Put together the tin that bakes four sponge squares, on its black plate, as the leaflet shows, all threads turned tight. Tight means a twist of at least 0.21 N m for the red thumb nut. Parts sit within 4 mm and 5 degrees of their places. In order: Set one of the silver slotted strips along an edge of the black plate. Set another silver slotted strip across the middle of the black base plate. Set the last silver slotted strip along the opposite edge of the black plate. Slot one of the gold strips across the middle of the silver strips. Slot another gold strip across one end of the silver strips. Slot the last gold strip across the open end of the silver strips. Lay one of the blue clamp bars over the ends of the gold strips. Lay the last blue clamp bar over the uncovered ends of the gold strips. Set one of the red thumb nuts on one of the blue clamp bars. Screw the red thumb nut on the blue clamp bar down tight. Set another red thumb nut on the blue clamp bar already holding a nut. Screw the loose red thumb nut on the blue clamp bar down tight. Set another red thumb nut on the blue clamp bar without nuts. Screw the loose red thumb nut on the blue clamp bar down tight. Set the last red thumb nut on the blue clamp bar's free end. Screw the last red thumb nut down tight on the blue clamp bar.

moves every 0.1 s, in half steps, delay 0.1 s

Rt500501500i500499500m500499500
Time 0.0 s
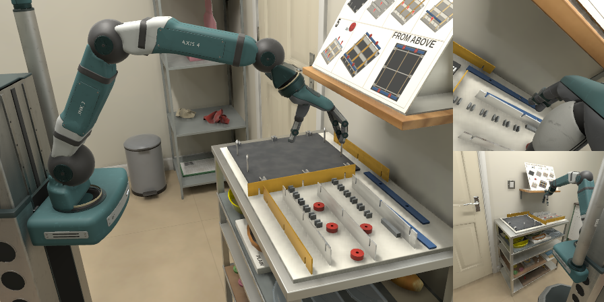C524 R549600494500600499600500494096t515488623i521606624m504606625e432537498

R488500503t500512501i500488501m500488500
R469502506501500497500t500512501i500486501
R453502511500500496500t500514501i500487500m500488500
R447502512500498493500t500512500i500488500m500488500
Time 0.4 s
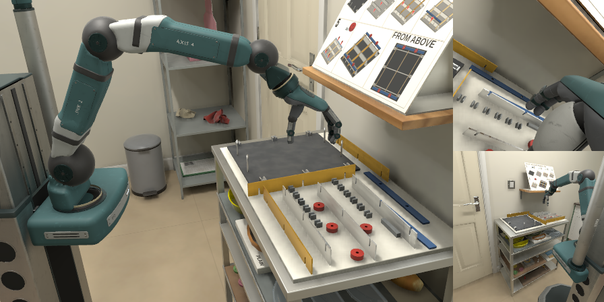C524 R544601495501600499600499494080t515499624i521593625m504596625e429535499

R451502512t500512500i500488500m500488500
R459502510501500497500t500512500i500488500m500488500
R475502508t500511500i500488500m500488500
Rt500510500i500488500m500488500
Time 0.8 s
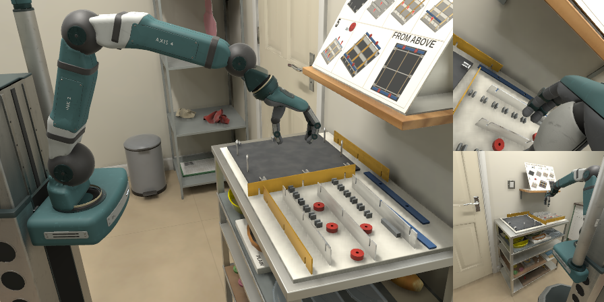C524 R535601497505600500600495494051t515514625i521578625m504581625e418531500

R498500501500500500500t500509500i500488500m500488500
Rt500510500i500489500m500488500
Rt500510500i500494500m500495500
Rt500506500i500496500m500494500
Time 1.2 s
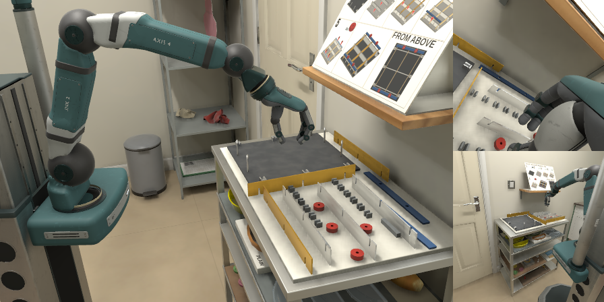C524 R534601497505600500600495494024t515525625i521564626m504566626e416530500

Rt500505500
Rt500501499i500498499m500499499
Rt501510497i500493498m500496498
R500502500t500502500i500501500m500499500
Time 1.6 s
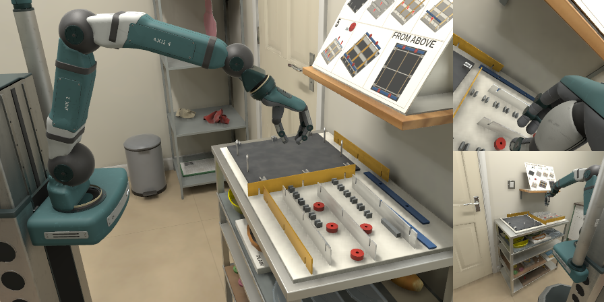C524 R534601497505600500600495494015t515531624i521560625m504562625e417530500

Ri500502501e503492501
Re504486500
Re504482500
Re506480499
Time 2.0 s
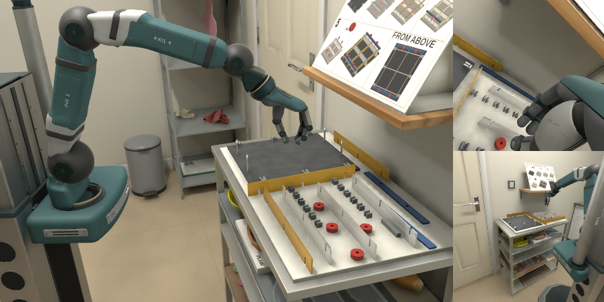C524 R534601497505600500600495494014t515533624i521561626m504561625e417529500

Re507478500
Re509474499
Re509472499
Re512470500
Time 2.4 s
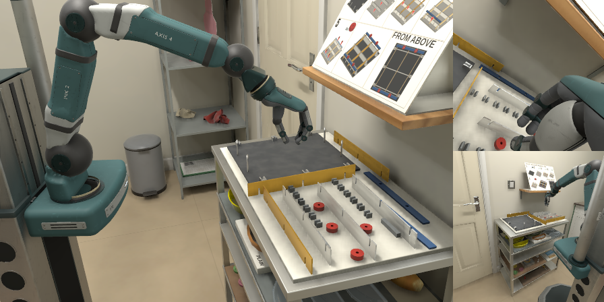C524 R534601497505600500600495494014t515533624i521561626m504561625e418524500

R500502500e513468499
Re515466498
Re516464500
Re516464500
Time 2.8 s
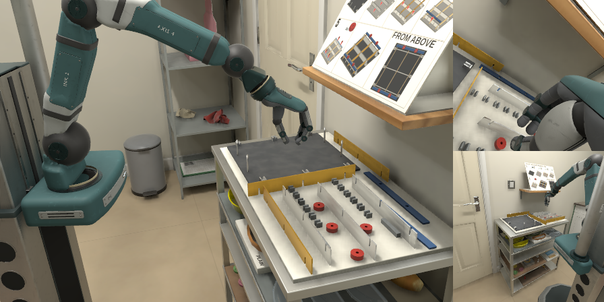C524 R534601497505600500600495494014t515533624i521561626m504561625e421517500

Re518466499
Re518466499
Re518466499
Re520466498
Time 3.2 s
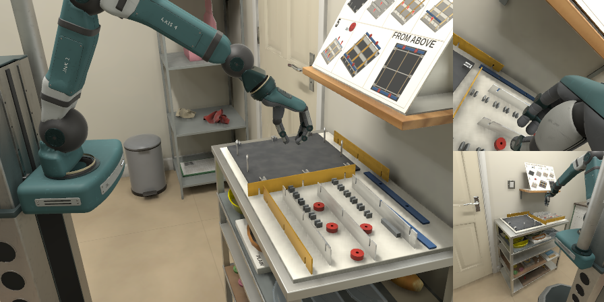C524 R534601497505600500600495494014t515533624i521561626m504561625e425509500

Re521468500
Re521468500
Re521468500
Re522468499
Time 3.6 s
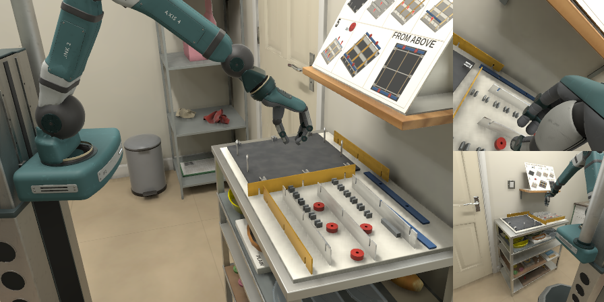C524 R534601497505600500600495494014t515533624i521561626m504561625e429502499

Re522468499
Re522470499
Re522472499
Re522472499
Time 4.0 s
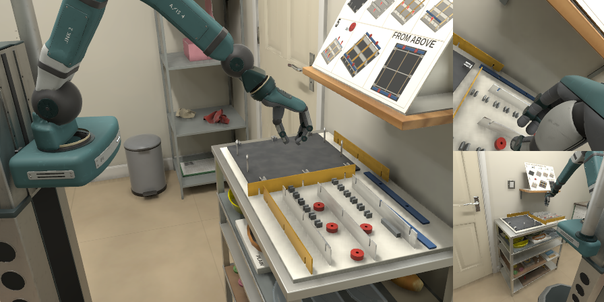C524 R534601497505600500600495494014t515533624i521561626m504561625e434495499

Re520476498
Re516482500
R500498500e512486500
Re509488499
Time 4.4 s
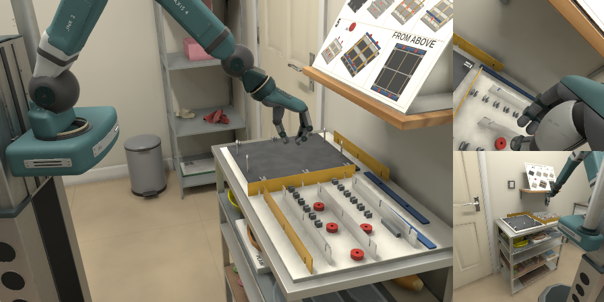C524 R534602497505600500600495494014t515533624i521561626m504561625e438490499

hold
Re504494500
hold
hold
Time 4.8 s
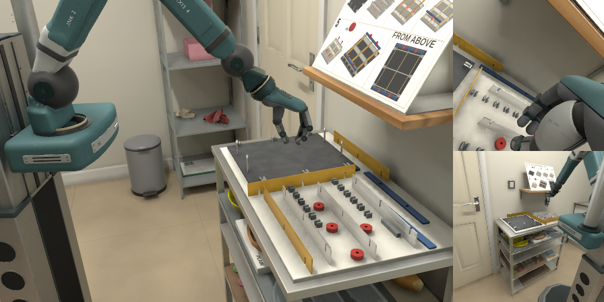C524 R534601497505600500600495494014t515533624i521561626m504561625e440489499

hold
hold
R474508506499498503500
R444518512
R427522517500498504500
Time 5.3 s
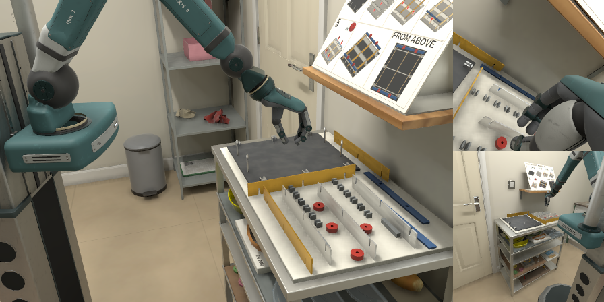C524 R532602498504600500600496495014t515533624i521561626m504561625e439488499

R422526520501496506500
R431524517501496506500
R450516513500498504500
R473508509
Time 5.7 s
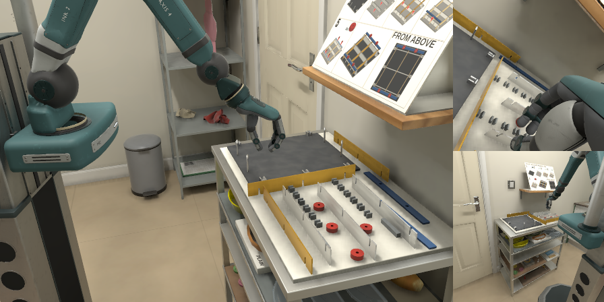C524 R517607501501600500600499497014t515533624i521561626m504561625e434485500

R490504503
hold
hold
R520506486496498498500
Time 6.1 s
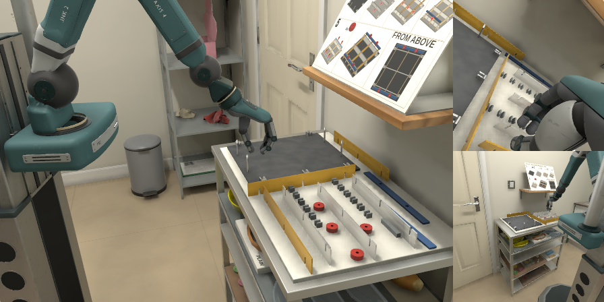C524 R513609502500600500600500498014t515533624i521561626m504561625e433484500

R541514471493496495500
R560524460489494497500
R570528453486492496500
R574528448485492495500
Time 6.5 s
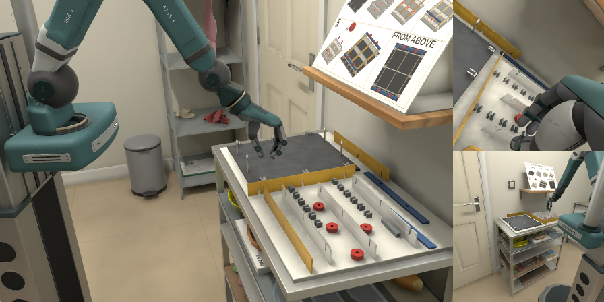C524 R521612497502600495600498501014t515533624i521561626m504561625e439488499

R574528445485492495500
R574528445485492495500
R575528447485490495500
R575528447484490493500
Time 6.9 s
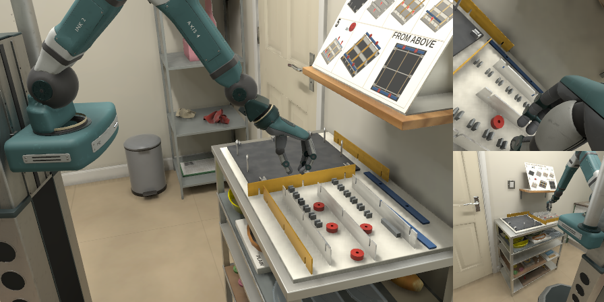C524 R537618486506599485600495507014t515533624i521561626m504561625e451498494

R574528448485490495500
R570526450485490495500
R563524457486492496500
R549518465489492497500
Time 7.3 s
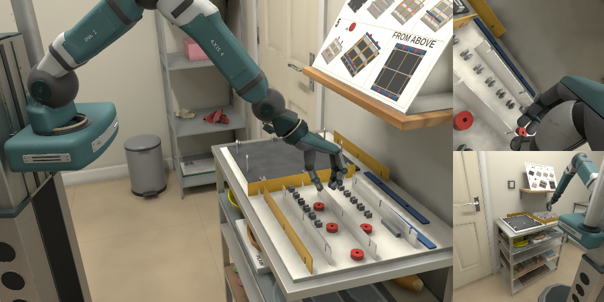C524 R553624474510596474599494515014t515533624i521561626m504561625e461509490

R538514473491494496500
R521508485
hold
hold
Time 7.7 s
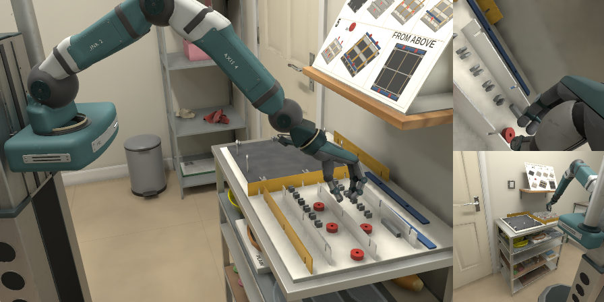C524 R562627468512594469598493519014t515533624i521561626m504561625e465517487

hold
R498516501
R498532501
R500540500
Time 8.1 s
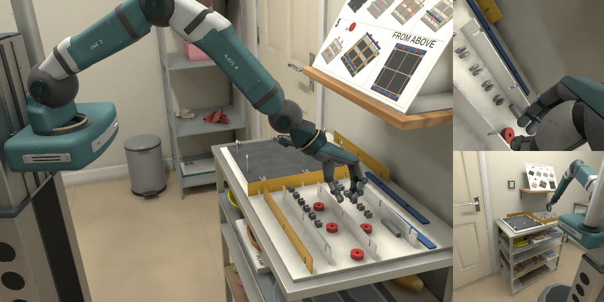C524 R561628468513594469598493519014t515533624i521561626m504561625e466517487

R500540500
R500538500
R500532500
R500518500
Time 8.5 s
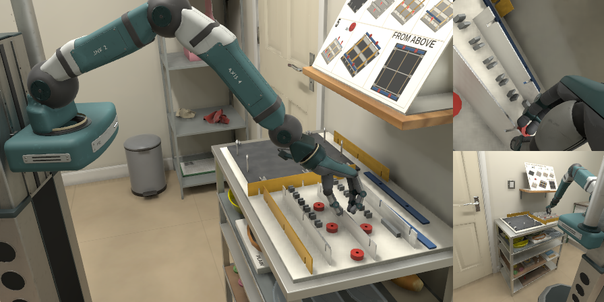C524 R561637468513594469598493519014t515533624i521561626m504561625e469523487

hold
hold
Rt500505500i500494500m500495500
hold
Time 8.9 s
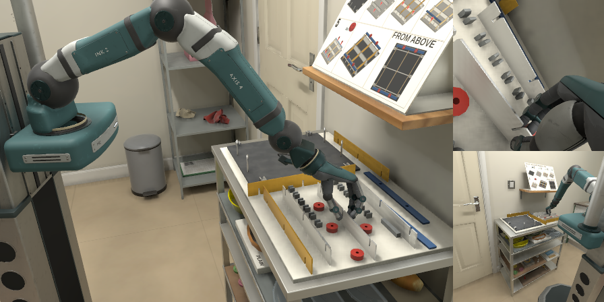C524 R561639468513594469598493519013t515533624i521561626m504561625e469525487

Rt500505500i500494500m500495500
R500500500t500505500i500493500m500495500
Rt500505500m500495500
Rt500501500i500497499m500499500
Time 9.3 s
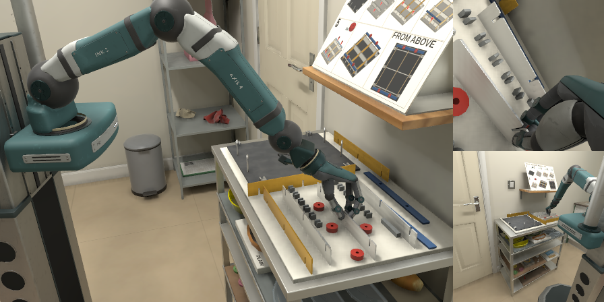C524 R562639468513594469598493519001t515538625i521554626m504555626e469525487

Rt501509496i499494497m500498498
Rt502517493i499490495m500496497
Rt502522491i499486494m500494497
Rt502520492
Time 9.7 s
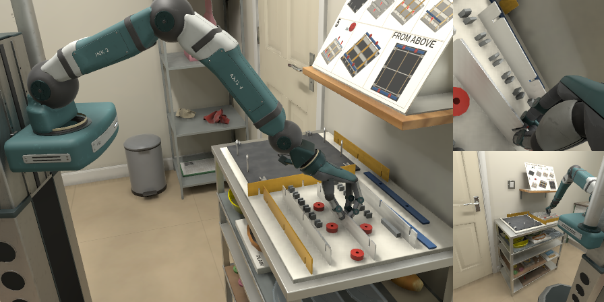C524 R561639468513594469598493519000t515540624i521552625m504554625e469525487

Ri498486494m501493497
hold
hold
Rt503520492i497489495
hold
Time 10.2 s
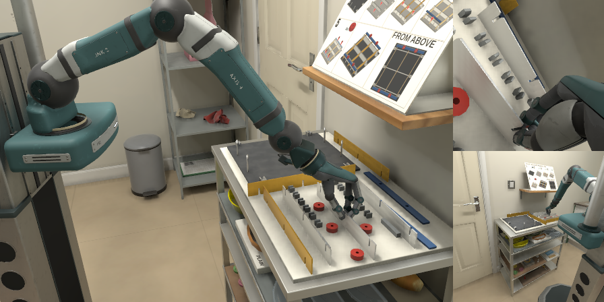C524 R561639468513594469598493519000t516540624i523552626m505554625e469525487

hold
Rt503519492i499487495m500494497
Rt502519492
hold
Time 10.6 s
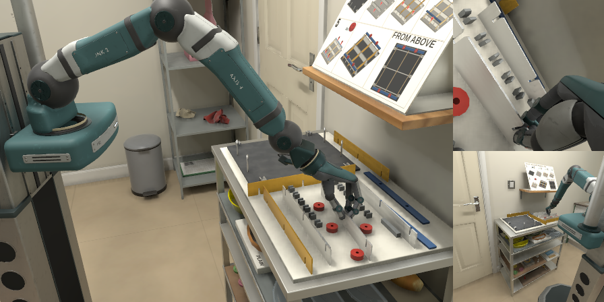C524 R561639468513594469598493519000t516541624i521553626m504554625e470525487

hold
hold
hold
R500476500
R499452503
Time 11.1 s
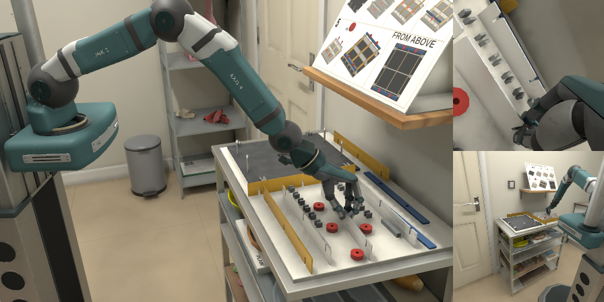C524 R562639468513594469598493519000t516541624i521553626m504554625e470525487

R497440506
R495442515
R484460549503496498500
R474478582507494496500
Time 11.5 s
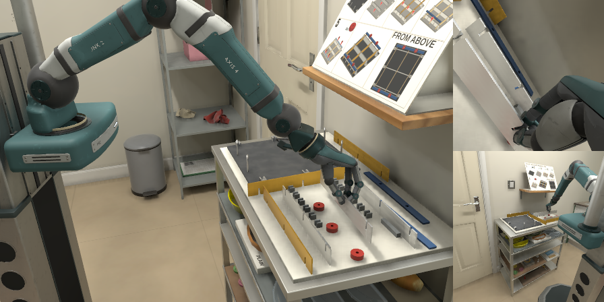C524 R561628470513594469598493520000t516541624i521553626m504554625e466517488

R468488600507492496500
R467490602510492497500
R467490602510490497500
R466490605508490498500
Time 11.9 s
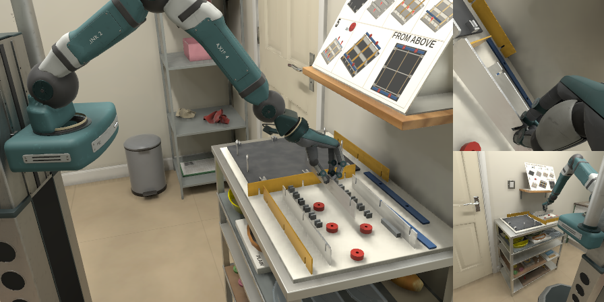C524 R555625490518595475596488524000t516541624i521553626m504554625e462509496

R467490607506488499500
R467490607504484500500
R469488606503482501500
R466488605501480502500
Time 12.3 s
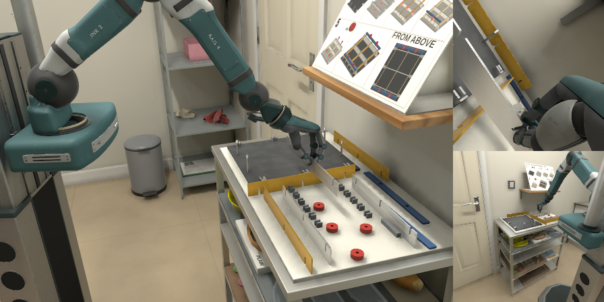C524 R548622512521596481593486533000t516541624i521553626m504554625e458505506

R466488608499478503500
R467490610497476502500
R466490608497476502500
R466488608498476504500
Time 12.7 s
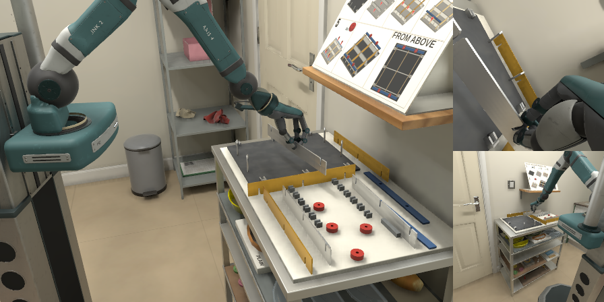C524 R541620535523596484587487548000t516541624i521553626m504554625e454502515

R466488608495476503500
R466488608495476503500
R467488610497476502500
R467488610497476502500
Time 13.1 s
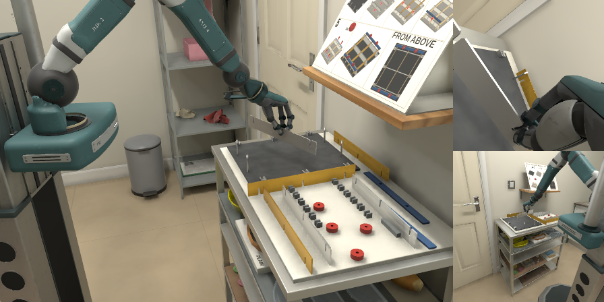C524 R534618557524596485577491563000t516541624i521553626m504554625e450500524

R466488608497476502500
R465488606496476500500
R466488601496478498500
R469490594500478496500
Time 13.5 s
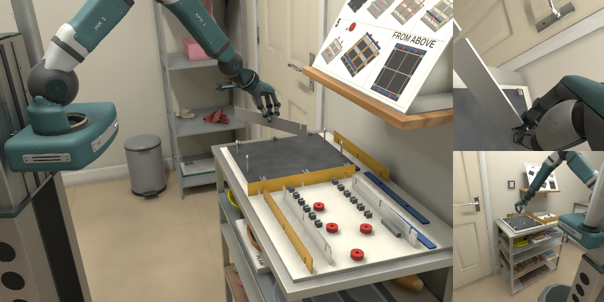C524 R527615580526596486564494576000t516541624i521553626m504554625e446501532

R474492575500482496500
R481494555500488496500
R488496530501494497500
hold
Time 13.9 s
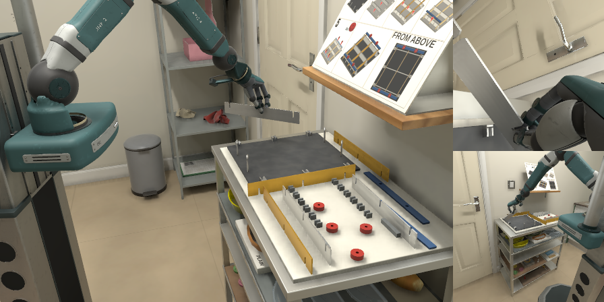C524 R522614596531595488553493584000t516541624i521553626m504554625e444502539

R499498503502500499500
hold
hold
hold
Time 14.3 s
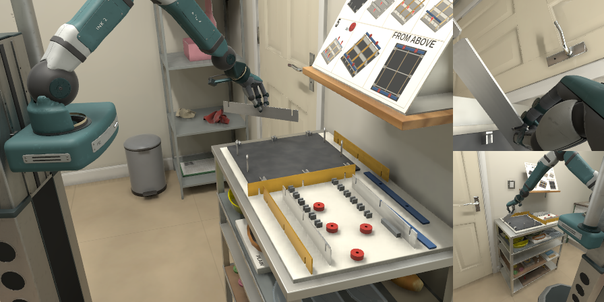C524 R522613597531594489553492585000t516541624i521553626m504554625e444502539

B500500494
B500500483
B500500471
R501500497 B500500460
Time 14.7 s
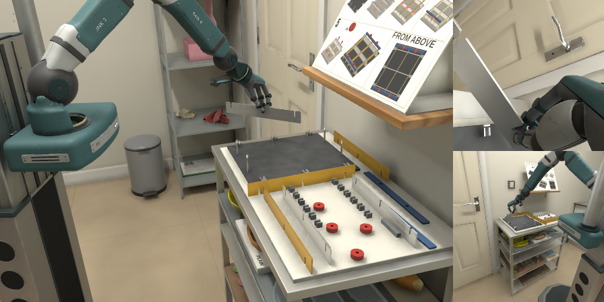C524 R525613593531594488555492583000t516541624i521553626m504554625e444502538

B500500450
R501498497 B500500441
B500500433
B500500428
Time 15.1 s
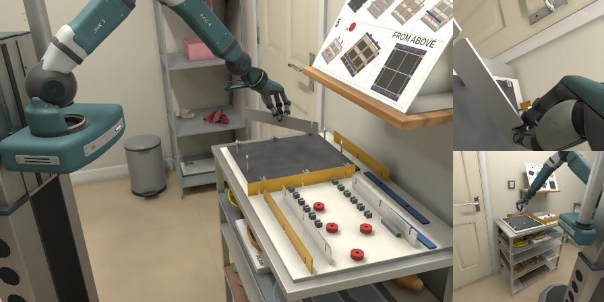C524 R537613568529594483568492573000t516541624i521553626m504554625e449502528

B500500424
B500500422
R499500498 B500500422
B500500424
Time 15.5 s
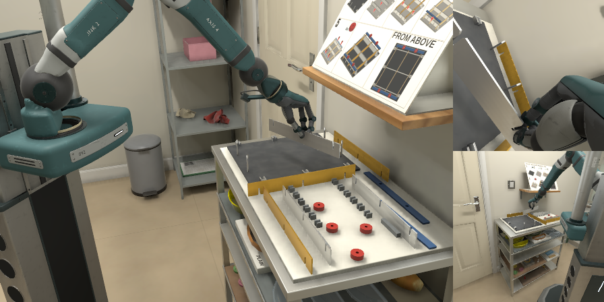C524 R548613530524594477583492556000t516541624i521553626m504554625e453502511

B500500428
R500498500 B500500434
B500500441
B500500449
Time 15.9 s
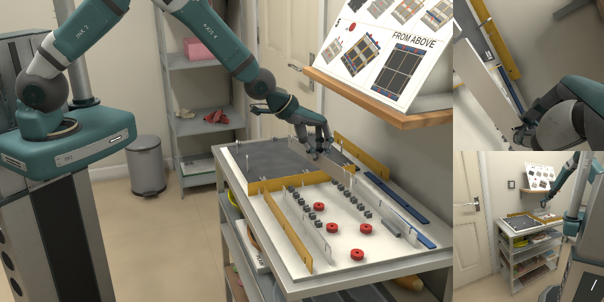C524 R550614493519594473593492537000t516541624i521553626m504554625e453502495

B500500458
R498498501 B500500470
R499498503 B500500482
hold
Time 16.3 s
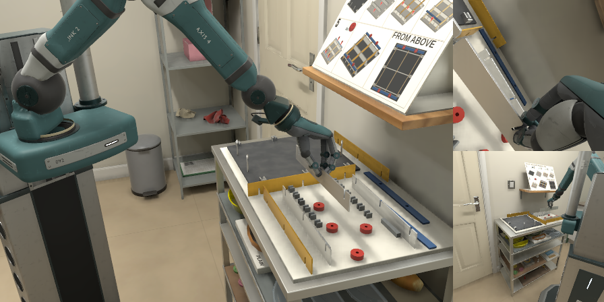C524 R548613474516594471596492526000t516541624i521553626m504554625e451502485

R501500502 B495500499
B486500501
B477500502
B469500502
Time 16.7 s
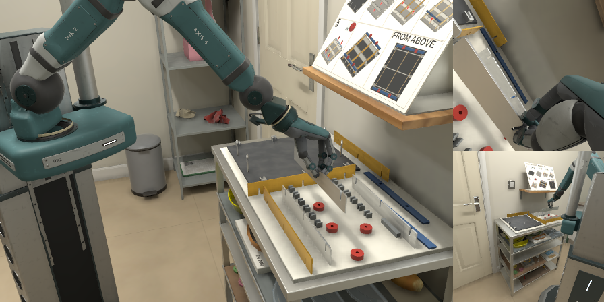C524 R546614476516594471596492526000t516541624i521553626m504554625e449502486

B460500502
B453500502
B447500503
B441500503
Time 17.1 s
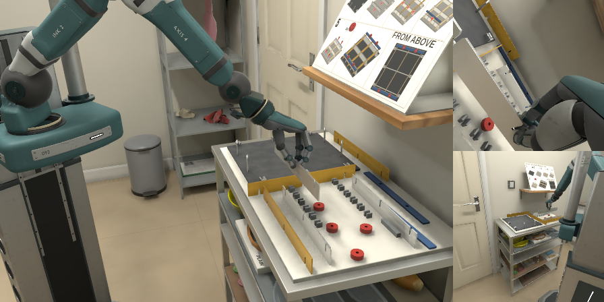C524 R533614490516594471596492526000t516541624i521553626m504554625e438502498

B436500503
B433500503
B431500504
B430499504
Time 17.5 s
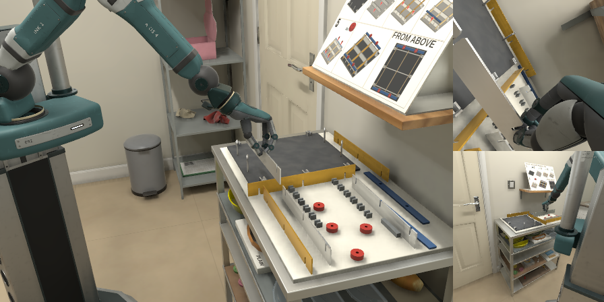C524 R514614512516594471596492527000t516541624i521553626m504554625e419502519

B430499504
B432500502
B434500501
B438500502
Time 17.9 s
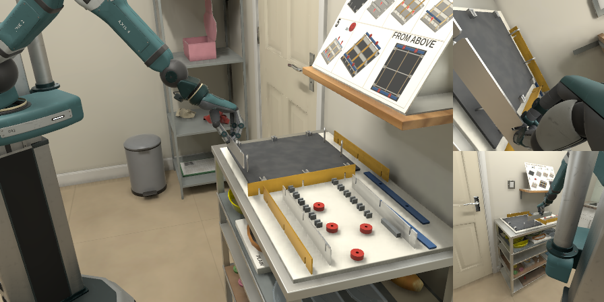C524 R493613535516594471596492528000t516541624i521553626m504554625e398502541

B443500503
B449500502
B456500502
B463500502
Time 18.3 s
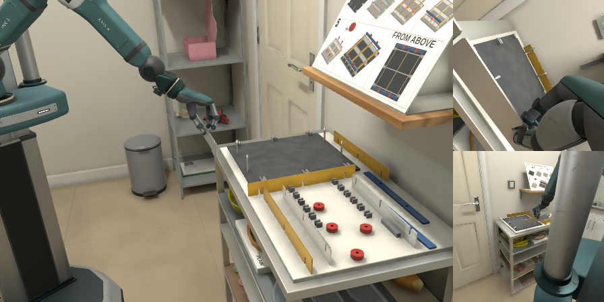C524 R476613553517594471595492529000t516541624i521553626m504554625e381502559

B472500502
B481500501
B490500500
hold
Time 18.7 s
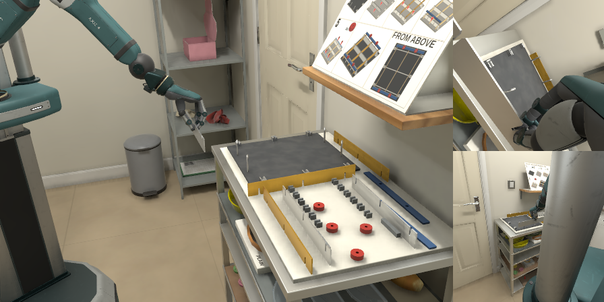C524 R468613561517594471595492529000t516541624i521553626m504554625e371502568

hold
hold
hold
R523502496501502497500
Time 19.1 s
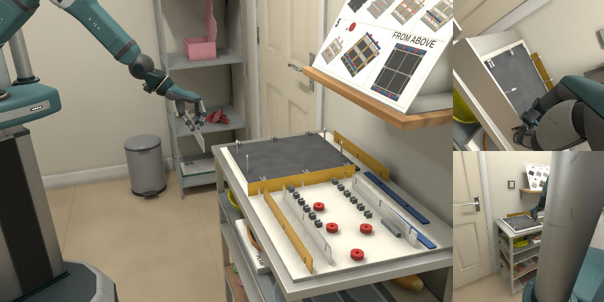C524 R468614561517594471595492529000t516541624i521553626m504554625e371502569

R552508490504504495500
R575514486505506493500
R587512486506508490500
R591510486505506488500
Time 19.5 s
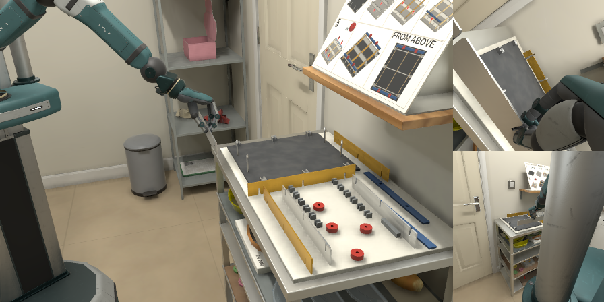C524 R481616559519594473596488525000t516541624i521553626m504554625e376509568

R593512490504504486500
R594514494501502486500
R587520498497498488500
R566536498497496499500
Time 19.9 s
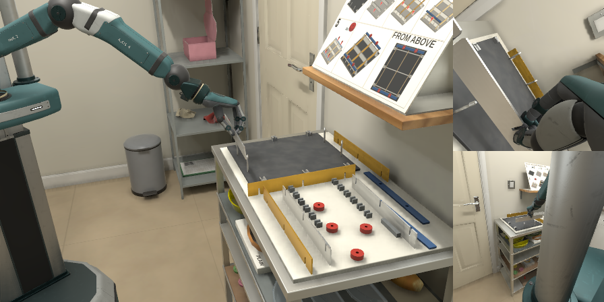C524 R501618557526593474595479523000t516541624i521553626m504554625e385524567

R543552498497496511500
R524552498497496515500
R512540497498498513500
R504520500500498507500
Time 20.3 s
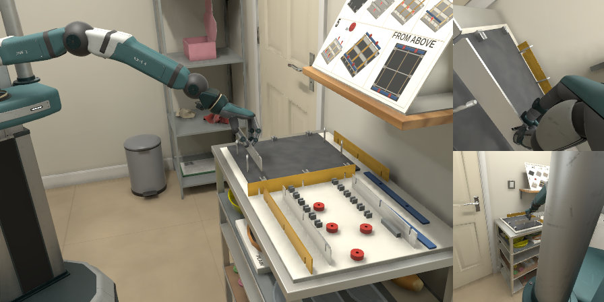C524 R509629556519594473596488525000t516541624i521553626m504554625e391544566

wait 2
R500498500
hold
R500504500499500498500
R498508501
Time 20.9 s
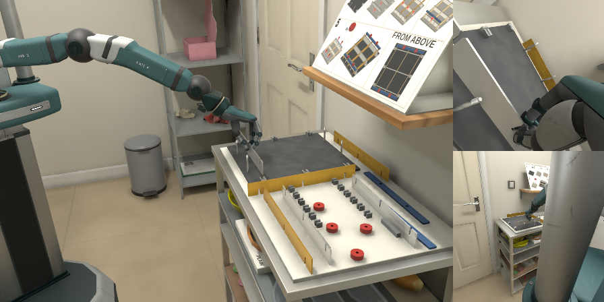C524 R510630556518595473596490526000t516541624i521553626m504554625e392548566

R498512501
R500512500
R500510500
R500510500
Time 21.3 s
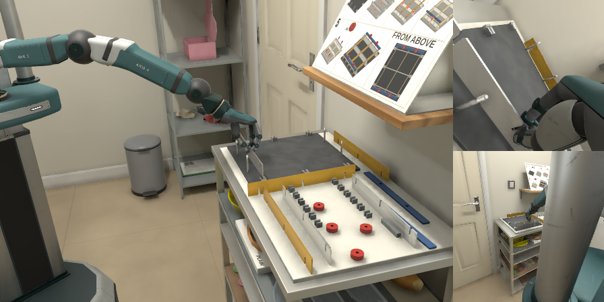C524 R509633556518594472596489526000t516541624i521553626m504554625e392550566

R500510500
R500510500
R500510500
R498510501
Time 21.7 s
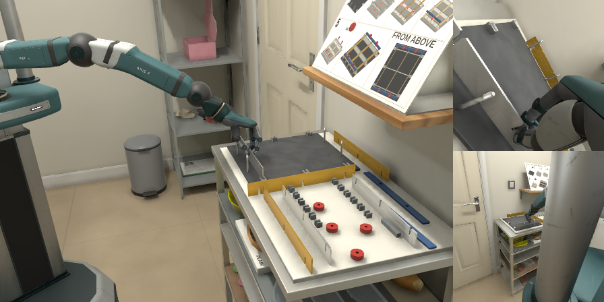C524 R510635556518594472596489526000t516541624i521553626m504554625e393552566

R498510501
hold
hold
hold
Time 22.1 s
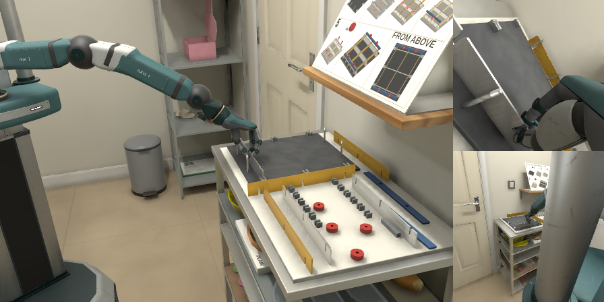C524 R509637556518594473596489526000t516541624i521553626m504554625e393553566

R500502500t502513495i499491497m500496498
Rt501504499i500497499m500499499
Rt500499500i500501500m500501500
Rt500497500i500503500m500503500
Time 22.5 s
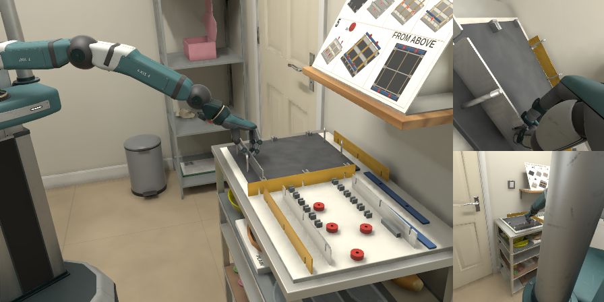C524 R509637556518594473596489526000t516540624i522553626m504554625e393553566

Rt500495500i500506500m500505500
Rt500493500i500510500m500506500
Rt500496500i500506499m500504500
Ri499502499
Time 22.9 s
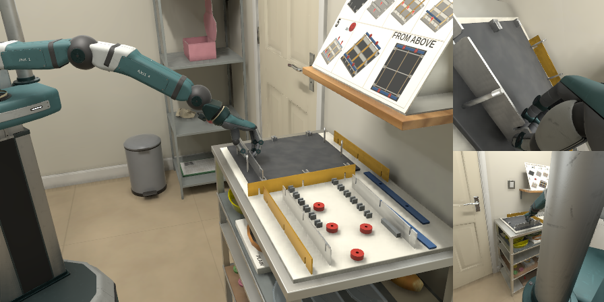C524 R509637556518594473596489526009t516535624i522559626m504559625e393553566

hold
Ri500499500
hold
Ri500499500
hold
R500494500t500499500
R498474501
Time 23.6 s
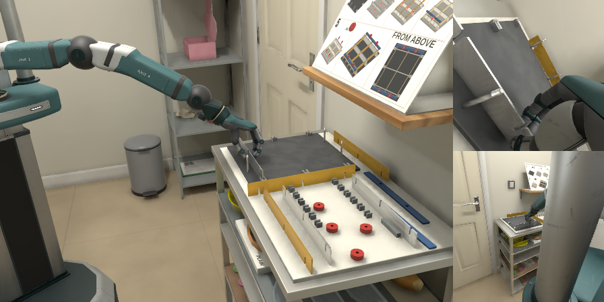C524 R509637556518594473596489526013t516533624i521561625m504561625e393553566

R490454506
R464450521500498504500
R437458539502496511500
R423468550504496511500
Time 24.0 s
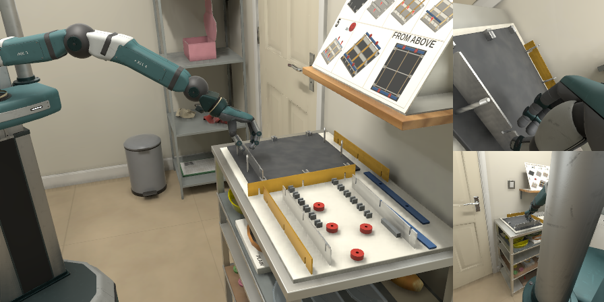C524 R506630558518595473596490527014t516532624i521561625m504561625e391542567

R418480555506498510500
R419492559511502510500
R418500562512504509500
R419504563514506508500
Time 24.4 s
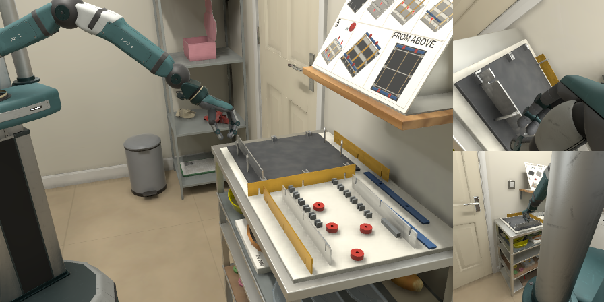C524 R489625570512597477596495528014t516532624i521560625m504561625e385523572

R420504565514506508500
R420506565514506508500
R420506565512504509500
R420504565510500506500
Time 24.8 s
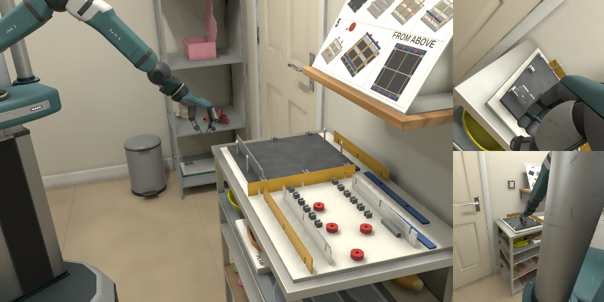C524 R472626584507599487597497523014t516532624i521561625m504561625e379512577

R422502564506494503500
R425500562502488499500
R431500556497482495500
R444498547496482493500
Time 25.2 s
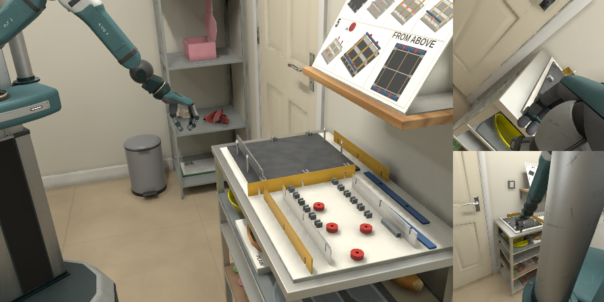C524 R455626597506599491596497527014t516532624i521561625m504561625e372504583

R460498535497486495500
R479500519
hold
hold
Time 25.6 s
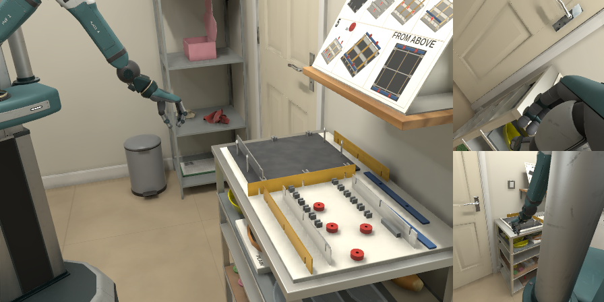C524 R446626604511599489593494536014t516532624i521561625m504561625e368501586

hold
B502500500
B507500499
B515500497
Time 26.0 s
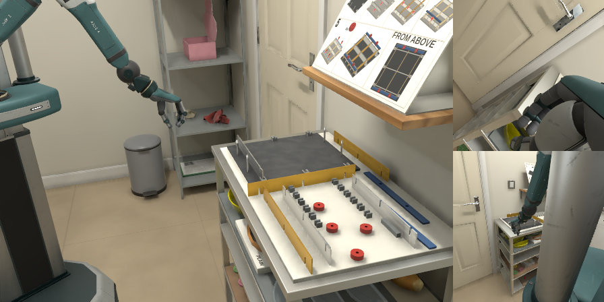C524 R446626604511599489593494536014t516532624i521561625m504561625e369501586

B523500495
B531500494
B538500492
B544500491
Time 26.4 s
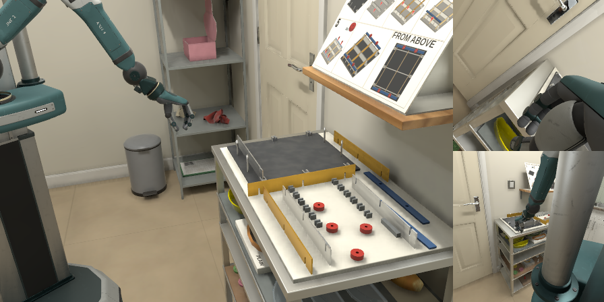C524 R454626594510599489593494535014t516532624i521560625m504561625e375501579

B550499490
B555499489
B560499490
B564499489
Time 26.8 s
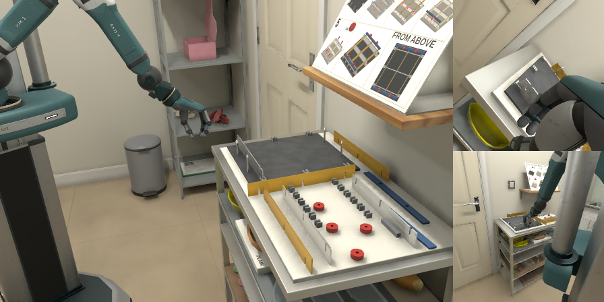C524 R470626573510599489595494532014t516532624i521561625m504561625e390501561

B568499488
B570499488
B571499487
B571499486
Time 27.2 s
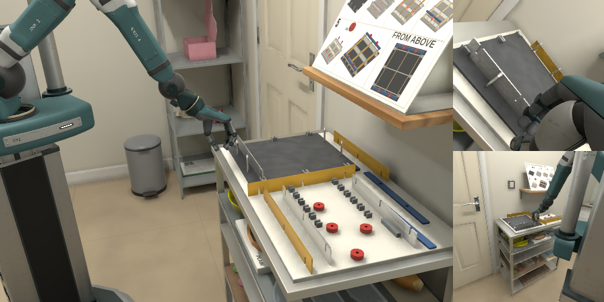C524 R491626546509599489596494528014t516532624i521561625m504561625e410501537

B572499487
B571499487
B569499487
B566499488
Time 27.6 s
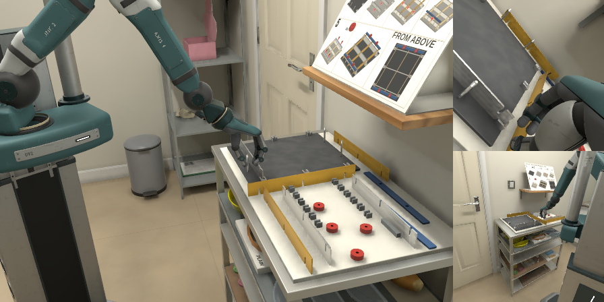C524 R511626516509599488597494524014t516532624i521561625m504561625e429501511

B563499489
B559500490
B554500491
R498498501 B549500490
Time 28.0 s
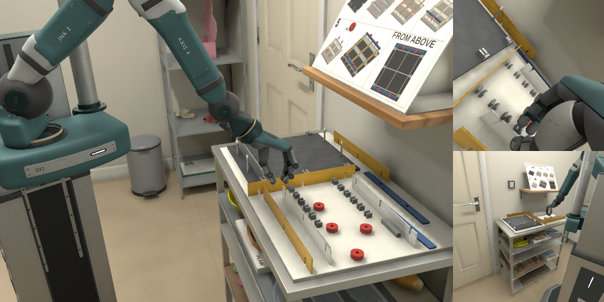C524 R527626490509599488597494521014t516532624i521561625m504561625e446501486

B542500490
B535500492
B528500494
B521500496
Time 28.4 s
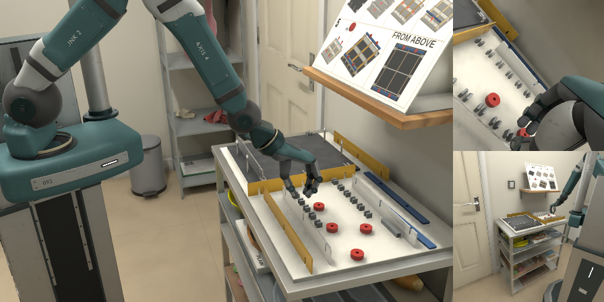C524 R537626472508599488598494519014t516532624i521561625m504561625e457501469

B514500497
hold
hold
hold
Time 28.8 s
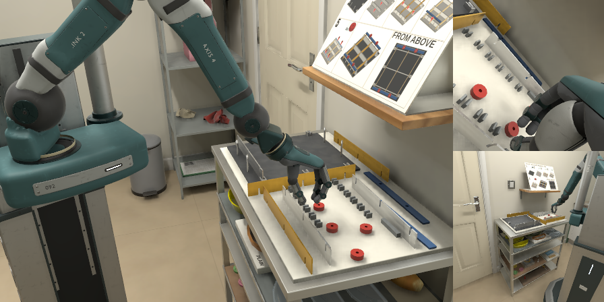C524 R540626467508599488598494518014t516532624i521561625m504561625e460501463

hold
hold
R490502506
R481504511503500501500
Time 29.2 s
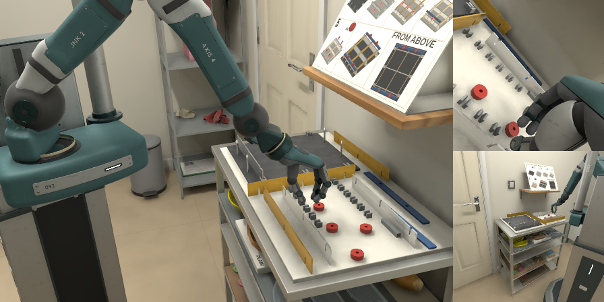C524 R540626467508599488598494518014t516532624i521561625m504561625e460501464

R486502508
hold
hold
R500516500
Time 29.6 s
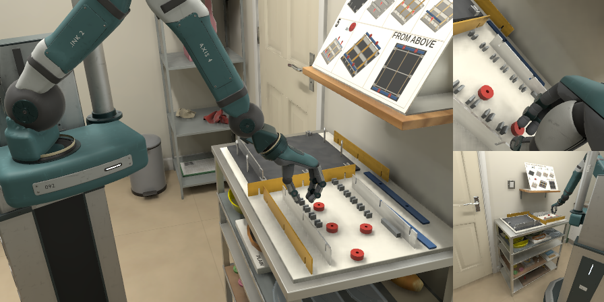C524 R537626469508599489598494518014t516532624i521561625m504561625e460500464

R500534500
R500542500
R500540500
R497538499
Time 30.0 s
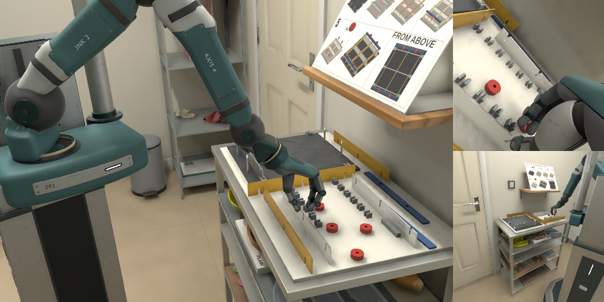C524 R537633469508599489598494518014t516532624i521561625m504561625e463504464

R497532499
R500518500
R500506500
R500500500
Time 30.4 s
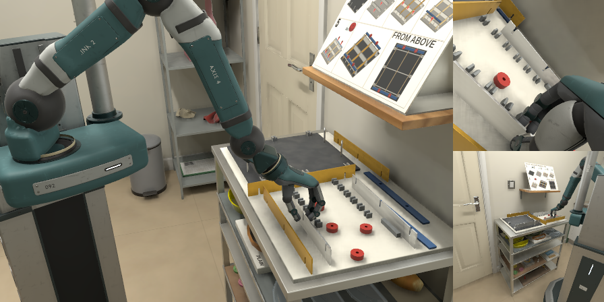C524 R537639469508599489598494518014t516532624i521560625m504561625e467509464

hold
Rt500505500i500495500m500495500
hold
Ri500495500m500495500
Rt499504500i500495500m500495500
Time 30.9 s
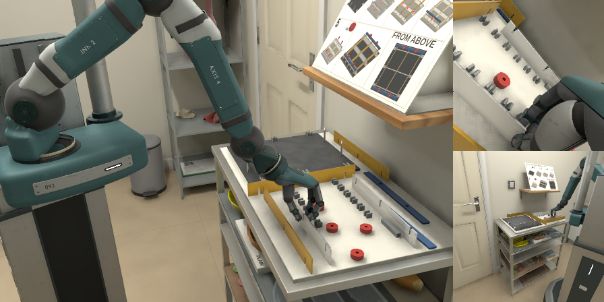C524 R537639469508599489598494518006t516536624i521556625m504557625e467509464

Rt499504500i500495500m500495500
Rt500504500m500495500
Rt501504499i500497499m500499499
Rt502513495i499493496m500497497
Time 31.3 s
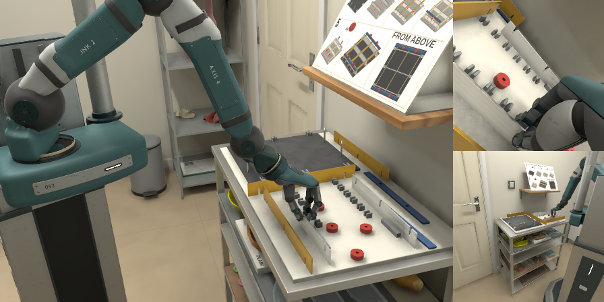C524 R537639469508599489598494518000t515537625i521552626m504553626e467509464

Rt502520491i499489494m501495496
Rt502520491i499488494m501493496
Rt502519492i499487495
Rm500493497
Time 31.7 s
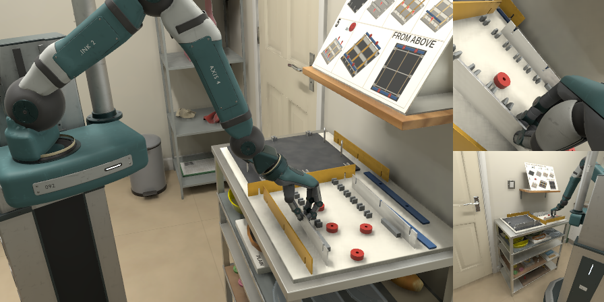C524 R537639469508599489598494518000t516540624i521553625m505553625e467509464

hold
hold
Rt503518493i499487494
Ri499488495
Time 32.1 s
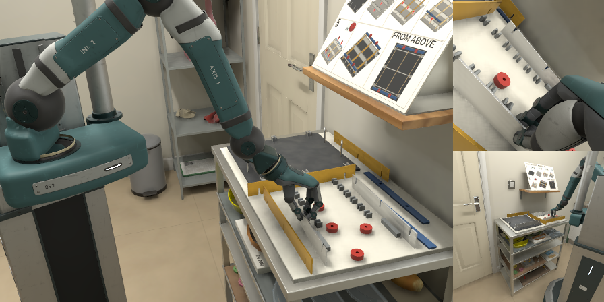C524 R537639469508599489598494518000t516540624i521552625m504553625e467509464

hold
Rt503519492i500489495
hold
Rt502519492
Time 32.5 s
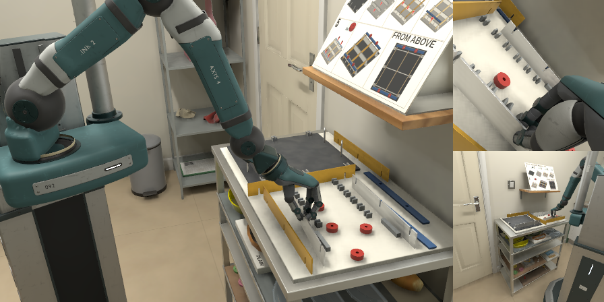C524 R537639469508599489598494518000t516540624i521552625m504553625e467509464

hold
hold
hold
R500478500
R500454500
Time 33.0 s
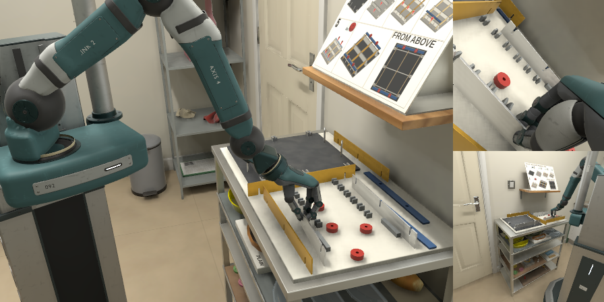C524 R537639469508599489598494518000t516540624i521552625m504553625e467509464

R500442500
R506444503
R538456517500496500500
R569470534499492498500
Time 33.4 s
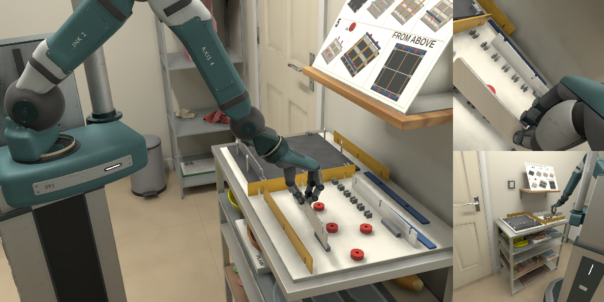C524 R539627469508599489598494518000t516540624i521552625m504553625e461502464

R586480545499492498500
R592480546500492496500
R586480545500492496500
R577482541500494496500
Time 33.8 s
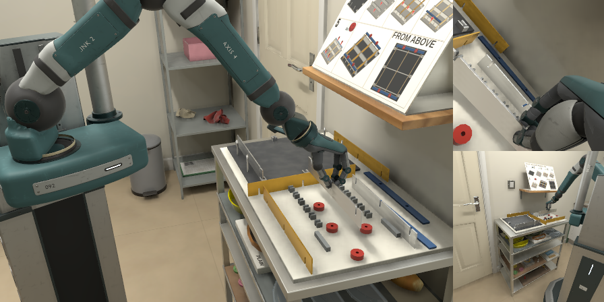C524 R557622478510599489597493525000t516540624i521552625m504553625e465506468

R563486533500494496500
R546488524
R524492514
hold
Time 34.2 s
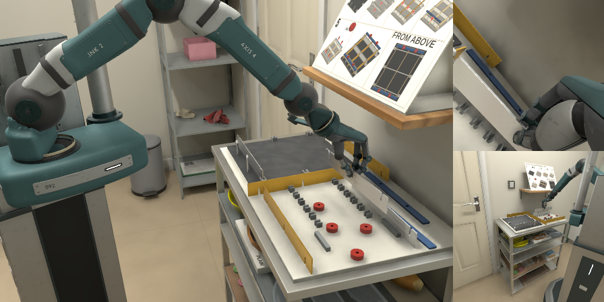C524 R570620485512599489596491528000t516540624i521552625m504553625e469513471

hold
hold
hold
B495500500
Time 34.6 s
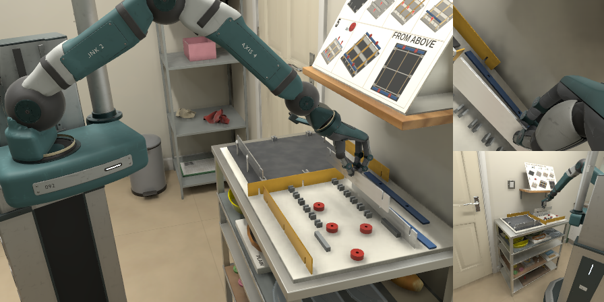C524 R570620485513599489596491528000t516540624i521552625m504553625e470513471

B486500499
B475500498
B465500498
B456500498
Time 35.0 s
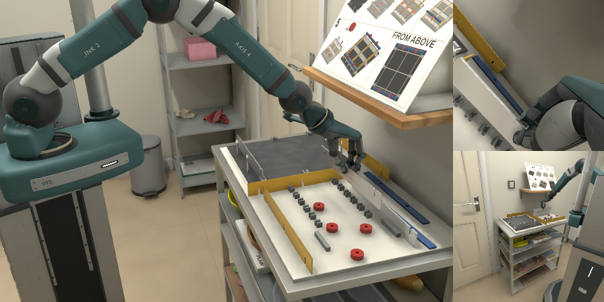C524 R566620490513599489596491527000t516540624i521552625m504553625e466513475

B449500498
B442500497
B437500497
B434500496
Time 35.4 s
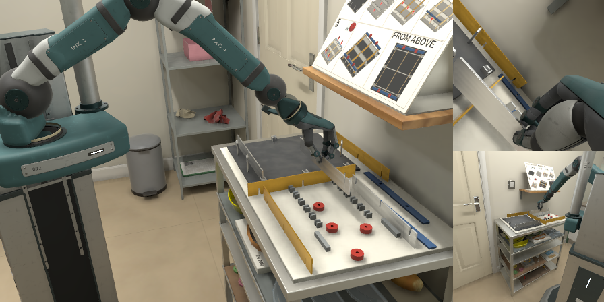C524 R553620508513599489596491527000t516540624i521552625m504553625e454513493

B432500496
B432500496
B433500496
B436500496
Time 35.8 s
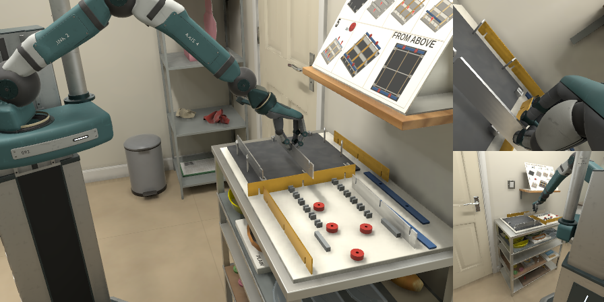C524 R537620531513599489596491526000t516540624i521552625m504553625e438513516

B441500496
B448500497
R502500499 B455500497
B463500498
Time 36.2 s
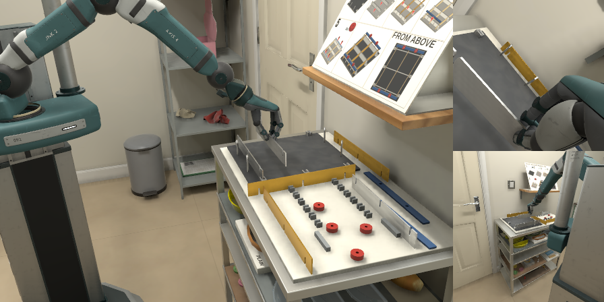C524 R523620549513599489596491525000t516540624i521552625m504553625e423513537

B472500498
B483500499
B493500500
hold
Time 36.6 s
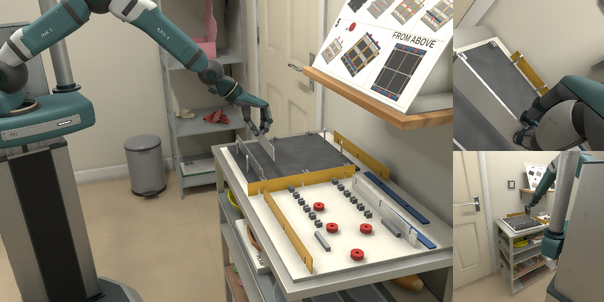C524 R517619557513599488597490524000t516540624i521552625m504553625e417514547

hold
hold
hold
hold
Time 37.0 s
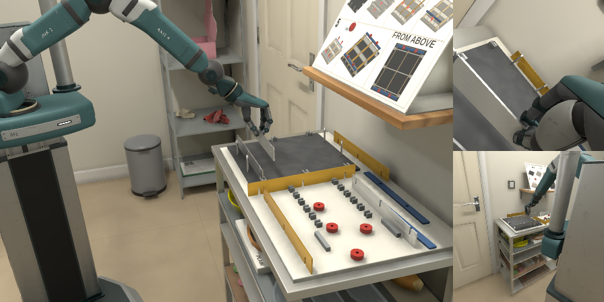C524 R518620557513599489597491524000t516540624i521552625m504553625e416514547

hold
R518508508
R541518515500498500500
R559526521
R568530525501498502500
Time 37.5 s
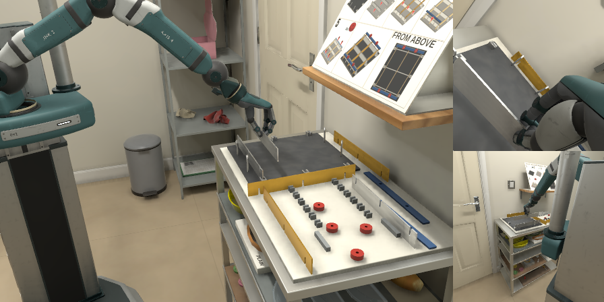C524 R522622559512599489596491525000t516540624i521552625m504553625e419518548

R565528525
R560526523502500499500
R550520517
R536516514
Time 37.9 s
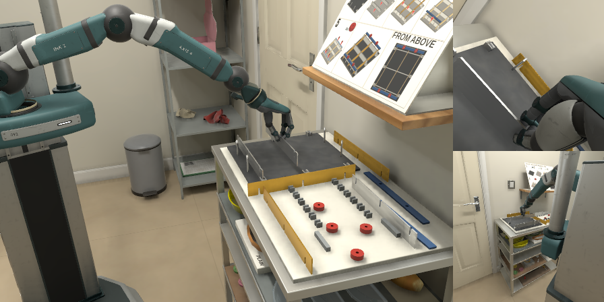C524 R536628564511599490596492526000t516540624i521552625m504553625e426535550

R518506508
hold
R500498500
hold
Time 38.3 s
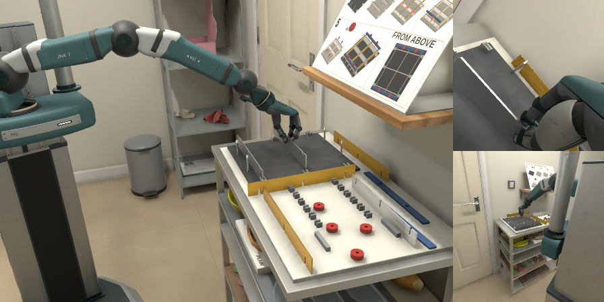C524 R541630566511599490596492526000t516540624i521552625m504553625e428543551

R500500500500500500500
R500504500
R500508500
R500510500
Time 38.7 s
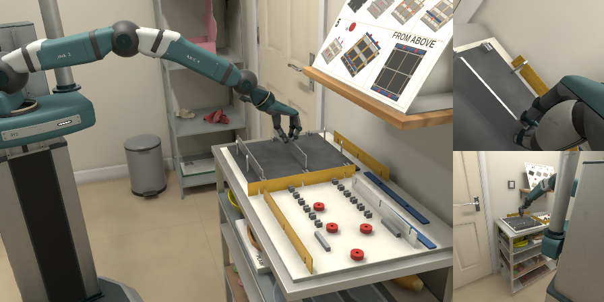C524 R541631566511599490596491526000t516540624i521552625m504553625e428544551

R500510500
R500510500
R499510498
R499510498
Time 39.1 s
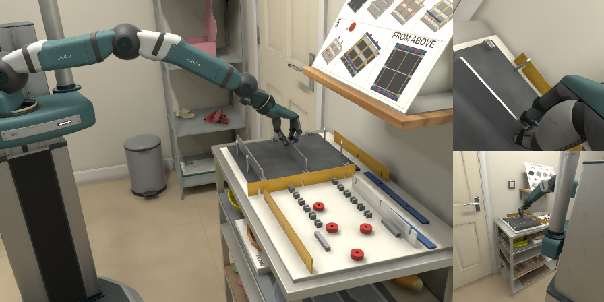C524 R541633566511599490596491526000t516540624i521552625m504553625e429546551

R500512500
R500512500
R500510500
R500506500
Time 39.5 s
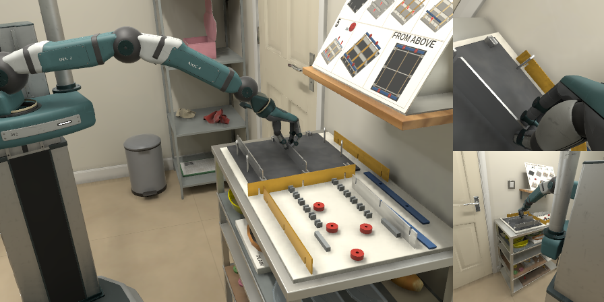C524 R541636566511599490596492526000t516540624i521552625m504553625e429548551

R498504501
hold
hold
Rt503518493i499489495
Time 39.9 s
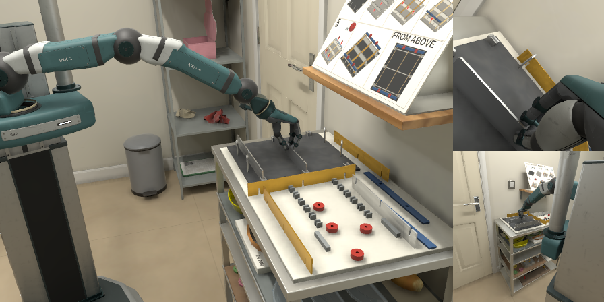C524 R541637566512599490596491526000t516540624i521552625m504553625e429548551

R499502498t501509497i499495498m500497499
Rt500499500i500501500m500501500
Rt500498500i500502500m500502500
Rt500496500i500504500m500504500
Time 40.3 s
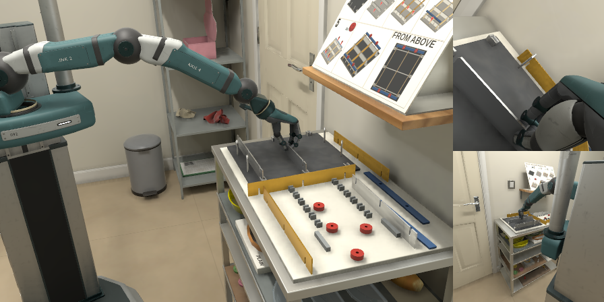C524 R541637566512599490596491526000t516539624i521554625m504554625e429548551

Rt500494500i500506500m500507500
Ri500506500
R500498500t499498500m500503500
Ri500501500
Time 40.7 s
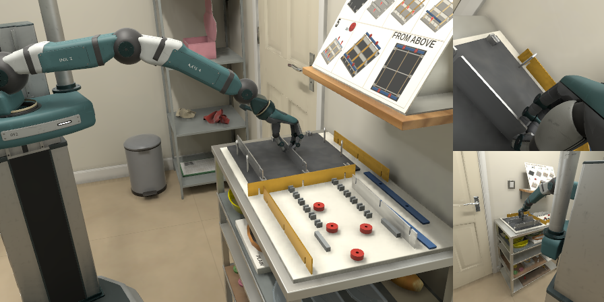C524 R541637566511599490596491526012t516533624i521560625m504560625e429548551

hold
hold
R499476498t500499500i500501500m500501500
R498454492502504499500
R486452469508512498500
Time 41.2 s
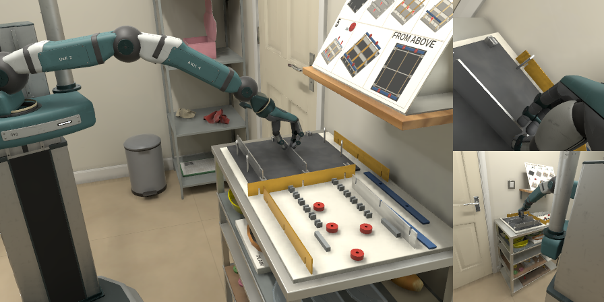C524 R541634566512599490596491526013t515533624i522561625m504561625e429547551

R475464441511520498500
R471478418504518500500
R471488406497510502500
R472492408492506502500
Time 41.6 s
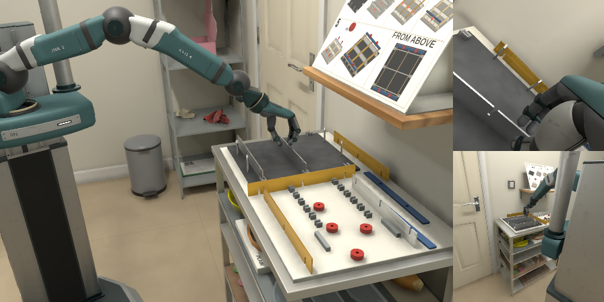C524 R536627552512599493598489514014t515532624i522561625m504561625e426534546

R474492416492504502500
R478494430495506503500
R484498449
R491500473
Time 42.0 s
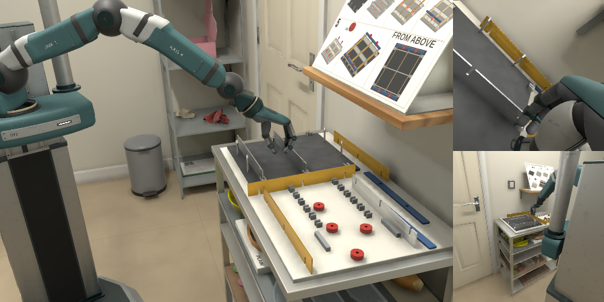C524 R530626536510599489599491510014t515532624i522561625m504561625e424527538

hold
R500498496500500500500
hold
R500500500
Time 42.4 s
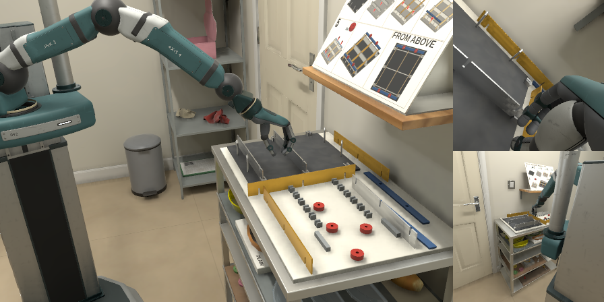C524 R530626533510599488599491510014t515532624i522561625m504561625e423526537

hold
B503500500
B511500501
B522500502
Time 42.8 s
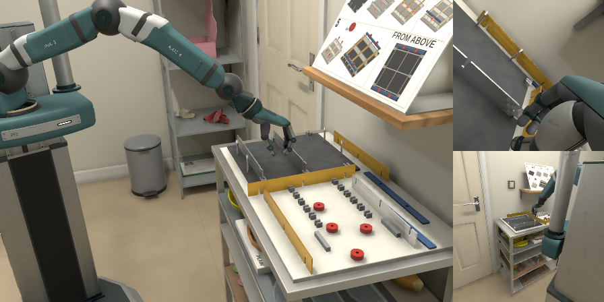C524 R530626533510599488599491510014t515532624i522561625m504561625e424526537

B533500503
B544500505
B552500506
B559500506
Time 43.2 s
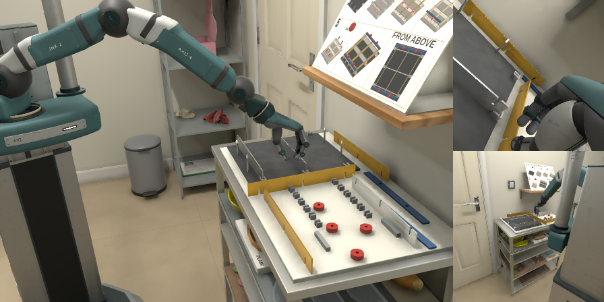C524 R539626522510599488599491511014t515532624i522561625m504561625e431526526

B563500507
B566501508
B565501507
B563500505
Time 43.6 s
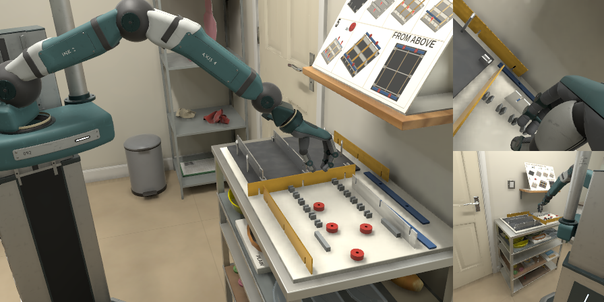C524 R555626503510599489599491513014t515532624i522561625m504561625e446526506

B558500504
B552500506
B543500505
B533500504
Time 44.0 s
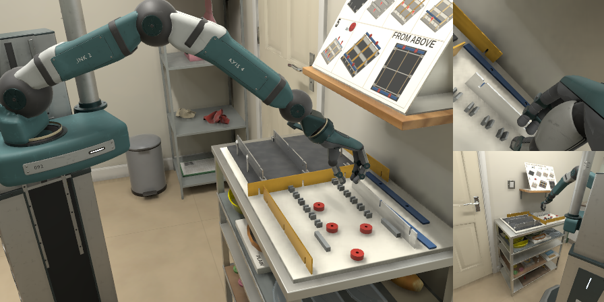C524 R569626486510599489599491514014t515532624i522561625m504561625e461526486

B522500502
B510500501
hold
hold
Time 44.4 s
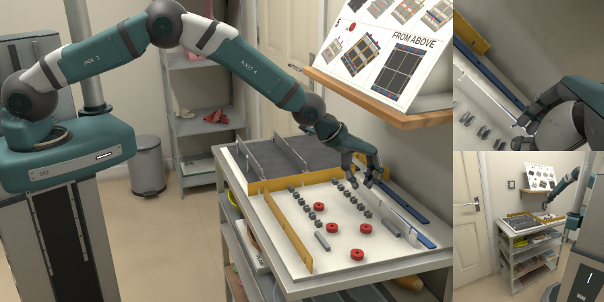C524 R574626481510599489598491515014t515532624i522561625m504561625e467526478

hold
hold
R526502497500500496500
R550502494497498490500
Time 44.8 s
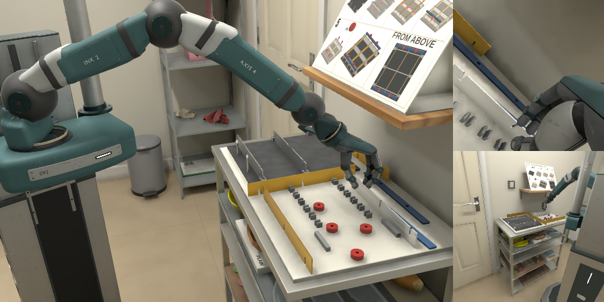C524 R574626481511599489598491515014t515532624i522561625m504561625e467526479

R555506491497498490500
R547504493498498489500
R527500496
hold
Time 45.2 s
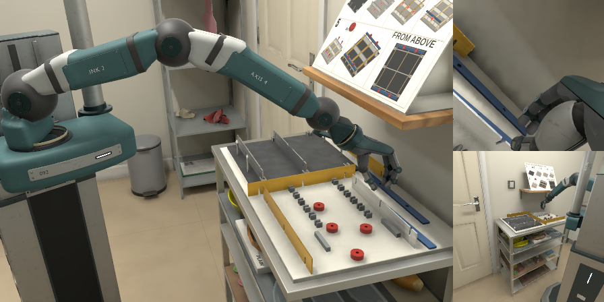C524 R585627479518598487597485516014t515532624i522561625m504561625e470536478

R501500502
hold
R498502501500500500500
R500514500501500506500
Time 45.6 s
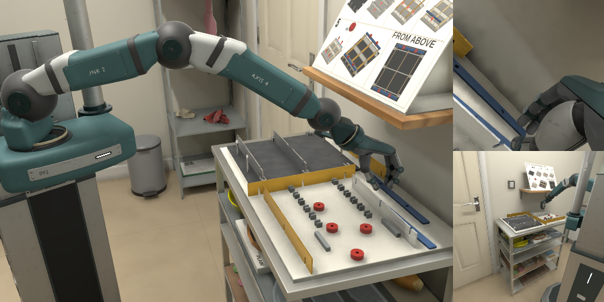C524 R586627479518597487597484516014t515532624i522561625m504561625e471538478

R502530499500500512500
R503540501500500512500
R503542501501500509500
R500538500500500507500
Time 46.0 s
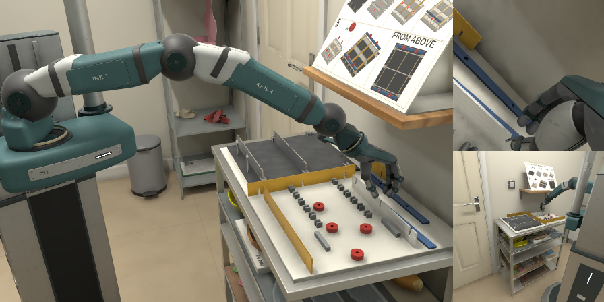C524 R586633479511599487598491516014t515532624i522561625m504561625e472544478

R500532500500500504500
R500518500
R500506500
hold
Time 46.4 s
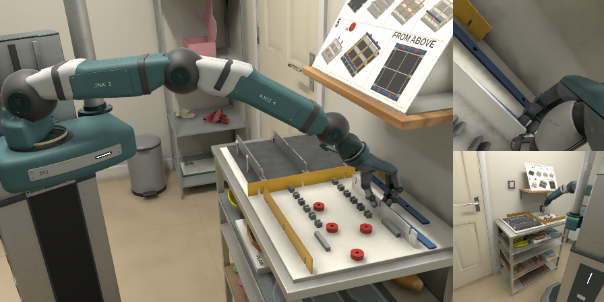C524 R586639479508599487598494516014t515532624i522561625m504561625e473551478

hold
Rt500504500i500495500m500495500
hold
Ri500495500m500495500
Rt500503500i500495500m500495500
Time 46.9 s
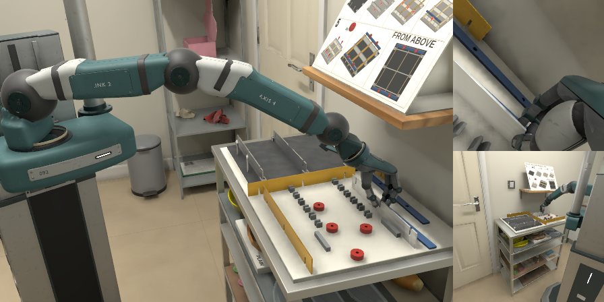C524 R586639479508599487598494516007t515536624i522557625m504557625e473551478

Rt500503500i500495500m500495500
Rt500503500i500495500m500495500
Rt501500500i499499500m500499500
Rt501508497i499495497m500498498
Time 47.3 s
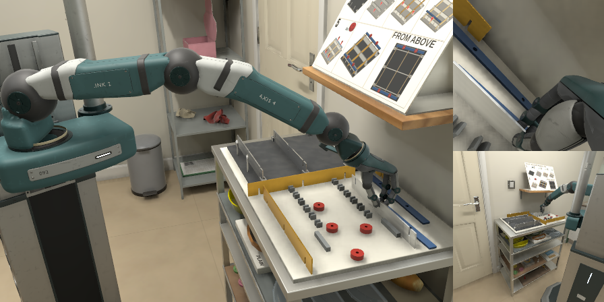C524 R586639479508599487598494516001t515537624i522553626m504553626e473551478

Rt502516494i499491496m500496497
Rt502520491i499488494m501494496
Rt502518493i499489495
Rt502518493i499488495m501493497
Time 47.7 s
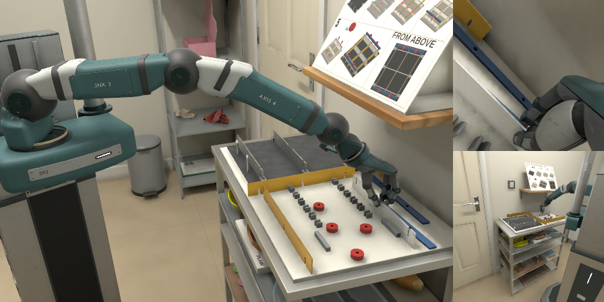C524 R586639479508599487598494516000t515539623i521552625m504553625e473551478

hold
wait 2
Rt502518493
hold
hold
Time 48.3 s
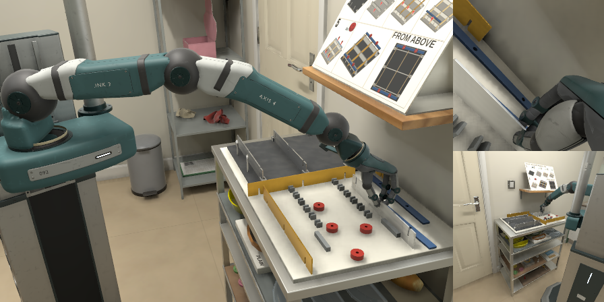C524 R586639479508599487598494516000t516539624i523551625m505553625e473551478

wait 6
R500482500499500498500
R499462498500500496500
R497450499499500491500
R494450501500500488500
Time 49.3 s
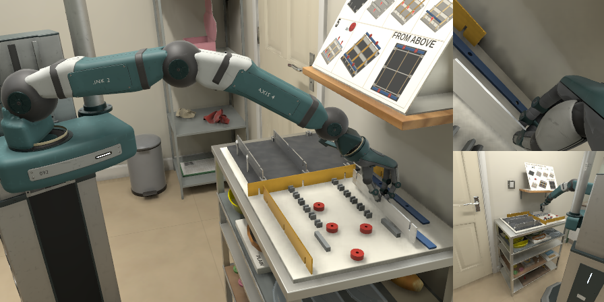C524 R586634479511599487598491516000t516539624i523551625m505553625e473548478

R480452514500498488500
R466456525499496491500
R455462533500494496500
R453470534
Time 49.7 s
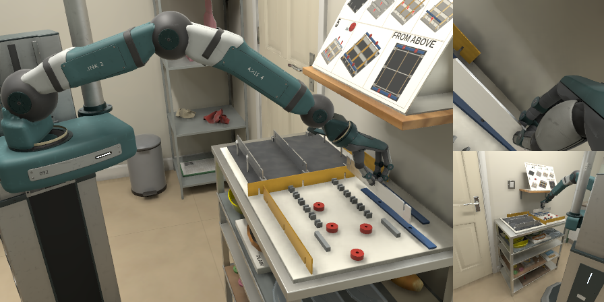C524 R581624483519597487597484518000t516539624i523551625m505553625e469533479

R460478530501496502500
R468482525501496502500
R482490513
hold
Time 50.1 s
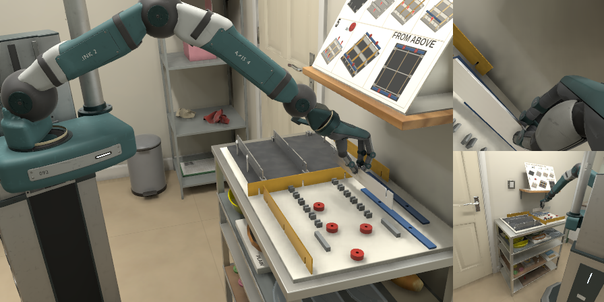C524 R573620489519597488596484521000t516539624i523551625m505553625e465522482

R500500500
hold
R499498498
B500500495
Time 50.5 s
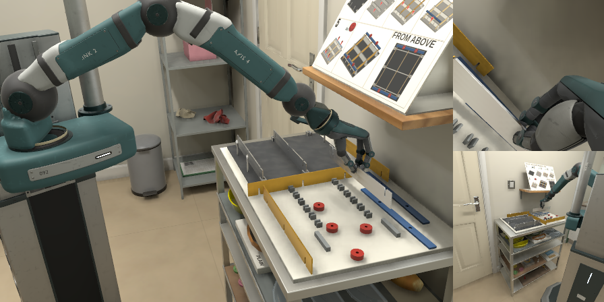C524 R573620489519598488596484521000t516539624i523551625m505553625e464521482

B500500485
B500500473
R501500497500500500500 B500500463
B500500453
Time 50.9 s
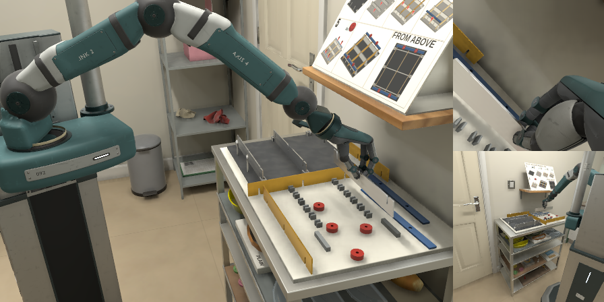C524 R572620478518598487597484516000t516539624i523551625m505553625e464521478

R499500498 B500500444
B500500436
R498498497 B500500431
B500500426
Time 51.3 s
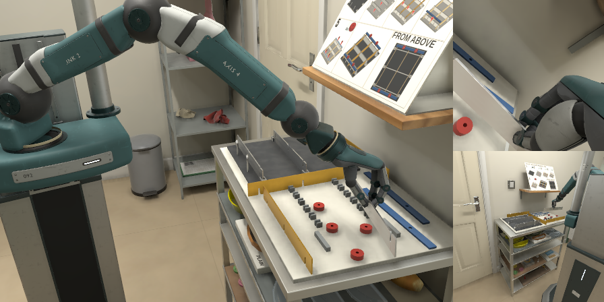C524 R567620444515598484599484498000t516539624i523551625m505553625e461521465

B500500423
B500500421
B500500421
B500500422
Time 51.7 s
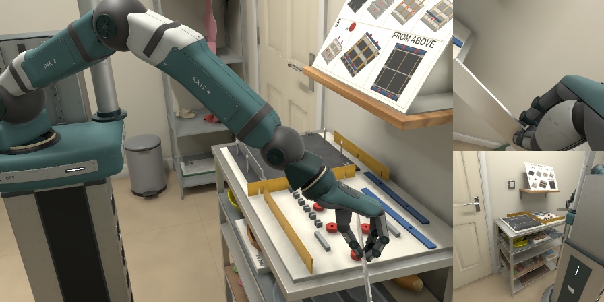C524 R551620402511598481596484476000t516539624i523551625m505553625e453521447

B500500425
B500500430
B500500436
B500500443
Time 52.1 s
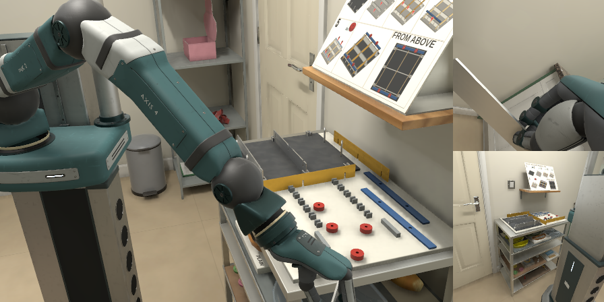C524 R527620366507598479588484455000t516539624i523551625m505553625e441521432

B500500452
R501498502 B500500462
B500500472
B500500483
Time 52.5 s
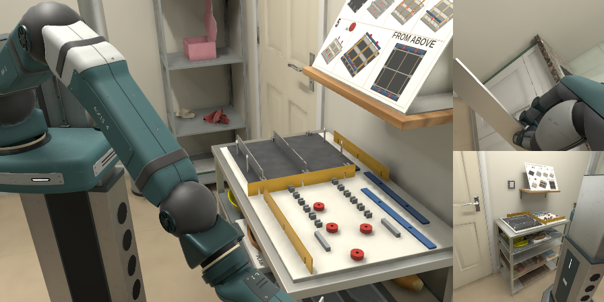C524 R509620348504598478581484444000t516539624i523551625m505553625e432521423

R501498502 B499500495
B494500507
B484500518
B473499530
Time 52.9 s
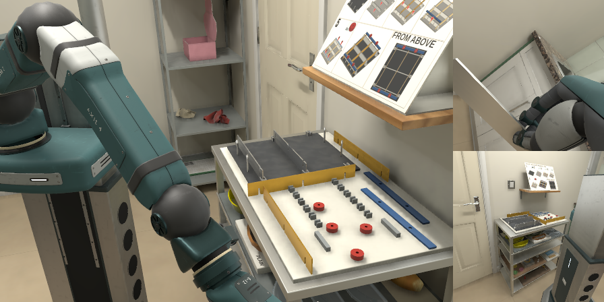C524 R509620348504598478581484443000t516539624i523551625m505553625e430521423

R501498506 B463499541
B454498550
R499498503 B447497558
B441497565
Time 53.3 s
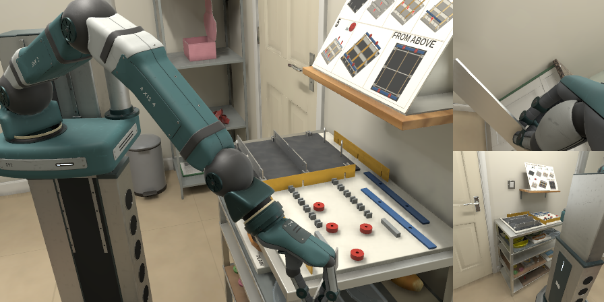C524 R530620384507598479588484454000t516539624i523551625m505553625e440521444

B436496567
R498498501 B433496572
B433495573
B433495572
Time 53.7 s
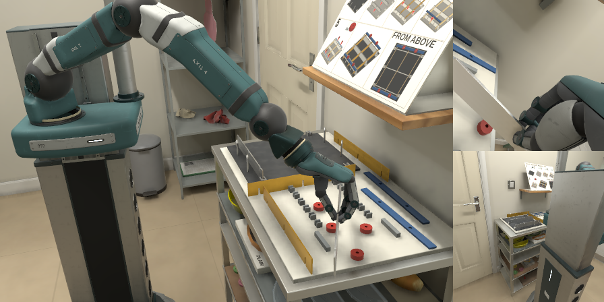C524 R552620446511598481595484474000t516539624i523551625m505553625e452521485

B436496567
B441497561
B448497556
R501500497 B455498549
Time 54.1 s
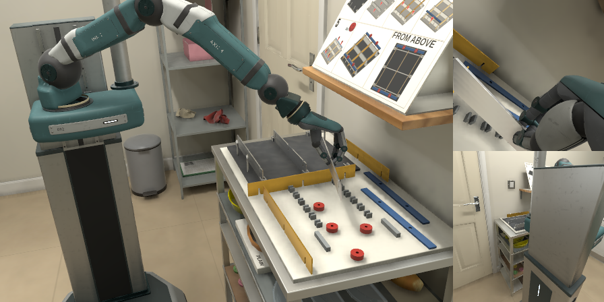C524 R560620508515598483599484493000t516539624i523551625m505553625e454521527

B464498539
R498500497 B474499528
B485499516
R500500493
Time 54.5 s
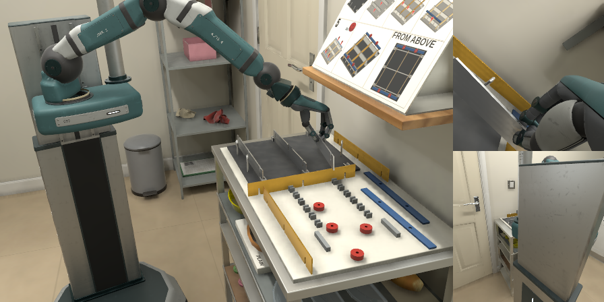C524 R560620541516597485599484504000t516539624i523551625m505553625e452521552

hold
hold
hold
R506504522504500500500 B500500500
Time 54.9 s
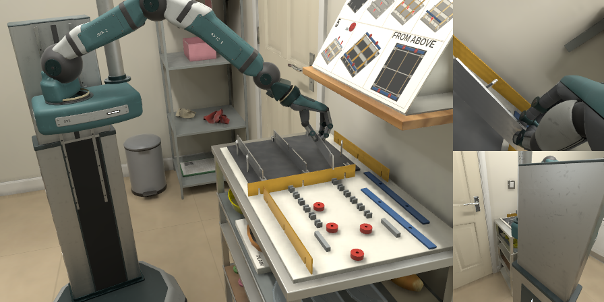C524 R560620541516598485599484504000t516539624i523551625m505553625e452521554

R514510543506500499500
R522518561502492503500
R529522573495482507500
R532526579490478511500
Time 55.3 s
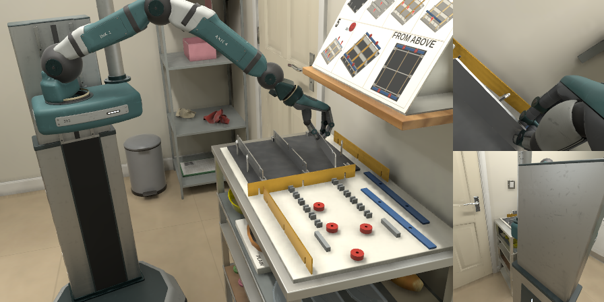C524 R563623551515598487599486508000t516539624i523551625m505553625e453524557

R533526576490478511500
R530522571496484505500
R526518564502492499500
R519512549507500496500
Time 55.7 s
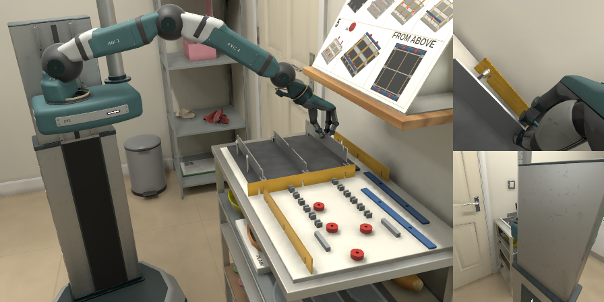C524 R570628567511598484597492522000t516539624i523551625m505553625e458536564

R513508534509504495500
R506504518
hold
R499500503502500499500
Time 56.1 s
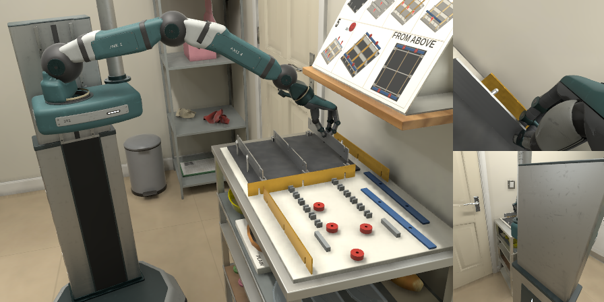C524 R572630573513598488597489520000t516539624i523551625m505553625e459541567

hold
hold
R500502500500500500500
R500508500
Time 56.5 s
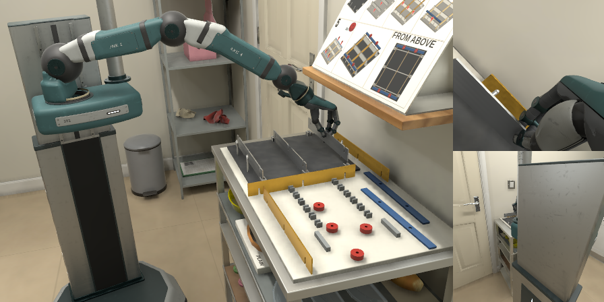C524 R572630573514598488597489520000t516539624i523551625m505553625e459541567

R499510498
R499510498
R498510501
R498510501
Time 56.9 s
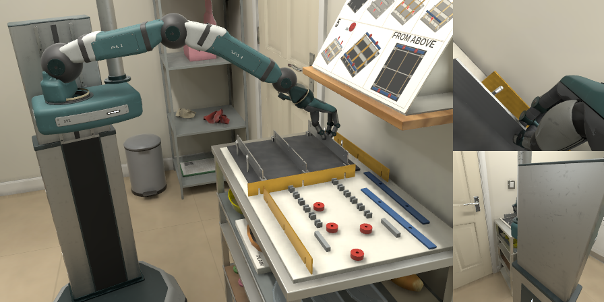C524 R572633573513598488597489520000t516539624i523551625m505553625e460542567

R500510500
R500510500
R500510500
R500510500
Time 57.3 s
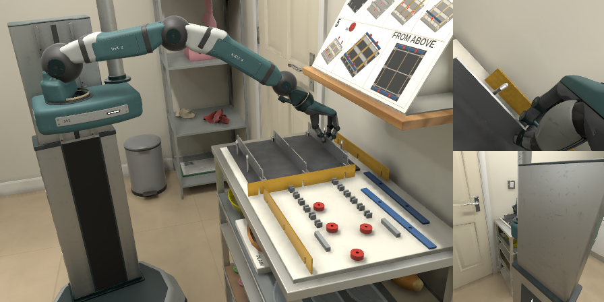C524 R572635573513598488597489520000t516539624i523551625m505553625e460544567

R498510501
R500508500
hold
hold
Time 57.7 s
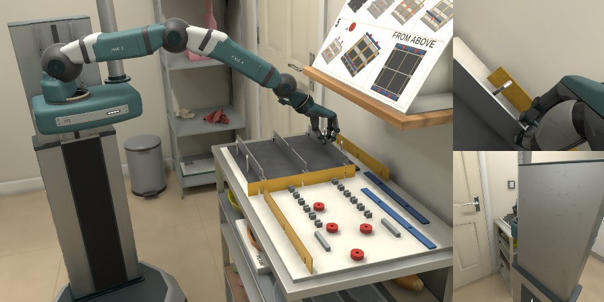C524 R573637573514598488597489520000t516539624i523551625m505553625e460546567

Rt502513496i498492497m500495498
Rt501504499i500498499m500499499
Rt500499500i500501500m500501500
Rt500497500i501503500m500503500
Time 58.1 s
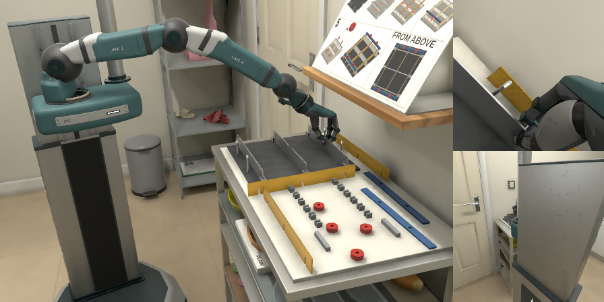C524 R572637573514598488597489520000t516539624i523552625m505553626e460546567

Rt500495500i500506500m500506500
Rt500494500i500508500m500507500
Rt499497500i499506500m500505500
Rm499502500
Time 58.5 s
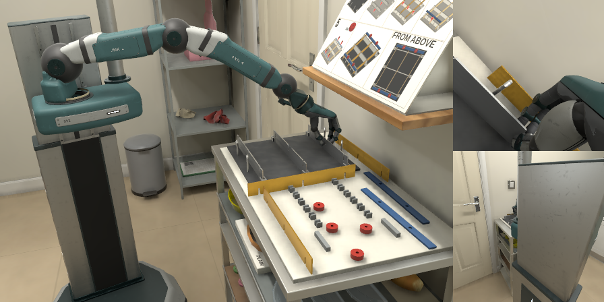C524 R572637573513598488597489520012t516533624i523559625m505560625e460546567

Ri499500500
Ri499500500
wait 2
R498478501
R495456507
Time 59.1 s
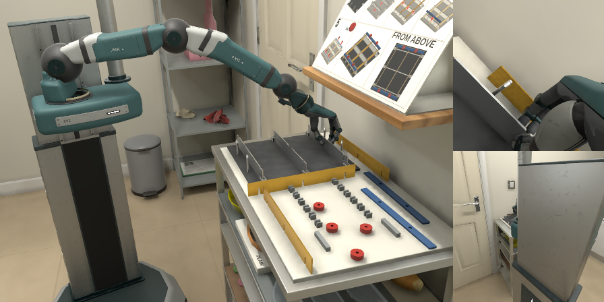C524 R572637573513598488597489520013t515533624i521561625m504561625e460546567

R483450531504500495500
R469458555508500491500
R461466572512500488500
R458474580515500486500
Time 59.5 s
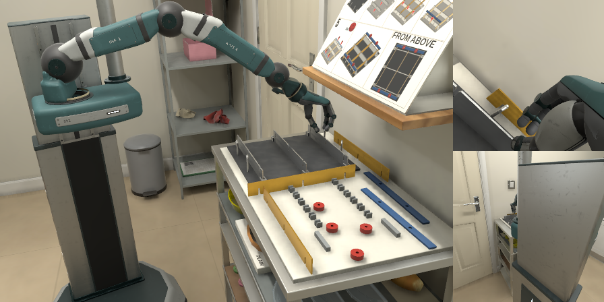C524 R568627582519598493597483519013t515533624i521561625m504561625e457535569

R459478584517502490500
R461482588522504494500
R465486587525506499500
R468490588528508504500
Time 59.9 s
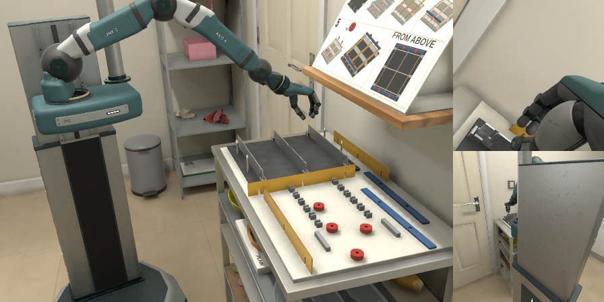C524 R560622600525597506596474514013t515533624i521561625m504561625e453524576

R469494590527510507500
R471496589527508507500
R472494583522504499500
R473494573517498490500
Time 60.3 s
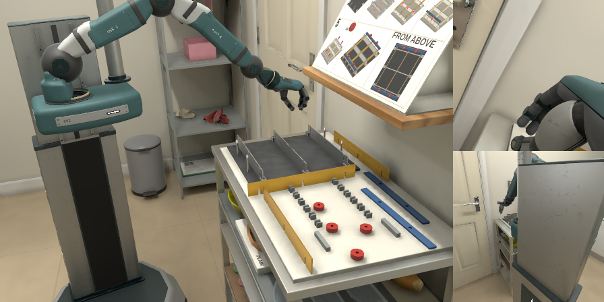C524 R554621620523594524597476503013t515533624i521561625m504561625e450522583

R479496559511496487500
R485498541507494489500
R491498524503496494500
R496500509501498497500
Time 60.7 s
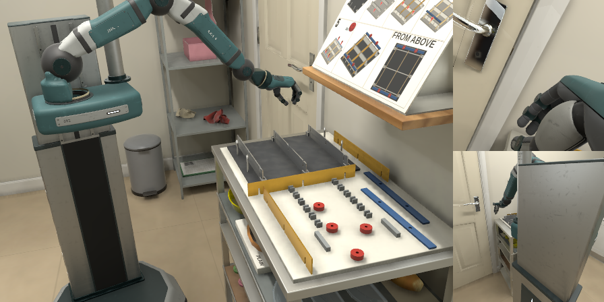C524 R550620631530590532595468504013t515533624i521561625m504561625e448521588

hold
hold
B500500499
B500500489
B500500471
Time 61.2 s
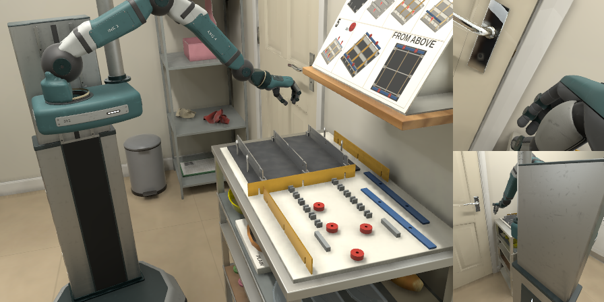C524 R550620631530590532594467504013t515533624i521561625m504561625e448521589

R500498496 B500500455
R500498496 B500500449
B500500455
B500500469
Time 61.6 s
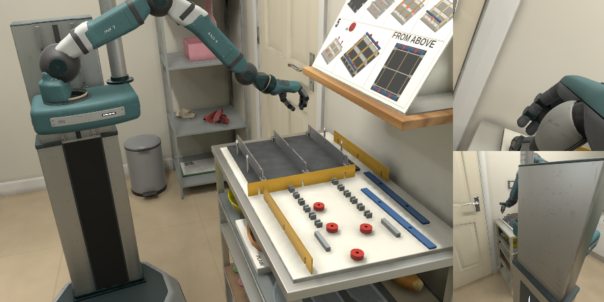C524 R555620610533590528594467493013t515533624i521561625m504561625e449521579

B501500487
R499500503 B506500499
B516500502
B526500501
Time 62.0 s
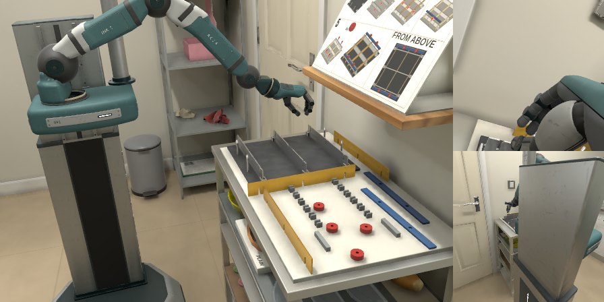C524 R557620599535590526594467488013t515533624i521561625m504561625e449521574

B535500501
B543500501
B551500501
B558500501
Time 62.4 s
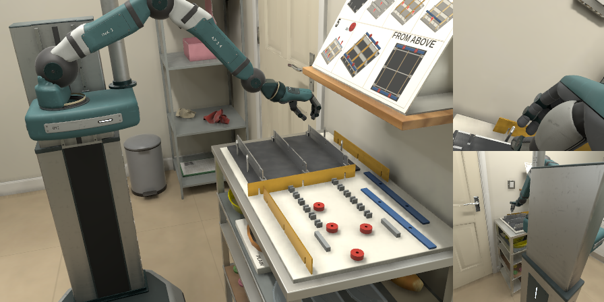C524 R561620585535590526594467488013t515533624i521561625m504561625e453521561

B563500501
B566500501
B568500501
B569500500
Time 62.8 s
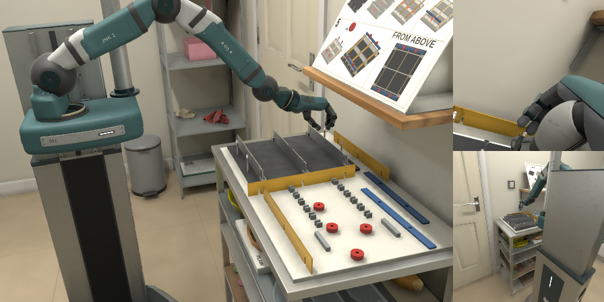C524 R568620560535590527594467489013t515533624i521561625m504561625e460521535

B568500500
B566500500
B562500500
B556500500
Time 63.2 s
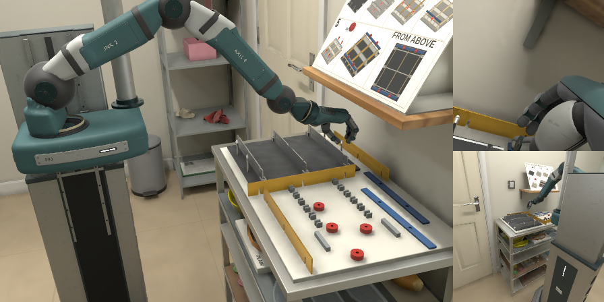C524 R576620532535590527594467489013t515533624i521561625m504561625e469521507

B550500500
B542500500
B534500500
B524500500
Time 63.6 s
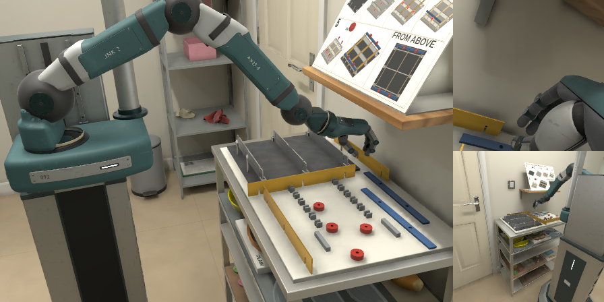C524 R582620511535590527594467489013t515533624i521561625m504561625e475521486

B514500500
hold
hold
hold
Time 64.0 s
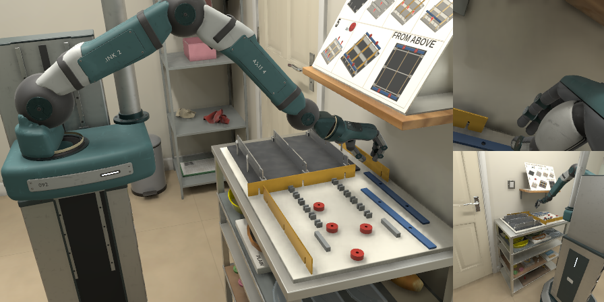C524 R584620504535590527594467489013t515533624i521561625m504561625e477521479

hold
R504504523505498493500
R509508551509496488500
R512512572513496486500
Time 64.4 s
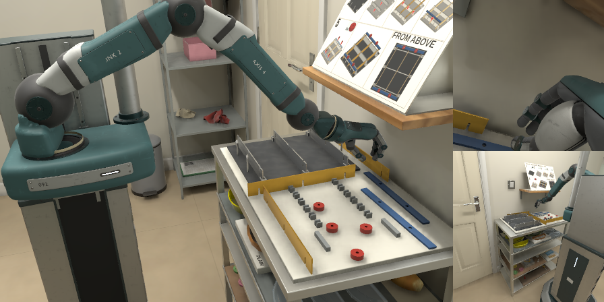C524 R585620506537589528593465489013t515533624i521561625m504561625e477522480

R516514583516494488500
R520514590513494499500
R524514593510494513500
R525514594502492515500
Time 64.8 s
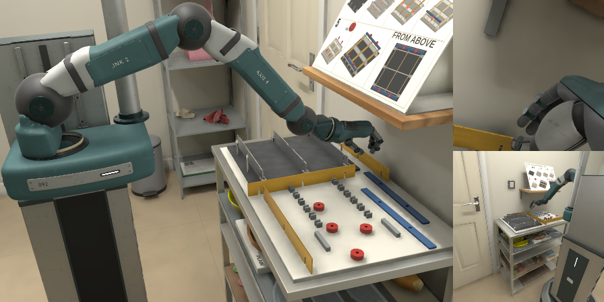C524 R589623523540583538591461489013t515533624i521561625m504561625e479531487

R523514591495488512500
R518512582490484506500
R513510571486482499500
R511506554485484495500
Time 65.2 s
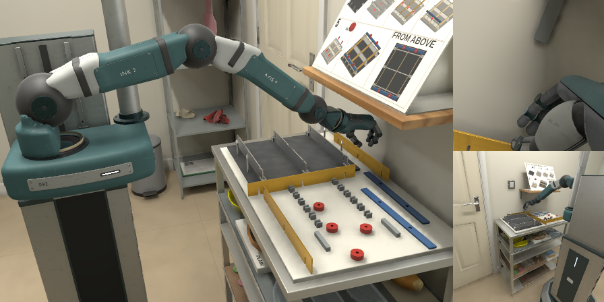C524 R593626543529588538595469497013t515533624i521561625m504561625e480543495

R508504537488488495500
R503502521
R502500508499498498500
hold
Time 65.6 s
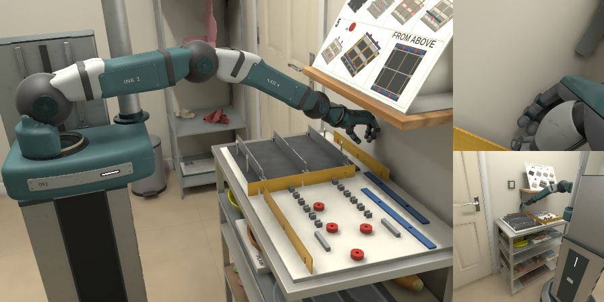C524 R595627551528590533594468508013t515533624i521561625m504561625e480551498

hold
R499516498
R500532500
R501542497
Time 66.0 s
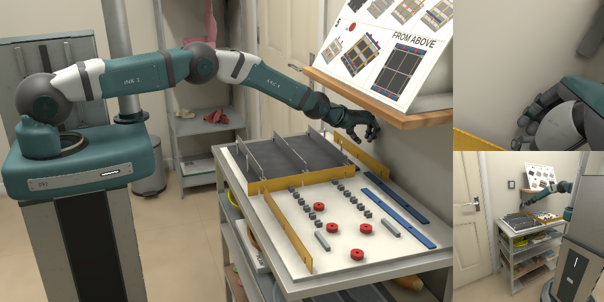C524 R595628551528590534594467509013t515533624i521561625m504561625e481553498

R499542498
R499538498
R500532500
R500518500
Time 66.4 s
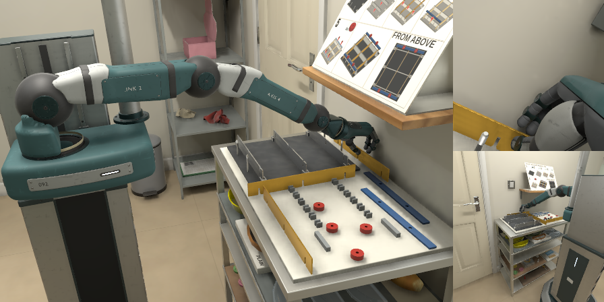C524 R595637551528590533594467509013t515533624i521561625m504561625e481561498

R500506500
hold
hold
Rt500504500i500496500m500495500
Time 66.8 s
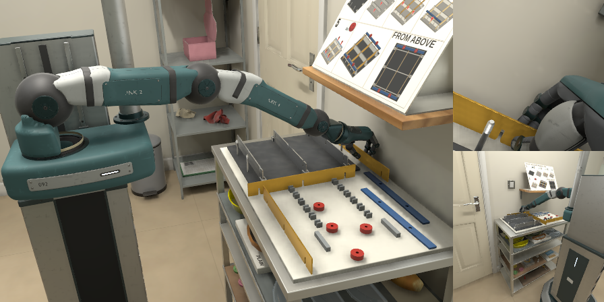C524 R595640551528590534594467509013t515533624i521561625m504561625e481564498

hold
Ri500495500m500494500
Rt500503501i500495500m500494500
Rt500503500i500495500m500494499
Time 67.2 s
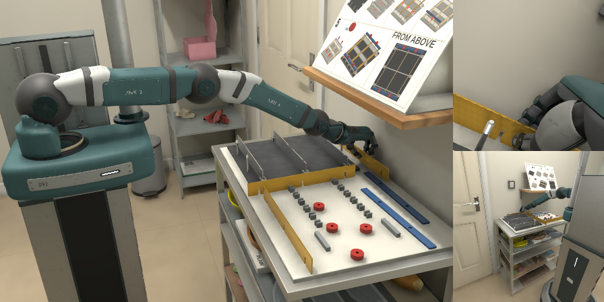C524 R595640551529590534594467509004t515537624i521556625m504555626e481564498

R498500501t500501500i500496500m500499499
Rt501507497i500496498m501497498
Rt502515494i499492496m501495497
Rt503520491i499489494m501493496
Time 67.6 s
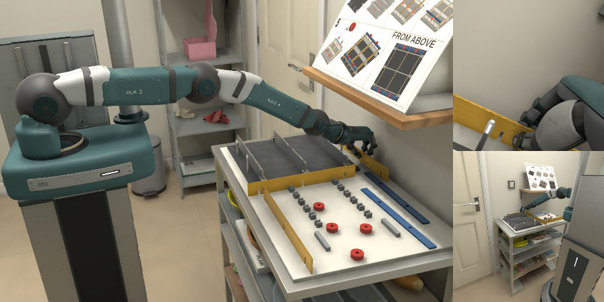C524 R595640551528590534594467509000t515538624i521552625m504554625e481564498

Rt502519492i499490495
Rt502518493i499489495m500492497
hold
hold
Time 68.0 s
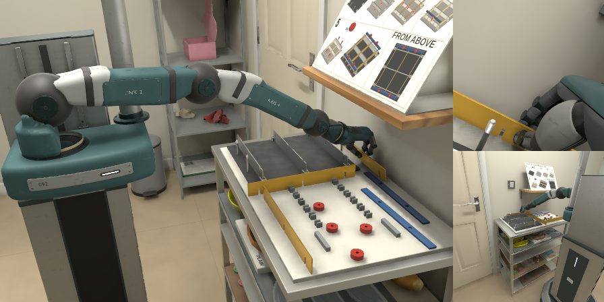C524 R595640551528590534594467509000t515539623i522552624m504553625e481564498

R499498498
hold
Rt503518493
R500498500
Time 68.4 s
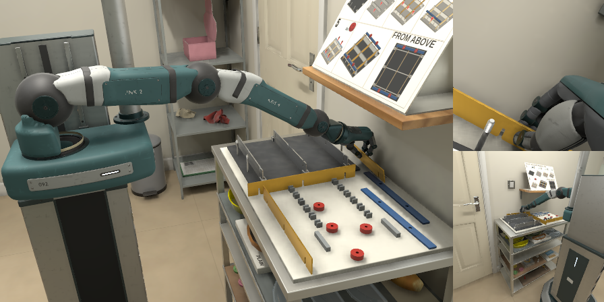C524 R595640551528590533594467509000t515539624i522552624m504552625e481564498

hold
Rm500494497
hold
hold
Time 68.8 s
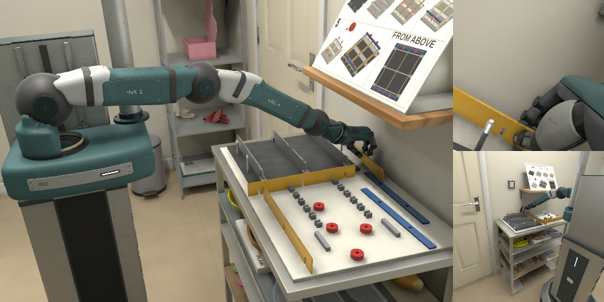C524 R595640551528590533594467509000t516539624i522552624m504552625e481564498

hold
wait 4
R498498501
hold
R499498503
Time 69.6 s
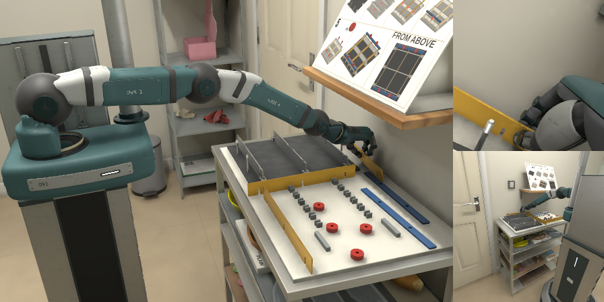C524 R595640551528590534594467509000t516539624i522552625m503552625e481564498

hold
R498498501
hold
R500494500
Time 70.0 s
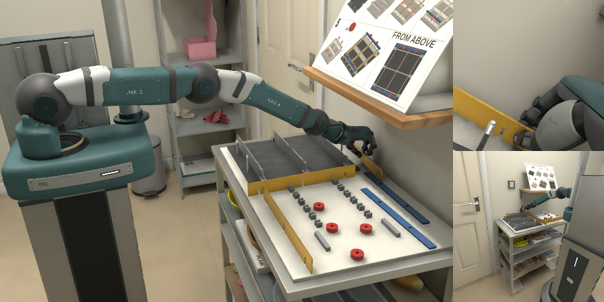C524 R595640552528590534594467509000t516539624i522552625m503552625e481564498

R500478500
R499458498
R498444497
R494442494
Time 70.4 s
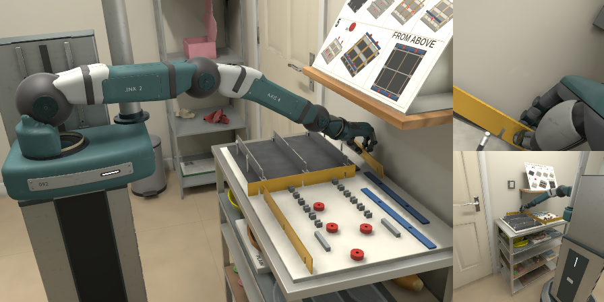C524 R595635552529590534594467509000t516539624i522552625m503552625e481559498

R473450477503502494500
R446456455505502488500
R429458442504504491500
R427462438502504499500
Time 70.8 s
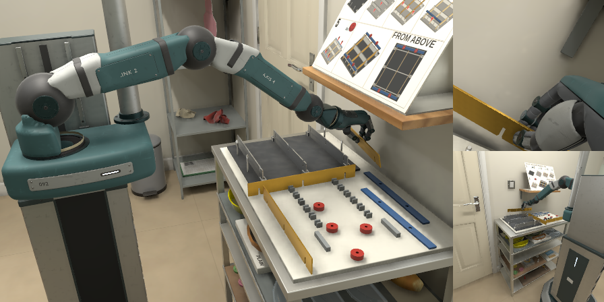C524 R590624546533588535592462507000t516539624i522552625m503552625e479539496

R433468440498506513500
R437472444495506524500
R438474448495506519500
R439478450496504509500
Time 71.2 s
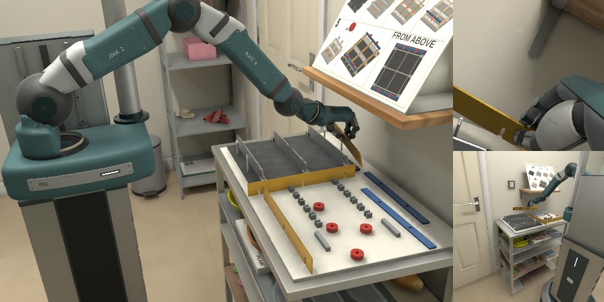C524 R575617533530590533595468503000t516539624i522552625m503552625e473519491

R450484457499502498500
R463488468500502493500
R481494483500500493500
hold
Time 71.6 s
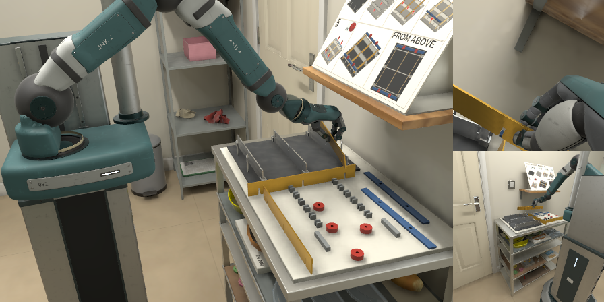C524 R564613524530590531595468501000t516539624i522552625m503552625e467509487

R500500500
hold
B500500502
B500500511
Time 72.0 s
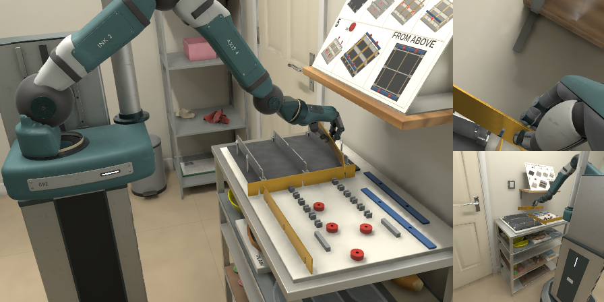C524 R563613523531590531594467501000t516539624i522552625m503552625e467508487

B500500528
R498498504 B500500545
B500500554
B500500553
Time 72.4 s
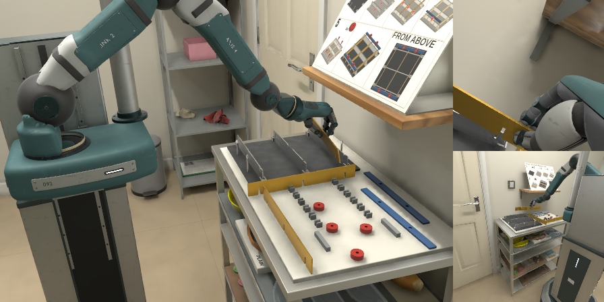C524 R560613536529590534594467508000t516539624i522552625m503552625e466508492

B500500542
B500500525
R501500497 B499500507
B496500496
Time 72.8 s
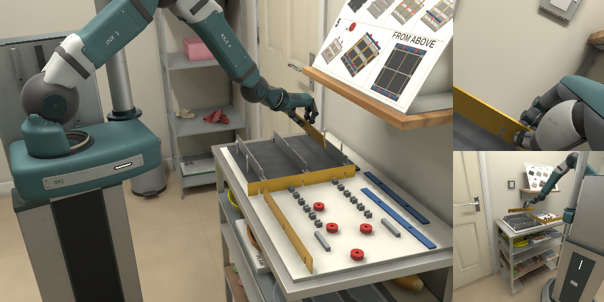C524 R551613556524590537592467520000t516539624i522552625m503552625e464508501

B491500491
B486500488
B482500484
B478500480
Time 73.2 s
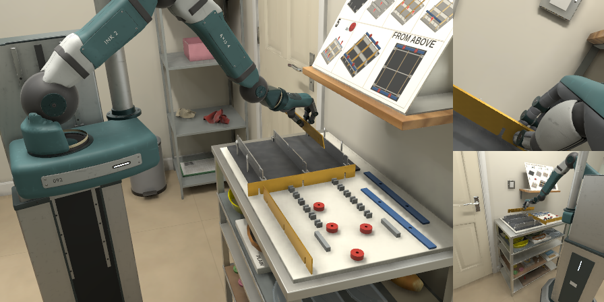C524 R551613556525590536593467518000t516539624i522552625m503552625e463508502

R501498497 B473501477
B468501473
B464501471
B460501468
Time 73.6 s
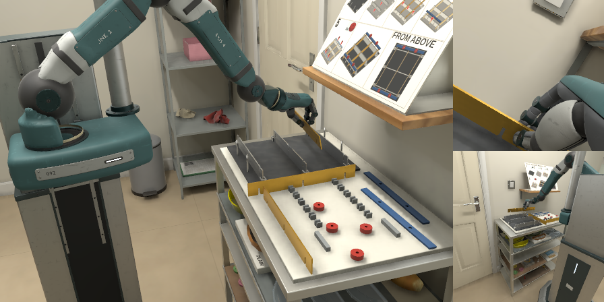C524 R551613555528590534594467512000t516539624i522552625m503552625e459508508

B456501464
B452502461
B449502457
R499500498 B446502456
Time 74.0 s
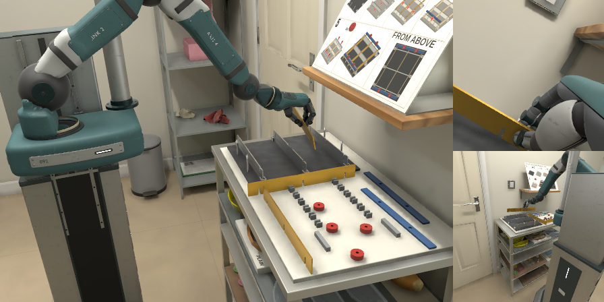C524 R550613555531590531594467501000t516539624i522552625m503552625e454508518

B442502454
B439503450
B436503447
B434503447
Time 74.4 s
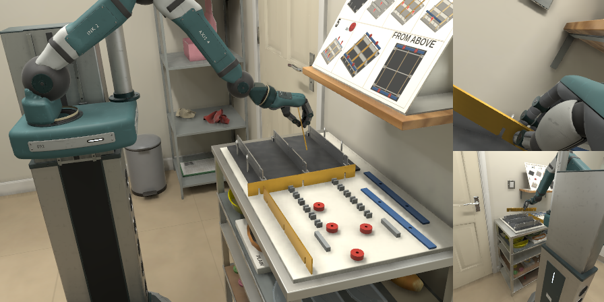C524 R549613556535590526594467488000t516539624i522552625m503552625e449508532

B432504445
B430504443
B428504443
R501498502500500500500 B427504442
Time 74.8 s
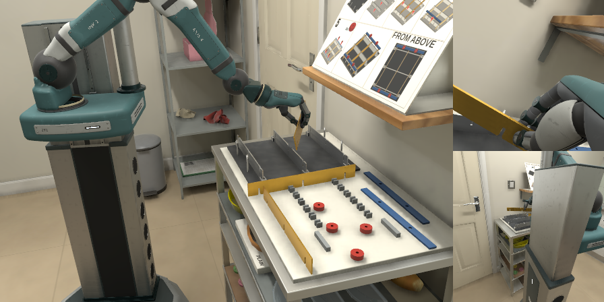C524 R548613556539590520590467472000t516539624i522552625m503552625e445508550

B426504440
B426504440
B425505439
B424505438
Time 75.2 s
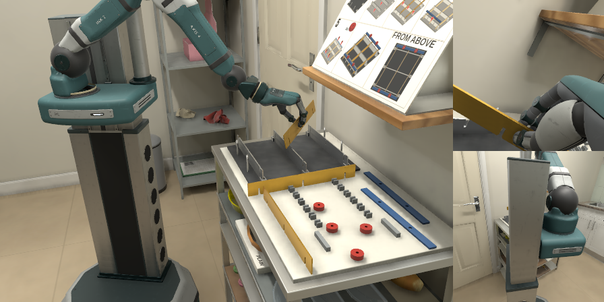C524 R547613557542590513584467457000t516539624i522552625m503552625e445508570

B424505440
B425504441
R499500498 B426504441
B427505440
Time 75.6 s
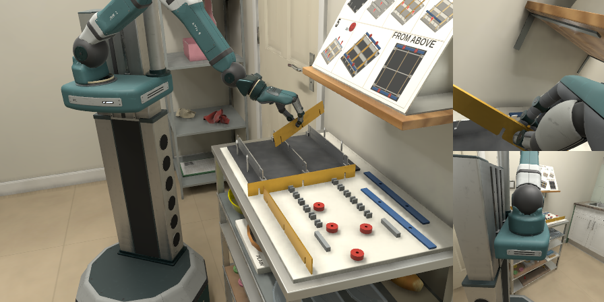C524 R546613558544590505574467442000t516539624i522552625m503552625e448508590

B428505441
B429504445
B432504447
B434504447
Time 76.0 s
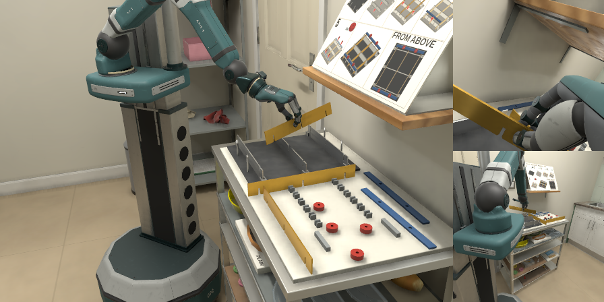C524 R545613559544590497562467429000t516539624i522552625m503552625e455508608

B436504449
B438503452
R501500502 B441503454
B445503456
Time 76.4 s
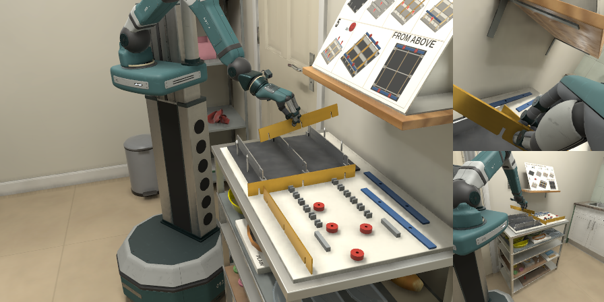C524 R545613560543590490550467420000t516539624i522552625m503552625e463508623

B448503458
B452502463
R501498502 B455502467
B459502469
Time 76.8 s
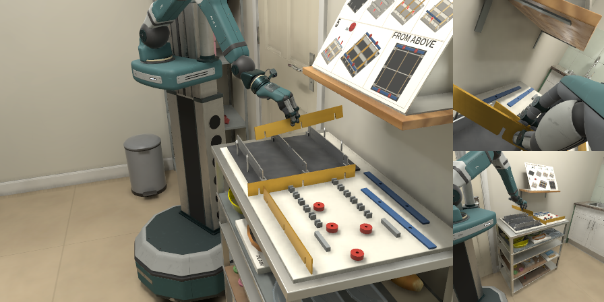C524 R545613561541590484539467414000t516539624i522552625m503552625e472508634

B463502472
B468501477
B472501482
B476501484
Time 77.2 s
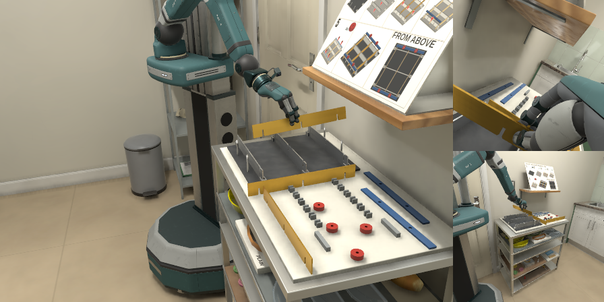C524 R544613562539590480531467411000t516539624i522552625m503552625e479508642

R501500502 B480501487
B485500491
B490500495
B494500496
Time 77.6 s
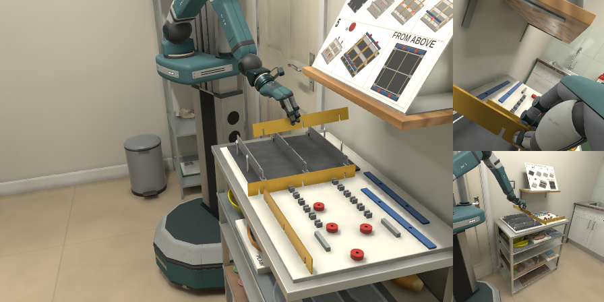C524 R546613563538590478527467410000t516539624i522552625m503552625e484508645

hold
hold
R500498500
hold
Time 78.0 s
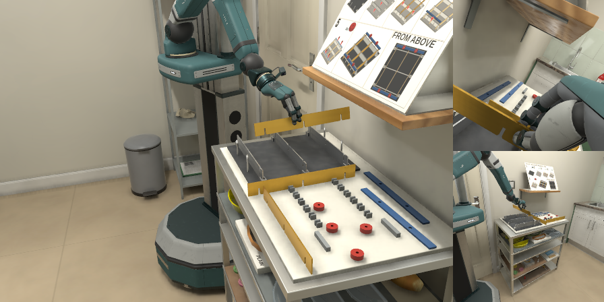C524 R546613563538590478527467410000t516539624i522552625m503552625e485508646

hold
hold
hold
hold
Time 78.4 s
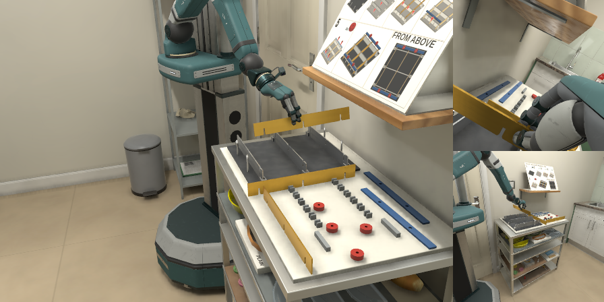C524 R546613563538590478526467409000t516539624i522552625m503552625e485508646

hold
R485514502506502503500
R470530501513506506500
R463540501517508506500
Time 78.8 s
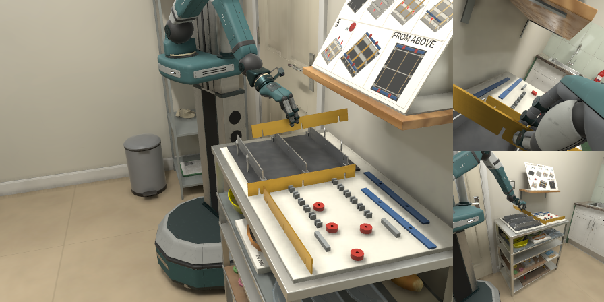C524 R544615563537591481526470408000t516539624i522552625m503552625e484508646

R462544502517508506500
R464538502516508507500
R471528503512506505500
R484514500506504503500
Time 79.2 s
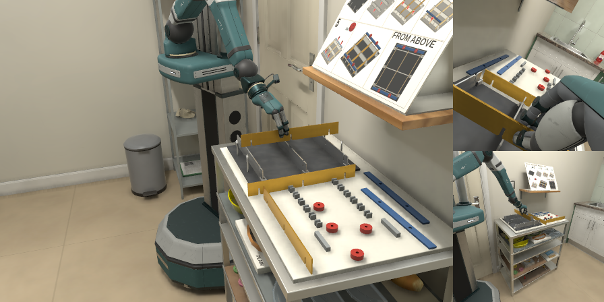C524 R536624564532594490521483404000t516539624i522552625m503552625e483511643

hold
hold
R501498502500500500500
R501500502
R501504502
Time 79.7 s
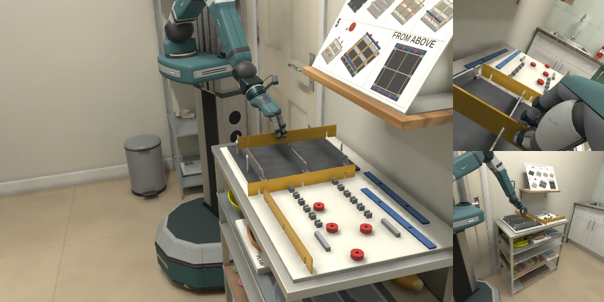C524 R535625564531595491521485403000t516539624i522552625m503552625e482511642

R500508500
R500510500501498502500
R500510500
R501510502
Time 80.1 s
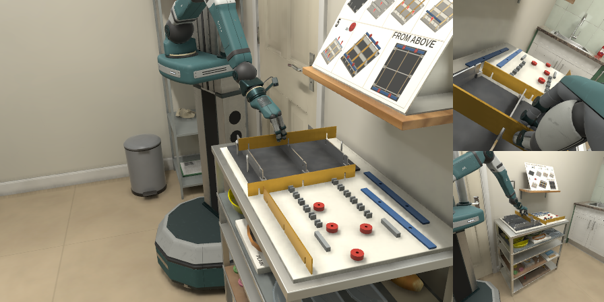C524 R535627564530595492521485403000t516539624i522552625m503552625e483513641

R501510502
R500510500
R500510500
R500510500
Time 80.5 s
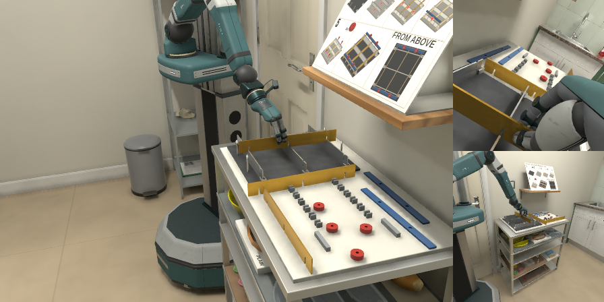C524 R535630564530595492521485403000t516539624i522552625m503552625e483514641

R500510500
R498510501
R498510501
R499510503
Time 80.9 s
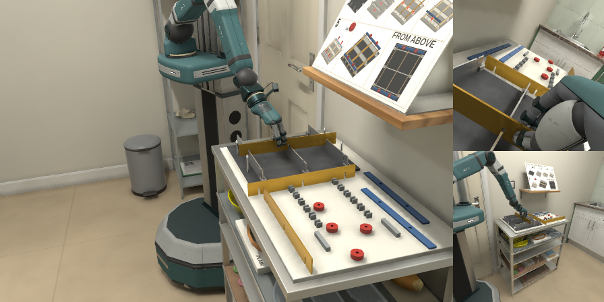C524 R535632564530595492521485403000t516539624i522552625m503552625e484516640

R501512502
R500512500
R500510500
R500508500499500498500
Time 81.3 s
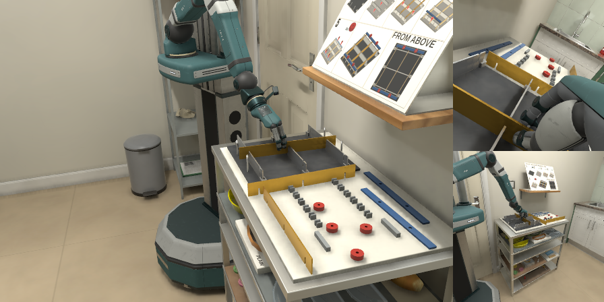C524 R535635564530595492521485403000t516539624i522552625m503552625e484518639

R500510500
R500510500
R500510500
R500506500
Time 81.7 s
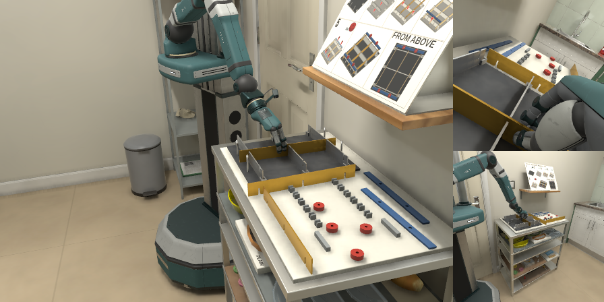C524 R535637564530595492521485403000t516539624i522552625m503552625e485520638

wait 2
Rt502510497i499494498m500497499
Rt500501500i500499500m500499500
Rt500498500i500502500m500502500
Rt500496500i500504500m500504500
Rt500496500i500505500m500505500
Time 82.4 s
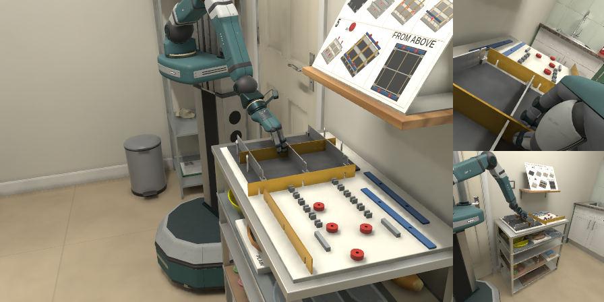C524 R535638564530595492521485403000t516538624i522553625m503553626e485520638

Rt500497500
Rt500499500i500503500m500505500
Rt500499500i500502500
Ri500502500m501502500
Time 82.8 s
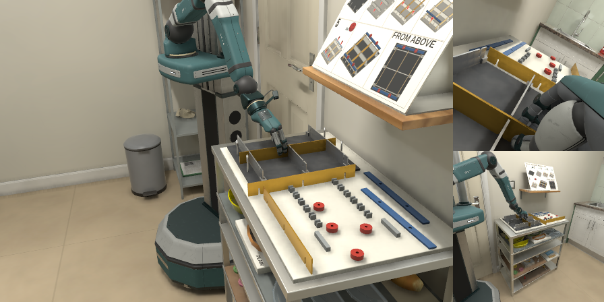C524 R535638564530595492521485403009t515534624i522558625m503558625e485520638

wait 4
R498500501
hold
hold
R500500500500500500500
hold
hold
R499476498t500499501i499501501m500501500
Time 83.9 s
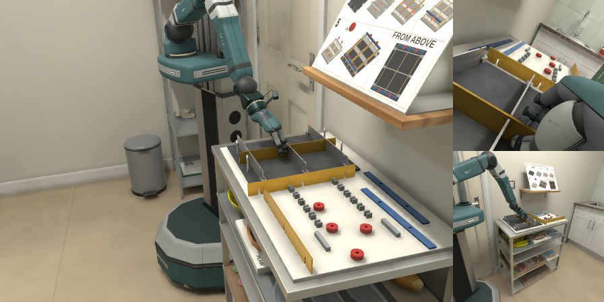C524 R535638564530595492521485403012t516534624i522560625m504560625e485520638

R500454493
R502450464503504501500t500499500i500501500
R505460432503506501500
R508478410499506498500
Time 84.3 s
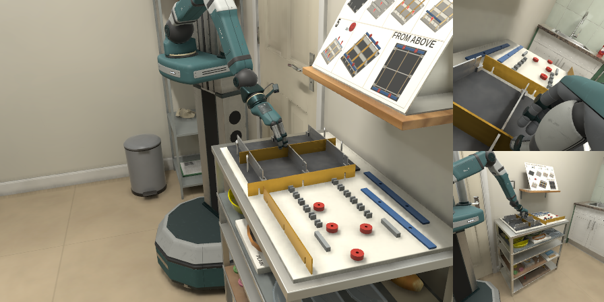C524 R535631560530595492520485403014t515533625i521561626m504561625e484517639

R508490403495506499500
R509496400492504498500
R508498398489504497500
R506498404489504497500
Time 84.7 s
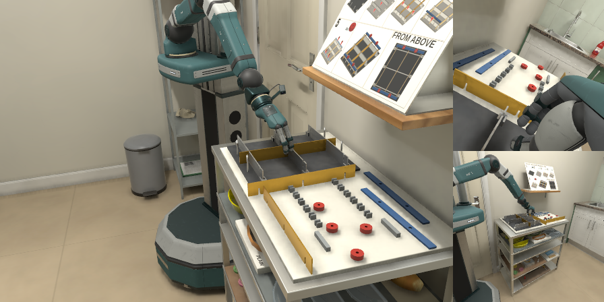C524 R537627540530595489516483403014t515532624i521561625m504561625e483526633

R505498414492504498500
R504498431494504497500
R501500451495502499500
R500500472
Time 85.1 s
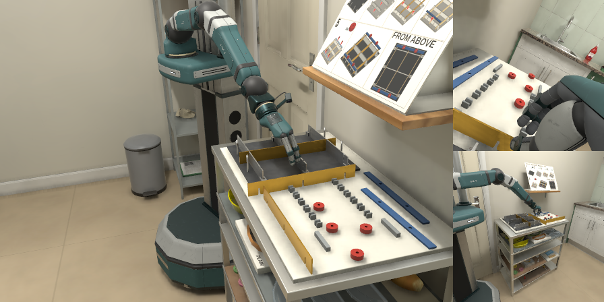C524 R539627521531593483513478403014t515532624i521561625m504561625e483542627

hold
hold
hold
R500516500
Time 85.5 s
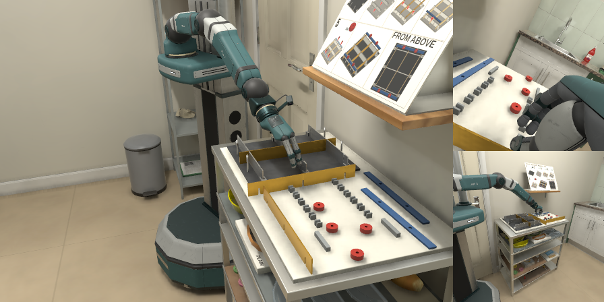C524 R539627518531593482513477404014t515532624i521561625m504561625e483547626

R500534500
R500542500
R498540501
R498536501
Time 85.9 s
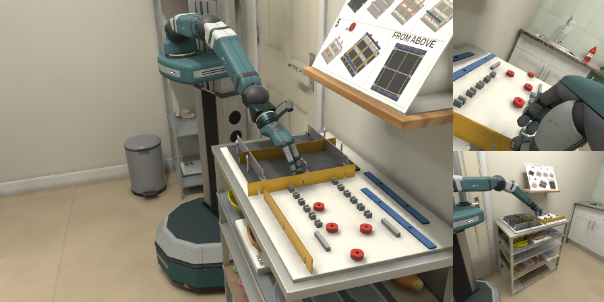C524 R539633518531593482513477404014t515532624i521561625m504561625e483551626

R500532500
R500520500
hold
hold
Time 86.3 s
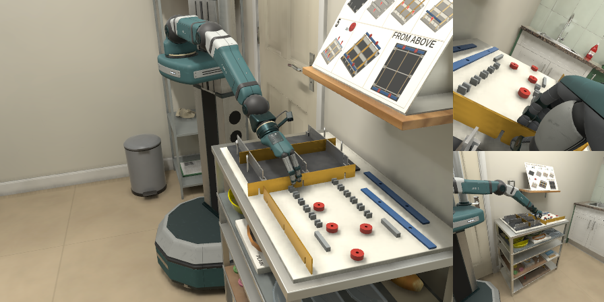C524 R539640518531593482513477404014t515532624i521561625m504561625e483557626

Rt500505500i500495500m500495500
hold
Ri500495500m500494500
Rt500504500i500495500m500494500
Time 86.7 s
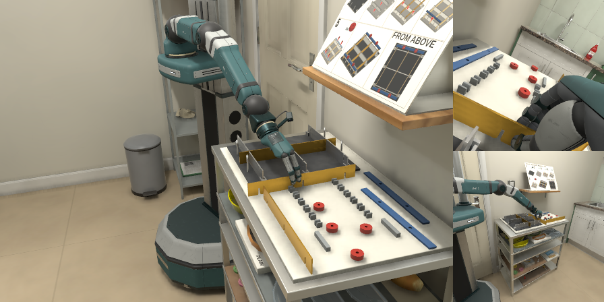C524 R539640518531593482513477404008t516535624i521558625m504558626e483557626

Rt500504500i500495500m500494500
Rt500502500i500495500m500499499
Rt500507498i499496498m500497498
Rt501515494i499492496m500495497
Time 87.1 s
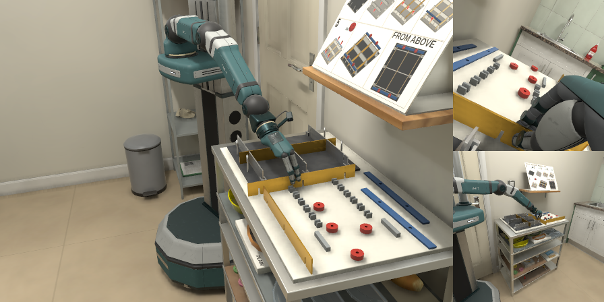C524 R539639518532593482513476404001t515538625i522553626m504554626e483557626

Rt502520491i499489494m500492496
R500500500
Rt502519492i498488495m501491496
Ri498488495
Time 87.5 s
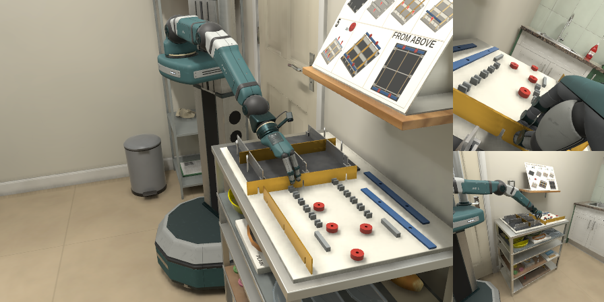C524 R539640518531593482513477404000t515540624i522552625m503553625e483557626

hold
Rt503519493
Rt504519493
hold
Rm501493496
Rt503519492
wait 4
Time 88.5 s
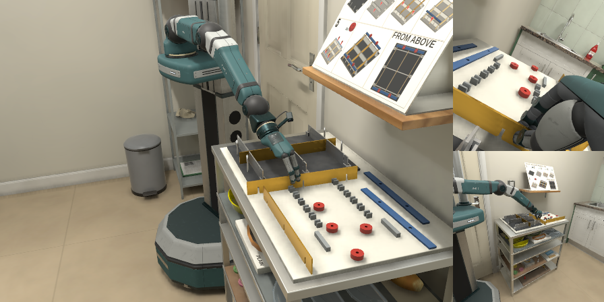C524 R539640518531593482513477404000t516540624i521552625m505553625e483557626

hold
R498476501
R498452501
R499438503
R498438513
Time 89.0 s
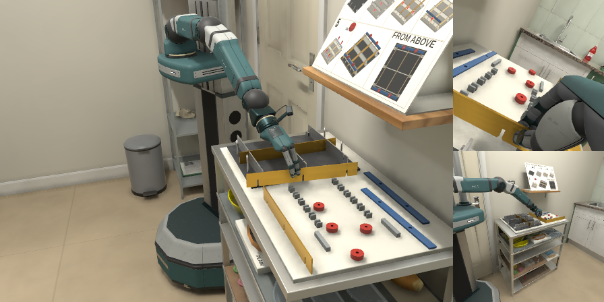C524 R539633518532593481513476404000t516540624i521552625m505553625e483553626

R496444544496496500500
R491450579492492502500
R487454600495492503500
R485462606499494503500
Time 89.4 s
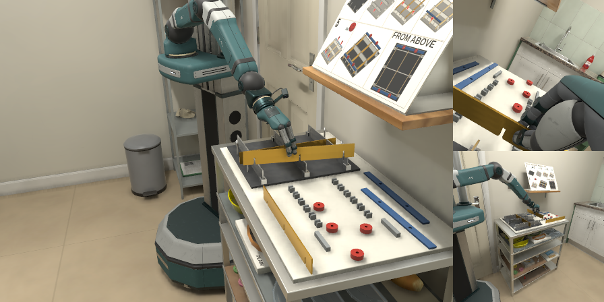C524 R537622530532592479517473405000t516540624i521553625m505552625e482533630

R487472605510498501500
R489482604522502499500
R489492597531508498500
R489502588534512499500
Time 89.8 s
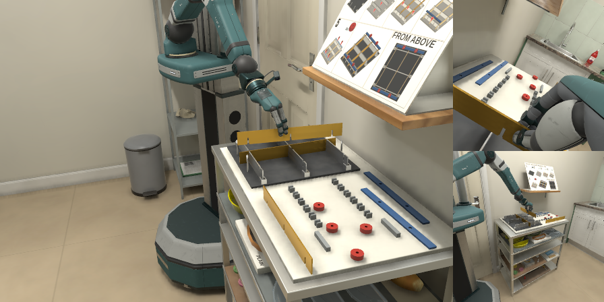C524 R534617552532594487517481403000t516540624i521553625m505552625e480513640

R488506583534512499500
R489508588532512500500
R486512596519504501500
R485514601503494501500
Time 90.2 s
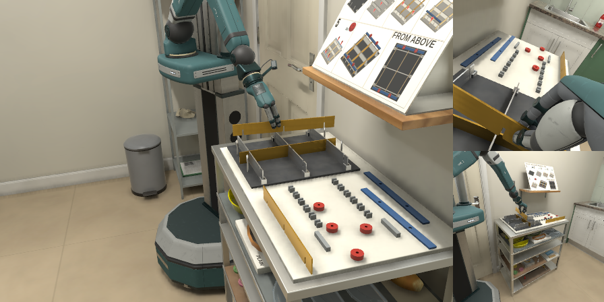C524 R531618571533594506508503400000t516540624i521553625m505552625e479504647

R488514595488486500500
R489514580481482499500
R493512564481484499500
R497508546486488499500
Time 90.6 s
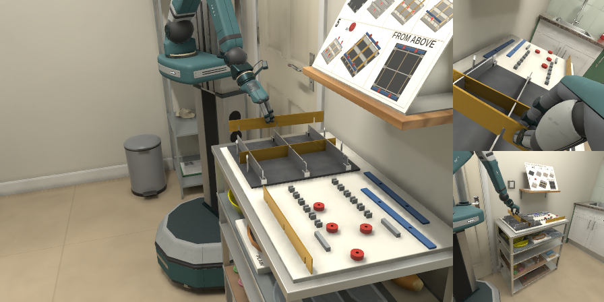C524 R528621590533594500519493402000t516540624i521553625m505552625e479498653

R499504526493494500500
R502502511497498499500
hold
hold
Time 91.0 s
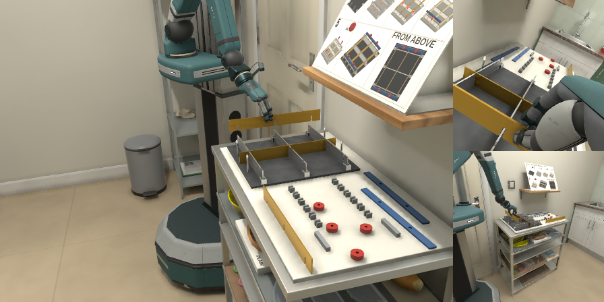C524 R528622594533594496523488403000t516540624i521553625m505552625e479497655

hold
hold
B502500496
B507500484
B512500472
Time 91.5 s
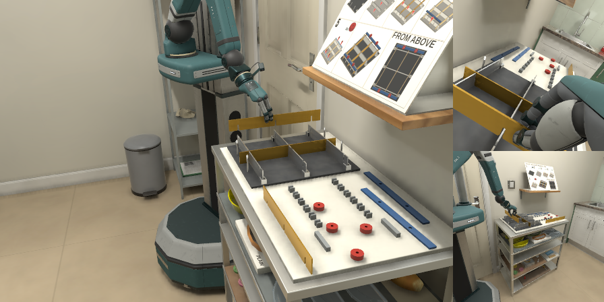C524 R527622594533594496522488403000t516540624i521553625m505552625e479497654

R495500499 B512500470
B507500482
R505498504 B502500503
R506498503 B500500526
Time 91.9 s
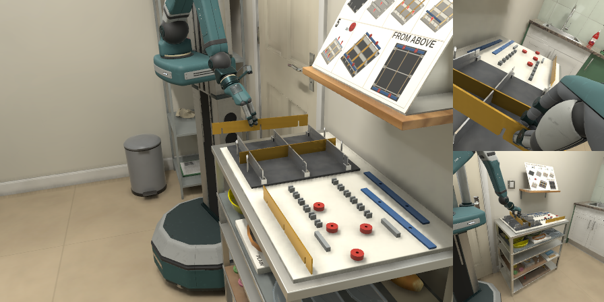C524 R514622587533594494515488402000t516540624i521553625m505552625e471497651

B500500544
R500500500 B500500551
B500500547
B500500534
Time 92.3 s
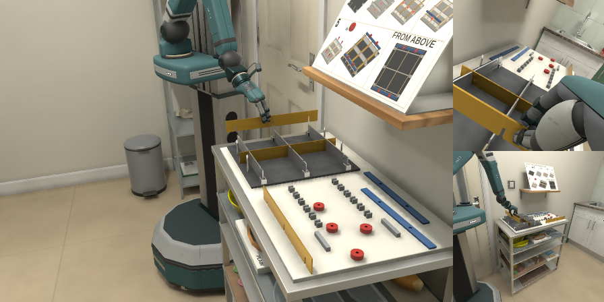C524 R528622594534594497526488404000t516540624i521553625m505552625e477497653

B500500515
R497498499500500500500
hold
hold
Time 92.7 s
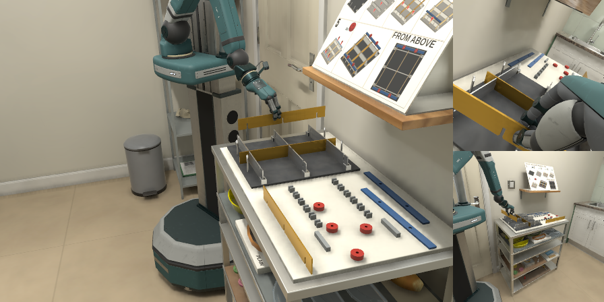C524 R534622599534594499532488406000t516540624i521553625m505552625e481497654

hold
R485506490499504498500
R470512480501508497500
R468516477501510497500
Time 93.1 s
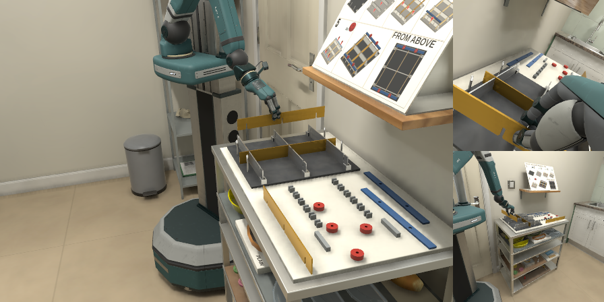C524 R533622598534594499530488406000t516540624i521553625m505552625e480498654

R473512481501508497500
R484506488
R493502495500502500500
R498500501
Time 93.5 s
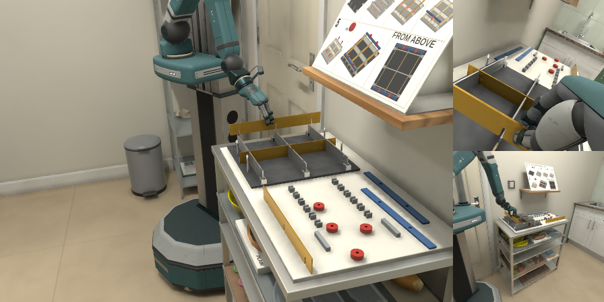C524 R528625594535594497525488404000t516540624i521553625m505552625e479499651

hold
hold
hold
R500502500
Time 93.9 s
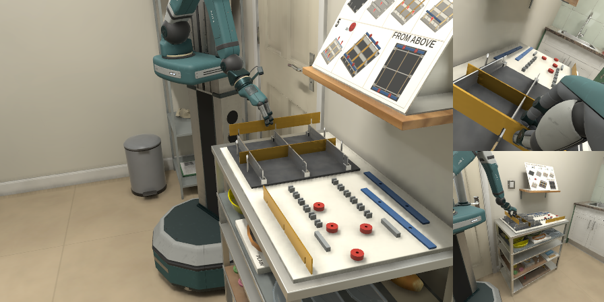C524 R528625594535594497524488404000t516540624i521553625m505552625e479499650

R500506500
R500510500
R500510500
R500510500
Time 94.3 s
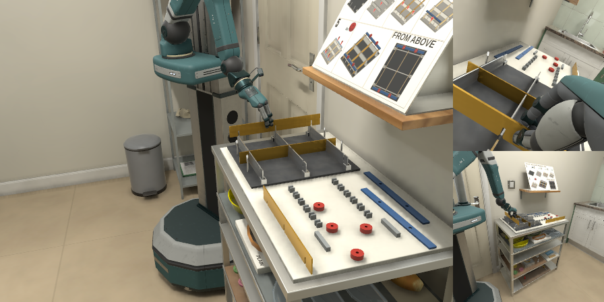C524 R528627594535594497524488404000t516540624i521553625m505552625e480500650

R500510500
R500510500
R500510500
R500510500
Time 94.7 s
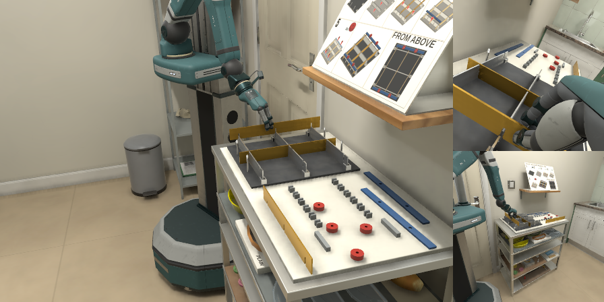C524 R528629594535594497524488404000t516540624i521553625m505552625e481502648

R498510501
R498512501
R500512500
R500510500
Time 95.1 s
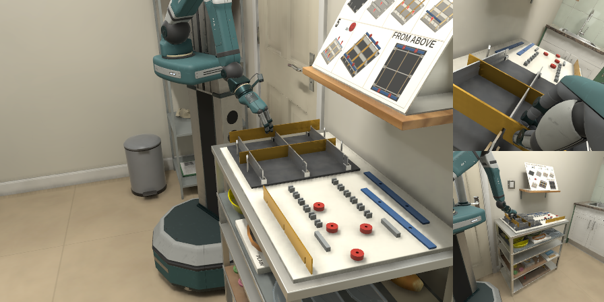C524 R528632594535594497524488404000t516540624i521553625m505552625e482504647

R501510502
R499510503
R500512500
R500510500
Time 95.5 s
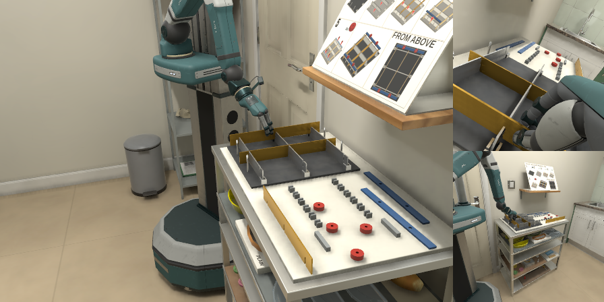C524 R528634594535594497524488404000t516540624i521553625m505552625e483506646

R500510500
R500510500
R500512500
R500508500
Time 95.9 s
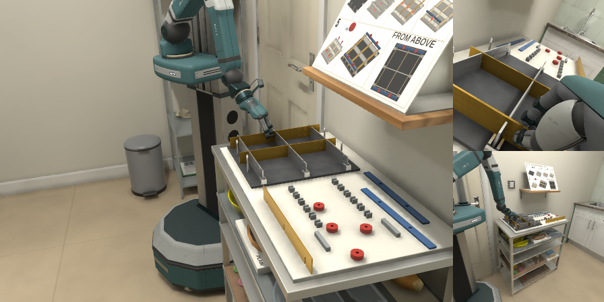C524 R528637594535594497524488404000t516540624i521553625m505552625e483508644

hold
hold
Rt501510497i500494498m500497499
Rt499500500i500499500m500499500
R501502502t500498500i500502500m500502500
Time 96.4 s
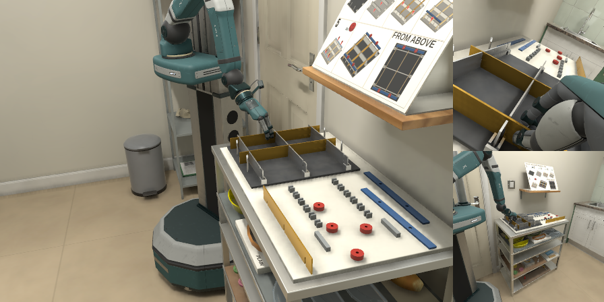C524 R528637594535594497524488404000t516540624i521553625m505552625e484509644

Rt500496500i500504500m500504500
Rt500495500i500507500m500507500
Rt500495500i500506500m500506500
Rt499497500
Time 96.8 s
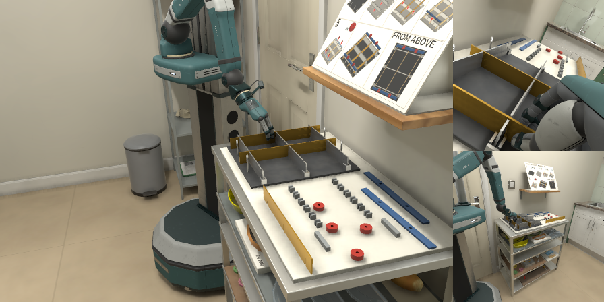C524 R528638594535594497524488404009t516535624i521558625m505558625e484509644

Ri500501500m499502500
hold
R497500499
hold
hold
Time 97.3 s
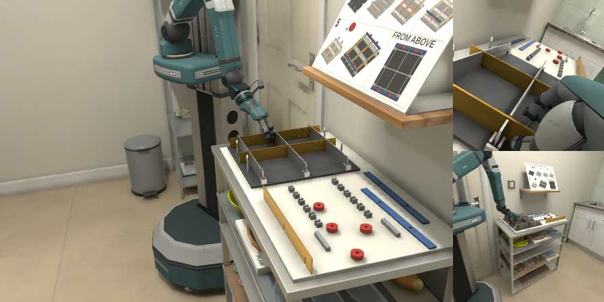C524 R528638594535594497524488404013t515533624i521560625m504561625e484509644

hold
R500478500i500501500
R499458498497498499500
R501450486489494502500
R503454473482490506500
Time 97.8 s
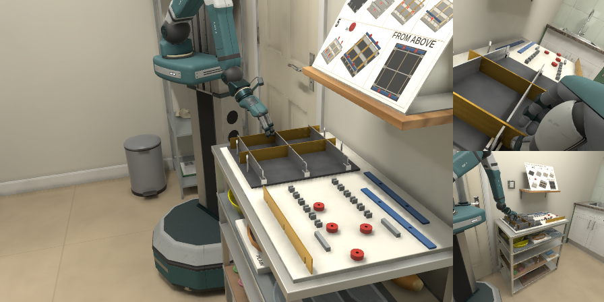C524 R528633594535594496525487404013t515533624i521561625m504561625e482506646

R510464457484486512500
R518472448488484519500
R521476444490482522500
R520480442491480524500
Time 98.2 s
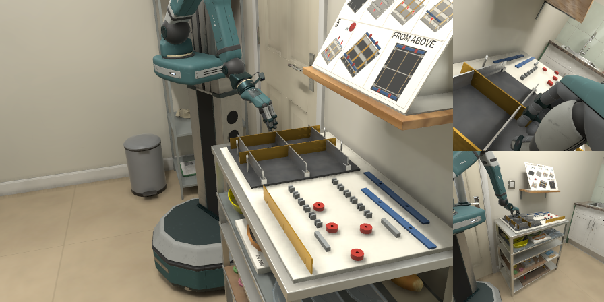C524 R529625585527595489535479409014t515533624i521561625m504561625e480503647

R520480442491480524500
R521480444492480523500
R520484447490482519500
R518486452488482516500
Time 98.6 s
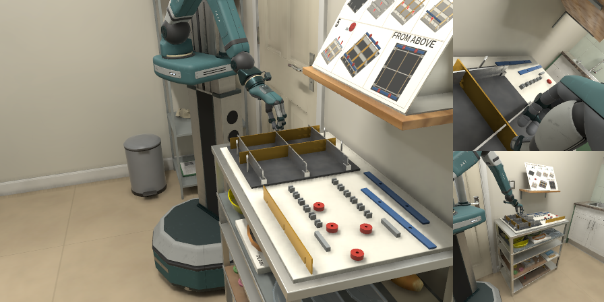C524 R533621572512598486552482417014t515533624i521561625m504561625e480504646

R514492464488486512500
R511498475488490507500
R506500487492494502500
hold
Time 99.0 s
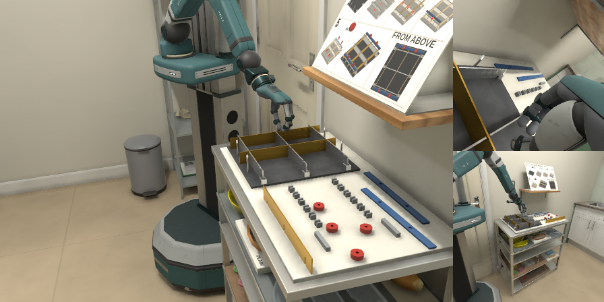C524 R536619564504598478562480424014t515533624i521561625m504561625e481507643

hold
hold
B501500501
B505500503
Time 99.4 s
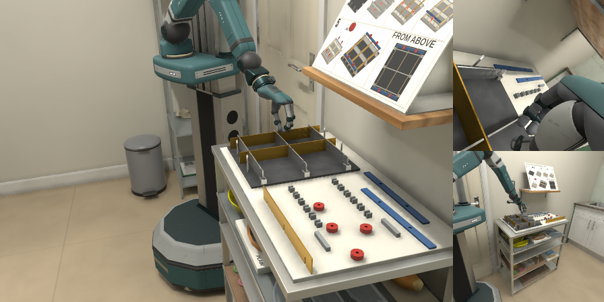C524 R537620563504597477563480425014t515533624i521561625m504561625e481508643

B512500505
B518500508
B524500511
B529500513
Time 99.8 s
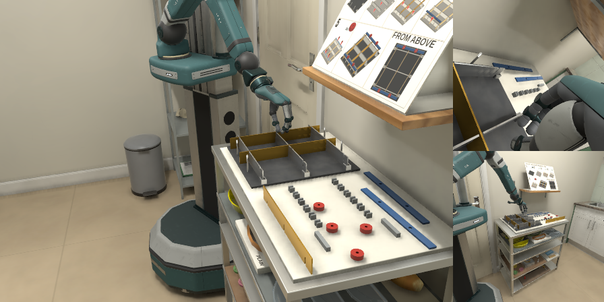C524 R535620561505597477564480426014t515533624i521561625m504561625e479508641

B535501515
B540501518
B545501519
B550501521
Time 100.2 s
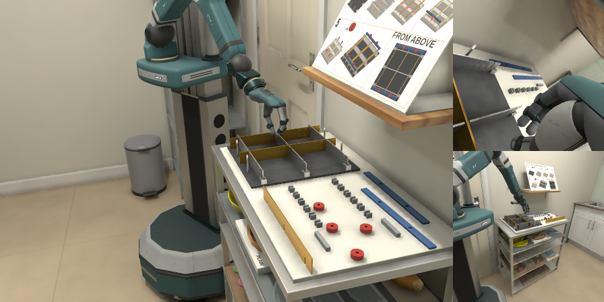C524 R530620555506597477568480430014t515533624i521561625m504561625e470508633

R501498502 B554501524
B558501525
R500500500 B562502527
B565502529
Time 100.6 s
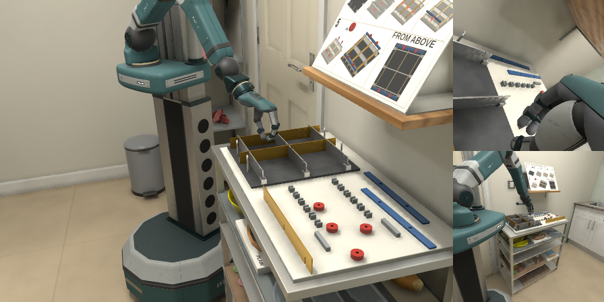C524 R522619546508597478573480435014t515533624i521561625m504561625e458507620

B568502529
B570502529
B572502531
B573502531
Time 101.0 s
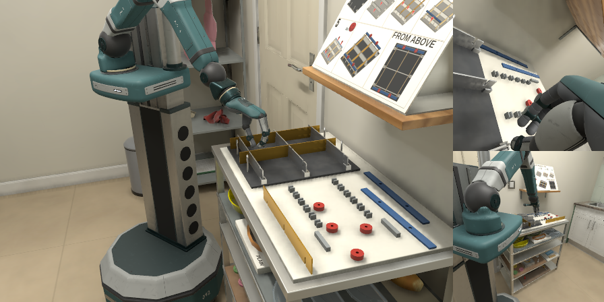C524 R514619534510597479579480442014t515533624i521561625m504561625e443508601

B573502532
B574502532
B574502532
B573502532
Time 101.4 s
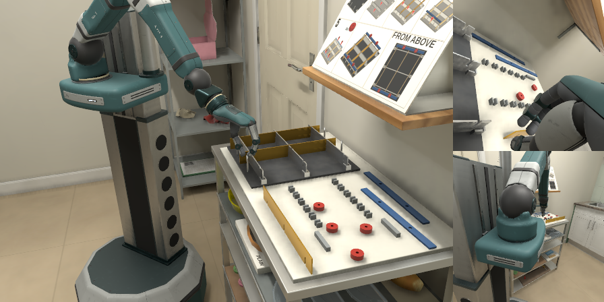C524 R506619519512597480584480450014t515533624i521561625m504561625e429508580

B571502532
B569502530
B568502529
B565502528
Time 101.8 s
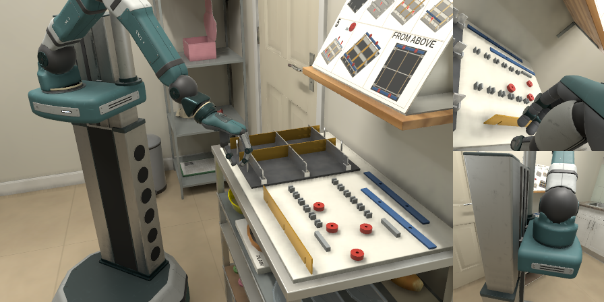C524 R500619505513597481588480458014t515533624i521561625m504561625e418508558

B562502527
B558502524
B554502523
B550501521
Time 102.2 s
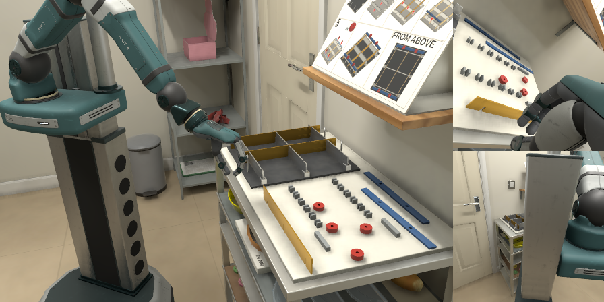C524 R496619493515597482591480465014t515533624i521561625m504561625e409508538

B545501518
R500500500 B540501517
B535501515
B529501512
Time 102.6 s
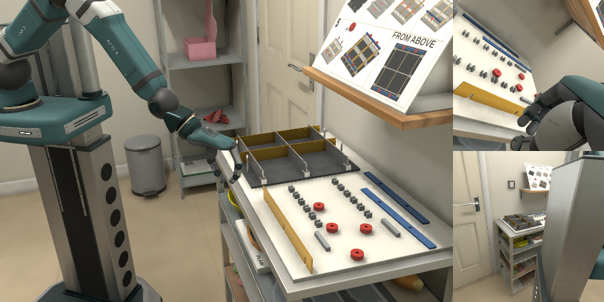C524 R493620484516597483593480470014t515533624i521561625m504561625e404508523

B523501509
B518501506
B512501504
hold
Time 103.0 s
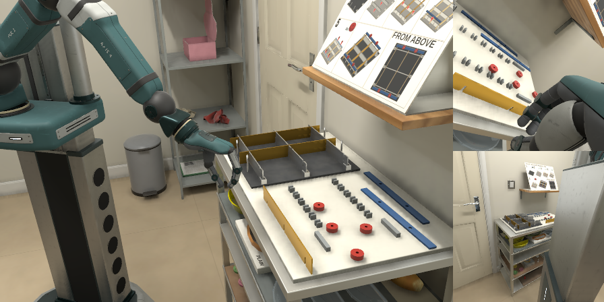C524 R492620478516597483594480473014t515533624i521561625m504561625e402508515

hold
hold
hold
hold
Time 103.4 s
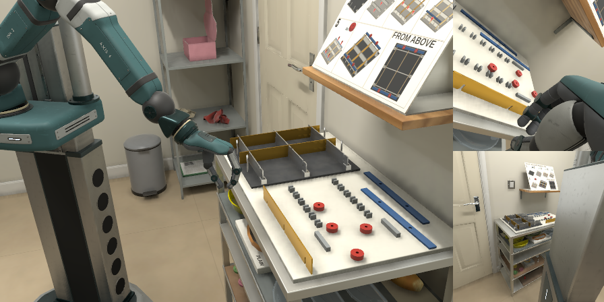C524 R492620478516597483594480473014t515533624i521561625m504561625e402508514

hold
hold
hold
hold
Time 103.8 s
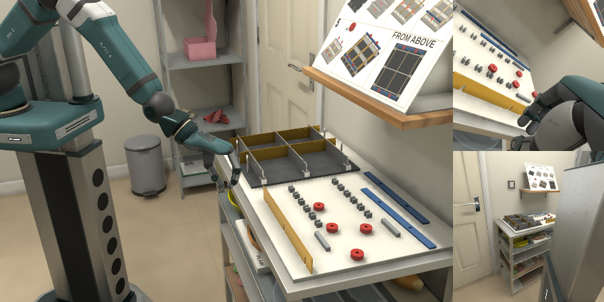C524 R492620478516597483594480473014t515533624i521561625m504561625e402508514

R515504498494494501500 B500500500
R535508496487486505500
R547512493483482507500
R553514492481478507500
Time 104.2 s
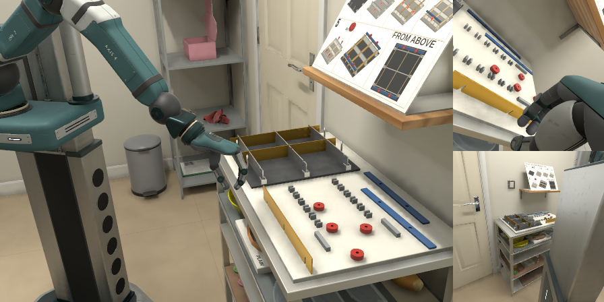C524 R497621477515597479596481481014t515533624i521561625m504561625e404510514

R556514493479478508500
R559516494479478508500
R559516494478478506500
R557514495478478506500
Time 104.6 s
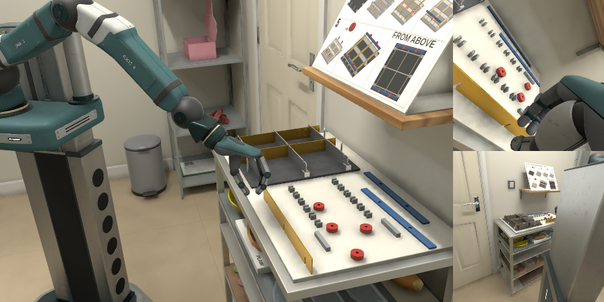C524 R509624475514593467599485500014t515533624i521561625m504561625e410520513

R553514495480480505500
R548512495481482504500
R541510495484484505500
R530508496488488503500
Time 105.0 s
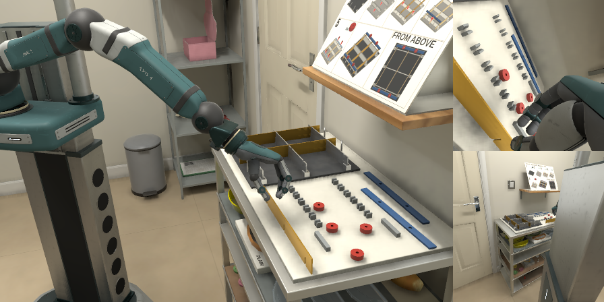C524 R521627473516588456598491516014t515533624i521561625m504561625e415531513

R516504500
R505500501497498499500
hold
hold
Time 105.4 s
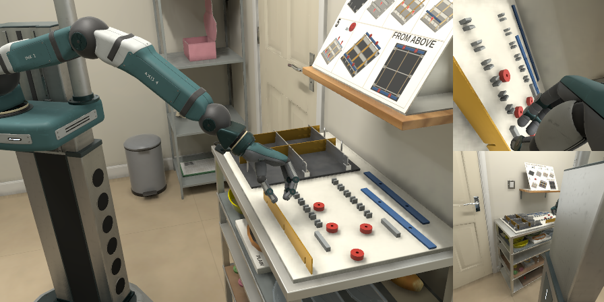C524 R524628473517586453597493521014t515533624i521561625m504561625e417536513

R500516500
R500532500
R499540498
R498540501
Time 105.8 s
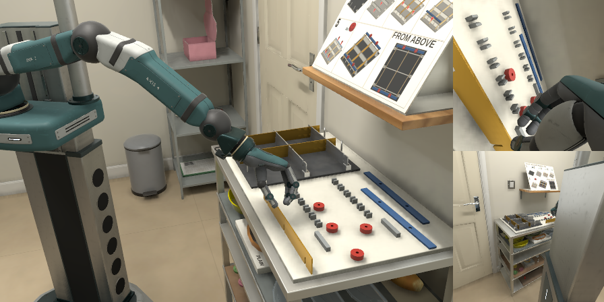C524 R524632473517586453597493521014t515533624i521561625m504561625e417538513

R498538501
R500534500
R500518500
hold
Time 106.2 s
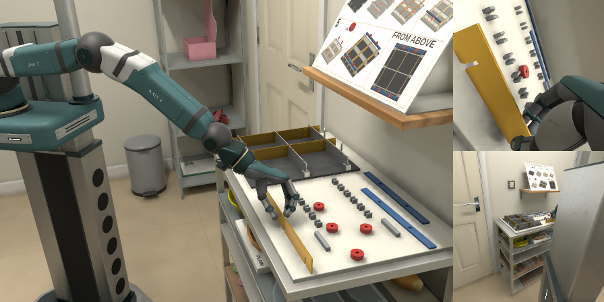C524 R524640472517586453598493521014t515533624i521561625m504561625e419545512

hold
R500500500
hold
Rt500505500i500495500m500496500
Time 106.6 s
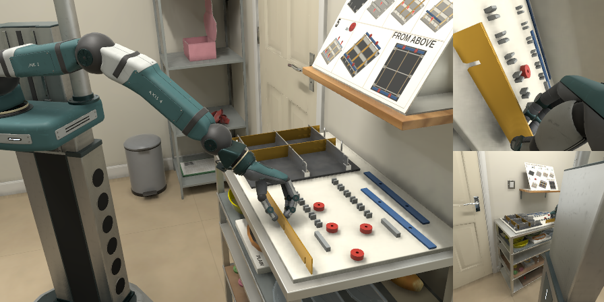C524 R524640472517586452597493521014t515533624i521561625m504561625e419545512

hold
Rt500505500i500495500m500495500
Rt500504500i500494500m500495500
Rt500504500i500495500m500495500
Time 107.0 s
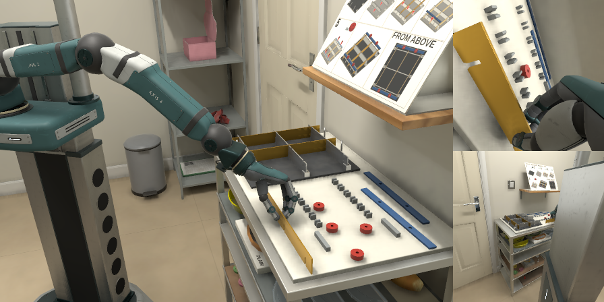C524 R524640472517586452597493521004t515538624i521556626m504556625e419545512

Ri500495500m500495500
Rt501507498i500496498m500499499
Rt502515494i499491496m501497498
Rt502522490i499488493m501495496
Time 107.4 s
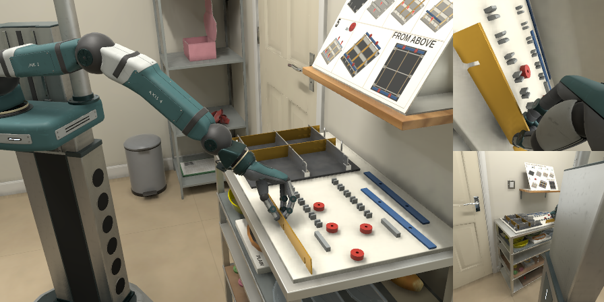C524 R524640472517586452597493521000t515539625i521553626m504554626e419545512

Rt502520491
Rt502520492i498486494m500492496
Rt502519492
hold
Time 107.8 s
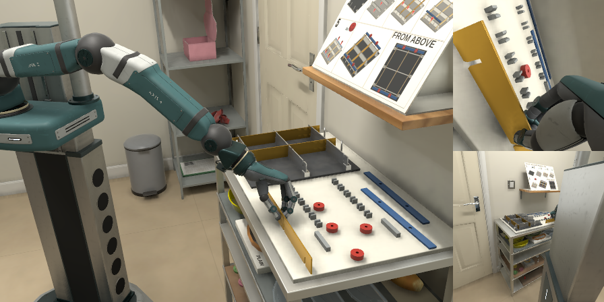C524 R524640472517586452597493521000t515541624i521553625m504554625e419545512

Rt504519492
Ri500488495m501493497
hold
hold
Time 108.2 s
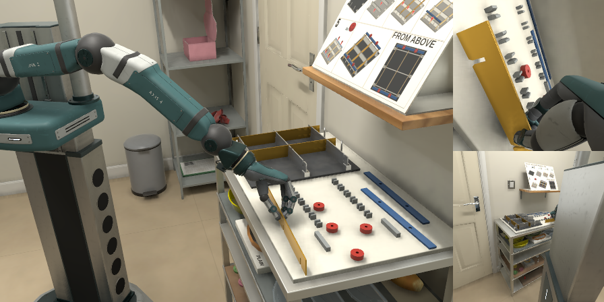C524 R524640472517586453597493521000t515541624i519553625m504553625e419545512

hold
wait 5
R498476501
R498454501
R499440498
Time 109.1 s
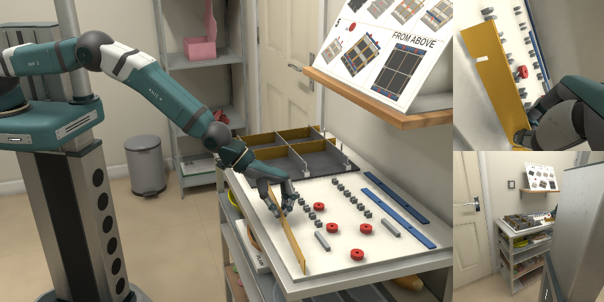C524 R524637472517586452597492521000t516541624i519553625m504553625e418544512

R500440493
R501444469495500499500
R498452448490500499500
R497460444490500499500
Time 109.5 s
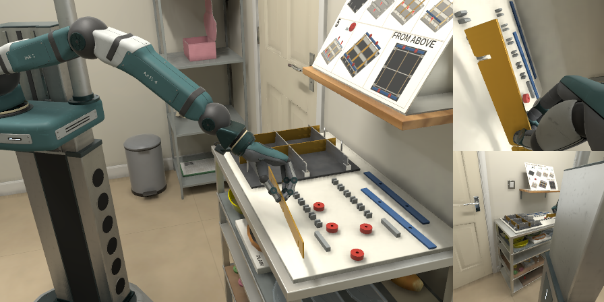C524 R524625468517585450597492521000t516541624i519553625m504553625e416536512

R499470454492500498500
R499482475
hold
hold
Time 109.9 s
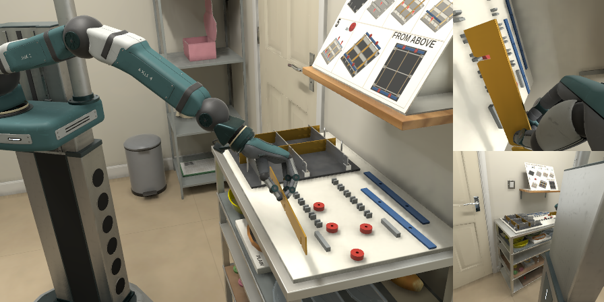C524 R524620461518582446597493521000t516541624i519553625m504553625e415535509

hold
B501500501
B504500503
B508500507
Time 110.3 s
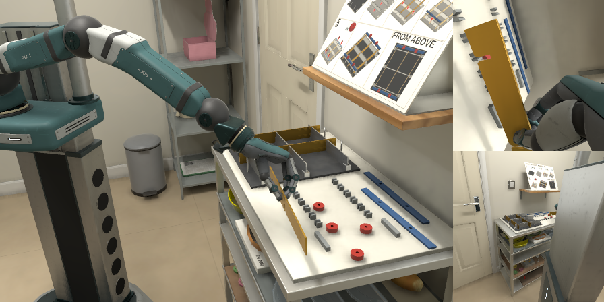C524 R524620461518582446597493522000t516541624i519553625m504553625e415535509

B513500511
B517500514
B521500517
B525500521
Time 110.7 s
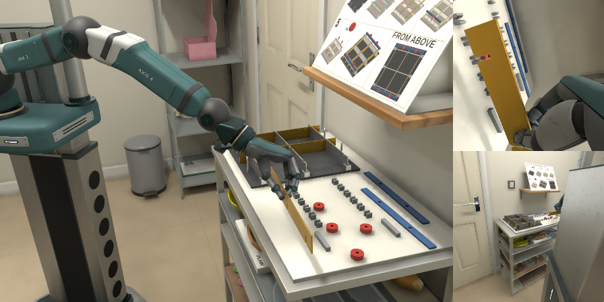C524 R525620461520582447597493525000t516541624i519553625m504553625e415535506

R500498500 B530501525
B534501529
R500500500 B538501531
B542501534
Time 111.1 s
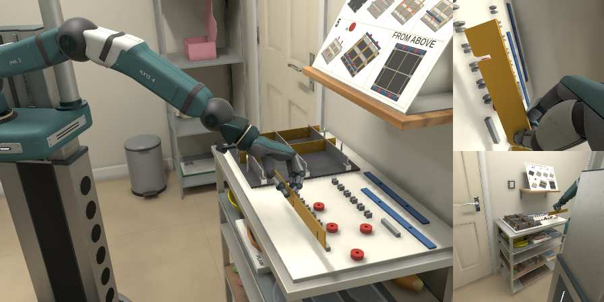C524 R529620464524582449594493533000t516541624i519553625m504553625e414535500

B545502538
R500498500 B548502542
B551502544
B555502546
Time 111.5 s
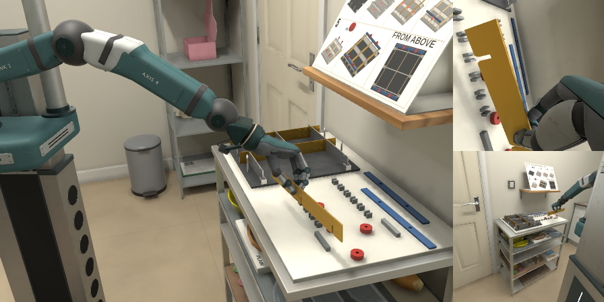C524 R533620467530582452590493544000t516541624i519553625m504553625e415535490

B558503550
B561503552
B563503553
R500500500 B565503555
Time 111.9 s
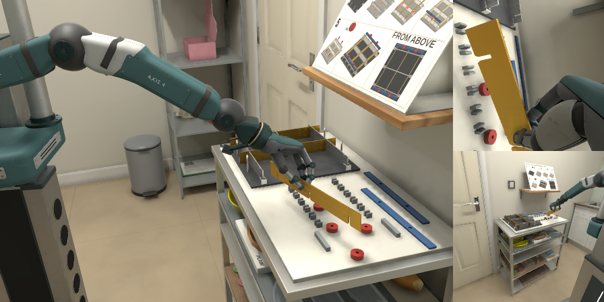C524 R537620472537582457582493557000t516541624i519553625m504553625e417535477

B568504558
B570504559
B571504560
B572504561
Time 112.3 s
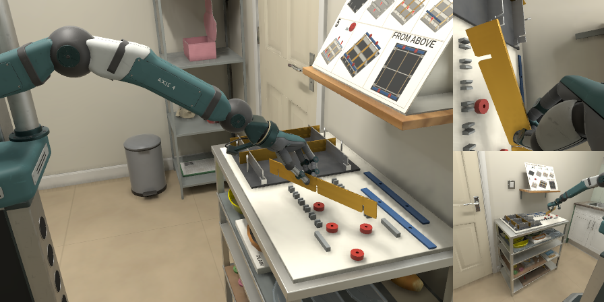C524 R542620479544582465570493571000t516541624i519553625m504553625e423535462

B573505562
B574505563
B575505563
B575505562
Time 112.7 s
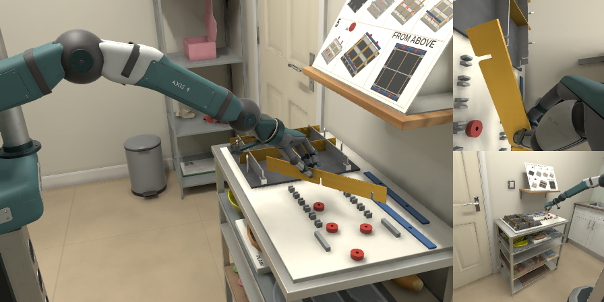C524 R545620487550582474555492583000t516541624i519553625m504553625e431535448

B576505564
B576505563
B576505563
B575505562
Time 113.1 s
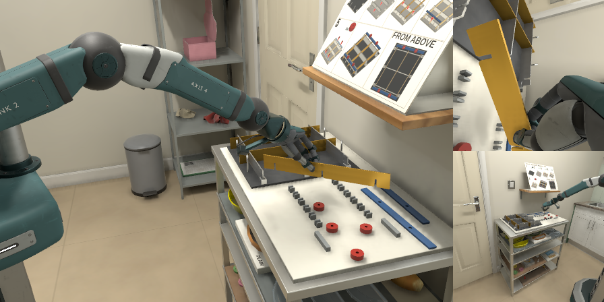C524 R546620495554582484538492592000t516541624i519553625m504553625e443535435

B573505562
B572505561
B571504559
B569504556
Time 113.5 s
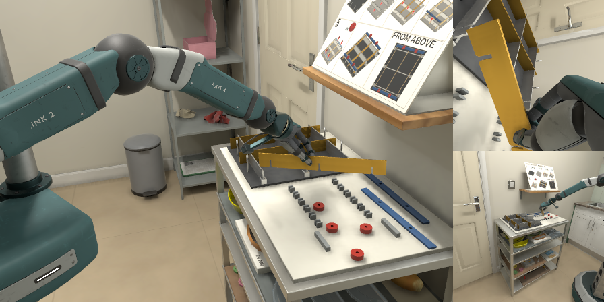C524 R546620505556582495519493598000t516541624i519553625m504553625e456535425

B567504555
B565504554
B563503551
B561503548
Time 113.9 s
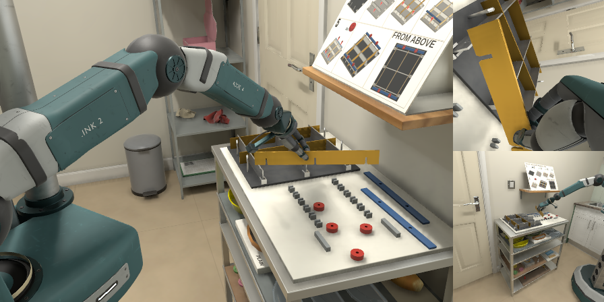C524 R544620512556582505502492600000t516541624i519553625m504553625e470535418

B558503547
B555503545
B551502541
B548502537
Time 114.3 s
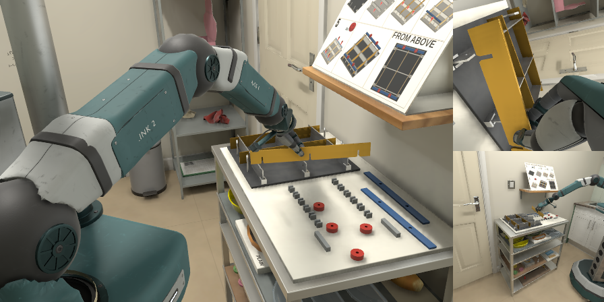C524 R542620518555582513487493599000t516541624i519553625m504553625e483535414

R501498497 B545502535
B542501533
B538501529
B534501527
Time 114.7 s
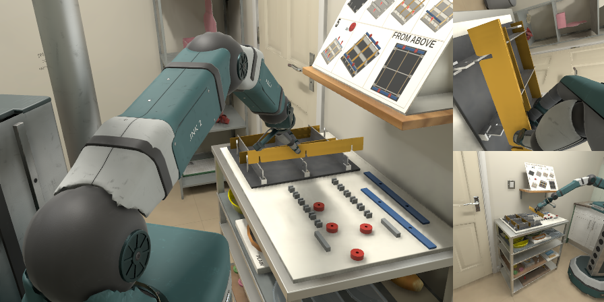C524 R541620522553582519476492597000t516541624i519553625m504553625e493535412

B530501523
R500500500 B525500519
B521500515
R502498499 B517500513
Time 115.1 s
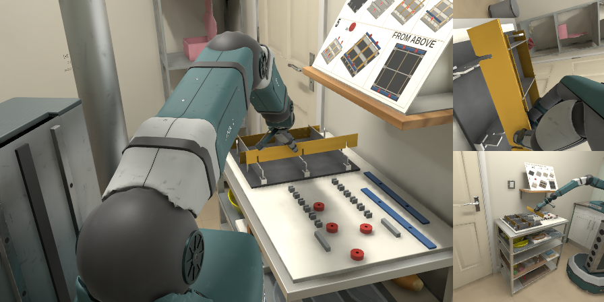C524 R539620525552582523469493595000t516541624i519553625m504553625e501535412

B513500511
B509500508
B505500505
hold
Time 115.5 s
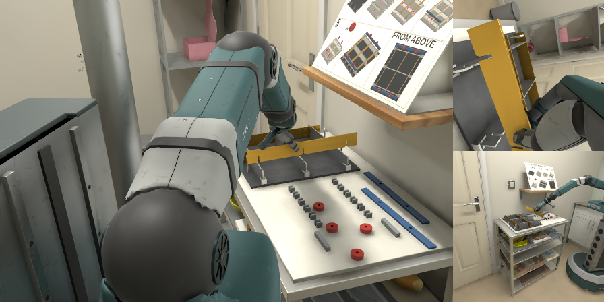C524 R540620526551582524467493594000t516541624i519553625m504553625e504535412

hold
R499500503 B500500500
R503512517496498500500
R506524531493498500500
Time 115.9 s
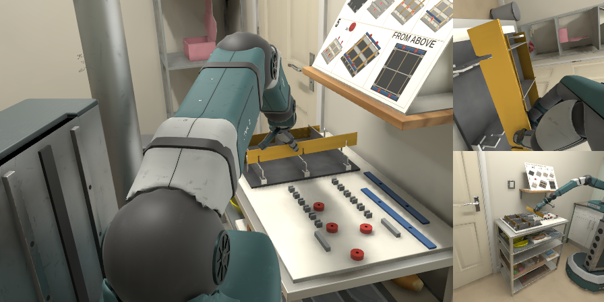C524 R540620526551582524467493594000t516541624i519553625m504553625e505535412

R507528535493498500500
R504524530493498500500
R502512515
hold
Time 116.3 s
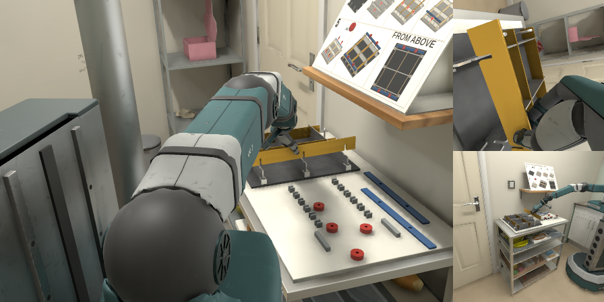C524 R541626533551584520465499594000t516541624i519553625m504553625e505552415

hold
hold
R513492479500502500500
R529482455500506500500
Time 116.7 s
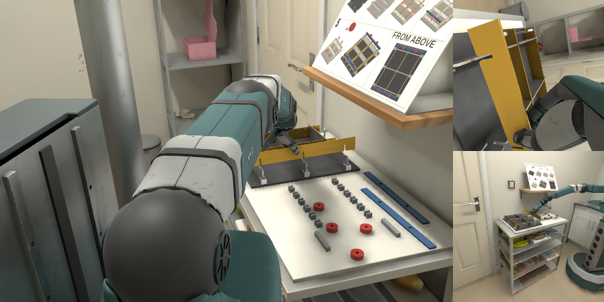C524 R541626533551584520465499594000t516541624i519553625m504553625e505554415

R539474440500508500500
R540476437500508500500
R536480447500506500500
R527484459500506500500
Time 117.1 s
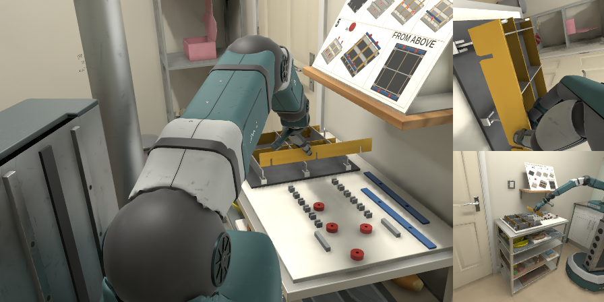C524 R549621521552584518471498596000t516541624i519553625m504553625e508536411

R516492477
R507496492
R503500498497500499500
hold
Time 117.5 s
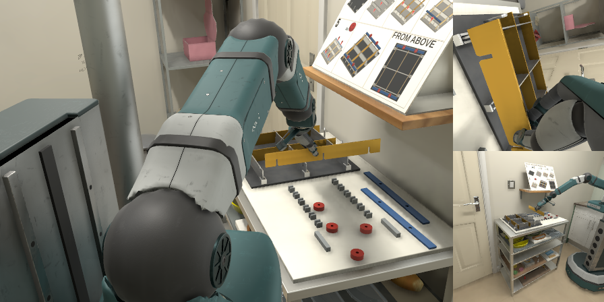C524 R552620516552584517473498596000t516541624i519553625m504553625e510530408

hold
B500500501
B502500511
B506500528
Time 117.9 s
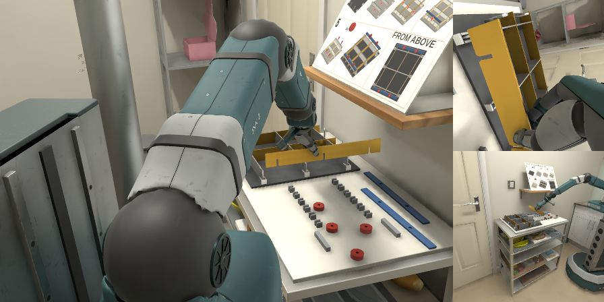C524 R551620517552584516472499596000t516541624i519553625m504553625e510531409

R496498500 B510500545
B513501554
B513501555
R500500500 B511500547
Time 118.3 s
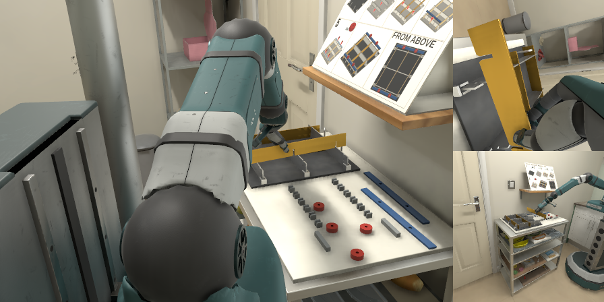C524 R529620526549584523459499591000t516541624i519553625m504553625e504530412

B507500532
R502498499 B503500517
B500500513
R502498499 B500500521
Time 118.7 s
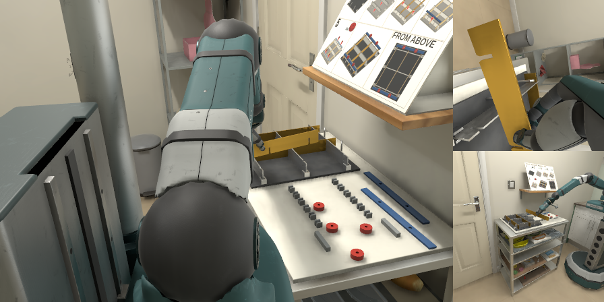C524 R516620530547584527452499587000t516541624i519553625m504553625e500531415

R497500499500500500500 B500500529
B500500523
hold
R503498498
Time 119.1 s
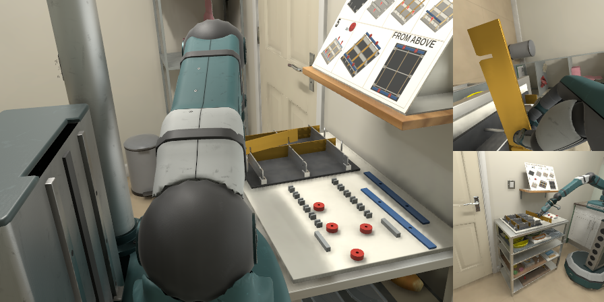C524 R503620532545584530446499584000t516541624i519553625m504553625e494531417

R503498498
hold
hold
R523502500500504500500
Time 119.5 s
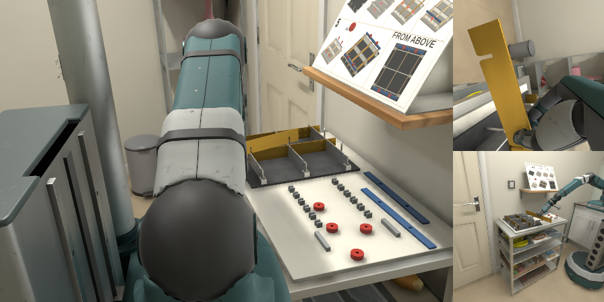C524 R503620532545584530446499584000t516541624i519553625m504553625e494530417

R549506501500508500500
R571512503501510502500
R584512505501514502500
R590512503501514502500
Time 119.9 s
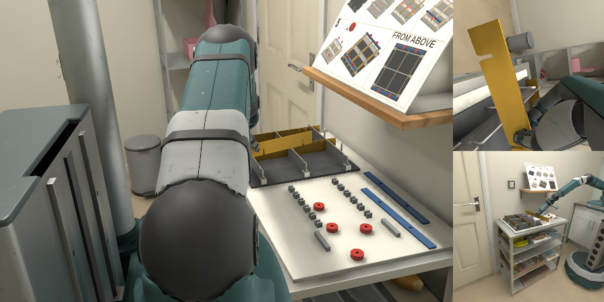C524 R515622532547584527451498587000t516541624i519553625m504553625e498533417

R590512503503514501500
R584510502503512501500
R575510502500510500500
R561508501500508500500
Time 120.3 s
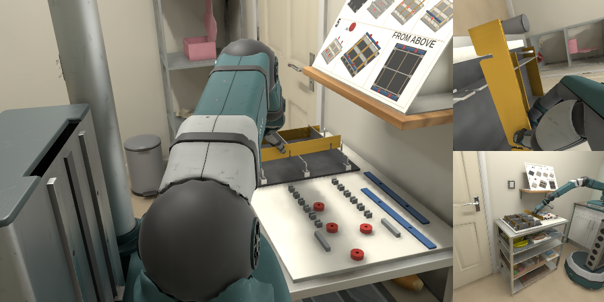C524 R533624533548584523460497592000t516541624i519553625m504553625e506539418

R545506502502506499500
R525502499502504499500
hold
hold
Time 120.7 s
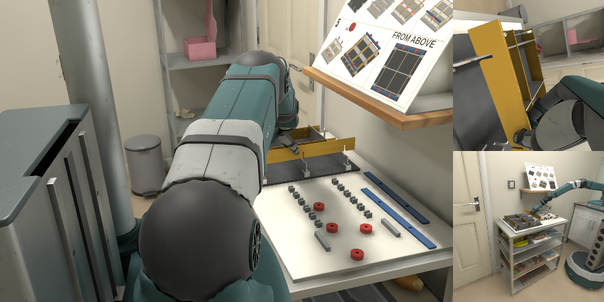C524 R541626533549584522464497593000t516541624i519553625m504553625e510543418

hold
R500500500
R500506500
R500510500
R500510500
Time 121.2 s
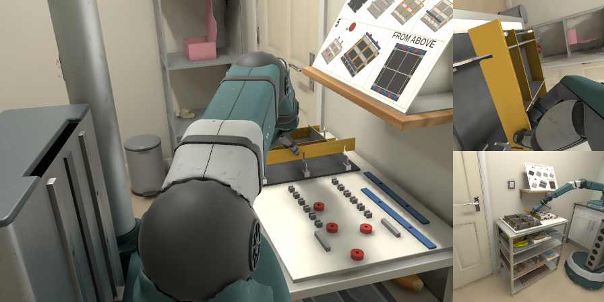C524 R541627533549584522464497593000t516541624i519553625m504553625e510544418

R500510500500500500500
R499510498
R501510497
R502510499
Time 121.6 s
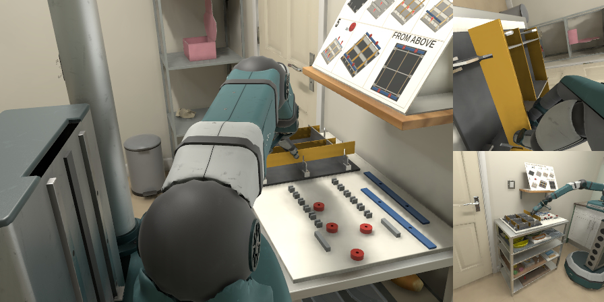C524 R541629533549584522464497593000t516541624i519553625m504553625e510546418

R500510500
R499512498
R500510500
R502510499
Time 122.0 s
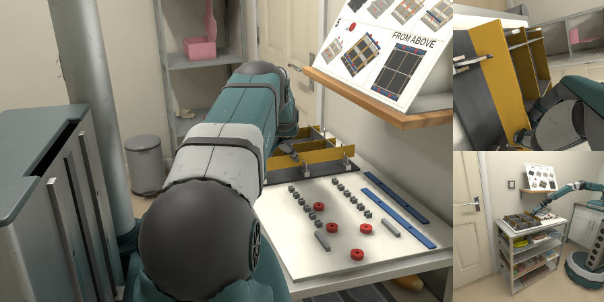C524 R541632533549584522464497593000t516541624i519553625m504553625e510548419

R502510499
R499510498
R499510498
R500510500
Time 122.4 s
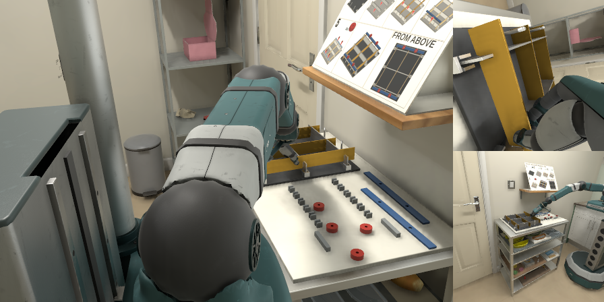C524 R541634533549584522464497593000t516541624i519553625m504553625e510549419

R500510500
R500510500
R500510500
R502510499
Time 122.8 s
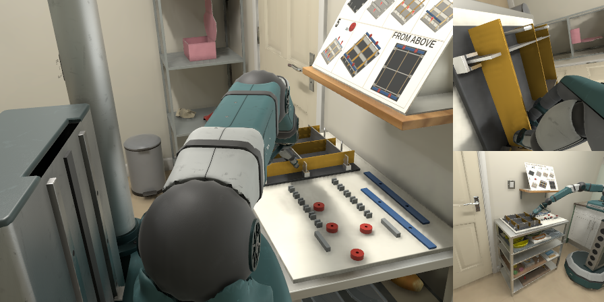C524 R541637533549584522464497593000t516541624i519553625m504553625e510552419

R502508499
hold
R499502498
hold
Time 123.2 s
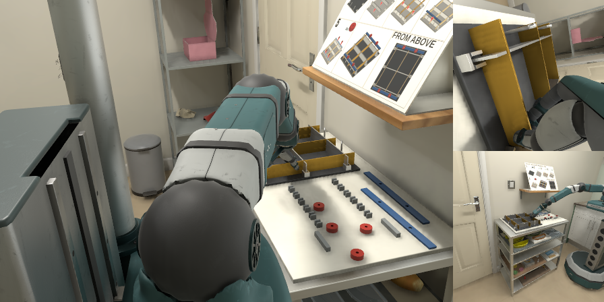C524 R541638533549584522464497593000t516541624i519553625m504553625e510553419

hold
Rt502511496i500493497m500497498
Rt500501500i500499500m500499500
Rt500498500i500502500m500502500
Rt500496500i500504500m500504500
Rt500494500i500507500m500507500
Rt500494500i501506500
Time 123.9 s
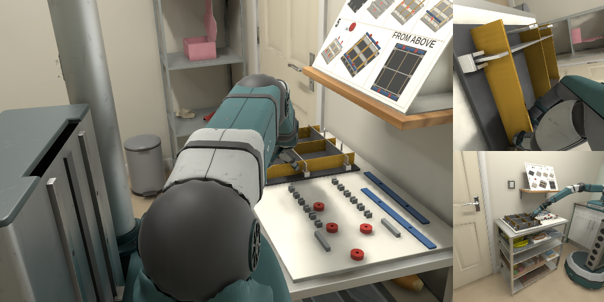C524 R541638533549584522464497593004t515537624i519557626m504556625e510553419

Rt500497500i501503500
hold
Ri501499500
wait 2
R500484500
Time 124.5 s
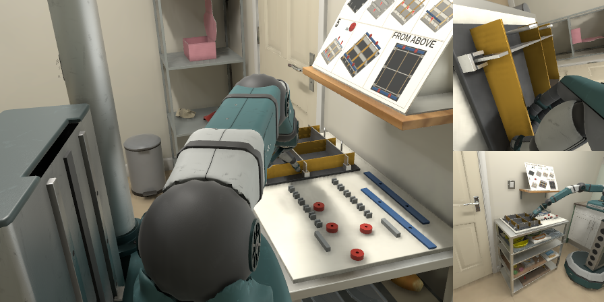C524 R541638533549584522464497593012t515533624i521560626m504561625e510553419

R502468499
R502462499
R499468498
R499482498
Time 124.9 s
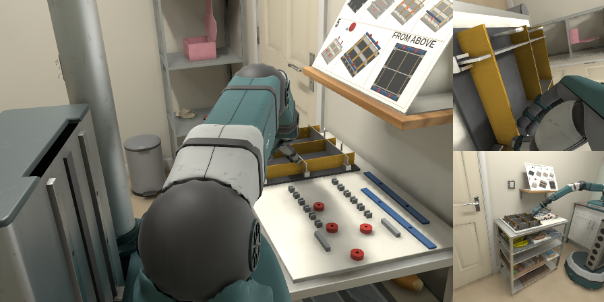C524 R541632533549584522464497593012t515533624i521560626m504561625e510549419

hold
hold
hold
R500500500t500498501i500503501m500499500
Rt499489502i499514502m500493494
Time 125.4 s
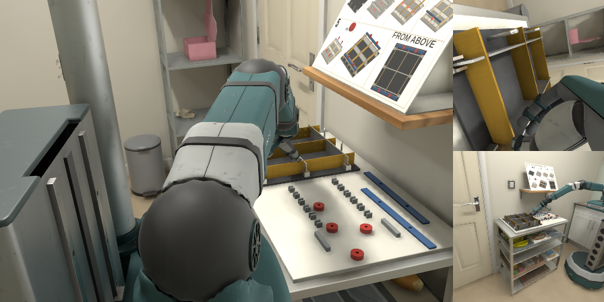C524 R541631533549584522464497593012t515533624i521560626m504561625e510547418

Rt499474503i497529502m501482476
Rt500463499i496537498m502483460
Rt500466496i495531495m502492460
Rt501478496i497517496m501500477
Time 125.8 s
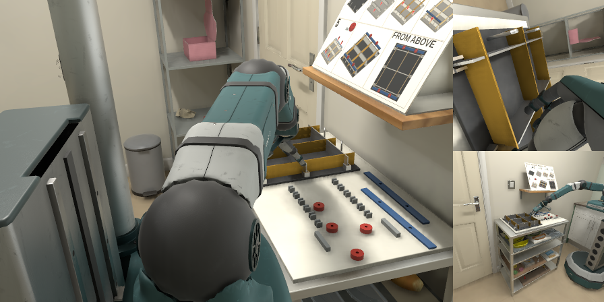C524 R541631533549584522464497593050t515503626i518594627m506541592e510547419

Rm500501491
Rm500501496
hold
R498498489502504503500t500511502i500489502
R494496474503508510500t500516501
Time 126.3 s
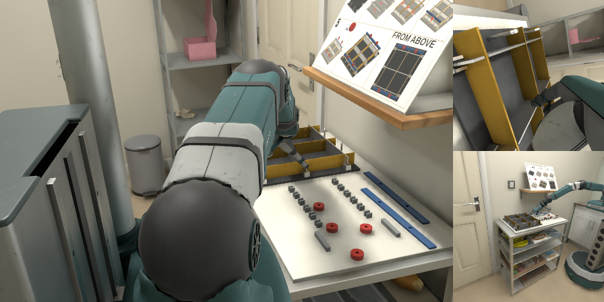C524 R541631533549584522464497593072t515488623i516606624m506543575e510547419

R491492457502514515500t500514499i500487500
R488490444502518520500t499510494i499489492
R488490440504522523500t500510488i500489488
R488492440504522523500t501511485i501489484
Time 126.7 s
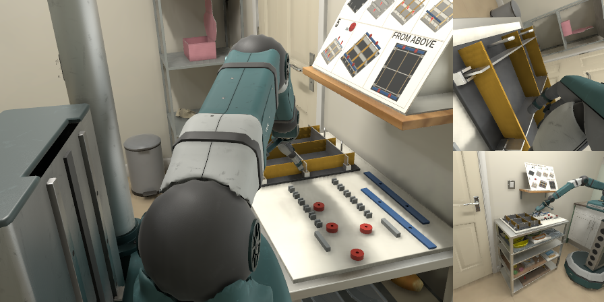C524 R539630525542589519474492596046t515505623i515588624m506544575e510535416

R487492438504522523500t501511488i501490489
R489492437504522523500t501512493i501490494
R489492437504522523500i501491498
R490492439504522523500t500504499i500495500
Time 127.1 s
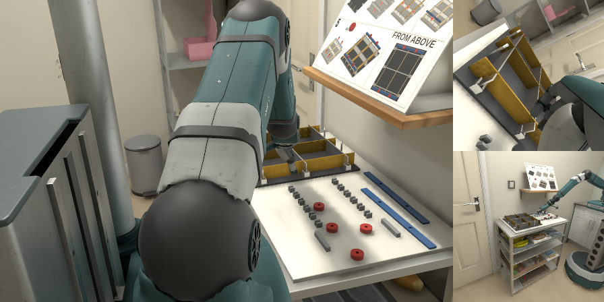C524 R535628511529594517492484598025t517519608i516574608m506544575e510522411

R489492442503522521500i500496500
R488492444505520520500i500498500
R491494452503516517500t500502500
R494496462501514513500t500499500i500499500
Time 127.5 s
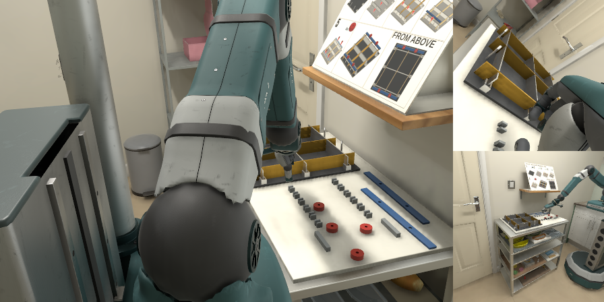C524 R532626499517597518511480597017t517524607i517568608m506544575e509513406

R495498475501510509500t501503499i501496499m500500498
R498500489500504504500t500501499i500499499m500500499
Rt501505499i501496499m500500498
R500500500t500501501i499502501m500500501
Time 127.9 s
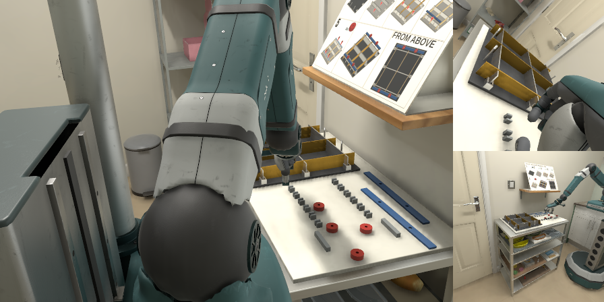C524 R531626493511598518519480596014t517526606i518565607m506544573e509510403

Rt500500501
hold
Ri500501500 B500500499
B500500490
B500500472
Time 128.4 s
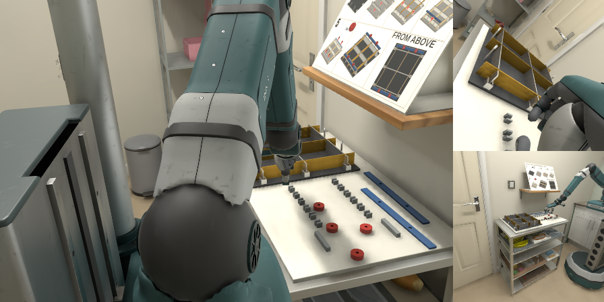C524 R531626493511598518519481596014t517527607i517567608m506544574e509510403

R503500498 B500500455
B500500446
R502500499 B500500445
B500500454
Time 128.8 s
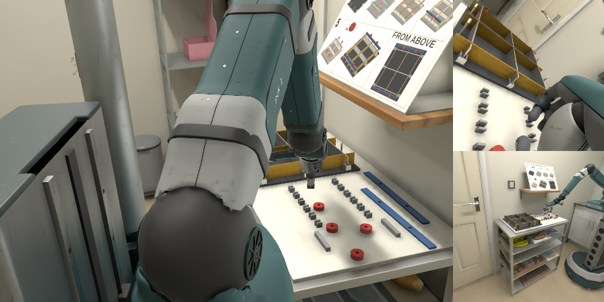C524 R549626485513598516530481593014t517527607i517567608m506544574e517510399

B500500470
R498498501 B499500486
B492500488
R498500501 B480500476
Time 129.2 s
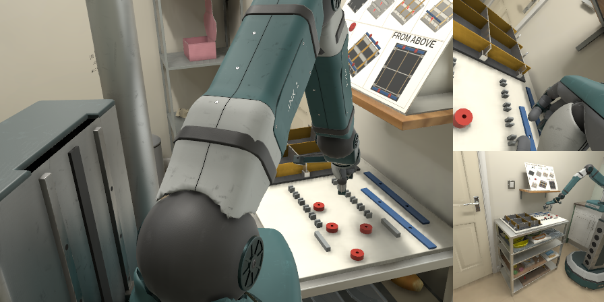C524 R564626477514598515540481590014t517527607i517567608m506544574e523510394

R499500498 B468501459
B459502445
R501498497 B452503436
B449503432
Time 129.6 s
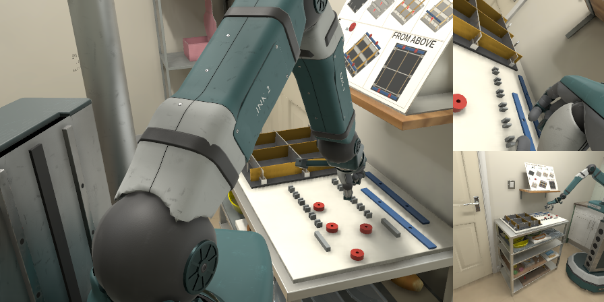C524 R567626469516598513549481585014t517527607i517567608m506544574e517510391

B448503432
B450503435
B456503442
B465502454
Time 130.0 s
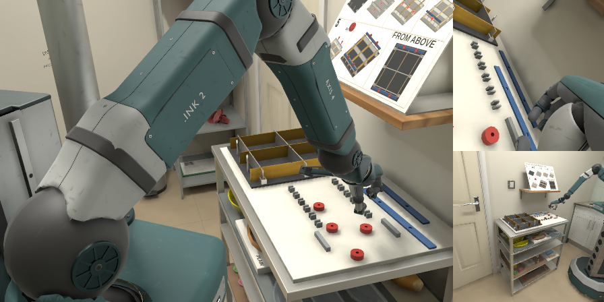C524 R570626452518598510566481573014t517527607i517567608m506544574e506510386

B476501469
R500500500 B488501485
R501500502
hold
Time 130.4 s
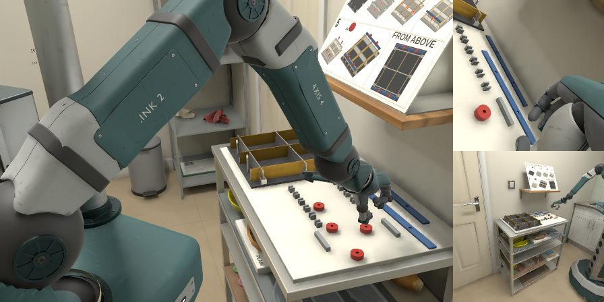C524 R571626444519598508573481566014t517527607i517567608m506544574e500510385

hold
hold
R512506516506506506500
R526516533512514509500
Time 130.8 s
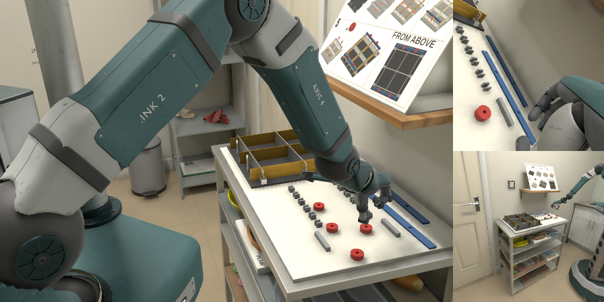C524 R571626444519598508573481566014t517527607i517567608m506544574e500510385

R537522548517518513500
R539524556521520516500
R540524557522522517500
R542526556522524517500
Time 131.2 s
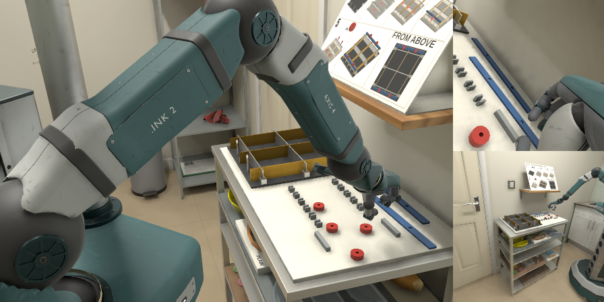C524 R578630454511598517582482554014t517527607i517567608m506544574e504519389

R544528555522524517500
R543526554521522516500
R540524553521522516500
R538524550520520514500
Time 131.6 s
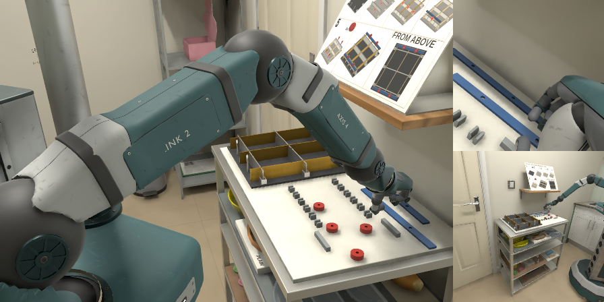C524 R587636467502595531592487537014t517527607i517567608m506544574e508534394

R530520540518516511500
R523514531514512508500
R514506515507508505500
hold
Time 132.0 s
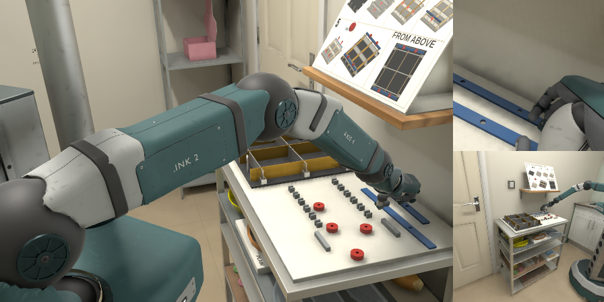C524 R593640477498591542597492523014t517527607i517567608m506544574e510549397

hold
hold
R500510500
R500522500
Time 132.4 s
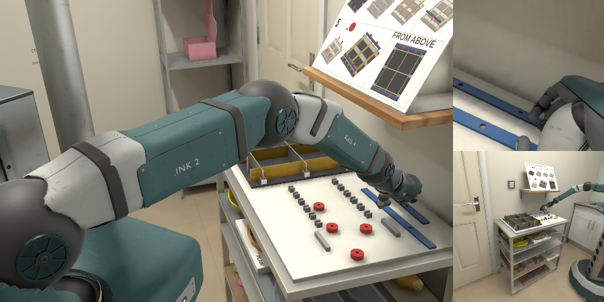C524 R594640477497590543597492522014t517527607i517567608m506544574e510550397

R500528500
R500528500
R500526500
R499524498
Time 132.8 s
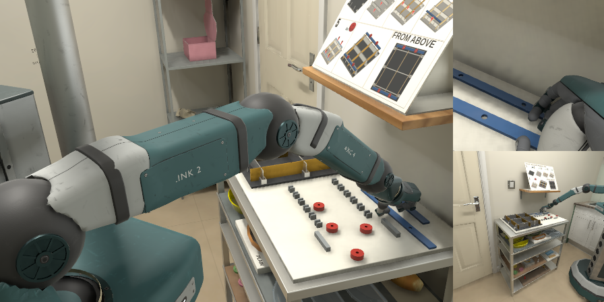C524 R594647477497590543597493522014t517527607i517567608m506544574e511555397

R499514498
R499506498
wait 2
Rt500505500i500495500
hold
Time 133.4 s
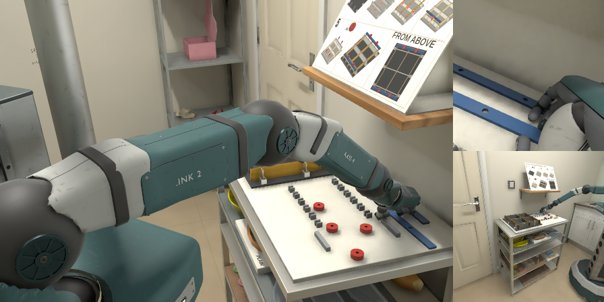C524 R594648477498590543597492522014t518527606i517567608m506544574e511557397

Ri501495500
Ri501495500
Ri501495500
Rt500499501i500499500
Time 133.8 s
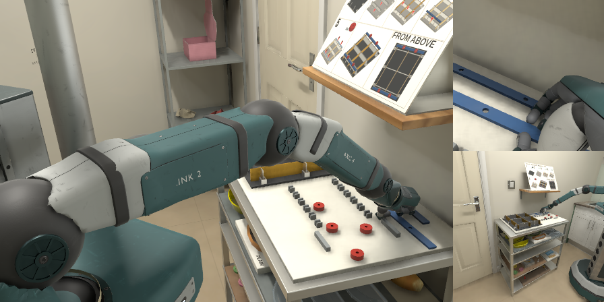C524 R594649477497590543597492522007t518531606i518561608m506544574e511557397

Rt500500499i500498498m500500499
Rt499502499i500497498m500500497
Rt500503499i501496498
Rt500504499m500500497
Ri501494498m500500497
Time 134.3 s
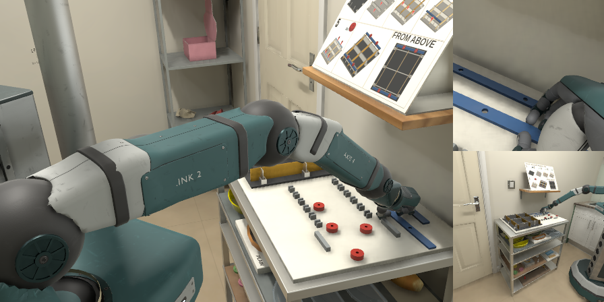C524 R594649477498590543597492522006t518531606i518560608m506544571e511557397

Rt499504498m500500497
Ri501493497m500500497
R500494500t499506497i501492496m500500497
R500476500
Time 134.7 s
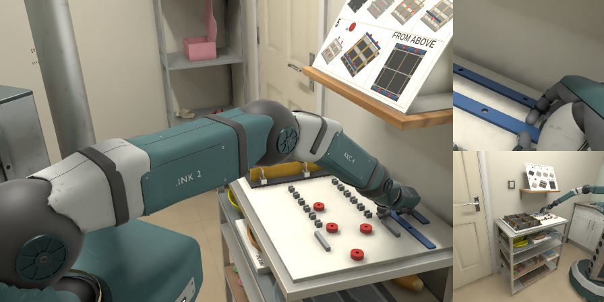C524 R594648477498590543597492522005t518532606i518560608m507544568e511557397

R497460502t500507497i501491496m500501498
R492454507500498500500t500504498i501494498m500501498
R476462519500496500500m500501498
R455470538500492500500t500505497i501494497m500500498
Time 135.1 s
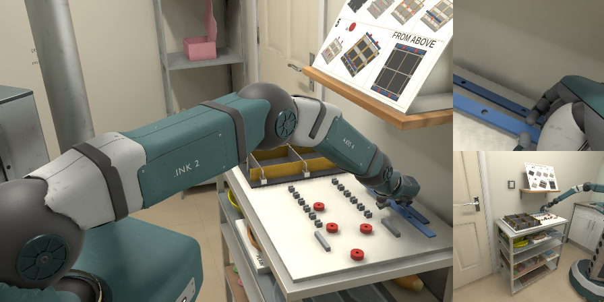C524 R592641478497590543597492523006t518532607i518560609m507545565e510551397

R438472552500488500500i501493496
R429474560500486500500t500507496i501492495m500500499
R427476561500486500500i502491495
R427474561500486500500t500508495i502490495
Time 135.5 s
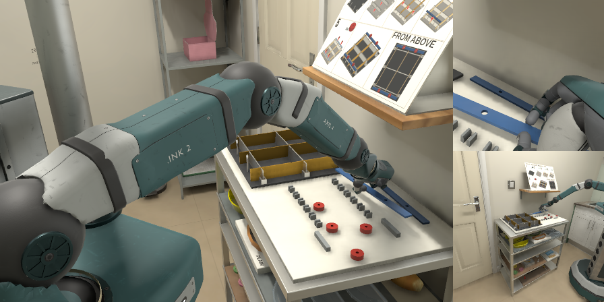C524 R579635489494590543595492531006t518532607i518560609m507545563e505544402

R427474561500486500500
R425474562500486500500
R428478558498486501500
R434478554500488500500
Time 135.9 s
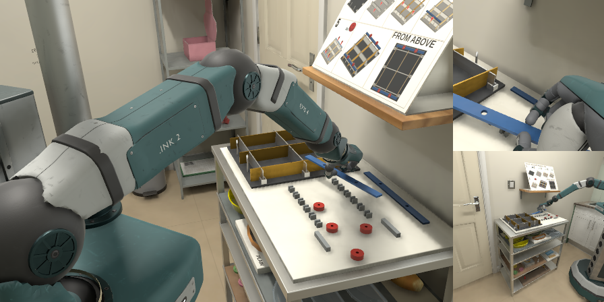C524 R563630502489590541591492541006t518532607i518560609m507545563e498540407

R444480547501490502500
R455484538501492502500
R470488524
R487494510500498500500
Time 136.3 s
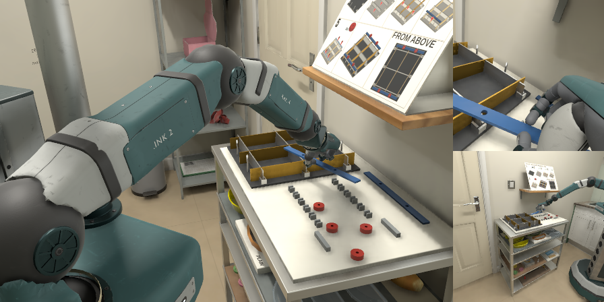C524 R553626512486590541588492547006t518532607i518560609m507545563e493539410

hold
hold
hold
hold
R498500501
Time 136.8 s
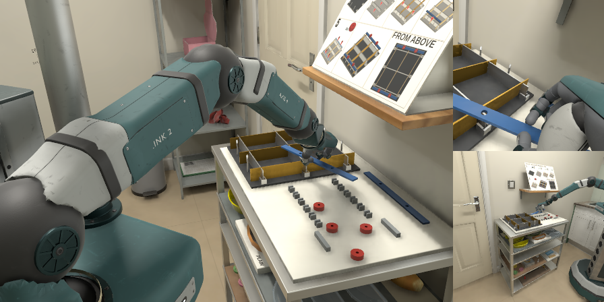C524 R552626512486590541588492547006t518532607i518560609m507545563e492539411

hold
hold
hold
B498500500
B492500497
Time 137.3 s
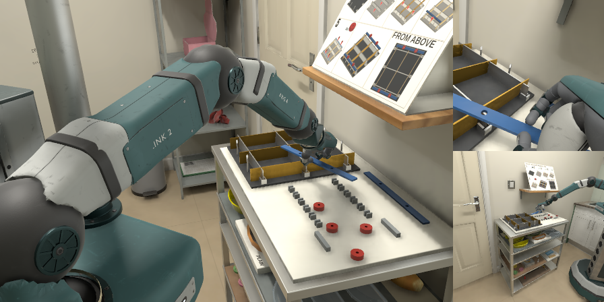C524 R552626512486590541588492547006t518532607i518560609m507545563e492539411

B484500494
B475500495
B467500496
B460499494
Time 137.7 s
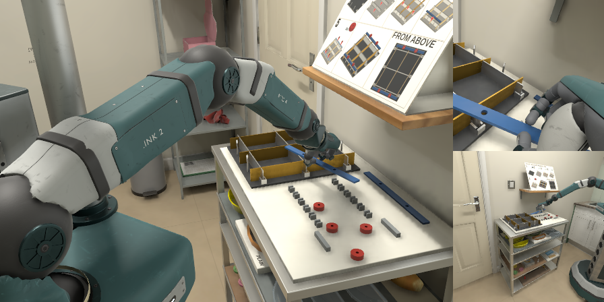C524 R553626511487590541590492544006t518532607i518560609m507545563e489539412

B453499491
B447499486
B441499482
B437499478
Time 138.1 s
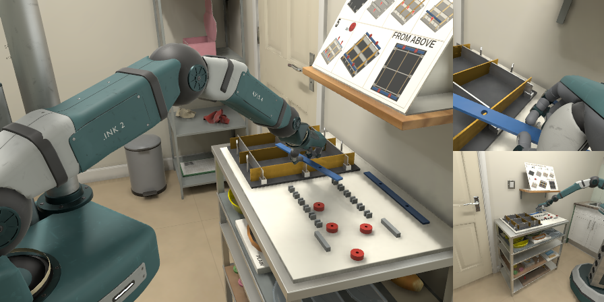C524 R544626516490590542592492539006t518532607i518560609m507545563e476539420

R499500498 B433499474
B431500471
B430500469
B430500468
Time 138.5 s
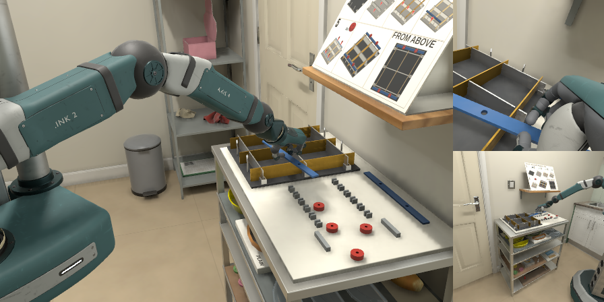C524 R533626523493590542594492532006t518532607i518560609m507545563e458539433

B430500467
B431501467
B434501468
B439501471
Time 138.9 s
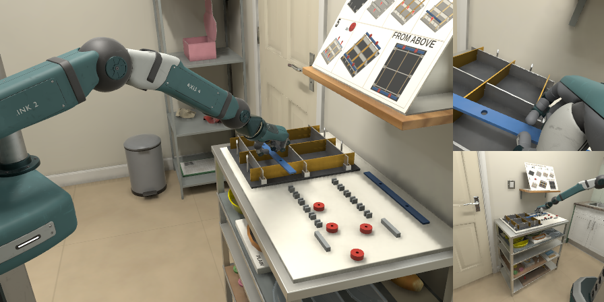C524 R524626530497590543597492523006t518532607i518560609m507545563e440539448

B444500473
B449500476
B455500478
B463500481
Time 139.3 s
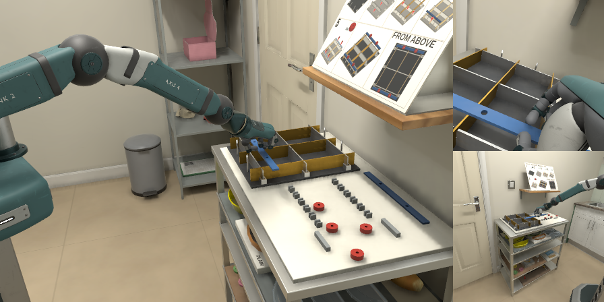C524 R516626537500590543598492516006t518532607i518560609m507545563e427539461

B471500485
R500498500 B478500489
B486500493
hold
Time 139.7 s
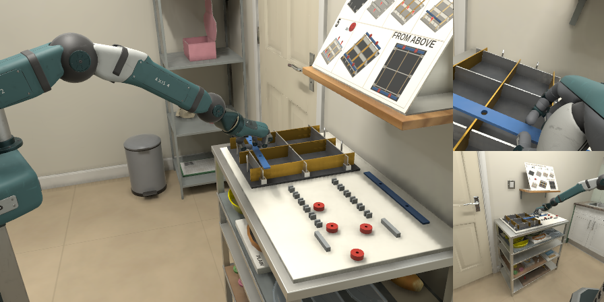C524 R513626540502590543599492511006t518532607i518560609m507545563e420539468

hold
hold
hold
hold
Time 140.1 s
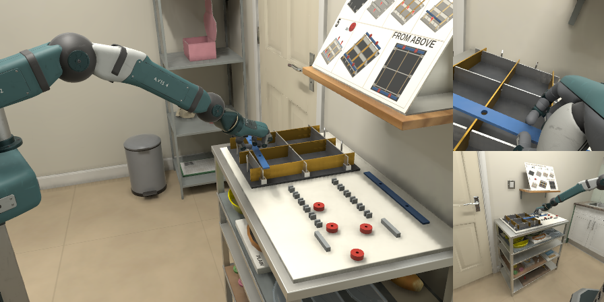C524 R513626539502590543599492510006t518532607i518560609m507545563e420539468

hold
hold
R488504523500498500500
R476510546501494502500
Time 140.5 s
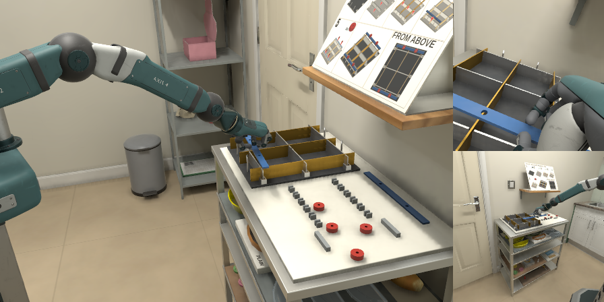C524 R513626540502590543599492511006t518532607i518560609m507545563e420539469

R469514562501492502500
R468512565503492501500
R470510557503494501500
R477508544503496501500
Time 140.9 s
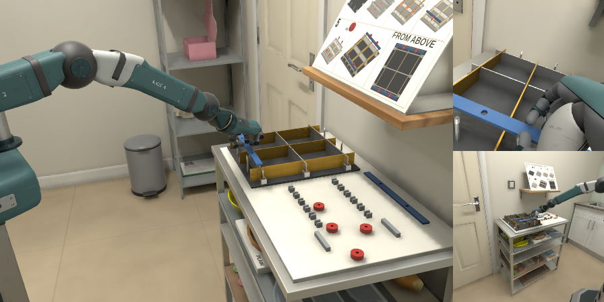C524 R507629552499590544599493516006t518532607i518560609m507545563e417544474

R486504524
hold
R498498501
R500498500500500500500
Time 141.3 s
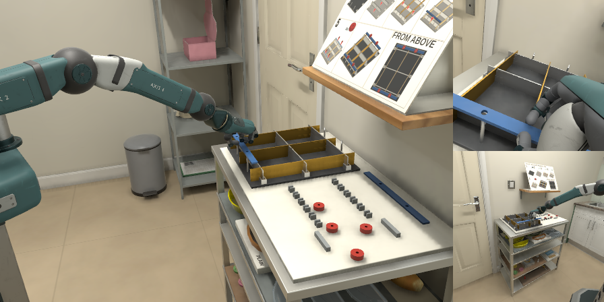C524 R504630558498589545598494518006t518532607i518560609m507545563e416547476

hold
hold
R500502500
R498508501
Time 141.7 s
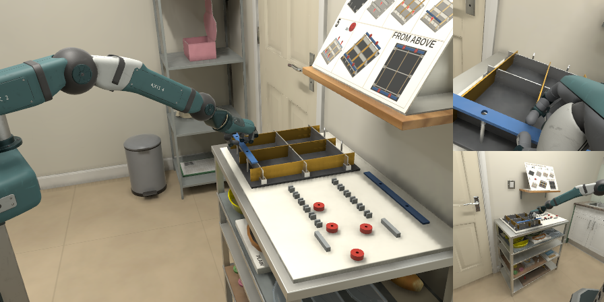C524 R504630558498589545598494518006t518532607i518560609m507545563e416547476

R498510501
R500510500
R499510498
R499512498
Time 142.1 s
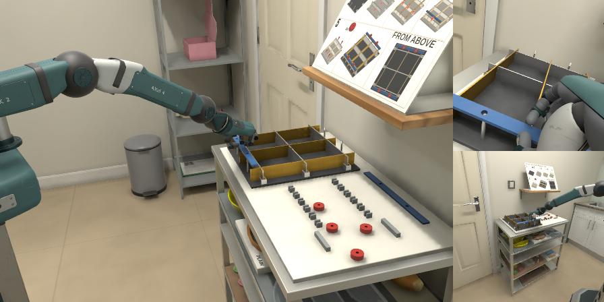C524 R504632558498589545598494518006t518532607i518560609m507545563e416549476

R500512500
R500510500
R500508500
R499506498
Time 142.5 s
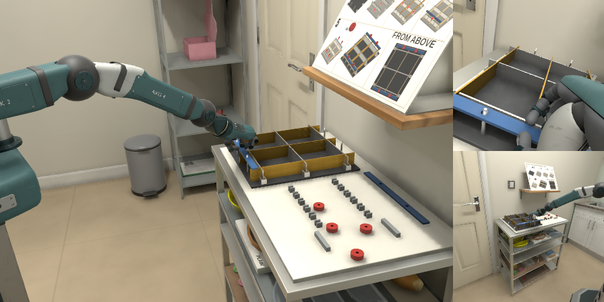C524 R504635558498589545598494518006t518532607i518560609m507545563e416551477

hold
hold
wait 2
R502500499
R501498497
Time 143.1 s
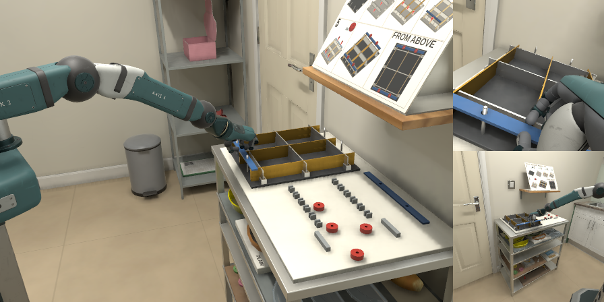C524 R504636558498589545598494518006t518532607i518560609m507545563e416552477

R501498497
hold
hold
hold
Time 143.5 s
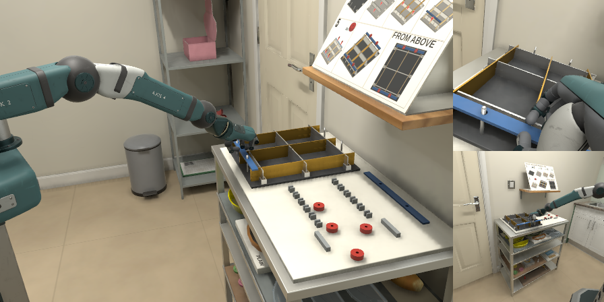C524 R504635558498589545598494518006t518532607i518560609m507545563e417552476

Rt500505497i501495497
Rt500501500i500499500
Rt500498500i500502500
Rt500495500i500504500
Rt499493500i499508500m500499502
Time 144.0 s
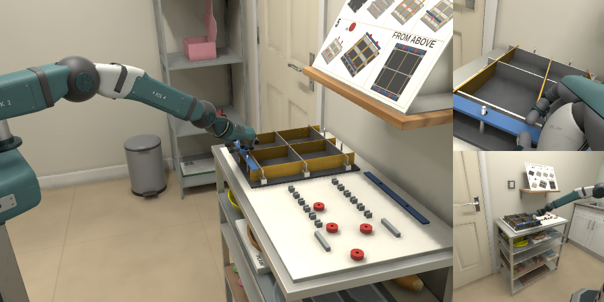C524 R504635558498589545598494518006t518531607i518560609m507545563e417552476

Rt500497500i499506499m500499506
Rm500498507
Ri500500499m500499507
Rm500500505
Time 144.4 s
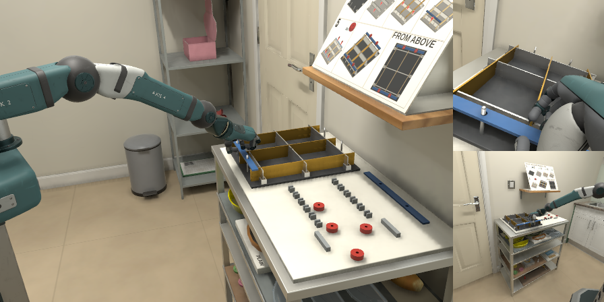C524 R504635558498589545598494518014t517526607i517567608m507543568e417552476

hold
Rm500501502
hold
hold
R498476497
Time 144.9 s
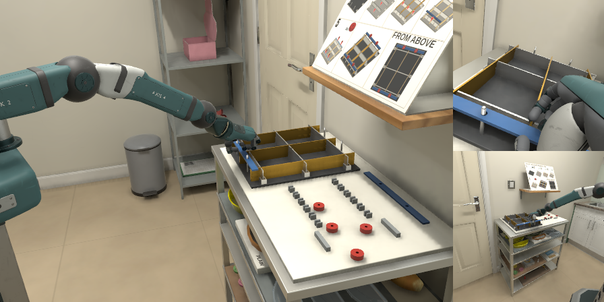C524 R504635558498589545598494518014t518527607i517567608m507544574e417552476

R492452491
R472452472502502499500
R451470455506504499500
R449482456507504500500
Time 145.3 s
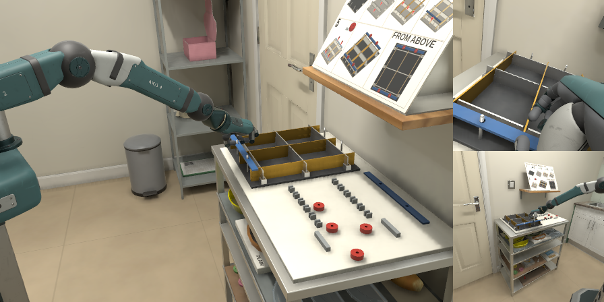C524 R502628555498589545598493517014t518527607i517567608m507544574e415541475

R458490464504504500500
R477498481
R492500493
hold
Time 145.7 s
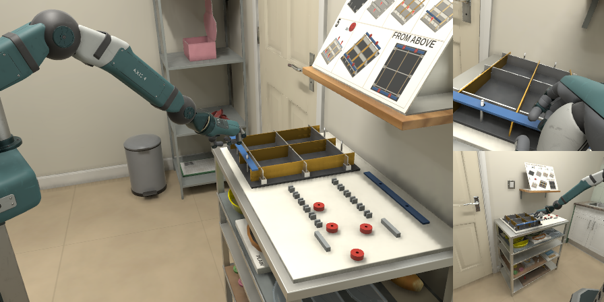C524 R493626547500587549599492514014t518527607i517567608m507544574e412528472

hold
hold
B500500507
B500500521
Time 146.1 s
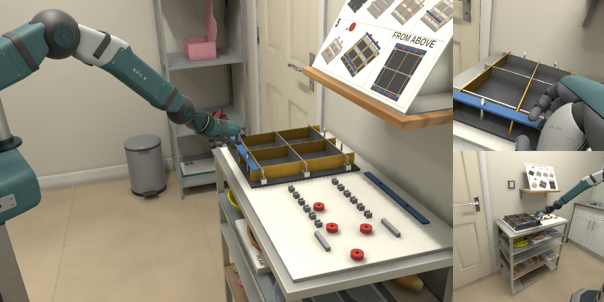C524 R493626548500587549599492514014t518527607i517567608m507544574e412527472

R499500503 B500500537
R498500504500500500500 B500500550
B500500560
B500500567
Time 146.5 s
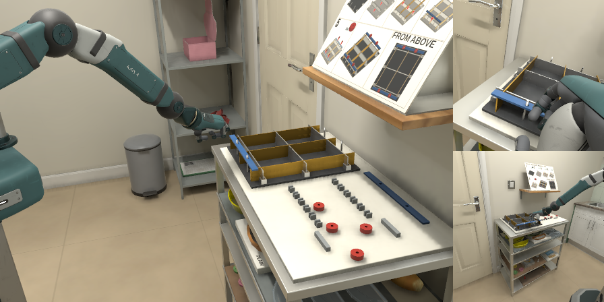C524 R478626565494587549596492526014t518527607i517567608m507544574e408528479

R498498501 B500500572
B500500572
B500500569
B500500562
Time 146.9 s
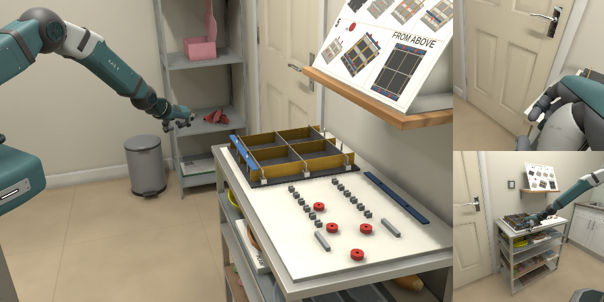C524 R447626592484587546588492546014t518527607i517567608m507544574e397527492

B500500553
R501500497 B500500541
B500500527
R502500499 B501500512
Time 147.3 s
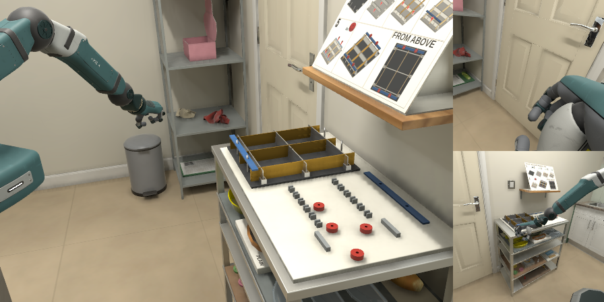C524 R423626605477587543581492558014t518527607i517567608m507544574e387527500

R503500498 B504500501
B511500496
B519500494
R502498499 B528500493
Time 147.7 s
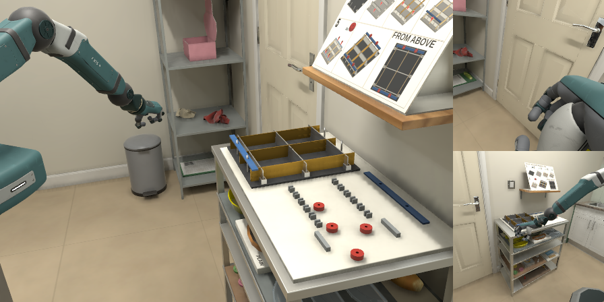C524 R426626604477587543581492559014t518527607i517567608m507544574e388527500

B536500491
B543500489
B549499487
B555499485
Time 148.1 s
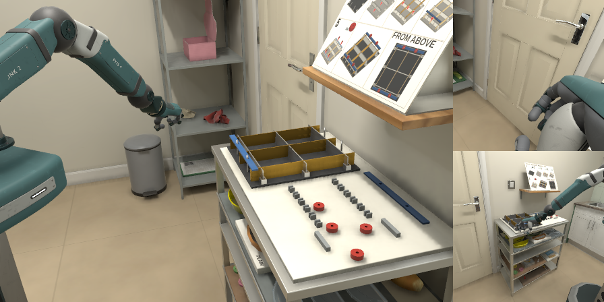C524 R445626594479587544582492556014t518527607i517567608m507544574e403527492

B560499485
B565499484
B568499483
B569499482
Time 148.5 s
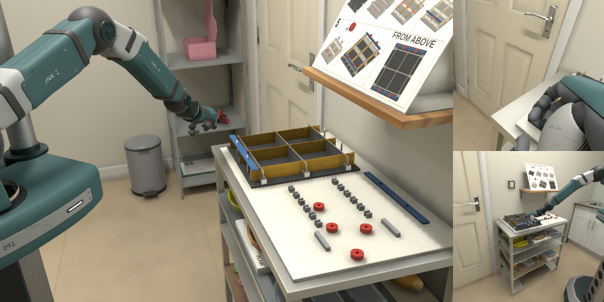C524 R477626576481587545585492552014t518527607i517567608m507544574e429527478

B571499481
B571499481
B570499482
B568499482
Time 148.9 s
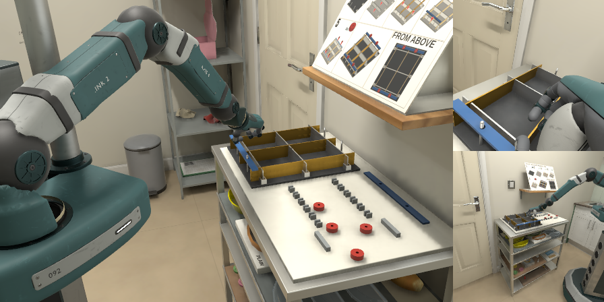C524 R512626554483587546588492547014t518527607i517567608m507544574e458527459

B564499483
B560499484
B556499485
B550499487
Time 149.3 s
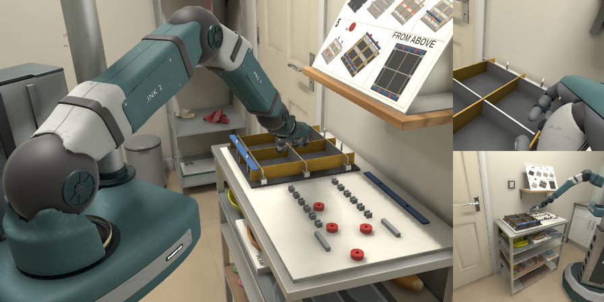C524 R542626533485587547590492543014t518527607i517567608m507544574e484527440

B544499489
B536499492
B529500494
B520500496
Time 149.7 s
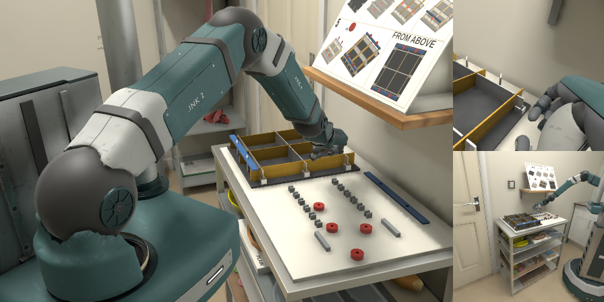C524 R561626518487587547592492540014t518527607i517567608m507544574e502527426

B512500496
hold
hold
hold
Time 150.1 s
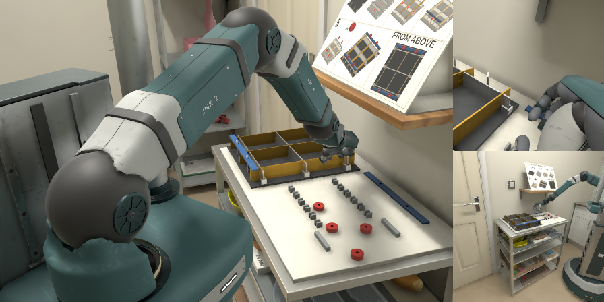C524 R566626515487587547592492539014t518527607i517567608m507544574e507527421

hold
R523508489503504498500 B500500500
R545516478508506493500
R564528470508508491500
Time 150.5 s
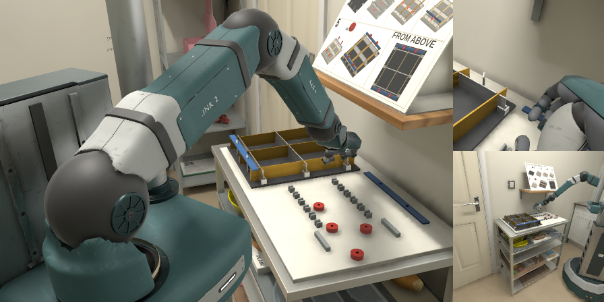C524 R569627513489587549592490537014t518527607i517567608m507544574e508528421

R575534466507510492500
R582538462504512495500
R583538463501512497500
R579532465499514503500
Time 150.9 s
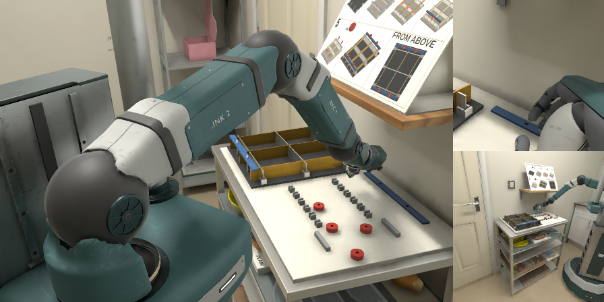C524 R585634507497585552594485530014t518527607i517567608m507544574e515536419

R574526468499516510500
R563518473498514513500
R546512480499512510500
R525506488
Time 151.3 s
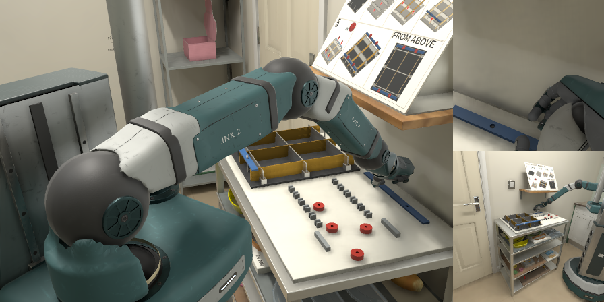C524 R599640501497586552598492520014t518527607i517567608m507544574e521547416

hold
R502500496
hold
hold
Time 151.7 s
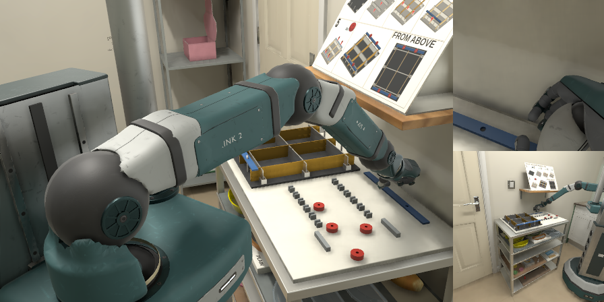C524 R601640500497586552598493518014t518527607i517567608m507544574e522549415

hold
R500510500
R500522500
R500528500
R500526500500500500500
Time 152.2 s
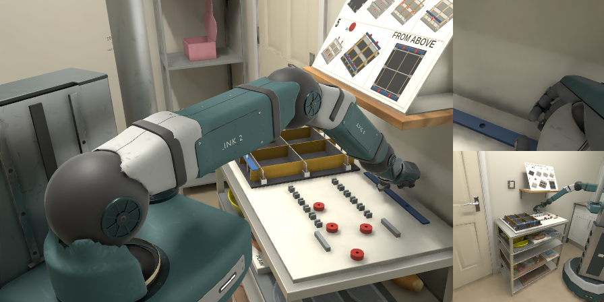C524 R601643500497586552598493518014t518527607i517567608m507544574e522551415

R500528500
R500524500
R499516498
Rt499500500
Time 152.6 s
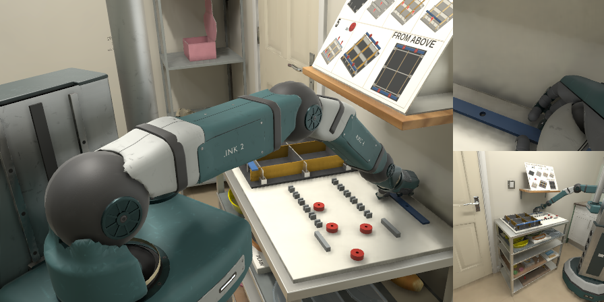C524 R602648500497586552598493518014t518527607i517567608m507544574e523556416

hold
hold
Rt499505500i500495500
hold
Ri500495500
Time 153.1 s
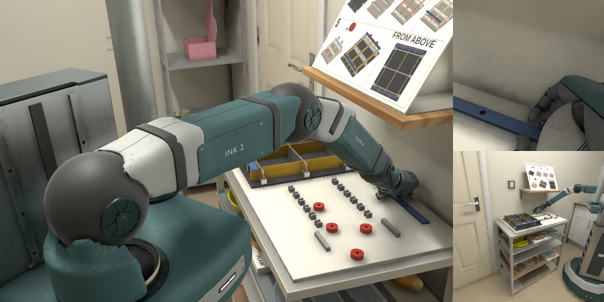C524 R601648500497586552598493518011t518528606i518565608m507544574e523557416

Ri500495500
Ri500495500
Rt499499500i500499499
R500504500t499500499i500498498
Rt500502499i501497498m500500497
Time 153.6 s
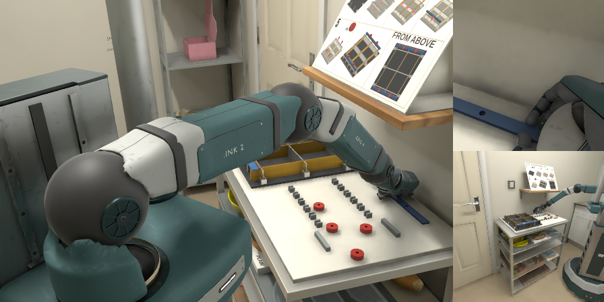C524 R602648500497586552598493518006t518531606i518560608m507544574e523557416

Rt500504499i501496499
Ri501495499m500500497
Rt500505498i501494497m500500497
Ri501493497m500500497
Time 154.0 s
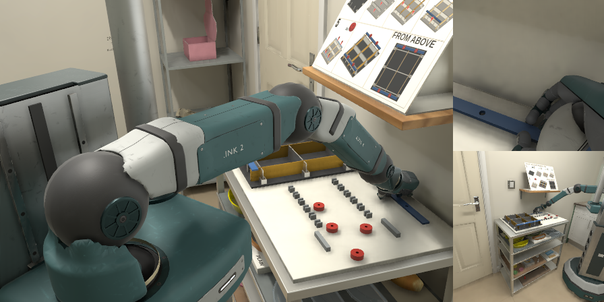C524 R601648500497586552598493518006t519531606i518560608m507544571e523557416

Rt500506497m500500497
R500494500i501492496m500500497
R500476500
R499458498m500500497
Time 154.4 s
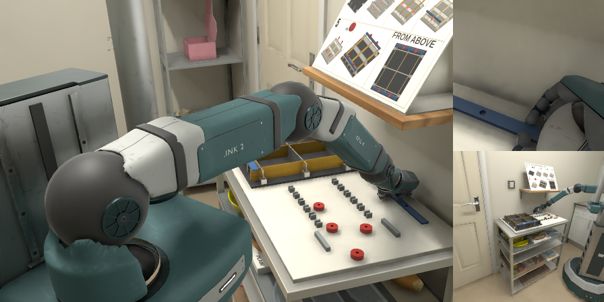C524 R601648500497586552598493518006t519532607i518560608m507544567e523556416

R494452494501500497500t499503498i501495498m500500497
R482456478502496492500m500501498
R461462458503494485500t499504497i501494497m500501498
R447462441503494482500t500505497
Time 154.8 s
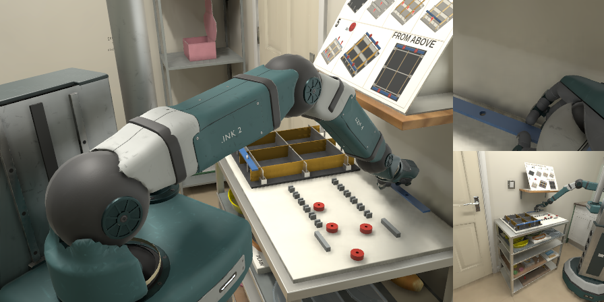C524 R599638497500585553597488519006t518532607i518560608m507544564e522545415

R440460433502494483500t500506496i501493496
R443462438499496494500t500507496i502492496
R449464449493500508500i502491495
R457470458491502512500
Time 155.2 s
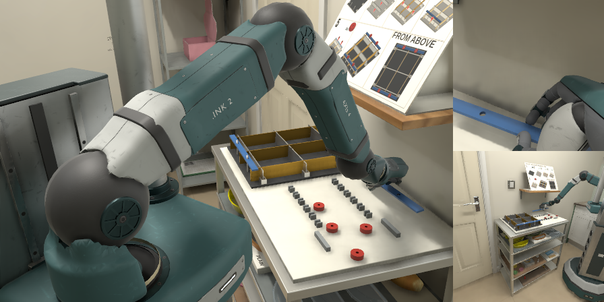C524 R587630483506585553595480522006t518532607i518560608m507545563e518526410

R464478466496500505500
R475486477
hold
R497498499
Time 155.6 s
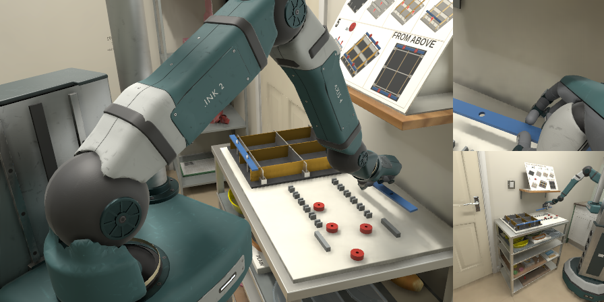C524 R581626476503586551596483522006t518532607i519560608m507545563e514516406

hold
hold
hold
hold
R500500500 B497500495
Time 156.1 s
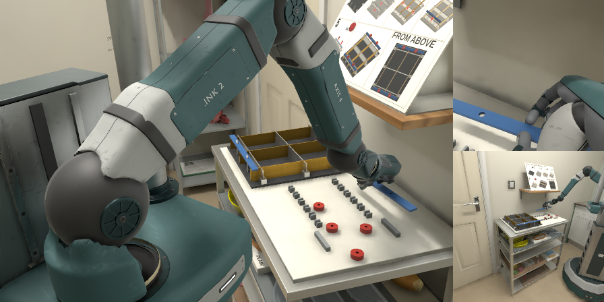C524 R581626477503586551596484522006t518532607i519560608m507545563e514515406

B491500486
B485500476
R499498498 B479501466
B473501457
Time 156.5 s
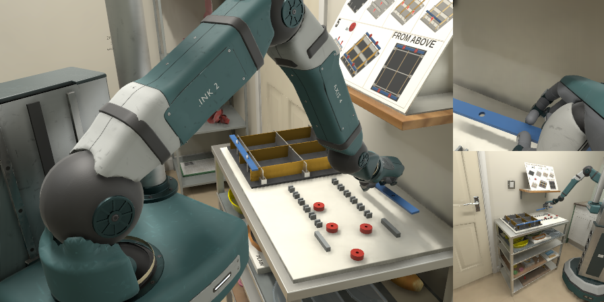C524 R582626474505586550597484519006t518532607i519560608m507545563e513515406

B468501449
B464502442
R502500499 B459503434
R501500497500500500500 B456503430
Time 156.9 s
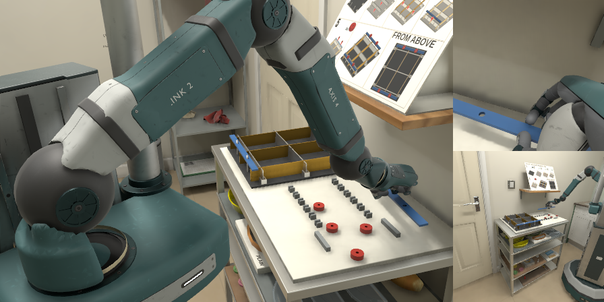C524 R587626462512586549599484504006t518532607i519560608m507545563e508515405

B453503427
B451504423
B449504419
R501500497 B449504420
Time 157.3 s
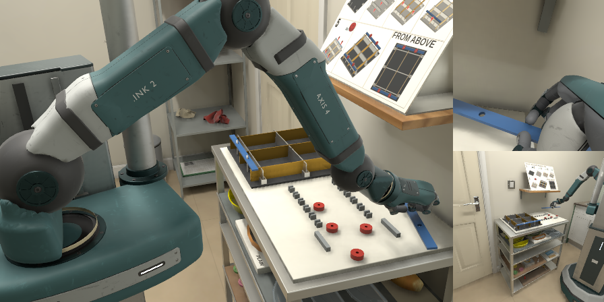C524 R590626442523586545597484482006t518532607i519560608m507545563e501515405

B450504421
B451504422
B452504425
Rt501508496i501491496 B455503430
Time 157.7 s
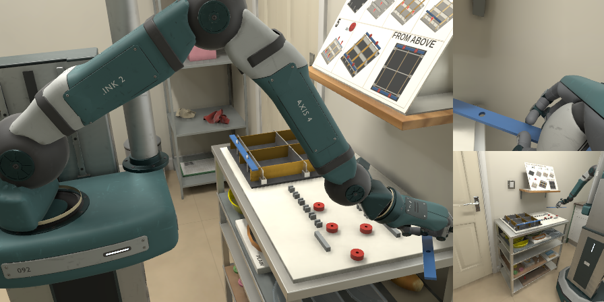C524 R589626421533586538590484459006t518532607i519560608m507545563e494515407

B458503436
R500498500 B462503440
B467502447
R500500500 B472502457
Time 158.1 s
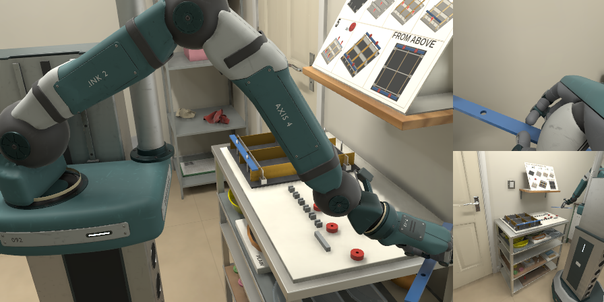C524 R584626404540586530579484441006t519532607i518560609m507545563e487515410

B477502465
R500500500 B483501474
R500498500 B490501485
R501498502 B496501493
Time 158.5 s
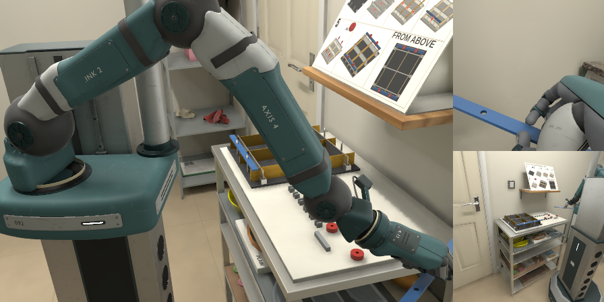C524 R580626397543586526572484433006t519532607i518560609m507545563e485515412

B499501501
B500501510
B501501522
R499500503 B501501533
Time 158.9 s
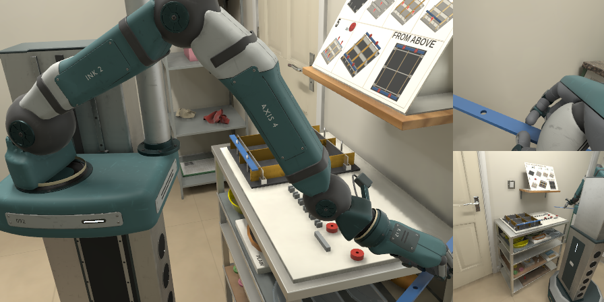C524 R580626399543586526573484433006t519532607i518560609m507545563e485515414

B500501542
B500501551
R499498503 B500501559
B500501566
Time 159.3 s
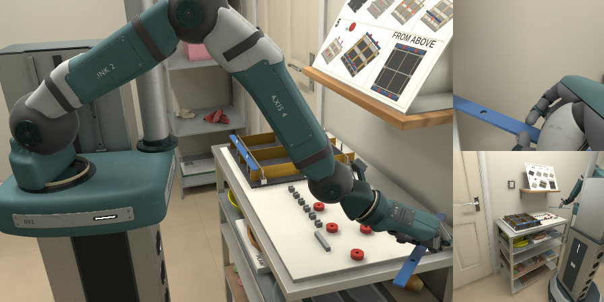C524 R585626420540586532580484443006t519532607i518560609m507545563e488515423

B499501571
R501500502 B499501576
B499501579
B500501581
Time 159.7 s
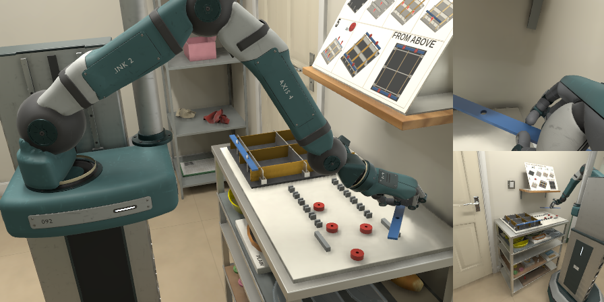C524 R587626456532586539591484461006t519532607i518560609m507545563e492515439

R497498499499500498500 B500501581
B499501578
R500498500500500500500 B499501576
B499501574
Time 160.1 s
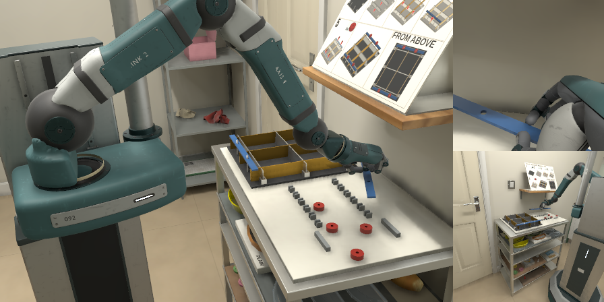C524 R579626497522586546597483484006t519532607i518560609m507545563e491515457

B499501568
R499500498 B499501561
B499501554
R499500498 B499501546
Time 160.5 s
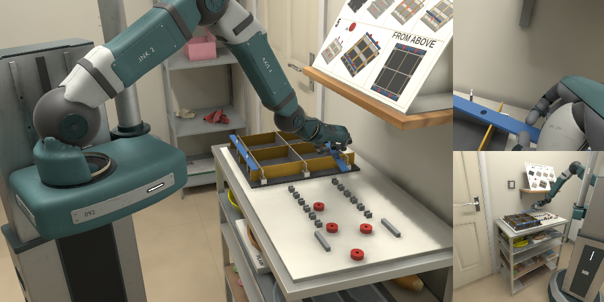C524 R565626530512586549599483505006t519532607i518560609m507545563e487515472

B499501537
B499501527
R501498497 B499501517
R502498496
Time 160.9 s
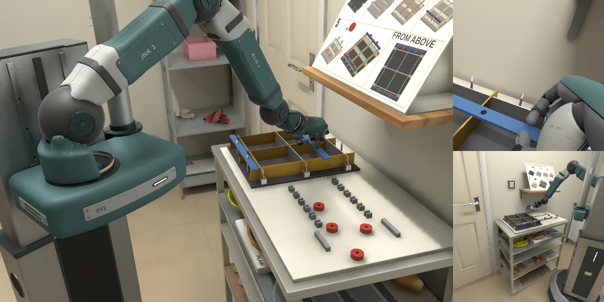C524 R555626546506586550597483516006t519532607i518560609m507545563e484515480

hold
hold
hold
hold
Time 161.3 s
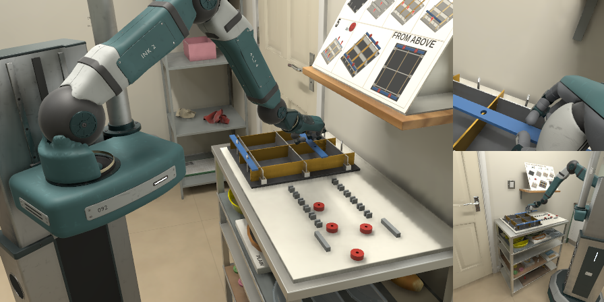C524 R554626548506586550597483517006t519532607i518560609m507545563e483515481

R514502515501498497500 B500500500
R532504535500496496500t499508495
R545508550499494494500
R555508558501494490500
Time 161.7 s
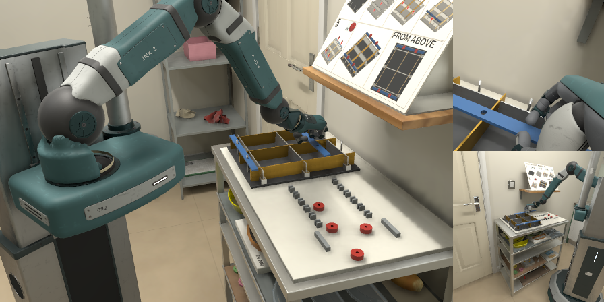C524 R557626551507586550597482519006t519532607i518560609m507545563e484518483

R557508562501494490500
R559508561501494490500
R554506557501496490500
R547506549501496490500
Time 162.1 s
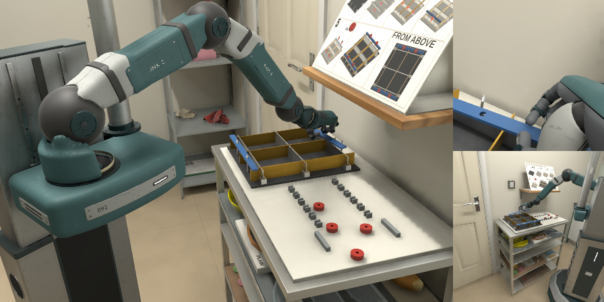C524 R569628565510586550594476523006t518532607i518560609m507545563e488532487

R538504538502496492500
R528504528503498494500
R515502514
R505500504501500497500
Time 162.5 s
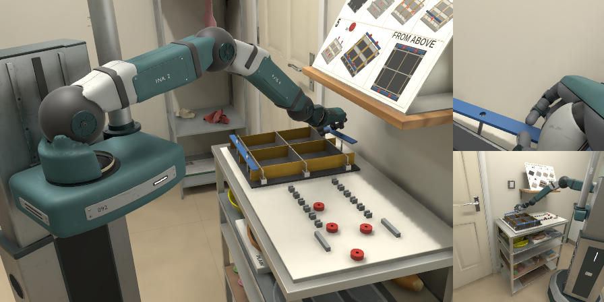C524 R577630574513585551592471525006t518532607i518560609m507545563e490544490

hold
hold
R472494507503500505500
R443488513504500511500
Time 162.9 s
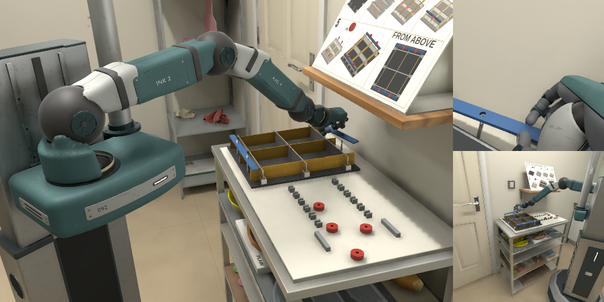C524 R578630574514585551592469525006t518532607i518560609m507545563e490545490

R424484517506500515500
R419486520506500518500
R429488518505500516500
R445490513503500512500
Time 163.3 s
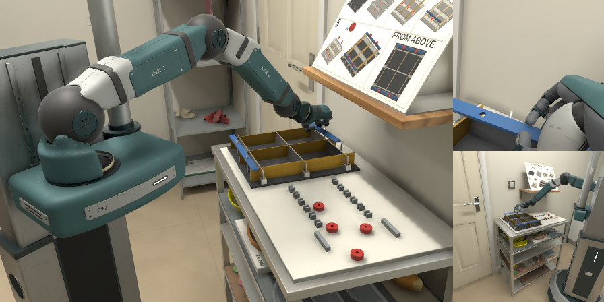C524 R563627578505583555595478524006t518532607i518560609m507545563e485535492

R468494509502500508500
hold
hold
hold
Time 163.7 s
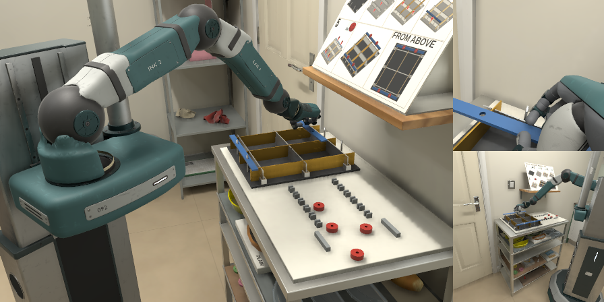C524 R556626580501582557596483523006t518532607i518560609m507545563e483531493

hold
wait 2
R498498501
hold
hold
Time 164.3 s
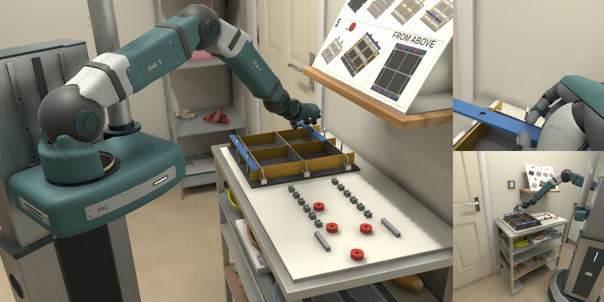C524 R556626580501582557596483523006t518532607i518560609m507545563e483531493

R499500498
hold
B500500495
B500500482
B500500467
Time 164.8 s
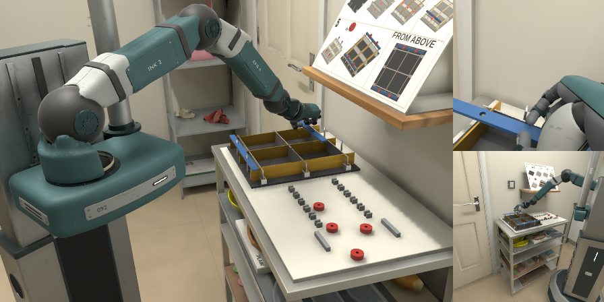C524 R557626579501582557596483523006t518532607i518560609m507545563e483531493

R502498496 B500500462
B500500472
R498500501 B503500491
R498500504 B513500509
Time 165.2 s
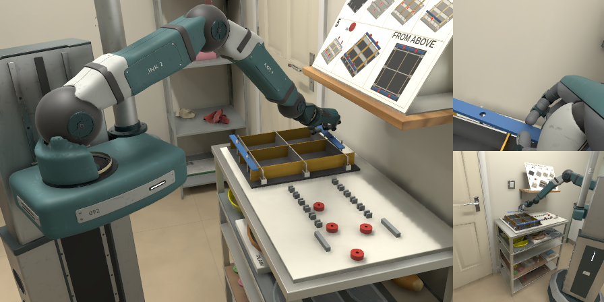C524 R569626565506582556598483514006t518532607i518560609m507545563e487531486

B526500519
B532500519
B526500513
hold
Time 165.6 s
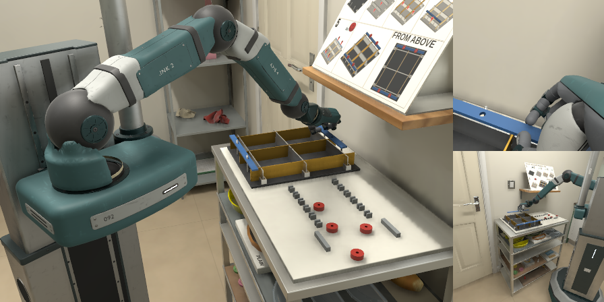C524 R569626566503582557597483519006t518532607i518560609m507545563e491531483

hold
hold
hold
hold
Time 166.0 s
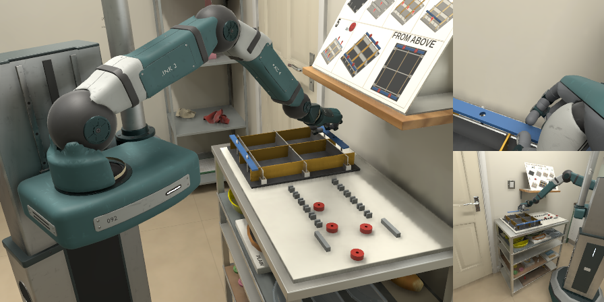C524 R570626565503582557597483519006t518532607i518560609m507545563e493531482

hold
hold
hold
hold
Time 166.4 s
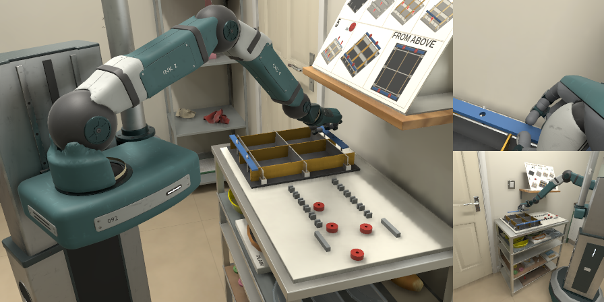C524 R569626566503582557597483520006t518532607i518560609m507545563e493531482

R518508519
R537516539
R540518541
R535514533
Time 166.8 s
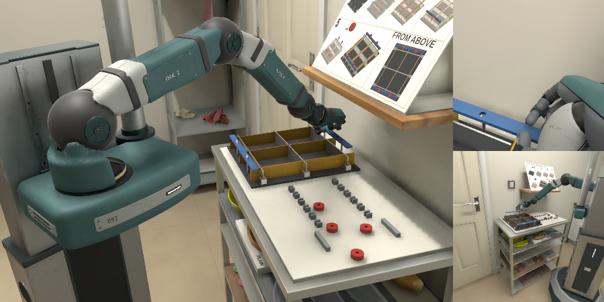C524 R574628571502583556597484520006t518532607i518560609m507545563e494538483

R520506518
R507502505
hold
hold
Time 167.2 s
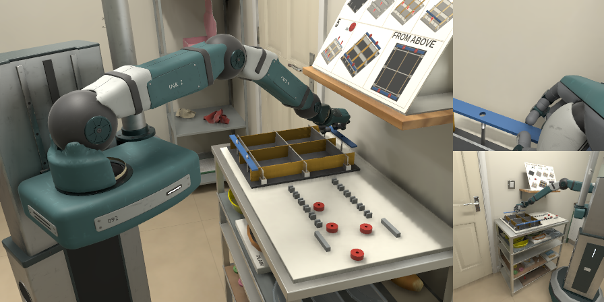C524 R578630575503582557597483520006t518532607i518560609m507545563e495547485

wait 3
R502498499
hold
hold
R499500498
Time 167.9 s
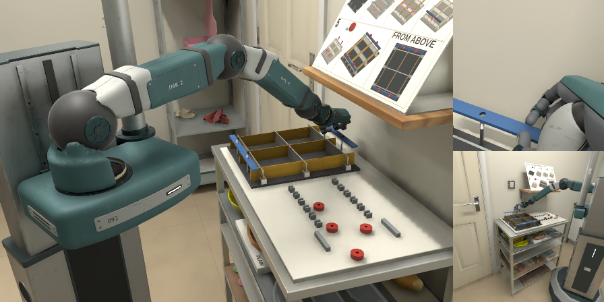C524 R578630574503582557597483520006t518532607i518560609m507545563e495547485

hold
R499502498
R500506500
R500510500
R500510500
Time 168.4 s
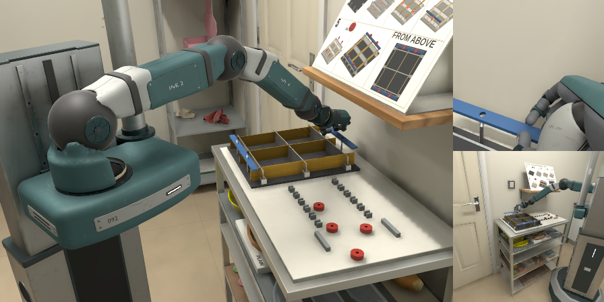C524 R578631574503582557597483520006t518532607i518560609m507545563e496547485

R499510498
R499510498
R500510500
R500510500
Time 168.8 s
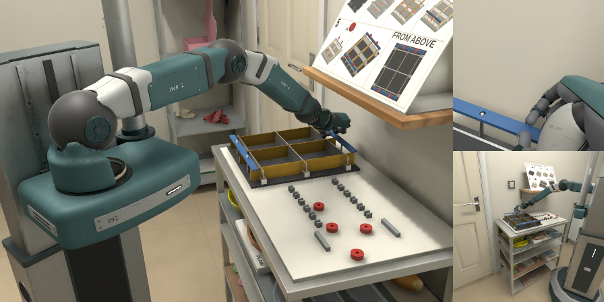C524 R578633574503582557597483520006t518532607i518560609m507545563e496549485

R500510500
R500508500502500499500
hold
R499502498
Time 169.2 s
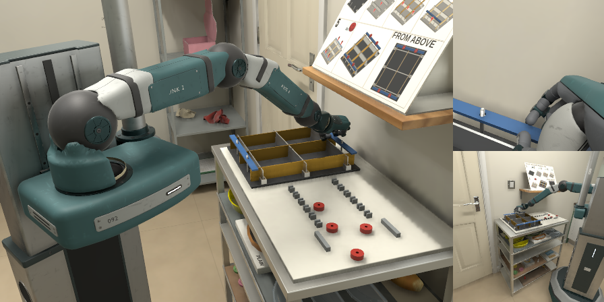C524 R578635574503582557597483519006t518532607i518560609m507545563e496551485

hold
hold
hold
hold
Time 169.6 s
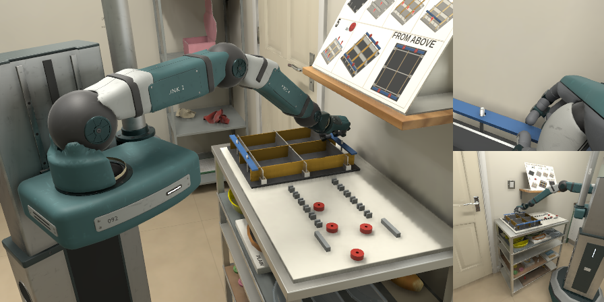C524 R578635574503582557597483519006t518532607i518560609m507545563e496551485

hold
Rt500504498i501494497
Rt500501500i500499500
Rt500498500i500502500
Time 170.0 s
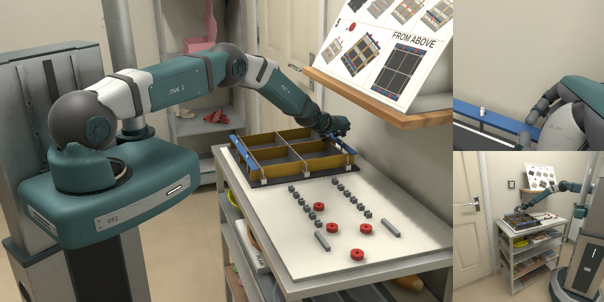C524 R578635574503582557597483519006t519532607i518560609m507545563e496551485

Rt500496501i500504500
Rt499493501i499508499m500500502
Rt498492501i499506499m500499506
Rt498493501i500503499m500498507
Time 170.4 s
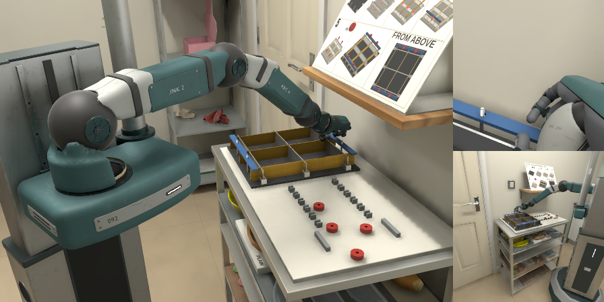C524 R578635574503582557597483519013t519528607i517566609m507545564e496551485

Rt498495500i500500499m500499507
Rm500500506
Rt498498500
hold
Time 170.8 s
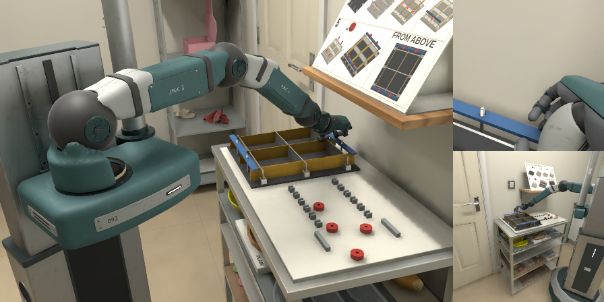C524 R578635574503582557597483519017t517524606i517567608m507543573e496551485

hold
R499478498t499500500
R496458493
R480458477t500503500
R463474461t501503500
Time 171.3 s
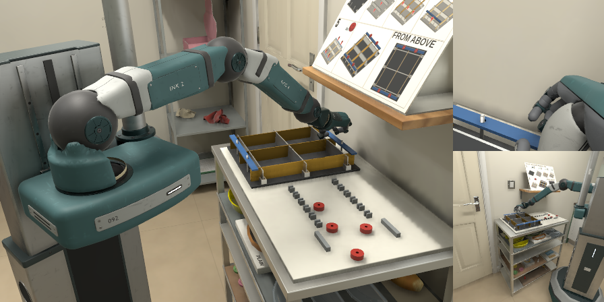C524 R578631574503582557597483519017t516523606i517567608m507544574e495547485

R461488460t501503500
R467496468
R480500482
hold
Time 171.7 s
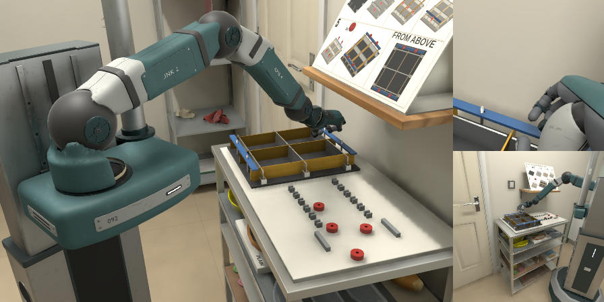C524 R570628566504582557597482519014t517527606i517567608m507544574e493533482

hold
hold
hold
R500498500500500500500t501498503i499504506m499500505
Rt501488514i499515515m499503521
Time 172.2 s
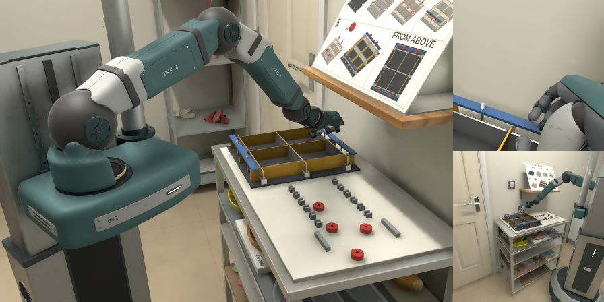C524 R570628565503582557597483519014t517527606i517567608m507544574e493532482

Rt502474518i502529517m498525543
Rt498466512i505531509m498548543
Rt498474503m499557527
Rt497486499i503509498m500534510
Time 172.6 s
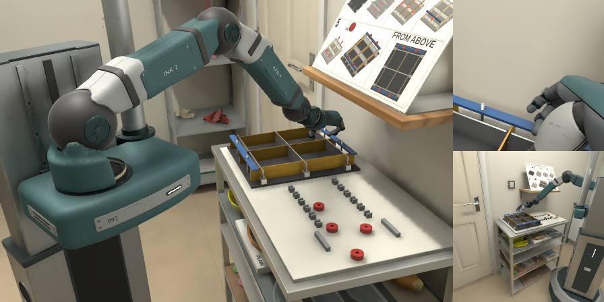C524 R570628565503582557597483519064t518502624i518597626m504566617e493532482

Rt498494499m500520501
hold
Rm500505499
Rt500506501i500495501m500495499
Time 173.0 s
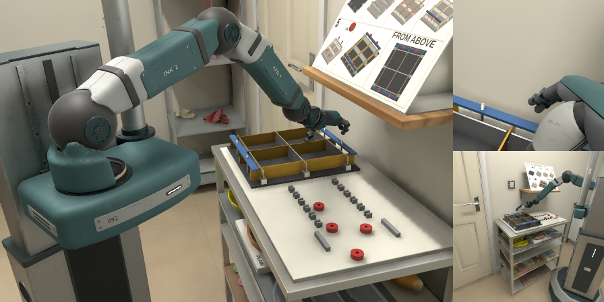C524 R570628565503582557597483519096t515488623i521605625m504605626e493532482

Rt500512502i500488501m500488500
Rt500515501m500489500
Rt500513500i500493499m500488500
Rt500510500i500492499m500489500
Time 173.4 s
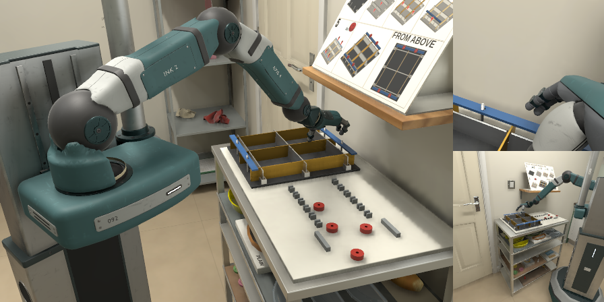C524 R570628565503582557597483519081t515499625i521593626m504596626e493532482

Rt500512500i500490500m500488500
Rt500513500i500489500m500488500
Rt500511500i500489500m500488500
Rt500500499i500499500m500499500
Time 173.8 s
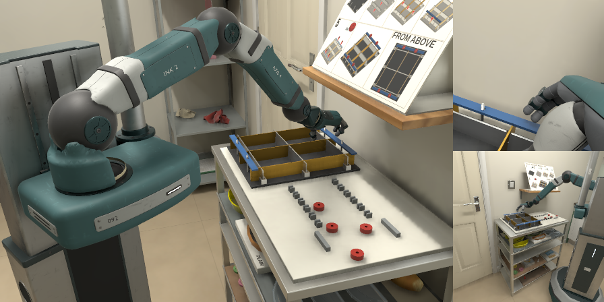C524 R570628565503582557597483519054t515514625i521582626m504582626e493532482

Rt500504499i500496499m500498499
Rt500499500i500498500m500499500
Rt500505500i500494500m500495500
Rt500502500i500497500m500497500
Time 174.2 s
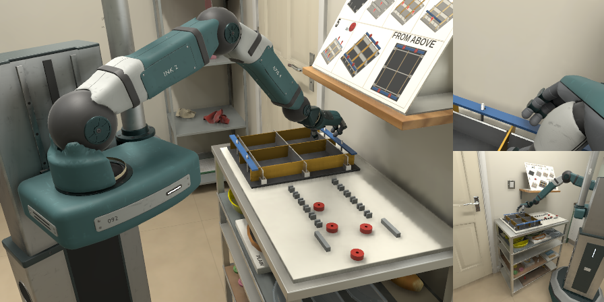C524 R570628565503582557597483519043t515518624i521576625m504576625e493532482

Rt500504500i500497500
Rt500500501i501500500
Rt500499500
Rt500499500i500501500
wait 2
R498496469498500492500
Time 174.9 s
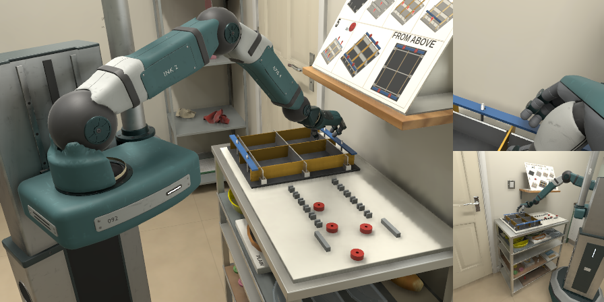C524 R570628565503582557597483519039t515520624i521574625m504573625e493532482

R495494436498498485500
R494490411495498480500
R493490400493500476500
R491494397491500480500
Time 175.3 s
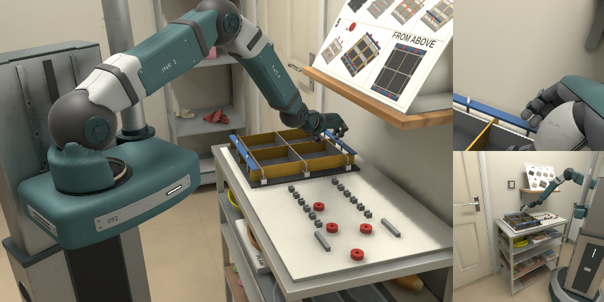C524 R569626553511583555594474520039t515520624i521574625m504573625e494526478

R490498395486502487500
R491502394481504495500
R494508395478504501500
R495510396475504508500
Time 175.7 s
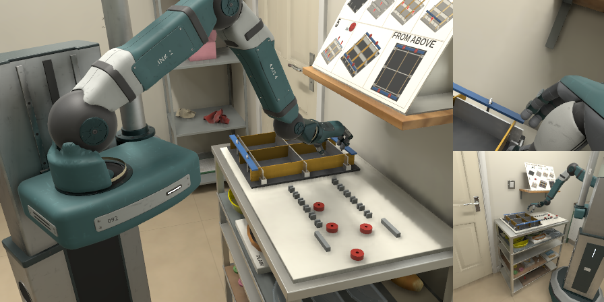C524 R567626530521586547591466522039t515520624i521574625m504573625e494517469

R494510395475504512500
R494512395476506514500
R496512394476506514500
R496512394476504514500
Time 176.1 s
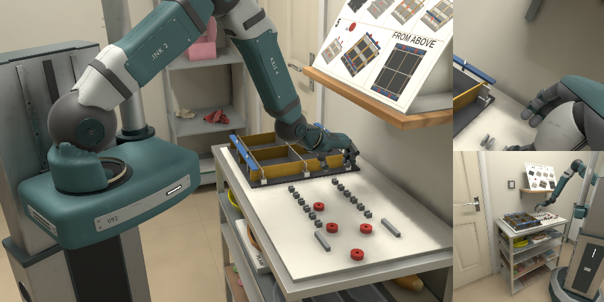C524 R566629508516594531594477524039t515520624i521574625m504573625e494510460

R496512394477504516500
R497512391478506518500
R498510393481506518500
R497512391481506518500
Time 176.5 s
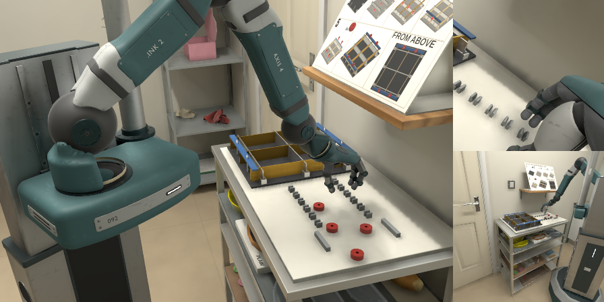C524 R564631485506599514597491523039t515520624i521574625m504573625e495505451

R497512391482506517500
R497512391486508515500
R496512389490510511500
R494510395494512501500
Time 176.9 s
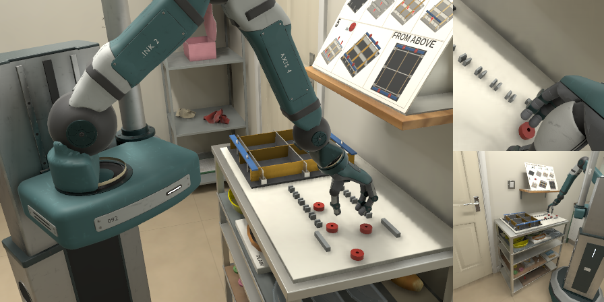C524 R562634462493600502598506518039t515520624i521574625m504573625e496503441

R494508402497514490500
R492506419499514487500
R494504439498510489500
R499502466499506494500
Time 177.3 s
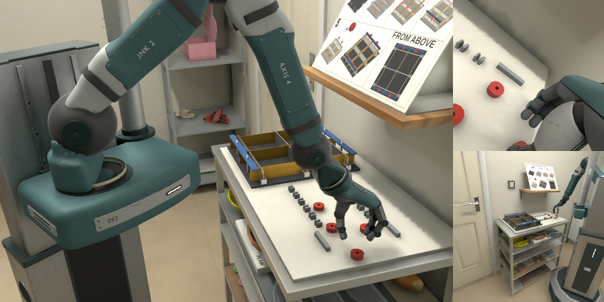C524 R561636442497600500600503508039t515520624i521574625m504573625e497503432

R499500487
hold
hold
hold
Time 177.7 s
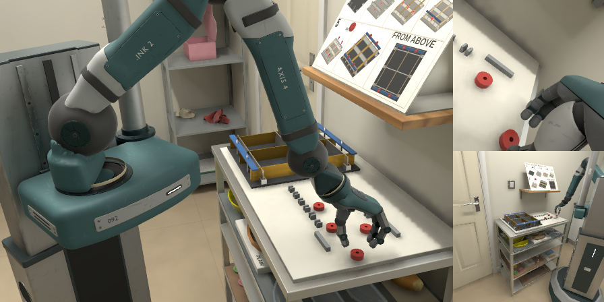C524 R561636437500600500600500506039t515520624i521574625m504573625e497503430

hold
R500516500
R500530500
R500536500
R501530502
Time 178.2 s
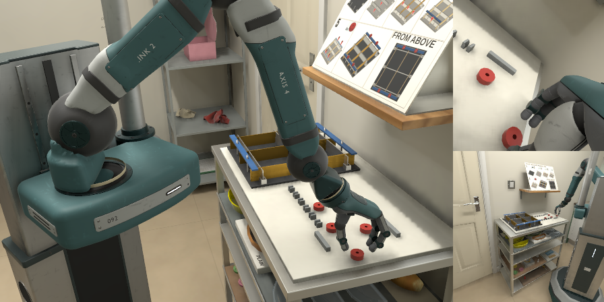C524 R561639437500600500600500506039t515520624i521574625m504573625e500505430

R500518500
hold
hold
hold
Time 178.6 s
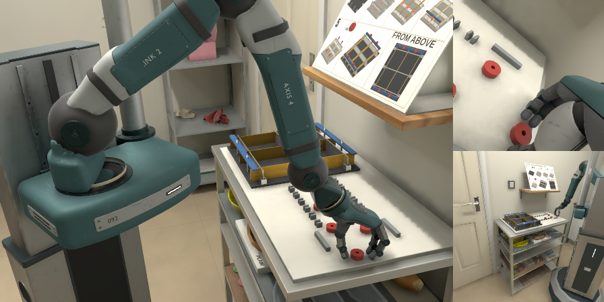C524 R561644437500600500600500506039t515520624i521574625m504573625e502508430

Rt500505500i500495500m500495500
R500500500
Rt500505500i500495500m500495500
Rt500504500i500495500m500495500
Rt500504500i500495500m500495500
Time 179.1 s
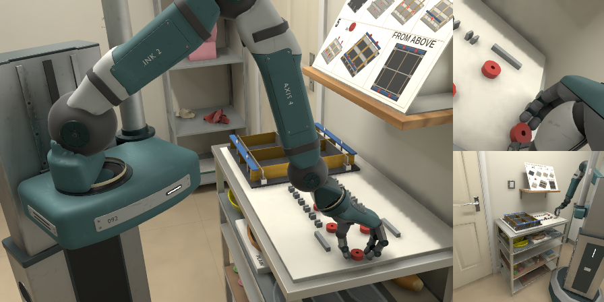C524 R561644437500600500600500506028t515525624i521569625m504568625e502508430

Rt500504500i500495500m500495500
Rt500502500i500494500m500495500
Rt500499500i500499500m500495500
Rt500502500i500498500m500499500
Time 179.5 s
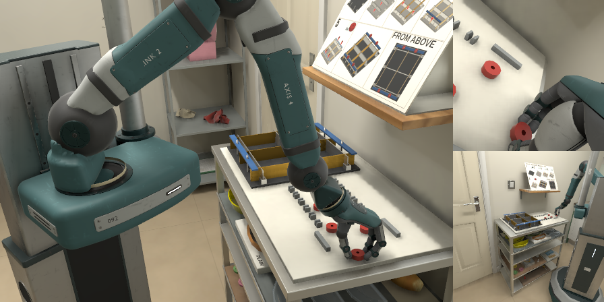C524 R561644437500600500600500506022t515527625i521564626m504562626e502508430

Rt500508498i500495498m500500499
Rt501513497i500492498m500499499
Ri500493498
Rm500497499
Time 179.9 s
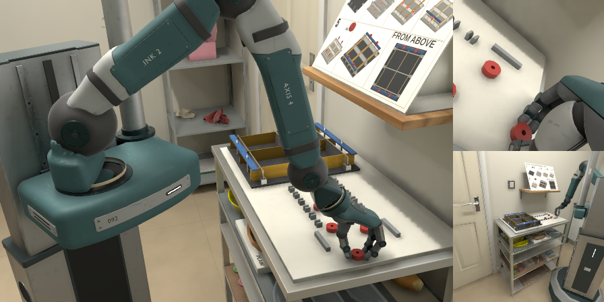C524 R561644437500600500600500506020t515528624i522564626m504562625e502508430

Ri499492498
hold
hold
R500480500t502512497i499491497
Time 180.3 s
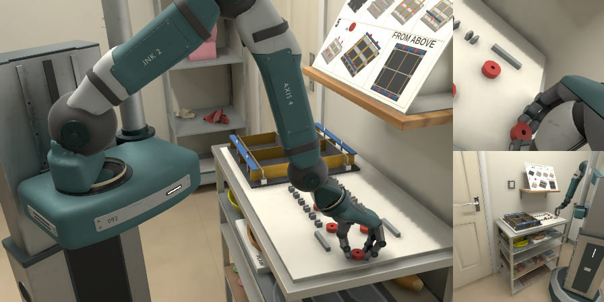C524 R561644437500600500600500506020t515528624i521564626m504562625e502508430

R501460502
R505450513500496500500
R511448526500494500500m500497499
R516450539500492500500t502513497
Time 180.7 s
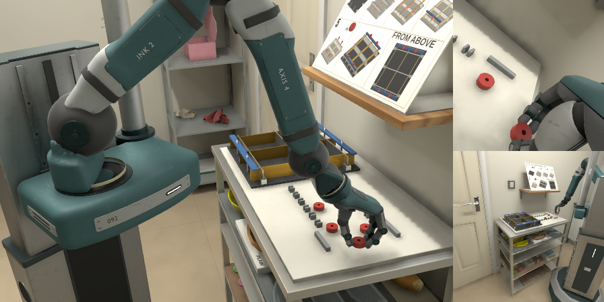C524 R562635439500600500600500507020t515528624i521564626m504562625e498503431

R519452544500490500500
R517460541500492500500
R512470532501494502500i500490497
R507484519t502513496
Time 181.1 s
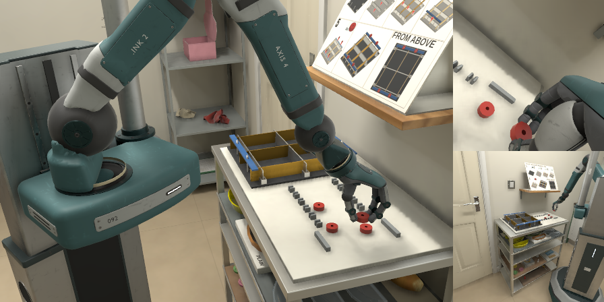C524 R565626448500600500599500513019t515529624i521564626m504562625e493498434

Rt502514496m501497499
hold
R500500500
hold
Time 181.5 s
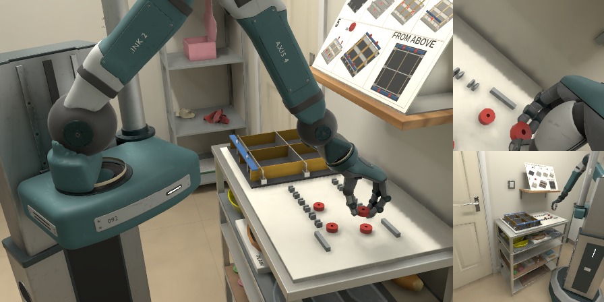C524 R566625449500600500599500514019t515529624i522564626m504562625e492497435

B494500502
B484500506
B472500509
B462500510
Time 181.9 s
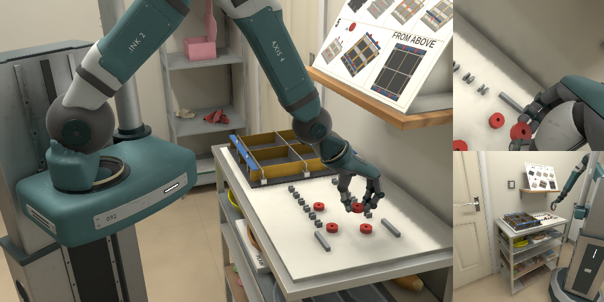C524 R563625456500600500599500516019t515529624i522564626m504562625e490497438

B452500513
B445500518
B440500521
R498498501 B436499524
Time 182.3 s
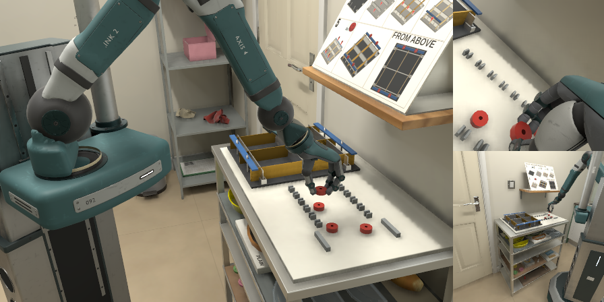C524 R545625478500600500598500522019t515529624i522564626m504562625e475497455

B433499527
B434499526
B437499525
B441499524
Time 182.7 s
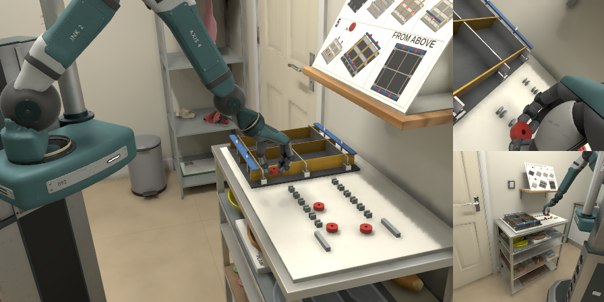C524 R520625506500600500596500529019t515529624i522564626m504562625e452497478

B447500522
B456500518
B466500516
B477500511
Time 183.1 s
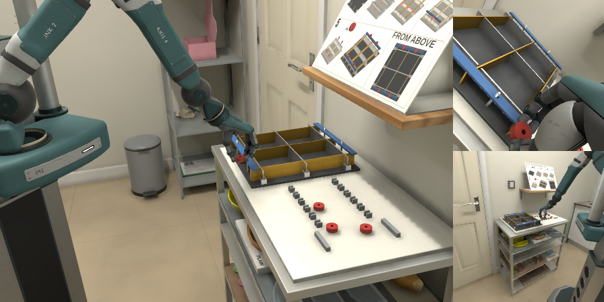C524 R500625527500600500594500535019t515529624i522564626m504562625e433497495

B488500506
hold
hold
hold
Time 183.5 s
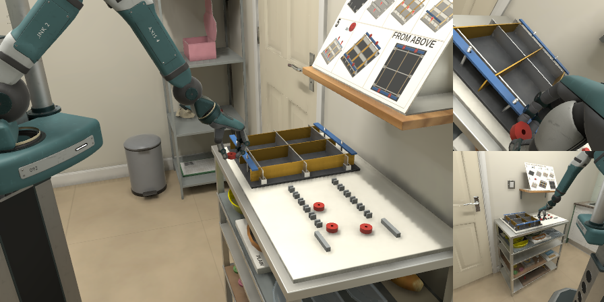C524 R496625531500600500593500536019t515529624i522564626m504562625e427497500

hold
hold
hold
R503500501
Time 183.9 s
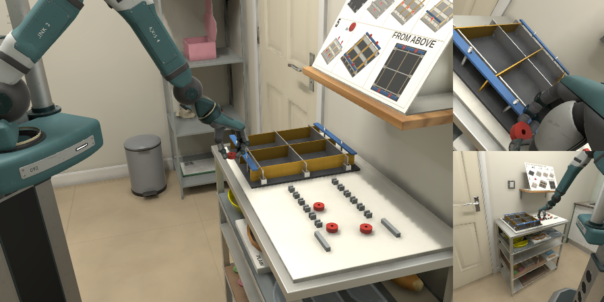C524 R496625531500600500593500537019t515529624i522564626m504562625e427497500

R514500513500498500500
R528500528500496500500
R540500537500496500500
R542498540500496500500t503514496m500496498
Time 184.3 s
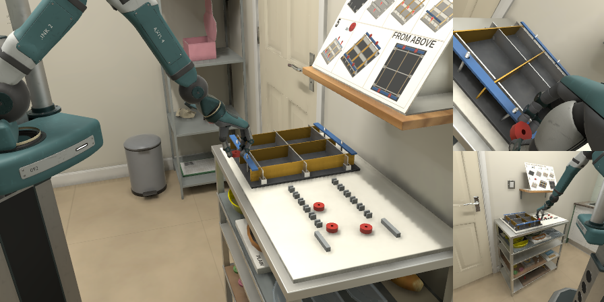C524 R500625535500600500592500538019t515529624i522564626m504562625e428499501

R536498534
R526500524502498499500
R514500513
hold
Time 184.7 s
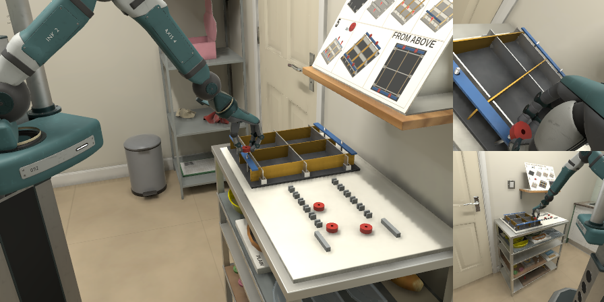C524 R507625541500600500592500540019t516529624i522564626m504561625e432503504

hold
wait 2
R500500500
R500504500
R500508500
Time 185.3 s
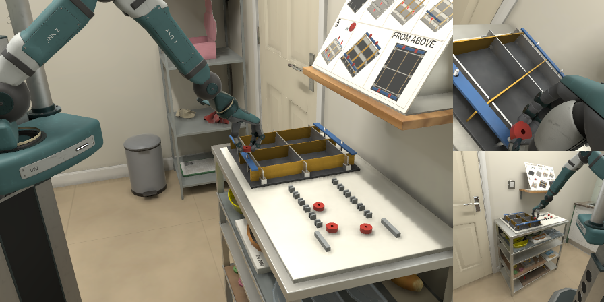C524 R507625542500600500592500540019t516529624i522564626m504561625e432504504

R500510500
R502512499
R500512500
R499512498
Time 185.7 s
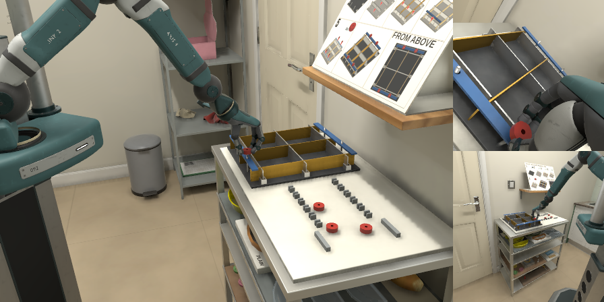C524 R508627542500600500592500540019t516529624i522564626m504561625e433505505

R499510498
R500510500
hold
R500500500
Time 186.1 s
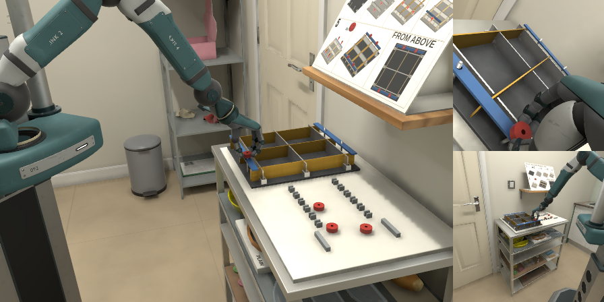C524 R508629541500600500592500540019t516528624i522564626m504561625e434506505

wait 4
Rt501514497i498489497m500498500
Rt501512497i499490497
Rt500506499i500496499m500499500
Rt501500500i501500500m500500499
Rt500497500i500503500m500503500
Rt500496500i500504500m500505500
Rt500492499i500509499m500511500
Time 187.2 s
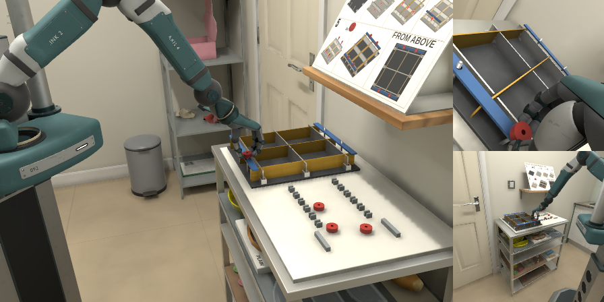C524 R507629541500600500592500540024t516526625i522566626m504563625e434506505

Rt500495500i500507500m500508500
Rt499497500i499504500
Rt499500500
Rm500501500
hold
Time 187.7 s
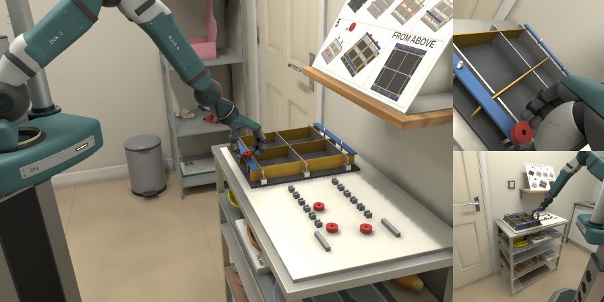C524 R508630542500600500592500540037t515521624i521573626m504572625e434506505

hold
R506496503
R511494507500498500500
R511498515
R509500520500498500500
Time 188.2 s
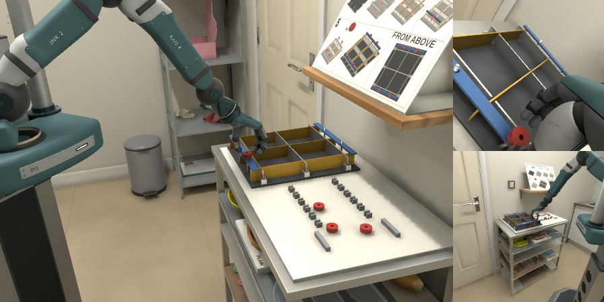C524 R509629543500600500591500540038t515520624i521573626m504573625e434507506

R511500523500496500500
R514500524t502506500
R521500520t502509500
R526500513501500497500t501512499
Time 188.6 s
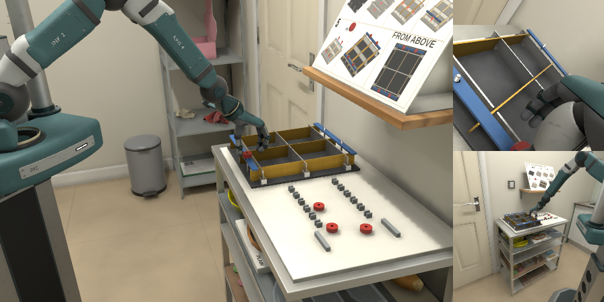C524 R511629547499600499591501542045t516513625i521573626m504573625e435509507

R529500502501502497500t498513499
R529500490t496510498
R523500480500504500500t493507499
R513500474500506500500t494501499
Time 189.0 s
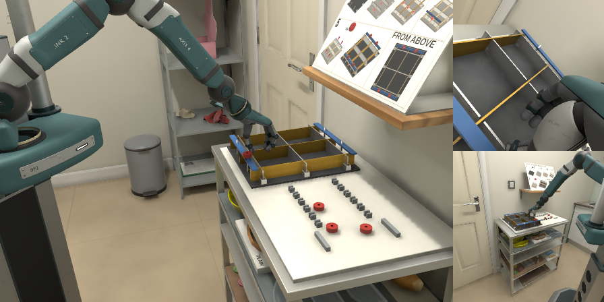C524 R517629547500600500591500541032t517526624i521573626m504573625e437511507

R501500474t499496501
R492500475500504500500t500494501
R485500479t501495501
R478500483t501495501
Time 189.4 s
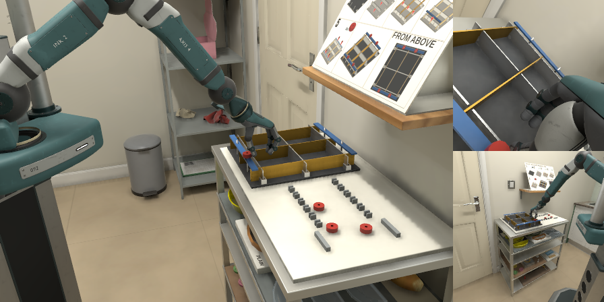C524 R517629541500600500593500537032t514526624i521573626m504573625e437511505

R474500492t501493501
R473502502500498500500t502493501
R477502511500496500500t503493501
R482500517500496500500
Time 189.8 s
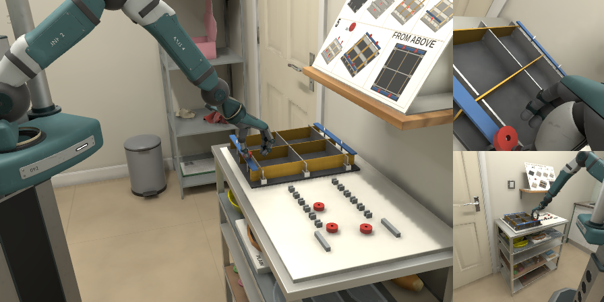C524 R512629540500600500592500538037t512521624i521573626m504573625e436508504

R488500523500496500500t506498500
R495500526500496500500
R503500526500496500500t506503499
R511500523t504506499
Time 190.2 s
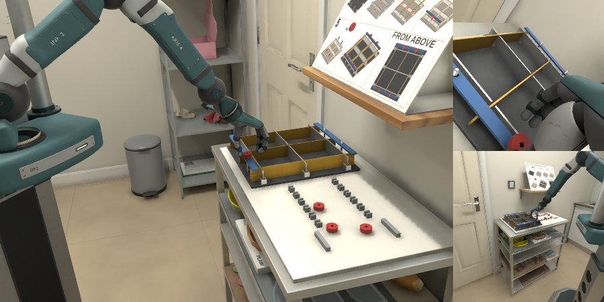C524 R510629545500600500591500541044t515514625i521573626m504573625e435508506

R518500519t503508499
R526498513t501509499
R529498502t498510499
R527498491500502500500t496509500
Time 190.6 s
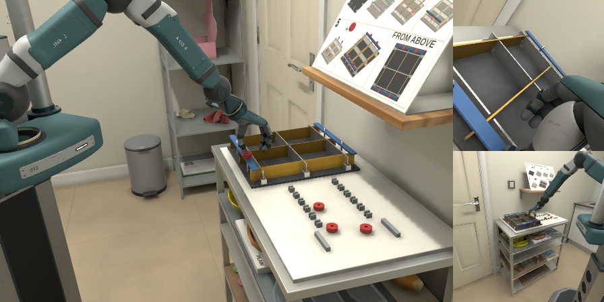C524 R514629548500600500591500542040t521518624i521573626m504573625e436510508

R522500482500504500500t493507500
R515500475500504500500t492502500
R503500473500504500500t495500500
R493500472500504500500t497498500
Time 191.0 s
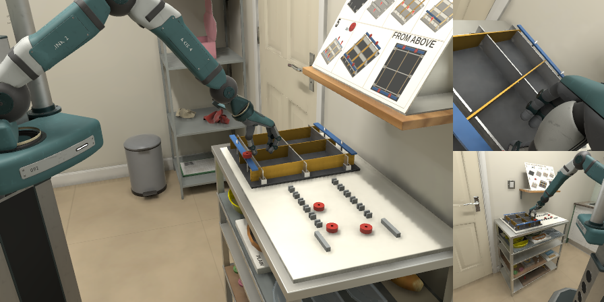C524 R518629544500600500592500539032t515526624i521573626m504573625e438512506

R485500479t500496501
R479500484t501495501
R475500494t502495501
R476500502500498500500t502496500
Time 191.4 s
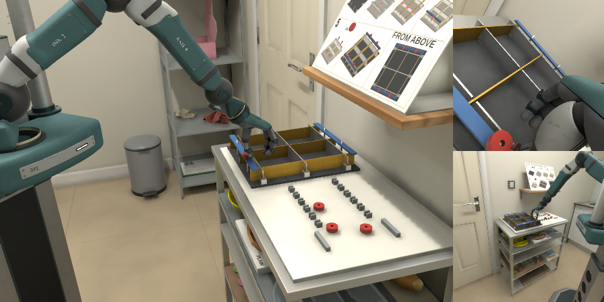C524 R515629540500600500593500538034t513524624i521573626m504573625e437509504

R478500510500496500500t503495500
R482500517500496500500t504496500
R488500523500496500500t505498500
R495500526500496500500t506501500
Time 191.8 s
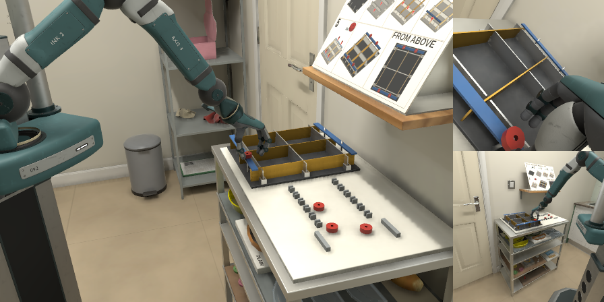C524 R510629542500600500592500540041t512517624i521573626m504573625e435508505

R503500526t506503500
R512498525502498499500t505505500
R521498520t503507500
R526498513500500500500t501509500
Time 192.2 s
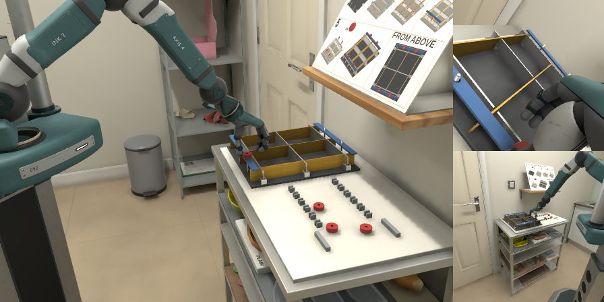C524 R511629547500600500591500542043t519515625i521573626m504573625e435509507

R529500502500502500500t498509499
R529500490t496508499
R524498481500504500500t493506499
R515500475500504500500t492502500
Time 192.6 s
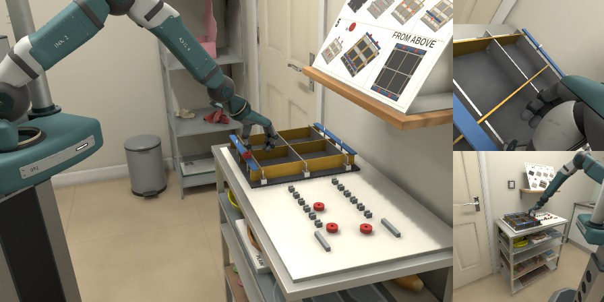C524 R517629547500600500591500541033t521525624i521573626m504573625e437511508

R503502473500504500500t495499500
R492500475500504500500t499496500
R485498479
R479500484t501495501
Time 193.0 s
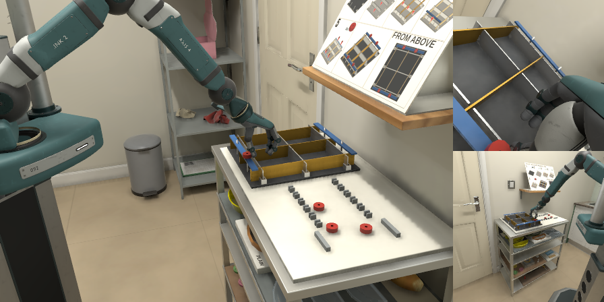C524 R517629541500600500593500538032t514526623i521573626m504573625e438511505

R475500494t501493501
R473502502500498500500t502492501
R478502510500496500500t503493501
R482500517500496500500t504495501
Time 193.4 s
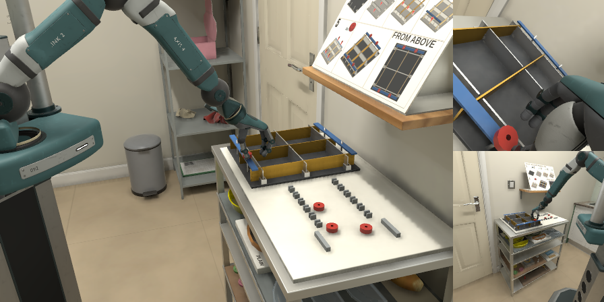C524 R512629540500600500592500539037t512521624i521573626m504573625e436508504

R488500523500496500500t505497501
R495498526500496500500t505500501
R503498526t505503500
R511500523500498500500t504506500
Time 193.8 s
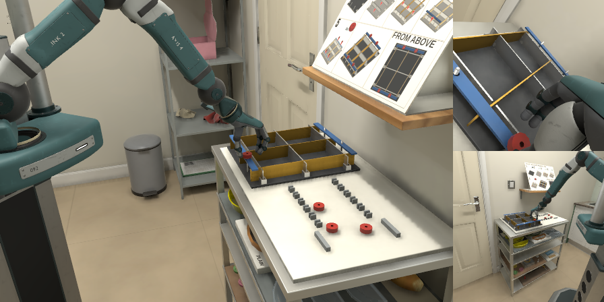C524 R510629545500600500591500542044t516514625i521573626m504573625e435508506

R520500518t501507499
R525498511t500508499
R529500502502502499500t498509499
R528500493502504499500t495509499
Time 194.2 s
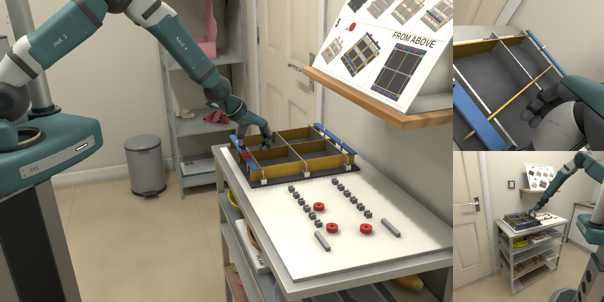C524 R514629548500600500591500542041t521517625i521573626m504573625e436510508

R523500480500504500500t493507499
R514500473500504500500t492503499
R503500473500504500500t494500500
R492500475t496498500
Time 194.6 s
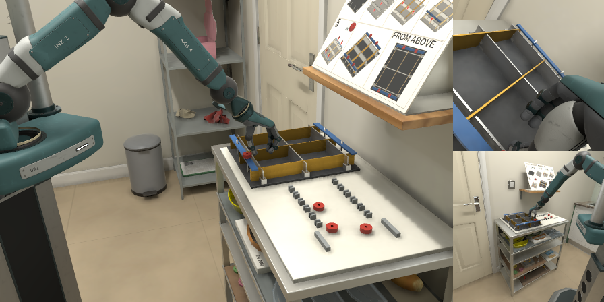C524 R518629544500600500592500539032t515526624i521573626m504573625e438512506

R485500479499502498500t500496501
R481500483t502496501
R477500492500500500500t503495501
R477500500500498500500
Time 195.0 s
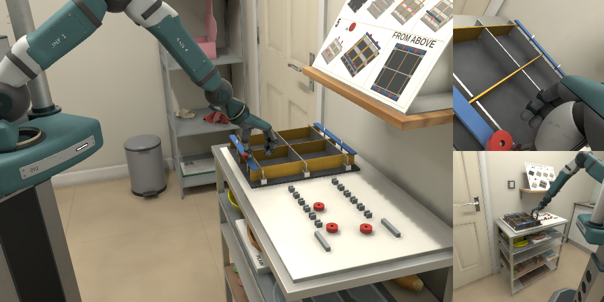C524 R515629540501600500593500538035t513523624i521573626m504573625e437510504

R483500503t503496500
Rt504497500
Rt505498500
hold
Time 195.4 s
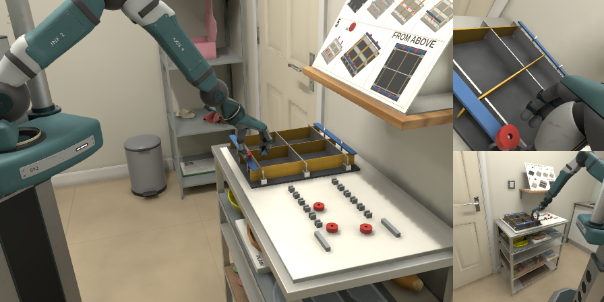C524 R512629540501600500592500538038t513520624i521573626m504573625e436508505

Rt505500500
hold
Rt504501500
Rt504502500
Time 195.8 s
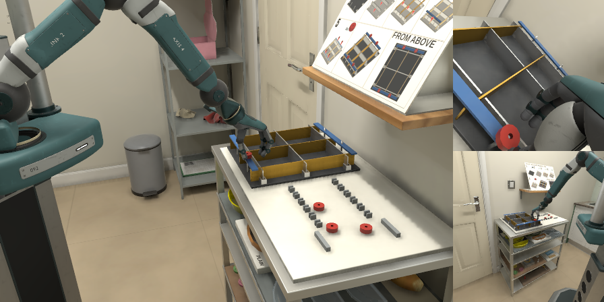C524 R512629540500600500592500539039t515518624i521573626m504573625e436508505

Rt504503500
R496500505
R493500508500498500500t504503500
R492498509t504504500
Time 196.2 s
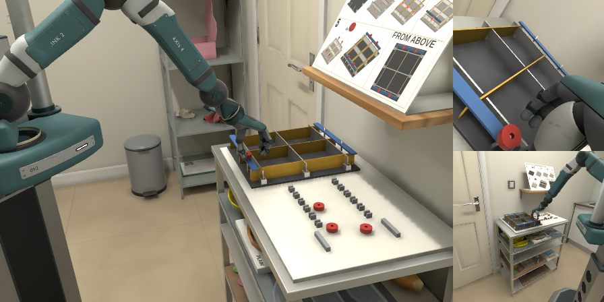C524 R511630540500600500592500539039t515519624i521573626m504573625e436508505

R494500510
R497500511500498500500t505505500
R498500513
R499498514t504506500
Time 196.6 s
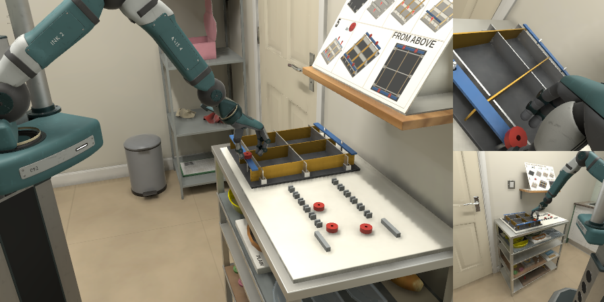C524 R510630542500600499591500541040t516518625i521573626m504573625e435508506

R501498513500498500500
R503498512t502507499
R505500513
R508500514502500499500t500508499
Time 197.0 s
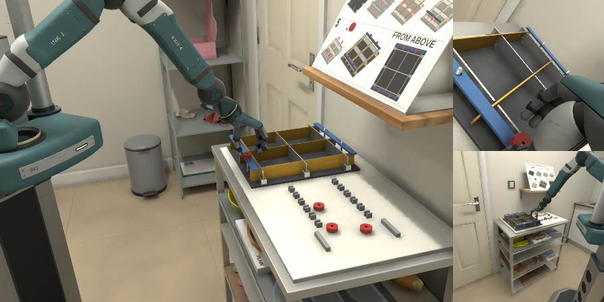C524 R509630545500600499591500542039t518519625i521573626m504573625e435508507

R508498514502498499500t499508499
R509498511
R512498509t497507498
R514498508t496507498
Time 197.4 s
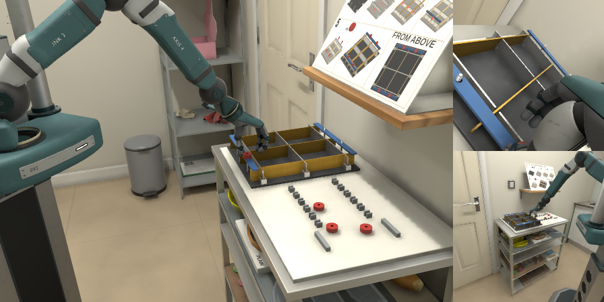C524 R511630547500600500591500542037t519521625i521573626m504573625e435509508

R513500506
R512500505t494505499
R513498502500500500500t494503499
R514498501t494502500
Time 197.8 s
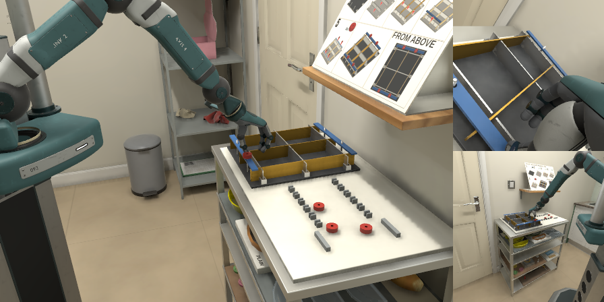C524 R513630548500600500591500542033t519525624i521573626m504573625e436510508

R515498498t493501500
R514500496t492499500
R511500496500502500500t494497500
R509500495t496495501
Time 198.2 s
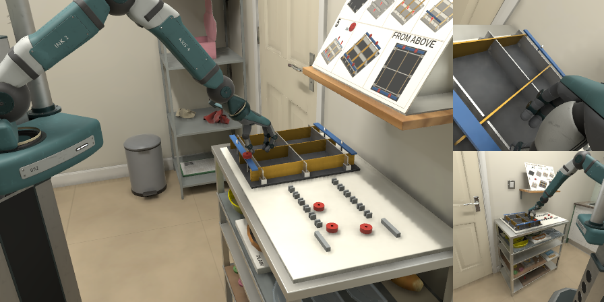C524 R516629548500600500591500542031t513527623i521573626m504573625e437511508

R507500492t498495501
R507502492500502500500t499494501
R506502490t500494501
R503500489t501494500
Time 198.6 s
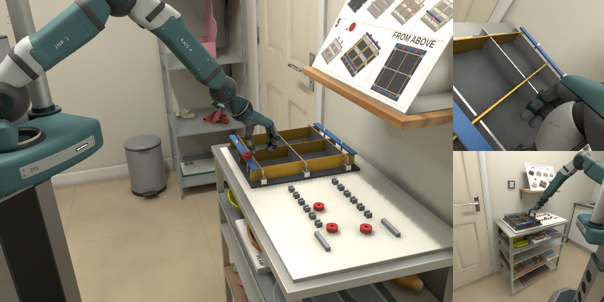C524 R518630546500600500592500540034t511524624i521573626m504573625e438512507

R503500489500502500500t502494500
R502500487t502494500
R499500487500502500500
R497500488t501494501
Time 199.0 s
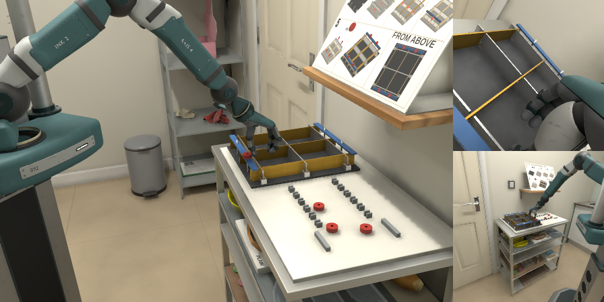C524 R518629544500600500592500539036t514522624i521573626m504573625e438512506

R496500489500502500500
R493502488
R491502489
R490502487t499492501
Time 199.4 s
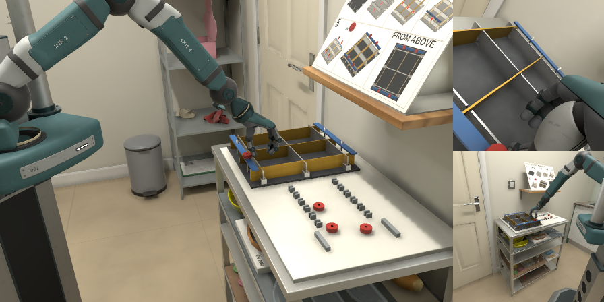C524 R518629542500600500593500538034t515524624i521573626m504573625e438511505

R491500492t501493501
R490498494
R490498494t502497500
R487500494
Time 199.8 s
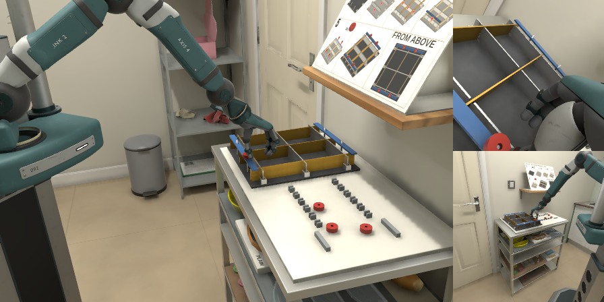C524 R516629540500600499593500538040t514518625i521573626m504573625e437510505

R488500495t502499500
R491500501t502501500
R489500502t501502500
R488498503t501503500
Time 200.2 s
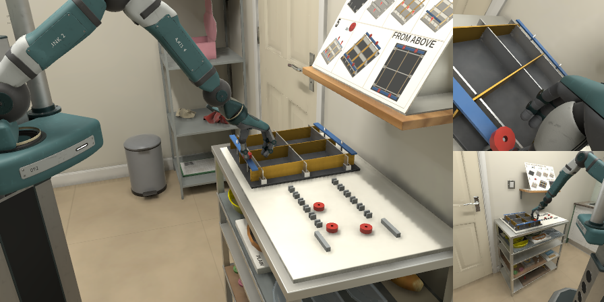C524 R514630540500600500593500538041t515517625i521573626m504573625e436509504

R489498504t501504500
R490500506500498500500
R491500508t503504500
R492500509500498500500
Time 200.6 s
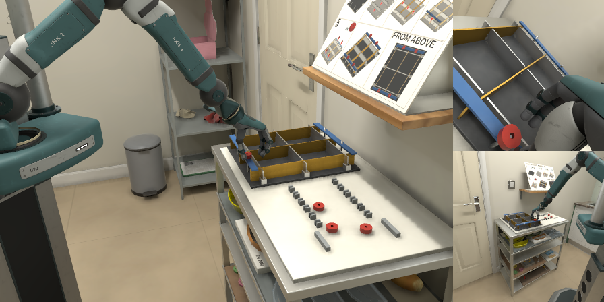C524 R511630540500600500592500539039t513519625i521573626m504573625e436508505

R494500510t503504499
R497498511500498500500
R498498513t504504499
R501498513502498499500t504505499
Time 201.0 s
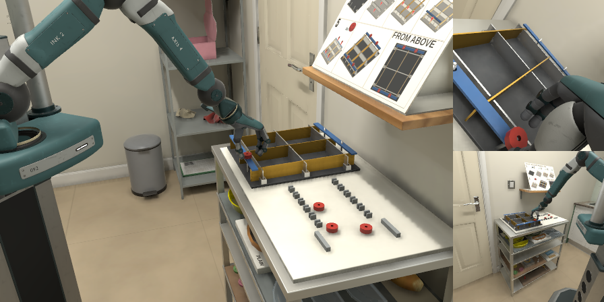C524 R510630542500600500592500540040t513518624i521573626m504573625e435508506

R501500513t505507499
R503500512500498500500
R504500511t502508499
R507498512500498500500t501508500
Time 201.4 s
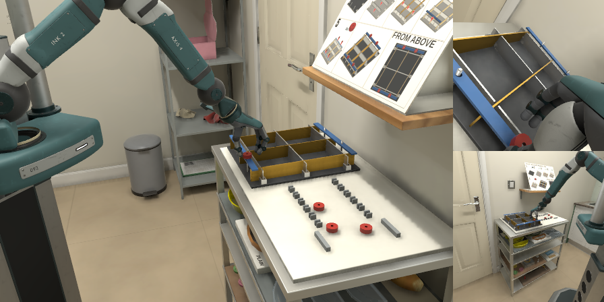C524 R509630545500600500591500541040t517518624i521573626m504573625e435508507

R508498514t500509500
R512498512t500510499
R513500506t498508499
R512500505t497505499
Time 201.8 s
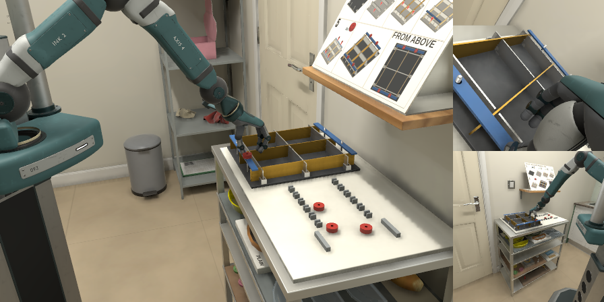C524 R511630547500600500591500542035t519523625i521573626m504573625e435509508

R513500506t496504499
R515500505t495504499
R513500499t494502499
R512498497t495500500
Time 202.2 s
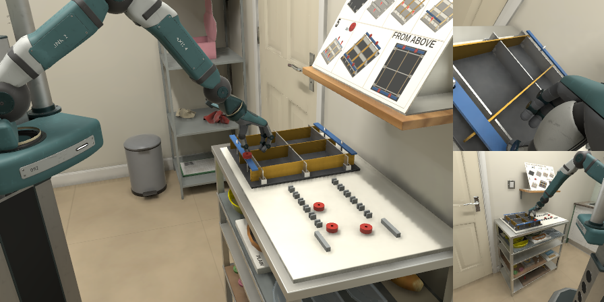C524 R513630548500600500591500542031t518527624i521573626m504573625e436510508

R511500498t494498500
R511502498t494496500
Rt495495500
Rt497494501
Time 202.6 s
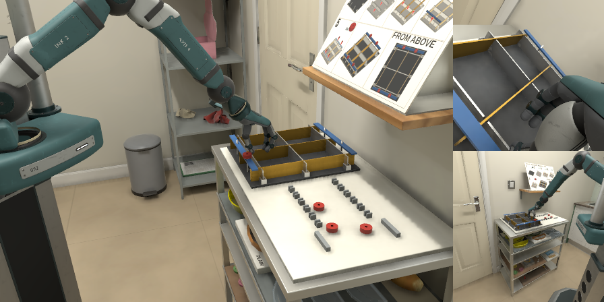C524 R516629548500600500591500542032t513526623i521573626m504573625e437512508

R497500499t498494501
Rt499493501
R494500501t500491501m500501500
R484500509500498500500
R472500512500496500500t501490501
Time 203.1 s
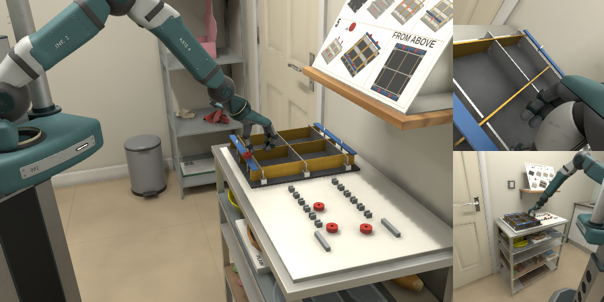C524 R516629548500600500591500542033t513525624i521573626m504573625e437512508

R459502494t501489501
R456502477499498498500t501487501
R471500473495492496500t500493500
R486500480489486493500t501501500
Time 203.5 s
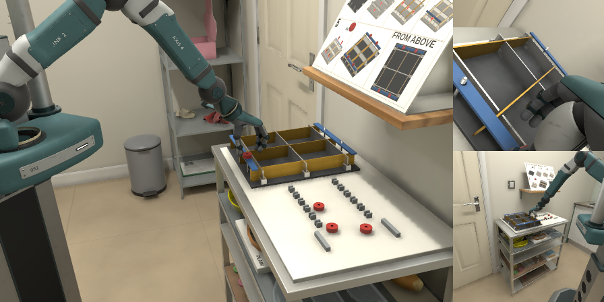C524 R509630547501600499590500544043t514516625i521573626m504574625e434508508

R495502487485480490500t501505500
R498502492484476488500t500506500
R496500493484474488500t500504500
R497500495484476488500
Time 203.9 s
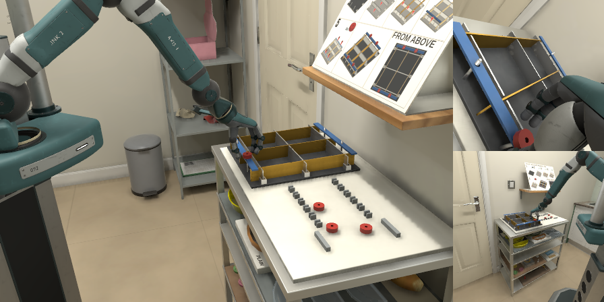C524 R507630544509599491583498556041t515518625i521573626m504574625e433507507

R497500495484476488500
R497502495487478489500
R498500497489484493500
R498500497493488495500
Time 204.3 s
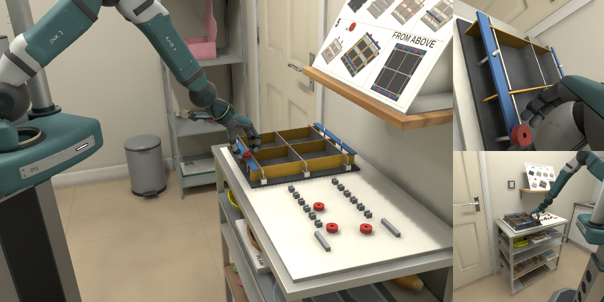C524 R507630542520596482571499570039t515520625i521573626m504574625e433506507

hold
hold
R502500499500500500500t500503500i500497500m500498500
Rt500506500i500494500m500496500
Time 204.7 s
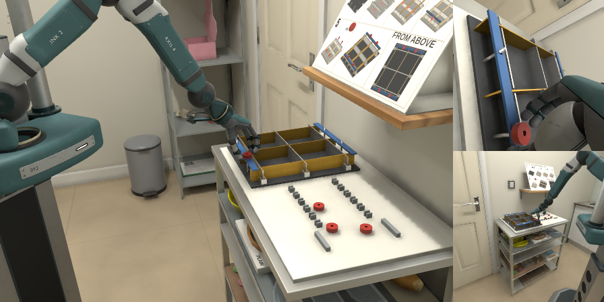C524 R507630542523595479567500574039t515520625i521573626m504574625e433506507

Rm500496500
Rt500505500i500494500m500496501
Rt500505500i500494500m500496501
Rt500505500i500494500m500495500
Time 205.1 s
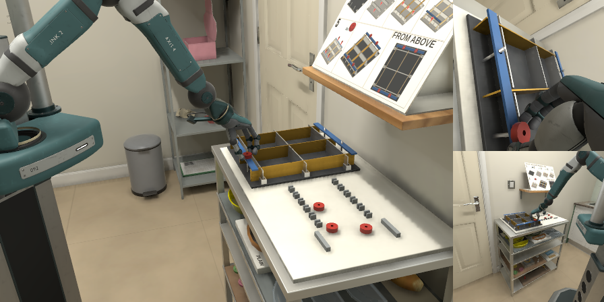C524 R507630542523595479567500574028t515525625i521567626m504569625e433506507

Rt500501500i500499500m500494500
Rm500494499
Ri500500499m500494499
Rt500505499i500495499m500499499
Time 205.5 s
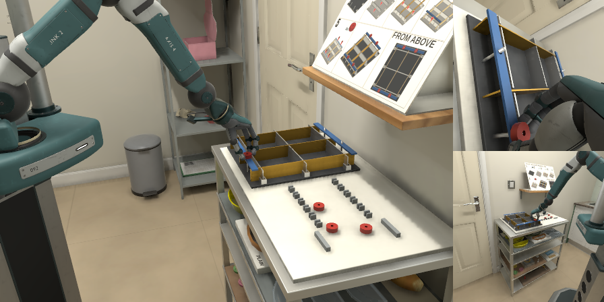C524 R507630542523595479567500574023t515526625i521565626m504562626e433506507

Rt501518495i500487496m500496498
Rt503528491i499481494m501492497
Rt503530489i499480493m501490496
Ri499479492
Rt504530488
Rt505532486i498478491m500490495
hold
Rt505532487i498477491
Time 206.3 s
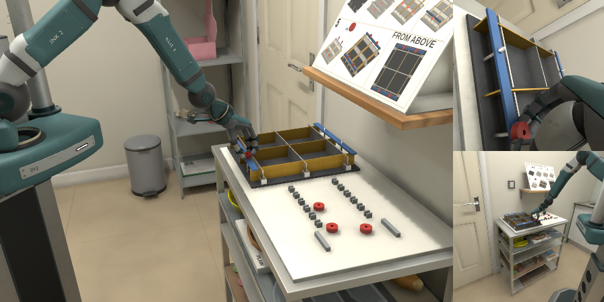C524 R507630542523595479567500574018t515529624i521563626m504562625e433506507

hold
R500498500501504502500
R502498499507514508500
R503498498514524513500
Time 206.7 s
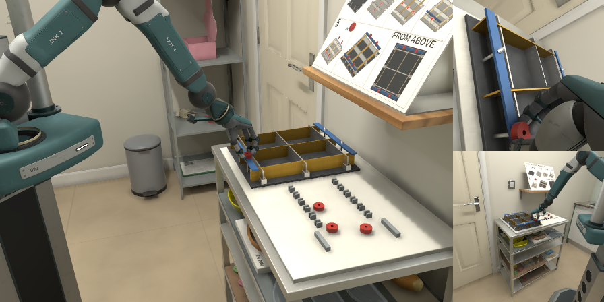C524 R507630542521596480569500572018t514529624i521563626m504561625e433506507

R502498496515528514500
R502498496517528513500
R502498496516528512500
R502498496516528512500
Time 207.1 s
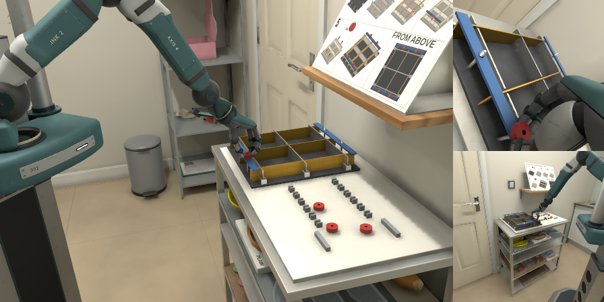C524 R507630542508599489582499557018t514529624i521563626m504561624e434506506

R502498496518528511500
R501498495518528508500
R501498495518528508500
R501498495518528508500
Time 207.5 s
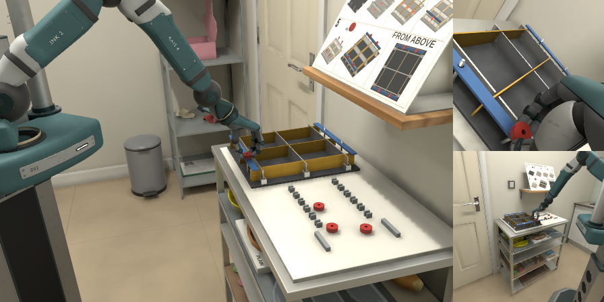C524 R507630541500600501592499539018t514529624i522563626m504561624e434507505

R500498496519528505500m500491497
R500498496519528505500
R500498496521528504500
R499498494523528503500
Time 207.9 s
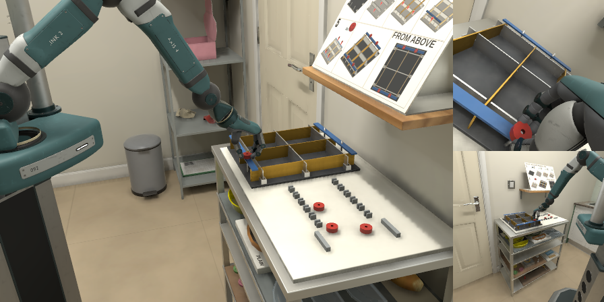C524 R507630541497599515598500519018t514529624i522563626m503561624e434506505

R499498494522528501500
R499498494520524502500t507532487i498477490m501492498
R498498497512514500500
hold
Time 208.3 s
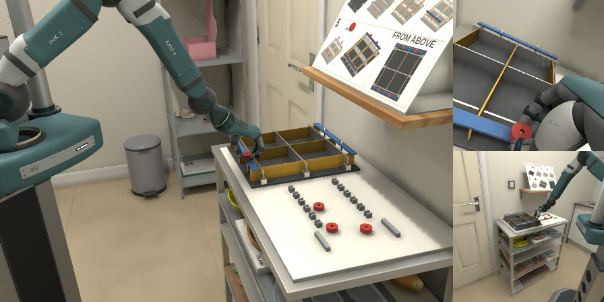C524 R507630541500595530600500500018t514529624i520563626m503560624e435506504

R499498498
hold
Rt503522493i500484495m501496499
Rt501505499i500496499m500499500
Rt500499500i500502500m500502500
Rt500497500i500503500m500504500
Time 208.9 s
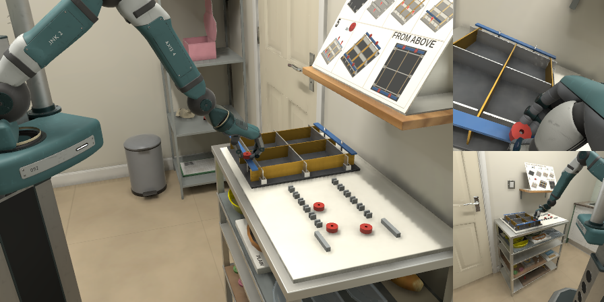C524 R507630541501595531600499500019t515528625i520564626m504560624e435506504

Rt500494499i500506499m500507500
Rt500490499i500510499m500512500
Rt500493500i501508500m500509501
Rt500497500i501503500
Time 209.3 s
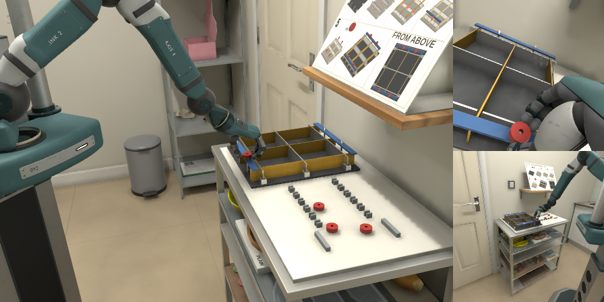C524 R507630541501595531600499500032t515522624i520571625m504568624e435506504

Rt500501500
hold
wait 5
R499500503488488500500
R499500505477472500500
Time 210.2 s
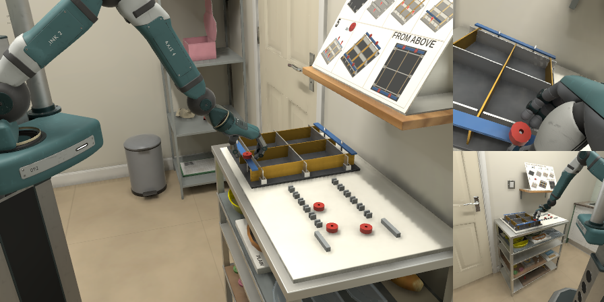C524 R507630541501595531600499500039t515520624i521574625m504573625e435506504

R500498507467458496500
R501498509463448492500
R499500510462444487500
R496500509462442483500
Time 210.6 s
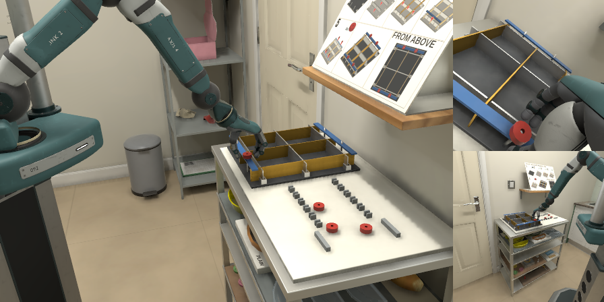C524 R507630541498600508596500529039t515520624i521574625m504573625e434506505

R494500506466444481500
R492502507469450479500
R494502506477460481500
R495502503485472486500
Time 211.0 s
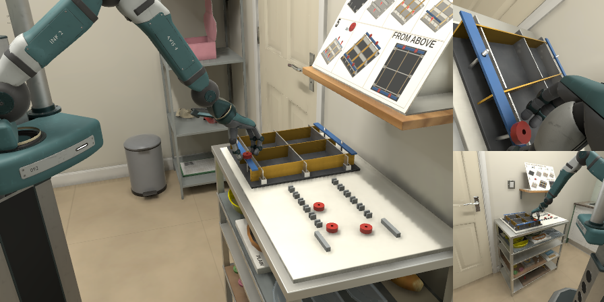C524 R507630542514598484576500565039t515520624i521574625m504573625e433506507

R498500501493486492500
hold
R500500500500500500500
hold
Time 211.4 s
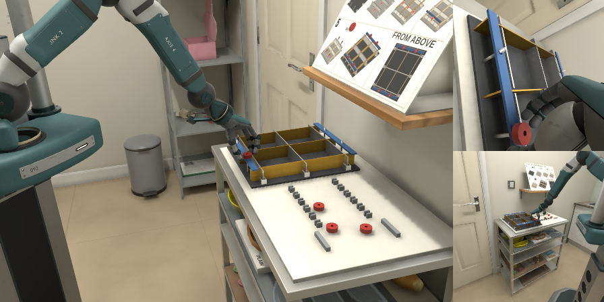C524 R507630542523595479567500574039t515520624i521574625m504573625e433506507

Rt500504500i500495500m501495500
hold
Rt500504500i500495500m500495500
Rt500503500i500495500m500495500
Rt500503500i500495500m500495500
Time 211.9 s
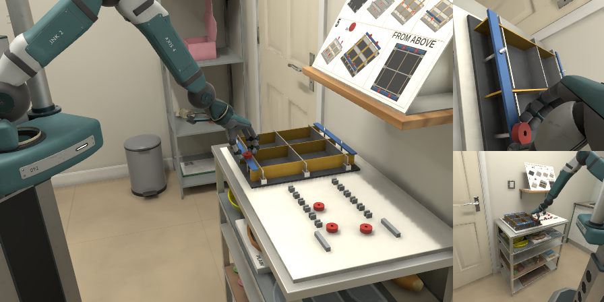C524 R507630542523595479567500574029t515524624i521568625m504568625e433506507

Rt500503500i500495500m500495500
Rt500503500i500494500m500495500
Rt500504500i501500500m499500500
Rt501510498i500492498m500497499
Rt502522493i499485494m500493496
Rt503530488i499478491m501489495
hold
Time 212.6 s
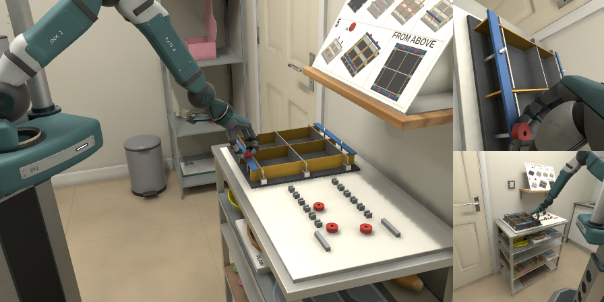C524 R507630542523595479567500574020t515529624i521564625m504563625e433506507

Rt504530488i499477491m501489496
hold
hold
R500498500507510508500
R500498500513522514500
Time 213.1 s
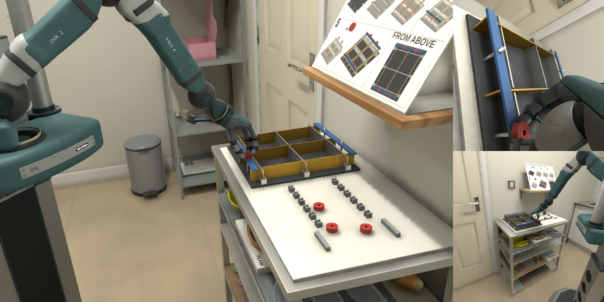C524 R507630542523595480568499574019t516529624i523564626m504562625e433506507

R502498499516526516500
R501498497515528514500t504527490i497479492m500491496
R501498497517528513500t505526491i497481493
R502498496516528512500t506527490i497480492m500490496
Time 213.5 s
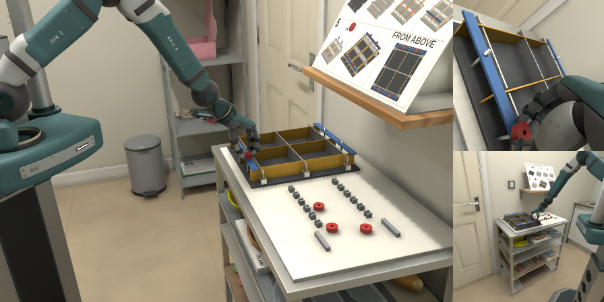C524 R507630542510599487580500560018t513529624i523563626m504562625e433507507

R503498494518528511500t507530487i498479491m501488495
R503498494517528509500
R502498492518528508500t507530488
R501498490518530508500
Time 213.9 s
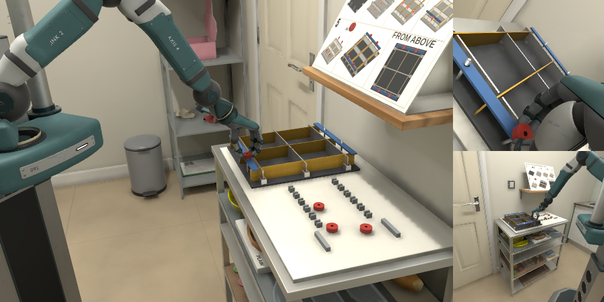C524 R507630542501600498590500543018t515530624i521561625m505563625e434507506

R501498490520530507500
R501498490520530507500
R498498489519528505500
R498498489521528504500
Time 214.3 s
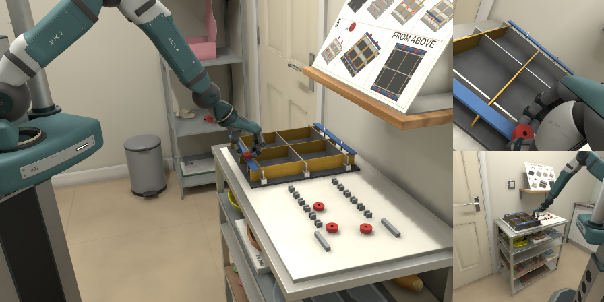C524 R507630542497599513597500523018t515530624i521561625m505563625e434507505

R497500488523530503500
R497500488522528501500
R497498490514518501500
hold
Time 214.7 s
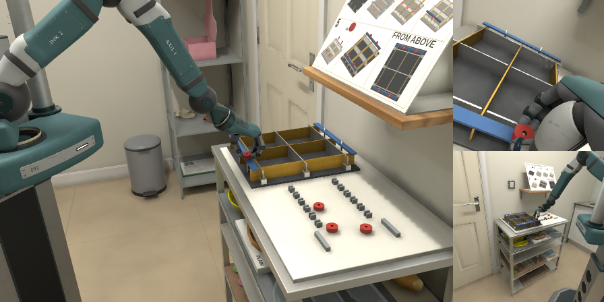C524 R507630542500596529600499503018t515530624i521561625m505563625e435507504

R498498492
hold
R499498498500500500500
hold
hold
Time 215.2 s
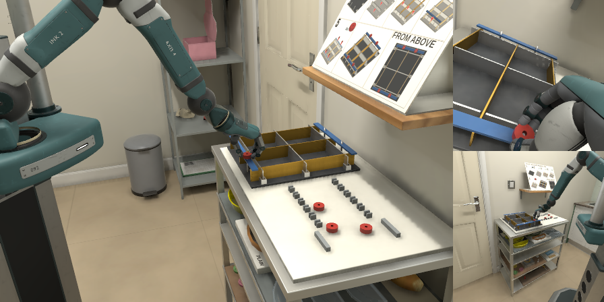C524 R507630542501595531600499500018t515530624i521561625m505563625e435507504

hold
R499500498500500500500t507530488m500488496
hold
hold
hold
R500500500500500500500
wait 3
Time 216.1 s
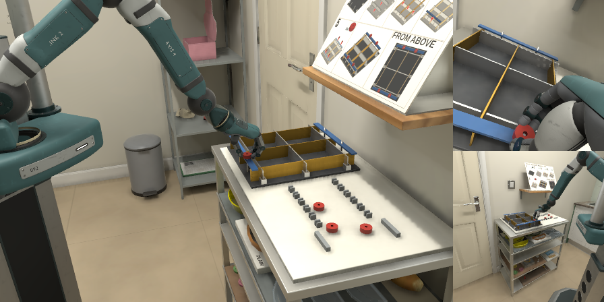C524 R507630542501595530600499501018t516529624i521561625m505563625e435507504

hold
Rt503517495i499489496m500493498
Rt500502500i500499500m500499500
Rt500498500i500502500m500502500
R499500498t501497500i500504500m500504500
Rt501492500i500510500m500509500
Rt500491500i500512500m500510500
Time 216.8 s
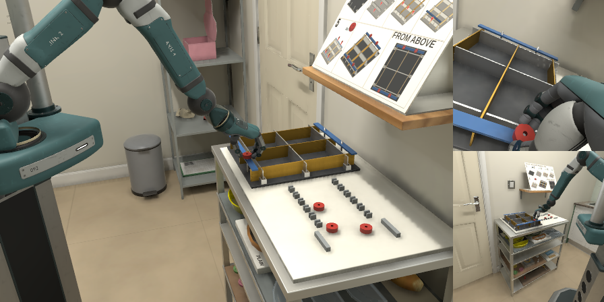C524 R507630542501595530600499501024t516526624i521564625m505566625e435507504

Rt500495500i500508500m500506500
Ri500503500
hold
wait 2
R499498498489490502500
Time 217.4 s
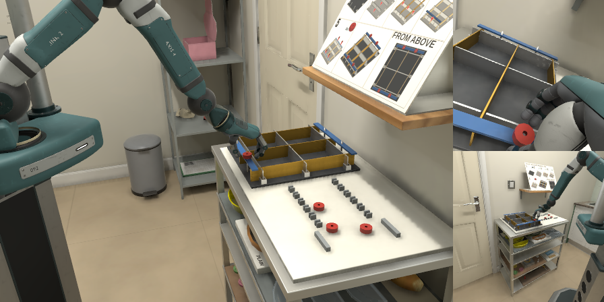C524 R507630542501595531600499501039t516520624i521574625m504574625e435507504

R498496497477474500500
R498496501467460496500
R500498507463450492500
R499500510461444488500
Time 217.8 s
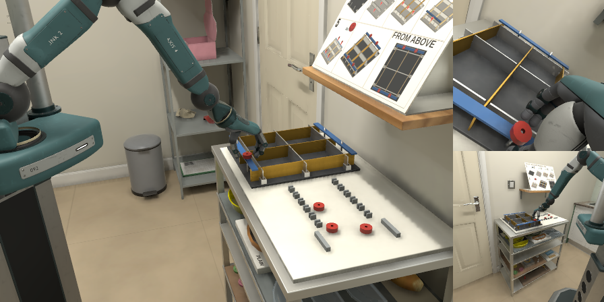C524 R507630541498599512597499523039t516520624i521574625m504574625e434506504

R498500508462442483500
R494500506465444479500
R492502507469450479500
R494502506477460481500
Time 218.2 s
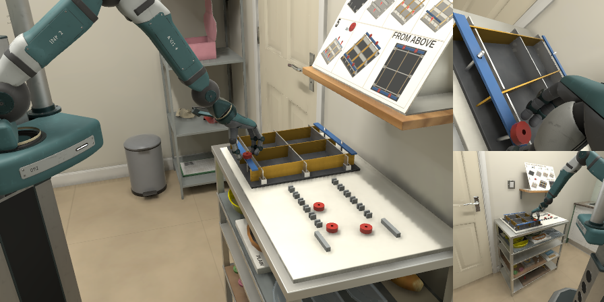C524 R507630542511598486579499561039t516520624i521574625m504574625e433506506

R497502502485472486500
R498500501492486493500
hold
hold
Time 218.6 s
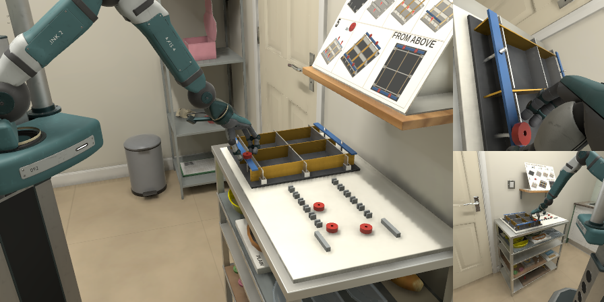C524 R507630542523595479567500574039t516520624i521574625m504574625e433506507

hold
Rt500505500i500495500m500496500
hold
Rt499505500i500495500m500496500
Rt499504500i500495500m500496500
Rt500503500i500495500m500496500
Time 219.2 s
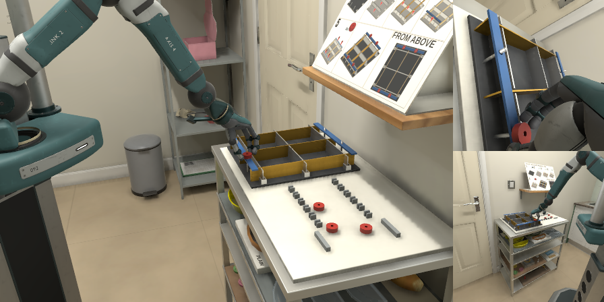C524 R507630542522595479567500574030t515524624i521569625m505570625e433506507

Rt500503500i500495500m500496500
Rt500504500i500494500m500496500
Ri500500499m500496500
Rt500499500i500500499m500496500
Rt501506498i500493498m500499499
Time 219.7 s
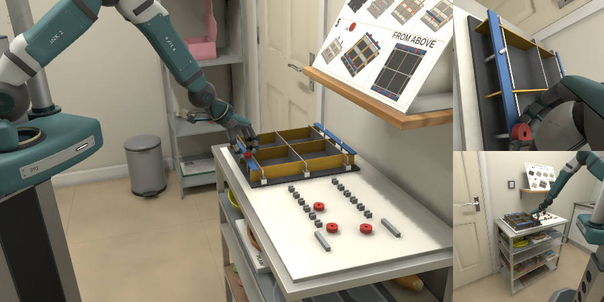C524 R507630542523595479567500574022t515528625i521565626m505565625e433506508

Rt502518495i499485496m500496498
Rt502524492i499483495m500494497
Rt502524492i499482494m500493497
Rt502526490i499480493m500492497
R499500498500500500500t503529489i499478492m500491497
Rt503530487i499478491m500491496
Rt502523492i500483494m500493497
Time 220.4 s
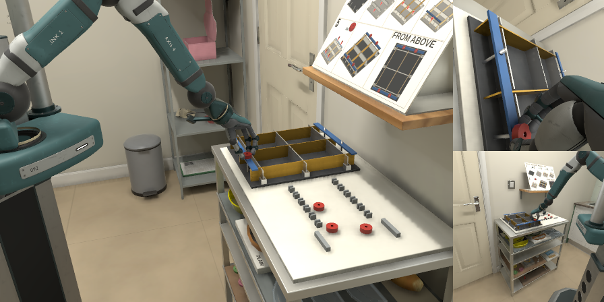C524 R506630542523595479567500574019t515530624i520563625m504564625e433506508

R502500496504506502500t502522492
R504498495511518510500t503525491i501481493m501492497
R504498495515526514500t503526490
R506498494515528514500t504529488i498480492m501491496
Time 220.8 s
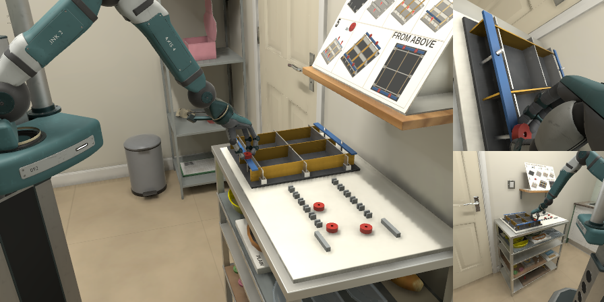C524 R506630542519597482572499570018t514530624i522562625m504564625e433506507

R506498494514528513500t505530488m500490496
R504498495516528512500
R505498493518528511500
R506498490517528509500
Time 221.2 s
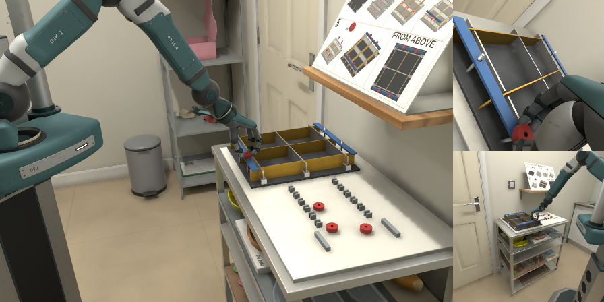C524 R507630543506599491584500554018t511530624i521561625m504565625e433506506

R506498490517528509500t510530488
R505498488518530508500
R504498486520530507500
R504498486519530505500t512530488
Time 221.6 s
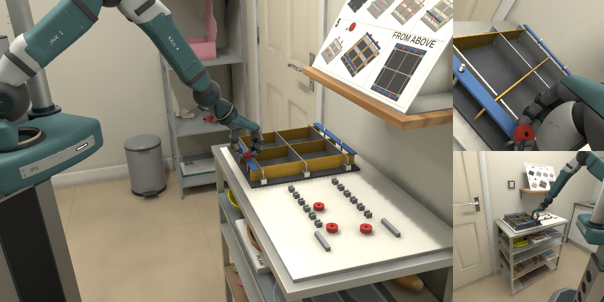C524 R507630543499600504593500536018t509530624i521561625m504565625e434507506

R504498486519530505500
R503498485521530504500t513530488i499480492
R501498486523530503500
R499498487523530503500
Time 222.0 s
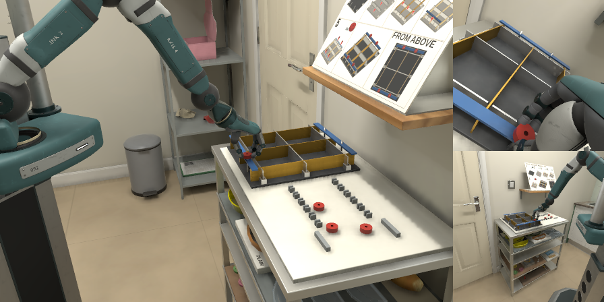C524 R507630542498598519599499515017t511531624i522562626m503564624e434506505

R500498488517522502500t513529488i496479491m501489496
R501498490509512499500
hold
hold
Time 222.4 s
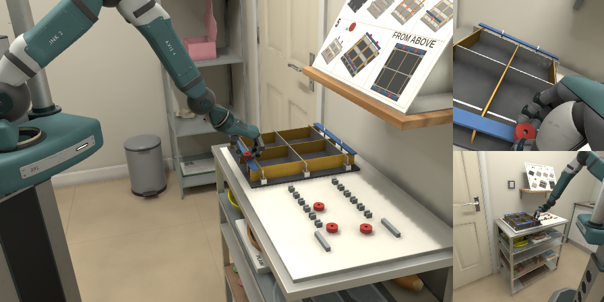C524 R507630542500595530600500501017t511531623i523562626m504565625e434506504

R499500498500500500500t514529488i497478490
hold
hold
Rt515529487
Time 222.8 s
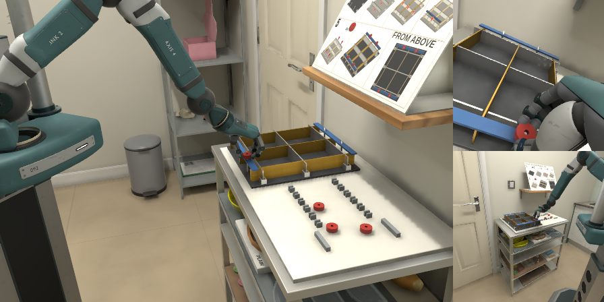C524 R507630542500595530600499502018t511531623i522562626m503565625e434507504

R500500500500500500500
hold
hold
Rt516529488
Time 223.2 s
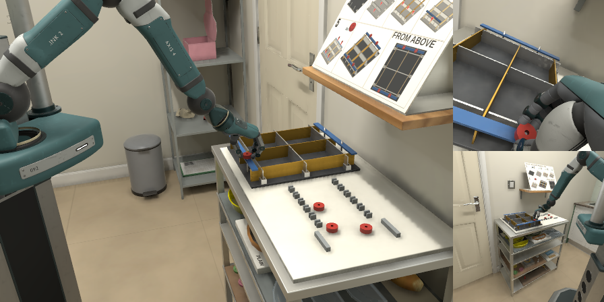C524 R507630542500595530600499502018t511531623i521562626m503565624e434507504

Rt514528489i499479491m501489496
Rt508514496i499490496m501494498
Rt499500500i499500500m500500501
Rt500498500i499503500m500502500
Rt500496500i499504500m500504500
R499500498t503490500i499512499m500510500
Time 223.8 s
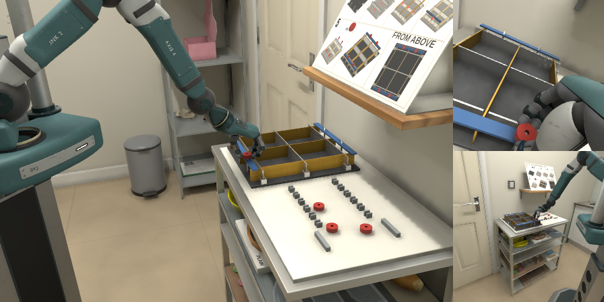C524 R507630542500595530600499502021t510529623i522564626m503567625e434507504

Rt504489500i499512499m501511500
Rt504494501i500507500m501505501
Ri500501500m501498500
Ri500498500
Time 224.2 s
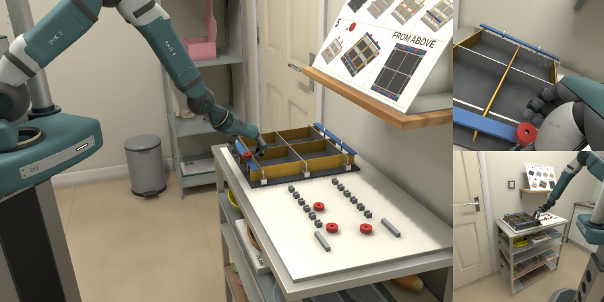C524 R507630542500595530600499502042t514519624i521576625m504577625e434507504

hold
Rm500499500
hold
hold
R499484498
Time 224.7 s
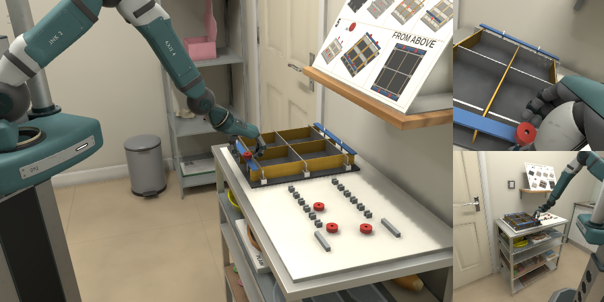C524 R507630542500595530600499502039t515520624i521574625m504574625e434507504

R501462497
R514462476495502503500
R534480443491504508500
R550498422487504510500
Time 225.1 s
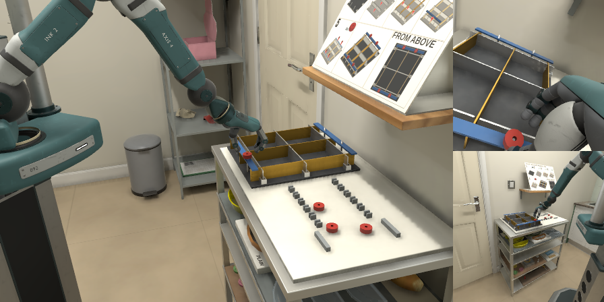C524 R509624539499596528600501501039t515520624i521574625m504574625e432503502

R552508414484502509500
R553510411485500506500
R553512411485496502500
R553514411484494500500
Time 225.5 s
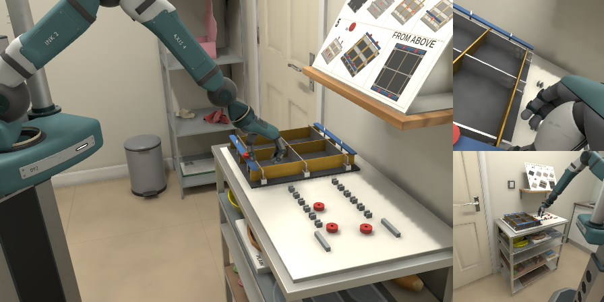C524 R520626520494598517600507499039t515520624i521574625m504574625e437506495

R553516411483492498500
R552516410483492498500
R552516410484492500500
R553514411486494499500
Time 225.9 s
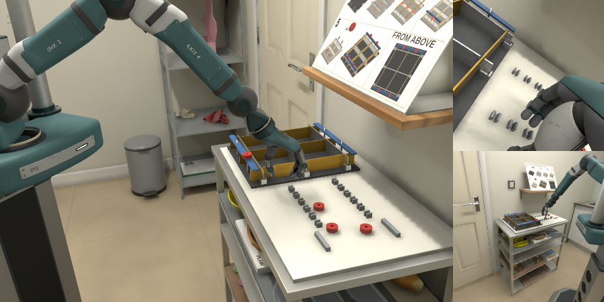C524 R531629501493600505600507504039t515520624i521574625m504574625e443512488

R553514411489498497500
R553514411494506494500
R552516410499512494500
R549514414500514493500
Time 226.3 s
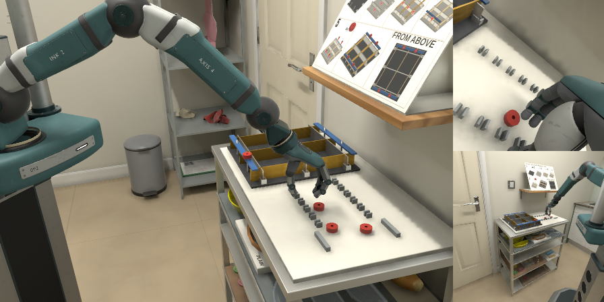C524 R542632482495600498600505502039t515520624i521574625m504574625e448520480

R545512418500516493500
R537510432502514492500
R529510446501512495500
R518506467
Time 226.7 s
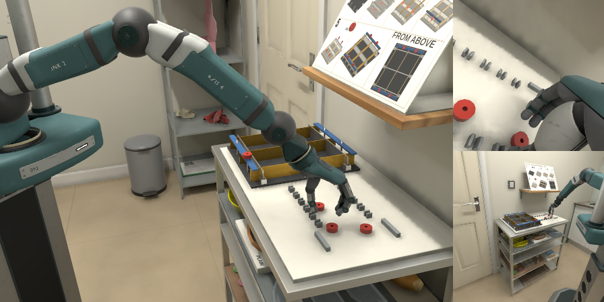C524 R552635467499600500600501492039t515520624i521574625m504574625e452529472

R507502484501502497500
hold
hold
hold
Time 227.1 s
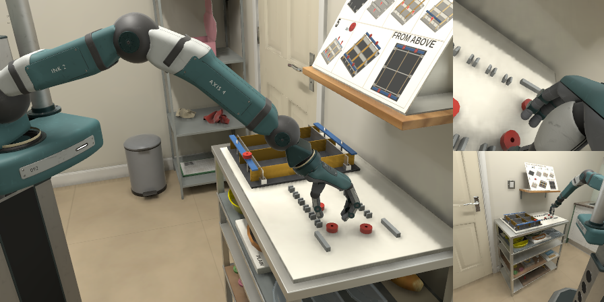C524 R553636464500600500599500490039t515520624i521574625m504574625e453531470

R500498500500500500500
R500502500
R500516500
R500530500
R500534500
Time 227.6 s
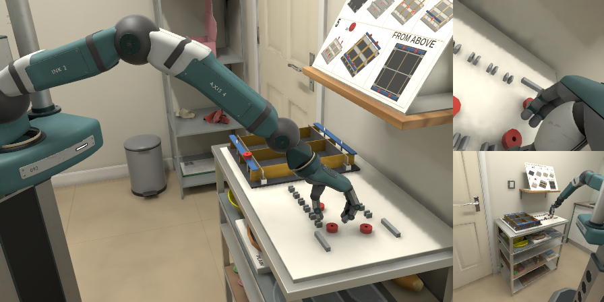C524 R553638464500600500599500490039t515520624i521574625m504574625e453532470

R498532501
R500518500
hold
hold
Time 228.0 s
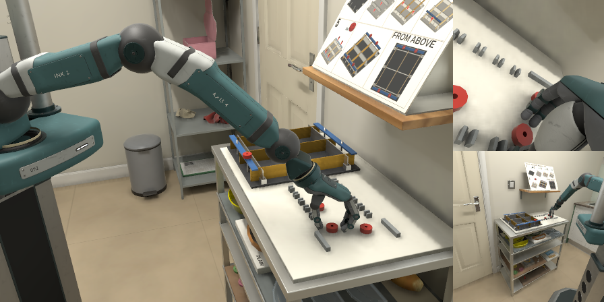C524 R553643464500600500599500490039t515520624i521574625m504574625e455537470

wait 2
Rt500505500i500495500m500495500
hold
Rt500505500i500495500m500495500
Rt500505500i500495500m500495500
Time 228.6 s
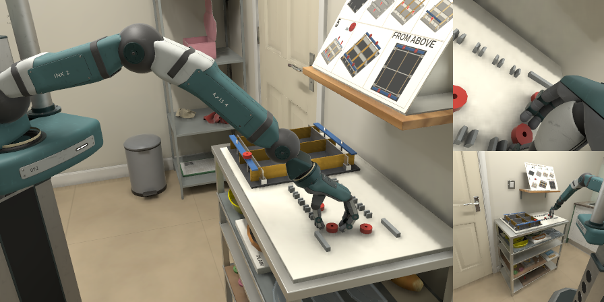C524 R553643464500600500599500490031t515524625i521570625m504569625e455537470

Rt500505500i500495500m500495500
Rt500505500i500495500m500495500
Rt500505500i500495500m500495500
Rt500500499i500495500m500501500
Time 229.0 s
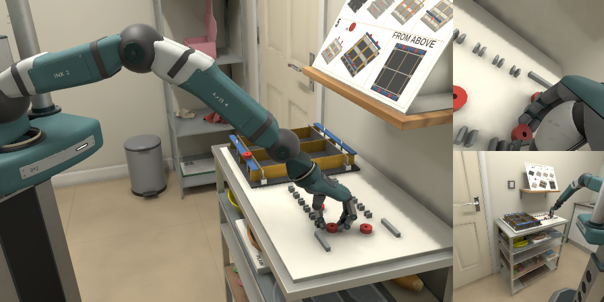C524 R553643464500600500599500490022t515528625i521564625m504565626e455537470

Rt500504498i500498499m500499499
Rt501510497i500496498m500497498
Rt501514497i500495498m500496499
Rt501510498i500495499
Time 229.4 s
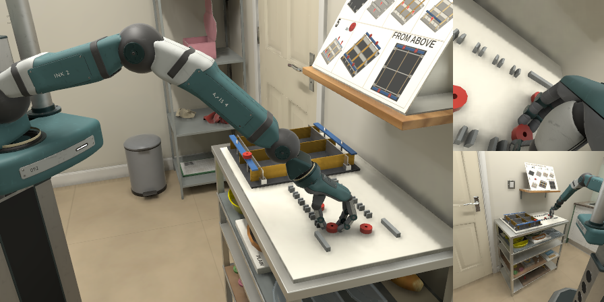C524 R553643464500600500599500490020t515529624i521563625m504564625e455537470

hold
hold
R500478500t500508498
R498456504
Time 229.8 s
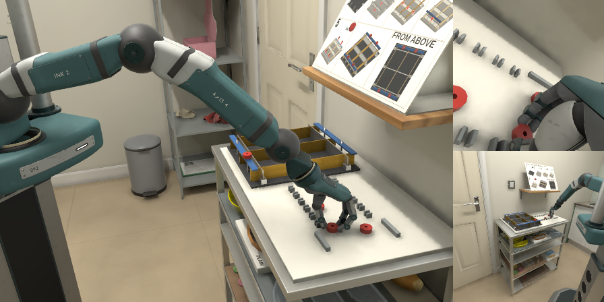C524 R553643464500600500599500490019t515530624i522563625m504565626e455537470

R487456526499496498500
R475470552499490498500
R467478575498486501500
R461482588498484501500
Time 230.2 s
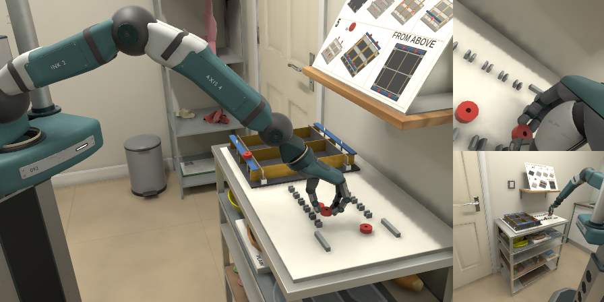C524 R550635471501600499600499495019t515530624i522563625m504565626e452528473

R457486592500484500500
R458486594501486502500t500510498i499493498m501495498
R460484595503486505500
R460484595502486508500t501512497m500494498
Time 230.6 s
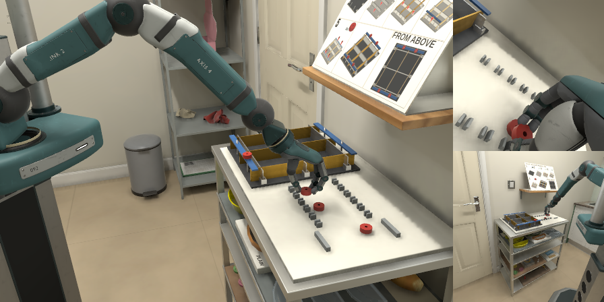C524 R541631491501600499600499506019t515529624i521563625m504565625e448519481

R459484596502488508500t501510497m500495498
R460484595502488508500t501512497
R460484595502488511500i500493497
R459484596502488511500
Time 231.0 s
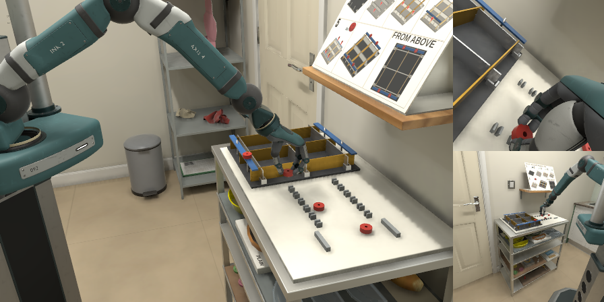C524 R532628511495600500599505516019t515530624i521563625m504564625e444514490

R459484596502488508500
R459484596502488508500
R456486595500486507500
R456488595500484504500
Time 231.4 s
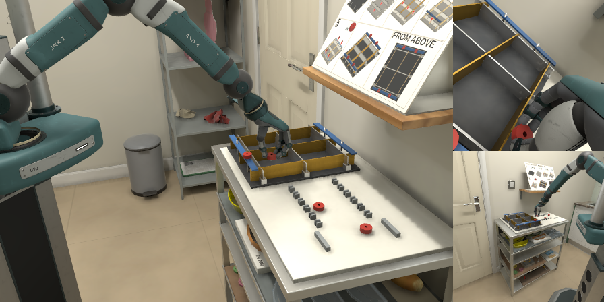C524 R523625531489599501596511525019t515529624i522562625m504564625e440511499

R453492594500482500500t500511497i499495499
R448496593501480497500t500509497i499496499
R445500592502478492500t500508498m500496499
R444502591503476489500t500509498
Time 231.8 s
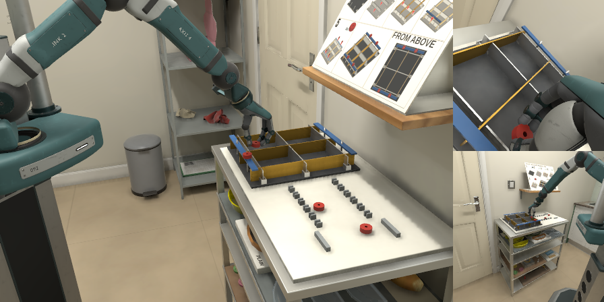C524 R513623551489599499592510539019t515529624i521563625m504564625e435509507

R445504585503476489500t500510498i500494499
R452504577503478489500t500511497
R460504563502482492500i500494498m501495498
R469502546501486495500
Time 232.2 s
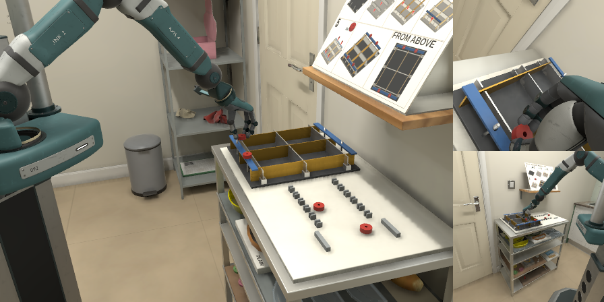C524 R503624568498600499584502554019t515530624i521563625m504565626e430508515

R481502527i499494498
R493500511502498499500
hold
hold
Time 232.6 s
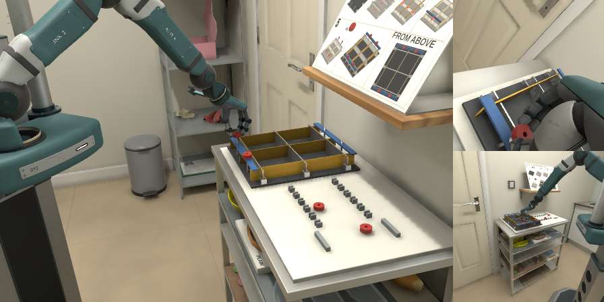C524 R500624572500600500582500558019t515529624i521563625m505564625e428508518

hold
R500504500
R498508501
R498512501
R498512501
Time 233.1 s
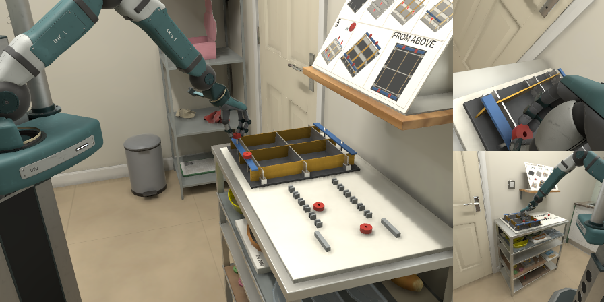C524 R499626573500600500582500558019t515529624i521563625m505564625e429508518

R500510500
R499510498
R499514498t501512497m500495498
R502498499t501513497i500493498
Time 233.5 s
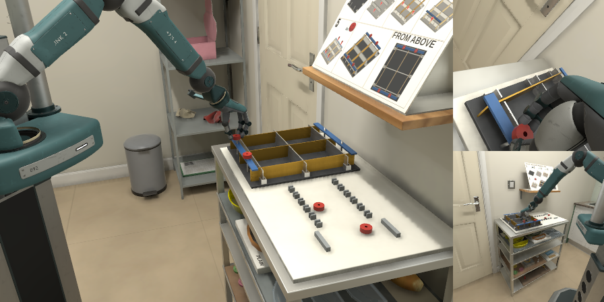C524 R499627573500600500582499558019t515529624i521562625m505564625e429510519

hold
hold
R497500499
hold
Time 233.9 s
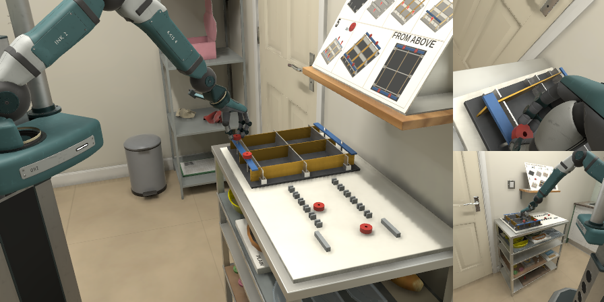C524 R500627573500600500582500558019t516529625i521562625m504564625e429509518

hold
R501502497
R501504497
R500506500
R500506500t500510497i499495498
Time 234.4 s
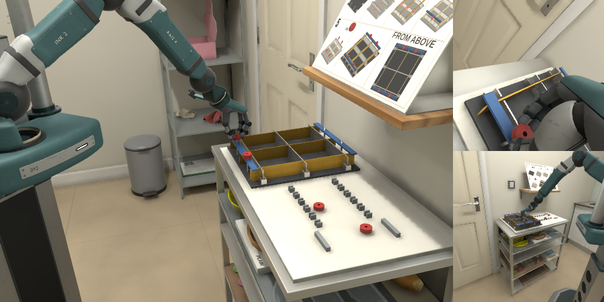C524 R500627572500600500582500558019t516530625i521562625m504564625e429510518

hold
R499502498
R500504500
R500506500
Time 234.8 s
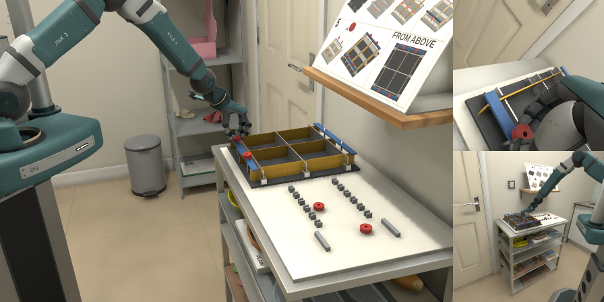C524 R500628572500600500582500558019t516529624i521563625m504564625e430510519

R500506500
R497504499
R497506499t500512496i500493498
Rt500512497
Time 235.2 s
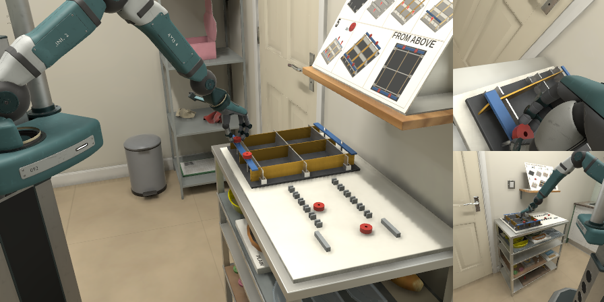C524 R500629572500600500582500558019t515530624i521563625m504564625e430511519

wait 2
R499502498
R497502499
R497502499
R496498500
R497500502
R499500503
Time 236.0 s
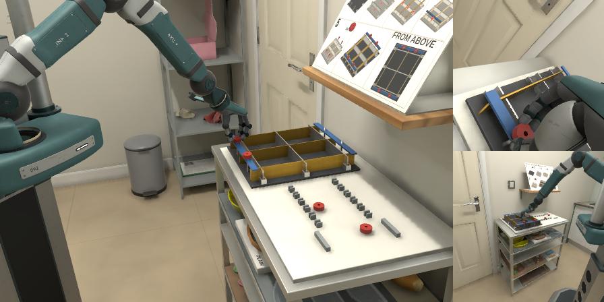C524 R499629572500600500582500558019t515530624i521563625m504565625e430511519

R500498500
hold
R498502501
R498504501
R499506498
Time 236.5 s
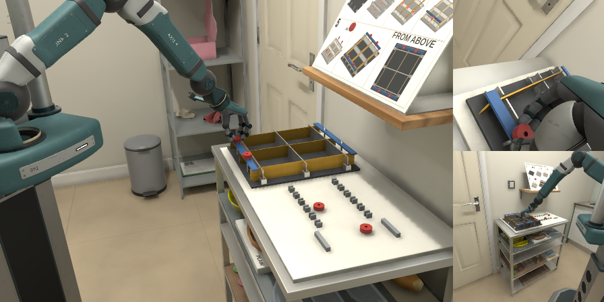C524 R500629572500600500582500558019t515530624i521563625m504565625e430511519

R500506500
hold
R501504502
R502502499
R502502496
R501502497
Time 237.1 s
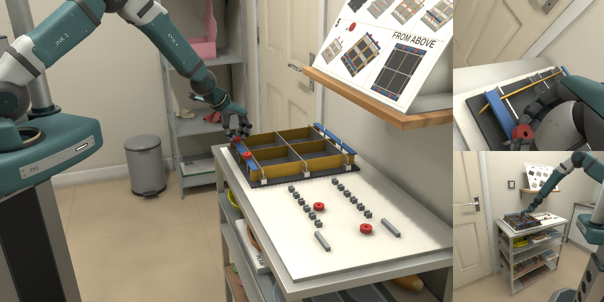C524 R500629572500600500582500558019t515530624i521562625m504564625e430511519

R499500498
R501502497500500500500
hold
R502504499
R502506499
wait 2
R498502497
hold
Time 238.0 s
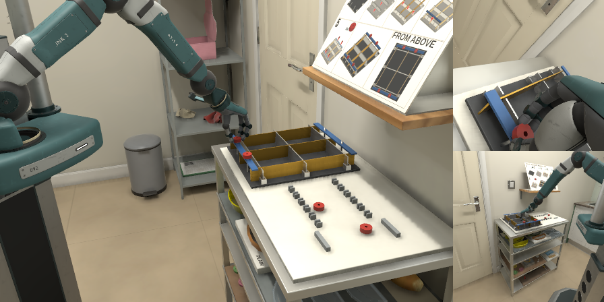C524 R500629572500600500582500558019t515530624i521562625m504564625e430511519

R499504498
R499506498
hold
hold
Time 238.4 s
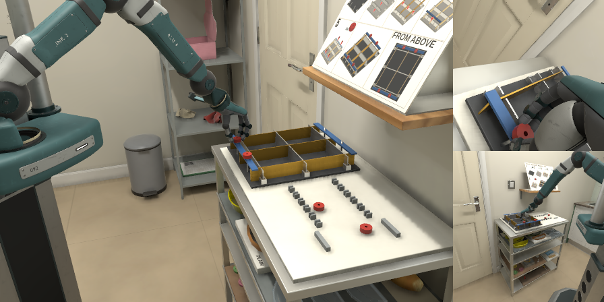C524 R500629572501600500582499558019t515530624i521562625m504565625e430511519

hold
R495504499
hold
R497502499
R496500500t501511497m500493498
R498502501
R498504501
hold
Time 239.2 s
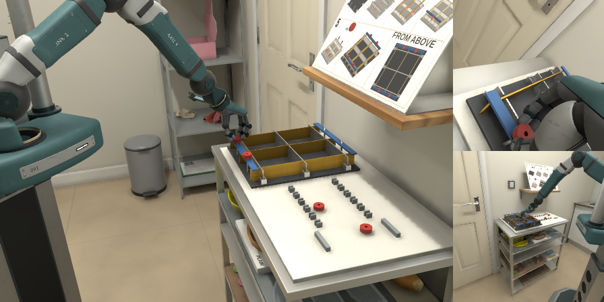C524 R499629572500600500582500558019t515530624i521563625m504565625e430511519

R498506501
hold
R498504504
R498502504
R499502505
R500500504
R500500500t502512497i499495499
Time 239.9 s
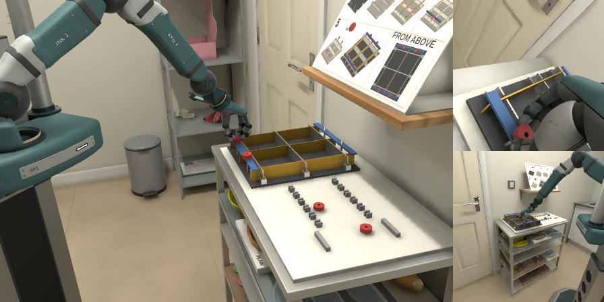C524 R500629573500600500582500558018t514530624i521561624m504564625e430511519

R500502500
hold
R500504500
R500506500
R501506502
R502504503
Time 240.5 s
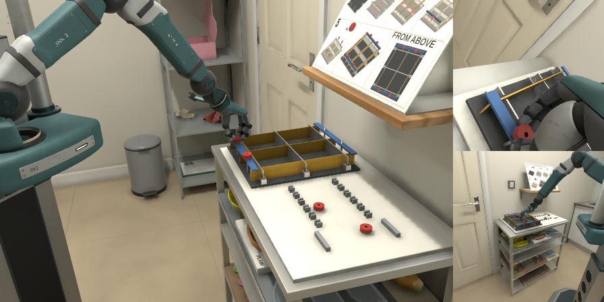C524 R500629573500600500582500558018t515530624i521562625m504564625e430511519

R505502501
R502502499
R499504498
hold
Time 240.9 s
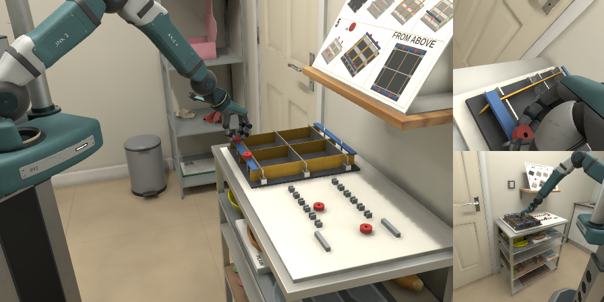C524 R500629573500600500582500558019t515529624i521561625m504563625e430511519

hold
R500506500
hold
R503504498
R504502495
hold
R502500496
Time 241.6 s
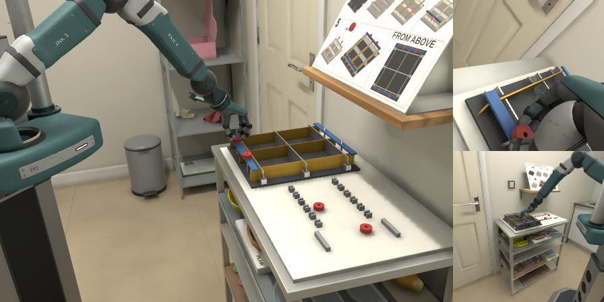C524 R500629573500600500582500558019t516529625i521562625m504563625e430511519

hold
R502502499
R500504500
Rt499513496
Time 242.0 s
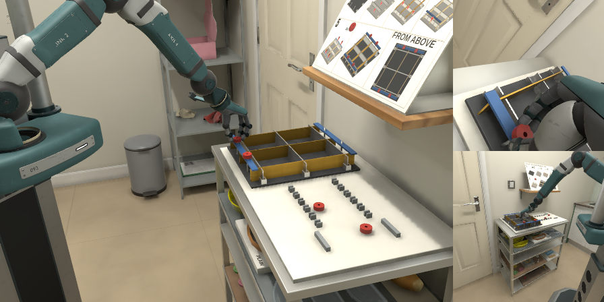C524 R500629573500600500582500558019t516529625i521562625m504563625e430511519

R502506499
R502504496
R502502492
R501502497
R500504500
hold
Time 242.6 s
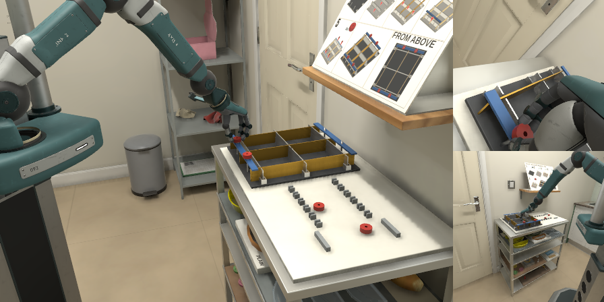C524 R500629572500600500582500558018t516530624i521562625m504564625e430511519

R500506500
hold
R501506497t498512497
R499502494
hold
R499502494
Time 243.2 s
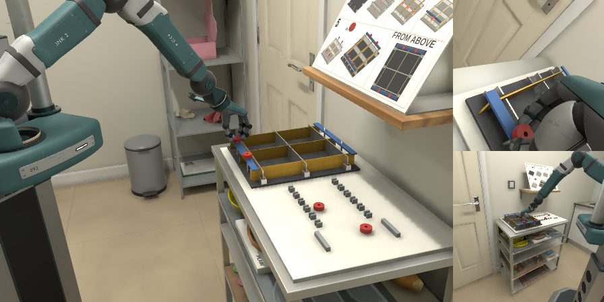C524 R500629572501600500582499558018t516530624i521563625m504564625e430511519

R497500495
R498502497
R499504498
R499504498
R499506498
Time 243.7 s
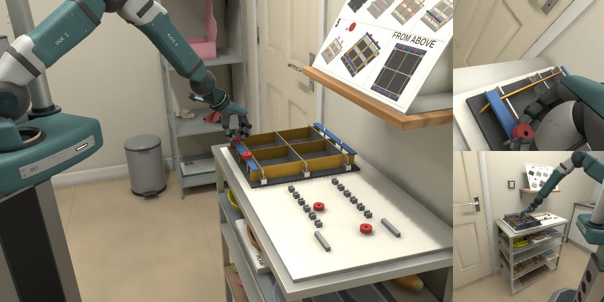C524 R499629572501600500582499558018t516531624i521563625m504565625e430511519

hold
R496504498
R495502496
Rt498510497i500493498m501492497
R494500497
R497500499
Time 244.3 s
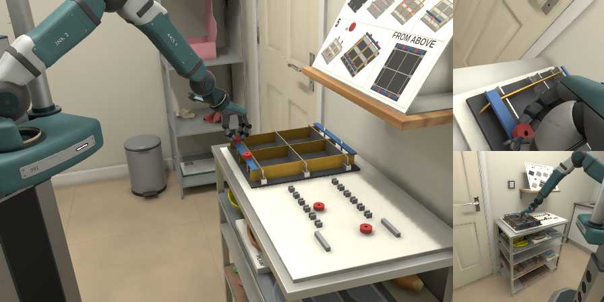C524 R499629572501600500582499558018t515531624i521564625m504565626e430510519

R497504499
R497504499
R498506501
hold
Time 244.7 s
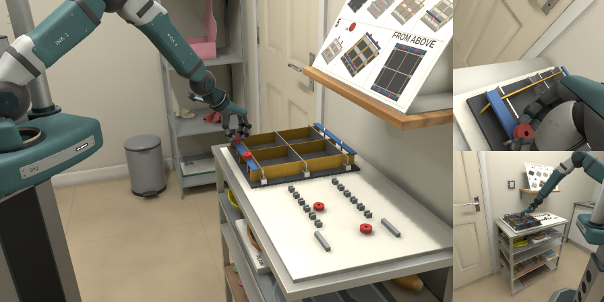C524 R499629572501600500582499558018t514531624i521563625m504565625e430511519

R496506498
R496504500
R494502501
R496504500
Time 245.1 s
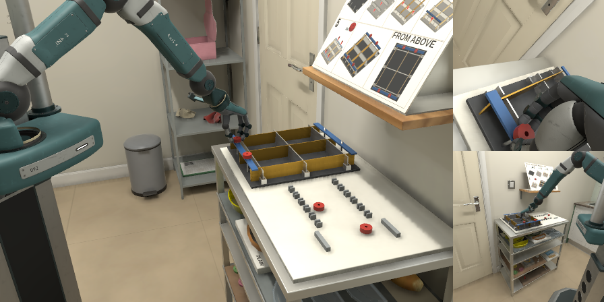C524 R499629573501600500582499558018t514530624i521562625m504565625e430511519

R497506499
R499506498
Rt502511497
R497508499
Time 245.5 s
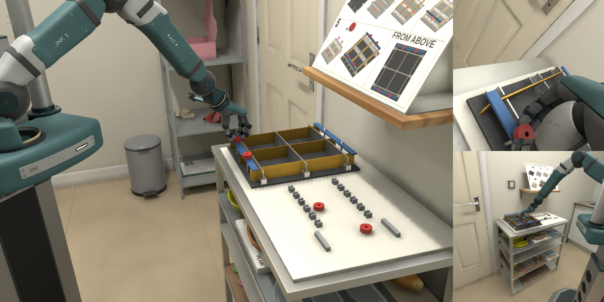C524 R499629573501600500582499558018t514530624i521562625m504565625e430511519

R497506502
R497502502
R497504499
hold
R497506499
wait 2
R499506503
R498504504
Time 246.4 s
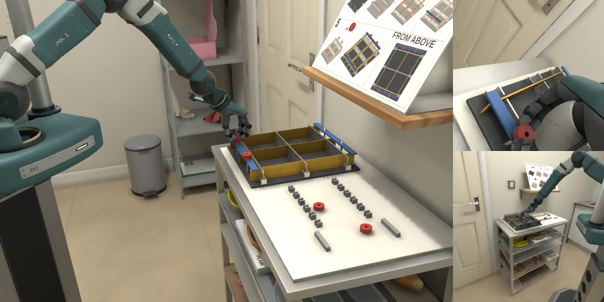C524 R499629573501600500582499558018t514530624i521562625m504565625e430511519

R498502504
R499500505
R499500503t503512497i499496499m500493497
R500502500
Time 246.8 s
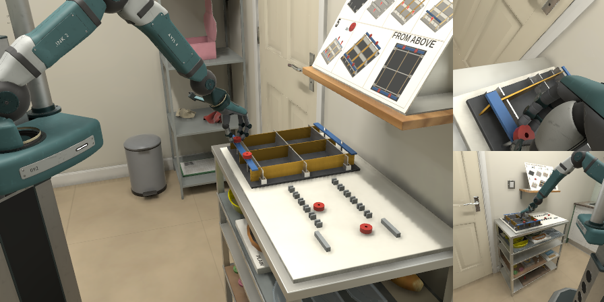C524 R500629573500600500582500558018t514529624i521561625m504564625e430511519

R500504500
hold
R500506500
hold
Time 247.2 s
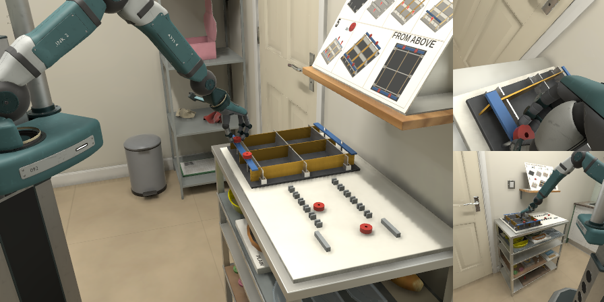C524 R500629573500600500582500558018t514529624i521561625m504564625e430511519

R502502503
R501502502
R502504499
hold
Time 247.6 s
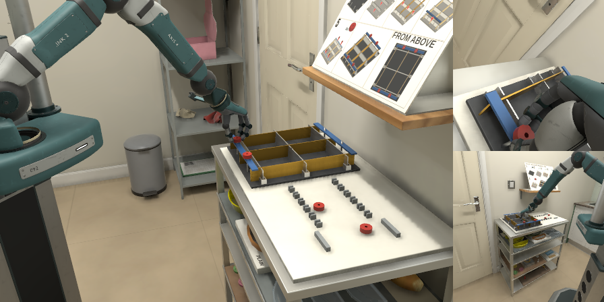C524 R500629573500600500582500558018t515529624i520561625m504564624e430511519

R500506500
hold
R503504501
R504502500
R502502499
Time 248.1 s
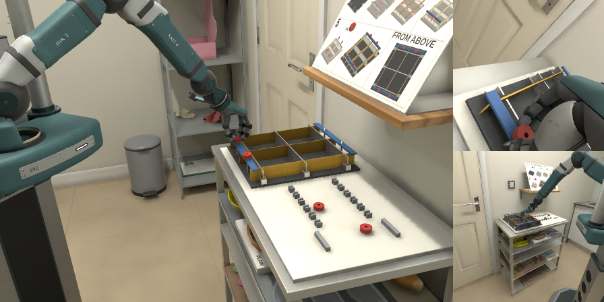C524 R500629573500600500582500558018t515529624i520561625m504563624e430511519

hold
R502504499
R500506500
hold
R504504500
R503502498
R501504497t500513497m501495499
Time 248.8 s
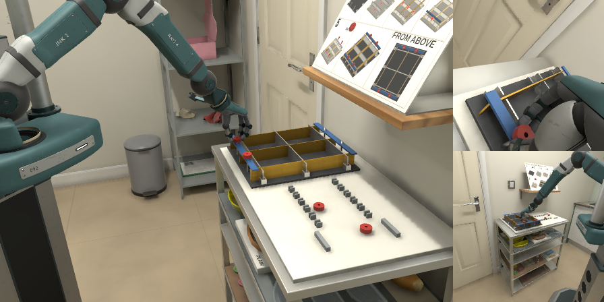C524 R500629573500600500582500558018t516529624i520561625m504563624e430511519

hold
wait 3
R503502498
R507502496
R507502496t498513496
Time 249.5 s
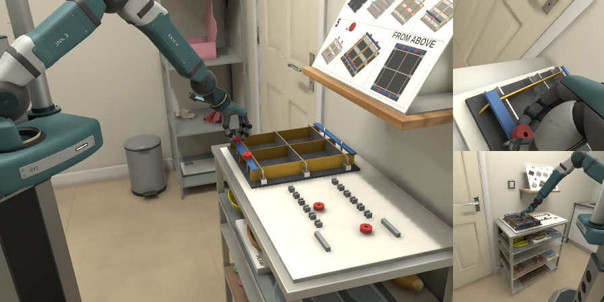C524 R500629573500600500582500558019t516529624i521562625m505563625e430511519

R506500494
R502500496
R499502498
R501504497
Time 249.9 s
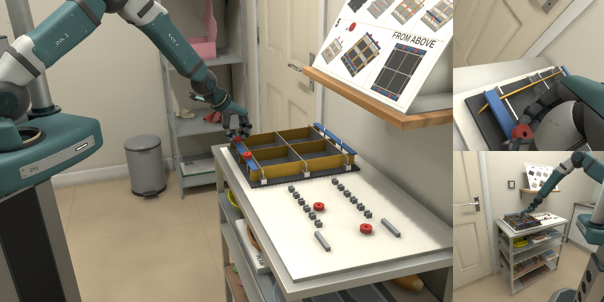C524 R500629572500600500582500558019t517529624i521562625m505563625e430511519

R502504499
R502506499
R502504496
R503502494
R501502497
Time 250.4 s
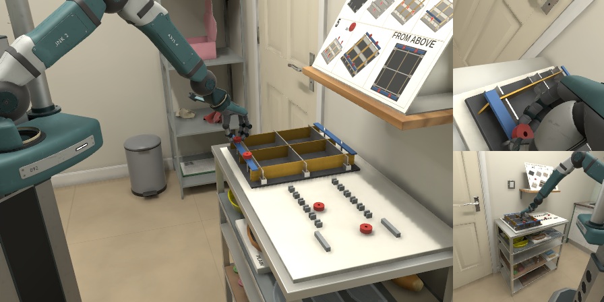C524 R500629572500600500582500558019t516529624i521562625m505563625e430511519

R500502500t497512496i500494498m500495497
R500504500
hold
R501506497
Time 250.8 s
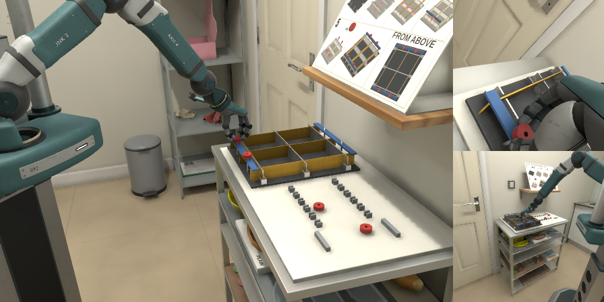C524 R500629573500600500582500558018t516529624i521562625m504564624e430511519

hold
R501502495
R500502496
R499504498
hold
R499506498
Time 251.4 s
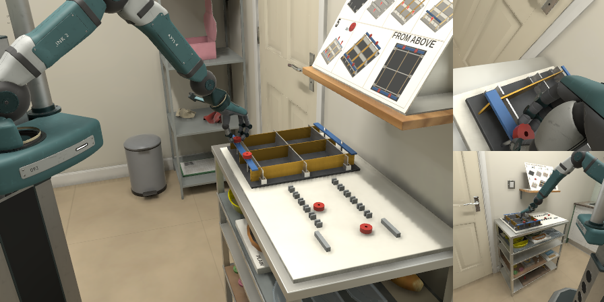C524 R500629572500600500582500558018t515530624i521562625m504564624e430511519

hold
hold
R500500500500500500500
hold
hold
hold
R500500500
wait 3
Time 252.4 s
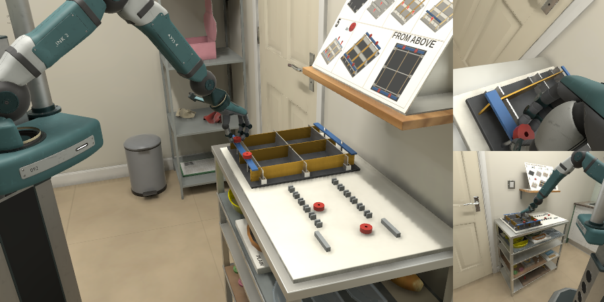C524 R500629573500600500582499557019t515530624i521562625m504564624e430511519

Rt499511498
Rt499505499i500498499m500497499
Rt500500499i500501500m500501500
Rt500498500i500503500m500502500
Rt500496500i500504500m500504500
Rt500493500i500508500m500507500
hold
Ri500505501m500503501
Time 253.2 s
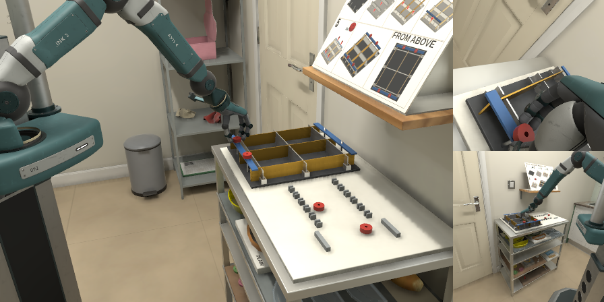C524 R500629573500600500582499558028t515525624i521567625m504569624e430511519

Rt500499501m500501501
hold
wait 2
R502500499
R507502500
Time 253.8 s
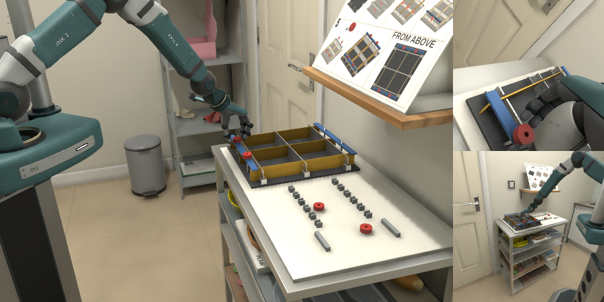C524 R500629573500600500582499558036t515521625i521572626m504572625e430511519

R514502504498500501500
R512502512
R507502519500498500500
R507500524
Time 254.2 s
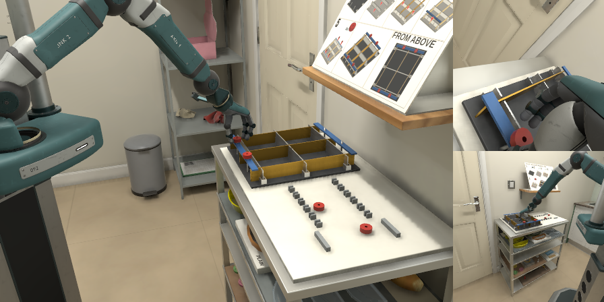C524 R502630574500600500582501558039t515519625i521572626m504572625e431513520

R510498524500498500500t501504499
R518500522t501507499
R523500516t500510499
R529498506502502499500t498511498
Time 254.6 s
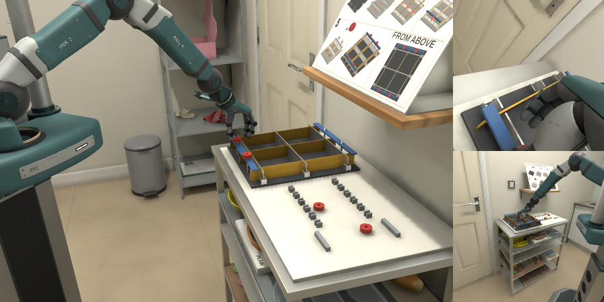C524 R504630579499600499581501559043t518515625i521572626m504572625e432515522

R530500496t496510498
R526500485501504497500t493508498
R518502476500504500500t492502500
R507500473500504500500t493498501
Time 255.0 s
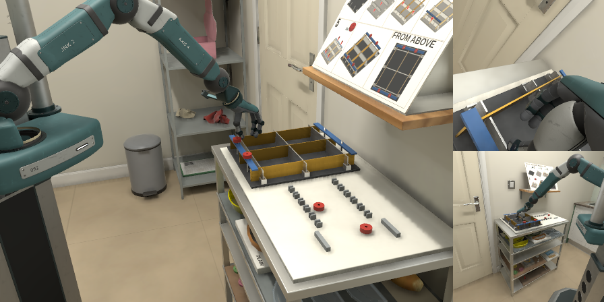C524 R510630578500600500582500557029t518529623i521572626m504572625e434518521

R497500471t495495501
R490500476500502500500t499495501
R482500481t501494501
R477500488t503496501
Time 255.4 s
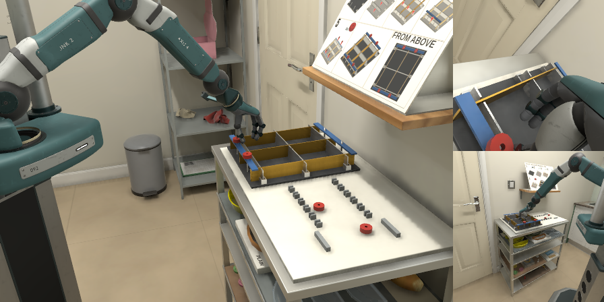C524 R509630572500600500584500555033t512524624i521572626m504572625e434516519

R476500498500498500500
R476500507500496500500t504498500
R480500514500496500500t504499500
R486500520500496500500t505500500
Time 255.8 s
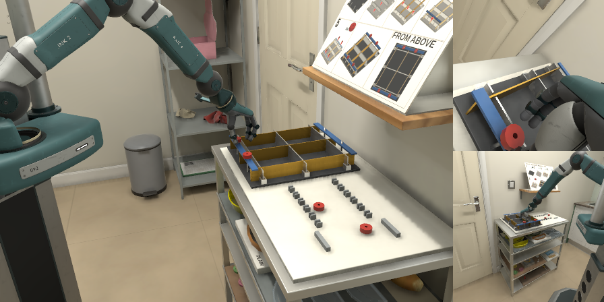C524 R504630572500600500583500556038t512519624i521572626m504572625e432513519

R492498523500496500500t506502500
R499498526500496500500t506504500
R508500525t505506500
R518500522t503507500
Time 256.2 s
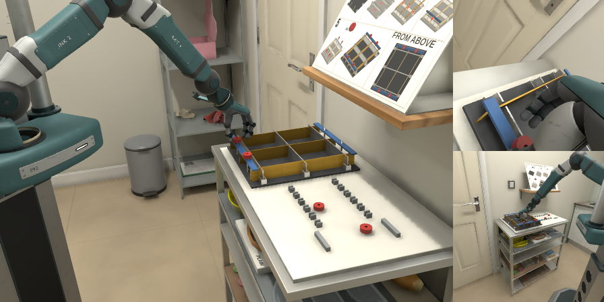C524 R502630577500600499581501559042t517516625i521572626m504572625e431514521

R522500515t501508499
R527498507t498508499
R530498496500504500500t496507499
R528500484t494505499
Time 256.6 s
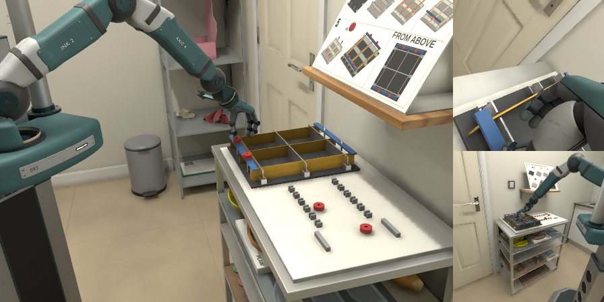C524 R507630579500600499581501559035t522522624i521572626m504572625e433517522

R521502476500504500500t492502500
R509502472502504499500t492498500
R497502471502504499500t493495501
R488500475t496494501
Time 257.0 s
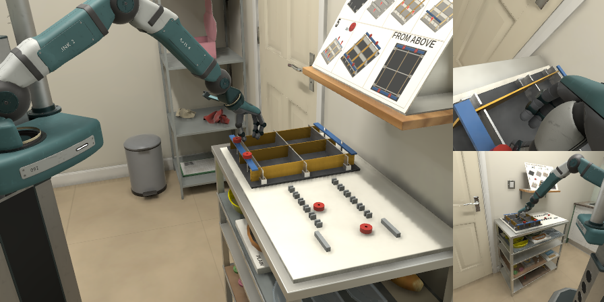C524 R510630574500600500583500555030t514528623i521572626m504572625e435518520

R482500481t499493501
R480498489t501494500
R477498497500498500500t502495500
R478500506500496500500
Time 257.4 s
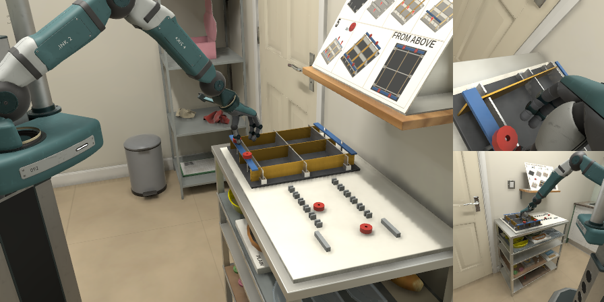C524 R506630571500600500583500555037t511521624i521572626m504572625e433514518

R480500514t503499500
R485500518498496501500
R490500522498496501500t505502500
R499500526500498500500t506503500
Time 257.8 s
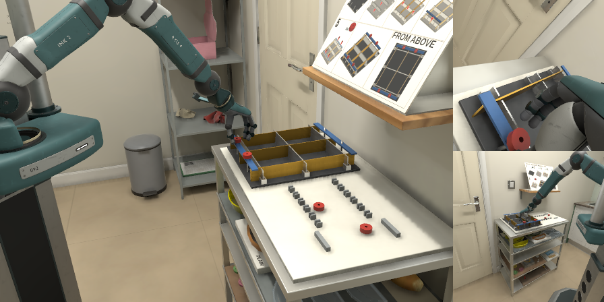C524 R502630574500600499582500558041t511516624i521572626m504572625e432513520

R506500526500498500500t506505500
R518500522t504507500
R523500516t501509500
R529498506502502499500t499509500
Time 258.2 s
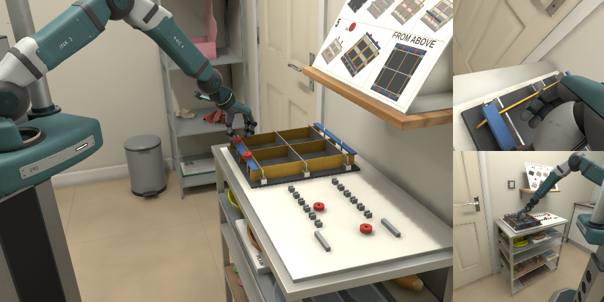C524 R504630579500600499581501559042t519516625i521572626m504572625e432515522

R530500496502504499500t497509499
R528500484500504500500t494506499
R519500477500504500500t492502499
R509500472500504500500t492498500
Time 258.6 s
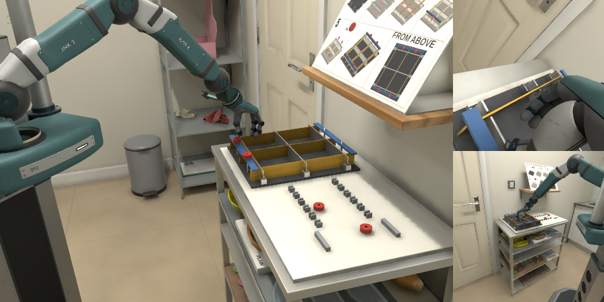C524 R510630578500600499582501557029t520528624i521572626m504572625e434518521

R499502470500504500500t493495500
R489500474t496494501
R482500481t498493501
R478500490t501496501
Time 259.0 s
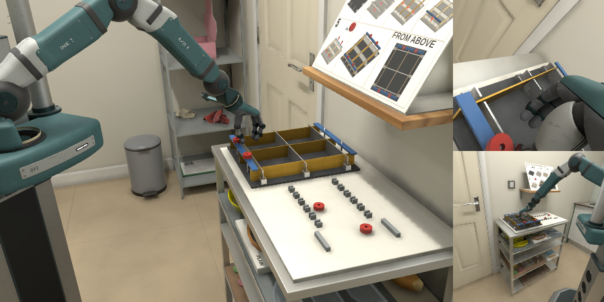C524 R509630572500600500584501555033t512524624i521572626m504572625e434516519

R477500497500498500500t503498501
R478500506500496500500t504498500
R480500514500496500500t505499500
R484500521500496500500
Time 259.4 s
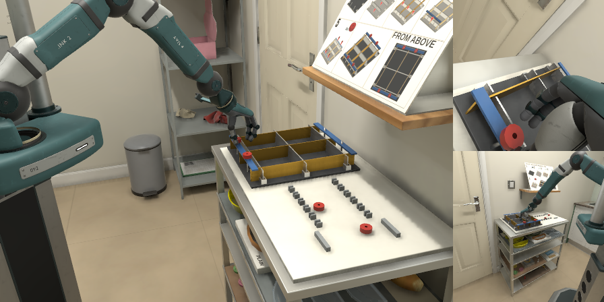C524 R504630572500600500582500557038t512519624i521572626m504572625e432513519

R491498524500496500500t506502500
R499498526t506504500
R508500525500498500500t505506500
R517500520t503508499
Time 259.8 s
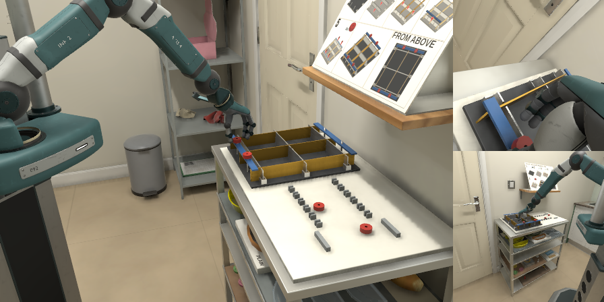C524 R502630577500600499581501559042t517515625i521572626m504572625e431514521

R522500515t500509499
R529498506502502499500t498509499
R530500496502504499500t496507499
R526500485500504500500t494505499
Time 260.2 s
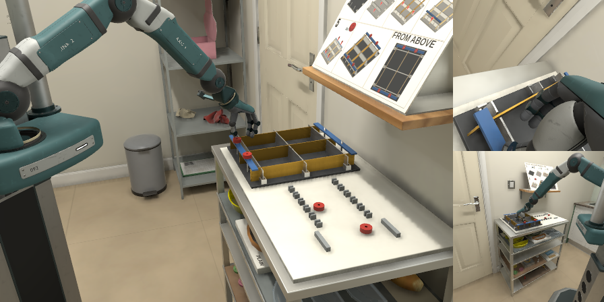C524 R507630579500600500581500558034t522524624i521572626m504572625e433517522

R519500477500504500500t493501500
R509500472500504500500t492497500
R499502470500504500500t494495501
R489500474t496493501
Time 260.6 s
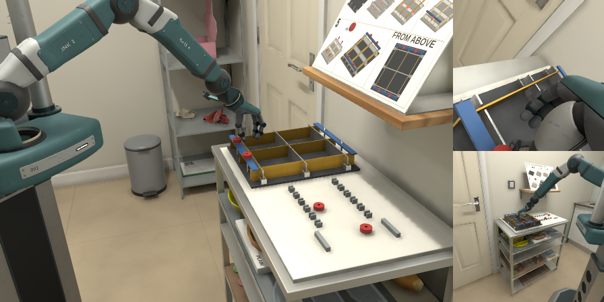C524 R510630574500600500583500556029t514528623i521572626m504572625e434518520

R482500481t498492501
R478500490t500494501
R479500496t502496501
R486500499500498500500t503498500
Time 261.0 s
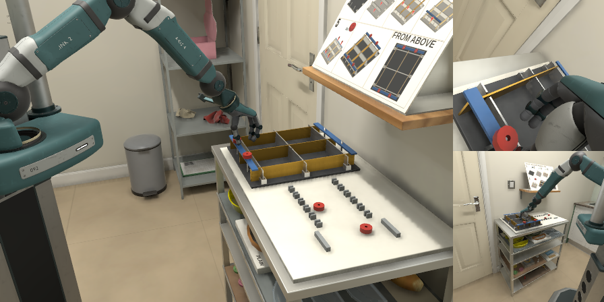C524 R506630571500600500583500555037t511520624i521572626m504572625e433515518

Rt503500500
Rt503501500
Rt503502500
Rt503502500
R495500503
R491500505t504502500
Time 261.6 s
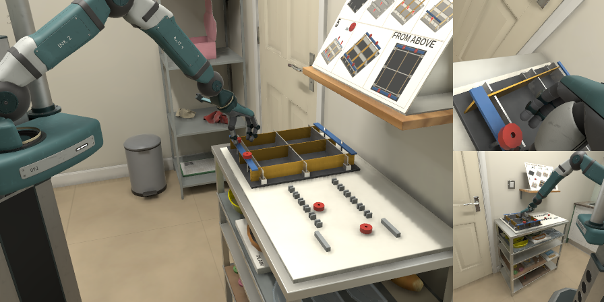C524 R505630571500600500583500556038t513519625i521572626m504572625e433514519

R490500506500498500500t504503500
R491500508
R493500508500498500500t505503500
R494500510
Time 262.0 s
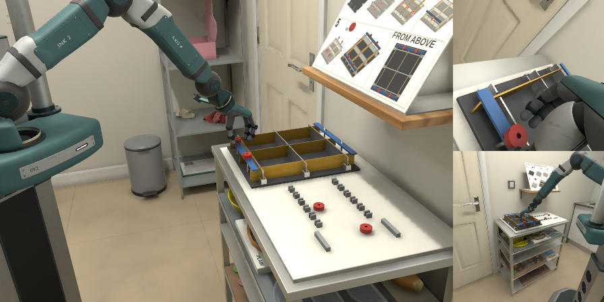C524 R503631572500600500582500557038t513519625i521572626m504572625e432513519

R495498512500498500500t505504499
R498498513t504505499
R501498513t503506499
R503500512
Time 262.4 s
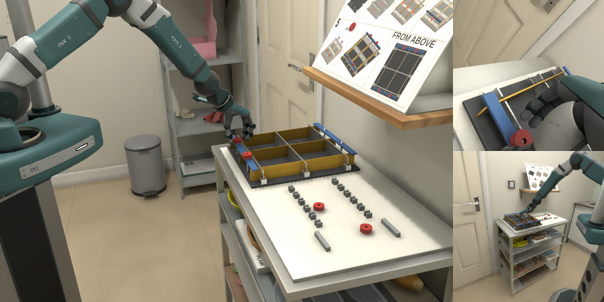C524 R502631574500600499581501558039t517519624i521572626m504572625e431513520

R503500512500498500500t501507499
R504498514t499507499
R507498512
R509498508t498506499
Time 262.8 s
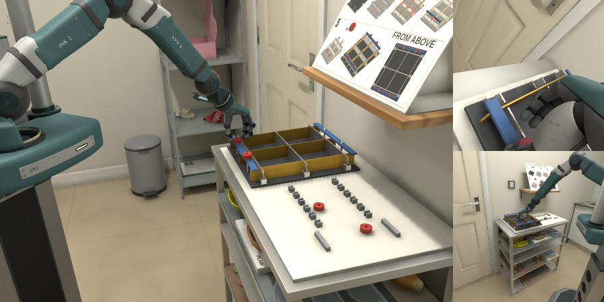C524 R502631577499600499581501559037t518520624i521572626m504572625e431514521

R511498507t497506499
R511498507
R511498507t495505500
R514500504
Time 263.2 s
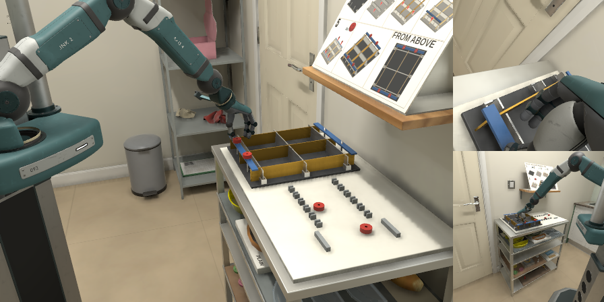C524 R503630579499600499581501559035t519522624i521572626m504572625e432516522

R514500501t494503500
R513500499
R513500499t493499500
R511500496502502499500t493497500
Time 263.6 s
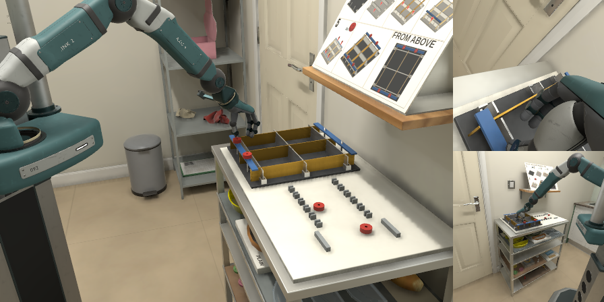C524 R506630580500600499581501559031t518527624i521572626m504572625e433517522

R510500494t494495500
R509502492t494494500
R509502492500500500500t495493500
R508502491500502500500t496492500
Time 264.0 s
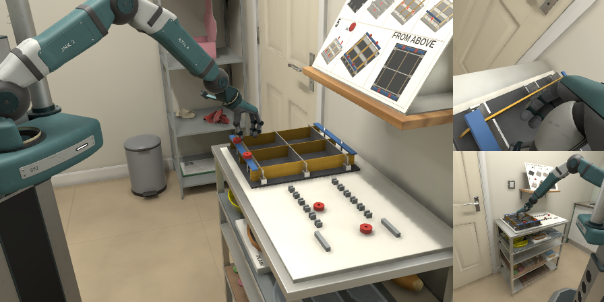C524 R509630579500600500582500558031t514526624i521572626m504572625e434518522

R505502488t498492500
R502502487t499493500
R501502486500502500500t500492501
R501502486t500492501
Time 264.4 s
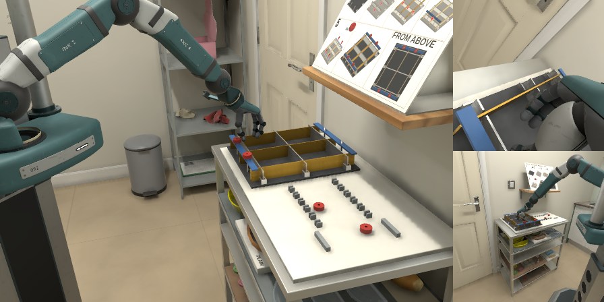C524 R510630577500600500582500557034t512524623i521572626m504572625e435518521

R501502486t501492501
R496502486500502500500
R495500487t502493501
R495500487t503493501
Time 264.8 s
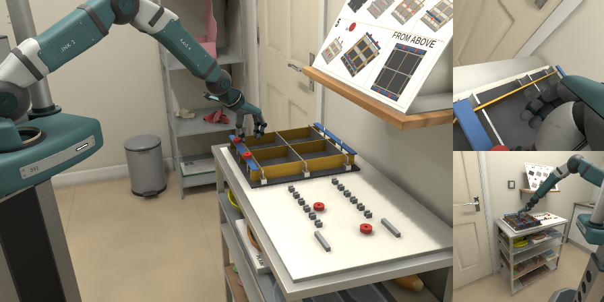C524 R511630575500600500583500555036t512522624i521572626m504572625e435518520

R494500485
R491502489t504494501
R489502490t504495500
R489500493t504497500
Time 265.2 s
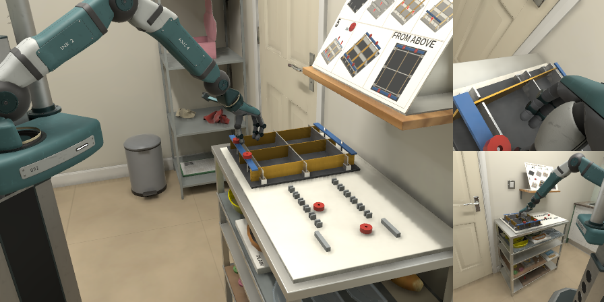C524 R510630572500600500583500555039t513518625i521572626m504572625e434516519

R491500492t504500500
R490500494
R489500497t503502500
R488500500t503502500
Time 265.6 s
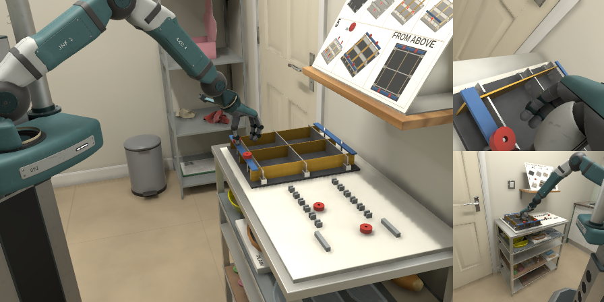C524 R507630571500600500583500555041t515517625i521572626m504572625e434515518

R488500500t503503500
R487500501
R487500505500498500500t505501500
R490498506
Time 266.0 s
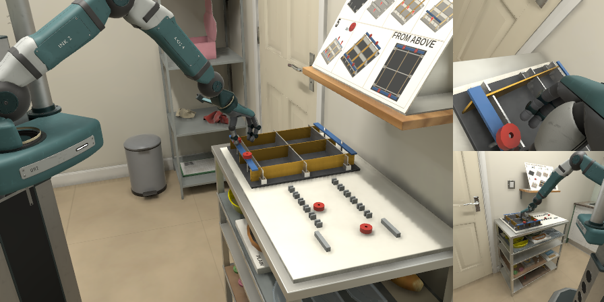C524 R505631571500600500583500555038t514519624i521572626m504572625e433514519

R492500507500498500500t504503500
R493500508
R494498510500498500500t503504500
R495498512t503505500
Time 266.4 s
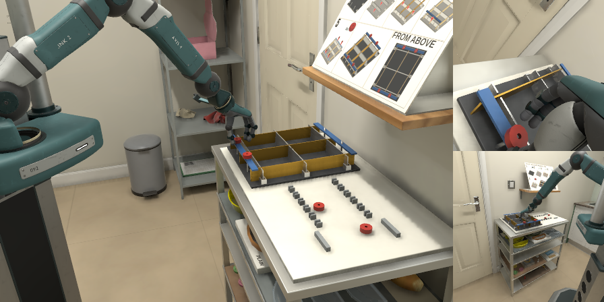C524 R503631572500600500582500557039t515518625i521572626m504572625e432513519

R497498511500498500500t502506500
R497500511t501506499
R500500512t500506499
R503500512500498500500t500506499
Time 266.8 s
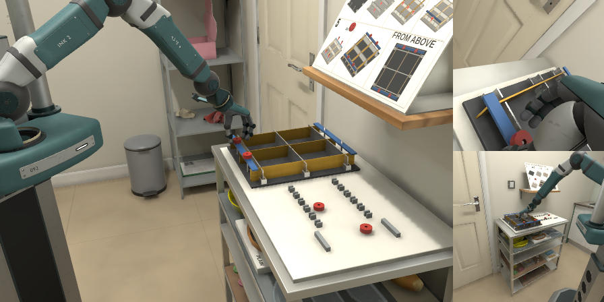C524 R502630575500600500581500558038t517519625i521572626m504572625e431513520

R505500513t500507499
R506498515t500508499
R510498513t499509499
R509500508t498507499
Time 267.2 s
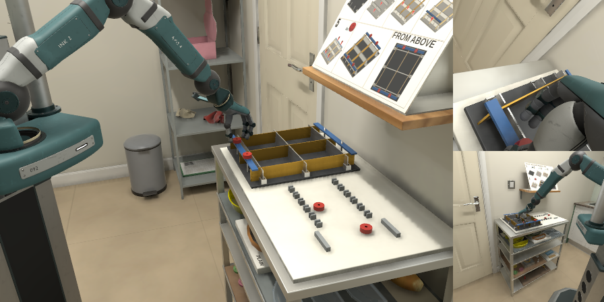C524 R502630577500600500581500559037t518520625i521572626m504572625e431514521

R511500507t497507499
R512498509
R513498506t495507498
R514500501
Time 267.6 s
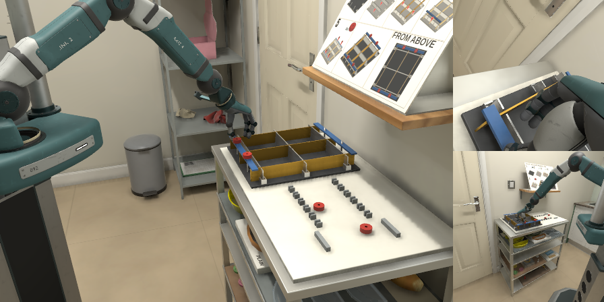C524 R504630579500600500581500559035t519523624i521572626m504572625e432516522

R513500499t494501499
R513502499t493499500
R512502500t492498500
R506502499500500500500t493496501
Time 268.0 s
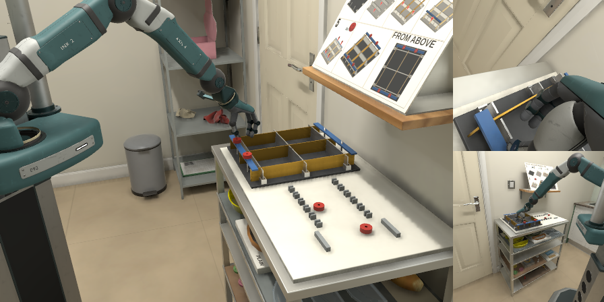C524 R506630580500600500581500559030t517528623i521572626m504572625e433517522

Rt495494501
Rt496493501
Rt497492501
R493500500t497490501i500501500m500501500
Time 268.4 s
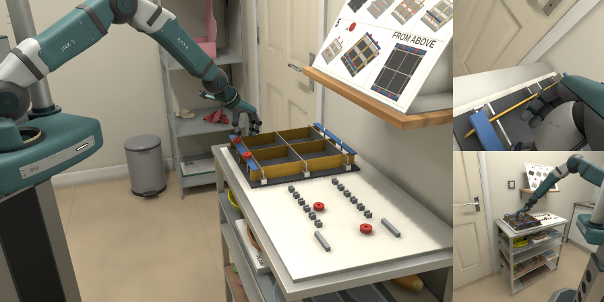C524 R507630580500600500581500558030t513527623i521572626m504572625e433518522

R480500505500498500500t498489501
R468502500500496500500t499487501
R460502479t500486501i500501500
R465502467497496499500t499487501
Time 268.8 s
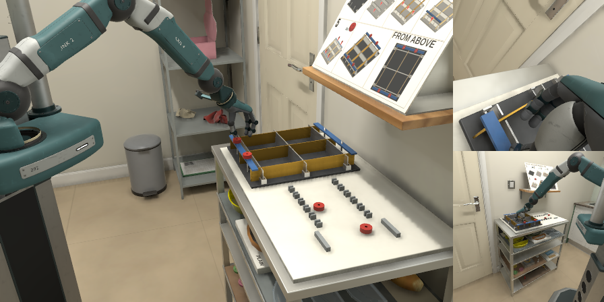C524 R503630580500600500580500560036t515522624i521573626m504573626e432516523

R479500468494490494500
R491502480491484489500t502503500
R497502490488478488500t502507500
R498502492486476487500t502507500
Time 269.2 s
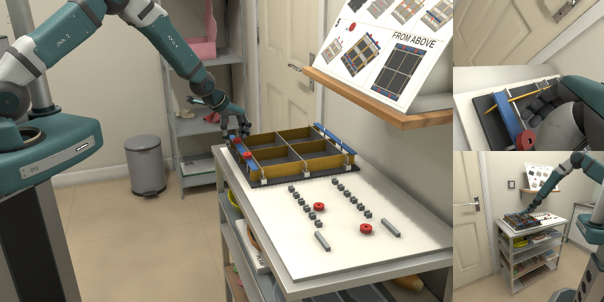C524 R499631574506600495575499567044t513515625i521574626m504573626e430512521

R499500494486474485500
R499500494486474485500
R499502494487478486500
R499502494488480488500
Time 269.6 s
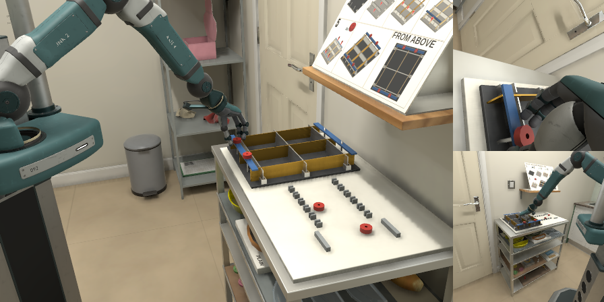C524 R499631573519597487560499580039t515520625i521574626m504573626e430511521

R500500496491484492500
R499500498494490494500
R499500498
R499500498499498498500
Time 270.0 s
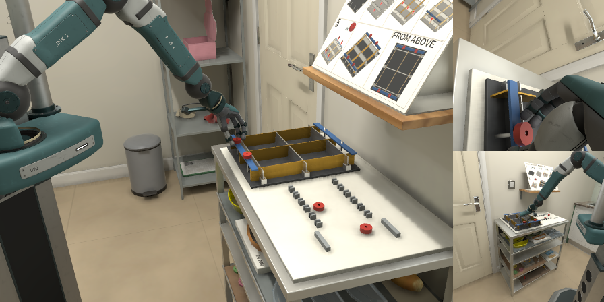C524 R500631572526595484552500585039t515520625i521574626m504573626e429511521

hold
hold
Rt500506500i500494500m500495500
hold
Rt500506500i500493500m500494500
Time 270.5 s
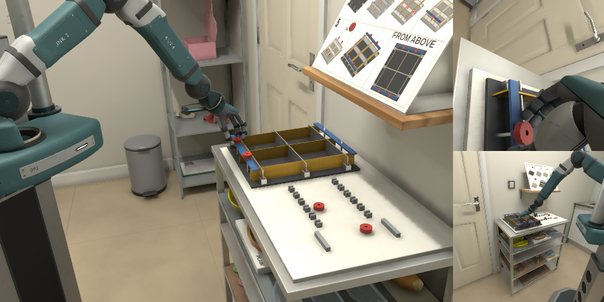C524 R500631572526595484552500586037t515521625i521573626m504572626e429511521

Rt500506500i500493500m500494500
Rt500506500i500493500m500494500
Rt500506500i500492500m500494500
Rt500502499i500496499m500499499
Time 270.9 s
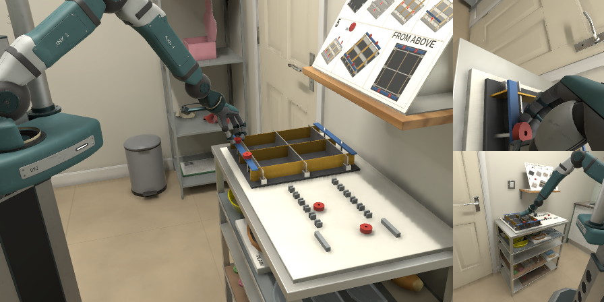C524 R500630572527595484552500586023t515528625i521567626m504565626e429511521

Rt501512496i500490496m500496498
Rt503525491i499482493m500493496
Rt504533486i499476490m501489495
Ri499476491m501490496
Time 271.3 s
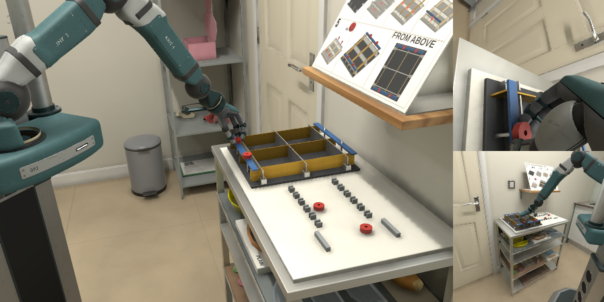C524 R500630572527595484552500586020t515530624i521565626m504563625e429511521

Rt503531487
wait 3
R500502500505512509500
R502500499510522517500
R503500498511526519500
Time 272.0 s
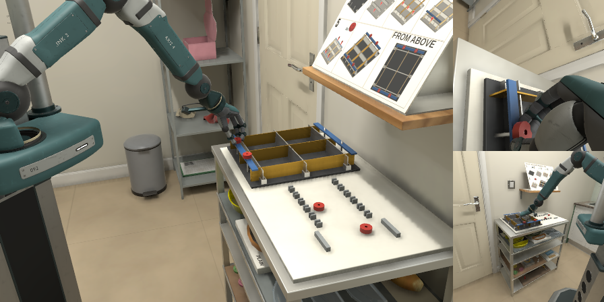C524 R500631572524596485555499584018t515530624i520565626m504563625e429511520

R503500498513528518500
R503500498514528515500
R502500496515528514500t506528489i500480493m500491497
R504500495515528514500t508531487i499479492m500490496
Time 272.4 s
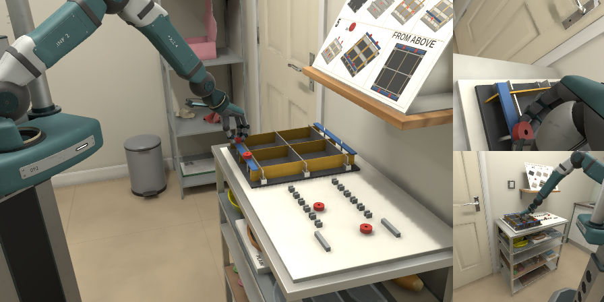C524 R500631572509599491570500571018t511530624i521563625m505563625e430512520

R504500495514528513500t509531487
R501498495516528512500t510531487
R503500494516528512500
R503500494518528511500
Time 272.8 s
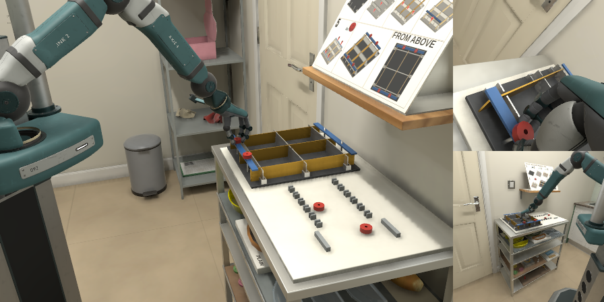C524 R500631572499600502584500555018t511531624i521563626m504563625e431512519

R502500492519528510500
R502500492518528508500
R502500492518528508500t511531487i499478491
R499500491521530509500
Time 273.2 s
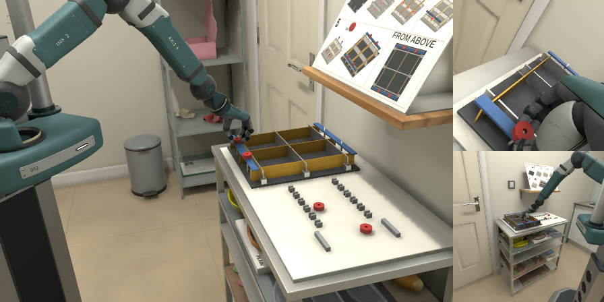C524 R500631572494599516593500537018t511531624i521564626m504563624e431511518

R499500491522528506500
R500500493514518504500
Rt513531487
hold
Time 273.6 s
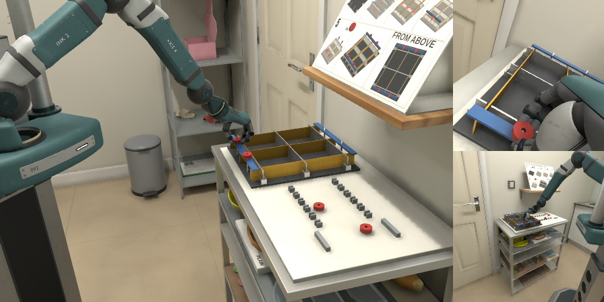C524 R500631571494595530598500520017t511531624i522564626m504563625e431511517

hold
Rt507516495i499488496m500495498
Rt499500500i500499500m500499500
Rt499498500i500502500m500502500
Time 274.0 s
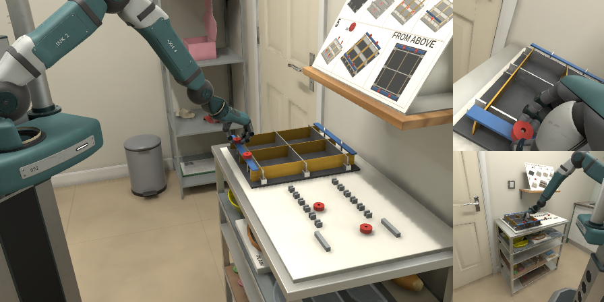C524 R500631571494595530598500519018t511531624i523564626m504563625e431511517

Rt500496500i499504500m500504500
Rt502490500i499510499m500511500
Rt503490500i499509499
Rt503494500i499506499m500505500
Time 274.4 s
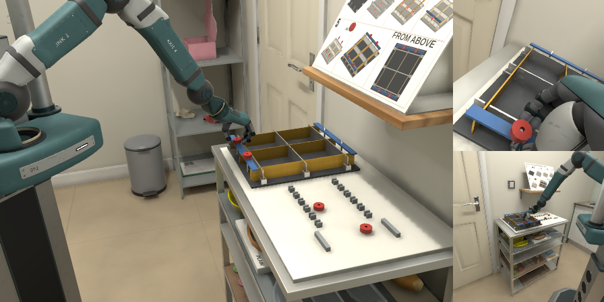C524 R500631571494595530598501519033t512523624i522572626m504571625e432511517

Ri499501500
Rt502500500i500499500
hold
Ri500499500
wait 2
R499500503489486497500
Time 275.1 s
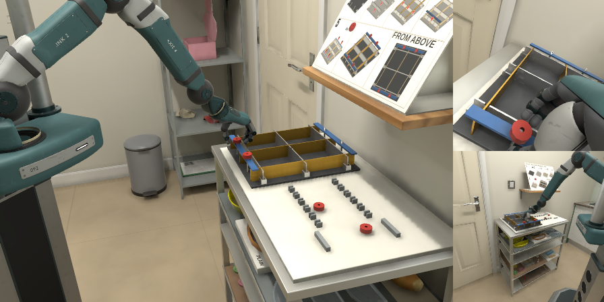C524 R500630571494595530598501519039t515520624i521574625m504574625e431511517

R499500505477472492500
R500498507470458488500
R498498508466448485500
R495500507464444482500
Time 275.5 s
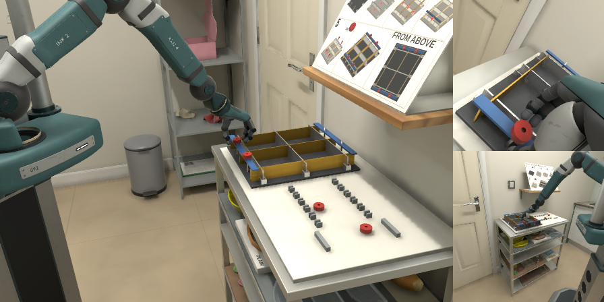C524 R500630571495599511591499542039t515520624i521574625m504574625e431511518

R495500507465442476500
R494502506471444473500
R491502505475450473500
R492502502480460477500
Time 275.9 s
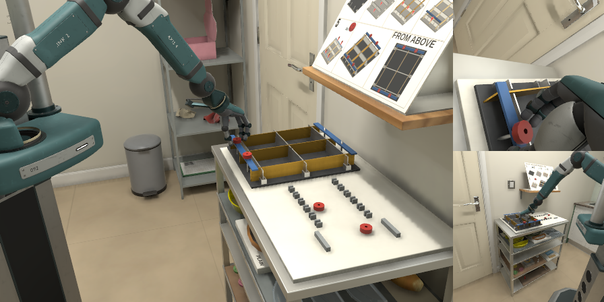C524 R500631572514598489566500575039t515520624i521574625m504574625e430512520

R495500503487472482500
R498500501495486491500
hold
R499500498500500500500
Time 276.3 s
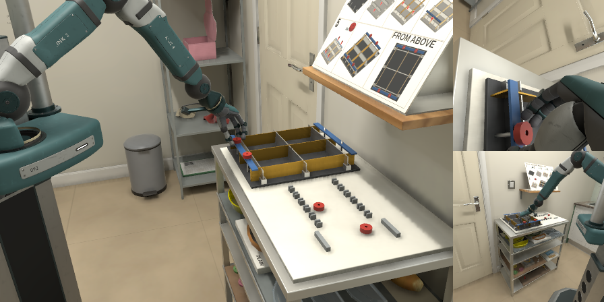C524 R500631572526595484552500586039t515520624i521574625m504574625e429511521

hold
Rt500504500i500496500m500496500
hold
Rt500504500i500496500m500496500
R500500500t500503500i500495500m500496500
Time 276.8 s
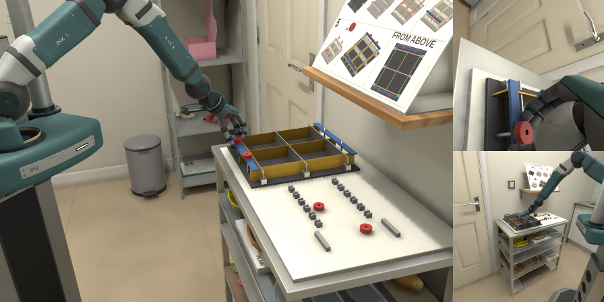C524 R500631572526595484552500586032t515523624i521571625m504570625e429511521

Rt500503500m500496500
Rt500503500i500495500m500496500
Rt500503501i500495500m500496501
Rt500503501i500495500m500496501
Rt500504500i500499500m500495500
Rt500506499i500495499m500498499
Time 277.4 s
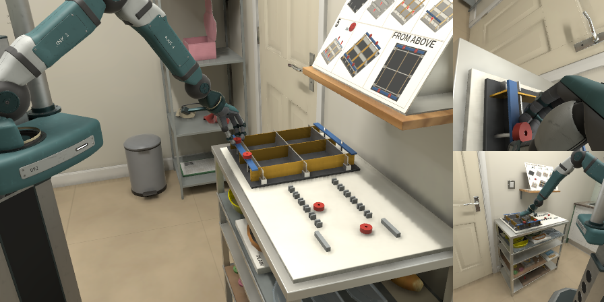C524 R500630572527595484552500586023t515527625i521566626m504564626e429511521

Rt501518494i500487496m500495497
Rt503529489i499479492m500491495
Rt503531487i499477491m500489495
Ri500476491m501488496
hold
Rt501529488m501488495
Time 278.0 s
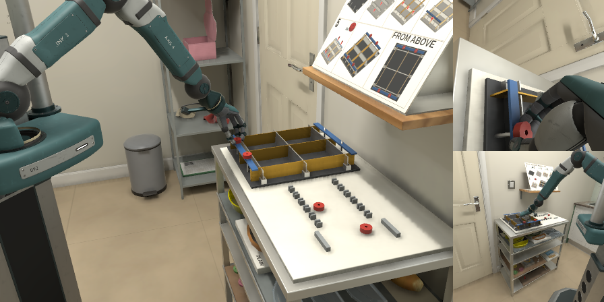C524 R500631572527595484552500586019t517530624i519565625m504563625e429511520

hold
R497502502499502503500
R498502501503510510500
R500502500509520516500
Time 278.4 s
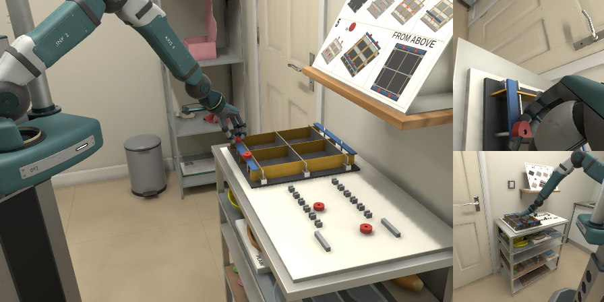C524 R500630572525595484553500585019t518530624i521565626m504563625e429511520

R502502499513526518500
R502500499513528518500
R502500499515528517500
R501500497514528515500
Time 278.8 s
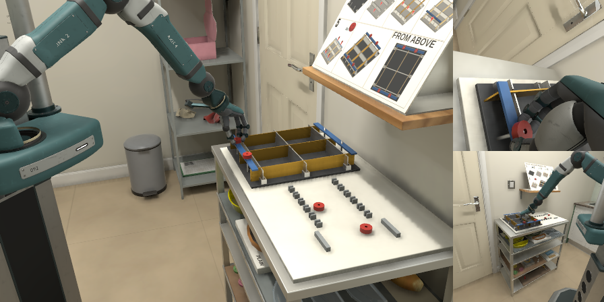C524 R500631572511599490569500573018t515530624i522564626m504562625e430511520

R502500496514528513500
R502500496514528513500t504526490i497480492m501490496
R502500496516528512500t506529488i497479492m501489496
R503500494516528512500t508529488
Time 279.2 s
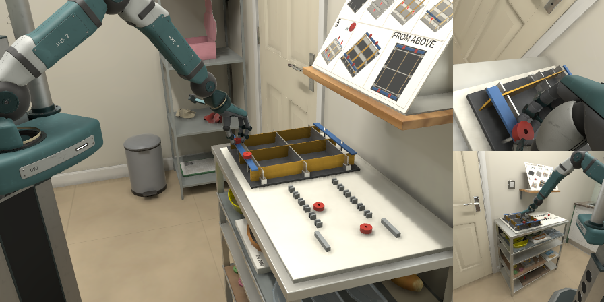C524 R500631572500600500582500557017t510531624i523563625m504563625e431512519

R502500492518528511500
R502500492518528511500t511529488
R503500489519528510500
R503500489520530507500t514529488m500487495
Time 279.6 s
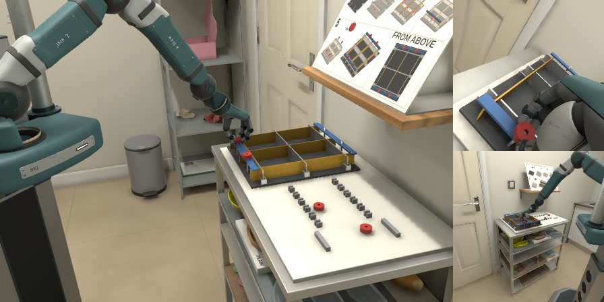C524 R500631572494599513592500539017t508531623i523562625m504564625e431511518

R502500487523530508500
R501500490520528507500t515529488i497479491
R500500493514518504500
hold
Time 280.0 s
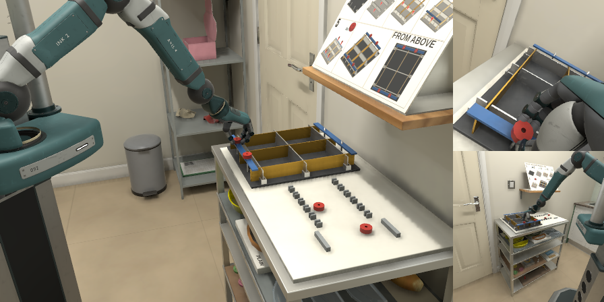C524 R500631571494595529598500520016t509532623i523563626m504562625e431511517

Rt516528488i497478490
hold
Rt513522492i497483493m501491496
Rt504508498i499494498m500497499
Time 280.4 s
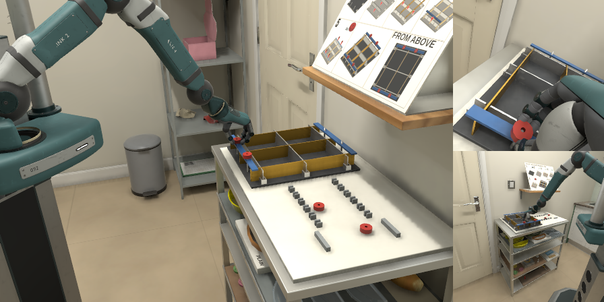C524 R500631571494595530598500519016t509532623i523564626m504562625e431511517

Rt499499500i501501500m500501500
Rt499497500i501503500m500503500
Rt500495500i500504500m500505500
Rt504488501i499510500m500511500
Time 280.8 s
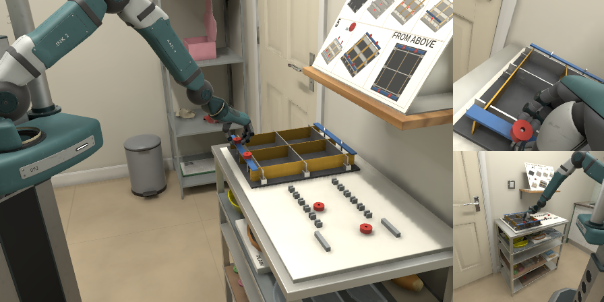C524 R500631571494595530598500519021t508530623i523567626m504565625e431511517

Rt505491501i498508499m500508500
Rt505494501i498504499
hold
hold
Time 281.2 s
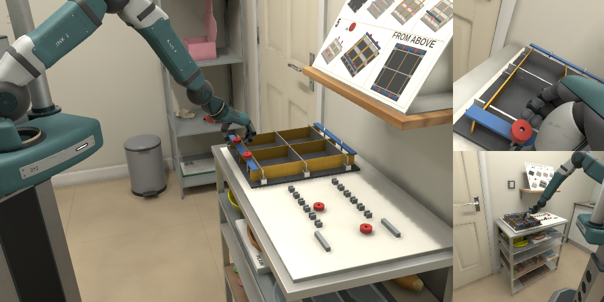C524 R500631571494595530598500519039t514520624i521574625m504574625e432511517

Rt501500500
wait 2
R499498503489486497500
R499498505478472494500
R500498507469458490500
R498500508464448486500
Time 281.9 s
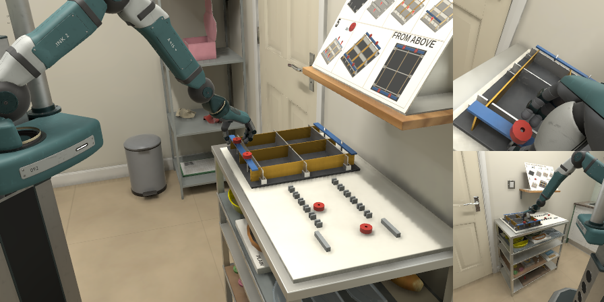C524 R500630571494597522596500529039t515520624i521574625m504574625e431511517

R496500509465442479500
R495500507467442475500
R493502504469444474500
R491502505473450474500
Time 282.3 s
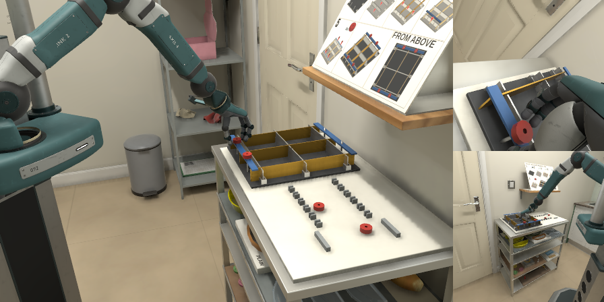C524 R500631572505600495576499565039t515520624i521574625m504574625e430512519

R493502504481460476500
R495500503487474482500
R497500499493486492500
hold
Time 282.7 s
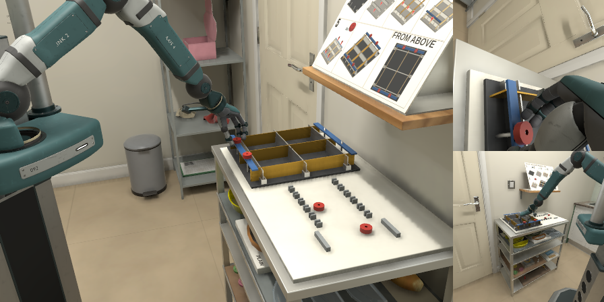C524 R500631572525596484553500585039t515520624i521574625m504574625e429511520

R500500500500500500500
hold
Rt501504500i500496500m500496500
hold
Rt500504500i500496500m500496500
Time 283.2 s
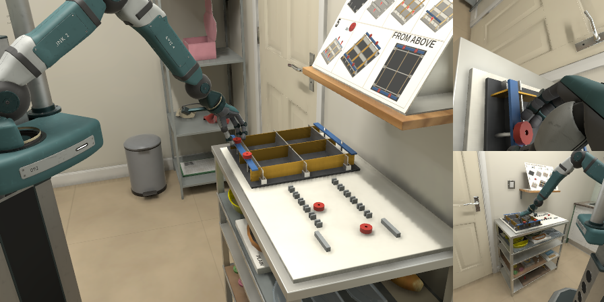C524 R500631572526595484552501586036t515522624i521572625m504572625e429511521

Rt500504500i500496500m500496500
Rm500496500
Rt500503500i500496500m500496500
Rt500504500i500496500m500496500
Ri500496500m500496500
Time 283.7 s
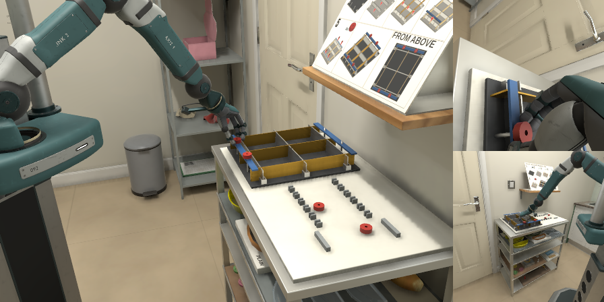C524 R500631572526595484552500586025t515527624i521567625m504565625e429511521

Rt500499500i500496500m500496500
Rt500505499m500499500
Rt501518495i500490497m501496498
Rt503529489i500483494m501492496
Rt503531487i499480492m501490495
Rt503531488i499478492m500489496
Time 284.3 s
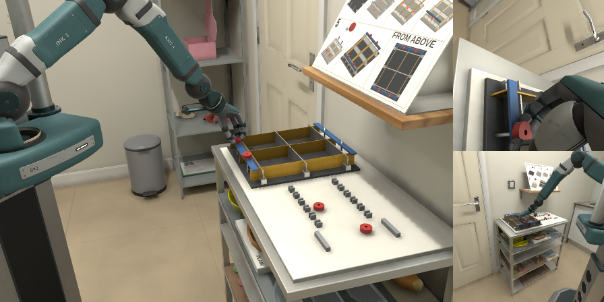C524 R500631572526595484552500585020t516530624i521566625m504563625e429511520

hold
Rt502529488
hold
R500502500501502502500
R500500500505512509500
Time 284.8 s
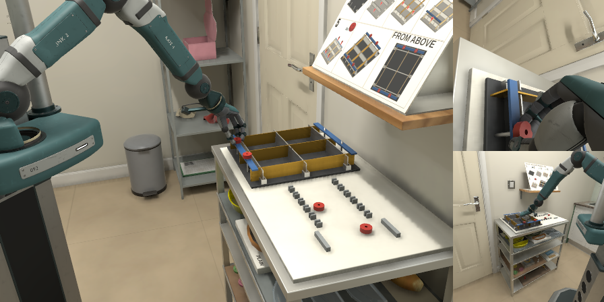C524 R500631572526595484552500585019t517530624i519566625m504563625e429511520

R503500501511522515500
R504500500512526516500t501526490i501481493m501490496
R505500497512528516500t501522493i501485495m501492497
R505500497514528515500t502525491i500483494m501490496
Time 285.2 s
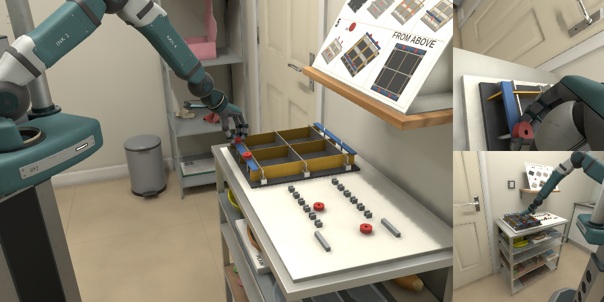C524 R500631572514598488565500576019t515530624i521565625m504563625e430511520

R502500496515528514500t502522492i499486495m500491496
R502500496515528514500t504526490i499485494m500490496
R503500494514528513500t506529489i499483494m500488496
R503498494516528512500t507530488i499483493m500488495
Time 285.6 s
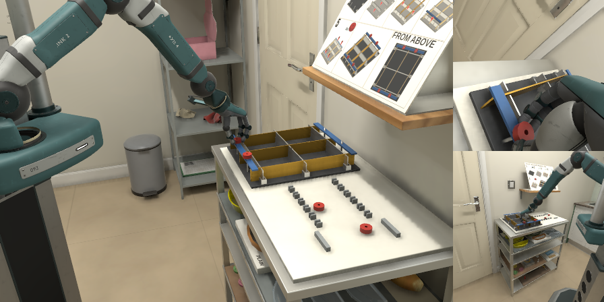C524 R500631572502600497579500561019t511530624i522563625m504564625e431512519

R503498494518530511500t508530488
R505498493518530511500t510529488m501488495
R504498491518528508500
R504498491518528508500
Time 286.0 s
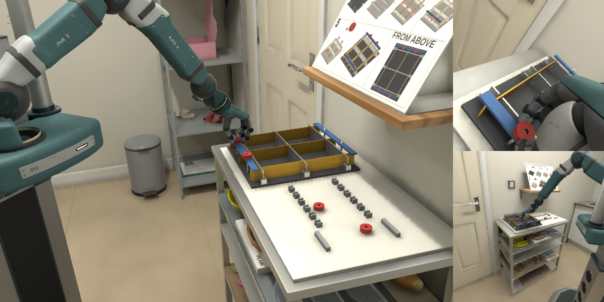C524 R500631572495599510590500544017t509532623i523563625m503564625e431512519

R503498489521530509500t513528488i497483493
R505498488523530508500
R505500488522528506500
R503498489514518504500t515528489i497482493m501487495
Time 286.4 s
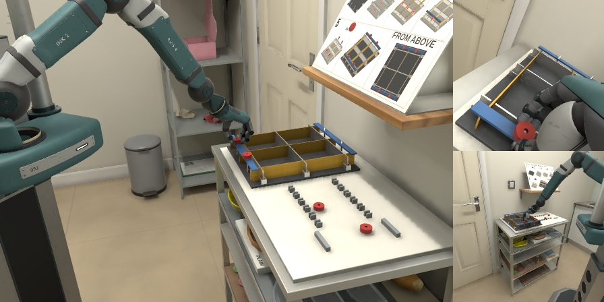C524 R500631572493596526597500524017t509532623i523563625m504564625e431511518

R502498492
hold
hold
Rt513528488i497480492m500490496
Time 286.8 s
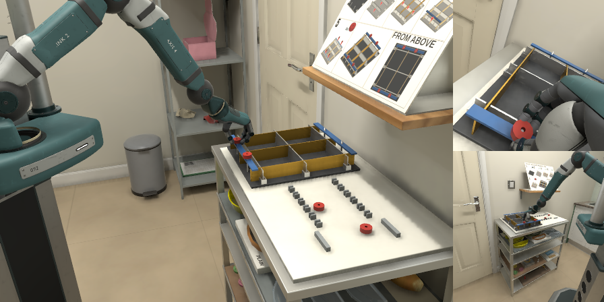C524 R500631571494595530598500519017t512532623i523564625m504562624e431511517

Rt510522492i498484494m500492497
Rt504508498i499495498m500497499
Rt500499500i501501500m500501500
Rt500497500i501503500m500503500
Rt500495500i501505500m500505500
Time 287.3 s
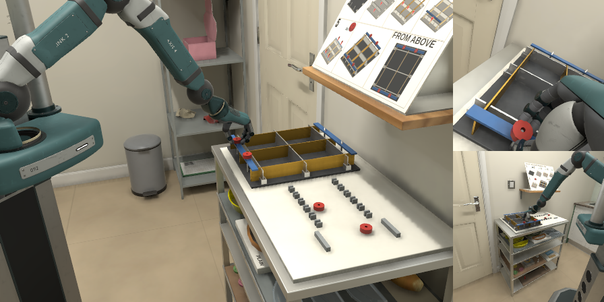C524 R500631571494595530598500519020t511530623i522566625m504564625e431511517

Rt503489500i500510500m501510500
Rt503491500i499506500m500508500
Rt503495500
Rt502499501i499499500m500501501
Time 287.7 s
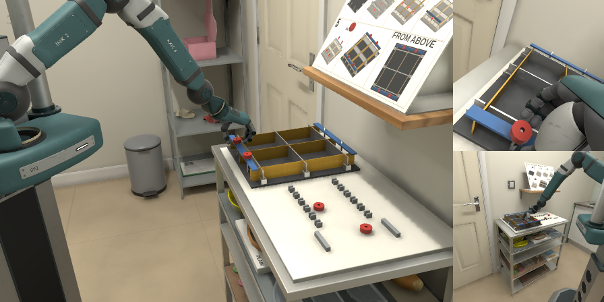C524 R500630571494595530598500519038t514520623i522574625m504573625e431511517

hold
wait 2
R500484500
R504466502497498499500
R522460510492490498500
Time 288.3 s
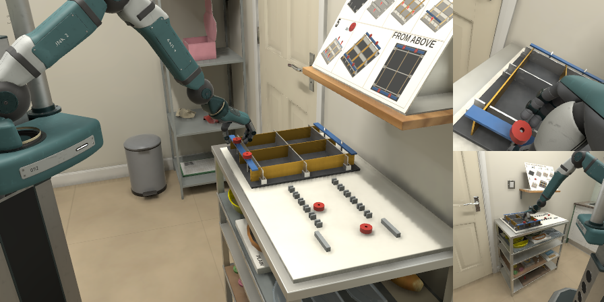C524 R500629571494595530598500519038t515520624i522573625m504573626e431510517

R542466520487484494500
R551476524485482495500
R549484525485482495500
R542488520488486495500
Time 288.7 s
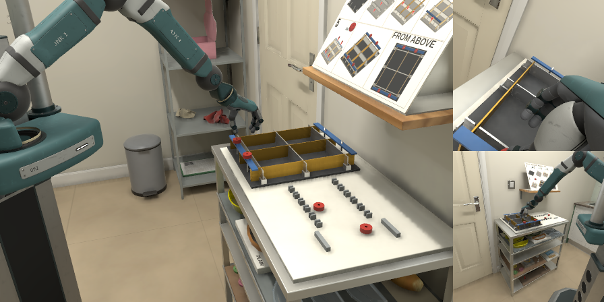C524 R508622574494598521596499529038t515520624i522573625m504573626e431510517

R531492514493488495500
R517494506
R505498501499498498500
hold
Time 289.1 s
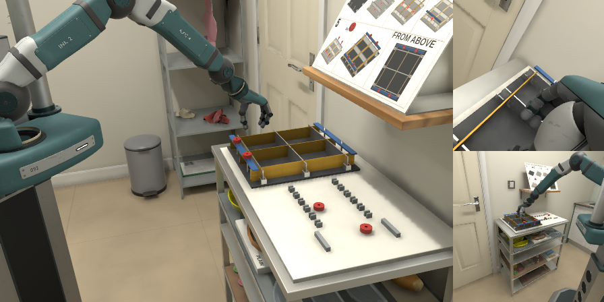C524 R515620577495599514593499537038t515520624i522573625m504573626e434514518

hold
B500500496
B500500485
B500500475
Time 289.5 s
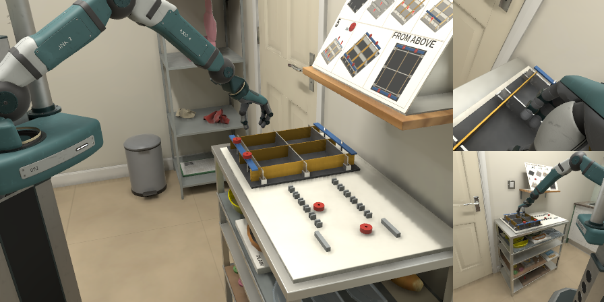C524 R515620577496599514593499537038t515520624i522573625m504573626e434514518

R501500497 B500500477
B501500487
B504500488
R498500501 B509500477
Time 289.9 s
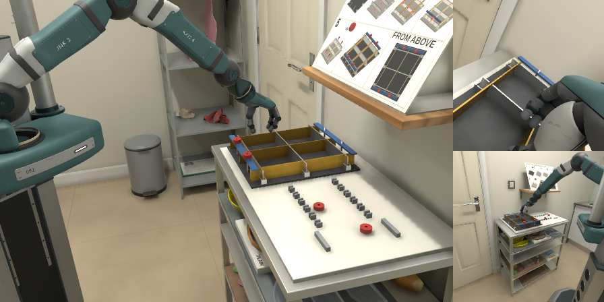C524 R520620567497599515595499531038t515520624i522573625m504573626e436514513

R502500496 B514500461
B519499447
R501500497 B523499437
R501500497 B525498431
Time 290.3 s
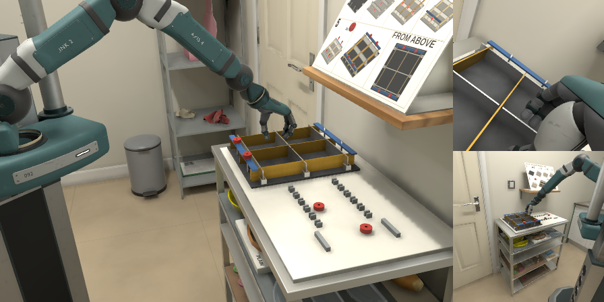C524 R532620546498599515598499521038t515520624i522573625m504573626e442514502

B526498428
R499498498 B526498428
B525498432
B523499439
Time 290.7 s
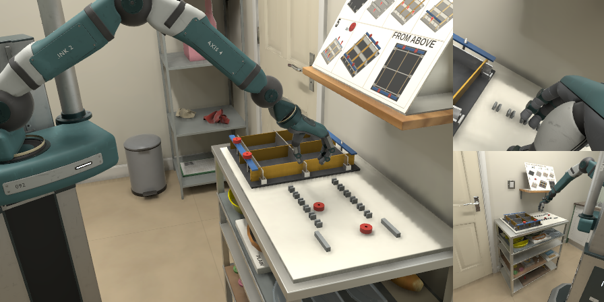C524 R550620501501599515600499500038t515520624i522573625m504573626e452514477

B519499450
B514499462
R499498503 B509500476
R498500504 B504500491
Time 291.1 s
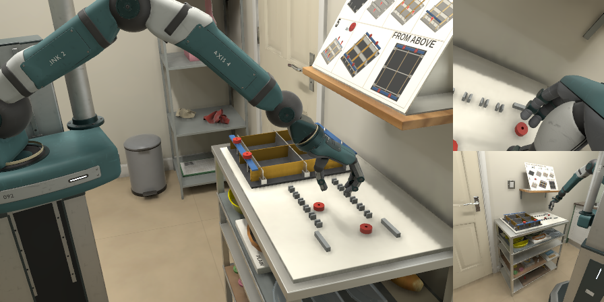C524 R556620466504599515599499484038t515520624i522573625m504573626e456514457

R498500504
hold
hold
hold
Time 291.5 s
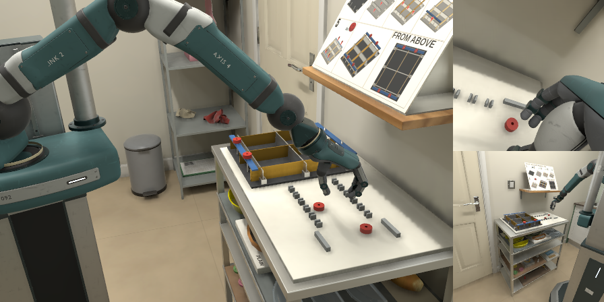C524 R556620463504599514598499483038t515520624i522573625m504573626e456514455

hold
R503502501
R520520498494492501500
R539540496488486503500
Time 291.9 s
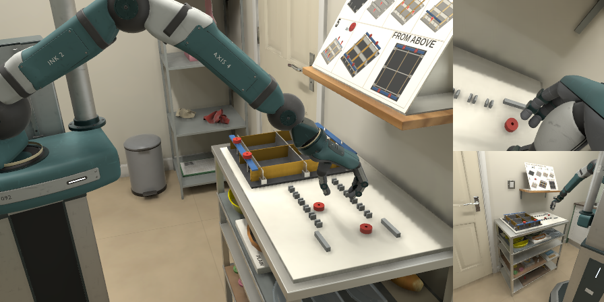C524 R556621463504599515598499483038t515520624i522573625m504573626e456515455

R555554496485482502500
R560558495485480502500
R549550497487482501500
R537538497490486499500
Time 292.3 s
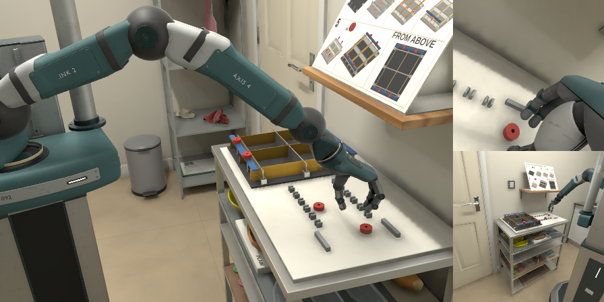C524 R567631462500600505600500496038t515520624i522573625m504573626e464530455

R520520498495492499500
R506506499
hold
hold
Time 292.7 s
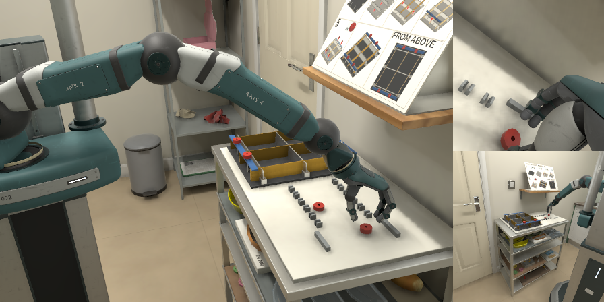C524 R572636461500600500600500502038t515520624i522573625m504573626e467539455

R500514500
R500530500
R500536500
R500530500
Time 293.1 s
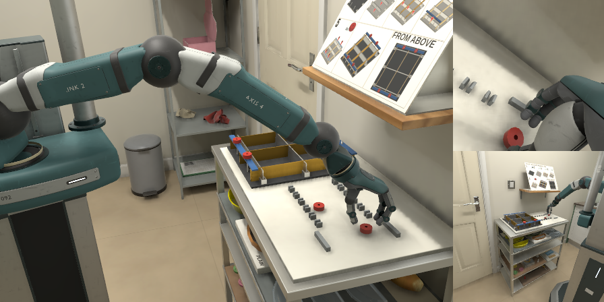C524 R572639461500600500600500502038t515520624i522573625m504573626e467542455

R500516500
hold
hold
hold
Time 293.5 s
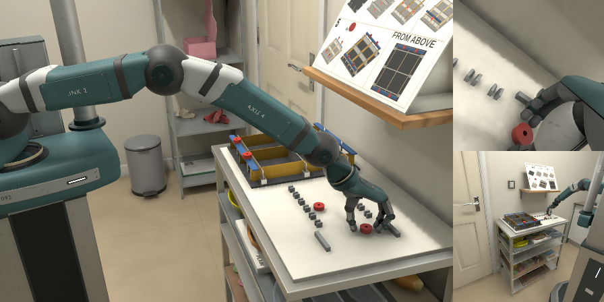C524 R572644461500600500600500502038t515520624i522573625m504573626e468545455

Rt500505500i499496500m500494500
hold
Rt500505500i500496500m500494500
Rt500504500i500496500m500494500
Rt500504500i500496500m500494500
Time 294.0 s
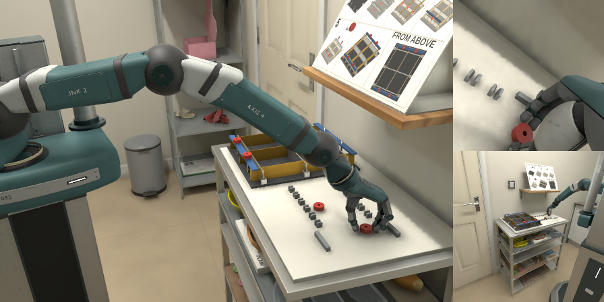C524 R572644461500600500600500502028t515525624i521569625m504567626e468545455

Rt500504500i500496500m500494499
Rt499500500i500496500m500499499
Rt500499500i500496500
Ri500496500
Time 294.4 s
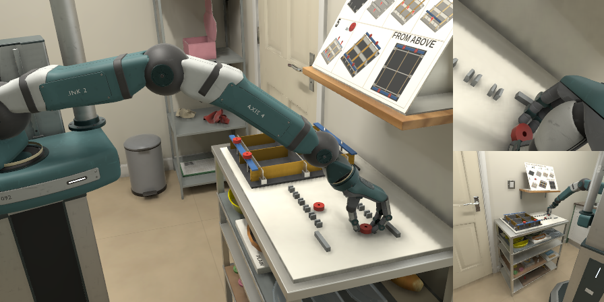C524 R572644461500600500600500502023t515526625i521564625m504564626e468545455

hold
Rt500507498m500498499
Rt501511498i500497499
Rt500508499i500498499
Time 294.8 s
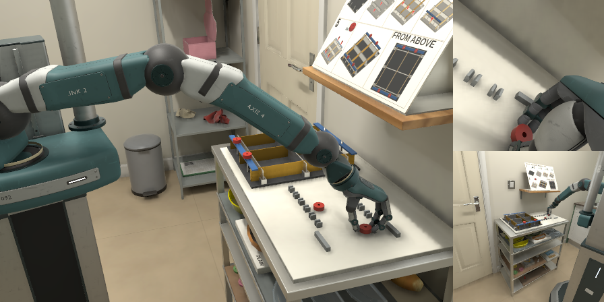C524 R572644461500600500600500502021t515527624i521562626m504563625e468545455

Rt501508498i500496498m500497499
Rt500508498i500495498
Rt501509498m500496499
hold
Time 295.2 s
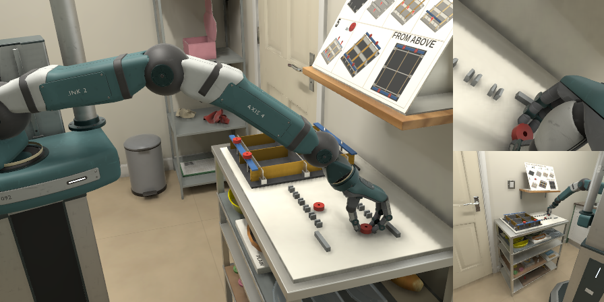C524 R572644461500600500600500502020t515528624i521563625m504564625e468545455

R500488500
R500466500
R488450488500502500500
R471446466500506500500
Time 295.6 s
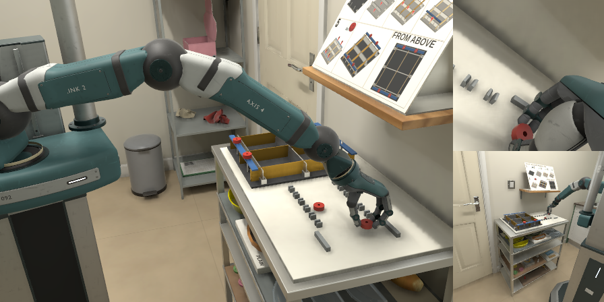C524 R572639461500600500600500502020t515528624i522563625m504563625e467542455

R454448446500508500500
R444448435500510500500
R442450432501512502500t500511497i499494498m501496498
R445452433499512503500t500512497i499493498m501495498
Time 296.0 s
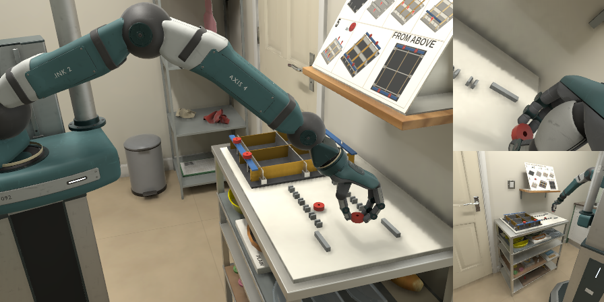C524 R562628449501600500600499495020t515528624i522563625m504563625e462526451

R451460440499510503500t501513497
R461470453499508503500
R475480468
R488492484t501510497i500494498
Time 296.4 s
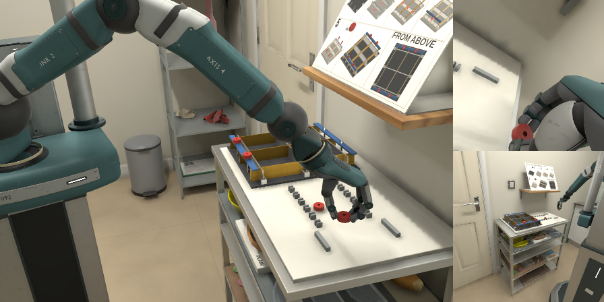C524 R552620438500600500599500488019t515529624i521562625m505563625e455513446

R497498495500500500500t500508498i500495499m500496499
hold
hold
B499500499
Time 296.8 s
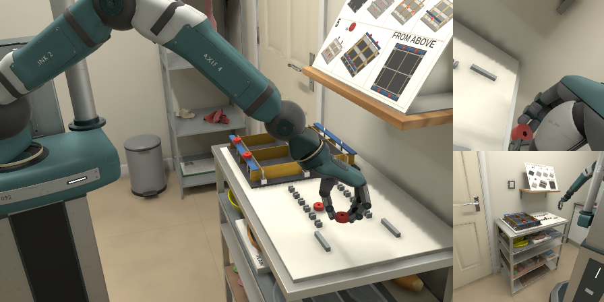C524 R552619437500600500599500488020t515528624i521562625m504563625e454512445

B496500496
B490500491
B485500487
B479500483
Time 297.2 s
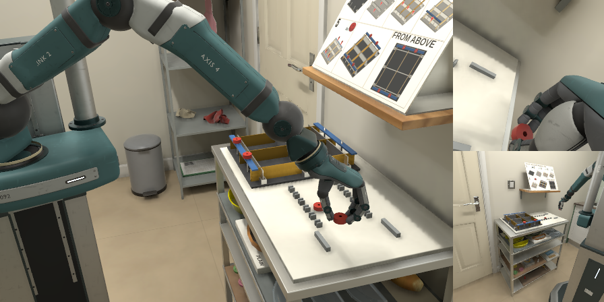C524 R550619436500600500599500486020t515528624i521562625m504563625e453512446

B474500478
R499500498 B470501474
B465501470
B461501467
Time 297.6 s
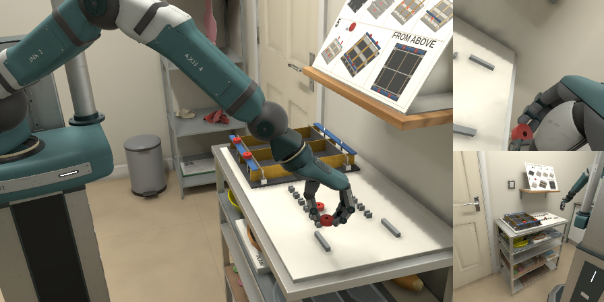C524 R542619435500600500598500479020t515528624i521562625m504563625e447512451

R498498501500500500500 B456501463
B452502459
B448502456
B444502453
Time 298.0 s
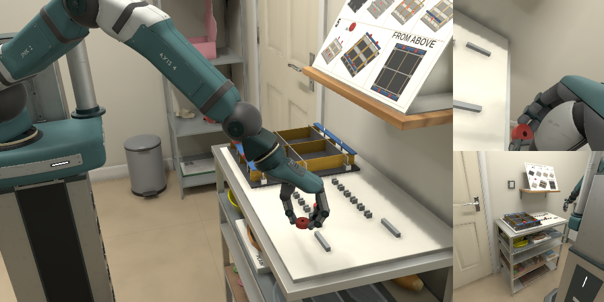C524 R529619434500600500595500468020t515528624i521562625m504563625e437512460

B441503450
B438503447
B435503446
R500500500 B433504444
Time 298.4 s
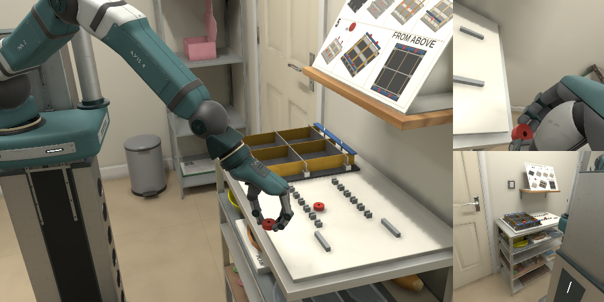C524 R512619435500600500589500454020t515528624i521562625m504563625e425512475

B431504441
B429504441
B427504440
B426504438
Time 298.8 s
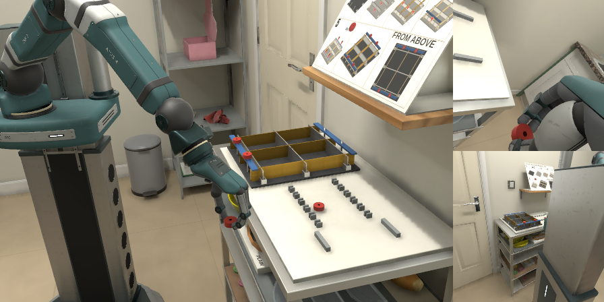C524 R493619439500600500579500439020t515528624i521562625m504563625e415512494

B426505438
B425505437
B425505439
B426505439
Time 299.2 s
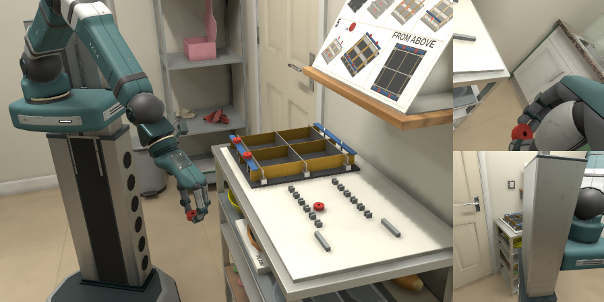C524 R473619448500600500566500425020t515528624i521562625m504563625e407512516

B427505439
B427504440
B429504442
B431504442
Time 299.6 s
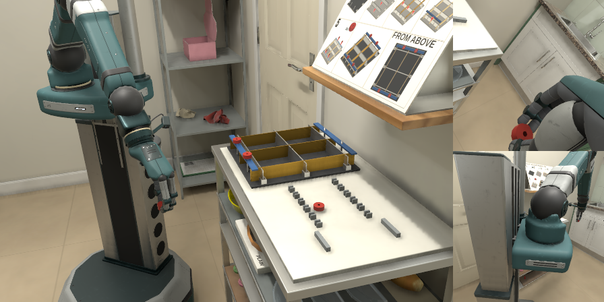C524 R457619460500600500551500414020t515528624i521562625m504563625e404512539

B434504444
B436504447
B439504450
B442503453
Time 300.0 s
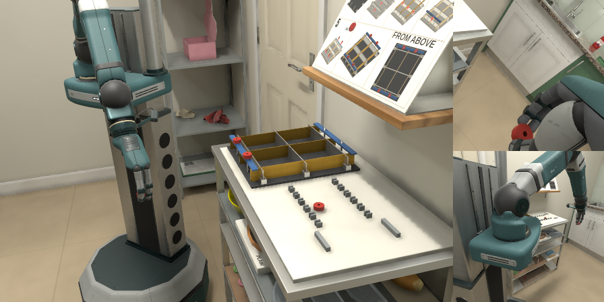C524 R443619473500600500535500406020t515528624i521562625m504563625e405512561

B445503456
B449503458
Rt501508498m500495498 B453502462
R500500500 B457502467
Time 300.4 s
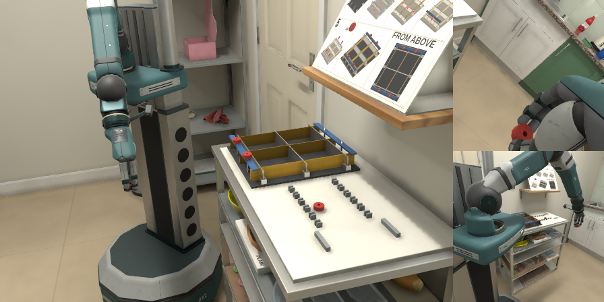C524 R434619485500600500522500402020t515528624i521562625m504563625e409512578

B461502469
B466502474
B471501480
B477501485
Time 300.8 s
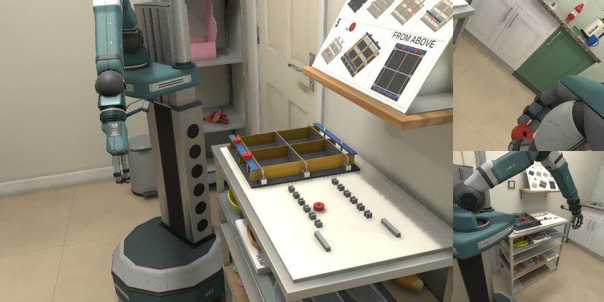C524 R428619495500600500512500401020t516528624i521562625m504563625e413512590

R502500499 B481501488
B486501491
B491501495
hold
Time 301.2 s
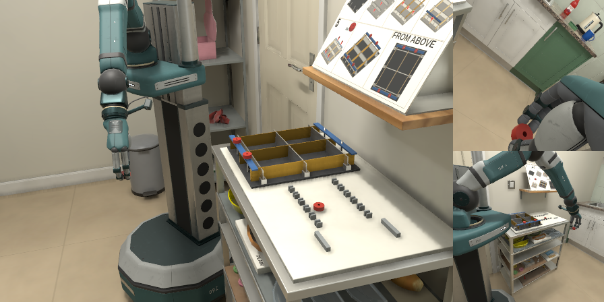C524 R428619499500600500508500400020t516528624i521562625m504563625e416512596

B500501503
B500501510
B500501520
R503500501 B500501532
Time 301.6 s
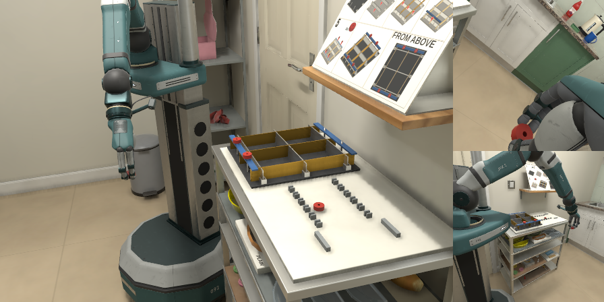C524 R432619499500600500511500401020t516528624i521562625m504563625e418512596

R503500501 B500501541
B500501550
R501498502 B500501558
B500501565
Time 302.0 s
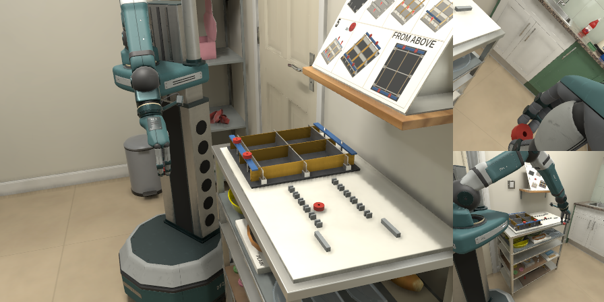C524 R456619502500600500524500403020t516528624i521562625m504563625e427512596

B500501570
R500500500 B499501574
B499501578
R501500502 B499501581
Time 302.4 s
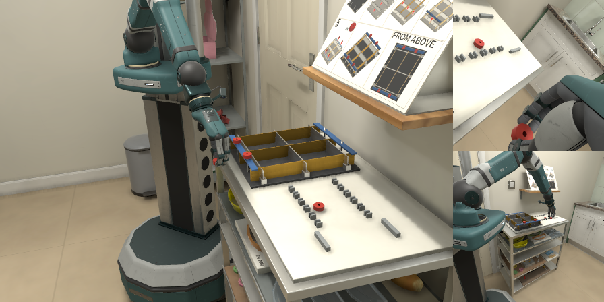C524 R492619513500600500544500410020t516528624i521562625m504563625e444512599

B499501582
B499501580
B499501578
B499501575
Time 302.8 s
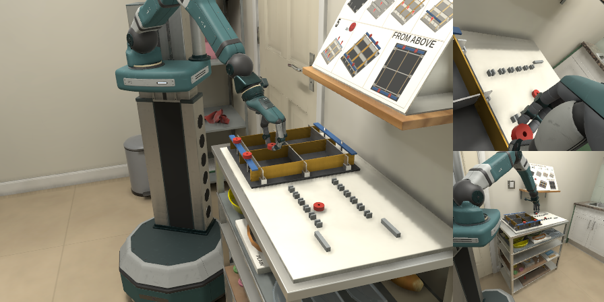C524 R530620535500600500565500424020t516528624i521562625m504563625e462512606

B499501571
B499501565
B498501558
B498501551
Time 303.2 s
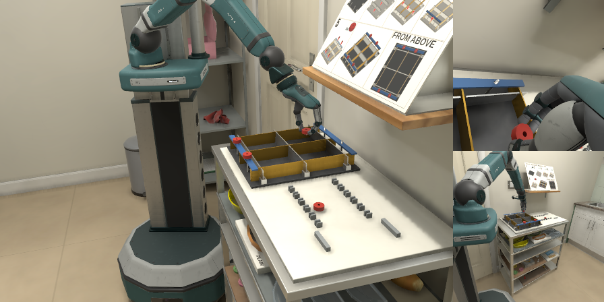C524 R557620560500600500579500439020t516528624i521562625m504563625e476512616

B499501543
R499498498 B499501534
B499501523
B499501513
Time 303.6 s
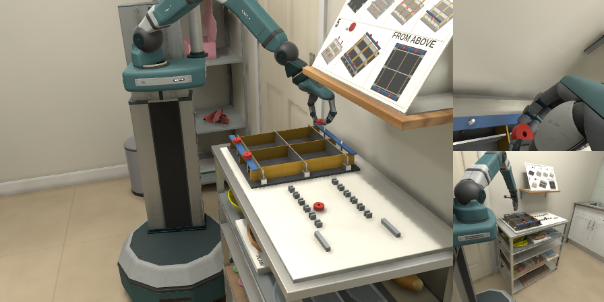C524 R569619577500600500586500449020t516528624i521562625m504563625e483512624

R497500499
hold
hold
hold
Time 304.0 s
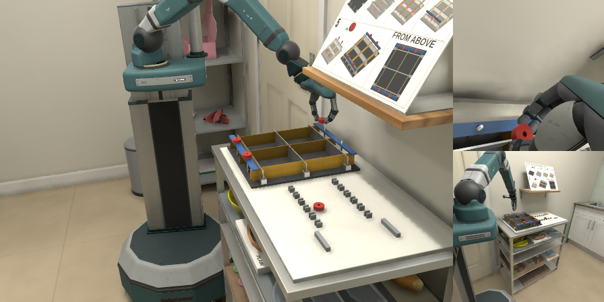C524 R570619579500600500586500450020t516528624i521562625m504563625e484512625

R509512523500496500500 B500500500
R519522544500492500500
R521524548500492500500
R518520543500492500500
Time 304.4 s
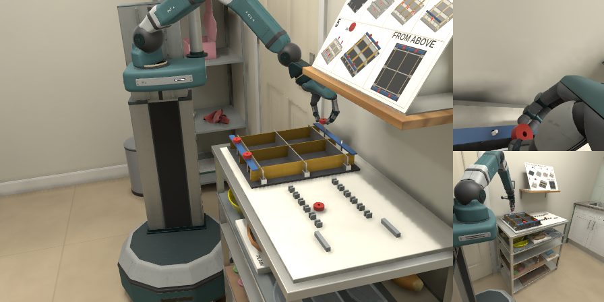C524 R573623585500600500588500453020t516528624i521562625m504563625e486513627

R510512524
R503504510
hold
hold
hold
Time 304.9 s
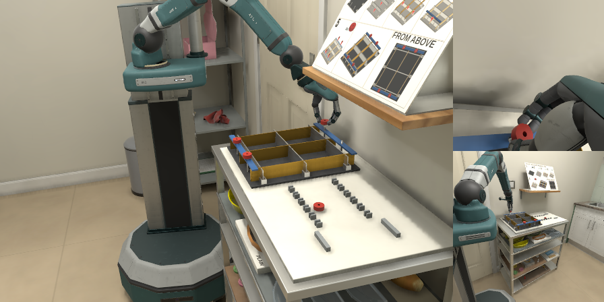C524 R575625589500600500590500455020t516528624i521562625m504563625e488514629

R500504500
R500508500
R500512500
R500512500
R498510501
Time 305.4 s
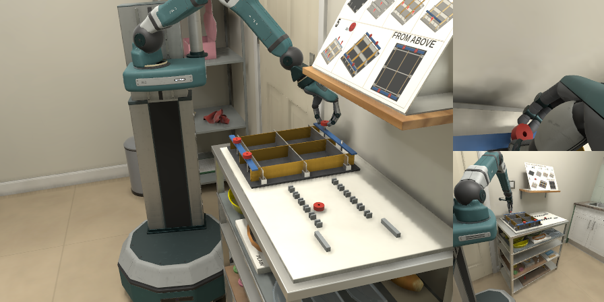C524 R575626589500600500590500455020t516528624i521562625m504563625e488515628

R498510501
R500512500
R500512500
hold
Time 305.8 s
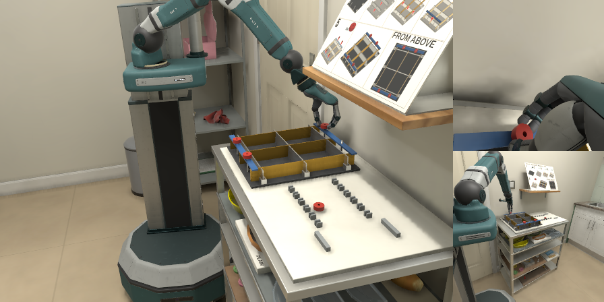C524 R575629590500600500590500455020t516528624i521562625m504563625e489517628

hold
Rt500507499i499496499m500496499
Rt500502500i500499500m500499500
Rt500499500i500501500m500501500
Rt500497500i500503500m500503500
Rt500495500i500507500m500506500
Rt500493500i500510500m500509500
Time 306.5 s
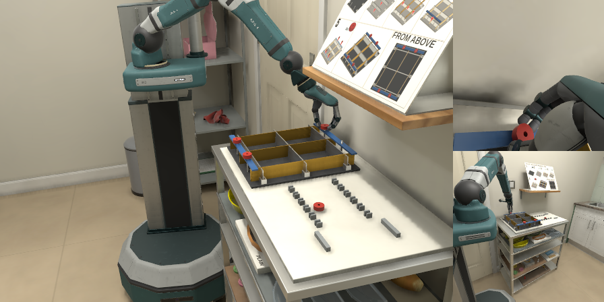C524 R575630590500600500590500455023t516526625i521564625m504564625e489517628

Rt500496500i500507500m500507500
hold
Rm500501500
hold
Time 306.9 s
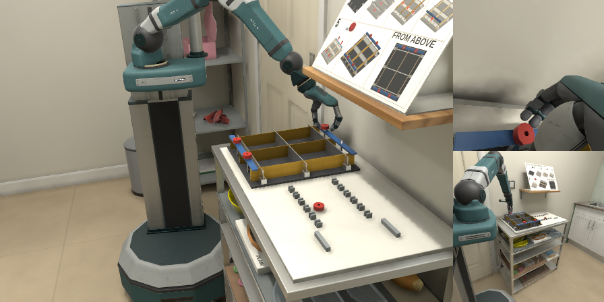C524 R575630590500600500590500456037t515521625i521572625m504573625e489517628

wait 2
R504496495
R511494491
R516496495
R520500502500498500500
R525500506
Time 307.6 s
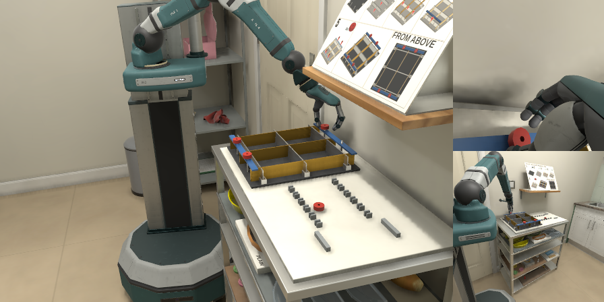C524 R577629589500600500590500455039t515519625i521572625m504573625e490518628

R527500503500498500500t500505499
R527500496t500508499
R525500488499500498500t499511499
R518500480t497512498
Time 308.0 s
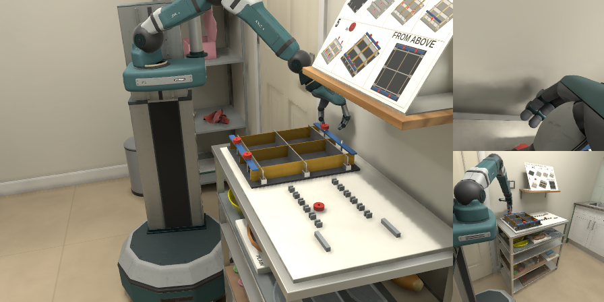C524 R582629589499600500590501457044t518514625i521572625m504573625e492522628

R510500473499502498500t496510498
R499500470500504500500t493507499
R488500472500504500500t493502500
R482500481500504500500t496499500
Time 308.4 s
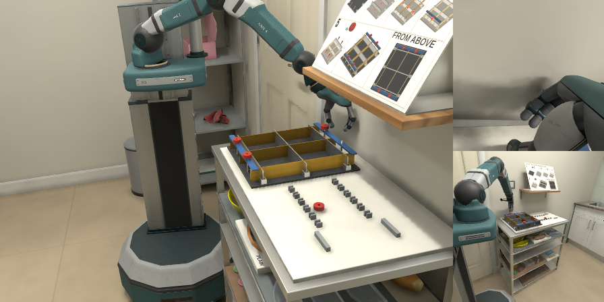C524 R584629584500600500589500455031t516527623i521573625m504573625e493525626

R475500489t499496501
R473498497500502500500t501495501
R474500506t502495501
R480500514t503496501
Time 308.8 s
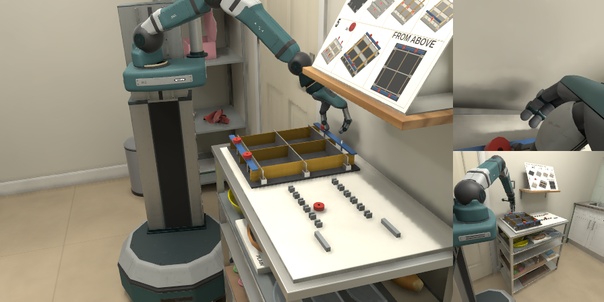C524 R579629581500600500588500453033t513525624i521573625m504573625e491522625

R486500520500498500500t503496500
R494500525500496500500
R503500526500496500500t505497500
R511500523500496500500
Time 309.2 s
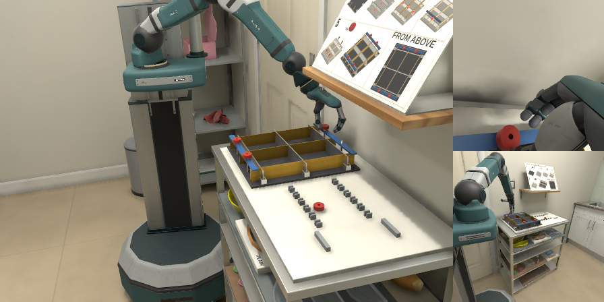C524 R576629585500600500589500454038t512520624i521573625m504573625e490519626

R517500520500496500500t506501501
R521500513t506504500
R526500505500498500500t504506500
R527500496t503508500
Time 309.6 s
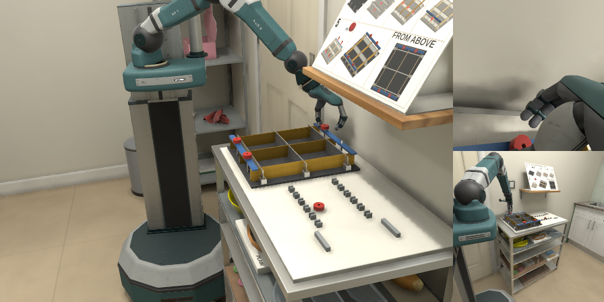C524 R579629589500600500590500456043t516515625i521573625m504573625e491520628

R525498488t500509499
R518498480500502500500t498509499
R512500472t496507499
R501500469499504498500t494505499
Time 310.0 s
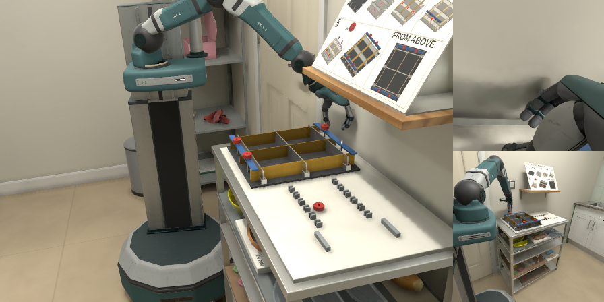C524 R584629588499600500590501457037t522521624i521573625m504573625e493524627

R490500471499504498500t493502500
R480500482500504500500t494499500
R475500489500504500500t497496500
R473500497t499494501
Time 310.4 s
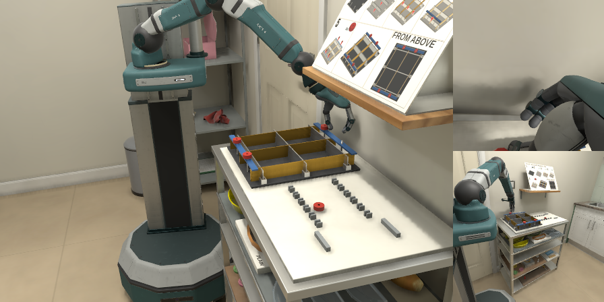C524 R582629582500600500589500454031t515527624i521573625m504573625e492524625

R474500506t500494501
R479500515t501494501
R489498520500498500500t502496500
R495500524
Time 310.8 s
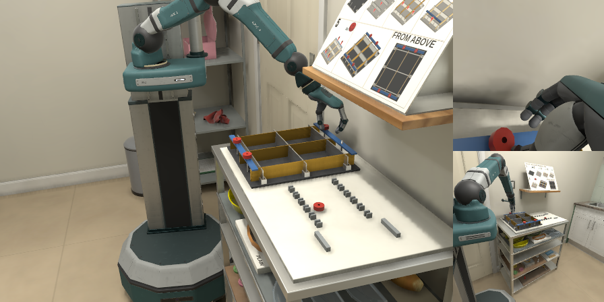C524 R577629583500600500588500453036t513521624i521573625m504573625e490520625

R502500524500496500500t504498500
R510500524500496500500
R517500520500496500500t506501501
R523500512t506503500
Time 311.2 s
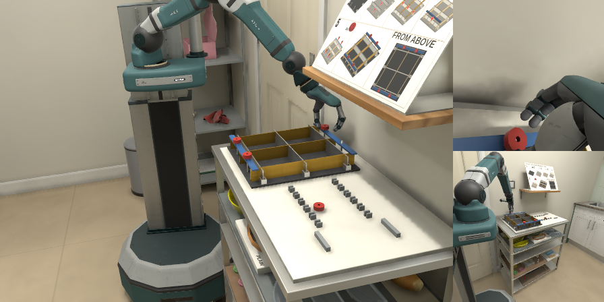C524 R577629588500600500589500455041t512517624i521573625m504573625e490519627

R526500505500498500500t505506500
R526500497t503508500
R525500488t501509499
R520498479500502500500t498510499
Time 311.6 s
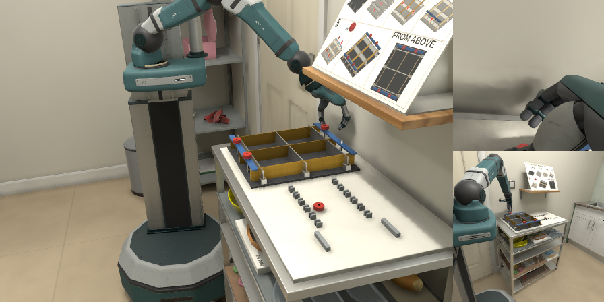C524 R582629589500600500590500457043t519515625i521573625m504573625e492522628

R512498472t496509499
R501500469499504498500t494506499
R490500471499504498500t493502500
R481500479500504500500t494499500
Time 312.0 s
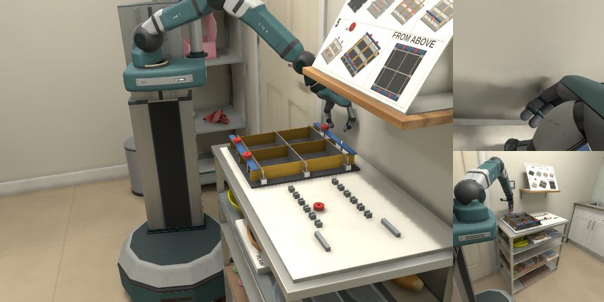C524 R584629584500600500589500455031t519527624i521573625m504573625e493525626

R475500489500504500500t497496500
R474498499t499495500
R475500505t501495501
R479502515t502494501
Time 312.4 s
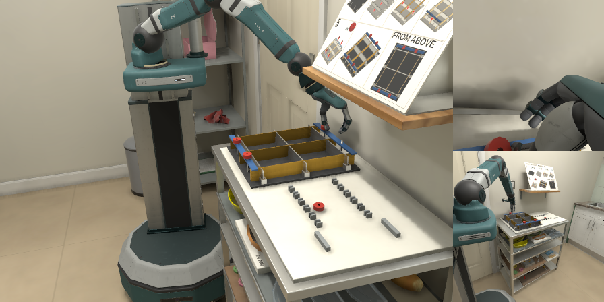C524 R580629581500600500588500453032t513526623i521573625m504573625e491522625

R486500520500498500500t503495501
R495500524
R503498526500496500500
R510500524500496500500t505499500
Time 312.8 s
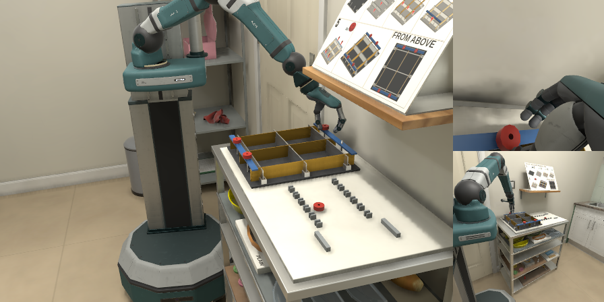C524 R576629585500600500589500454038t512520624i521573625m504573625e490519626

R517500520500496500500t506501500
R523500512t506504500
R526498505500498500500t505506500
R527498496t503508499
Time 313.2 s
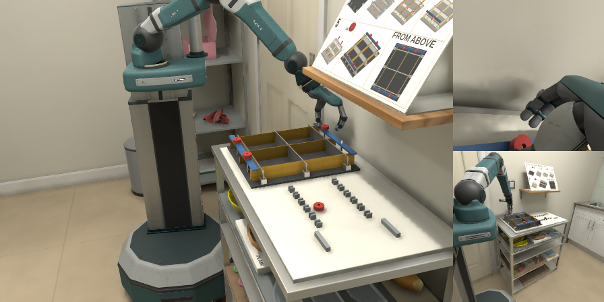C524 R579630589500600500590500456043t516515625i521573625m504573625e491520628

R525500488t500509499
R520498479500502500500t498509499
R512498472t496507499
R499500470499504498500t494505499
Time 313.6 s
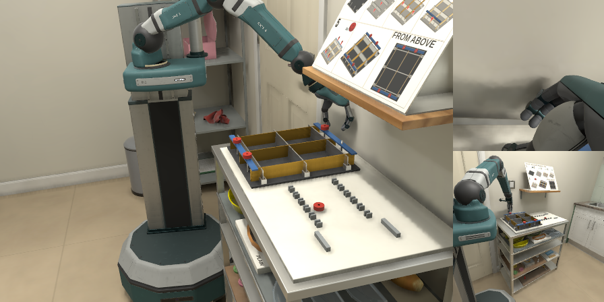C524 R584629587500600500590500456037t521521624i521573625m504573625e493524627

R488500472499504498500t493501500
R482500481500504500500t494499500
R475500489500504500500t496497501
R473498497t498496501
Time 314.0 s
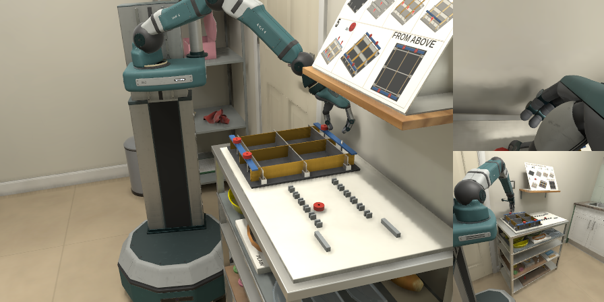C524 R582630582500600500589500454032t515526624i521573625m504573625e492524625

R475500505t500495501
R480500514
R488500519500498500500t502496500
R492500514
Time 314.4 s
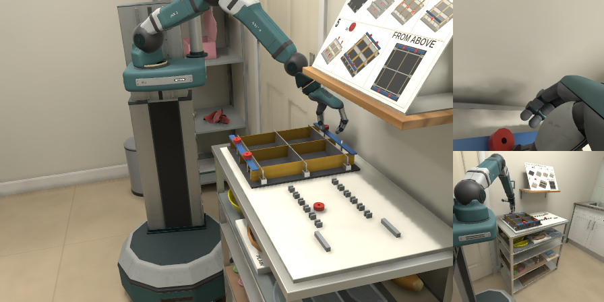C524 R577629583501600500588499453035t512523624i521573625m504573625e490520625

Rt504496500
Rt505498500
hold
R501500502t505501500
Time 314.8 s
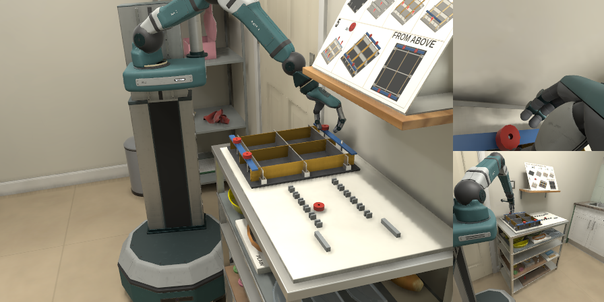C524 R576629584500600500589500454039t513519624i521573625m504573625e490519626

R501500506
R501500509500498500500t504503500
R502500511t504504500
R503500512
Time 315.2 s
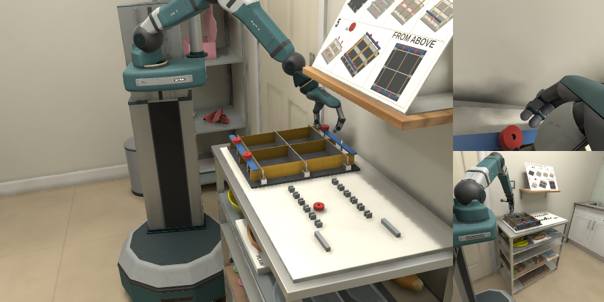C524 R576630586500600500589500454040t515518624i521573625m504573625e490519626

R504500511500498500500t504505500
R508500509
R509500508t503506500
R509500508500498500500
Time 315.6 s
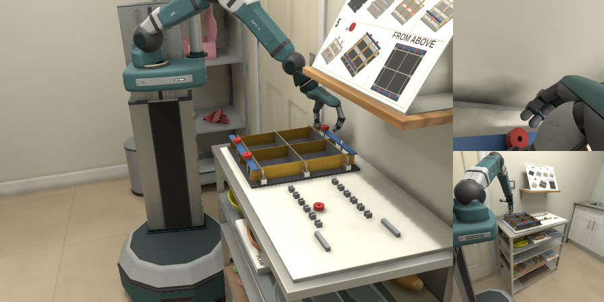C524 R577630588500600500590500455040t516518625i521573625m504573625e490519627

R511498507t502507500
R514498504t501507499
R515500503t501508499
R514500501500498500500t500508499
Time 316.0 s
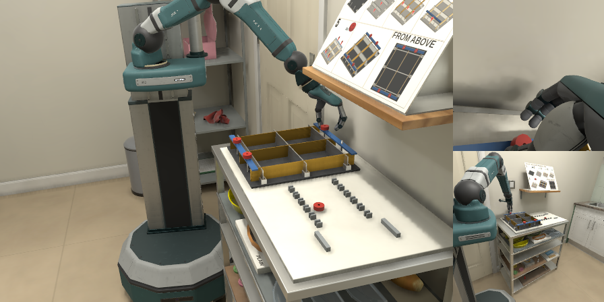C524 R579630590500600500590500457039t517519625i521573625m504573625e491520628

R513498499t499508499
R512498497t498507499
R513498495t496507499
R513498495
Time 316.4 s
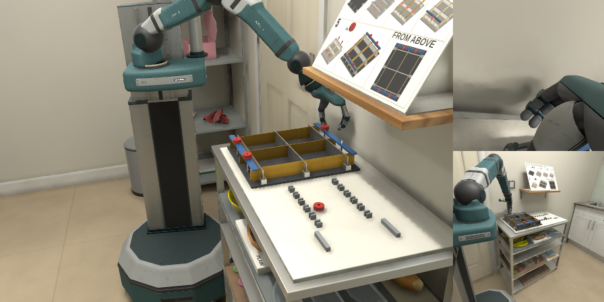C524 R581630590499600500590501457036t519522625i521573625m504573625e492521628

R512500493t495505499
R509500492t494503499
R507500489t494501499
R507500489500502500500t494499499
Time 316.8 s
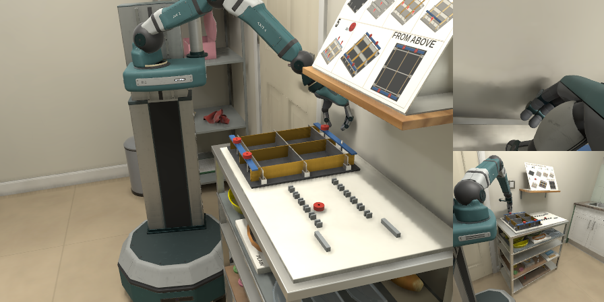C524 R583630589500600500590500457032t518526624i521573625m504573625e493523628

R505500488t494497499
R500500488t495496500
R500500488t495495500
R499500487500502500500t496494501
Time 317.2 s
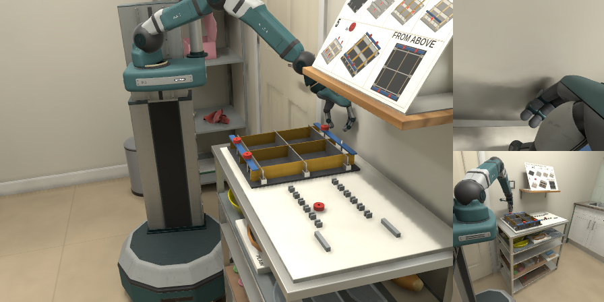C524 R585630586500600500590500456031t515527623i521573625m504573625e493525627

R497500488t497493501
R496500489500502500500t497493501
R494502490t498493501
R491502489499502498500
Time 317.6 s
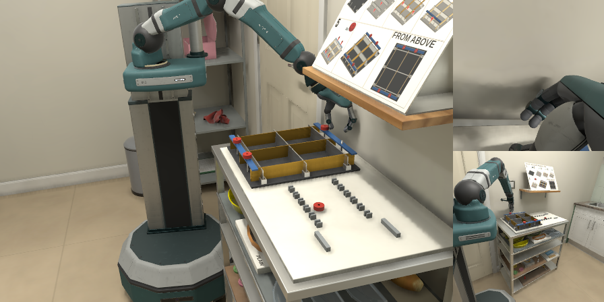C524 R585629584500600500589500455034t513524624i521573625m504573625e493526626

R489502490t499494501
R489502493500502500500t499494501
R488502495t500494501
R486502496
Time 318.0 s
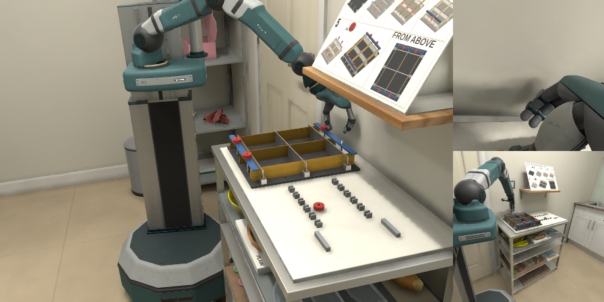C524 R583629582500600500589500454036t513522624i521573625m504573625e492525625

R486502496t501494500
R486502499500502500500
R486500499t502495500
R487500501
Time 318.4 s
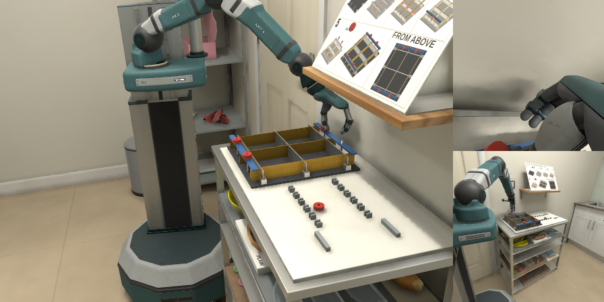C524 R581629581500600500588500453037t513521624i521573625m504573625e491524625

R487502505t503495501
R487502505t503497501
R489498504
R490498506t503501500
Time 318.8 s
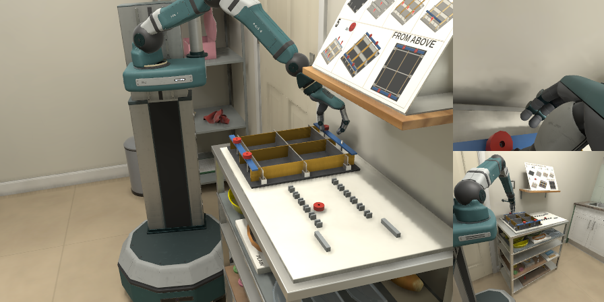C524 R578630582500600500588500453041t514517625i521573625m504573625e490522625

R493500508
R494500510t503502500
R494500510501498502500t503502500
R495500512
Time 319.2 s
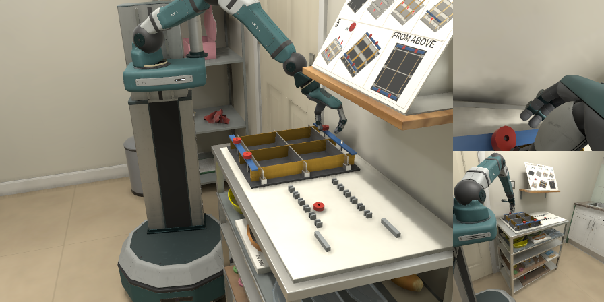C524 R577630583500600500588500453039t514519625i521573625m504573625e490520625

R498500513t504501500
R501498513500498500500
R503498512t505502500
R506500510
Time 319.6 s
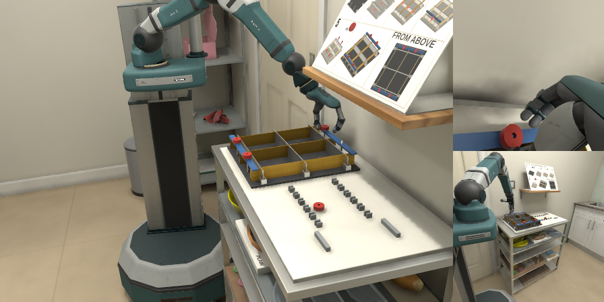C524 R576630586499600500589500454039t515519625i521573625m504573625e490519626

R508500509499498498500
R508500509t503504499
R509498511500498500500t504505499
R511498510t504507499
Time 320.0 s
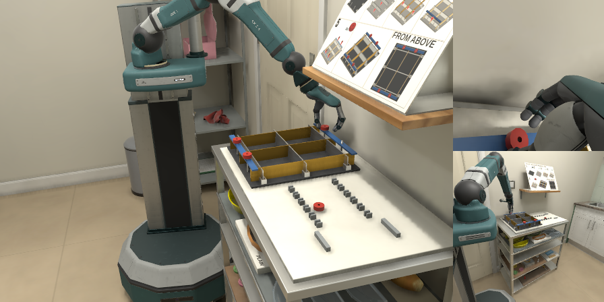C524 R577630588500600499590500456041t515517625i521573625m504573625e490519627

R512500505t502507499
R513500502t500506499
R513498502500498500500
R513498502t499507499
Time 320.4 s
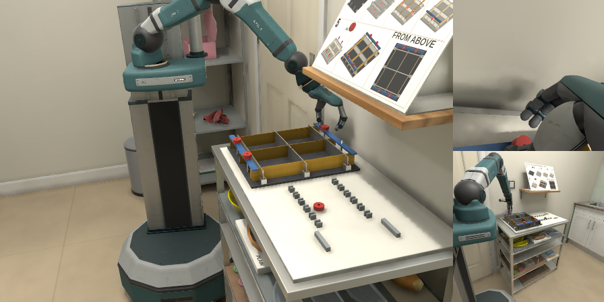C524 R579630590500600500590500456039t518518624i521573625m504573625e491520628

R513500499t498508499
R514500496t497508499
R511500496
R510500494t495505500
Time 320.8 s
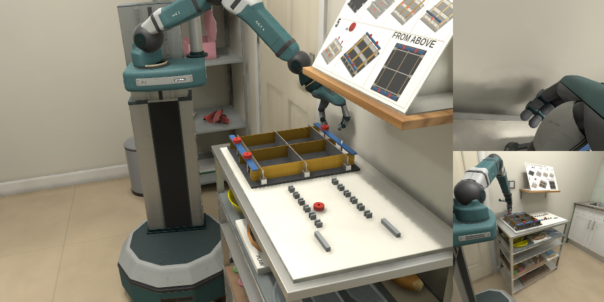C524 R581630590500600500590500457035t519522624i521573625m504573625e492521628

R509500492t495504500
R510498489t494504500
R509500488t493504499
R506502487
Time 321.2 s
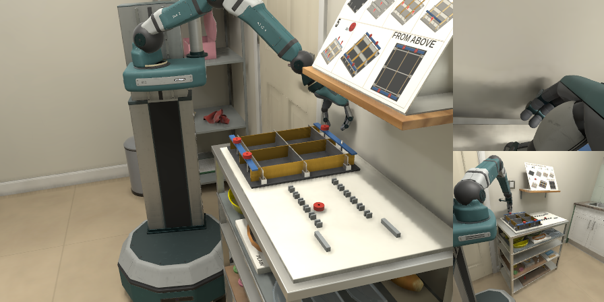C524 R584629589500600500590500457034t519523625i521573625m504573625e493523628

R505500488499500498500t491503499
R498500501500500500500t490503499
R495500503t489503499
Rt489502499
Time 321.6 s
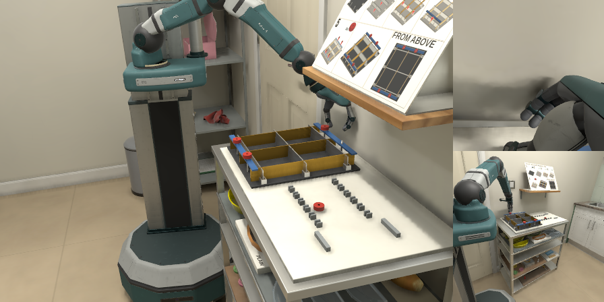C524 R584630588500600500590500456034t519523624i521573625m504573625e493524627

Rt489500499
Rt488499499
Rt487498499
R495500503t487496499i500501500m500501500
R491500517497496499500t486495499
R481500523497494499500t486494499
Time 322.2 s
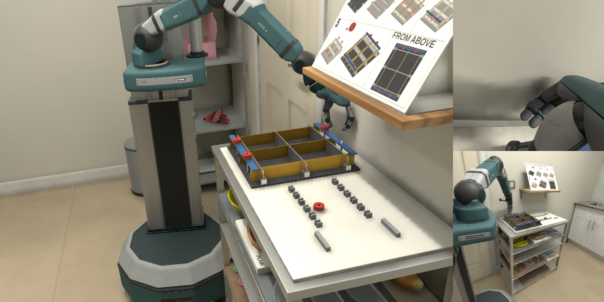C524 R584630588500600500590500456032t517526624i521573625m504573625e493524628

R461500516498498501500t489491500
R450500506497498502500t491486501
R461502497490490503500t490484501
R483502494484480505500t492489500
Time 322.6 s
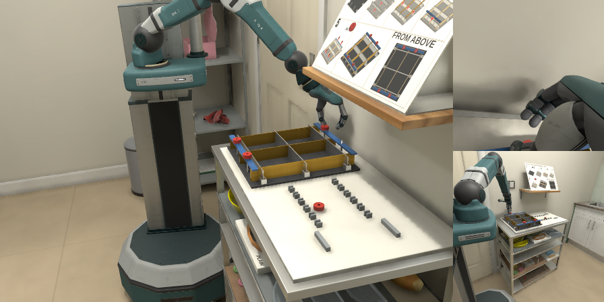C524 R578630592501600498591499458036t512523624i521573625m504574625e491518629

R493502500482476506500t506500500
R497500502481474507500t509505501
R497500502481474507500t509505500
R496502500482476506500t505503500
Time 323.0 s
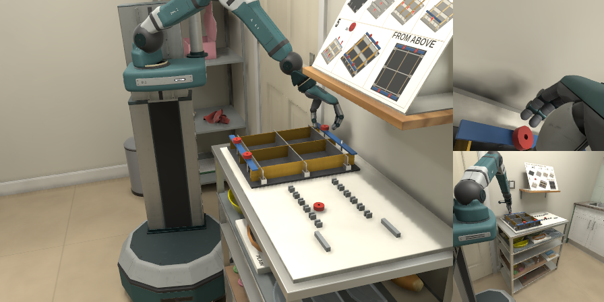C524 R575630590498599486597498474042t510517624i521573625m504574625e490517629

R496502500483478503500
R496502500483480503500
R495500499488484503500
R496500498492490502500
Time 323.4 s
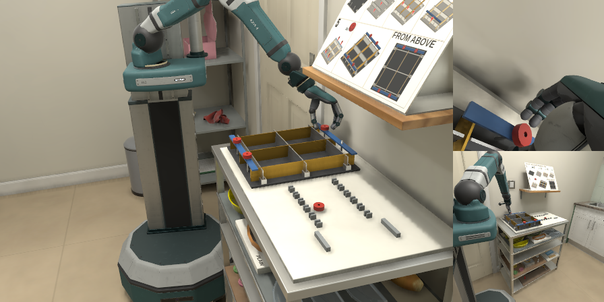C524 R575630590499596472600499491039t515519624i521573625m504574625e490516630

R497500499497496502500
hold
hold
Rt500503500i500496500m500497500
Rt500504500i500495500m500495500
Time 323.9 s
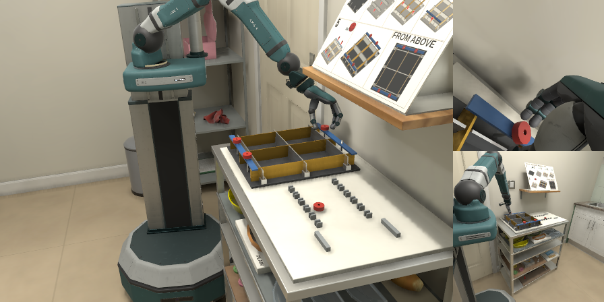C524 R574630590499595469600500496039t515519624i521573625m504574625e490516630

Rt500504500i500495500m500495500
Rt500504500i500495500m500495500
Rt500504500i500495500m500495500
Rt500504500i500495500m500495500
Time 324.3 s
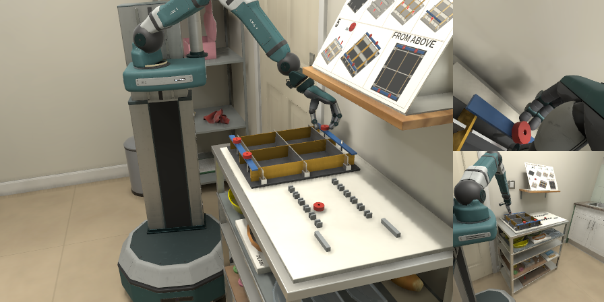C524 R574630590499595469600500495029t515524624i521568625m504568625e490516630

Rt500504500i500500499m500495500
Rt500504500i500501500m500495500
Rt500499500i500498500m500499500
Rt501509497i499491498m500497498
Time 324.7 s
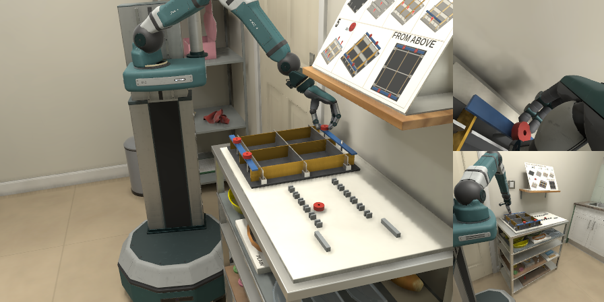C524 R574630590499595469600500495023t515528624i521567626m504564626e490516630

Rt502521493i499484495m501493496
Rt503531488i499478492m501489495
Rt502524492i499482494m500491497
Rt503522492i499483494m500492497
hold
Rt503520493i499485495m501493497
hold
Rt503522492i499483494
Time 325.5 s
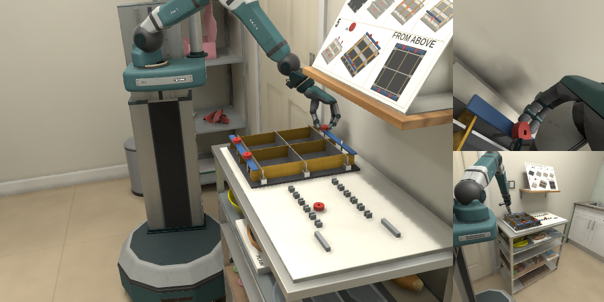C524 R574630590499595469600500495019t515530624i521564625m504563625e490516630

R498498497507508500500t504526490i499481493m500491496
R500498496515520498500t504529489i499479492m500490496
R499498494521526497500
R499498494521528497500t503523492i499483494m501492497
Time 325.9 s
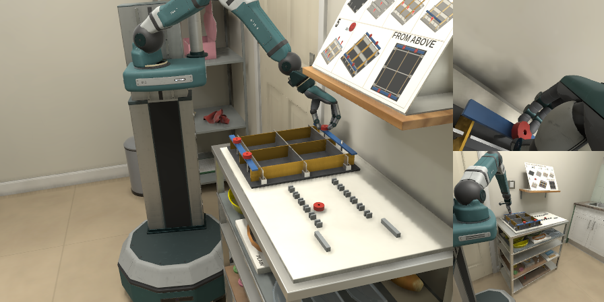C524 R574630589497597476599500486018t515530624i522564625m504562625e490517629

R499498494520528495500t503521493i499484495m501493498
R499498494519528493500t503519494i499485495m501494498
R499498494519528493500
R497498495518528492500t503520493
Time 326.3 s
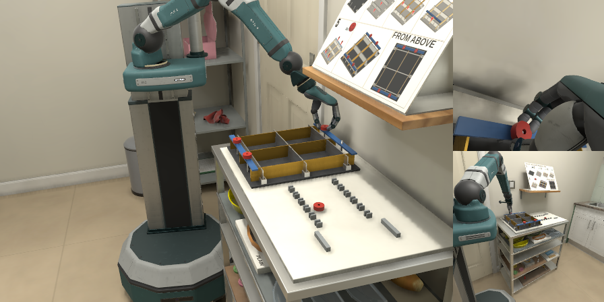C524 R574630589497600492594500466019t515530624i522564626m504562625e489517628

R497498495518528492500
R497498495517528490500t503521492i498484494
R497498495516528488500t503524491i498482493m500493497
R495498496516528488500t503527489i498480492m500492497
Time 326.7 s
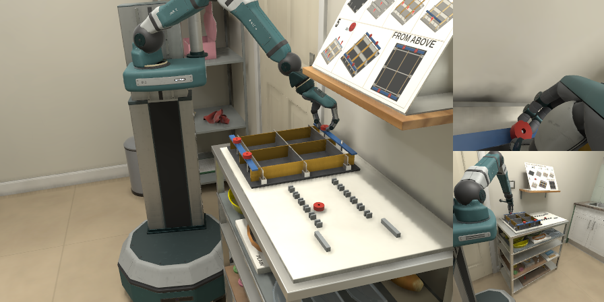C524 R574630589504600505585500447019t516530624i522564626m504562625e489517627

R495498496516528488500t503529489i498479492m500492497
R495498496515528486500
R494498494516528484500
R493498495516528484500
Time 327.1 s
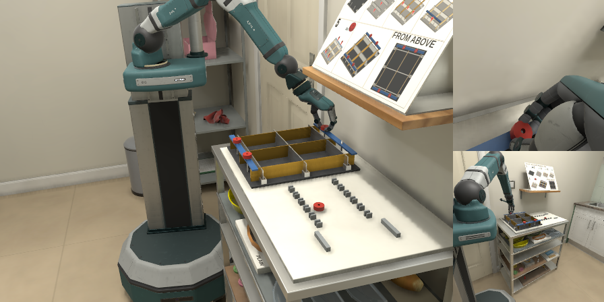C524 R574630589516598515572500430018t516530624i520564625m504561624e488516627

R494498497510518489500
R496498498504508495500
hold
hold
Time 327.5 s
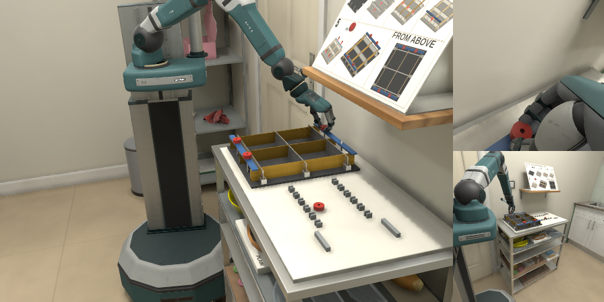C524 R574630589524595519564500423018t515530624i520564625m504561624e488516626

R499500498
Rt504529488i500478491m500494499
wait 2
Rt502521492i499485494m501496499
R498498501t500506499i499496499m500499500
Rt500499500i499501500m500502500
Rt500497500i499503500m500504500
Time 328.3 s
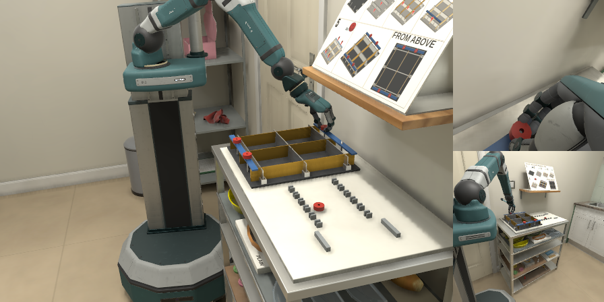C524 R574630588524595520564500423019t516529624i522565626m504561624e488516626

Rt500495500i500505500m500506500
R500500500t500491500i500509500m500511501
Rt500493500i500507500m500509501
Rt500496500i500503500
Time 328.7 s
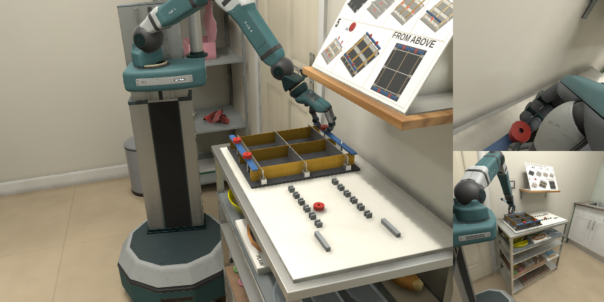C524 R573630588524595519564500423034t515522624i521572626m504569624e488516626

Rm500504501
Rm500504501
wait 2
R503500501491486508500m500503502
R504500502484472516500
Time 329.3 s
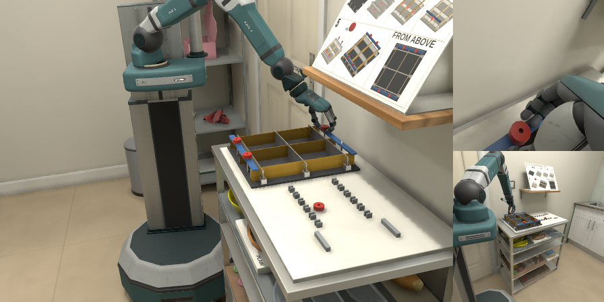C524 R573630588523595519565499424039t515519624i521574626m504574625e488516626

R506500506476458523500
R506500506470448524500
R507500508465444523500m500499500
R505500509463442519500m500498499
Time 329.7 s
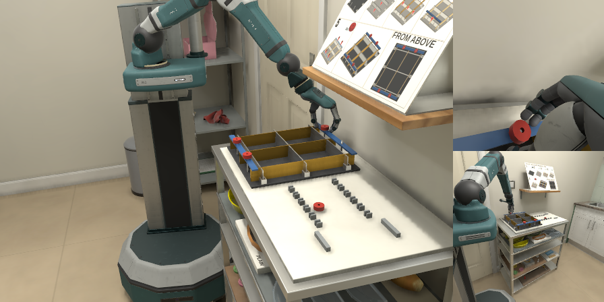C524 R574630588503600503586499449040t515519624i521573626m504576626e489517627

R503500510461444513500
R501500509464450509500
R500500507471462505500
R499502505479474503500
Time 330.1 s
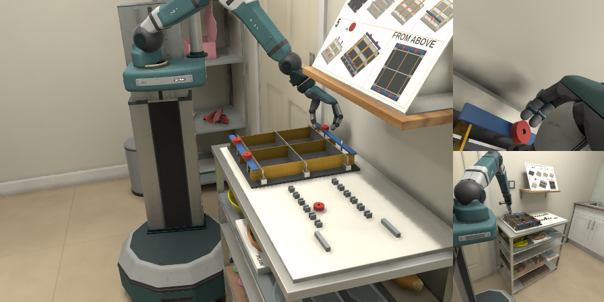C524 R574630589497597476599500487040t515519624i521574626m504574625e490517629

R499502503489486502500
hold
hold
R498500501500500500500
Rt500505500i500494500m500495500
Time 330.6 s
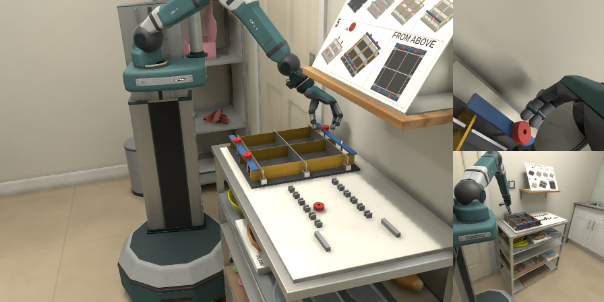C524 R574630589499595469600500496039t515519624i521574626m504574625e490516630

hold
Ri500494500m500495500
Rt500504500i500493500m500495500
Ri500493500m500495500
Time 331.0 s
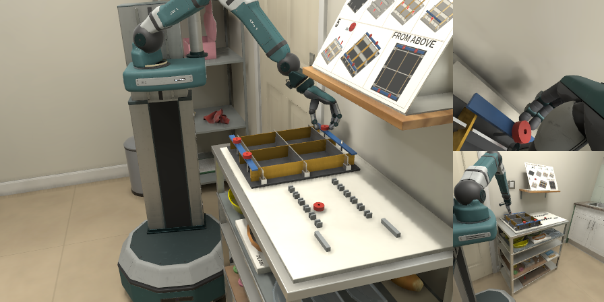C524 R574630589499595468600500496029t516524624i521567626m504569625e490516630

R500500500t500504500i500499499m500495500
Rt499504500m500495500
Rt499504500m500495500
Rt500504499i500495499m500498499
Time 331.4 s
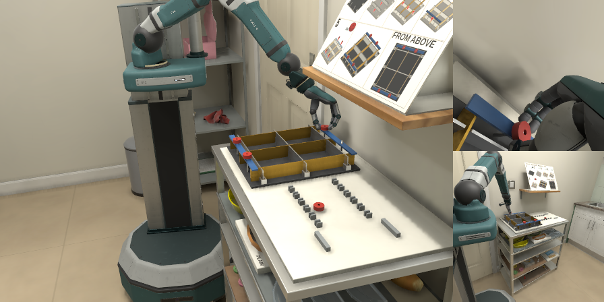C524 R574630589499595468600500496022t515528624i521567625m504563626e490516630

Rt502515495i499487496m500494497
Rt503526490i499480493m501491495
Rt503530488i499478492m501489495
Rt503522492i499483495m501492497
Rt503521493i498484495
Rt503524491i498482494m500491496
Rt503521493i499484495m500492497
Rt503520493i499485495m500493497
R500498500502502499500
R499498498509512499500t503523492i499483494m500492497
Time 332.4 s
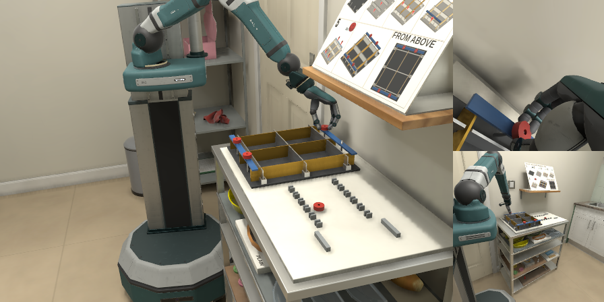C524 R574630589499595469600500496019t515530624i521565625m504562625e490516630

R500496496518522499500t504526490i499481493m501491496
R500496496521526497500t505529488i499479492m501490495
R499496494520528495500
R499496494520528495500
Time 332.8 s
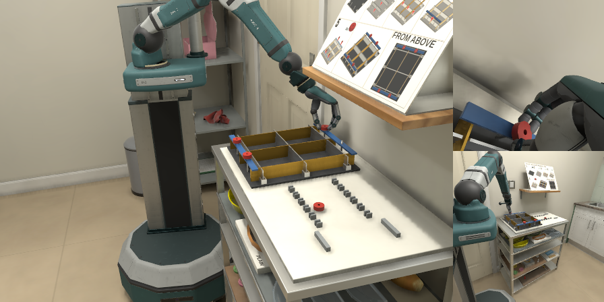C524 R574630589497598479598500482018t513530624i521564625m504562625e490517629

R499496494520528495500t507529488m500490496
R496496493519528493500
R496496493518528492500
R496496493517528490500
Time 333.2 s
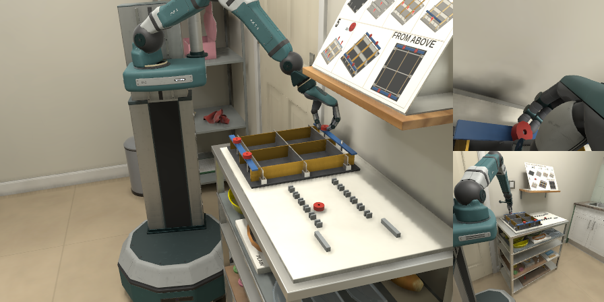C524 R574630589498600495593500462018t513530624i521564625m504562624e489517628

R496496493517528490500
R496496493517528490500
R494496494516528488500
R494496494517530485500t509529488
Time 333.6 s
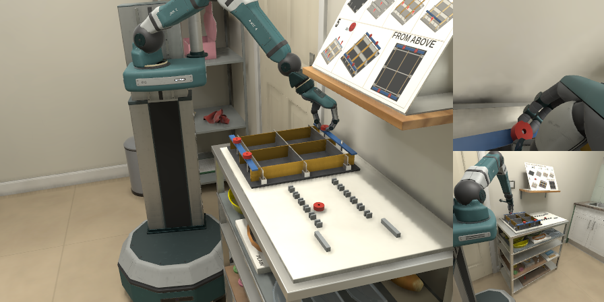C524 R574630589505600507583500444018t513530624i522564625m504562624e489517627

R494496494517530485500
R493498495516528484500
R493498495514526485500
R494498497510518489500
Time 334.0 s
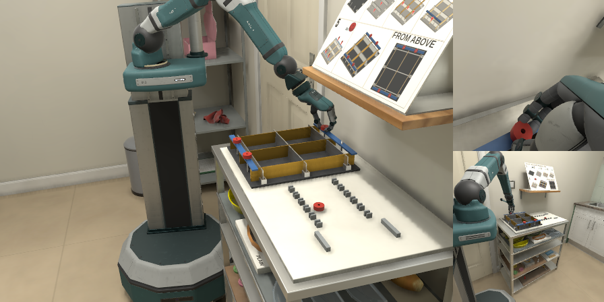C524 R574630589518597517570499428018t513530624i522564625m504562624e488516627

hold
Rt512530488
hold
Rt509523492i498484494m500493498
Rt503508498i499495498m500498499
Rt500499500i500501500m500501500
Rt500497500i500503500m500503500
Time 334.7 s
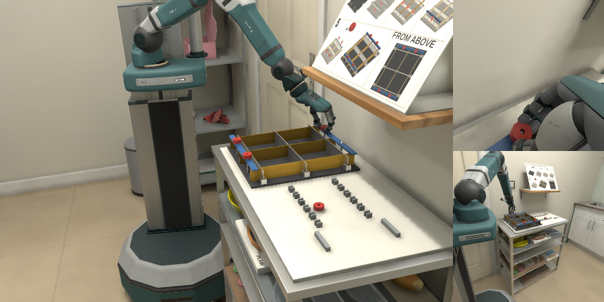C524 R574630589524595519564499423019t511530624i522564625m504562624e488516626

Rt500495500i500504500m500505500
Rt502490500i500509500m500511501
Rt503492500i499509499m500508501
Rt503496501i499504500
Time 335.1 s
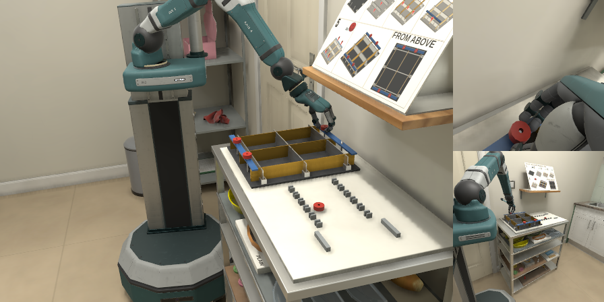C524 R573630588524595519564499423030t512524624i522570626m504569624e487516626

Rm501503501
hold
Ri500499500
Rm500502501
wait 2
R503500501493486508500
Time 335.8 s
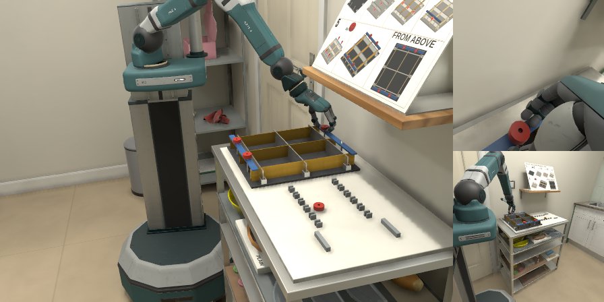C524 R573630588524595519564499423039t515520625i521574625m505573625e487516626

R506500503484472516500
R507500505475458521500
R506500506470448524500m499500500
R505500509465444523500
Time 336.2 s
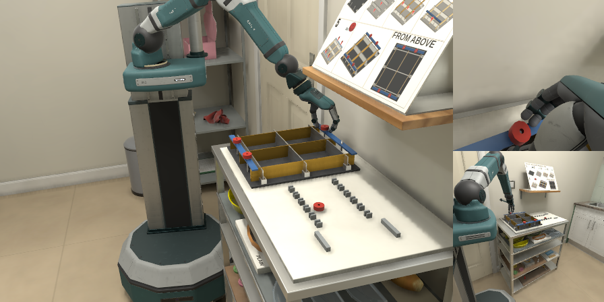C524 R574630588508599509580499440040t515520625i521574625m504575626e488516627

R505500509463442519500
R503500510462444515500m500499500
R501500509464450509500
R500500507471460505500
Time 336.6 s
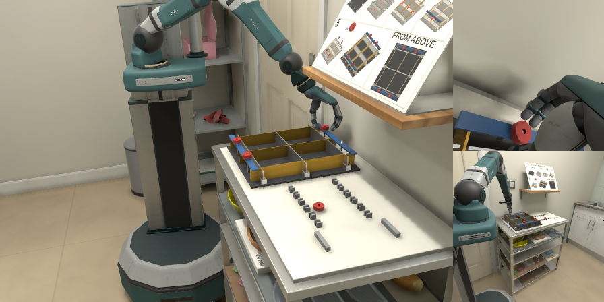C524 R574630589497598482598500479039t515520625i521574625m504574626e489517629

R499502505479472503500
R499502503489486502500
hold
R498500501500500500500
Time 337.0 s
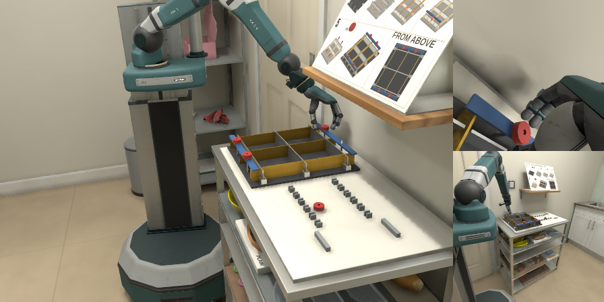C524 R574630589499595469600500496039t515520625i521574625m504574626e490516630

hold
R500500500t501507500i500495500m500494500
hold
Rt500506500i500495500m500494500
Rt500506500i500495500m500494500
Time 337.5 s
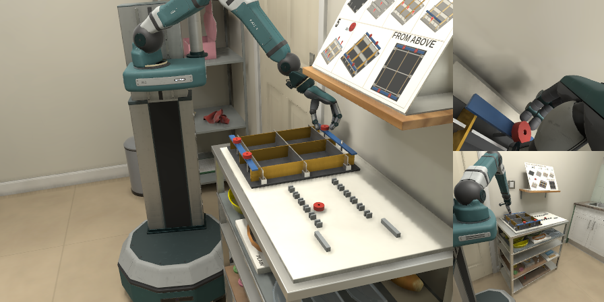C524 R574630589499595469600500496029t515526625i521570625m504568626e490516630

Rt500506500i500495500m500494500
Rt500501499i500495500m500494499
Rt500507498i500496499m500497499
Rt501519494i500489496m501494497
Rt503531488i499482493m501490495
Rt503534486i499480492m501489495
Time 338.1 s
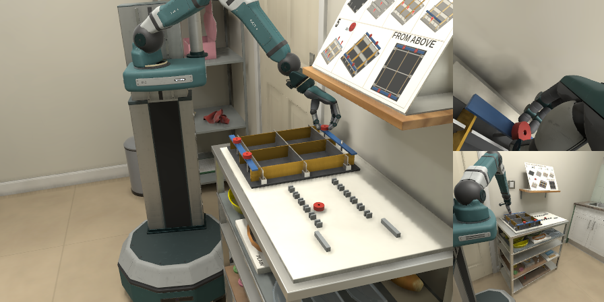C524 R574630589499595469600500496020t515529624i521565625m504564626e490516630

Rt503532487
hold
Ri499481493
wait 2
R501498497509512499500
R500498496520522498500
R500496496521526497500
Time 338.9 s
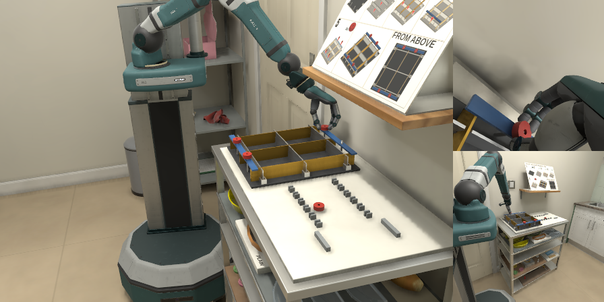C524 R574630589498596471600500492019t516530624i522564625m504563625e490517630

R500496496520528495500
R499496494519528493500
R499496494519528493500
R498496492519528493500
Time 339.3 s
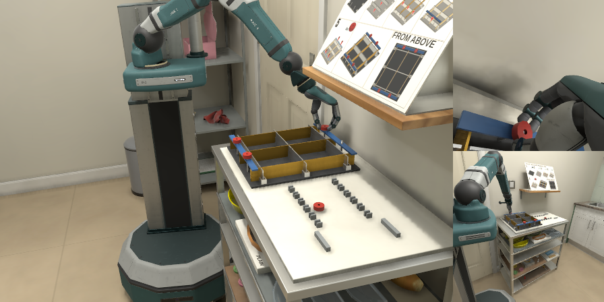C524 R574630589497599487596500472018t513531624i523564625m504563625e490517629

R498496492518528492500t509531487m500488495
R498496492517528490500
R495496491517528490500
R495496491517528490500t512531487
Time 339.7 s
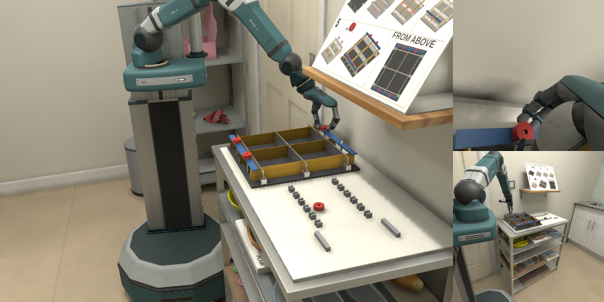C524 R574630589501600501588499453017t510531624i523563625m503563625e489517628

R495496491516530488500
R494496490517530485500
R492496491517530485500t513531487i497481493
R492498491516530484500
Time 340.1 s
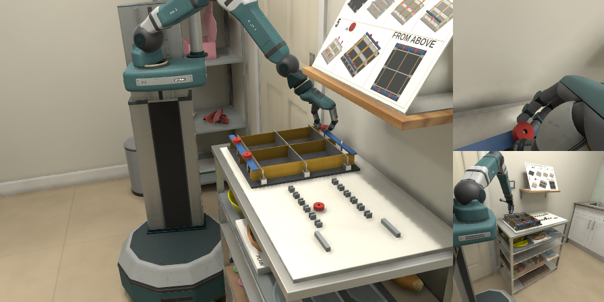C524 R574630589511599512577499436017t510531624i523563625m503563625e488517627

R491498492516528484500t514531486i497481492m501489496
R492498493510518489500
Rt514532486i497480491m501492497
hold
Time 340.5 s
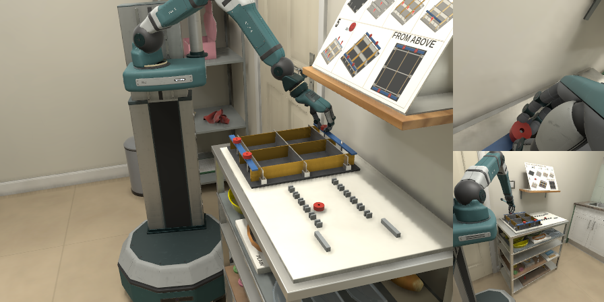C524 R573630588524595519564499423016t512531624i523564625m504561624e488516626

hold
R499498498t507517495i498489497m500496499
Rt499500500i501500500m499500500
Rt500498500i500502500m500502500
Rt500496500i500504500m500504500
Rt502490500i500510500m500511501
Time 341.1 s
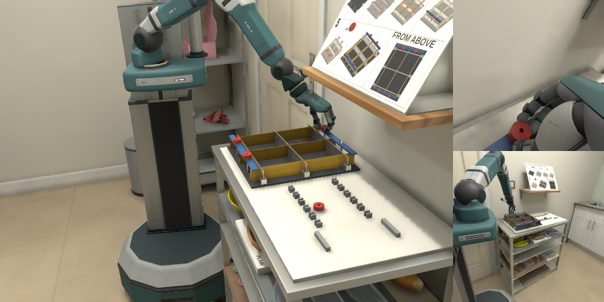C524 R573630588524595519564499423020t511529624i524566625m503562624e488516626

Rt503489500i499509500m500510501
Rt503494500i498504500
Rm501505501
hold
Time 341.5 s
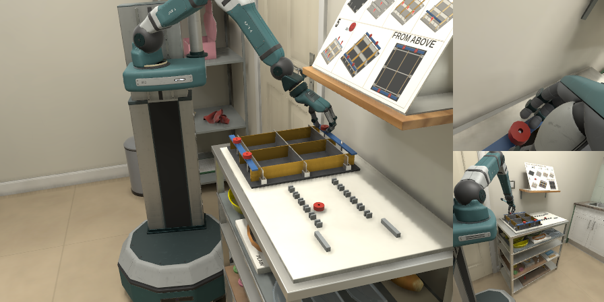C524 R573630588524595519564499423039t514519624i522575625m504572625e487516626

hold
Rm500503501
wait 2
R503500501493486508500
R506500503484472516500
R507500505475458521500m499501500
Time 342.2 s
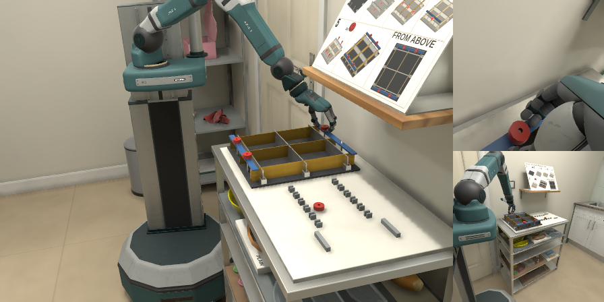C524 R573630588521596518567499425040t515520624i521574625m505575626e488516626

R506500506470448524500m499499500
R505500509465444523500
R505500509463442519500m500498500
R503500510462444515500
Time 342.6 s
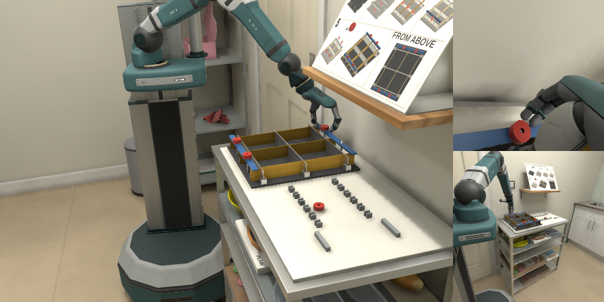C524 R574630589501600500589499454040t515520624i521574625m504575626e489517627

R501500509464450509500
R500500507471460505500
R499502505479472503500
R499502503489486502500
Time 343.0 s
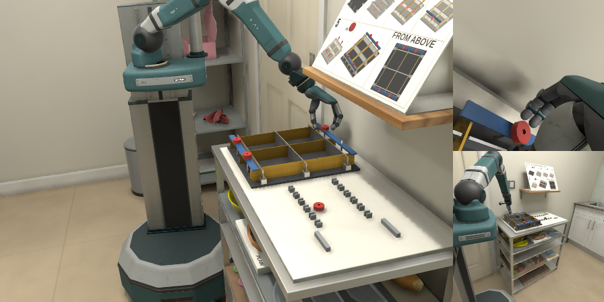C524 R574630589497596473599500490039t515520624i521574625m504574626e490516629

hold
R498500501500500500500
hold
Rt500505500i500495500m500494500
hold
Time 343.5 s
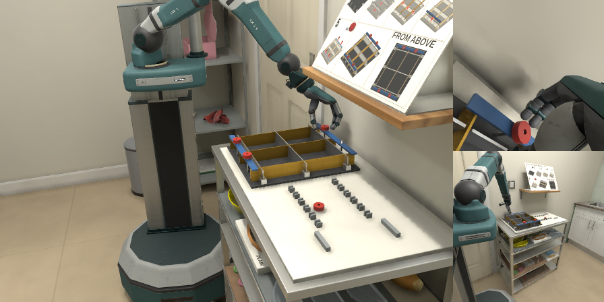C524 R574630589499595468600500496039t515520624i521574625m504574626e490516630

Ri500495500m500494500
Rt500504500i500495500m500494500
Rt500504500i500495500m500494500
Rt500504500i500494500m500494500
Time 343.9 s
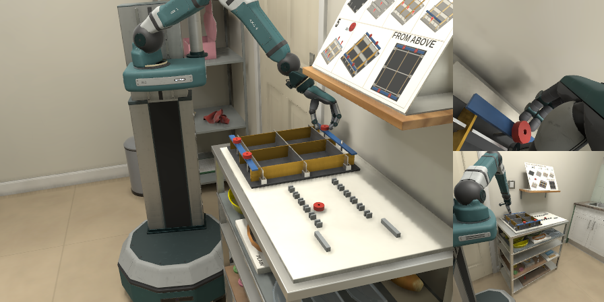C524 R574630589499595469600500496027t515525624i521568626m504566626e490516630

Rt500504500i500500499m500499499
Rt500499500i500498499m500498499
Rt501511497i499490497m501494497
Rt502522492i499482494m501490496
Rt503531488i499477492m501487495
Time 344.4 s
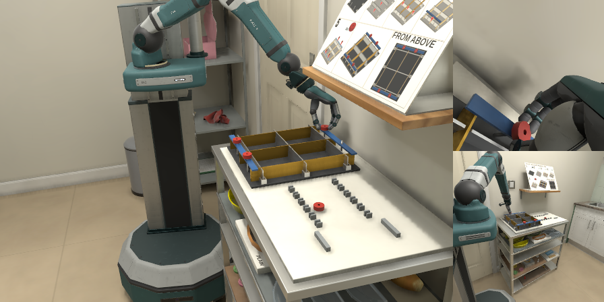C524 R574630589499595469600500496020t515529624i521565625m504563625e490516630

R498498501t504530488
Ri498479492
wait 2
R499498498509512499500
R498498497520522498500
R500496496521528497500
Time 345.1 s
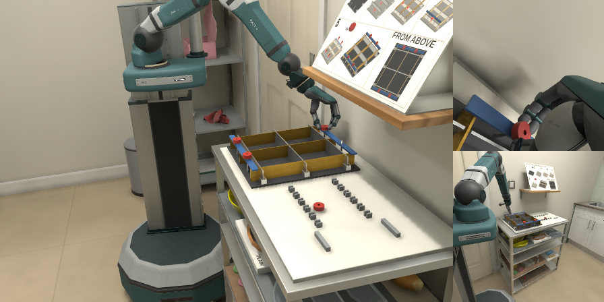C524 R574630589498596471600500492018t514530624i521564625m504562625e490517630

R499496494521528497500
R499496494520528495500
R496496493519528493500t509530488
R496496493519530493500
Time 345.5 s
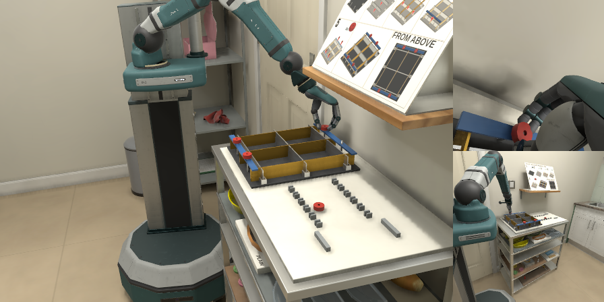C524 R574630589497599487596500473018t510529624i522562625m504562625e490517629

R495496491519530493500t512530488
R495498491518530492500
R493498492517530490500t513530488i498482493m500486494
R492498491517528490500
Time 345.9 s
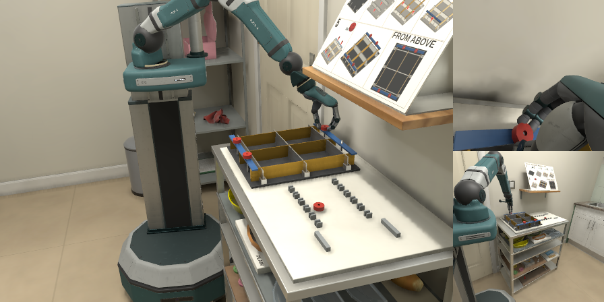C524 R575630589501600501588500453018t512529624i522561625m505564626e489517628

R492498491516528488500
R491498492517530485500
R489498490517530485500
R489498490517530485500
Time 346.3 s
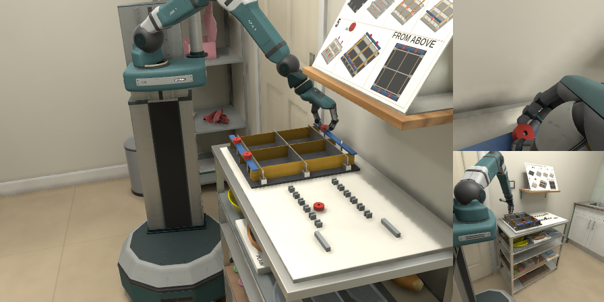C524 R575630589512599512577499436018t513530624i522562625m504564625e489517627

R488500491516528484500
R489500493510518489500t512530488i498481492
hold
hold
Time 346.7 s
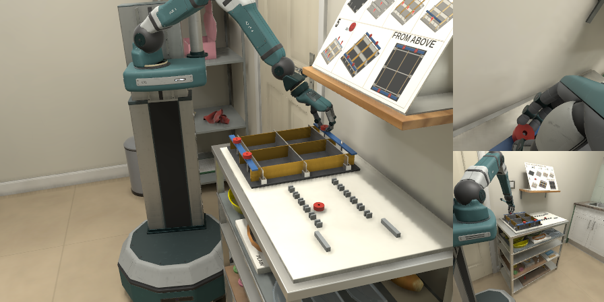C524 R574630589524595519565499424018t512530624i522562625m504564625e488516627

R497498499500500500500
hold
Rt513530488
hold
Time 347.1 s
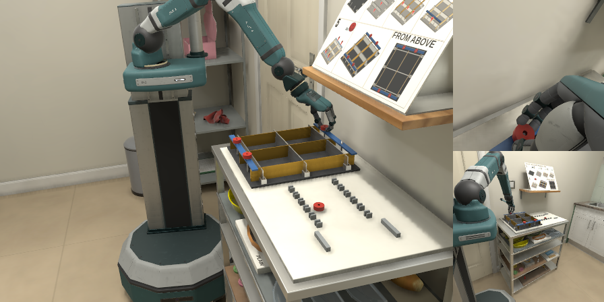C524 R575630589524595519565498424018t512530624i523561625m504564625e488516627

R498500501500500500500
Rt514530487
hold
hold
Rt513528488m501487495
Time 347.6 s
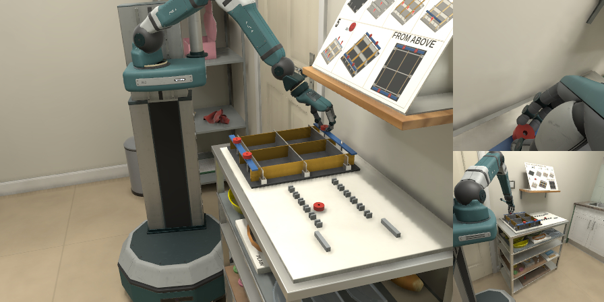C524 R575630589524595518566498425018t514530624i523562625m504564625e488516627

Rt506514496i498491497m500493498
Rt499500500i500501500m500499500
Rt500498500i500502500m500502500
Rt501496500i500504500m500504500
R499500498t502490500i500511500m500510500
Ri499511499m501510500
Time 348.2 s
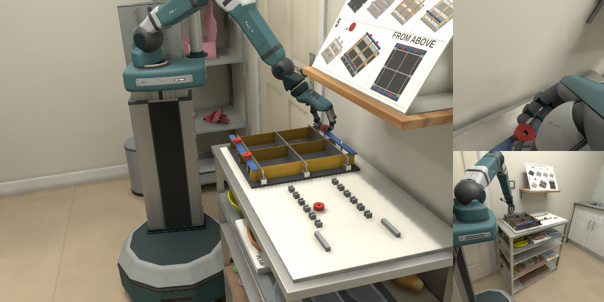C524 R575630590524595518566498424024t513527624i523565626m503567625e488516627

R500500500t501495500i499507499m501510500
R500500500i499502500m501506500
Ri499499500m500501500
Rm500498500
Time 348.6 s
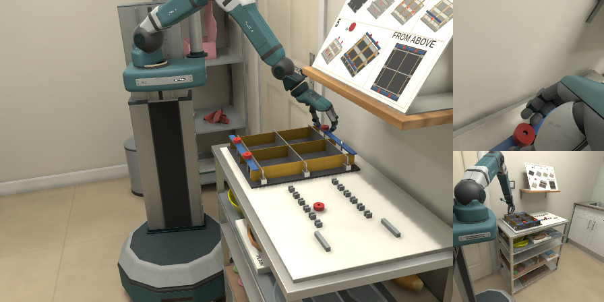C524 R575630589524595519565498424042t515520624i522575625m504578625e488516627

Ri500499500m500495500
hold
hold
R496484500502502499500
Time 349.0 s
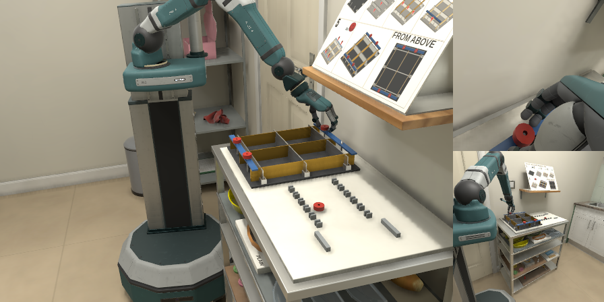C524 R575630589524595519565498424039t515520624i521573625m504574625e488516627

R490460499500500500500
R464456491497502499500
R428472480498508501500
R404486470500512500500
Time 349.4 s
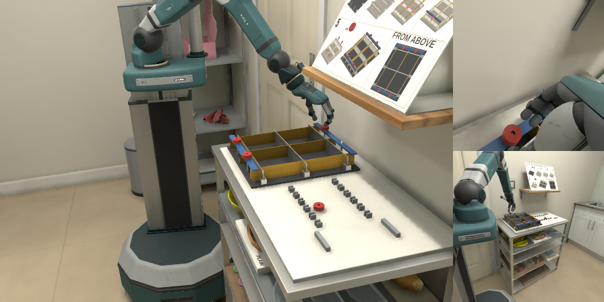C524 R569623588525595517564497423039t515520624i521573625m504574625e484511628

R396492468500514500500
R394492469500516500500
R394492469501516502500
R393494467501518502500
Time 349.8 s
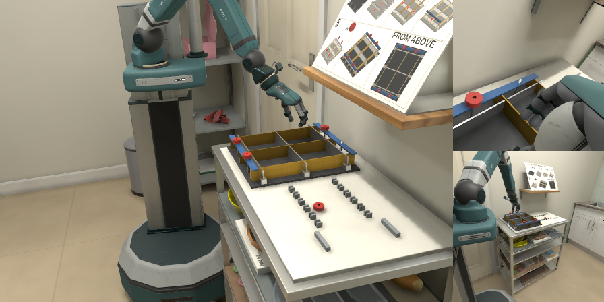C524 R547621581527595514555497416039t515520624i521573625m504574625e474501626

R393494467501518502500
R393494467501518502500
R390494467500520500500
R390494467500522500500
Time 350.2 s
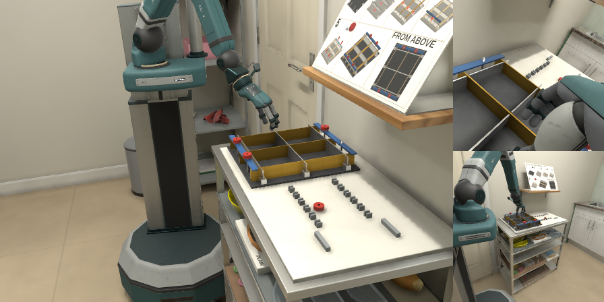C524 R524619575528595511543498410039t515520624i521573625m504574625e464495624

R392494466501522502500
R392494466501522502500
R392492466498524501500
R389494465500526500500
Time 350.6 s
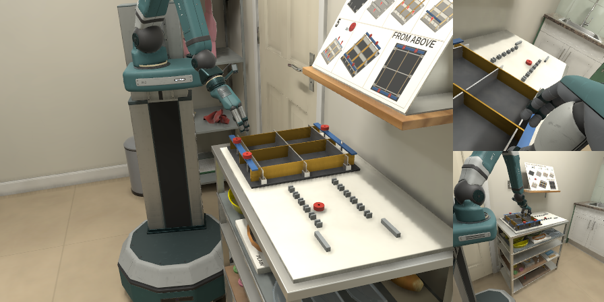C524 R502618568530595506527498404039t515520624i521573625m504574625e454490622

R389494465501526502500
R390494467501526502500
R390492467498526501500
R389494465498528501500
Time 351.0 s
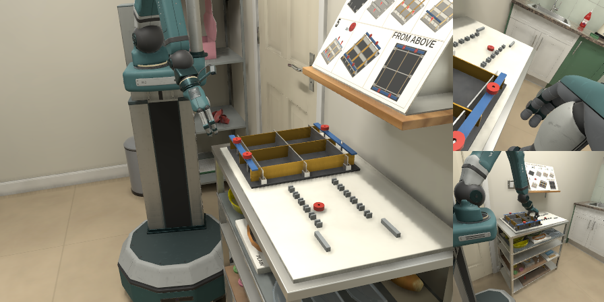C524 R479616562531595500507498400039t515520624i521573625m504574625e444487621

R388494463501528502500
R388494466501528502500
R386492467500530500500
R390492467500528500500
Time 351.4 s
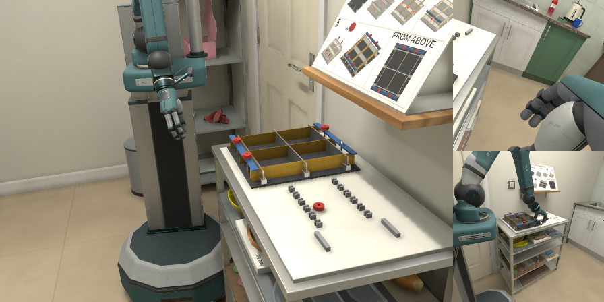C524 R457615555530595494487498401039t515520624i521573625m504574625e434486620

R396494468499526503500
R410496473499522503500
R428496480500518500500
R453498486500512500500
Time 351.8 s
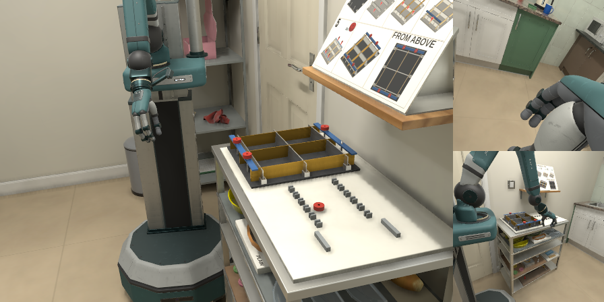C524 R437614549528595489469498405039t515520624i521573625m504574625e426485620

R475500494
hold
hold
hold
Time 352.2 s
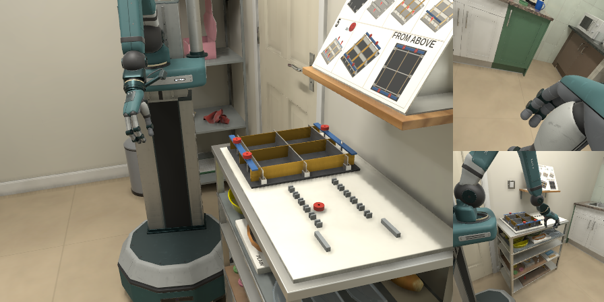C524 R433614548528595488465498406039t515520624i521573625m504574625e424485619

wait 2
R497500499
hold
R499498498500500500500
hold
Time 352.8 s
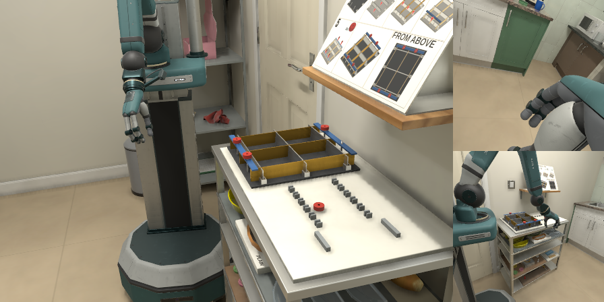C524 R432614548528595488465498406039t515520624i521573625m504574625e424485619

R500500500
hold
B500500504
B500500511
B500500520
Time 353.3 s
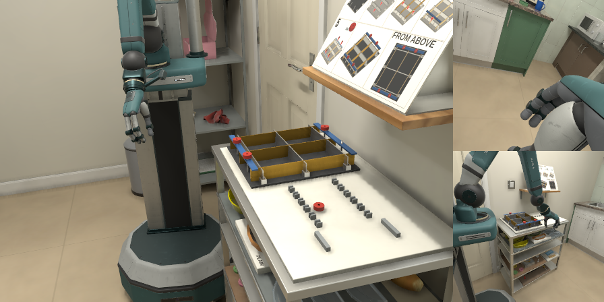C524 R433614548528595488466498406039t515520624i521573625m504574625e424485619

B500500528
B500500536
R501500502 B500500543
R503500501 B500500550
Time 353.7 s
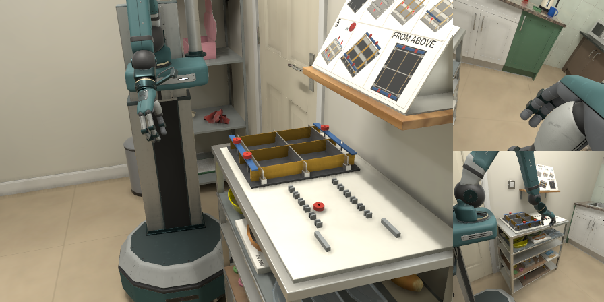C524 R445614549529595490475498403039t515520624i521573625m504574625e429485620

B500500556
B500500561
B500500566
B500500571
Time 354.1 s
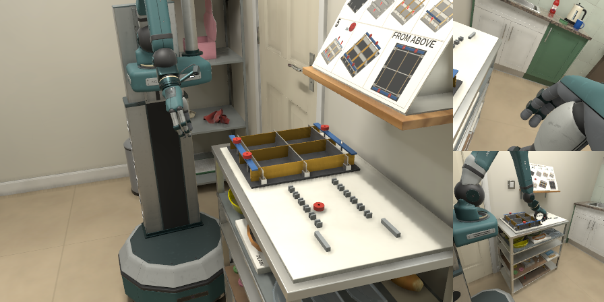C524 R467614555530595496492498400039t515520624i521573625m504574625e438485622

B500500575
B500500578
B500500581
R501500502500498500500 B500500582
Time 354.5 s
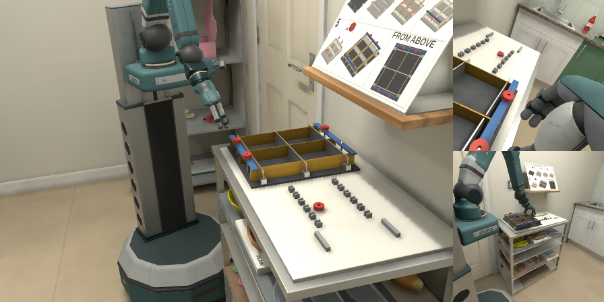C524 R493614569530595503515498401039t515520624i521573625m504574625e450485626

B500500584
R500498500500500500500 B500500584
R500498500 B500500583
B500500581
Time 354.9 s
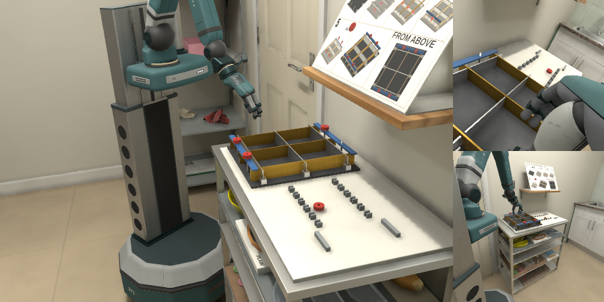C524 R518613590528595510540498408039t515520624i521573625m504574625e461485635

B500500580
B500500577
B500500573
B500500569
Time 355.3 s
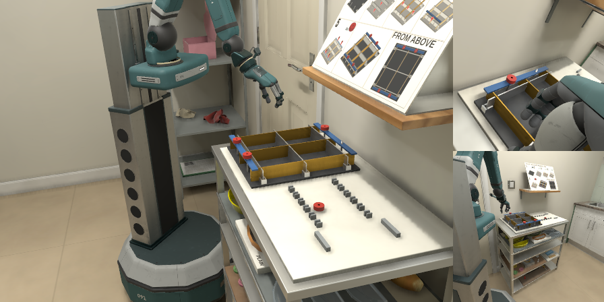C524 R536613615525595516560498420039t515520624i521573625m504574625e470485645

B500500564
R500500500 B500500559
B500500552
R499500498 B500500545
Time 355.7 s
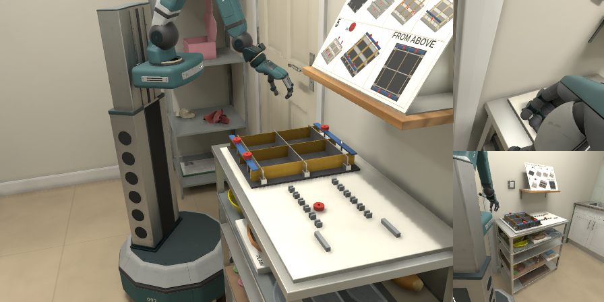C524 R545613637522595521574498433039t515520624i521573625m504574625e475485655

B500500539
B500500532
B500500524
B500500516
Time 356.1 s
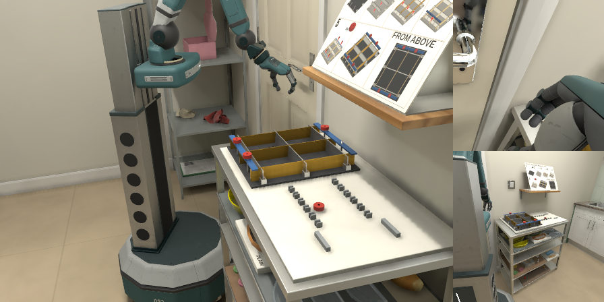C524 R548613651519595523581498441039t515520624i521573625m504574625e477485662

R501500497 B500500508
B500500503
B499500504
B497500509
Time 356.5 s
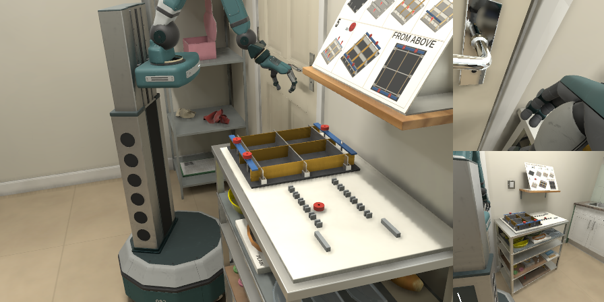C524 R549613654519595523582498443039t515520624i521573625m504574625e477485663

B495500514
B494500519
B493500523
R500500500 B492500528
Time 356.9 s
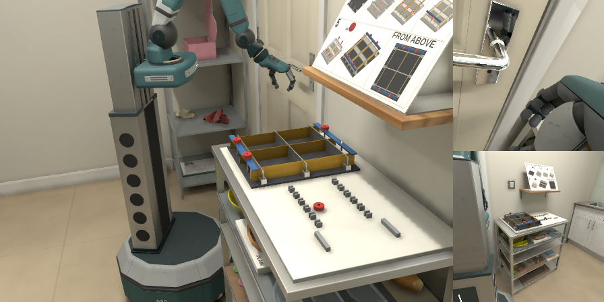C524 R548613660518595524585498447039t515520624i521573625m504574625e476485666

B490500532
R498500501 B488499537
B487499541
B486499545
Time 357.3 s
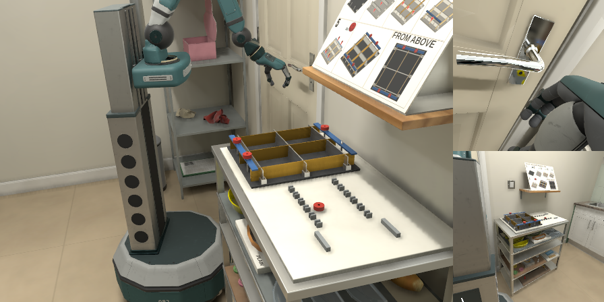C524 R544614674515595526590498456039t515520624i521573625m504574625e472485672

B485499548
B484499552
B483499555
R501500502 B482499559
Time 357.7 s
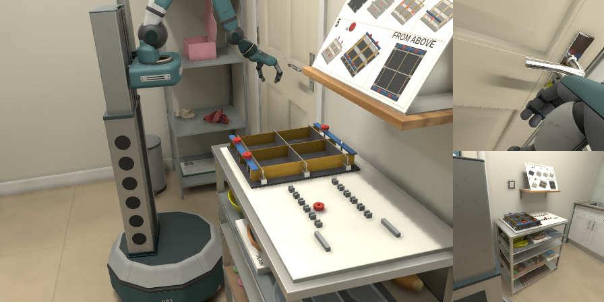C524 R536614693511595528595498470039t515520624i521573625m504574625e466485680

B480499563
B479499566
R497498499 B478498569
B478498572
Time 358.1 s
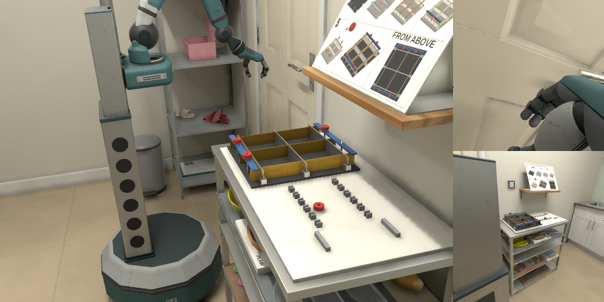C524 R522614716505595530599498489039t515520624i521573625m504574625e456485689

B477498574
R500500500 B477498575
B476498578
B475498580
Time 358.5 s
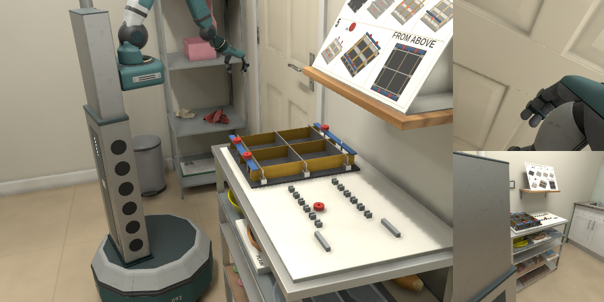C524 R500613738498595530599498512039t515520624i521573625m504574625e442485697

B474498581
B474498583
B474497585
R498500501 B474497586
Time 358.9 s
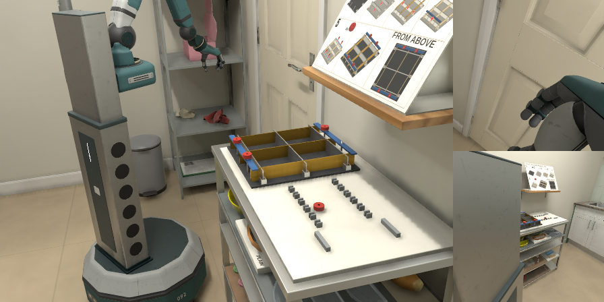C524 R471613757491595529593498537039t515520624i521573625m504574625e425485702

B473497584
B473497584
B473497585
B473497585
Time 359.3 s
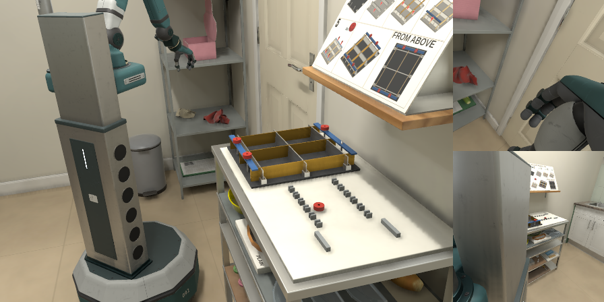C524 R436614767484595525580498560039t515520624i521573625m504574625e407485703

B474497584
B474497584
B474497584
B474497583
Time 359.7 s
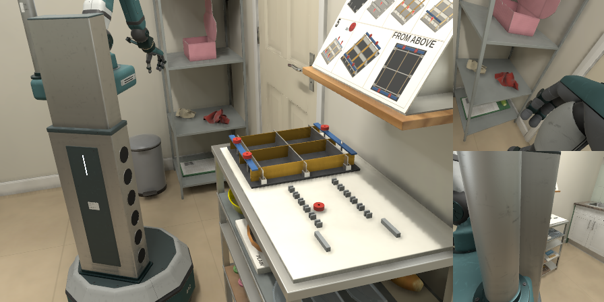C524 R400614769478595520562498579039t515520624i521573625m504574625e388485699

B475497581
B475497579
B476497577
B477497573
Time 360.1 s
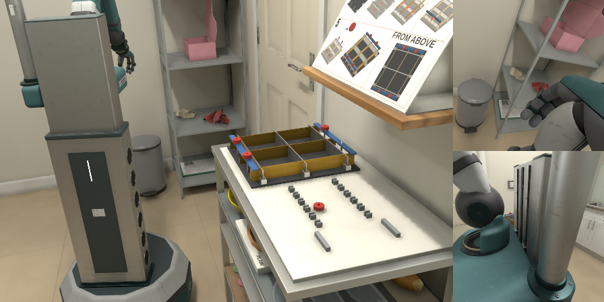C524 R366614761473595514540498592039t515520624i521573625m504574625e372485690

R501500502 B478497571
B478498568
B479498566
B480498564
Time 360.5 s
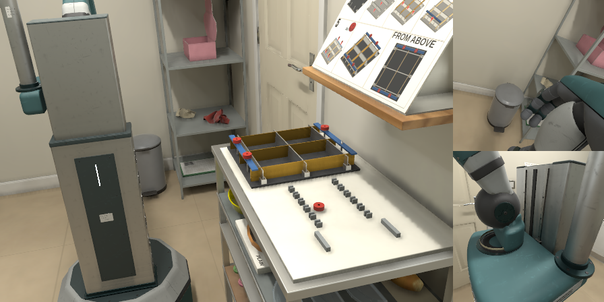C524 R339614747471595508519498598039t515520624i521573625m504574625e360485679

B481498561
R500500500 B482498556
B483498553
B484498550
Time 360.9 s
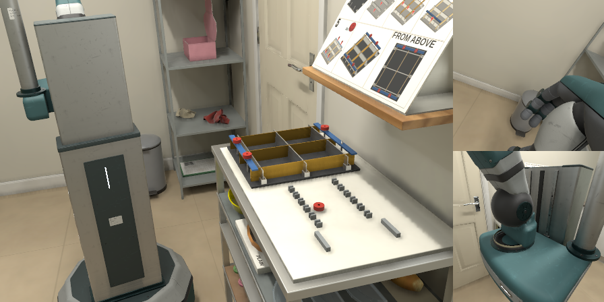C524 R318614731470595502500498600039t515520624i521573625m504574625e352485668

B485498546
B487498542
R501500502 B488498539
B489498536
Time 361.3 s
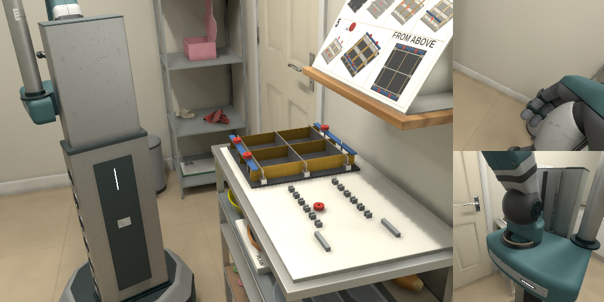C524 R305613716470595498485498599039t515520624i521573625m504574625e348485658

B490499531
B491499527
B493499524
R500500500 B494499520
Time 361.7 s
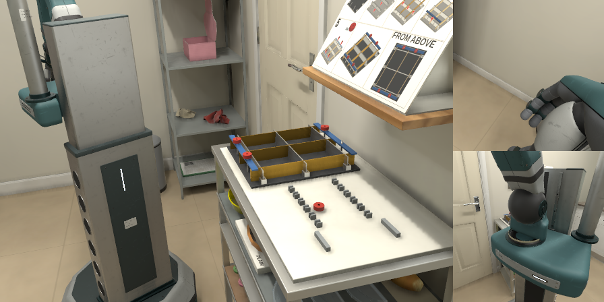C524 R298614705470595495476498597039t515520624i521573625m504574625e345485651

B495499516
B497499511
B499499507
R501500502
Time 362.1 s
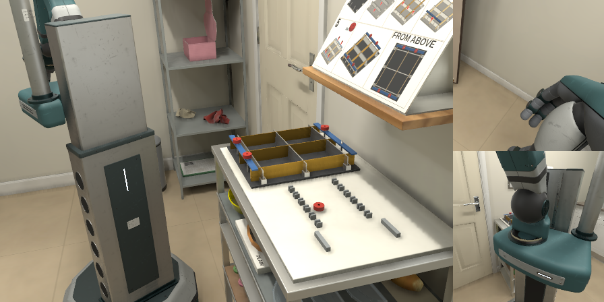C524 R296613701471595494472498596039t515520624i521573625m504574625e345485648

B500499501
B500499495
R500500500 B500499490
B500499485
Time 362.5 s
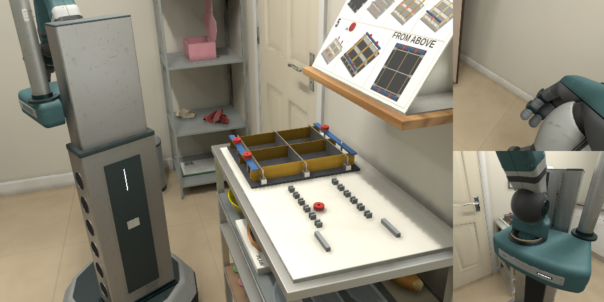C524 R296613702471595494473498596039t515520624i521573625m504574625e345485648

B500499481
B500499477
R501500502 B499499473
B499499469
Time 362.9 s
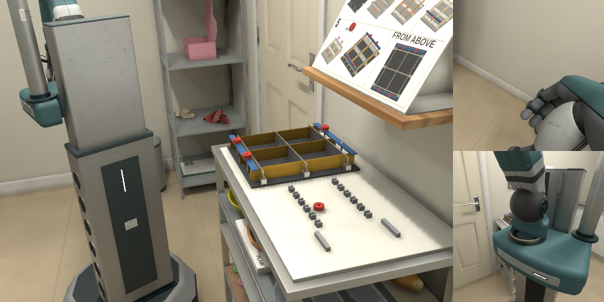C524 R302613707470595496479498598039t515520624i521573625m504574625e347485650

B500499464
B500499461
B499499459
R502500499 B499499454
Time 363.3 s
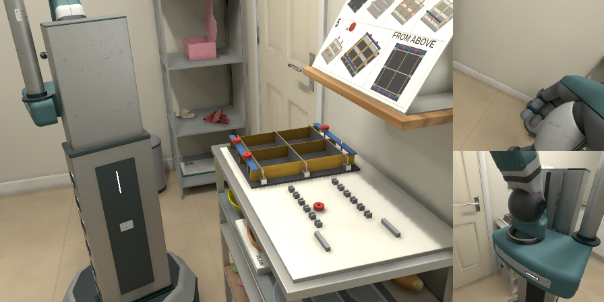C524 R314614715470595499490498599039t515520624i521573625m504574625e352485653

B499499450
B499499447
B499499444
B499499441
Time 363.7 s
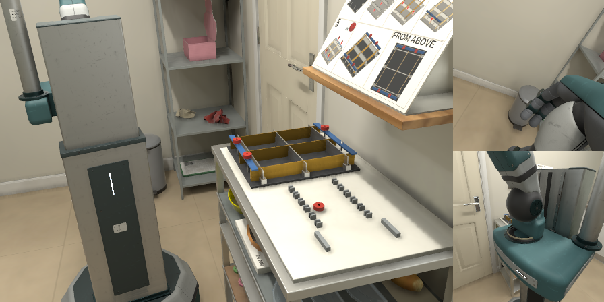C524 R332614723470595504505498600039t515520624i521573625m504574625e360485657

B499499439
B499498435
B500498432
R503500501 B500498430
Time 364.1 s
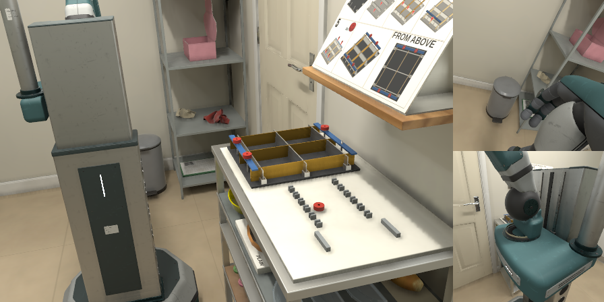C524 R355614730472595509524498597039t515520624i521573625m504574625e370485659

B499498429
B499498426
B499498422
R501500502500500500500 B499498421
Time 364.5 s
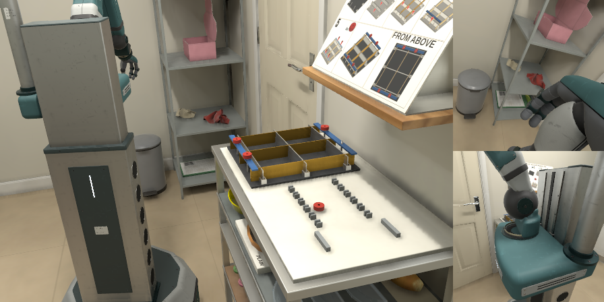C524 R384614732474595515545498589039t515520624i521573625m504574625e382485660

B499498420
B499498417
B499498416
B499498415
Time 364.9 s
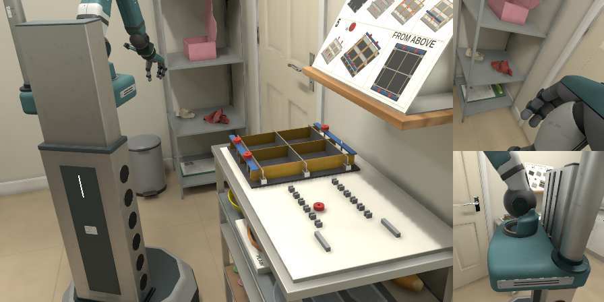C524 R415614728479595521565498576039t515520624i521573625m504574625e396485658

B499498414
R501500497 B499498414
B500498413
B500498412
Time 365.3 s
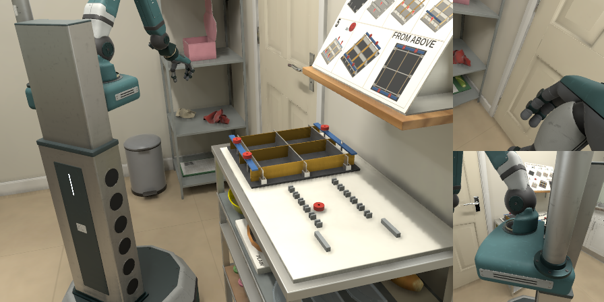C524 R446614714485595526583498556039t515520624i521573625m504574625e409485652

B499498413
B499498412
B499498411
B499498412
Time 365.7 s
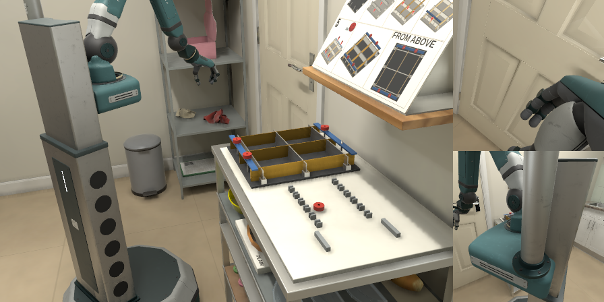C524 R473614693492595529595498532039t515520624i521573625m504574625e421485643

B498497413
B498497414
B498497415
B497497415
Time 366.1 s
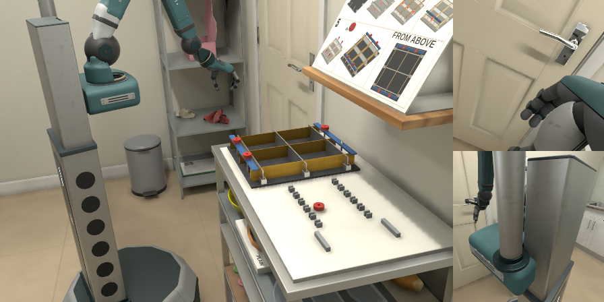C524 R493614666500595530600498507039t515520624i521573625m504574625e430485631

B497497416
B498497417
B498496419
B498496422
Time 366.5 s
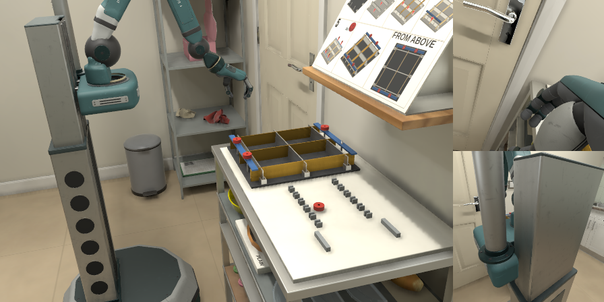C524 R505614635508595529598498482039t515520624i521573625m504574625e435485617

R500498500 B498496423
B498496425
B499496428
B499496430
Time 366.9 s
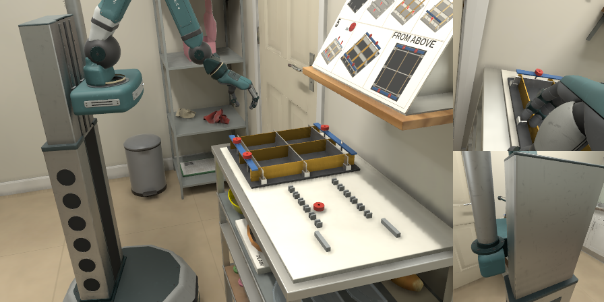C524 R509613606514595526591498460039t515520624i521573625m504574625e436485604

B499496433
B499496435
B500496438
R500500500 B500496442
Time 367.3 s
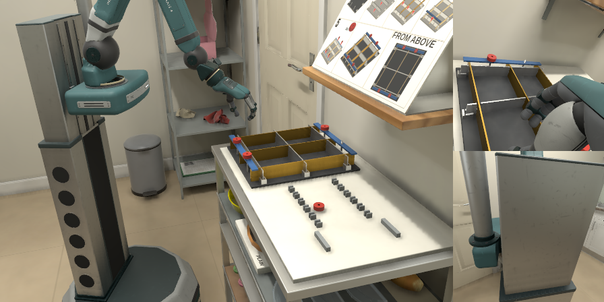C524 R506613580519595523582498442039t515520624i521573625m504574625e435485593

B500496445
B500496448
B500496451
B500496455
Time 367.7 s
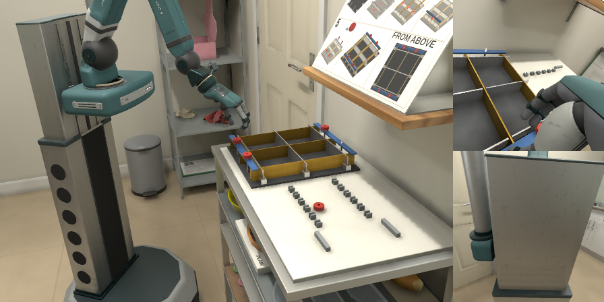C524 R501613560522595520571498430039t515520624i521573625m504574625e432485583

B500496458
R500500500 B501496461
B501496465
B501496470
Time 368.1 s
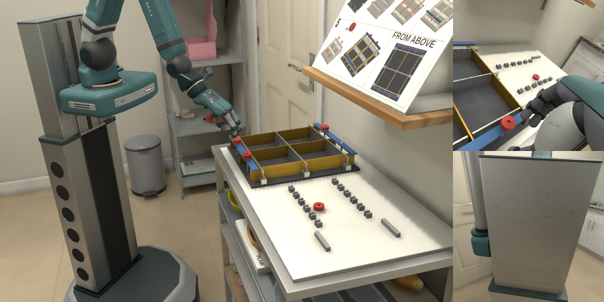C524 R494613545525595517561498421039t515520624i521573625m504574625e429485577

B501496474
B500496477
R500500500 B500496482
R499500503 B500496485
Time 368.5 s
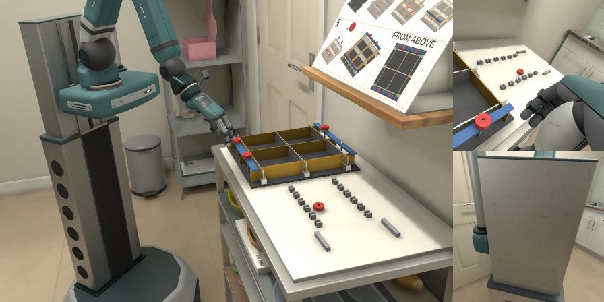C524 R490614537526595515556498417039t515520624i521573625m504574625e427485573

R501500502 B500496489
B500496493
hold
hold
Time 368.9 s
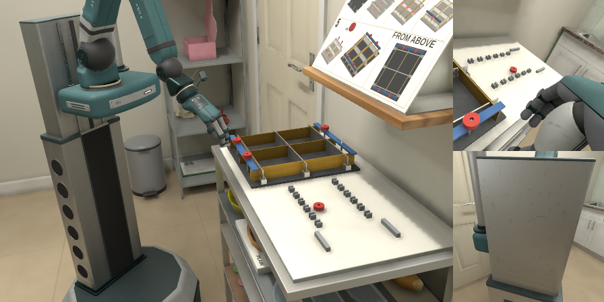C524 R488613534526595514553498415039t515520624i521573625m504574625e426485571

hold
R523508484498496504500 B500500500
R549516465496492505500
R569526451493488508500
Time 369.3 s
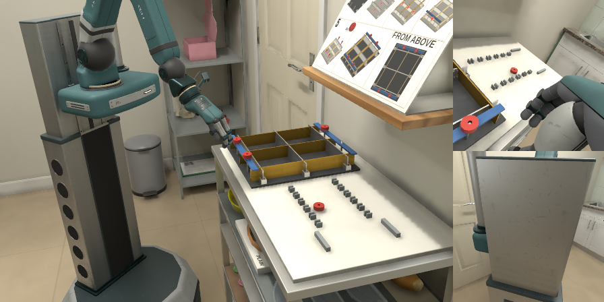C524 R491615531525596514555498416039t515520624i521573625m504574625e427486570

R578528443493486508500
R581528441492486509500
R583528440491486508500
R585528439491486508500
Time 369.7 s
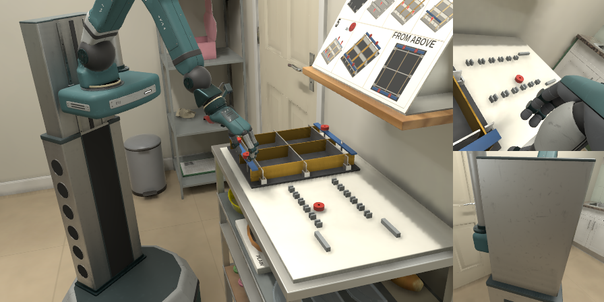C524 R508621519517598511563498423039t515520624i521573625m504574625e438495563

R583530440492486507500
R583530440492486507500
R583528440491486508500
R583528440491486508500
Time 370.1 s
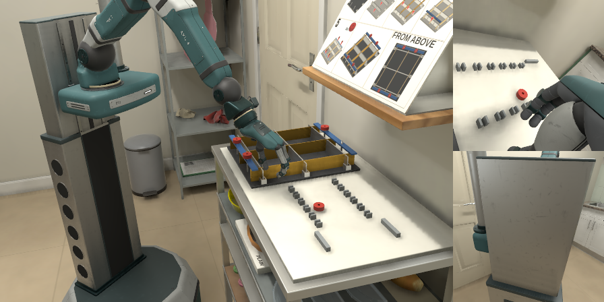C524 R526627506509599507571498430039t515520624i521573625m504574625e448509556

R583528440492486507500
R580528442492486507500
R571526447492486507500
R558520457493490504500
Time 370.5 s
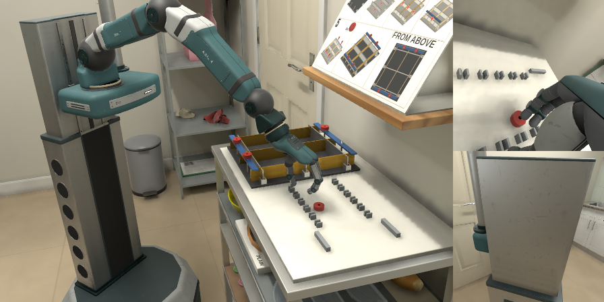C524 R543634493502600503579500438039t515520624i521573625m504574625e457528550

R544514468495492503500
R522508482
hold
hold
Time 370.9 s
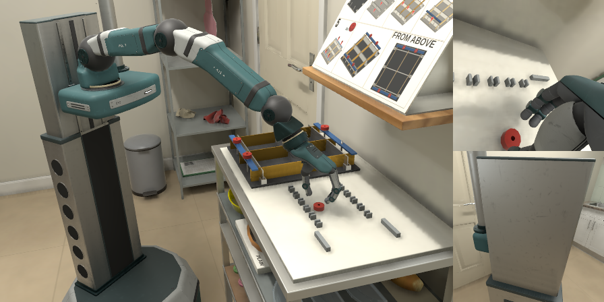C524 R550636487499600500582501442039t515520624i521573625m504574625e461544547

R502498499
R502500499
hold
hold
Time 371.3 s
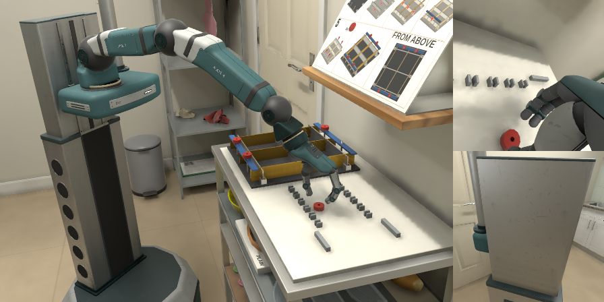C524 R550636487500600500581500442039t515520624i521573625m504574625e461544547

hold
R501500502
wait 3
R498514501
R498530501
R500536500
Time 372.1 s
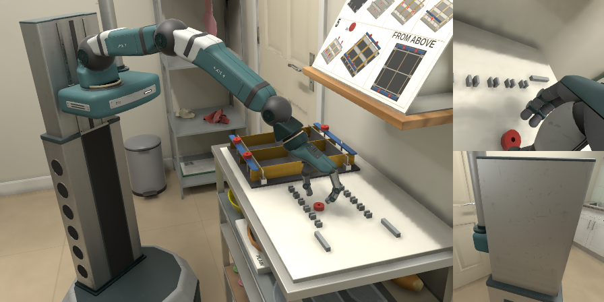C524 R550637488500600500581500442039t515520624i521573625m504574625e461545547

R500530500
R498518501
R500506500
hold
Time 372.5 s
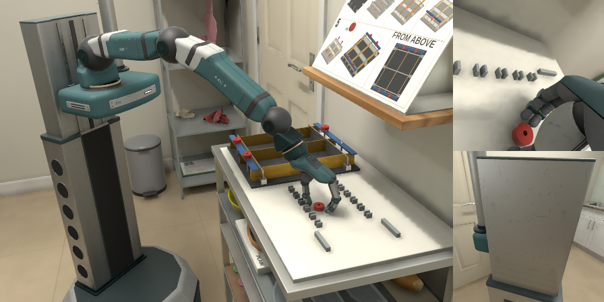C524 R550644488500600500581500442039t515520624i521573625m504574625e462549547

hold
Rt500504500i500496500m500496500
hold
Ri500496500m500496500
Rt500503500i500496500m500496500
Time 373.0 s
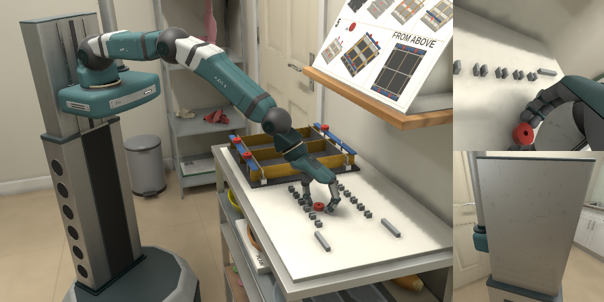C524 R550644488500600500581500442033t515522624i521571625m504571625e462549547

Rt500503500i500496500m500496500
Ri500496500m500496500
Rt500503500i500496500m500496500
Rt500503500i500496500m500496500
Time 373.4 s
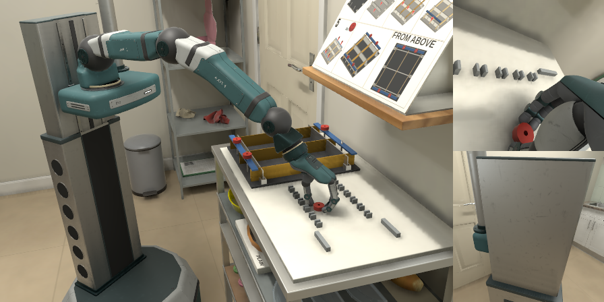C524 R550644488500600500581500442026t515525624i521566625m504566625e462549547

Rt500503500i500496500m500496500
Rt500498500i500496500m500501500
Rt500504499i499498499m500499499
Rt501509498i499496498m500498499
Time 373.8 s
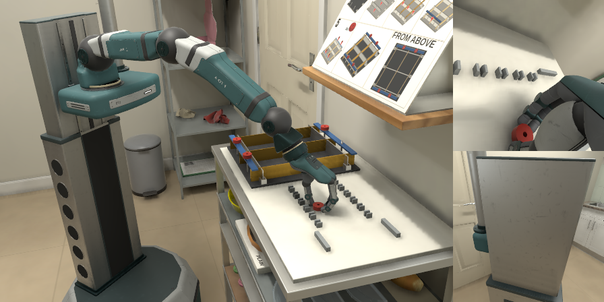C524 R550644488500600500581500442022t515526624i522562626m504564625e462549547

Rt501510498
Rt501507499i500497500
Rt501507498i500496499m500497499
hold
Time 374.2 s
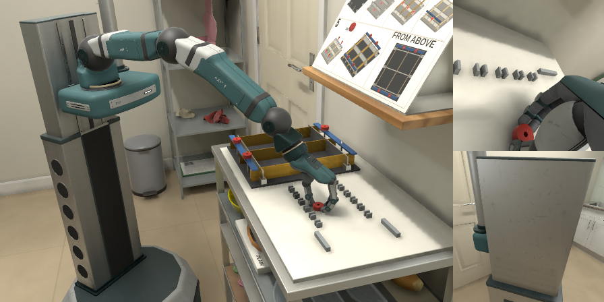C524 R550644488500600500581500442020t515528624i521563625m504564625e462549547

Rt500508498i500494498m500496499
R500496500
R500476500
R495456499
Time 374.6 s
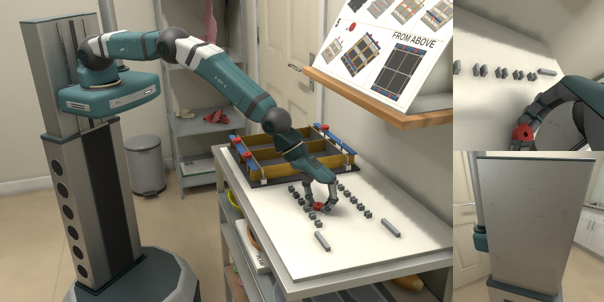C524 R550644488500600500581500442020t515528624i521562625m504563625e462549547

R465458492500504500500
R431470485500508500500
R409480479500512500500
R398484476500514500500t501510498
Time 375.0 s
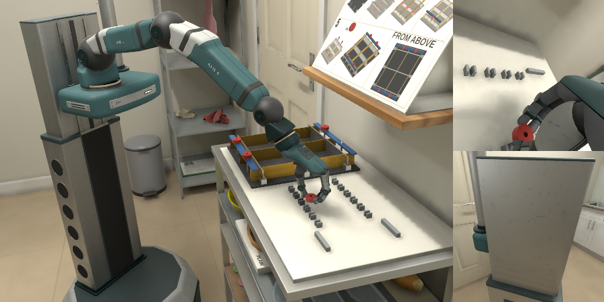C524 R543636486500600500580500440020t515528624i521562625m504563625e458537546

R393488475501514502500t501511497i499494498m500495498
R392488473501514502500t501512497i499493498
R392488473501516502500
R392488473501516502500
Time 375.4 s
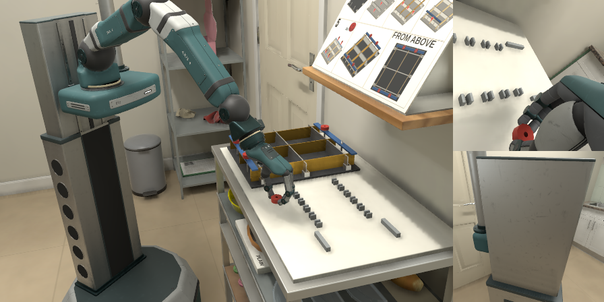C524 R521633481500600500573499432019t515528624i521562625m504563625e449522544

R389488472501516502500
R389488472501516502500
R391488471500518500500
R391488471500518500500
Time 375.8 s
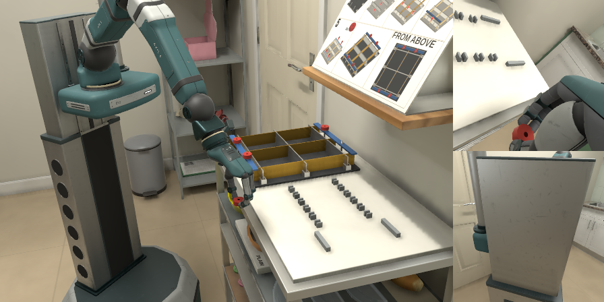C524 R497630476500600500564500423019t515528624i521562625m504563625e438512541

R389488472501518502500
R389488472501520502500
R389488472501520502500
R391486471501520502500
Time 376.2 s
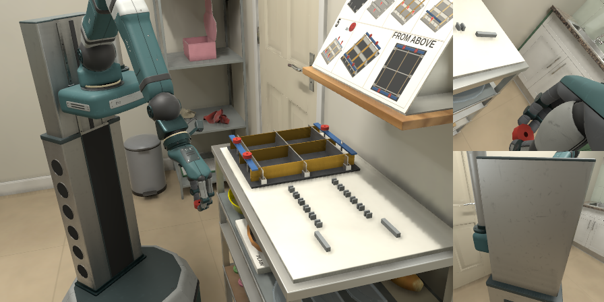C524 R474627470500600500552500415019t515528624i521562625m504563625e427506540

R389488472500520500500
R389488472500522500500
R389486472500522500500
R389488472501522502500
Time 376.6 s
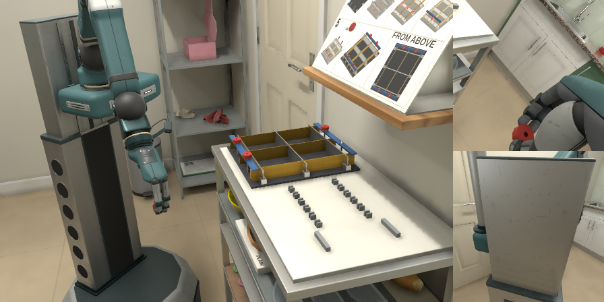C524 R451625465500600500538500407019t515528624i521562625m504563625e417501539

R387488473501522502500
R389486472500522500500
R390486474498522501500
R388488475500522500500
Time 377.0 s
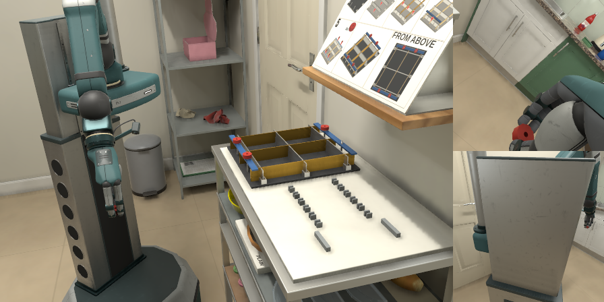C524 R428622459500600500522500402019t515528624i521562625m504563625e406499538

R387488473501522502500
R387488473501522502500
R387488473498522501500
R388488475498520501500
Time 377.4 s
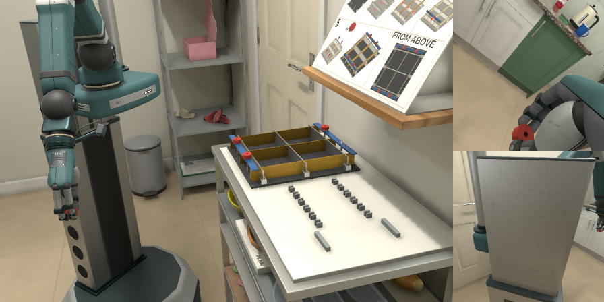C524 R405619454500600500505500400019t515528624i521562625m504563625e396498537

R388488475501520502500
R388486475500520500500
R388486475500520500500
R389488477500520500500
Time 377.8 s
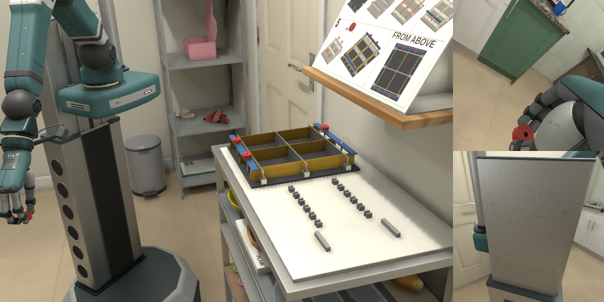C524 R382617448500600500490500401019t515528624i521562625m504563625e387499536

R395488478498518501500
R402488478498516501500
R419490485501512502500
R440494489501508502500
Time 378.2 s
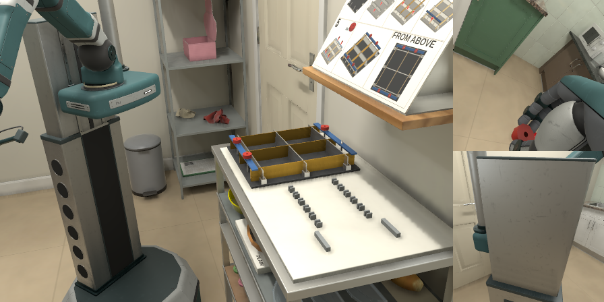C524 R360614443500600500476500403019t515528624i521562625m504563625e378502535

R466496494498504501500
hold
Rt500511498i500493498m501494498
R498500501500500500500
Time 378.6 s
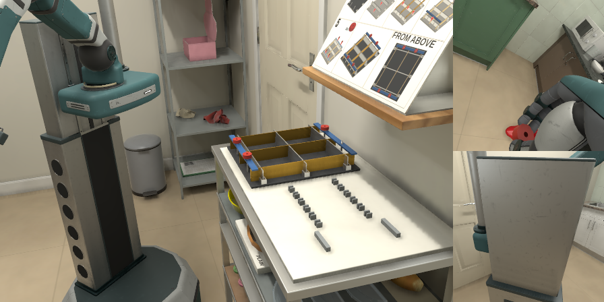C524 R352613442500600500472500404019t515528624i521562625m504563625e375503535

hold
B500500503
B500500508
B500500514
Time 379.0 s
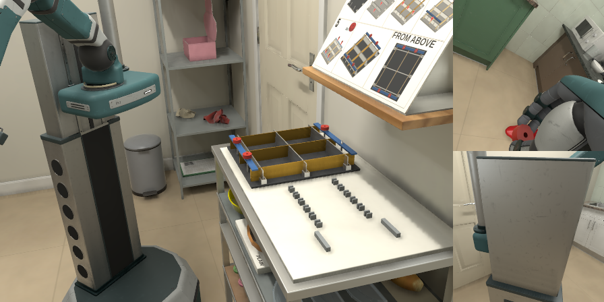C524 R352613442500600500472500404019t514528624i521561625m505563625e375503535

B500500520
Rt501513497m500495498 B500500526
R502498499 B500500531
B500500536
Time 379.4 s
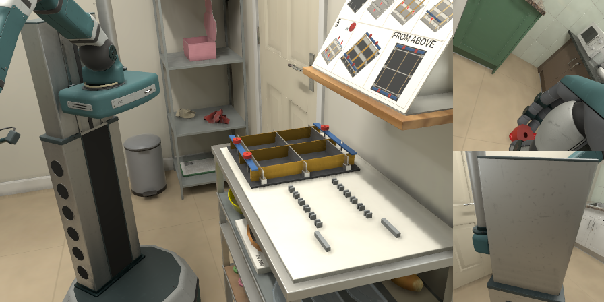C524 R361613440500600500478500402019t514528624i521561625m505563625e379503534

B500500541
R501500502 B500500547
B500500551
R502500499 B500500556
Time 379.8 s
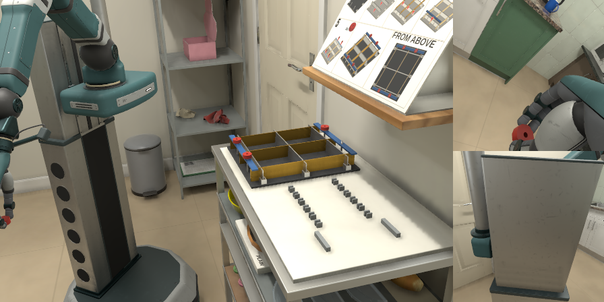C524 R381613439500600500490500401019t514528624i521561625m504563625e387503535

R502500499 B500500560
B500500564
B500500568
B500500572
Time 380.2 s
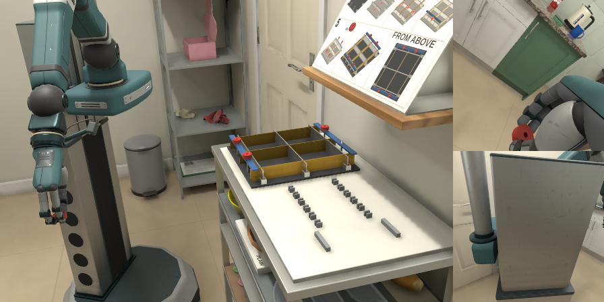C524 R411613442500600500508500400019t514528624i521561625m504563625e400503537

B500500574
B501500577
B501500580
B500500582
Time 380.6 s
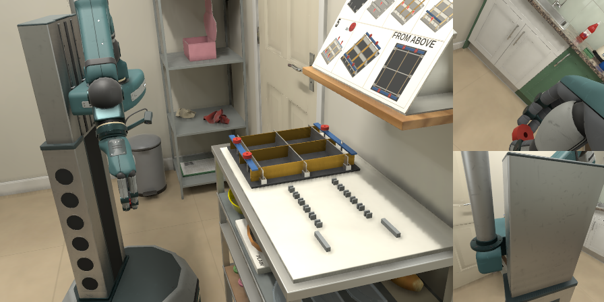C524 R447613453500600500530500405019t514528624i521561625m504563625e414503543

R501500502 B500500583
B500500584
B500500586
B500500587
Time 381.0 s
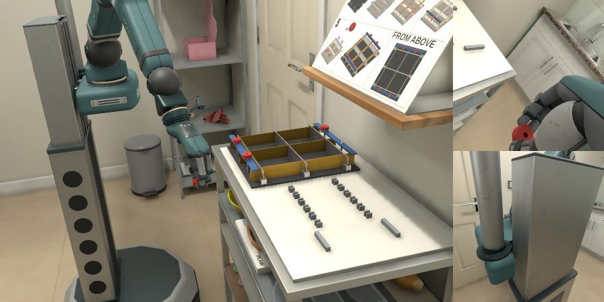C524 R482613474500600500553500415019t514528624i521561625m504563625e429503554

B500500587
B500500586
B500500585
B500500585
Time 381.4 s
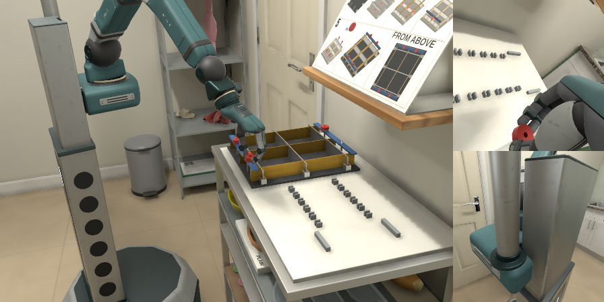C524 R512613505500600500573500432019t514528624i521561625m504563625e440503568

B500500583
B500500581
Rt502513497i500495499 B500500580
B500500577
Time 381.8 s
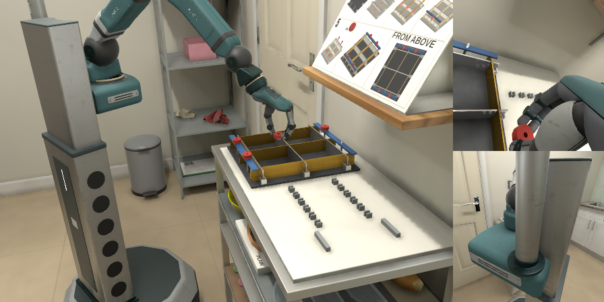C524 R533613541500600500588500452019t514528624i521561625m504563625e447503584

B501500573
B501500570
Rt501512497i499493498 B500500567
R500498500 B500500564
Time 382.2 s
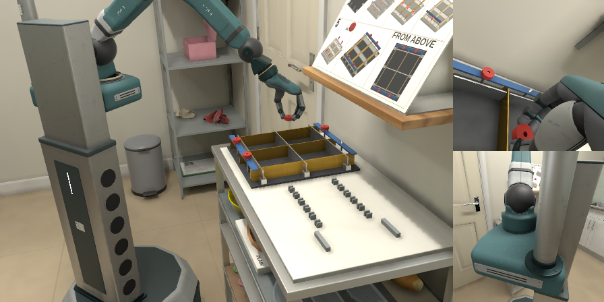C524 R543613577500600500596500473019t515529624i522562626m504563625e450503599

B500500559
R500500500 B500500554
B500500550
B500500545
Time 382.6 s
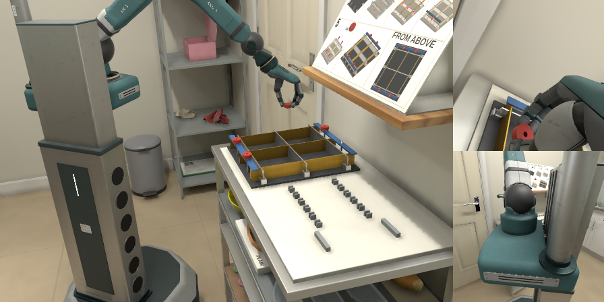C524 R546613607500600500600500491019t515529624i521562626m504563625e450503612

B500500540
R500500500 B500500534
B500500529
B500500524
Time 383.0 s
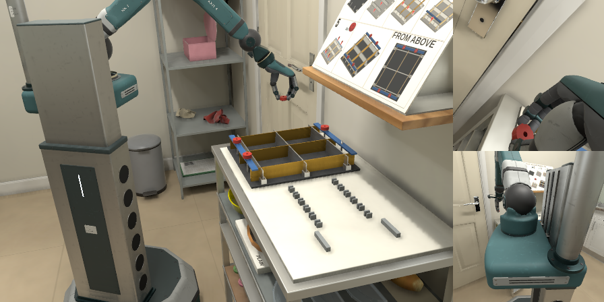C524 R544613627500600500600500503019t515529624i521562626m504563625e448503621

B500500518
R501498497 B500500512
B500500506
R500500500 B502500500
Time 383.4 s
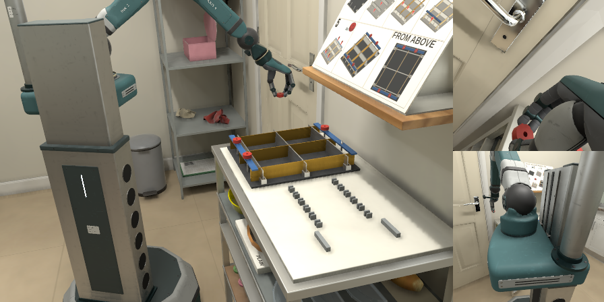C524 R542613636500600500600500509019t515529624i521562626m504563625e447503624

B507500492
B514500483
B521499474
R502500499 B529499466
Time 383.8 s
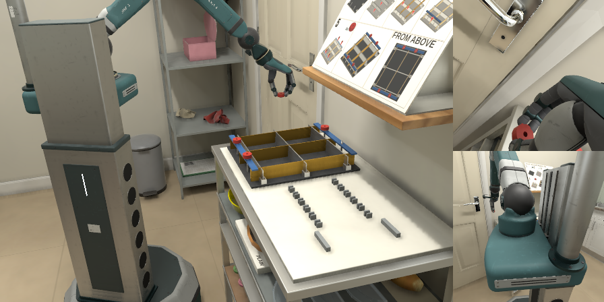C524 R544613635500600500600500506019t515529624i521562626m504563625e448503626

B536498459
B542498452
B547497445
B553497439
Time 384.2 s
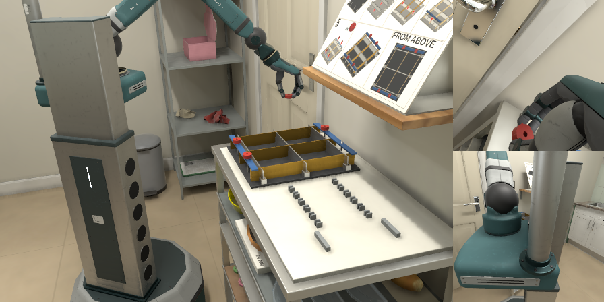C524 R551613629500600500600500494019t515529624i521562626m504563625e455503631

B558496433
R500500500 B562496429
B564495425
B567495422
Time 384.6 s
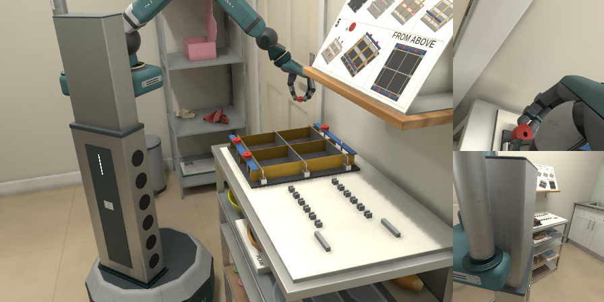C524 R560613617500600500597500474019t515529624i521562626m504563625e467503639

B569495420
R503502501 B569495420
B569494418
B569494419
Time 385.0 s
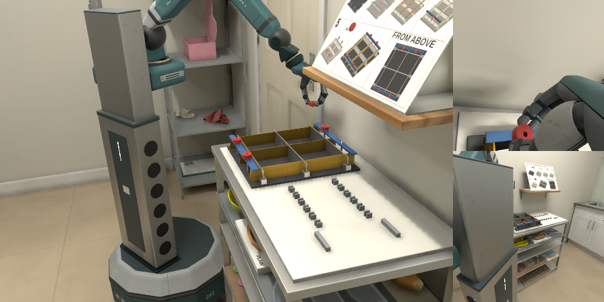C524 R568613602500600500587500451019t515529624i521562626m504563625e482503645

B567495423
B564495427
B562495428
B558496433
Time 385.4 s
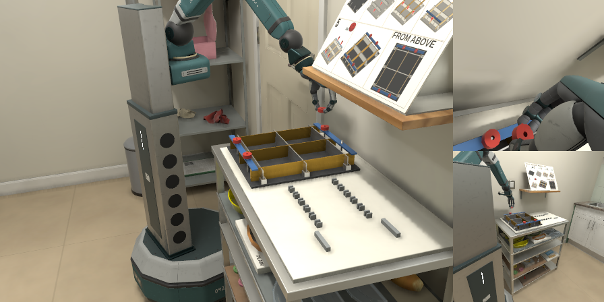C524 R572613584500600500573500432019t515529624i521562626m504563625e499503647

Rt500512497 B552496440
B547497445
B542497453
R501500502 B536498461
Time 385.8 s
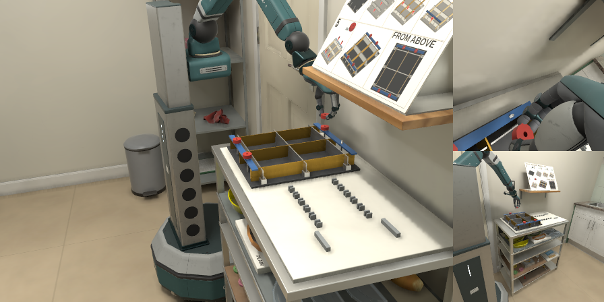C524 R571613570500600500559500419019t515528624i521562625m504563625e512503646

B529498469
B521499478
R497498499 B514499487
R500498500 B506499494
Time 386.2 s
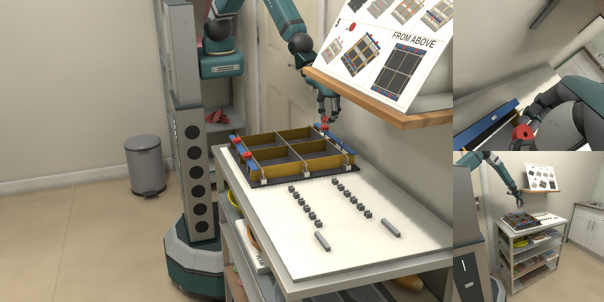C524 R571613562500600500550500413019t515528624i521562625m504563625e520503644

hold
hold
hold
hold
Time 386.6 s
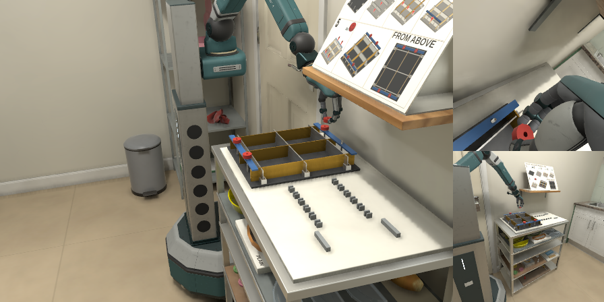C524 R571613562500600500549500413019t515528624i521562625m504563625e521503644

R501500502
hold
hold
hold
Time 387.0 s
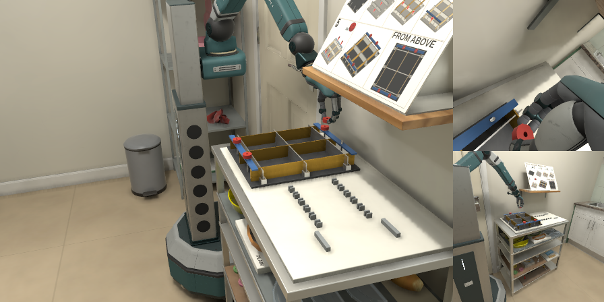C524 R571613562500600500549500413019t515528624i521562625m504563625e521503644

R514516496500498500500 B500500500
R530532492500496500500
R541542490500494500500
R541542490
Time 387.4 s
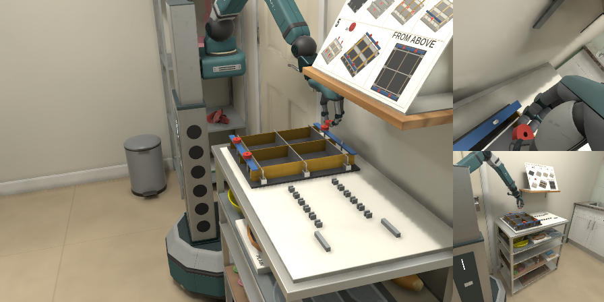C524 R574616561500600500550500413019t515528624i521562625m504563625e523506642

R535536493500496500500
R529528495
R516516495499498498500
hold
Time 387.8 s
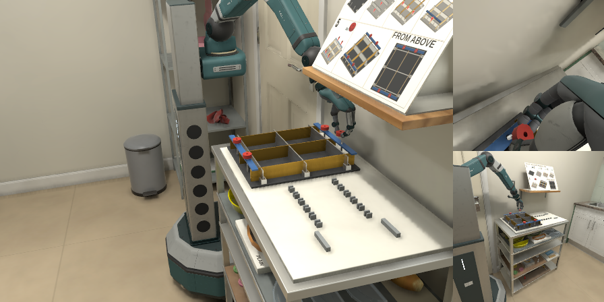C524 R582624559500600500553501415019t515528624i521562625m504563625e528514638

hold
hold
R501500502500500500500
R500504500
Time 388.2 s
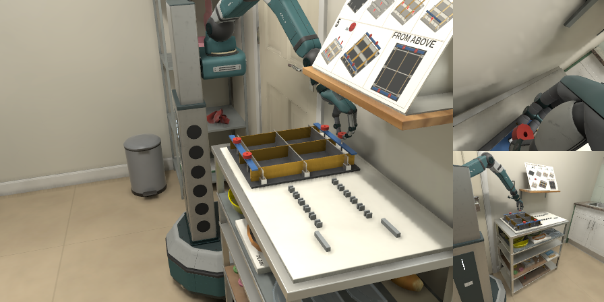C524 R582625559500600500553500415019t515528624i521562625m504563625e528515638

R500508500
R500510500
R500512500
R498512501
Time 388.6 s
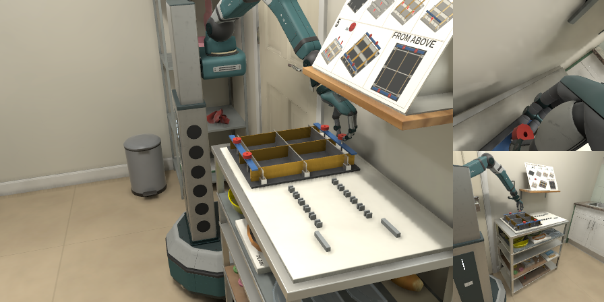C524 R582627559500600500553500415019t515528624i521562625m504563625e529516638

R498512501
R500512500
R500510500
hold
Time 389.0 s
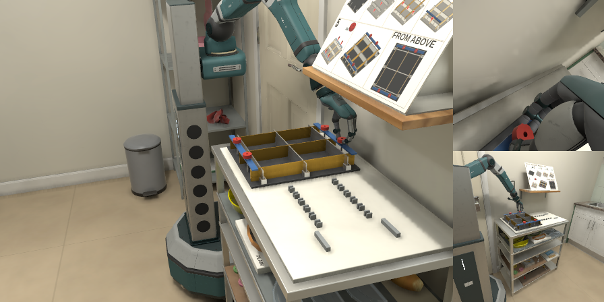C524 R582629559500600500553500415019t515528624i521561625m504563625e529517637

hold
Rt500507498i500496499m500497499
Rt500501500i500499500m500499500
Rt500498500i500502500m500502500
Rt500497500i500504500m500504500
Rt500493500i500510500m500508500
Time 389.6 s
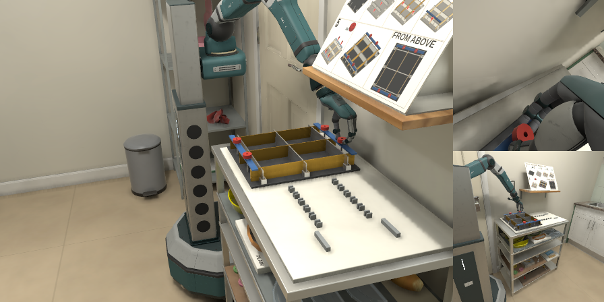C524 R582630559500600500553500415023t515526625i521563626m504564625e529517637

Rt500493500i500511500m500508500
Rt500496500i500507500m500505500
Rt500499500i500502500
hold
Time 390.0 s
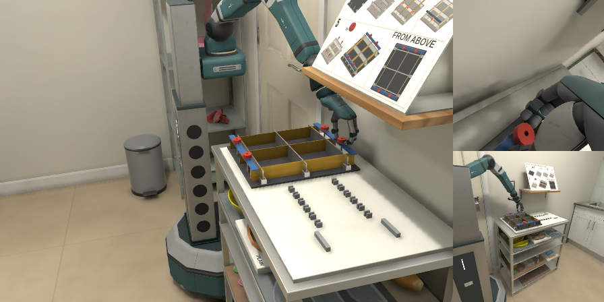C524 R582630559500600500553500415037t515521625i521573626m504572625e529518637

Rt500501500
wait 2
R502496492
R504494486
R511496487
R518498492500498500500
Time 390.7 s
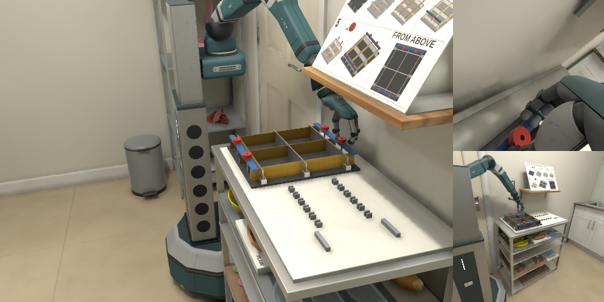C524 R583629557500600500553500415038t515519625i521573626m504572625e529518636

R525500492
R526500489500498500500t501506499
R522498482t502509499
R515500475t501512499
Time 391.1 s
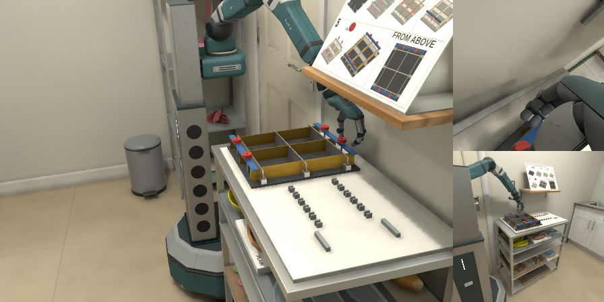C524 R587629556500600501554501416045t516513625i521573626m504572625e531521636

R506500471t498514498
R495500471499502498500t496511498
R483500475499504498500t492508499
R478500483500504500500t493503500
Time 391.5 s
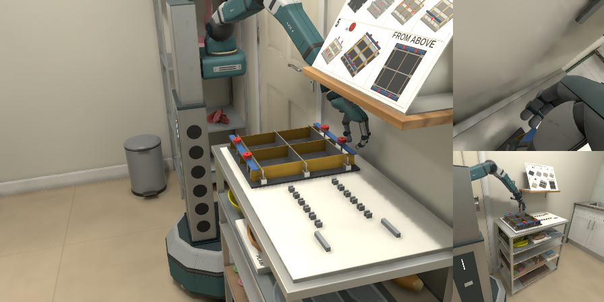C524 R588629550500600500553500415031t517526623i521573626m504572625e531525634

R475500494t498496501
R474500503500502500500t501494501
R476500514500502500500
R482500520t501496501
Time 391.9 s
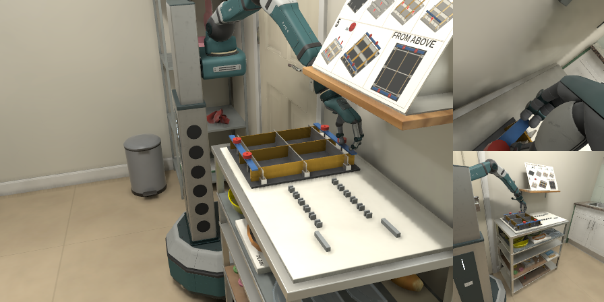C524 R582629549500600500551500414033t514525624i521573626m504572625e529524633

R490500522t501496500
R500500523500498500500
R509500523t503495500
R515500521500496500500t504496501
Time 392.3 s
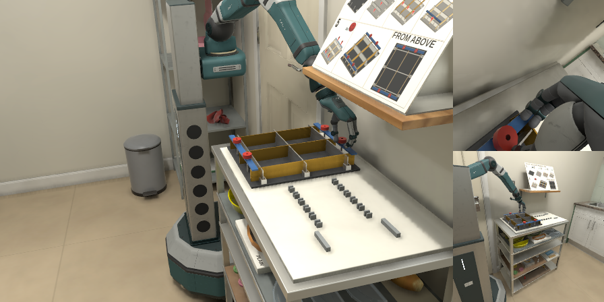C524 R581629554500600500551500414036t512522624i521573626m504572625e528520634

R522500515500496500500t505498501
R526500508500496500500t506501501
R525500499t506504500
R525500492500498500500t504506500
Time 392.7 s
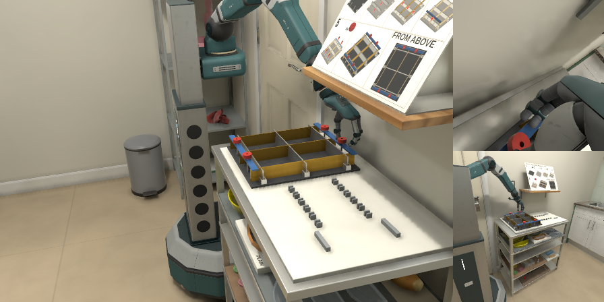C524 R585629556500600500554500416044t515514625i521573626m504572625e530520636

R523500484t503508499
R516500477t500510499
R506498471500502500500t498511499
R496498470499504498500t496510499
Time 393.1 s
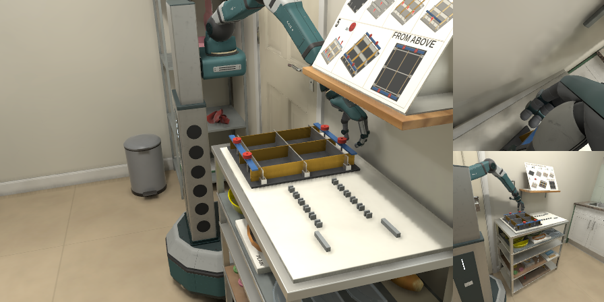C524 R589629553500600500554500416040t521518625i521573626m504572625e532523635

R483500475499504498500t494506499
R477500484500504500500t493502499
R474500492500504500500t496499500
R473500502t497496500
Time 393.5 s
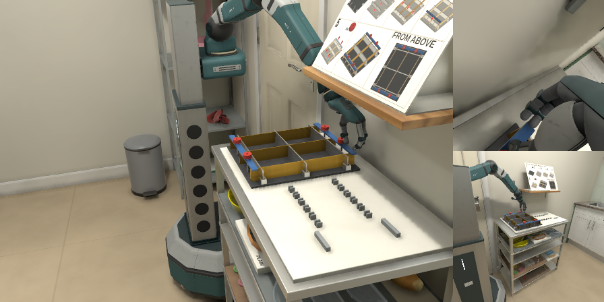C524 R585629549500600500551500414031t516527623i521573626m504572625e530525633

R477500511500502500500t500495501
R483500519t501495501
R491500524t501496501
R498500524500498500500t502496501
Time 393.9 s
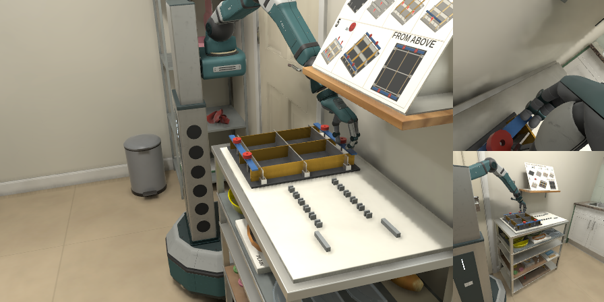C524 R581629551500600500550500413034t514524624i521573626m504572625e528522633

R509500523500496500500
R517500520500496500500t504496500
R522500515500496500500
R526500508500496500500t506501500
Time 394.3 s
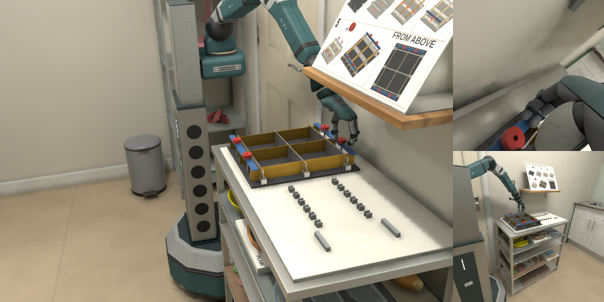C524 R582629556500600500552500415041t512517625i521573626m504572625e529519635

R525500499500496500500t506504500
R525498492t505506500
R522498482t503508499
R516500477t500510499
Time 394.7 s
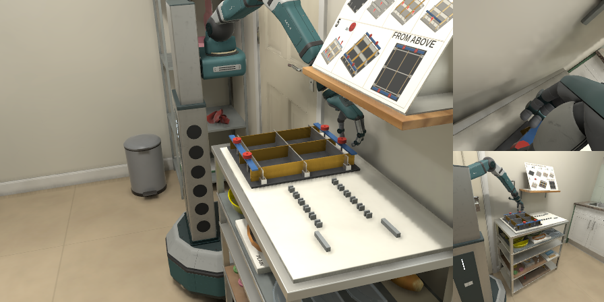C524 R587629556500600500554500416043t519514625i521573626m504572625e531521636

R506500471500502500500t498510499
R496500470t496509499
R485500474500504500500t493506499
R478500483500504500500t492502500
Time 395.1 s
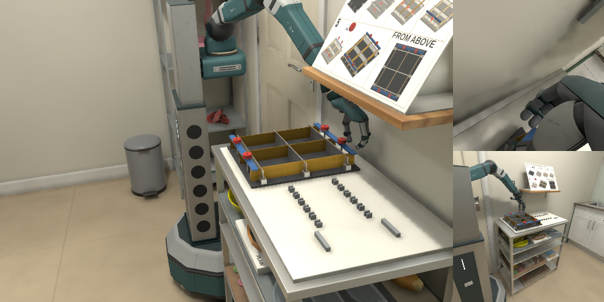C524 R588629550500600500553500415032t520526624i521573626m504572625e532525634

R474500495499504498500t495499500
R473500502t497498500
R477500511500502500500t500496501
R482500517t501496501
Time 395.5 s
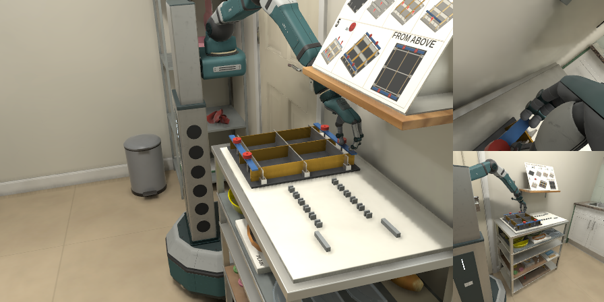C524 R582629549500600500551500414033t513525624i521573626m504572625e529524633

R491500524t502496501
R500498523500498500500t502497500
R509500523500496500500t503496500
R517500520500496500500t504496500
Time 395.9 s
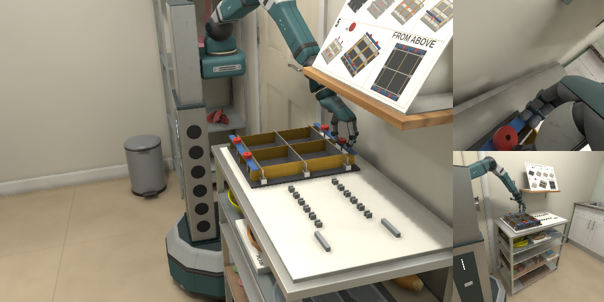C524 R581629554500600500551500414036t512522624i521573626m504572625e528520634

R522500515500496500500t505498500
R524500509500496500500t506501500
R525500499t507504500
R527498491500498500500t505506500
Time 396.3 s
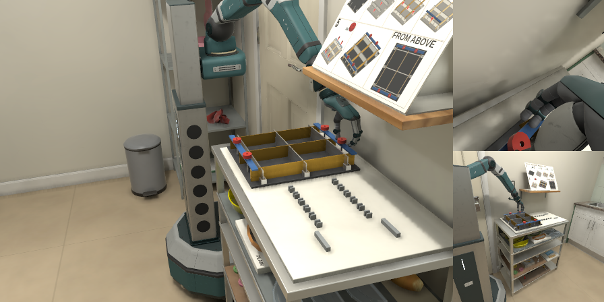C524 R585629557500600500554500416043t514515624i521573626m504572625e530520636

R522498482t504508500
R516500477t501510500
R504500472500502500500t498510500
R495500471500504500500t496508499
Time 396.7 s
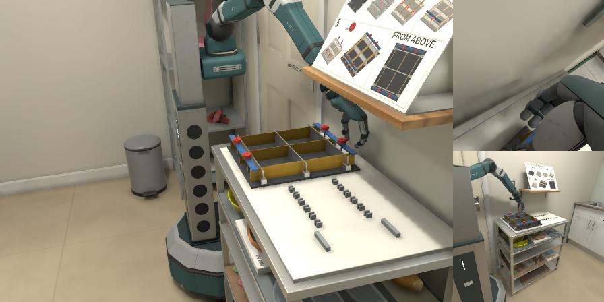C524 R589629553500600500554500416038t521519625i521573626m504572625e532523635

R486500476500504500500t493505499
R478500483500504500500t492501499
R474500492t494499500
R473500502500504500500t496497500
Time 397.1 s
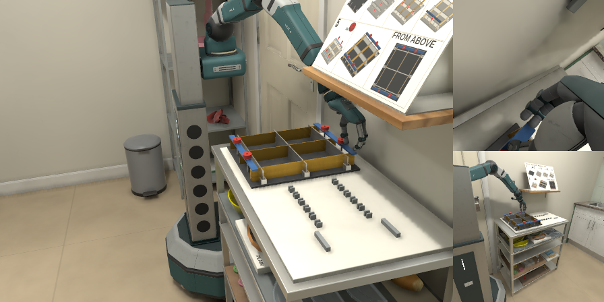C524 R585629548500600500551501414031t515527624i521573626m504572625e530525633

R477500511t500496501
R483498519t502496501
R491500524t502496501
R497500523500498500500t502497500
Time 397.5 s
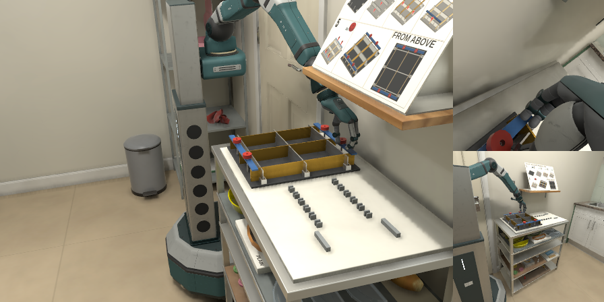C524 R581629551500600500550500414034t513524624i521573626m504572625e528522633

R502500515t503496500
R502500508t504496500
hold
Rt505498500
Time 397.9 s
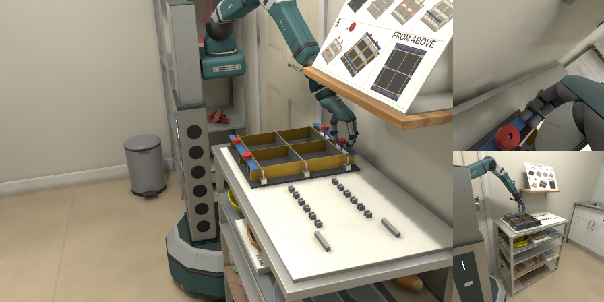C524 R580629554500600500551500414038t513520624i521573626m504572625e528520635

Rt505500500
hold
hold
Rt504502500
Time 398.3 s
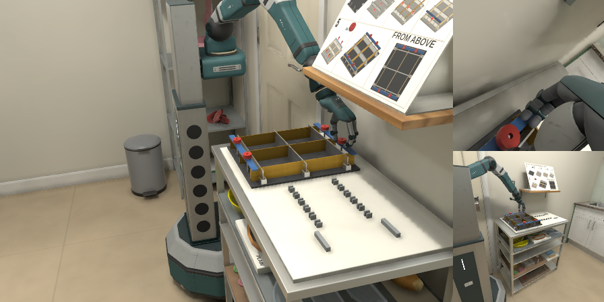C524 R580629554500600500551500414039t515519624i521573626m504572625e528520635

hold
R505500504t504503500
R507500508500498500500
R509500508t504503500
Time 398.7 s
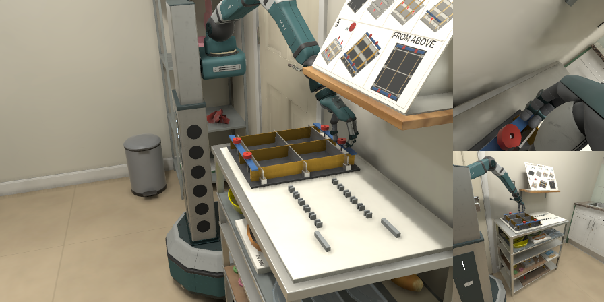C524 R581630555500600500551500414039t515519624i521573626m504572625e528520635

R509500508t504504500
R510500506499498498500
R512500505t504505500
R514500504500498500500t504506500
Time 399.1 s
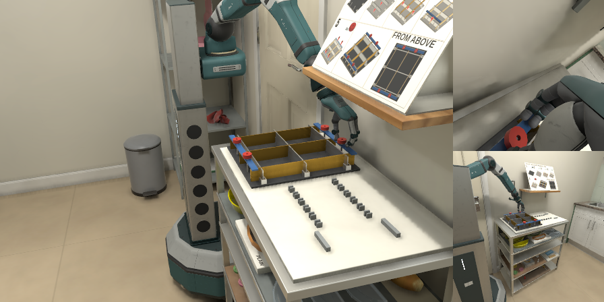C524 R582630556500600500553500415039t515518625i521573626m504572625e529519636

R514500501500498500500
R515500498t503507500
R514500496t501507499
R513498495500498500500t500508499
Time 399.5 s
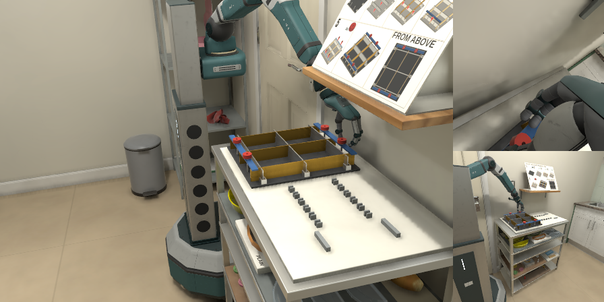C524 R585630557500600500554500416039t518519625i521573626m504572625e530520636

R513498495t499508499
R514498492t498508499
R510500489t497508498
R509500488t496507498
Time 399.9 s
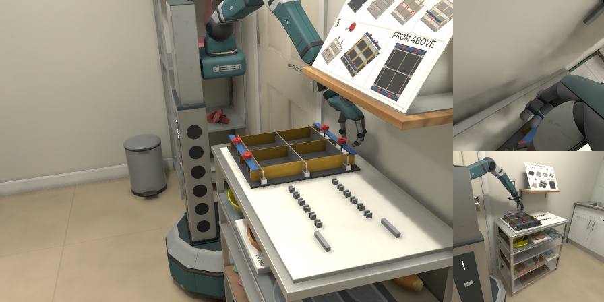C524 R587630556500600500554500416037t519521625i521573626m504572625e531521636

R509498488
R506498487t494504499
R504498486t494503499
R502500487t493501500
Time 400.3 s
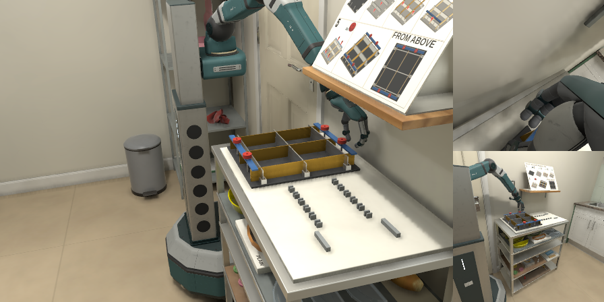C524 R589630554500600500554500416032t519525624i521573626m504572625e532523635

R502500487t492499500
R500500488t493497500
R496500489500502500500t494496500
R494500490t495495501
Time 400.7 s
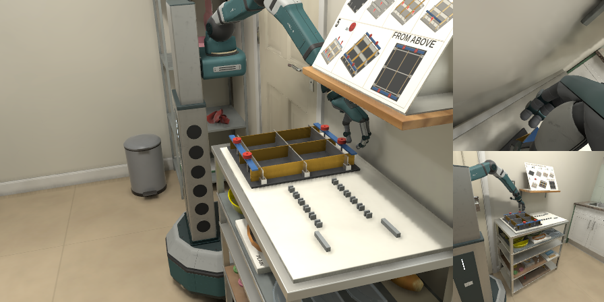C524 R589629551500600500554500416031t514527623i521573626m504572625e532525634

R492502491t496494501
R492502491t498493501
R493502492500502500500t500493501
R491500496t501494501
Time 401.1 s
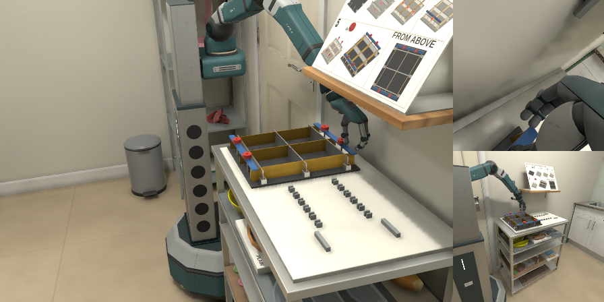C524 R587629549500600500553500415035t511523624i521573626m504572625e531526633

R489500497500502500500t501494500
R487500498t501494500
R487502498500502500500t501494500
R488502500t501494501
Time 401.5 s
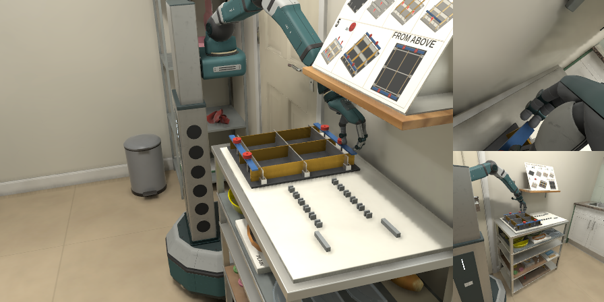C524 R585629548500600500552500414035t513522624i521573626m504572625e530526633

R488500503t501494501
R489500504500502500500
R488500507t501495500
R489500509
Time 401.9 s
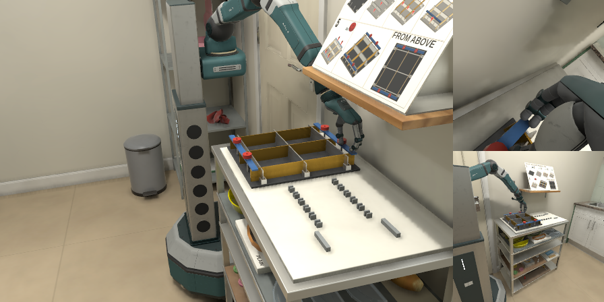C524 R583629548500600500550500414037t514521624i521573626m504572625e529525632

R492500509t502495500
R492502509t502495501
R493502511
R494500513t503496501
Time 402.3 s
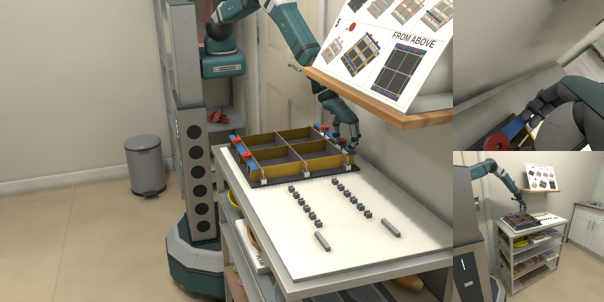C524 R581630550500600500550500414039t514518624i521573626m504572625e528523633

R497498511t503499500
R499498510t502501500
R502500511t501502500
R500500512500498500500t501503500
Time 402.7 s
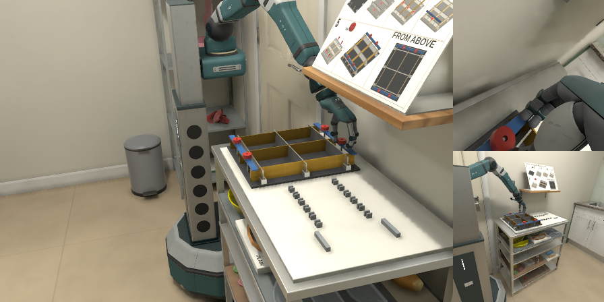C524 R580629552500600500551500414041t515517625i521573626m504572625e528521634

R503500512t502503500
R506500510
R508500509500498500500t503503500
R508500509
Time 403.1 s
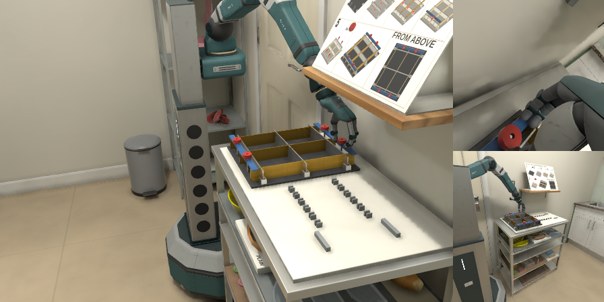C524 R581630555500600500551500414039t514518625i521573626m504572625e528520635

R509498508t503504499
R510498506500498500500
R511498503t504505499
R513500502
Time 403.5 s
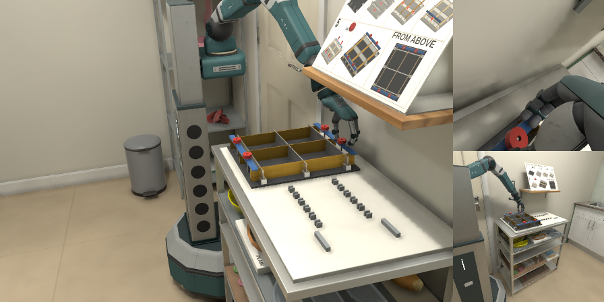C524 R582630556499600500553500415040t514518624i521573626m504572625e529519636

R514500501499498498500t504507499
R515498498
R514498496t505509499
R513500495t502509499
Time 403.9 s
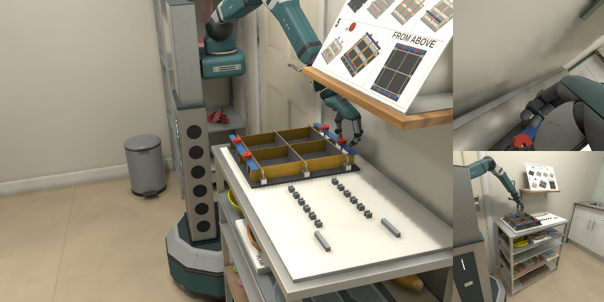C524 R585630557500600500554500416040t517518624i521573626m504572625e530520636

R512498493500498500500t500509499
R511498491
R509500488t498508499
R507500489t497504500
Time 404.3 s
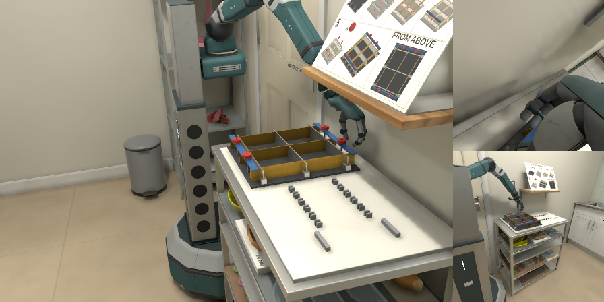C524 R588630556500600500555500416033t520525624i521573626m504572625e531521636

R506500490t495502500
R505500488
R502500487t494501500
R499500487t493499500
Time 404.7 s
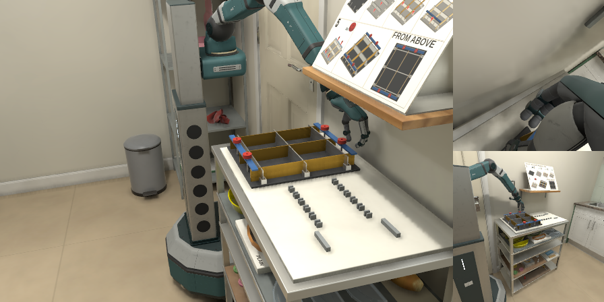C524 R589629554500600500554500416032t519526624i521573626m504572625e532523635

R500500488500502500500t494497500
R499500491t494496500
Rt494495500
Rt494495500
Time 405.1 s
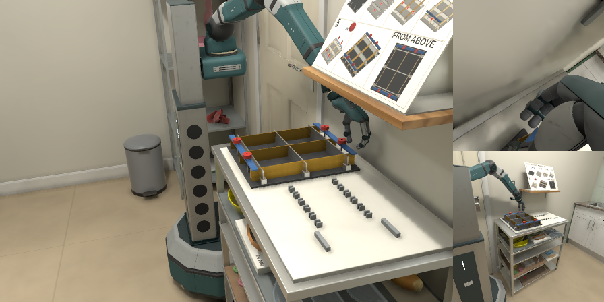C524 R589629551500600500554500416032t516526624i521573626m504572625e532525634

Rt495494500
Rt496493501
R501502506500498500500t497491501i500501500m500501500
R508502518500496500500t497490501
R503502533t498489501
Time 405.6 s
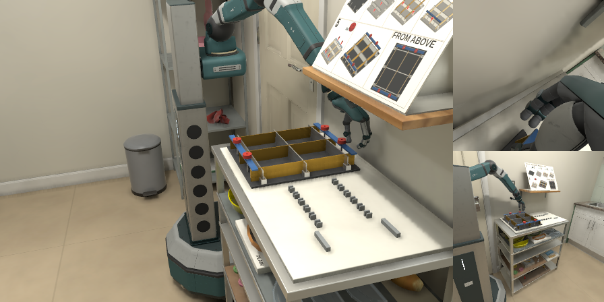C524 R590629551500600500554500416033t512525624i522573626m504573625e532525634

R483502542t501488501
R467504538499496503500t501487501
R468500521494490506500t499490500
R480500509490482511500t501501500
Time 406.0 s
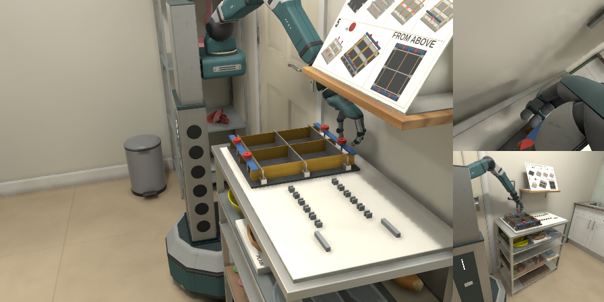C524 R586630559499600498557499418044t513515625i522574626m504573625e531520637

R489502504487478514500t502506500
R492502502487476514500
R494502501486474515500
R495500503486476515500
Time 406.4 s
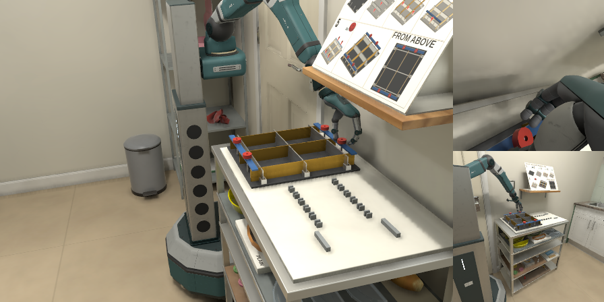C524 R583630559490599488570498428040t515519625i522574626m504573625e530518637

R495500503487478514500
R497500502488480512500
R497502502492484509500
R496502500494490506500
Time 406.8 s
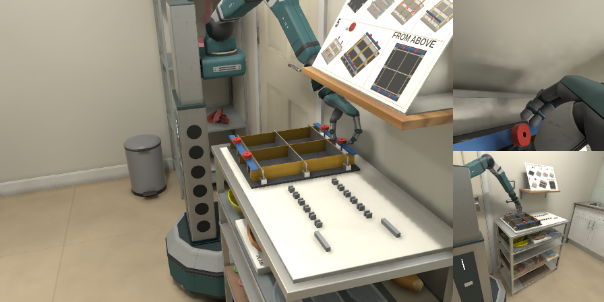C524 R582630559484596477581499441039t515519625i522574626m504573625e530517638

hold
R500500500
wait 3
Rt500505500i500494500m500495500
Rt500506500
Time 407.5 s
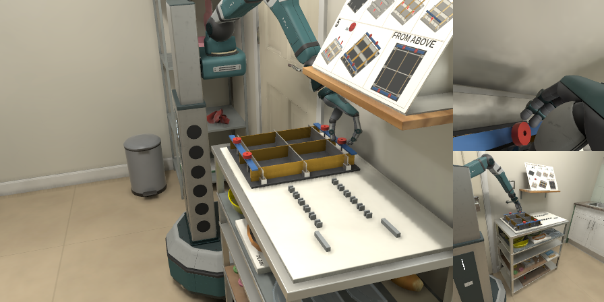C524 R582630559483595475582500443039t515519625i522574626m504573625e530517638

Ri500494500m500495500
Rt500505500i500494500m500495500
Rt500505500i500494500m500495500
Rt500506500i500494500m500495500
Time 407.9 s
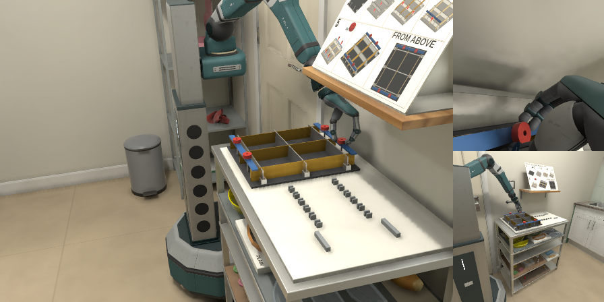C524 R582630559483595475582500443027t515525625i522566626m504567625e530517638

Rt500501499i500499499m500495500
Rm500498500
Rt501513496i499489497m500497498
Rt502524493i499483495m500494497
Rt503525492i499482494m500493497
hold
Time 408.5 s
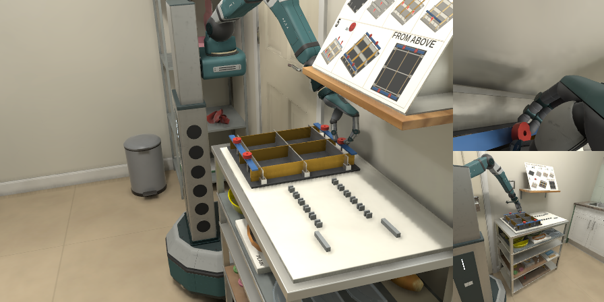C524 R582630559483595475582500443019t514529624i522563626m504563625e530517638

hold
R499498498507510496500
R498498497515522489500
R497498495517528485500
R497498495515528486500
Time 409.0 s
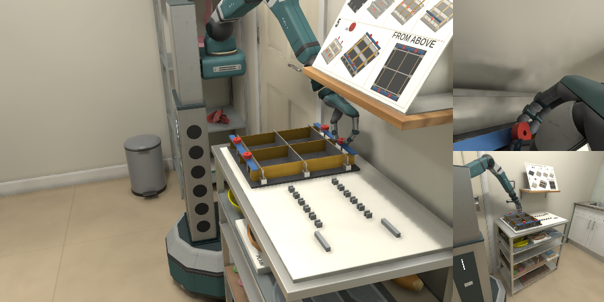C524 R582630559485597481578500437019t514529624i522563626m504562625e530517638

R498496497515528486500
R496496498513528486500
R496498498512528484500
R496496498512528484500
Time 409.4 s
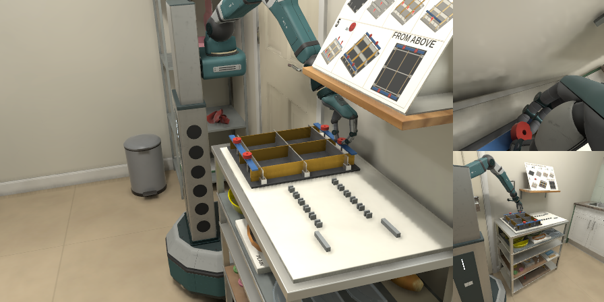C524 R581630559493600495563500422019t514529624i522563626m504562625e529517637

R496496498512528484500
R495496499509528483500t504525491i498481493
R495496499508528482500t505528489i498479492m501493497
R495498499508528482500t505531488i497477491m501492497
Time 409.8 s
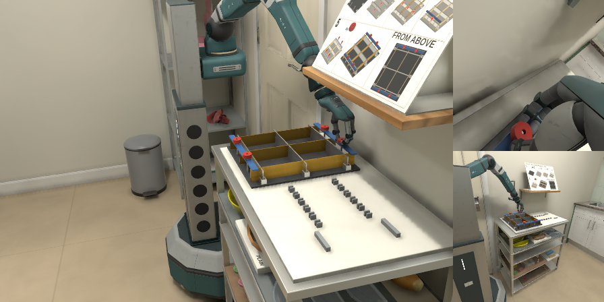C524 R581630559505600503545500411018t514529624i523563626m504562624e528517636

R495496499507528480500t505532487i497476490
R496496500507528480500m500492497
R494498501506528478500
R494498501504526479500
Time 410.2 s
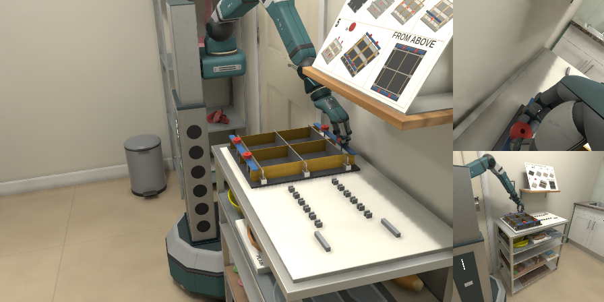C524 R581630559520598506525500403018t515529624i523563626m504561624e527517636

R496498500502516487500
hold
hold
R500500500
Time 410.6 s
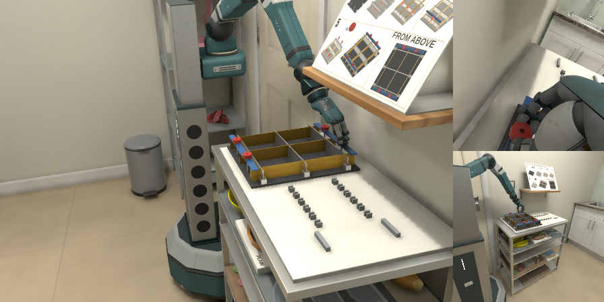C524 R581630559531595504513500401017t515529624i523563626m504560623e527516636

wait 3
Rt504528490i497480492m500495499
Rt502512497i498491498m500498500
Rt500499500i500501500m500501500
Rt500497500i501503500m500503500
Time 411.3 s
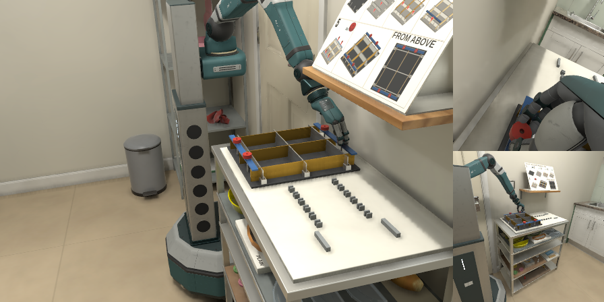C524 R581630558531595504513500401019t515528625i523563626m504561624e527516636

R498500501t500496500i501504500m500505500
Rt500491499i500511499m500512500
Rt500493499i499509499m500509501
Rt500496500i498505499m500506501
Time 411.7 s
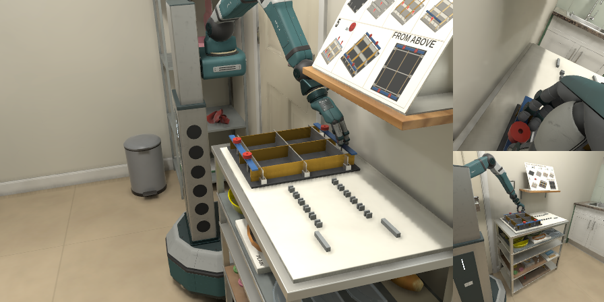C524 R580630558531595504513500401034t515521624i523571626m504569624e527516636

Rm500502501
hold
Rt500501500
Rm500501500
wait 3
R502498499499492505500
R502498499495484512500
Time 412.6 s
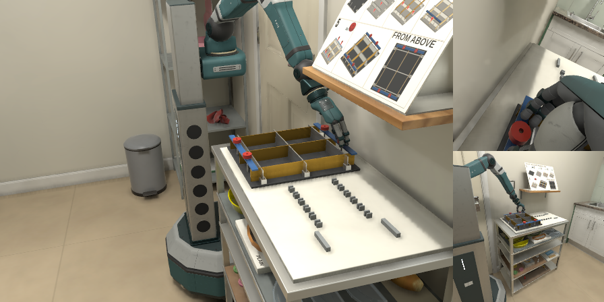C524 R580630559531595504514500401039t515520624i522574625m504574625e527516636

R503496501493478516500
R504496500492476518500
R504496500493474520500
R505498501493472520500
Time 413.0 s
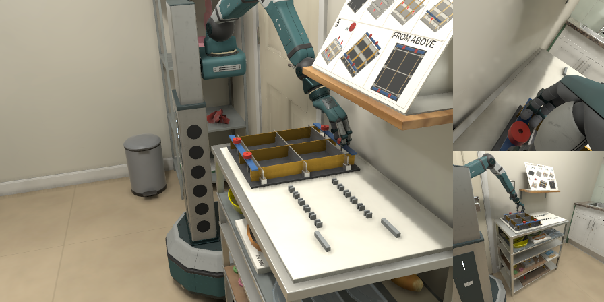C524 R580630558519598504528498404039t515520624i522574625m504574625e527516636

R505496501494474517500
R503496501494476517500
R503498501496480514500
R503498501496486509500
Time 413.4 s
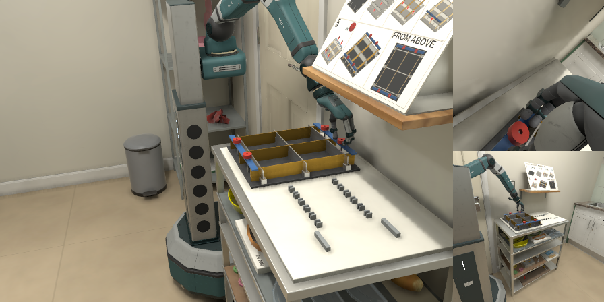C524 R581629558505600501547499411039t515520624i522574625m504574625e528517637

hold
R500500500498498501500
R500500500
hold
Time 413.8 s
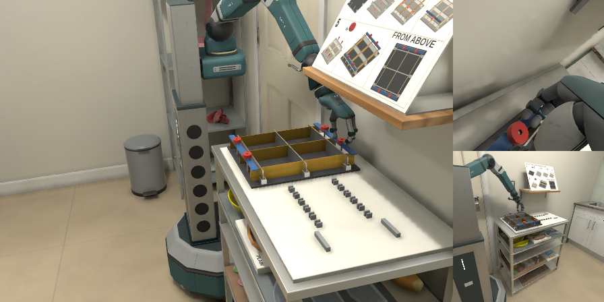C524 R581629558500600500552500415039t515520624i522574625m504574625e528517637

hold
R503502498
R506502494
R508504493
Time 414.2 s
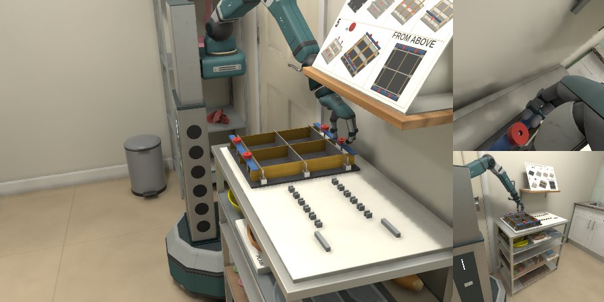C524 R581629558500600500552500415039t515520624i522574625m504574625e529517636

R509502495500498500500
R510502497
R511500498
R512500497
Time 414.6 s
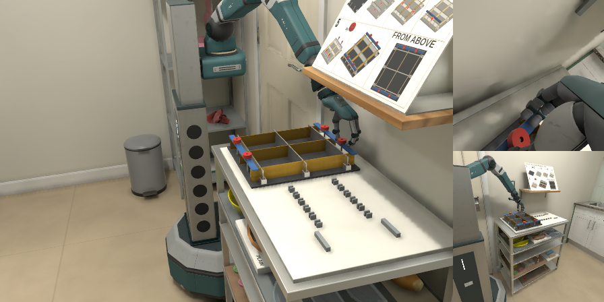C524 R583630557500600500553500415040t515518624i522574625m504574625e529519636

R514500496500498500500
R514500496t501504500
R513498495t502506500
R513498495500498500500t502508499
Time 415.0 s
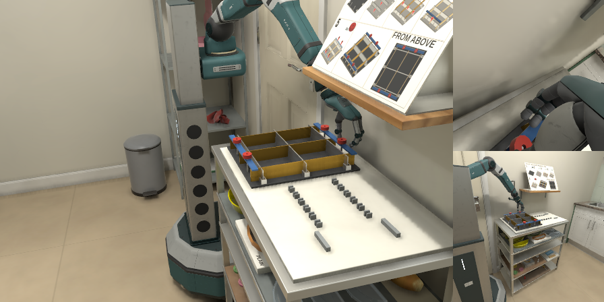C524 R585630557500600500554500416045t514514625i522574625m504574625e531520636

R512500493t502510499
R511500491t502512499
R511500487t501513499
R511498487t500514498
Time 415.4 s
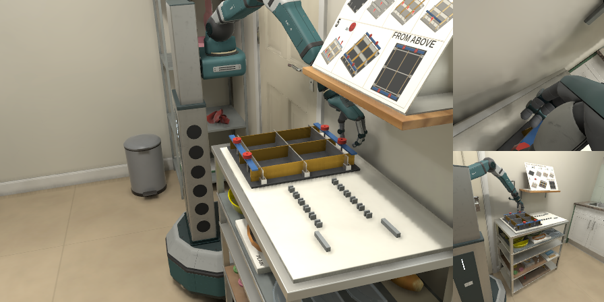C524 R587630556500600500554501416046t516513625i522574625m504574625e531522635

R500502500500500500500t499516498
Rt498518498
R499500498t497516498
Rt496515497
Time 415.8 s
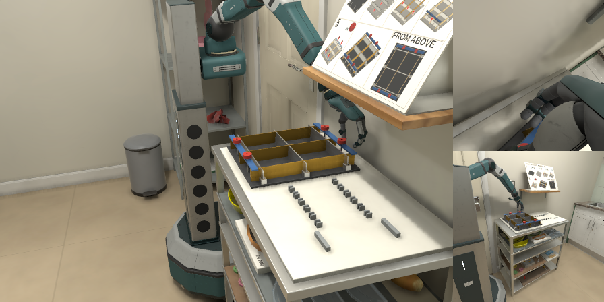C524 R587630556499600501554501416041t518518625i522574625m504574625e532522635

hold
Rt495514497
Rt494507499
Rt493502500
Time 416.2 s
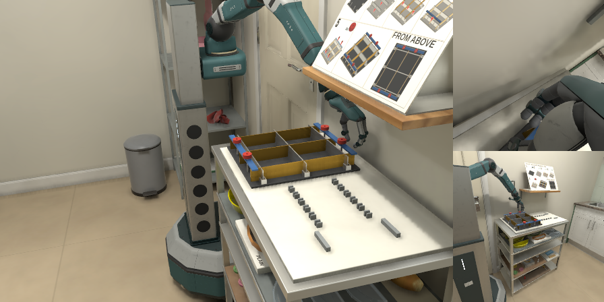C524 R588630556500600501554501416030t519529623i522574625m504574625e532522635

R495498507t492500500
R487496521t492498500
R478496522497496502500t491495500
R471498514494490506500t491490501
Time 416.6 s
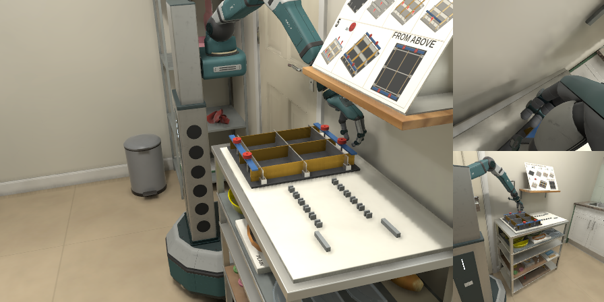C524 R587630558500600500555500416025t518534622i522574625m504574625e531520636

R477500504490484511500t490487501
R488502500487476514500t491490501
R497502502486472515500t499495500
R500502504486472515500t505498501
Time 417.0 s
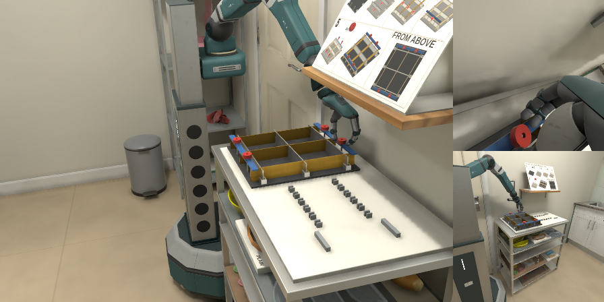C524 R582630559492599491566499425039t509520624i522574625m504574625e530518637

R499500503486474515500t506501500
R499502503487476514500
R499500503488480512500t502501500
R497500502489484509500
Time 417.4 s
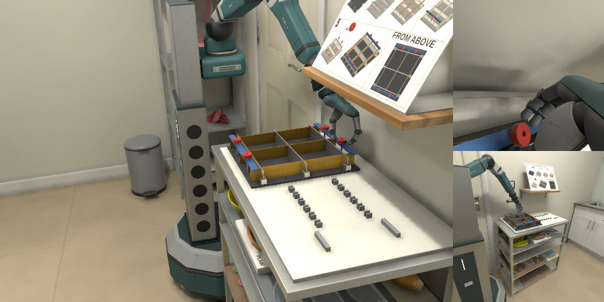C524 R582630559484597479579499439039t514520624i522574625m504574625e530517638

R497500502494490506500
hold
hold
Rt500504500i500496500m500496500
hold
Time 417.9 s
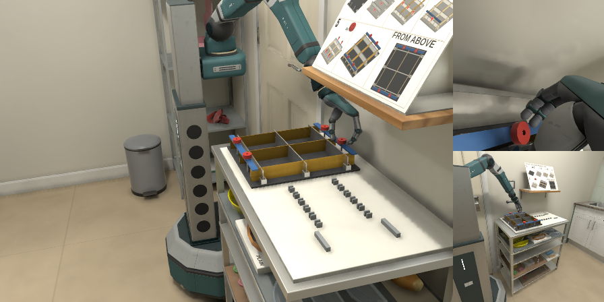C524 R582630559483595474583500444039t515520624i522574625m504574625e530517638

Rt500504500i500496500m500496500
Rt500504500i500496500m500495500
Ri500496500
Rt500504500i500496500m500495500
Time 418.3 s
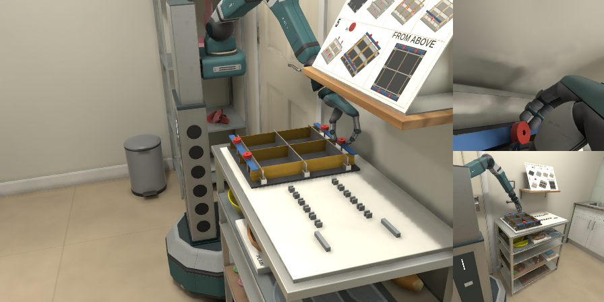C524 R581630559483595475583500444029t515525624i522569625m504569625e530517638

Rt500504500i500496500m500495500
Rt500504500i500498500m500495500
Rt500501500m500499500
Rt501514496i499492497m500497498
Rt502525491i499484494m501493496
Rt503531487i499480492m501490495
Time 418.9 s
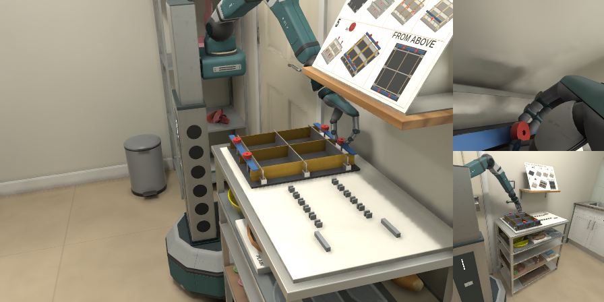C524 R581630559482595475583500444021t515529624i521565625m504564625e530517638

Rt503530488i499481493
R501500497i498481493m500489496
hold
hold
hold
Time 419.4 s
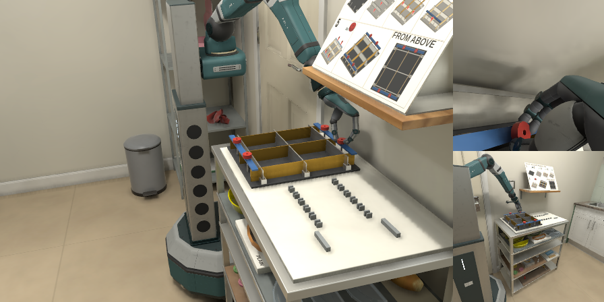C524 R582630559482595475583500444019t516530624i521564624m504563625e530517638

hold
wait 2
R500498496506512494500
R499498494515522489500
R498498492517528485500
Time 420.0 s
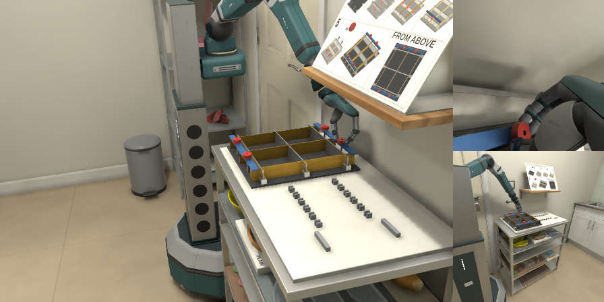C524 R582630559483596477581500441019t516530624i520564624m503563625e530517638

R496498493516530484500
R496498493514528485500
R496498493513528486500t501530487
R497498495512528484500
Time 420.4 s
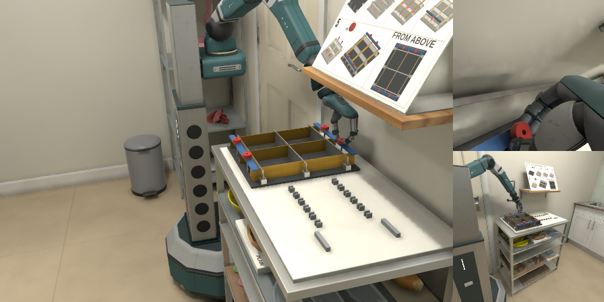C524 R581630559490599492567500426019t516530624i521564625m503562624e530518637

R497498495511530482500
R494498494511530482500
R494498494511528482500
R494498494508528482500
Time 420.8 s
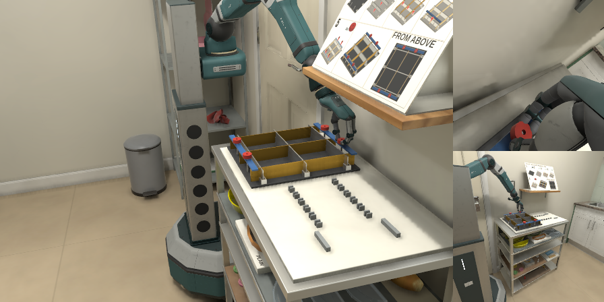C524 R581630559502600501550500413018t516530624i521564625m503562624e529518636

R494498497508530482500
R494498497507530480500m501492497
R494498497506530478500
R492498498506530478500
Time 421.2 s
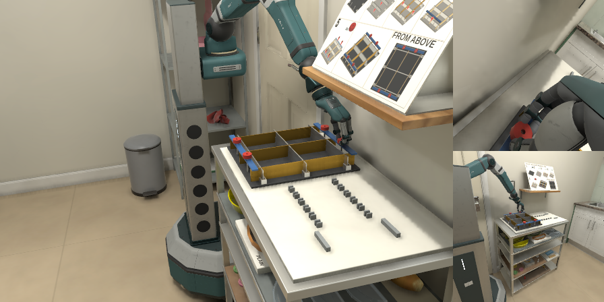C524 R581630559516599505531500405018t516529624i521564625m503561624e528517636

R492498498506526478500
R494498497504518486500
hold
R496498498499502498500
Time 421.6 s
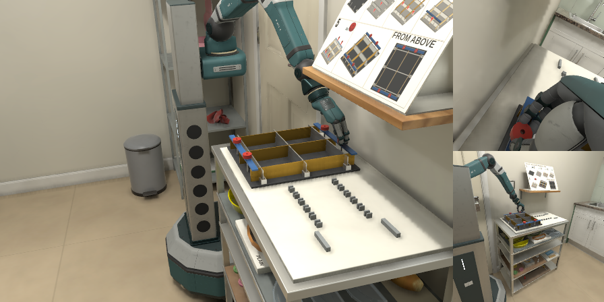C524 R581630559530595505514500401018t515529624i521564625m504561623e527516636

hold
hold
R499500498500500500500t501531488m501493499
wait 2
R497500499
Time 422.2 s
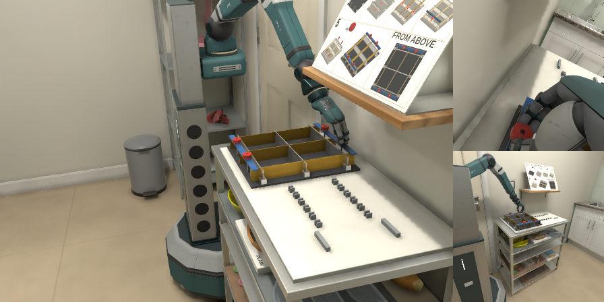C524 R581630559530595504514500401019t515529624i521564625m504561624e527516636

Rt500527490i500484494m500494498
Rt500512497i500493498m500497499
Rt500499500i499501500m500501500
Rt500497500i499503500m500503500
Rt500496500i499505500m500505501
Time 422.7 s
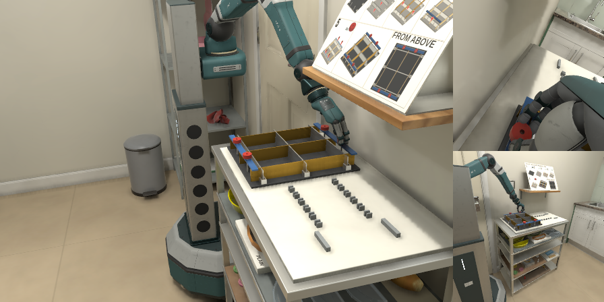C524 R581630558530595504514500401020t515528624i522564625m504561624e527516636

Rt499492500i500510500m500511501
Rt499492500i500508500
R503500501t500496500i500503500
hold
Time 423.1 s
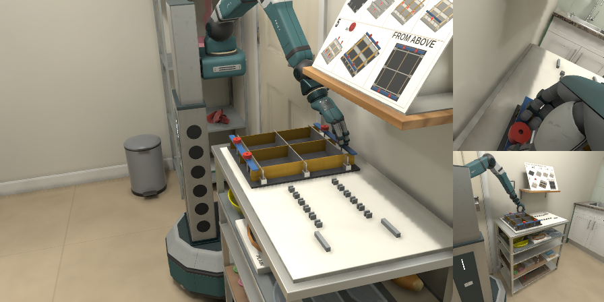C524 R580630558531595504514500401038t515520625i521574625m504571625e527516636

R501500502t501501500i500499500
Rt500501500
R498500501
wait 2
R501498497499492505500
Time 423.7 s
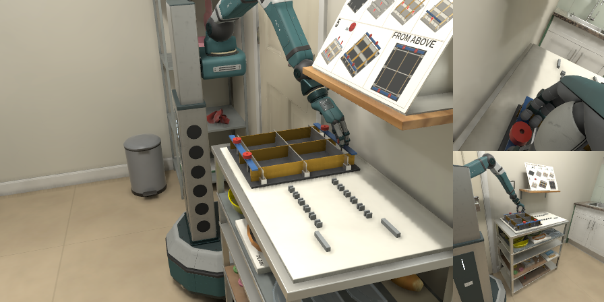C524 R581630559531595504514500401039t515520624i521573625m504573625e527516636

R502498496495484512500
R503498498494478517500
R503496501492476518500
R503496501493474520500
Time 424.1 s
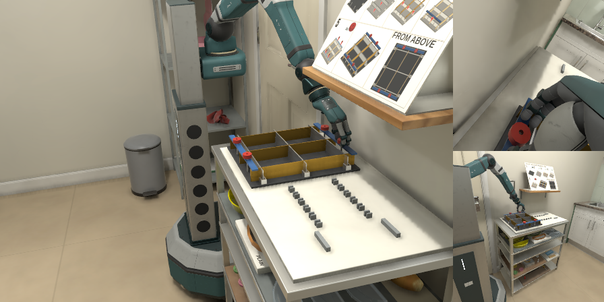C524 R581630558523597504524498403039t515520624i521573625m504573625e527517636

R504496500493474520500
R504498500494474517500
R503498501496478516500
R501498502496482514500
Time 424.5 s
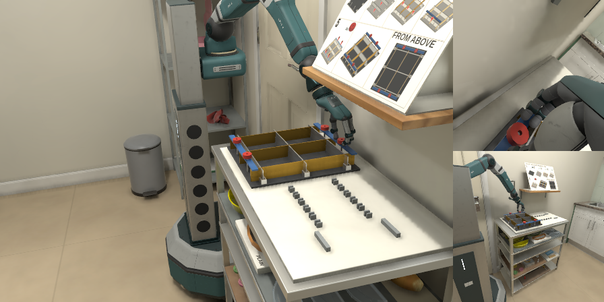C524 R581629558508600502543499410039t515520624i521573625m504573625e528517636

R501498502496486509500
R503498501497492506500
R502498499
R500500500500500500500
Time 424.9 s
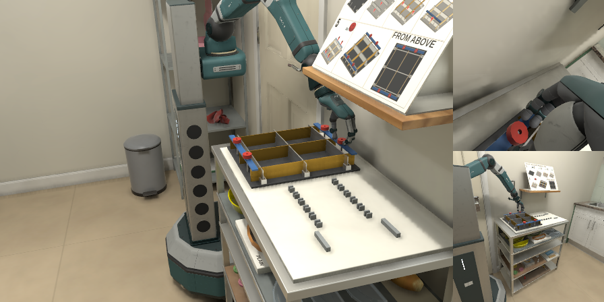C524 R581629558500600500552500415039t515520624i521573625m504573625e528517636

hold
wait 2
R502500499
R504502495
R508504493
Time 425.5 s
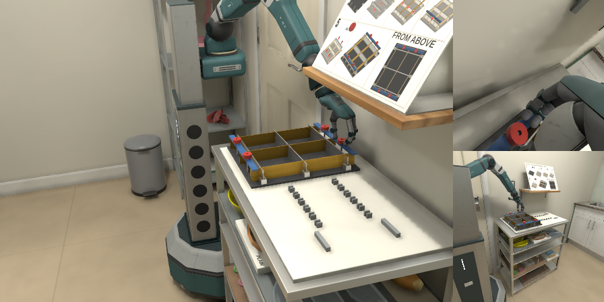C524 R581629558500600500552500415039t515520624i521573625m504573625e529517636

R508504493
R510502497500498500500
R511500498
R512500497500498500500
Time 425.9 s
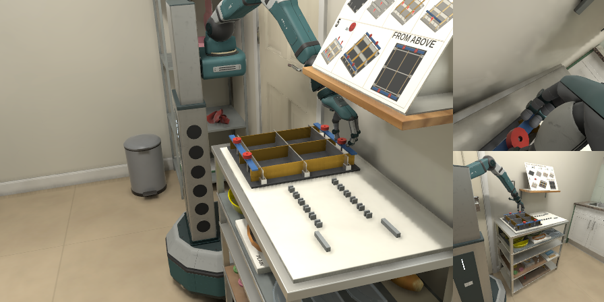C524 R583630557500600500553500415040t514518625i521573625m504573625e529519636

R514500496t502503500
R514500496
R514500496t505507499
R516500495500498500500t506510499
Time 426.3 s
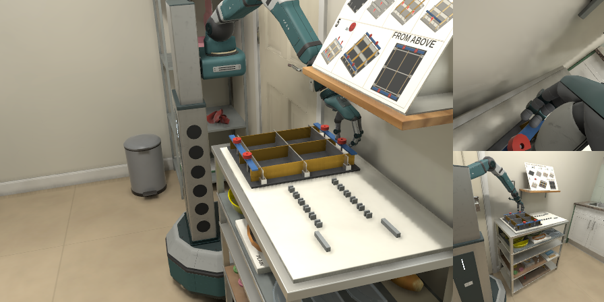C524 R585630556500600500554501416045t511513625i521573625m504573625e530520636

R515500494t507512499
R500500500500500500500t508515499
Rt509518499
Rt507518498
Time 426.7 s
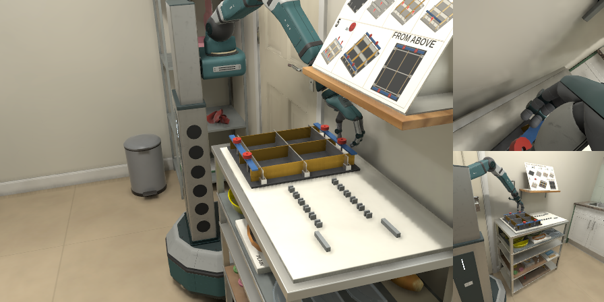C524 R585630557499600501554501416044t515514625i521573625m504573625e531521636

R502500496t503515498
Rt499511498
hold
R500500496t496509498
R493498504499502498500t495508498
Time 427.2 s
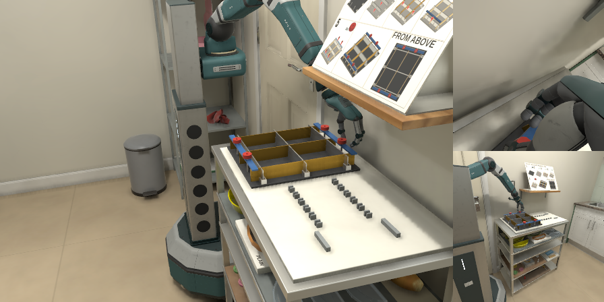C524 R586630557499600501554501416036t521522624i521573625m504573625e531521636

R482498513t494508499
R481498511494494501500t493506499
R487498505491486508500t492502500
R493500500488480512500t492499500
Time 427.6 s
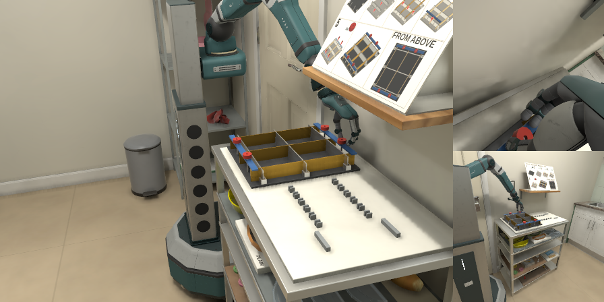C524 R583630559498600498556499417031t520528623i521573625m504573625e530518637

R497502499487476514500t493499500
R502502503486472515500t496498500
R502500503486472515500t497498500
R501500502487476514500t499497500
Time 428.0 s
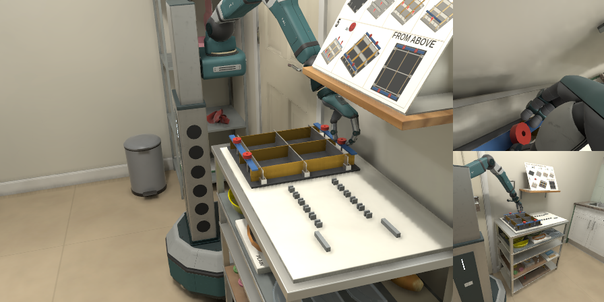C524 R582630559489599487571498429034t512525624i521573625m504573625e530517637

R501502502486478513500t502496500
R500502504488480512500t504497500
R500500504492484509500
R500500500496492505500
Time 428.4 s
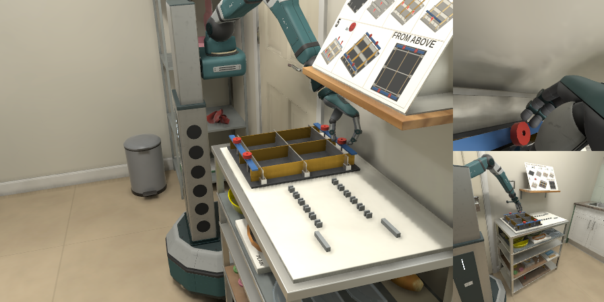C524 R582630559483596476581499441037t514521624i521573625m504573625e530517638

R500500500
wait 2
Rt500502500i500497500m500497500
Rt500504500i500496500m500496500
Ri500496500m500496500
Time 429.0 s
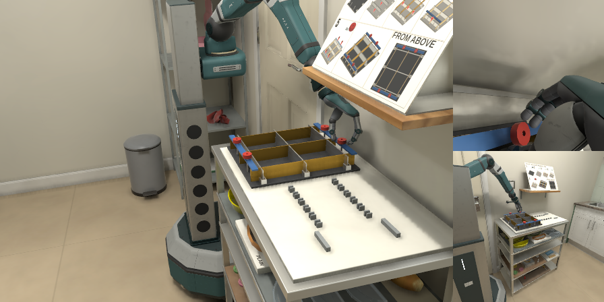C524 R582630559483595475582500443037t515521624i521573625m504573625e530517638

Rt500503500i500496500m500496500
Rt500503500i500496500m500496500
Ri500496500m500496500
Rt500503500i500496500m500496500
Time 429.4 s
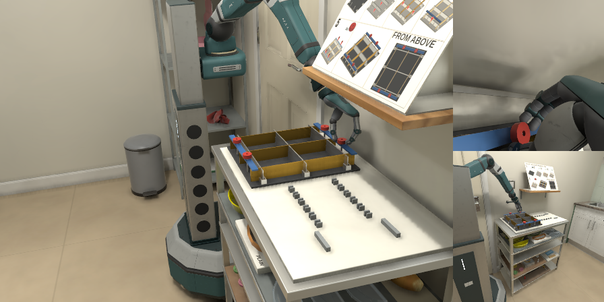C524 R582630559483595475582500443027t515525624i521567625m504567625e530517638

Rt500498500i500496500m500496500
Ri500501500m500496500
Ri500501500m500496500
Rm500495500
Rt500504500i500497500m501499500
Rt501516497i500489497m501496498
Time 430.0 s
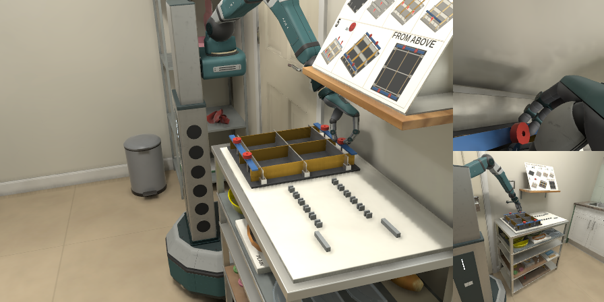C524 R582630559483595475582500443025t515524624i521565625m504561626e530517638

Rt503527492i499482494m501492496
Rt502521493i499487495m500493496
Rt503521493i499485495m500491496
Rt503524492i499483494m500490496
Rt504527491i499481493m501489496
Rt505530488i499480492m501489495
hold
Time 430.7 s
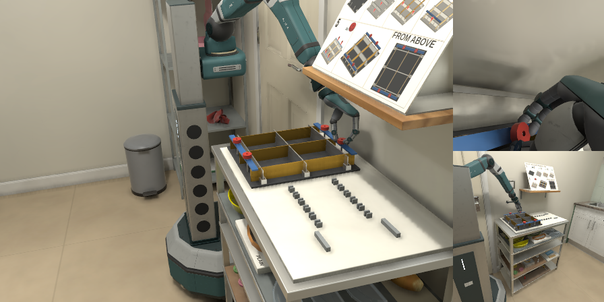C524 R582630559483595475582500443019t514527624i521562625m504560625e531517638

R497500499506510494500
R498498497513520490500
R498498497516526488500
R495498496517528485500
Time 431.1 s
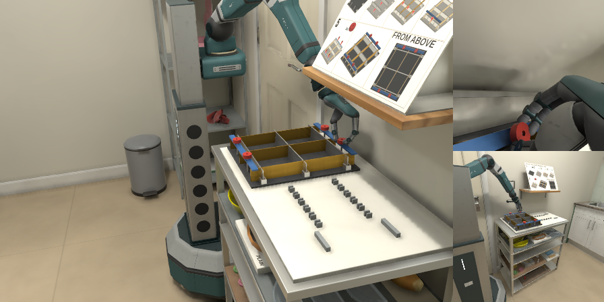C524 R582630559485597482577500436018t513528624i522562625m504560625e530517637

R495498496514528485500
R495498496514528485500
R495498496514528485500t508530488
R495498496512528484500
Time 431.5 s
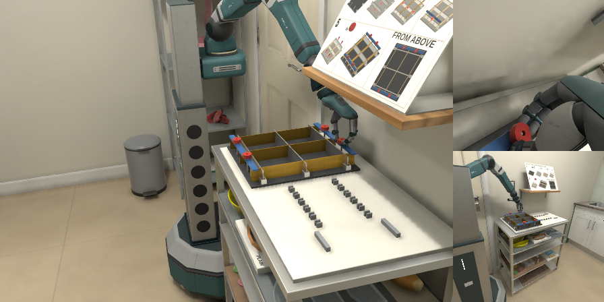C524 R582630558494600495561500421018t512528624i522561625m504560624e530518637

R495498499511528482500
R495498499511528482500
R494498497510528481500t510531488m500489496
R494498497508528482500
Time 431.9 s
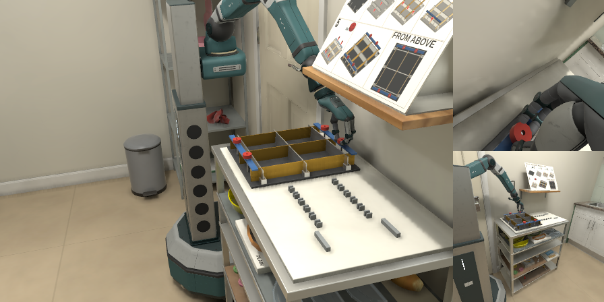C524 R581630558506600503544500410018t512528624i523562625m504560624e529518636

R494498497507528480500
R492498498507530480500
R492498498506530478500
R492498498506528478500
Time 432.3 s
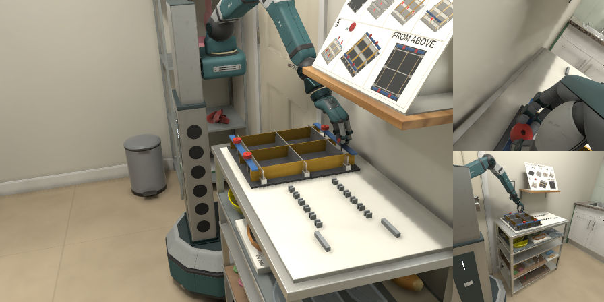C524 R581630558522597505524500403017t514529624i523561625m503560625e528517636

R492498498503520485500i497480491
hold
hold
R500500500500500500500
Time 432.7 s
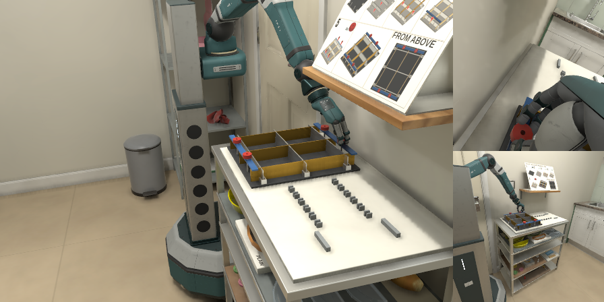C524 R581630558531595504513500401017t514529624i523562625m503560624e527516636

hold
Rt510530488
hold
Rt509529489
R497498499t504514496i498490497m501495499
Rt499500500i500501500m500501500
Rt499498500i500502500m500502500
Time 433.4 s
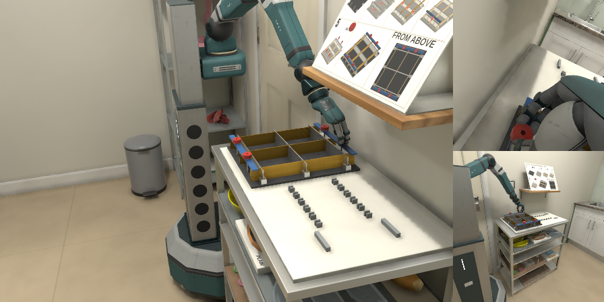C524 R581630558531595504514500401018t515528624i523562625m503560625e527517636

Rt500496500i500504500m500504500
Rt501491500i500510500m500512500
Ri499511499m500512500
Rt501496500i498507499m501508500
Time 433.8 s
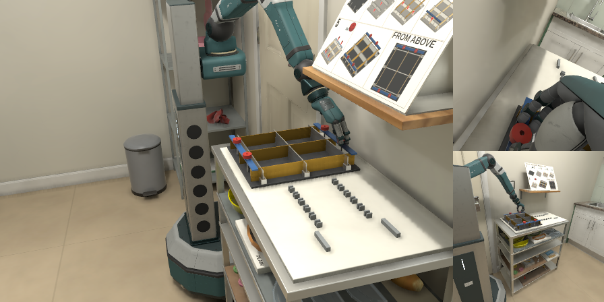C524 R581630558531595504513500401028t514523624i523567625m503566625e527516636

Rt501500500i498502500
hold
hold
Ri500499500
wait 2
R501502502
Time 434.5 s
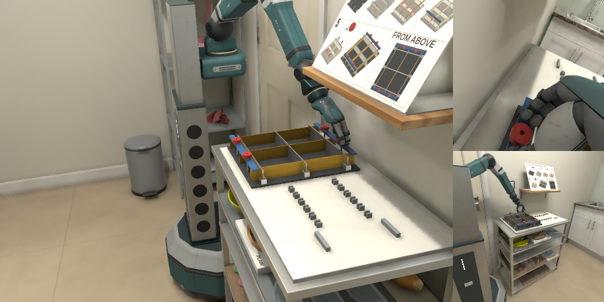C524 R581630558531595504513500401039t515520624i521574625m504574625e527516636

hold
hold
R500498500501498502500
R499498498497488511500
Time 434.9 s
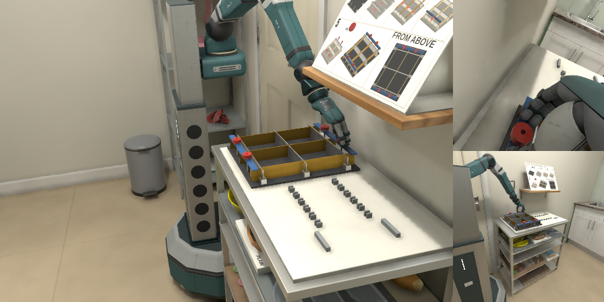C524 R581630559531595504514500401039t515520624i521573625m504574625e527517636

R501498497494474522500
R506498499490460531500
R510498501486450536500
R509498504483444538500
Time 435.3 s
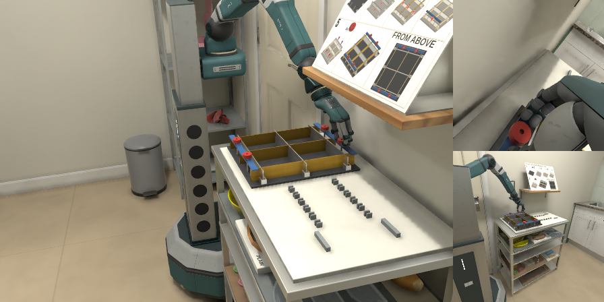C524 R581630558513599504536499407039t515520624i521573625m504574625e528517636

R507500505479442535500
R506500506475444533500
R506502506474448527500
R504502507477460520500
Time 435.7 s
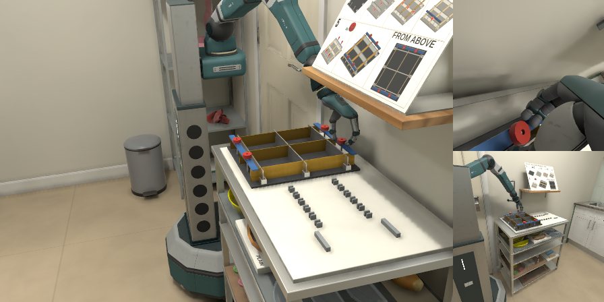C524 R581630558488598487571499430039t515520624i521573625m504574625e530518637

R503500505483472515500
R502500503491486508500
hold
hold
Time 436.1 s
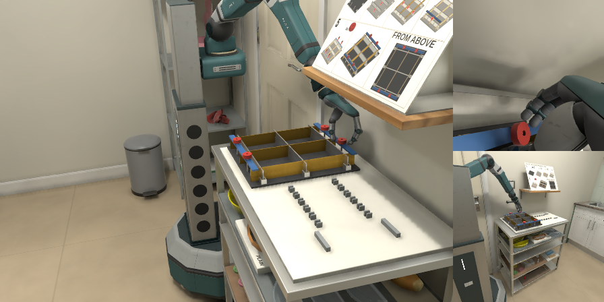C524 R582630559483595474583500444039t515520624i521573625m504574625e530517638

hold
Rt500504500i500496500m500496500
hold
Rt500504500i500496500
Rt500503500i500496500m500496500
Rt500503500i500496500
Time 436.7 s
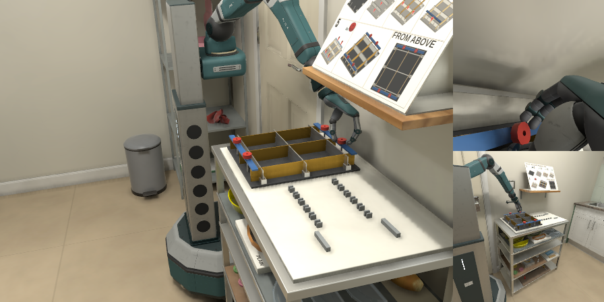C524 R582630559483595474582500443031t515524624i521569625m504570625e531517638

Rt500503500i500496500m500496500
Rt500503500i500496500m500496500
Rt500503500i500495500m500496500
Rt500499500i500501500m500496500
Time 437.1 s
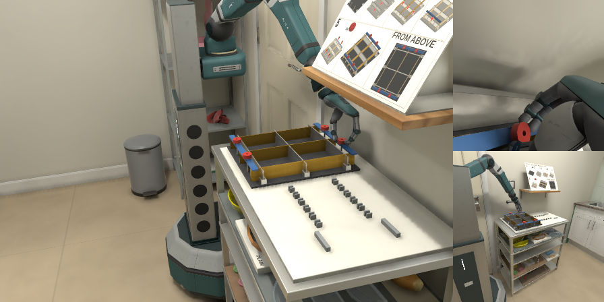C524 R582630559483595474582500443024t515526624i521565626m504565625e531517638

Rm500496500
Rm500499500
Rt501511498i500491498m500498499
Rt501519495i499485496m500496498
Rt501515496i500489497
Rt501516495i499488496m500495498
Rt502519494i499486495
Rt502521494i499484495m501494498
Rt502522493i500483495
Rt502523492m501494497
R499500498505506497500t502525491i499482493m500493497
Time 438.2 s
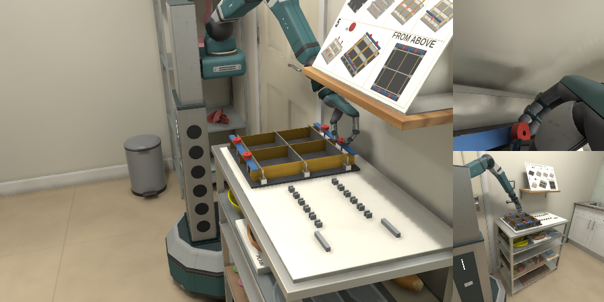C524 R582630559483595474582500443019t516529624i521564625m504561625e530517638

R498498497511518491500t502528489i498480492m500492496
R498498497515524486500t503530488i498478491m500491496
R498498497515526486500
R497498495515528486500m501492497
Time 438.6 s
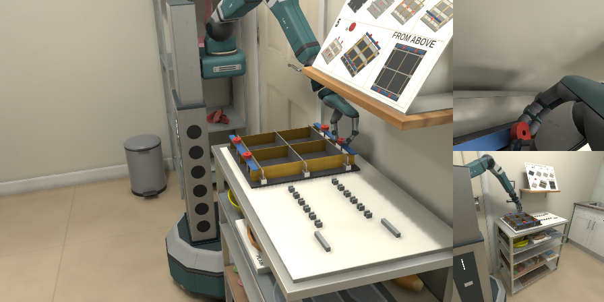C524 R582630559486598483575499434018t514529624i521563625m504561624e530517637

R497498495514528485500t506530488
R495498496513528486500
R495498496512528484500
R494498497512528484500
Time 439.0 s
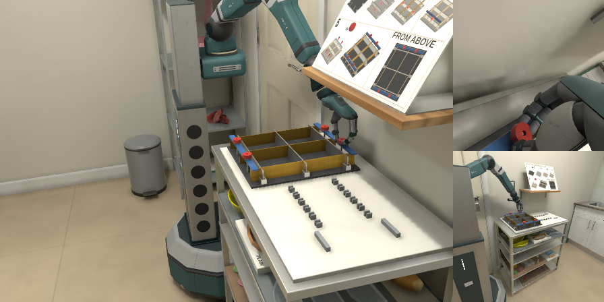C524 R582630559495600496561500420017t511529624i522562625m505561624e529518637

R494498497511528482500t511530488i498481492
R494498497509528483500
R492498498508528482500
R492498498508530482500t514530488
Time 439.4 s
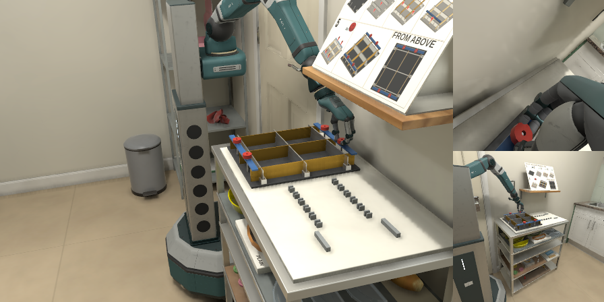C524 R582630558507600503543500410017t509529623i521562625m505561624e529518636

R492498498507530480500
R490498499506528478500
R490500499506528478500t516531488
R493500500505522481500
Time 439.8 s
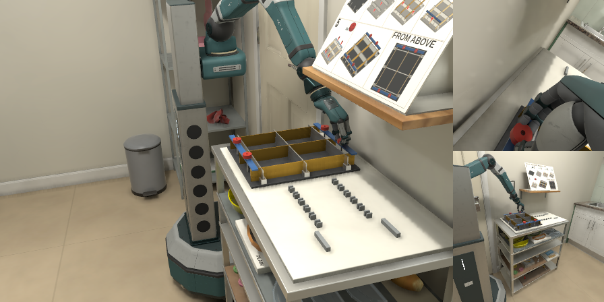C524 R581630558523597505523499403017t509530623i521562625m505561624e527517636

R493498500502512492500
R495498499501504497500t517531487i499480492
hold
Rt518531487
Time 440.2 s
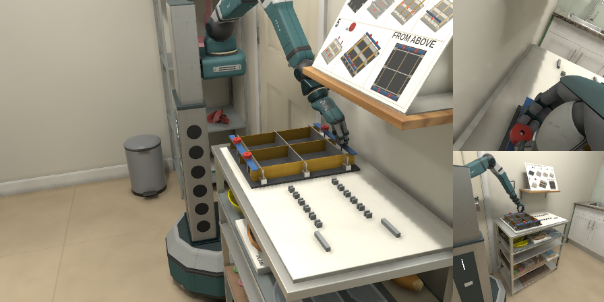C524 R581630558531595504514500401017t509530623i521562625m505562624e527516636

Rt510516495i499489496m500495498
Rt499500500i499500500m500499500
Rt499498500i499502500m500502500
Rt500496500i499504500m500504500
Rt503491500i500510500m500511500
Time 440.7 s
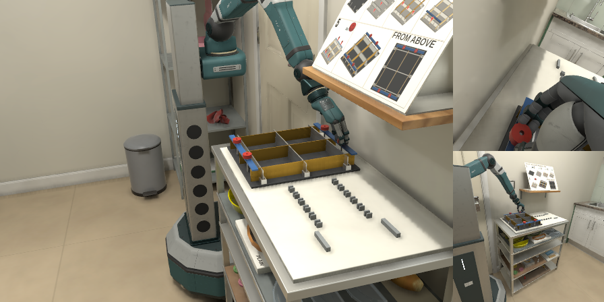C524 R581630558531595504513499401021t508528624i521564626m505563625e527516636

Rt505491500i500510499
Rt505495501i500506500
hold
hold
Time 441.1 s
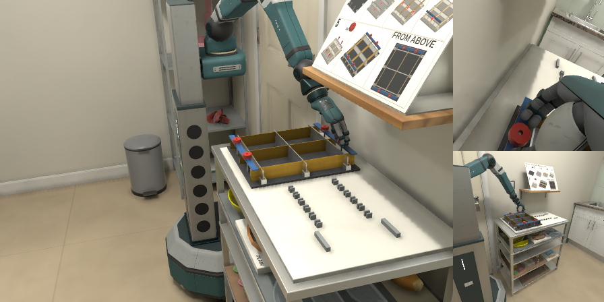C524 R580630558531595504513500401039t513519624i521574625m505573625e527516636

Rt501501500m499500500
Rt501501500
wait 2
R503500501497486511500
R504500500495472524500
R507500500491460533500
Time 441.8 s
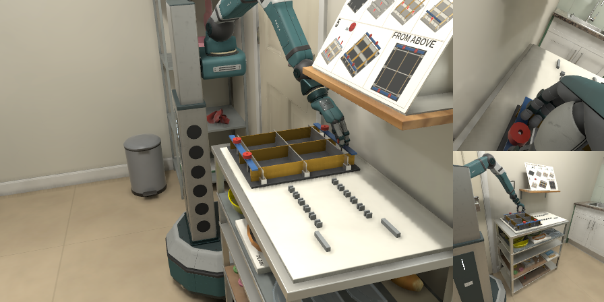C524 R580630558528596504517499401039t515520624i521574626m504573625e527516636

R510498501486450536500
R511498503482444536500
R509500504479442535500
R506502506475444533500
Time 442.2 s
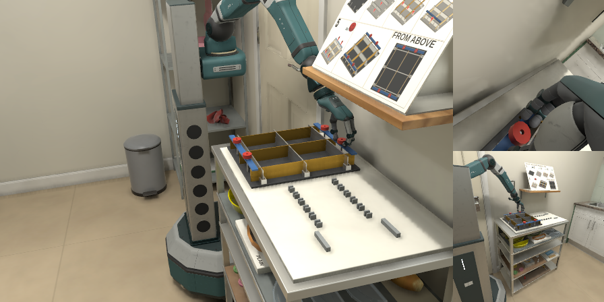C524 R581630558502600500551499414039t515520624i521574626m504573625e529518636

R505502509475448528500
R504500507477460520500
R503500505483474515500
R502500503491486508500
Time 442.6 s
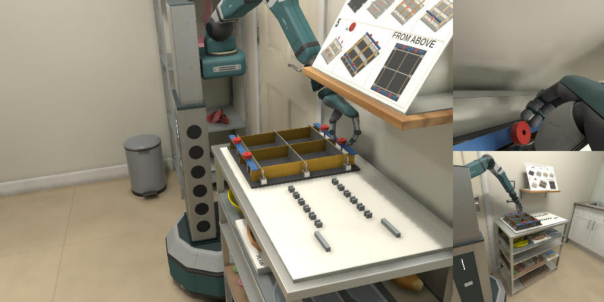C524 R582630559484597479579499438039t515520624i521574626m504573625e530517638

hold
R500500500
hold
Rt501505500i500494500m500496501
hold
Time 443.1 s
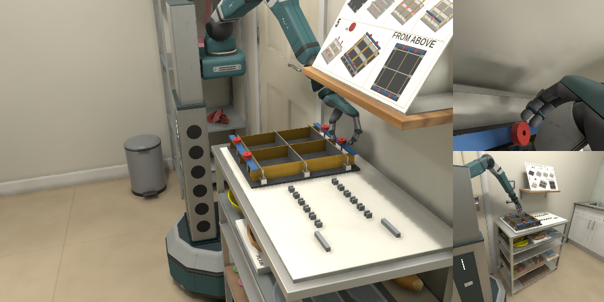C524 R582630559483595474583500444038t515520624i521574626m504573625e530517638

Rt500505500i500494500m500495500
Rt500504500i500494500m500494500
Rt500504500i500494500m500494500
Rt500499500i500494500m500495500
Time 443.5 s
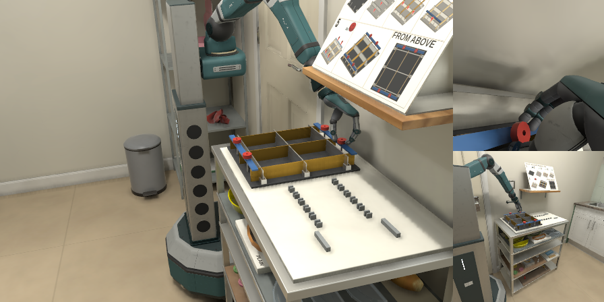C524 R582630559483595474582500443025t515526624i521566626m504567626e530517638

Ri500499500m500494500
Ri500499499m500494500
Rm500497500
Rt501512497i499489497m501497498
Rt502523493i499482495m501493496
Rt503532488i499476491m501489494
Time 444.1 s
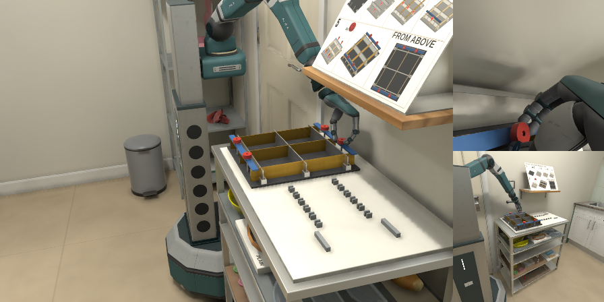C524 R582630559483595474582500443021t515526624i521563626m504561626e530517638

hold
hold
Rm500489495
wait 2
R499500498509512495500
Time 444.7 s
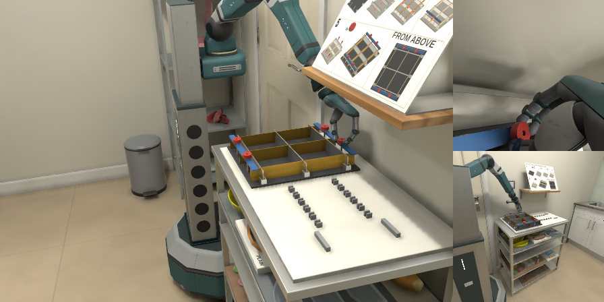C524 R582630559483595474582500443018t516528624i523562626m503561625e530517638

R498498497515524489500
R498498497515526486500
R498498497515528486500
R495498496514528485500
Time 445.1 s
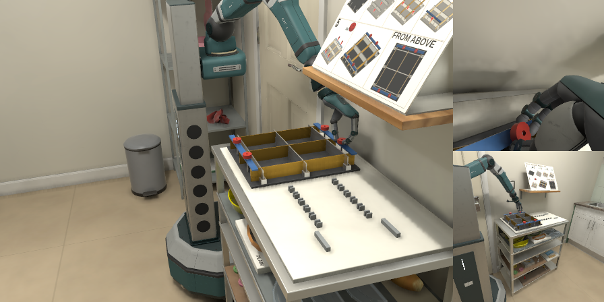C524 R582630559488598486572499431018t514528624i524561626m503560625e530517637

R495498496513528486500
R495496496513528486500t507530488m501491496
R494496497512528484500
R493498495511528482500
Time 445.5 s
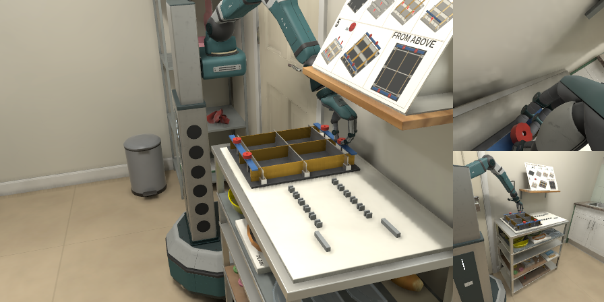C524 R582630559498600498556500417017t510529623i524560625m504560625e529518637

R493498495509528483500t511530488i496478490
R491496496509528483500
R491496496508530482500t514530488
R494496497507530480500
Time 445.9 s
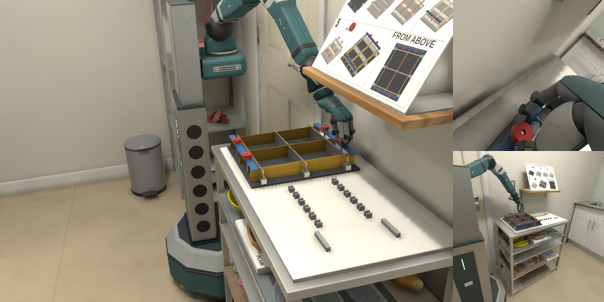C524 R581630558511599504538500408014t509530623i528559625m504560625e528518636

R494496497506528478500t515529489i491478489m501490496
R492496498506528478500
R492496498506528478500t517529489i491478489
R492496498503518485500
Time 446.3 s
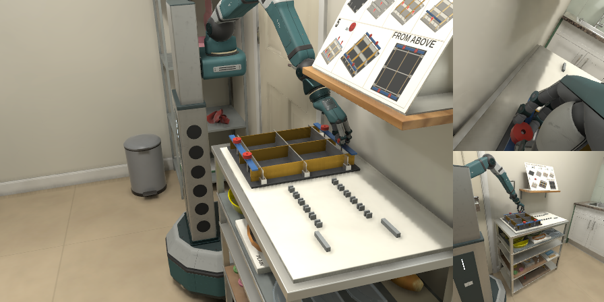C524 R581630558526596505519500402015t509530623i528559625m504561625e527517636

Rt518529488i492476488
R498498501
Rt519530487
Rt513523493i494480491m500493498
Rt505508498i497494498m500497499
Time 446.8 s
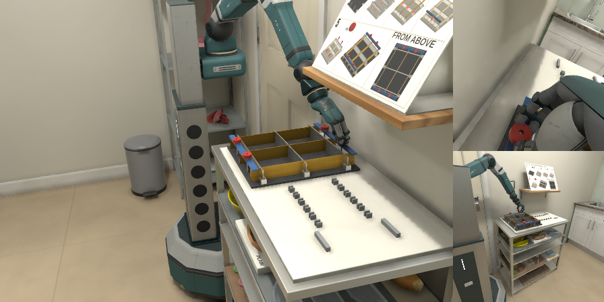C524 R581630558531595504514500401016t510530623i525560626m505560625e527516636

R498498501t500499500i501501500m500501500
Rt501497500i504502500m500503500
Rt501495500i503504500m500505500
R497500499t504489500i500513499m500512499
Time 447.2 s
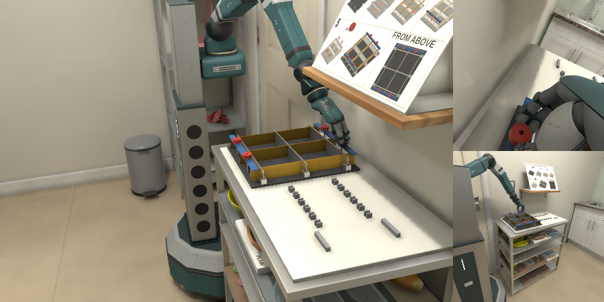C524 R581630558531595504513500401020t509528623i525563626m504563625e527516636

Rt505492501i498511500m500510500
Rt504496501i497507500
Rt503500501i497501500
hold
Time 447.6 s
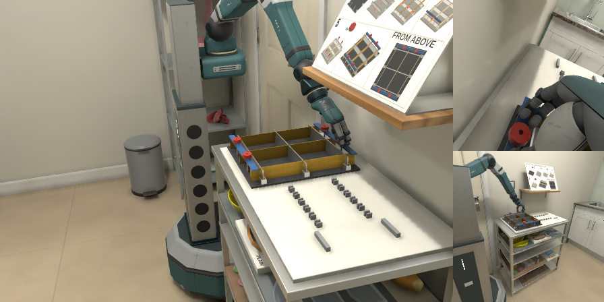C524 R580630558531595504513500401040t513519624i524574626m504573625e527516636

Rt501501500i498499500
hold
hold
R500478500t500488500i500512500m500512500
R498456501498498501500
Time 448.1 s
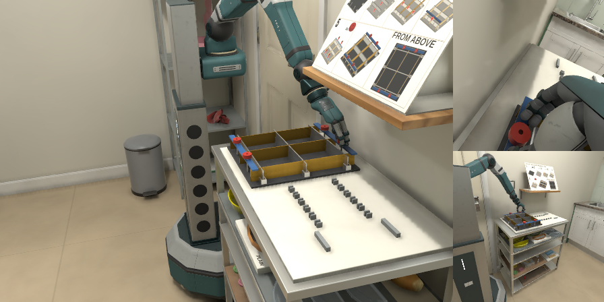C524 R580630558531595504513500401040t515519624i521574626m504574625e527516636

R488450516497490506500
R480454533495482515500
R476458542495478519500
R475462545495476519500
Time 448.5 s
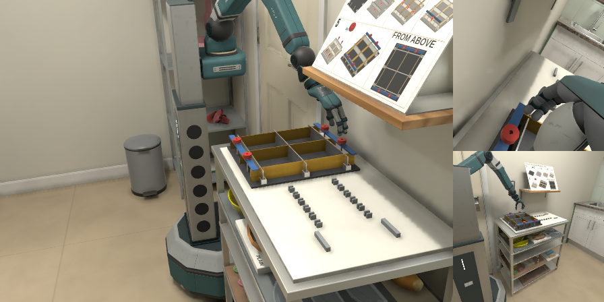C524 R577619563524597503522498403062t515508624i521585626m504585625e524508641

R476466546495474519500
R476468546495474519500
R477468544495476519500
R479470540496478516500
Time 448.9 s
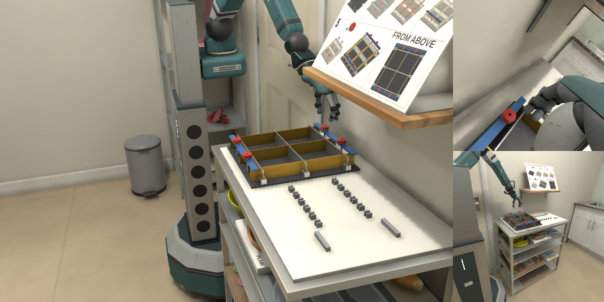C524 R571612572509600502540498408063t515508624i521585626m504585625e520498648

R484478532496482514500
R488484523499486510500
R494492513
hold
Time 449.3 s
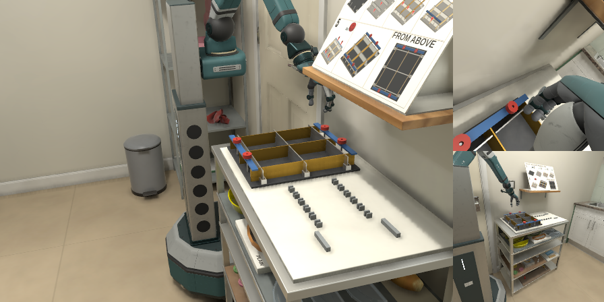C524 R567607578501600500551499414063t515508624i521585626m504586625e517493654

R500500500500500500500
hold
hold
hold
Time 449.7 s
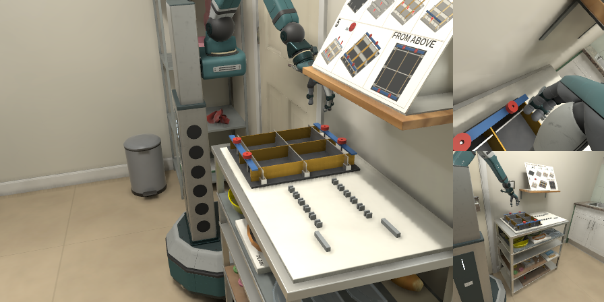C524 R567607579500600500551500414063t515508624i521585626m504585625e517492655

hold
hold
hold
hold
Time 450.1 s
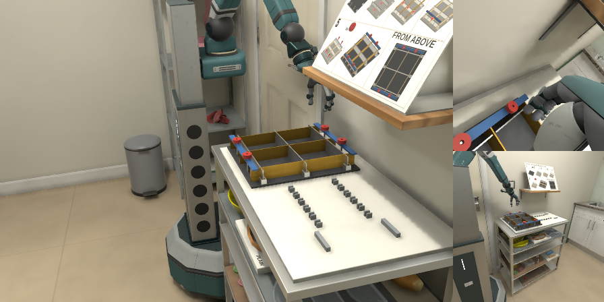C524 R567607579500600500551500414063t515508624i521585626m504585625e517492655

done
